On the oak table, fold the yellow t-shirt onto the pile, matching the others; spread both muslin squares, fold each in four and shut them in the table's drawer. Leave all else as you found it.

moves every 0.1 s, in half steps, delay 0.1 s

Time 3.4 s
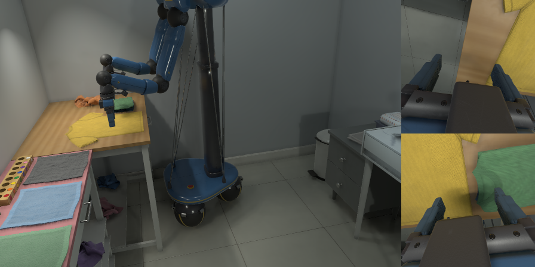C525 R350657751500600500476500597094e412624795 L377657643500600500476500597094e437623689

hold
R496490505497508502500 L498490501498506504500
R489474509492520507500 L493476504493518509500
R487464513490530511500 L491468508492524510500
R485462514488532512500 L492466507492526510500
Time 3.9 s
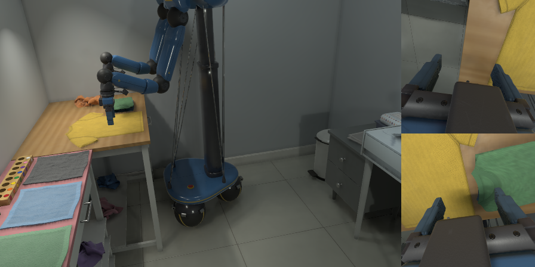C525 R349653752496600496486503599094e412624796 L375653643496600497485502599094e437623690

R485460514487532510500 L492466507490526511500
R482460513487530510500 L491468508490526511500
R482462513488530512500 L490468506490526511500
R485464514490530511500 L490466506492526510500
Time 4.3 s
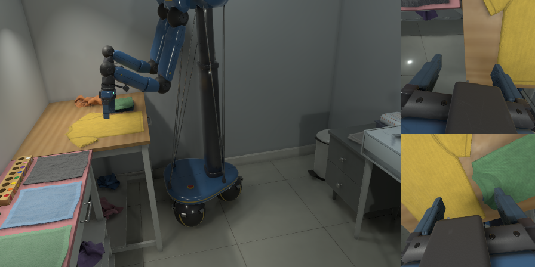C525 R345645755486598489509513599094e412625799 L374646645487599491504509599094e439624692

R485462514490532511500 L491466508492526510500
R483460515487532510500 L492466507491524512500
R483462515487530510500 L492468507491524512500
R483462515490530511500 L491466508492526510500
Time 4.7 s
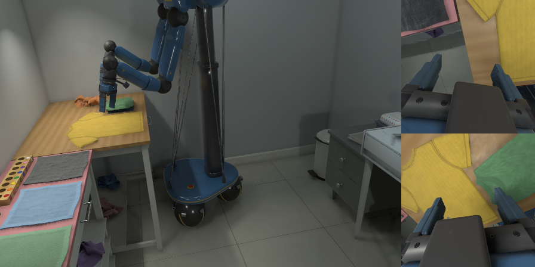C525 R342636758476596485531523592094e413625800 L372639646477597488522517596094e440625693

R483460515490530511500 L491466508492526510500
R483460515488530512500 L490466506490526511500
R483462515488532512500 L490466506491526512500
R483462515488532512500 L489466509491526512500
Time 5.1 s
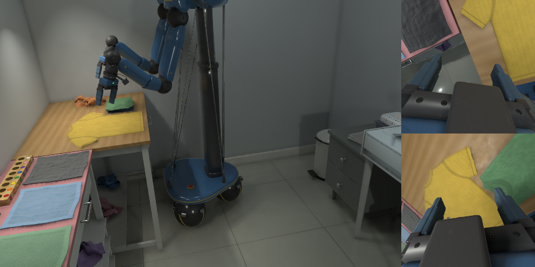C525 R338628761464592484549533580094e412625801 L369631648467593487539526588094e440625693

R484460516488530512500 L492466510490524511500
R484460516489530509500 L492466510492524510500
R482460517489530509500 L491464508492526510500
R482460517488530512500 L491466508491526512500
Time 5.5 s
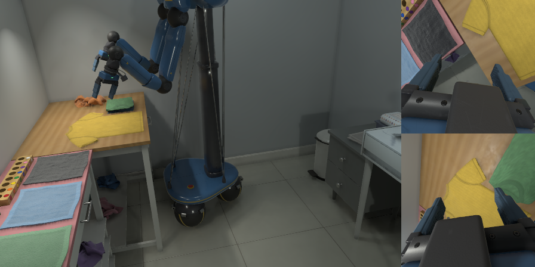C525 R334619765454587485563544563094e411624800 L367624650457590488553535577094e440625693

R482460517488532512500 L491466508491526512500
R484460516488532512500 L492466510492526510500
R484460516490530511500 L492464510492526510500
R485462518489530509500 L490466511490524511500
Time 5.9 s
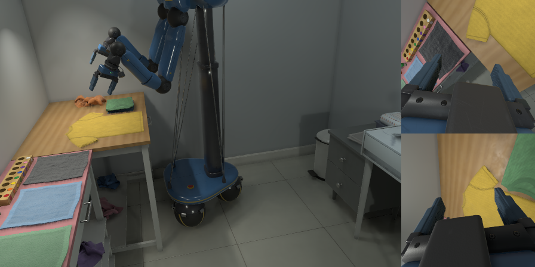C525 R330610768443582490572555543094e409623799 L365616652448585492563545563094e440624691

R489472513491522508500 L492474507493518509500
R494488506496510505500
hold
L501500502500500500500
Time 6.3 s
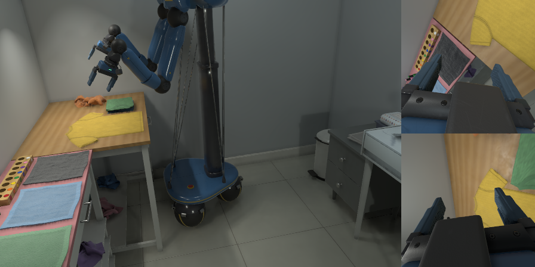C525 R328606771439579494574560530094e407622798 L364612653443582494567550554094e439624690

hold
L500500500 B500500505
B501500519
R502498499 B503500537
B504499552
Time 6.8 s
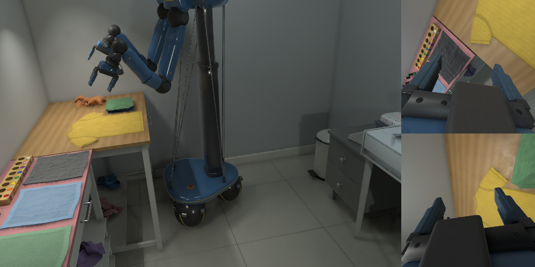C525 R328606767439579492573560532094e406622796 L367612651443582493566551555094e441624689

B505499560
B505500561
R501500502 B504500556
B503500545
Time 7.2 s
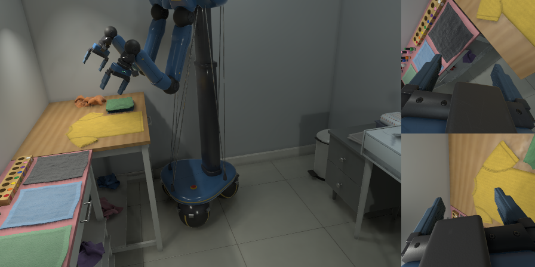C525 R329606742441579482567560544094e401622784 L387612633445582483556550566094e453624684

B502500529
hold
hold
B500500500
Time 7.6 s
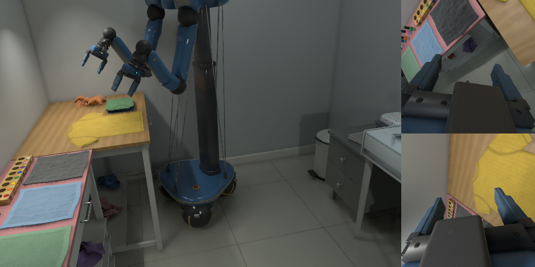C525 R332606728443579476562560550094e399622777 L399612625447582478549550571094e460624682

R498506501 L498504501
R502518499e500518500 L502518499e500518500
R502534499e499536498 L502536499e500536500
R500546500e501546502 L502548499e501546502
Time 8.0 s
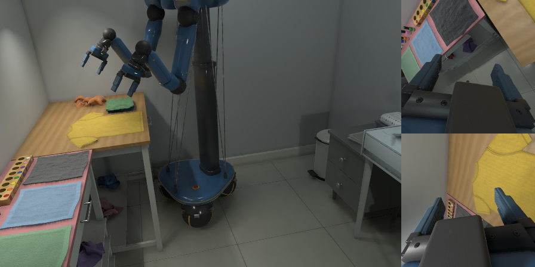C525 R331608728443579476562560550094e399624777 L399614626447582478549551571094e460625683

R497550499e505546504 L500550500e503546505
R500548500e504544502 L500546500e502544503
R501538502e499540498 L501538502e499540498
R501526502e493536492 L501526502e495536491
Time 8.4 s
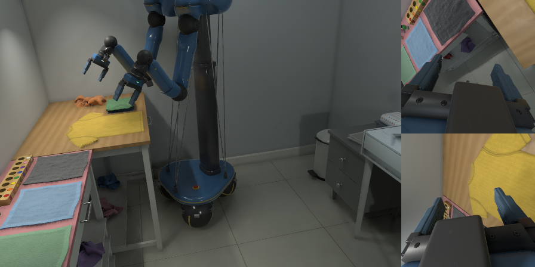C525 R331618728443579476562560550094e400634778 L399625625447582478549550571094e461635683

Re493520492 L500512500e495520491
hold
hold
hold
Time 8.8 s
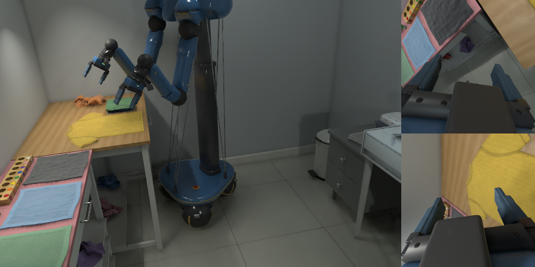C525 R331622728443579476562560550094e399639777 L399628625447582478549551571094e460640682

hold
R488518503511492498495 L471516533512494500495
R474534504520484495491 L441532565524490497490
R467540508522480494500 L433538579527488495500
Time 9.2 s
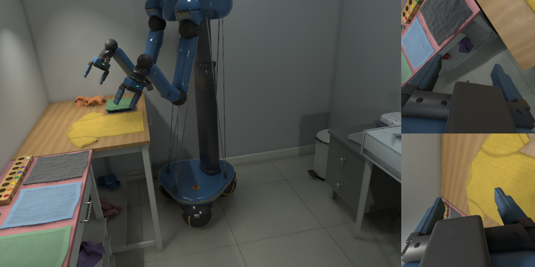C525 R330623728444580477561558554094e398639777 L397630628447583480548548574094e460640683

R467540510520480495486 L436536584525488495485
R469540511520480495500 L445538588524486493500
R474540511519480493495 L451536590524486493495
R476540514519480493500 L456536591523486491500
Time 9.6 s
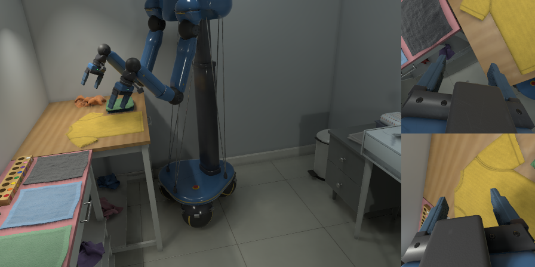C525 R323632730451585483554545571080e395638778 L383638646453588492541531586079e455641690

R476540514518480492496 L460536593522486489495
R475540517518480492500 L466538595519486489500
R475540517515480491495 L471538596518486487495
R478540518515480491500 L477536598518486487500
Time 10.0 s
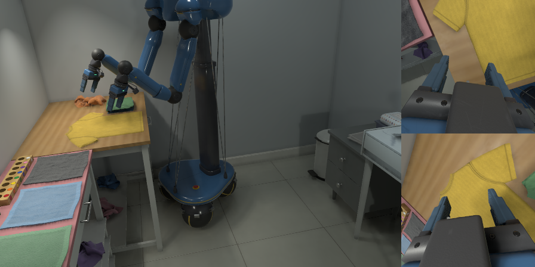C525 R318641733458590489544531584071e392637779 L374646667460592501533513593069e453642697

R481540518515478491495 L484536598515486486495
R483540522513478490500 L488536598512484486500
R483542522512478488496 L494536599511484487496
R484542524512478488500 L500534598510484485500
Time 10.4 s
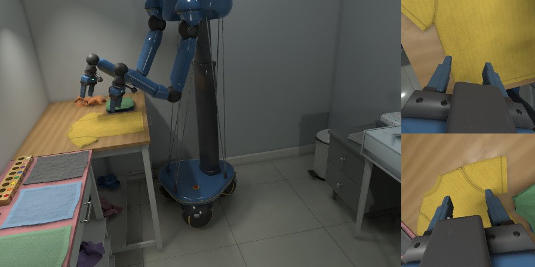C525 R313650737467594493532518593061e389636780 L370655688470595507522500597059e452642703

R484540524512478488495 L504534597507484484495
R487540524510480489500 L511536596505484485500
R488540526509480488495 L517536595505484485495
R490540527509478488500 L522534592502484485500
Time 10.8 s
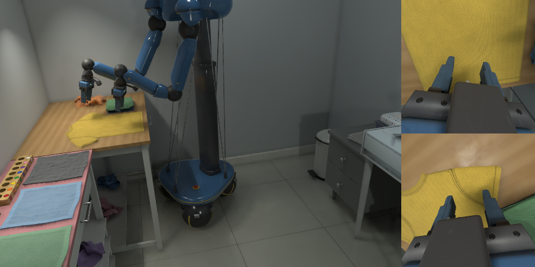C525 R309660742476597496517508598052e386635782 L370663710480598509509493599050e453643710

R492538526507478489496 L524532591501484486495
R493540527506478487500 L530534589499484487500
R494540529505480488495 L534534585497484488495
R496538528503480486500 L539534581497484488500
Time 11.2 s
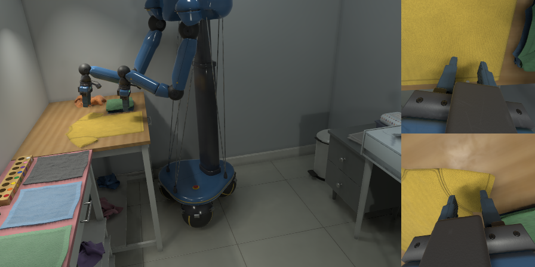C525 R307669748486599499501501600043e384634783 L376670730490599507496492600040e454644716

R499538529503478486496 L544532578496484489495
R499536529502478487500 L549532575494484490500
R500534528502480487500 L548530569492486491500
R501520518500488493500 L529518541495492496500
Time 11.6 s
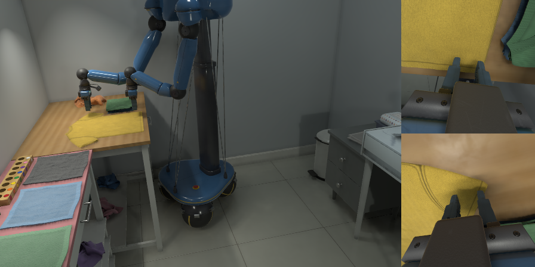C525 R307678755497600500484500599034e381633786 L385678748498600502483497599030e458644720

L510504513
R500500500
hold
hold
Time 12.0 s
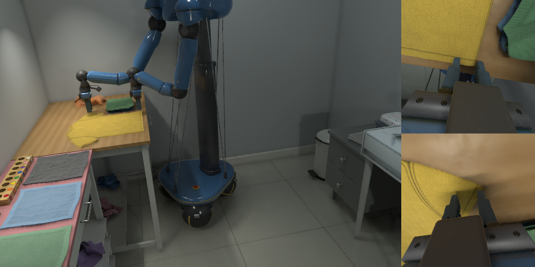C525 R307680757500600500479500598034e380633786 L389680753499600500479500598030e459644722

hold
R500508500 L497510499
R499518498 L496520498
R501524497 L498522497
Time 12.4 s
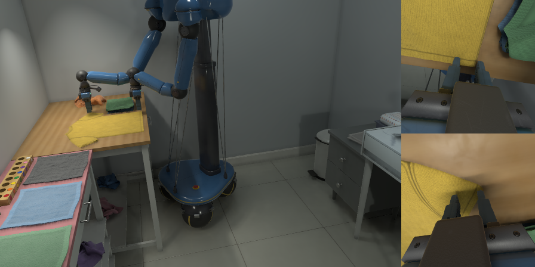C525 R306681757500600500479500598034e380633786 L388681753499600500480500598030e459644722

R501522497 L498520497
R500516500 L499516498
R500510500 L498512501
R500508500 L501508502
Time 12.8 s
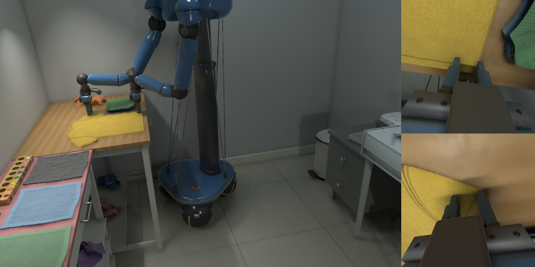C525 R306686756500600500479500598034e380633786 L388685752500600500480500598030e460645721

R500508500 L501508502
hold
L500504500
hold
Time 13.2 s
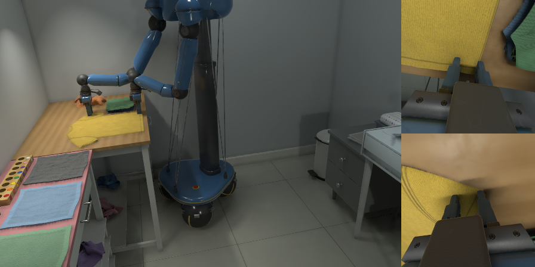C525 R306687756499600500479500598034e380633786 L388687752499600500480500598030e460645721

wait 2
R501506497500500500492 L501504497502498499493
R501506495500500500490 L500504496502498499490
R501506495 L501504495500500500500
R501506495 L501504495500500500490
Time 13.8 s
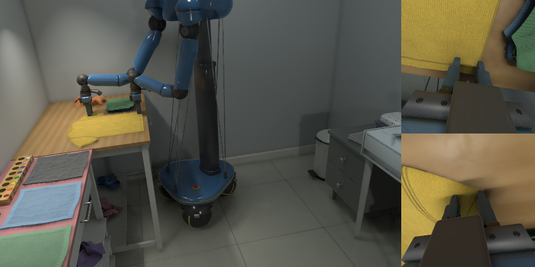C525 R306687756499600500479500598034e380633786 L388687752500600500479500598030e460645721

R503506493501500497490 L501504495
R502506492501500497490 L501504495500500500490
R503506493500500500495 L501504495500500500490
R503506493500500500493 L501506495500500500494
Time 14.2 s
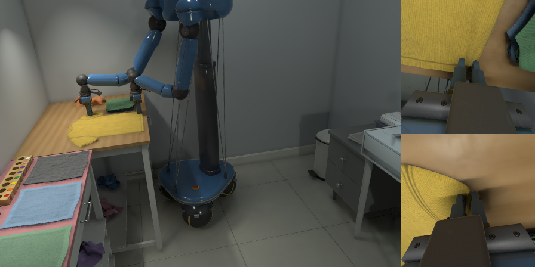C525 R307687755500600500479500598014e380632785 L388686751499600500479500598011e460645721

R503506493500500500494 L501504495500500500495
R501506495 L501504495
R501506495 L500506493
R501506495
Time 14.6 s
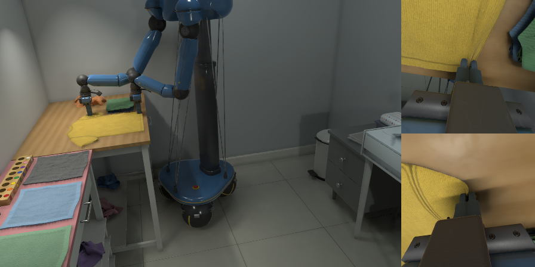C525 R307687754499600500479500598004e380633785 L388686750499600500479500598005e461645720

L501504495499500498490
hold
hold
hold
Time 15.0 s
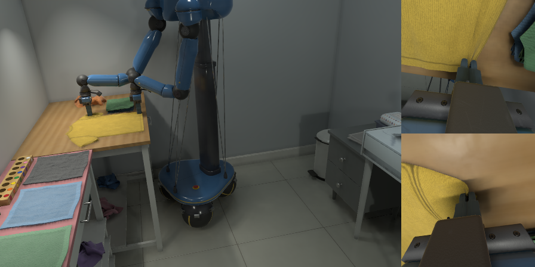C525 R307687753500600500479499598004e380633785 L389686750500600500479500598004e461645720

R503478486503500501500 L501494495505500501500
R505450476504500502500 L502484492508500502500
R505438469506500506500 L503478489509500504500
R508440467506500506500 L503478489510500506500
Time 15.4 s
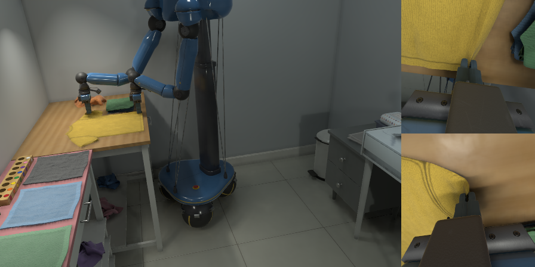C525 R308680750498600502479497598004e380632783 L389684748498600504479496598004e462645719

R510444462505500504500 L503480489510500506500
R509450460507500503500 L503482489509500504500
R508456455508500505500 L503486486509500504500
R509462453506500506500 L502486485509500504500
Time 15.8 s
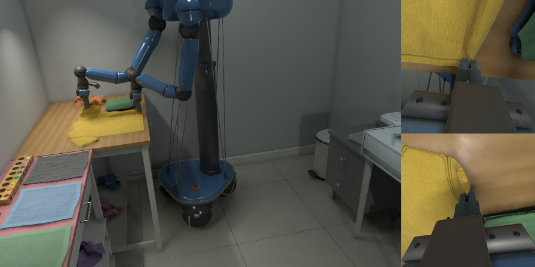C525 R310668742494600507480492598004e379630778 L389680746495599512479488597004e465646717

R512468449505500504500 L502488485509500504500
R512472446507500503500 L505490485509500504500
R513480443507500503500 L504492484509500504500
R511488447505500504500 L504494484509500504500
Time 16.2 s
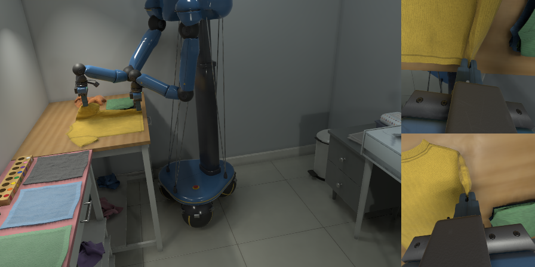C525 R312661730491599512480487597004e379626770 L390678742492598519480480596004e468647715

R507494468 L504496491507500503500
R504498491501500502500
hold
hold
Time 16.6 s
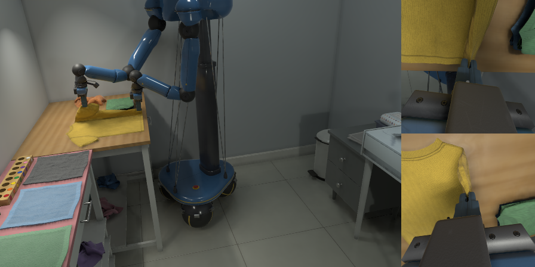C525 R313660724489598514480484597004e379624765 L391677740490597522480476595004e471647714

hold
hold
hold
hold
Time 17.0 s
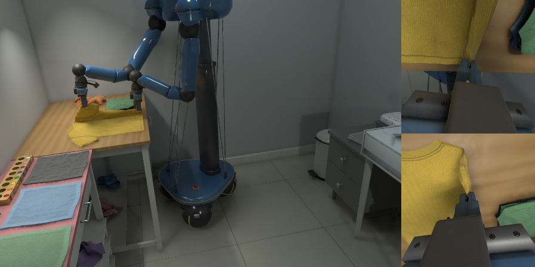C525 R313660724489598514480484597004e379624766 L391677741490597522480476595004e471647714

L500500500
R502500487501500502500 L500500496503500501500
R506502464501500506500 L503498489507500503500
R511506447502500508500 L504500484509500504500
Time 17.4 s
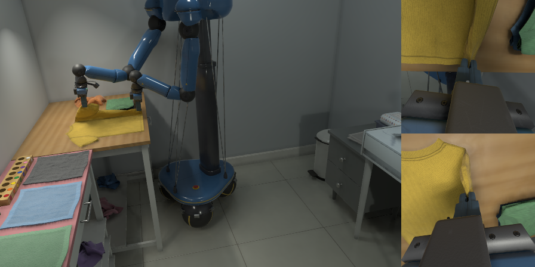C525 R314661722488598514480484597004e379623765 L391677740490597523481475595004e471647714

R515512442502498508500 L506502483509500504500
R514520445502498508500 L504504484510500506500
R511526452501500509500 L502506485510500506500
R510532454501500509500 L503508486509500504500
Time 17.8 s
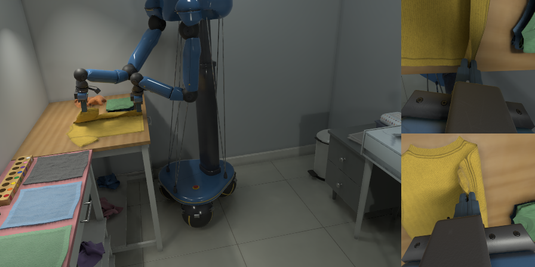C525 R316664710482597516481481596004e381621759 L392678736486594531482467593004e475647713

R511540456501500509500 L505510488509500504500
R508544458501500509500 L505512488509500504500
R508548463502498508500 L503512489510500506500
R507550468502498508500 L501514490510500506500
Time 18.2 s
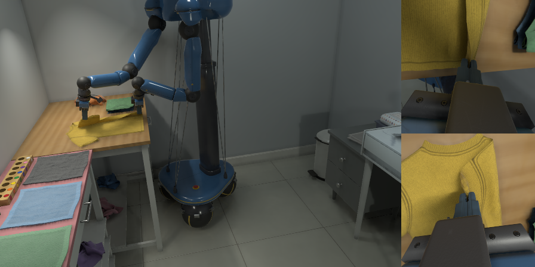C525 R318673701476596517482479596004e383618753 L392680733483591537483460590004e479648712

R505552474501500509500 L502516492511500503500
R505542481500500507500 L501512495508500502500
R502518492
hold
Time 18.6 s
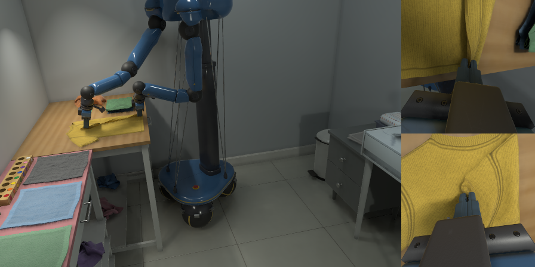C525 R320683696471594518483476596004e384614748 L393683732481588543484454587004e482648712

hold
R500500500
hold
hold
hold
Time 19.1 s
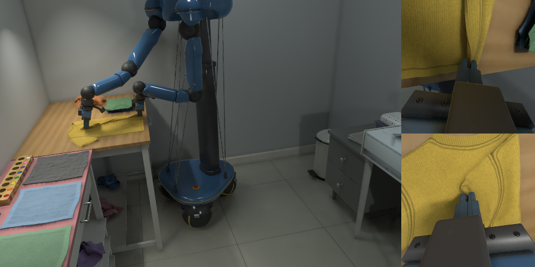C525 R320683696471594518483477596004e384614748 L393683732481588543484454587004e482648712

hold
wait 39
R502500492
R504500484
R503500486
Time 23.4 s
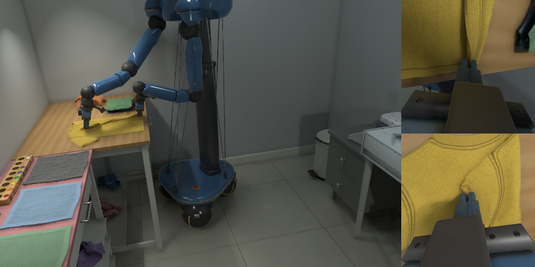C525 R320683695471594518483477596004e384613748 L392683732481588543484454587004e482648712

hold
hold
R500498500
R500498500500500500522 L500500500500500500522
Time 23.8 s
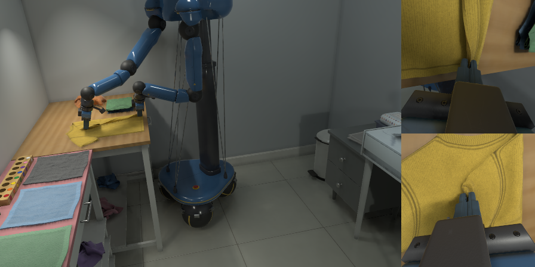C525 R320683693471594518483477596004e383611746 L392683732481588543484454587004e482648712

R500496500 L500498500
R500494500500500500530 L502494499500500500526
R502494499 L502492499
R501494497 L501492497
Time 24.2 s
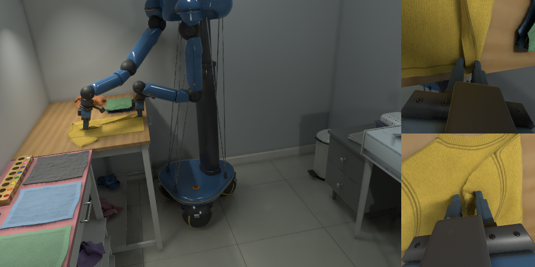C525 R320682693471594518483477596034e383612746 L393682732481588543484454587026e482648712

R501492495 L501492495
R504490491 L502492492
R505488485 L505490485
R508484482 L507484480
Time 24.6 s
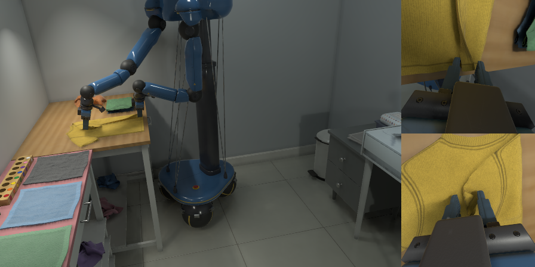C525 R321681692471594518483477596034e384611745 L393680730481588543484454587030e481648712

R511470479 L506472475
R517460481 L504458475
R519448484 L506448478
R520448490 L506448483
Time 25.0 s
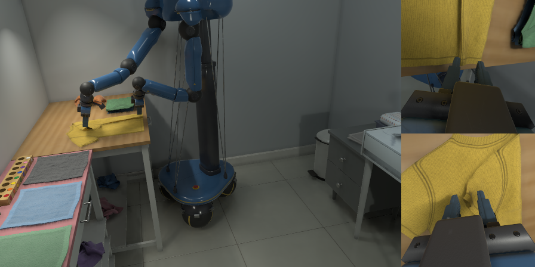C525 R324674687471594518483477596034e384609743 L394673725481588543484454587030e480648712

R514466496 L504466491
hold
hold
hold
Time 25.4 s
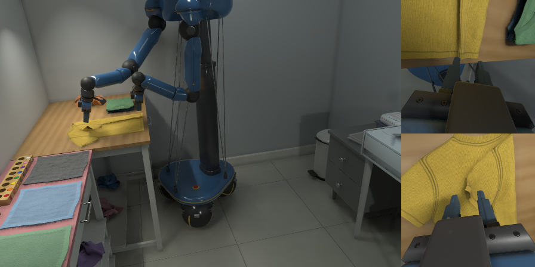C525 R326668686471594518483477596034e386610743 L395667723481588543484454587030e478648712

hold
hold
L507502489492510507500
L513504476485520514500
L518502471482524517500
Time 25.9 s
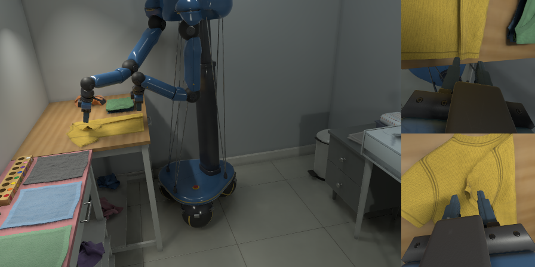C525 R326668686471594518483477596034e386610743 L395668722481589541487456589030e479648712

L519502470481526516500
L519502470480526514500
L520502472480526514500
L519500473480526514500
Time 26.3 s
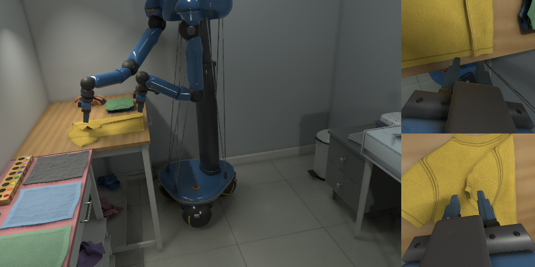C525 R326668686471594518483477596034e386610743 L399668715477592533510468594030e484647713

L520500472479526512500
L522498471478526511500
L522498471477526509503
L521498473479526508500
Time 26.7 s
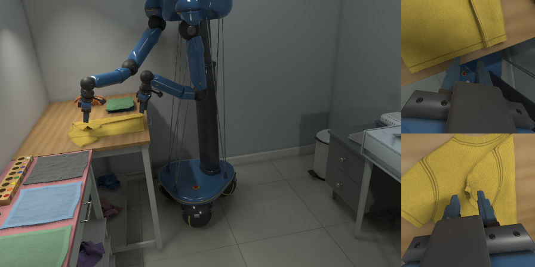C525 R326668686471594518483477596034e386610743 L404668709474594524531485594030e489647714

L521496473479526508500
L523496472478526506500
L526494473480526505500
L527494475479528503500
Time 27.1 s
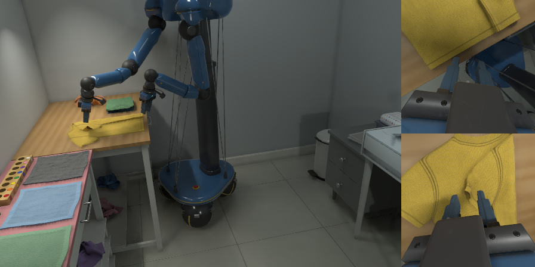C525 R326668686471594518483477596034e386610743 L409668703472595513550502587033e494646716

L526494473479528503500
L526492473478526502500
L527492475478526502500
L527490475478528499500
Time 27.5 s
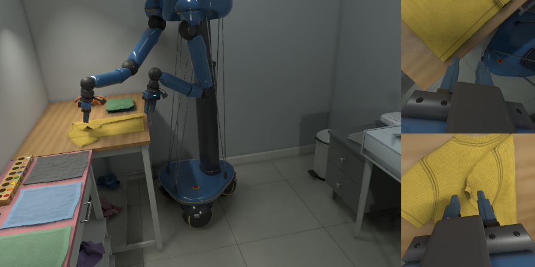C525 R326668686471594518483477596034e386610743 L415666697472596504566517573033e499646718

L527490475478528499500
L528490476478526499500
L527490479480524498500
L518492487487516498500
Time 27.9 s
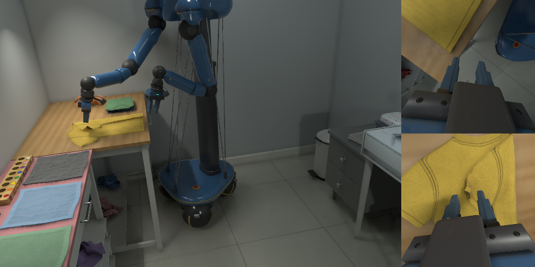C525 R326668686471594518483477596034e386610743 L421664692472596494580527554033e504644721

hold
hold
hold
B500502497
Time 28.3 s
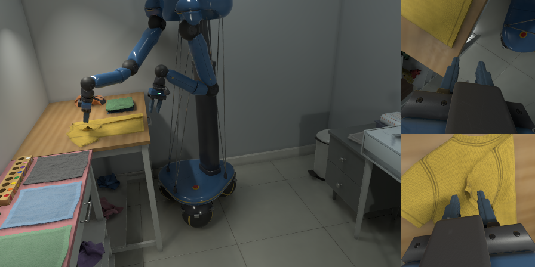C525 R326668686471594518483477596034e386610743 L423663690472596491584529546033e505644722

B500509489
B500518478
B500528466
B500536455
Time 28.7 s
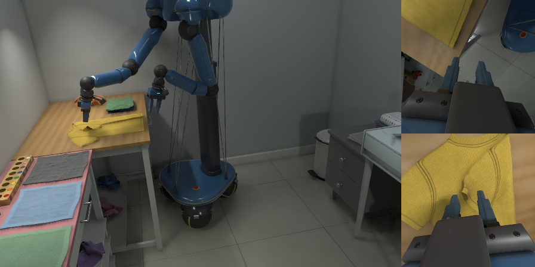C525 R325668689471594518486477596034e387610743 L422663689472596492585529544033e506644717

B501543447
B501548440
B502551435
B502553432
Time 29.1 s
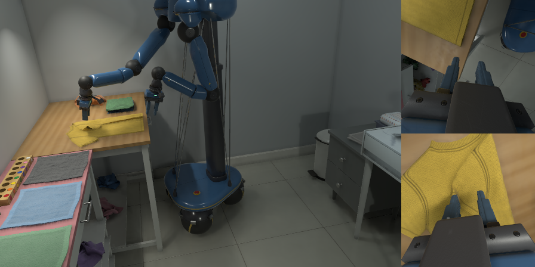C525 R323668696475594523501477597034e393610740 L419663681471596496591529530033e506644697

B502554431
B502553432
B502550436
B502545442
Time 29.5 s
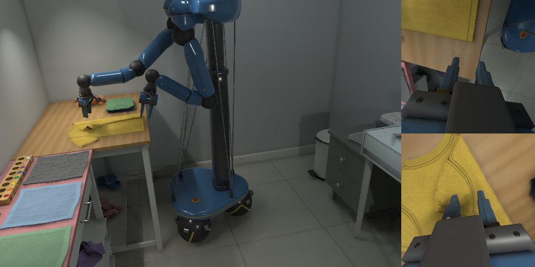C525 R321668707480594528522477595034e399610736 L412663673471596503595529510033e500644670

B501540449
B500532459
B500524469
B500515481
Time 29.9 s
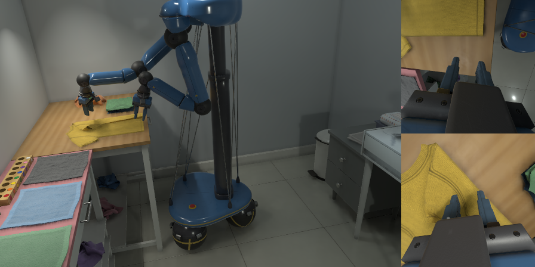C525 R321668715485594531536476590034e403610732 L406663667472596507596529495033e492644650

B500506492
hold
hold
hold
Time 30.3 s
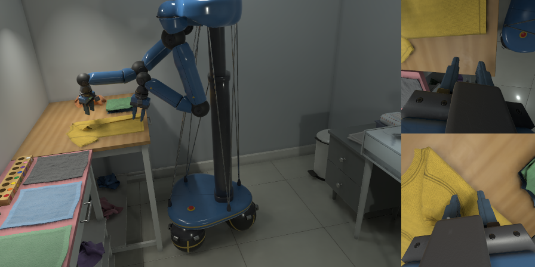C525 R322668717486594531539476589034e404610731 L404663666472596508595529492033e490644646

hold
hold
hold
hold
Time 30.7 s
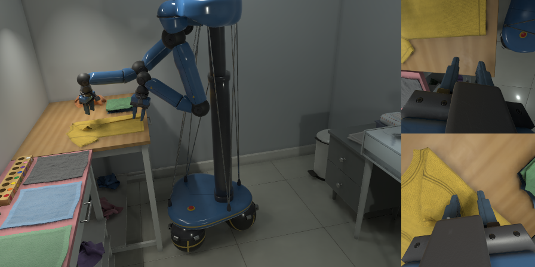C525 R322668718486594531539477589034e404610731 L404663666472596508595529492033e490644647

hold
R527500507497496499500 L480502491501486497500
R554502512495490496500 L459506478504470495500
R566506514495488496500 L451508473504464495500
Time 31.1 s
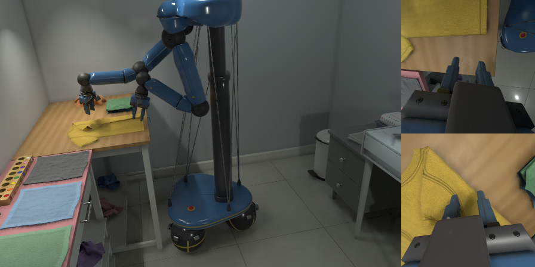C525 R324668718485594530538477590034e406613732 L403663665472596507596528496033e488644647

R565504512495490496500 L452506475504464495500
R566506510496490493500 L452506478504466495500
R565506508496488493500 L452506478502466496500
R566506505497488495500 L453506479502466496500
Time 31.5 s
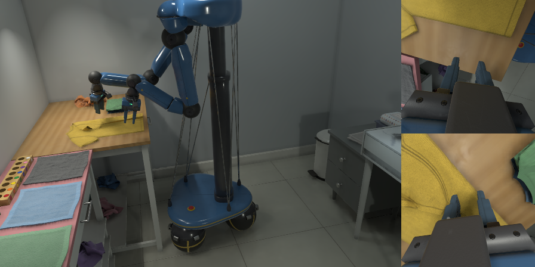C525 R338669721486596525530480593034e418627737 L392665660475597504594524522033e477647651

R567506502495490496500 L451506480504466495500
R566506501494490494500 L451506480504464495500
R564508499496490493497 L452506482504464495500
R564508494497490495500 L450506483503466493500
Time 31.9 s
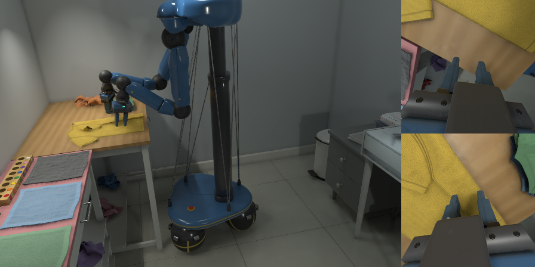C525 R352670721488597520521482596034e430635741 L381667655478597500586520547033e464648652

R564508490495490496500 L449506481501466495500
R565510487494488494500 L450504483502466496500
R562510484494488494500 L451504485504466495500
R560512480495490496500 L450506486504466495500
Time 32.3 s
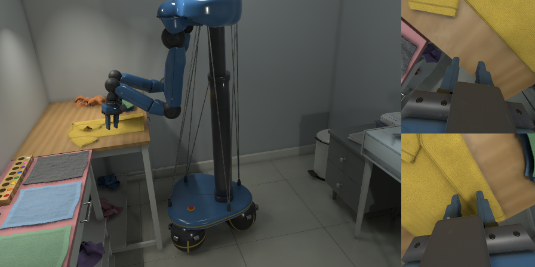C525 R367672720489598516512485598031e440641744 L370668651482598497571515569033e452647652

R542510484496494498500 L453506488502468496500
R516506493 L473502493502480499500
L492500498
R500500500
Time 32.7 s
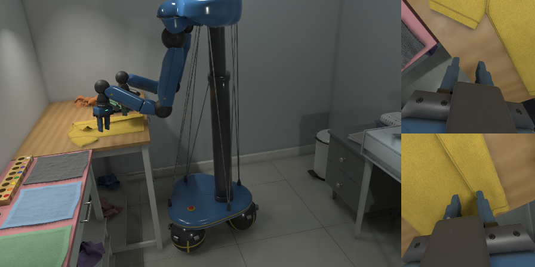C525 R375674716490599513507488599031e447643746 L361669649486599496555511583033e442645652

hold
L500498500500500500500
hold
R511502491498496501500 L487502498502492499500
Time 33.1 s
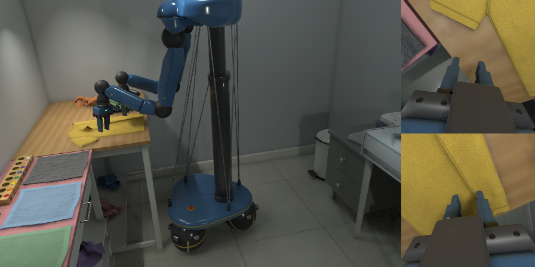C525 R376674716491599513507488599031e446643746 L361669649486599496555511583033e442645652

R534506475495490503500 L469506495502478496500
R549508461492488502500 L454508493504468495500
R552510455493488500500 L449508493504466495500
R549510453493488497500 L451508492504466495500
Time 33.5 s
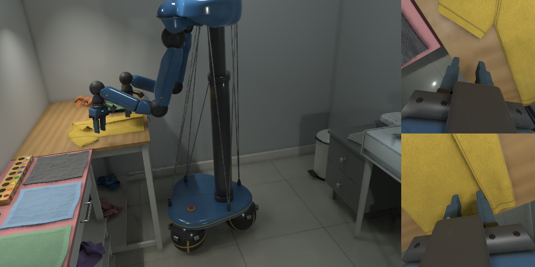C525 R382675712489599509501491600031e451644747 L355670648489599496542508590033e435643651

R546510452494488494500 L451510492504466495500
R544510448496488493500 L449514493504466495500
R542510445496488493500 L450516495504466495500
R539508444495488491500 L451516496504466495500
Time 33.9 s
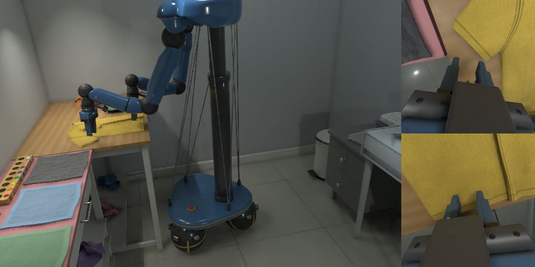C525 R392677701491600504492495600031e455645746 L344673646494600497518504598033e424638651

R536508444497488490500 L454518497502466496500
R534510443498488492500 L454522497502466496500
R531508439498488492500 L455526499504464495500
R524506453496492493500 L467520499502472496500
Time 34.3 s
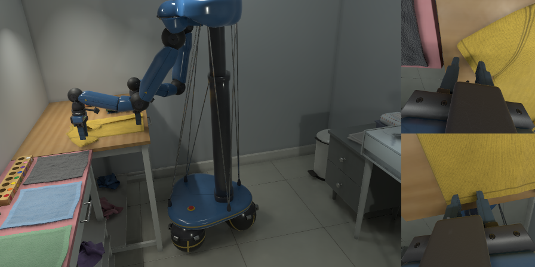C525 R400679688497600502482498598031e455644742 L333678645499600499491501600033e413631650

R510502478498496497500 L484508500502488499500
hold
hold
hold
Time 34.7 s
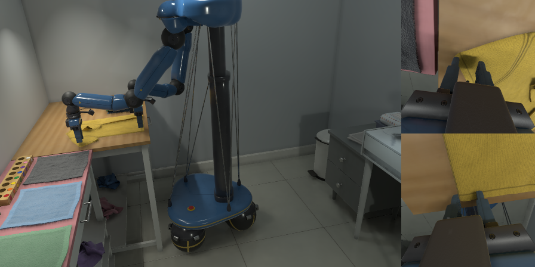C525 R403680682500600501478499598031e454644740 L328680645501600500479500598033e408628649

hold
R501520497 L500520500
R501536495 L500536500
R502530496 L501530502
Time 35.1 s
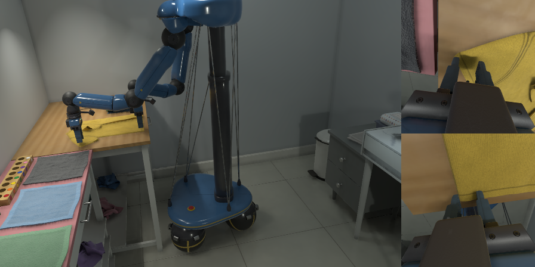C525 R403682682500600500478500598031e454644740 L329682645500600500479500598033e408628649

R502514499 L501514502
R500508500 L501508502
R500508500500500500497 L500508500
R500504500500500500508
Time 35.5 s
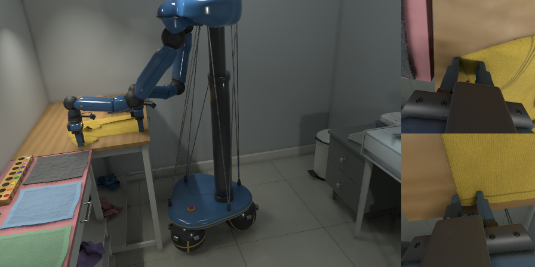C525 R403686682500600500478500598031e455644740 L329686645500600500479500598033e408628649

R500504500
hold
hold
hold
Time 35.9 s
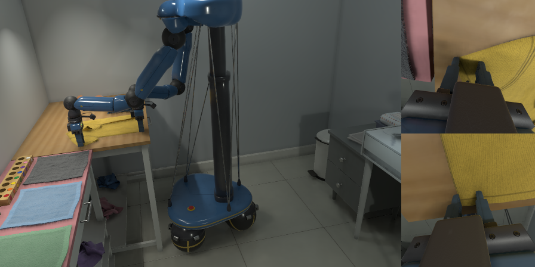C525 R404687682500600501478499598029e455644740 L329687645500600500479500598033e408628649

hold
R499504503500500500495 L499504503500500500494
R499504505500500500490 L499504505500500500490
R499504505500500500490 L500506507
R499504505500500500490 L500506507500500500490
R499504505500500500497 L500504507500500500492
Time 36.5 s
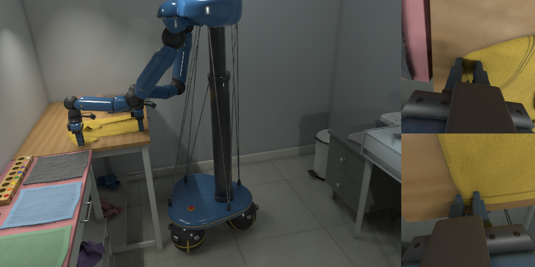C525 R403687682500600501478499598018e455644741 L328687646500600500479500598022e408628650

R499504505499500498492 L500504507500500500490
R499504505 L499506505
R499504505500500500495 L500506507502500499494
R498504508500500500495 L500504507502500499494
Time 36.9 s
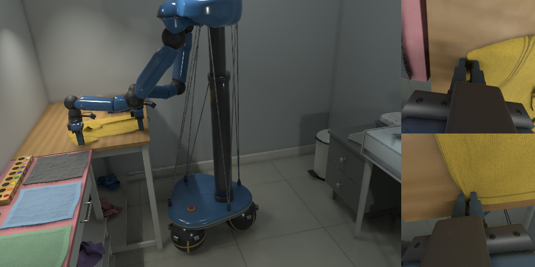C525 R403687683500600500478500598004e455644741 L328687648500600500479500598006e408628650

L500506507
R499504505
R499504505 L500504504
hold
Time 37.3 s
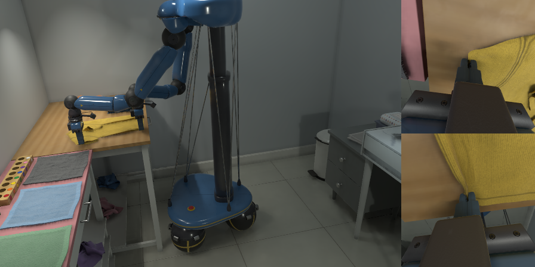C525 R403687684500600500478500598003e455644742 L328687649500600500479500598005e408628650

hold
hold
R499494505496502500500 L498478513497500502500
R499482510491500501500 L497450523495500503500
R498478513490500499500 L494438529493500504500
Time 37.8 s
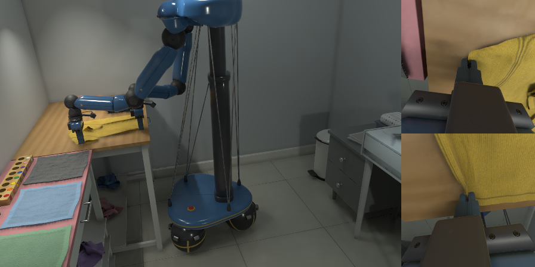C525 R403686685500600499479501598003e456645743 L328685650499600499479500598005e408628651

R498480513490500499500 L493442532494500506500
R497482511488500500500 L492446537494500506500
R497482511488500500500 L491450540494500506500
R497484514490500499500 L491456543494500506500
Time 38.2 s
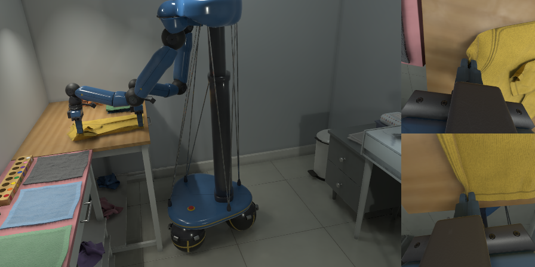C525 R402682687501600490479509597003e457645746 L326672657495600495479504598005e408627655

R496486516490500499500 L490460546493500504500
R497488518490500499500 L488466551495500503500
R497490518490500499500 L489472553496500505500
R496492516490500499500 L491480554494500506500
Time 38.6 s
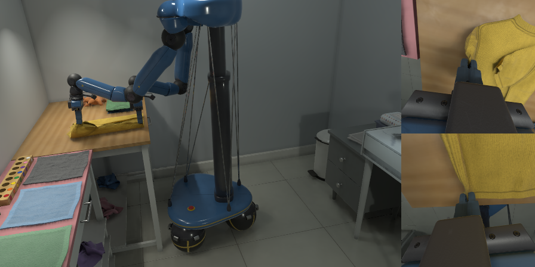C525 R401679691501598483479517596003e459646749 L324663667492599490479508597005e405625661

R496494516490500499500 L489486556494500506500
R497496518488500500500 L489494556494500506500
R495498519488502500500 L488500554494500506500
R497500518490500499500 L488510554494500506500
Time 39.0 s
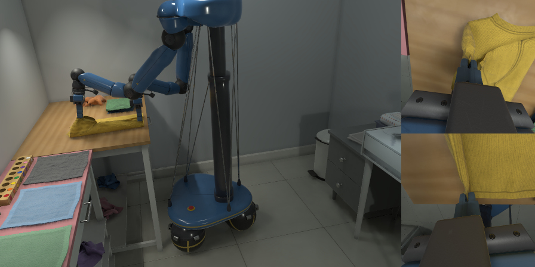C525 R400677695502597475479525594003e461647753 L321660679488598486478511597005e404622668

R496502516490500499500 L489516553494500506500
R496506516491500501500 L490522550494500506500
R498508515491500501500 L491528547494500506500
R498508515488500500500 L492534545494500506500
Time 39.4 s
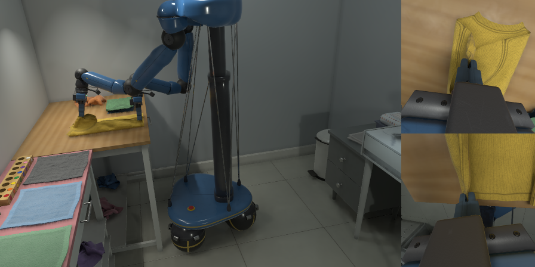C525 R399678698502594467479532592003e464647755 L319664691484597481478515596005e403619675

R497510514488500500500 L492538545494502506500
R498514513490500499500 L493544539496502505500
R497514511490500499500 L493548535496500505500
R498514508490500499500 L495550526494500506500
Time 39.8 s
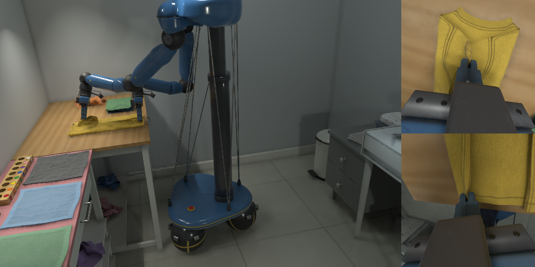C525 R399680701503591460479540589003e467647758 L317672700480595477478519596005e402616681

R500514507490500499500 L495548524494500506500
R500510504493500500500 L498530513
L500508507
hold
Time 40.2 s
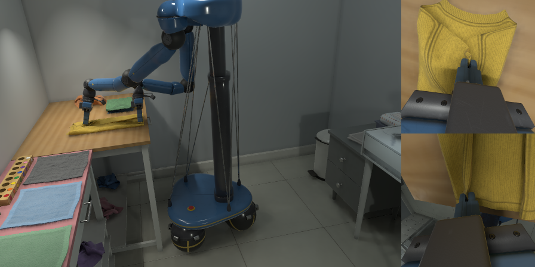C525 R398683703503588453479546586003e469648759 L316682705477593473476522595005e399611685

hold
hold
hold
hold
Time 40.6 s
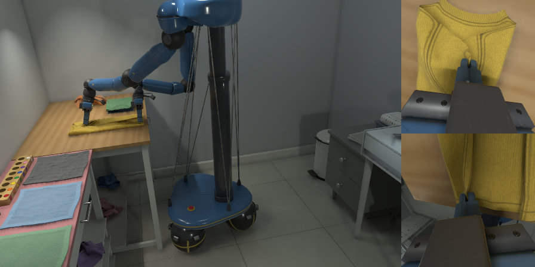C525 R398683703503588453479546586003e469648759 L316682705477594473477521595005e399610685

hold
R499498503 L501500506
R499500505 L501500513
L501498513
hold
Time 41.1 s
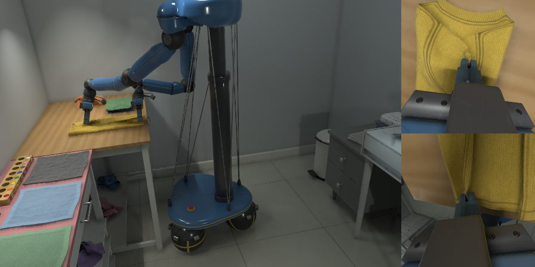C525 R398683704503588453479546586003e469648759 L316682707477594473477521595005e399609686

hold
hold
R500496500500500500522 L501498497500500500522
R500492500500500500526 L500494500500500500530
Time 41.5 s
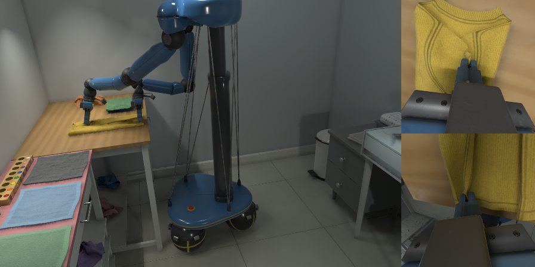C525 R398683704503588453479546586003e469648759 L316682707477594473477521595005e399609687

R499492503 L499492503
R500492504 L500492504
R499492505 L499494505
R498492508 L498492508
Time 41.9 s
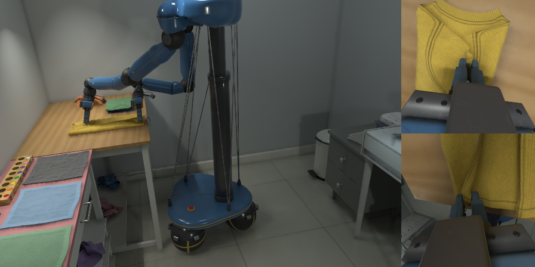C525 R398682704503588453479546586023e469648759 L316680708477594473477521595017e399609687

R497490514 L501488513
R496484521 L504482519
R495472524 L507470519
R494458525 L512456516
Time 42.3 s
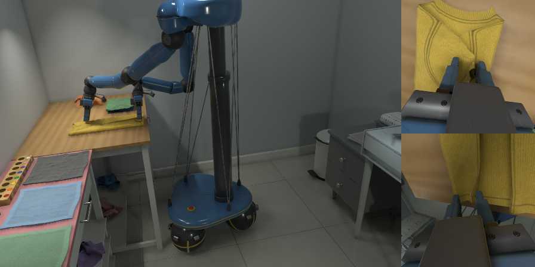C525 R397679707503588453479546586029e469648759 L316678710477594473477521595035e398608688

R494448522 L521442511
R497448518 L527436507
R499466510 L521456504
hold
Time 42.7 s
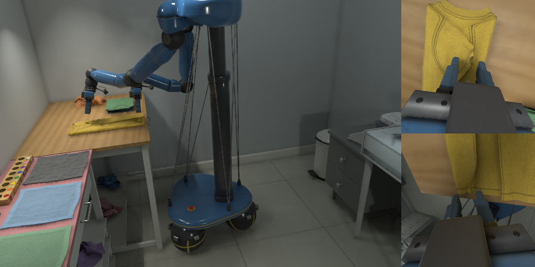C525 R396669712503588453479546586029e466647758 L320666713477594473477521595035e403613688

hold
hold
hold
hold
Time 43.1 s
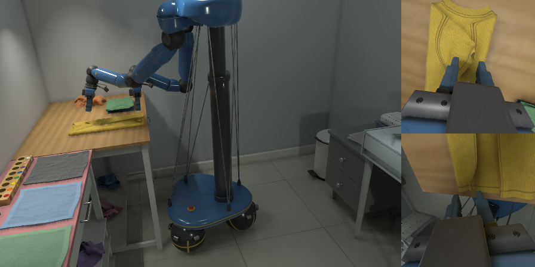C525 R396667713503588453479546586029e465647758 L321664714477594473477521595035e403613688

B502497503
B507489511
R498500501 B514478522
B522467533
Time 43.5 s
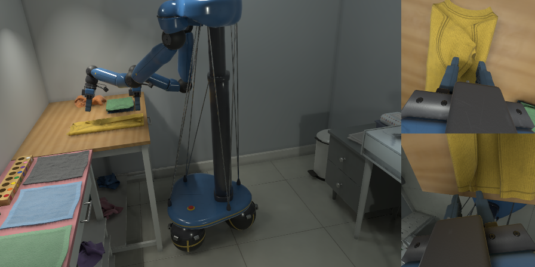C525 R395667713504588454478546586029e463647760 L320664712477594473475521595035e402613689

B528458542
B533452547
B534451549
B533453549
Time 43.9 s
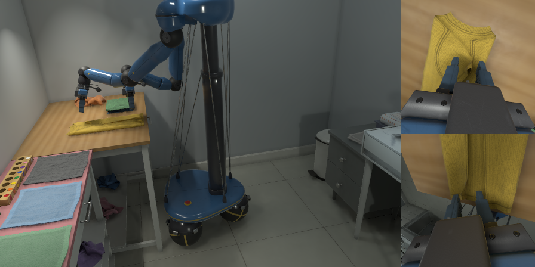C525 R384667720509588454468546583029e446647774 L309664711481594470464521591035e394613697

B529458545
B525464538
B519472529
B511482518
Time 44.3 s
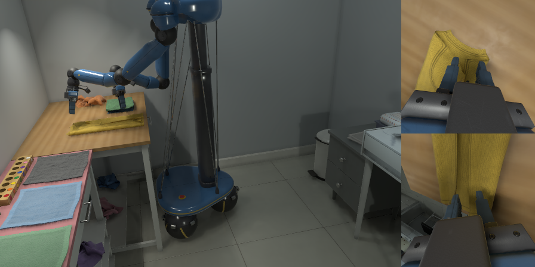C525 R370668725516588456457547577029e424647787 L297665706485594468452522585035e383613704

hold
hold
hold
hold
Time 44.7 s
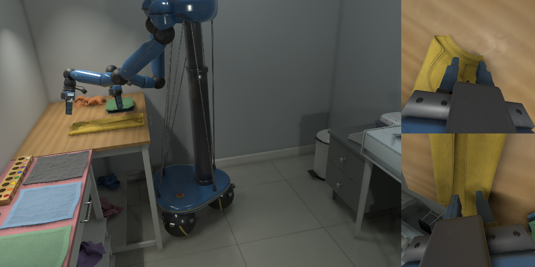C525 R366668726517588456455547576029e419647790 L295665705486594467449522584035e381613705

hold
hold
hold
hold
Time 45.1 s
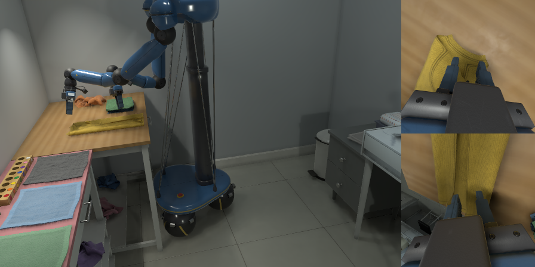C525 R367667726517588456455546576029e420647790 L295664704486594468449521584035e381613705

hold
hold
R507500508502490503500 L525498480501514497500
R514502515504480507500 L551498465501530495500
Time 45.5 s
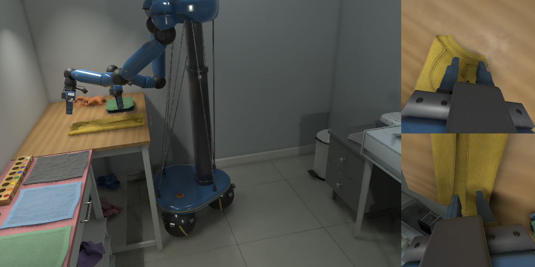C525 R367667726517588456455546576029e419647790 L295664704486594468449521584035e381613705

R518504515503478510500 L564500459503534493500
R520502514500480512500 L566498458503534493500
R520504514501480513500 L567500460500536493500
R520506514503480512503 L567502465500536493500
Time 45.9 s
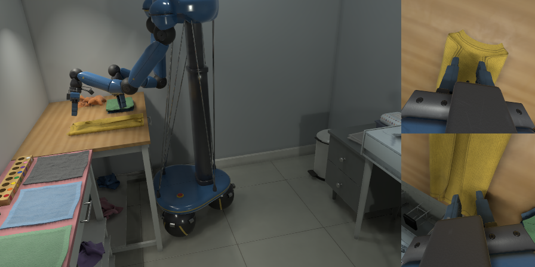C525 R370668729517590460441542569029e422647791 L308664696483595473472521593035e394627699

R519506512503478512500 L568502466502534492500
R518506510502478511500 L568502469502534492500
R518506510502478511500 L570504473502534492500
R520506509504478511500 L572506476502534492500
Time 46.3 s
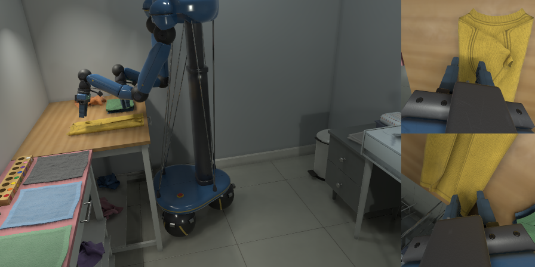C525 R375669732515592464427534559032e426648794 L322664689481596479499521598035e408637693

R521506508506478510500 L573506478500534493500
R518506508506478510500 L572506480501534495500
R519508505503478510500 L573508487503534493500
R519510505505478509500 L574510488502534492500
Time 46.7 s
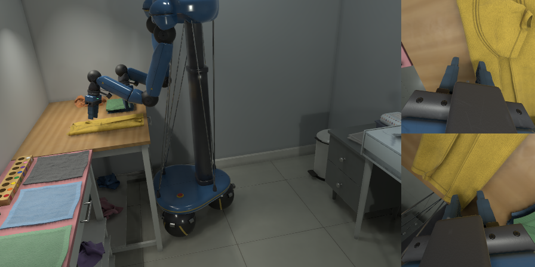C525 R379671734512595470415526546032e429647796 L338665684481597486526519595035e422643690

R519508505505476509500 L577510492500534493500
R518508503505476509500 L577510496501534495500
R519510500507478508500 L576512499501534497500
R519510500507478508500 L576514503501534497500
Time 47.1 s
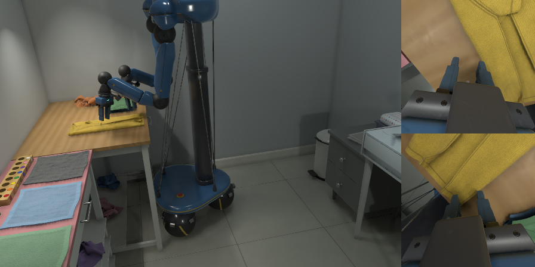C525 R383673735511596476407518531032e431647799 L355668682483598492550516585035e437646688

R519510500507476508500 L575514509501534495500
R518510499507476508500 L574514514502534492500
R517510497507478508500 L573516517502534492500
R517510497507478508500 L573518522502534492500
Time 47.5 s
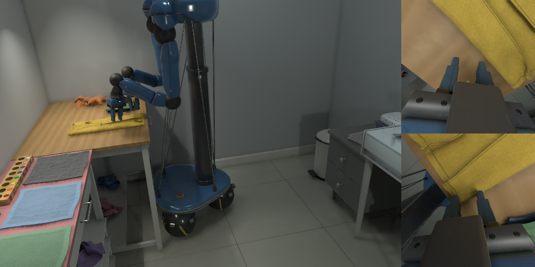C525 R387675734509598483402511515032e431647800 L372671684484599497571513569035e453648689

R517510497506476506500 L570520528501534490500
R517510497506476506500 L568520532501536490500
R516510495507478508500 L564520537501536490500
R518510494507478508500 L562522542502534492500
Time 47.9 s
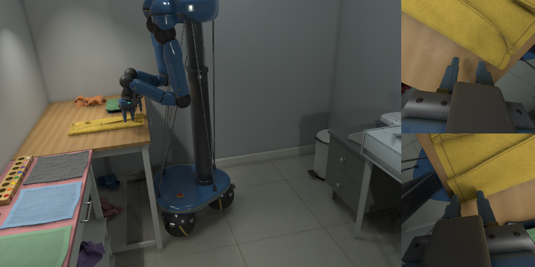C525 R391678734506599489400506498032e431647801 L387675690491600502588507548035e467646688

R515510494507478508500 L557522550502534492500
R513508495506478506500 L548522550502532492500
R510504497502486503500 L528514532504520495500
R503502498501496502500
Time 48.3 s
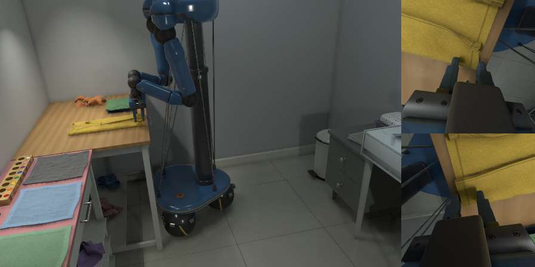C525 R394680732502600494402501481032e430647802 L400680700498600504597501524035e476644684

hold
hold
hold
hold
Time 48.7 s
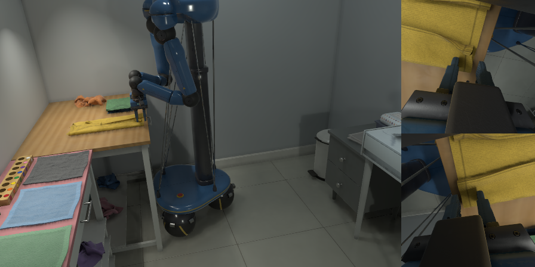C525 R394680732501600495402500479032e429647802 L401680702499600506598500521035e477643683

R497510502503500501500 L491510496497500499500
R490522503 L483520494495500499500
R492522502 L485522495
R497518499 L495518499
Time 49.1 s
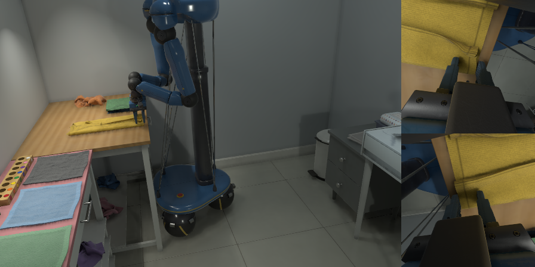C525 R393683733501600496402500479032e429647802 L399683701499600503598500521035e475644683

R500516500 L500516500
R500514500 L501514502
hold
L500506500
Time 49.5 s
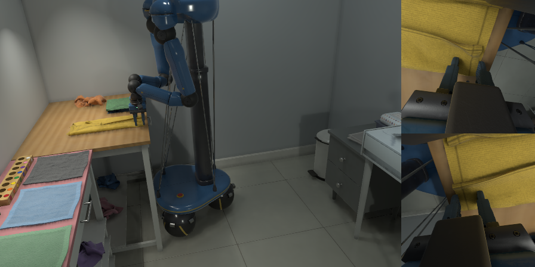C525 R393686732501600496402500479032e430647802 L398686701499600503598500521035e475644684

R500506500
hold
hold
R498504501502500499494 L499504498500500500492
R496504500502500499490 L496504498500500500490
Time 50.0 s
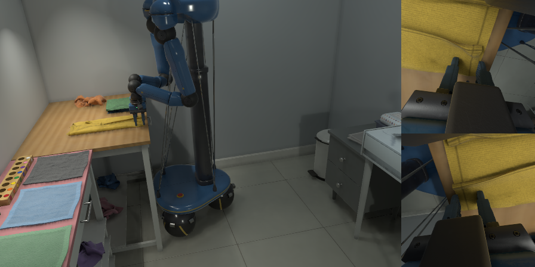C525 R393686732501600496402500479032e430647802 L398686701499600503598500521035e475644683

R495506499500500500500 L493504497
R492504498500500500490 L492504498
R492504498500500500493 L493504500502500499490
R492504498500500500491 L493504500502500499490
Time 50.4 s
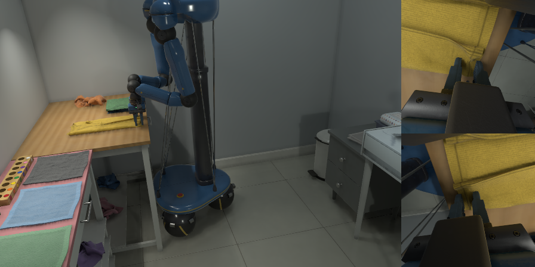C525 R392686732501600497402500479016e429647801 L397686701499600503598500521021e474644684

R493504500 L493504497500500500490
R495504499500500500495 L493504497500500500492
R495504499500500500495 L495504499500500500494
R495504499 L493504500
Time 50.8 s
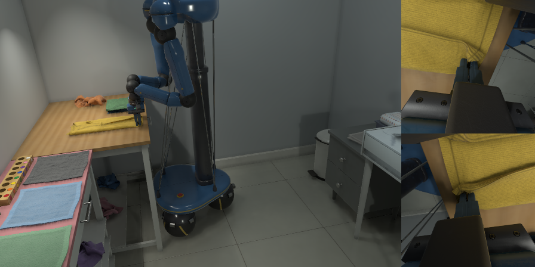C525 R391686732501600497402500479002e429647801 L396686700499600504598500521005e473645684

R495504499 L493504500
R495504499 L495506499
R495504499
L497504499500500500490
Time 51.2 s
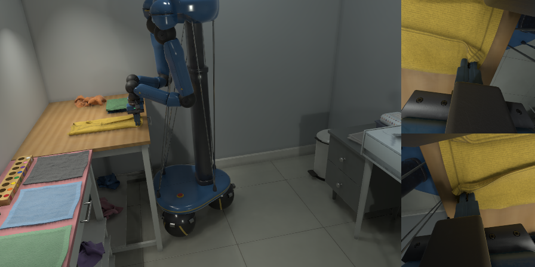C525 R390686732501600497402500479002e429647800 L395686700499600503598500521005e472645685

hold
hold
R497490499 L496490498
R495474499498500501500 L495474499
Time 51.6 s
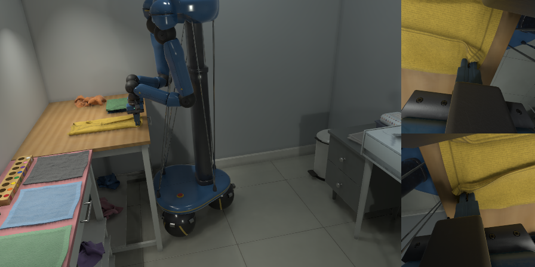C525 R390686732501600497402500479002e429647800 L395686700499600503598500521004e472645685

R492462498496500505500 L493464497499500503500
R493458500496500509500 L493460497500500507500
R496472500 L496472500499500505500
hold
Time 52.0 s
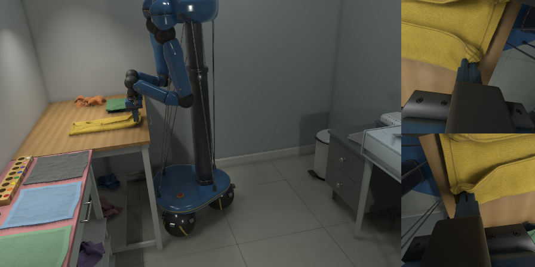C525 R388678732497600495402496479002e428647799 L393678700496600503598503521004e470645685

hold
hold
L499500498
hold
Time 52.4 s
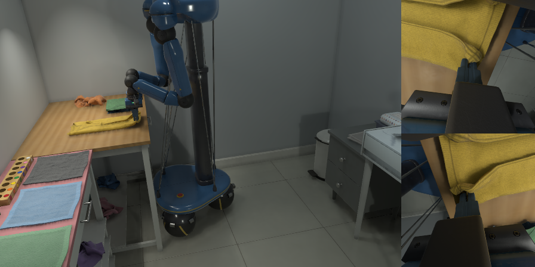C525 R388678732497600495402496479002e428647799 L393678700496600503598503521004e470645685

R496494498499500505500 L495494499499500505500
R486482497497500514500 L486482497497500514500
R479476496497500518500 L481476495496500521500
R478474494495500519500 L476474495497500523500
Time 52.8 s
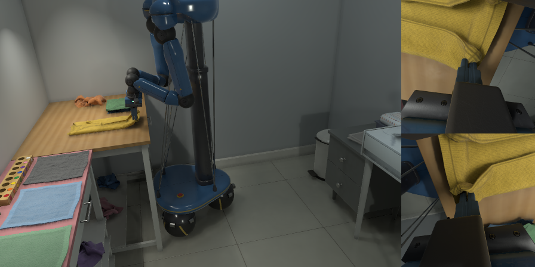C525 R386675731490599493403489479002e428647799 L391675699489599501597510520004e471645685

R473466493495500519500 L474468495496500521500
R465456493496500516500 L468456493497500518500
R459452490496500516500 L460450491496500516500
R456452489497500514500 L456452489497500514500
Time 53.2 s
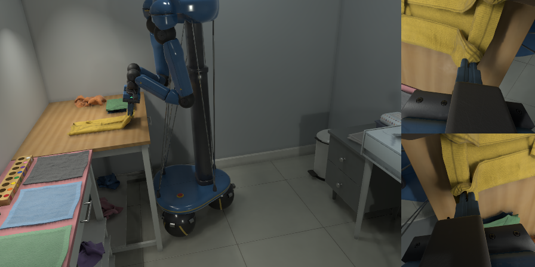C525 R379667729477597490405475480002e427647798 L385667698475597499595525520004e471645684

R453454488498500513500 L453454488497500511500
R452458489495500512500 L451458487497500511500
R447462489495500512500 L448462487496498509500
R445464486497500511500 L446464488498498508500
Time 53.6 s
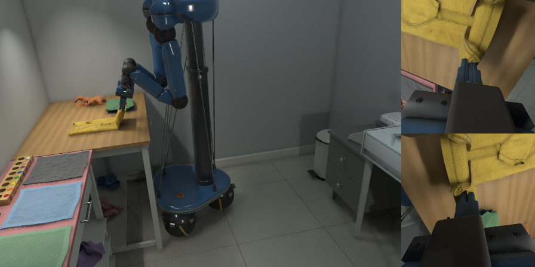C525 R369657727468594487408466481002e423648791 L374657695466594497592534519004e461647687

R442470485498500508500 L443468487500500507500
R441474486499500505500 L443476487499500505500
R441478486 L441480486499500505500
R441484486 L441484486499500505500
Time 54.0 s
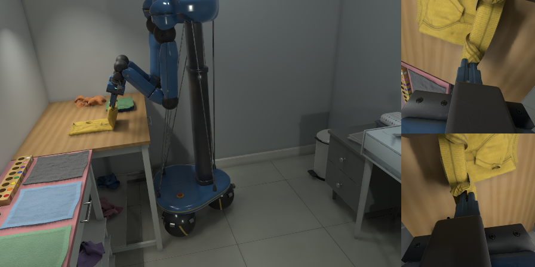C525 R356651724463592485410461481002e417647783 L362651692462592495590538520004e447647689

R438490486 L441488486
R438494486501500497500 L440492485500500500500
R440498485501500495500 L438498486501500497500
R440504485503500493500 L438504486501500495500
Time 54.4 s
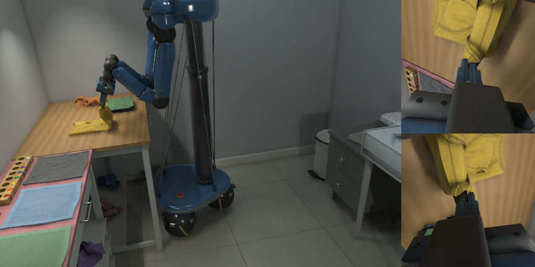C525 R343649720465593486409463481002e408644775 L349649689462592495590539519004e434646689

R439508487505500492500 L441510486502500492500
R441512486502500492500 L442514485501500490500
R442518485502500492500 L443518487501500490500
R445524486502500492500 L446522488502500492500
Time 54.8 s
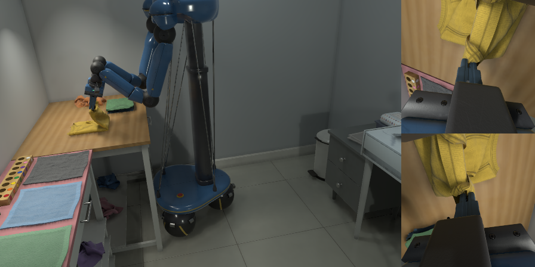C525 R329652717471595488407469480002e398640769 L335652686468595497593532520004e421643688

R446528488502500492500 L449526488504500491500
R449532488503500489500 L451532487503500489500
R452534489503500489500 L452536489503500489500
R454538490502500487500 L454540490503500489500
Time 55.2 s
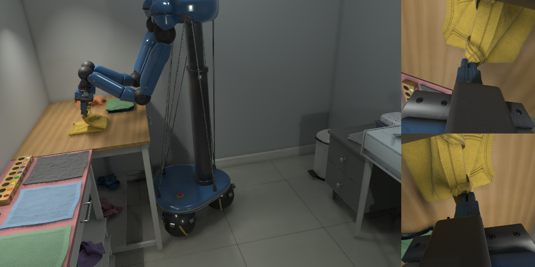C525 R317658714479597491405477479002e389635765 L324658683477597499595523520004e410638687

R457542491502500487500 L459542490502500487500
R460546491502500487500 L462546490503500486500
R465548493503500486500 L465548493503500486500
R470550492503500486500 L468550493503500486500
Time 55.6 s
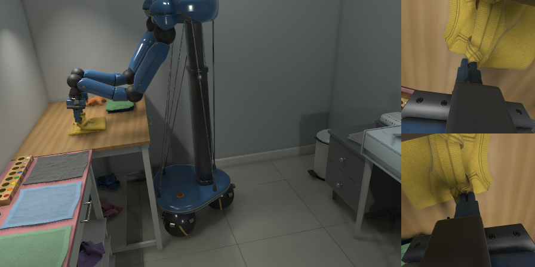C525 R308668712489599493403488479002e380629761 L315669681487599502597513521004e400633685

R472552491503500486500 L473550493503500486500
R474554495503500486500 L475552494503500486500
R482540497503500489500 L484542496503500489500
R495518499 L492518498
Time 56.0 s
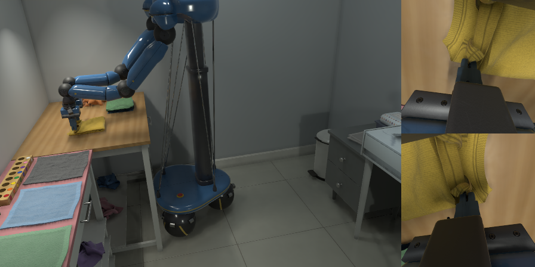C525 R302680711500600496402499479002e370620757 L309680679498600504598501521004e391625684

L500502500
R503498501
hold
hold
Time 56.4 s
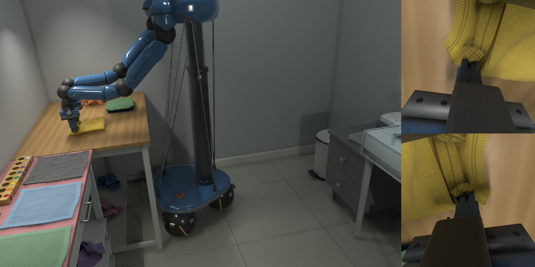C525 R302681711501600496402500479002e368617756 L308681679498600504598501521004e389623683

hold
hold
R500500500
hold
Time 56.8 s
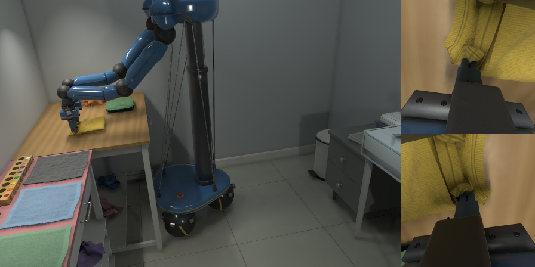C525 R301681711501600496402500479002e368617756 L308681679499600504598500521004e389623683

hold
hold
R495500508503500489500 L497500507503500489500
R494500513506500478500 L494500510505500476500
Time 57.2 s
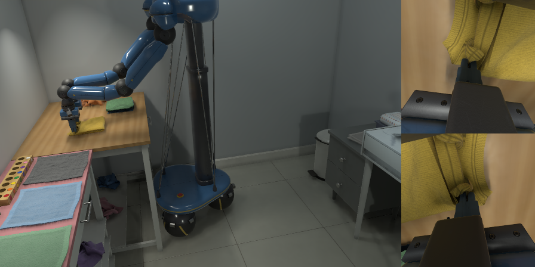C525 R302681711502600496402501479002e368617756 L308681679500600505598499521004e389623683

R492500510505500476500 L493500509505500474500
R496502505502500480500 L495500503506500475500
R501498502 L500498500504500484500
R505496501501502497500
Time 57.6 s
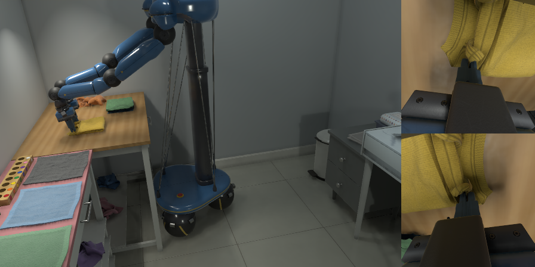C525 R300681712517598499404517479002e356600752 L307681681518598509596480520004e376608682

R505498501
R501498502500500500500
hold
hold
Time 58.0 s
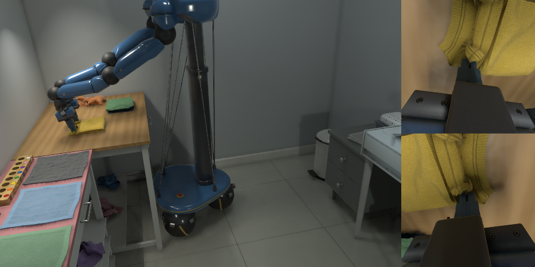C525 R301681713518598499404517480002e356599752 L308681681519598509596480520004e374605682

hold
hold
hold
R503498501
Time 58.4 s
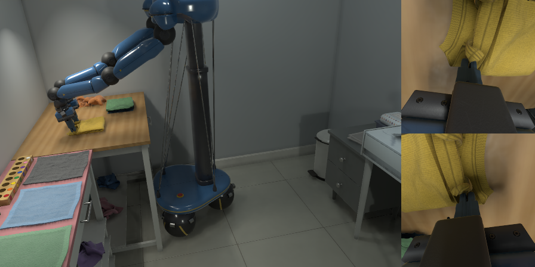C525 R300681712518598499404517480002e355599752 L307681681519598509596479520004e374605682

hold
hold
hold
R502496499500500500519 L500496500500500500519
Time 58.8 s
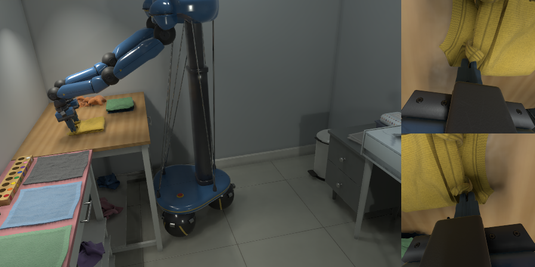C525 R301681713518598499404517480002e356600752 L307681681519598509596480520004e374605682

R500490500501500497523 L500492500500500500523
R497490499 L499490498
R495488499501500502500 L495490499
R492490498500500504500 L490490499500500504500
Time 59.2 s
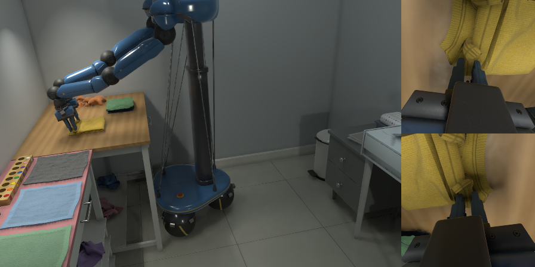C525 R300679712519598499404518480022e354596751 L307680681519598509596479520024e374605682

R489490497499500505504 L489488497498500508504
R485482498498500508500 L486482497495500512500
R484476496498498513510 L485474498496500516510
R486468497497498518500 L487468498496500521500
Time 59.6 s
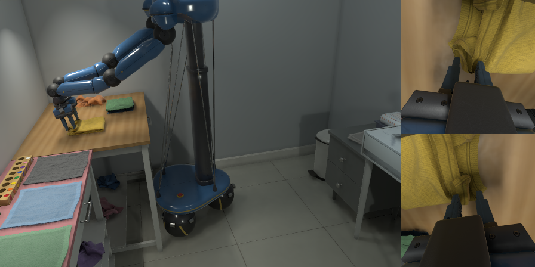C525 R297676712513599498403513479036e356600752 L304676680512599507597487521037e375608682

R492462498494500522500 L492462498494500522500
R500472500496502516500 L497472499498500515500
L500490500499500505500
hold
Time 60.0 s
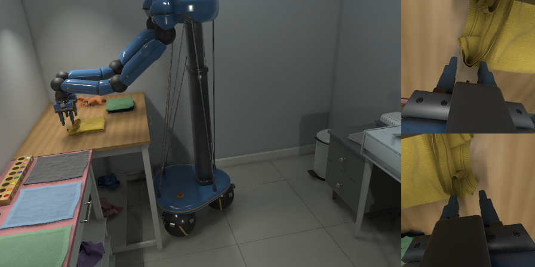C525 R296670711500600495402499479039e363612756 L302670680499600505598500521041e382617683

hold
R497500499
R500498500
hold
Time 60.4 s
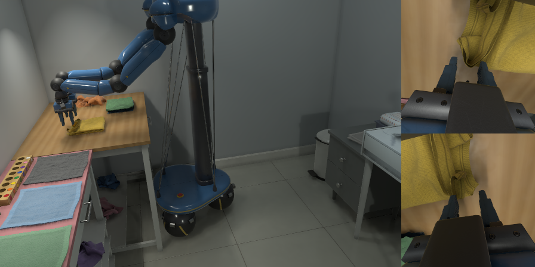C525 R295670711501600496402500479039e363612756 L302670680499600504598500521041e382617683

L503496501
R500498500
hold
hold
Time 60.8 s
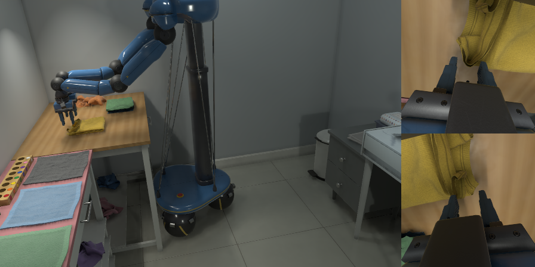C525 R295670711501600496402500479039e363612756 L302670680499600504598500521041e383617683

hold
R525500499497500499500 L501498495504500502500
R548500499493500497500 L503498489507500503500
R558500500492498498500 L505500488508500502500
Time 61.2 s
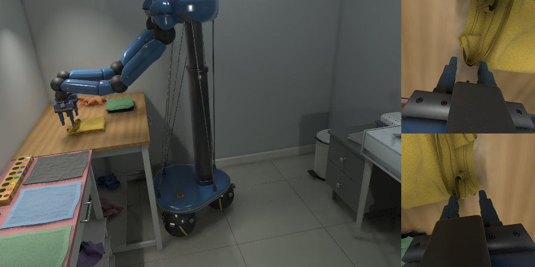C525 R299670711501600494402500479039e365614756 L302670679498600506598501521041e383617683

R558500500492500498500 L504500491507500500500
R556508504497500495500
R551516507499500491500 L501498497503500501500
R551520507498500489500
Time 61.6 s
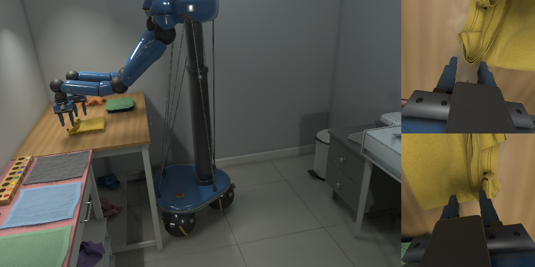C525 R311671712504599490402502479039e374625760 L303670677498599510598500521041e383618681

R548522506499500491500
R533526504500500493500
R515528502501500495500
R508530502501500495500
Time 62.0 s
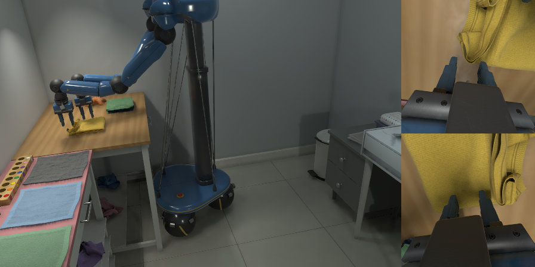C525 R320676713510599490403508479039e379629763 L303670677497599511598500521041e384618680

R505530501501500495500
R490520499
R474506495
R465500493
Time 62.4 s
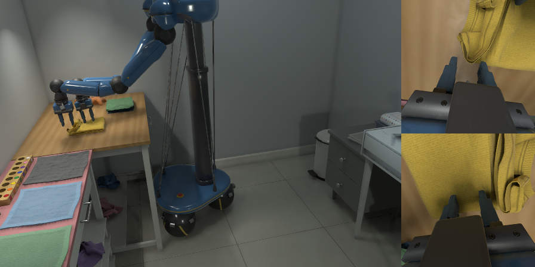C525 R319682713513599491403511479039e378629762 L303670677497599511598500521041e384618680

R464500491
R464502491
R465502493
R470500492
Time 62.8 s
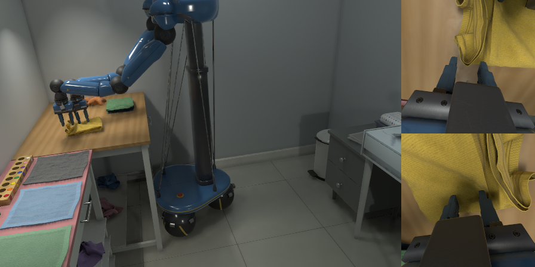C525 R311682711513599491403511479039e372622759 L303670677497599511598500521041e384618680

R474498495499500503500
R474498495499500505500
R475500494
R474498492499500503500
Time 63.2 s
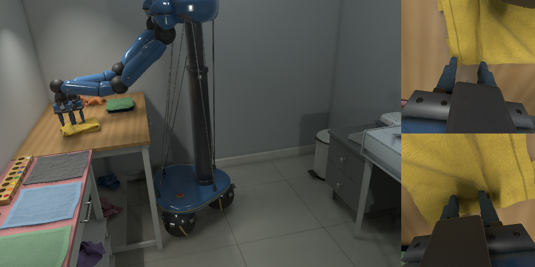C525 R305682709511599490403509479039e367616757 L303670677497599511598500521041e384618680

R475498494499500503500 L500500500
R476496495499500505500
R477492497498500508500
R480490498497500511500
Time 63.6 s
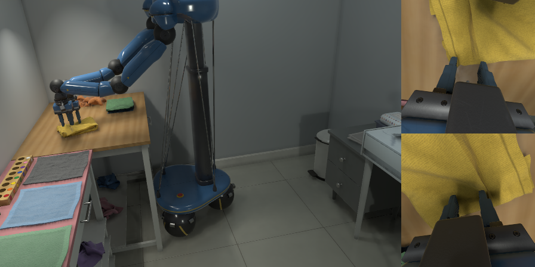C525 R300682708508599489402506479039e362611755 L303670677497599511598500521041e384618680

R481488500499500510500
R488472507504500507500
R494458513509500504500
R499470510508500502500
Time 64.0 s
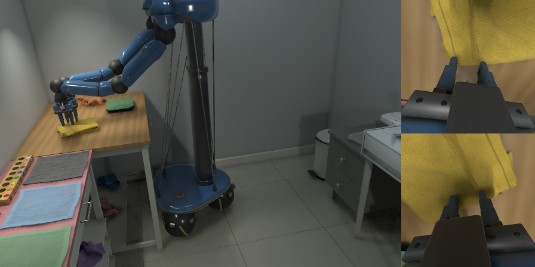C525 R296677709502600491402500479039e363612756 L303670677497599511598500521041e384618680

hold
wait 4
R502500499
hold
hold
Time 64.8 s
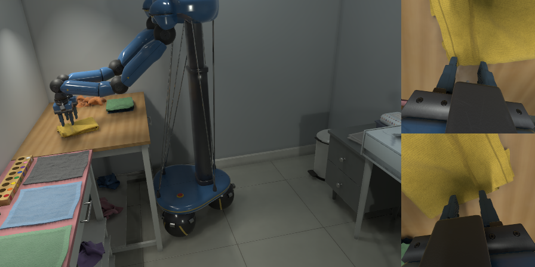C525 R296674710502600493402500479039e363612755 L303670677497599511598500521041e384618680

R500500500
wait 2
R518494508497496507497 L525496511495494508497
R537486515495490515500 L548492522492490514500
R548484522495488519500 L564492529491488517500
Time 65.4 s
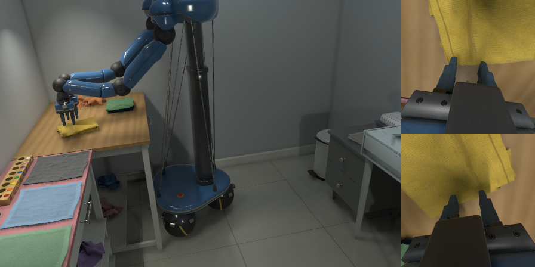C525 R298674711498600492403497477039e365615757 L306670678494599508597504524041e387621681

R558484526493486523500 L574494535491484520497
R568492532492484526495 L584502543488482523494
R572498534492482526500 L586510547487482524500
R570504535492482526500 L586514547487482524500
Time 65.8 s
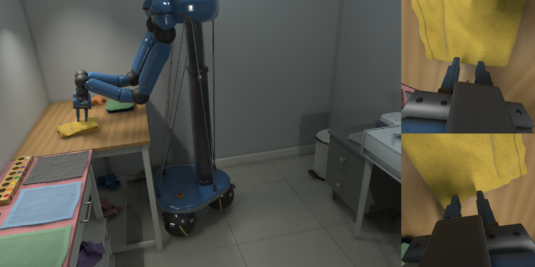C525 R311671717482597485408478467031e384633766 L323669687477597498591523534032e408637687

R570510535491482528500 L586518547487480524500
R568512532492482526500 L582520544488482523500
R543506521496488516500 L552512529493490516500
R514502508 L518504510499496505500
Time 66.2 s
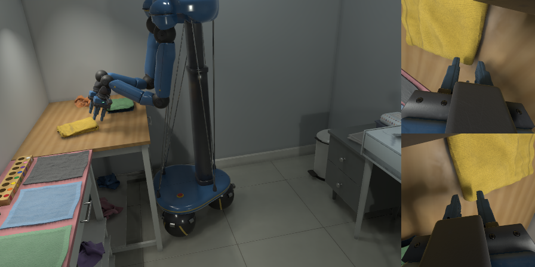C525 R326673724466591476419459457031e406645780 L340673697461591485581541542032e435646691

hold
R496504498
hold
hold
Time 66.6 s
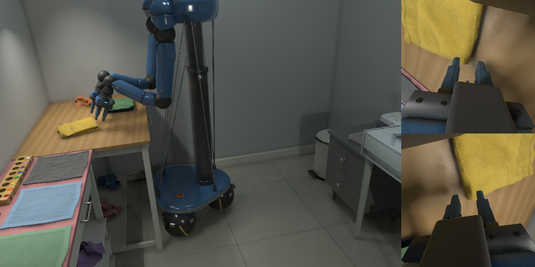C525 R326673724465591476420458457031e409645782 L341673697460591485580542543032e438647691

hold
R503498501
hold
R500500500
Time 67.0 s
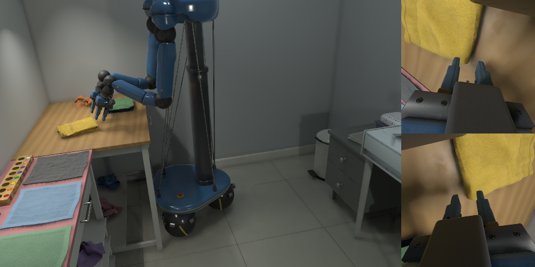C525 R326673724465591476420458457031e409645782 L341673697460591485580542543032e438647691

hold
hold
R491518496500504500500 L487518498500504500500
R482538492500508500500 L472538496500508500500
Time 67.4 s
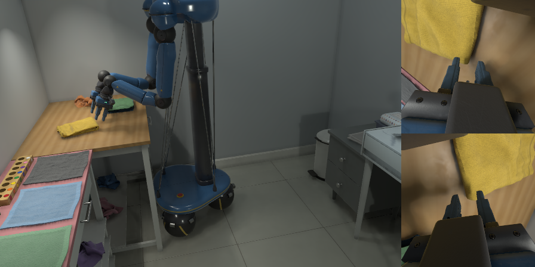C525 R326673724465591476420458457031e409645782 L341673697460591485580542543032e438647691

R482542492 L471542494
R485538495 L480538493
R490530494 L490530494
R493518497 L495518496
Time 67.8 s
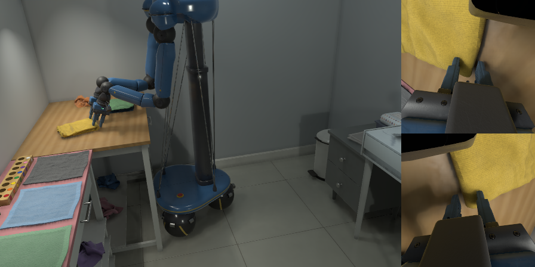C525 R322682723465591477419458460031e407645781 L335682695460591486581542540032e436646691

R496508498 L497508499
hold
R500500500 L500500500
hold
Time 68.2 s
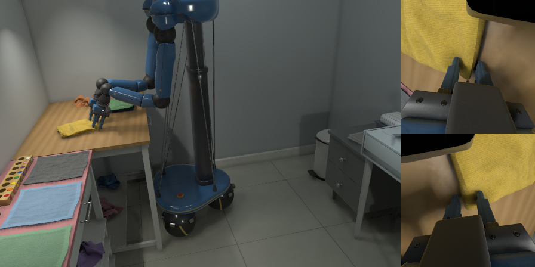C525 R322684722464591477419458460031e407645781 L335684695460591486581542540032e436646691

hold
hold
R500500500
R497502499
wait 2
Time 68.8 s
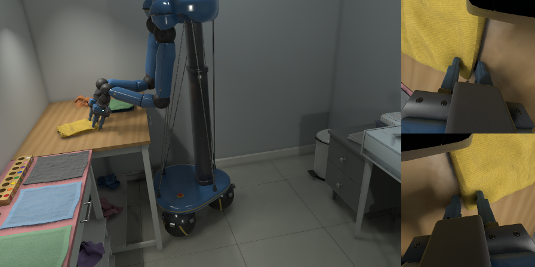C525 R321684722465591477419458460031e407645781 L335684695460591486581542540032e436646691

hold
R499500498498500501494 L499500498500500500495
R496500498498500501488 L496502498500500500489
R496502498500500500500 L495502499
R496504498500500500482 L496502498500500500483
R497504499 L496504498
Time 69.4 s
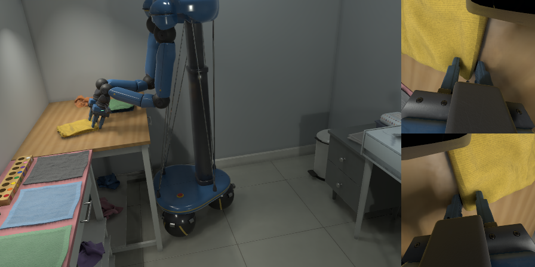C525 R321684722464590476419457460022e406645780 L334684695460591486581542540032e435646691

R498504501500500500493 L497504499500500500491
R500504500500500500493 L500502500500500500493
R501508502 L500504500500500500495
hold
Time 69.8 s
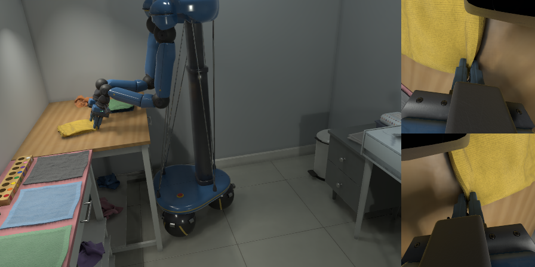C525 R320684721464590476419457460008e406645780 L334685695460591486581542540009e435646691

hold
hold
hold
R501508502
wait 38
R499498503 L500496500
R498486501 L500484500
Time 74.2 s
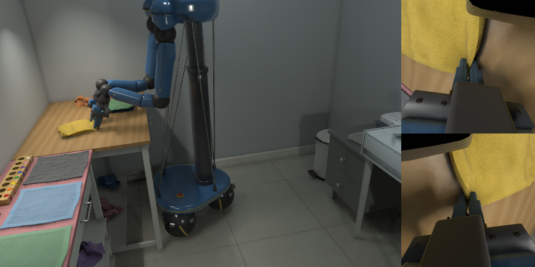C525 R321685721463590476419456460008e407645781 L334685695460590486581542540008e435646691

R497474499502500496500 L497472499
R497460499502500496500 L496460498501502497500
R496450498502500496500 L493448497502500496500
R493444497502500496500 L493444497502500496500
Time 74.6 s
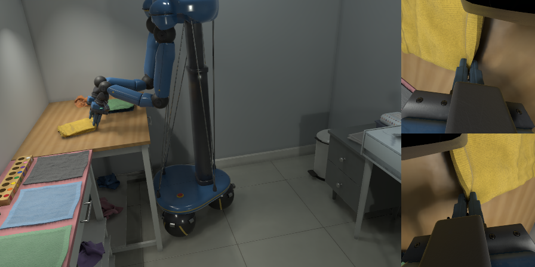C525 R320679721465591477418459460008e404644779 L333679695460591487582541540008e433646691

R491440496501500495500 L491442496501500495500
R491438496501502495500 L491438496501500495500
R493440497502502496500 L493440497502500496500
R493446497502500496500 L495446496502500496500
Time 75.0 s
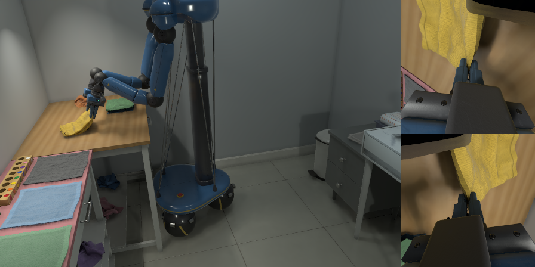C525 R318666721468592478417462460008e398642775 L332666694464592488583538541008e426644692

R496458498 L496458498
R497474499 L497472499
R500488500 L500488500
L500496500
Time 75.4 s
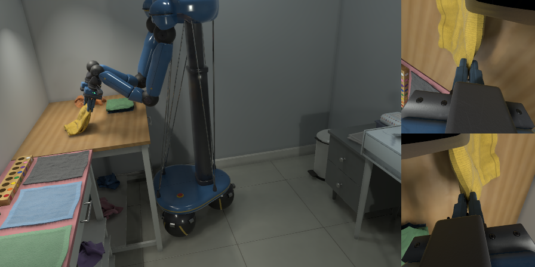C525 R317657720470593479416464459008e394639772 L331657693465593489584536541008e420642692

hold
hold
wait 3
L500502500
hold
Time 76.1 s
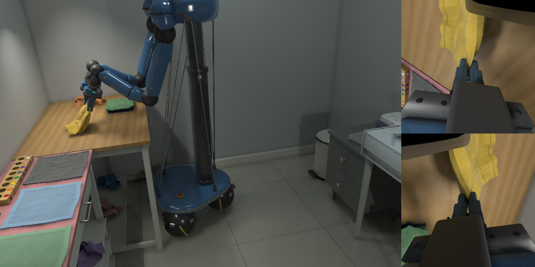C525 R317657720470593479416464459008e393639772 L331656693465593489584536541008e420642692

L500500500
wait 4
R500496500 L500496500
R500486500e499486498 L500486500e500488500
R500474500e499472498 L500474500e500474500
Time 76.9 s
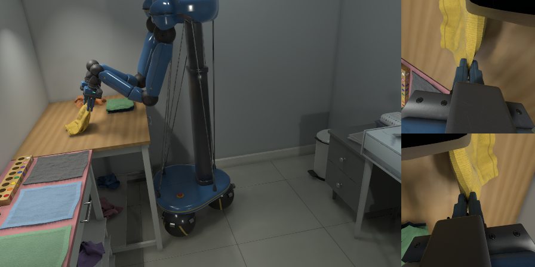C525 R317656720470593479416464459008e393639772 L330656693465593489584536541008e419642692

R500462500e499462498 L500464500e500462500
R503454501e497458499 L503454501e498458501
R501446502e496456498 L503446501e496456500
R500452500e496458498 L500452500e496458500
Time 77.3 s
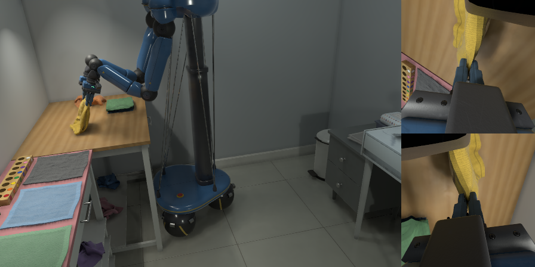C525 R317647720470593479416464459008e393632772 L331647693465593489584536541008e419635692

R500460500e499460498 L500460500e498460501
R500462500e500460500 L500462500e500460500
R500460500e500458500 L500460500e500460500
R501458502e500458500 L500458500e500460500
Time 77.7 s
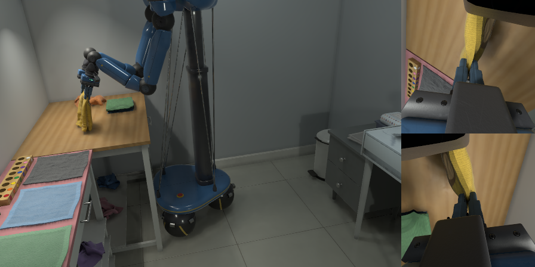C525 R317638720470593479416464459008e393623771 L330638693465593489584536541008e419626692

R503458501e500460500 L502458499e500460500
R502460499e500460500 L502460499e500460500
R500460500e499460498 L500460500e500460500
R500462500e500460500 L500460500e500460500
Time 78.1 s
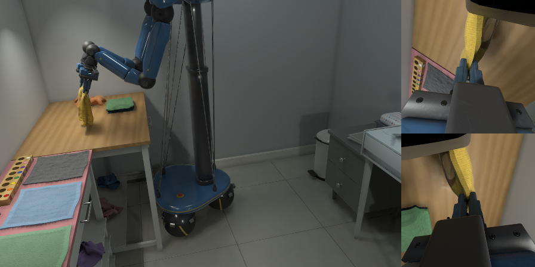C525 R317629720470593479416464459008e393614771 L331629693465593489584536541008e419617692

R500462500e500460500 L501462502e500460500
R501462502e500460500 L501464502e502460499
R501466502e503460501 L500468500e504460500
R500478500e504470502 L502478499e506470499
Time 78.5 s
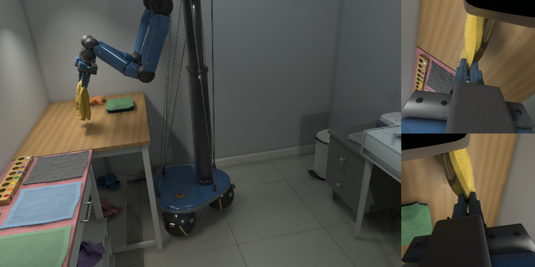C525 R317620720470593479416464459008e393605772 L330620693465593489584536541008e419608692

hold
L500498500
hold
R500498500
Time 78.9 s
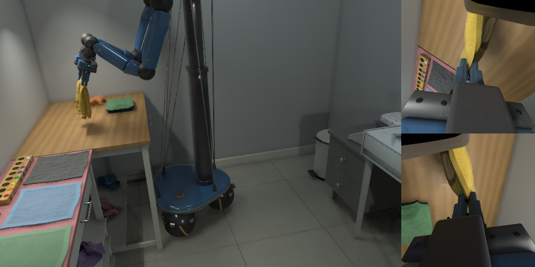C525 R317619720470593479416464459008e393601772 L331619693465593489584536541008e420604692

hold
hold
hold
hold
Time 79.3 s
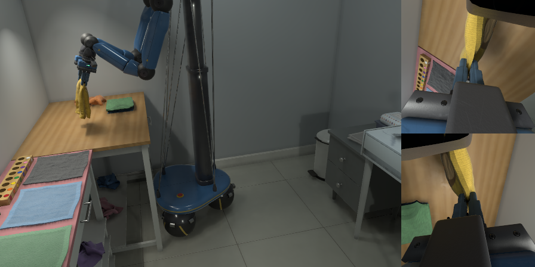C525 R317619720470593479416464459008e393601772 L330619693465593489584536541008e419604692

hold
hold
hold
B500499498
B498497490
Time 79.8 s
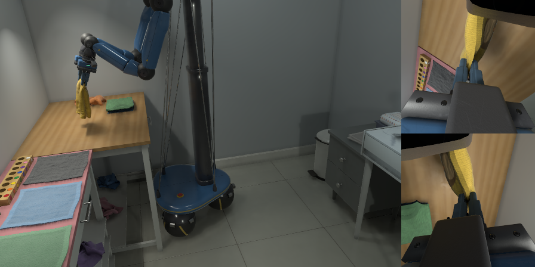C525 R317619720470593479416464459008e393601772 L330619693465593489584536541008e419604692

B495494475
B491490459
R502496508500500500500 B488487446
B487484437
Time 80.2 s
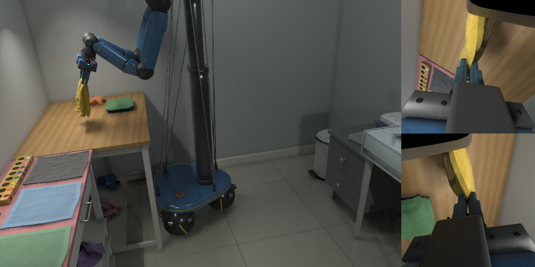C525 R317619732469593482414464465008e397601779 L328619704465593492587536535008e417604698

R503498505 B486484433
B486484434
B487486440
B489488450
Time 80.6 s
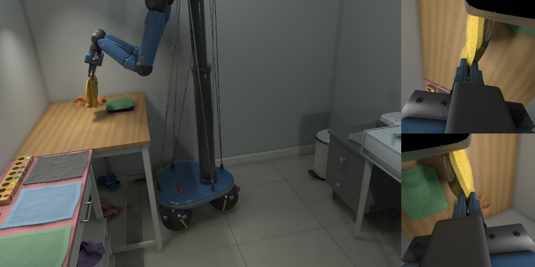C525 R322619769466593488408464483008e409601798 L327619740464593498592536517008e413604714

B492492463
B496495479
hold
hold
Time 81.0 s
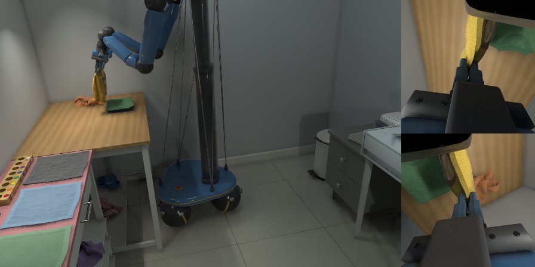C525 R329618790464593492407464494008e418601808 L331618760464593503593536506008e412604725

hold
hold
hold
hold
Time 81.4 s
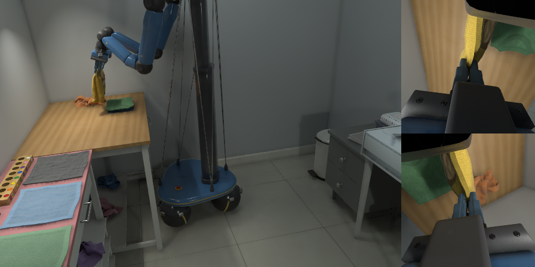C525 R328619789465593492407464493008e418601808 L330619759464593503593536507008e412604724

hold
hold
hold
hold
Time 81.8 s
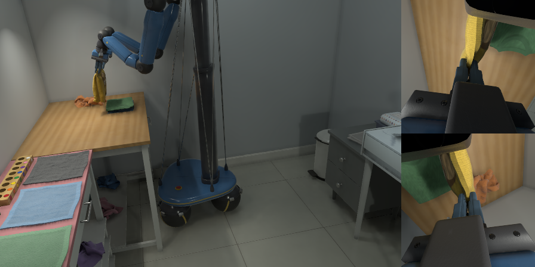C525 R328619789464593492407464494008e418601808 L330619760464593503593536507008e412604725

hold
hold
hold
hold
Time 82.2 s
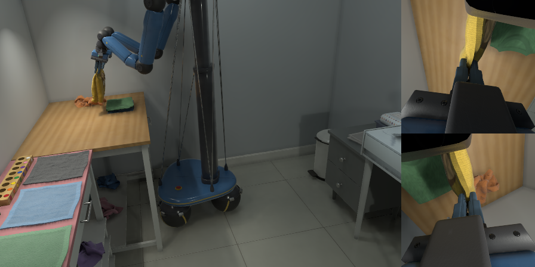C525 R328619789464593492407464494008e418601808 L330619759464593503593536507008e412604725

hold
hold
hold
hold
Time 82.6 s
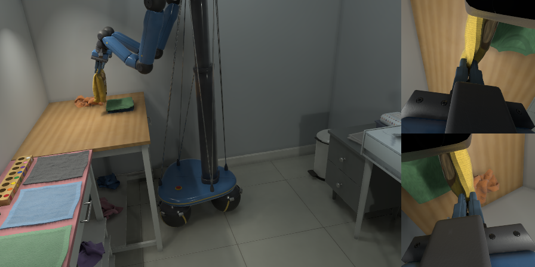C525 R328619789464593492407464494008e418601808 L330619759464593503593536507008e412604725

hold
hold
hold
hold
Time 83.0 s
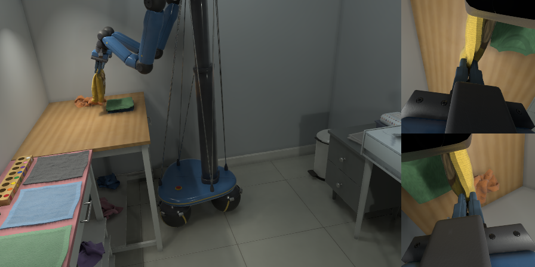C525 R328619789464593492407464494008e418601808 L330619759464593503593536507008e412604725

hold
hold
hold
hold
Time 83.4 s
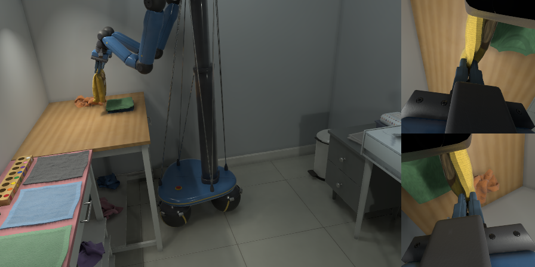C525 R328619789464593492407464494008e418601808 L330619759464593503593536507008e412604725

hold
hold
hold
hold
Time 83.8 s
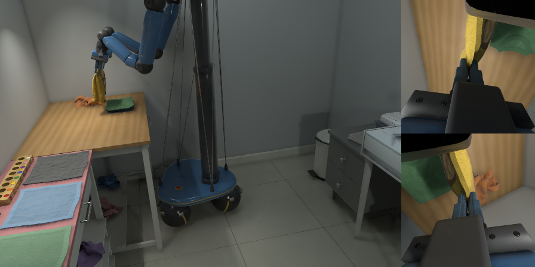C525 R328619789464593492407464494008e418601808 L330619759464593503593536507008e412604725

hold
R513500490491512496500 L504500491499514498500
R524502481483524494500 L508502482497526495500
R531502477480528491500 L509502476499530494500
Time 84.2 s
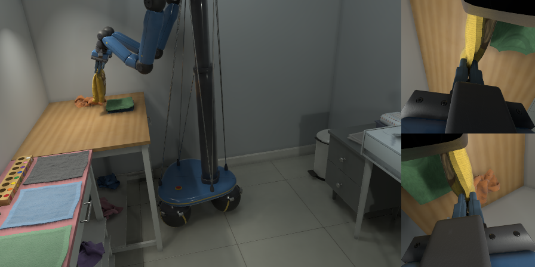C525 R329619788465593491406465498008e418601808 L330619759464593504593535503008e412604724

R533502478479528489500 L507500477500530496500
R533502478480528491500 L507500480500530496500
R535500477482528490500 L505502481498530497500
R537502476483528487500 L504502484498532497500
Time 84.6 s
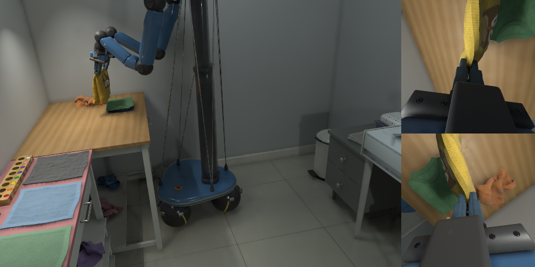C525 R336619783469594484406473523008e422603809 L332619754470595511593532481008e413605721

R537502476483528487500 L503502486500532496500
R539502475482528485500 L502500487501530497500
R542500473482526485500 L502502487502530499500
R541500471485526486500 L504502491503530501500
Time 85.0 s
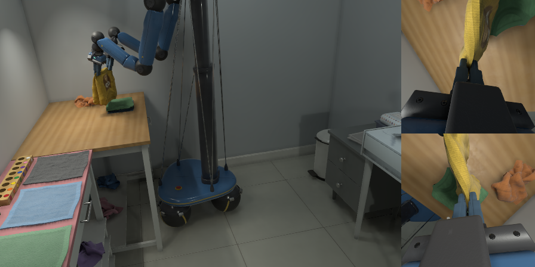C525 R344620778474594478412487545008e426605809 L333620751476595517587529460007e412605719

R541500471486528485500 L503502493503530501500
R540502469485528483500 L505500497503532501500
R539502468485528483500 L506500499503532501500
R539502468487526482500 L508502498504530502500
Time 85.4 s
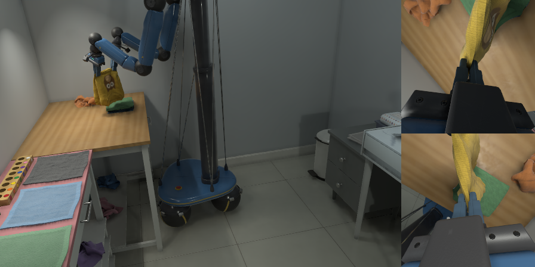C525 R353620772480594472423502563008e430606809 L333620749480595525575531441007e412605717

R537500469487526482500 L511502498505530504500
R533500469489526481500 L513500499505530504500
R533502469489526481500 L514500501505530504500
R532502472489526481500 L516500500506530506500
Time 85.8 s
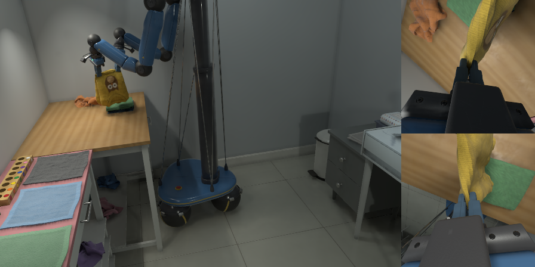C525 R361620765486593467438518577007e433607808 L336621749485594532559534427007e412605716

R531502474490528480500 L518502499506530506500
R529500474492526479500 L520502498506530506500
R528500476492526479500 L521500497505530509500
R528500476492526479500 L521500497506530510500
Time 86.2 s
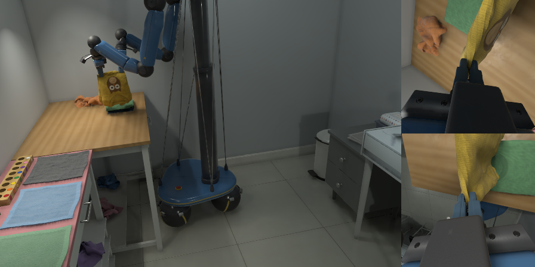C525 R368621758493592462459532585007e435607808 L339621749489592539539540417007e415606714

R527502479495524480500 L521502497507528508500
R516500488496514486500 L513500499505518504500
L504498500
hold
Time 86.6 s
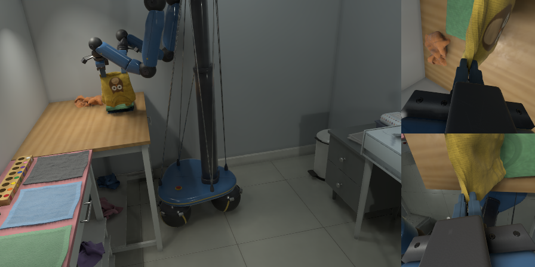C525 R373621754499591459478540589007e436607807 L344621748492589544520545413007e418607713

hold
hold
hold
hold
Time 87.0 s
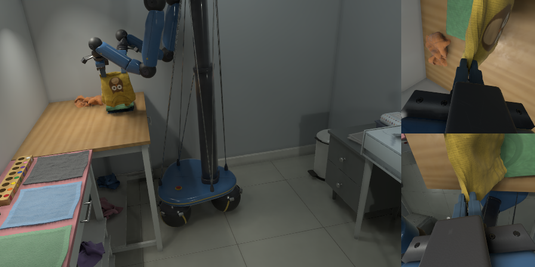C525 R373621754500591459478540589007e436607808 L343621748492589545520545413007e418607713

hold
hold
hold
hold
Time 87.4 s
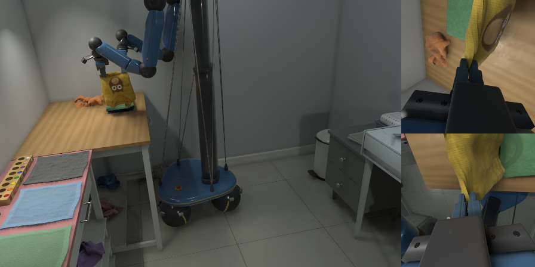C525 R373621754500591459478540589007e436607808 L344621748492589545520545413007e418607713

hold
hold
hold
hold
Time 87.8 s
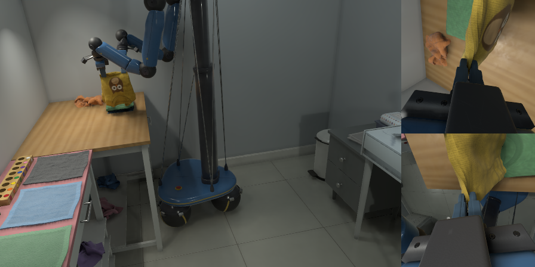C525 R373621754500591459478540589007e436607808 L343621748492589545520545413007e418607713

hold
hold
hold
hold
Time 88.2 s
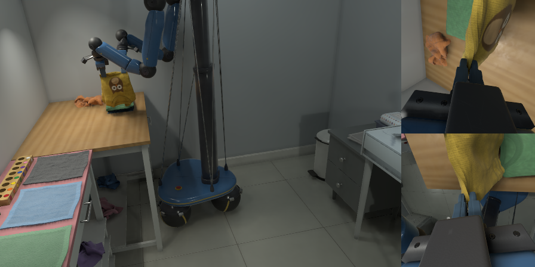C525 R373621754500591459478540589007e436607808 L343621748492589545520545413007e418607713

hold
hold
hold
hold
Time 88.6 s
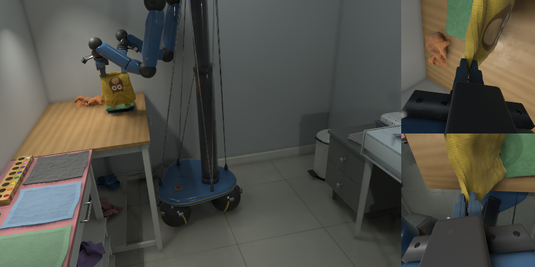C525 R373621754500591459478540589007e436607808 L343621748492589545520545413007e418607713

hold
hold
R504518491513498502500 L503518489493498500500
R506534483524498505500 L506534478486498497500
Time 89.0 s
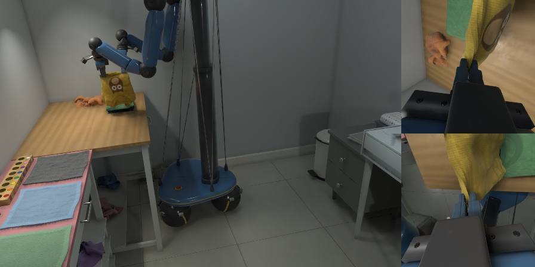C525 R373622754499592460478539589007e436607808 L343622748492589544520545413007e418607713

R505538485526498505500 L504538484483500494500
R502534499524500505500 L501536497481500495500
R496526516517500501500 L498528515484500496500
R494518529512500500500 L494518529486502497500
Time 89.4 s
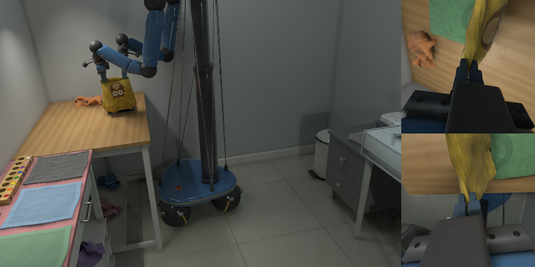C525 R373630752497597478476521595007e436607804 L344630746495595532523532408007e419607713

R492514537 L492512537488502495500
R490514541505500501500 L490510541491500496500
R488514547509500504500 L488514547495500499500
R488520554516500504500 L488520554
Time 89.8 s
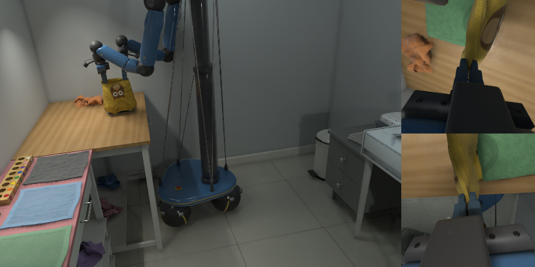C525 R371633761496598483476516596007e437607806 L342633754498597524523524406007e415606717

R487528561525502504500 L486528559
R486532559530502503500 L486532559503500501500
R492522537520500502500 L492522537
R498506513
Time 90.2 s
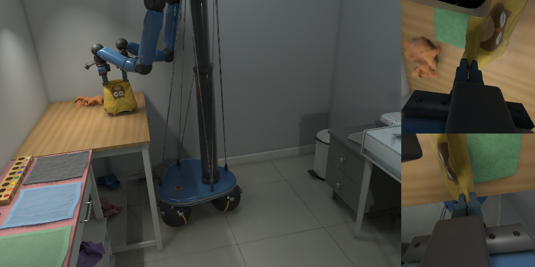C525 R368639773493600501476498597007e439608808 L339640766498597525523524406007e411604721

L500498500
hold
hold
R500500500
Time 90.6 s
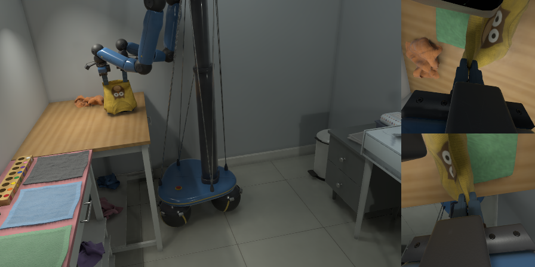C525 R368639774493600502476497597007e439608808 L339640767498597525523525406007e411604722

hold
hold
hold
R493522532509500499500 L493522532
R484544563515502498500 L486544562502500499500
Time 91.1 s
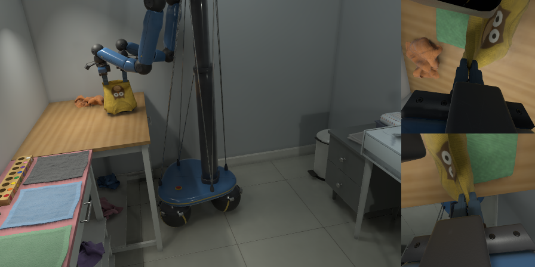C525 R368640774493600502476497597007e439608808 L339640767498597525523525406007e411604722

R482556576519502500500 L482556576510500501500
R482562576520500502500 L480560577514500503500
R485566572505500501500 L483564573498500501500
R486564566488500500500 L484564568482500497500
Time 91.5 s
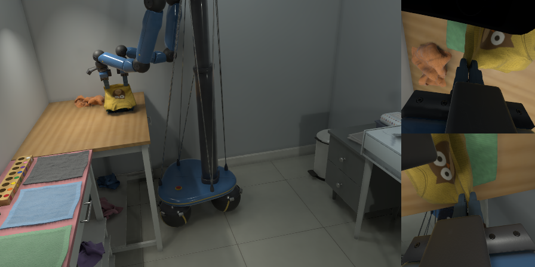C525 R364651789493599515477484596007e441608810 L335651782497595530523530407007e407602727

R487562564485500498500 L486562562479500496500
R486558559489500497500 L486558559483500499500
R488550547493500500500 L489548548486500499500
R491540536493500500500 L491538536487500498500
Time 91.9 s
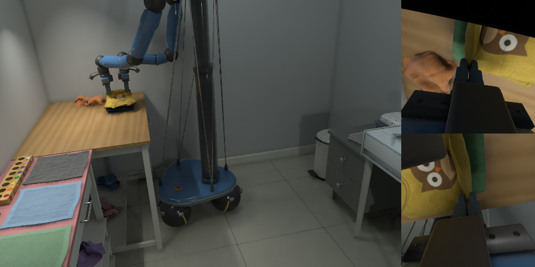C525 R361665803495600506477493597007e442609814 L332665796500598517523517404007e396593740

R494530525493500500500 L494530525490500499500
R495524519493500500500 L496524521
R498516513495500499500 L498516513
L500508504
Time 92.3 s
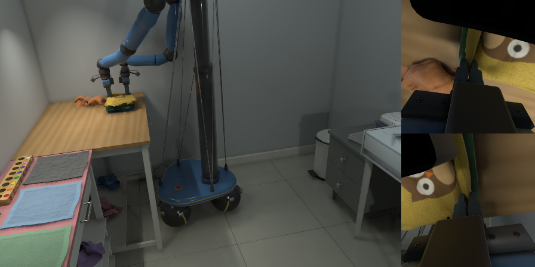C525 R359673809496600500477499597007e441609815 L330673802501599510523510403007e386580752

hold
hold
hold
hold
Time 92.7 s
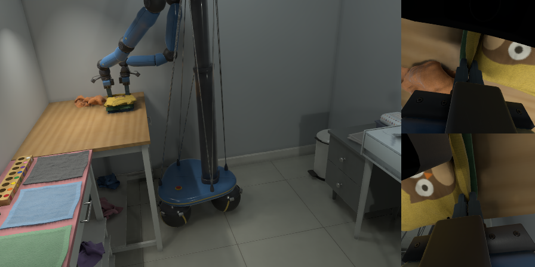C525 R359673810496600499477500597007e441609815 L330674803501599510523510403007e385577753

hold
hold
hold
hold
hold
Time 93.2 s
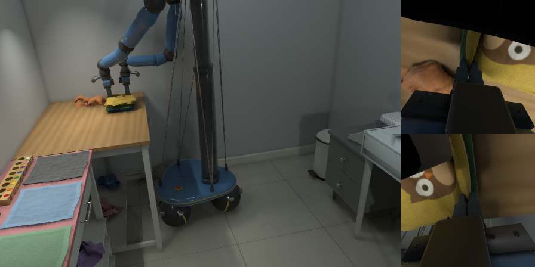C525 R359673810496600499477500597007e441609815 L330674803501599510523510403007e385577753

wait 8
R499502503500500500509 L499500503500500500509
R499504505500500500516 L500502504500500500517
R500500507 L498500508501500502500
R498496508500500500519 L498498508501500502519
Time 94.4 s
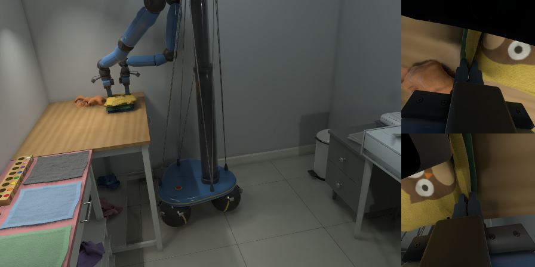C525 R359674810496600499477500597007e441609815 L330674803501599510523510403007e384576754

R498492508 L498490508
R500486507 L499486505499500498510
R501478506 L498478504
R502470503500500500503 L498468504
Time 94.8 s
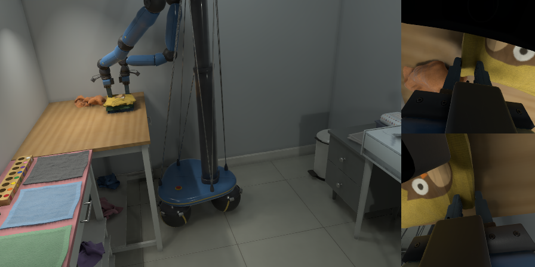C525 R359672812496600499477500597026e441609816 L330672805501599510523510403028e383574755

R503458501 L499460498
R506446499500500500505 L497446495500500500506
R509434492 L496434489
R511430484 L499430482
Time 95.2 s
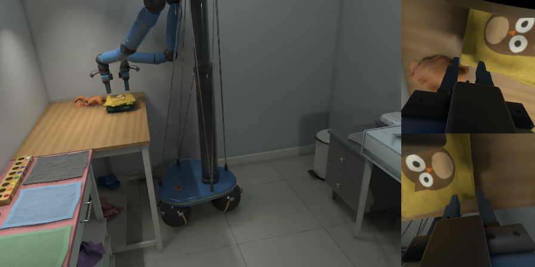C525 R359663812496600499477500597034e442609816 L329663805501599510523510403034e388582751

R509454488 L500456484
L500486493
R500500500
L498500501
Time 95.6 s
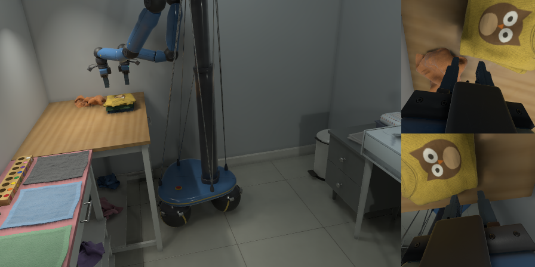C525 R361653810496600499477500597034e442609816 L329653802501599511523510403034e391586747

hold
hold
B501501504
B502504515
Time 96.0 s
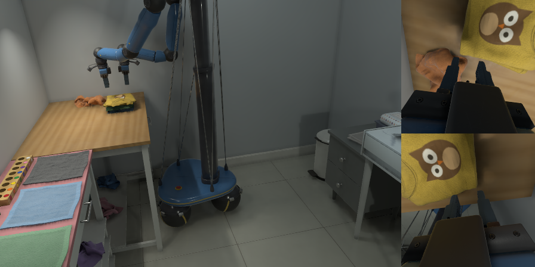C525 R361654810496600499477500597034e442609816 L328654802501599510523510403034e391586748

B505508532
B508512547
B510515558
B510517564
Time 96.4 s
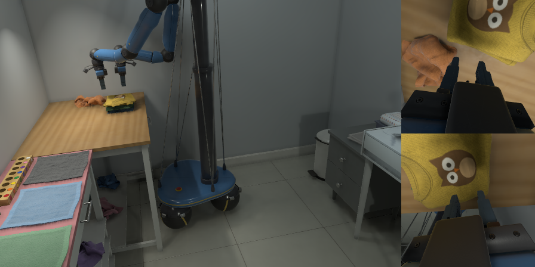C525 R355653799496600498468500595034e435609810 L323653788500600510532509406034e390586738

B510518567
B510517565
B509515558
B507511546
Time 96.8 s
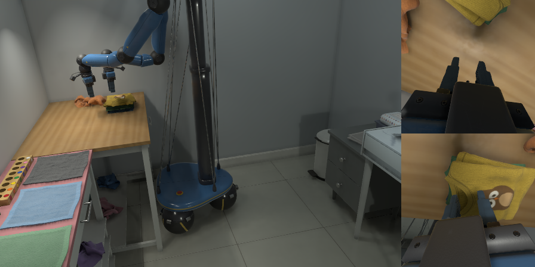C525 R344654767497600498450500587034e420609796 L315654750498599510550510414034e390586716

B504508532
B502504516
hold
hold
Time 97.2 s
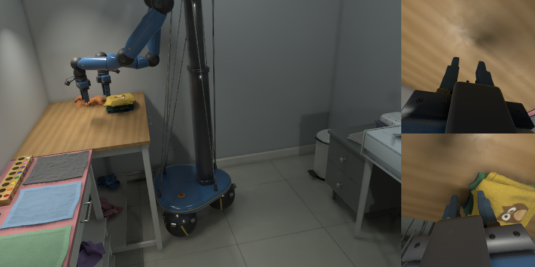C525 R341654751497600498441500581034e414609787 L314654731497599510559510420034e393586705

hold
hold
hold
R482490513500508500505 L497490460501486502500
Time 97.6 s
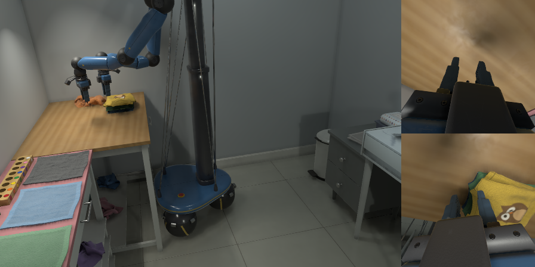C525 R341654752497600497442500581034e414609787 L314653732497599510558510419034e393586705

R465482530499514503510 L497480425503470505500
R457480537499518503500 L502478413503464505500
R459480541499518503516 L506476413503466505503
R460478542499518503500 L512474414503466505500
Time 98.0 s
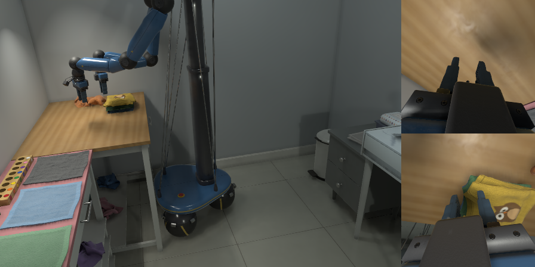C525 R335651757495600497449500586035e411608787 L314650719492599511572513431034e397591699

R463478543501516502506 L517474415501466506500
R464478545501516502500 L524472418501466506500
R465478547499518503506 L529470420503466505500
R466476548499518503500 L535468419503466505500
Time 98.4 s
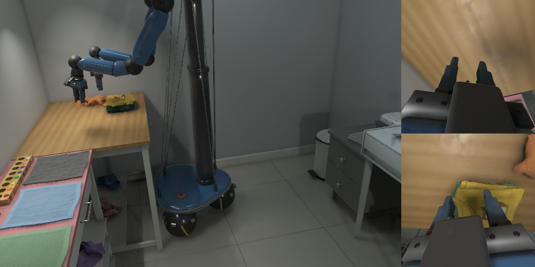C525 R326646766494600498460500592056e405607788 L317644700485598510586518452037e406597691

R467476550501518502505 L540468423503466505500
R470476551502518503500 L545466427503466505500
R471476552500516504505 L549466429501466506500
R473476556499516503500 L555464432501466506500
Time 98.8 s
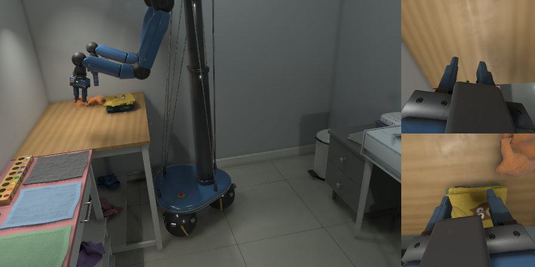C525 R319641777491600499474499596067e400606789 L326637683478597508595523477037e416602685

R474476558501518502506 L560464436503466505500
R476476558501518502500 L562462440503466505500
R478476557499518503505 L567462444501466506503
R481476558499518503500 L570460449502466508500
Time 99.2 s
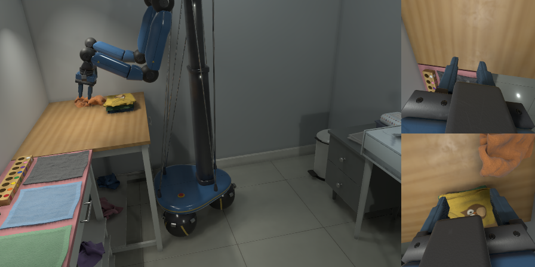C525 R313636790490599500486499599078e394604792 L339629669472596503596528503037e426606683

R483474561502516503506 L573460454502466508500
R484474563502516503500 L578460458503466505500
R487474564501518502505 L579458465503466505500
R489474564501518502500 L580456471501466509500
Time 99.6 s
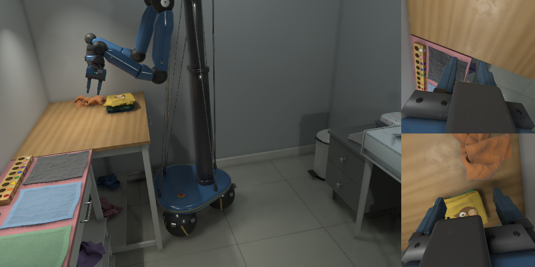C525 R309630803487599501499499600089e390602796 L355620658466594497590533528040e438608683

R491476559501516502500 L577460477500470512500
R494484536501510502500 L548476488500482507500
R498494513 L516492495501494502500
R500500500
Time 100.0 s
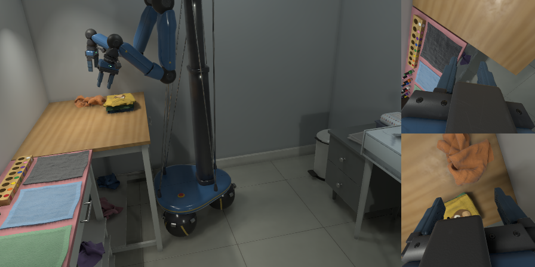C525 R307626815486599503511499599094e386600800 L371612654461591490580539546040e448610687

hold
hold
hold
R497502511501516502491
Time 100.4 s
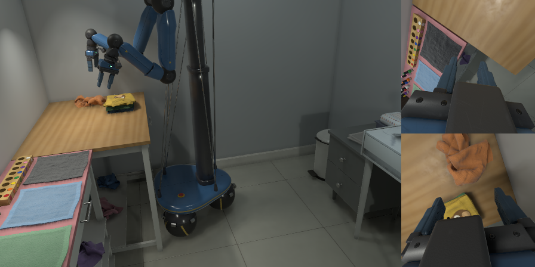C525 R307626815486599503511498599094e387600800 L370612653461592490580539547040e448610686

R493506520502532503482
R493506523502536503500
R492506521502536503473
R490506522502536503500
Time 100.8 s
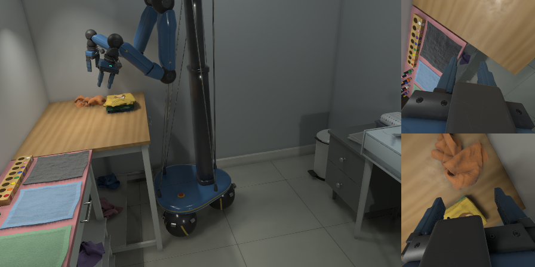C525 R306627818486599507529498596094e386600801 L371612654461592490580539546040e448610686

R490508522502536503476
R492508521502536503500
R494506522502536503491
R494506522502536503500
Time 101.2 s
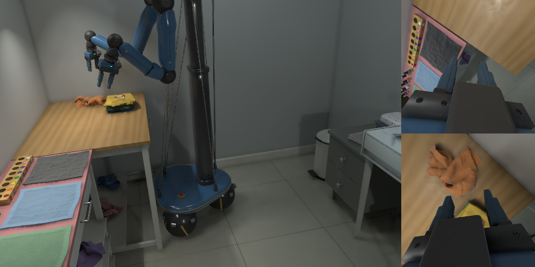C525 R304629823486598512554497584057e385599801 L370612653461592490580539546040e448610686

R493506523504536502490
R492506521504536502500
R492506521502536503492
R492508521502536503500
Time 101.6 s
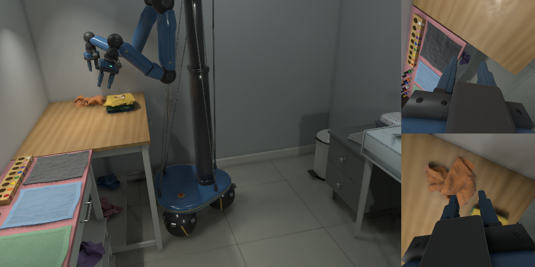C525 R302630828488598518575497566038e383598802 L370612653461592490580539546040e448610686

R494506522502536503500
R494506522502536503500
R493506520502536503500
R493506520505536504500
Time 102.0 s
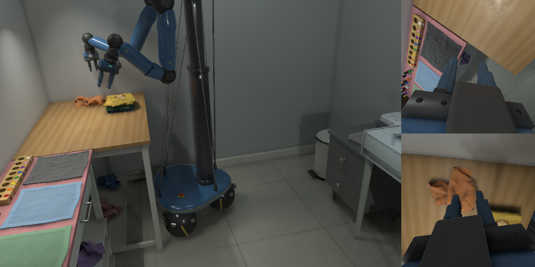C525 R300632832491597522591498542030e380597803 L370612653461592490580539546040e448610686

R493506520504534502500
R495504512501520502500
hold
hold
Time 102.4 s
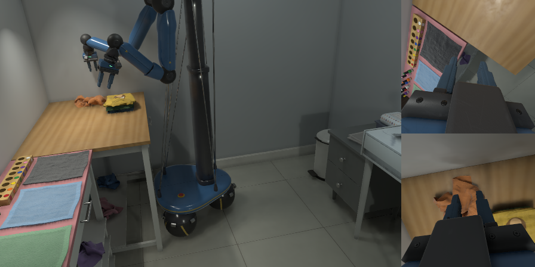C525 R299633836495597526598500521030e378595804 L370612653461592490580539546040e448610686

R502498499500500500500
hold
R500500500
R500506500e500508500 L500506500e500506500
R500518500e500520500 L500518500e500518500
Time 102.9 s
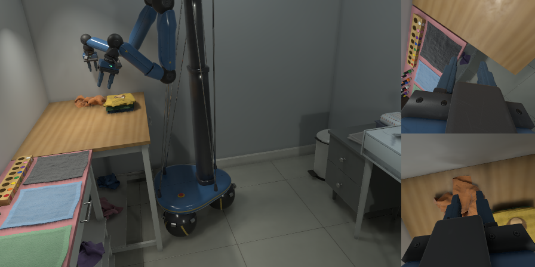C525 R299633836495597526598500520030e378595804 L370612653461592490580539546040e448610686

R500530500e500532500 L500530500e500532500
R500542500e502540499 L500542500e503540501
R500550500e503544501 L500552500e508542505
R500550500e503544501 L500550500e507542503
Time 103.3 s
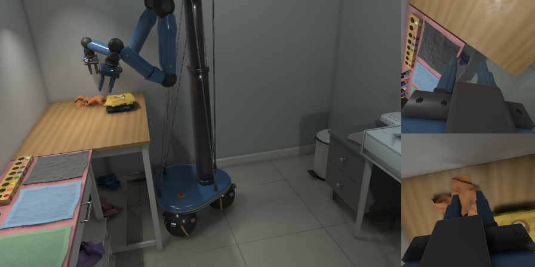C525 R299640836495597526598500520030e378601804 L370619653461592490580539546040e448616687

R500542500e502542499 L501542502e501542502
R501540502e500542500 L501538502e500542500
R500538500e500542500 L500538500e500540500
R500540500e500540500 L502540499e500540500
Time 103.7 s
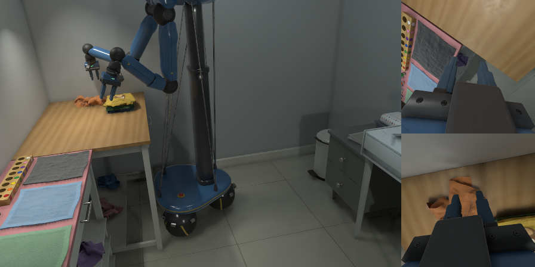C525 R299650836495597526598500520030e378611804 L370629654461592490580539546040e449625687

R500540500e502542499 L502540499e500540500
R500540500e502542499 L500540500e500540500
R500538500e500542500 L500538500e499540498
R500540500e502542499 L500540500e500540500
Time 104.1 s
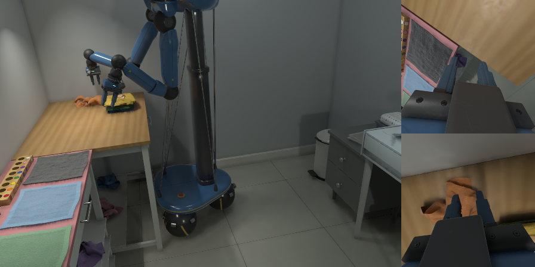C525 R299659836495597526598500520030e378620804 L370638653461592490580539546040e449634687

R500540500e502542499 L500540500e500540500
R502538499e502542499 L500538500e499540498
R502530499e500540500 L500530500e493540497
R500520500e498532501 L500520500e491532496
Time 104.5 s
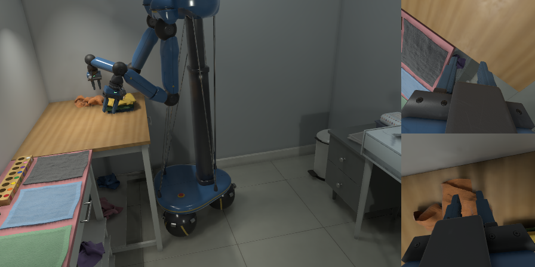C525 R299668836495597526598500520030e378629804 L370647653461592490580539546040e449643687

hold
hold
hold
hold
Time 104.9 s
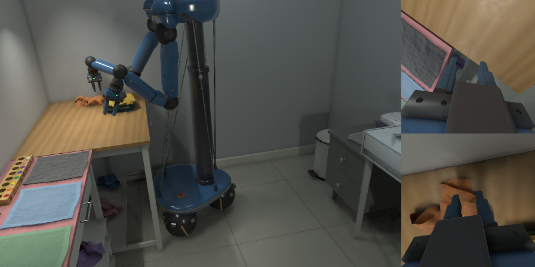C525 R299670836495597526598500521030e378632804 L370649653461592490580539546040e448647686

hold
R493518509503500501500
R487536517505500501497
R486544520507500503500
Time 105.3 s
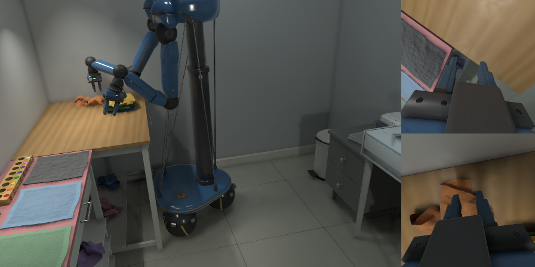C525 R298672837495596526598500520030e378632804 L370649653461592490580539546040e448647686

R486540520507500503500
R492534514
R497526507
R499522503
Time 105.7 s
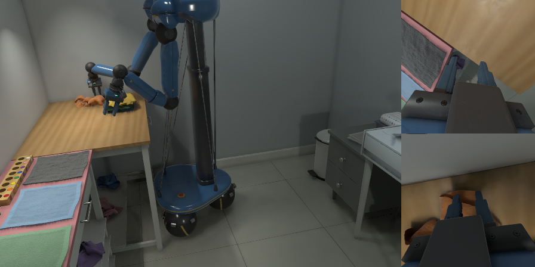C525 R296681841494595530598500520027e377632805 L370649654461592490580539546040e448647686

R499520503
R499516503
R500510500
R500508500
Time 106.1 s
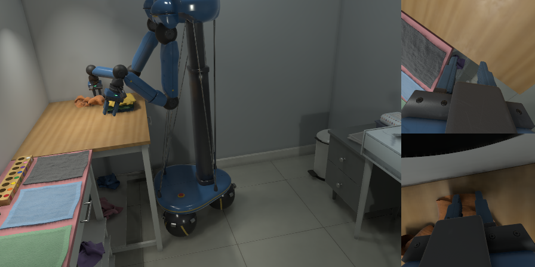C525 R296685841493595530598500520027e377632805 L370649653461592490580539546040e448647686

R500508500
hold
hold
hold
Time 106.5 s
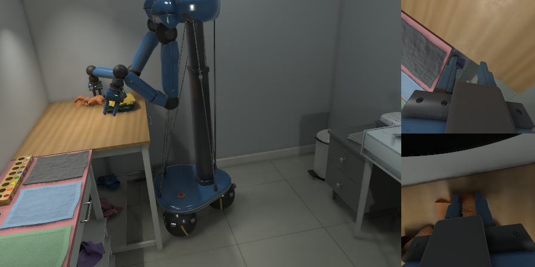C525 R295686841493595530598501520027e377632805 L370649653461592490580539546040e448647686

R502506499500500500496
hold
hold
R500506500499500498500
hold
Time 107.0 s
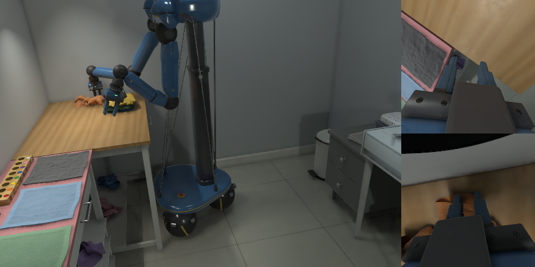C525 R296686841493595530598501520023e377632805 L370649653461592490580539546040e448647686

hold
R502506499500500500496
hold
hold
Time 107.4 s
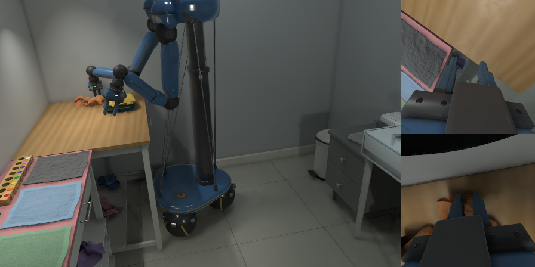C525 R295686841493595530598500520019e377632805 L370649653461592490580539546040e448647686

R502506499500500500496
hold
hold
R500506500499500498496
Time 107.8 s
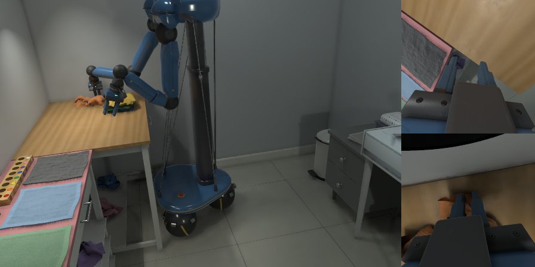C525 R296686841493595531598501520015e377632805 L370649653461592490580539546040e448647686

hold
hold
R502506499500500500494
R502506499500500500494
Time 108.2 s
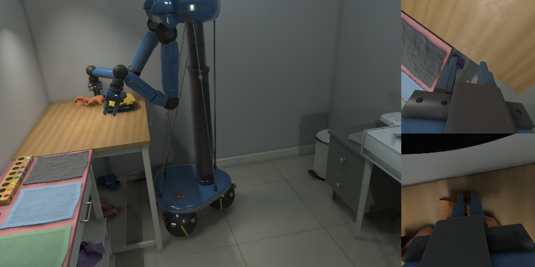C525 R295686841493595530598500520005e377632805 L370649653461592490580539546040e448647686

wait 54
R502500499
R503492498
R502486496
R500480496
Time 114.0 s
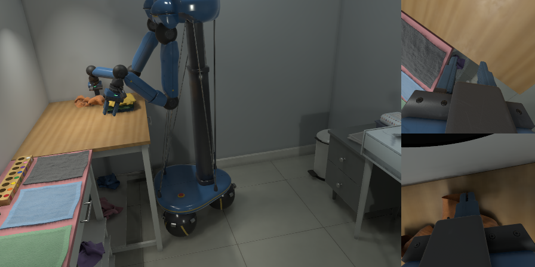C525 R296685841493595530598500520002e377632805 L370649653461592490580539546040e448647686

R500470493
R499460491
R499458491
R499458491
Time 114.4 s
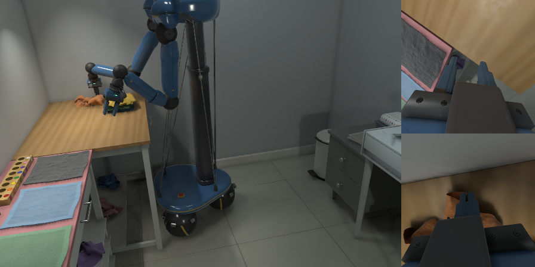C525 R296679840493595530598500520002e377632804 L370649653461592490580539546040e448647686

R499460491
R498456489
R499446482
R499438475
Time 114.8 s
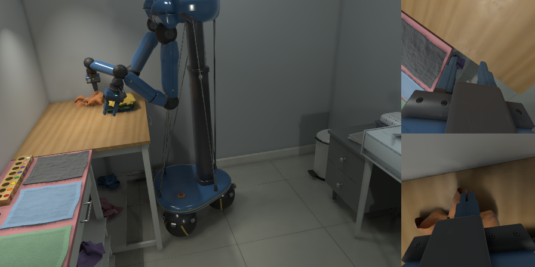C525 R295670837493595530598501520002e376631804 L370649653461592490580539546040e448647686

R499434470
R500436472
R500460484
R500488496
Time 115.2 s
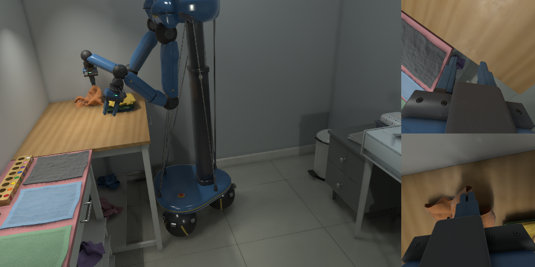C525 R295656832493595530598501520002e373629802 L370649653461592490580539546040e448647686

hold
hold
hold
hold
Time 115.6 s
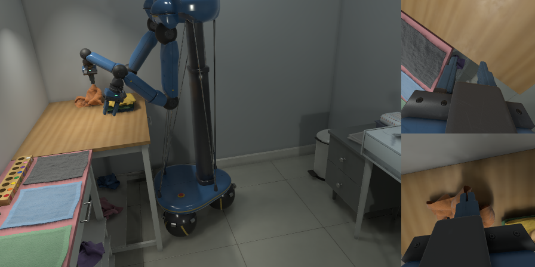C525 R295654831493595530598500520002e372629802 L370649654461592490580539546040e448647686

hold
R503468489499498510500
R503436477499496522500
R505424474500496528500
R507424473501496530500
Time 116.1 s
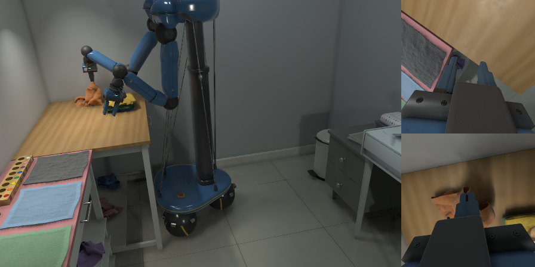C525 R295647829485594530597508522002e373630801 L370649654461592490580539546040e448647686

R504424472502494531500
R503424473500494531500
R504424475500496531500
R506424475500496528500
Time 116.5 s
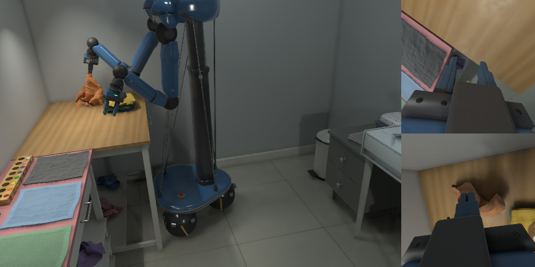C525 R296630823463588529592530526002e377632799 L370649653461592490580539546040e448647686

R505424474500496528500
R504422475500496528500
R505420481496496528500
R505416488494494529500
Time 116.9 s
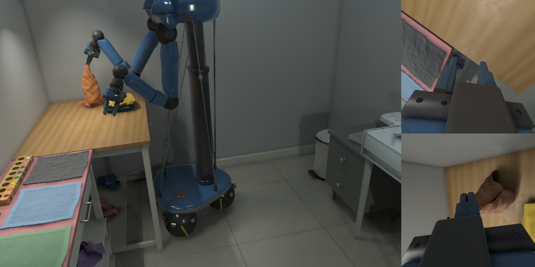C525 R298614817444578528582549528002e377633797 L370649653461592490580539546040e448647686

R504414491492492530500
R506414490491492528500
R507414491491494528500
R507414491491494528500
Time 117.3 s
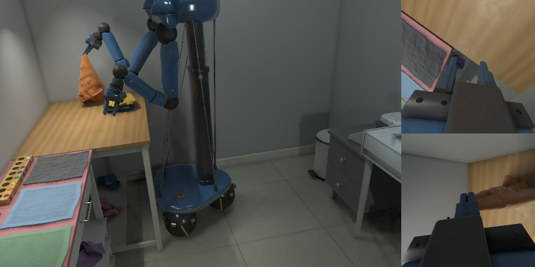C525 R299595814426565520568568529002e373630799 L370649654461592490580539546040e448647686

R506414490490492529500
R506412490489490528500
R507412491489490525500
R508412490489490525500
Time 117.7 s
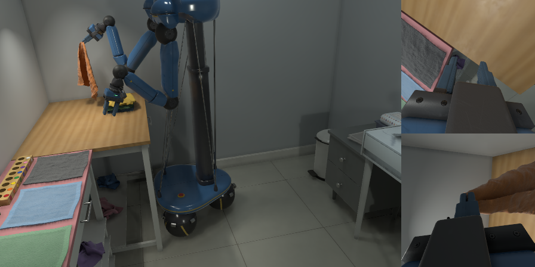C525 R300576812413549511550583526002e368625803 L370649653461592490580539546040e448647686

R507414489488490523500
R507418491489490521500
R504448495494494513500
hold
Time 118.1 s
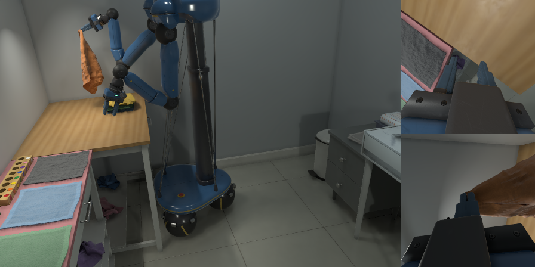C525 R302557810406533501533592522002e360617809 L370649653461592490580539546040e448647686

hold
hold
hold
hold
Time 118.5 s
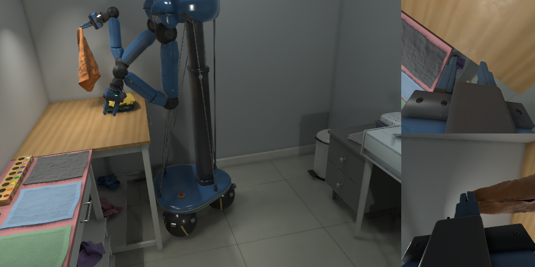C525 R302555810405532500531593522002e360616809 L370649653461592490580539546040e448647686

hold
hold
hold
hold
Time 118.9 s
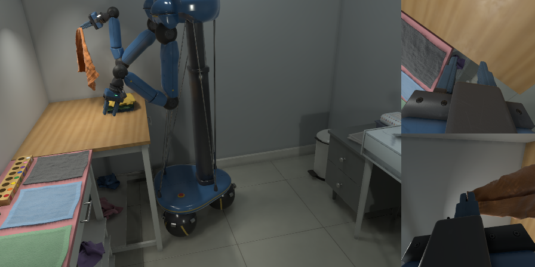C525 R302555810405532500531593522002e360616809 L370649653461592490580539546040e448647686

hold
hold
hold
hold
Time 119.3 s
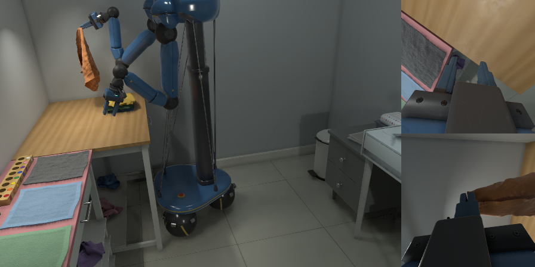C525 R302555810405532500531593522002e360616809 L370649653461592490580539546040e448647686

hold
hold
hold
hold
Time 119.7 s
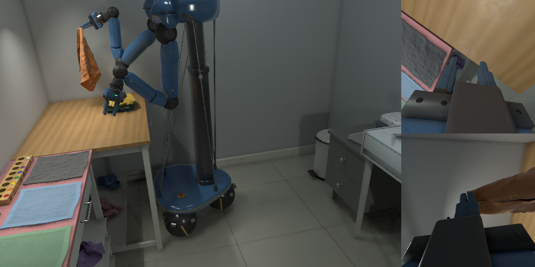C525 R302555810405532500531593522002e360616809 L370649653461592490580539546040e448647686

hold
hold
hold
hold
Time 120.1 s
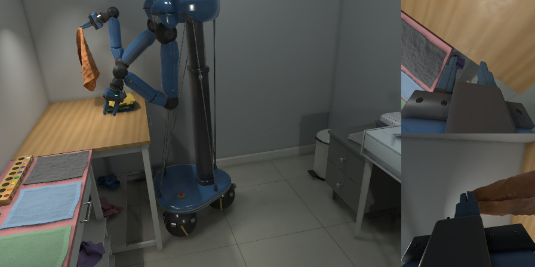C525 R302555810405532500531593522002e360616809 L370649653461592490580539546040e448647686

hold
hold
hold
hold
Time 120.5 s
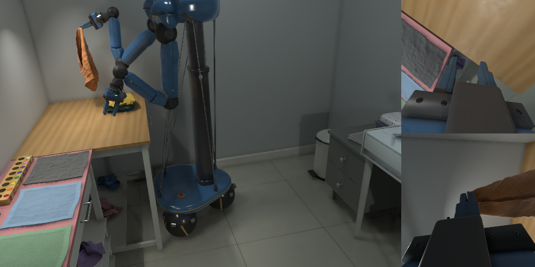C525 R302555810405532500531593522002e360616809 L370649653461592490580539546040e448647686

hold
hold
hold
hold
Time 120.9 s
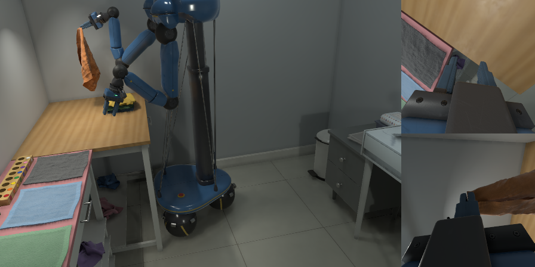C525 R302555810405532500531593522002e360616809 L370649653461592490580539546040e448647686

hold
hold
hold
hold
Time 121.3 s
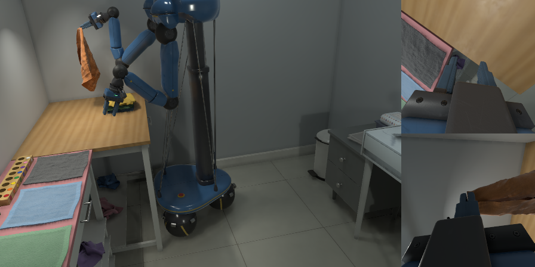C525 R302555810405532500531593522002e360616809 L370649653461592490580539546040e448647686

hold
hold
hold
hold
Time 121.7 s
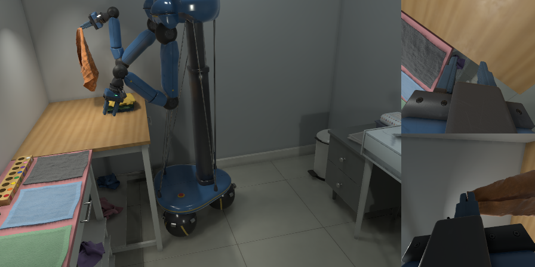C525 R302555810405532500531593522002e360616809 L370649653461592490580539546040e448647686

hold
hold
hold
hold
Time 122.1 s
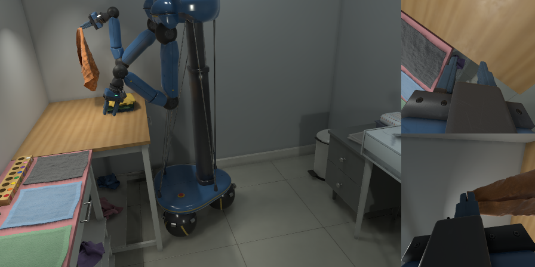C525 R302555810405532500531593522002e360616809 L370649653461592490580539546040e448647686

hold
hold
hold
hold
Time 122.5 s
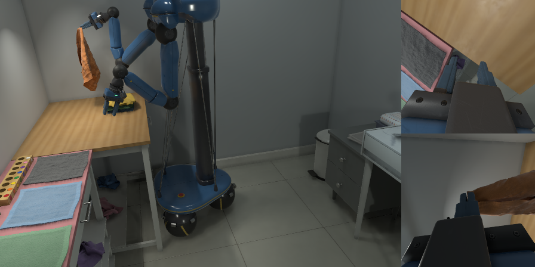C525 R302555810405532500531593522002e360616809 L370649653461592490580539546040e448647686

hold
hold
hold
R503498454497490502500
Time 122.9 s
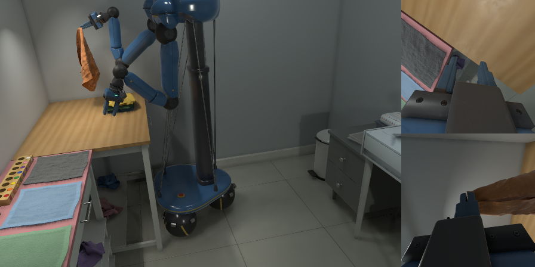C525 R302555810405532500531593522002e360616809 L370649653461592490580539546040e448647686

R505498406495482503500
R510500387495480503500
R512500388492480502500
R516498390491476501500
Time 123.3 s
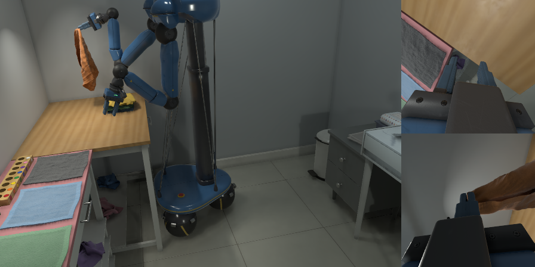C525 R303555794405530489527594522002e359617800 L370649654461592490580539546040e448647686

R518500394491472501500
R522500396492470498500
R525500394491472496500
R527498393493476497500
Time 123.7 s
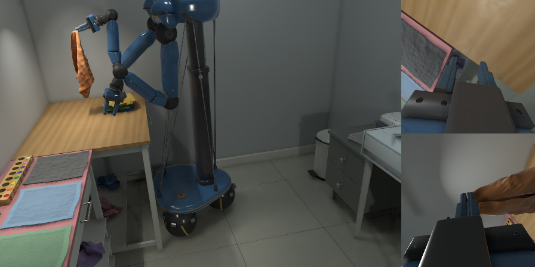C525 R307555770409529469523595520002e360618788 L370649654461592490580539546040e448647686

R530498394495480499500
R533498394497488499500
R535500395497494499500
R537500399498492497500
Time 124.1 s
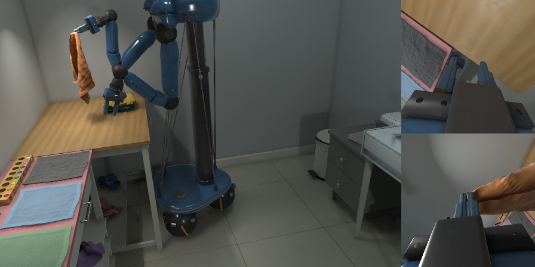C525 R313555747415529455522596520002e362618773 L370649653461592490580539546040e448647686

R538500400497484495500
R540498399497480495500
R540498399497480495500
R543498400497480495500
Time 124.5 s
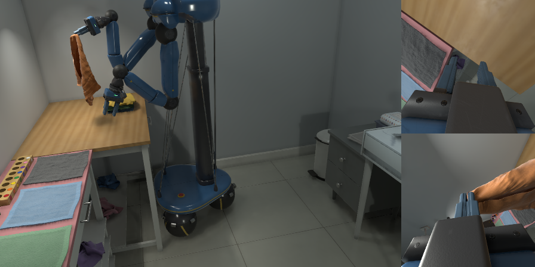C525 R322555724421530447523595520002e369617756 L370649653461592490580539546040e448647686

R541500408496482498500
R526500442
R510500482497496499500
hold
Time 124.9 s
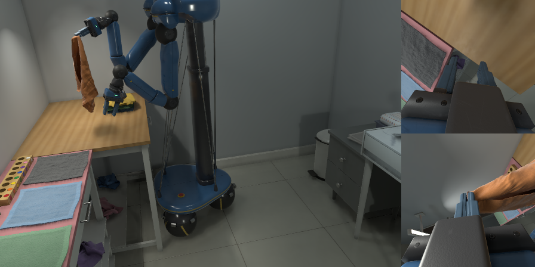C525 R330555706428531437523595521002e376616747 L370649653461592490580539546040e448647686

hold
hold
hold
hold
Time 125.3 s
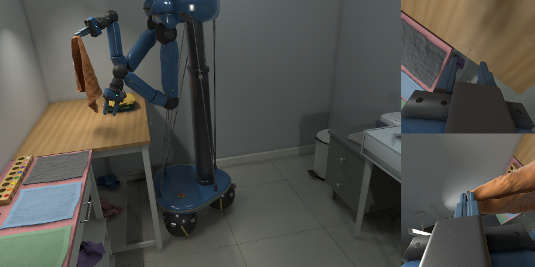C525 R330555706429531436523595520002e376617747 L370649654461592490580539546040e448647686

hold
hold
hold
hold
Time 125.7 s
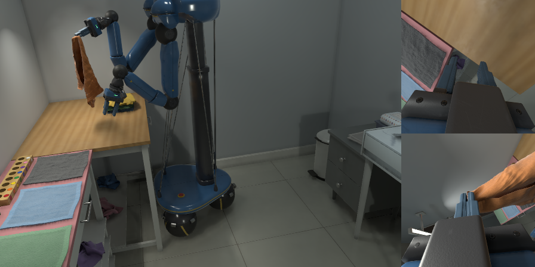C525 R330555706429531436523595520002e376617747 L370649653461592490580539546040e448647686

hold
hold
hold
hold
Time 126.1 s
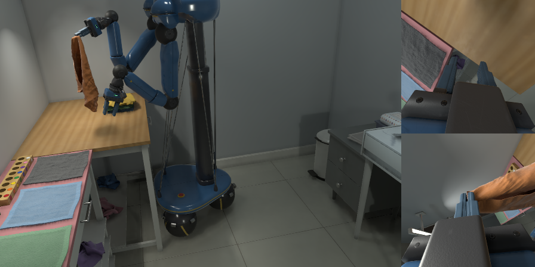C525 R330555706429531436523595520002e376617747 L370649653461592490580539546040e448647686

hold
hold
hold
hold
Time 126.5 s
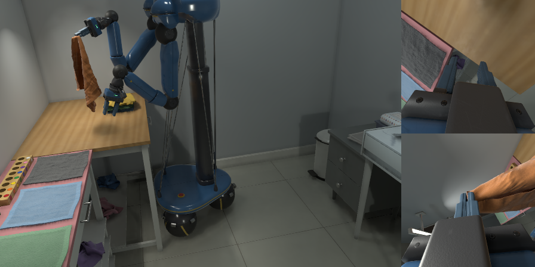C525 R330555706429531436523595520002e376617747 L370649653461592490580539546040e448647686

hold
hold
hold
hold
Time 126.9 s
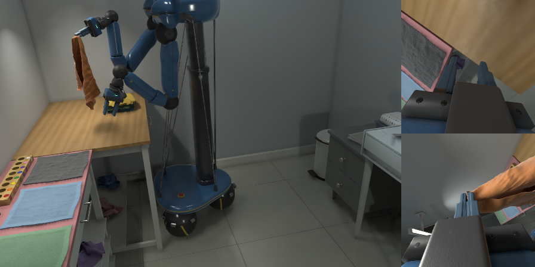C525 R330555706429531436523595520002e376617747 L370649653461592490580539546040e448647686

hold
hold
hold
hold
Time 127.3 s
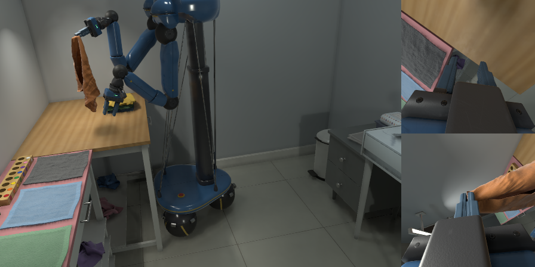C525 R330555706429531436523595520002e376617747 L370649653461592490580539546040e448647686

hold
hold
hold
hold
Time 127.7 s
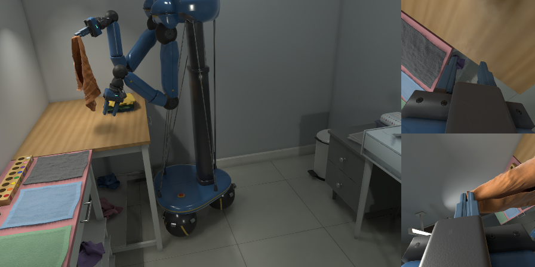C525 R330555706429531436523595520002e376617747 L370649653461592490580539546040e448647686

hold
hold
hold
hold
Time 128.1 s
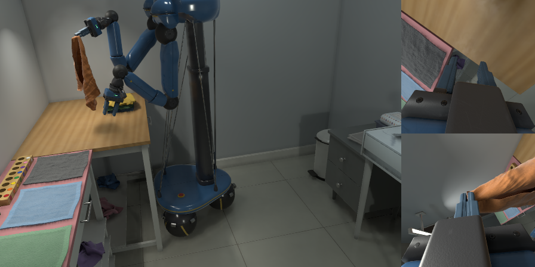C525 R330555706429531436523595520002e376617747 L370649653461592490580539546040e448647686

hold
hold
hold
hold
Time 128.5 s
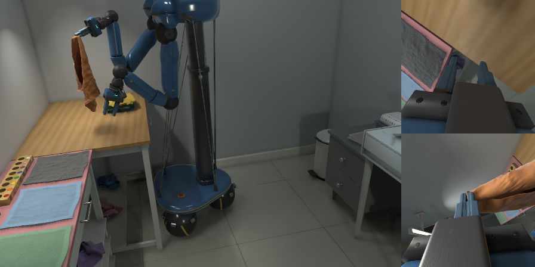C525 R330555706429531436523595520002e376617747 L370649653461592490580539546040e448647686

hold
hold
hold
hold
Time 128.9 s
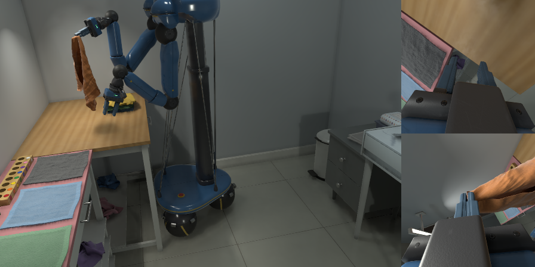C525 R330555706429531436523595520002e376617747 L370649653461592490580539546040e448647686

hold
hold
hold
hold
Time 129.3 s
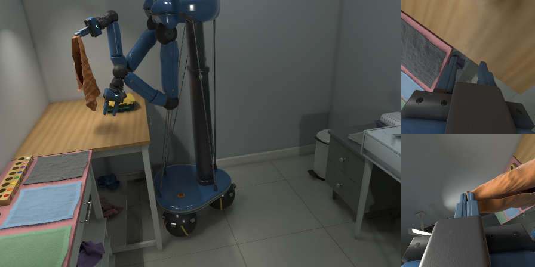C525 R330555706429531436523595520002e376617747 L370649653461592490580539546040e448647686

hold
hold
hold
hold
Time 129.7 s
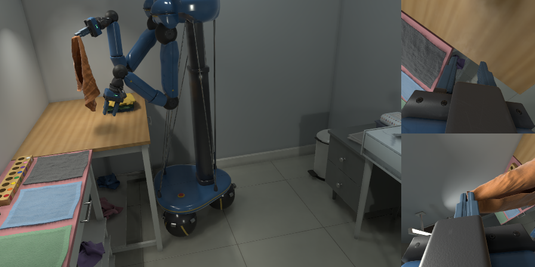C525 R330555706429531436523595520002e376617747 L370649653461592490580539546040e448647686

hold
hold
hold
hold
L497500514509498507503
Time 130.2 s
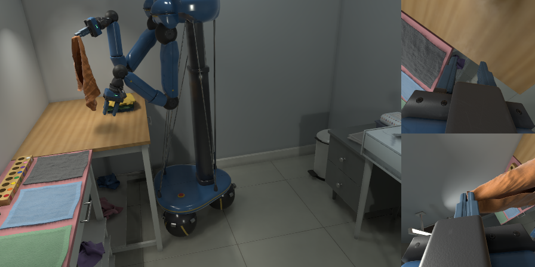C525 R330555706429531436523595520002e376617747 L370649653461592490580539546040e448647686

L492500526517494513505
L492500530521492516500
L493498532523494514507
L493496532524494516500
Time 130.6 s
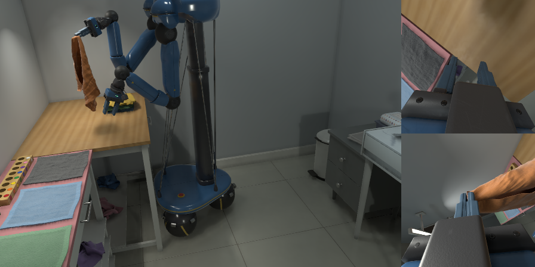C525 R330555706429531436523595520002e376617747 L369649658454589498575540553042e451647688

L493492532524492516500
L493490532524492513500
L494488534526492512504
L494486534527492514500
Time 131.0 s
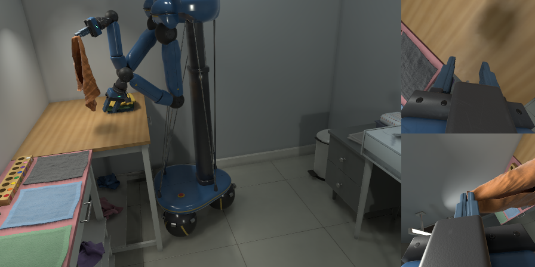C525 R330555706429531436523595520002e376617747 L367648665444582511567537564047e456647691

L496484533527492514500
L498482532529492513500
L498480532530492512505
L498476532530492512500
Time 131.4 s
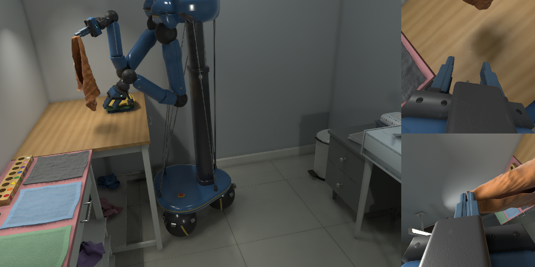C525 R330555706429531436523595520002e376617747 L366645672435573523559529575051e461647694

L499474529529492510500
L500472528529492510500
L500472528532492511504
L502470527534492510500
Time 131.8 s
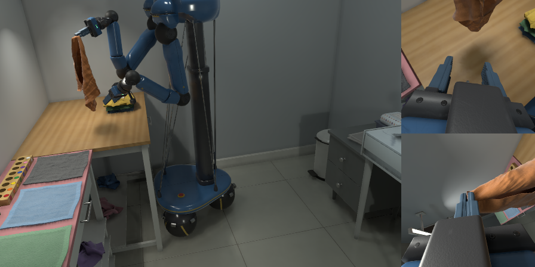C525 R330555706429531436523595520002e376617747 L366639679428560534552515584056e464646697

L503470524531492509500
L501480513517496506500
L500492504
L500498500501500502500
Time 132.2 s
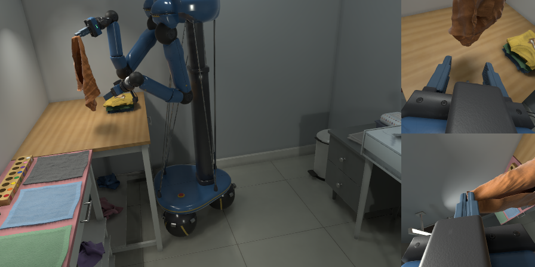C525 R330555706429531436523595520002e376617747 L366634683422548541547501588060e468645700

hold
hold
hold
R500498500500510500500 L500500500500500500512
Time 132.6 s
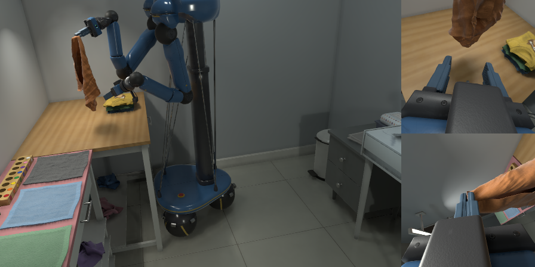C525 R330555706429531436523595520002e376617747 L366633683422547542547500588060e468645700

R500498500500522500500 L500500500500500500523
R502500499500524500500
R502500499500524500500 L502498499500500500534
R500500500500524500500
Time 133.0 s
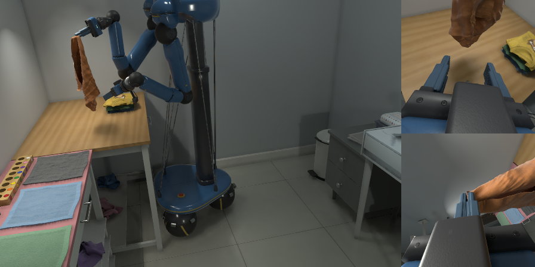C525 R330555706422531445525595517002e380616743 L366634683422547542547500588073e468645700

R501498502500524500500
R501498502500526500500
R500500500501526502500
R500500500501524502500 L500500500
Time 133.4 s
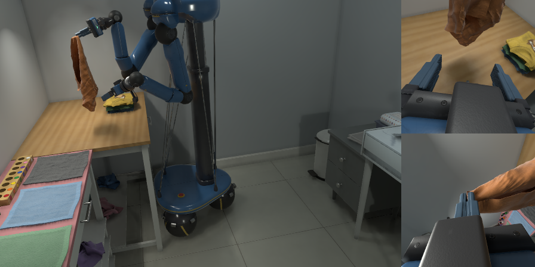C525 R330555706413531461528595512002e387616737 L366633683422547542547500588094e468645700

R500500500500524500500
R500500500500524500500
R500500500500524500500
R500498500500524500500
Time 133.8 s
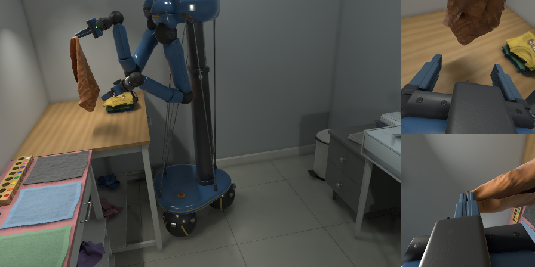C525 R330555706408531478530595508002e392615733 L366633683422547542547500588094e468645700

R500498500500524500500
R502498499500524500500
R502500499500522500500
R500500500498514501500
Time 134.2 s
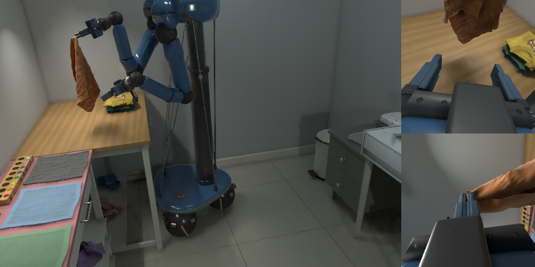C525 R330555706405531495531595502002e395613729 L366633683422547542547500588094e468645700

hold
R501498502500500500500
hold
hold
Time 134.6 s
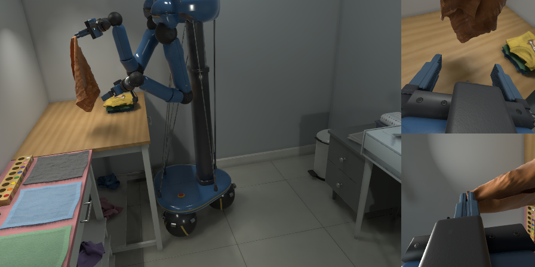C525 R330555706405531501531595500002e396613728 L366633683422547542547500588094e468645700

R500500500
hold
hold
hold
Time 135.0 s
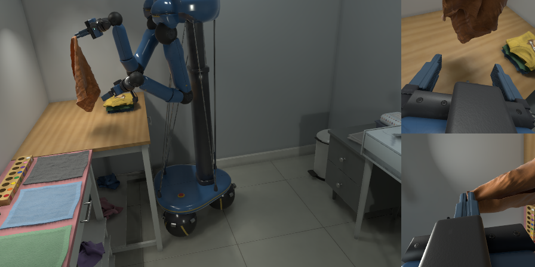C525 R330555706405531501531595500002e396613728 L366633683422547542547500588094e468645700

hold
hold
hold
hold
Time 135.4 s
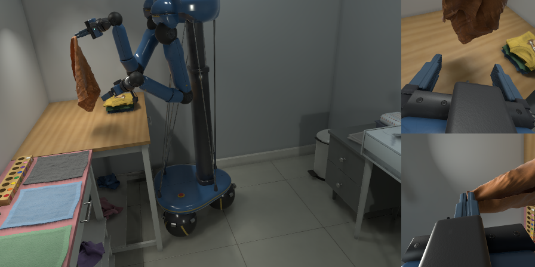C525 R330555706405531501531595500002e396613728 L366633683422547542547500588094e468645700

hold
hold
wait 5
R500500500500498500500 L496496498
R500500500500496500500 L492494495500502500496
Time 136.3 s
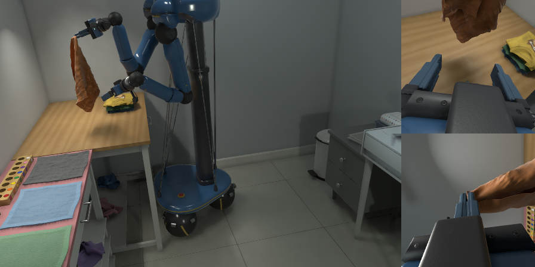C525 R330555706405531500531595500002e396613728 L366633683422547542547500588094e468645700

R500500500500492500500 L490494494
R500500500500488500500 L490494494500502500494
R500500500500484500500 L490494494
R501498502500482500500 L490494494500500500496
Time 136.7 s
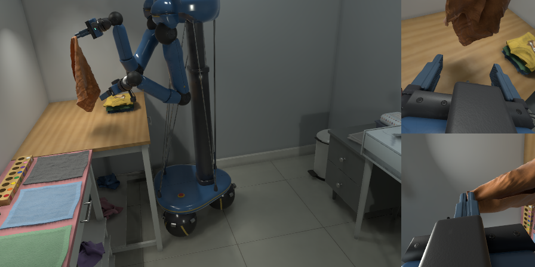C525 R330555706405531493531595502002e396613729 L364632682423547543549500587088e465646698

R501498502500478500500 L491492496500502500500
R500500500500474500500 L491492496
R498500501500472500500 L490492494
R498500501500470500500 L490492494500502500496
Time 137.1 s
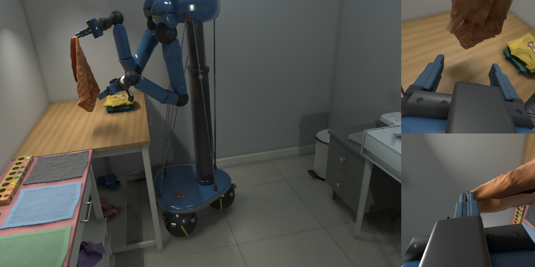C525 R330555706408531477530595508002e393615732 L362630681423547543549500587086e461646695

R500500500500468500500 L490494494
R500500500500468500500 L490494494
R500498500500468500500 L490492494
R500500500500468500500 L490492494500502500496
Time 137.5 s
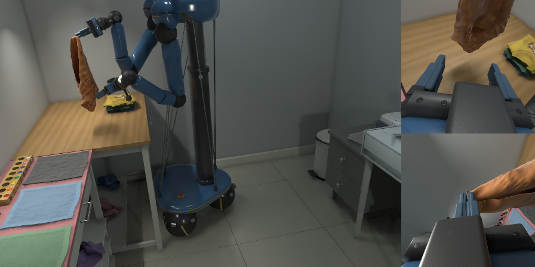C525 R330555706416531456527595515002e386616738 L359629679423547544550500587082e458647693

R500500500500468500500 L491492496
R500500500499470498500 L491494496
R501498502499472498500 L490494494500502500500
R501498502500472500500 L491492493500502500496
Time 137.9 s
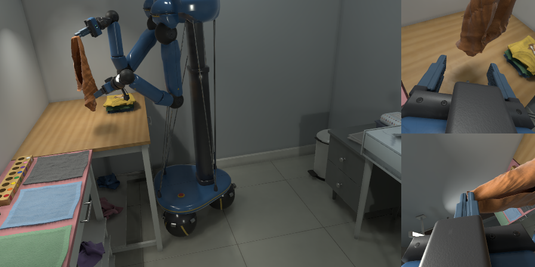C525 R330555706428531438523595520002e377617746 L357628678424547545551500586078e455647690

R502498499500474500500 L491492493
R502500499500478500500 L490492494500502500500
R500500500500484500500 L490494494
R500500500500488500500 L491494493500502500496
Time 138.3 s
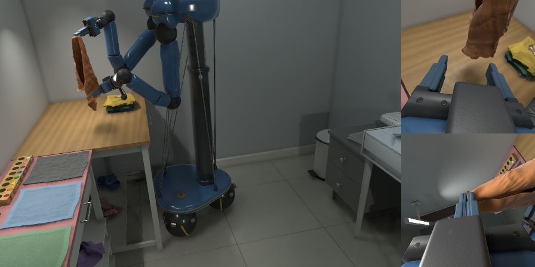C525 R330555706440531426519595524002e371616753 L355626677425547546552500585074e451647688

R502498499500490500500 L491492493
R500498500500494500500 L490492494
R500500500
hold
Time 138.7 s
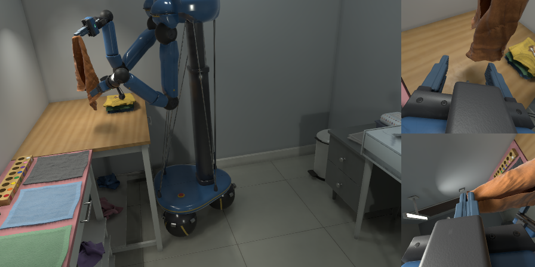C525 R330555706445531423518595525002e369616756 L353625676425547547553500585070e448647685

hold
hold
hold
hold
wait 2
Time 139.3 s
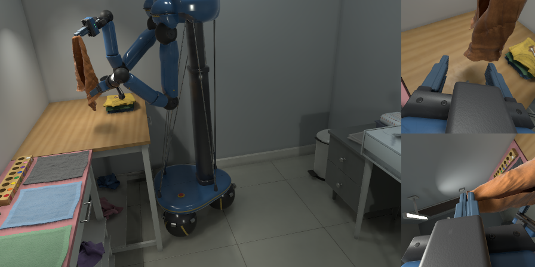C525 R330555706445531423518595525002e369616756 L353625676425547547553500585070e448647685

hold
hold
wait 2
L492500495500512500500
L482498490499524498496
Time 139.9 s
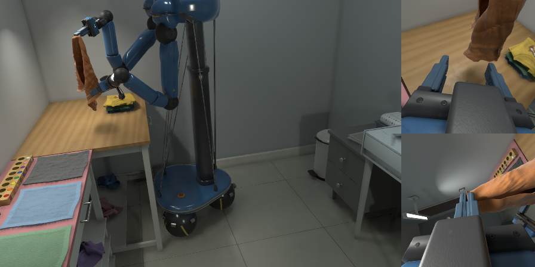C525 R330555706445531423518595525002e369616756 L353625676425547547553500585070e448647685

L478498487499528498500
L478498487500528500494
L481498488500528500500
L483496487500526500500
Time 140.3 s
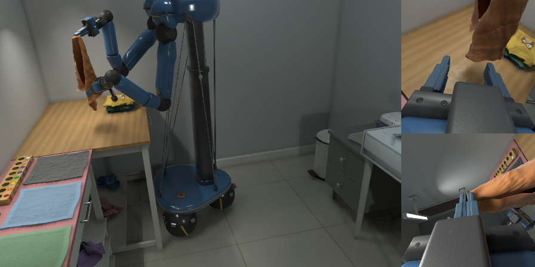C525 R330555706445531423518595525002e369616756 L349625673436547560569500573064e437645677

L483496487500526500500
L481498488500526500496
L481498488500526500500
L481498488501526502500
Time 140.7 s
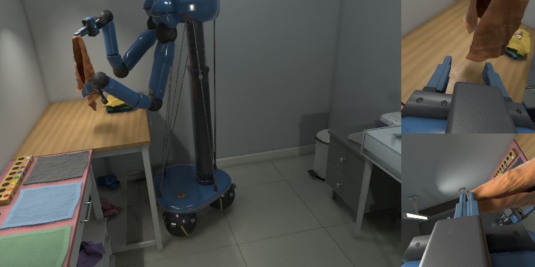C525 R330555706445531423518595525002e369616756 L345624671450547572582500557060e427641669

L481498488503520505500
L483498487503514510500
hold
L498498497501502502500
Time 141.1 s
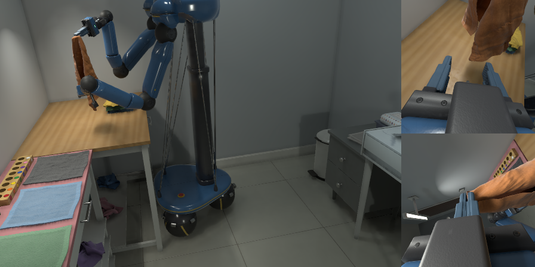C525 R330555706445531423518595525002e369616756 L340624668460544580590502544060e419637663

hold
hold
hold
hold
L484500521500502500494
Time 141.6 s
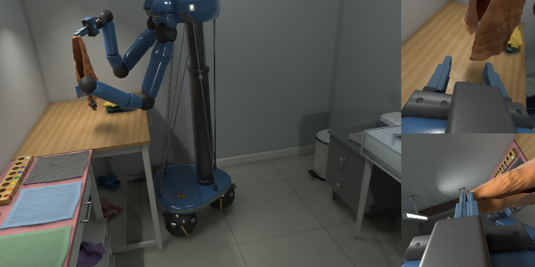C525 R330555706445531423518595525002e369616756 L340624667460543581590503543060e419637663

L467498543502504499487
L461496551501506497500
L462496550501506497484
L461498549503504498500
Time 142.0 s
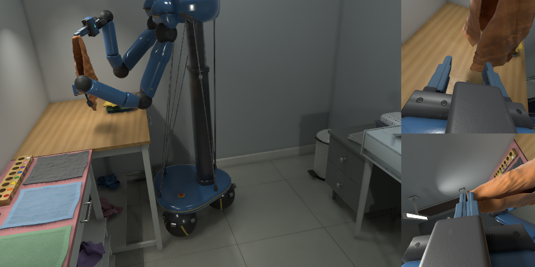C525 R330555706445531423518595525002e369616756 L333623676464543583592502539051e415636665

L466498544503504498500
L479498527
L493498509
hold
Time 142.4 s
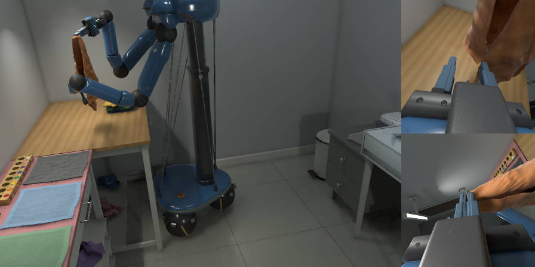C525 R330555706445531423518595525002e369616756 L327623683467542584593500537044e410634667

hold
hold
hold
L499510505
L494520510
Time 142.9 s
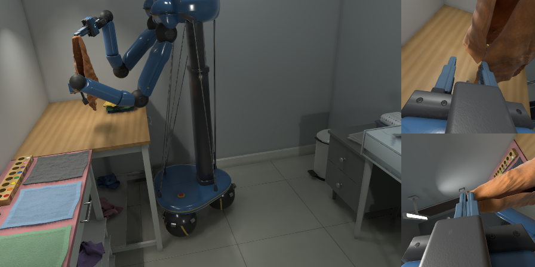C525 R330555706445531423518595525002e369616756 L327623683466542584593500537044e411634667

L494524513
L494520513
L493514516
L493506516
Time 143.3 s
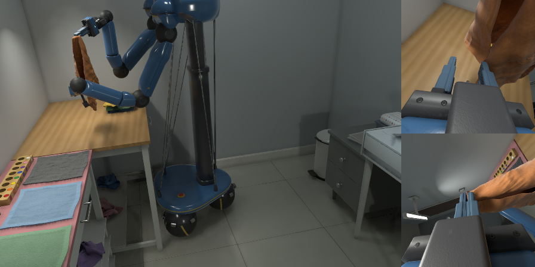C525 R330555706445531423518595525002e369616756 L326628686466542584593500537044e411635669

L494502517
L492500518
L492502518
L492502518
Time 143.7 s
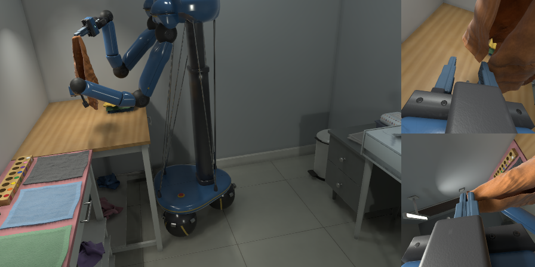C525 R330555706445531423518595525002e369616756 L324629690466542584593500537044e411635670

L495498519
L496494516
L496494509
hold
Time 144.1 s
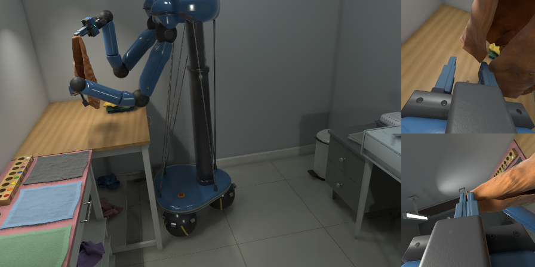C525 R330555706445531423518595525002e369616756 L323629693466542584593500537044e411635672

hold
hold
hold
hold
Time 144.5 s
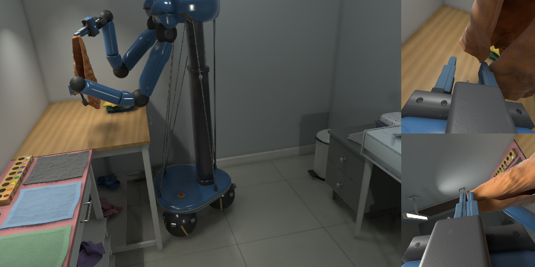C525 R330555706445531423518595525002e369616756 L323628694466542584593500537044e410635672

hold
hold
hold
hold
hold
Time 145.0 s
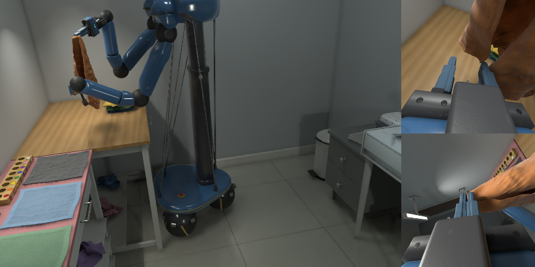C525 R330555706445531423518595525002e369616756 L323628694466542584593500537044e410635672

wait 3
L500508500
L500518500
L500520500
L498518501
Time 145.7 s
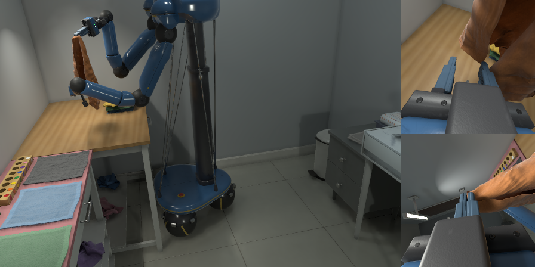C525 R330555706445531423518595525002e369616756 L322630694466542584593500537044e411636672

L496512509
L493504520
L489500525
L490498522
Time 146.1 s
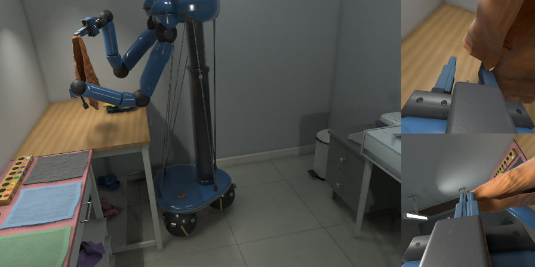C525 R330555706445531423518595525002e369616756 L322633696466542584593500537044e411636673

L494490513
L499480505
L501476502
L501476502
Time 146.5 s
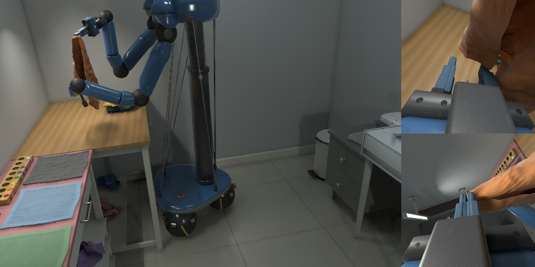C525 R330555706445531423518595525002e369616756 L320631699466542584593500537044e410635674

L501478502
L501478502
L500486500
hold
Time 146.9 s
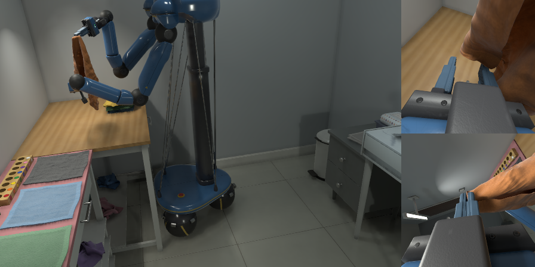C525 R330555706445531423518595525002e369616756 L320626699466542584593500537044e409635674

hold
hold
hold
hold
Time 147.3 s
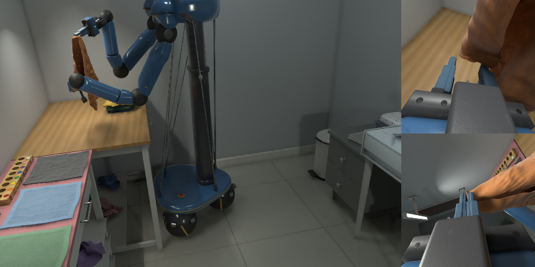C525 R330555706445531423518595525002e369616756 L320626699466542584593500537044e408634674

hold
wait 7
L499496503500500500488
L499494505500500500474
L500494507
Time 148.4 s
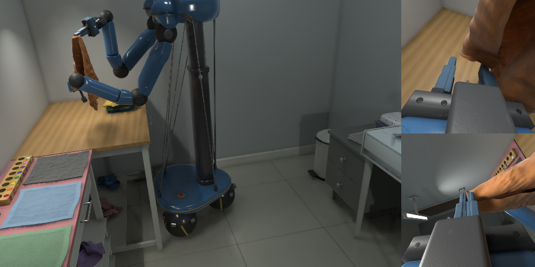C525 R330555706445531423518595525002e369616756 L320625700466542584593500537044e408634674

L499496505
hold
L501498502
L501498502500500500482
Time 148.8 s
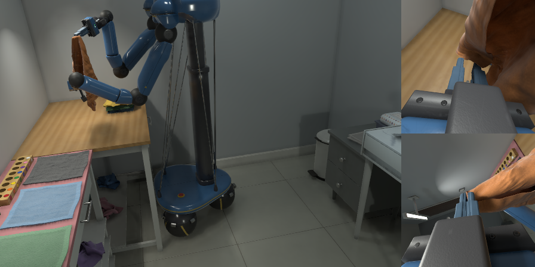C525 R330555706445531423518595525002e369616756 L320625700466542584593500537018e408634674

hold
L500500500
hold
hold
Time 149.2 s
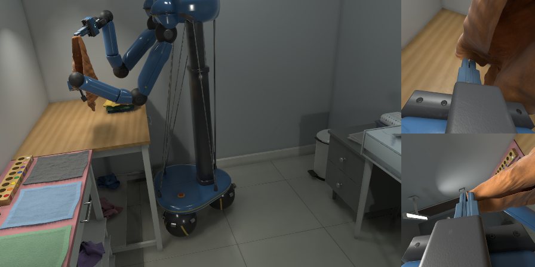C525 R330555706445531423518595525002e369616756 L320625701466542584593500537001e408634674

hold
hold
hold
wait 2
L503498501
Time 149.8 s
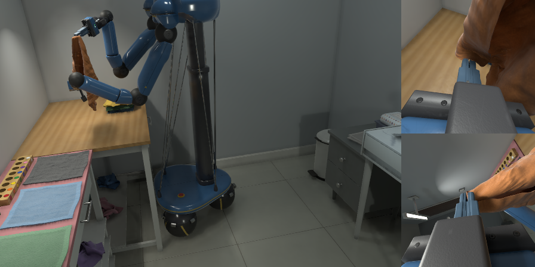C525 R330555706445531423518595525002e369616756 L320625701466542584593500537001e408634674

hold
hold
hold
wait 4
L501512497500500500510
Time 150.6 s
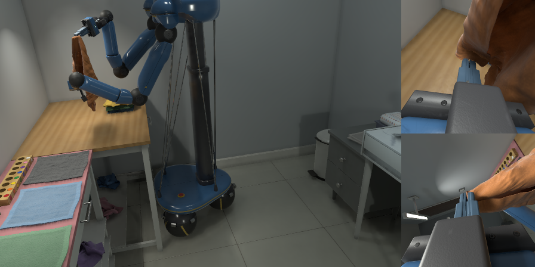C525 R330555706445531423518595525002e369616756 L320625701466542584593500537001e408634674

L500526493500500500514
L499532491
L501530490500500500516
L507518480
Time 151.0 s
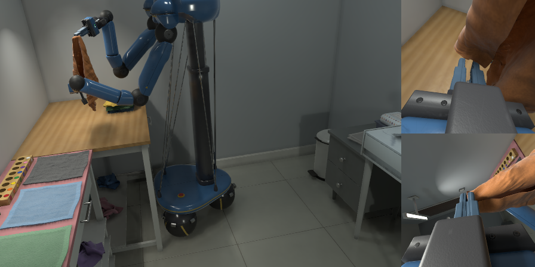C525 R330555706445531423518595525002e369616756 L320629699466542584593500537015e409635674

L511504468498500501507
L513498462
L513496462500500500508
L513498462
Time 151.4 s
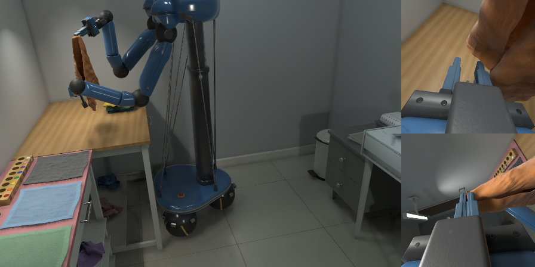C525 R330555706445531423518595525002e369616756 L322631693466543584593500537029e411635672

L512498465499500503500
L511494475498502513500
L511490484496504525500
L512490488496504533500
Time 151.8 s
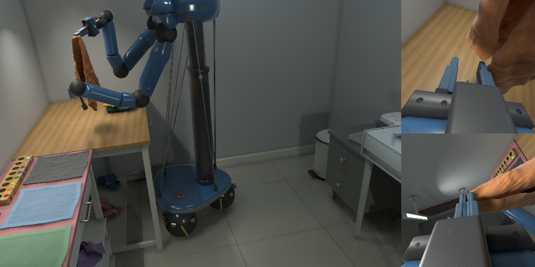C525 R330555706445531423518595525002e369616756 L324631686465542584593504537037e412635669

L513490490497504534500
L511488491499506533500
L510490489498506532503
L510490489496504533500
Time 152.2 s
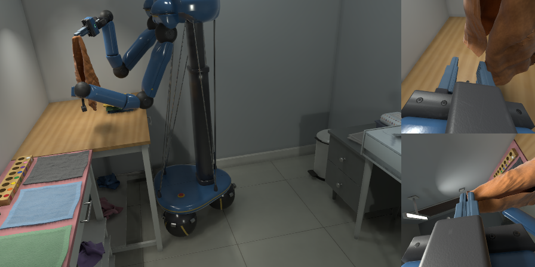C525 R330555706445531423518595525002e369616756 L327628684459534584590528533037e417638669

L511490491496504533500
L513490490498504532500
L512488488498504532500
L513490490496504533500
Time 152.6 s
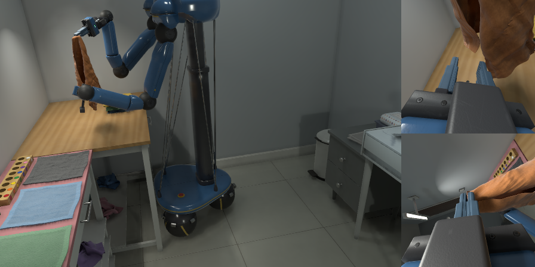C525 R330555706445531423518595525002e369616756 L329626681454526585582550529037e420639670

L513490490497504530500
L508494493500504519500
L502498499500502507500
hold
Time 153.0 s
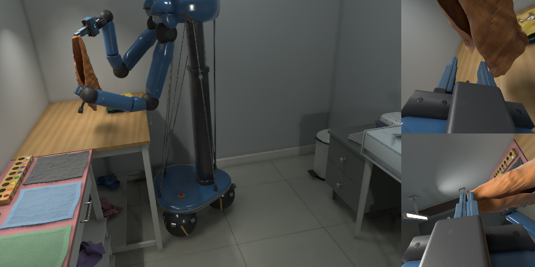C525 R330555706445531423518595525002e369616756 L331624679452517586570566526040e423640670

hold
hold
hold
hold
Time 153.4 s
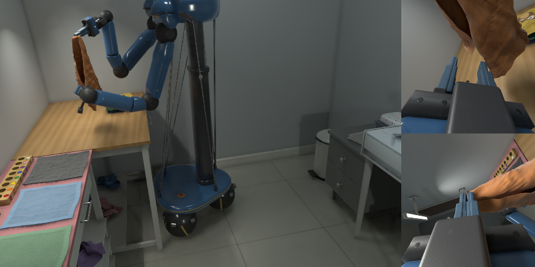C525 R330555706445531423518595525002e369616756 L331624679452517586570567525040e423640670

hold
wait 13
L495500508510504508500
L491502517518508515497
L491504520522510517500
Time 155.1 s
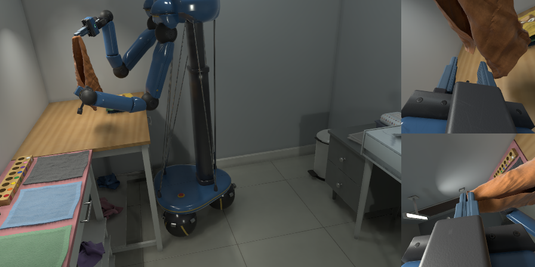C525 R330555706445531423518595525002e369616756 L330625680453511588568568527040e423640670

L491504520522512517500
L490504518521512520500
L491504517520510518500
L494502510512506509500
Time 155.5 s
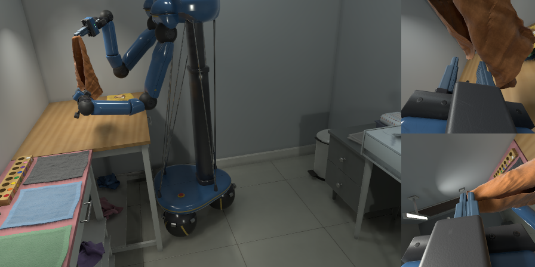C525 R330555706445531423518595525002e369616756 L328626685461491592560572533037e421639670

hold
hold
hold
hold
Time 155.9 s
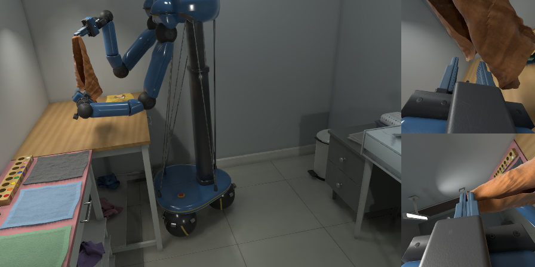C525 R330555706445531423518595525002e369616756 L328626685463487592559573535037e419639670

hold
hold
hold
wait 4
L494500510
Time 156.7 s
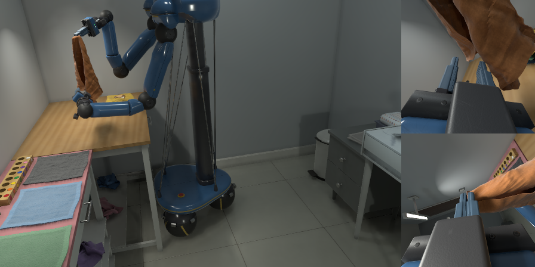C525 R330555706445531423518595525002e369616756 L328626685463487592560573535037e419639670

L487500522
L488498526
L489498525
L489498525
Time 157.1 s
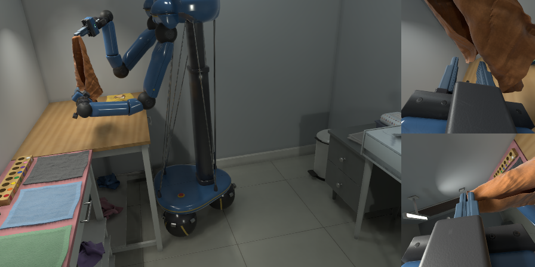C525 R330555706445531423518595525002e369616756 L326626689463487592560573535037e419639671

L491496524
L493496520
L494498517
L497498511
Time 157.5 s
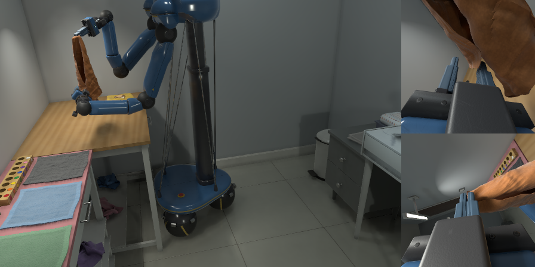C525 R330555706445531423518595525002e369616756 L324625694463487592560573534037e418639673

hold
hold
hold
hold
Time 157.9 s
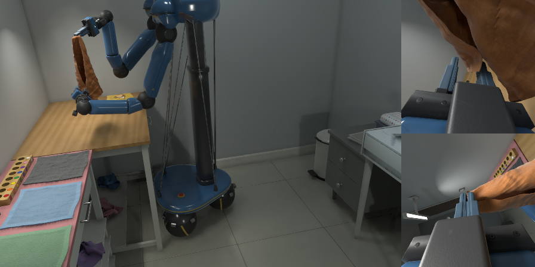C525 R330555706445531423518595525002e369616756 L323625696463487592560573534037e418639674

hold
hold
hold
hold
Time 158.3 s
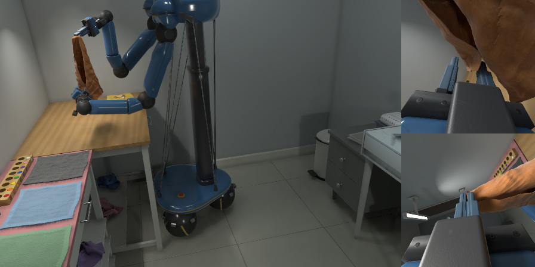C525 R330555706445531423518595525002e369616756 L323625695463487592560573535037e418639674

hold
L500496507
L500492512501500502484
L502494511
hold
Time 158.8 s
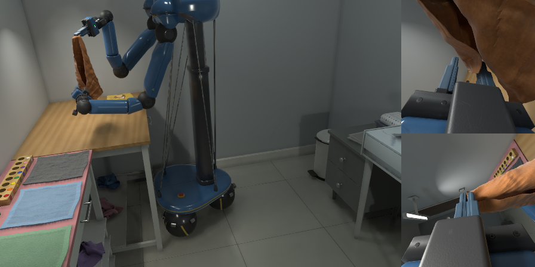C525 R330555706445531423518595525002e369616756 L323624697463486592559573535037e418639674

hold
L499500498500500500490
L500500500500500500480
hold
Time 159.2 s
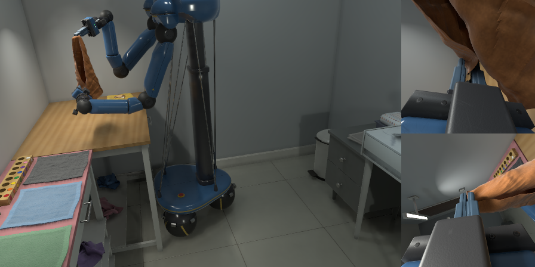C525 R330555706445531423518595525002e369616756 L323624697463486592559573535011e418639674

hold
hold
hold
hold
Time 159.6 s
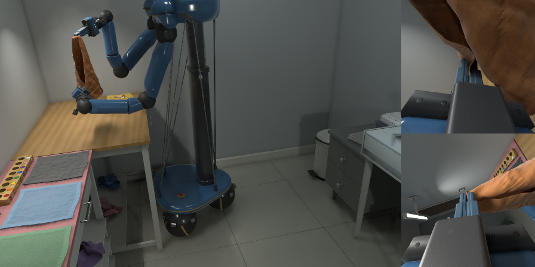C525 R330555706445531423518595525002e369616756 L323624697463486592559573535006e418639674

hold
hold
hold
hold
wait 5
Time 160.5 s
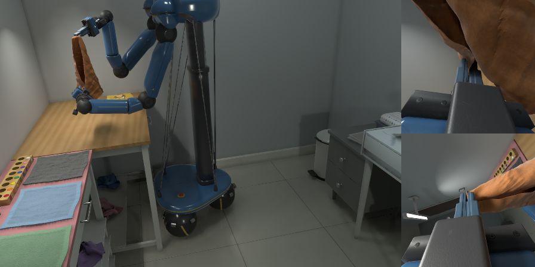C525 R330555706445531423518595525002e369616756 L323624697463486592559573535005e418639674

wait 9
R491504505501504497500 L502490487492492498500
R483510510501508495500 L505480476485486495500
R479512512503510493500 L505476474483484494500
R479512512503512493500 L504476472483484494500
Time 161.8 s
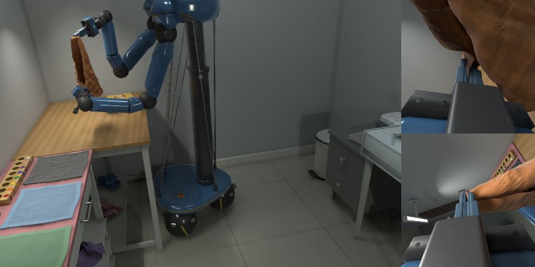C525 R328556707443533424521595525002e369616756 L324622695458492590559573534006e420640674

R480514510501512495500 L504476472484484496500
R482516508501512495500 L505478474484484496500
R483518510503512493500 L504478472483484494500
R483518510504510495500 L503476473483484494500
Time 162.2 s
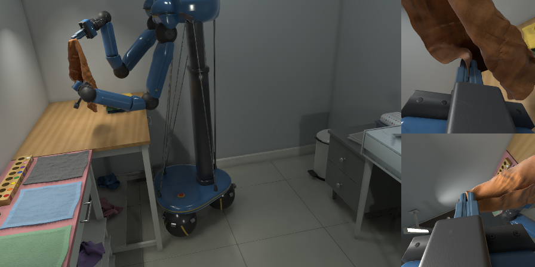C525 R323559709438537430527593525002e369617756 L325617689447505585558575531006e423641673

R485518509504510495500 L503476473484484496500
R485518509503512493500 L504476472484484496500
R485520509503512493500 L503476470483484494500
R486522508501510495500 L503476470483484494500
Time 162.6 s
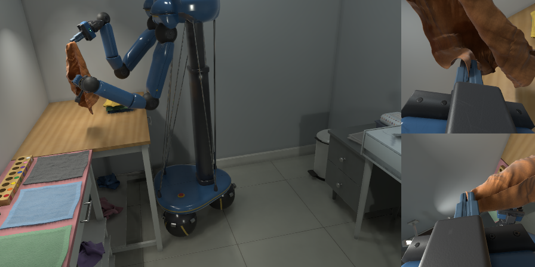C525 R320564711435541437533591525002e370618756 L325612682437518576557577529006e423641672

R486522508501510495500 L501476471483484494500
R486520508503512493500 L501476471484482496500
R489520509503512493500 L501476471484484496500
R491522508503512493500 L503476470483484494500
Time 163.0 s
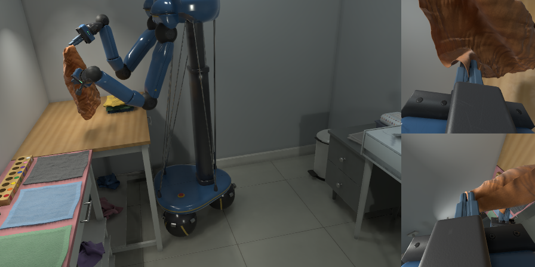C525 R316568713432546443540589523002e372619757 L326607676429530564557578526006e421639670

R488522507503510493500 L503476470483484494500
R488524507503510493500 L501474471483484494500
R489524509501512495500 L499476470483484494500
R491522508501512495500 L499474470484484496500
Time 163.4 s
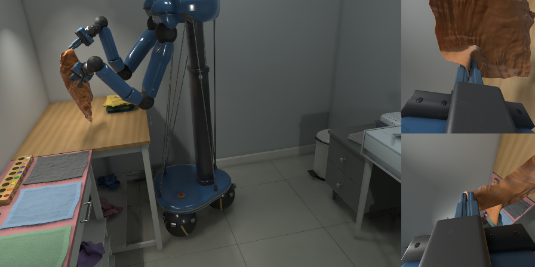C525 R314574714430550450546586522002e373621757 L326602669424541550558579523006e417637667

R492522507503510493500 L500474469484484496500
R492524507503510493500 L500474469481484495500
R492524507503512493500 L499474470483482494500
R492522507503512493500 L499474470483482494500
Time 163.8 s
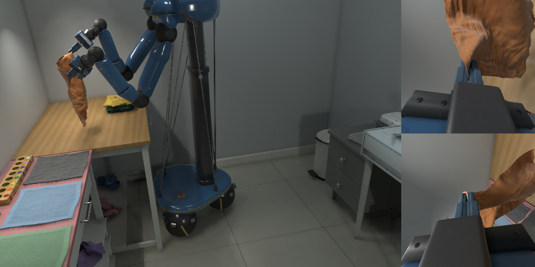C525 R312579716428554457551583519002e375622757 L326596662420550534558579519006e411634664

R492522507501510495500 L498474469483484494500
R492524507501510495500 L498474469483484494500
R492524507503510493500 L496474470483484494500
R492522507504510495500 L497474472484484496500
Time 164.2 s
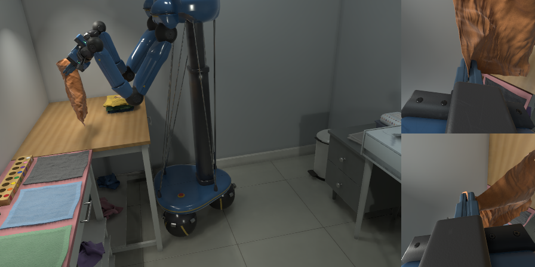C525 R310584717428558463557581516002e377624757 L326591655419557517559579516006e404629662

R496514505 L499484482489490497500
hold
R502498499500502500500
R502498499
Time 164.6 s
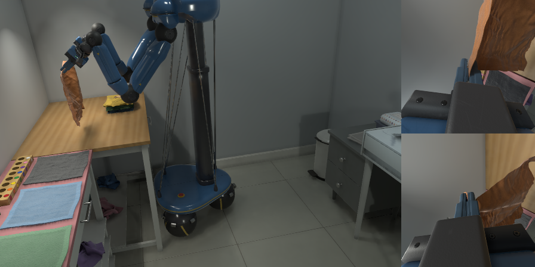C525 R309588718427561468559579515002e378624757 L325587651420560506560579514006e400626662

hold
hold
hold
hold
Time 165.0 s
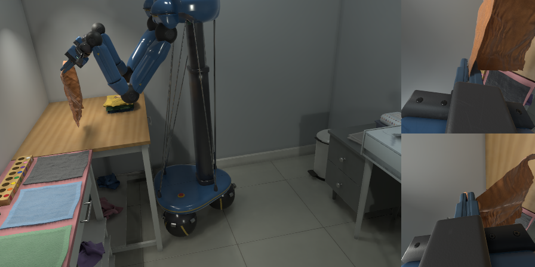C525 R309587718427561468559579515002e378624757 L325587651420560506560579514006e400626662

hold
hold
hold
hold
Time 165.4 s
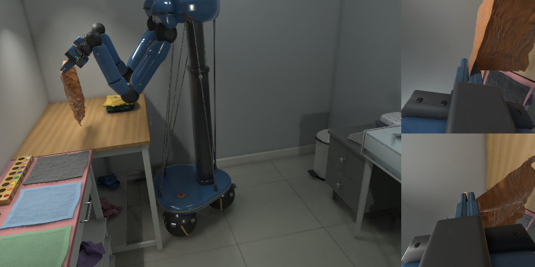C525 R309587718427561468559579515002e378624757 L325587651420560507560579514006e400626662

hold
hold
hold
hold
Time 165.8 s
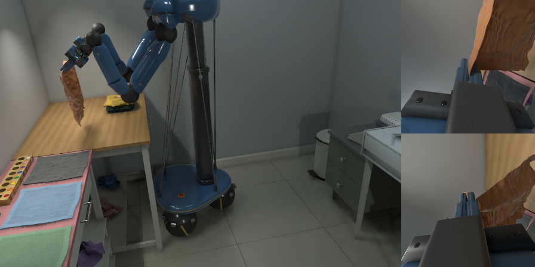C525 R309587718427561468559579515002e378624757 L325587651420560507560579514006e400626662

hold
hold
hold
hold
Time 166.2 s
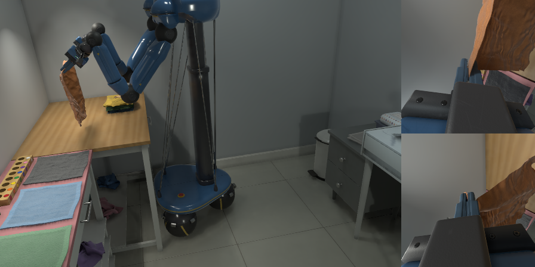C525 R309587718427561468559579515002e378624757 L325587651420560507560579514006e400626662

hold
hold
hold
hold
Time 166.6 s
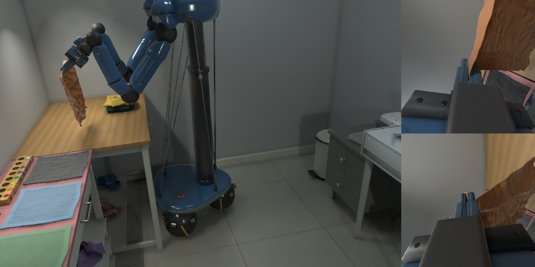C525 R309587718427561468559579515002e378624757 L325587651420560507560579514006e400626662

hold
hold
hold
hold
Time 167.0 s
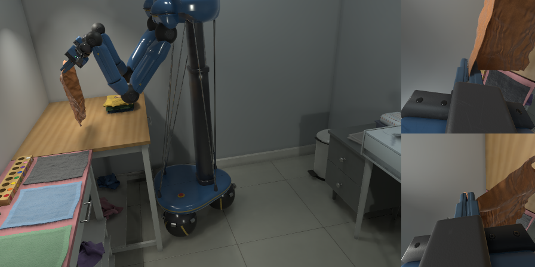C525 R309587718427561468559579515002e378624757 L325587651420560507560579514006e400626662

hold
hold
hold
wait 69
R483514499 L482514492497496499500
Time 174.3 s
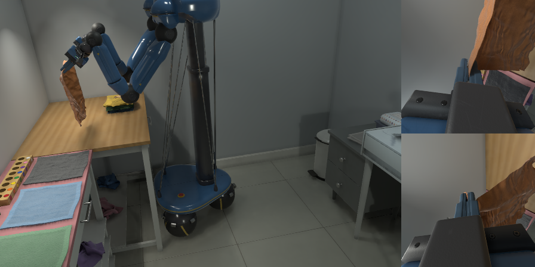C525 R309587718427561468559579515002e378624757 L325587651420560507560579514006e400626662

R465528500502502499500 L465528484495492499500
R458536499503504501500 L457534482492492498500
R458534499503504501500 L457534482493492500500
R459536494 L457536486496494500500
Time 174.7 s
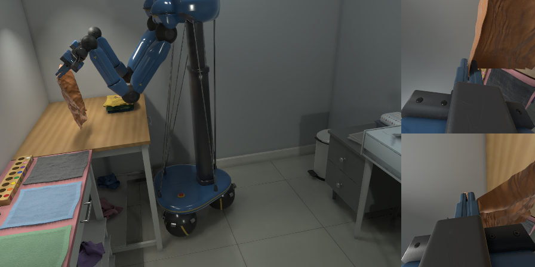C525 R302593718426561471560579515002e378626759 L318593648421561500560579514006e400627664

R460536491 L459538490
R459538490 L459538490
R460540491 L461540489
R471548494 L472546491
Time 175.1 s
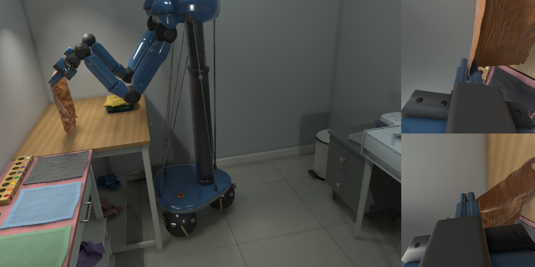C525 R292602716427561471560579515002e378627761 L308602645421561498560579514006e401628666

R487554498 L489554497500500500500
R518550503501500497500 L519550505501500497500
R547542512501500495500 L547542512503500493500
R568540516502500492500 L568540516502500492500
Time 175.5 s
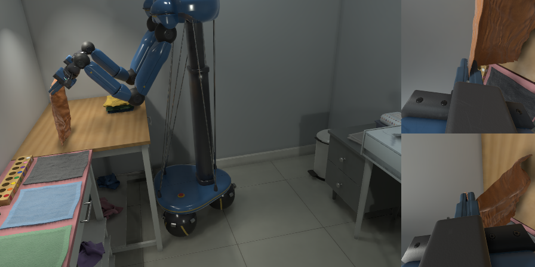C525 R292613716428563472561578515002e382630764 L308613645422562498561578515006e406632669

R576542518502500492500 L576542518501500490500
R577548520502500492500 L578548519503500489500
R577552520501500490500 L577552520504500491500
R576556518502500492500 L576556518502500492500
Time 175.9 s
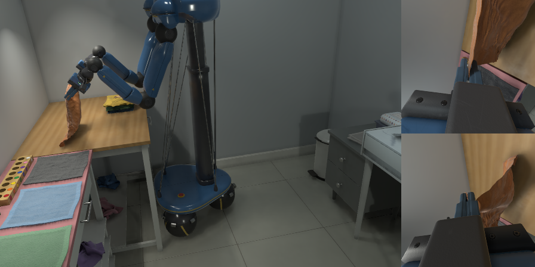C525 R308623720431567472566574516002e394638770 L325623649426567499566573516006e418639673

R576560518501500495500 L577558520
R578564519501500495500 L577562520500500496500
R578566519501500495500 L578566519501500495500
R577568520501500495500 L578570519501500495500
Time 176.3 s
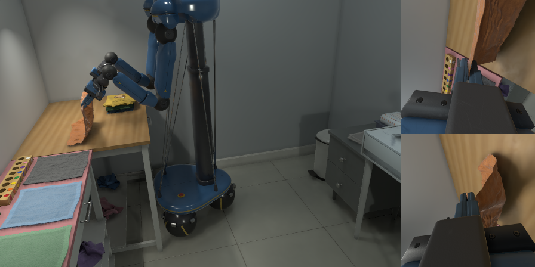C525 R325637724435571473569570517002e409644779 L342637654429570500569570517006e436645681

R577572520501500495500 L577572520501500495500
R576574518 L576572518
R576574518500500496500 L576572518501500495500
R577570520501500495500 L578570519501500495500
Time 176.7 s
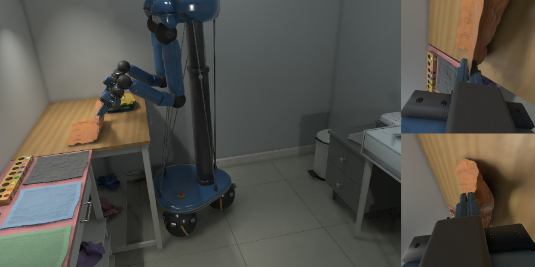C525 R342653728437573474571568517002e426647793 L359653658431573501572568518006e458647692

R577568520501500495500 L577568520500500496500
R576566518501500495500 L565558515500500496500
R568558516 L537532508
R540536509501500497500
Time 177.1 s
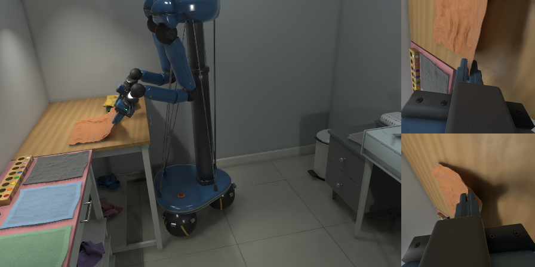C525 R359667732439575475574565518002e437645809 L374666661434575501574565518006e475643704

hold
R500502500
hold
L500500500
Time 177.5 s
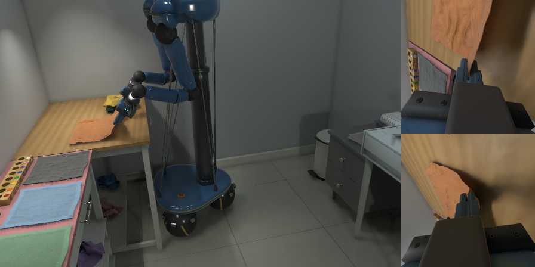C525 R362671733440576475574565518002e439644814 L374666661434575501574565518006e476642705

hold
hold
hold
hold
hold
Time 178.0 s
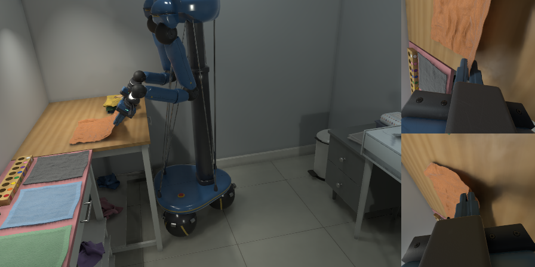C525 R362670733440576475574565518002e439644814 L374666661434575501574565518006e476642705

hold
hold
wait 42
L503500501
R505502501503500493500 L513508502498496492500
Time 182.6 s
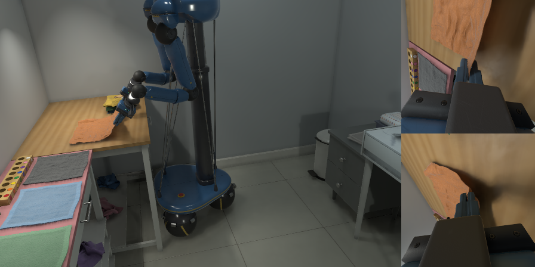C525 R362670733440576475574565518002e439644814 L374666661434575501574565518006e476642705

R509504504507502484500 L525516504497494483500
R511504503508502482500 L533520504495492480500
R514506503508502482500 L534522506496492477500
R526518508508502479500 L538530510499496475500
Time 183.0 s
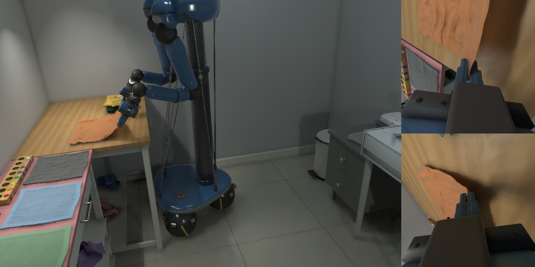C525 R364671734448583479581555520002e438645811 L380670662444582496580556520006e478642705

R541532510506502475500 L544536511504500475500
R547538512506500478500 L547538512506500478500
R545536513505500481500 L546536510505500481500
R544532511505500481500 L544532511505500481500
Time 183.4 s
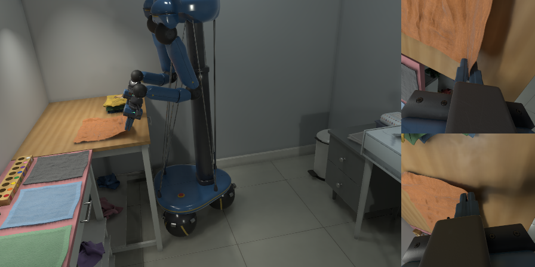C525 R373678736462591484589540522002e437645810 L389678665459591497589541522006e481641705

R540526509505500481500 L540526509505500481500
R536520509503500486500 L535520507502500485500
R530514508503500489500 L530514508503500489500
R519508505 L519508505
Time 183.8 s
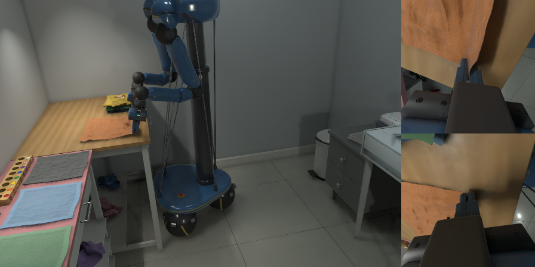C525 R381684738473595487593529523002e438644812 L397683666470595500593529523006e482640707

hold
hold
hold
hold
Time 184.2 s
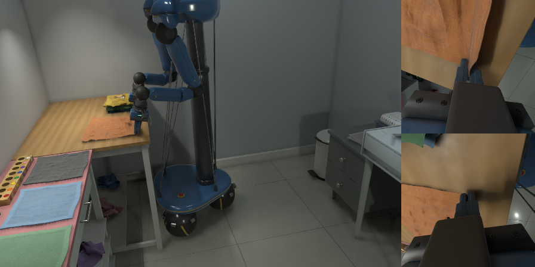C525 R383684739475596487593527523002e438644813 L399684667471596501593528523006e483639708

hold
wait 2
R500500500500500500518 L499500498500500500515
hold
hold
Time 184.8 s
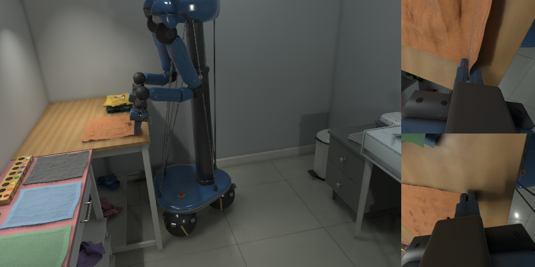C525 R383684739475596487593527523002e438644813 L399684667471596501593528523006e483640707

hold
hold
hold
hold
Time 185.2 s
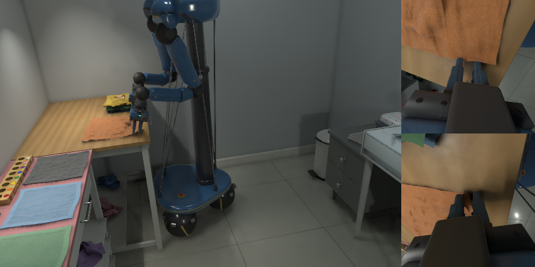C525 R383684739475596487593527523020e438644813 L399684667471596501593528523021e483640707

hold
R501496502499500498506 L501498502501500497506
R501492506501500495500 L507494503501500495500
R502486511502500492500 L516492504500500488500
R504482514502500492500 L529492506499500479500
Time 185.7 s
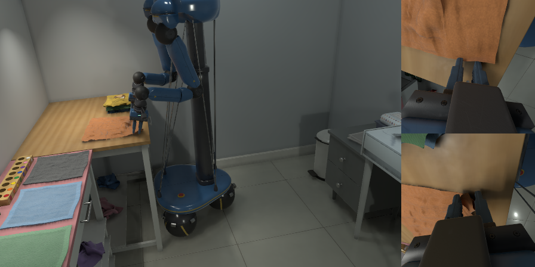C525 R383684739477596487594525523026e438644813 L399683667473596501594526523021e483640707

R507476519502500492504 L535492505498500473500
R508470518504500491500 L538490498496498474500
R509464515505500492500 L533484478492498479500
R509458511505500497500 L525478448487498487500
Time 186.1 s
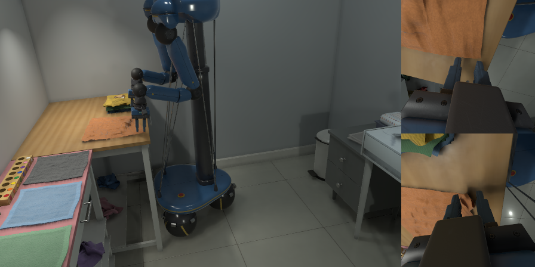C525 R384678743483598489595519523030e439644811 L406681668490600500597510524027e481641704

R506452506507502503500 L500466433487500498503
R503448501504502511500 L465450437491500512500
R500458500502502511500 L458454457495500515500
R500480500 L477476481
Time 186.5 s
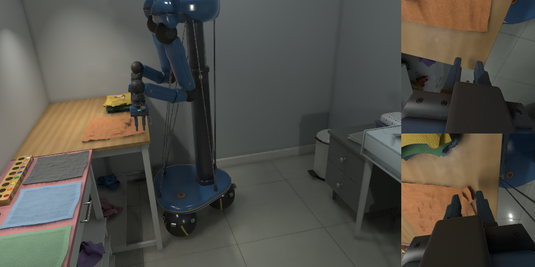C525 R385668744481598492595521523030e436645809 L406674655491599492597510524027e473644703

L495494496
R500500500 L500498500498500501500
hold
hold
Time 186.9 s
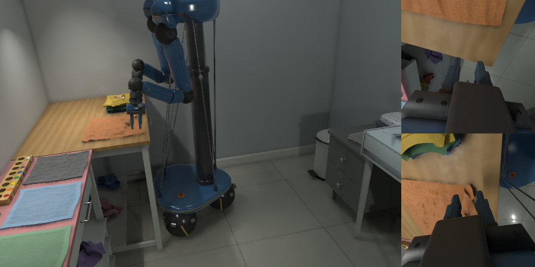C525 R385665745479597493595522523030e436645809 L403671653488599490596514523030e470644701

hold
B498502500
B491508500
L503500501 B483517500
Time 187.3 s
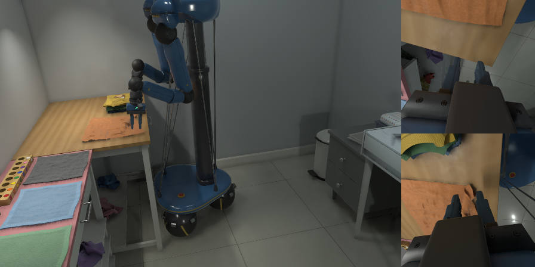C525 R385666744479597493595522523030e436645808 L403671653488599490596514523030e470644701

B477524500
B474527500
B474526500
B478522500
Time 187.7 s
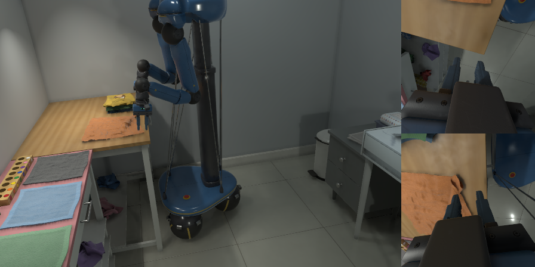C525 R397665738479597493595522523030e447645802 L415671646488599490596514523030e481644695

B486515500
hold
hold
hold
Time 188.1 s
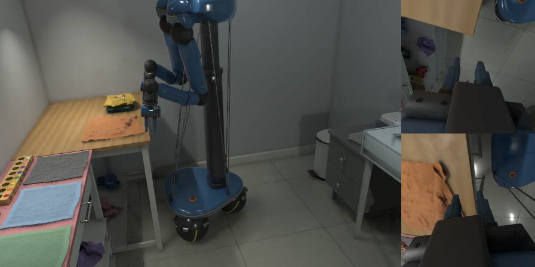C525 R406665732478597493595523523030e455645796 L424671640487599490596515523030e490644689

hold
hold
L505500497
hold
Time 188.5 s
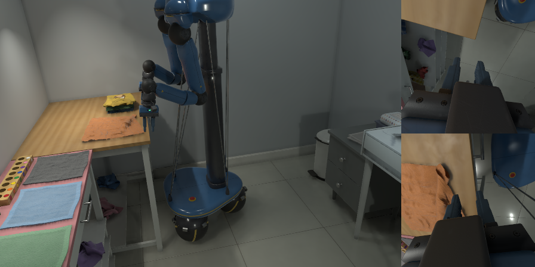C525 R404666733479597493595522523030e455645797 L422671642488599490596514523030e489644690

hold
hold
R470498504 L480494528502486499505
R441494507497500499500 L462490553503472501509
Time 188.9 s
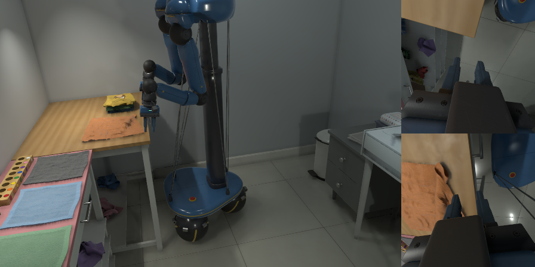C525 R405666733479597493595522523030e455645797 L423671641488599490596514523030e489644690

R430492507496500500500 L453488563503466505500
R429492505 L452490564502466508505
R431494506 L452490564503466510500
R431496506499500503500 L452492564506466510504
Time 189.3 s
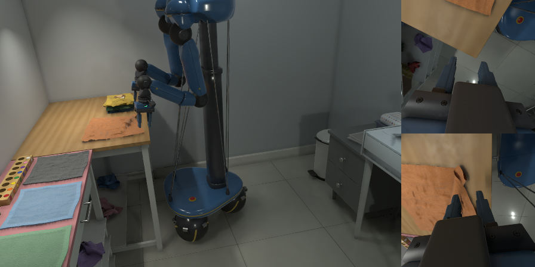C525 R390664734479597491595523522030e452647788 L413668654488599489588516545043e489645683

R430498504 L450492565509468511500
R431498501500500500500 L452492564509468511504
R431500501 L451494562511468510500
R431502501502500499500 L451496562512468509504
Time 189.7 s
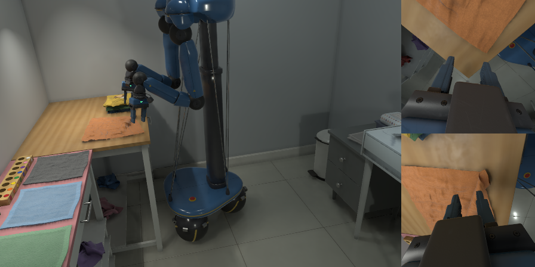C525 R375664735479597490595523522030e444647780 L403667668483598489572520566051e484646677

R430502500503500498500 L449496563512466509500
R432502499502500496500 L449498563513468506504
R431506497501500495500 L449500563514468503500
R431508497503500493500 L449502563514468501504
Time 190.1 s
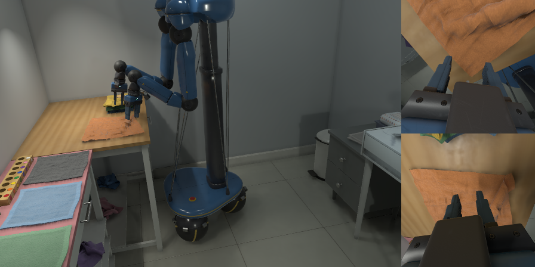C525 R360664735481598492595520523030e432646774 L392666681479598493552517583059e474647677

R431510497507500491500 L451504562513466499500
R432512496506500490500 L450506560512466497504
R434516495506500487500 L450510560511468496500
R438518493506500487500 L453514558509468492500
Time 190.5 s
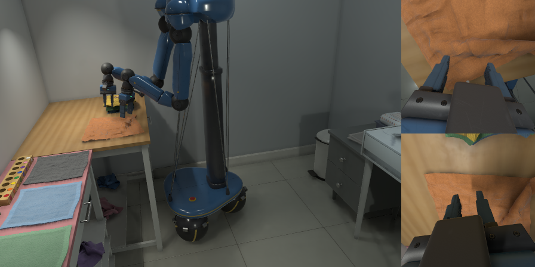C525 R345667734488599495596513524030e417642768 L380667695481598497529508595067e460646680

R450518495504500491500 L462514546507474491500
R465516495 L472512535505480492500
R472514496501500497500 L478512529504482491500
R472514496 L480512528502484492500
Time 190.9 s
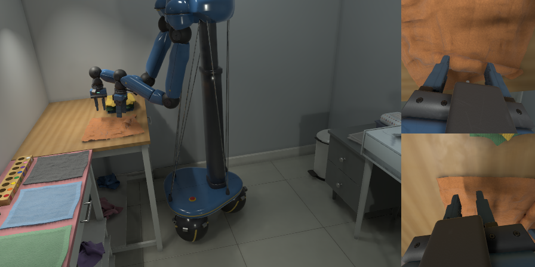C525 R333671732496600498597504524030e406636764 L372671705488599499510502599067e449644684

R472518496 L479518527502484492500
R475522496500500500500 L479522524501482490500
R476524495501500497500 L481524523499482491500
R476526495501500497500 L482526525500482493500
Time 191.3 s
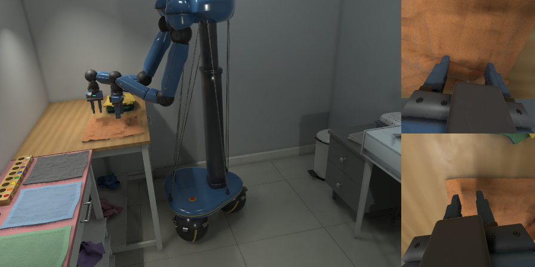C525 R327675732497600499597503524030e401633763 L367675711496600499496501600067e441641687

R479542496501500497500 L487544524501476495500
R484552496501500497500 L490558522503472498500
R492536498 L494540513503482501500
hold
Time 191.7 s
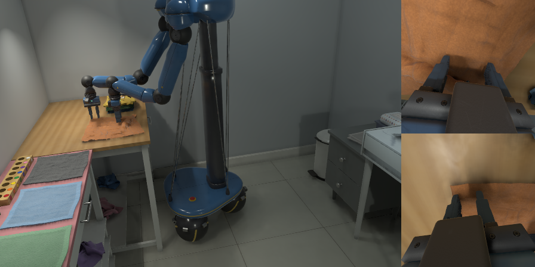C525 R323684731500600500597500524030e396630761 L364684716500600499479501598067e437640689

L500500500
R500498500
hold
hold
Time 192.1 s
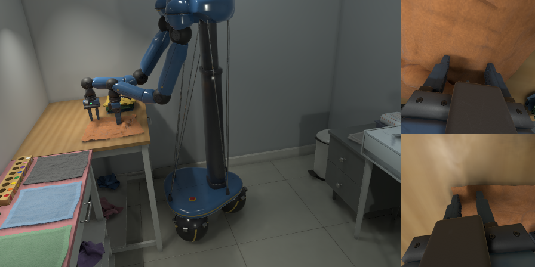C525 R322686731500600500597500524030e396630761 L363686717500600500477500597067e437640689

hold
hold
hold
R502498499
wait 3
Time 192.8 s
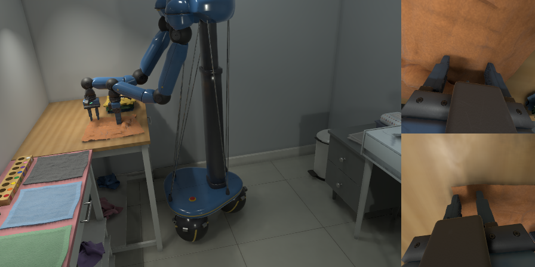C525 R322686730500600500597500524030e396630761 L363686717500600500477500597067e438640689

R500504500 L502500499
R500506500
R500506500
L502500499
R497502499 L516500504
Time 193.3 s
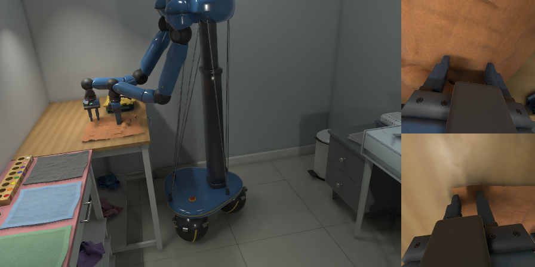C525 R322687730500600500597500524030e396630761 L364686716500600500477500597067e438640689

R495502499 L533500508
R493502497 L542500512
R492502498 L542500512
R492502498 L544500511
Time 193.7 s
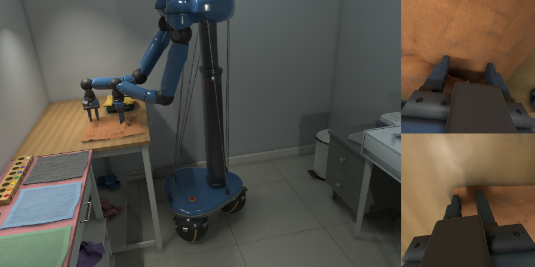C525 R321687730500600500597500524030e395629761 L369686718500600500477500597067e442642689

R492500498 L542500512
R490500499 L543500514
R490502499 L545500513
R492502498 L545500513
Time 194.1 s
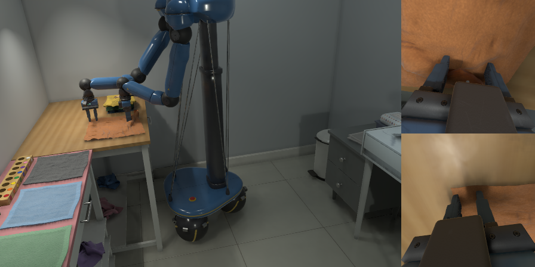C525 R319687730500600500597500524030e393628760 L379686721500600500477500597067e450644687

R492500498 L544500511
R492500498 L542500512
R492502498 L542500512
L545500513
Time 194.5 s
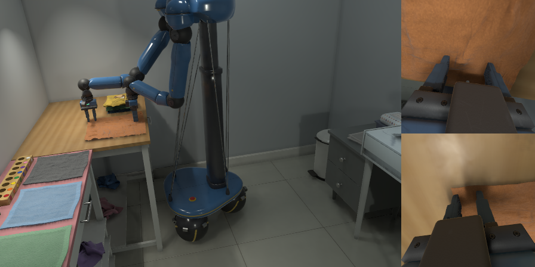C525 R317687729500600500597500524030e391626759 L389686724500600500477500597067e456645685

L545500513
L528500509
hold
hold
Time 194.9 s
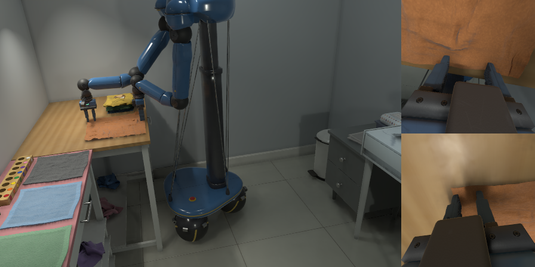C525 R317687729500600500597500524030e391626759 L397686726500600500477500597067e462646683

hold
R500490500 L492470491502514503497
R500480500 L483440480505528509493
R500476500 L472438465505534513500
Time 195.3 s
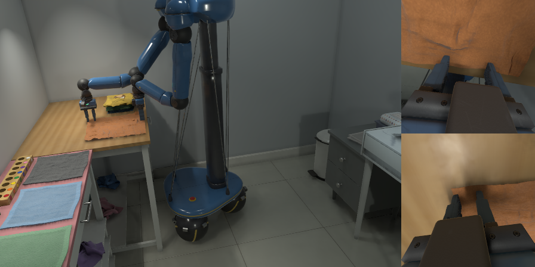C525 R317686729500600500597500524030e391626759 L397684725499600500481500598067e462646683

R500476500 L465454453504534514488
R497484502 L458466446501534513500
R490492503 L455472443498534513496
R488496507 L452480443496534509500
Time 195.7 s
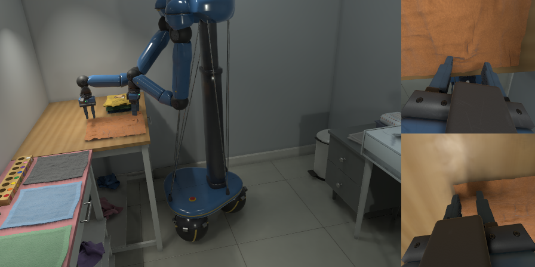C525 R316682729500600500597500524030e391625759 L389673716490599505507496600055e462646681

R488496507500500500497 L452486443492534507496
R490496506 L451490441491534505500
R491496505 L451492441490534503495
R495498503 L451494441491534501500
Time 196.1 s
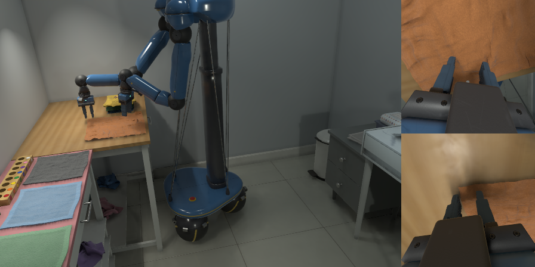C525 R314681731500600500597500524030e389624760 L379669703485599505532500595047e457646681

L451498441491532501496
L451502441492532498500
L449504442492534495496
L447504443493534492500
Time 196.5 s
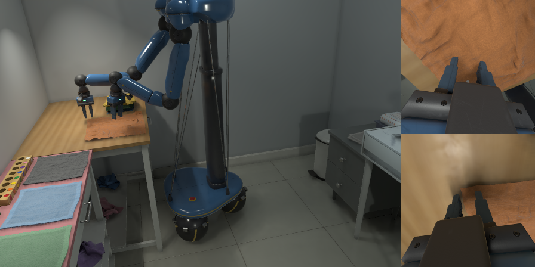C525 R313681731500600500597500524027e388623760 L368669690487599502555506583038e448644680

L448506445492534491495
L448510445495534487500
L448512445496534486500
L447514446498534489500
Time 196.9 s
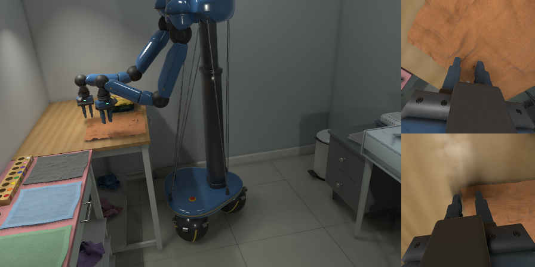C525 R313681731500600500597500524027e388623760 L356671677495600500575503566029e434639677

L448518447500534496500
L447522450500534500500
L446524453498534501500
L445530458498534501500
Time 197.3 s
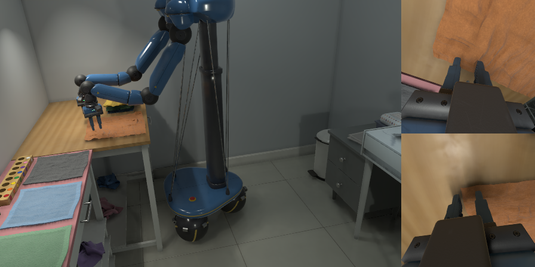C525 R313681731500600500597500524027e388623760 L344675665501600501590499544029e422632672

L449532465499532503500
L467520480499520503500
L490506494
hold
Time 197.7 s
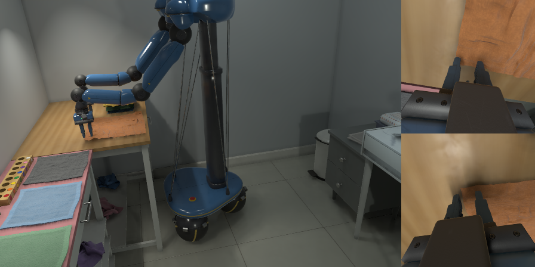C525 R313681731500600500597500524027e388623760 L334681658501600500597499524029e413626669

hold
hold
hold
R501514502 L498514504
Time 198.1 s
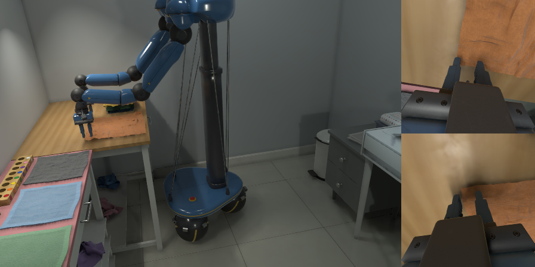C525 R313681731500600500597500524027e388623760 L335681658500600500597500524029e414626669

R505526504 L497526507
R507528503 L499526505
R503520501 L499520503
R500514500 L501514502
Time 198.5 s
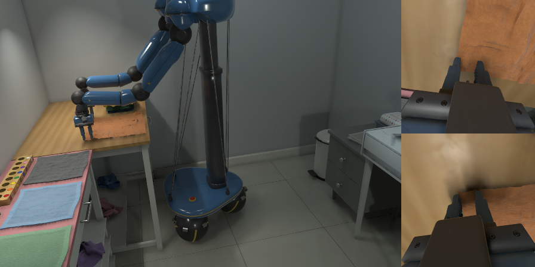C525 R314685731500600500597500524027e389624760 L334685658500600500597500524029e413626669

R500508500 L500508500
L500504500500500500497
L500504500500500500509
hold
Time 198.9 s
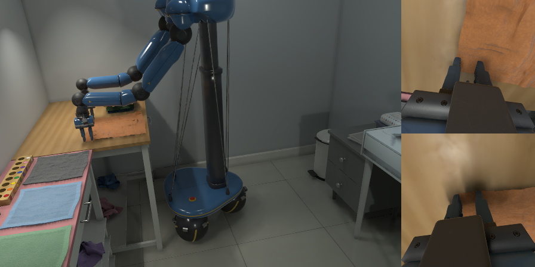C525 R314687731500600500597500524027e389624760 L334687659500600500597500524029e413626669

R500504500500500500496 L502504499500500500504
hold
R503504501 L503504501
L503504501
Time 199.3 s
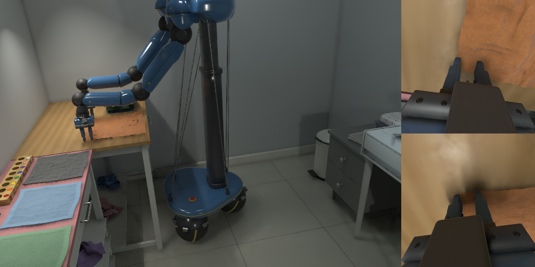C525 R314687731500600500597500524023e389624760 L334687659500600500597501524028e413626669

hold
hold
R502504499502500499496 L502504499502500499497
L503504501
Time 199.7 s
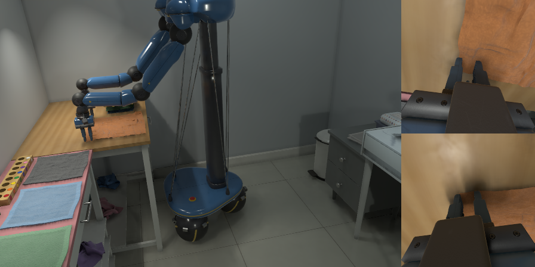C525 R314687731500600500597501524023e389624760 L334687659500600500597501524023e413626669

hold
R503504501499500498496 L503504501500500500495
hold
R503504501500500500496 L503504501499500498497
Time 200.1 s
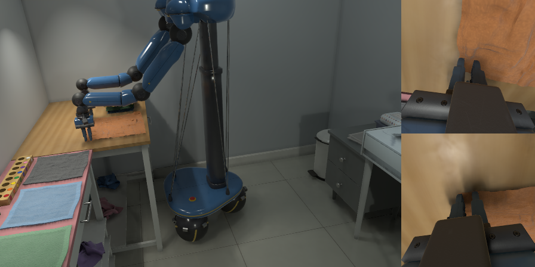C525 R314687731500600500597500524016e389624760 L334687659500600500597500524015e414626669

hold
R503504501500500500494 L503504501500500500494
R503504501500500500494 L504504500500500500494
R503504501 L504504500500500500495
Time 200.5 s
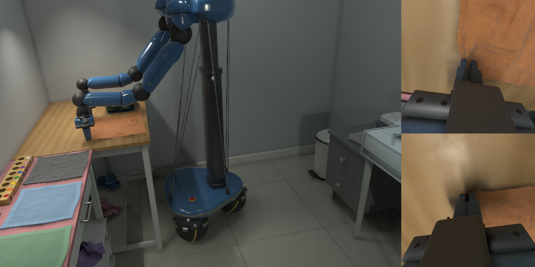C525 R315687732500600500597500524003e389625760 L335687659500600500597500524004e414626669

R503504501500500500495 L504504500
hold
R503504501 L503504501
hold
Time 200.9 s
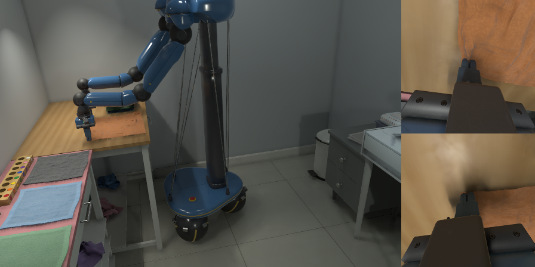C525 R315687732499600500597501524001e390625760 L335687659499600500597501524001e415627669

hold
R513476499499500503500 L511476507499500503500
R527448498498500508500 L523450512498500508500
R534438498497500514500 L531438514498500513500
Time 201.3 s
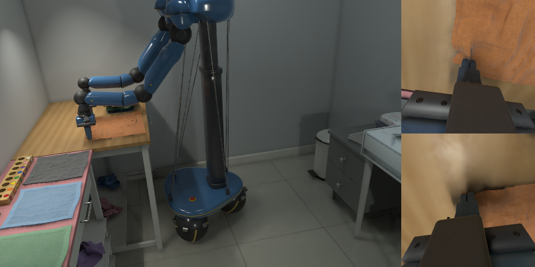C525 R317684731498600499597502524001e392627761 L336684660498600499597502524001e416628670

R539438500497500514500 L538438513498500513500
R543442502497500511500 L539442511497500511500
R544448504497500511500 L542448512497500511500
R547454505497500511500 L547454512497500511500
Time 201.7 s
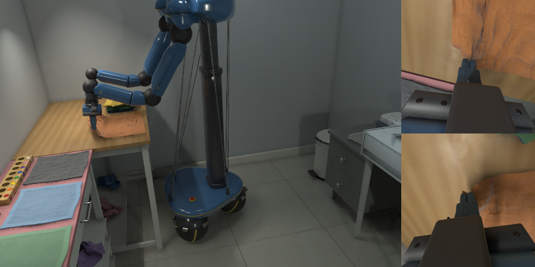C525 R326670732488599497596513523001e402634763 L345670663488599497596512523001e426635672

R551458504497500511500 L551458512497500511500
R555464507497500511500 L554464512497500511500
R559468509497500511500 L557468513497500511500
R561476508497500511500 L558476512497500511500
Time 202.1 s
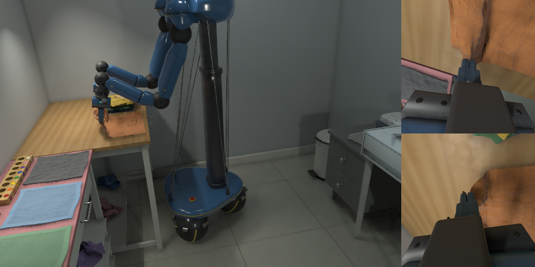C525 R337662733479598494595522523001e413640766 L356662665479598495595522523001e437640674

R562482510498500513500 L560482511497500511500
R560490511498500513500 L560490511497500511500
R562496510497500511500 L563496512497500511500
R562504510497500511500 L563504512497500511500
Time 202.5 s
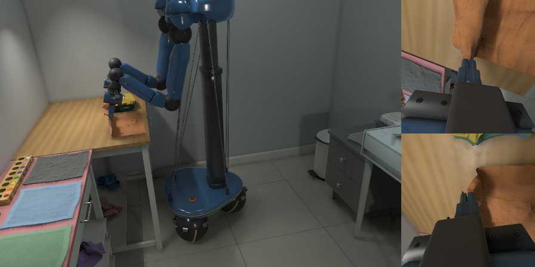C525 R351658735470595492592531522001e426644771 L369658668470595493593531522001e452645676

R561510513497500511500 L560510511497498511500
R558518512497500511500 L559516509497498511500
R553520511497500511500 L553520508497500511500
R534514506 L533514504
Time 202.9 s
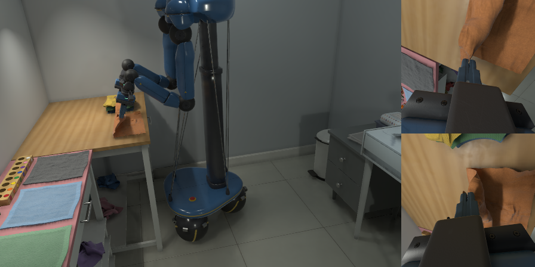C525 R364661738462592490589539522001e442647780 L382661670462592490589539522001e471647677

hold
L499502498500500500500
L497502499
hold
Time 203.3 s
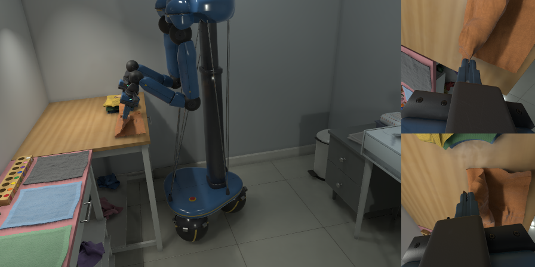C525 R366662738460591490589541521001e448647783 L385662670460591490589541522001e478647677

hold
R503498501
R503500501 L503500501
hold
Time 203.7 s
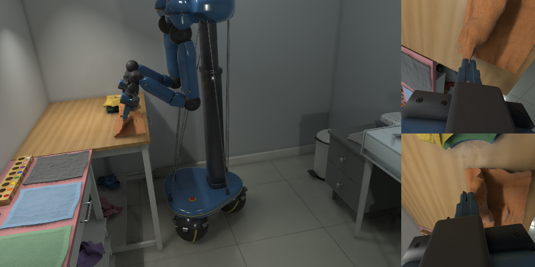C525 R367662738461591490589541521001e448647783 L385662671460591490589541522001e478647677

hold
hold
hold
R521516508498500513500 L522516501497500511500
R541536515495500524500 L543534502494500522500
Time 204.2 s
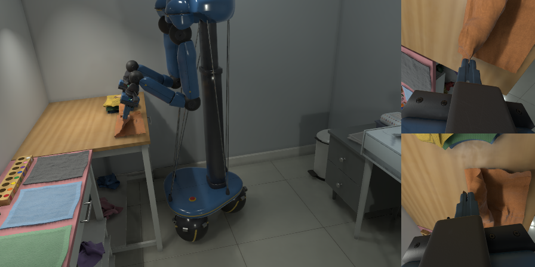C525 R367662738461591490589541521001e448647783 L385662671460591490589541522001e479647677

R552544518493500527500 L553542503493500527500
R550542517493500527500 L550542503494500529500
R541546515494500525500 L543548502495500526500
R533552513494500522500 L536552502495500524500
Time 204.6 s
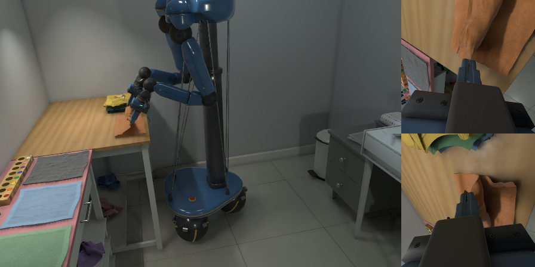C525 R376671742444582487580557519001e467642800 L395671671445582486580557519001e505641675

R528552511493498520500 L530552503496500521500
R524546509495498519500 L525546504496502516500
R516526504 L515526502497502511500
R507508500
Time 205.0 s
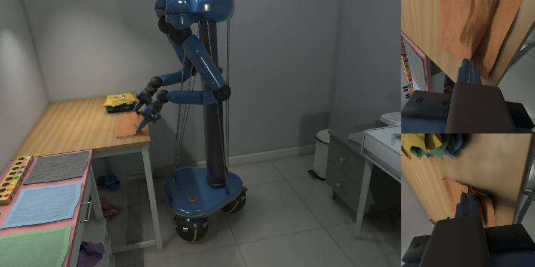C525 R383682744432572483570570517001e474635816 L402682672433572484570569517001e520632669

L500500500
L500500500
hold
hold
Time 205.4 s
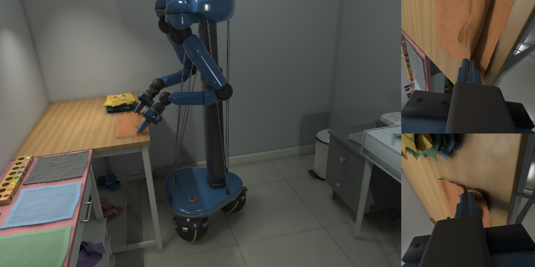C525 R384683745432571483569570517001e473635817 L403683672431571484569571517001e522632668

hold
R498500501 L499500498
L496500498
hold
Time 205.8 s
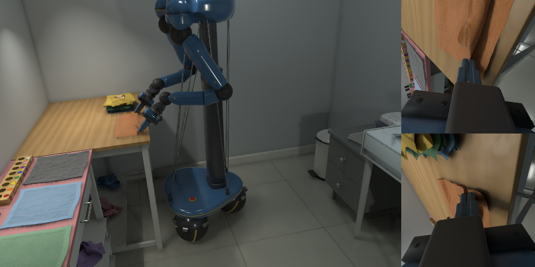C525 R384683745432571483569570517001e473635817 L403683672431571484569571517001e522632669

hold
hold
R500498500500500500511 L500500500500498500511
L500498500
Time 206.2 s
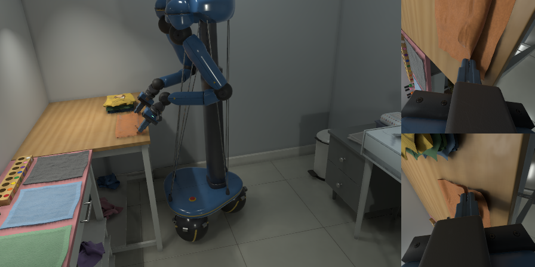C525 R383683745432571483569570517001e474635817 L402683672431571484569571517001e521632669

hold
hold
hold
hold
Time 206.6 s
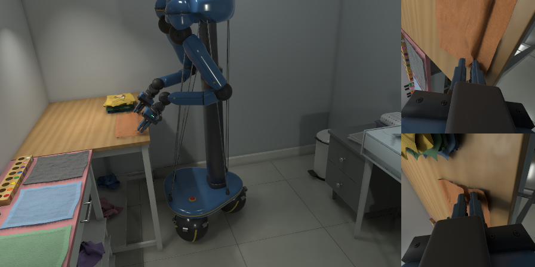C525 R383683745432571483569570517012e474635816 L402683672431571483569571517012e521632669

R500498500500500500508 L503498501500500500508
R500494500 L503496501
R503492501500500500504 L504492500500500500504
R508490502 L507488500
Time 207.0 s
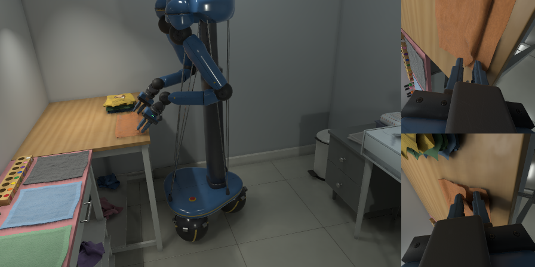C525 R383682745432571483569570517020e474635816 L403682672431571483569571517020e521632668

R516484504501500497500 L514484503501500497500
R525476506502500492500 L523476507502500492500
R527466507503502486504 L527466507502500485504
R525456506506500478500 L525456506506500478500
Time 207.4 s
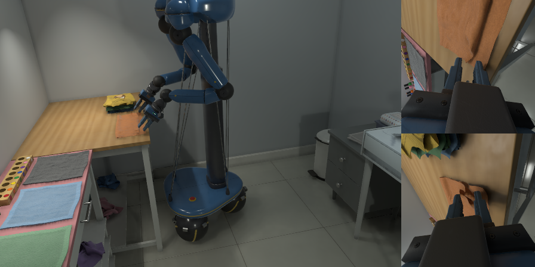C525 R387679745434573483571568517024e473634819 L406679672433573484571569518024e523630666

R518462503505500481500 L516462504505500481500
R507482500501500490500 L508482502
R500496500501500497500 L500496500501500497500
hold
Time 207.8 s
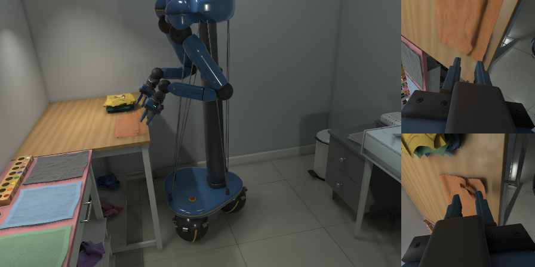C525 R391672746443581485578559519028e473635817 L410672673443581486578559519028e522631668

hold
R492502491505486497504 L490502503505486497504
R487506482510472494509 L481506507510472494509
R483508480514468492500 L477508509514468492500
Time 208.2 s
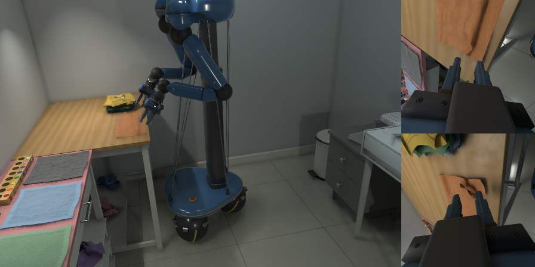C525 R390672746444582485578558523028e473636815 L409672674444582485578558524028e520633668

R485506479514466492514 L477506509514468492514
R485504479514466492500 L476506510513466490500
R486506480511468491504 L478506511513466490507
R485506483511468491500 L478504511512468493500
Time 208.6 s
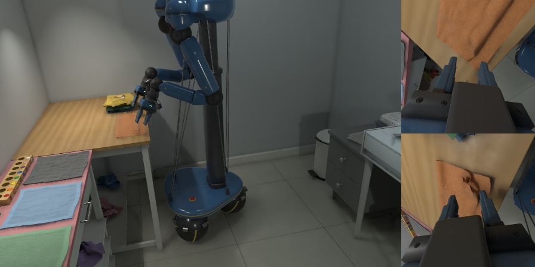C525 R387673741454586481572550548042e471640806 L404674676454587480572549548042e507639668

R485504483514466492505 L477504509512468493504
R486504480514466492500 L477504509514468492500
R484504481514468492504 L477504509514468492505
R484504481512468493500 L478506511514466492500
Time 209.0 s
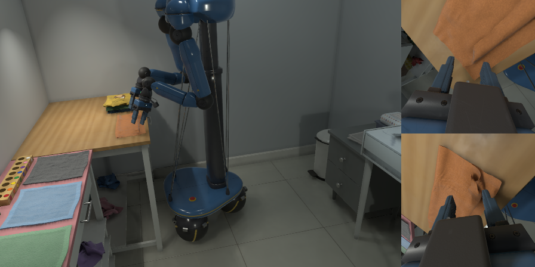C525 R384675737465591479560540569051e465644797 L399675678464591479560540569051e494644671

R485504483512468493505 L477506512512466493504
R485506483514468492500 L477504512512468493500
R485504483514466492504 L478504511514468492505
R485504483514466492500 L478506511514468492500
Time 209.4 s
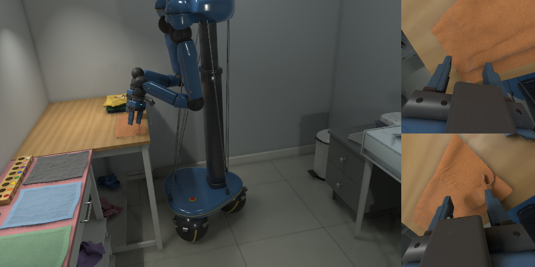C525 R380676733475595480543529586060e456646789 L394676680475595480542529586060e482646674

R484506484512468493505 L478506511514468492505
R486508485511468491500 L478506511512468493500
R486510485513468490500 L478508511512468493500
R487514487514468492500 L479512512513468490500
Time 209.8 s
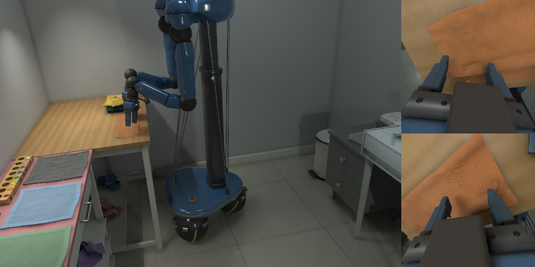C525 R377677729485598485521518596069e447647782 L389677682485598485521518596070e472647677

R488516488512468493500 L481516511514466492500
R493520492512468493500 L486520511514466492500
R497522495514466492500 L492522510512468493500
R501524497514466492500 L498524508512468493500
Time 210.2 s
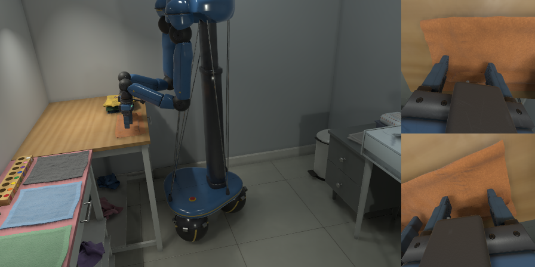C525 R374681727494600492497508600069e439647777 L385681685495600492496508600070e464647678

R505522501512470493500 L503524505512470493500
R514514503507482496500 L513516506509482495500
R522504506 L523506507
R528500509 L527500507
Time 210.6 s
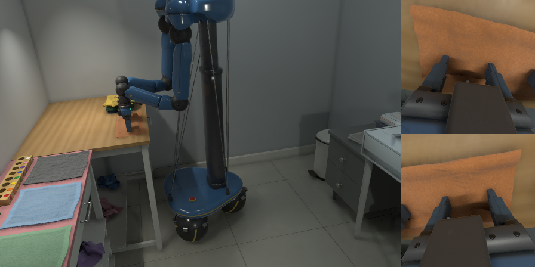C525 R376686727500600500476500597069e437646775 L386686686501600500476500597070e462647678

R530498508 L530498508
R530500508 L530500508
R526500505 L526500505
R516500504500500500500 L515500502
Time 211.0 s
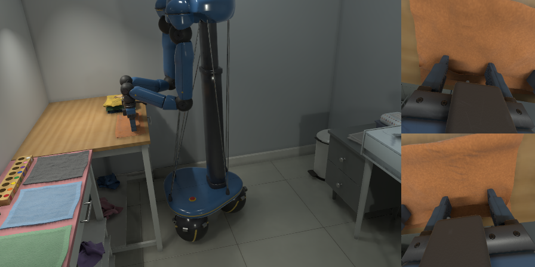C525 R382686729500600500476500597069e441647778 L392686688500600500476500597070e468647677

hold
L501500502500500500500
L500500500
hold
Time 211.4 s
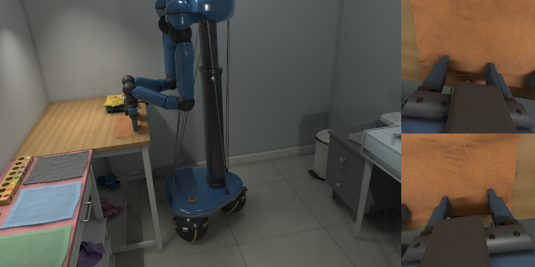C525 R384686729500600500476500597069e443647779 L394686688500600500476500597070e470647677

hold
R509496504500500500505 L512496500500500500505
R518494510500500500509 L521494499500500500509
R522494513 L525494499
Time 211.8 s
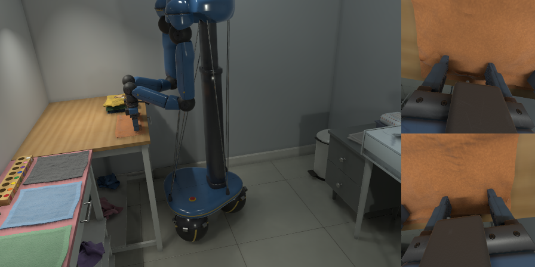C525 R385685730500600500476500597069e443647780 L396685688500600500476500597070e471647677

R523494512500500500513 L526494501500500500513
R524498513 L528498500
R524502513500500500515 L528500500500500500515
R523504512 L527502498
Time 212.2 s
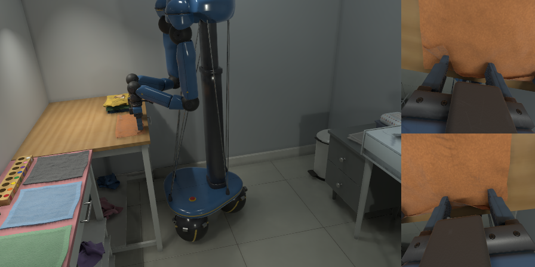C525 R390685733500600500476500597077e447647783 L401685688500600500476500597075e477647676

R523504512 L525504499
R522502510 L523504500
R518502508 L520502502
R512502505 L513502502
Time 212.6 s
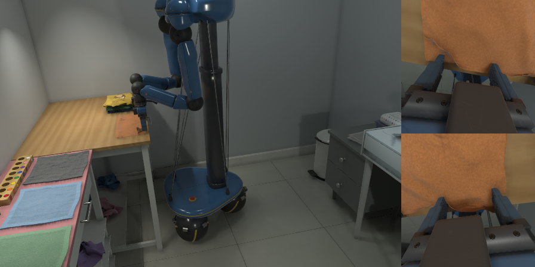C525 R395685735500600500476500597084e452647787 L407685688500600500476500597085e482646675

hold
hold
hold
R503492501 L505490501
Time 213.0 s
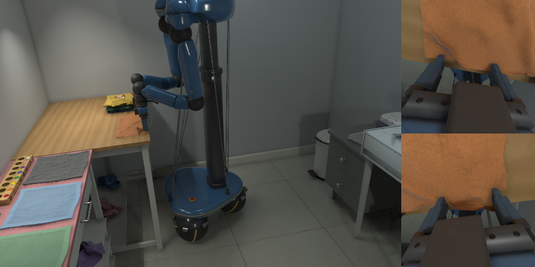C525 R396686735500600500476500597084e453646788 L408686688500600500476500597085e484646675

R508482502 L508480502
R508466502496500505500 L507468500501500506500
R503452501492500510500 L503454501502500511500
R495444499490500515500 L496444500500500516500
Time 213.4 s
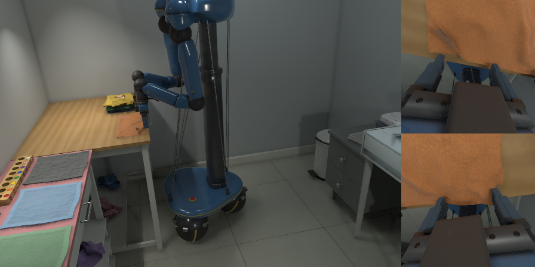C525 R397680736498600498476502597084e453646789 L409680688497600501476499597085e485646674

R489444497491500517500 L487442498500500519500
R492464498494500510500 L491464496498500513500
R495488499498500504500 L496488498
R497498499
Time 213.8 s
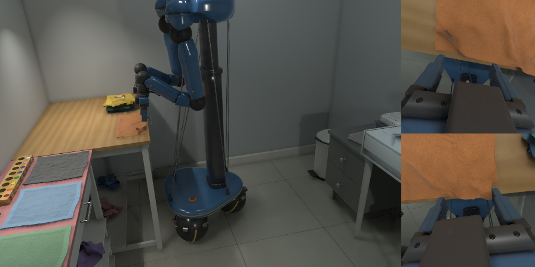C525 R396671735489599492476505597084e454646790 L407671688487599500477497597085e486646674

hold
R500500500500500500496 L500500500500502500496
R502502503 L499502498500516500500
R503504505502500499491 L497502495497530499493
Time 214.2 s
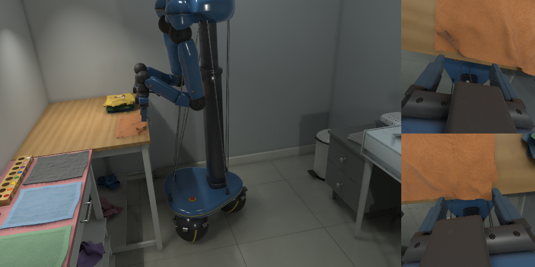C525 R396671735488599492476505597084e454646790 L407671688487599500479497598085e486646674

R501504506 L496504493497534499500
R501504506502500499487 L495504491497534499500
R502504508 L495504491497536499496
R504504507501500497496 L496502493496536500493
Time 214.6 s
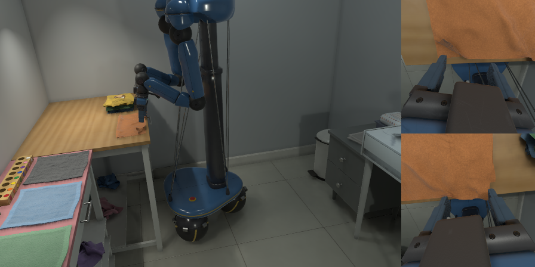C525 R396672737489599493476504597071e455646791 L406672686488599502505499600074e486646675

R504504507 L496502493496536500500
R501504506502500499495 L496502493496536500496
R501504506502500499500 L496502493497536499500
R501504506502500499496 L496504493497536499497
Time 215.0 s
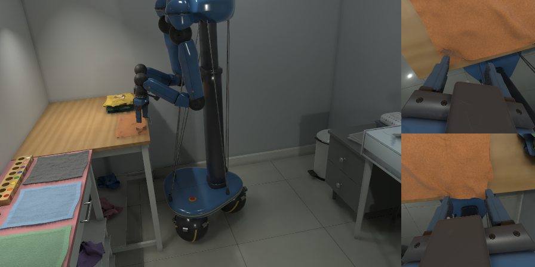C525 R397673738490599494476504597062e456646791 L405672685488599502532502595067e485646675

R501504506502500499500 L498504492496536500500
R502504508502500499496 L498502492495536499496
R504504507501500497500 L496502493495534499500
R503504505501500497495 L495502491496534500497
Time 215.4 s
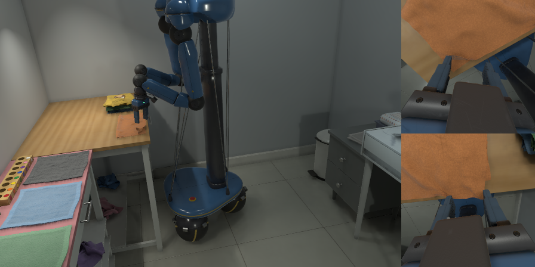C525 R397674740491600495476503597054e457646792 L405673683490599502557504582060e484646676

R501506506 L495502491496536500500
R502506508502500499496 L496502493496536500496
R502504508 L498502492496536500500
R502504508502500499496 L498502492497536499497
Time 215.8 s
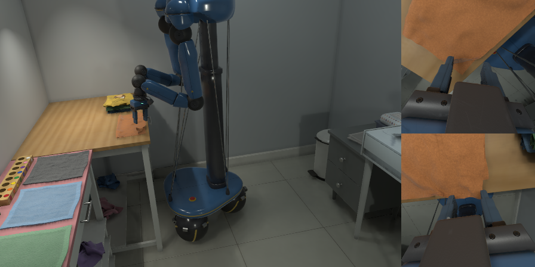C525 R397675741493600496476502597045e458646792 L404674681490599502577507564053e483646676

R501504506 L495502491497536499500
R503504505502500499496 L495502491496536500496
R504504507501500497500 L496502493496536500500
R502504508501500497495 L496502493496534500500
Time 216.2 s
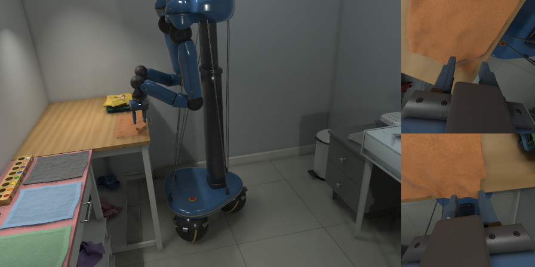C525 R398676743494600497476502597037e459645793 L403674680491600502591508540046e482646676

R501504506502500499500 L497502490496534500500
R501504506502500499496 L497502490494536501500
R501504506502500499500 L495500491494536501500
R501506506502500499500 L496500493496536500500
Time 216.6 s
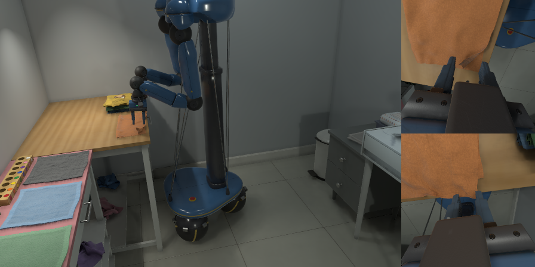C525 R398677744495600498476501597028e459645793 L402675678490600500599510513046e482646677

R502514503502500496500 L495500491496536500500
R501526502503500493500 L495500491496536500500
R500530500503500493500 L495498491496534500500
R500530500501500495500 L496498493495532499500
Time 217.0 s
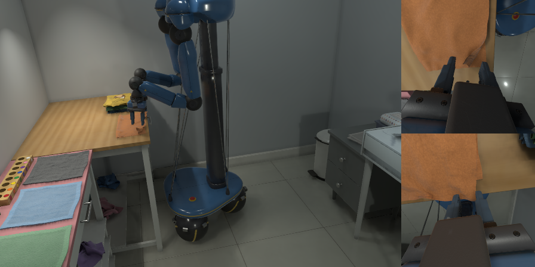C525 R399681745498600500476500597028e459645793 L401675676490600500599510486046e481647677

R500524500 L498508497495520496500
R500518500 L499522498500508493500
R500512500 L500528500501500490500
R500510500 L502528499501498490500
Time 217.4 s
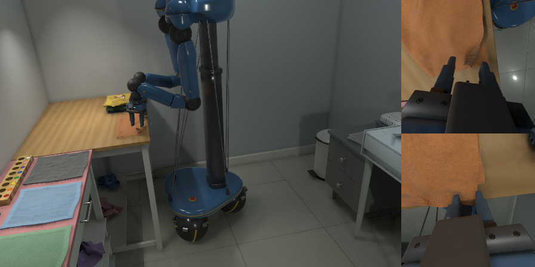C525 R399686745500600500476500597028e460645793 L400678675494600499596505473046e479647677

R500506500 L500528500500500493500
L500526500501500495500
L500516500
R500504500
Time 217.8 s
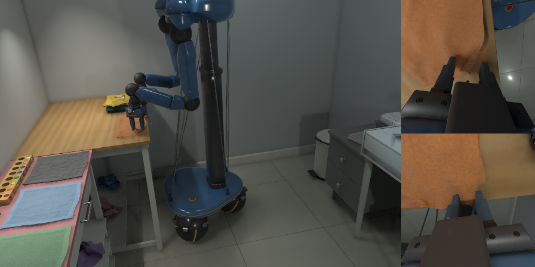C525 R399687745500600500476500597028e460645793 L400684675500600500596500474046e477647677

hold
hold
R500504500500500500494 L500500500499500498491
hold
L498500501500500500500
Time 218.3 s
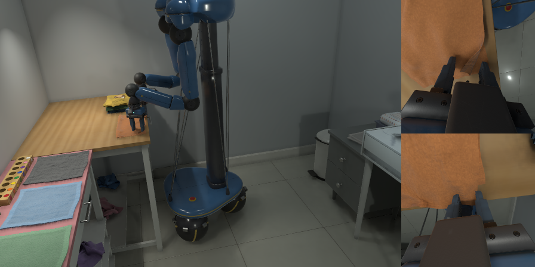C525 R399687745500600500476500597025e460645793 L400684675500600500596500474046e477647677

hold
hold
hold
R501504502500500500497 L500498500500500500492
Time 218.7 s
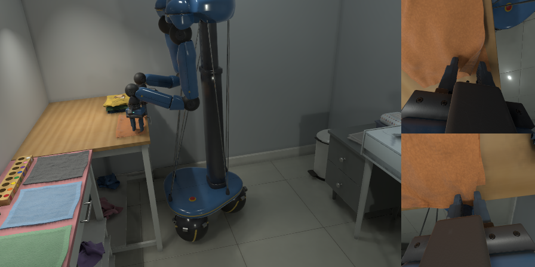C525 R398687745500600500476500597022e460645793 L400684675500600500596500474037e477647677

hold
hold
L500500500
R503504501500500500496 L500500500500500500492
hold
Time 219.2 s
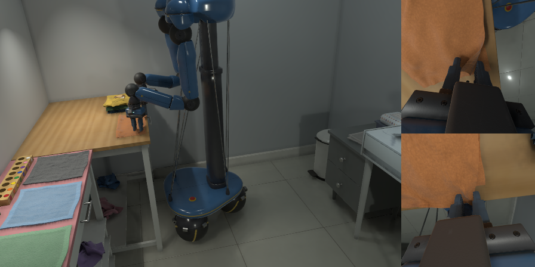C525 R398687745500600500476500597019e460645793 L400684675500600500596500474029e477647677

hold
hold
R500504500502500499496 L500500500500500500493
hold
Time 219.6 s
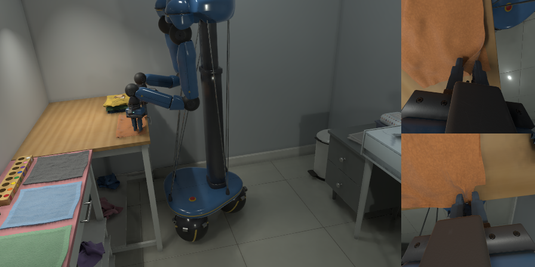C525 R399687745499600500476500597012e460645793 L400684675500600500596500474014e477647677

hold
hold
R501504502
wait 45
R501504502499500498494 L500500500500500500493
R501504502499500498494 L500500500500500500493
R501504502500500500494 L500500500500500500493
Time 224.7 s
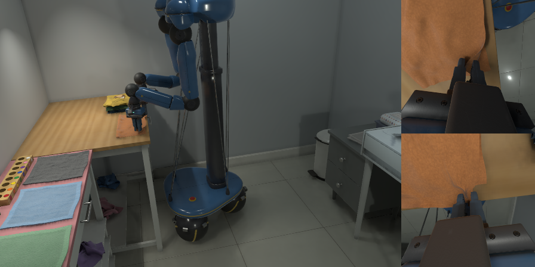C525 R399687745500600500476500597012e460645793 L400684675500600500596500474014e477647677

hold
R500504500500500500495
L500500500500500500495
hold
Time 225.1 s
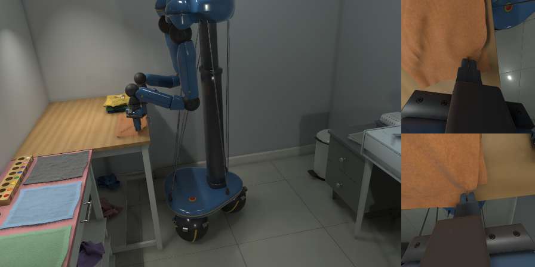C525 R399687745500600499476501597002e460645793 L401684675500600500596500474003e477647677

hold
hold
hold
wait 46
R497482502 L499482498500500504500
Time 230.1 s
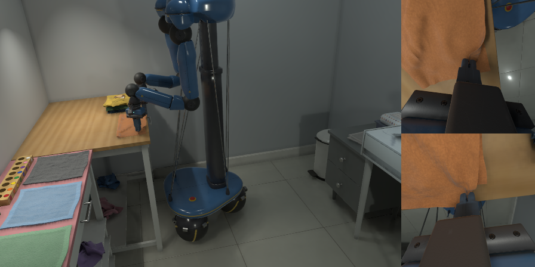C525 R399687745500600499476501597002e460645793 L401684675500600500596500474002e477647677

R491460501 L498462497501500509500
R480442498496500509500 L496452493499500514500
R468430493491500520500 L488448491499500517500
R452420489488500526500 L474442488498500520500
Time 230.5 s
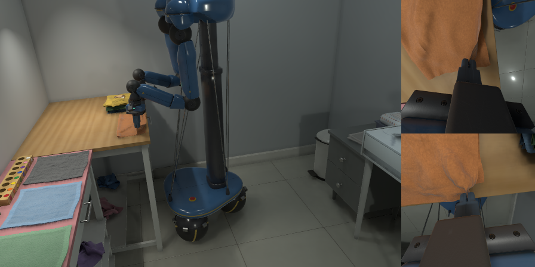C525 R396679745497600498476501597002e458646791 L400677674493600500596506474002e479647677

R436416487489500528500 L463438485497500523500
R437434488491500524500 L461450486500500519500
R444456489494500517500 L464464486499500514500
R450464490497500514500 L466472490499500510500
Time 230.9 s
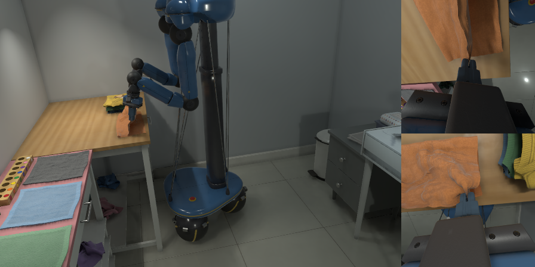C525 R384663742478597490475505597002e453647787 L393665671478598499594520474002e475647677

R453464491495500512500 L466472490499500510500
R452470489496500509500 L466476490498500508500
R449476488498500508500 L462480490500500507500
R446480488498500508500 L459482490500500507500
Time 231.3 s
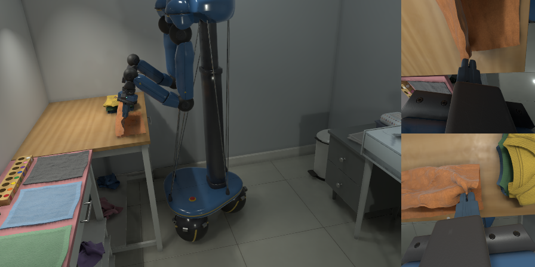C525 R373655740470594487475506597002e446647782 L386659669472596498593527473002e468647677

R442482488 L456482489499500505500
R424486482 L440486485
R405494477501500497500 L421492480499500498500
R400504476502502492500 L412502478499500494500
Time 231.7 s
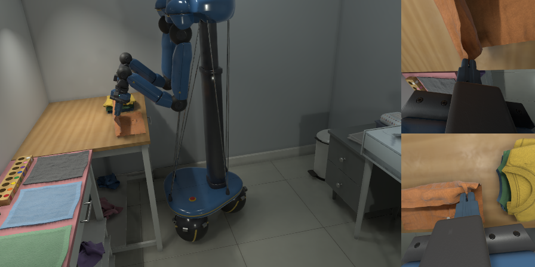C525 R360651737467593486475506597002e434646775 L375655666468595497592530473002e458646675

R404514476503500486500 L416510480500500488500
R419520481507500484500 L430514484502500487500
R438520486507500484500 L446514488500500488500
R470512492 L471508494500500493500
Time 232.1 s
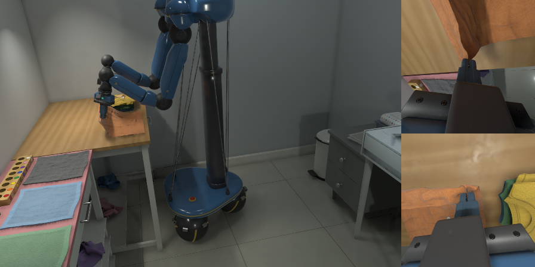C525 R339654732476596489476505597002e414640767 L357657662476597497594522473002e439641672

R495504499
hold
R503498501
hold
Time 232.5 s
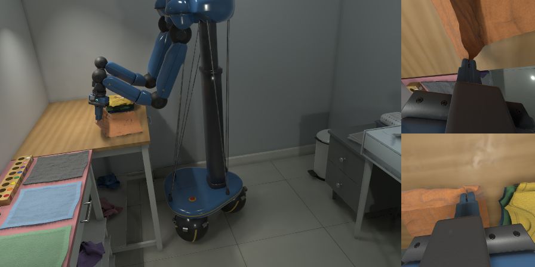C525 R335656731480597490476504597002e410638765 L353658661479598498594519473002e435639672

hold
R499502498 L499502498
R499502498 L500502500
hold
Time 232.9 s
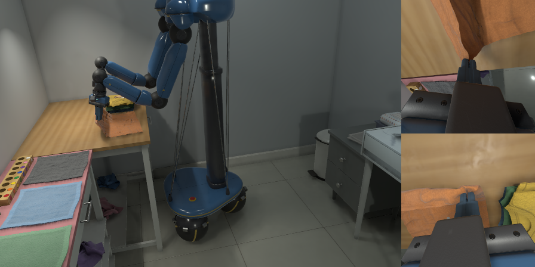C525 R335656730479597490476504597002e410638765 L353658661479598498594519473002e435639672

hold
hold
hold
R497516502507498496500 L505506504502500499500
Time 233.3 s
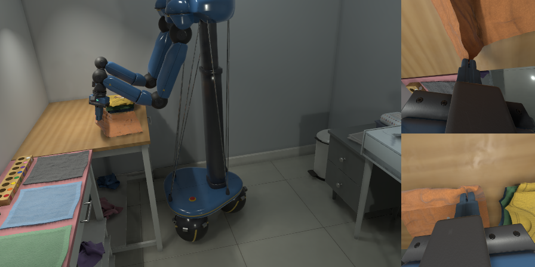C525 R335656730479597490476504597002e410638765 L353658661479598498594519473002e435639672

R496532505511498491500 L511510507506500499500
R503534505509496492500 L518512508506498499500
R514526508504496495500 L526508508503496501500
R534514515500496500500 L545498513501496506500
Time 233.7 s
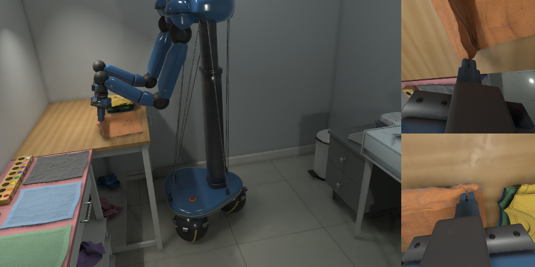C525 R335662731484599496473500596002e409638764 L356661662480598500595519475002e437640672

R550504521499496503500 L561490517502496511500
R564496522498496508500 L573490522504496514500
R573494522497496511500 L579494523505496516500
R576502522500494507500 L582508524507496519500
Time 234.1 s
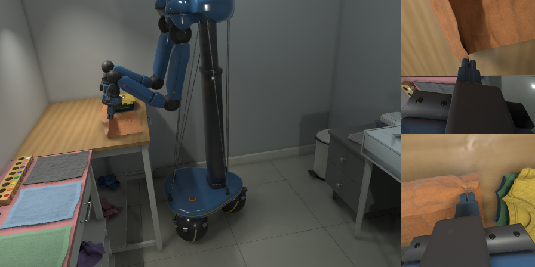C525 R346663736481598494471500596002e419642769 L370659666471596502593528478002e451645674

R576514522 L582524524507496524500
R572528523501498495500 L576536522509496527500
R563534521504500491500 L568540520508498525500
R537522511503500493500 L540526513505498516500
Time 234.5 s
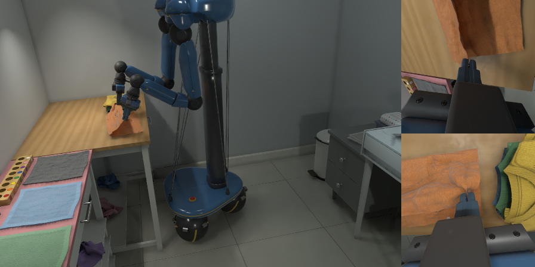C525 R362667741481598494468499595002e435646776 L387665671455589506587546483002e481647678

R511508503 L512510505
hold
R497502499501500497500
L500500500
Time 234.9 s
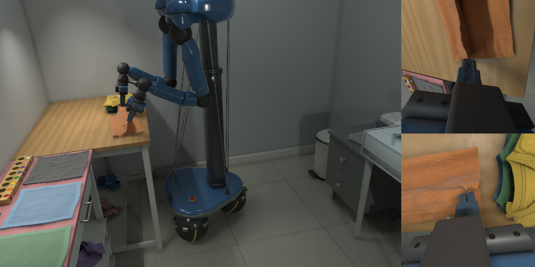C525 R365669741483598495468499595002e439647778 L390667673451587507585550484002e493644680

hold
hold
hold
R500498500
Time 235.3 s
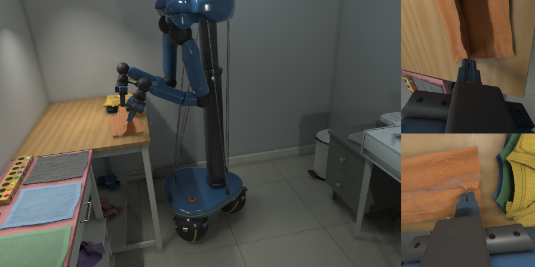C525 R366669742483599496468499595002e438647778 L390667673451587507585550484002e493644680

L500500500
hold
hold
R523520507501500497500 L520520507504500511500
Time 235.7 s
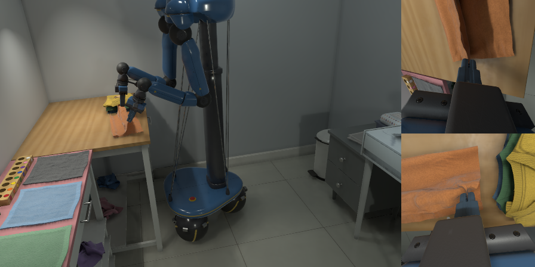C525 R366669741484599496468499595002e438647778 L390667673451587507585550484002e493644680

R542540512503500493500 L538540513507502524500
R546548515502500492500 L546548515507502528500
R540550513502500492500 L543550514507500528500
R531552509502500492500 L537550511507500528500
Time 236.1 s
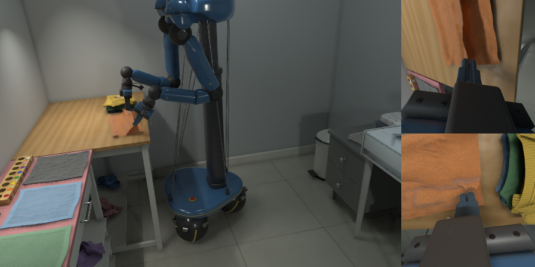C525 R373677744488599497468499595002e445647781 L398676675438577511576563486002e509638685

R523548507 L527544510505500525500
R512530505501500497500 L515526505502498515500
R505510501 L505508501
L500500500
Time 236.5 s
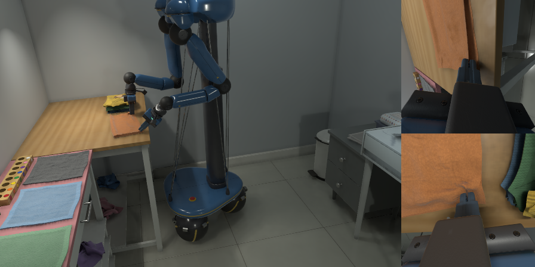C525 R378685745492600498468499595002e450647784 L403684677427567513566574488002e521631692

hold
R498500501500500500512 L500500500500500500511
L500498500
R499500503500500500524 L500498500501500502516
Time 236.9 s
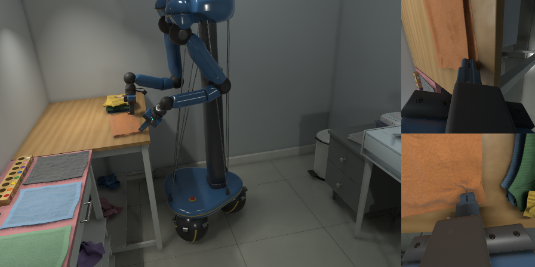C525 R378686745492600498468499595002e450647784 L403684677427567513566574488002e521631692

R499498505 L500496500
R498498508500500500530 L503496501500500500504
R499498510 L508492498
R498494508 L512490497
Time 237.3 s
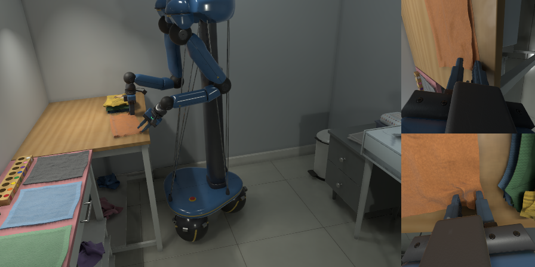C525 R377685747492600498468499595032e450647784 L403683677427567513566574488020e522630692

R499480505 L521484497
R498466501 L527478495499500498504
R501460497499500503500 L523472496500498493500
R502460496499500505500 L513470499502496485500
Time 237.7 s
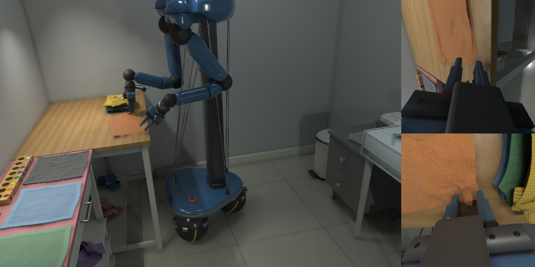C525 R377680747491600498468499595032e450647784 L408679676428568513567573488024e524628698

R501460495499500505500 L509470499503494482500
R501462495499500505500 L508472498503494482500
R500476496 L503482498502496487500
L500494500500498496503
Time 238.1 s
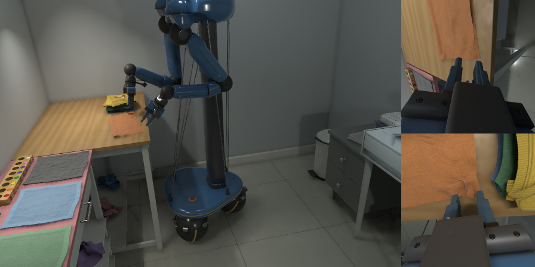C525 R378672747487599497468499595032e449647783 L410672676436576512576565493024e524628695

L500498500500500500500
hold
L500500500
hold
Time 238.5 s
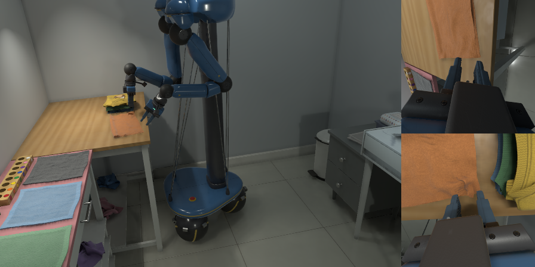C525 R377672746487599497468499595032e449647783 L410672675437577511577564493027e523629694

R500500500
hold
hold
R488502495 L481502500502492487512
R473506490 L461506500501484474524
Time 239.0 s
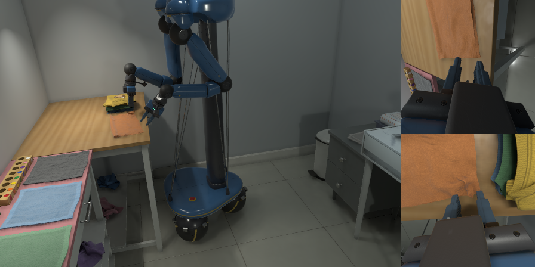C525 R377672746487599497468499595032e449647783 L410673676438578511577563494027e523629694

R467508487501500497500 L452506501500482469500
R467510487500500496500 L453508500500482469529
R471514490501500495500 L456510501500482469500
R474516492500500493500 L458512504502482468513
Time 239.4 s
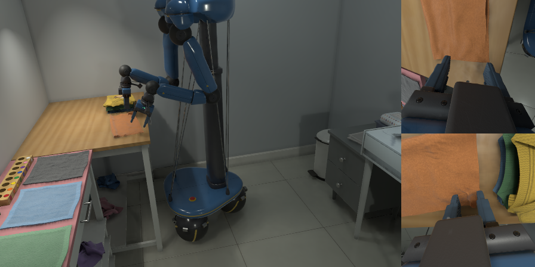C525 R370674744489599497468500595032e443647780 L400674675455589505589544506064e506640680

R477518493502500492500 L458514504502482468500
R479522492504500491500 L460518503499482468508
R480526491502500492500 L463524504500482469500
R483530494501500495500 L465530504500482469500
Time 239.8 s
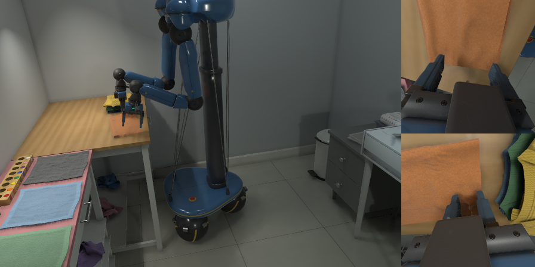C525 R365679742496600499468500595032e436646777 L391678676478597500596522519085e482646677

R489532497501500495500 L473534505500482469500
R495530499501500495500 L477534504501482471500
R496522498 L488526503501490483500
R499514498 L496516500
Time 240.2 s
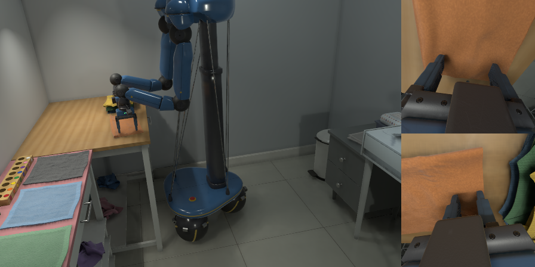C525 R363686741500600500468500595032e432646775 L385685677499600500595501532085e464647677

R502508499 L502508499500500500500
R499502498500498500500 L504502500500498500500
R483502491500486500500 L511500503501486502500
R464502482500474500500 L520500507503474501500
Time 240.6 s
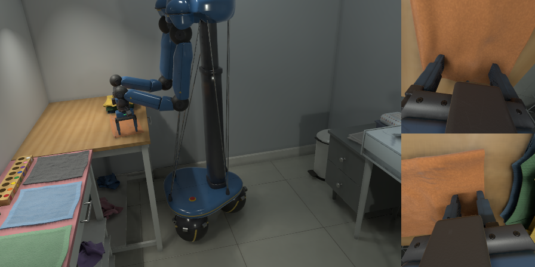C525 R362687741500600500466500594032e432646775 L385687677500600500594500534085e462647677

R455502475500468500500 L521500508503468501500
R453502472500466500500 L520500507503468501500
R453502468500466500500 L517500509504468502500
R451502464498468501500 L515500510504468502500
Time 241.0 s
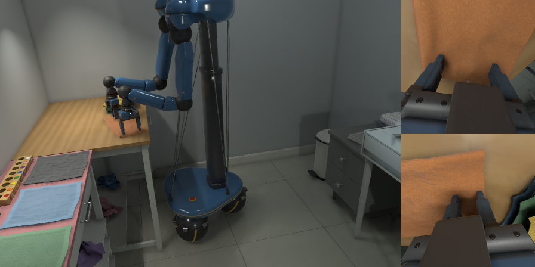C525 R353687735500600501445500583032e424644771 L390687679499600502583500555085e467647677

R452502463498468501500 L511500510503468501500
R453500460500468500500 L509500511501468502500
R454502458500468500500 L508500514501468502500
R457502456498468501500 L506500515504468502500
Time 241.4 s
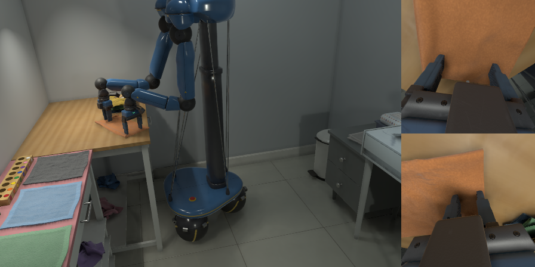C525 R342687727500600501426500567032e413640765 L392687681497600503567500574085e471647677

R460500456498468501500 L503500517502468503500
R462502455500468500500 L501500518501468502500
R463502454500468500500 L502500520501468502500
R467500452499468498500 L501500521502468503500
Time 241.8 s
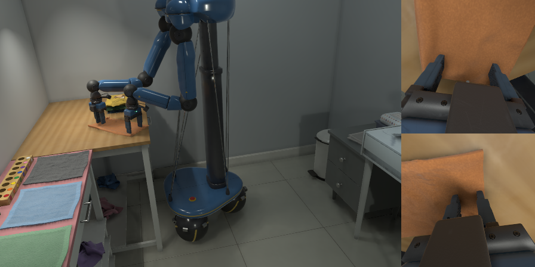C525 R334687717500600501412500547032e404633758 L393687685494600503547500588085e474647677

R470500453497468499500 L500500523502468503500
R474500453498468501500 L498500524502468503500
R480500454498468501500 L497500527502468503500
R483500456500468500500 L500500531501468502500
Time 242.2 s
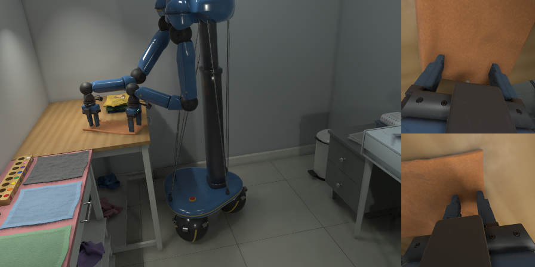C525 R328687706500600500403500524032e396626750 L393686690491600502524500597085e475647676

R490500459500468500500 L500500535499468503500
R495502461498468501500 L501500537500468504500
R498500462498468501500 L501500537502468503500
R501500462500468500500 L499500538501468502500
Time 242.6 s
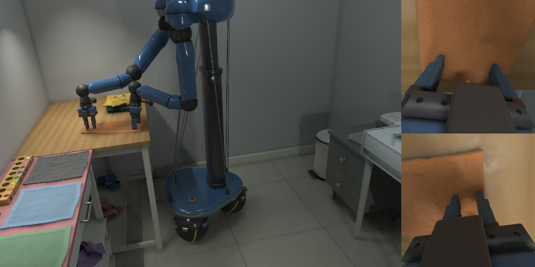C525 R326687698500600500400500500032e391619744 L393686698488599500500500600085e475647676

R505502462500466500500 L495500538499468503500
R505500465500470500500 L494500534499470503500
R504500479500482500500 L496500521501482502500
L498500508501494502500
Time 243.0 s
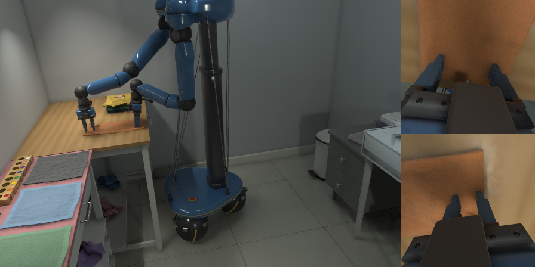C525 R326687690500600500403500477032e389613738 L392686705487599497477500597085e472647677

R500500500
hold
R500498500 L500498500
R500488500 L500488500
R499472503500500500497 L501474497500502500490
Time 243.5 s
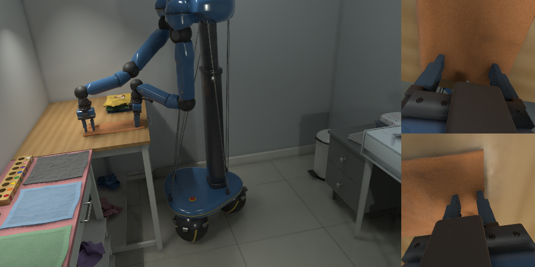C525 R327687690500600500403500476032e389612738 L392686706486599497476500597085e471647677

R502456520498500504500 L500464488497512499491
R507444540497500507497 L498460480496522500482
R518444557498502508500 L494460474494528501500
R526450568499502510500 L490460467493532500483
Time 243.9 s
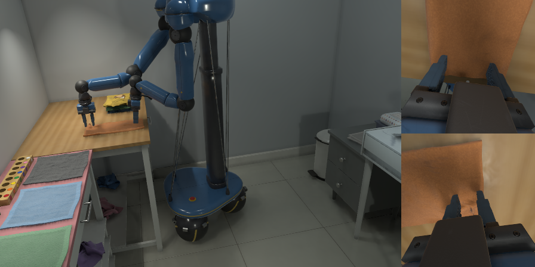C525 R327678694497600499403497476032e393620742 L392679703486599497485501599075e470647677

R534458577501500509500 L485462463494534501500
R540466579501500509500 L478466459493534504474
R543474579498502508500 L474472457493534504500
R544480581498502508500 L473474455493534504470
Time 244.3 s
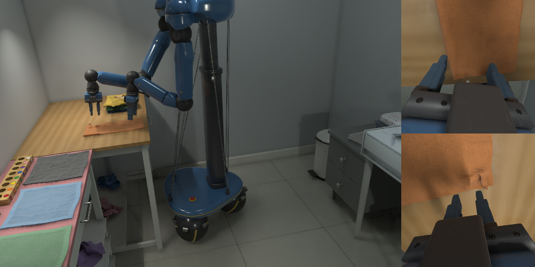C525 R334668710490599497403489477029e404632754 L389671695483599496510506599070e468647678

R546484582499502510500 L472478456491534505500
R548486581499502510497 L470480457491534505490
R548490581499500510500 L467484457492532502500
R548492581499500510500 L466486455491532501500
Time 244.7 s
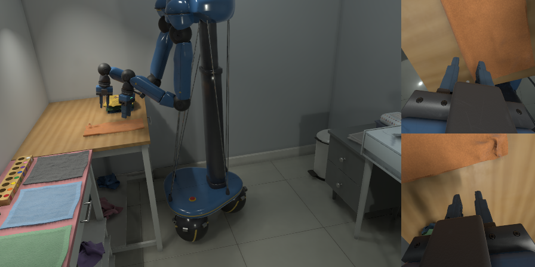C525 R344664727482598495404482479026e417641765 L382666686479598496535512593032e464647678

R550494580499502510500 L465488456491534501500
R550496580499502510500 L466490458491534501500
R551498579498502508500 L466490458491532501500
R551498579498502508500 L466492458492532498500
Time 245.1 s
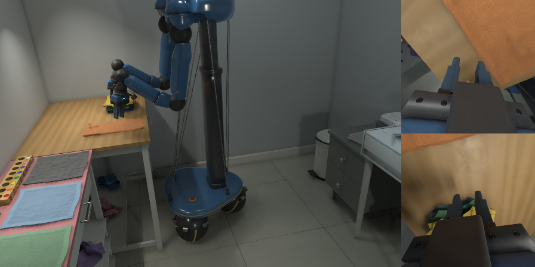C525 R354663745474596494406474479026e433646776 L375664676478597495557517580032e457646677

R536498557500500507500 L474494469493524497500
R517500525 L488496484
L498500497498502501500
hold
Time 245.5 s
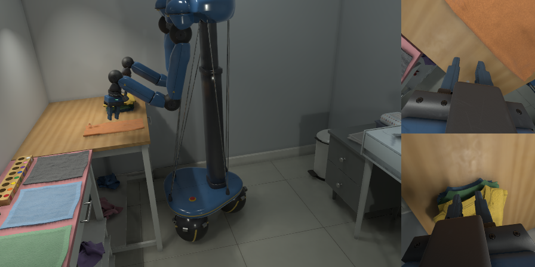C525 R362662756470595493407469480026e446647782 L369662669478597495570519569032e451645676

L500500500
hold
hold
hold
L500498500
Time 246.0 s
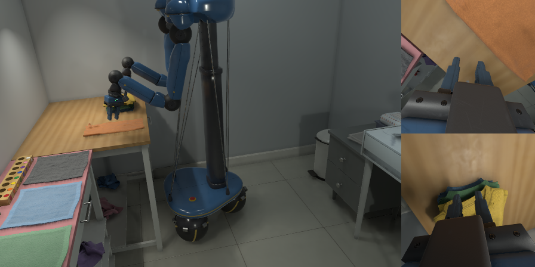C525 R362662756470595493407469480026e445647782 L369662669478597494570520569032e452645676

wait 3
B496501500
B485502500
B470505500
B457507500
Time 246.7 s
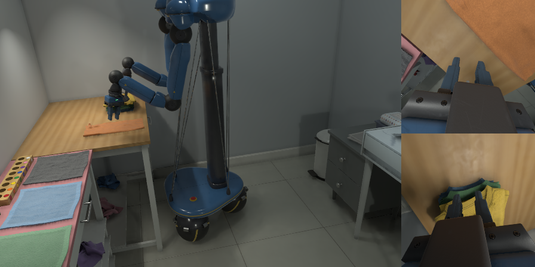C525 R364663756470595493407469480026e448647782 L371663669478597495570520569032e454645676

B447509500
L510494501 B442509500
B443509500
B447508500
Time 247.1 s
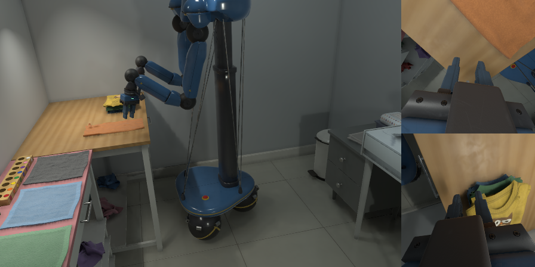C525 R387662758470595493407469480026e470647784 L394662671478597494570520569032e476645678

B455507500
B467505500
B480503500
hold
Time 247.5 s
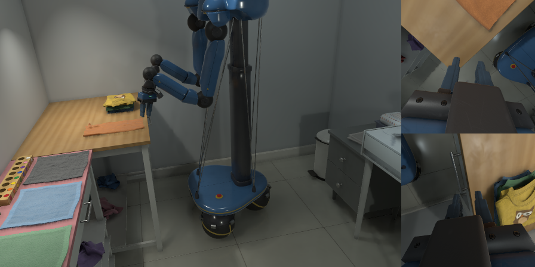C525 R408662760469595493407469480026e490647785 L415662674477597494570520569032e497645680

hold
hold
hold
hold
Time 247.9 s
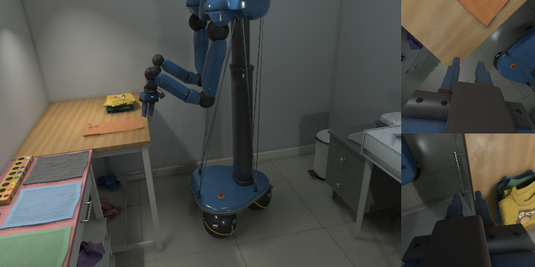C525 R408663760470595493407469480026e492647786 L415662674478597494570520569032e498645680

hold
hold
hold
hold
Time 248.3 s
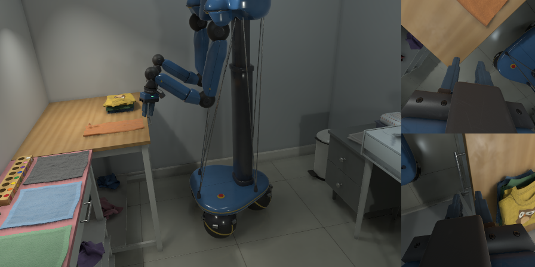C525 R409662760470595493407469480026e492647786 L416662674478597494570520569032e498645680

hold
R500530500
R500560500
R500572500
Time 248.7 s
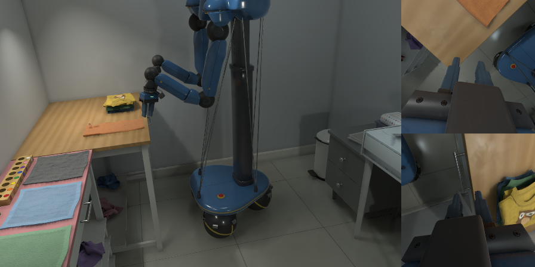C525 R409665760470595493407469480026e493647786 L416662674478597494570520569032e498645680

R498572501
R497572502
R496572500
R497570499
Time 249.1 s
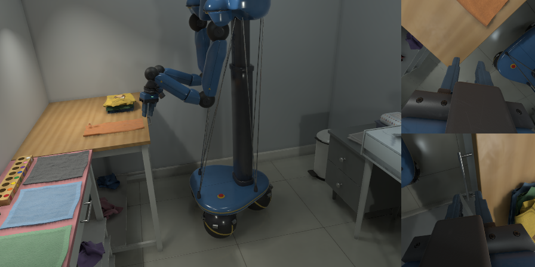C525 R408681761470595493407469480026e499647788 L416662674478597494570520569032e498645680

R500566500
R500540500
R500512500
hold
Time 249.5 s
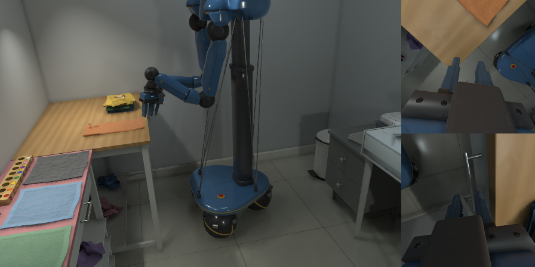C525 R408694761470595493407469480026e501647788 L416662674478597494570520569032e498645680

hold
R496512500500502507497
R491524501498502515500
R488530500496500516500
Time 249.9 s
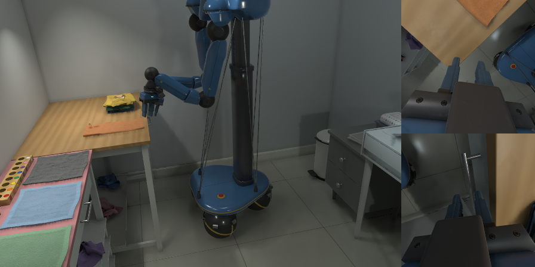C525 R407696760466594493408466481026e502646789 L416662674478597494570520569032e498645680

R486530499497500514500
R485530498
R486530497
R486526497
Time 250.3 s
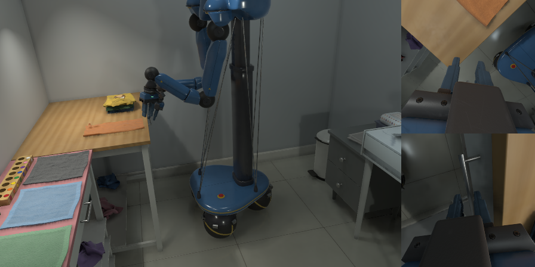C525 R404703760459591491411458482023e504646789 L416662674478597494570520569032e498645680

R489522497
R495512499
hold
hold
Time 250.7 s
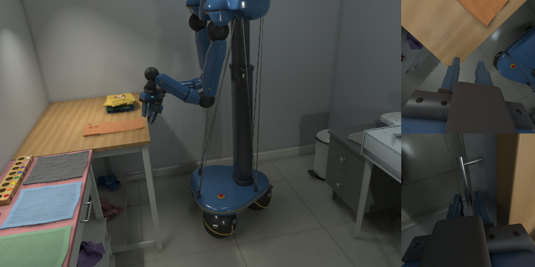C525 R402707760459591491411458482023e502646789 L416662674478597494570520569032e498645680

R501500502501500502477
R500500500
hold
hold
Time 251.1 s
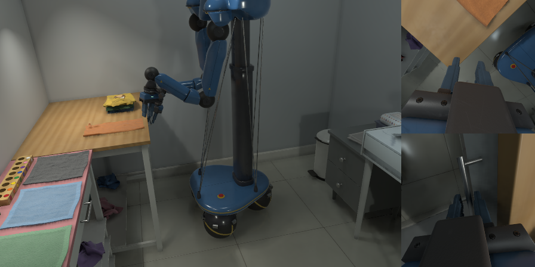C525 R402707760458591492411458481023e502646789 L416662674478597494570520569032e498645680

hold
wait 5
R508500502
R514500503
R522500506
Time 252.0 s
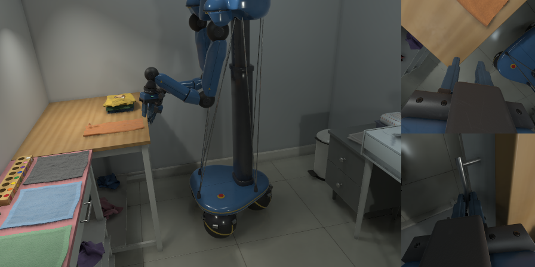C525 R402707760458590491411457482009e502646789 L416662674478597494570520569032e498645680

R532500507
R539500507
R543500509
R548500511
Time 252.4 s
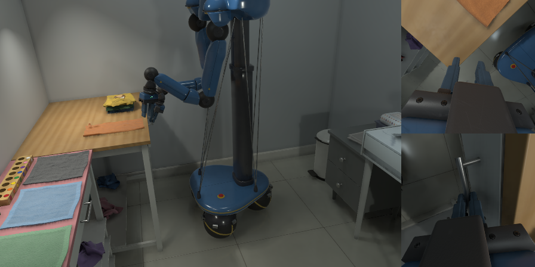C525 R405707760458590491412457482009e506646790 L415662673478597495570520569032e498645680

R553500511
R561500513
R564500513
R568502513
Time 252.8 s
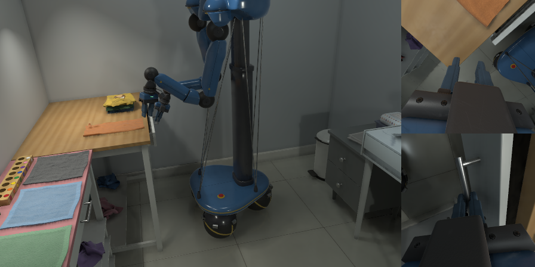C525 R414707762457590491412456482009e514644794 L415662673478597495570520569032e498645680

R569502515
R572502515
R569502515
R566502514
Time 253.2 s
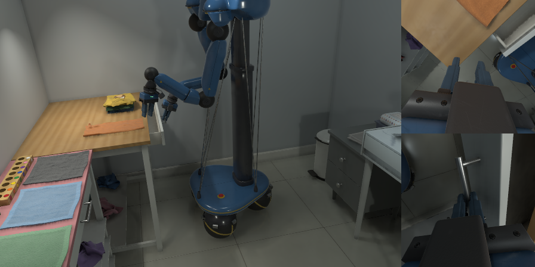C525 R427707765457590491412456482009e525640799 L416662673478597495570520569032e498645680

R562502514
R556502511
R546502510
R530502508
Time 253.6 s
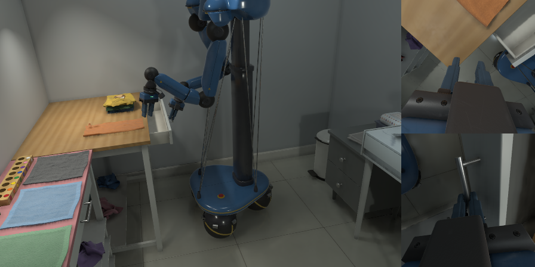C525 R437707767457590491412456482009e533635805 L416662673478597495570520569032e498645680

hold
hold
R526502505500500493500
R540502509502500487500
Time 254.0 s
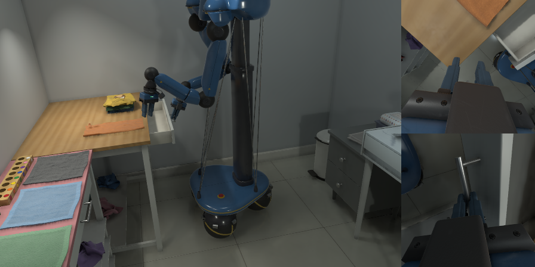C525 R440707767457590491412456482009e535634807 L416662673478597495570520569032e498645680

R548502511502500485500
R549502513502500485500
R548502511503500482500
R546502510503500482500
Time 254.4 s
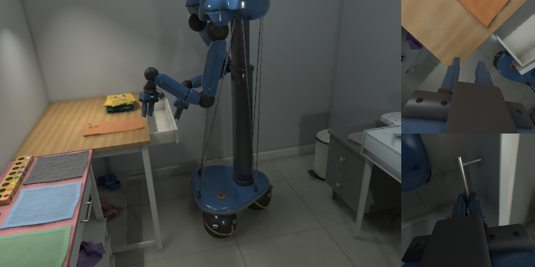C525 R446707769464593493409463482010e537632809 L416662673478597495570520569032e498645680

R543502509502500485500
R538502510503500486500
R527502507
hold
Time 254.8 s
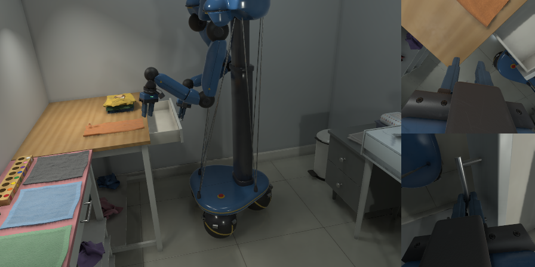C525 R453707770472596494406471481010e538631811 L416662674478597495570520569032e498645680

R514502503501500495500
R512502505
hold
hold
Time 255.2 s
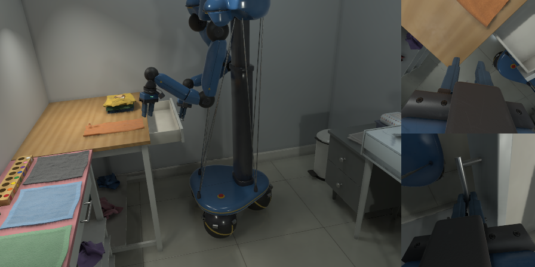C525 R454707770473596494406472481009e538631811 L416662674478597495570520569032e498645680

R523504507502500492500
R533504508503500489500
R538504510503500486500
R538504510503500486500
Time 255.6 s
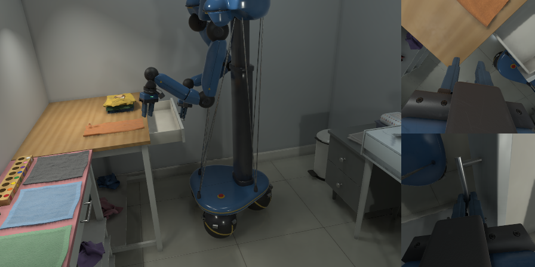C525 R456707770475597495405475481010e538630812 L416662673478597495570520569032e498645680

R536504509503500489500
R530504508501500490500
R523504507
hold
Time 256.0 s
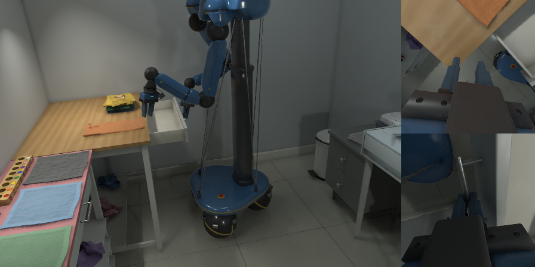C525 R461707771480598496404480481010e539629813 L416662673478597495570520569032e498645680

hold
hold
R522504506503500493500
R530504508502500492500
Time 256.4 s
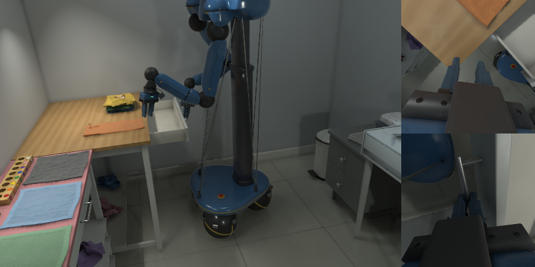C525 R461707772481598496404481481009e539629813 L416662673478597495570520569032e498645680

R533504508502500492500
R533504508502500492500
R526504508502500492500
R517504506
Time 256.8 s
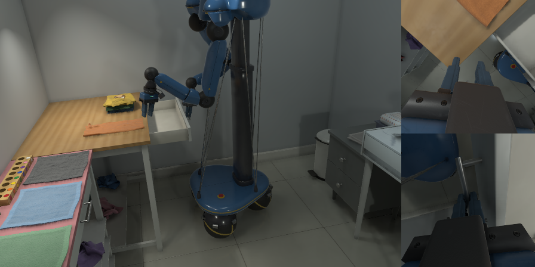C525 R465707772484599496403483481010e539627817 L416662673478597495570520569032e498645680

hold
hold
R509504504501500495512
R505504504501500495514
R504502502
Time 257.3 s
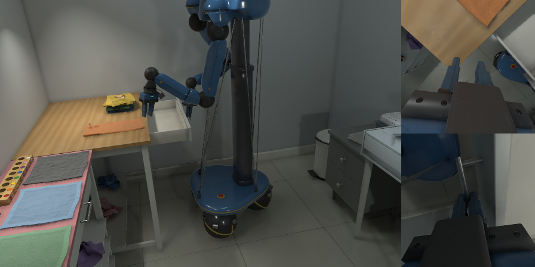C525 R466707772485599497403485480009e539627816 L416662674478597495570520569032e498645680

R505498504
R503478501
R504460500500500500504
R503440498
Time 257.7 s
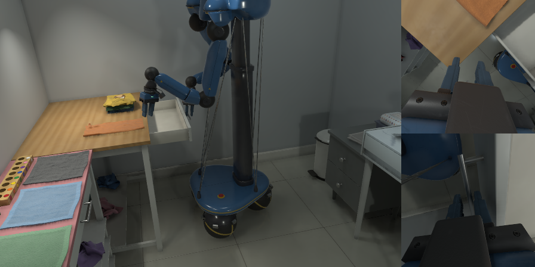C525 R467704773487599497403486480027e540627816 L416662674478597494570520569032e498645680

R497426495
R479420480
R459424466501498497500 L497500499
R439436457500498496500 L479504503501506497500
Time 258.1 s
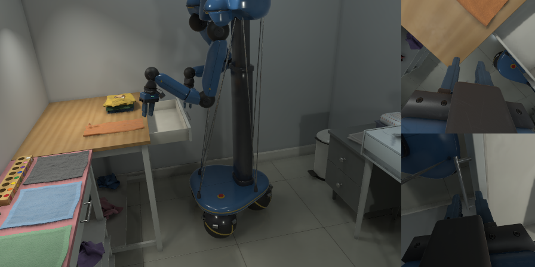C525 R464688770486599497403486480027e539627818 L416662674478597494570520569032e498645680

R426450453500500496503 L461506505500510496500
R418462451500500496500 L452508505501512495500
R417470450 L452508505501512495500
R417476450501498497500 L454508504500512496500
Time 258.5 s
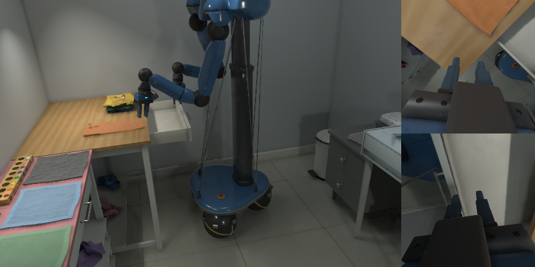C525 R448677760490599497403489480030e522640804 L408664675481598497575517563032e491643680

R415478451499498498500 L455508506500514496500
R413482452497500502500 L455508506501514495500
R413488452496500505500 L453508507502512496500
R413490452 L453510507501512497500
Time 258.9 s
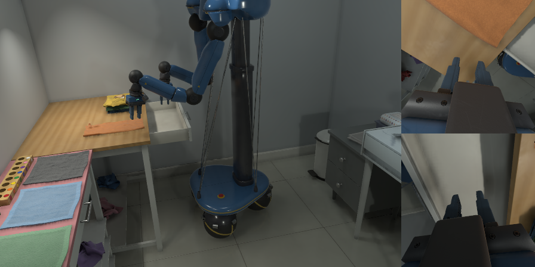C525 R429673749490599495403489479030e500647790 L397666676485599499582513556032e481639679

R411492453497498502503 L456510508500512496500
R411494453497498499500 L456510508500512496500
R411498453500500496500 L456512508501512495500
R411500453502500492500 L456514508501512495500
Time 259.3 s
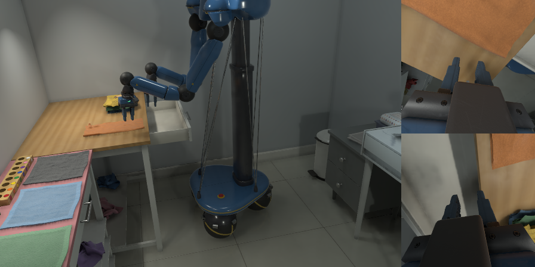C525 R409672738490599494403489478033e481646779 L387668677488599500587510548032e472634679

R410502454504498491500 L456514508500512496503
R411504455503498493500 L456516508501512497500
R411506455501500495500 L456516508501512497500
R412510457 L457518509500512496500
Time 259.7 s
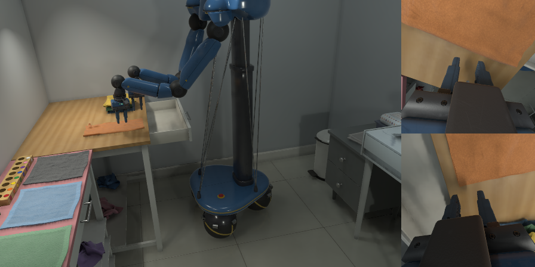C525 R389673728497600496403496477033e460640768 L377672679492600502592506540034e462628680

R410514458501500497500 L459520510501514495500
R409518461 L462522511501514495500
R413520463499498498500 L462524511501512497500
R429522470 L471522510501508497500
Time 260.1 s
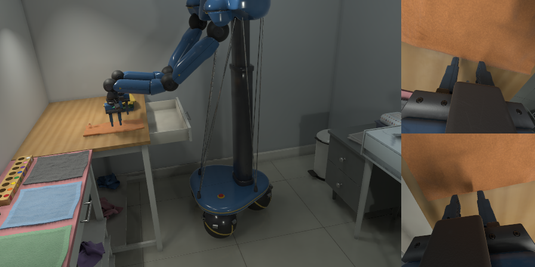C525 R370676719500600497403499477033e442627759 L368677681497600503595502530035e451618680

R445522477 L480520510501508497500
R452522482498500501500 L485518509501508497500
R462516487 L490512506
R483508494500500500500 L495504503500502500500
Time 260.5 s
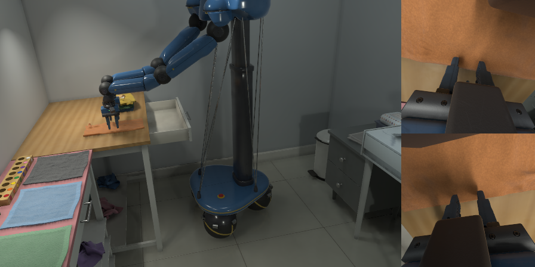C525 R357681714501600496403500476033e428612752 L364681683499600504597500524035e443608681

hold
hold
hold
hold
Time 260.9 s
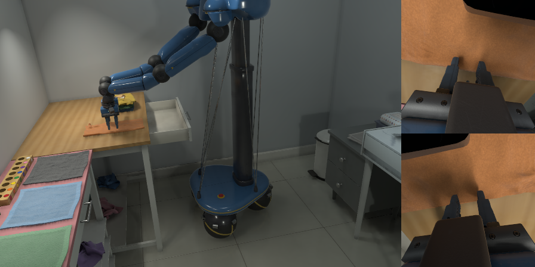C525 R356682713501600497403500476033e425607751 L363682683499600504597500524035e442606681

R501512502 L501512502
R501522502 L503522501
R501522502 L502522499
R502516499 L500516500
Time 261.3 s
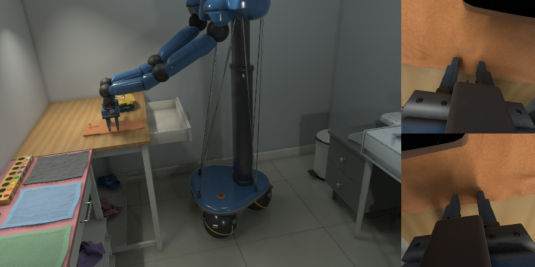C525 R356685713501600497403500476033e425607751 L364685683500600503597500524035e441605681

R502510499 L500510500500500500497
R500504500 L500506500500500500496
R500504500 L500504500500500500509
hold
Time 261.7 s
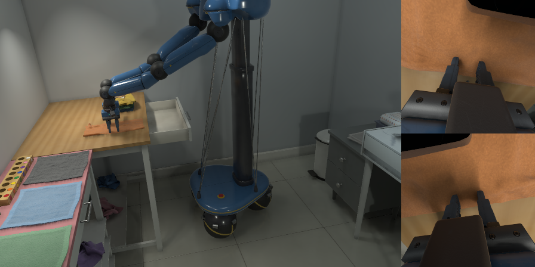C525 R356687713501600497403500476033e424605750 L364687683499600503597500524035e439602681

hold
L502504499500500500500
R500504500500500500491 L502504499500500500492
R501504502
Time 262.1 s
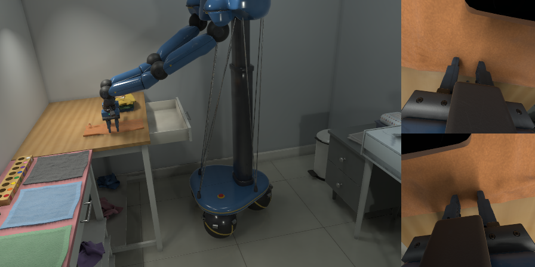C525 R356687713501600497403500476033e423604750 L363687683499600503597500524034e439602681

hold
hold
hold
R500504500500500500503
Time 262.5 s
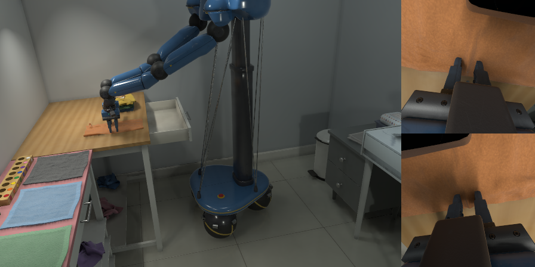C525 R356687713501600497403500476025e424605750 L364687683499600503597500524026e440602681

R500504500500500500496 L502504499500500500495
hold
R501504502
hold
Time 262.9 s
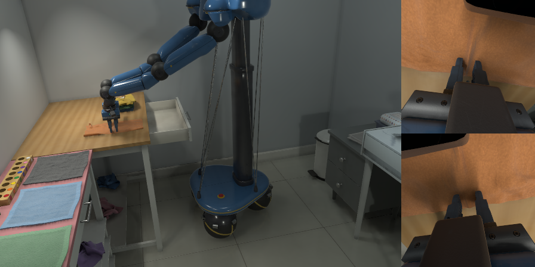C525 R356687713500600497403500476028e424605750 L364687683499600503597500524021e440603681

hold
hold
R498504501499500498492 L500504500500500500493
hold
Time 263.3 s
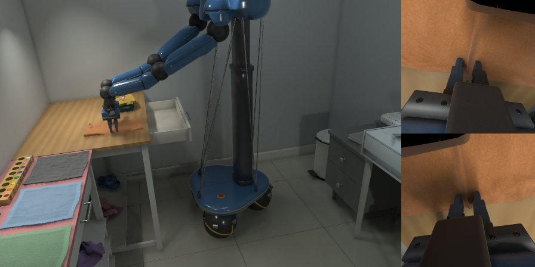C525 R356687714501600497403500476014e424605750 L364687683499600503597500524021e440603681

R501502502500500500503 L501504497
L501504497500500500504
hold
hold
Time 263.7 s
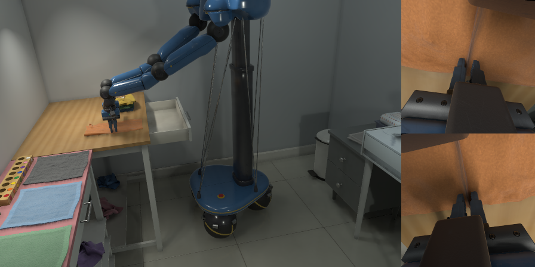C525 R356687714501600497403500476013e424606751 L364687683499600503597500524014e440603681

R500502500500500500496 L502504499500500500494
hold
hold
hold
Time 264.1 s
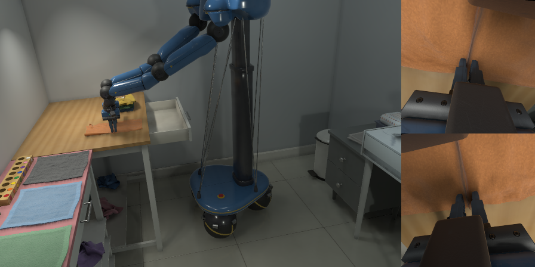C525 R356687714500600497403500476012e424606751 L364687683499600503597500524008e440604681

hold
hold
R498502501500500500495 L502502499502500499495
hold
hold
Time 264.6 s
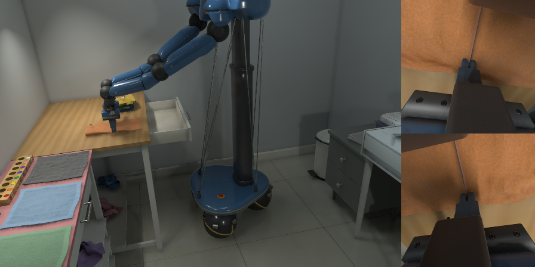C525 R356687714500600497403500476002e424606751 L364687683499600503597500524002e440604681

R501502502
hold
hold
hold
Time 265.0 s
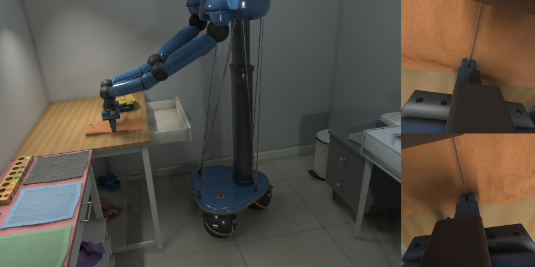C525 R356687714500600496403500476002e424606751 L364687683499600504597500524002e440604681

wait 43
L501502497
R499502503
hold
hold
hold
R500502500500500500514
R502502499500500500531
R502502499
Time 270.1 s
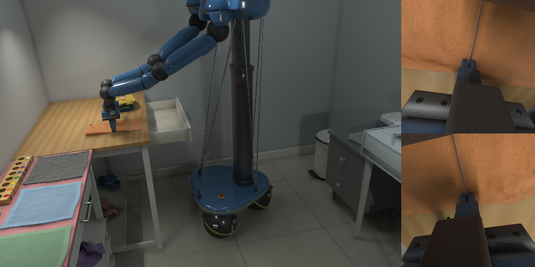C525 R356687714500600496403500476002e424606751 L364687683499600504597500524002e440603681

R501502497
hold
R500500500499500498540
R499496503496500498540
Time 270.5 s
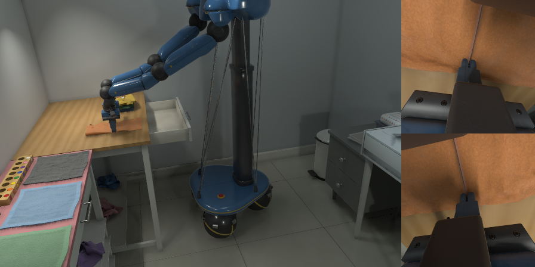C525 R356687714500600496403500476002e424606751 L364687683499600504597500524002e440603681

R498490508493500497540
R497490511492500498540
R497496511490500499500
hold
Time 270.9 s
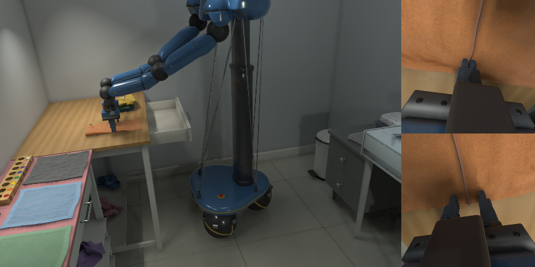C525 R356685715502600492403500476042e425608753 L364687683499600504597500524002e440603681

hold
hold
hold
hold
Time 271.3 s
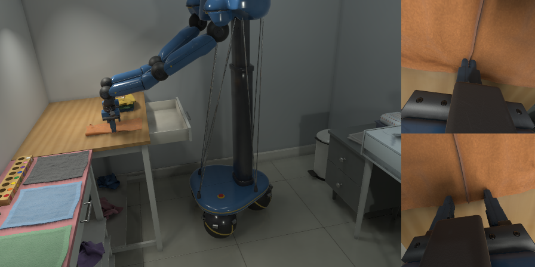C525 R356685716502599490403500476056e425610755 L364687683499600504597500524002e440603681

hold
R500500500492500498484
R501500497486500497500
R501504497
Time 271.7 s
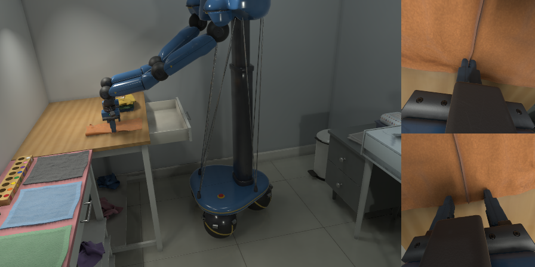C525 R356685716503599486403500476056e425610755 L364687683499600504597500524002e440603681

R500508500497500499500
R500508500
R500506500
hold
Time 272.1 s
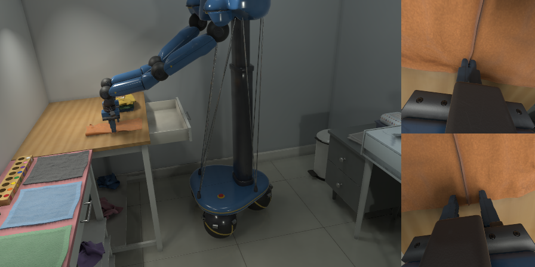C525 R356686715504599483403500476040e425610756 L364687683499600504597500524002e440603681

R500504500500500500490
R500504500500500500490
R501504497500500500490
R501504497500500500490
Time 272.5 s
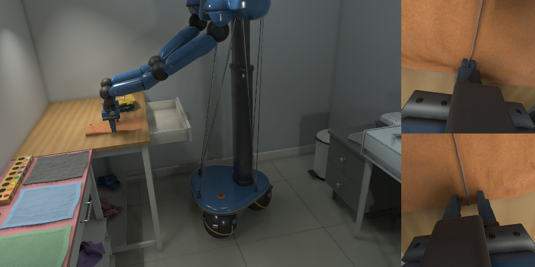C525 R356686715504599483403500476030e424609756 L364687683499600504597500524002e440603681

R501504497500500500490
hold
R502504496
R501504497500500500496
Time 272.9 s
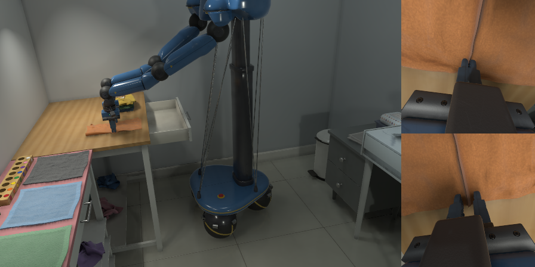C525 R356686715504599483403500476020e424609756 L364687683499600504597500524002e440603681

R502504499
hold
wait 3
R501504502500500500491
R501504502500500500491
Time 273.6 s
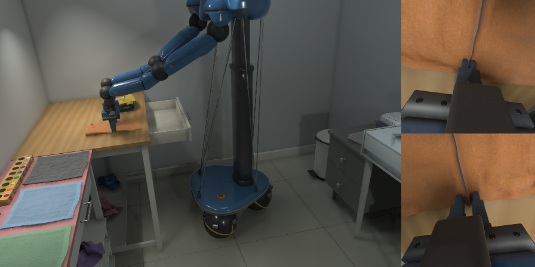C525 R356686715504599483403500476018e424609756 L364687683499600504597500524002e440603681

R501504502500500500491
R501504502500500500492
hold
hold
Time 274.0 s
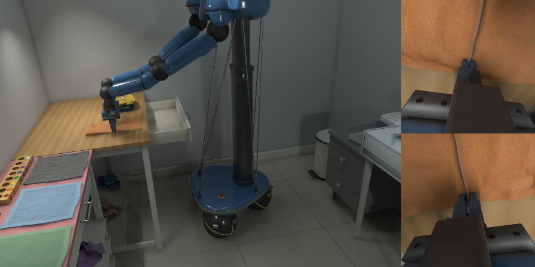C525 R356686715504598483403500476008e424610756 L364687683499600504597500524002e440603681

hold
R501504502500500500495
hold
hold
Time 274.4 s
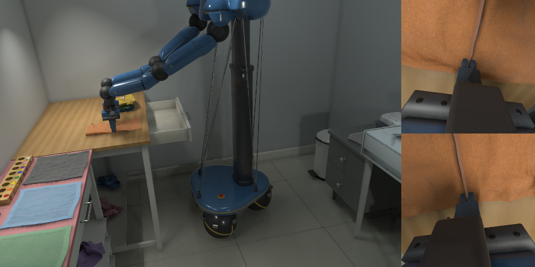C525 R356686715504598483403500476002e425610756 L364687683499600504597500524002e440603681

hold
R500494500502500499500 L500492500
R500482500504500500500 L498480501
R497468499507500500500 L498468501
R500462500508500502500 L500458500
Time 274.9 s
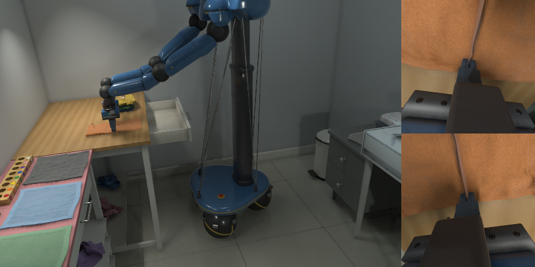C525 R356685715504599484403500476002e425610756 L364685683499600504597500524002e441605681

R502452499509500504500 L502450499
R503452501508500502500 L502450499
R500470500 L500468500
R500490500
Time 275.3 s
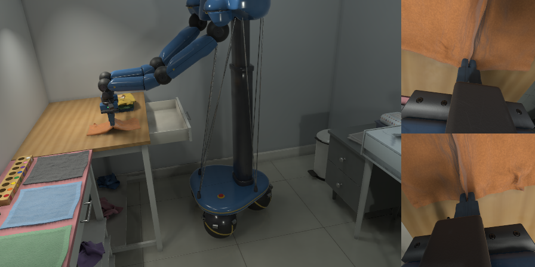C525 R356675715502600491403500476002e426611754 L363675683499600504597500524002e444609681

hold
hold
L501498502
R502494499501500502500 L501492502
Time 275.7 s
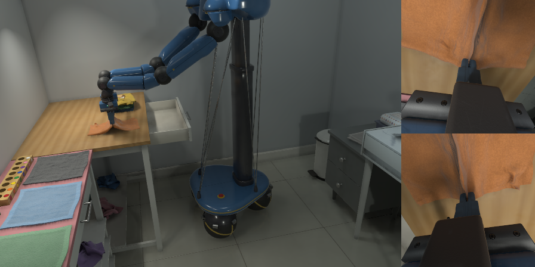C525 R355674715502600491403500476002e426611754 L363674683499600504597500524002e444609681

R500470500504500507500 L500470500500500507500
R501444502505500513500 L500446500500500512500
R503432501500500516500 L503432501499500514500
R503432501497500518500 L503430501497500518500
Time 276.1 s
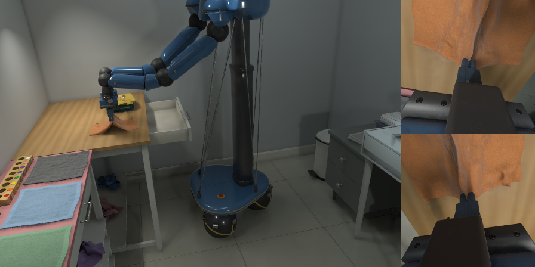C525 R355668715497600493403496476002e429614754 L363668683495600504597504524002e446612681

R500432500497500518500 L503432501495500519500
R503434501496500516500 L503434501496500516500
R504436502496500516500 L503436501496500516500
R505444501496500516500 L507444500496500516500
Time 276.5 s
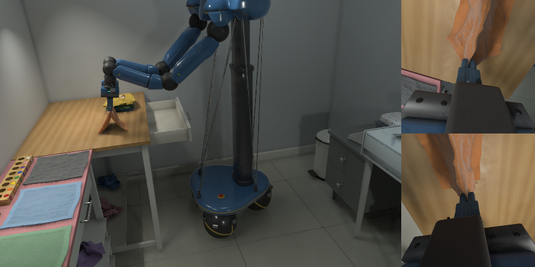C525 R356653715484598490405482476002e433619755 L364652683481598501595518523002e451618682

R514454503498500515500 L514454503495500515500
R520464507497500514500 L520464507497500514500
R515480505 L515480505
R505494501
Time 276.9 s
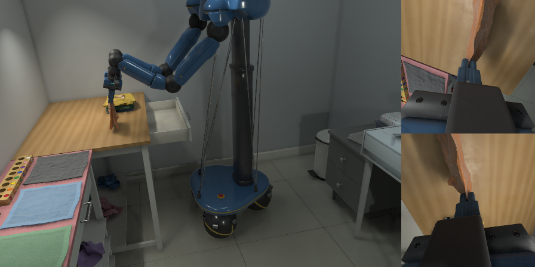C525 R358642716472595488407470477002e437623757 L366642684470595498593530523002e455622683

L498500501
hold
hold
hold
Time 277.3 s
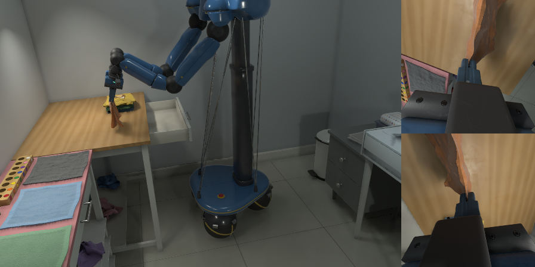C525 R359642716472595487407470477002e438623757 L367641684469595498592531523002e456623683

hold
L503498501
hold
hold
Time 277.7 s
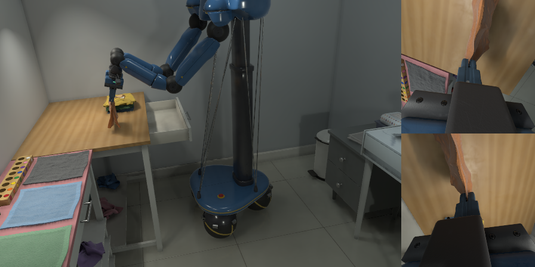C525 R359642716472595487408470477002e438623757 L367641684469595498592531523002e456623683

hold
hold
hold
hold
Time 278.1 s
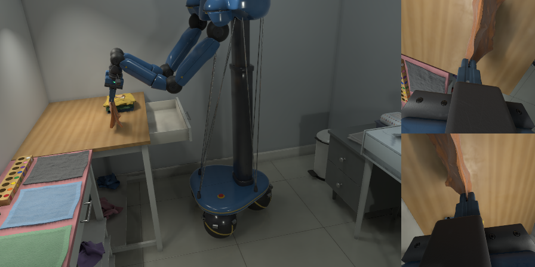C525 R359642716472595487407470477002e438623757 L367641684469595498592531523002e456623683

hold
hold
hold
hold
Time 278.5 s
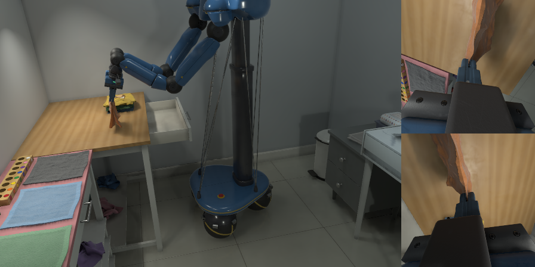C525 R359642716472595487407470477002e438623757 L367641684469595498592531523002e456623683

hold
hold
hold
hold
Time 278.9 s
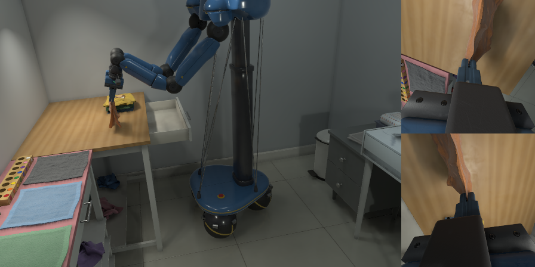C525 R359642716472595487407470477002e438623757 L367641684469595498592531523002e456623683

hold
R523494507499500505500 L524494509499500505500
R547490516498500508500 L548490518498500508500
R566492526500500507500 L565492524497500507500
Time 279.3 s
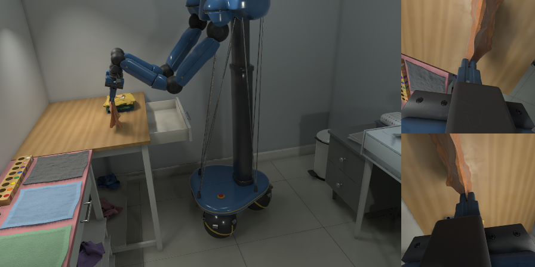C525 R361641717470595487408468477002e440625757 L369641685468595498592532523002e458624683

R576494529499500505500 L573494529499500505500
R577500531499500505500 L577500531500500504500
R577502531499500505500 L578502530500500504500
R578502530496500509500 L578502530498500508500
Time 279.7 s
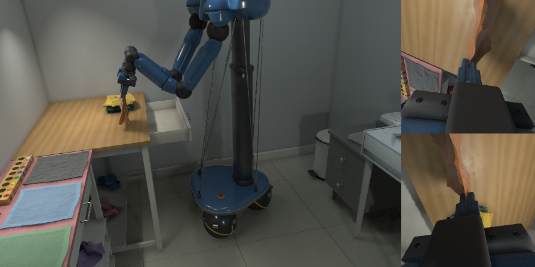C525 R376640723465593486410463478002e451634763 L384639691463593497590537522002e470633686

R581500531496500509500 L581500531499500510500
R581502531496500509500 L581502531499500510500
R576504529498500508500 L576504529500502507500
R569508526498502504500 L567508527500502504500
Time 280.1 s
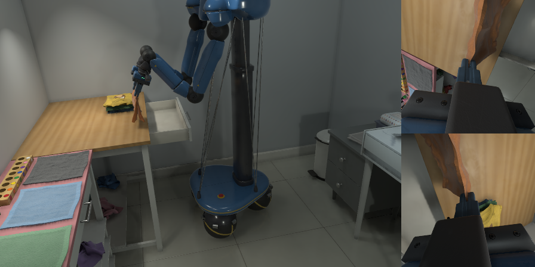C525 R394640730459589483413456479002e467642770 L402640698456590496587544522002e485641688

R564514525500504500500 L558514524501504502500
R554520521501504497500 L549520520501504497500
R545526517501504495500 L541526518501504495500
R533536513503504489500 L530534512501502490500
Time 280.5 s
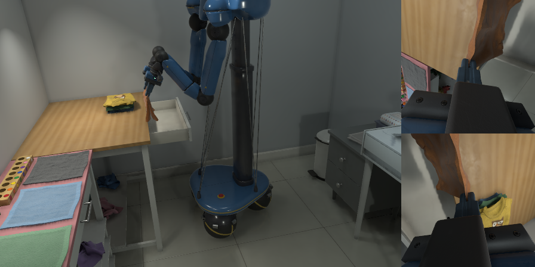C525 R408643735457589483413454481002e481646778 L415643703455589497587545520002e498645687

R521540508505502488500 L521538508502502487500
R509526504504500491500 L509526504
L502510499501500497500
hold
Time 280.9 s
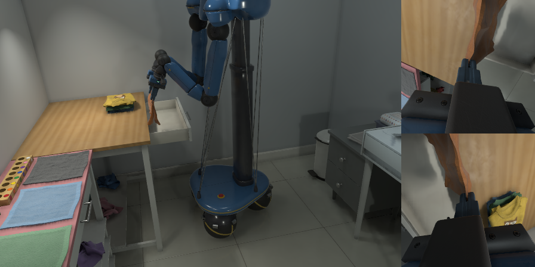C525 R413650737463592486410461481002e485647781 L420650705461592499590539519002e502646686

L500498500
hold
hold
R500500500
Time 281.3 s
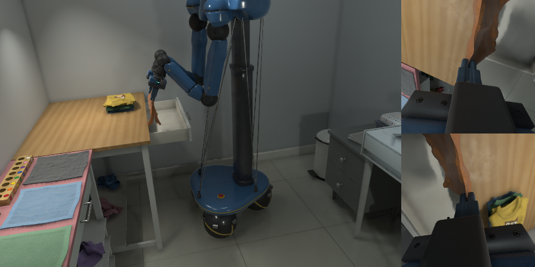C525 R413650737464592486410462481002e485647781 L420650705461592499590539519002e502646686

hold
hold
hold
hold
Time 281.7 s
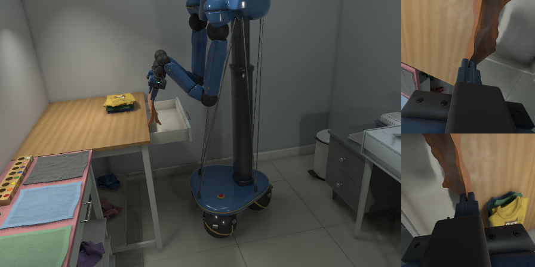C525 R413650737464592486410462481002e485647781 L420650705461592499590539519002e502646686

hold
hold
hold
hold
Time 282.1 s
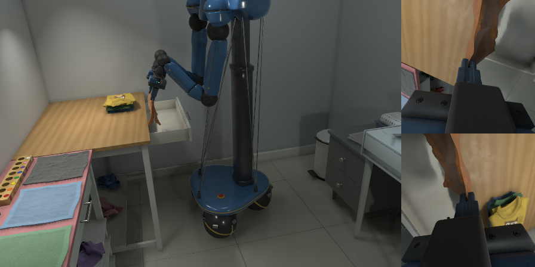C525 R413650737464592486410462481002e485647781 L420650705461592499590539519002e502646686

hold
hold
hold
R500476500498500508500 L500476500498500508500
R495452499495500515500 L496454500498500515500
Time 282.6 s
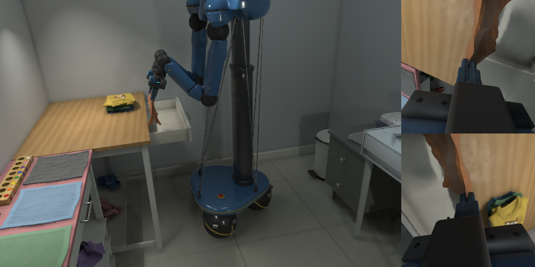C525 R413650737464592486410462481002e485647781 L420650705461592499590539519002e502646686

R473450493495500515500 L471452494499500514500
R440462485496500509500 L440462485
R401478475501500502500 L402478477499500498500
R372490469504500495500 L372490469498500489500
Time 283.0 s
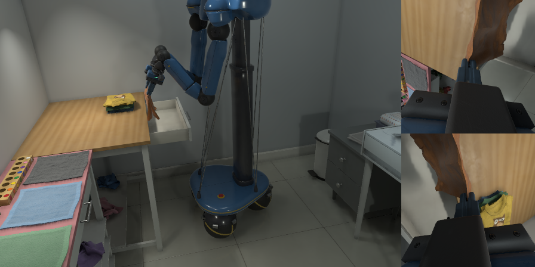C525 R407641736455588483414453483002e479646777 L414640703453588498587546519002e496644688

R355498467504500491500 L354496466498500489500
R347498465504502491500 L348498463499498494500
R346498464 L348498463500498500500
R349496462500500504500 L350498463499500505500
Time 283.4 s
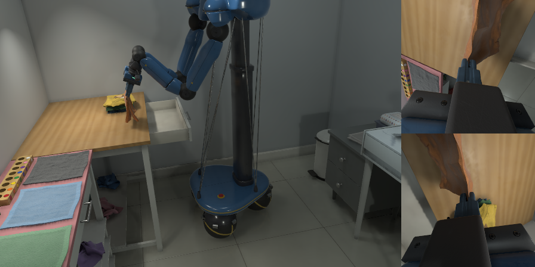C525 R376640728461591486411459482002e454636765 L383639696460592497590540519002e470633688

R356498465498500508500 L354500466499500510500
R360502467497500511500 L358502465499500510500
R373506471497500511500 L373504471499500510500
R391506474498500508500 L390506475499500510500
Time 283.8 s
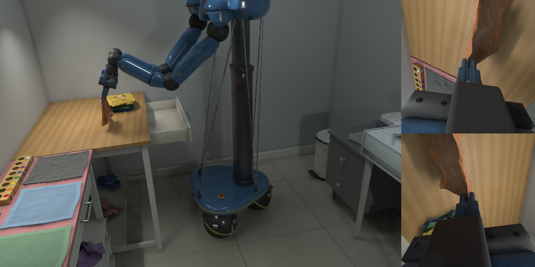C525 R344640720458590486412456482002e434621759 L351639688456590496588544518002e450617685

R407506476498500508500 L406506479498500508500
R431506483498500508500 L431506483498500508500
R464510491500500507500 L464510491
R516516504 L517516506
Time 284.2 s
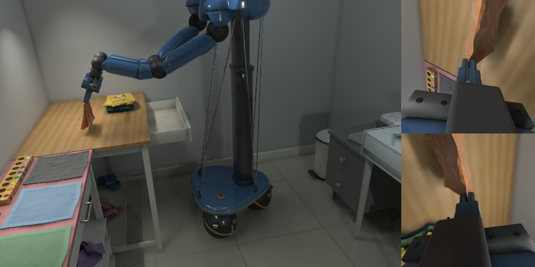C525 R323642715454587485414452483002e422606755 L330641683452587495586548518002e438600683

R562520514 L561520517499500503500
R581520519 L582522521
R588522520 L589522521
R610540525 L609538526
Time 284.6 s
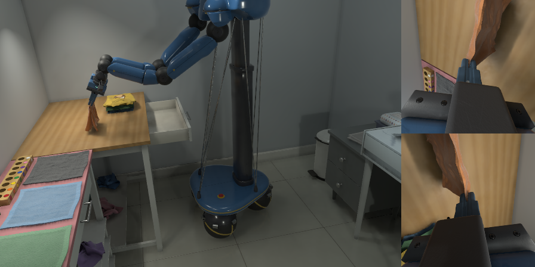C525 R332645718452586485415450483002e430617758 L339645685450586495585550518002e447613684

R630556530 L631556532
R632560531498500501500 L634562534500500500500
R622558530498500504500 L623558531499500503500
R611562527499500505500 L611562527499500505500
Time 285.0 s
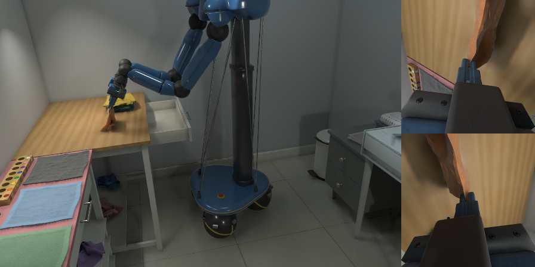C525 R358656724451586484416449483002e452636766 L365655691449586495584551518002e469633686

R600568524500500507500 L600568524498500508500
R588572520499500510500 L589572521497500511500
R578572519498500513500 L579572520498500513500
R572566515498500515500 L571568518498500515500
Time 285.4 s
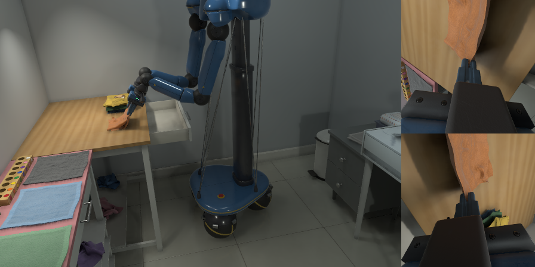C525 R380670729446583484419444483002e477645777 L387669697444583493581556517002e495644686

R562556514496500516500 L562558514498502515500
R536534509 L537534508499502510500
R511512503 L511510503499500503500
R500502500500500500500
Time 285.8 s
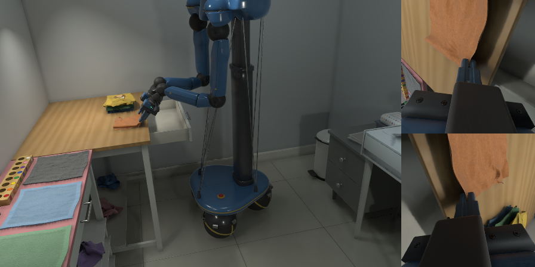C525 R393681732438576482425436485002e494647787 L400681700436576493575564516002e513647682

hold
hold
R500498500
hold
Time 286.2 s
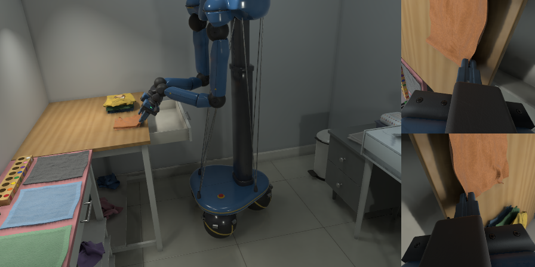C525 R393682732438577482425436485002e494647787 L399681700436577492575564516002e513647682

hold
hold
R529506506 L528506504
R558510512 L558510512
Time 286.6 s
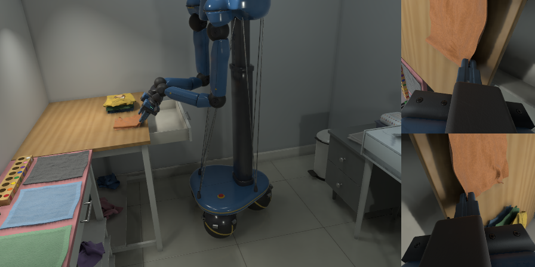C525 R393682732438577482425436485002e494647787 L400681700436577492575564516002e513647682

R573510517 L575512516
R576512518 L576512518
R575520516499500498500 L574520519
R570528516500500496500 L571528518501500495500
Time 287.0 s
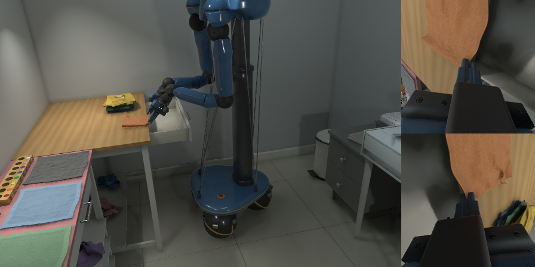C525 R407684735438576482425436485002e505645796 L414684703436576492575564516002e525647678

R568538516502500492500 L568536516501500490500
R565544515503500486500 L564544513502500487500
R559546514503498482500 L559546514504500484500
R555546514504498479500 L555546514506500478500
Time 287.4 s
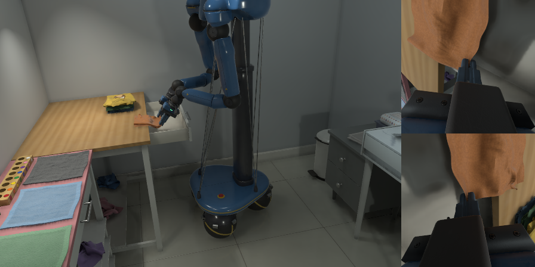C525 R422692739443580483421441484002e512643806 L429691707441580492579560516002e534645672

R547544512506500478500 L547546512505500476500
R541542510506500478500 L540542509506500478500
R535536507504500479500 L536536509504500479500
R532530507504500479500 L533530508505500481500
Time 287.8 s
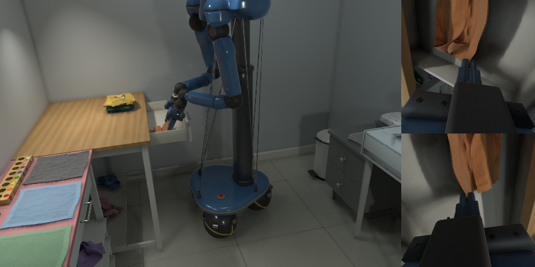C525 R433702742456589486413454482002e513642808 L440701709454589496587546518002e535645671

R530524508505500481500 L528524509505500481500
R527520507503500482500 L526520505503500482500
R526518505501500483500 L526516505502500485500
R525514506502500485500 L525514506503500486500
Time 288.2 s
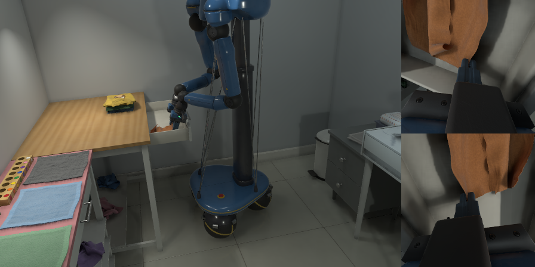C525 R439707743469595488407468481002e513642807 L446707711467594498593532520002e534645671

R522510506503500489500 L522510506502500487500
R518506503502500492500 L519508505503500489500
R513504502501500495500 L511504503
R504500502501500497500
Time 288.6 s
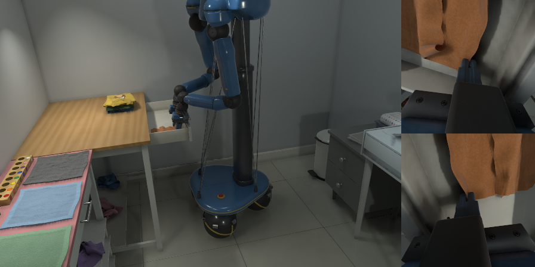C525 R444710744478597490405476480002e513642807 L451710712476597500595523520002e534645672

R500500500
R500500500
hold
hold
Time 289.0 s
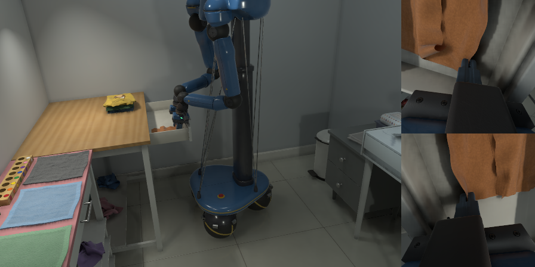C525 R445710745479597490405478480002e513642807 L452710712477597501595523520002e534645672

hold
L500500500
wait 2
R492482498501500502500 L492482498498500501500
R484464496499500503500 L484464496498500504500
R475450494499500505500 L475450494499500505500
R467442492498500508500 L467442492498500508500
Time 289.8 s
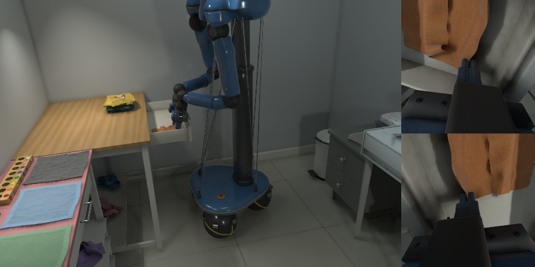C525 R443706744478597490405476480002e512642806 L450706712476597500595524520002e533645672

R460438491499500510500 L460438491498500508500
R457438491499500510500 L457438491498500508500
R456440489498500508500 L456440489499500510500
R456442489498500508500 L456442489499500510500
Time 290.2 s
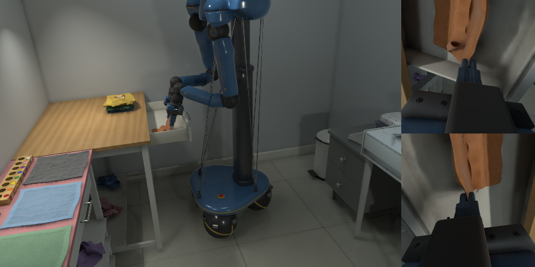C525 R435693742471595489407470480002e510644803 L442693710470595499593530520002e530646675

R457448491499500510500 L456448489498500508500
R462456490499500510500 L462456490498500508500
R475472494 L478474494
L493490500
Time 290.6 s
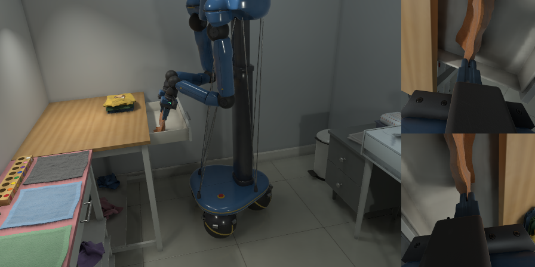C525 R426682740465593487409463481002e506645797 L432681708463593498591536519002e525647678

L500498500498500501500
hold
hold
hold
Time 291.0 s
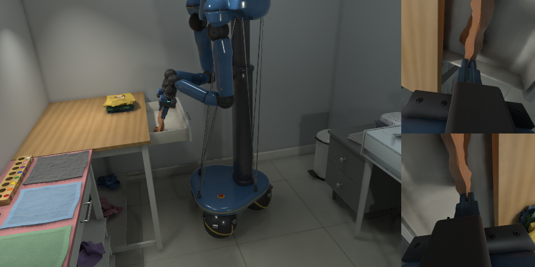C525 R425681740465593487409463481002e505645797 L432680707462593497591537519002e524647678

hold
R515512502 L515512505
R532524507 L530524508
R538534510499500498500 L540534509502500499500
R541540510501500497500 L541540510502500496500
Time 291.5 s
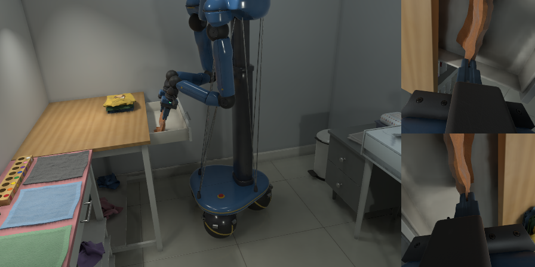C525 R428683740465593487409463481002e508645799 L434683708463593497591537519002e527647677

R540546509501500495500 L538546510501500495500
R537550508502500492500 L536550509502500492500
R533552508501500490500 L535554507501500490500
R531552509501500490500 L532554507501500490500
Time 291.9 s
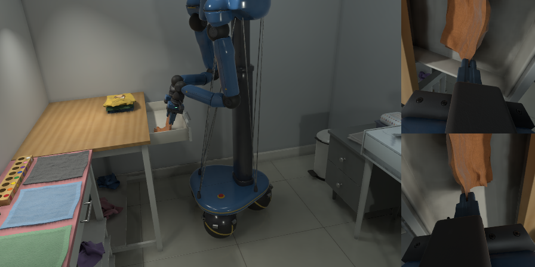C525 R436693742468594488408467481002e512643805 L443693710466594498592533519002e533646673

R527552507501500490500 L527550507502500492500
R524550505501500490500 L525548506504500491500
R522544506502500492500 L522546506504502491500
R519538505502500492500 L518538503502500492500
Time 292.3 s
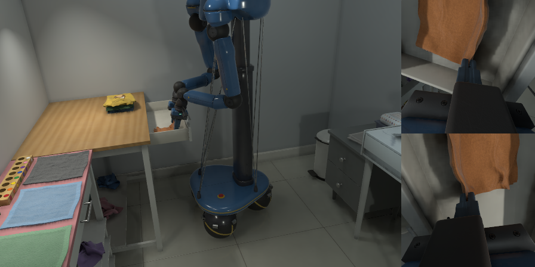C525 R443705744475596489406474480002e513642807 L449704712473596500594527520002e534645671

R513524502 L513522502501500495500
hold
L500500500
hold
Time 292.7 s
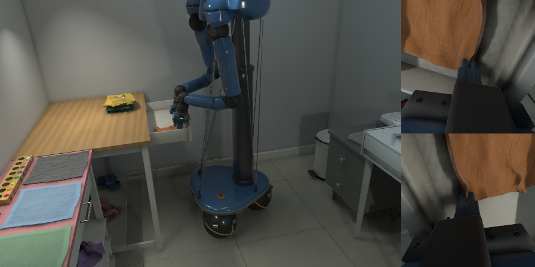C525 R445710745479597490405477480002e513642807 L452710712477597501595522520002e534645671

R501498502501500497500 L500500500499500498500
R507496503502500492500 L505498501500500493500
R511496503503500486500 L512494505503500486500
R514494503502500485500 L514492503504500484500
R513494502503500486500 L513494502502500485500
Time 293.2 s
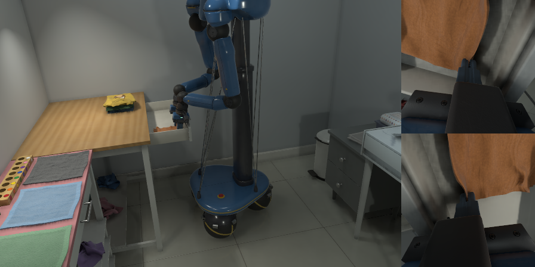C525 R447710745484598491404483480002e512642806 L453709713482598502596517520002e533645672

R507496500502500492500 L508496502
hold
R501500502
hold
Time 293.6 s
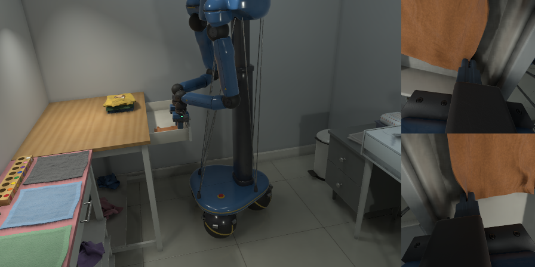C525 R448709745491599493403489480002e512643804 L455708713489599503597511520002e532646673

hold
hold
R500500500500500500512 L500500500500500500512
hold
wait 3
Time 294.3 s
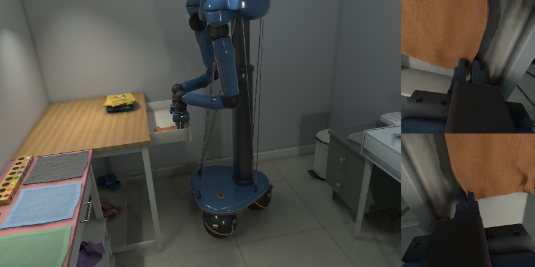C525 R448709745491599493403489480002e512643804 L455708713489599503597511520014e532646673

hold
R502494499499500498500 L500496500
R503486501501500497500 L503488501501500497500
R504478502501500497500 L505478501
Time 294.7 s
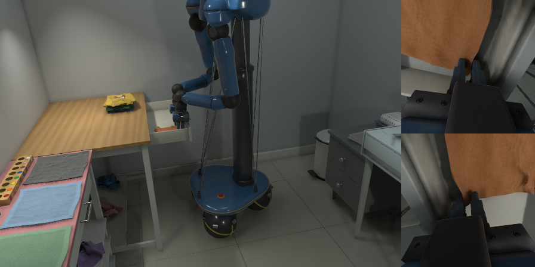C525 R448709745491599492403490480014e512643804 L455708713489599503597511520014e532646673

R505472501 L505470501501500497500
R505466501 L505466501500500500500
R502460499501500502500 L500460500499500503500
R492450498499500505506 L492450498499500505506
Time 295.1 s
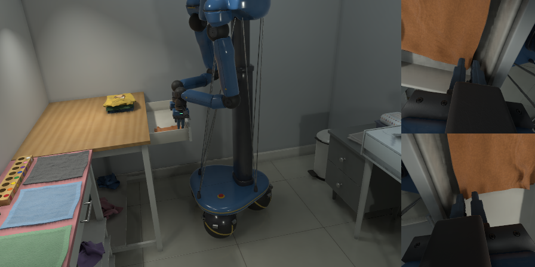C525 R449703746492599493403491480014e512643805 L456702714490599504598509520014e532646673

R475438494497500511500 L478438494497500511500
R460434491498500513509 L460434491497500514510
R445438486498500513500 L443438487497500514500
R451454487499500510500 L449454488498500508500
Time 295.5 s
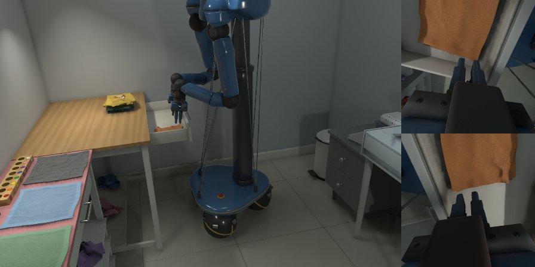C525 R445690745485599491403484480014e511643803 L452690712483598502597517520021e531646674

R474480495 L474480492
hold
L503500501
hold
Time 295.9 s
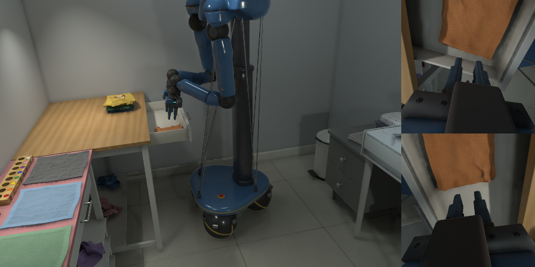C525 R438684743481598491404480480023e508645799 L445684710479598501596520520024e527647677

hold
hold
hold
R480470514497514502500
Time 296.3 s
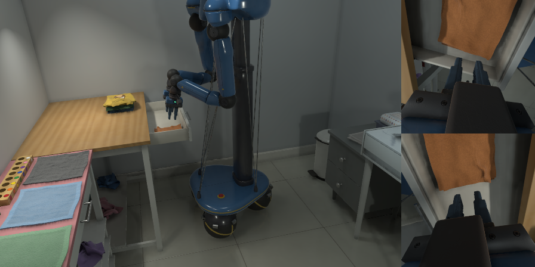C525 R438684743481598491404480480023e508645799 L445684711479598501596520520024e527647677

R463442527492530502500
R451434531490534503500
R448438533490534503503
R446442534492534502500
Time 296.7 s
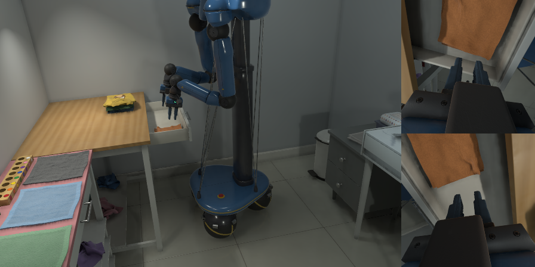C525 R431674748478597490403478498023e506645795 L445684711479598501596520520024e527647677

R443446536492534502500
R441450537492534502500
R439452539492534502500
R437456540491534505500
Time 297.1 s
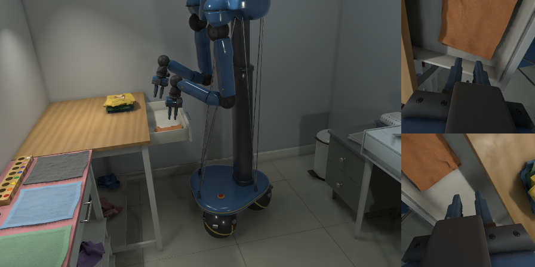C525 R419662756474596489406477524026e498647788 L445684711479598501596520520024e527647677

R435458539491536508500
R433462540489534509500
R431466541489534509503
R430468542490534506500
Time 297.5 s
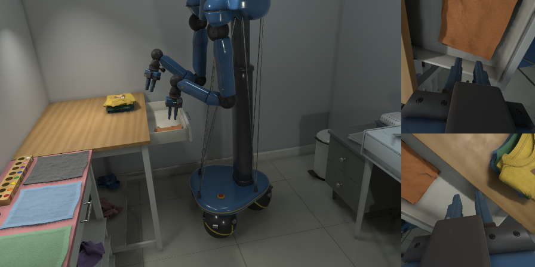C525 R404653764466594489417476550026e486647784 L445684711479598501596520520024e527647677

R430470542491534505500
R430474542490534503500
R428476543489534502500
R428476543491534501500
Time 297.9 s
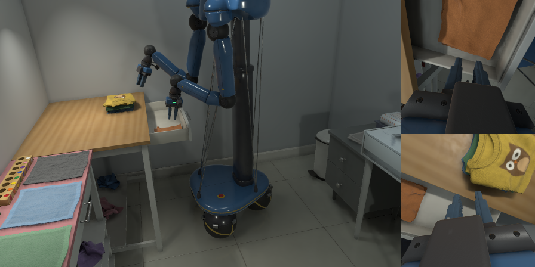C525 R389647773461592492433478571026e472645784 L445684711479598501596520520024e527647677

R428480543492534498500
R428482543491534496500
R428484543491534496500
R426486544493534500500
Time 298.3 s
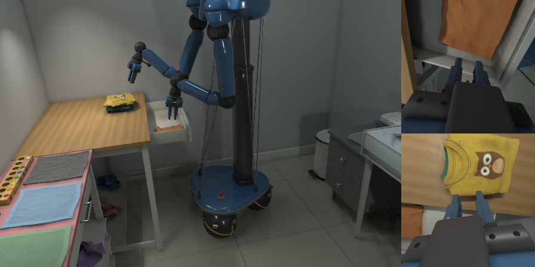C525 R373642783461592495454485587029e457640786 L445684711479598501596520520024e527647677

R426488544492534502500
R426488544492534502500
R433490540492530502500
R459494525495518503500
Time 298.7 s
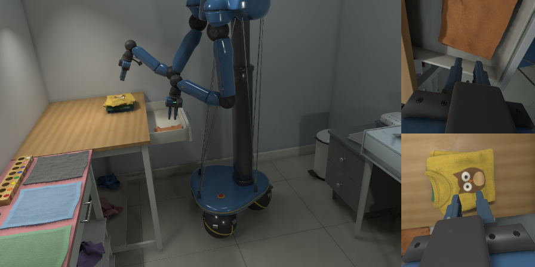C525 R356640792460592499478491597029e444633789 L445684711479598501596520520024e527647677

R488498507499506503500
R500500500
hold
R500500500500500500516
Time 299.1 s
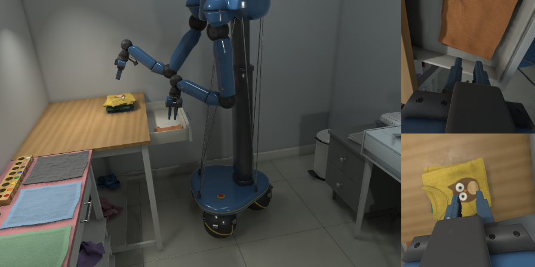C525 R351639796459591501486493599029e440631790 L445684711479598501596520520024e527647677

R492500502500504500500
R484500505499506503533
R481498507499506503500
R480498510500508504540
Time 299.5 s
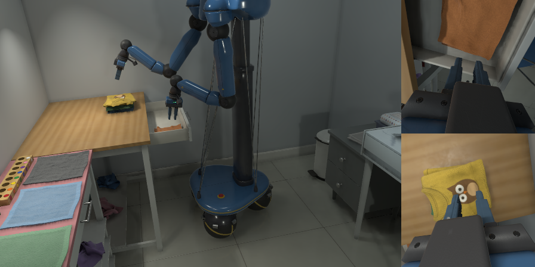C525 R349639796459591501489493599035e439630790 L445684711479598501596520520024e527647677

R480498510500508504529
R481498507498508504530
R481498507498508504500
R482500508500508504500
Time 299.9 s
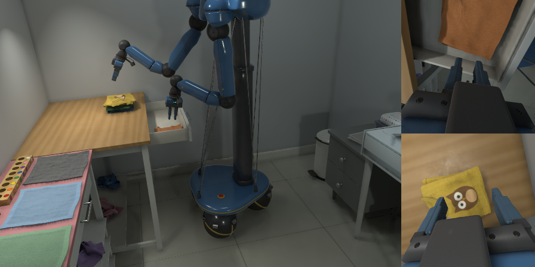C525 R345639798456590503495494600092e437629790 L445684711479598501596520520024e527647677

hold
hold
R500498500
hold
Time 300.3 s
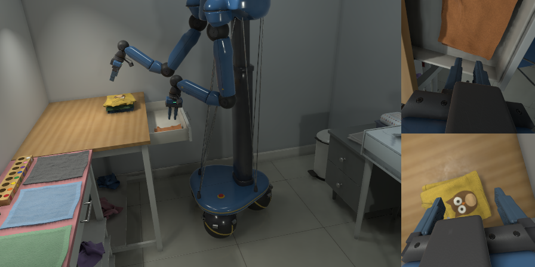C525 R342639799455589505499494600094e437628790 L445684711479598501596520520024e527647677

R506500499
R544504492499500498500
R583506488498498497500
R604510487498498497500
R606514486498498497500
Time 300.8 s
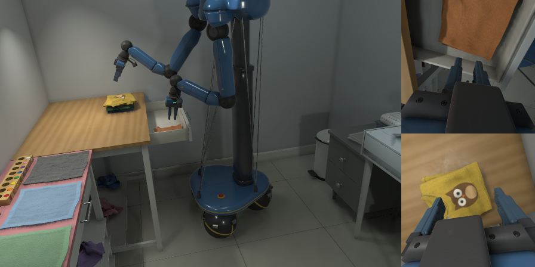C525 R351640798456590504498494600094e443633790 L445684711479598501596520520024e527647677

R605520484498498497500
R602526484497498495500
R602532484499500494500
R600536485499500494500
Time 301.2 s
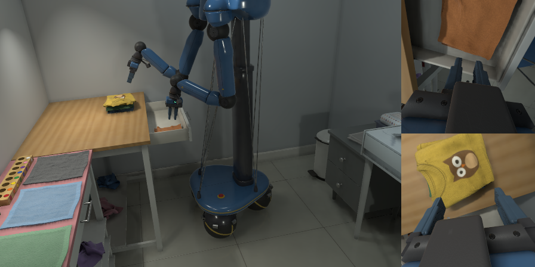C525 R374644795458591502497496600094e460641788 L445684711479598501596520520024e527647677

R597544484
R595550483498498497500
R588556483497498495500
R581564484497498495500
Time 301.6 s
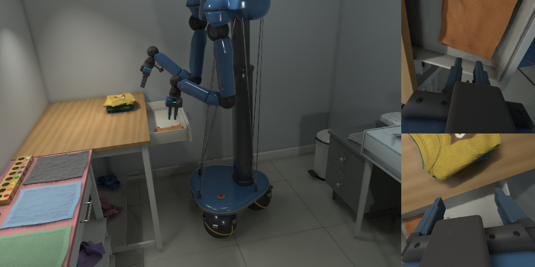C525 R395653791460592501496497600094e483647786 L445684711479598501596520520024e527647677

R574572484
R570576484498498497500
R564582486500498496500
R555588486500498496500
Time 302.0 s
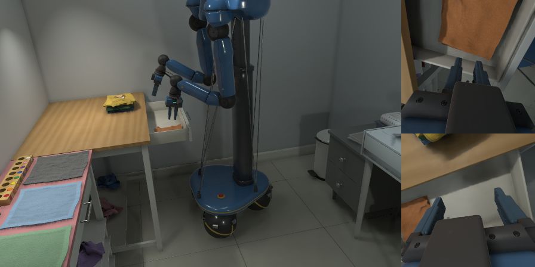C525 R412669788463593499495499600094e507646785 L445684711479598501596520520024e527647677

R545594485498498497500
R537588487498500497500
R521554492
R508518498
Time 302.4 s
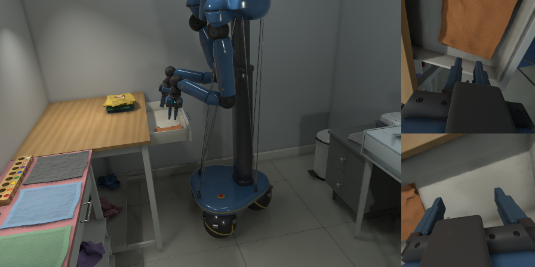C525 R422688785466594498494500600094e522642785 L445684711479598501596520520024e527647677

hold
hold
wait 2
R498498501
hold
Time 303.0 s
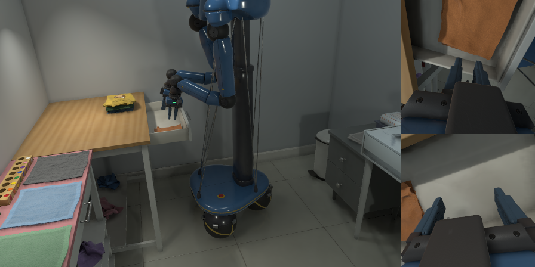C525 R423691784466594498494500600094e523642786 L445684711479598501596520520024e527647677

R498498501
hold
hold
hold
L499486463507486503510
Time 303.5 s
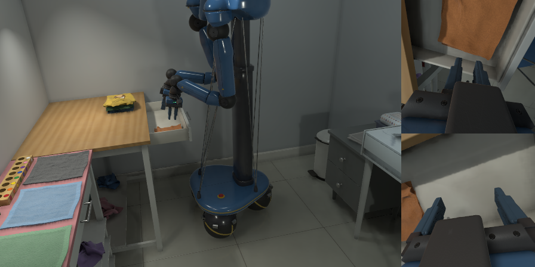C525 R423690785466594498494500600094e522642785 L445684711479598501596520520024e527647677

L497474425513472506520
L499476408513466506500
L499484408513466506530
L499494408513466506500
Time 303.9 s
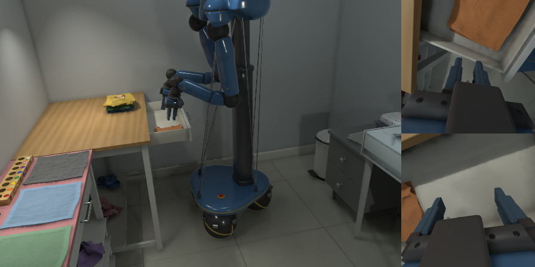C525 R423690785466594498494500600094e522642785 L445680698476597504590521537024e533646677

L498504406513466506526
L497514409513466506500
L497524409513466506511
L499534412513466506500
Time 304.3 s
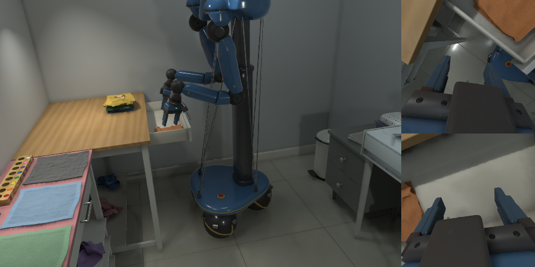C525 R423690785466594498494500600094e522642785 L444680678470595508577519561064e539645684

L501542416513466506510
L501550420512466505500
L500558426512466505509
L501568434513466506500
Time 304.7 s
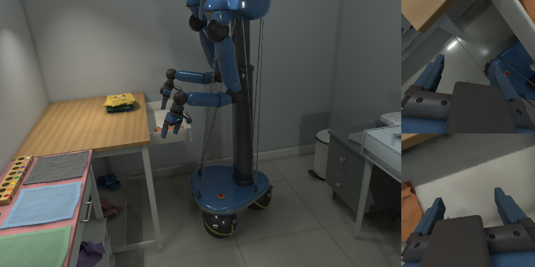C525 R423690785466594498494500600094e522642785 L444689659463593509558515580085e536645691

L504574440513466506500
L505580450513466506500
L506584459513466506500
R500500500 L507588468512466505500
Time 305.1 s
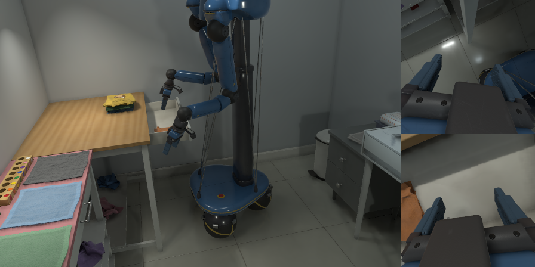C525 R423690785466594498494500600094e522642785 L445705646457590509535507593094e531645692

L506582475512470505500
L505550488508480502500
L502516496
R500500500
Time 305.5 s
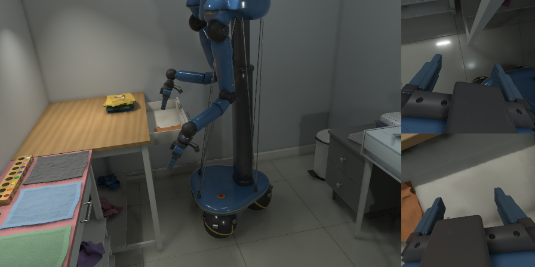C525 R423690785466594498494500600094e522642785 L446721641452588507514500599094e528646691

hold
R498496501 L499502503498504501500
R489478509499506498500 L500516507497514499500
R481458518499512498500 L501528513497526495500
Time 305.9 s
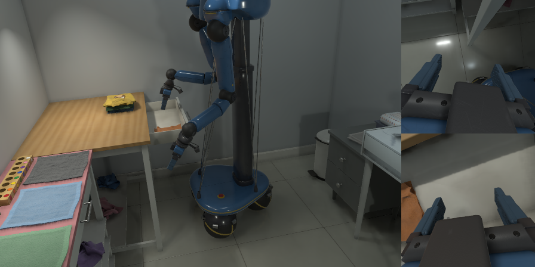C525 R423690785466594498494500600094e522642785 L446722641452588507515500599094e528646691

R475450524499514498500 L503534517496532493500
R472452528500514496500 L504536519495534491500
R470456532500514496500 L504536519493534492500
R470460536501514497500 L503536517494532494500
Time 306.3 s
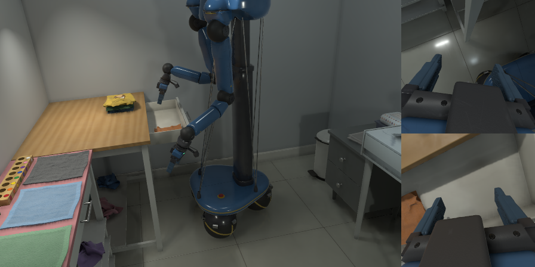C525 R418680790468595501504501600094e514644784 L447729644459590514537502593094e525647687

R470462536501514497500 L505536516496532493500
R469464537501514497500 L505534516496532493500
R468468540499514498500 L505534516494532494500
R467472543498514497500 L505536516494534494500
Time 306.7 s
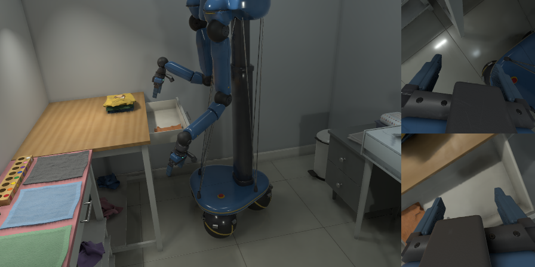C525 R411672798470595504514500599094e501647784 L448737648467592520559503581094e521647683

R467474545500514496500 L505536516496534493500
R467476545501514497500 L505534516496532493500
R467478545501514497500 L505534516494532494500
R467480545501514497500 L504534514493532492500
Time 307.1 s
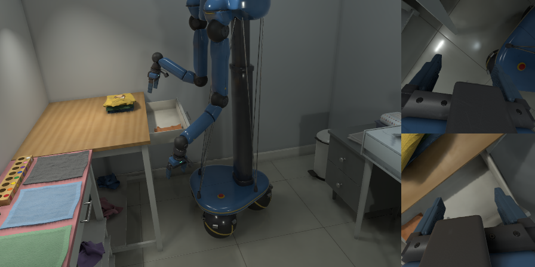C525 R404666807473596506525501597094e488647786 L449745651478595524577502563094e516647679

R468482547501514497500 L506534515495532491500
R469484546501514497500 L505532513496530493500
R480490528 L502520508498518497500
R493496509500504500500
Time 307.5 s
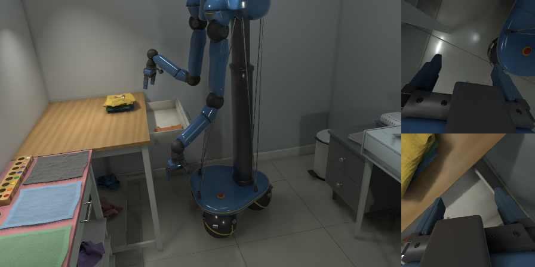C525 R396662817476597509535500594094e476646791 L450753655489596524590500543094e509646675

hold
hold
hold
hold
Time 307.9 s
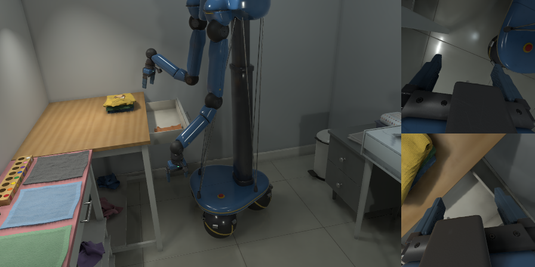C525 R396662818476597509537500593094e475645791 L450753655490597524591500541094e508646675

hold
R500502500
hold
hold
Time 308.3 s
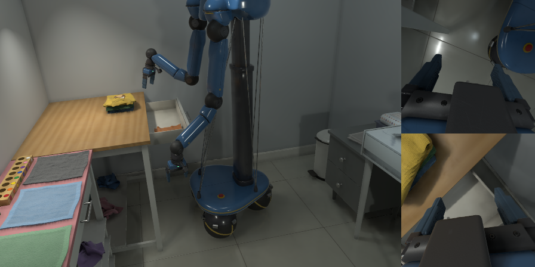C525 R395662818476597509537500593094e475645791 L450753655490597524591500541094e508646675

hold
L498464480500486504500
L495430461500472507500
L494416455501466509500
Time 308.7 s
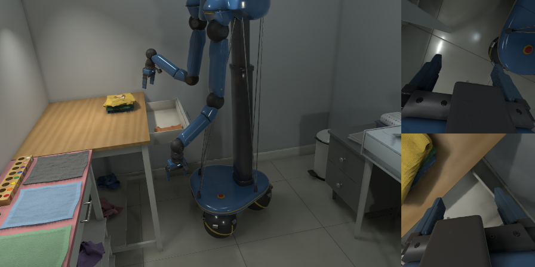C525 R395662818476597509537500593094e475645791 L449748652486596523588502547094e510647676

L493416453502464508500
L491416454502464508500
L488416456502466508500
L488416456502466508500
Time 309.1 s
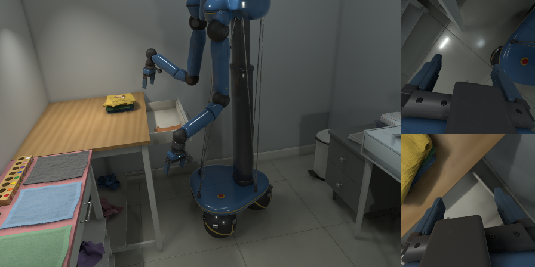C525 R396662818476597509537500593094e475645791 L448730642474595519573506568094e518647681

L487414454502464508500
L485414455502464508500
L483414456501466509500
L482414457501466509500
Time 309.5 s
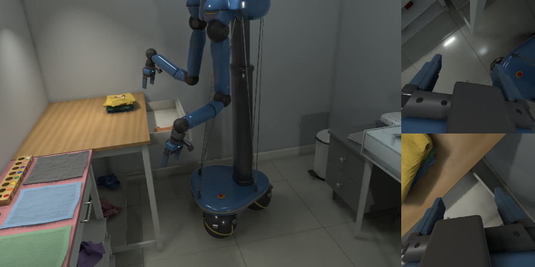C525 R395662818476597509537500593094e475645791 L445711632464593512552509585094e520647683

L480414458502466508500
L479414457502466508500
L480416458501466506500
L478416459501466509500
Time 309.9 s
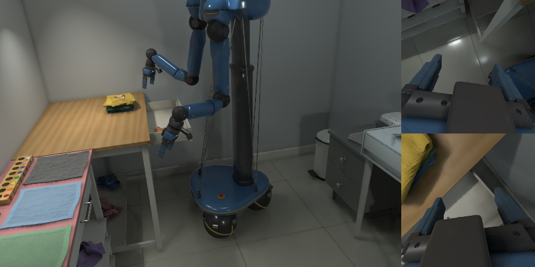C525 R395662818476597509537500593094e475645791 L441692623457590502527511596094e519647682

L477414458501466509500
L478414459502466508500
L476416460502466508500
L475416461501466509500
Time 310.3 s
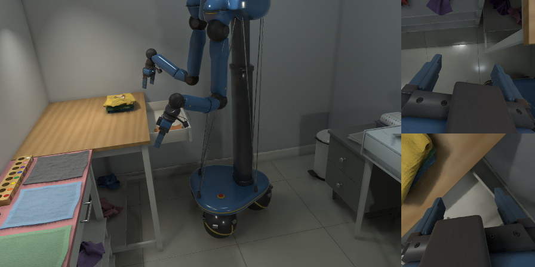C525 R395662818476597509537500593094e475645791 L436673614452587491501510599094e514647677

L475414461500466507500
L475414461501466509500
L473416463501466509500
L473416463502466508500
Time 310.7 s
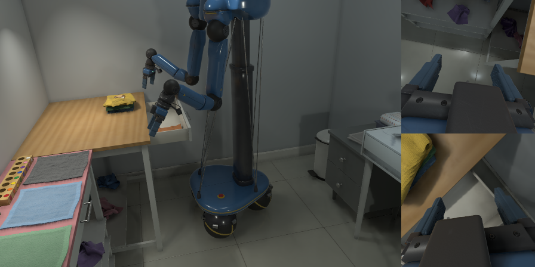C525 R395662818476597509537500593094e475645791 L430654605451584479474509596094e507646669

L473416463502466508500
L471414464501466509500
L472414465501466509500
L471414466501466509500
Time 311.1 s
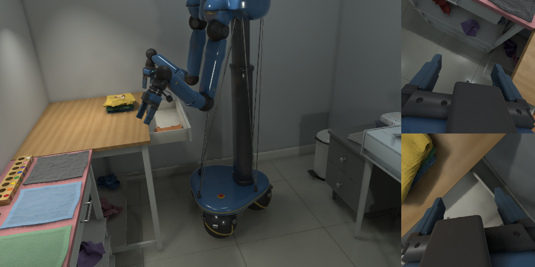C525 R395662818476597509537500593094e475645791 L424636597452582467450506586094e496642659

L470416465501466506500
L471418466501466506500
L473422470501468509500
L483450482500480504500
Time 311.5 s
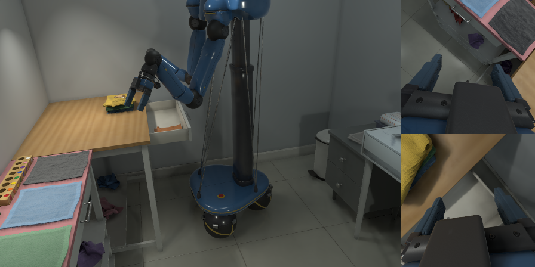C525 R395662818476597509537500593094e475645791 L418617590458579456429501570094e482634650

hold
L502498499
hold
hold
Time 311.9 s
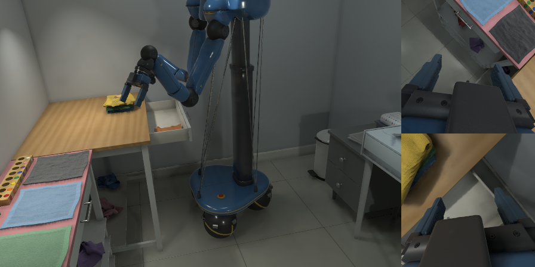C525 R395662818476597509537500593094e475645791 L416613588460579454425500566094e477630647

hold
L529502485498486501500
L560506471498470501500
L575508465498464501500
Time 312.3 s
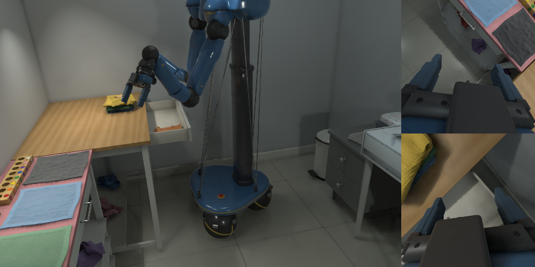C525 R395662818476597509537500593094e475645791 L420614586463579450420500560094e478630647

L575506465498464501500
L573506466499464498500
L569506468499466498500
L571506467497466499500
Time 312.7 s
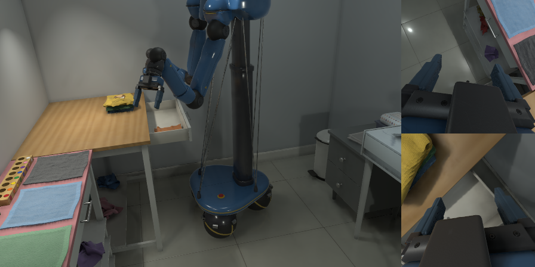C525 R396662818476597509537500593094e475645791 L437615578478578442407501536094e483633647

L574506468497464499500
L574506468499464498500
L572506469499464498500
L572506469497466499500
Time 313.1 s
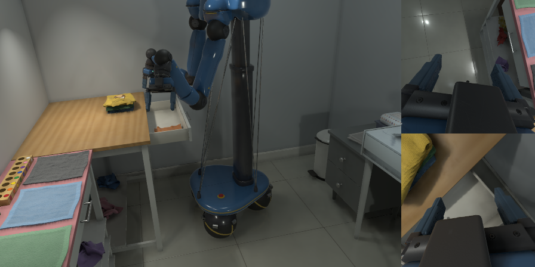C525 R395662818476597509537500593094e475645791 L453617571495577437401502510094e487634646

L572506469497466499500
L573506470500464500500
L573506470500464500500
L571506471497464499500
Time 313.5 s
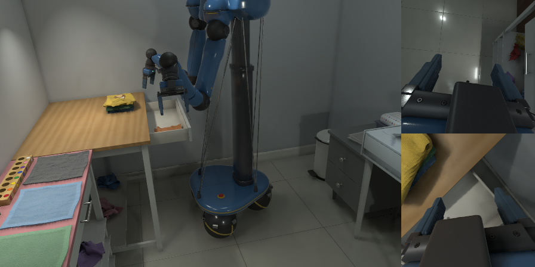C525 R395662818476597509537500593094e475645791 L469618565511577437401501484094e491635644

L571506471497466499500
L571506471497466499500
L571506471497464499500
L571506471499464498500
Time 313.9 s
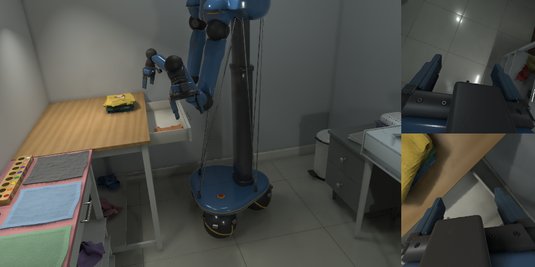C525 R395662818476597509537500593094e475645791 L485620558528576441409501458094e494634641

L571506471499466498500
L571506474497466499500
L571504474497466499500
L571506474500466500500
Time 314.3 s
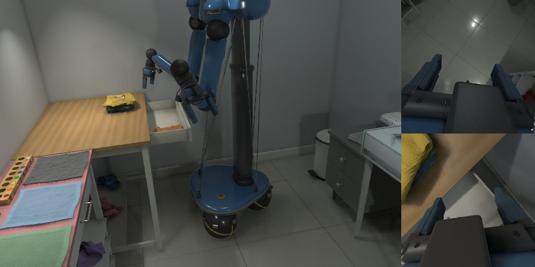C525 R395662818476597509537500593094e475645791 L500621552543575450424501436094e498632636

L571506474500464500500
L571506474497464499500
L565504476497468499500
L540502485498482501500
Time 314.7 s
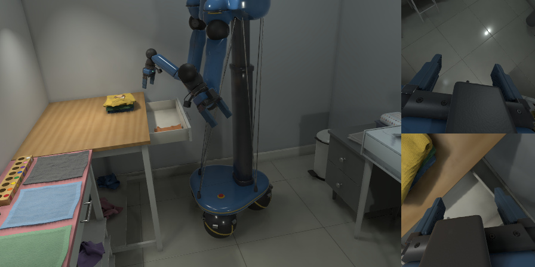C525 R395662818476597509537500593094e475645791 L516623547555574462444500417094e501629629

L514500496500494500500
hold
hold
hold
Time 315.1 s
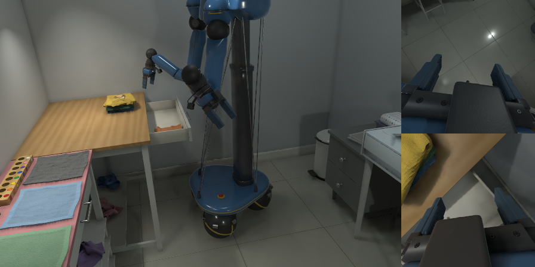C525 R395662818476597509537500593094e475645791 L519623545557574466448500414094e503628627

hold
L530528492498486501500
L559556486499472503500
L578562493501468502500
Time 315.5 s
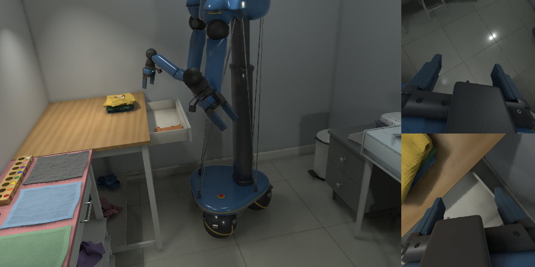C525 R395662818476597509537500593094e475645791 L524627544559575470455500411094e504628627

L584552504501468502500
L586546516499466503500
L588540522498466501500
L588536527498468501500
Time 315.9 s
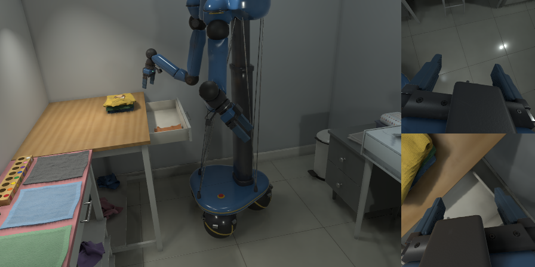C525 R395662818476597509537500593094e475645791 L542639546564576486479499402094e511628626

L587534530499468503500
L588532531501468502500
L589530533501468502500
L588528534499468503500
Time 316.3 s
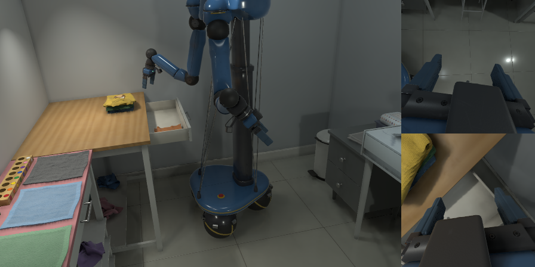C525 R395662818476597509537500593094e475645791 L561646553564576501503499400094e519629627

L587526537499468503500
L587524537501468502500
L587524537501468502500
L588522538499468503500
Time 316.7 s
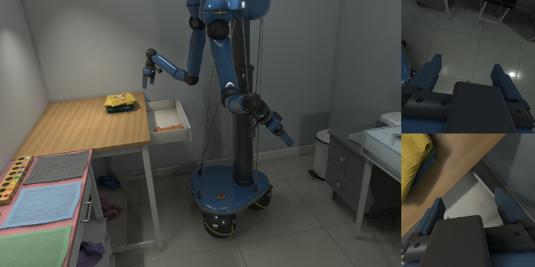C525 R395662818476597509537500593094e475645791 L581652561561578517528500404094e528628626

L586522539499466503500
L585520540498468501500
L579518539500470500500
L548512522500482500500
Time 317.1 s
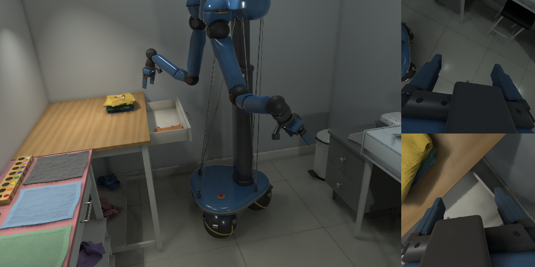C525 R395662818476597509537500593094e475645791 L600657570553579531551500414094e539625625

L516502507500494500500
hold
L497498499
hold
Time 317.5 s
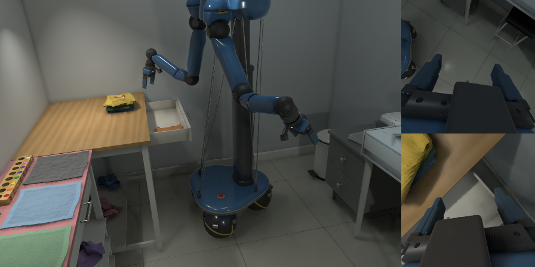C525 R395662818476597509537500593094e475645791 L604658572551579534556500417094e542623624

hold
L471506482499516503500
L441512468500530504500
L429514463502536503500
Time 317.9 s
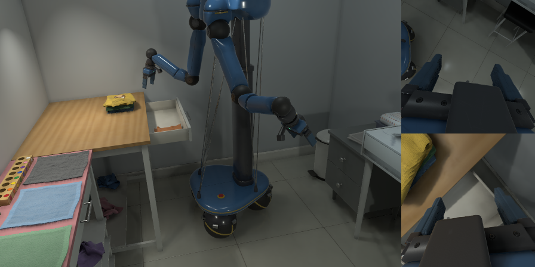C525 R396662818476597509537500593094e475645791 L600659569553579530549500413094e541624625

L428514466501536502500
L429516467499536503500
L429516470500536504500
L429514470502536503500
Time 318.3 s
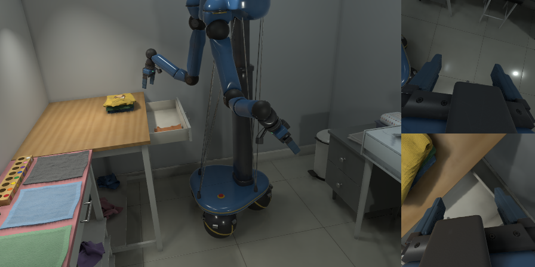C525 R395662818476597509537500593094e475645791 L584662561558580515523502403094e532629628

L427516471502536503500
L425516475500536504500
L424514478500536504500
L425516479499536503500
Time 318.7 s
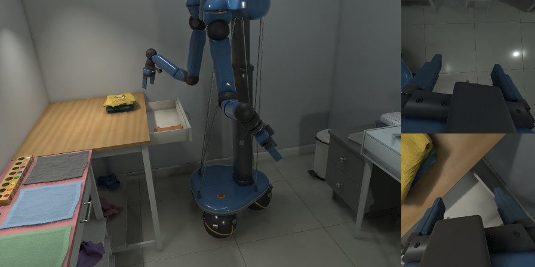C525 R395662818476597509537500593094e475645791 L567666555557582500495503400094e525633633

L424516482499536503500
L423516483502536503500
L422516486502534503500
L421516489500534504500
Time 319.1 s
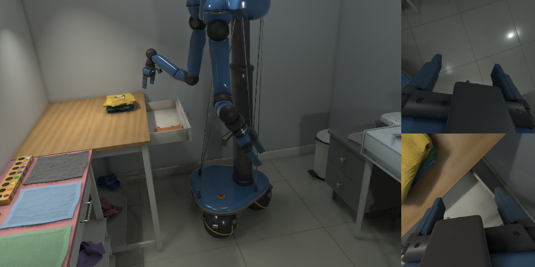C525 R395662818476597509537500593094e475645791 L550669551554583485468503405094e519636638

L420516491500536504500
L420514491500536504500
L419516497500536504500
L420516499500536504500
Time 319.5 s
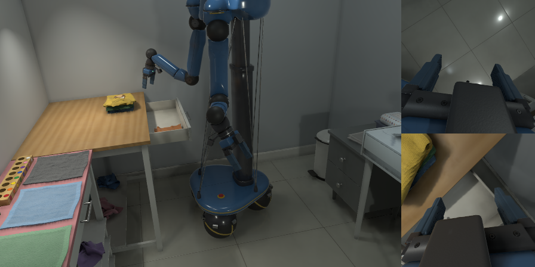C525 R395662818476597509537500593094e475645791 L533673549545585472444502417094e515639643

L419516501502536503500
L420514503502536503500
L421516508500536504500
L420516510500536504500
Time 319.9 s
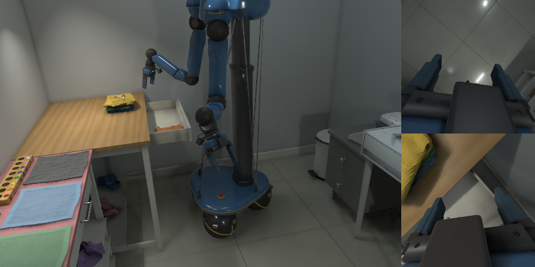C525 R395662818476597509537500593094e475645791 L515676550534586462423502436094e511641648

L419518513499536503500
L422528518499536503500
L428538524499536503500
L433546528498536501500
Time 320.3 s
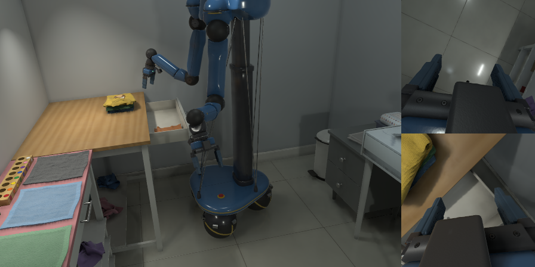C525 R395662818476597509537500593094e475645791 L497682553521586454409500459094e510643654

L434550530498536501500
L437552531498536501500
L439554534498536501500
L443556536498536501500
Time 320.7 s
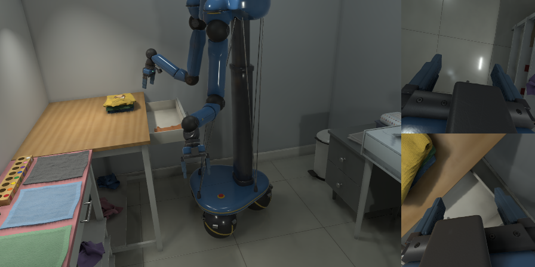C525 R395662818476597509537500593094e475645791 L483693560507586449401499485094e510645662

L445558537498536501500
L451560539498536501500
L452562540498536501500
L455564541498536501500
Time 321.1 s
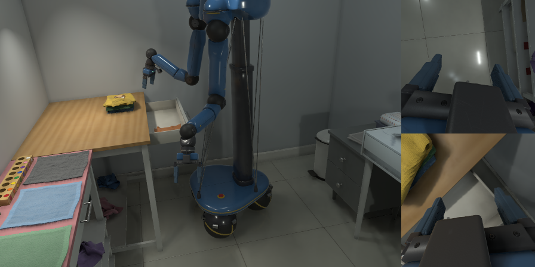C525 R395662818476597509537500593094e475645791 L471706568493585448401499513094e512646668

L457562542498536501500
L460564542498536501500
L461564544498536501500
L467566545498536501500
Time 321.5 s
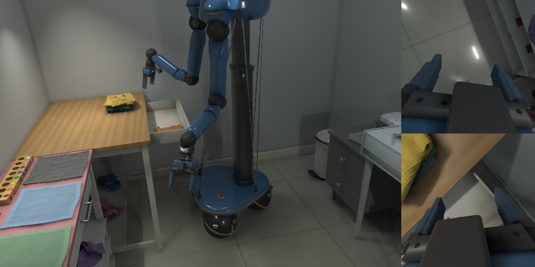C525 R395662818476597509537500593094e475645791 L462720577479584451408499539094e513646672

L468566547498536501500
L469568546498536501500
L472568547498536501500
L475568548498536501500
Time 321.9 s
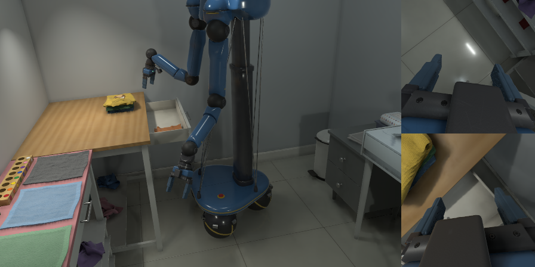C525 R395662818476597509537500593094e475645791 L455735587465583457422500563094e512646671

L478562546498534501500
L487538529498522501500
L496512509500508500500
hold
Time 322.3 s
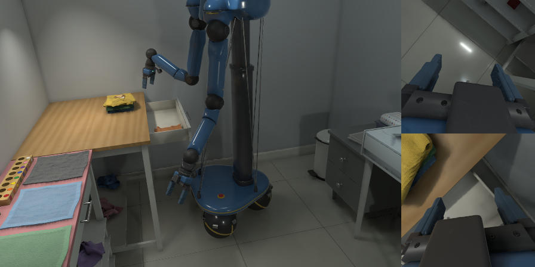C525 R395662818476597509537500593094e475645791 L451746595457583464436500577094e509646667

hold
R514502480502484499494 L502476503502504499500
R528506460505468497488 L502452508501506497500
R535508453506462499500 L503442510501508497500
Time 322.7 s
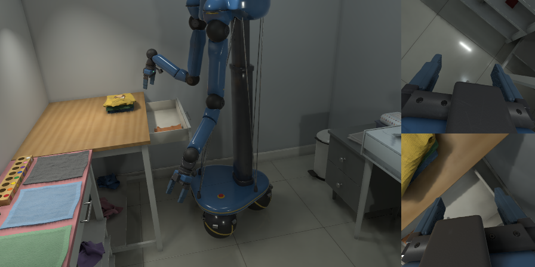C525 R397663815476597508529499596094e477646790 L451743595457583465437500578094e510646669

R539508456506462499483 L502442511502508496500
R540508458505464497500 L502444511502508496500
R538508459505464497493 L499446510501508497500
R539508460505464497500 L499446510501508497500
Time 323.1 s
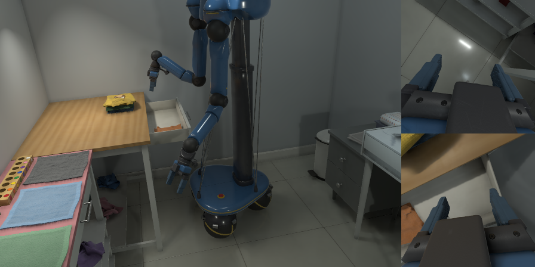C525 R406664806475597506501494600071e487647787 L451730598457585469442501582094e515647677

R542508461505464497494 L499444510502508496500
R543508463505464497500 L500444507503508498500
R544510465505464497494 L500444507503508498500
R545510466503462498500 L498446508502508496500
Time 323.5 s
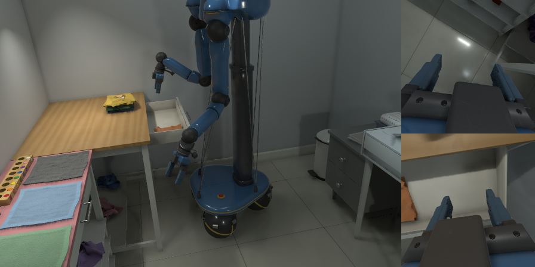C525 R415666798476597504473489596058e497647785 L451718600457586473447501585094e518647681

R546510468503462498494 L496444509501508497500
R546510468505464497500 L496444509501508497500
R549512469506464499495 L495444508502508496500
R550512470506464499500 L495446508502508496500
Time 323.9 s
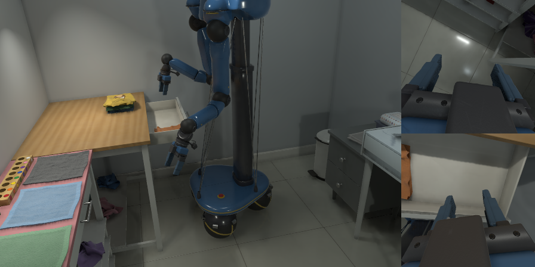C525 R425669790477597501447487584047e509645784 L451705602458588476453501588094e519647682

R549512473505464497494 L495444508501508497500
R547512474505464497500 L494444506501508497500
R550514475505464497494 L492444507502508496500
R550516475505464497500 L492446507502508496500
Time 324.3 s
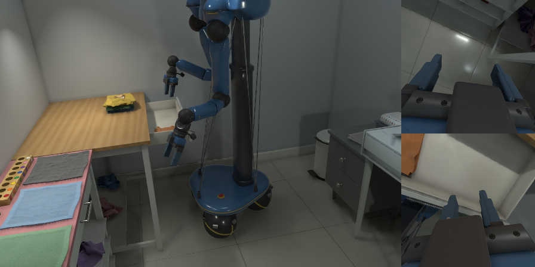C525 R436671784478598499426484565035e522642786 L450693603459589479458502591094e518647682

R551518477505464497494 L492444507502508496500
R549518478505462497500 L490444506502508496500
R549520480505462497497 L490444506502508496500
R549522480505464497500 L490446506502508499500
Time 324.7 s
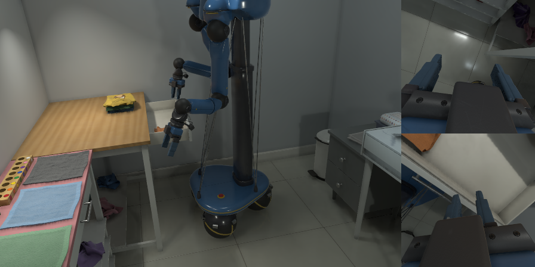C525 R447675779481598498410484541026e534637791 L448681605461590483464501593094e516647678

R550524482505464497500 L488446507502508499500
R548528483506464499500 L487444505502508496500
R546530484504464500500 L487446505502508496500
R544534488503464498500 L486446504502508496500
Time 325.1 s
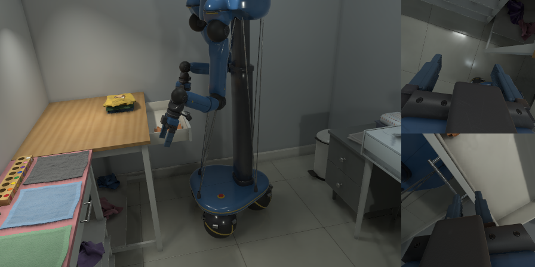C525 R458681775483599498402483514026e542630802 L445669606462591487469501595094e512647673

R541538490505464497500 L486446504502508496500
R534544491505462497500 L484446505502508496500
R526548494505466497500 L484450505501508497500
R513546495503480498500 L489468502
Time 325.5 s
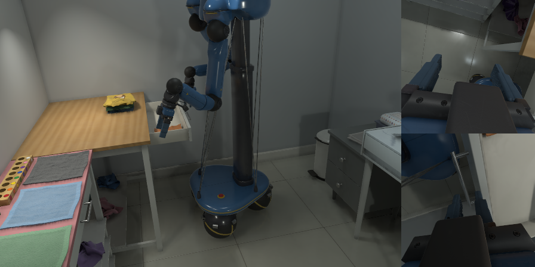C525 R466690773486599497402486486026e543625815 L442657607463592490475500597094e506645666

R501544497
R495544499
R495544499
R495544499
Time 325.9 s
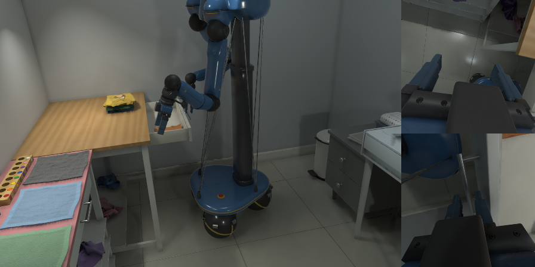C525 R466701773487599497403486480026e541626816 L441654607463593491476500597094e504644664

R493540500
R495524499
hold
hold
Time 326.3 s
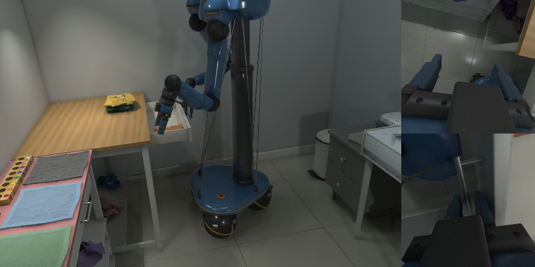C525 R465708773487599497403486480026e539628814 L441654607463593491476500597094e504644664

hold
hold
R501500502500500500486
hold
R500500500
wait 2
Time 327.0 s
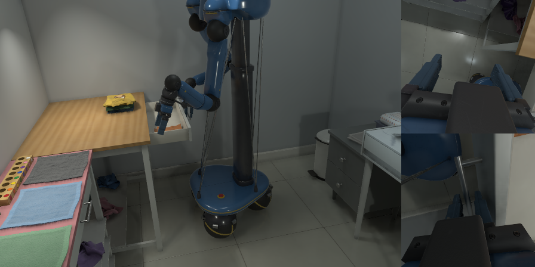C525 R465707773487599497403486480018e539628814 L441654607463593491476500597094e504644664

hold
R500498500500500500488
R497498499
R495498499
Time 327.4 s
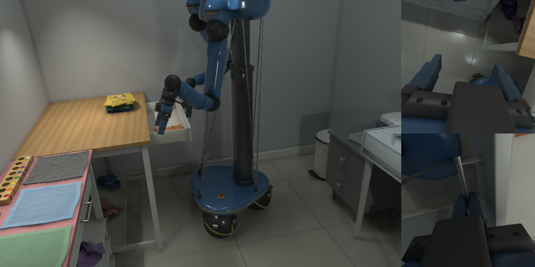C525 R465707773487599497403486480009e539628814 L441654607463593491476500597094e504644664

R490498499499500503500
R485498498499500505500
R474498495500500507500
R461498493499500510500
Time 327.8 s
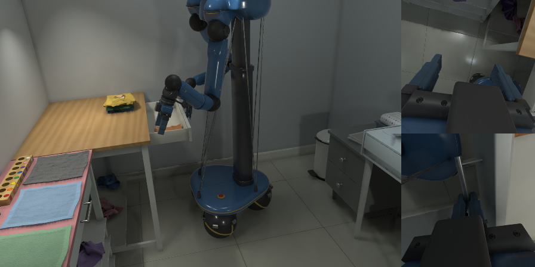C525 R465707773486599497403486480009e540628813 L441654607463593491476500597094e504644664

R450498490497500514500
R442498488496500516500
R436498487497500518500
R431498485497500518500
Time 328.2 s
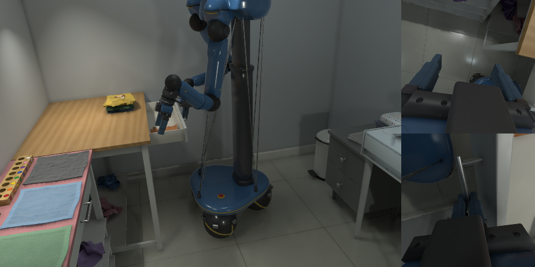C525 R458707771480598496404480481010e538631810 L441654607463593491476500597094e504644664

R424498485496500521500
R420498483496500521500
R418498484497500518500
R418498484495500515500
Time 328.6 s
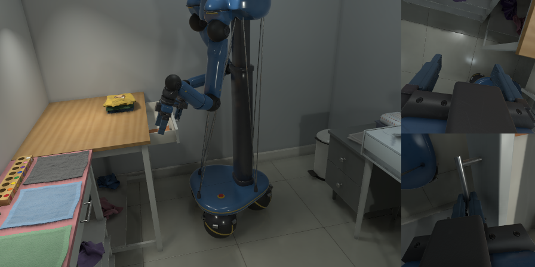C525 R444707768469595494407468481010e533635805 L441654607463593491476500597094e504644664

R420498483497500511500
R420498483499500510500
R421498484498500508500
R425498484498500508500
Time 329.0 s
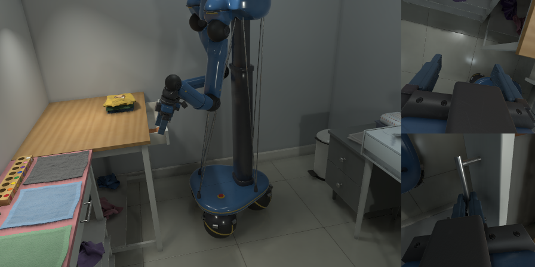C525 R429707765463592493409462482010e524640798 L441654607463593491476500597094e504644664

R428498485
R432498484499500505500
R438498486499500505500
R443498487
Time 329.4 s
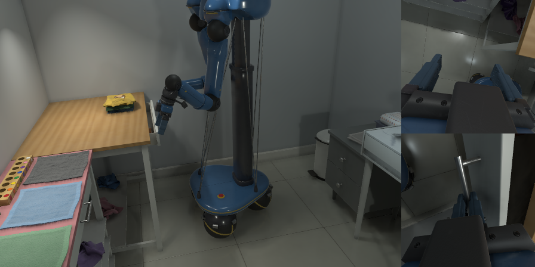C525 R416707763461592492410460482010e514644793 L441654607463593491476500597094e504644664

R449498488
R454498490
R462498490
R467498492
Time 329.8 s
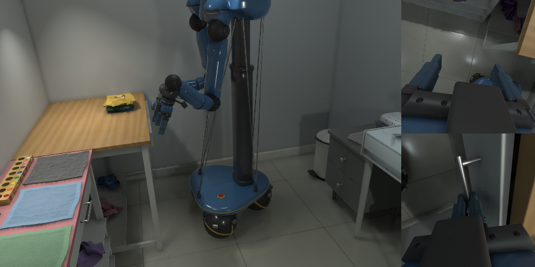C525 R407707761460591492410459482009e506646790 L441654607463593491476500597094e504644664

R472498491
R474498492
R478498494
R483498494
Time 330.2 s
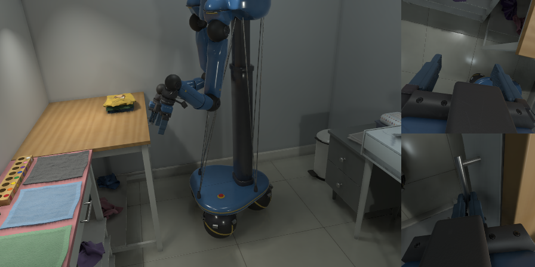C525 R404707760460591492410459482009e502646789 L441654607463593491476500597094e504644664

hold
hold
hold
R485498495
R483498494
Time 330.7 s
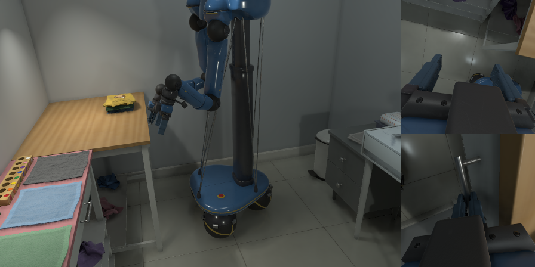C525 R403707760460591492411459482009e502646789 L441654607463593491476500597094e504644664

R480498493
R481498495
hold
hold
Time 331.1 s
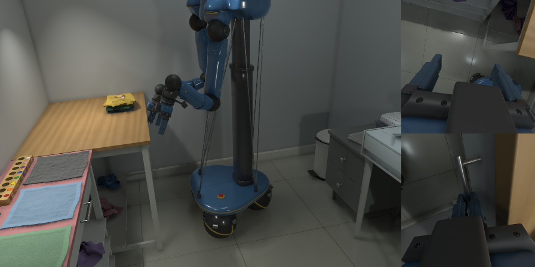C525 R401707760460591492410459482009e500647788 L441654607463593491476500597094e504644664

R493498497499500503510
R499498498499500503514
R501498497
hold
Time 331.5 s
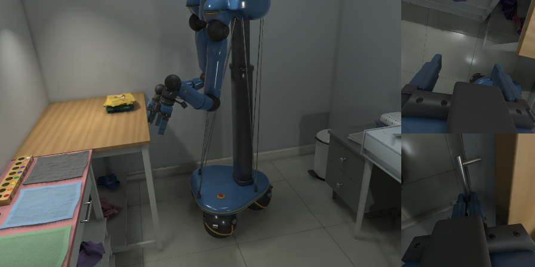C525 R401707760460591492411459482012e501647788 L441654607463593491476500597094e504644664

hold
hold
hold
R501496502
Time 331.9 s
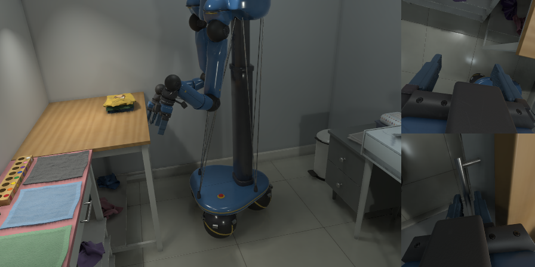C525 R401707759459591492411458482023e501647789 L441654607463593491476500597094e504644664

R508480502
R518462503
R524454505
R521456504498502501506
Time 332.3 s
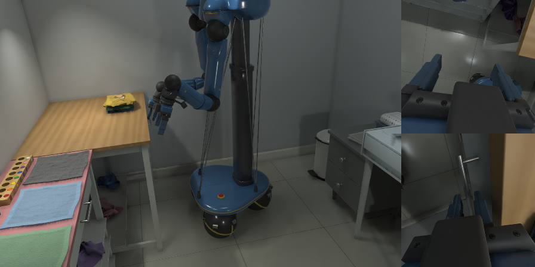C525 R404702760459591492411458482023e503646789 L441654607463593491476500597094e504644664

R514470503493514500500
R508484502487526498511
R508490502485532495500
R510492501485532495510
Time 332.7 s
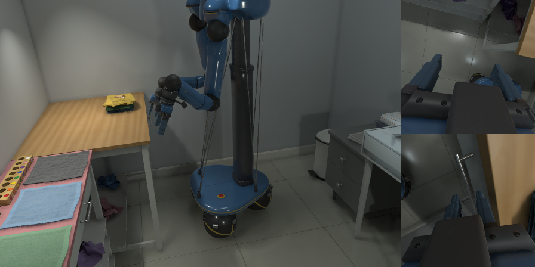C525 R407696761458591491409458497034e507646791 L441654607463593491476500597094e504644664

R510492501485532498500
R513494502485534498505
R514496501484534496500
R514498501485532498505
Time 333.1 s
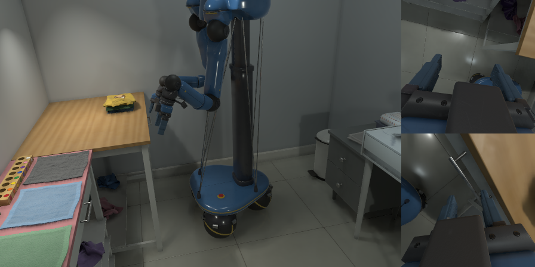C525 R409694761459591491411462525045e509645791 L441654607463593491476500597094e504644664

R513500502486532497500
R513500502485532495506
R512500500484532496500
R514502501485532498505
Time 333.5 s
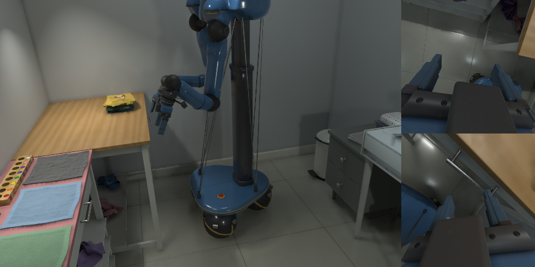C525 R412694761459591491419469550056e511645792 L441654607463593491476500597094e504644664

R514502501485532498500
R514502501485534498506
R512502500486534497500
R512504500485532495500
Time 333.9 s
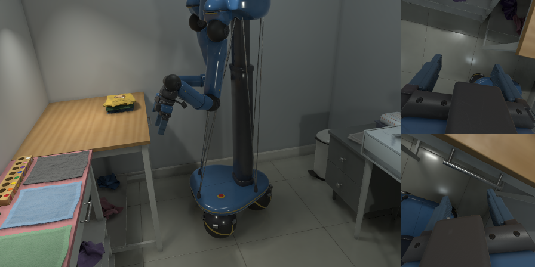C525 R415695761459591491434478572067e514644794 L441654607463593491476500597094e504644664

R512504500484532496500
R513504502485532498500
R513504502485532498500
R512504500485534498503
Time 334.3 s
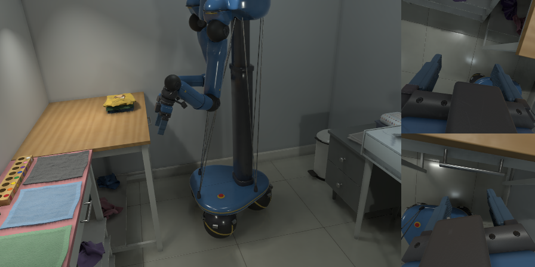C525 R418696762459591490454489588067e517643795 L441654607463593491476500597094e504644664

R512506500486534497500
R512506500486530497500
R509504499491518496500
R503500501
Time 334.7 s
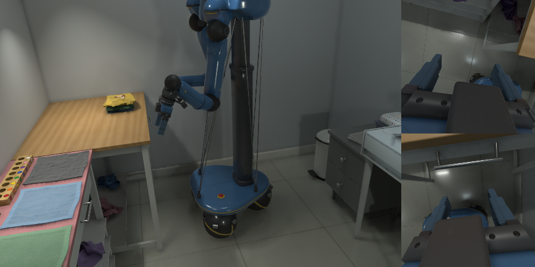C525 R420697762459591490476499597070e519642796 L441654607463593491476500597094e504644664

hold
hold
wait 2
R500500500 L500500500
R500506500 L500506500
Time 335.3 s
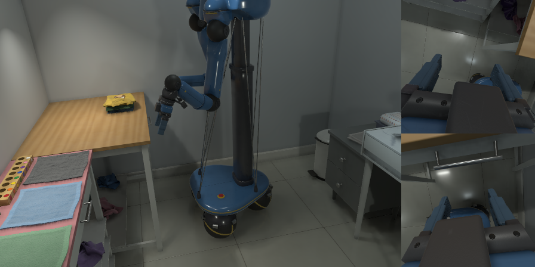C525 R420697762459591490476500597070e519642796 L441654607463593491476500597094e504644664

R500512500e503512501 L500512500e499512498
R500518500e503522501 L500518500e498522497
R500524500e503528501 L500524500e498528497
R500530500e503532501 L500530500e499532498
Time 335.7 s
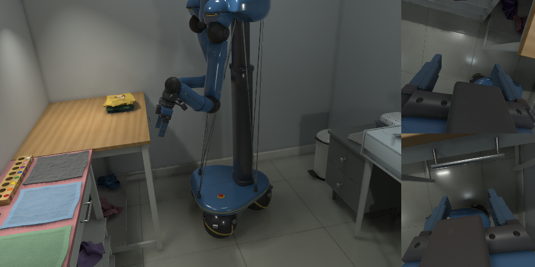C525 R420700762459591490476500597070e519645796 L441658607463593491476500597094e504647664

R500538500e503538501 L500538500e499538498
R500542500e503540501 L500542500e500542500
R500548500e501540502 L500548500e501542502
R500550500e501540502 L500550500e502542503
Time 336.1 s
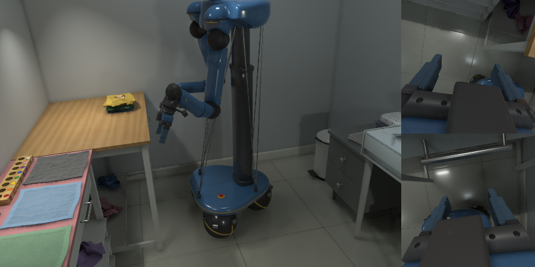C525 R421709762459591490476500597070e519653796 L441666607463593491476500597094e504655664

R500546500e501540502 L501546502e501542502
R500540500e503540501 L501540502e500540500
R500538500e503540501 L500538500e499540498
R500538500e501540502 L500538500e499540498
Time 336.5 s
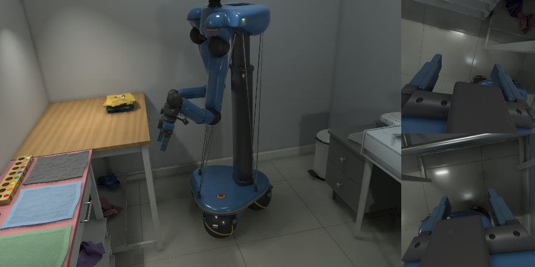C525 R421719762459591490476500597070e519662796 L441677607463593491476500597094e505664665

R500538500e501540502 L500540500e499540498
R500540500e501540502 L500542500e500540500
R500538500e501540502 L501540502e499540498
R500540500e501540502 L501540502e499540498
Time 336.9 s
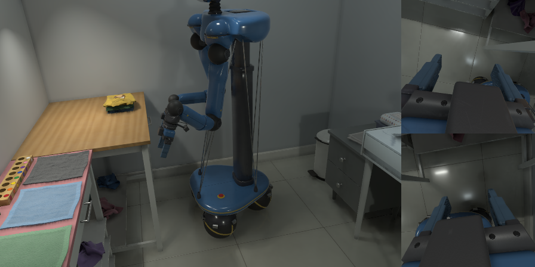C525 R421728762459591490476500597070e519671796 L441686607463593491476500597094e505673665

R500540500e501540502 L500538500e499540498
R500538500e501540502 L500538500e498540497
R500540500e501540502 L500540500e499542498
R500540500e501540502 L500540500e499540498
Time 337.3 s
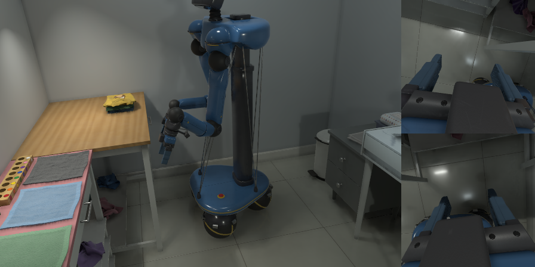C525 R421737762459591490476500597070e519680796 L441694607463593491476500597094e505682665

R500540500e501540502 L502540499e499540498
R500542500e501540502 L502542499e500540500
R500542500e501540502 L500542500e500540500
R500540500e501540502 L500540500e499540498
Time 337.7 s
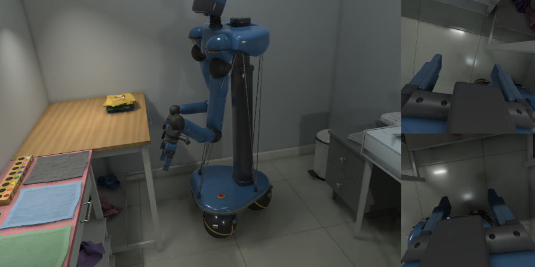C525 R421746762459591490476500597070e519689796 L441704607463593491476500597094e505691665

R500538500e503540501 L500538500e499540498
R500538500e503540501 L500538500e499540498
R500538500e501540502 L501538502e499540498
R500540500e501540502 L501540502e499540498
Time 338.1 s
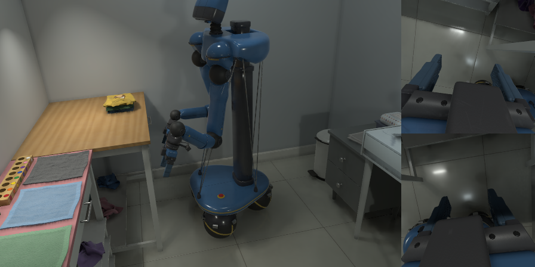C525 R421755762459591490476500597070e519698796 L441712607463593491476500597094e505700665

R500540500e501540502 L500540500e499540498
R500542500e501540502 L500542500e499540498
R500540500e503540501 L500540500e499540498
R500540500e501540502 L500540500e499540498
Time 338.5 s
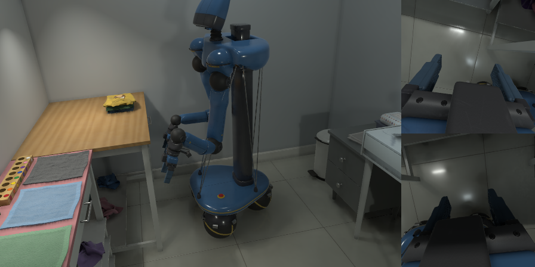C525 R421764762459591490476500597070e519707796 L441722607463593491476500597094e505709665

R500540500e501540502 L500540500e499540498
R500540500e501540502 L500542500e500540500
R500540500e501540502 L500540500e500540500
R500538500e501540502 L500538500e499540498
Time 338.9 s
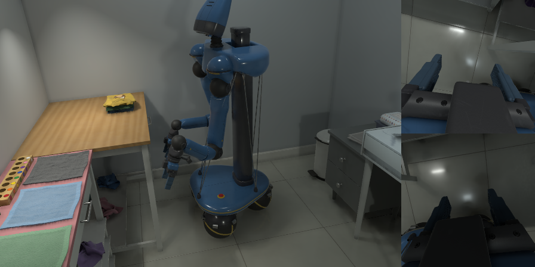C525 R421773762459591490476500597070e519716796 L441731607463593491476500597094e505718665

R500538500e503540501 L500536500e498540497
R500538500e503540501 L500538500e499540498
R500540500e500540500 L500542500e500540500
R500540500e500540500 L501540502e500540500
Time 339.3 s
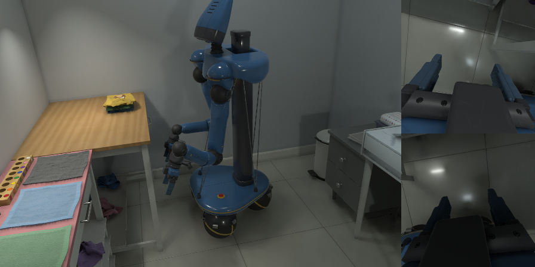C525 R421782762459591490476500597070e519724796 L441739607463593491476500597094e505727665

R500540500e501540502 L501540502e499540498
R500540500e503540501 L500540500e499540498
R500538500e503540501 L500538500e499540498
R500534500e500540500 L500534500e497538495
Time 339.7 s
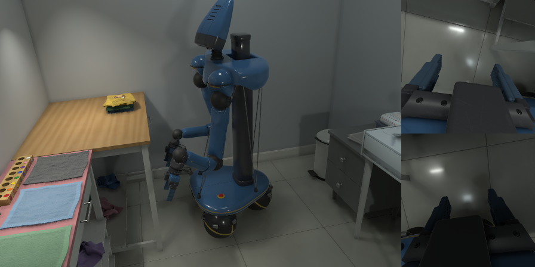C525 R421791762459591490476500597070e519733796 L441748607463593491476500597094e505736665

R500528500e501540502 L500528500e494538494
R500520500e501528502 L500520500e497528495
R500514500e500516500 L500512500e498516497
L500506500
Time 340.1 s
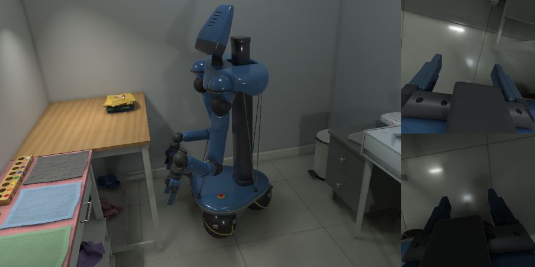C525 R421796762459591490476500597070e519742796 L441754607463593491476500597094e504744664

R500504500
hold
hold
hold
R457510495499502503504
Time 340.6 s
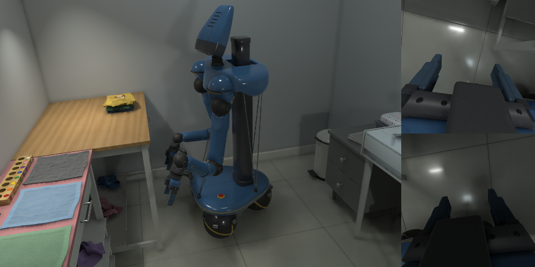C525 R421797762459591490476500597070e519742796 L441754607463593491476500597094e504744664

R414522488499506505508
R397526487500508504500
R400524488499506503513
R400522488498506504500
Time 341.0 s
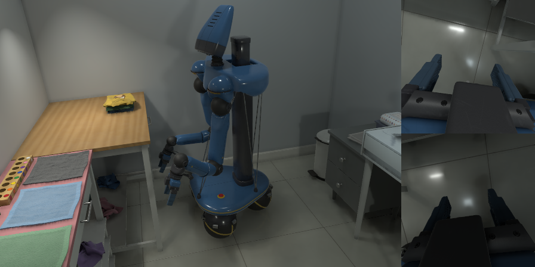C525 R406801760457590491480500598071e507746791 L441754607463593491476500597094e504744664

R400522488499506505504
R400524488500506504500
R401524487500508504505
R400524485500508504500
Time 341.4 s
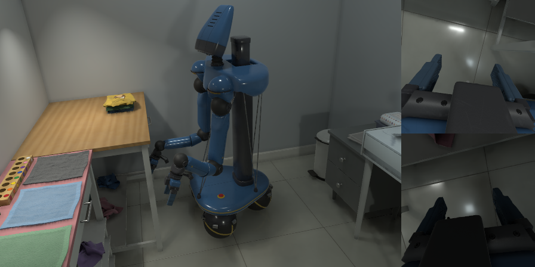C525 R383806757454588492484500599087e487747784 L441754607463593491476500597094e504744664

R401522487500506504500
R400522488499506505500
R402524488499506505500
R408522490499506503500
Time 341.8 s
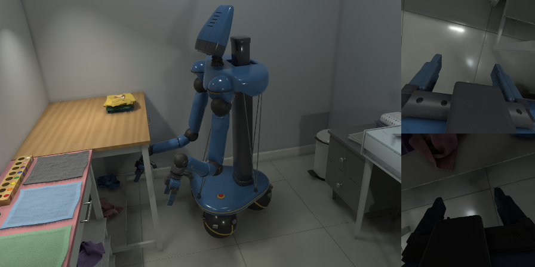C525 R361811753451587495489500599092e465743778 L441754607463593491476500597094e504744664

R417520489499506503500
R438514490499504503500
R474506495
R496500500
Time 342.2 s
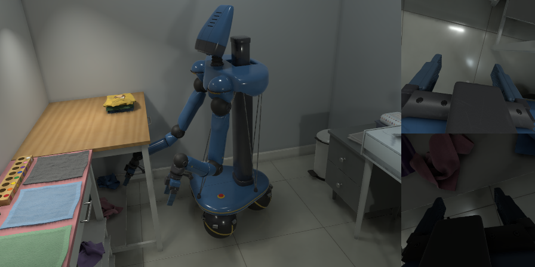C525 R343816751449586496493500600092e444732772 L441754607463593491476500597094e504744664

hold
hold
hold
hold
R503500501
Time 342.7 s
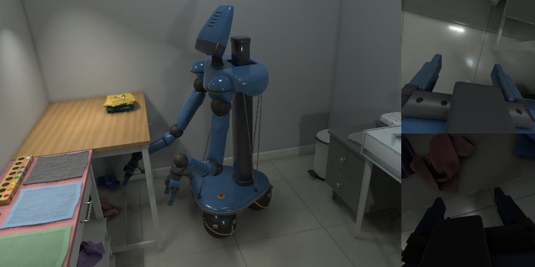C525 R343816751449586496493500600092e443731772 L441754607463593491476500597094e504744664

R507500500 B502500500
R510500501 B505500500
R511500503 B507500500
R515502505 B508500500
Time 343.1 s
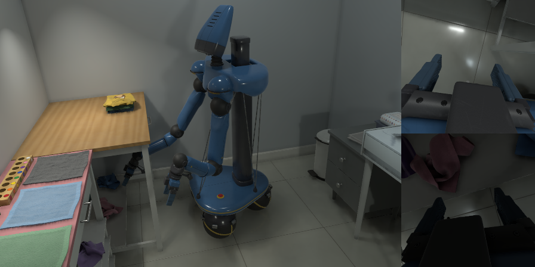C525 R343816751448586496493500600092e444733772 L440754607463593491476500597094e503744664

R519500505 B509500500
R522500506 B510500500
R524500505 B512500500
R527500507 B513500500
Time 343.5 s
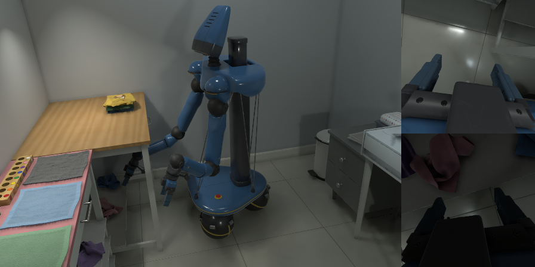C525 R343816751449586496493500600092e445736773 L436754606463593491476500597094e500744663

R527500507 B514500500
R530500508 B515500500
R530500508 B516500500
R532502507 B516500500
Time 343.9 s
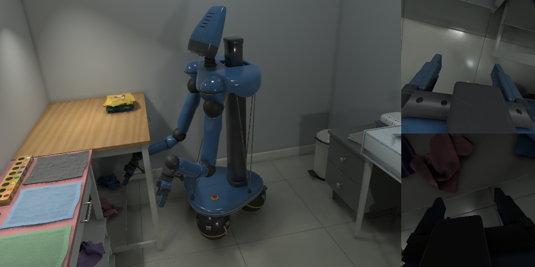C525 R344816751449586496493500600092e447740773 L429754604463593491476500597094e494744661

R532500507 B516500500
R532498507 B516500500
R530500508 B516500500
R530502508 B515500500
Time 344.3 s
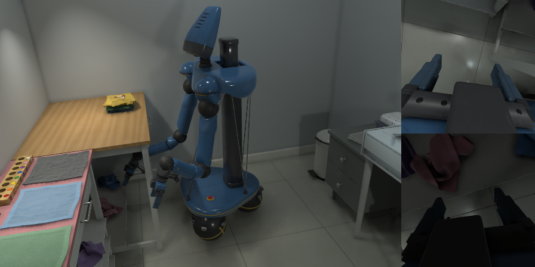C525 R344816751449586496493500600092e448743774 L422754603463593491476500597094e487744660

R530500508 B515500500
R527498507 B514500500
R525500506 B513500500
R525500506 B512500500
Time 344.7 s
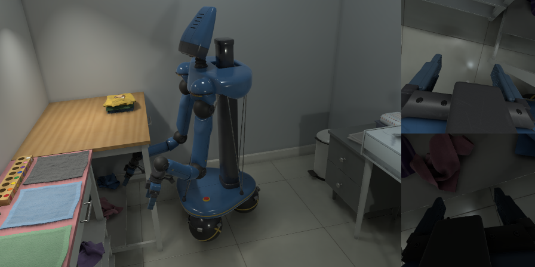C525 R344816751448586496493500600092e448745774 L416754601463593491476500597094e480744658

R522500506 B511500500
R518500503 B510500500
R514500503 B508500500
R512500505 B506500500
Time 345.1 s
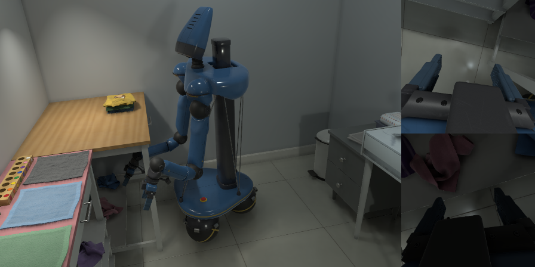C525 R343816751449586496493500600092e448746774 L412754600463593491476500597094e476744657

R509500504 B504500500
R505498501
B501500500
hold
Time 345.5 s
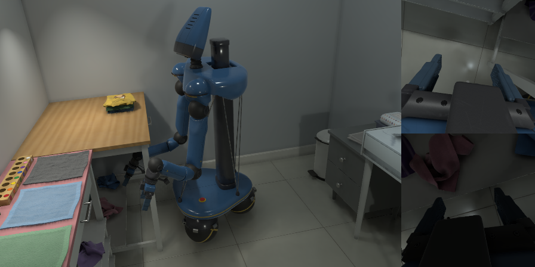C525 R344816751449586496493500600092e449746774 L410754599463593491476500597094e474744656

hold
hold
R500504500 L500504500
R500514500e500514500 L500514500e500514500
R500528500e500532500 L500528500e499530498
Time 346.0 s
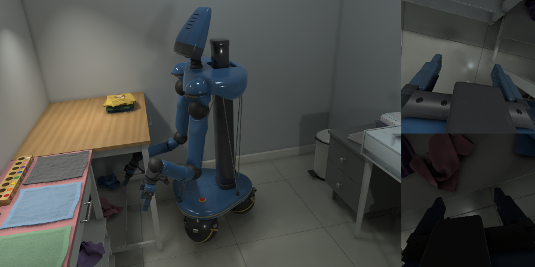C525 R344817751449586496493500600092e448746774 L410755599463593491476500597094e474744657

R500540500e500542500 L500540500e500542500
R500548500e497542499 L500548500e502544503
R500548500e497540499 L500548500e503542505
R500542500e500540500 L500544500e501540502
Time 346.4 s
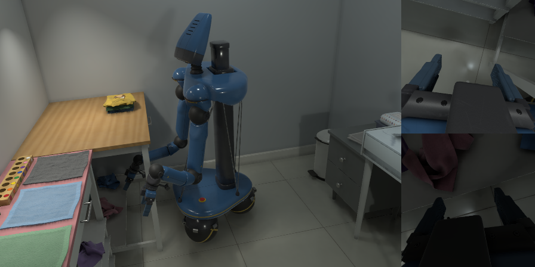C525 R344826751449586496493500600092e448754774 L410765599463593491476500597094e474752657

R500542500e500540500 L501542502e501540502
R500538500e500540500 L501538502e500540500
R500538500e500540500 L500540500e500540500
R500538500e500540500 L500538500e499540498
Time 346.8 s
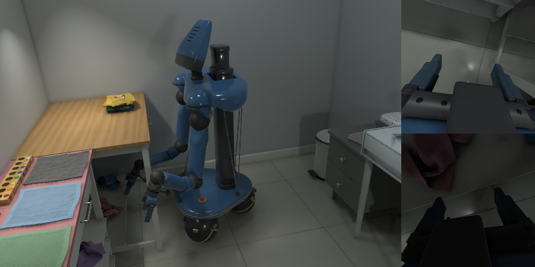C525 R344835751449586496493500600092e448763774 L410774600463593491476500597094e474761657

R500540500e500540500 L500538500e500540500
R500540500e500540500 L500538500e500540500
R500538500e500540500 L500538500e500540500
R500532500e503540501 L500534500e498540497
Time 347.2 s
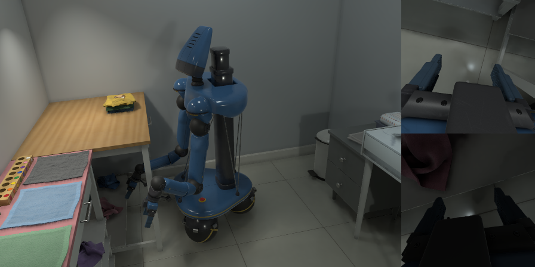C525 R344844751449586496493500600092e448771774 L410783600463593491476500597094e474770657

R500522500e505538501 L500524500e494536494
R500510500
hold
hold
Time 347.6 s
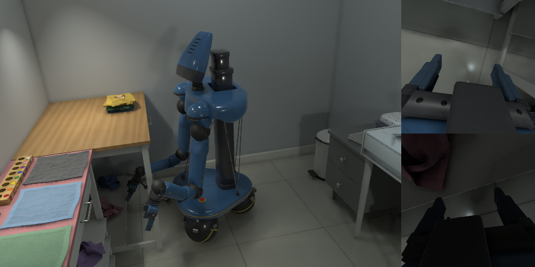C525 R344848751449586496493500600092e449779774 L410787600463593491476500597094e473777656

hold
hold
R492500479501496495481
R484500458501490490460
R480502451502488487500
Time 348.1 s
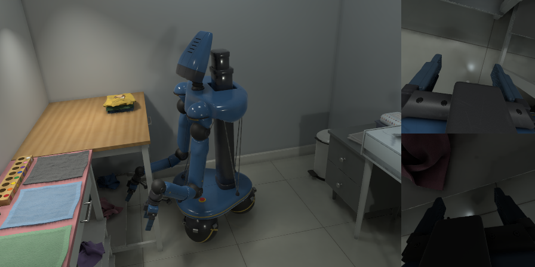C525 R343848750450587496492500600092e447778774 L410787600463593491476500597094e474777656

R481508453502488487460
R481510453502488487500
R482514455502490487460
R483522456502490487467
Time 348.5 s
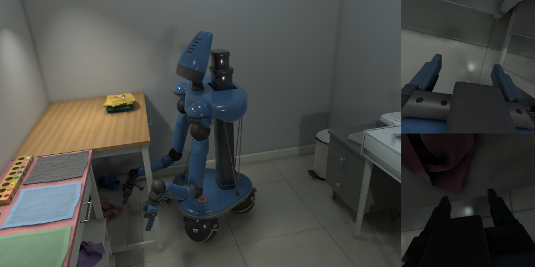C525 R339850739459591493483500599062e436775769 L410787600463593491476500597094e474777656

R486524462502490487500
R493514476500492493500
R498504492
hold
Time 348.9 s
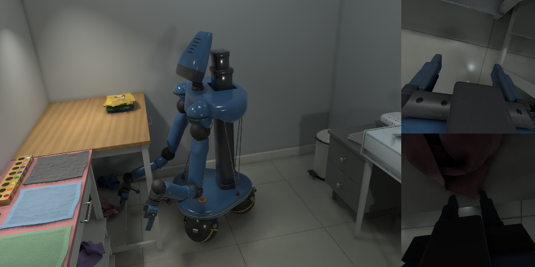C525 R336854731467594492476500597034e425771763 L410787600463593491476500597094e474777656

hold
hold
hold
R510468506498502513512
R521436508496504525524
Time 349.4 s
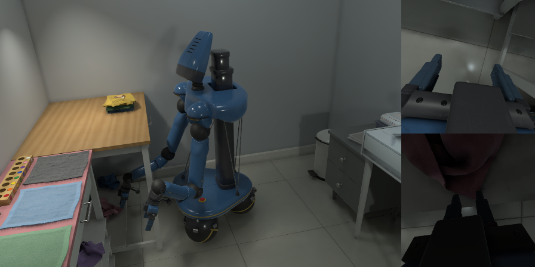C525 R336853731466593491476500597029e425771763 L410787600463593491476500597094e474777657

R530422512495506531500
R533414513494506534532
R537412515495506535500
R540412516495506535515
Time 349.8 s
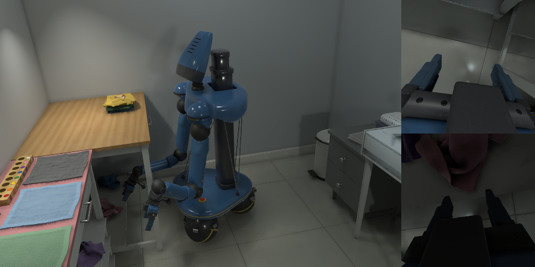C525 R343836734444582490480499598065e445778771 L410787600463593491476500597094e474777656

R542414517495506535500
R543414518494506536512
R545412520494506536500
R547412521494508536505
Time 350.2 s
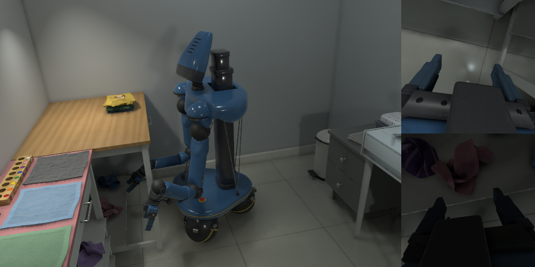C525 R352817738425565490485498599089e465779780 L410787600463593491476500597094e474777656

R549414520494508536500
R549416520495506535500
R550414521496506537500
R553414522495506538500
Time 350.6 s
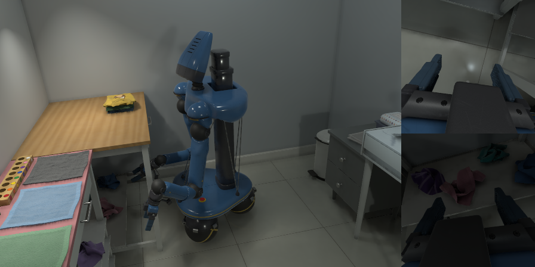C525 R363799743410543492491499600094e480776790 L410787600463593491476500597094e474777657

R540436516496504528500
R517472506
R503494501
hold
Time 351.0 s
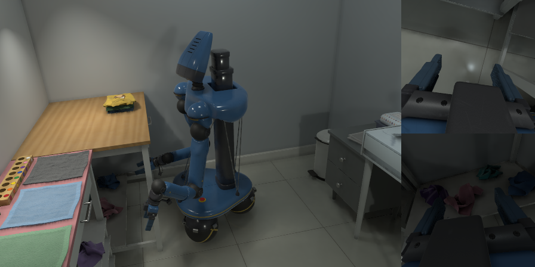C525 R369788745404528494493500600094e487773800 L410787600463593491476500597094e474777657

hold
R500500500498500501500 B498502502
B494507509
B487513518
R502496499 B480520527
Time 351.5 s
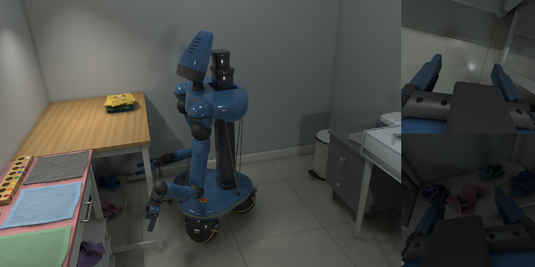C525 R371788742404528492492501600094e488773799 L414787597464593490474501597094e476777655

B474525535
B469530542
B464534547
B461537551
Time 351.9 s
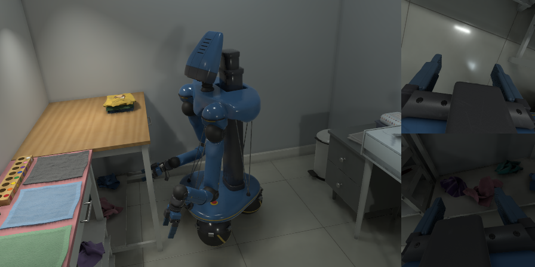C525 R385788720406528481480501598094e494773790 L445787581465593486464500593094e496777647

B460538555
B459539557
B459538556
B459538554
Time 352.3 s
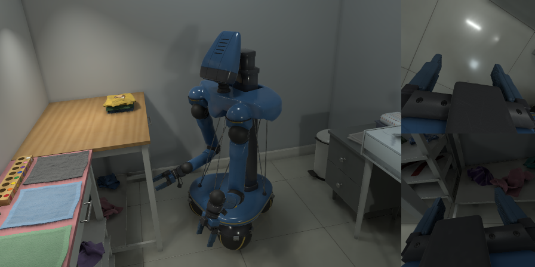C525 R411788690410528465464500593094e506773778 L493787563468593480449500586094e532777637

B462536551
B466532546
B470528541
B476524534
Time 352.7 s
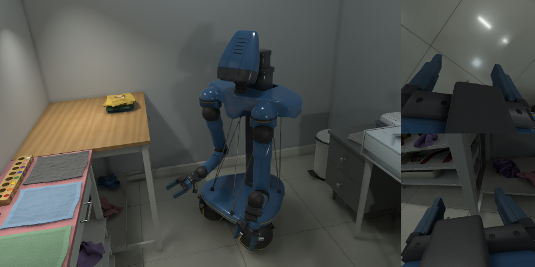C525 R438788668416527452451500587094e519773769 L538787555471593476436500577094e566777633

B482519526
B488512517
B494506508
hold
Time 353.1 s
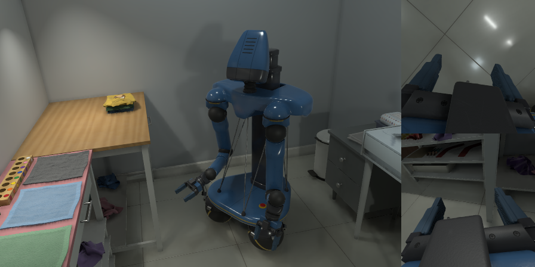C525 R451788659420527447445500583094e526773765 L559787553473593474431500572094e585777634

hold
hold
hold
hold
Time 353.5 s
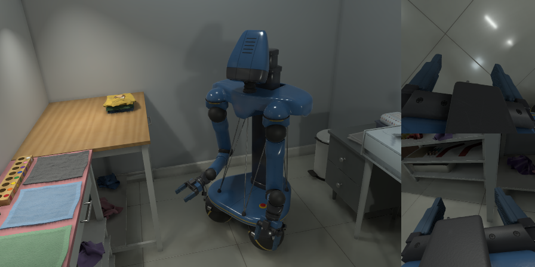C525 R451788659420527447445500583094e526773765 L559787553473593474431500572094e585777634

R500498500 L500498500
R500492500e500492500 L500492500e500492500
R500486500e500484500 L500484500e500484500
R500480500e500478500 L500478500e500478500
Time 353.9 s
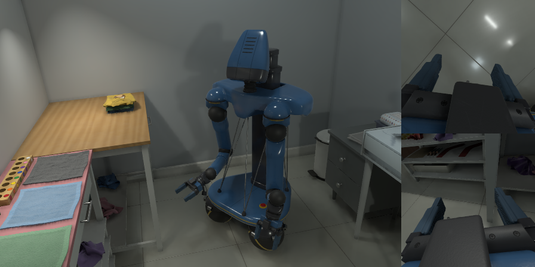C525 R451787659420527447445500583094e526772765 L559786553473593474431500572094e585776634

R500474500e500474500 L500474500e500474500
R500466500e500468500 L500468500e500468500
R500460500e500462500 L500462500e500462500
R500456500e500460500 L500456500e499458498
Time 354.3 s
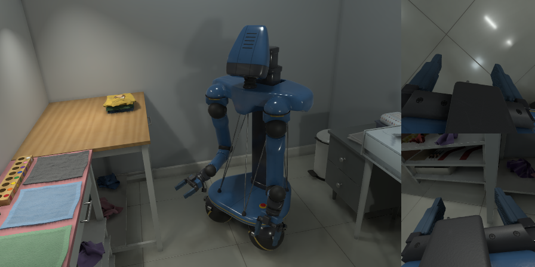C525 R451780659420527447444500583094e526766765 L559779553473593474431500572094e585770634

R500452500e500460500 L500450500e500458496
R500452500e500460500 L500450500e500458496
R500454500e500458500 L500454500e499458498
R500458500e500458500 L500460500e501458502
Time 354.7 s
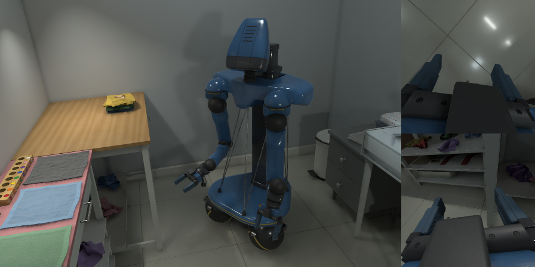C525 R451770659420528447445500583094e526757765 L559768553473593474431500572094e585761633

R500456500e500458500 L500458500e500458500
R500456500e500458500 L500458500e500458500
R500458500e500458500 L500458500e500458500
R500458500e500458500 L501458502e500458500
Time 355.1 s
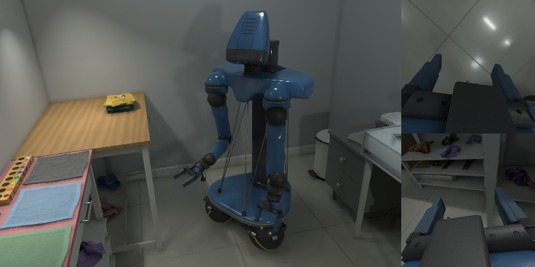C525 R451760659420527447445500583094e526748765 L559759553473593474431500572094e585752633

R500460500e500458500 L500460500e501460502
R500460500e500460500 L500460500e500460500
R500460500e500460500 L500460500e500460500
R500460500e500460500 L500460500e501460502
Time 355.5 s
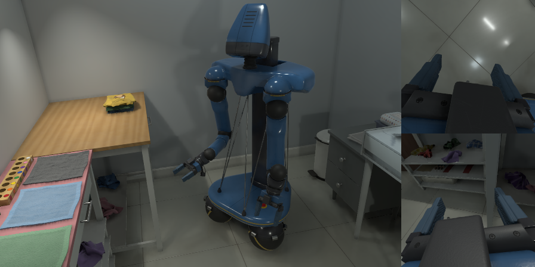C525 R451751659420527447444500583094e526739765 L559750553473593474431500572094e585743633

R500458500e500458500 L500458500e500460500
R500458500e500460500 L500458500e500460500
R500460500e500460500 L500460500e500460500
R500462500e500460500 L500462500e501460502
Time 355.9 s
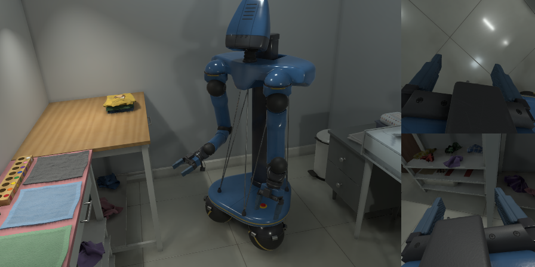C525 R451742659420527447445500583094e526730765 L559741553473593474431500572094e585734633

R500462500e500460500 L500462500e501460502
R500456500e500460500 L500456500e500460500
R500456500e500460500 L500456500e500460500
R500460500e500458500 L500460500e500460500
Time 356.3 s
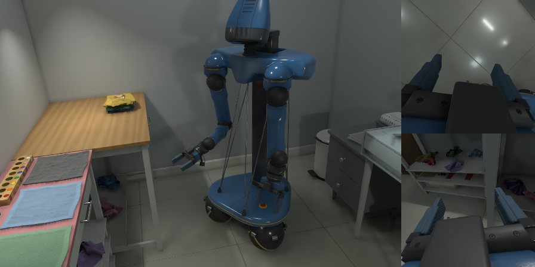C525 R451733659420527447444500583094e526721765 L559732553473593474431500572094e585725633

R500462500e500458500 L500462500e501460502
R500458500e500458500 L500458500e500458500
R500458500e500458500 L500458500e500458500
R500458500e500458500 L500458500e500458500
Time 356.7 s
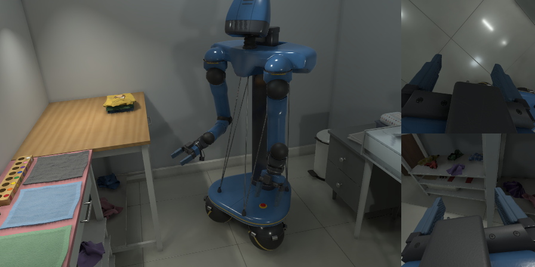C525 R451724659420527447444500583094e526712765 L559723553473593474431500572094e585716633

R500456500e500458500 L500458500e500458500
R500456500e500458500 L500456500e500458500
R500458500e500458500 L500456500e500458500
R501458502e500458500 L500458500e500458500
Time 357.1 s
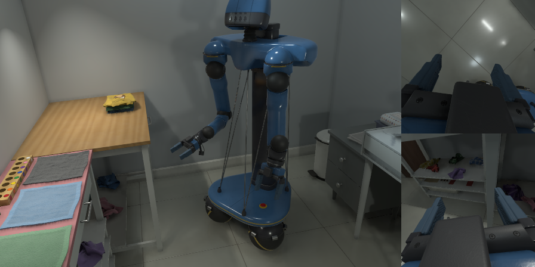C525 R451715659420527447445500583094e526703765 L559714553473593474431500572094e585707633

R501460502e500458500 L500460500e501460502
R500460500e500460500 L501460502e500460500
R500460500e500460500 L501460502e501460502
R500458500e500460500 L500458500e500460500
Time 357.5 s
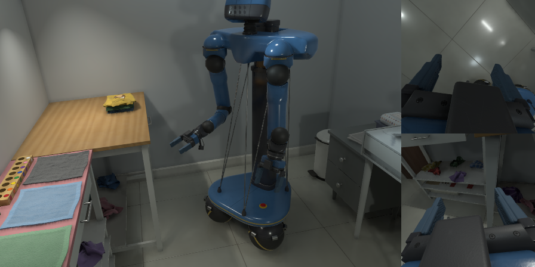C525 R451706659420527447444500583094e526694765 L559705553473593474431500572094e585698633

R500460500e500460500 L500460500e500460500
R500460500e500460500 L500460500e500460500
R500458500e500460500 L500458500e500460500
R500458500e500460500 L500458500e500460500
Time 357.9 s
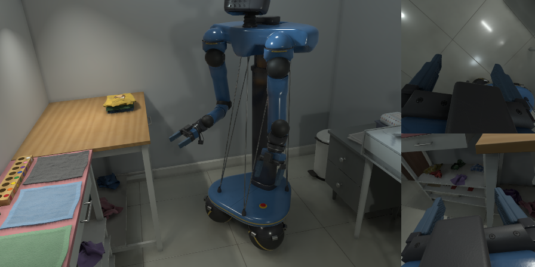C525 R451697659420527447444500583094e526685765 L559696553473593474431500572094e585689633

R500464500e500460500 L500464500e501460502
R500470500e500460500 L500470500e501462506
R500476500e500466500 L500476500e501468506
R500482500e500478500 L500482500e500478504
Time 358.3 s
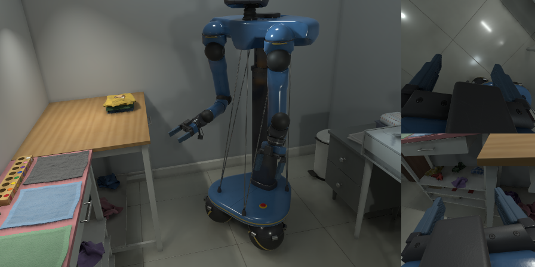C525 R451690659420527447444500583094e526676765 L559689553473593474431500572094e585680634

R500490500e500488500 L500490500e500490500
hold
hold
hold
B501501503
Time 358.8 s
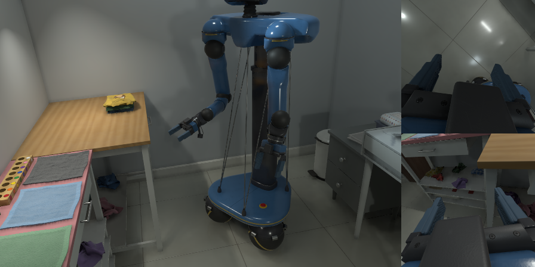C525 R451688659420527447445500583094e526673765 L559687553473593474431500572094e585677634

B504503509
R500498500 B507507519
B510512529
B513516539
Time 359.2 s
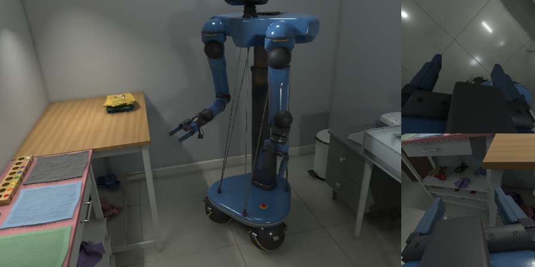C525 R452688654422527444442501582094e524673762 L563687551474593473429501570094e587677633

B515520546
B517523554
B519526561
B521528567
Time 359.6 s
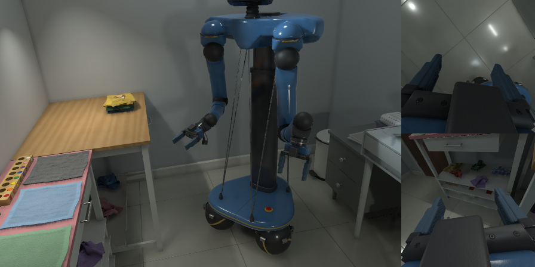C525 R462688628430527434431501573094e519673745 L586687541478593470420500560094e599677626

B523530571
B524531575
B524533578
B525534580
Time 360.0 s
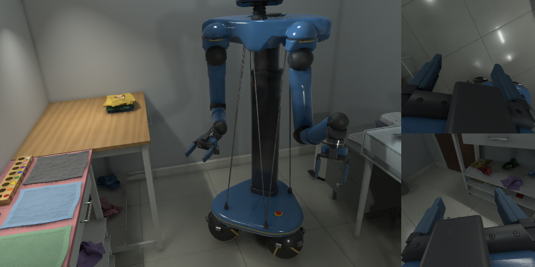C525 R484688591446527420417500556094e515673718 L624687533485593465409500541094e619677619

B525534580
B524533579
B523532577
B523531573
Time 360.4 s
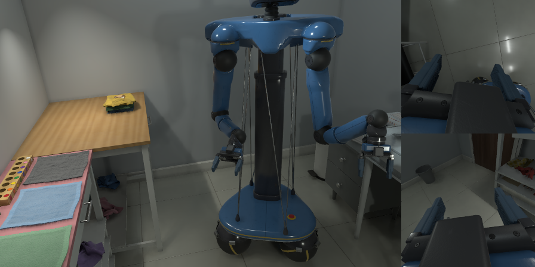C525 R519688557467528410406500535094e517673687 L668687535493593463402500518094e642677616

B522529568
B520526563
B518523557
B516520550
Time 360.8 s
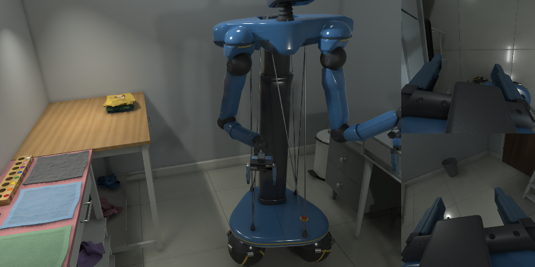C525 R554688535487528405401500514094e525673662 L705687544501593462400500497094e662677618

B513517541
B511513532
B508509523
B505505514
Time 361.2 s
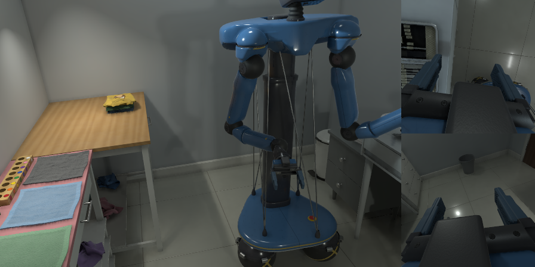C525 R578688525499527404400500501094e533673647 L727687554506593463401500484094e674677622

hold
hold
L511496522499484498500 B500500500
L525496541499470498500
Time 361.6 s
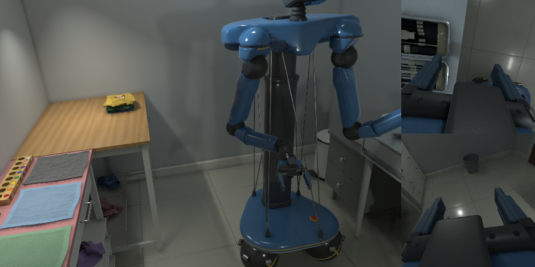C525 R583688523501527404400500499094e534673644 L730687557507593463402500481094e676677623

L530496550499464498500
L530496550499464498500
L525496550500464500500
L523494551499464498500
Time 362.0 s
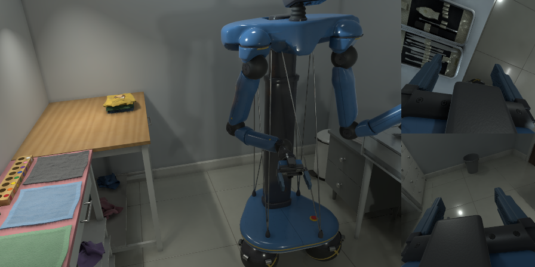C525 R583688523502527404400500498094e534673644 L736686567518592465410501457094e674678627

L523496551499464498500
L524496553499464498500
L523494551499464498500
L523494551499464498500
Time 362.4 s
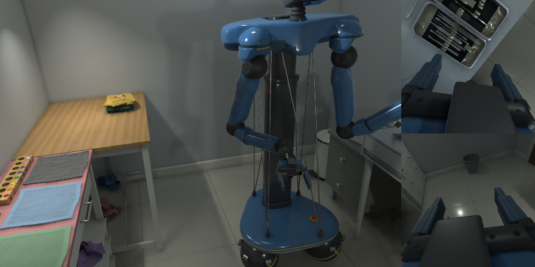C525 R583688523502527404400500498094e534673644 L741685578527592470425501434094e671679630

L522496552499464498500
L520496553499464498500
L520494553502464499500
L518494554502464499500
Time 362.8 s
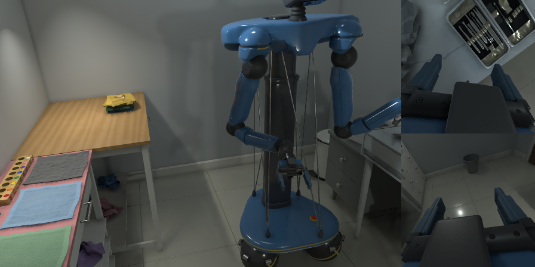C525 R583688523502527404400500498094e534673644 L746684590535591478446501416094e669679633

L518494554499464498500
L518496554499464498500
L517494555499464498500
L516494554499464498500
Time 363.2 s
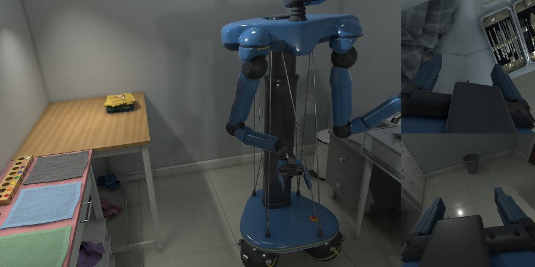C525 R583688523502527404400500498094e534673644 L750683602541591488471501404094e669679634

L517494555499464498500
L515494556499464498500
L514494555499464498500
L512494551502466499500
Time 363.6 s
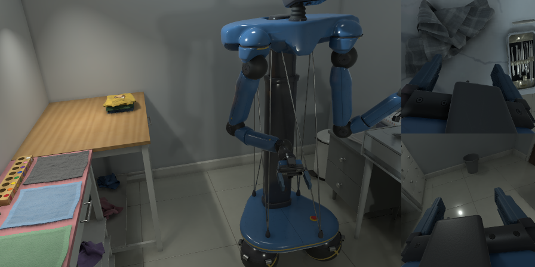C525 R583688523502527404400500498094e534673644 L754682614544590499498500400094e669679635

L507496531502480499500
L502500511500494500500
hold
L500500500
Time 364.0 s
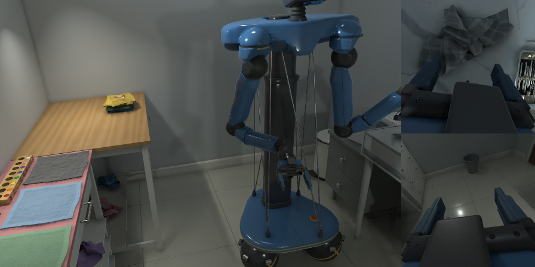C525 R583688523502527404400500498094e534673644 L755681621544590506514500401094e670679635

L499500503500500500479
L490500522500502504500
L480502545500502507460
L477506555500502507462
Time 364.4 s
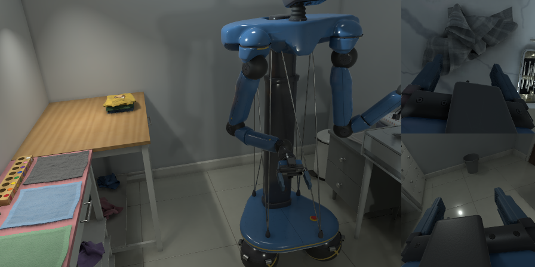C525 R583688523502527404400500498094e534673644 L754681624542591505513500401083e670679635

L477510555500502507460
L478514553500502507470
L478520553500502507483
L480528549499502510500
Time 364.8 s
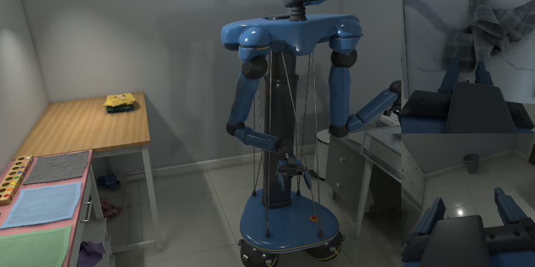C525 R583688523502527404400500498094e534673644 L749684636537593504511500401030e665679637

L484534540498502513500
L491522524
hold
L500500500
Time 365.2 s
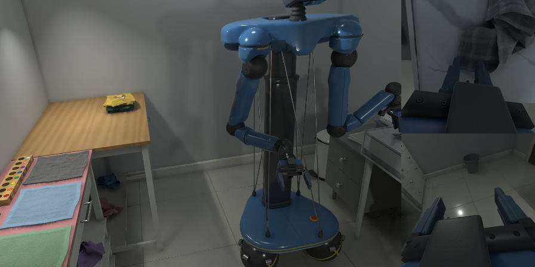C525 R583688523502527404400500498094e534673644 L746689643531595502510499401030e662679637

hold
L500502500501500502500
L501510502500500504500
L503518501499500505500
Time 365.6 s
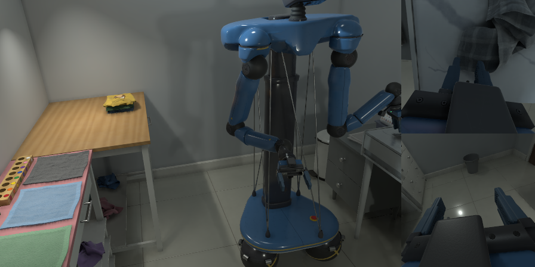C525 R583688523502527404400500498094e534673644 L746690643530595503510500401030e662679637

L503522501500500507500
L501524502500500507500
L501524502500500507500
L501522502500500507500
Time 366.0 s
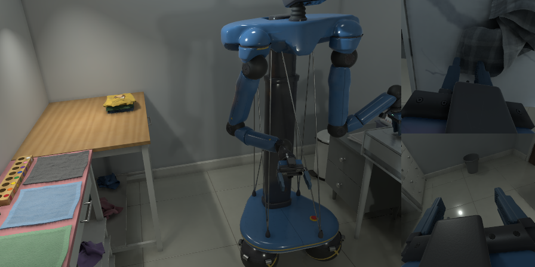C525 R583688523502527404400500498094e534673644 L746695644525597502510500401030e663679638

L503512501
hold
L500500500
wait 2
L498508501500500504500
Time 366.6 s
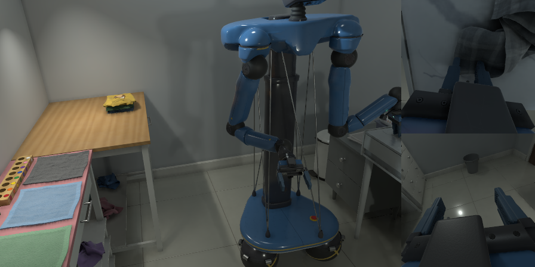C525 R583688523502527404400500498094e534673644 L747697644523597502510500401030e664679638

L498514501500500507500
L500510500499500505500
hold
hold
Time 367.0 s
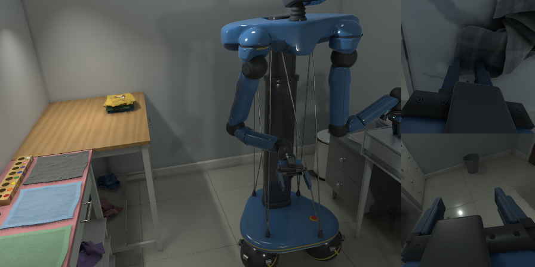C525 R583688523502527404400501498094e534673644 L746699644520598502510500401030e665679638

L502506499500500500494
L501506497500500500490
L501506497500500500490
L501506497500500500490
L501506497
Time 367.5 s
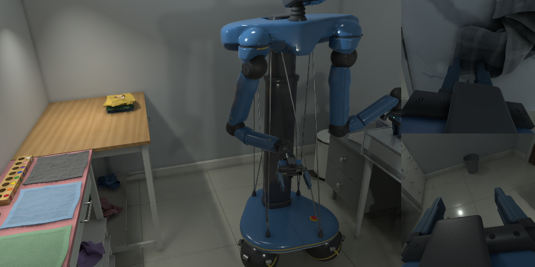C525 R583688523502527404400501498094e534673644 L746699644519598502510500401030e665679638

L501506497
L500506496
L500506496500500500490
L501506497500500500490
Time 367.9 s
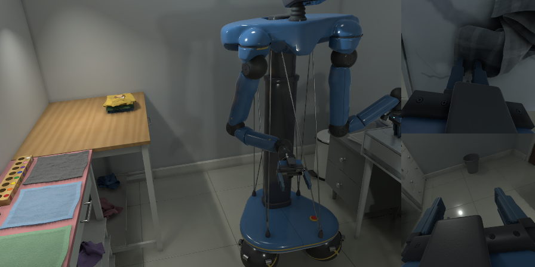C525 R583688523502527404400501498094e534673644 L746699643520598502510500401020e665679638

L501506497498500501490
L502506496498500501491
L501506497500500500495
hold
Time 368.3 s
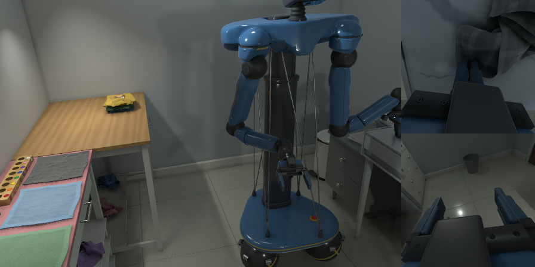C525 R583688523502527404400501498094e534673644 L747699642519598502510500401007e665679638

hold
L512474493499502491500
L524444486500504481500
L528426484501504474500
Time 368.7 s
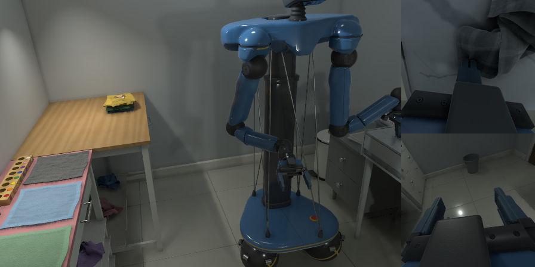C525 R583688523502527404400500498094e534673644 L748697642522598502510500400002e666679638

L524424486501504474500
L522424489501504474500
L522424489501504474500
L522424487501504474500
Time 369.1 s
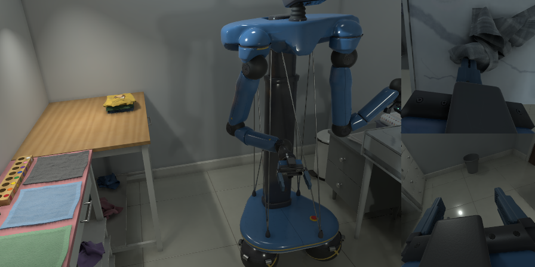C525 R583688523502527404400500498094e534673644 L753680639540591502506499400002e669679637

L521426488502502476500
L517440490508498482500
L512456493515494486500
L510462494518490487500
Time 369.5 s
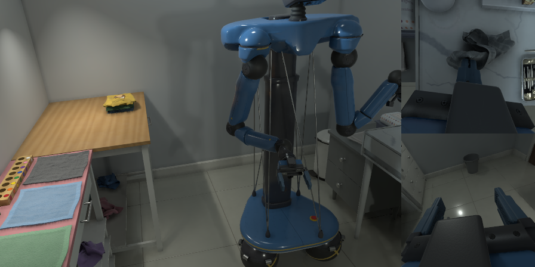C525 R583688523502527404400500498094e534673644 L757665636556583504505501400002e675678637

L509462492516490488500
L509462495516490488500
L509460495514490489500
L509460495514492489500
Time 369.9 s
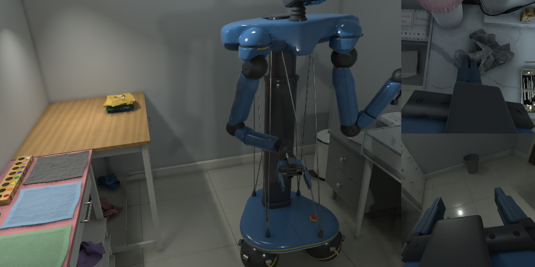C525 R583688523502527404400500498094e534673644 L759656635562576519513513402002e679678634

L510458494514492489500
L513446490512490486500
L514430489512490481500
L516422488512494481500
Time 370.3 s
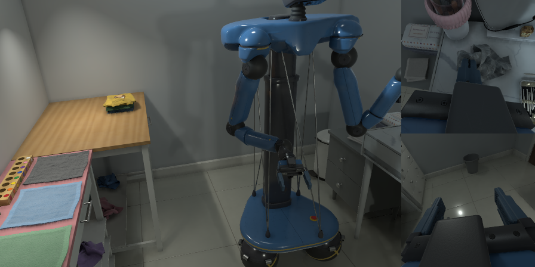C525 R583688523502527404400500498094e534673644 L762646633567568530522521405002e685676629

L514426489509496483500
L509454495
L503484498502498496500
hold
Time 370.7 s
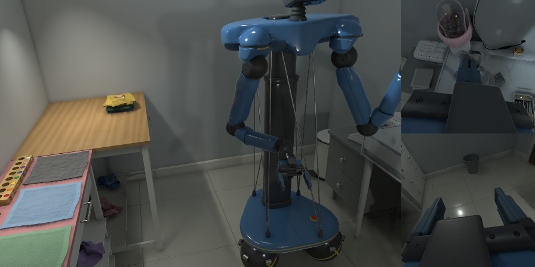C525 R583688523502527404400500498094e534673644 L765632631573558537528524407002e694672622

hold
hold
hold
hold
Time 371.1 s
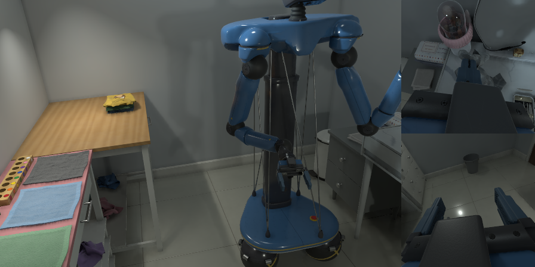C525 R583688523502527404400500498094e534673644 L765632631573557538529525407002e693672622

hold
hold
hold
hold
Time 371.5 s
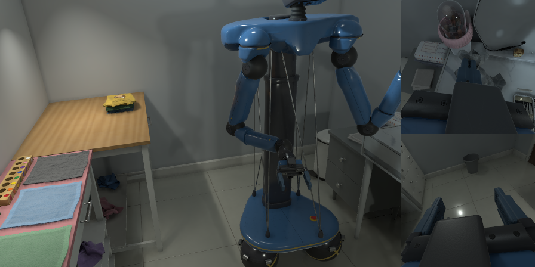C525 R583688523502527404400500498094e534673644 L765632631573557538529525407002e693672622

hold
hold
hold
hold
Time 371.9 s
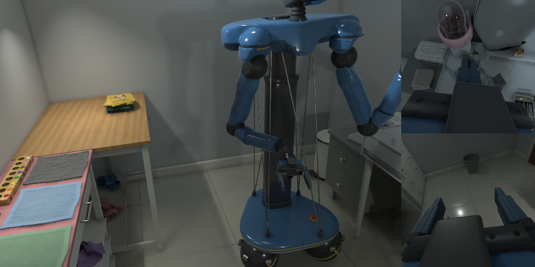C525 R583688523502527404400500498094e534673644 L765632631573557538528525407002e693672622

hold
hold
hold
hold
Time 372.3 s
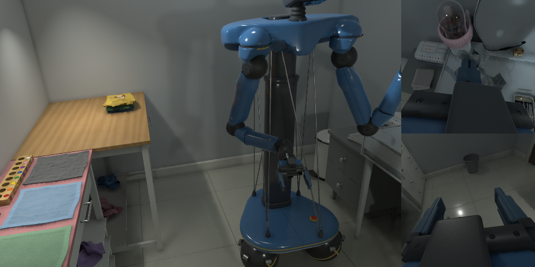C525 R583688523502527404400500498094e534673644 L765632631573557538528525407002e693672622

hold
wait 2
R500494500 L501494502
R500488500e500488500 L501486502e501488502
R500480500e500476500 L500480500e497478502
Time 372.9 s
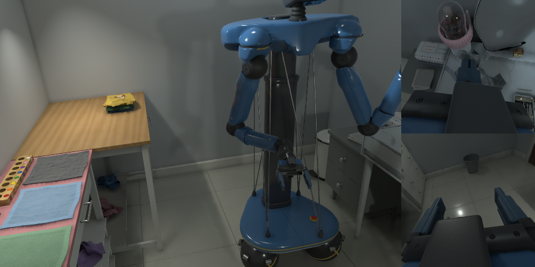C525 R583687523502527404400500498094e534673644 L765631631573557538528525407002e694672622

R500472500e500468500 L497472499e495472503
R500466500e500464500 L498466501e498466501
R500458500e500460500 L500458500e503460501
R500450500e500458500 L500452500e508454498
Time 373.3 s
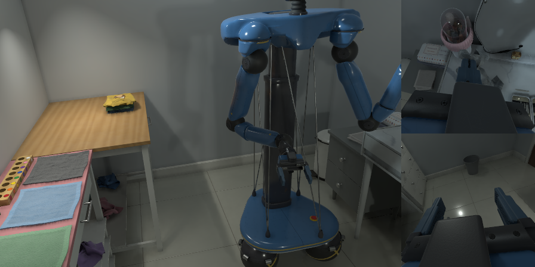C525 R583680523502527404400500498094e534666644 L765624631573557538528525407002e694666622

R500448500e500458500 L500448500e511452496
R500454500e500460500 L500454500e506456499
R500456500e500460500 L500456500e503458498
R500460500e500460500 L500460500e498460501
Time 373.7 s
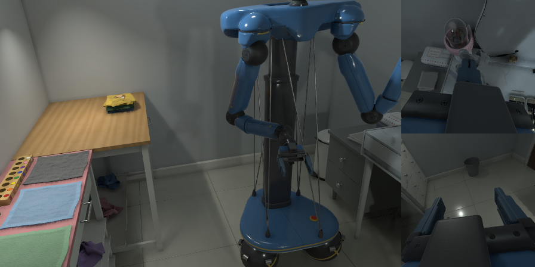C525 R583670523502528404400500498094e534657644 L765614631573557538528525407002e695656621

R500462500e500458500 L500460500e497460502
R500460500e500458500 L500460500e498460501
R498456501e500460500 L500458500e502458499
R498458501e500460500 L498460501e500460500
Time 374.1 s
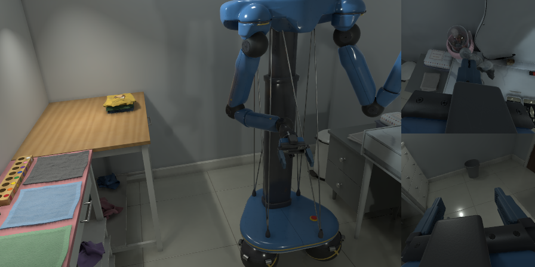C525 R583661523502527404400500498094e534648644 L765605631573557538528525407002e695647621

R500462500e500460500 L498460501e498460501
R500460500e500460500 L500458500e500460500
R500458500e500460500 L500458500e500460500
R500460500e500460500 L500460500e498460501
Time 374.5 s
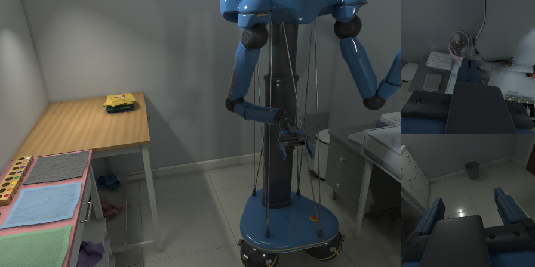C525 R583652523502527404400500498094e534639644 L765596631573557538528525407002e695638621

R500460500e500460500 L500460500e500460500
R500460500e500460500 L500460500e500460500
R500462500e500460500 L500460500e498460501
R500458500e500458500 L500458500e500458500
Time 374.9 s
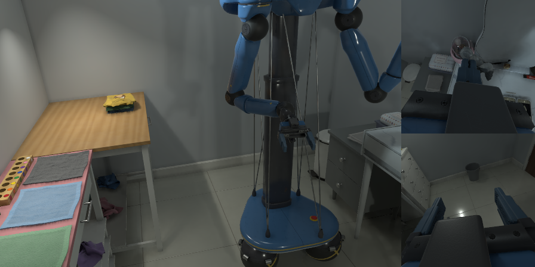C525 R583643523502527404400500498094e534631644 L765587631573557538528525407002e695629621

R500456500e500458500 L500456500e503458501
R500460500e500460500 L500460500e498460501
R500460500e500460500 L500462500e498460501
R500460500e500460500 L500460500e498460501
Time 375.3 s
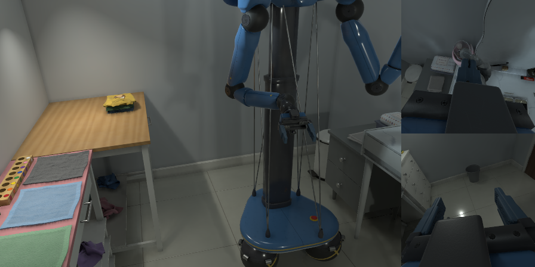C525 R583634523502527404400500498094e534622644 L765578631573557538528525407002e695620621

R500460500e500458500 L498460501e498460501
R500460500e500458500 L498458501e501460502
R498458501e500460500 L500458500e501458502
R498458501e500460500 L500458500e503458501
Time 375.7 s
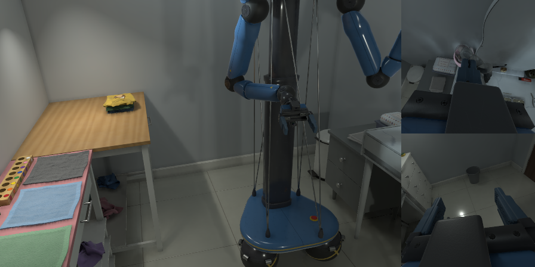C525 R583625523502527404400500498094e534612644 L765569631573557538528525407002e695611621

R500458500e500460500 L500458500e501460502
R500460500e500460500 L500460500e498460501
R500462500e500460500 L500462500e497462502
R500468500e500460500 L500466500e493464504
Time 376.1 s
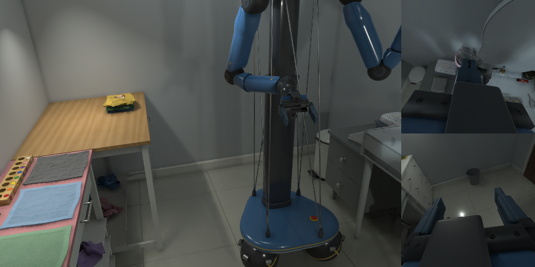C525 R583616523502527404400500498094e534604644 L765560631573557538528525407002e695602621

R500474500e500462500 L500474500e488468507
R500482500e500474500 L498482501e491480505
R500490500e500490500 Le498490501
R500496500 L500496500
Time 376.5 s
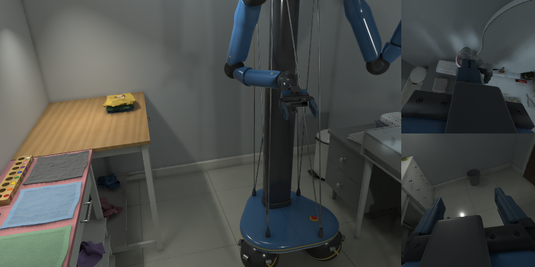C525 R583611523502527404400500498094e534596644 L765555631573557538529525407002e693595622

hold
hold
hold
hold
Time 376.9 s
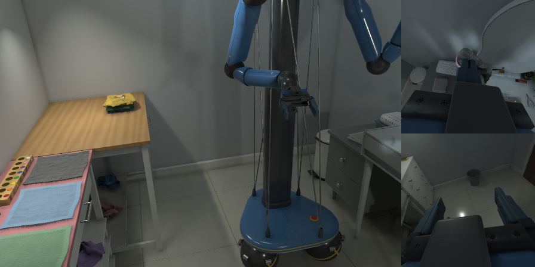C525 R583611523502527404400500498094e534596644 L765555631573557538528525407002e693595622

hold
hold
hold
hold
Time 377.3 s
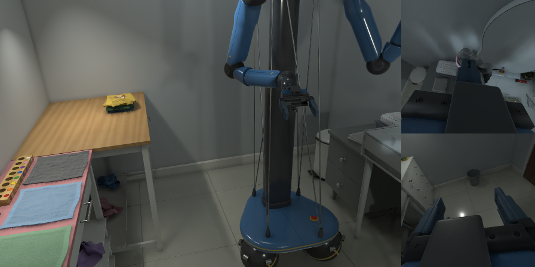C525 R583611523502527404400500498094e534596644 L765555631573557538528525407002e693595622

hold
hold
hold
hold
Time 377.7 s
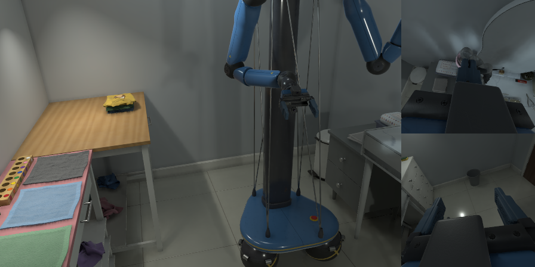C525 R583611523502527404400500498094e534596644 L765555631573557538528525407002e693595622

hold
hold
hold
hold
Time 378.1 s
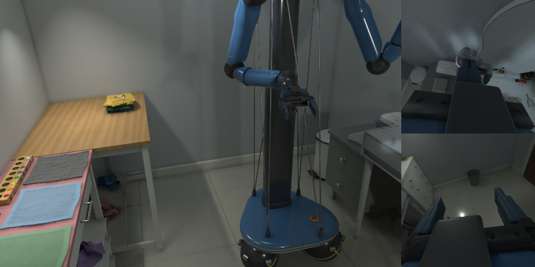C525 R583611523502527404400500498094e534596644 L765555631573557538528525407002e693595622

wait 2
B499498497
B497492490
L498498501 B495484479
B492476468
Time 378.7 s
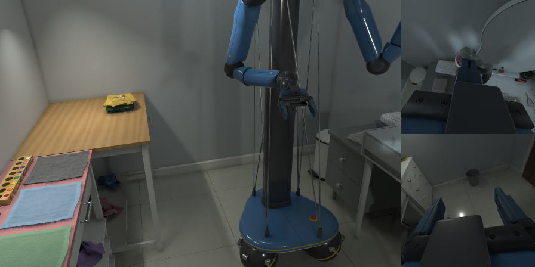C525 R581611524500527404400500500094e533596645 L764556629573557537527525407002e692595621

L487492501499500498500 B489469459
B486463452
B485458446
B483455441
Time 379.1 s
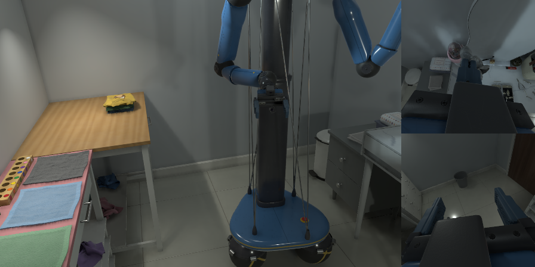C525 R553611529489528405401500512094e520596656 L747555613577557528516525404002e675595613

B482454438
B482454438
B482455439
B483457441
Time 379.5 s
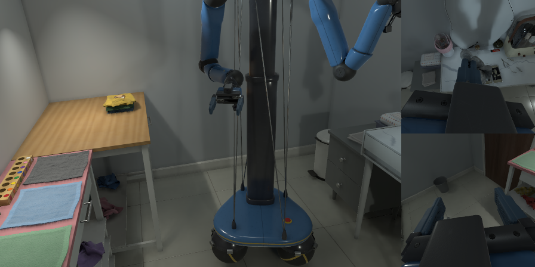C525 R510611546472528408405500530094e502596676 L716555591581557513498525403002e646595605

B485460446
B487464452
B489470460
B492477469
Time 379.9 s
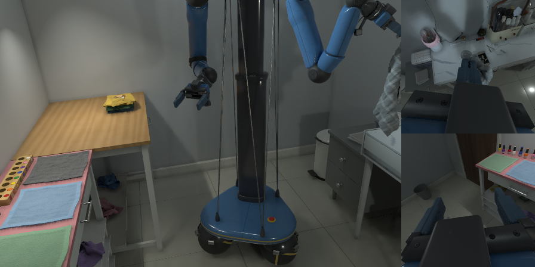C525 R475611567457527414411501545094e489596696 L686555578582557499482524405002e620595603

B495484479
B498492489
B500496494
B501494490
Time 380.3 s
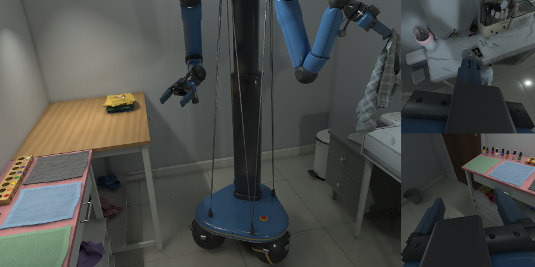C525 R462611577451527417414501551094e485596705 L673554574582557493475524406002e609595603

B502487481
B502480471
B503472461
B503466452
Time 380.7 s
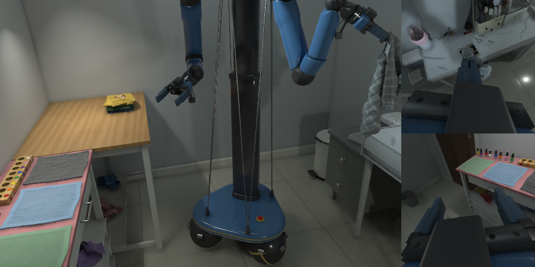C525 R455611582446527420417500556094e482596709 L666556566581558489470524408002e600595600

B504462444
B503458438
B504455432
L503500501 B504452428
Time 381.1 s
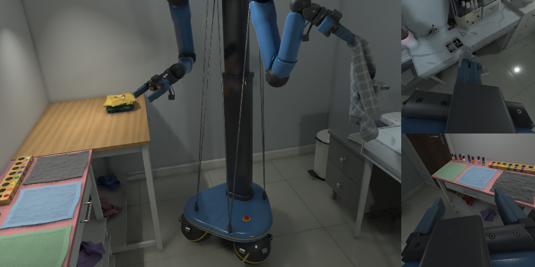C525 R424611604434528430428500569094e474596724 L629555553578557476455525414002e572595597

B504449424
B503447422
B503446420
B503447420
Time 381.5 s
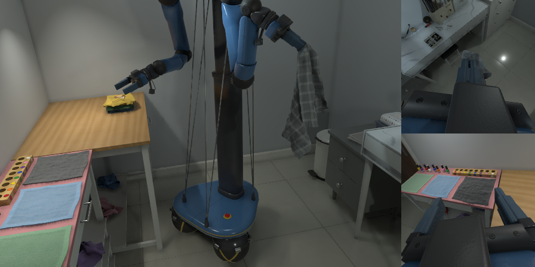C525 R391611640420528447445500584094e467596746 L579555544571557458437525426002e534595600

B504448422
B504450425
B504453430
B503456435
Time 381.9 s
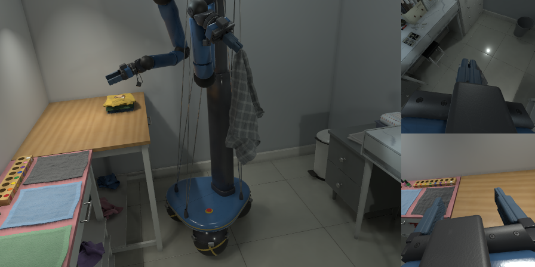C525 R366611686409528468467501594094e465596770 L526555548559557443421525443002e495595613

B503460441
B503465447
B503471456
B503477465
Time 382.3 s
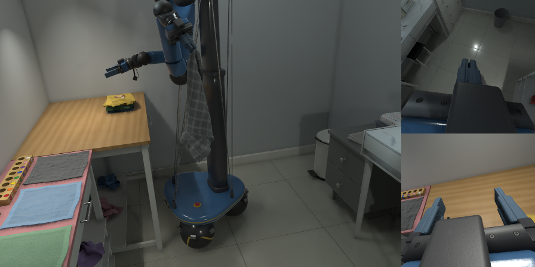C525 R355611725405528485485501599094e468596789 L487555560547557433412525459002e469595629

B503483474
B502490484
hold
hold
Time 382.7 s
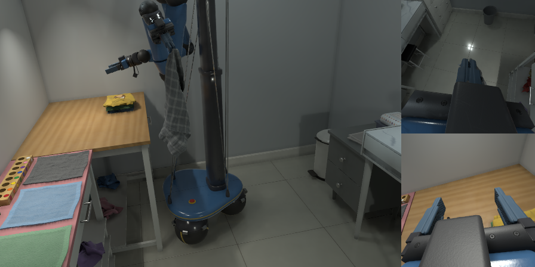C525 R353611743404528493493501600094e471596797 L470555567542557429409524466002e457595637

hold
hold
hold
hold
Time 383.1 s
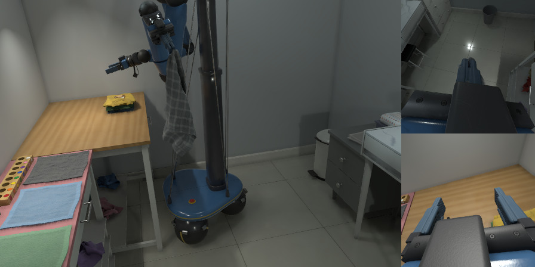C525 R353611742404527493493500600094e471596797 L471555566541557429409524467002e457595637

hold
hold
hold
hold
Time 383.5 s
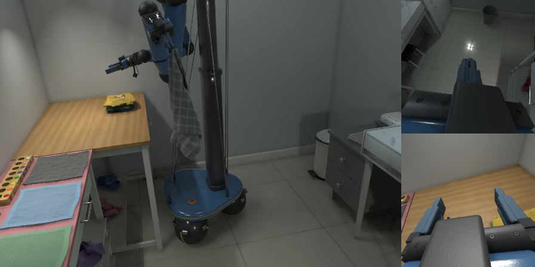C525 R353611742404527493493501600094e471596797 L470555567541557429409524467002e457595637

hold
hold
hold
hold
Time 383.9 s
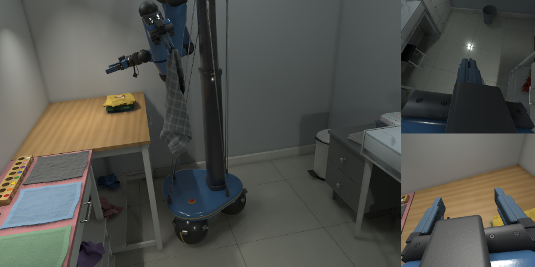C525 R353611742404527493493500600094e471596797 L470555566541557429409524467002e457595637

hold
hold
hold
hold
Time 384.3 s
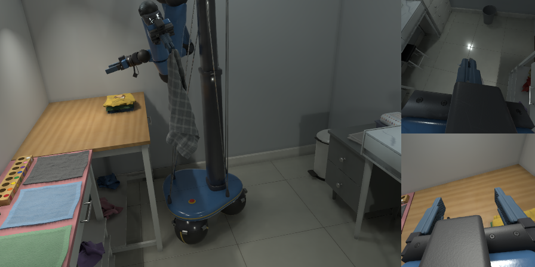C525 R353611742404527493493500600094e471596797 L470555566541557429409524467002e457595637

hold
hold
hold
hold
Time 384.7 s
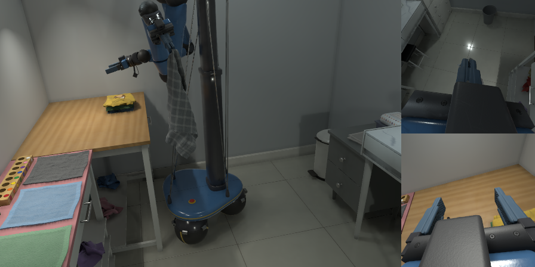C525 R353611742404527493493500600094e471596797 L470555566541557429409524467002e457595637

hold
hold
hold
hold
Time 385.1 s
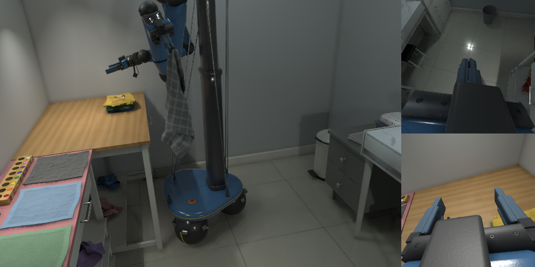C525 R353611742404527493493500600094e471596797 L470555566541557429409524467002e457595637

hold
hold
hold
hold
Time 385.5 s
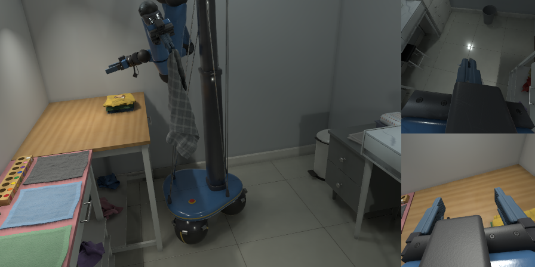C525 R353611742404527493493500600094e471596797 L470555566541557429409524467002e457595637

hold
hold
hold
hold
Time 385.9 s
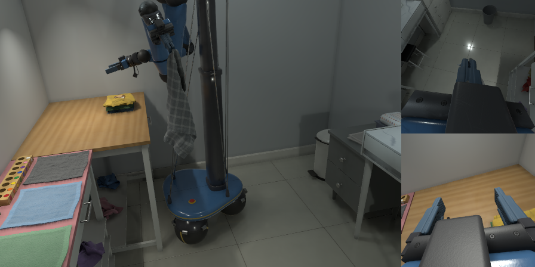C525 R353611742404527493493500600094e471596797 L470555566541557429409524467002e457595637

hold
hold
hold
R501506497501492497500 L453496507498510497500
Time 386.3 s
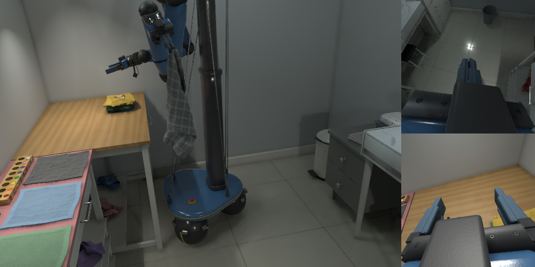C525 R353611742404527493493500600094e471596797 L470555566541557429409524467002e457595637

R501514495504482495500 L404492515499518494500
R501518495504478495500 L386490524498524497500
R501518495503478493500 L387492525497526499500
R504516495503478493500 L390492530497528499500
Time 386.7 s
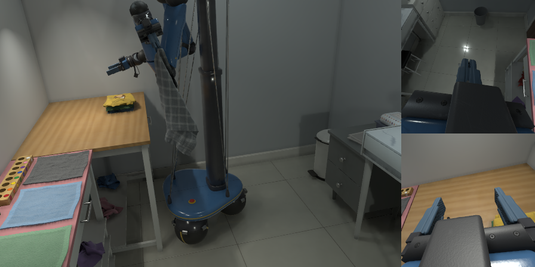C525 R353613741406530484482499598094e474595796 L454554569534555424406527477002e451595640

R506514494504480495500 L392492534497530499500
R506514494504480495500 L395492539498532501500
R505516492504478495500 L397494542499532503500
R503516493504478495500 L398494547500532504500
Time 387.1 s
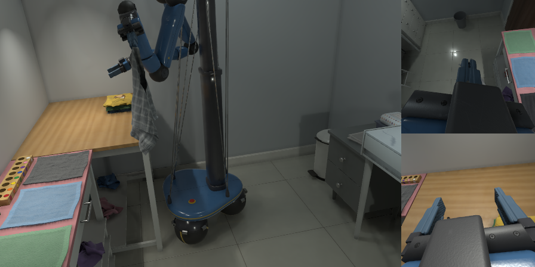C525 R354617740411535470467497595094e478594791 L430552577517553417404527498002e443594646

R503516493504478495500 L399494553500534504500
R505514492504478495500 L402494558500534504500
R505514492504478495500 L404494562501534506500
R506514494503478493500 L407494567501536506500
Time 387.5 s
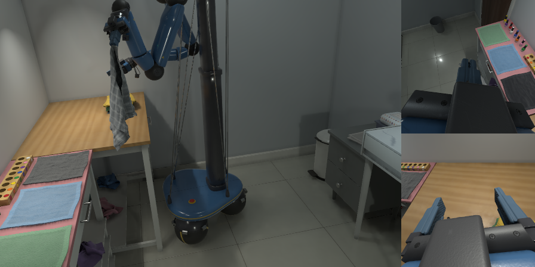C525 R355621739418539458453496588094e480595785 L408551588495554416405524521002e436594652

R506514494503478493500 L414496567501536506500
R504512495502482496500 L433496559503530505500
R502508496503488498500 L450496546503522505500
R504506495503490498500 L458498539502520503500
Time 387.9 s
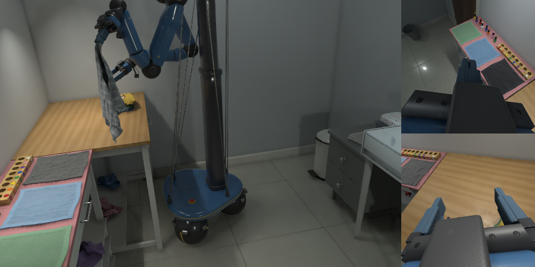C525 R356624738427543447440496580094e477596780 L389550602472554421413520544002e432593658

R505508497502490496500 L460498538502520503500
R503508498501490497500 L462498541505520504500
R502508499501488497500 L463498543505520504500
R502508499502488496500 L463498543502520503500
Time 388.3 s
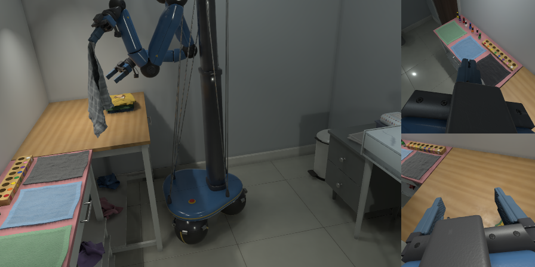C525 R356625737432545442434496575094e476597778 L380549611459555427420516557002e430592661

R503506498503490498500 L463498543502522503500
R503506498502490499500 L464498545505522504500
R503506498501490497500 L466498544507522503500
R503508498502490496500 L468498544507524503500
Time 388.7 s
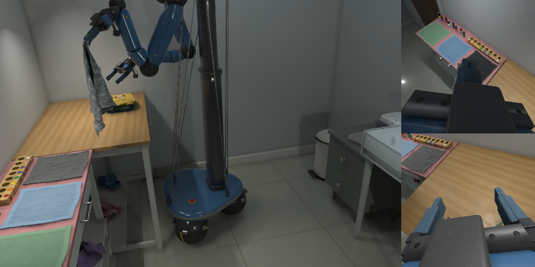C525 R357627736438547438427496569094e473598776 L372549621447555436429513569002e429592663

R502508496502490496500 L467498545505524504500
R502508496501490497500 L468498547505524504500
R502508499502490499500 L469498549507524503500
R503508501503490498500 L469498549507524503500
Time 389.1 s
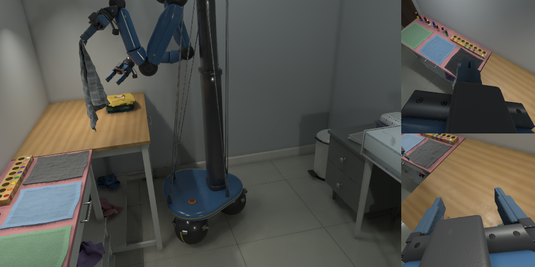C525 R357629736444550434422497563094e470599775 L365549631435556448442508581002e428592665

R503508498502488496500 L468500552507524503500
R505510497502484496500 L460500570507528503500
R505512497504480495500 L451498590504534502500
R506516499503480493500 L446498602502536503500
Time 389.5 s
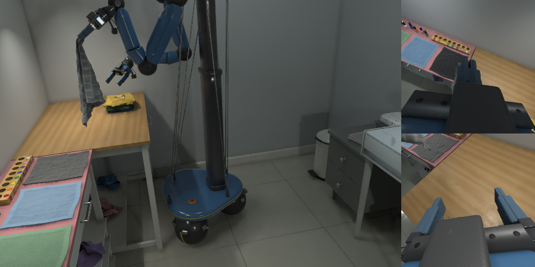C525 R358631735452552430417497555094e466600775 L357549643426557464459503591002e427591667

R505516497503480493500 L448498605501536506500
R507516496504478495500 L454500606501536506500
R506512499504480495500 L460500598503532505500
R504508500502488496500 L477498560502520503500
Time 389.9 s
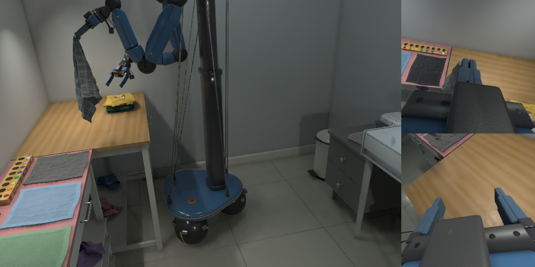C525 R359634735466556424409499541094e459601774 L345549666417554486484501599002e425590673

L493498520
hold
hold
hold
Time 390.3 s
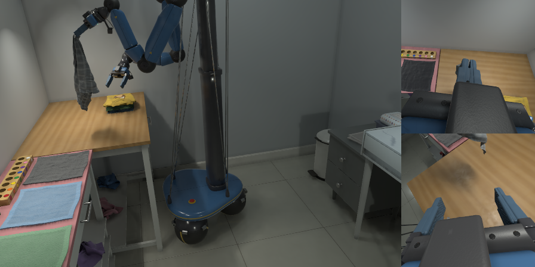C525 R360635735471557423407500536094e457602774 L342549674416553494493500600002e425590675

hold
R502498499 L501498497
hold
hold
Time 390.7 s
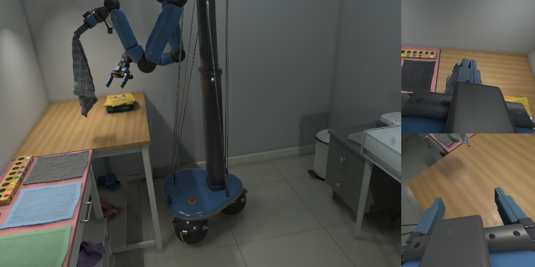C525 R360635734471557423407500536094e457602774 L342549673416553494493500600002e425590674

hold
hold
R500500500 L500500500
hold
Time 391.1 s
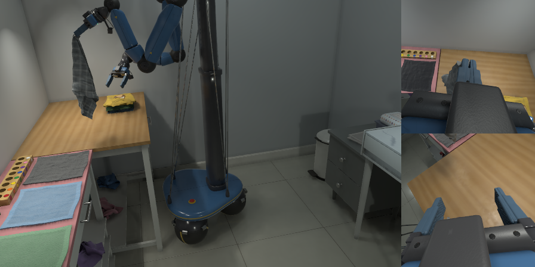C525 R360635734471557423407500536094e457602774 L343548673416553494493500600002e425590674

hold
hold
hold
hold
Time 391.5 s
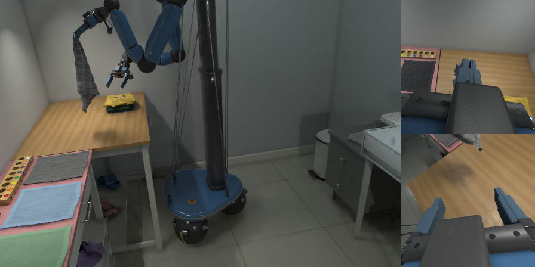C525 R360635734471557423407500536094e457602774 L342549673416553494493500600002e425590674

hold
hold
hold
hold
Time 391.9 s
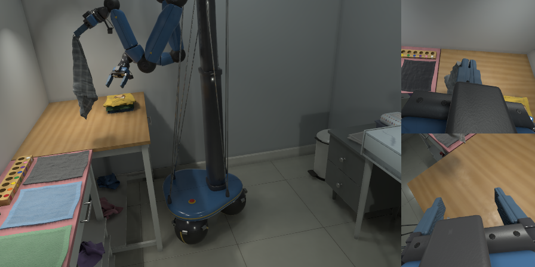C525 R360635734471557423407500536094e457602774 L342549673416553494493500600002e425590674

hold
hold
hold
hold
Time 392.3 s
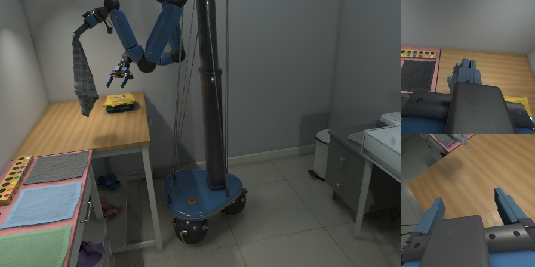C525 R360635734471557423407500536094e457602774 L342549673416553494493500600002e425590674

hold
hold
hold
hold
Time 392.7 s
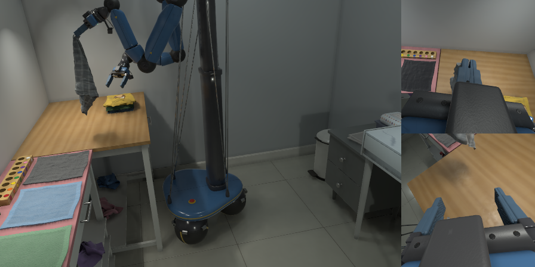C525 R360635734471557423407500536094e457602774 L342549673416553494493500600002e425590674

hold
hold
hold
hold
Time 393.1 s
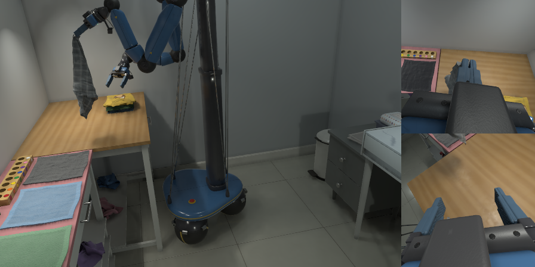C525 R360635734471557423407500536094e457602774 L342549673416553494493500600002e425590674

hold
hold
hold
hold
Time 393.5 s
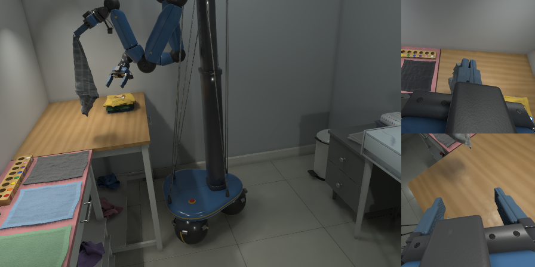C525 R360635734471557423407500536094e457602774 L342549673416553494493500600002e425590674

hold
hold
hold
hold
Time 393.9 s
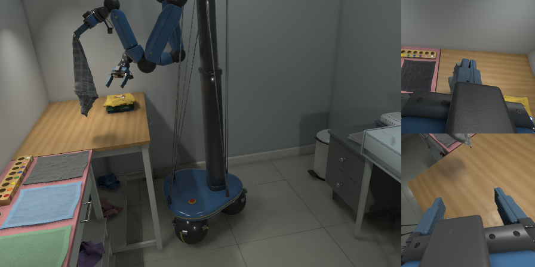C525 R360635734471557423407500536094e457602774 L342549673416553494493500600002e425590674

hold
hold
hold
hold
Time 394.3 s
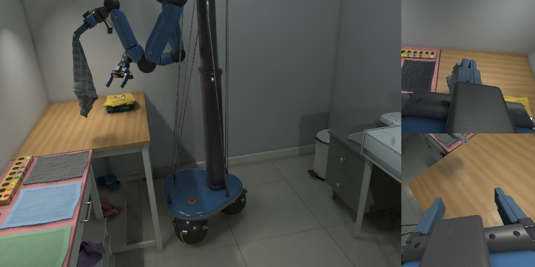C525 R360635734471557423407500536094e457602774 L342549673416553494493500600002e425590674

hold
hold
hold
hold
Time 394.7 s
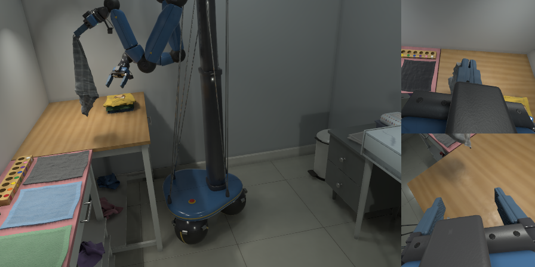C525 R360635734471557423407500536094e457602774 L342549673416553494493500600002e425590674

hold
hold
hold
hold
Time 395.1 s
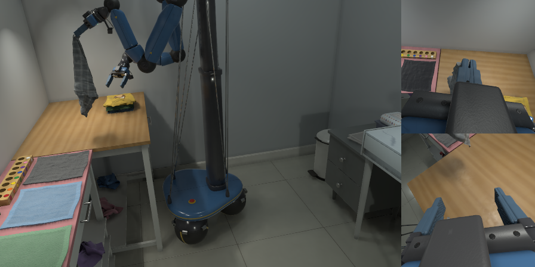C525 R360635734471557423407500536094e457602774 L342549673416553494493500600002e425590674

hold
hold
R504482472498514504487
R506464443494530506475
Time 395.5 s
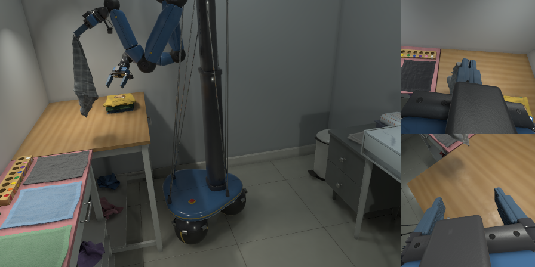C525 R360635734471557423407500536094e457602774 L342549673416553494493500600002e425590674

R510456434491534508500
R510456434492534510462
R506458436492534510500
R503460438491534508474
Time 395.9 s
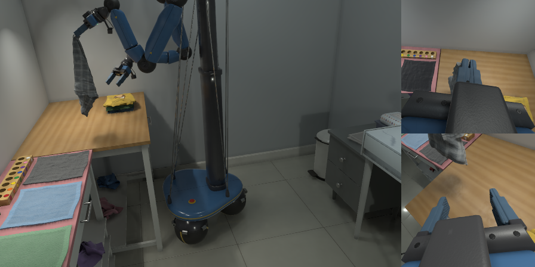C525 R362627721450552430418498557070e468599781 L343548673416553494493500600002e425590674

R500466442491530508500
R500470444492526507500
R496474446492526507492
R492476444492526507500
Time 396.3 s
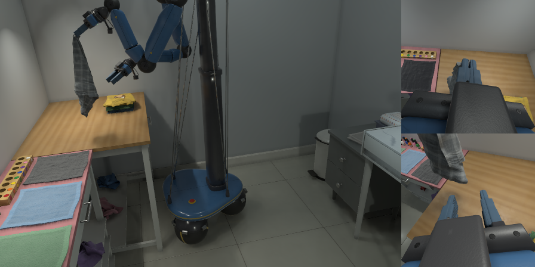C525 R362620708433545441433497574044e465599791 L342549673416553494493500600002e425590674

R490480443492526507500
R481486441492530507500
R471494440491534508500
R474496457492524507500
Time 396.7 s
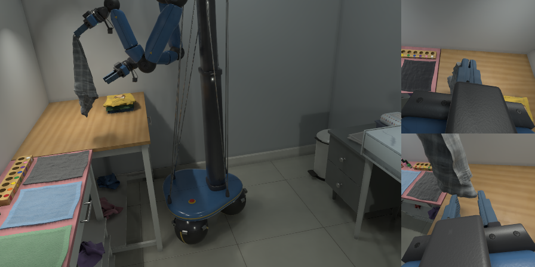C525 R359616696420538454450499586036e453601787 L343548673416553494493500600002e425590674

R488498484498510504500
hold
R502498503
hold
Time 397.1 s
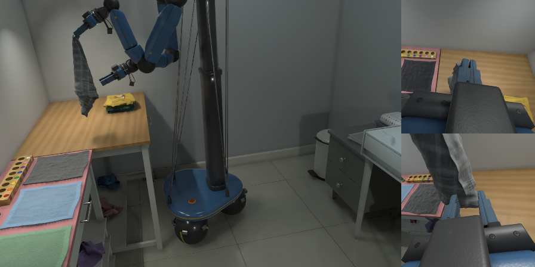C525 R356616690414534462460500592036e447602781 L342549673416553494493500600002e425590674

hold
hold
hold
hold
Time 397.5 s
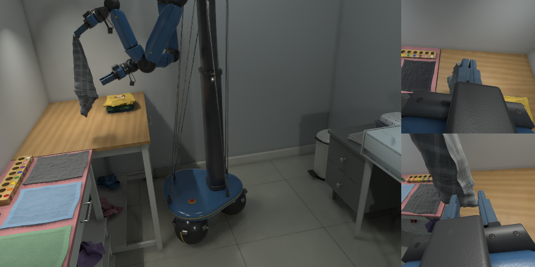C525 R356615690414534462460500591036e448602781 L343548673416553494493500600002e425590674

hold
hold
hold
hold
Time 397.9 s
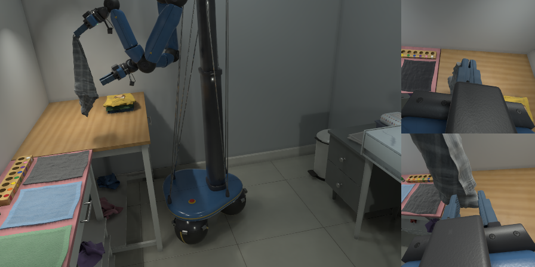C525 R356616690414534462459500591036e448602781 L342549673416553494493500600002e425590674

hold
hold
R498500497
R480508491
R464516482
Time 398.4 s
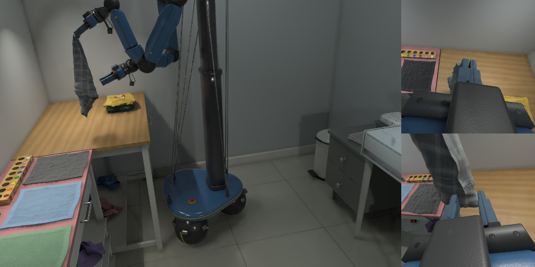C525 R356616690414534462459500591036e447602780 L342549673416553494493500600002e425590674

R455518480
R454518478
R464514482
R477510488
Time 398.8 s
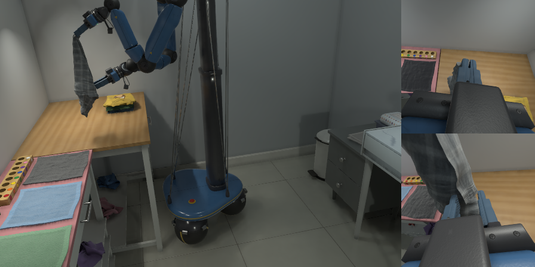C525 R347619686414534462459500591036e443603773 L342549673416553494493500600002e425590674

R488506495
R497500499
hold
R503498501500500500464
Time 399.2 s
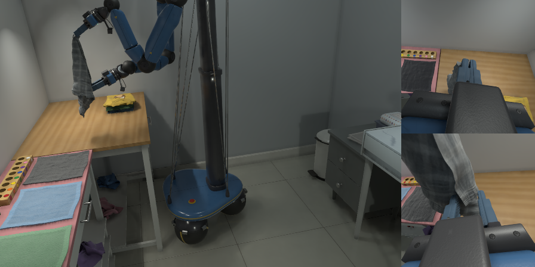C525 R343621684414534462460500591036e441602771 L342549673416553494493500600002e425590674

R500500500
hold
hold
hold
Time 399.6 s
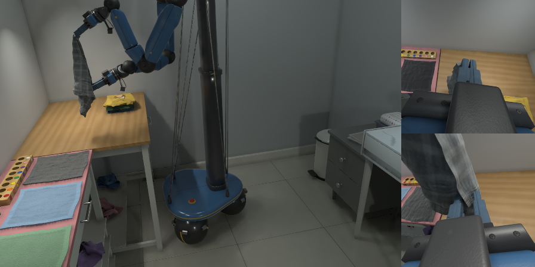C525 R344621684414534462460500591014e441602771 L342549673416553494493500600002e425590674

hold
hold
hold
hold
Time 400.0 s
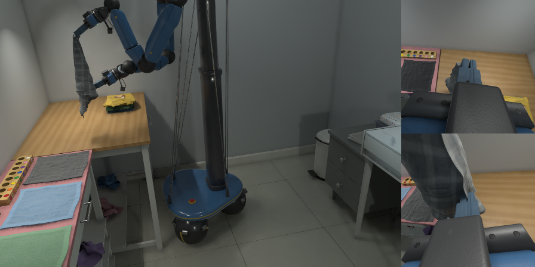C525 R344621684414534462460500591001e441602771 L342549673416553494493500600002e425590674

hold
hold
hold
hold
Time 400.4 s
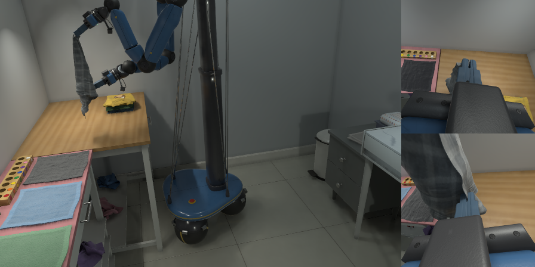C525 R344621684414534462459500591001e441602771 L342549673416553494493500600002e425590674

hold
hold
hold
hold
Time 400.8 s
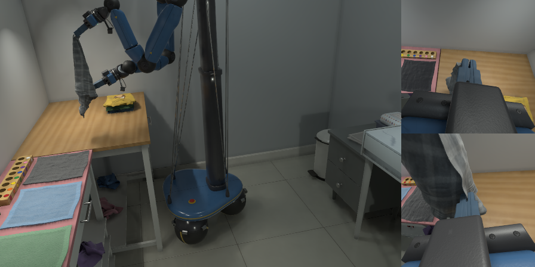C525 R344621684414534462459500591001e441602771 L342549673416553494493500600002e425590674

hold
hold
hold
hold
hold
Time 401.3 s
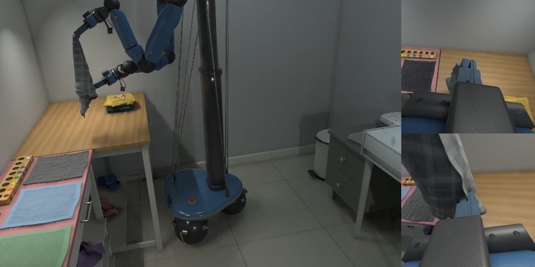C525 R344621684414534462459500591001e441602771 L342549673416553494493500600002e425590674

hold
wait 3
R493496509504498500500 L497500495
R487494517512496500500 L493500488501500497500
R482492520517494501500 L490500483500498496500
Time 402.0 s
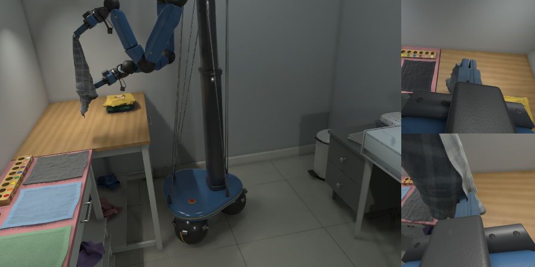C525 R343621685414535462459499591001e441602771 L342549673416553494493500600002e425590674

R478490522519494500500 L490502483500498496500
R476488526520494502500 L489506481501498495500
R476486526520494502500 L489506478501498495500
R474484527522494501500 L487506478501496495500
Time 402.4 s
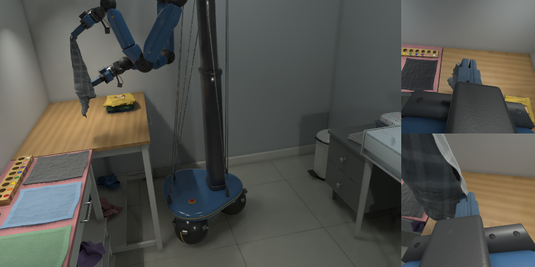C525 R338619690416539463455486588001e441602771 L340549669418556493492500600002e422589672

R472482528524492502500 L487508478501496495500
R472482531527490503500 L487510478500498493500
R470482532527492503500 L484514477500498493500
R467480531529492501500 L482516478500496493500
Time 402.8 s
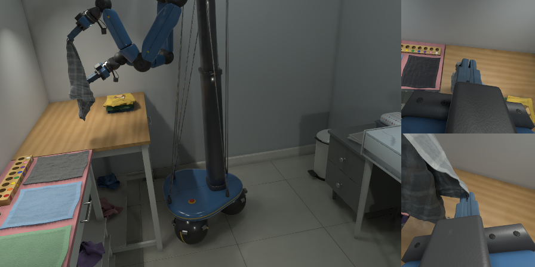C525 R332615696417544465450470581001e439602770 L337551664421560492490500599002e420587670

R467480531529490501500 L482518478500496493500
R466480529529490501500 L482522478501496495500
R466480529530490503500 L482524478503496493500
R468480528532490502500 L483528480502496492500
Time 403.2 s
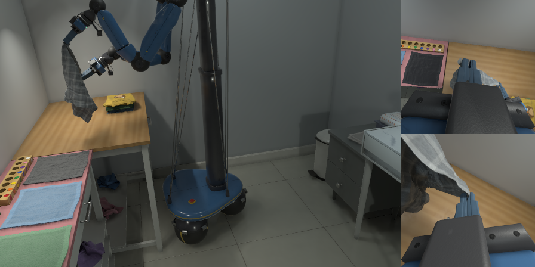C525 R325611702419550469445453569001e434602767 L333556659424564490487500599002e419586667

R468480528532490502500 L482530481500498493500
R467480527530490503500 L480534482500498493500
R467480527529490501500 L481536483500496493500
R468480524531492500500 L482538485500496493500
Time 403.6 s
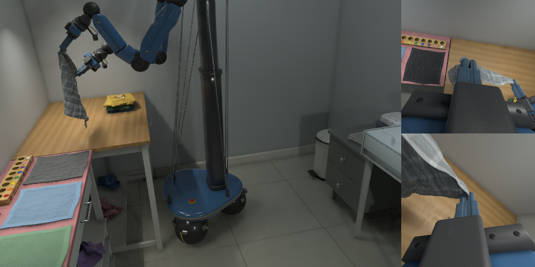C525 R318607708420555475441438552001e428600764 L328562654428569489485499599002e418586666

R469482523532492502500 L480540486500496493500
R470484520530490503500 L481544488502496492500
R469484518527490503500 L481544488500496493500
R471484517527490503500 L480544491500496493500
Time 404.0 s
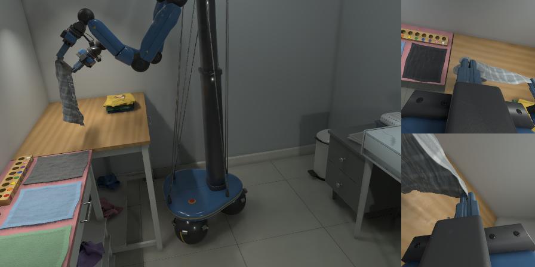C525 R311603713421559483439427532001e421598761 L324572651433573488481499598002e419586665

R474486515527492503500 L482544492501498495500
R475486513526492501500 L483542494501498495500
R477488512526492501500 L484542496501496495500
R477486509524492502500 L483540499501498495500
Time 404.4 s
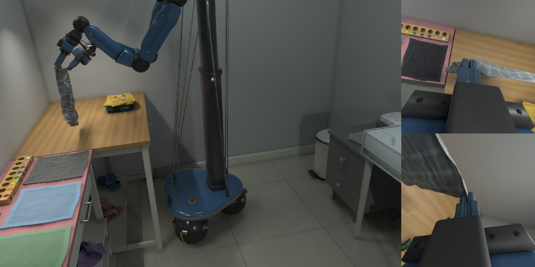C525 R304600717421561489439422512001e415596759 L320582649437577487479500598002e419586665

R477488509522492501500 L486540499501498495500
R481490507519494500500 L486536499500498496500
R482490506517494501500 L486534499500498496500
R486490504515494502500 L488530500500498496500
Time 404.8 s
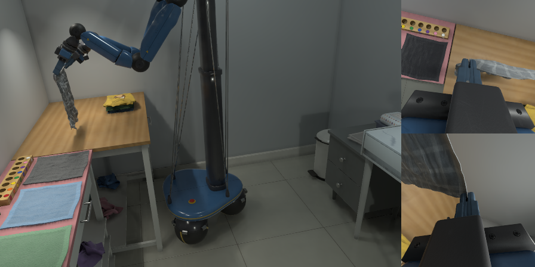C525 R299597719421561495439421496001e410594756 L316591649441579486477500597002e419586665

R489492504514494501500 L491524501501498497500
R494496501510496501500 L494512501
R498498501 L498504501
L500498500500500500500
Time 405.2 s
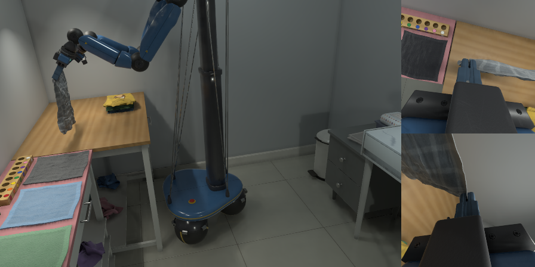C525 R297596719421561498440421485001e408592755 L314596649443581486476500597002e418585665

hold
hold
hold
hold
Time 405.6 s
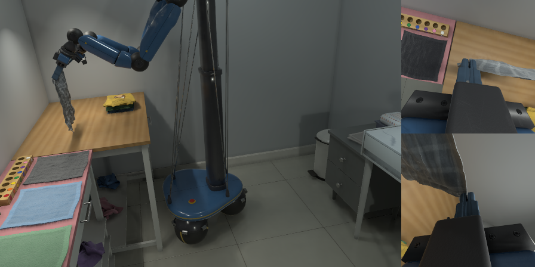C525 R297596719421561498440421485001e408592755 L314596649443581486476500597002e418585665

hold
hold
hold
hold
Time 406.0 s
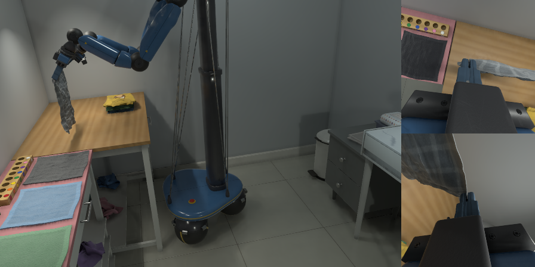C525 R297596719421561498440421485001e408592755 L313596649443581486476500597002e418585665

hold
hold
hold
hold
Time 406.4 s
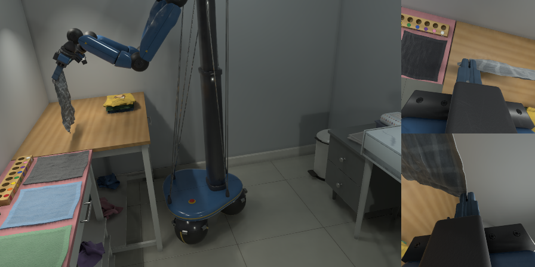C525 R297596719421561498440421485001e408592755 L314596649443581486476500597002e418585665

hold
hold
hold
hold
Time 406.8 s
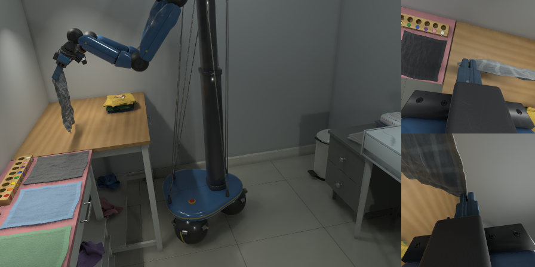C525 R297596719421561498440421485001e408592755 L314596649443581486476500597002e418585665

hold
hold
hold
hold
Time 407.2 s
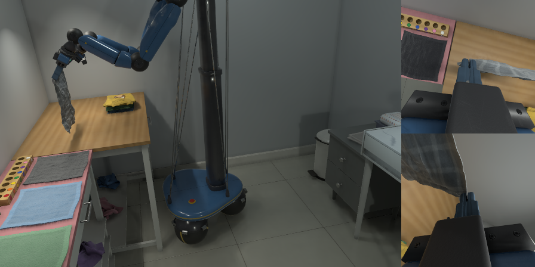C525 R297596719421561498440421485001e408592755 L314596649443581486476500597002e418585665

R495514499499500498500 L496514498500500496500
R492530498 L493530497502500492500
R508540502501500497500 L510542501504500491500
R533548508501498497500 L535548507502500492500
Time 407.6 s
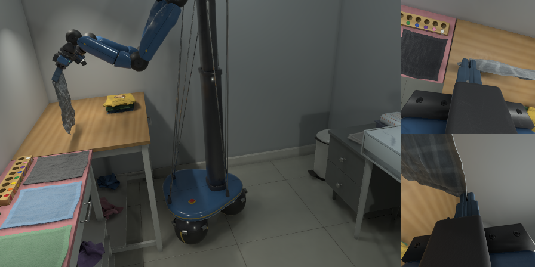C525 R296599719421561498440422486001e407592755 L313599649445583486476500597002e417585665

R559550514501498497500 L561552513502500492500
R578552519501500497500 L577554517502500492500
R585556522501500497500 L587556521501500490500
R582558521500498496500 L584558520501500490500
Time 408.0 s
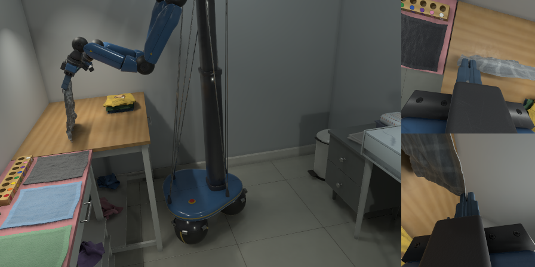C525 R307611722423563498438423485001e419598761 L324611651451586488476500597002e426591666

R565552515 L565552515
R548544511 L547544512501500495500
R540538509 L540538509501500495500
R538536510501500497500 L540538509501500495500
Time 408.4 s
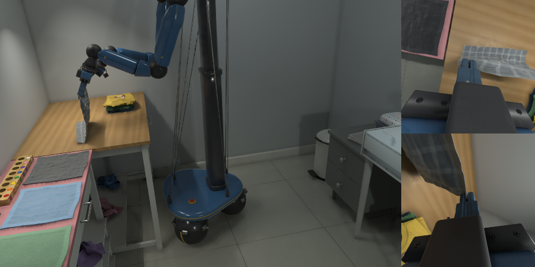C525 R322622725424565497437424484001e433601768 L339622655455589489476500597002e440597668

R541538510 L543538509501500495500
R543538509501500497500 L543538509501500495500
R541538510 L541538510501500495500
R541538510 L541538510
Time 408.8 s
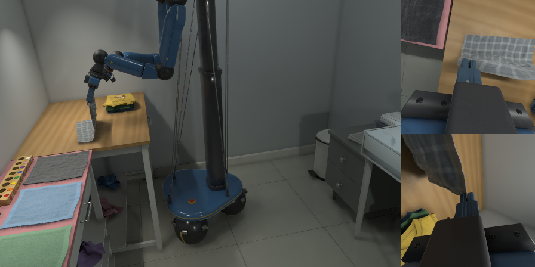C525 R331630727425566497435425484001e441602773 L348631657459591490476500597002e449600669

R541542510501498497500 L540540509500500496500
R538542510 L540542509501500495500
R538542510499500498500 L538542510501500495500
R540542509499500498500 L540542509
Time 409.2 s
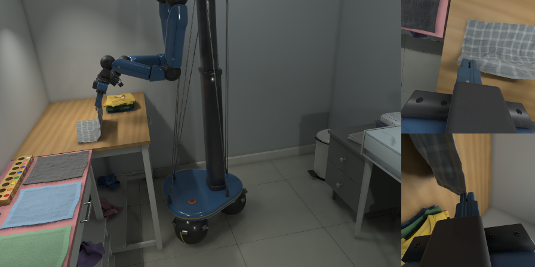C525 R339639730426567497434426484001e448602778 L357639659462592490476500597002e457602670

R540542509 L540542509502500496500
R538540510501500497500 L540542509501500495500
R538540510 L540542509501500495500
R538542510 L540542509
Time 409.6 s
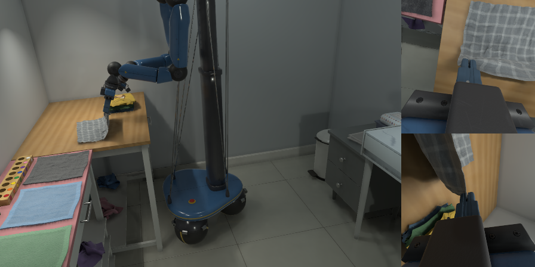C525 R348648732426568497434427484001e454602783 L365649661465593491476500597002e465602670

R538542510501498497500 L537540508501500497500
R537540508 L537540508501500495500
R537540508 L538540510501500495500
R540542509499500498500 L541544510501500495500
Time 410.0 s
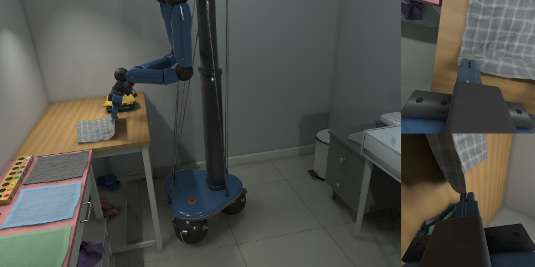C525 R356657734427569496433428483001e458601787 L374658663468594492476500597002e473603671

R552556513 L551556512501500495500
R563568516501498497500 L562568514502500492500
R569568517500498496500 L569568515502500492500
R568560516500500496500 L568562516502500492500
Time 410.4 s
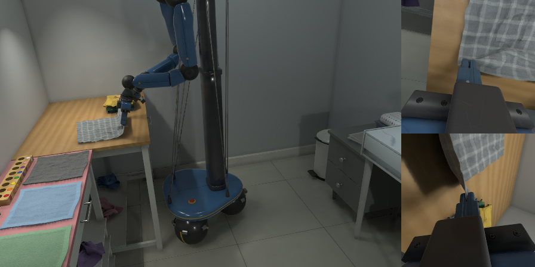C525 R368670737428570496432429483001e461599793 L385670666473596493476500597002e480602671

R565552515501500495500 L566554517501500490500
R562544514 L562544514501500490500
R557532513500498496500 L557532513502500492500
R546520510 L548522511502500492500
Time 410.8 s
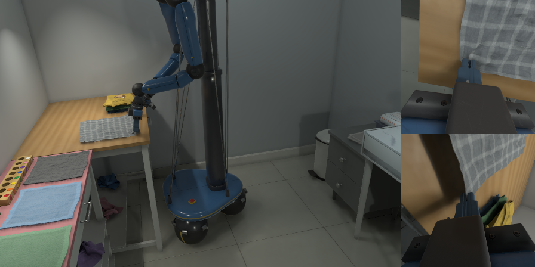C525 R382681740430572496430431483001e460598800 L399682669479598494476501597002e488601670

R527512507 L527510507501500495500
hold
R500500500 L500500500
hold
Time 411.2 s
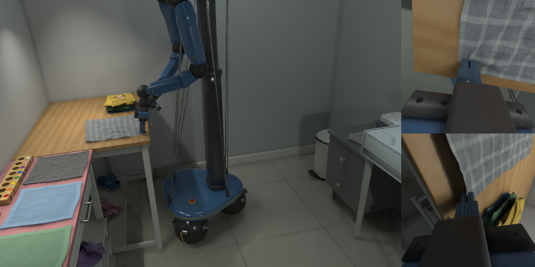C525 R388684742431572495429431483001e458597803 L406685671483598495476501597002e491600670

hold
hold
hold
L498500501
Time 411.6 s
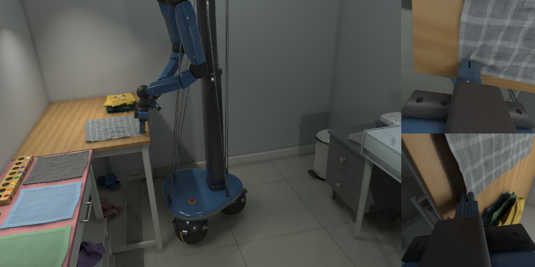C525 R388684742431572495429432483001e458597803 L406685671483598495476501597002e491600670

L498500501
hold
hold
R503500501 L507502500501500495500
R505502501500500500512 L514506501503500489512
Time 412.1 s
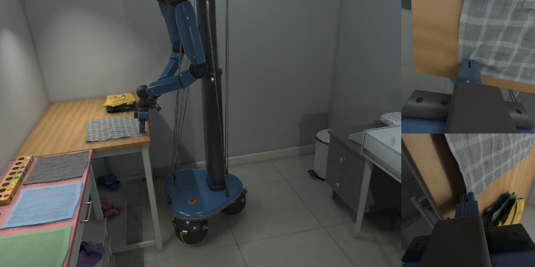C525 R388684742431572495429432483001e458597803 L406686671483598495476501597002e491600670

R503500501 L512506497
R497496499 L507504491501500497524
R495494499 L505504488
L505504488
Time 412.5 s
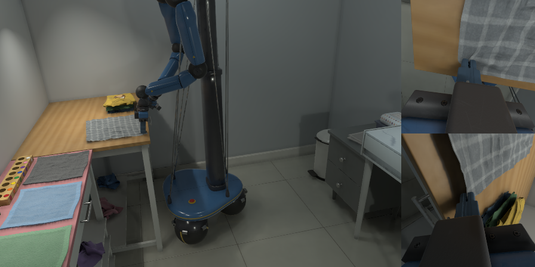C525 R389684742431572495429431483001e458597804 L408686671488599497476500597002e490600670

R503496501 L504502491
R511498503 L501498495
R522498506 L502492499
R527496507 L500482500
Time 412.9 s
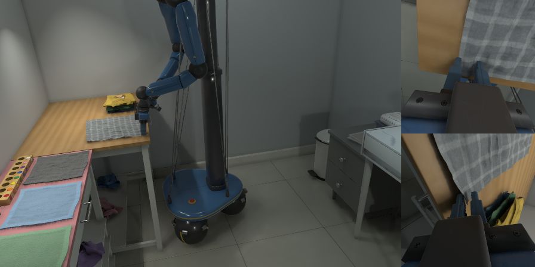C525 R389683742431572496429432483013e458597804 L408686669488599497476500597026e490600671

R530490508 L500466500
R529482506501500497506 L498452501
R525464504502500492500 L496446505
R517452501503500486500 L494448506
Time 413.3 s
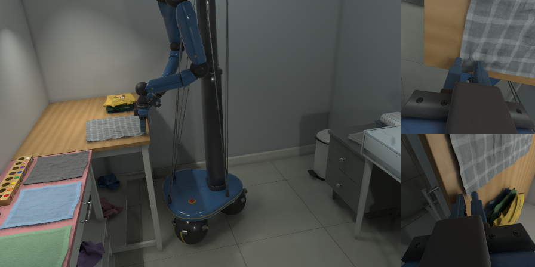C525 R395681743432573495429432483013e455595810 L408679669488599497476500597026e492600671

R509468499 L495468503
R502490499501500497500 L498490501
hold
hold
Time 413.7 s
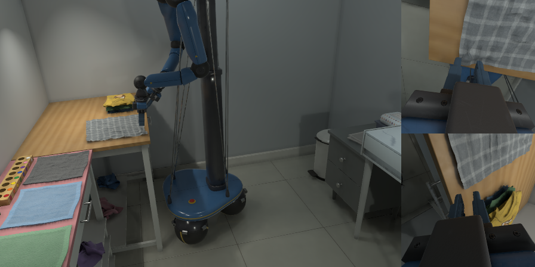C525 R398675743436577497425437482019e456593814 L407672670488599497476500597026e493600670

hold
hold
R484498496500500493500 L487498498499514498500
R467496492501498486503 L474498495499530498500
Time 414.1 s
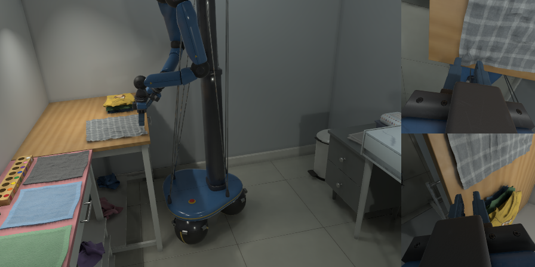C525 R397675743437578497424438481019e456593814 L407672669488599497478501597026e493600670

R461494489502498485500 L470500492500536496500
R461494489502498485504 L470500492500536496500
R459496490501498483500 L470500492498536497500
R460498491501496483500 L471502494498536497500
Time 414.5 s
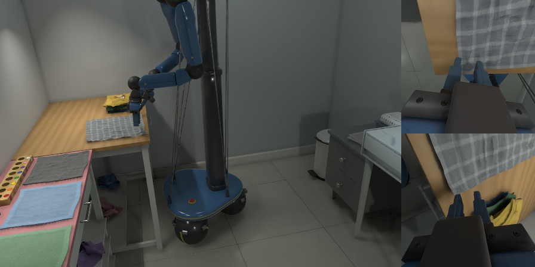C525 R389674741447585497417448480023e464595804 L400672668490600499504501600026e486601671

R461498489502496485500 L471502494499536498500
R462498490502498485500 L470500492499534498503
R462498490501498483500 L471502494498534497500
R462500490501496483503 L471504494498536497500
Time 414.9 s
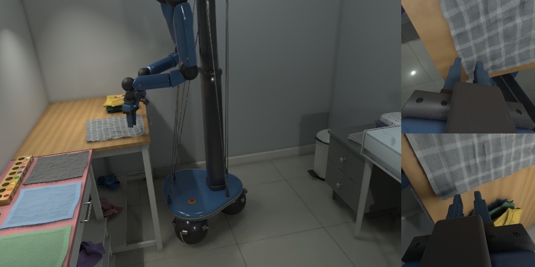C525 R380673739458591497412459477023e463599793 L394672666492600500531502595026e479602671

R461502489502496485500 L470504492499536498500
R462502490502498485505 L470506492499536498500
R462502490502498485500 L473506493498536497500
R462504490502498485500 L473506493498534497500
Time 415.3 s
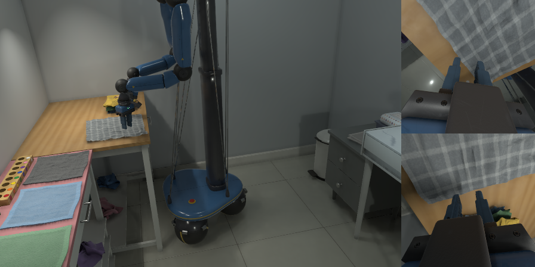C525 R372674736470595497408470474028e455602783 L387674665494600501556502583029e470603671

R462506490501498483500 L473508493497534499500
R462508490501498483500 L473510493497536499500
R462510490502498485500 L473512493498536497500
R463512489502498485500 L475514494498536497500
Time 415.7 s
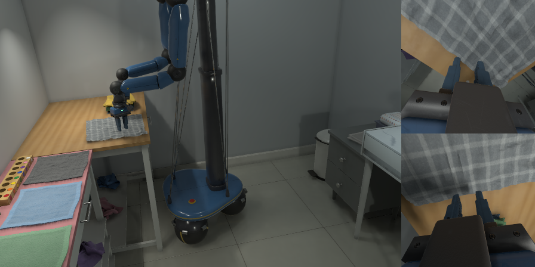C525 R363676734482598498405482472028e443603775 L381676663497600501576502565029e463602670

R464516491500498484500 L475514494499534498500
R466518490500498484500 L475516494499534498500
R467520492502498485500 L476518495498536497500
R470520492502498485500 L482518497498534497500
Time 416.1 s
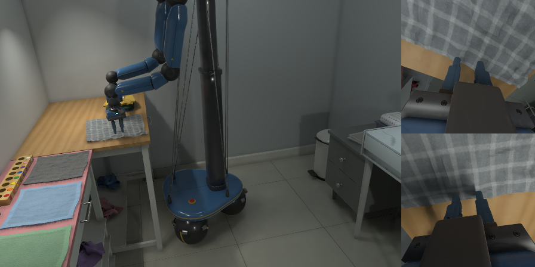C525 R355679732494600499404494471028e430601768 L376680662499600500591501542029e455601669

R484512496 L489510497499520498500
L496502498500506500500
R503498501500500500500
hold
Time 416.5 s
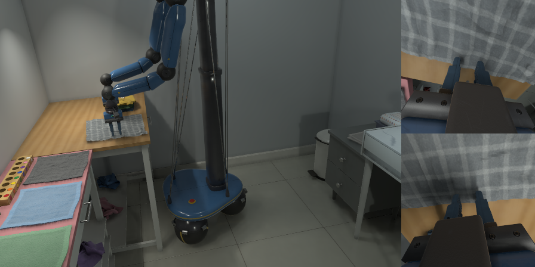C525 R352682731500600500405500470028e421599764 L373682661500600500595500530029e450600669

hold
hold
R498512501 L495512503500502500500
R498522501500502500500 L490524506
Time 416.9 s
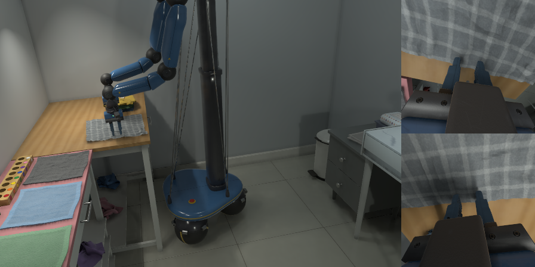C525 R352682731500600500405500470028e421599764 L374682661500600500595500530029e450600669

R498522501 L492522502
R498516501 L497516499
R500512500 L500512500
R500508500 L501506502
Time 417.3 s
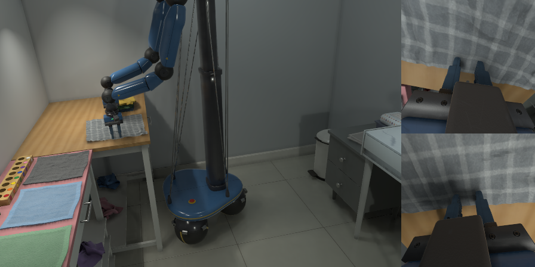C525 R352687731500600500404500471028e419598763 L372687662500600500596500529029e447599669

hold
L500504500
R500502500500500500495 L500504500500500500494
hold
R500502500500500500495 L499504498
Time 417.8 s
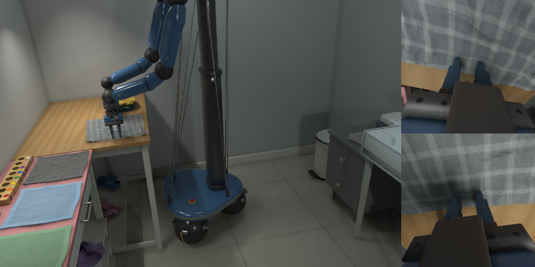C525 R352687731500600500404500471028e418598763 L372687662500600500596500529029e447599669

hold
hold
hold
R500502500500500500494 L502504499500500500495
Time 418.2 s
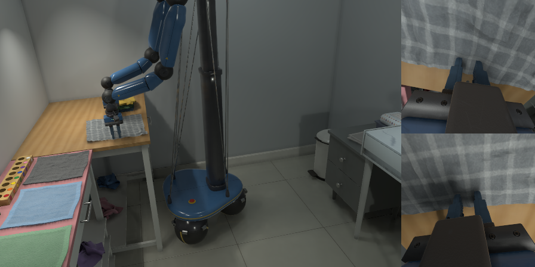C525 R352687731500600500404500471024e418598763 L372687662500600500596500529024e446599669

hold
R503502501500500500490 L503504501500500500494
R501502502 L502504499
R500502500500500500495 L502502499500500500496
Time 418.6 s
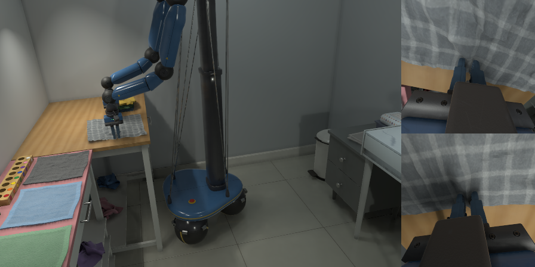C525 R352687731500600500404500471014e419598763 L372687662500600500596500529013e447599669

R500502500
R501502502500500500495 L502502499500500500495
hold
R500502500
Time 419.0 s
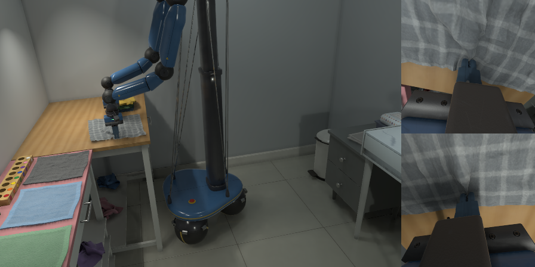C525 R352687732500600500404499471002e419598763 L373687662500600500596501529002e447599669

hold
R501502502 L502502499
hold
hold
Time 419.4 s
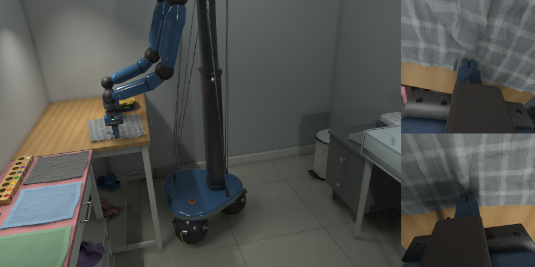C525 R352687732500600500404499471002e419598763 L373687662499600500596501529002e447599669

hold
L502502499
R501500502 L502500499
R501490502 L502490499
R500476500 L500478500
R499462498 L499462498
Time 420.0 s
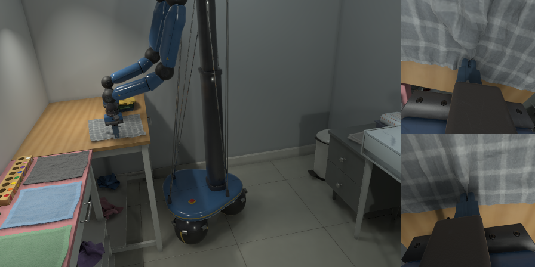C525 R352685732500600500404500471002e419598764 L373685662500600500596501529002e448600669

R500450500499500503500 L500450500499500503500
R501438502497500507500 L500438500499500505500
R501428502498500508500 L501428502498500508500
R500422500497500511500 L500420500497500511500
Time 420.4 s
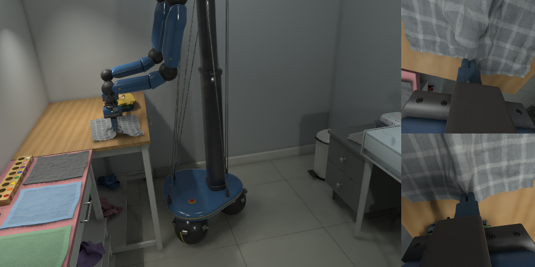C525 R352674732496600498404496471002e424600766 L373674661497600499596504529002e452601669

R500418500495500512500 L502420499495500512500
R500420500495500512500 L500420500495500512500
R498424497497498511500 L502422499495498512500
R480436477499488510500 L512438488496488509500
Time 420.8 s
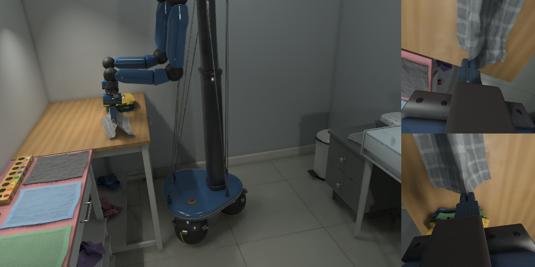C525 R352656732487599495405486471002e431601769 L373656661487599496595513529002e459602670

R462452455498476508500 L522454478497476507500
R455462443499470505500 L526462473499470505500
R455466440498470504500 L524466474499470505500
R457470439496470505500 L525472476498470504500
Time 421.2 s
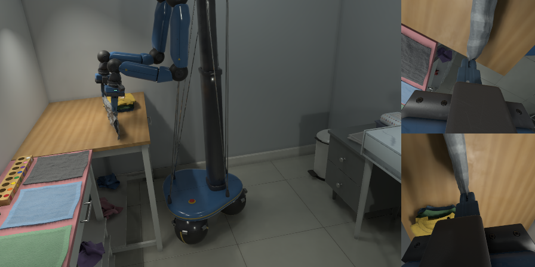C525 R344645722483598492413481455002e425600765 L378645657483598491587519545002e465602670

R460474437496468505500 L524476478498468504500
R462480436496470505500 L525482483496470505500
R462486436496470505500 L521488485496470505500
R465494433496470505500 L520494486496470505500
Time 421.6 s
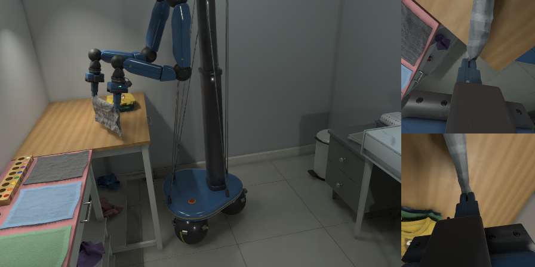C525 R335641708483597485426477437002e414596758 L383641653482597485574523563002e470603671

R465498430494470506500 L519498484495470503500
R467498429493470504500 L516500488495470503500
R469498428495470503500 L514500489497470502500
R470498427496470505500 L514500492497470502500
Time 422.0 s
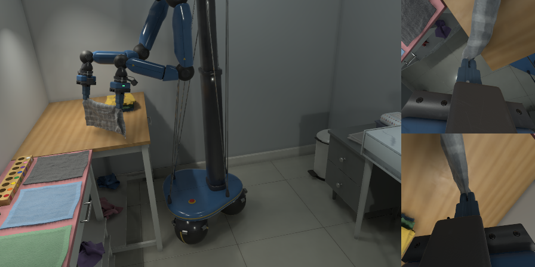C525 R328640693484596478443473422002e405590750 L387640650484596478557528578002e473603671

R471498429496470505500 L512500493495470503500
R475498426495470503500 L510500494495470503500
R477498425492470502500 L508500493495470503500
R479498429494472501500 L504498495494472501500
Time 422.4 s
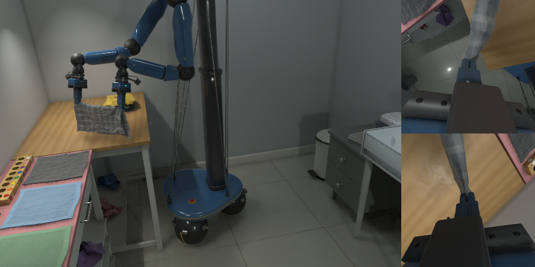C525 R322640676488595471463469412002e395580741 L389640648488595471537531588002e474602671

R482500434495474503500 L502498496496474500500
R489498453497480502500 L502500499498480501500
R498498480 L502500499
hold
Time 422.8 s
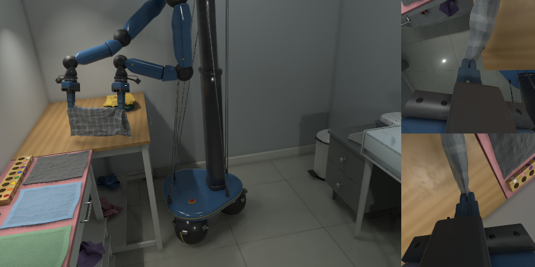C525 R318640664492594467479466408002e385564731 L389640647492594467521534592002e472603671

hold
hold
R500500500
hold
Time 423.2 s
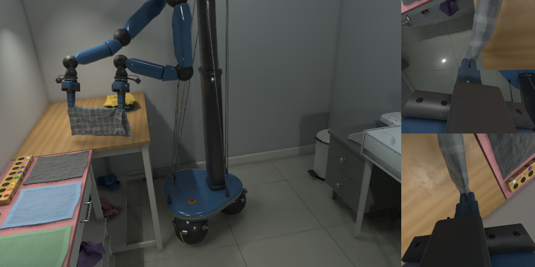C525 R319640664492594467479466409002e385564730 L390640647492594467521534592002e472603671

hold
hold
hold
hold
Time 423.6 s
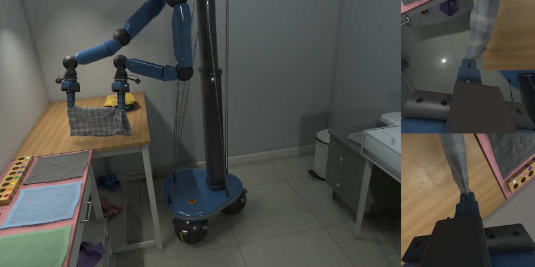C525 R319640664492594467478466409002e385564730 L390640647492594467522534592002e472603671

hold
hold
hold
hold
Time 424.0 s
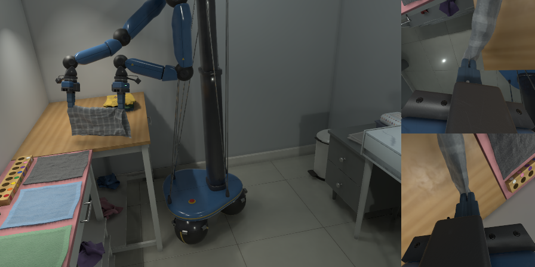C525 R319640664492594467478466409002e385564730 L390640647492594467522534592002e472603671

hold
hold
hold
hold
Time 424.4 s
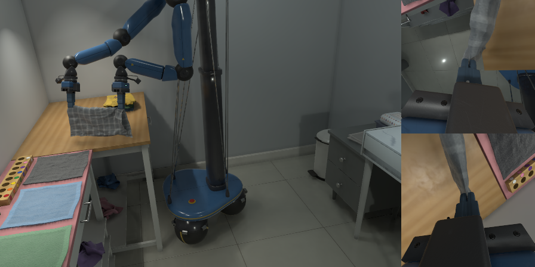C525 R319640664492594467478466409002e385564730 L390640647492594467522534592002e472603671

hold
hold
hold
hold
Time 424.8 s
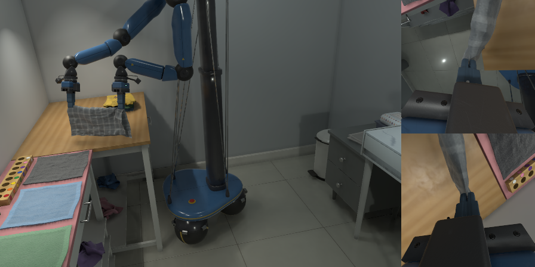C525 R319640664492594467478466409002e385564730 L390640647492594467522534592002e472603671

hold
hold
hold
hold
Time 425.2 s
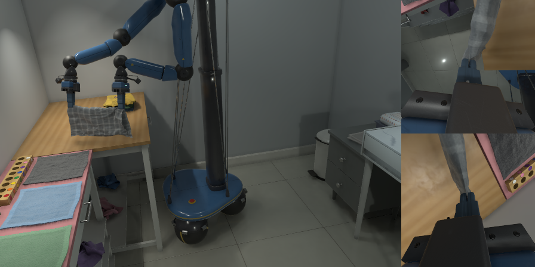C525 R319640664492594467478466409002e385564730 L390640647492594467522534592002e472603671

hold
hold
hold
hold
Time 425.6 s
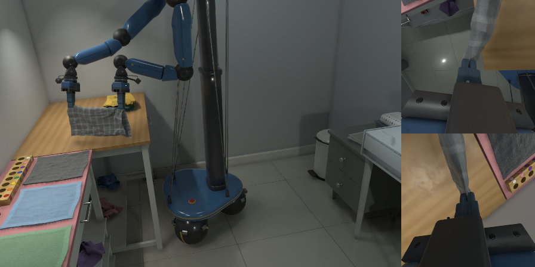C525 R319640664492594467478466409002e385564730 L390640647492594467522534592002e472603671

hold
hold
hold
R505520527498500501500 L506522526497500499500
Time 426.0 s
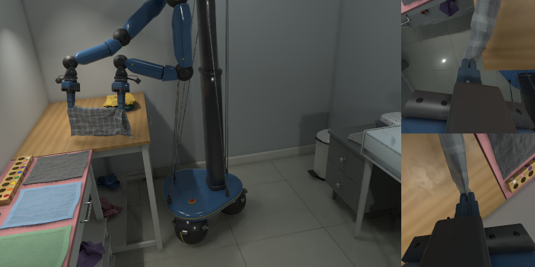C525 R319640664492594467478466409002e385564730 L390640647492594467522534592002e472603671

R511542558496500500500 L513542557496500500500
R520550584494500501500 L519546582495500503500
R522544596 L521542597495500503500
R523546601496500500500 L523544601496500500500
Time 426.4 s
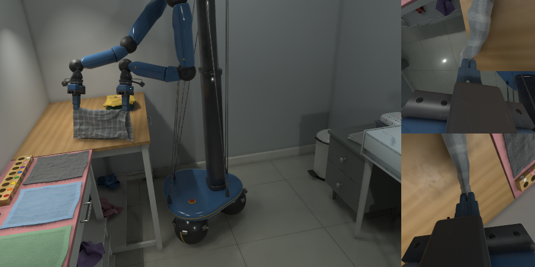C525 R321648678491593464479463410002e391576739 L392649661491593464521537590002e476602670

R519548595496500500500 L521548594497500499500
R520554588496500500500 L520554588498500501500
R518558580497500502500 L519558582498500501500
R515562572497500502500 L516562574498500501500
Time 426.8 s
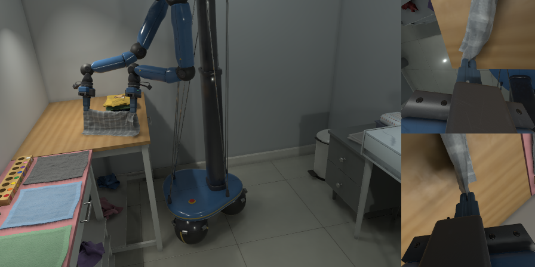C525 R326659698491592461479460411002e401588754 L397660681491591460521541589002e475602669

R514566566 L512566567498500501500
R512568560498500501500 L511568558
R512564551497500502500 L510564552498500501500
R508560542 L509560543
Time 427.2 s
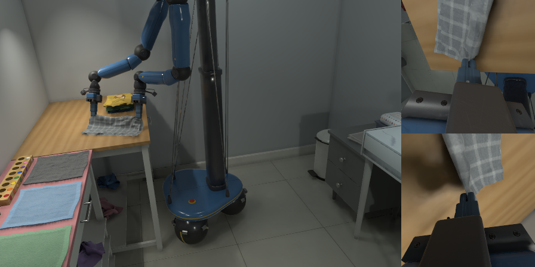C525 R329674712490591459479458412002e405592761 L400674695490590458521543588002e469602672

R508552533498500501500 L509552534500500500500
R504530519 L505530520500500500500
hold
R500498500500500500500
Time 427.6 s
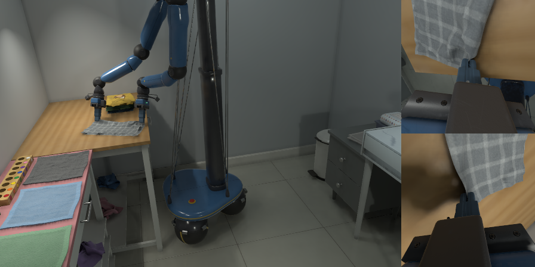C525 R330683718490590457480456412002e403592763 L401683701490590457520544587002e463602677

hold
hold
hold
R499504503 L501504502
R500508504500500500512 L500508504500500500512
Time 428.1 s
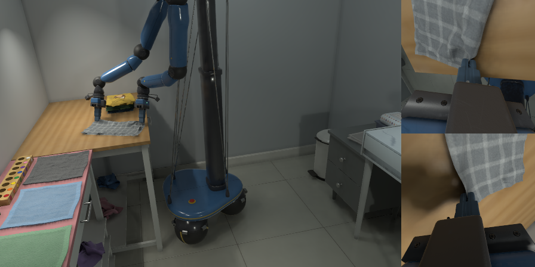C525 R330683718490590457480456412002e403592763 L401683701490590457521544587002e463602677

hold
hold
hold
hold
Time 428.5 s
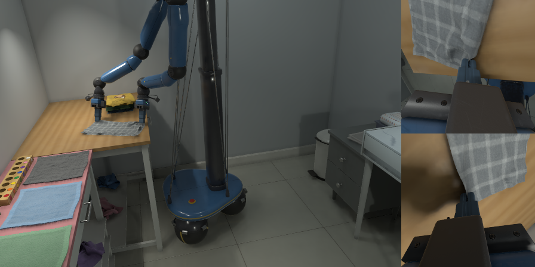C525 R330684719490590457479456412002e402591763 L401684702490590457521544587002e463602678

hold
hold
R501498506503500498500 L501496506503500498500
R504492514508500498500 L503492512508500498500
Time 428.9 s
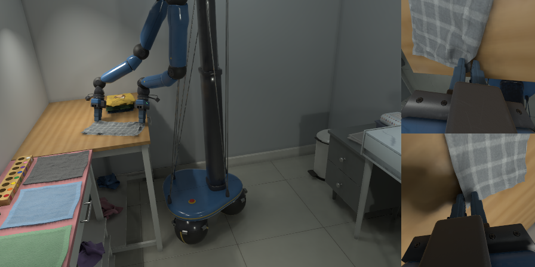C525 R330684718490590457480456412014e402591763 L401684702490590457521544587014e463602678

R505484516512500497500 L504486514512500497500
R504476514517500497500 L505478513517500497500
R502464508522500494500 L505464509520500495500
R504452502524502493503 L501456497524500493497
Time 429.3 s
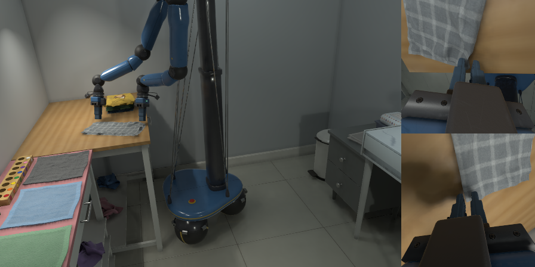C525 R330681722492593465479465409014e405593763 L402681705492594466522535591014e465602676

R508444505519510496500 L494474474520500495500
R514442512511520498505 L489498453514500496500
R523442519506526499500 L485508444512500497496
R528446523506526499508 L485508444512500497500
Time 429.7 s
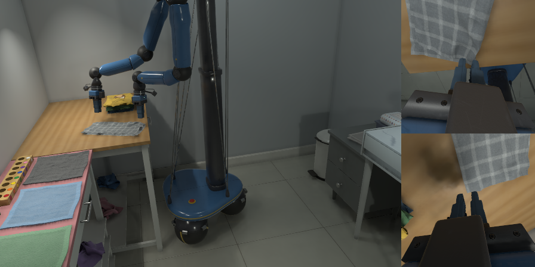C525 R332669723493598479471478407014e410595763 L400676700496598480523520595011e470603671

R531450526506526499500 L485510444511500498500
R533452529505526497500 L484510442511500498500
R536454530505526497500 L484512442512500497500
R536456530506526499500 L482512443512500497500
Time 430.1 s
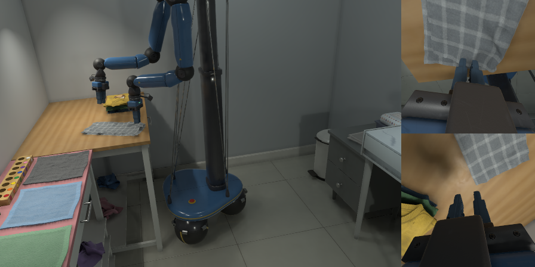C525 R339657729490598485452482414022e419599766 L397678687498599490523511597010e473603670

R537458531506526499500 L481512444511500498503
R536462530506524499503 L484510449510500497503
R523476519503514498500 L491506468506500499503
R509492507 L496502489501498502503
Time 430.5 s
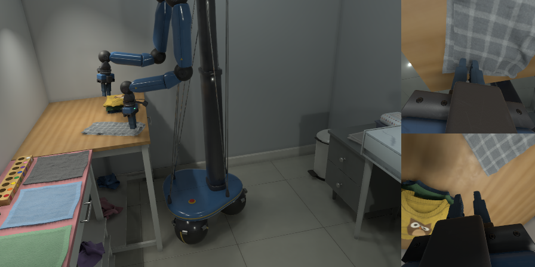C525 R347648736488599492436486424022e428601769 L393681675500600499523501597010e471603671

R501500502500500500500 L500500500500498500503
L501500502499500498495
L500500500
hold
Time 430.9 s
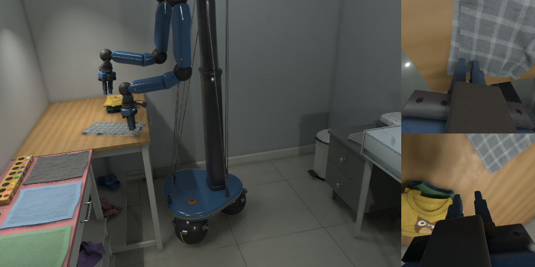C525 R348647737488599492435486425025e429601769 L393681673500600500523500597013e470603671

hold
hold
L497512499
L496524498
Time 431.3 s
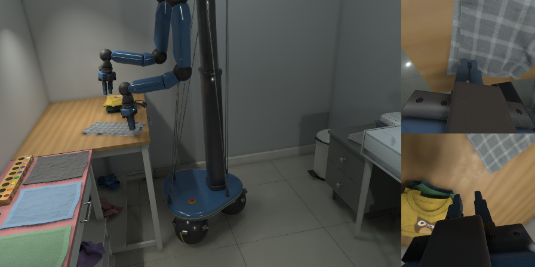C525 R348647737488599492435486425025e428601769 L393681673500600500523500597005e470603671

L496526498
L497520499
R500500500 L500512500
L500506500
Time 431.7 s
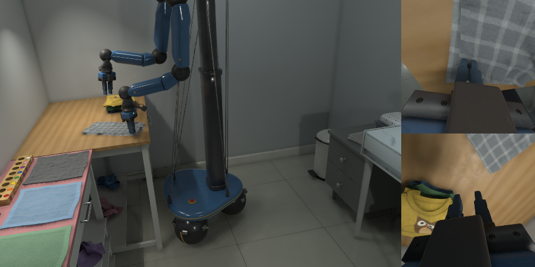C525 R348647737488599492435486425025e428601769 L392686673501600500523500597005e468602671

L502502499
L503500498
L504502495
L507502491
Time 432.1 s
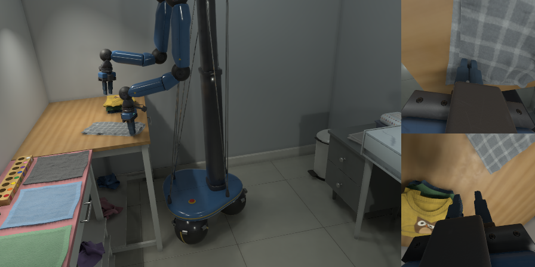C525 R348647737488599492435486425025e428601769 L392687673500600500523500597005e468602671

L509500488
L511500487
L511502487
L509502488
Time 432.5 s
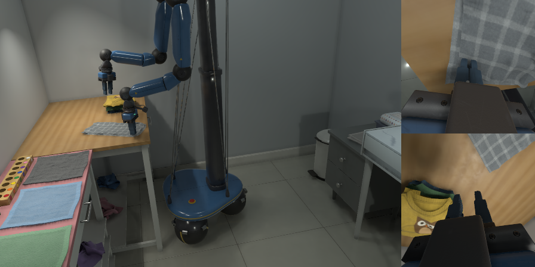C525 R348647737488599492435486425025e428601769 L394687670500600500523500597005e470603671

L507500491
hold
hold
hold
R515520463501500497500
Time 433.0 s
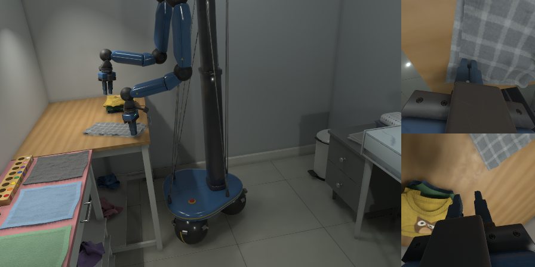C525 R348647737488599492435486425025e428601769 L395687669500600500523500597005e471603671

R529540424503500493500
R534550412505502492500
R533552415504502495500
R533556418504500495500
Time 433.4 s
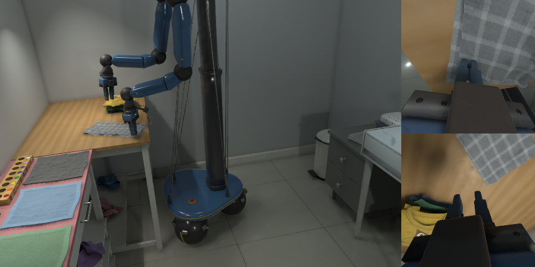C525 R353654724492600494434491425025e427600766 L395687669500600500523500597005e471603671

R533562422503500493500
R532566428503502493500
R528574434503502493500
R523582445501500495500
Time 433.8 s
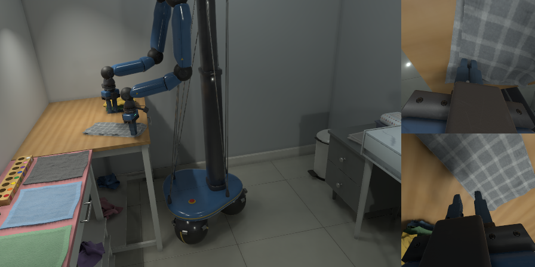C525 R360668707496600498433496426025e423598758 L395687669500600500523500597005e471603671

R518584459501500495500
R511560479
R503530493
R500514500
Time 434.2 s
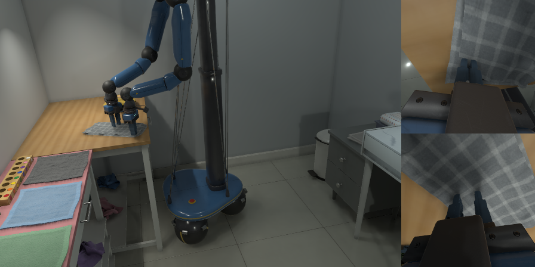C525 R364685698500600500433500426025e417594749 L395687669500600500523500597005e471603671

R500508500
R501504502
hold
hold
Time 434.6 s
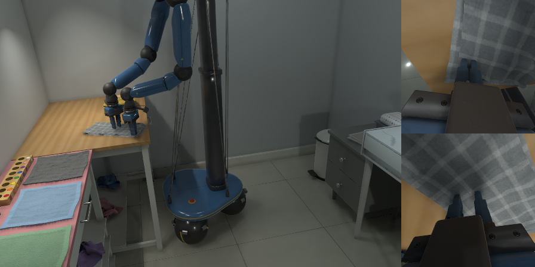C525 R364687698500600500433500426025e416594748 L395687669500600500523500597005e471603671

L503502498
L506502494
L508500493
R500502500 L508500490
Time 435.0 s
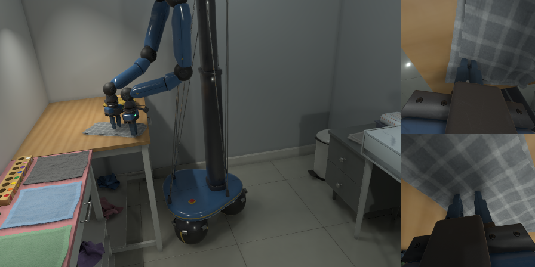C525 R364687698500600499433500426025e416594748 L396687668500600500523500597005e471603671

L510502489
L510502489
L512500488
L511502487500500500500
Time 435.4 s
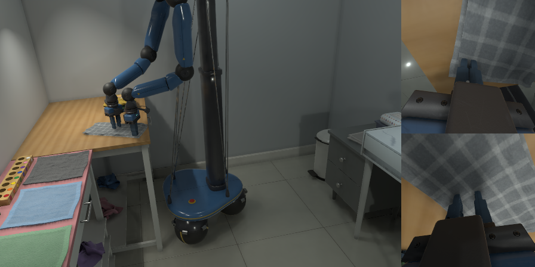C525 R364687698500600500433500426025e416594748 L397687666500600500523500597005e473602671

L511502487
L512500488
L508502493
hold
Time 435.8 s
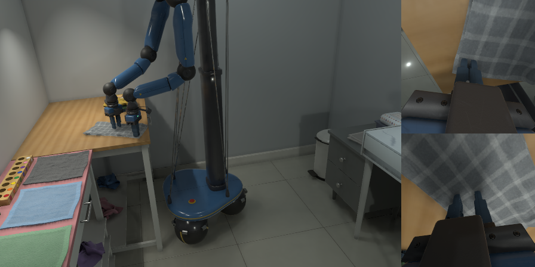C525 R364687698500600499433500426025e416594748 L400687664500600500523500597005e475602671

hold
R500500500 L500490500
R500496500 L500476500
R500486500 L500462500
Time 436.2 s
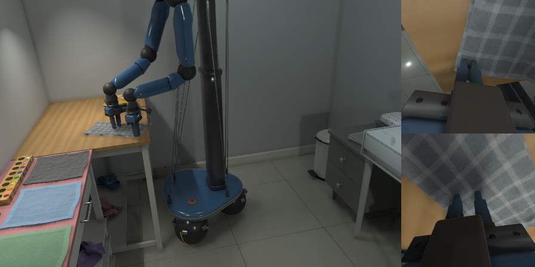C525 R364687698500600500433500426025e416594748 L400686663500600500523500597005e476602671

R501474502500502500500 L499450498500502500505
R500454507498508504500 L491436496498514504500
R499438517495516508500 L482428492496526505510
R501434525494520510500 L475426489496532505500
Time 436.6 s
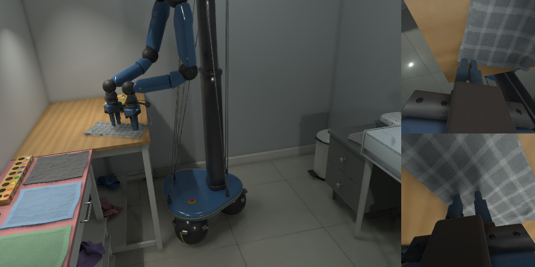C525 R364681698499600499431498428025e419596751 L399675663499600499527501596010e478602672

R502436531494520510500 L468428489496534505504
R503440536494520510500 L461430489497534507500
R502442538494520510500 L456432489497532507505
R504444542494522510500 L455434487496532505500
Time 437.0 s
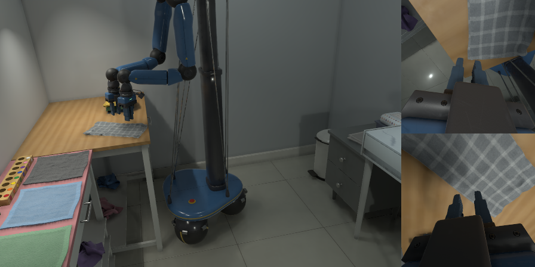C525 R364667705491599495421490439025e429600761 L393659661494600497550505586019e475602671

R505444544494522510500 L452436486496532505504
R506446545496520509500 L449438488496532505500
R505448548496520509500 L447440489497534507505
R507452551494520510500 L446442488497534507500
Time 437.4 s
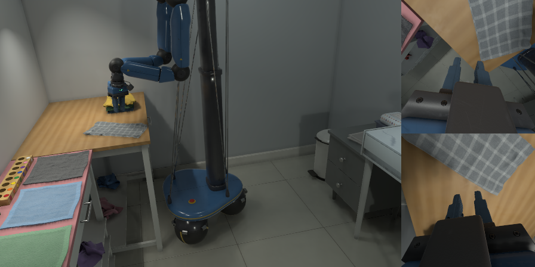C525 R366655714482598493414481453025e437602769 L382645658489599496569510571028e466602670

R507452551494520510500 L446442488494532506500
R507452551494520510500 L444442489494532506500
R508454553494520510500 L442444488497532507500
R509456555494520510500 L441446486497532507500
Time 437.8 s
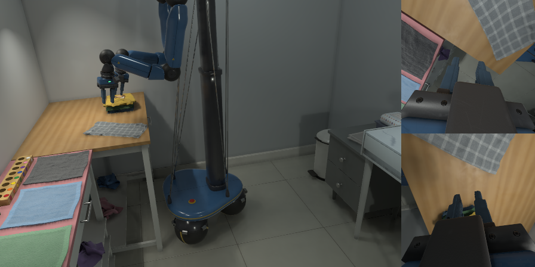C525 R367644725474596492410472467025e446603776 L370632655484599496585516551033e454601668

R507460551496518509500 L444452489496530505500
R505476532499512505500 L466470494498520504500
R501492509 L490490499
hold
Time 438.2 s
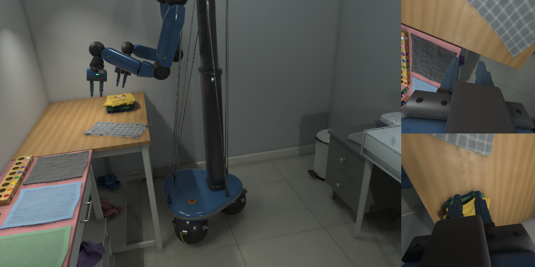C525 R369636735467594492408466480025e453602781 L359622653480598498593520532033e443598666

hold
B499500500
B493498500
B481494500
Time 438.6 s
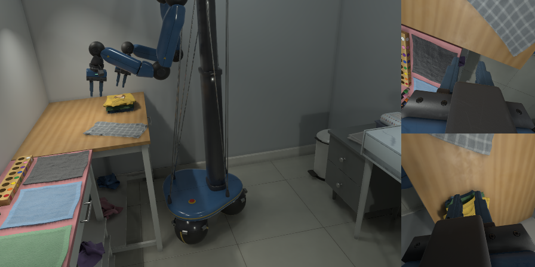C525 R369636735467594493408466480025e453602781 L359622653479598498593520532033e443598666

B468489500
B457485499
B449482499
B445481499
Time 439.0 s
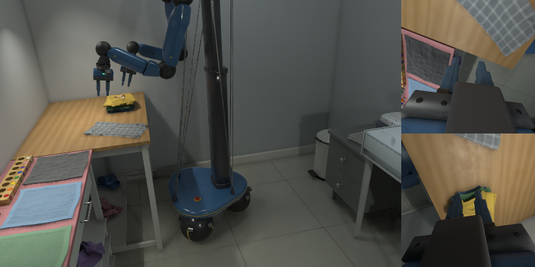C525 R378636742467594493408467480025e464602788 L369623659480598499593519532033e454598673

B446481499
B451483499
B459485500
B470489500
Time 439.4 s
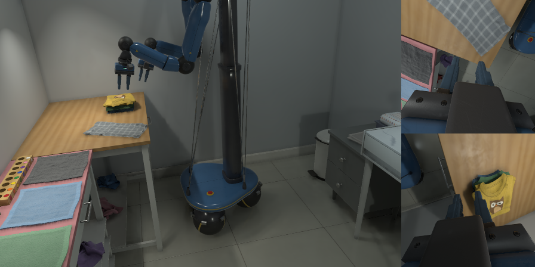C525 R402635757466594493408465480025e485602802 L392622675479598498593521531033e475598687

B482494500
hold
hold
hold
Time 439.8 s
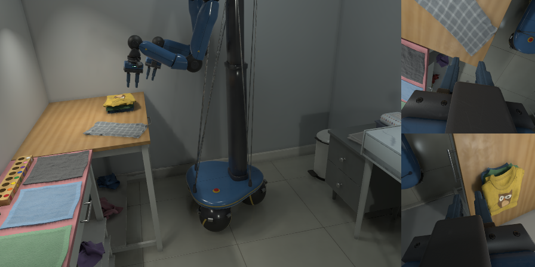C525 R410635763466594493408465480025e494602807 L400622680479598498593521531033e483598692

hold
hold
hold
hold
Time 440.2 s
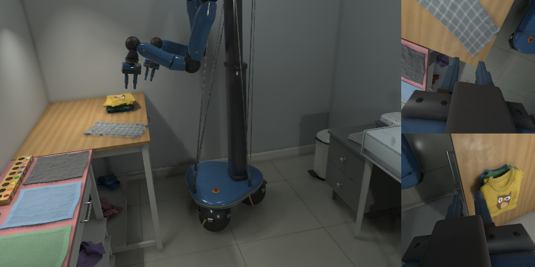C525 R408636761467594493408466480025e493602807 L398623679480598499593520532033e482598692

hold
hold
hold
R499502498 L499502498
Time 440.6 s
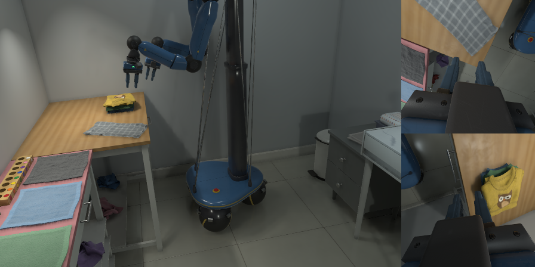C525 R409636762467594493408466480025e493602807 L399622680479598498593520532033e483598692

R501508502e500508500 L501506502e500508500
R504518502e500520500 L503516501e500520500
R503528501e500532500 L503528501e500532500
R500538500e500538500 L500540500e500538500
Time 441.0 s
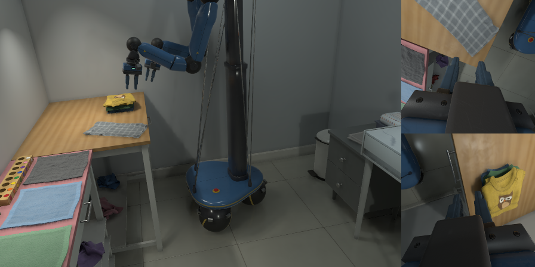C525 R409638762467594493408466480025e493604807 L399624679479598498593520532033e483600692

R497548499e501540502 L498550501e503542501
R497550499e503540501 L497550499e503542501
R500546500e501540502 L500544500e502542499
R503540501e500540500 L502540499e500540500
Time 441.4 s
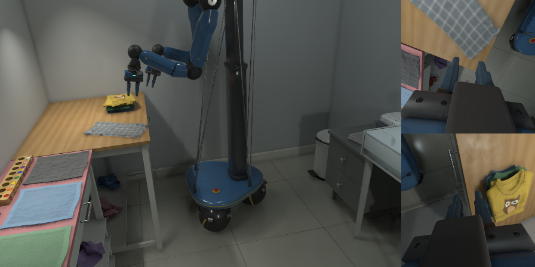C525 R408648762467594493408466480025e493612807 L399635679479598498593520532033e483609692

R503538501e500540500 L501538502e500540500
R500538500e500540500 L500536500e500540500
R500538500e500540500 L500538500e500540500
R500540500e500540500 L500540500e500540500
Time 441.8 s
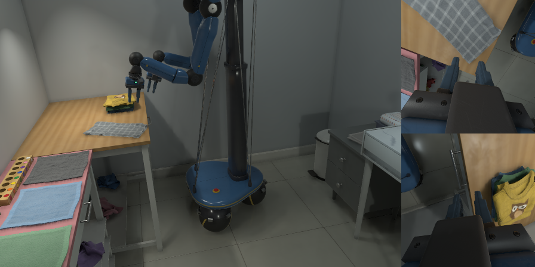C525 R409657762467594493408466480025e494621807 L399644679479598498593520532033e483618692

R500542500e500540500 L500542500e500540500
R500538500e499540498 L500538500e500540500
R500538500e500540500 L500538500e500540500
R500538500e500540500 L500538500e500540500
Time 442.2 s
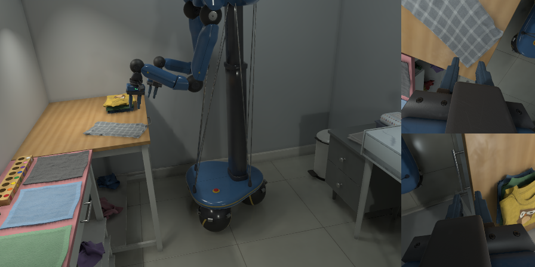C525 R409666762467594493408466480025e494630807 L399653679479598498593520532033e483627692

R500538500e500540500 L500538500e500540500
R500538500e500540500 L500538500e500540500
R500540500e500540500 L500538500e500540500
R500536500e500540500 L500536500e500540500
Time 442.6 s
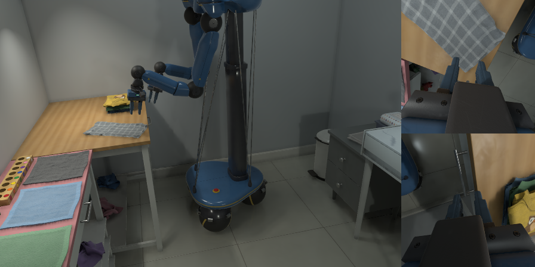C525 R408675762467594493408466480025e494639807 L399661679479598498593520532033e483635692

R500528500e497540499 L500528500e496538500
R500516500e496530498 L500516500e495528499
hold
hold
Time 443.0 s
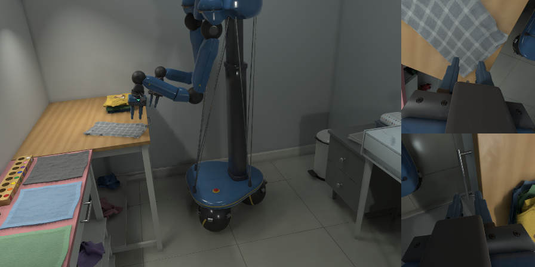C525 R408681762467594493408466480025e493647807 L399667679479598498593520532033e482643692

hold
hold
hold
R499534498499500503500 L500502500
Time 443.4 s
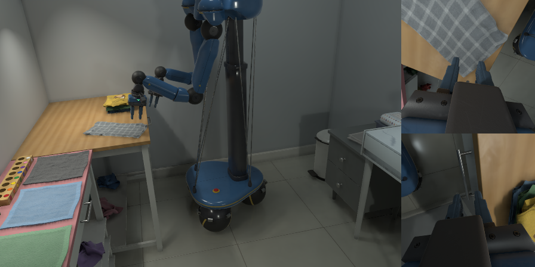C525 R408681762467594493408466480025e493647807 L399667679479598498593520532033e482643692

R498566497500502504500
R492576495499502505500
R485572495498500508500
R484558496498500508500
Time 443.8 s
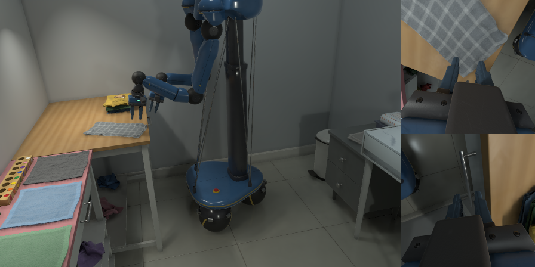C525 R407692761464593493409463481025e495647808 L399668679479598498593520532033e482643692

R485540495498500508500
R486532497
R487530498499500503500
R487526498
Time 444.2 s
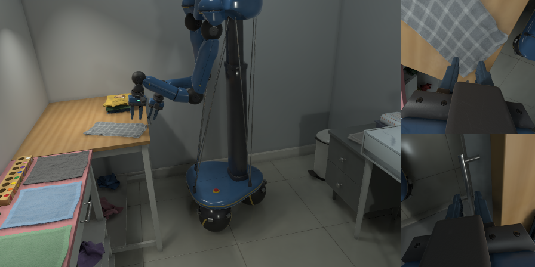C525 R404702760459591492411459482025e495647808 L399668679479598498593520532033e482643692

R489522497
R495512499
hold
hold
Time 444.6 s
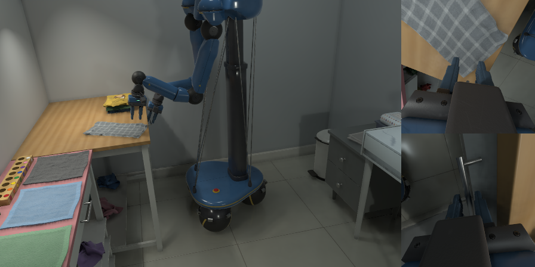C525 R402707760459591492411458482025e493647807 L399668679479598498593520532033e482643692

R500498500500500500475
R500500500
R500500500
hold
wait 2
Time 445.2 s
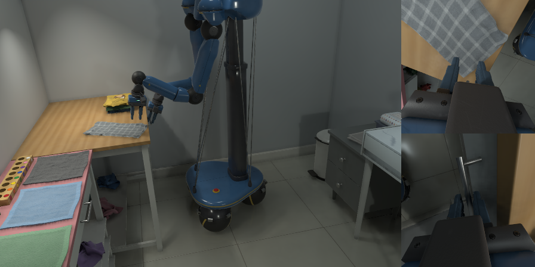C525 R402707760459591492411458482013e493647807 L399668679479598498593520532033e483643692

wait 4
R508500502
R513500502
R521500504
R531500505
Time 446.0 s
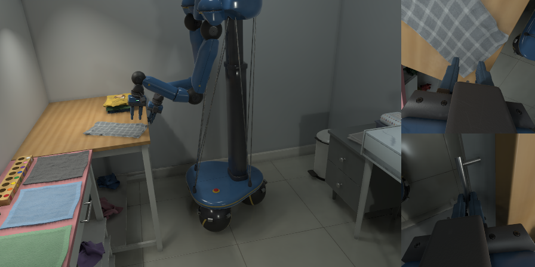C525 R402707760458590492411457482009e494647807 L398668679479598498593520532033e482643692

R539500507
R545500508
R550500510
R556502511
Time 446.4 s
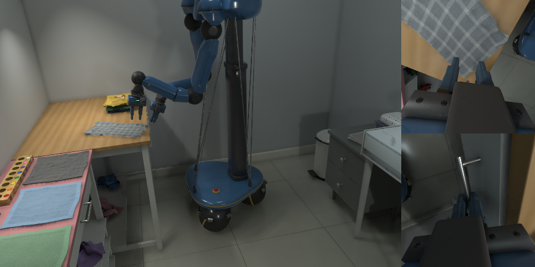C525 R407707761458590492412457482009e498646811 L398668679479598498593520532033e482643692

R564502513
R569502515
R572502515
R574502514
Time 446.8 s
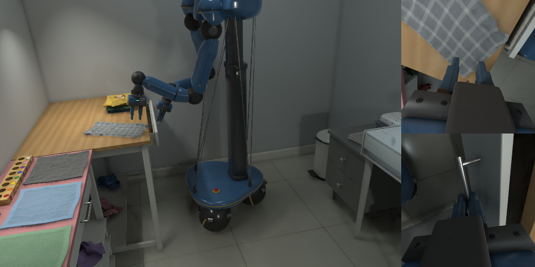C525 R418707763457590492412457482009e505644818 L398668679479598498593520532033e482643692

R574502514
R574502514
R574502514500498496500
R572502515500498493500
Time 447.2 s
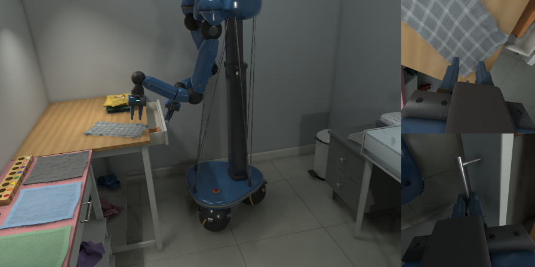C525 R432707766457590492412456482009e509640829 L398668679479598498593520532033e482643692

R570502516502498487500
R569502515501498483500
R566502514505498481500 L503498501
R562502514504500479500
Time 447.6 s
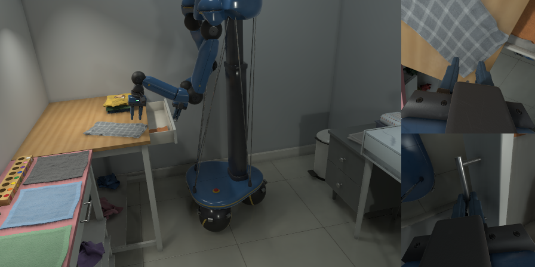C525 R445707768463592492409462482010e508636840 L398668679479598498593520532033e483643692

R557502513505500481500
R554502512505500481500
R551502512505498481500
R546502510504498484500
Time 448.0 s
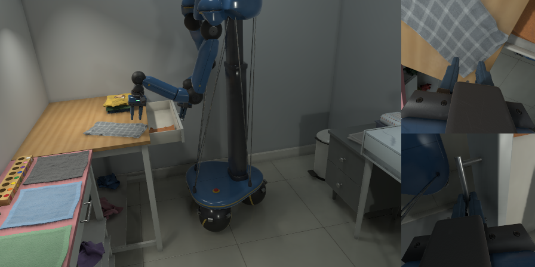C525 R455707771474596494406473481010e505634844 L398668679479598498593520532033e483643692

R541504510503500486500
R538504510503500486500
R533504508505498488500
R527504507504498491500
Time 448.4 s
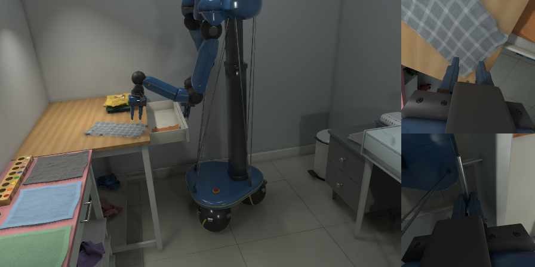C525 R462707772482598496404482481010e503633847 L398668679479598498593520532033e483643692

hold
R512504505501500495500
hold
hold
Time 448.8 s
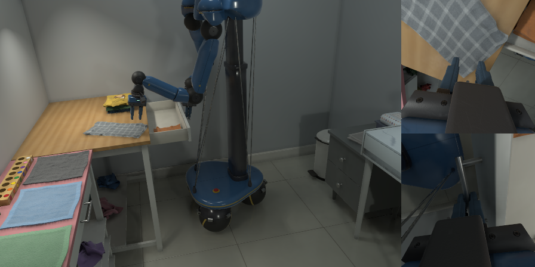C525 R464707772485599497403484480010e502633847 L398668679479598498593520532033e483643692

R507504503502500496512
R504504502502500496514
R504502502
R504498502
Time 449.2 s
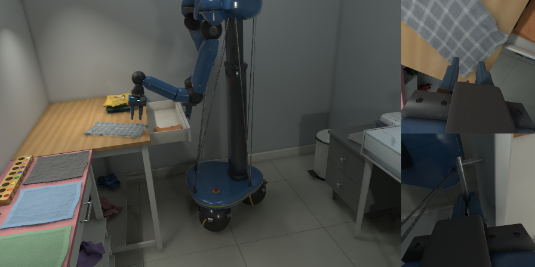C525 R464707772485599497403485480009e503633847 L399668679479598498593520532033e483643692

R507482503
R505460501500498500504
R503438498
R496424493
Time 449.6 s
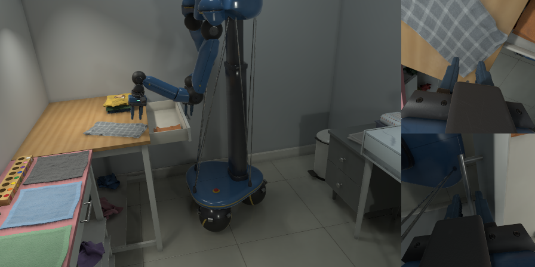C525 R466703773486599497403486480027e503633848 L399668679479598498593520532033e483643692

R479418484501504497500
R459418471500510496500 L499500498
R440430459498510497500 L487504494501506497500
R426446453498510497503 L472506489502514496500
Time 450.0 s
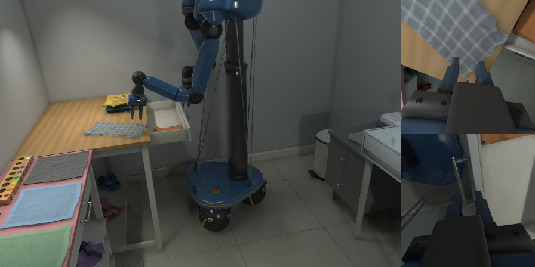C525 R461685769488599497402487483027e505636841 L399667680479598498593520532033e482643692

R417460450501510497500 L464508486504516495500
R415468448501510497500 L462510487504516495500
R414474446496508500500 L465508488503514493500
R413478444491508505500 L466508490504514495500
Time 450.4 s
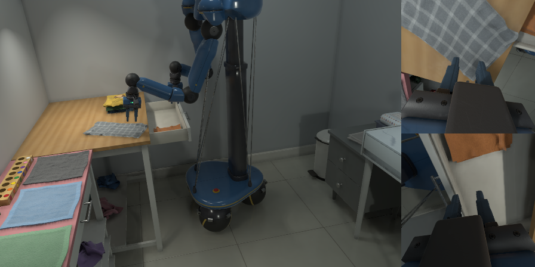C525 R444676758490599497401490490030e498645818 L392669677483598503596516521033e475640690

R414482446491510505500 L466508490504516495500
R414486446492510502500 L466510490502516496500
R413490444496508500500 L466510490502516496500
R412494443499508498503 L466512490504516495500
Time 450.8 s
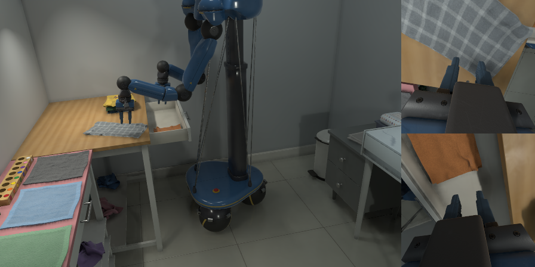C525 R425672746488599492401487498030e484648801 L384671674488599507599512510033e466636687

R411498444500510496500 L464512491504514495500
R412500443500510493500 L465512493503514493500
R415502443504510491500 L466512494501516495500
R415506443506510490500 L467514496502516496500
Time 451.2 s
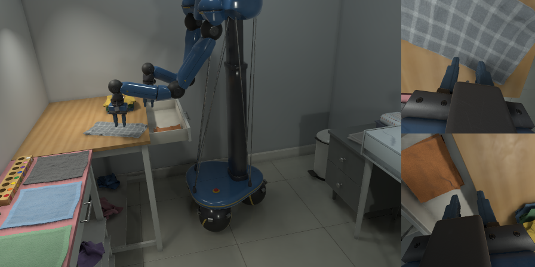C525 R406671734491599493400491505033e466645786 L376674672493599511600507499033e457629684

R414510442503510493500 L467516496504516495500
R417514442500510496500 L468518498504516495500
R419520441498508497500 L468520501502514496500
R421526442499508498500 L470520504502514496500
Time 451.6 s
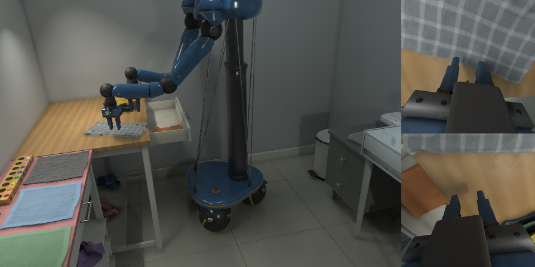C525 R387673721497600496401498512033e448635772 L369678672499599514599503487033e448621682

R428530445497508499500 L475520508502514496500
R438534451497508499500 L480520510502514496500
R457526463497506499500 L486514508502510496500
R481512483
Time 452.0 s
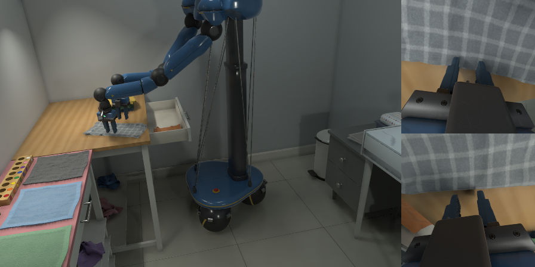C525 R371680709499600495402500518033e434621761 L363683673504599516597500476033e438609680

L501500502
R503500501
hold
hold
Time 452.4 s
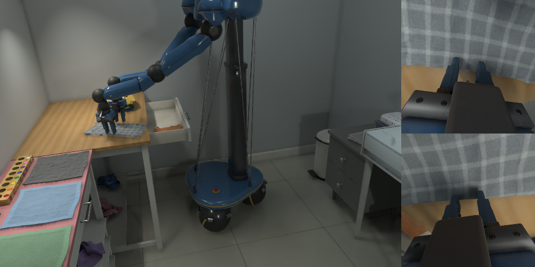C525 R368681707499600495402500519033e431618759 L363684673505598517597499475033e435605680

hold
hold
R501500502 L501500502
L501500502
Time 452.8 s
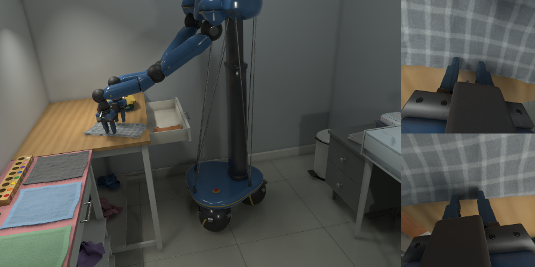C525 R368682707499600495402500519033e431618759 L362684673505598517597499475033e435605680

hold
hold
R503510501 L500502496
R504520500 L498506492
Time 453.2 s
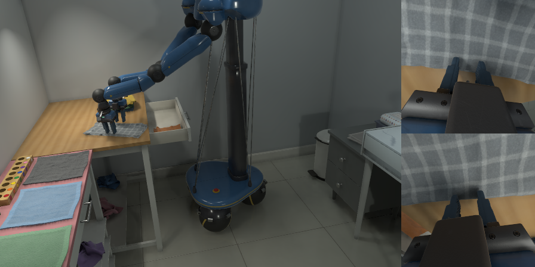C525 R368682707499600494402500519033e431618760 L363684674505598517597500475033e435605680

R504522500 L499510494
R503516501 L499510498
R500512500 L500508500
R500510500 L500506500
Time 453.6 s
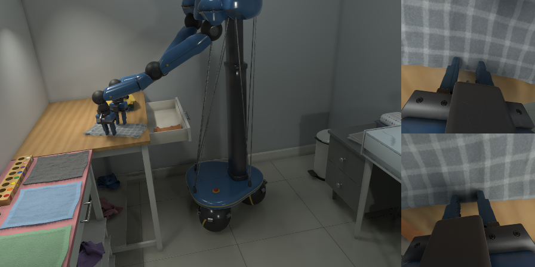C525 R369686707499600495402500519033e432618760 L362686672505598517597499475033e433601679

hold
L503506501500500500500
hold
R500504500502502499491 L501506502500500500492
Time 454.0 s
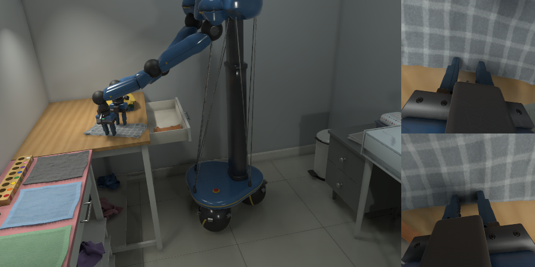C525 R369687707499600494402500519033e432618759 L362686672504598517597500475033e432599679

hold
R498504501500500500500
hold
R500504500499500498503
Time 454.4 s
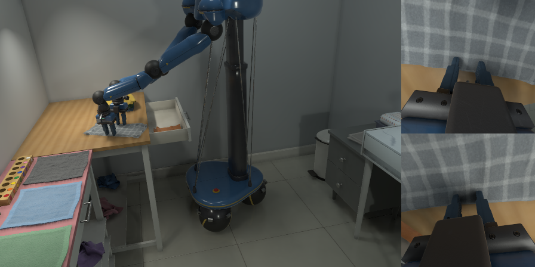C525 R369687707499600495402500519025e431618759 L362686672504599517597500475028e432600679

hold
R500504500500500500496 L503506501502500499495
R502504499 L504506500
R502504499500500500490 L504506500499500498493
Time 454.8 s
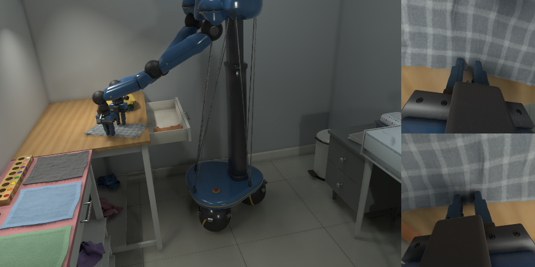C525 R369687707499600495402500519027e431618759 L362686673504598517597500475021e432599679

R500504500499500498491 L503506501
R500502500499500498491 L501506502500500500495
R500502500502500499497 L503506501502500499500
R500502500502500499495 L504506500502500499495
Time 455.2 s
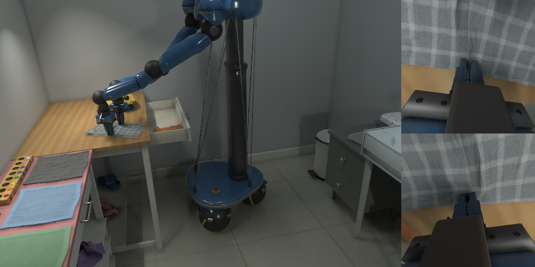C525 R369687707499600494402500519006e431618759 L362686672504599516597500475008e432600679

R500502500500500500500 L503506501
R500502500500500500495
hold
L505504501
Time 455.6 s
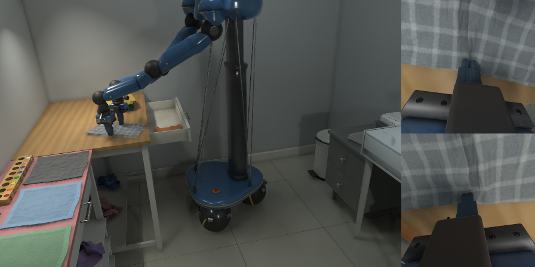C525 R369687707499600495402500519000e431618759 L362686672504598517597501475002e432599679

R502502499
hold
hold
R500502500
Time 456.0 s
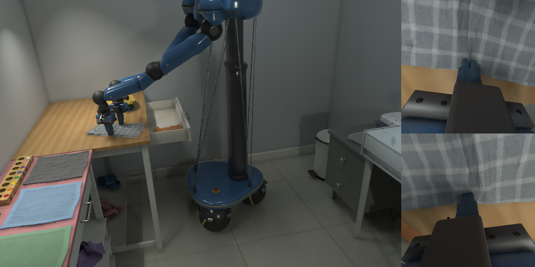C525 R369687707499600495402500519000e432618759 L362686673504598517597501475002e433602679

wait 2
R500496500
R500490500500500500520
R499482498
R498480497500500500530
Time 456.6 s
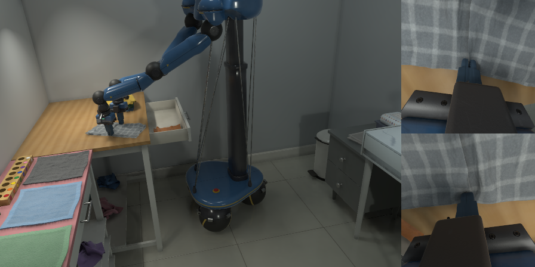C525 R369685707499600495402500519000e432618759 L362686672504598517597501475002e433602679

R496484489
R494490485
R496494489
hold
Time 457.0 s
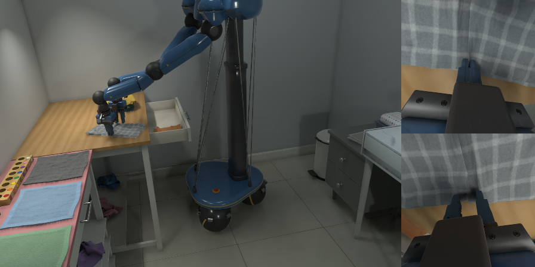C525 R368682705499600495402500519030e431616758 L362686672504598517597501475002e433602679

hold
hold
hold
R499510498
R500518496
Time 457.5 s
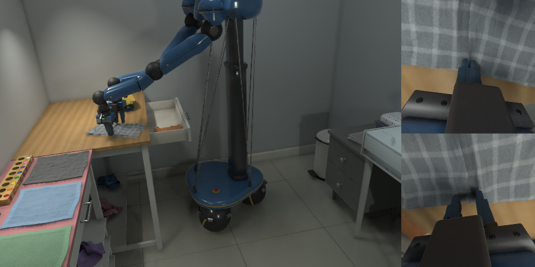C525 R368683705499600495402500519030e430615758 L362686672504598517597501475002e433602679

R500518496
R499516498
R500512500
R500508500
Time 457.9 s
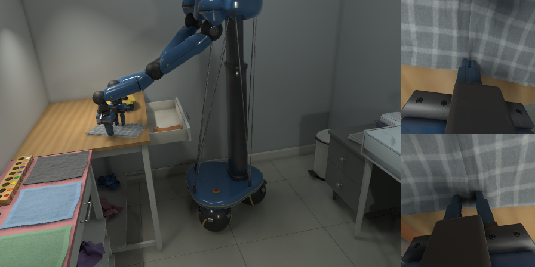C525 R368686704499600495402500519030e430614757 L362686672504598517597501475002e433602679

R500506500
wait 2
R500506500500500500490
R500506500500500500490
R498506501500500500490
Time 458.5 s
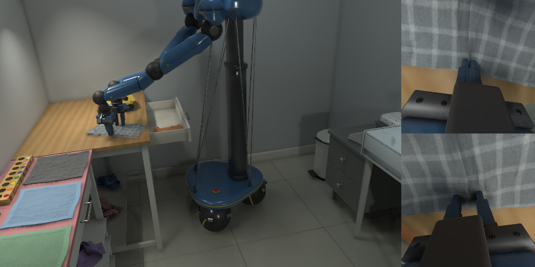C525 R368687704499600495402500519030e429614756 L362686673504598517597501475002e433602679

hold
R500506500499500498503
hold
R501506502500500500492
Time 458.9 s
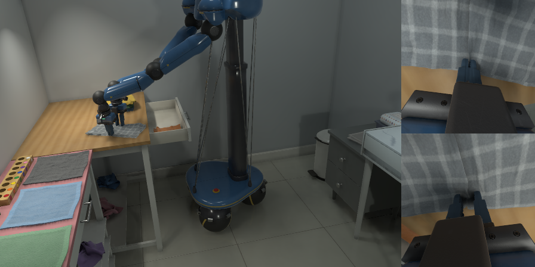C525 R368687704499600495402500519023e429613756 L362686673504598517597501475002e433602679

hold
R503504501500500500490
hold
R500504500500500500491
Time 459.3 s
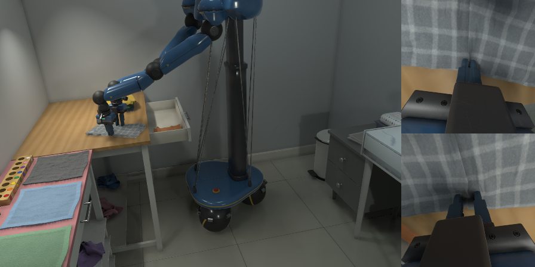C525 R368687704499600495402500519018e429614756 L362686673504598517597501475002e433602679

R500504500500500500493
hold
R501504502500500500495
hold
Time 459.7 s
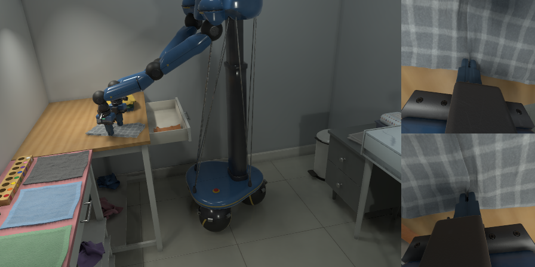C525 R368687704499600495402500519004e429614756 L362686673504598517597501475002e433602679

hold
R498496501502498499500 L502496499
R499486503502494499500 L502486499499498498500
R501472502 L500474500498496501500
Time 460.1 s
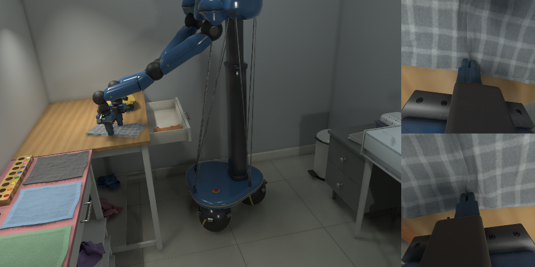C525 R368686704499600495402500519001e429614756 L362686672504598517597500475002e434603679

R501462502499498503500 L500462500498494504500
R501450502500500504500 L503452501497494507500
R503446501500500504500 L503446501497494507500
R502464499 L503464501
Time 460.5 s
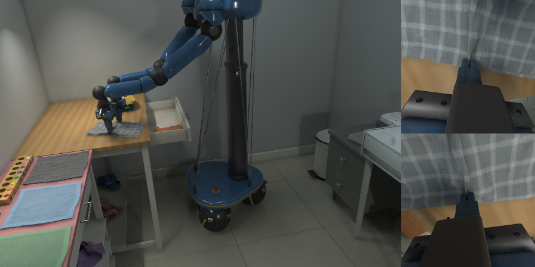C525 R368678704497600495401498516001e431616758 L362678672501599515598502478002e439611681

R500490500501500502500
hold
hold
hold
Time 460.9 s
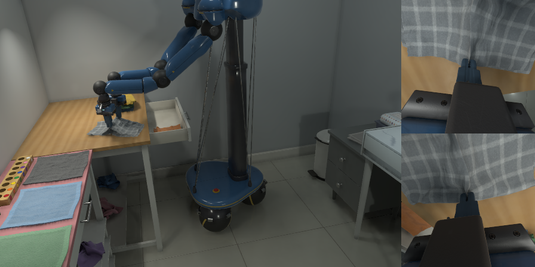C525 R368674704496600496401496516001e432617758 L362674672499599515598504480002e441613681

hold
R500522500499500498500 L500522500501502497500
R500546500500500496500 L500546500502506496500
R500550500500500496500 L498550501504506495500
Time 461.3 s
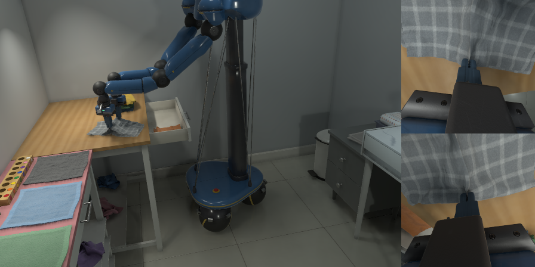C525 R368676704496600495401497516001e432617758 L362676672500599515598503479002e440612681

R499540498500500496500 L498540501503504493500
R500530500499504498500 L500524504501504497500
R503522501500506500500 L502510508
R505512501500504500500 L504504507
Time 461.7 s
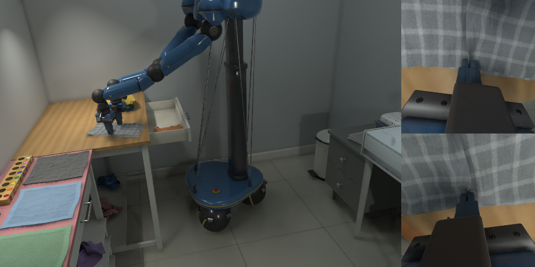C525 R367685704499600495402500518001e429614757 L362684673505598517597500475002e435604680

R502502499
L500502500
hold
hold
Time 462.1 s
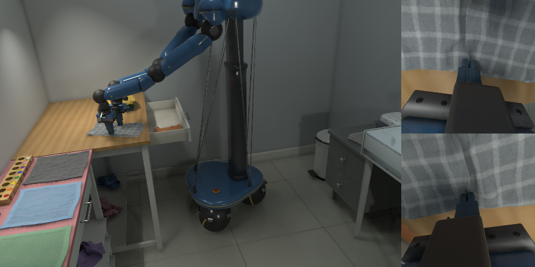C525 R368687704499600495402500519001e429614756 L363685674504599517597500475002e435605680

L500500500500502500514
hold
L500498500500500500500
hold
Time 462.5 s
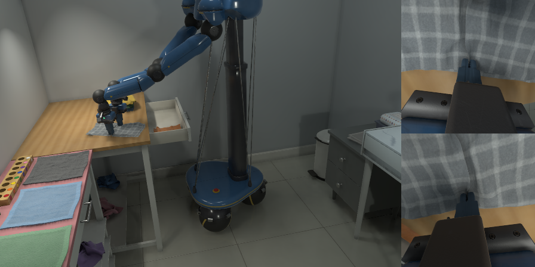C525 R368687704499600495402500519001e429614756 L363685674505599517597500474002e435604680

hold
hold
L500500500500500500526
hold
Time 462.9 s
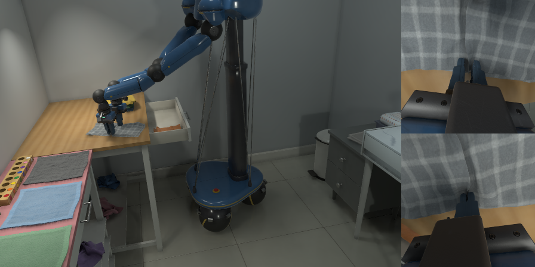C525 R368687704499600495402500519001e429614756 L362685674504599517597500475016e435605680

L500498500
L501496497497500502500
L501496495494500501500
L501502495491500501500
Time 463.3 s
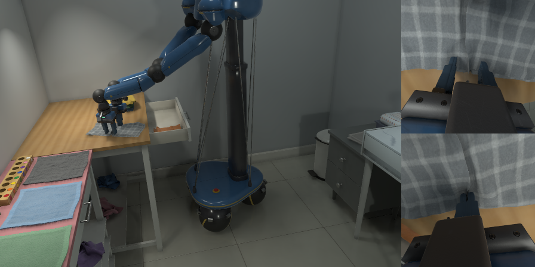C525 R368687704499600495402500519001e429614756 L362685673504599516597500475042e436606681

L501506495492500502500
L501510495
L501510497498500501500
L499508498
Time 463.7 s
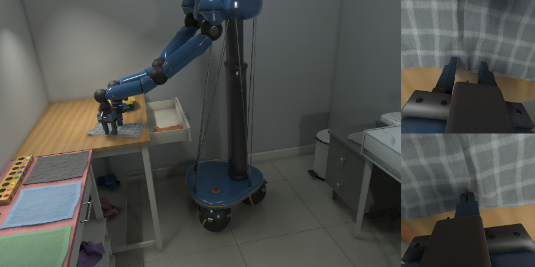C525 R368687704499600495402500519001e429614756 L363686672503599511597500474042e437609682

L500506500
L500506500
hold
hold
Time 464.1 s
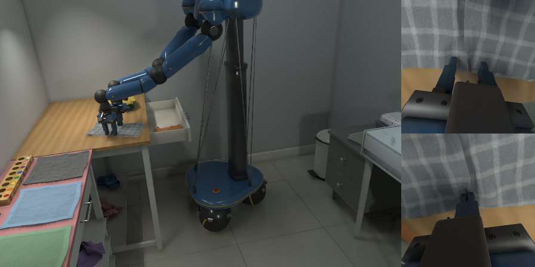C525 R368687704499600495402500519001e429614756 L363686672502599510597500474042e437608682

L500506500500500500490
L500506500500500500490
L500506500499500498490
hold
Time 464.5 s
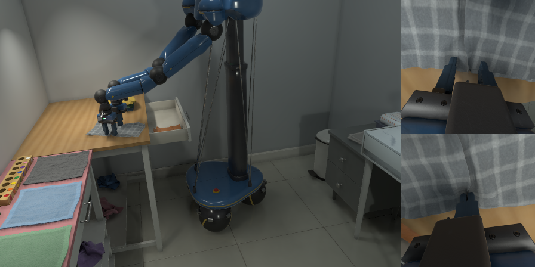C525 R368687704499600495402500519001e429614756 L363686672502599510597500474042e437609682

hold
L503506501502500499504
hold
hold
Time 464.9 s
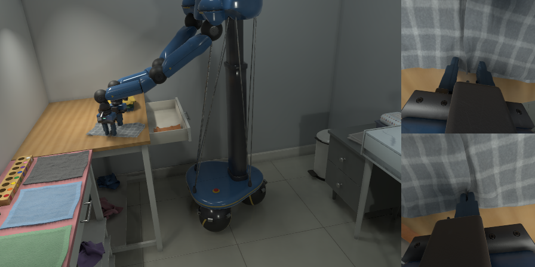C525 R368687704499600495402500519001e429614756 L362686672502599510597500474036e437608682

L503506501499500498490
L503506501499500498490
L504506500502500499490
L503506501502500499490
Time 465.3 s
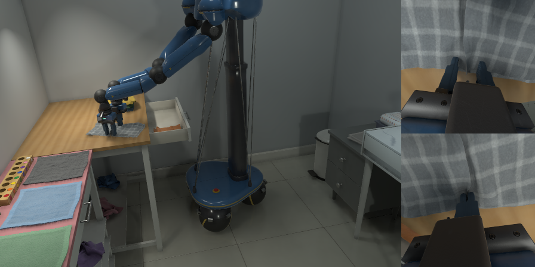C525 R368687704499600495402500519001e429614756 L362687672502600509597500474031e437608682

L503504501502500499490
L503504501499500498490
L504504500499500498490
L502504499
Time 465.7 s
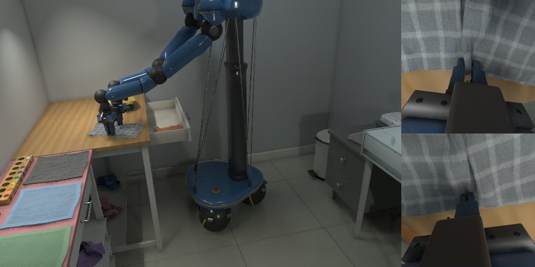C525 R368687704499600495402500519001e429614756 L363686672502599510597500474016e437608682

L500504500502500499495
L502504499502500499495
hold
hold
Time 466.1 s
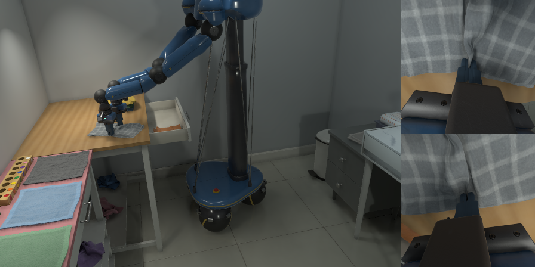C525 R368687704499600495402500519001e429614756 L362686672503599510597500474004e437608682

L500504500
hold
hold
R500492500 L502496499500498500500
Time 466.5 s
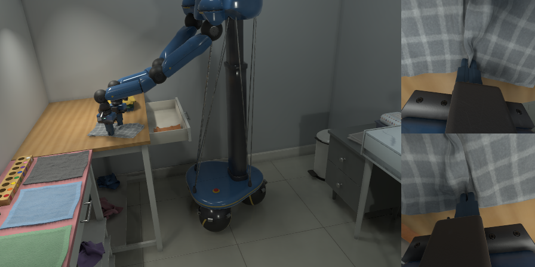C525 R368687704499600495402500519001e429614756 L362686672503599510597500474004e436608682

R500482500500498500500 L502484499
R500470500501498502500 L500472500501498502500
R500458500504498502500 L500462500504496502500
R500444500508496505500 L503452501508494505500
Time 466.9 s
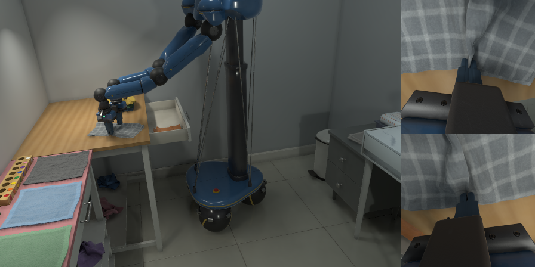C525 R368683704499600495402499518001e430615757 L362683672502599511597501476003e438610682

R500434500510496508500 L502442499510494508500
R500428500509498511500 L502436499509496511500
R500426500509498515500 L500434500508496514500
R500424500510498517500 L499432503511494514500
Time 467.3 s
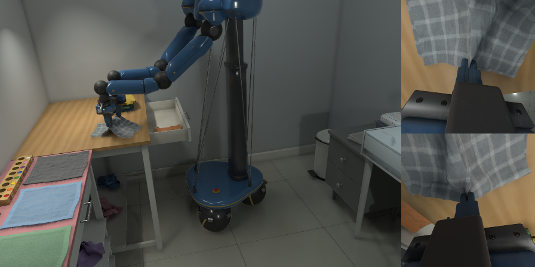C525 R368669704493600501402492516001e432616756 L363671672495599516598508480003e443616681

R501424502510498517500 L501432502512494516500
R502428499509498515500 L501436502510494517500
R502434499509498515500 L501440502510494517500
R504442502509496515500 L508446502508492514500
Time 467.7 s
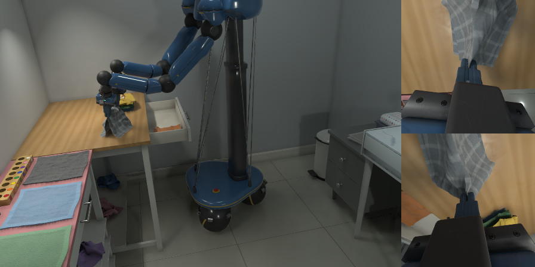C525 R368653704480598508403479513001e435616753 L363656672482596523597522485003e448620679

R505454509505492513500 L515456505504490511500
R504474507502494508500 L510474506
L502492503501498502500
hold
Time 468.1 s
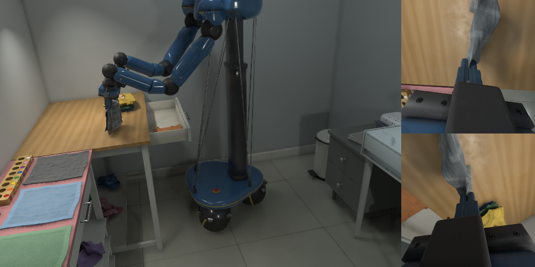C525 R369643705470595511405470508001e437617752 L365647673473593525595530492003e451624679

hold
hold
hold
hold
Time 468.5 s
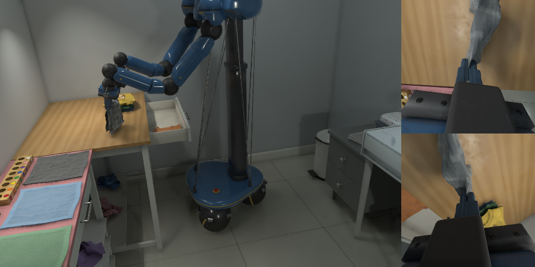C525 R369643705470595511405470508001e437617752 L364647673473593526595530492003e451624679

hold
R500498500
hold
hold
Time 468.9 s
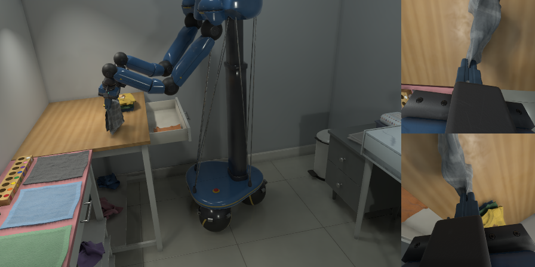C525 R369643705470595511405469509001e437617752 L364647673473593526595530492003e451624679

hold
hold
hold
hold
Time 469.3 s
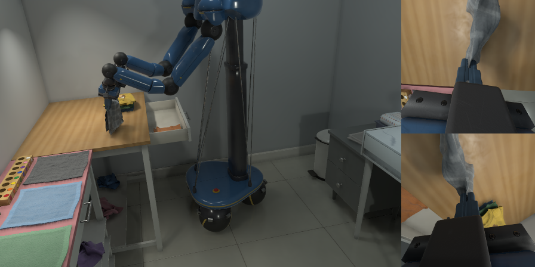C525 R369643705470595511405469509001e437617752 L364647673473593526595530492003e451624679

hold
hold
hold
hold
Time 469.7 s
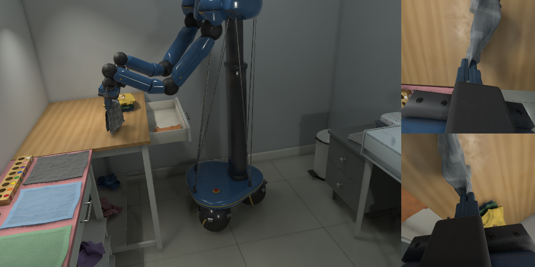C525 R369643705470595511405469509001e437617752 L364647673473593526595530492003e451624679

hold
hold
hold
hold
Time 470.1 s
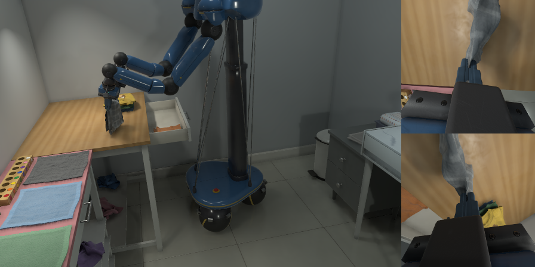C525 R369643705470595511405469509001e437617752 L364647673473593526595530492003e451624679

hold
hold
hold
B496495500
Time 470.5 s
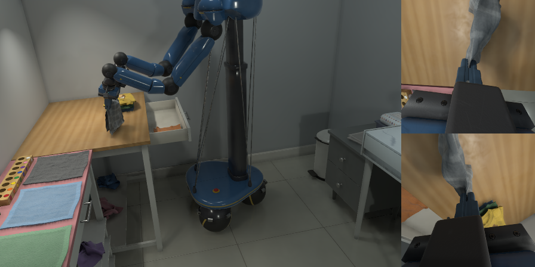C525 R369643705470595511405469509001e437617752 L364647673473593526595530492003e451624679

B490486500
B482475499
B477467499
B473461499
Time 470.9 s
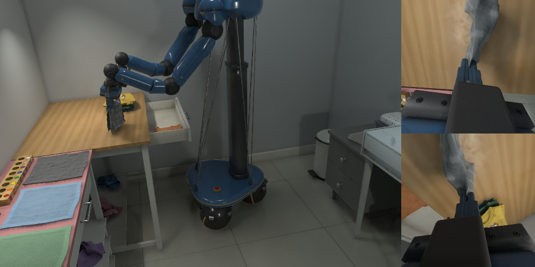C525 R371644710471595512405470508001e440617758 L366648678473593526595530492003e454624685

B472460499
B474463499
B479470499
B485480499
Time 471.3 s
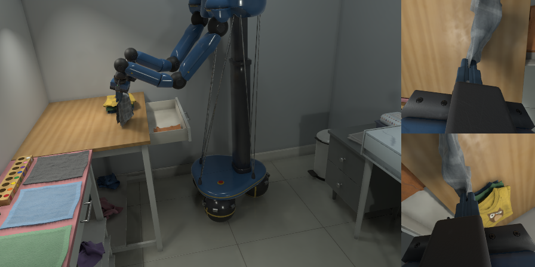C525 R379643732470595510405469509001e447617778 L374647700473593525595530491003e461624705

B493491500
hold
hold
hold
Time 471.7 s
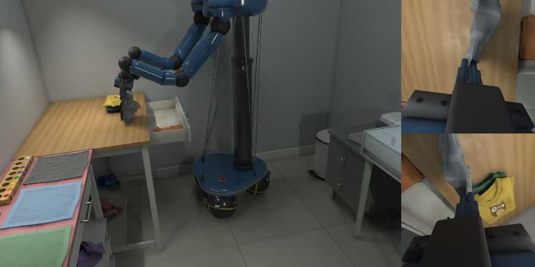C525 R381643739470595510405469509001e450617785 L377647707473593525595530491003e464624712

hold
hold
hold
hold
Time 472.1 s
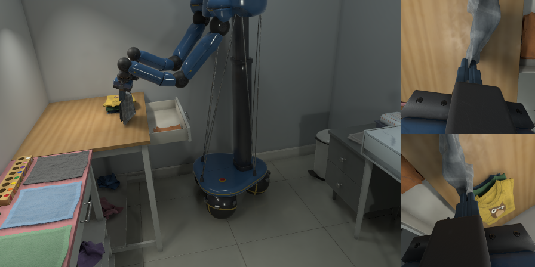C525 R381643737471595511405470509001e450617784 L376647705473593526595530491003e463624711

hold
hold
hold
hold
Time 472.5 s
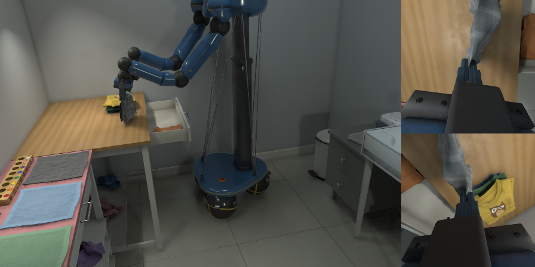C525 R381643738470595511405469509001e450617785 L377647706473593526595530491003e463624711

hold
hold
hold
hold
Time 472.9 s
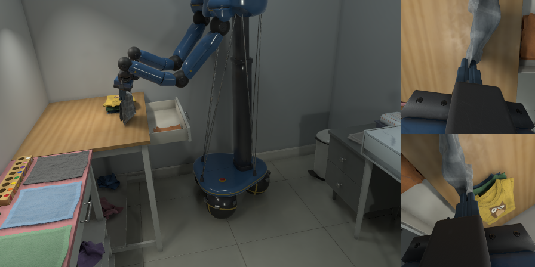C525 R381643738470595511405469509001e450617785 L377647706473593526595530491003e463624711

hold
hold
hold
hold
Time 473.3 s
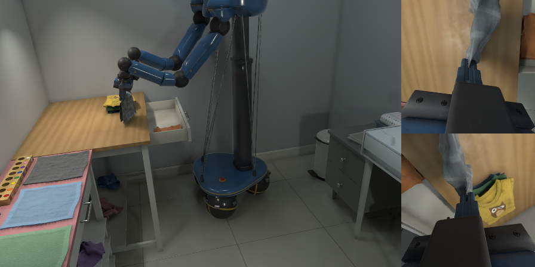C525 R381643738470595511405469509001e450617785 L377647706473593526595530491003e463624711

hold
hold
hold
hold
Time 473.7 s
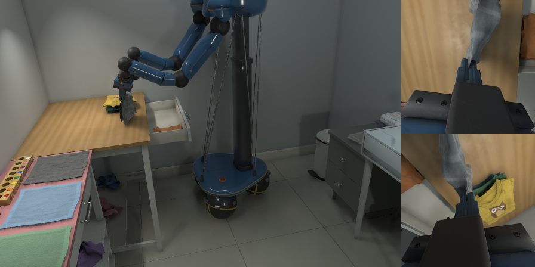C525 R381643738470595511405469509001e450617785 L377647706473593526595530491003e463624711

hold
R514496512502490503500 L525496511502492503500
R530492527505482509500 L549494524505482509500
R546490542505478513500 L567496542504478511500
R552490555504480514500 L572494555505480513500
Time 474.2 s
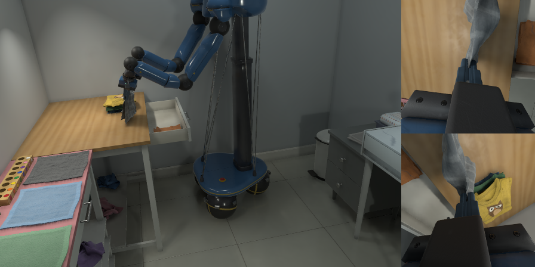C525 R385642741466593510406465500001e453621787 L383647709467591525594534500003e469629713

R543494553503484512500 L562496554504484511500
R533498543503488510500 L545500545502488508500
R527500537502490508500 L535504540503490505500
R526502536502490508500 L533504536503490505500
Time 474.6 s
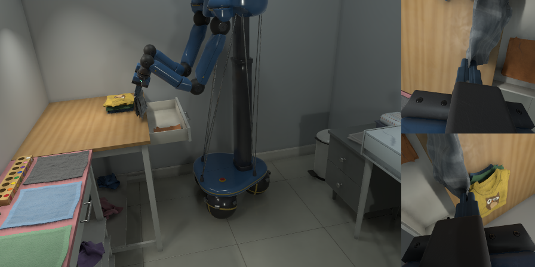C525 R394641752456590507410457488001e463632796 L396646720457587523590541512003e485639720

R525502539501490506500 L535502540501490506500
R526500543500490504500 L537502546500490507500
R525500546502490503500 L535502547500490507500
R523502547502492503500 L534502545499492505500
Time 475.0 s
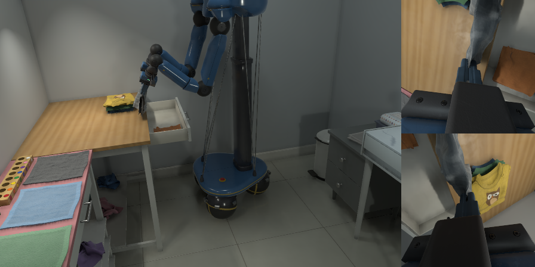C525 R400641761452588503414453481001e470638804 L403647729451585520587546519003e495643725

R520504546500492504500 L530504547500492504500
R519508544499492503500 L529506548499492503500
R520508546501494502500 L528506546499494503500
R521508551501494502500 L527508549501494502500
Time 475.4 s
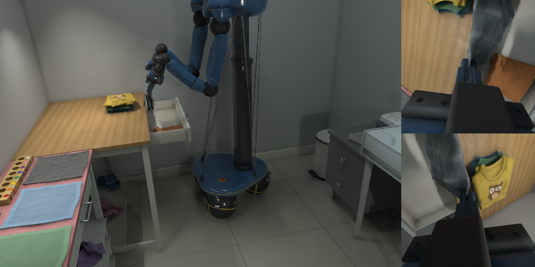C525 R404642771450586500416451476001e476643813 L410648740447583516584549524003e505646729

R521516559 L527518561
R521528567 L522528568
R515542556 L513540557
R503550540 L503550540500500500500
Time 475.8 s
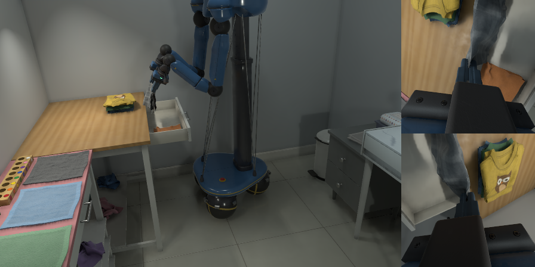C525 R409647784449586500417451474001e485646823 L415653753446583515583549526003e512647731

R488556519500500504500 L488556519500500504500
R472558500498498508500 L472558500498498508500
R455558492497498511500 L456556489497498511500
R443552487498498513500 L445552486498498513500
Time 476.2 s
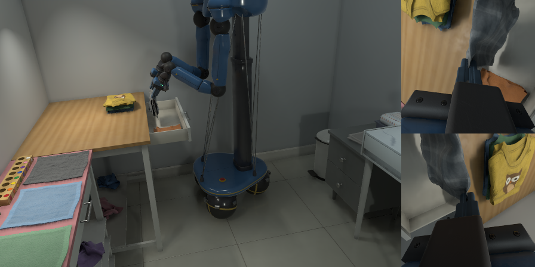C525 R405659787446584499419448474001e492648830 L411665756443581513581553526003e516648731

R442544485498498513500 L442544485498498513500
R446532488497498511500 L445534486499498510500
R459522490498498508500 L458522488500498507500
R471512490499498505500 L472512491499500505500
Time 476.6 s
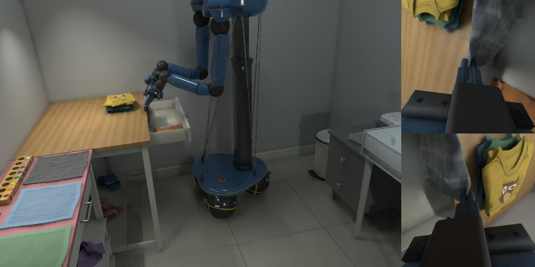C525 R393669785440580497424441474001e491647829 L399674753437577512576559527003e513647731

R485504495 L486504497
hold
L500498500
R500498500
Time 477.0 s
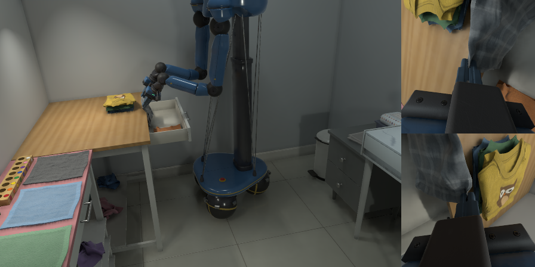C525 R390670784438579496425440473001e490647829 L396675753435575511575560526003e511647731

hold
hold
hold
hold
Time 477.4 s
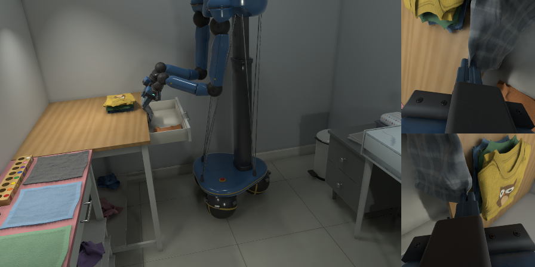C525 R390670784438579496425440473001e489647828 L396675752435575511575560526003e511647731

hold
hold
hold
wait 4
R522512506499502498500 L519512505499502498500
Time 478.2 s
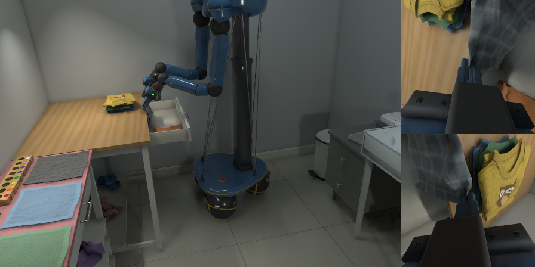C525 R390670784438579496425440473001e489647828 L396675753435575511575560526003e511647731

R547526512501506497500 L540524509500506496500
R566534517501508497500 L558532515500508496500
R577538517499510494500 L568536516500510496500
R584544520497512490500 L573540517498510492500
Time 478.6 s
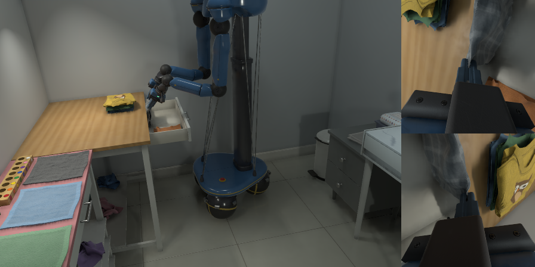C525 R401676786440580499422441477001e496648833 L406681755438577514578558523003e518648730

R584550520497512488500 L574546519497512488500
R581558519496512481500 L571550518496512481500
R574562519494512478500 L563552516494512478500
R563566516492510475500 L555556514494510474500
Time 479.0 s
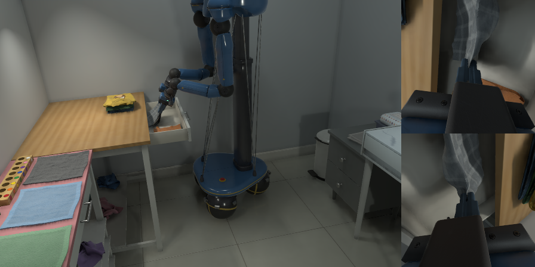C525 R419687791449586502414450486001e506647842 L422691759448584517585550514003e528648727

R554566512493508472500 L547556512493510472500
R543562509493506472500 L537552508493508472500
R536556509493506472500 L530546508493506472500
R527544507493504472500 L525536506493504472500
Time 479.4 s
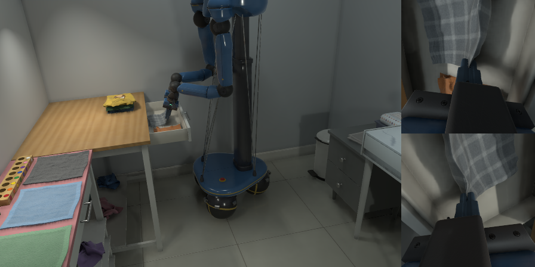C525 R430701793468595499406468494001e510646845 L431703761468594514595532506003e527648728

R522534506493502472500 L522526506495502473500
R518522503495500475500 L518516503497500476500
R516512504498500480500 L515508502498500480500
R514504503499500487500 L514502503496502486500
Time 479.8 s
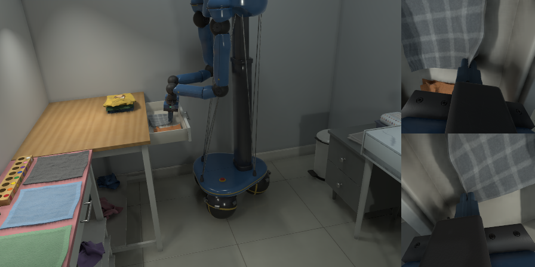C525 R435708795487599495401486496001e509647842 L436708762486598512599514504003e520648730

R513502502500500488500 L511500503498502489500
L505498501499500494500
hold
hold
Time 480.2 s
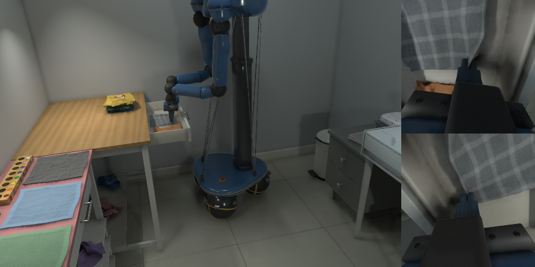C525 R437708795493600495400493496001e508647841 L437708763493599510600507503003e517648731

hold
R500504500499500494500 L504506502500500507500
R500508500500500488510 L505510501499500514511
L504508500500500512500
R500502500 L503502501
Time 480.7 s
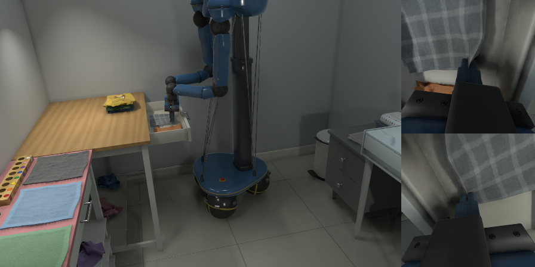C525 R436709795497600495400497497001e506647839 L438710763488599510599512503003e520648730

hold
hold
hold
R500498500 L502498499
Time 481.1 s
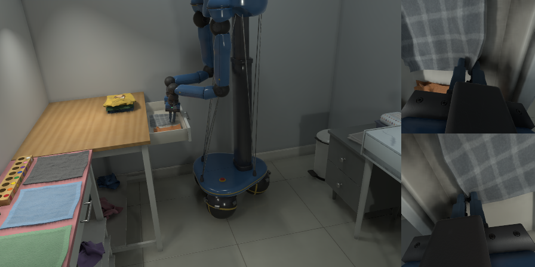C525 R436710795498600495400498496011e506647839 L438710763486598510599514503014e521648729

R502492499499500498500 L504492500501500497500
R503488501500500496500 L510486501501500495500
R503484501 L514482503501500495500
R504480502 L518478503500500493500
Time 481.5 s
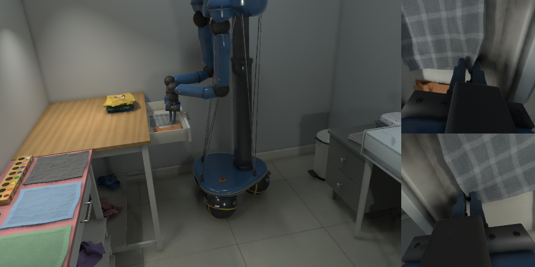C525 R437708795500600495400500496011e506647839 L439708763488599510599512503014e522648729

R504476502 L518476503499500491500
R503472501 L516472504499500491500
R502468499501502502500 L514468503500500493500
R500462500500500504503 L510464501501500495500
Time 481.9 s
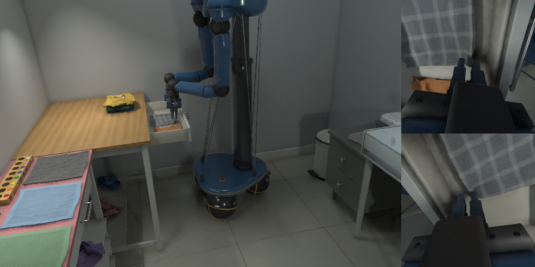C525 R437703795500600495400500496011e506647839 L443703764493599510600506503014e522648729

R500456500 L502456499
R500448500500500504510 L492448498499500503506
R499442498500500507500 L479442496498500508500
R502444499500500507500 L472444496499500510500
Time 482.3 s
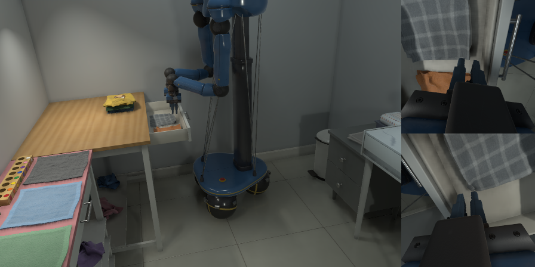C525 R437693795497600495400497497020e506647839 L444693764495599511600505503014e521648730

R501464502 L480464498500500507500
hold
hold
hold
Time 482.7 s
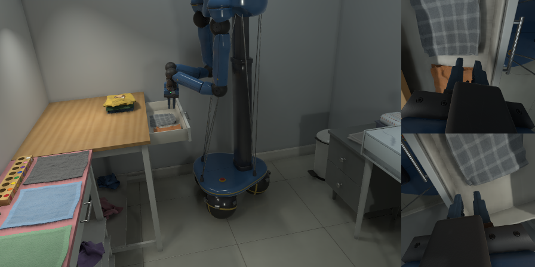C525 R437686795494600495400493497021e507647840 L440686763489599510599510503020e518648730

hold
hold
R524494490501498502500 L502494460498492501504
R546490480502494503503 L504486421497484502508
R555492472500492504500 L506480408497482502500
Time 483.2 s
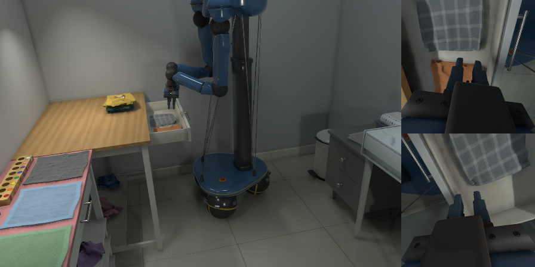C525 R441685794493600495400493496021e507647841 L440685757489599509599511507020e520648730

R554498470502492503500 L501478408497484502513
R552504469502492503500 L496476411495484503500
R548508467501494502503 L492472412495482503504
R544514465501494502500 L490468413494482501500
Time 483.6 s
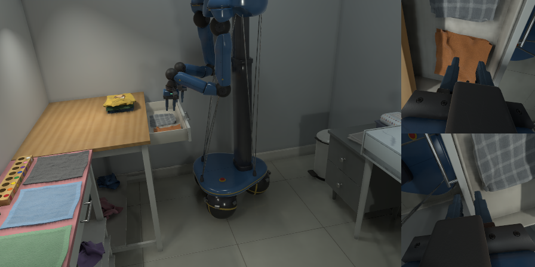C525 R453685787490599496401489489025e510646847 L440680738486599505597513519037e524648729

R543518463501492502500 L487464415494482501503
R539522460501492502500 L483460417495482503500
R537526460501492502500 L481458418496482505500
R534530459502492503500 L480456419495482508500
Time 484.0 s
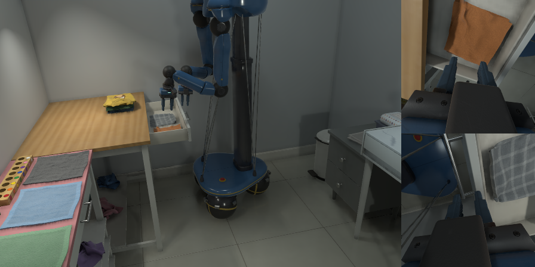C525 R461689779488599497402488484025e506646850 L437672719484599500593516532040e519648729

R529534462502494503500 L479458426494484510500
R514540477 L487474454495490508500
R500548493497498499500
R495546499
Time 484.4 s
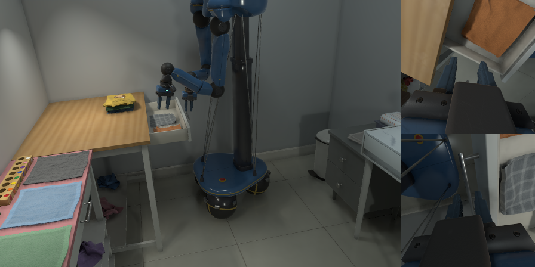C525 R466698773486599498403486480025e503646848 L434665706478598495589522540040e514647727

R494538501
R496530500500500500500
R497524499
R497514499
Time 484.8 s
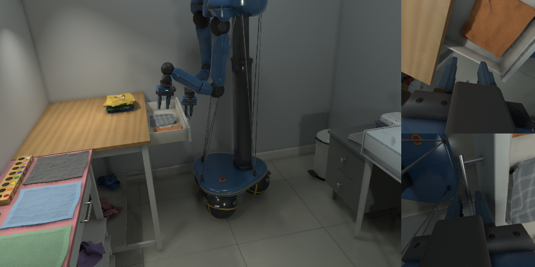C525 R465706773487599497403486480025e503646848 L434665707478598495589522540040e514647727

L500498500
hold
R500498500500500500474
hold
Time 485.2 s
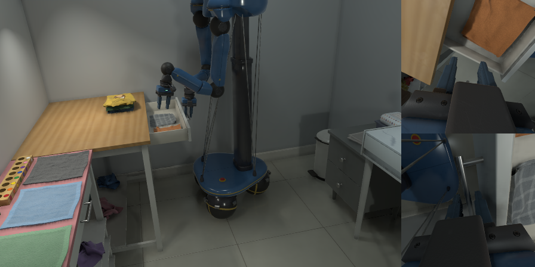C525 R465707773486599497403486480025e503646848 L434665707478598495589522540040e514647727

hold
hold
L500500500
hold
hold
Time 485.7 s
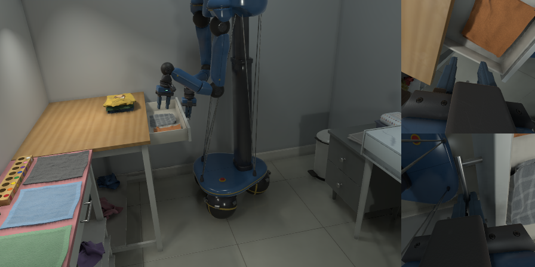C525 R464707773486599497403486480009e503646848 L434665707478598495589522540040e514647727

hold
R497500499499500503500
R491500496
R481500495500500507500
R471500494497500511500
R460500491497500514500
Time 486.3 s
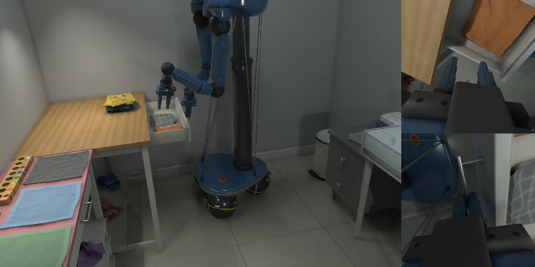C525 R464707772485599497403485480010e503646848 L434665707478597495589522540040e514647727

R454500490496500516500
R449500488495500519500
R443500487496498521500
R441500486498498520500
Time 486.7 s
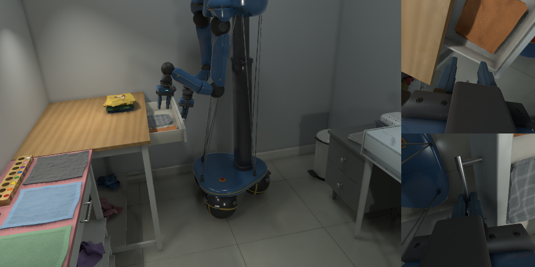C525 R456707771476597495405475481010e503647847 L434665707478597495589522540040e514647727

R438498486497500518500
R435498485496500516500
R432498484496498516500
R431498485497498514500
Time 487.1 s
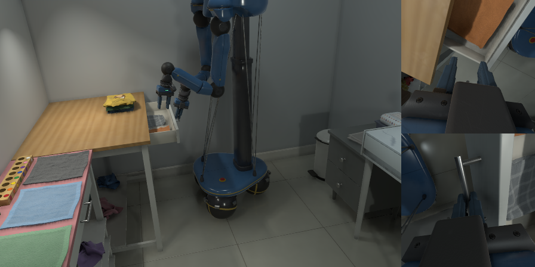C525 R445707769465594494408465481010e502647843 L434665707478597495589522540040e514647727

R430498484497498511500
R430498484
R432498484
R432498484
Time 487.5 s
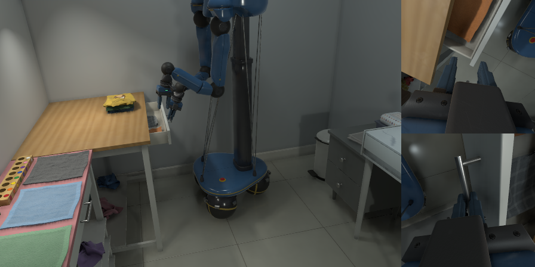C525 R432707766460591492410460482010e499648837 L434665707478597495589522540040e514647727

R432498484
R435498485
R438498486
R441498486
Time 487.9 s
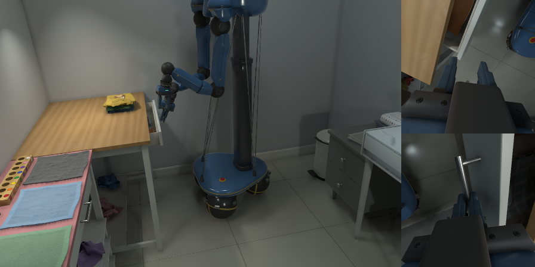C525 R420707764460591492410459482009e494648830 L434665707478597495589522540040e514647727

R445498486
R451498487
R453498488
R459498490
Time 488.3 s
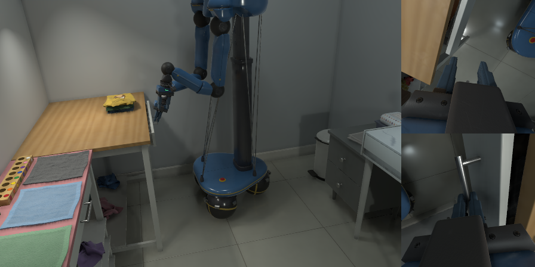C525 R411707762460591492410459482009e488647824 L434665707478597495589522540040e514647727

R463498489
R469498491
R472498491
R477498493
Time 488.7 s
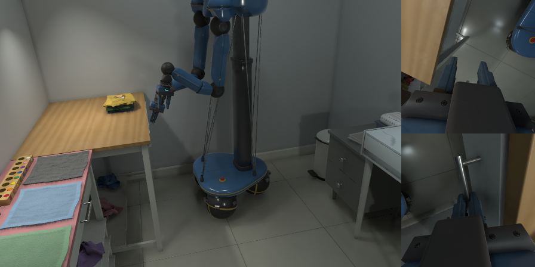C525 R405707761460591492410459482009e484646821 L434665707478597495589522540040e514647727

R480498493
R482498492
R482498492
hold
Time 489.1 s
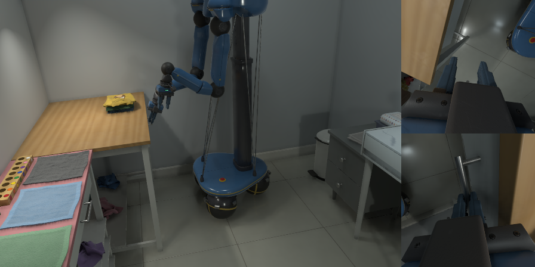C525 R402707760460591492411459482009e483646820 L434665707478597495589522540040e514647727

hold
hold
R487498494
hold
R484498493
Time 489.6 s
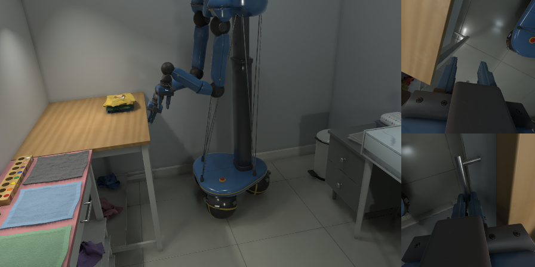C525 R402707760460591492411459482009e482645819 L434665707478597495589522540040e514647727

R484498493
R484498493
hold
hold
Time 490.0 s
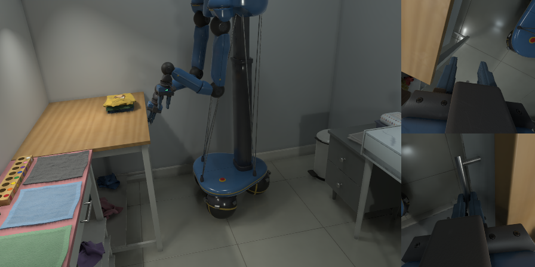C525 R401707760460591492410459482009e482645819 L434664707478597495589522540040e514647727

R492498495
R498498497498500504514
R501498497
R500498496499498503500
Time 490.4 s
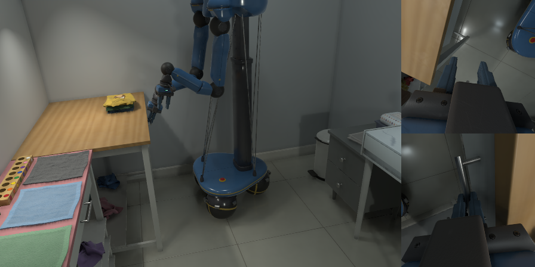C525 R401707760459591492411459482009e482645820 L434665707478598495589522540040e514647727

hold
hold
hold
R501498502
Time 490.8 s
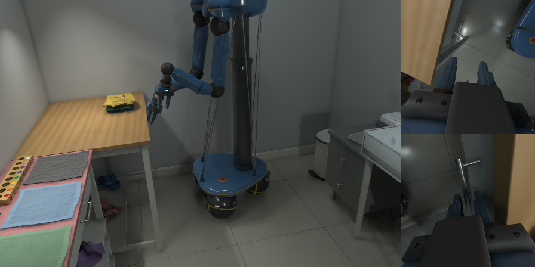C525 R401707759459591492411458481023e483645819 L434665707478597495589522540040e514647727

R509482504
R516466504
R523452503
R526444508500502500504
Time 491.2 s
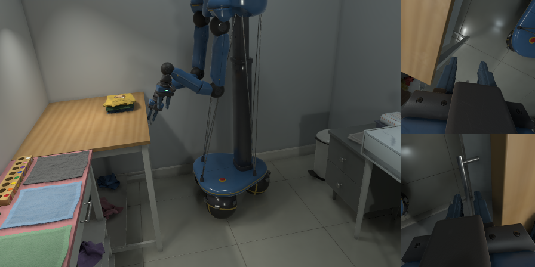C525 R404702760459591491411458481023e484646821 L434665707478598495589522540040e514647727

R532434527499504498500
R538428545498506497509
R534428561500506496500
R524430572501506497504
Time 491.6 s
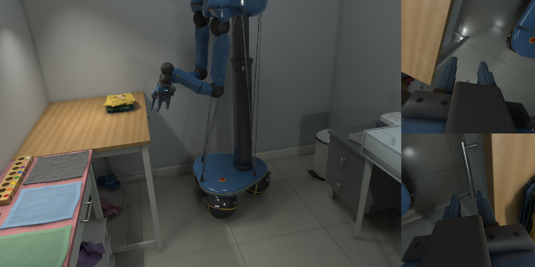C525 R411687767460591492410459484032e490647826 L434665707478598495589522540040e514647727

R515434577501508497500
R509440581498508497503
R501444588498508497500
R496446591501508497500
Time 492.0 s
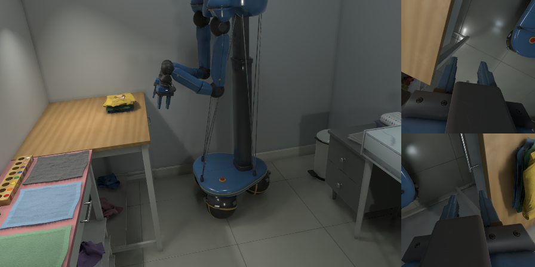C525 R414673784461592492409461490039e496648833 L434665707478598495589522540040e514647727

R491450591501508497500
R490456585500506496500
R493474555501504497500
R497490518
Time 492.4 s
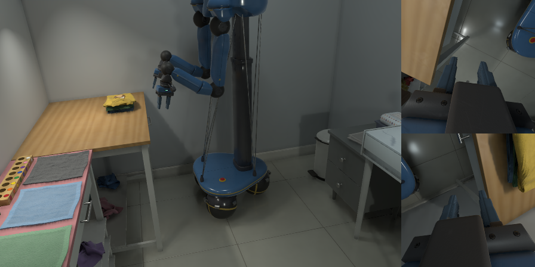C525 R413662802463593494407463494039e498648834 L434665707478597495589522540040e514647727

hold
hold
hold
hold
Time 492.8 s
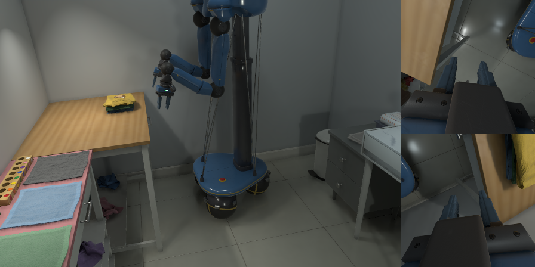C525 R413662803463593494407463494039e498648834 L434665707478598495589522540040e514647727

R498500501
R497502502
hold
hold
hold
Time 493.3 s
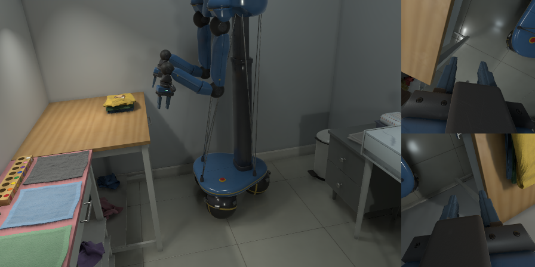C525 R412662803463593495407463494039e497648834 L434665707478598495589522540040e514647727

hold
hold
hold
hold
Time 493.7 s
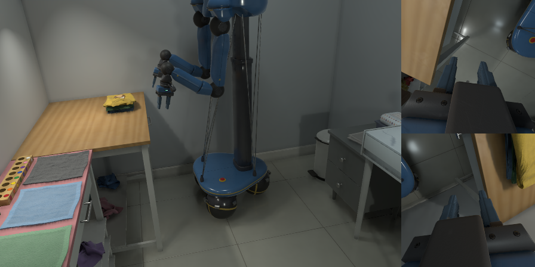C525 R412662803463593495407463494039e497648834 L434665707478598495589522540040e514647727

hold
hold
hold
hold
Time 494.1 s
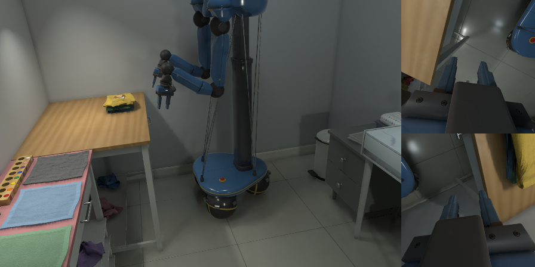C525 R412662803463593495407463494039e497648834 L434665707478598495589522540040e514647727

done
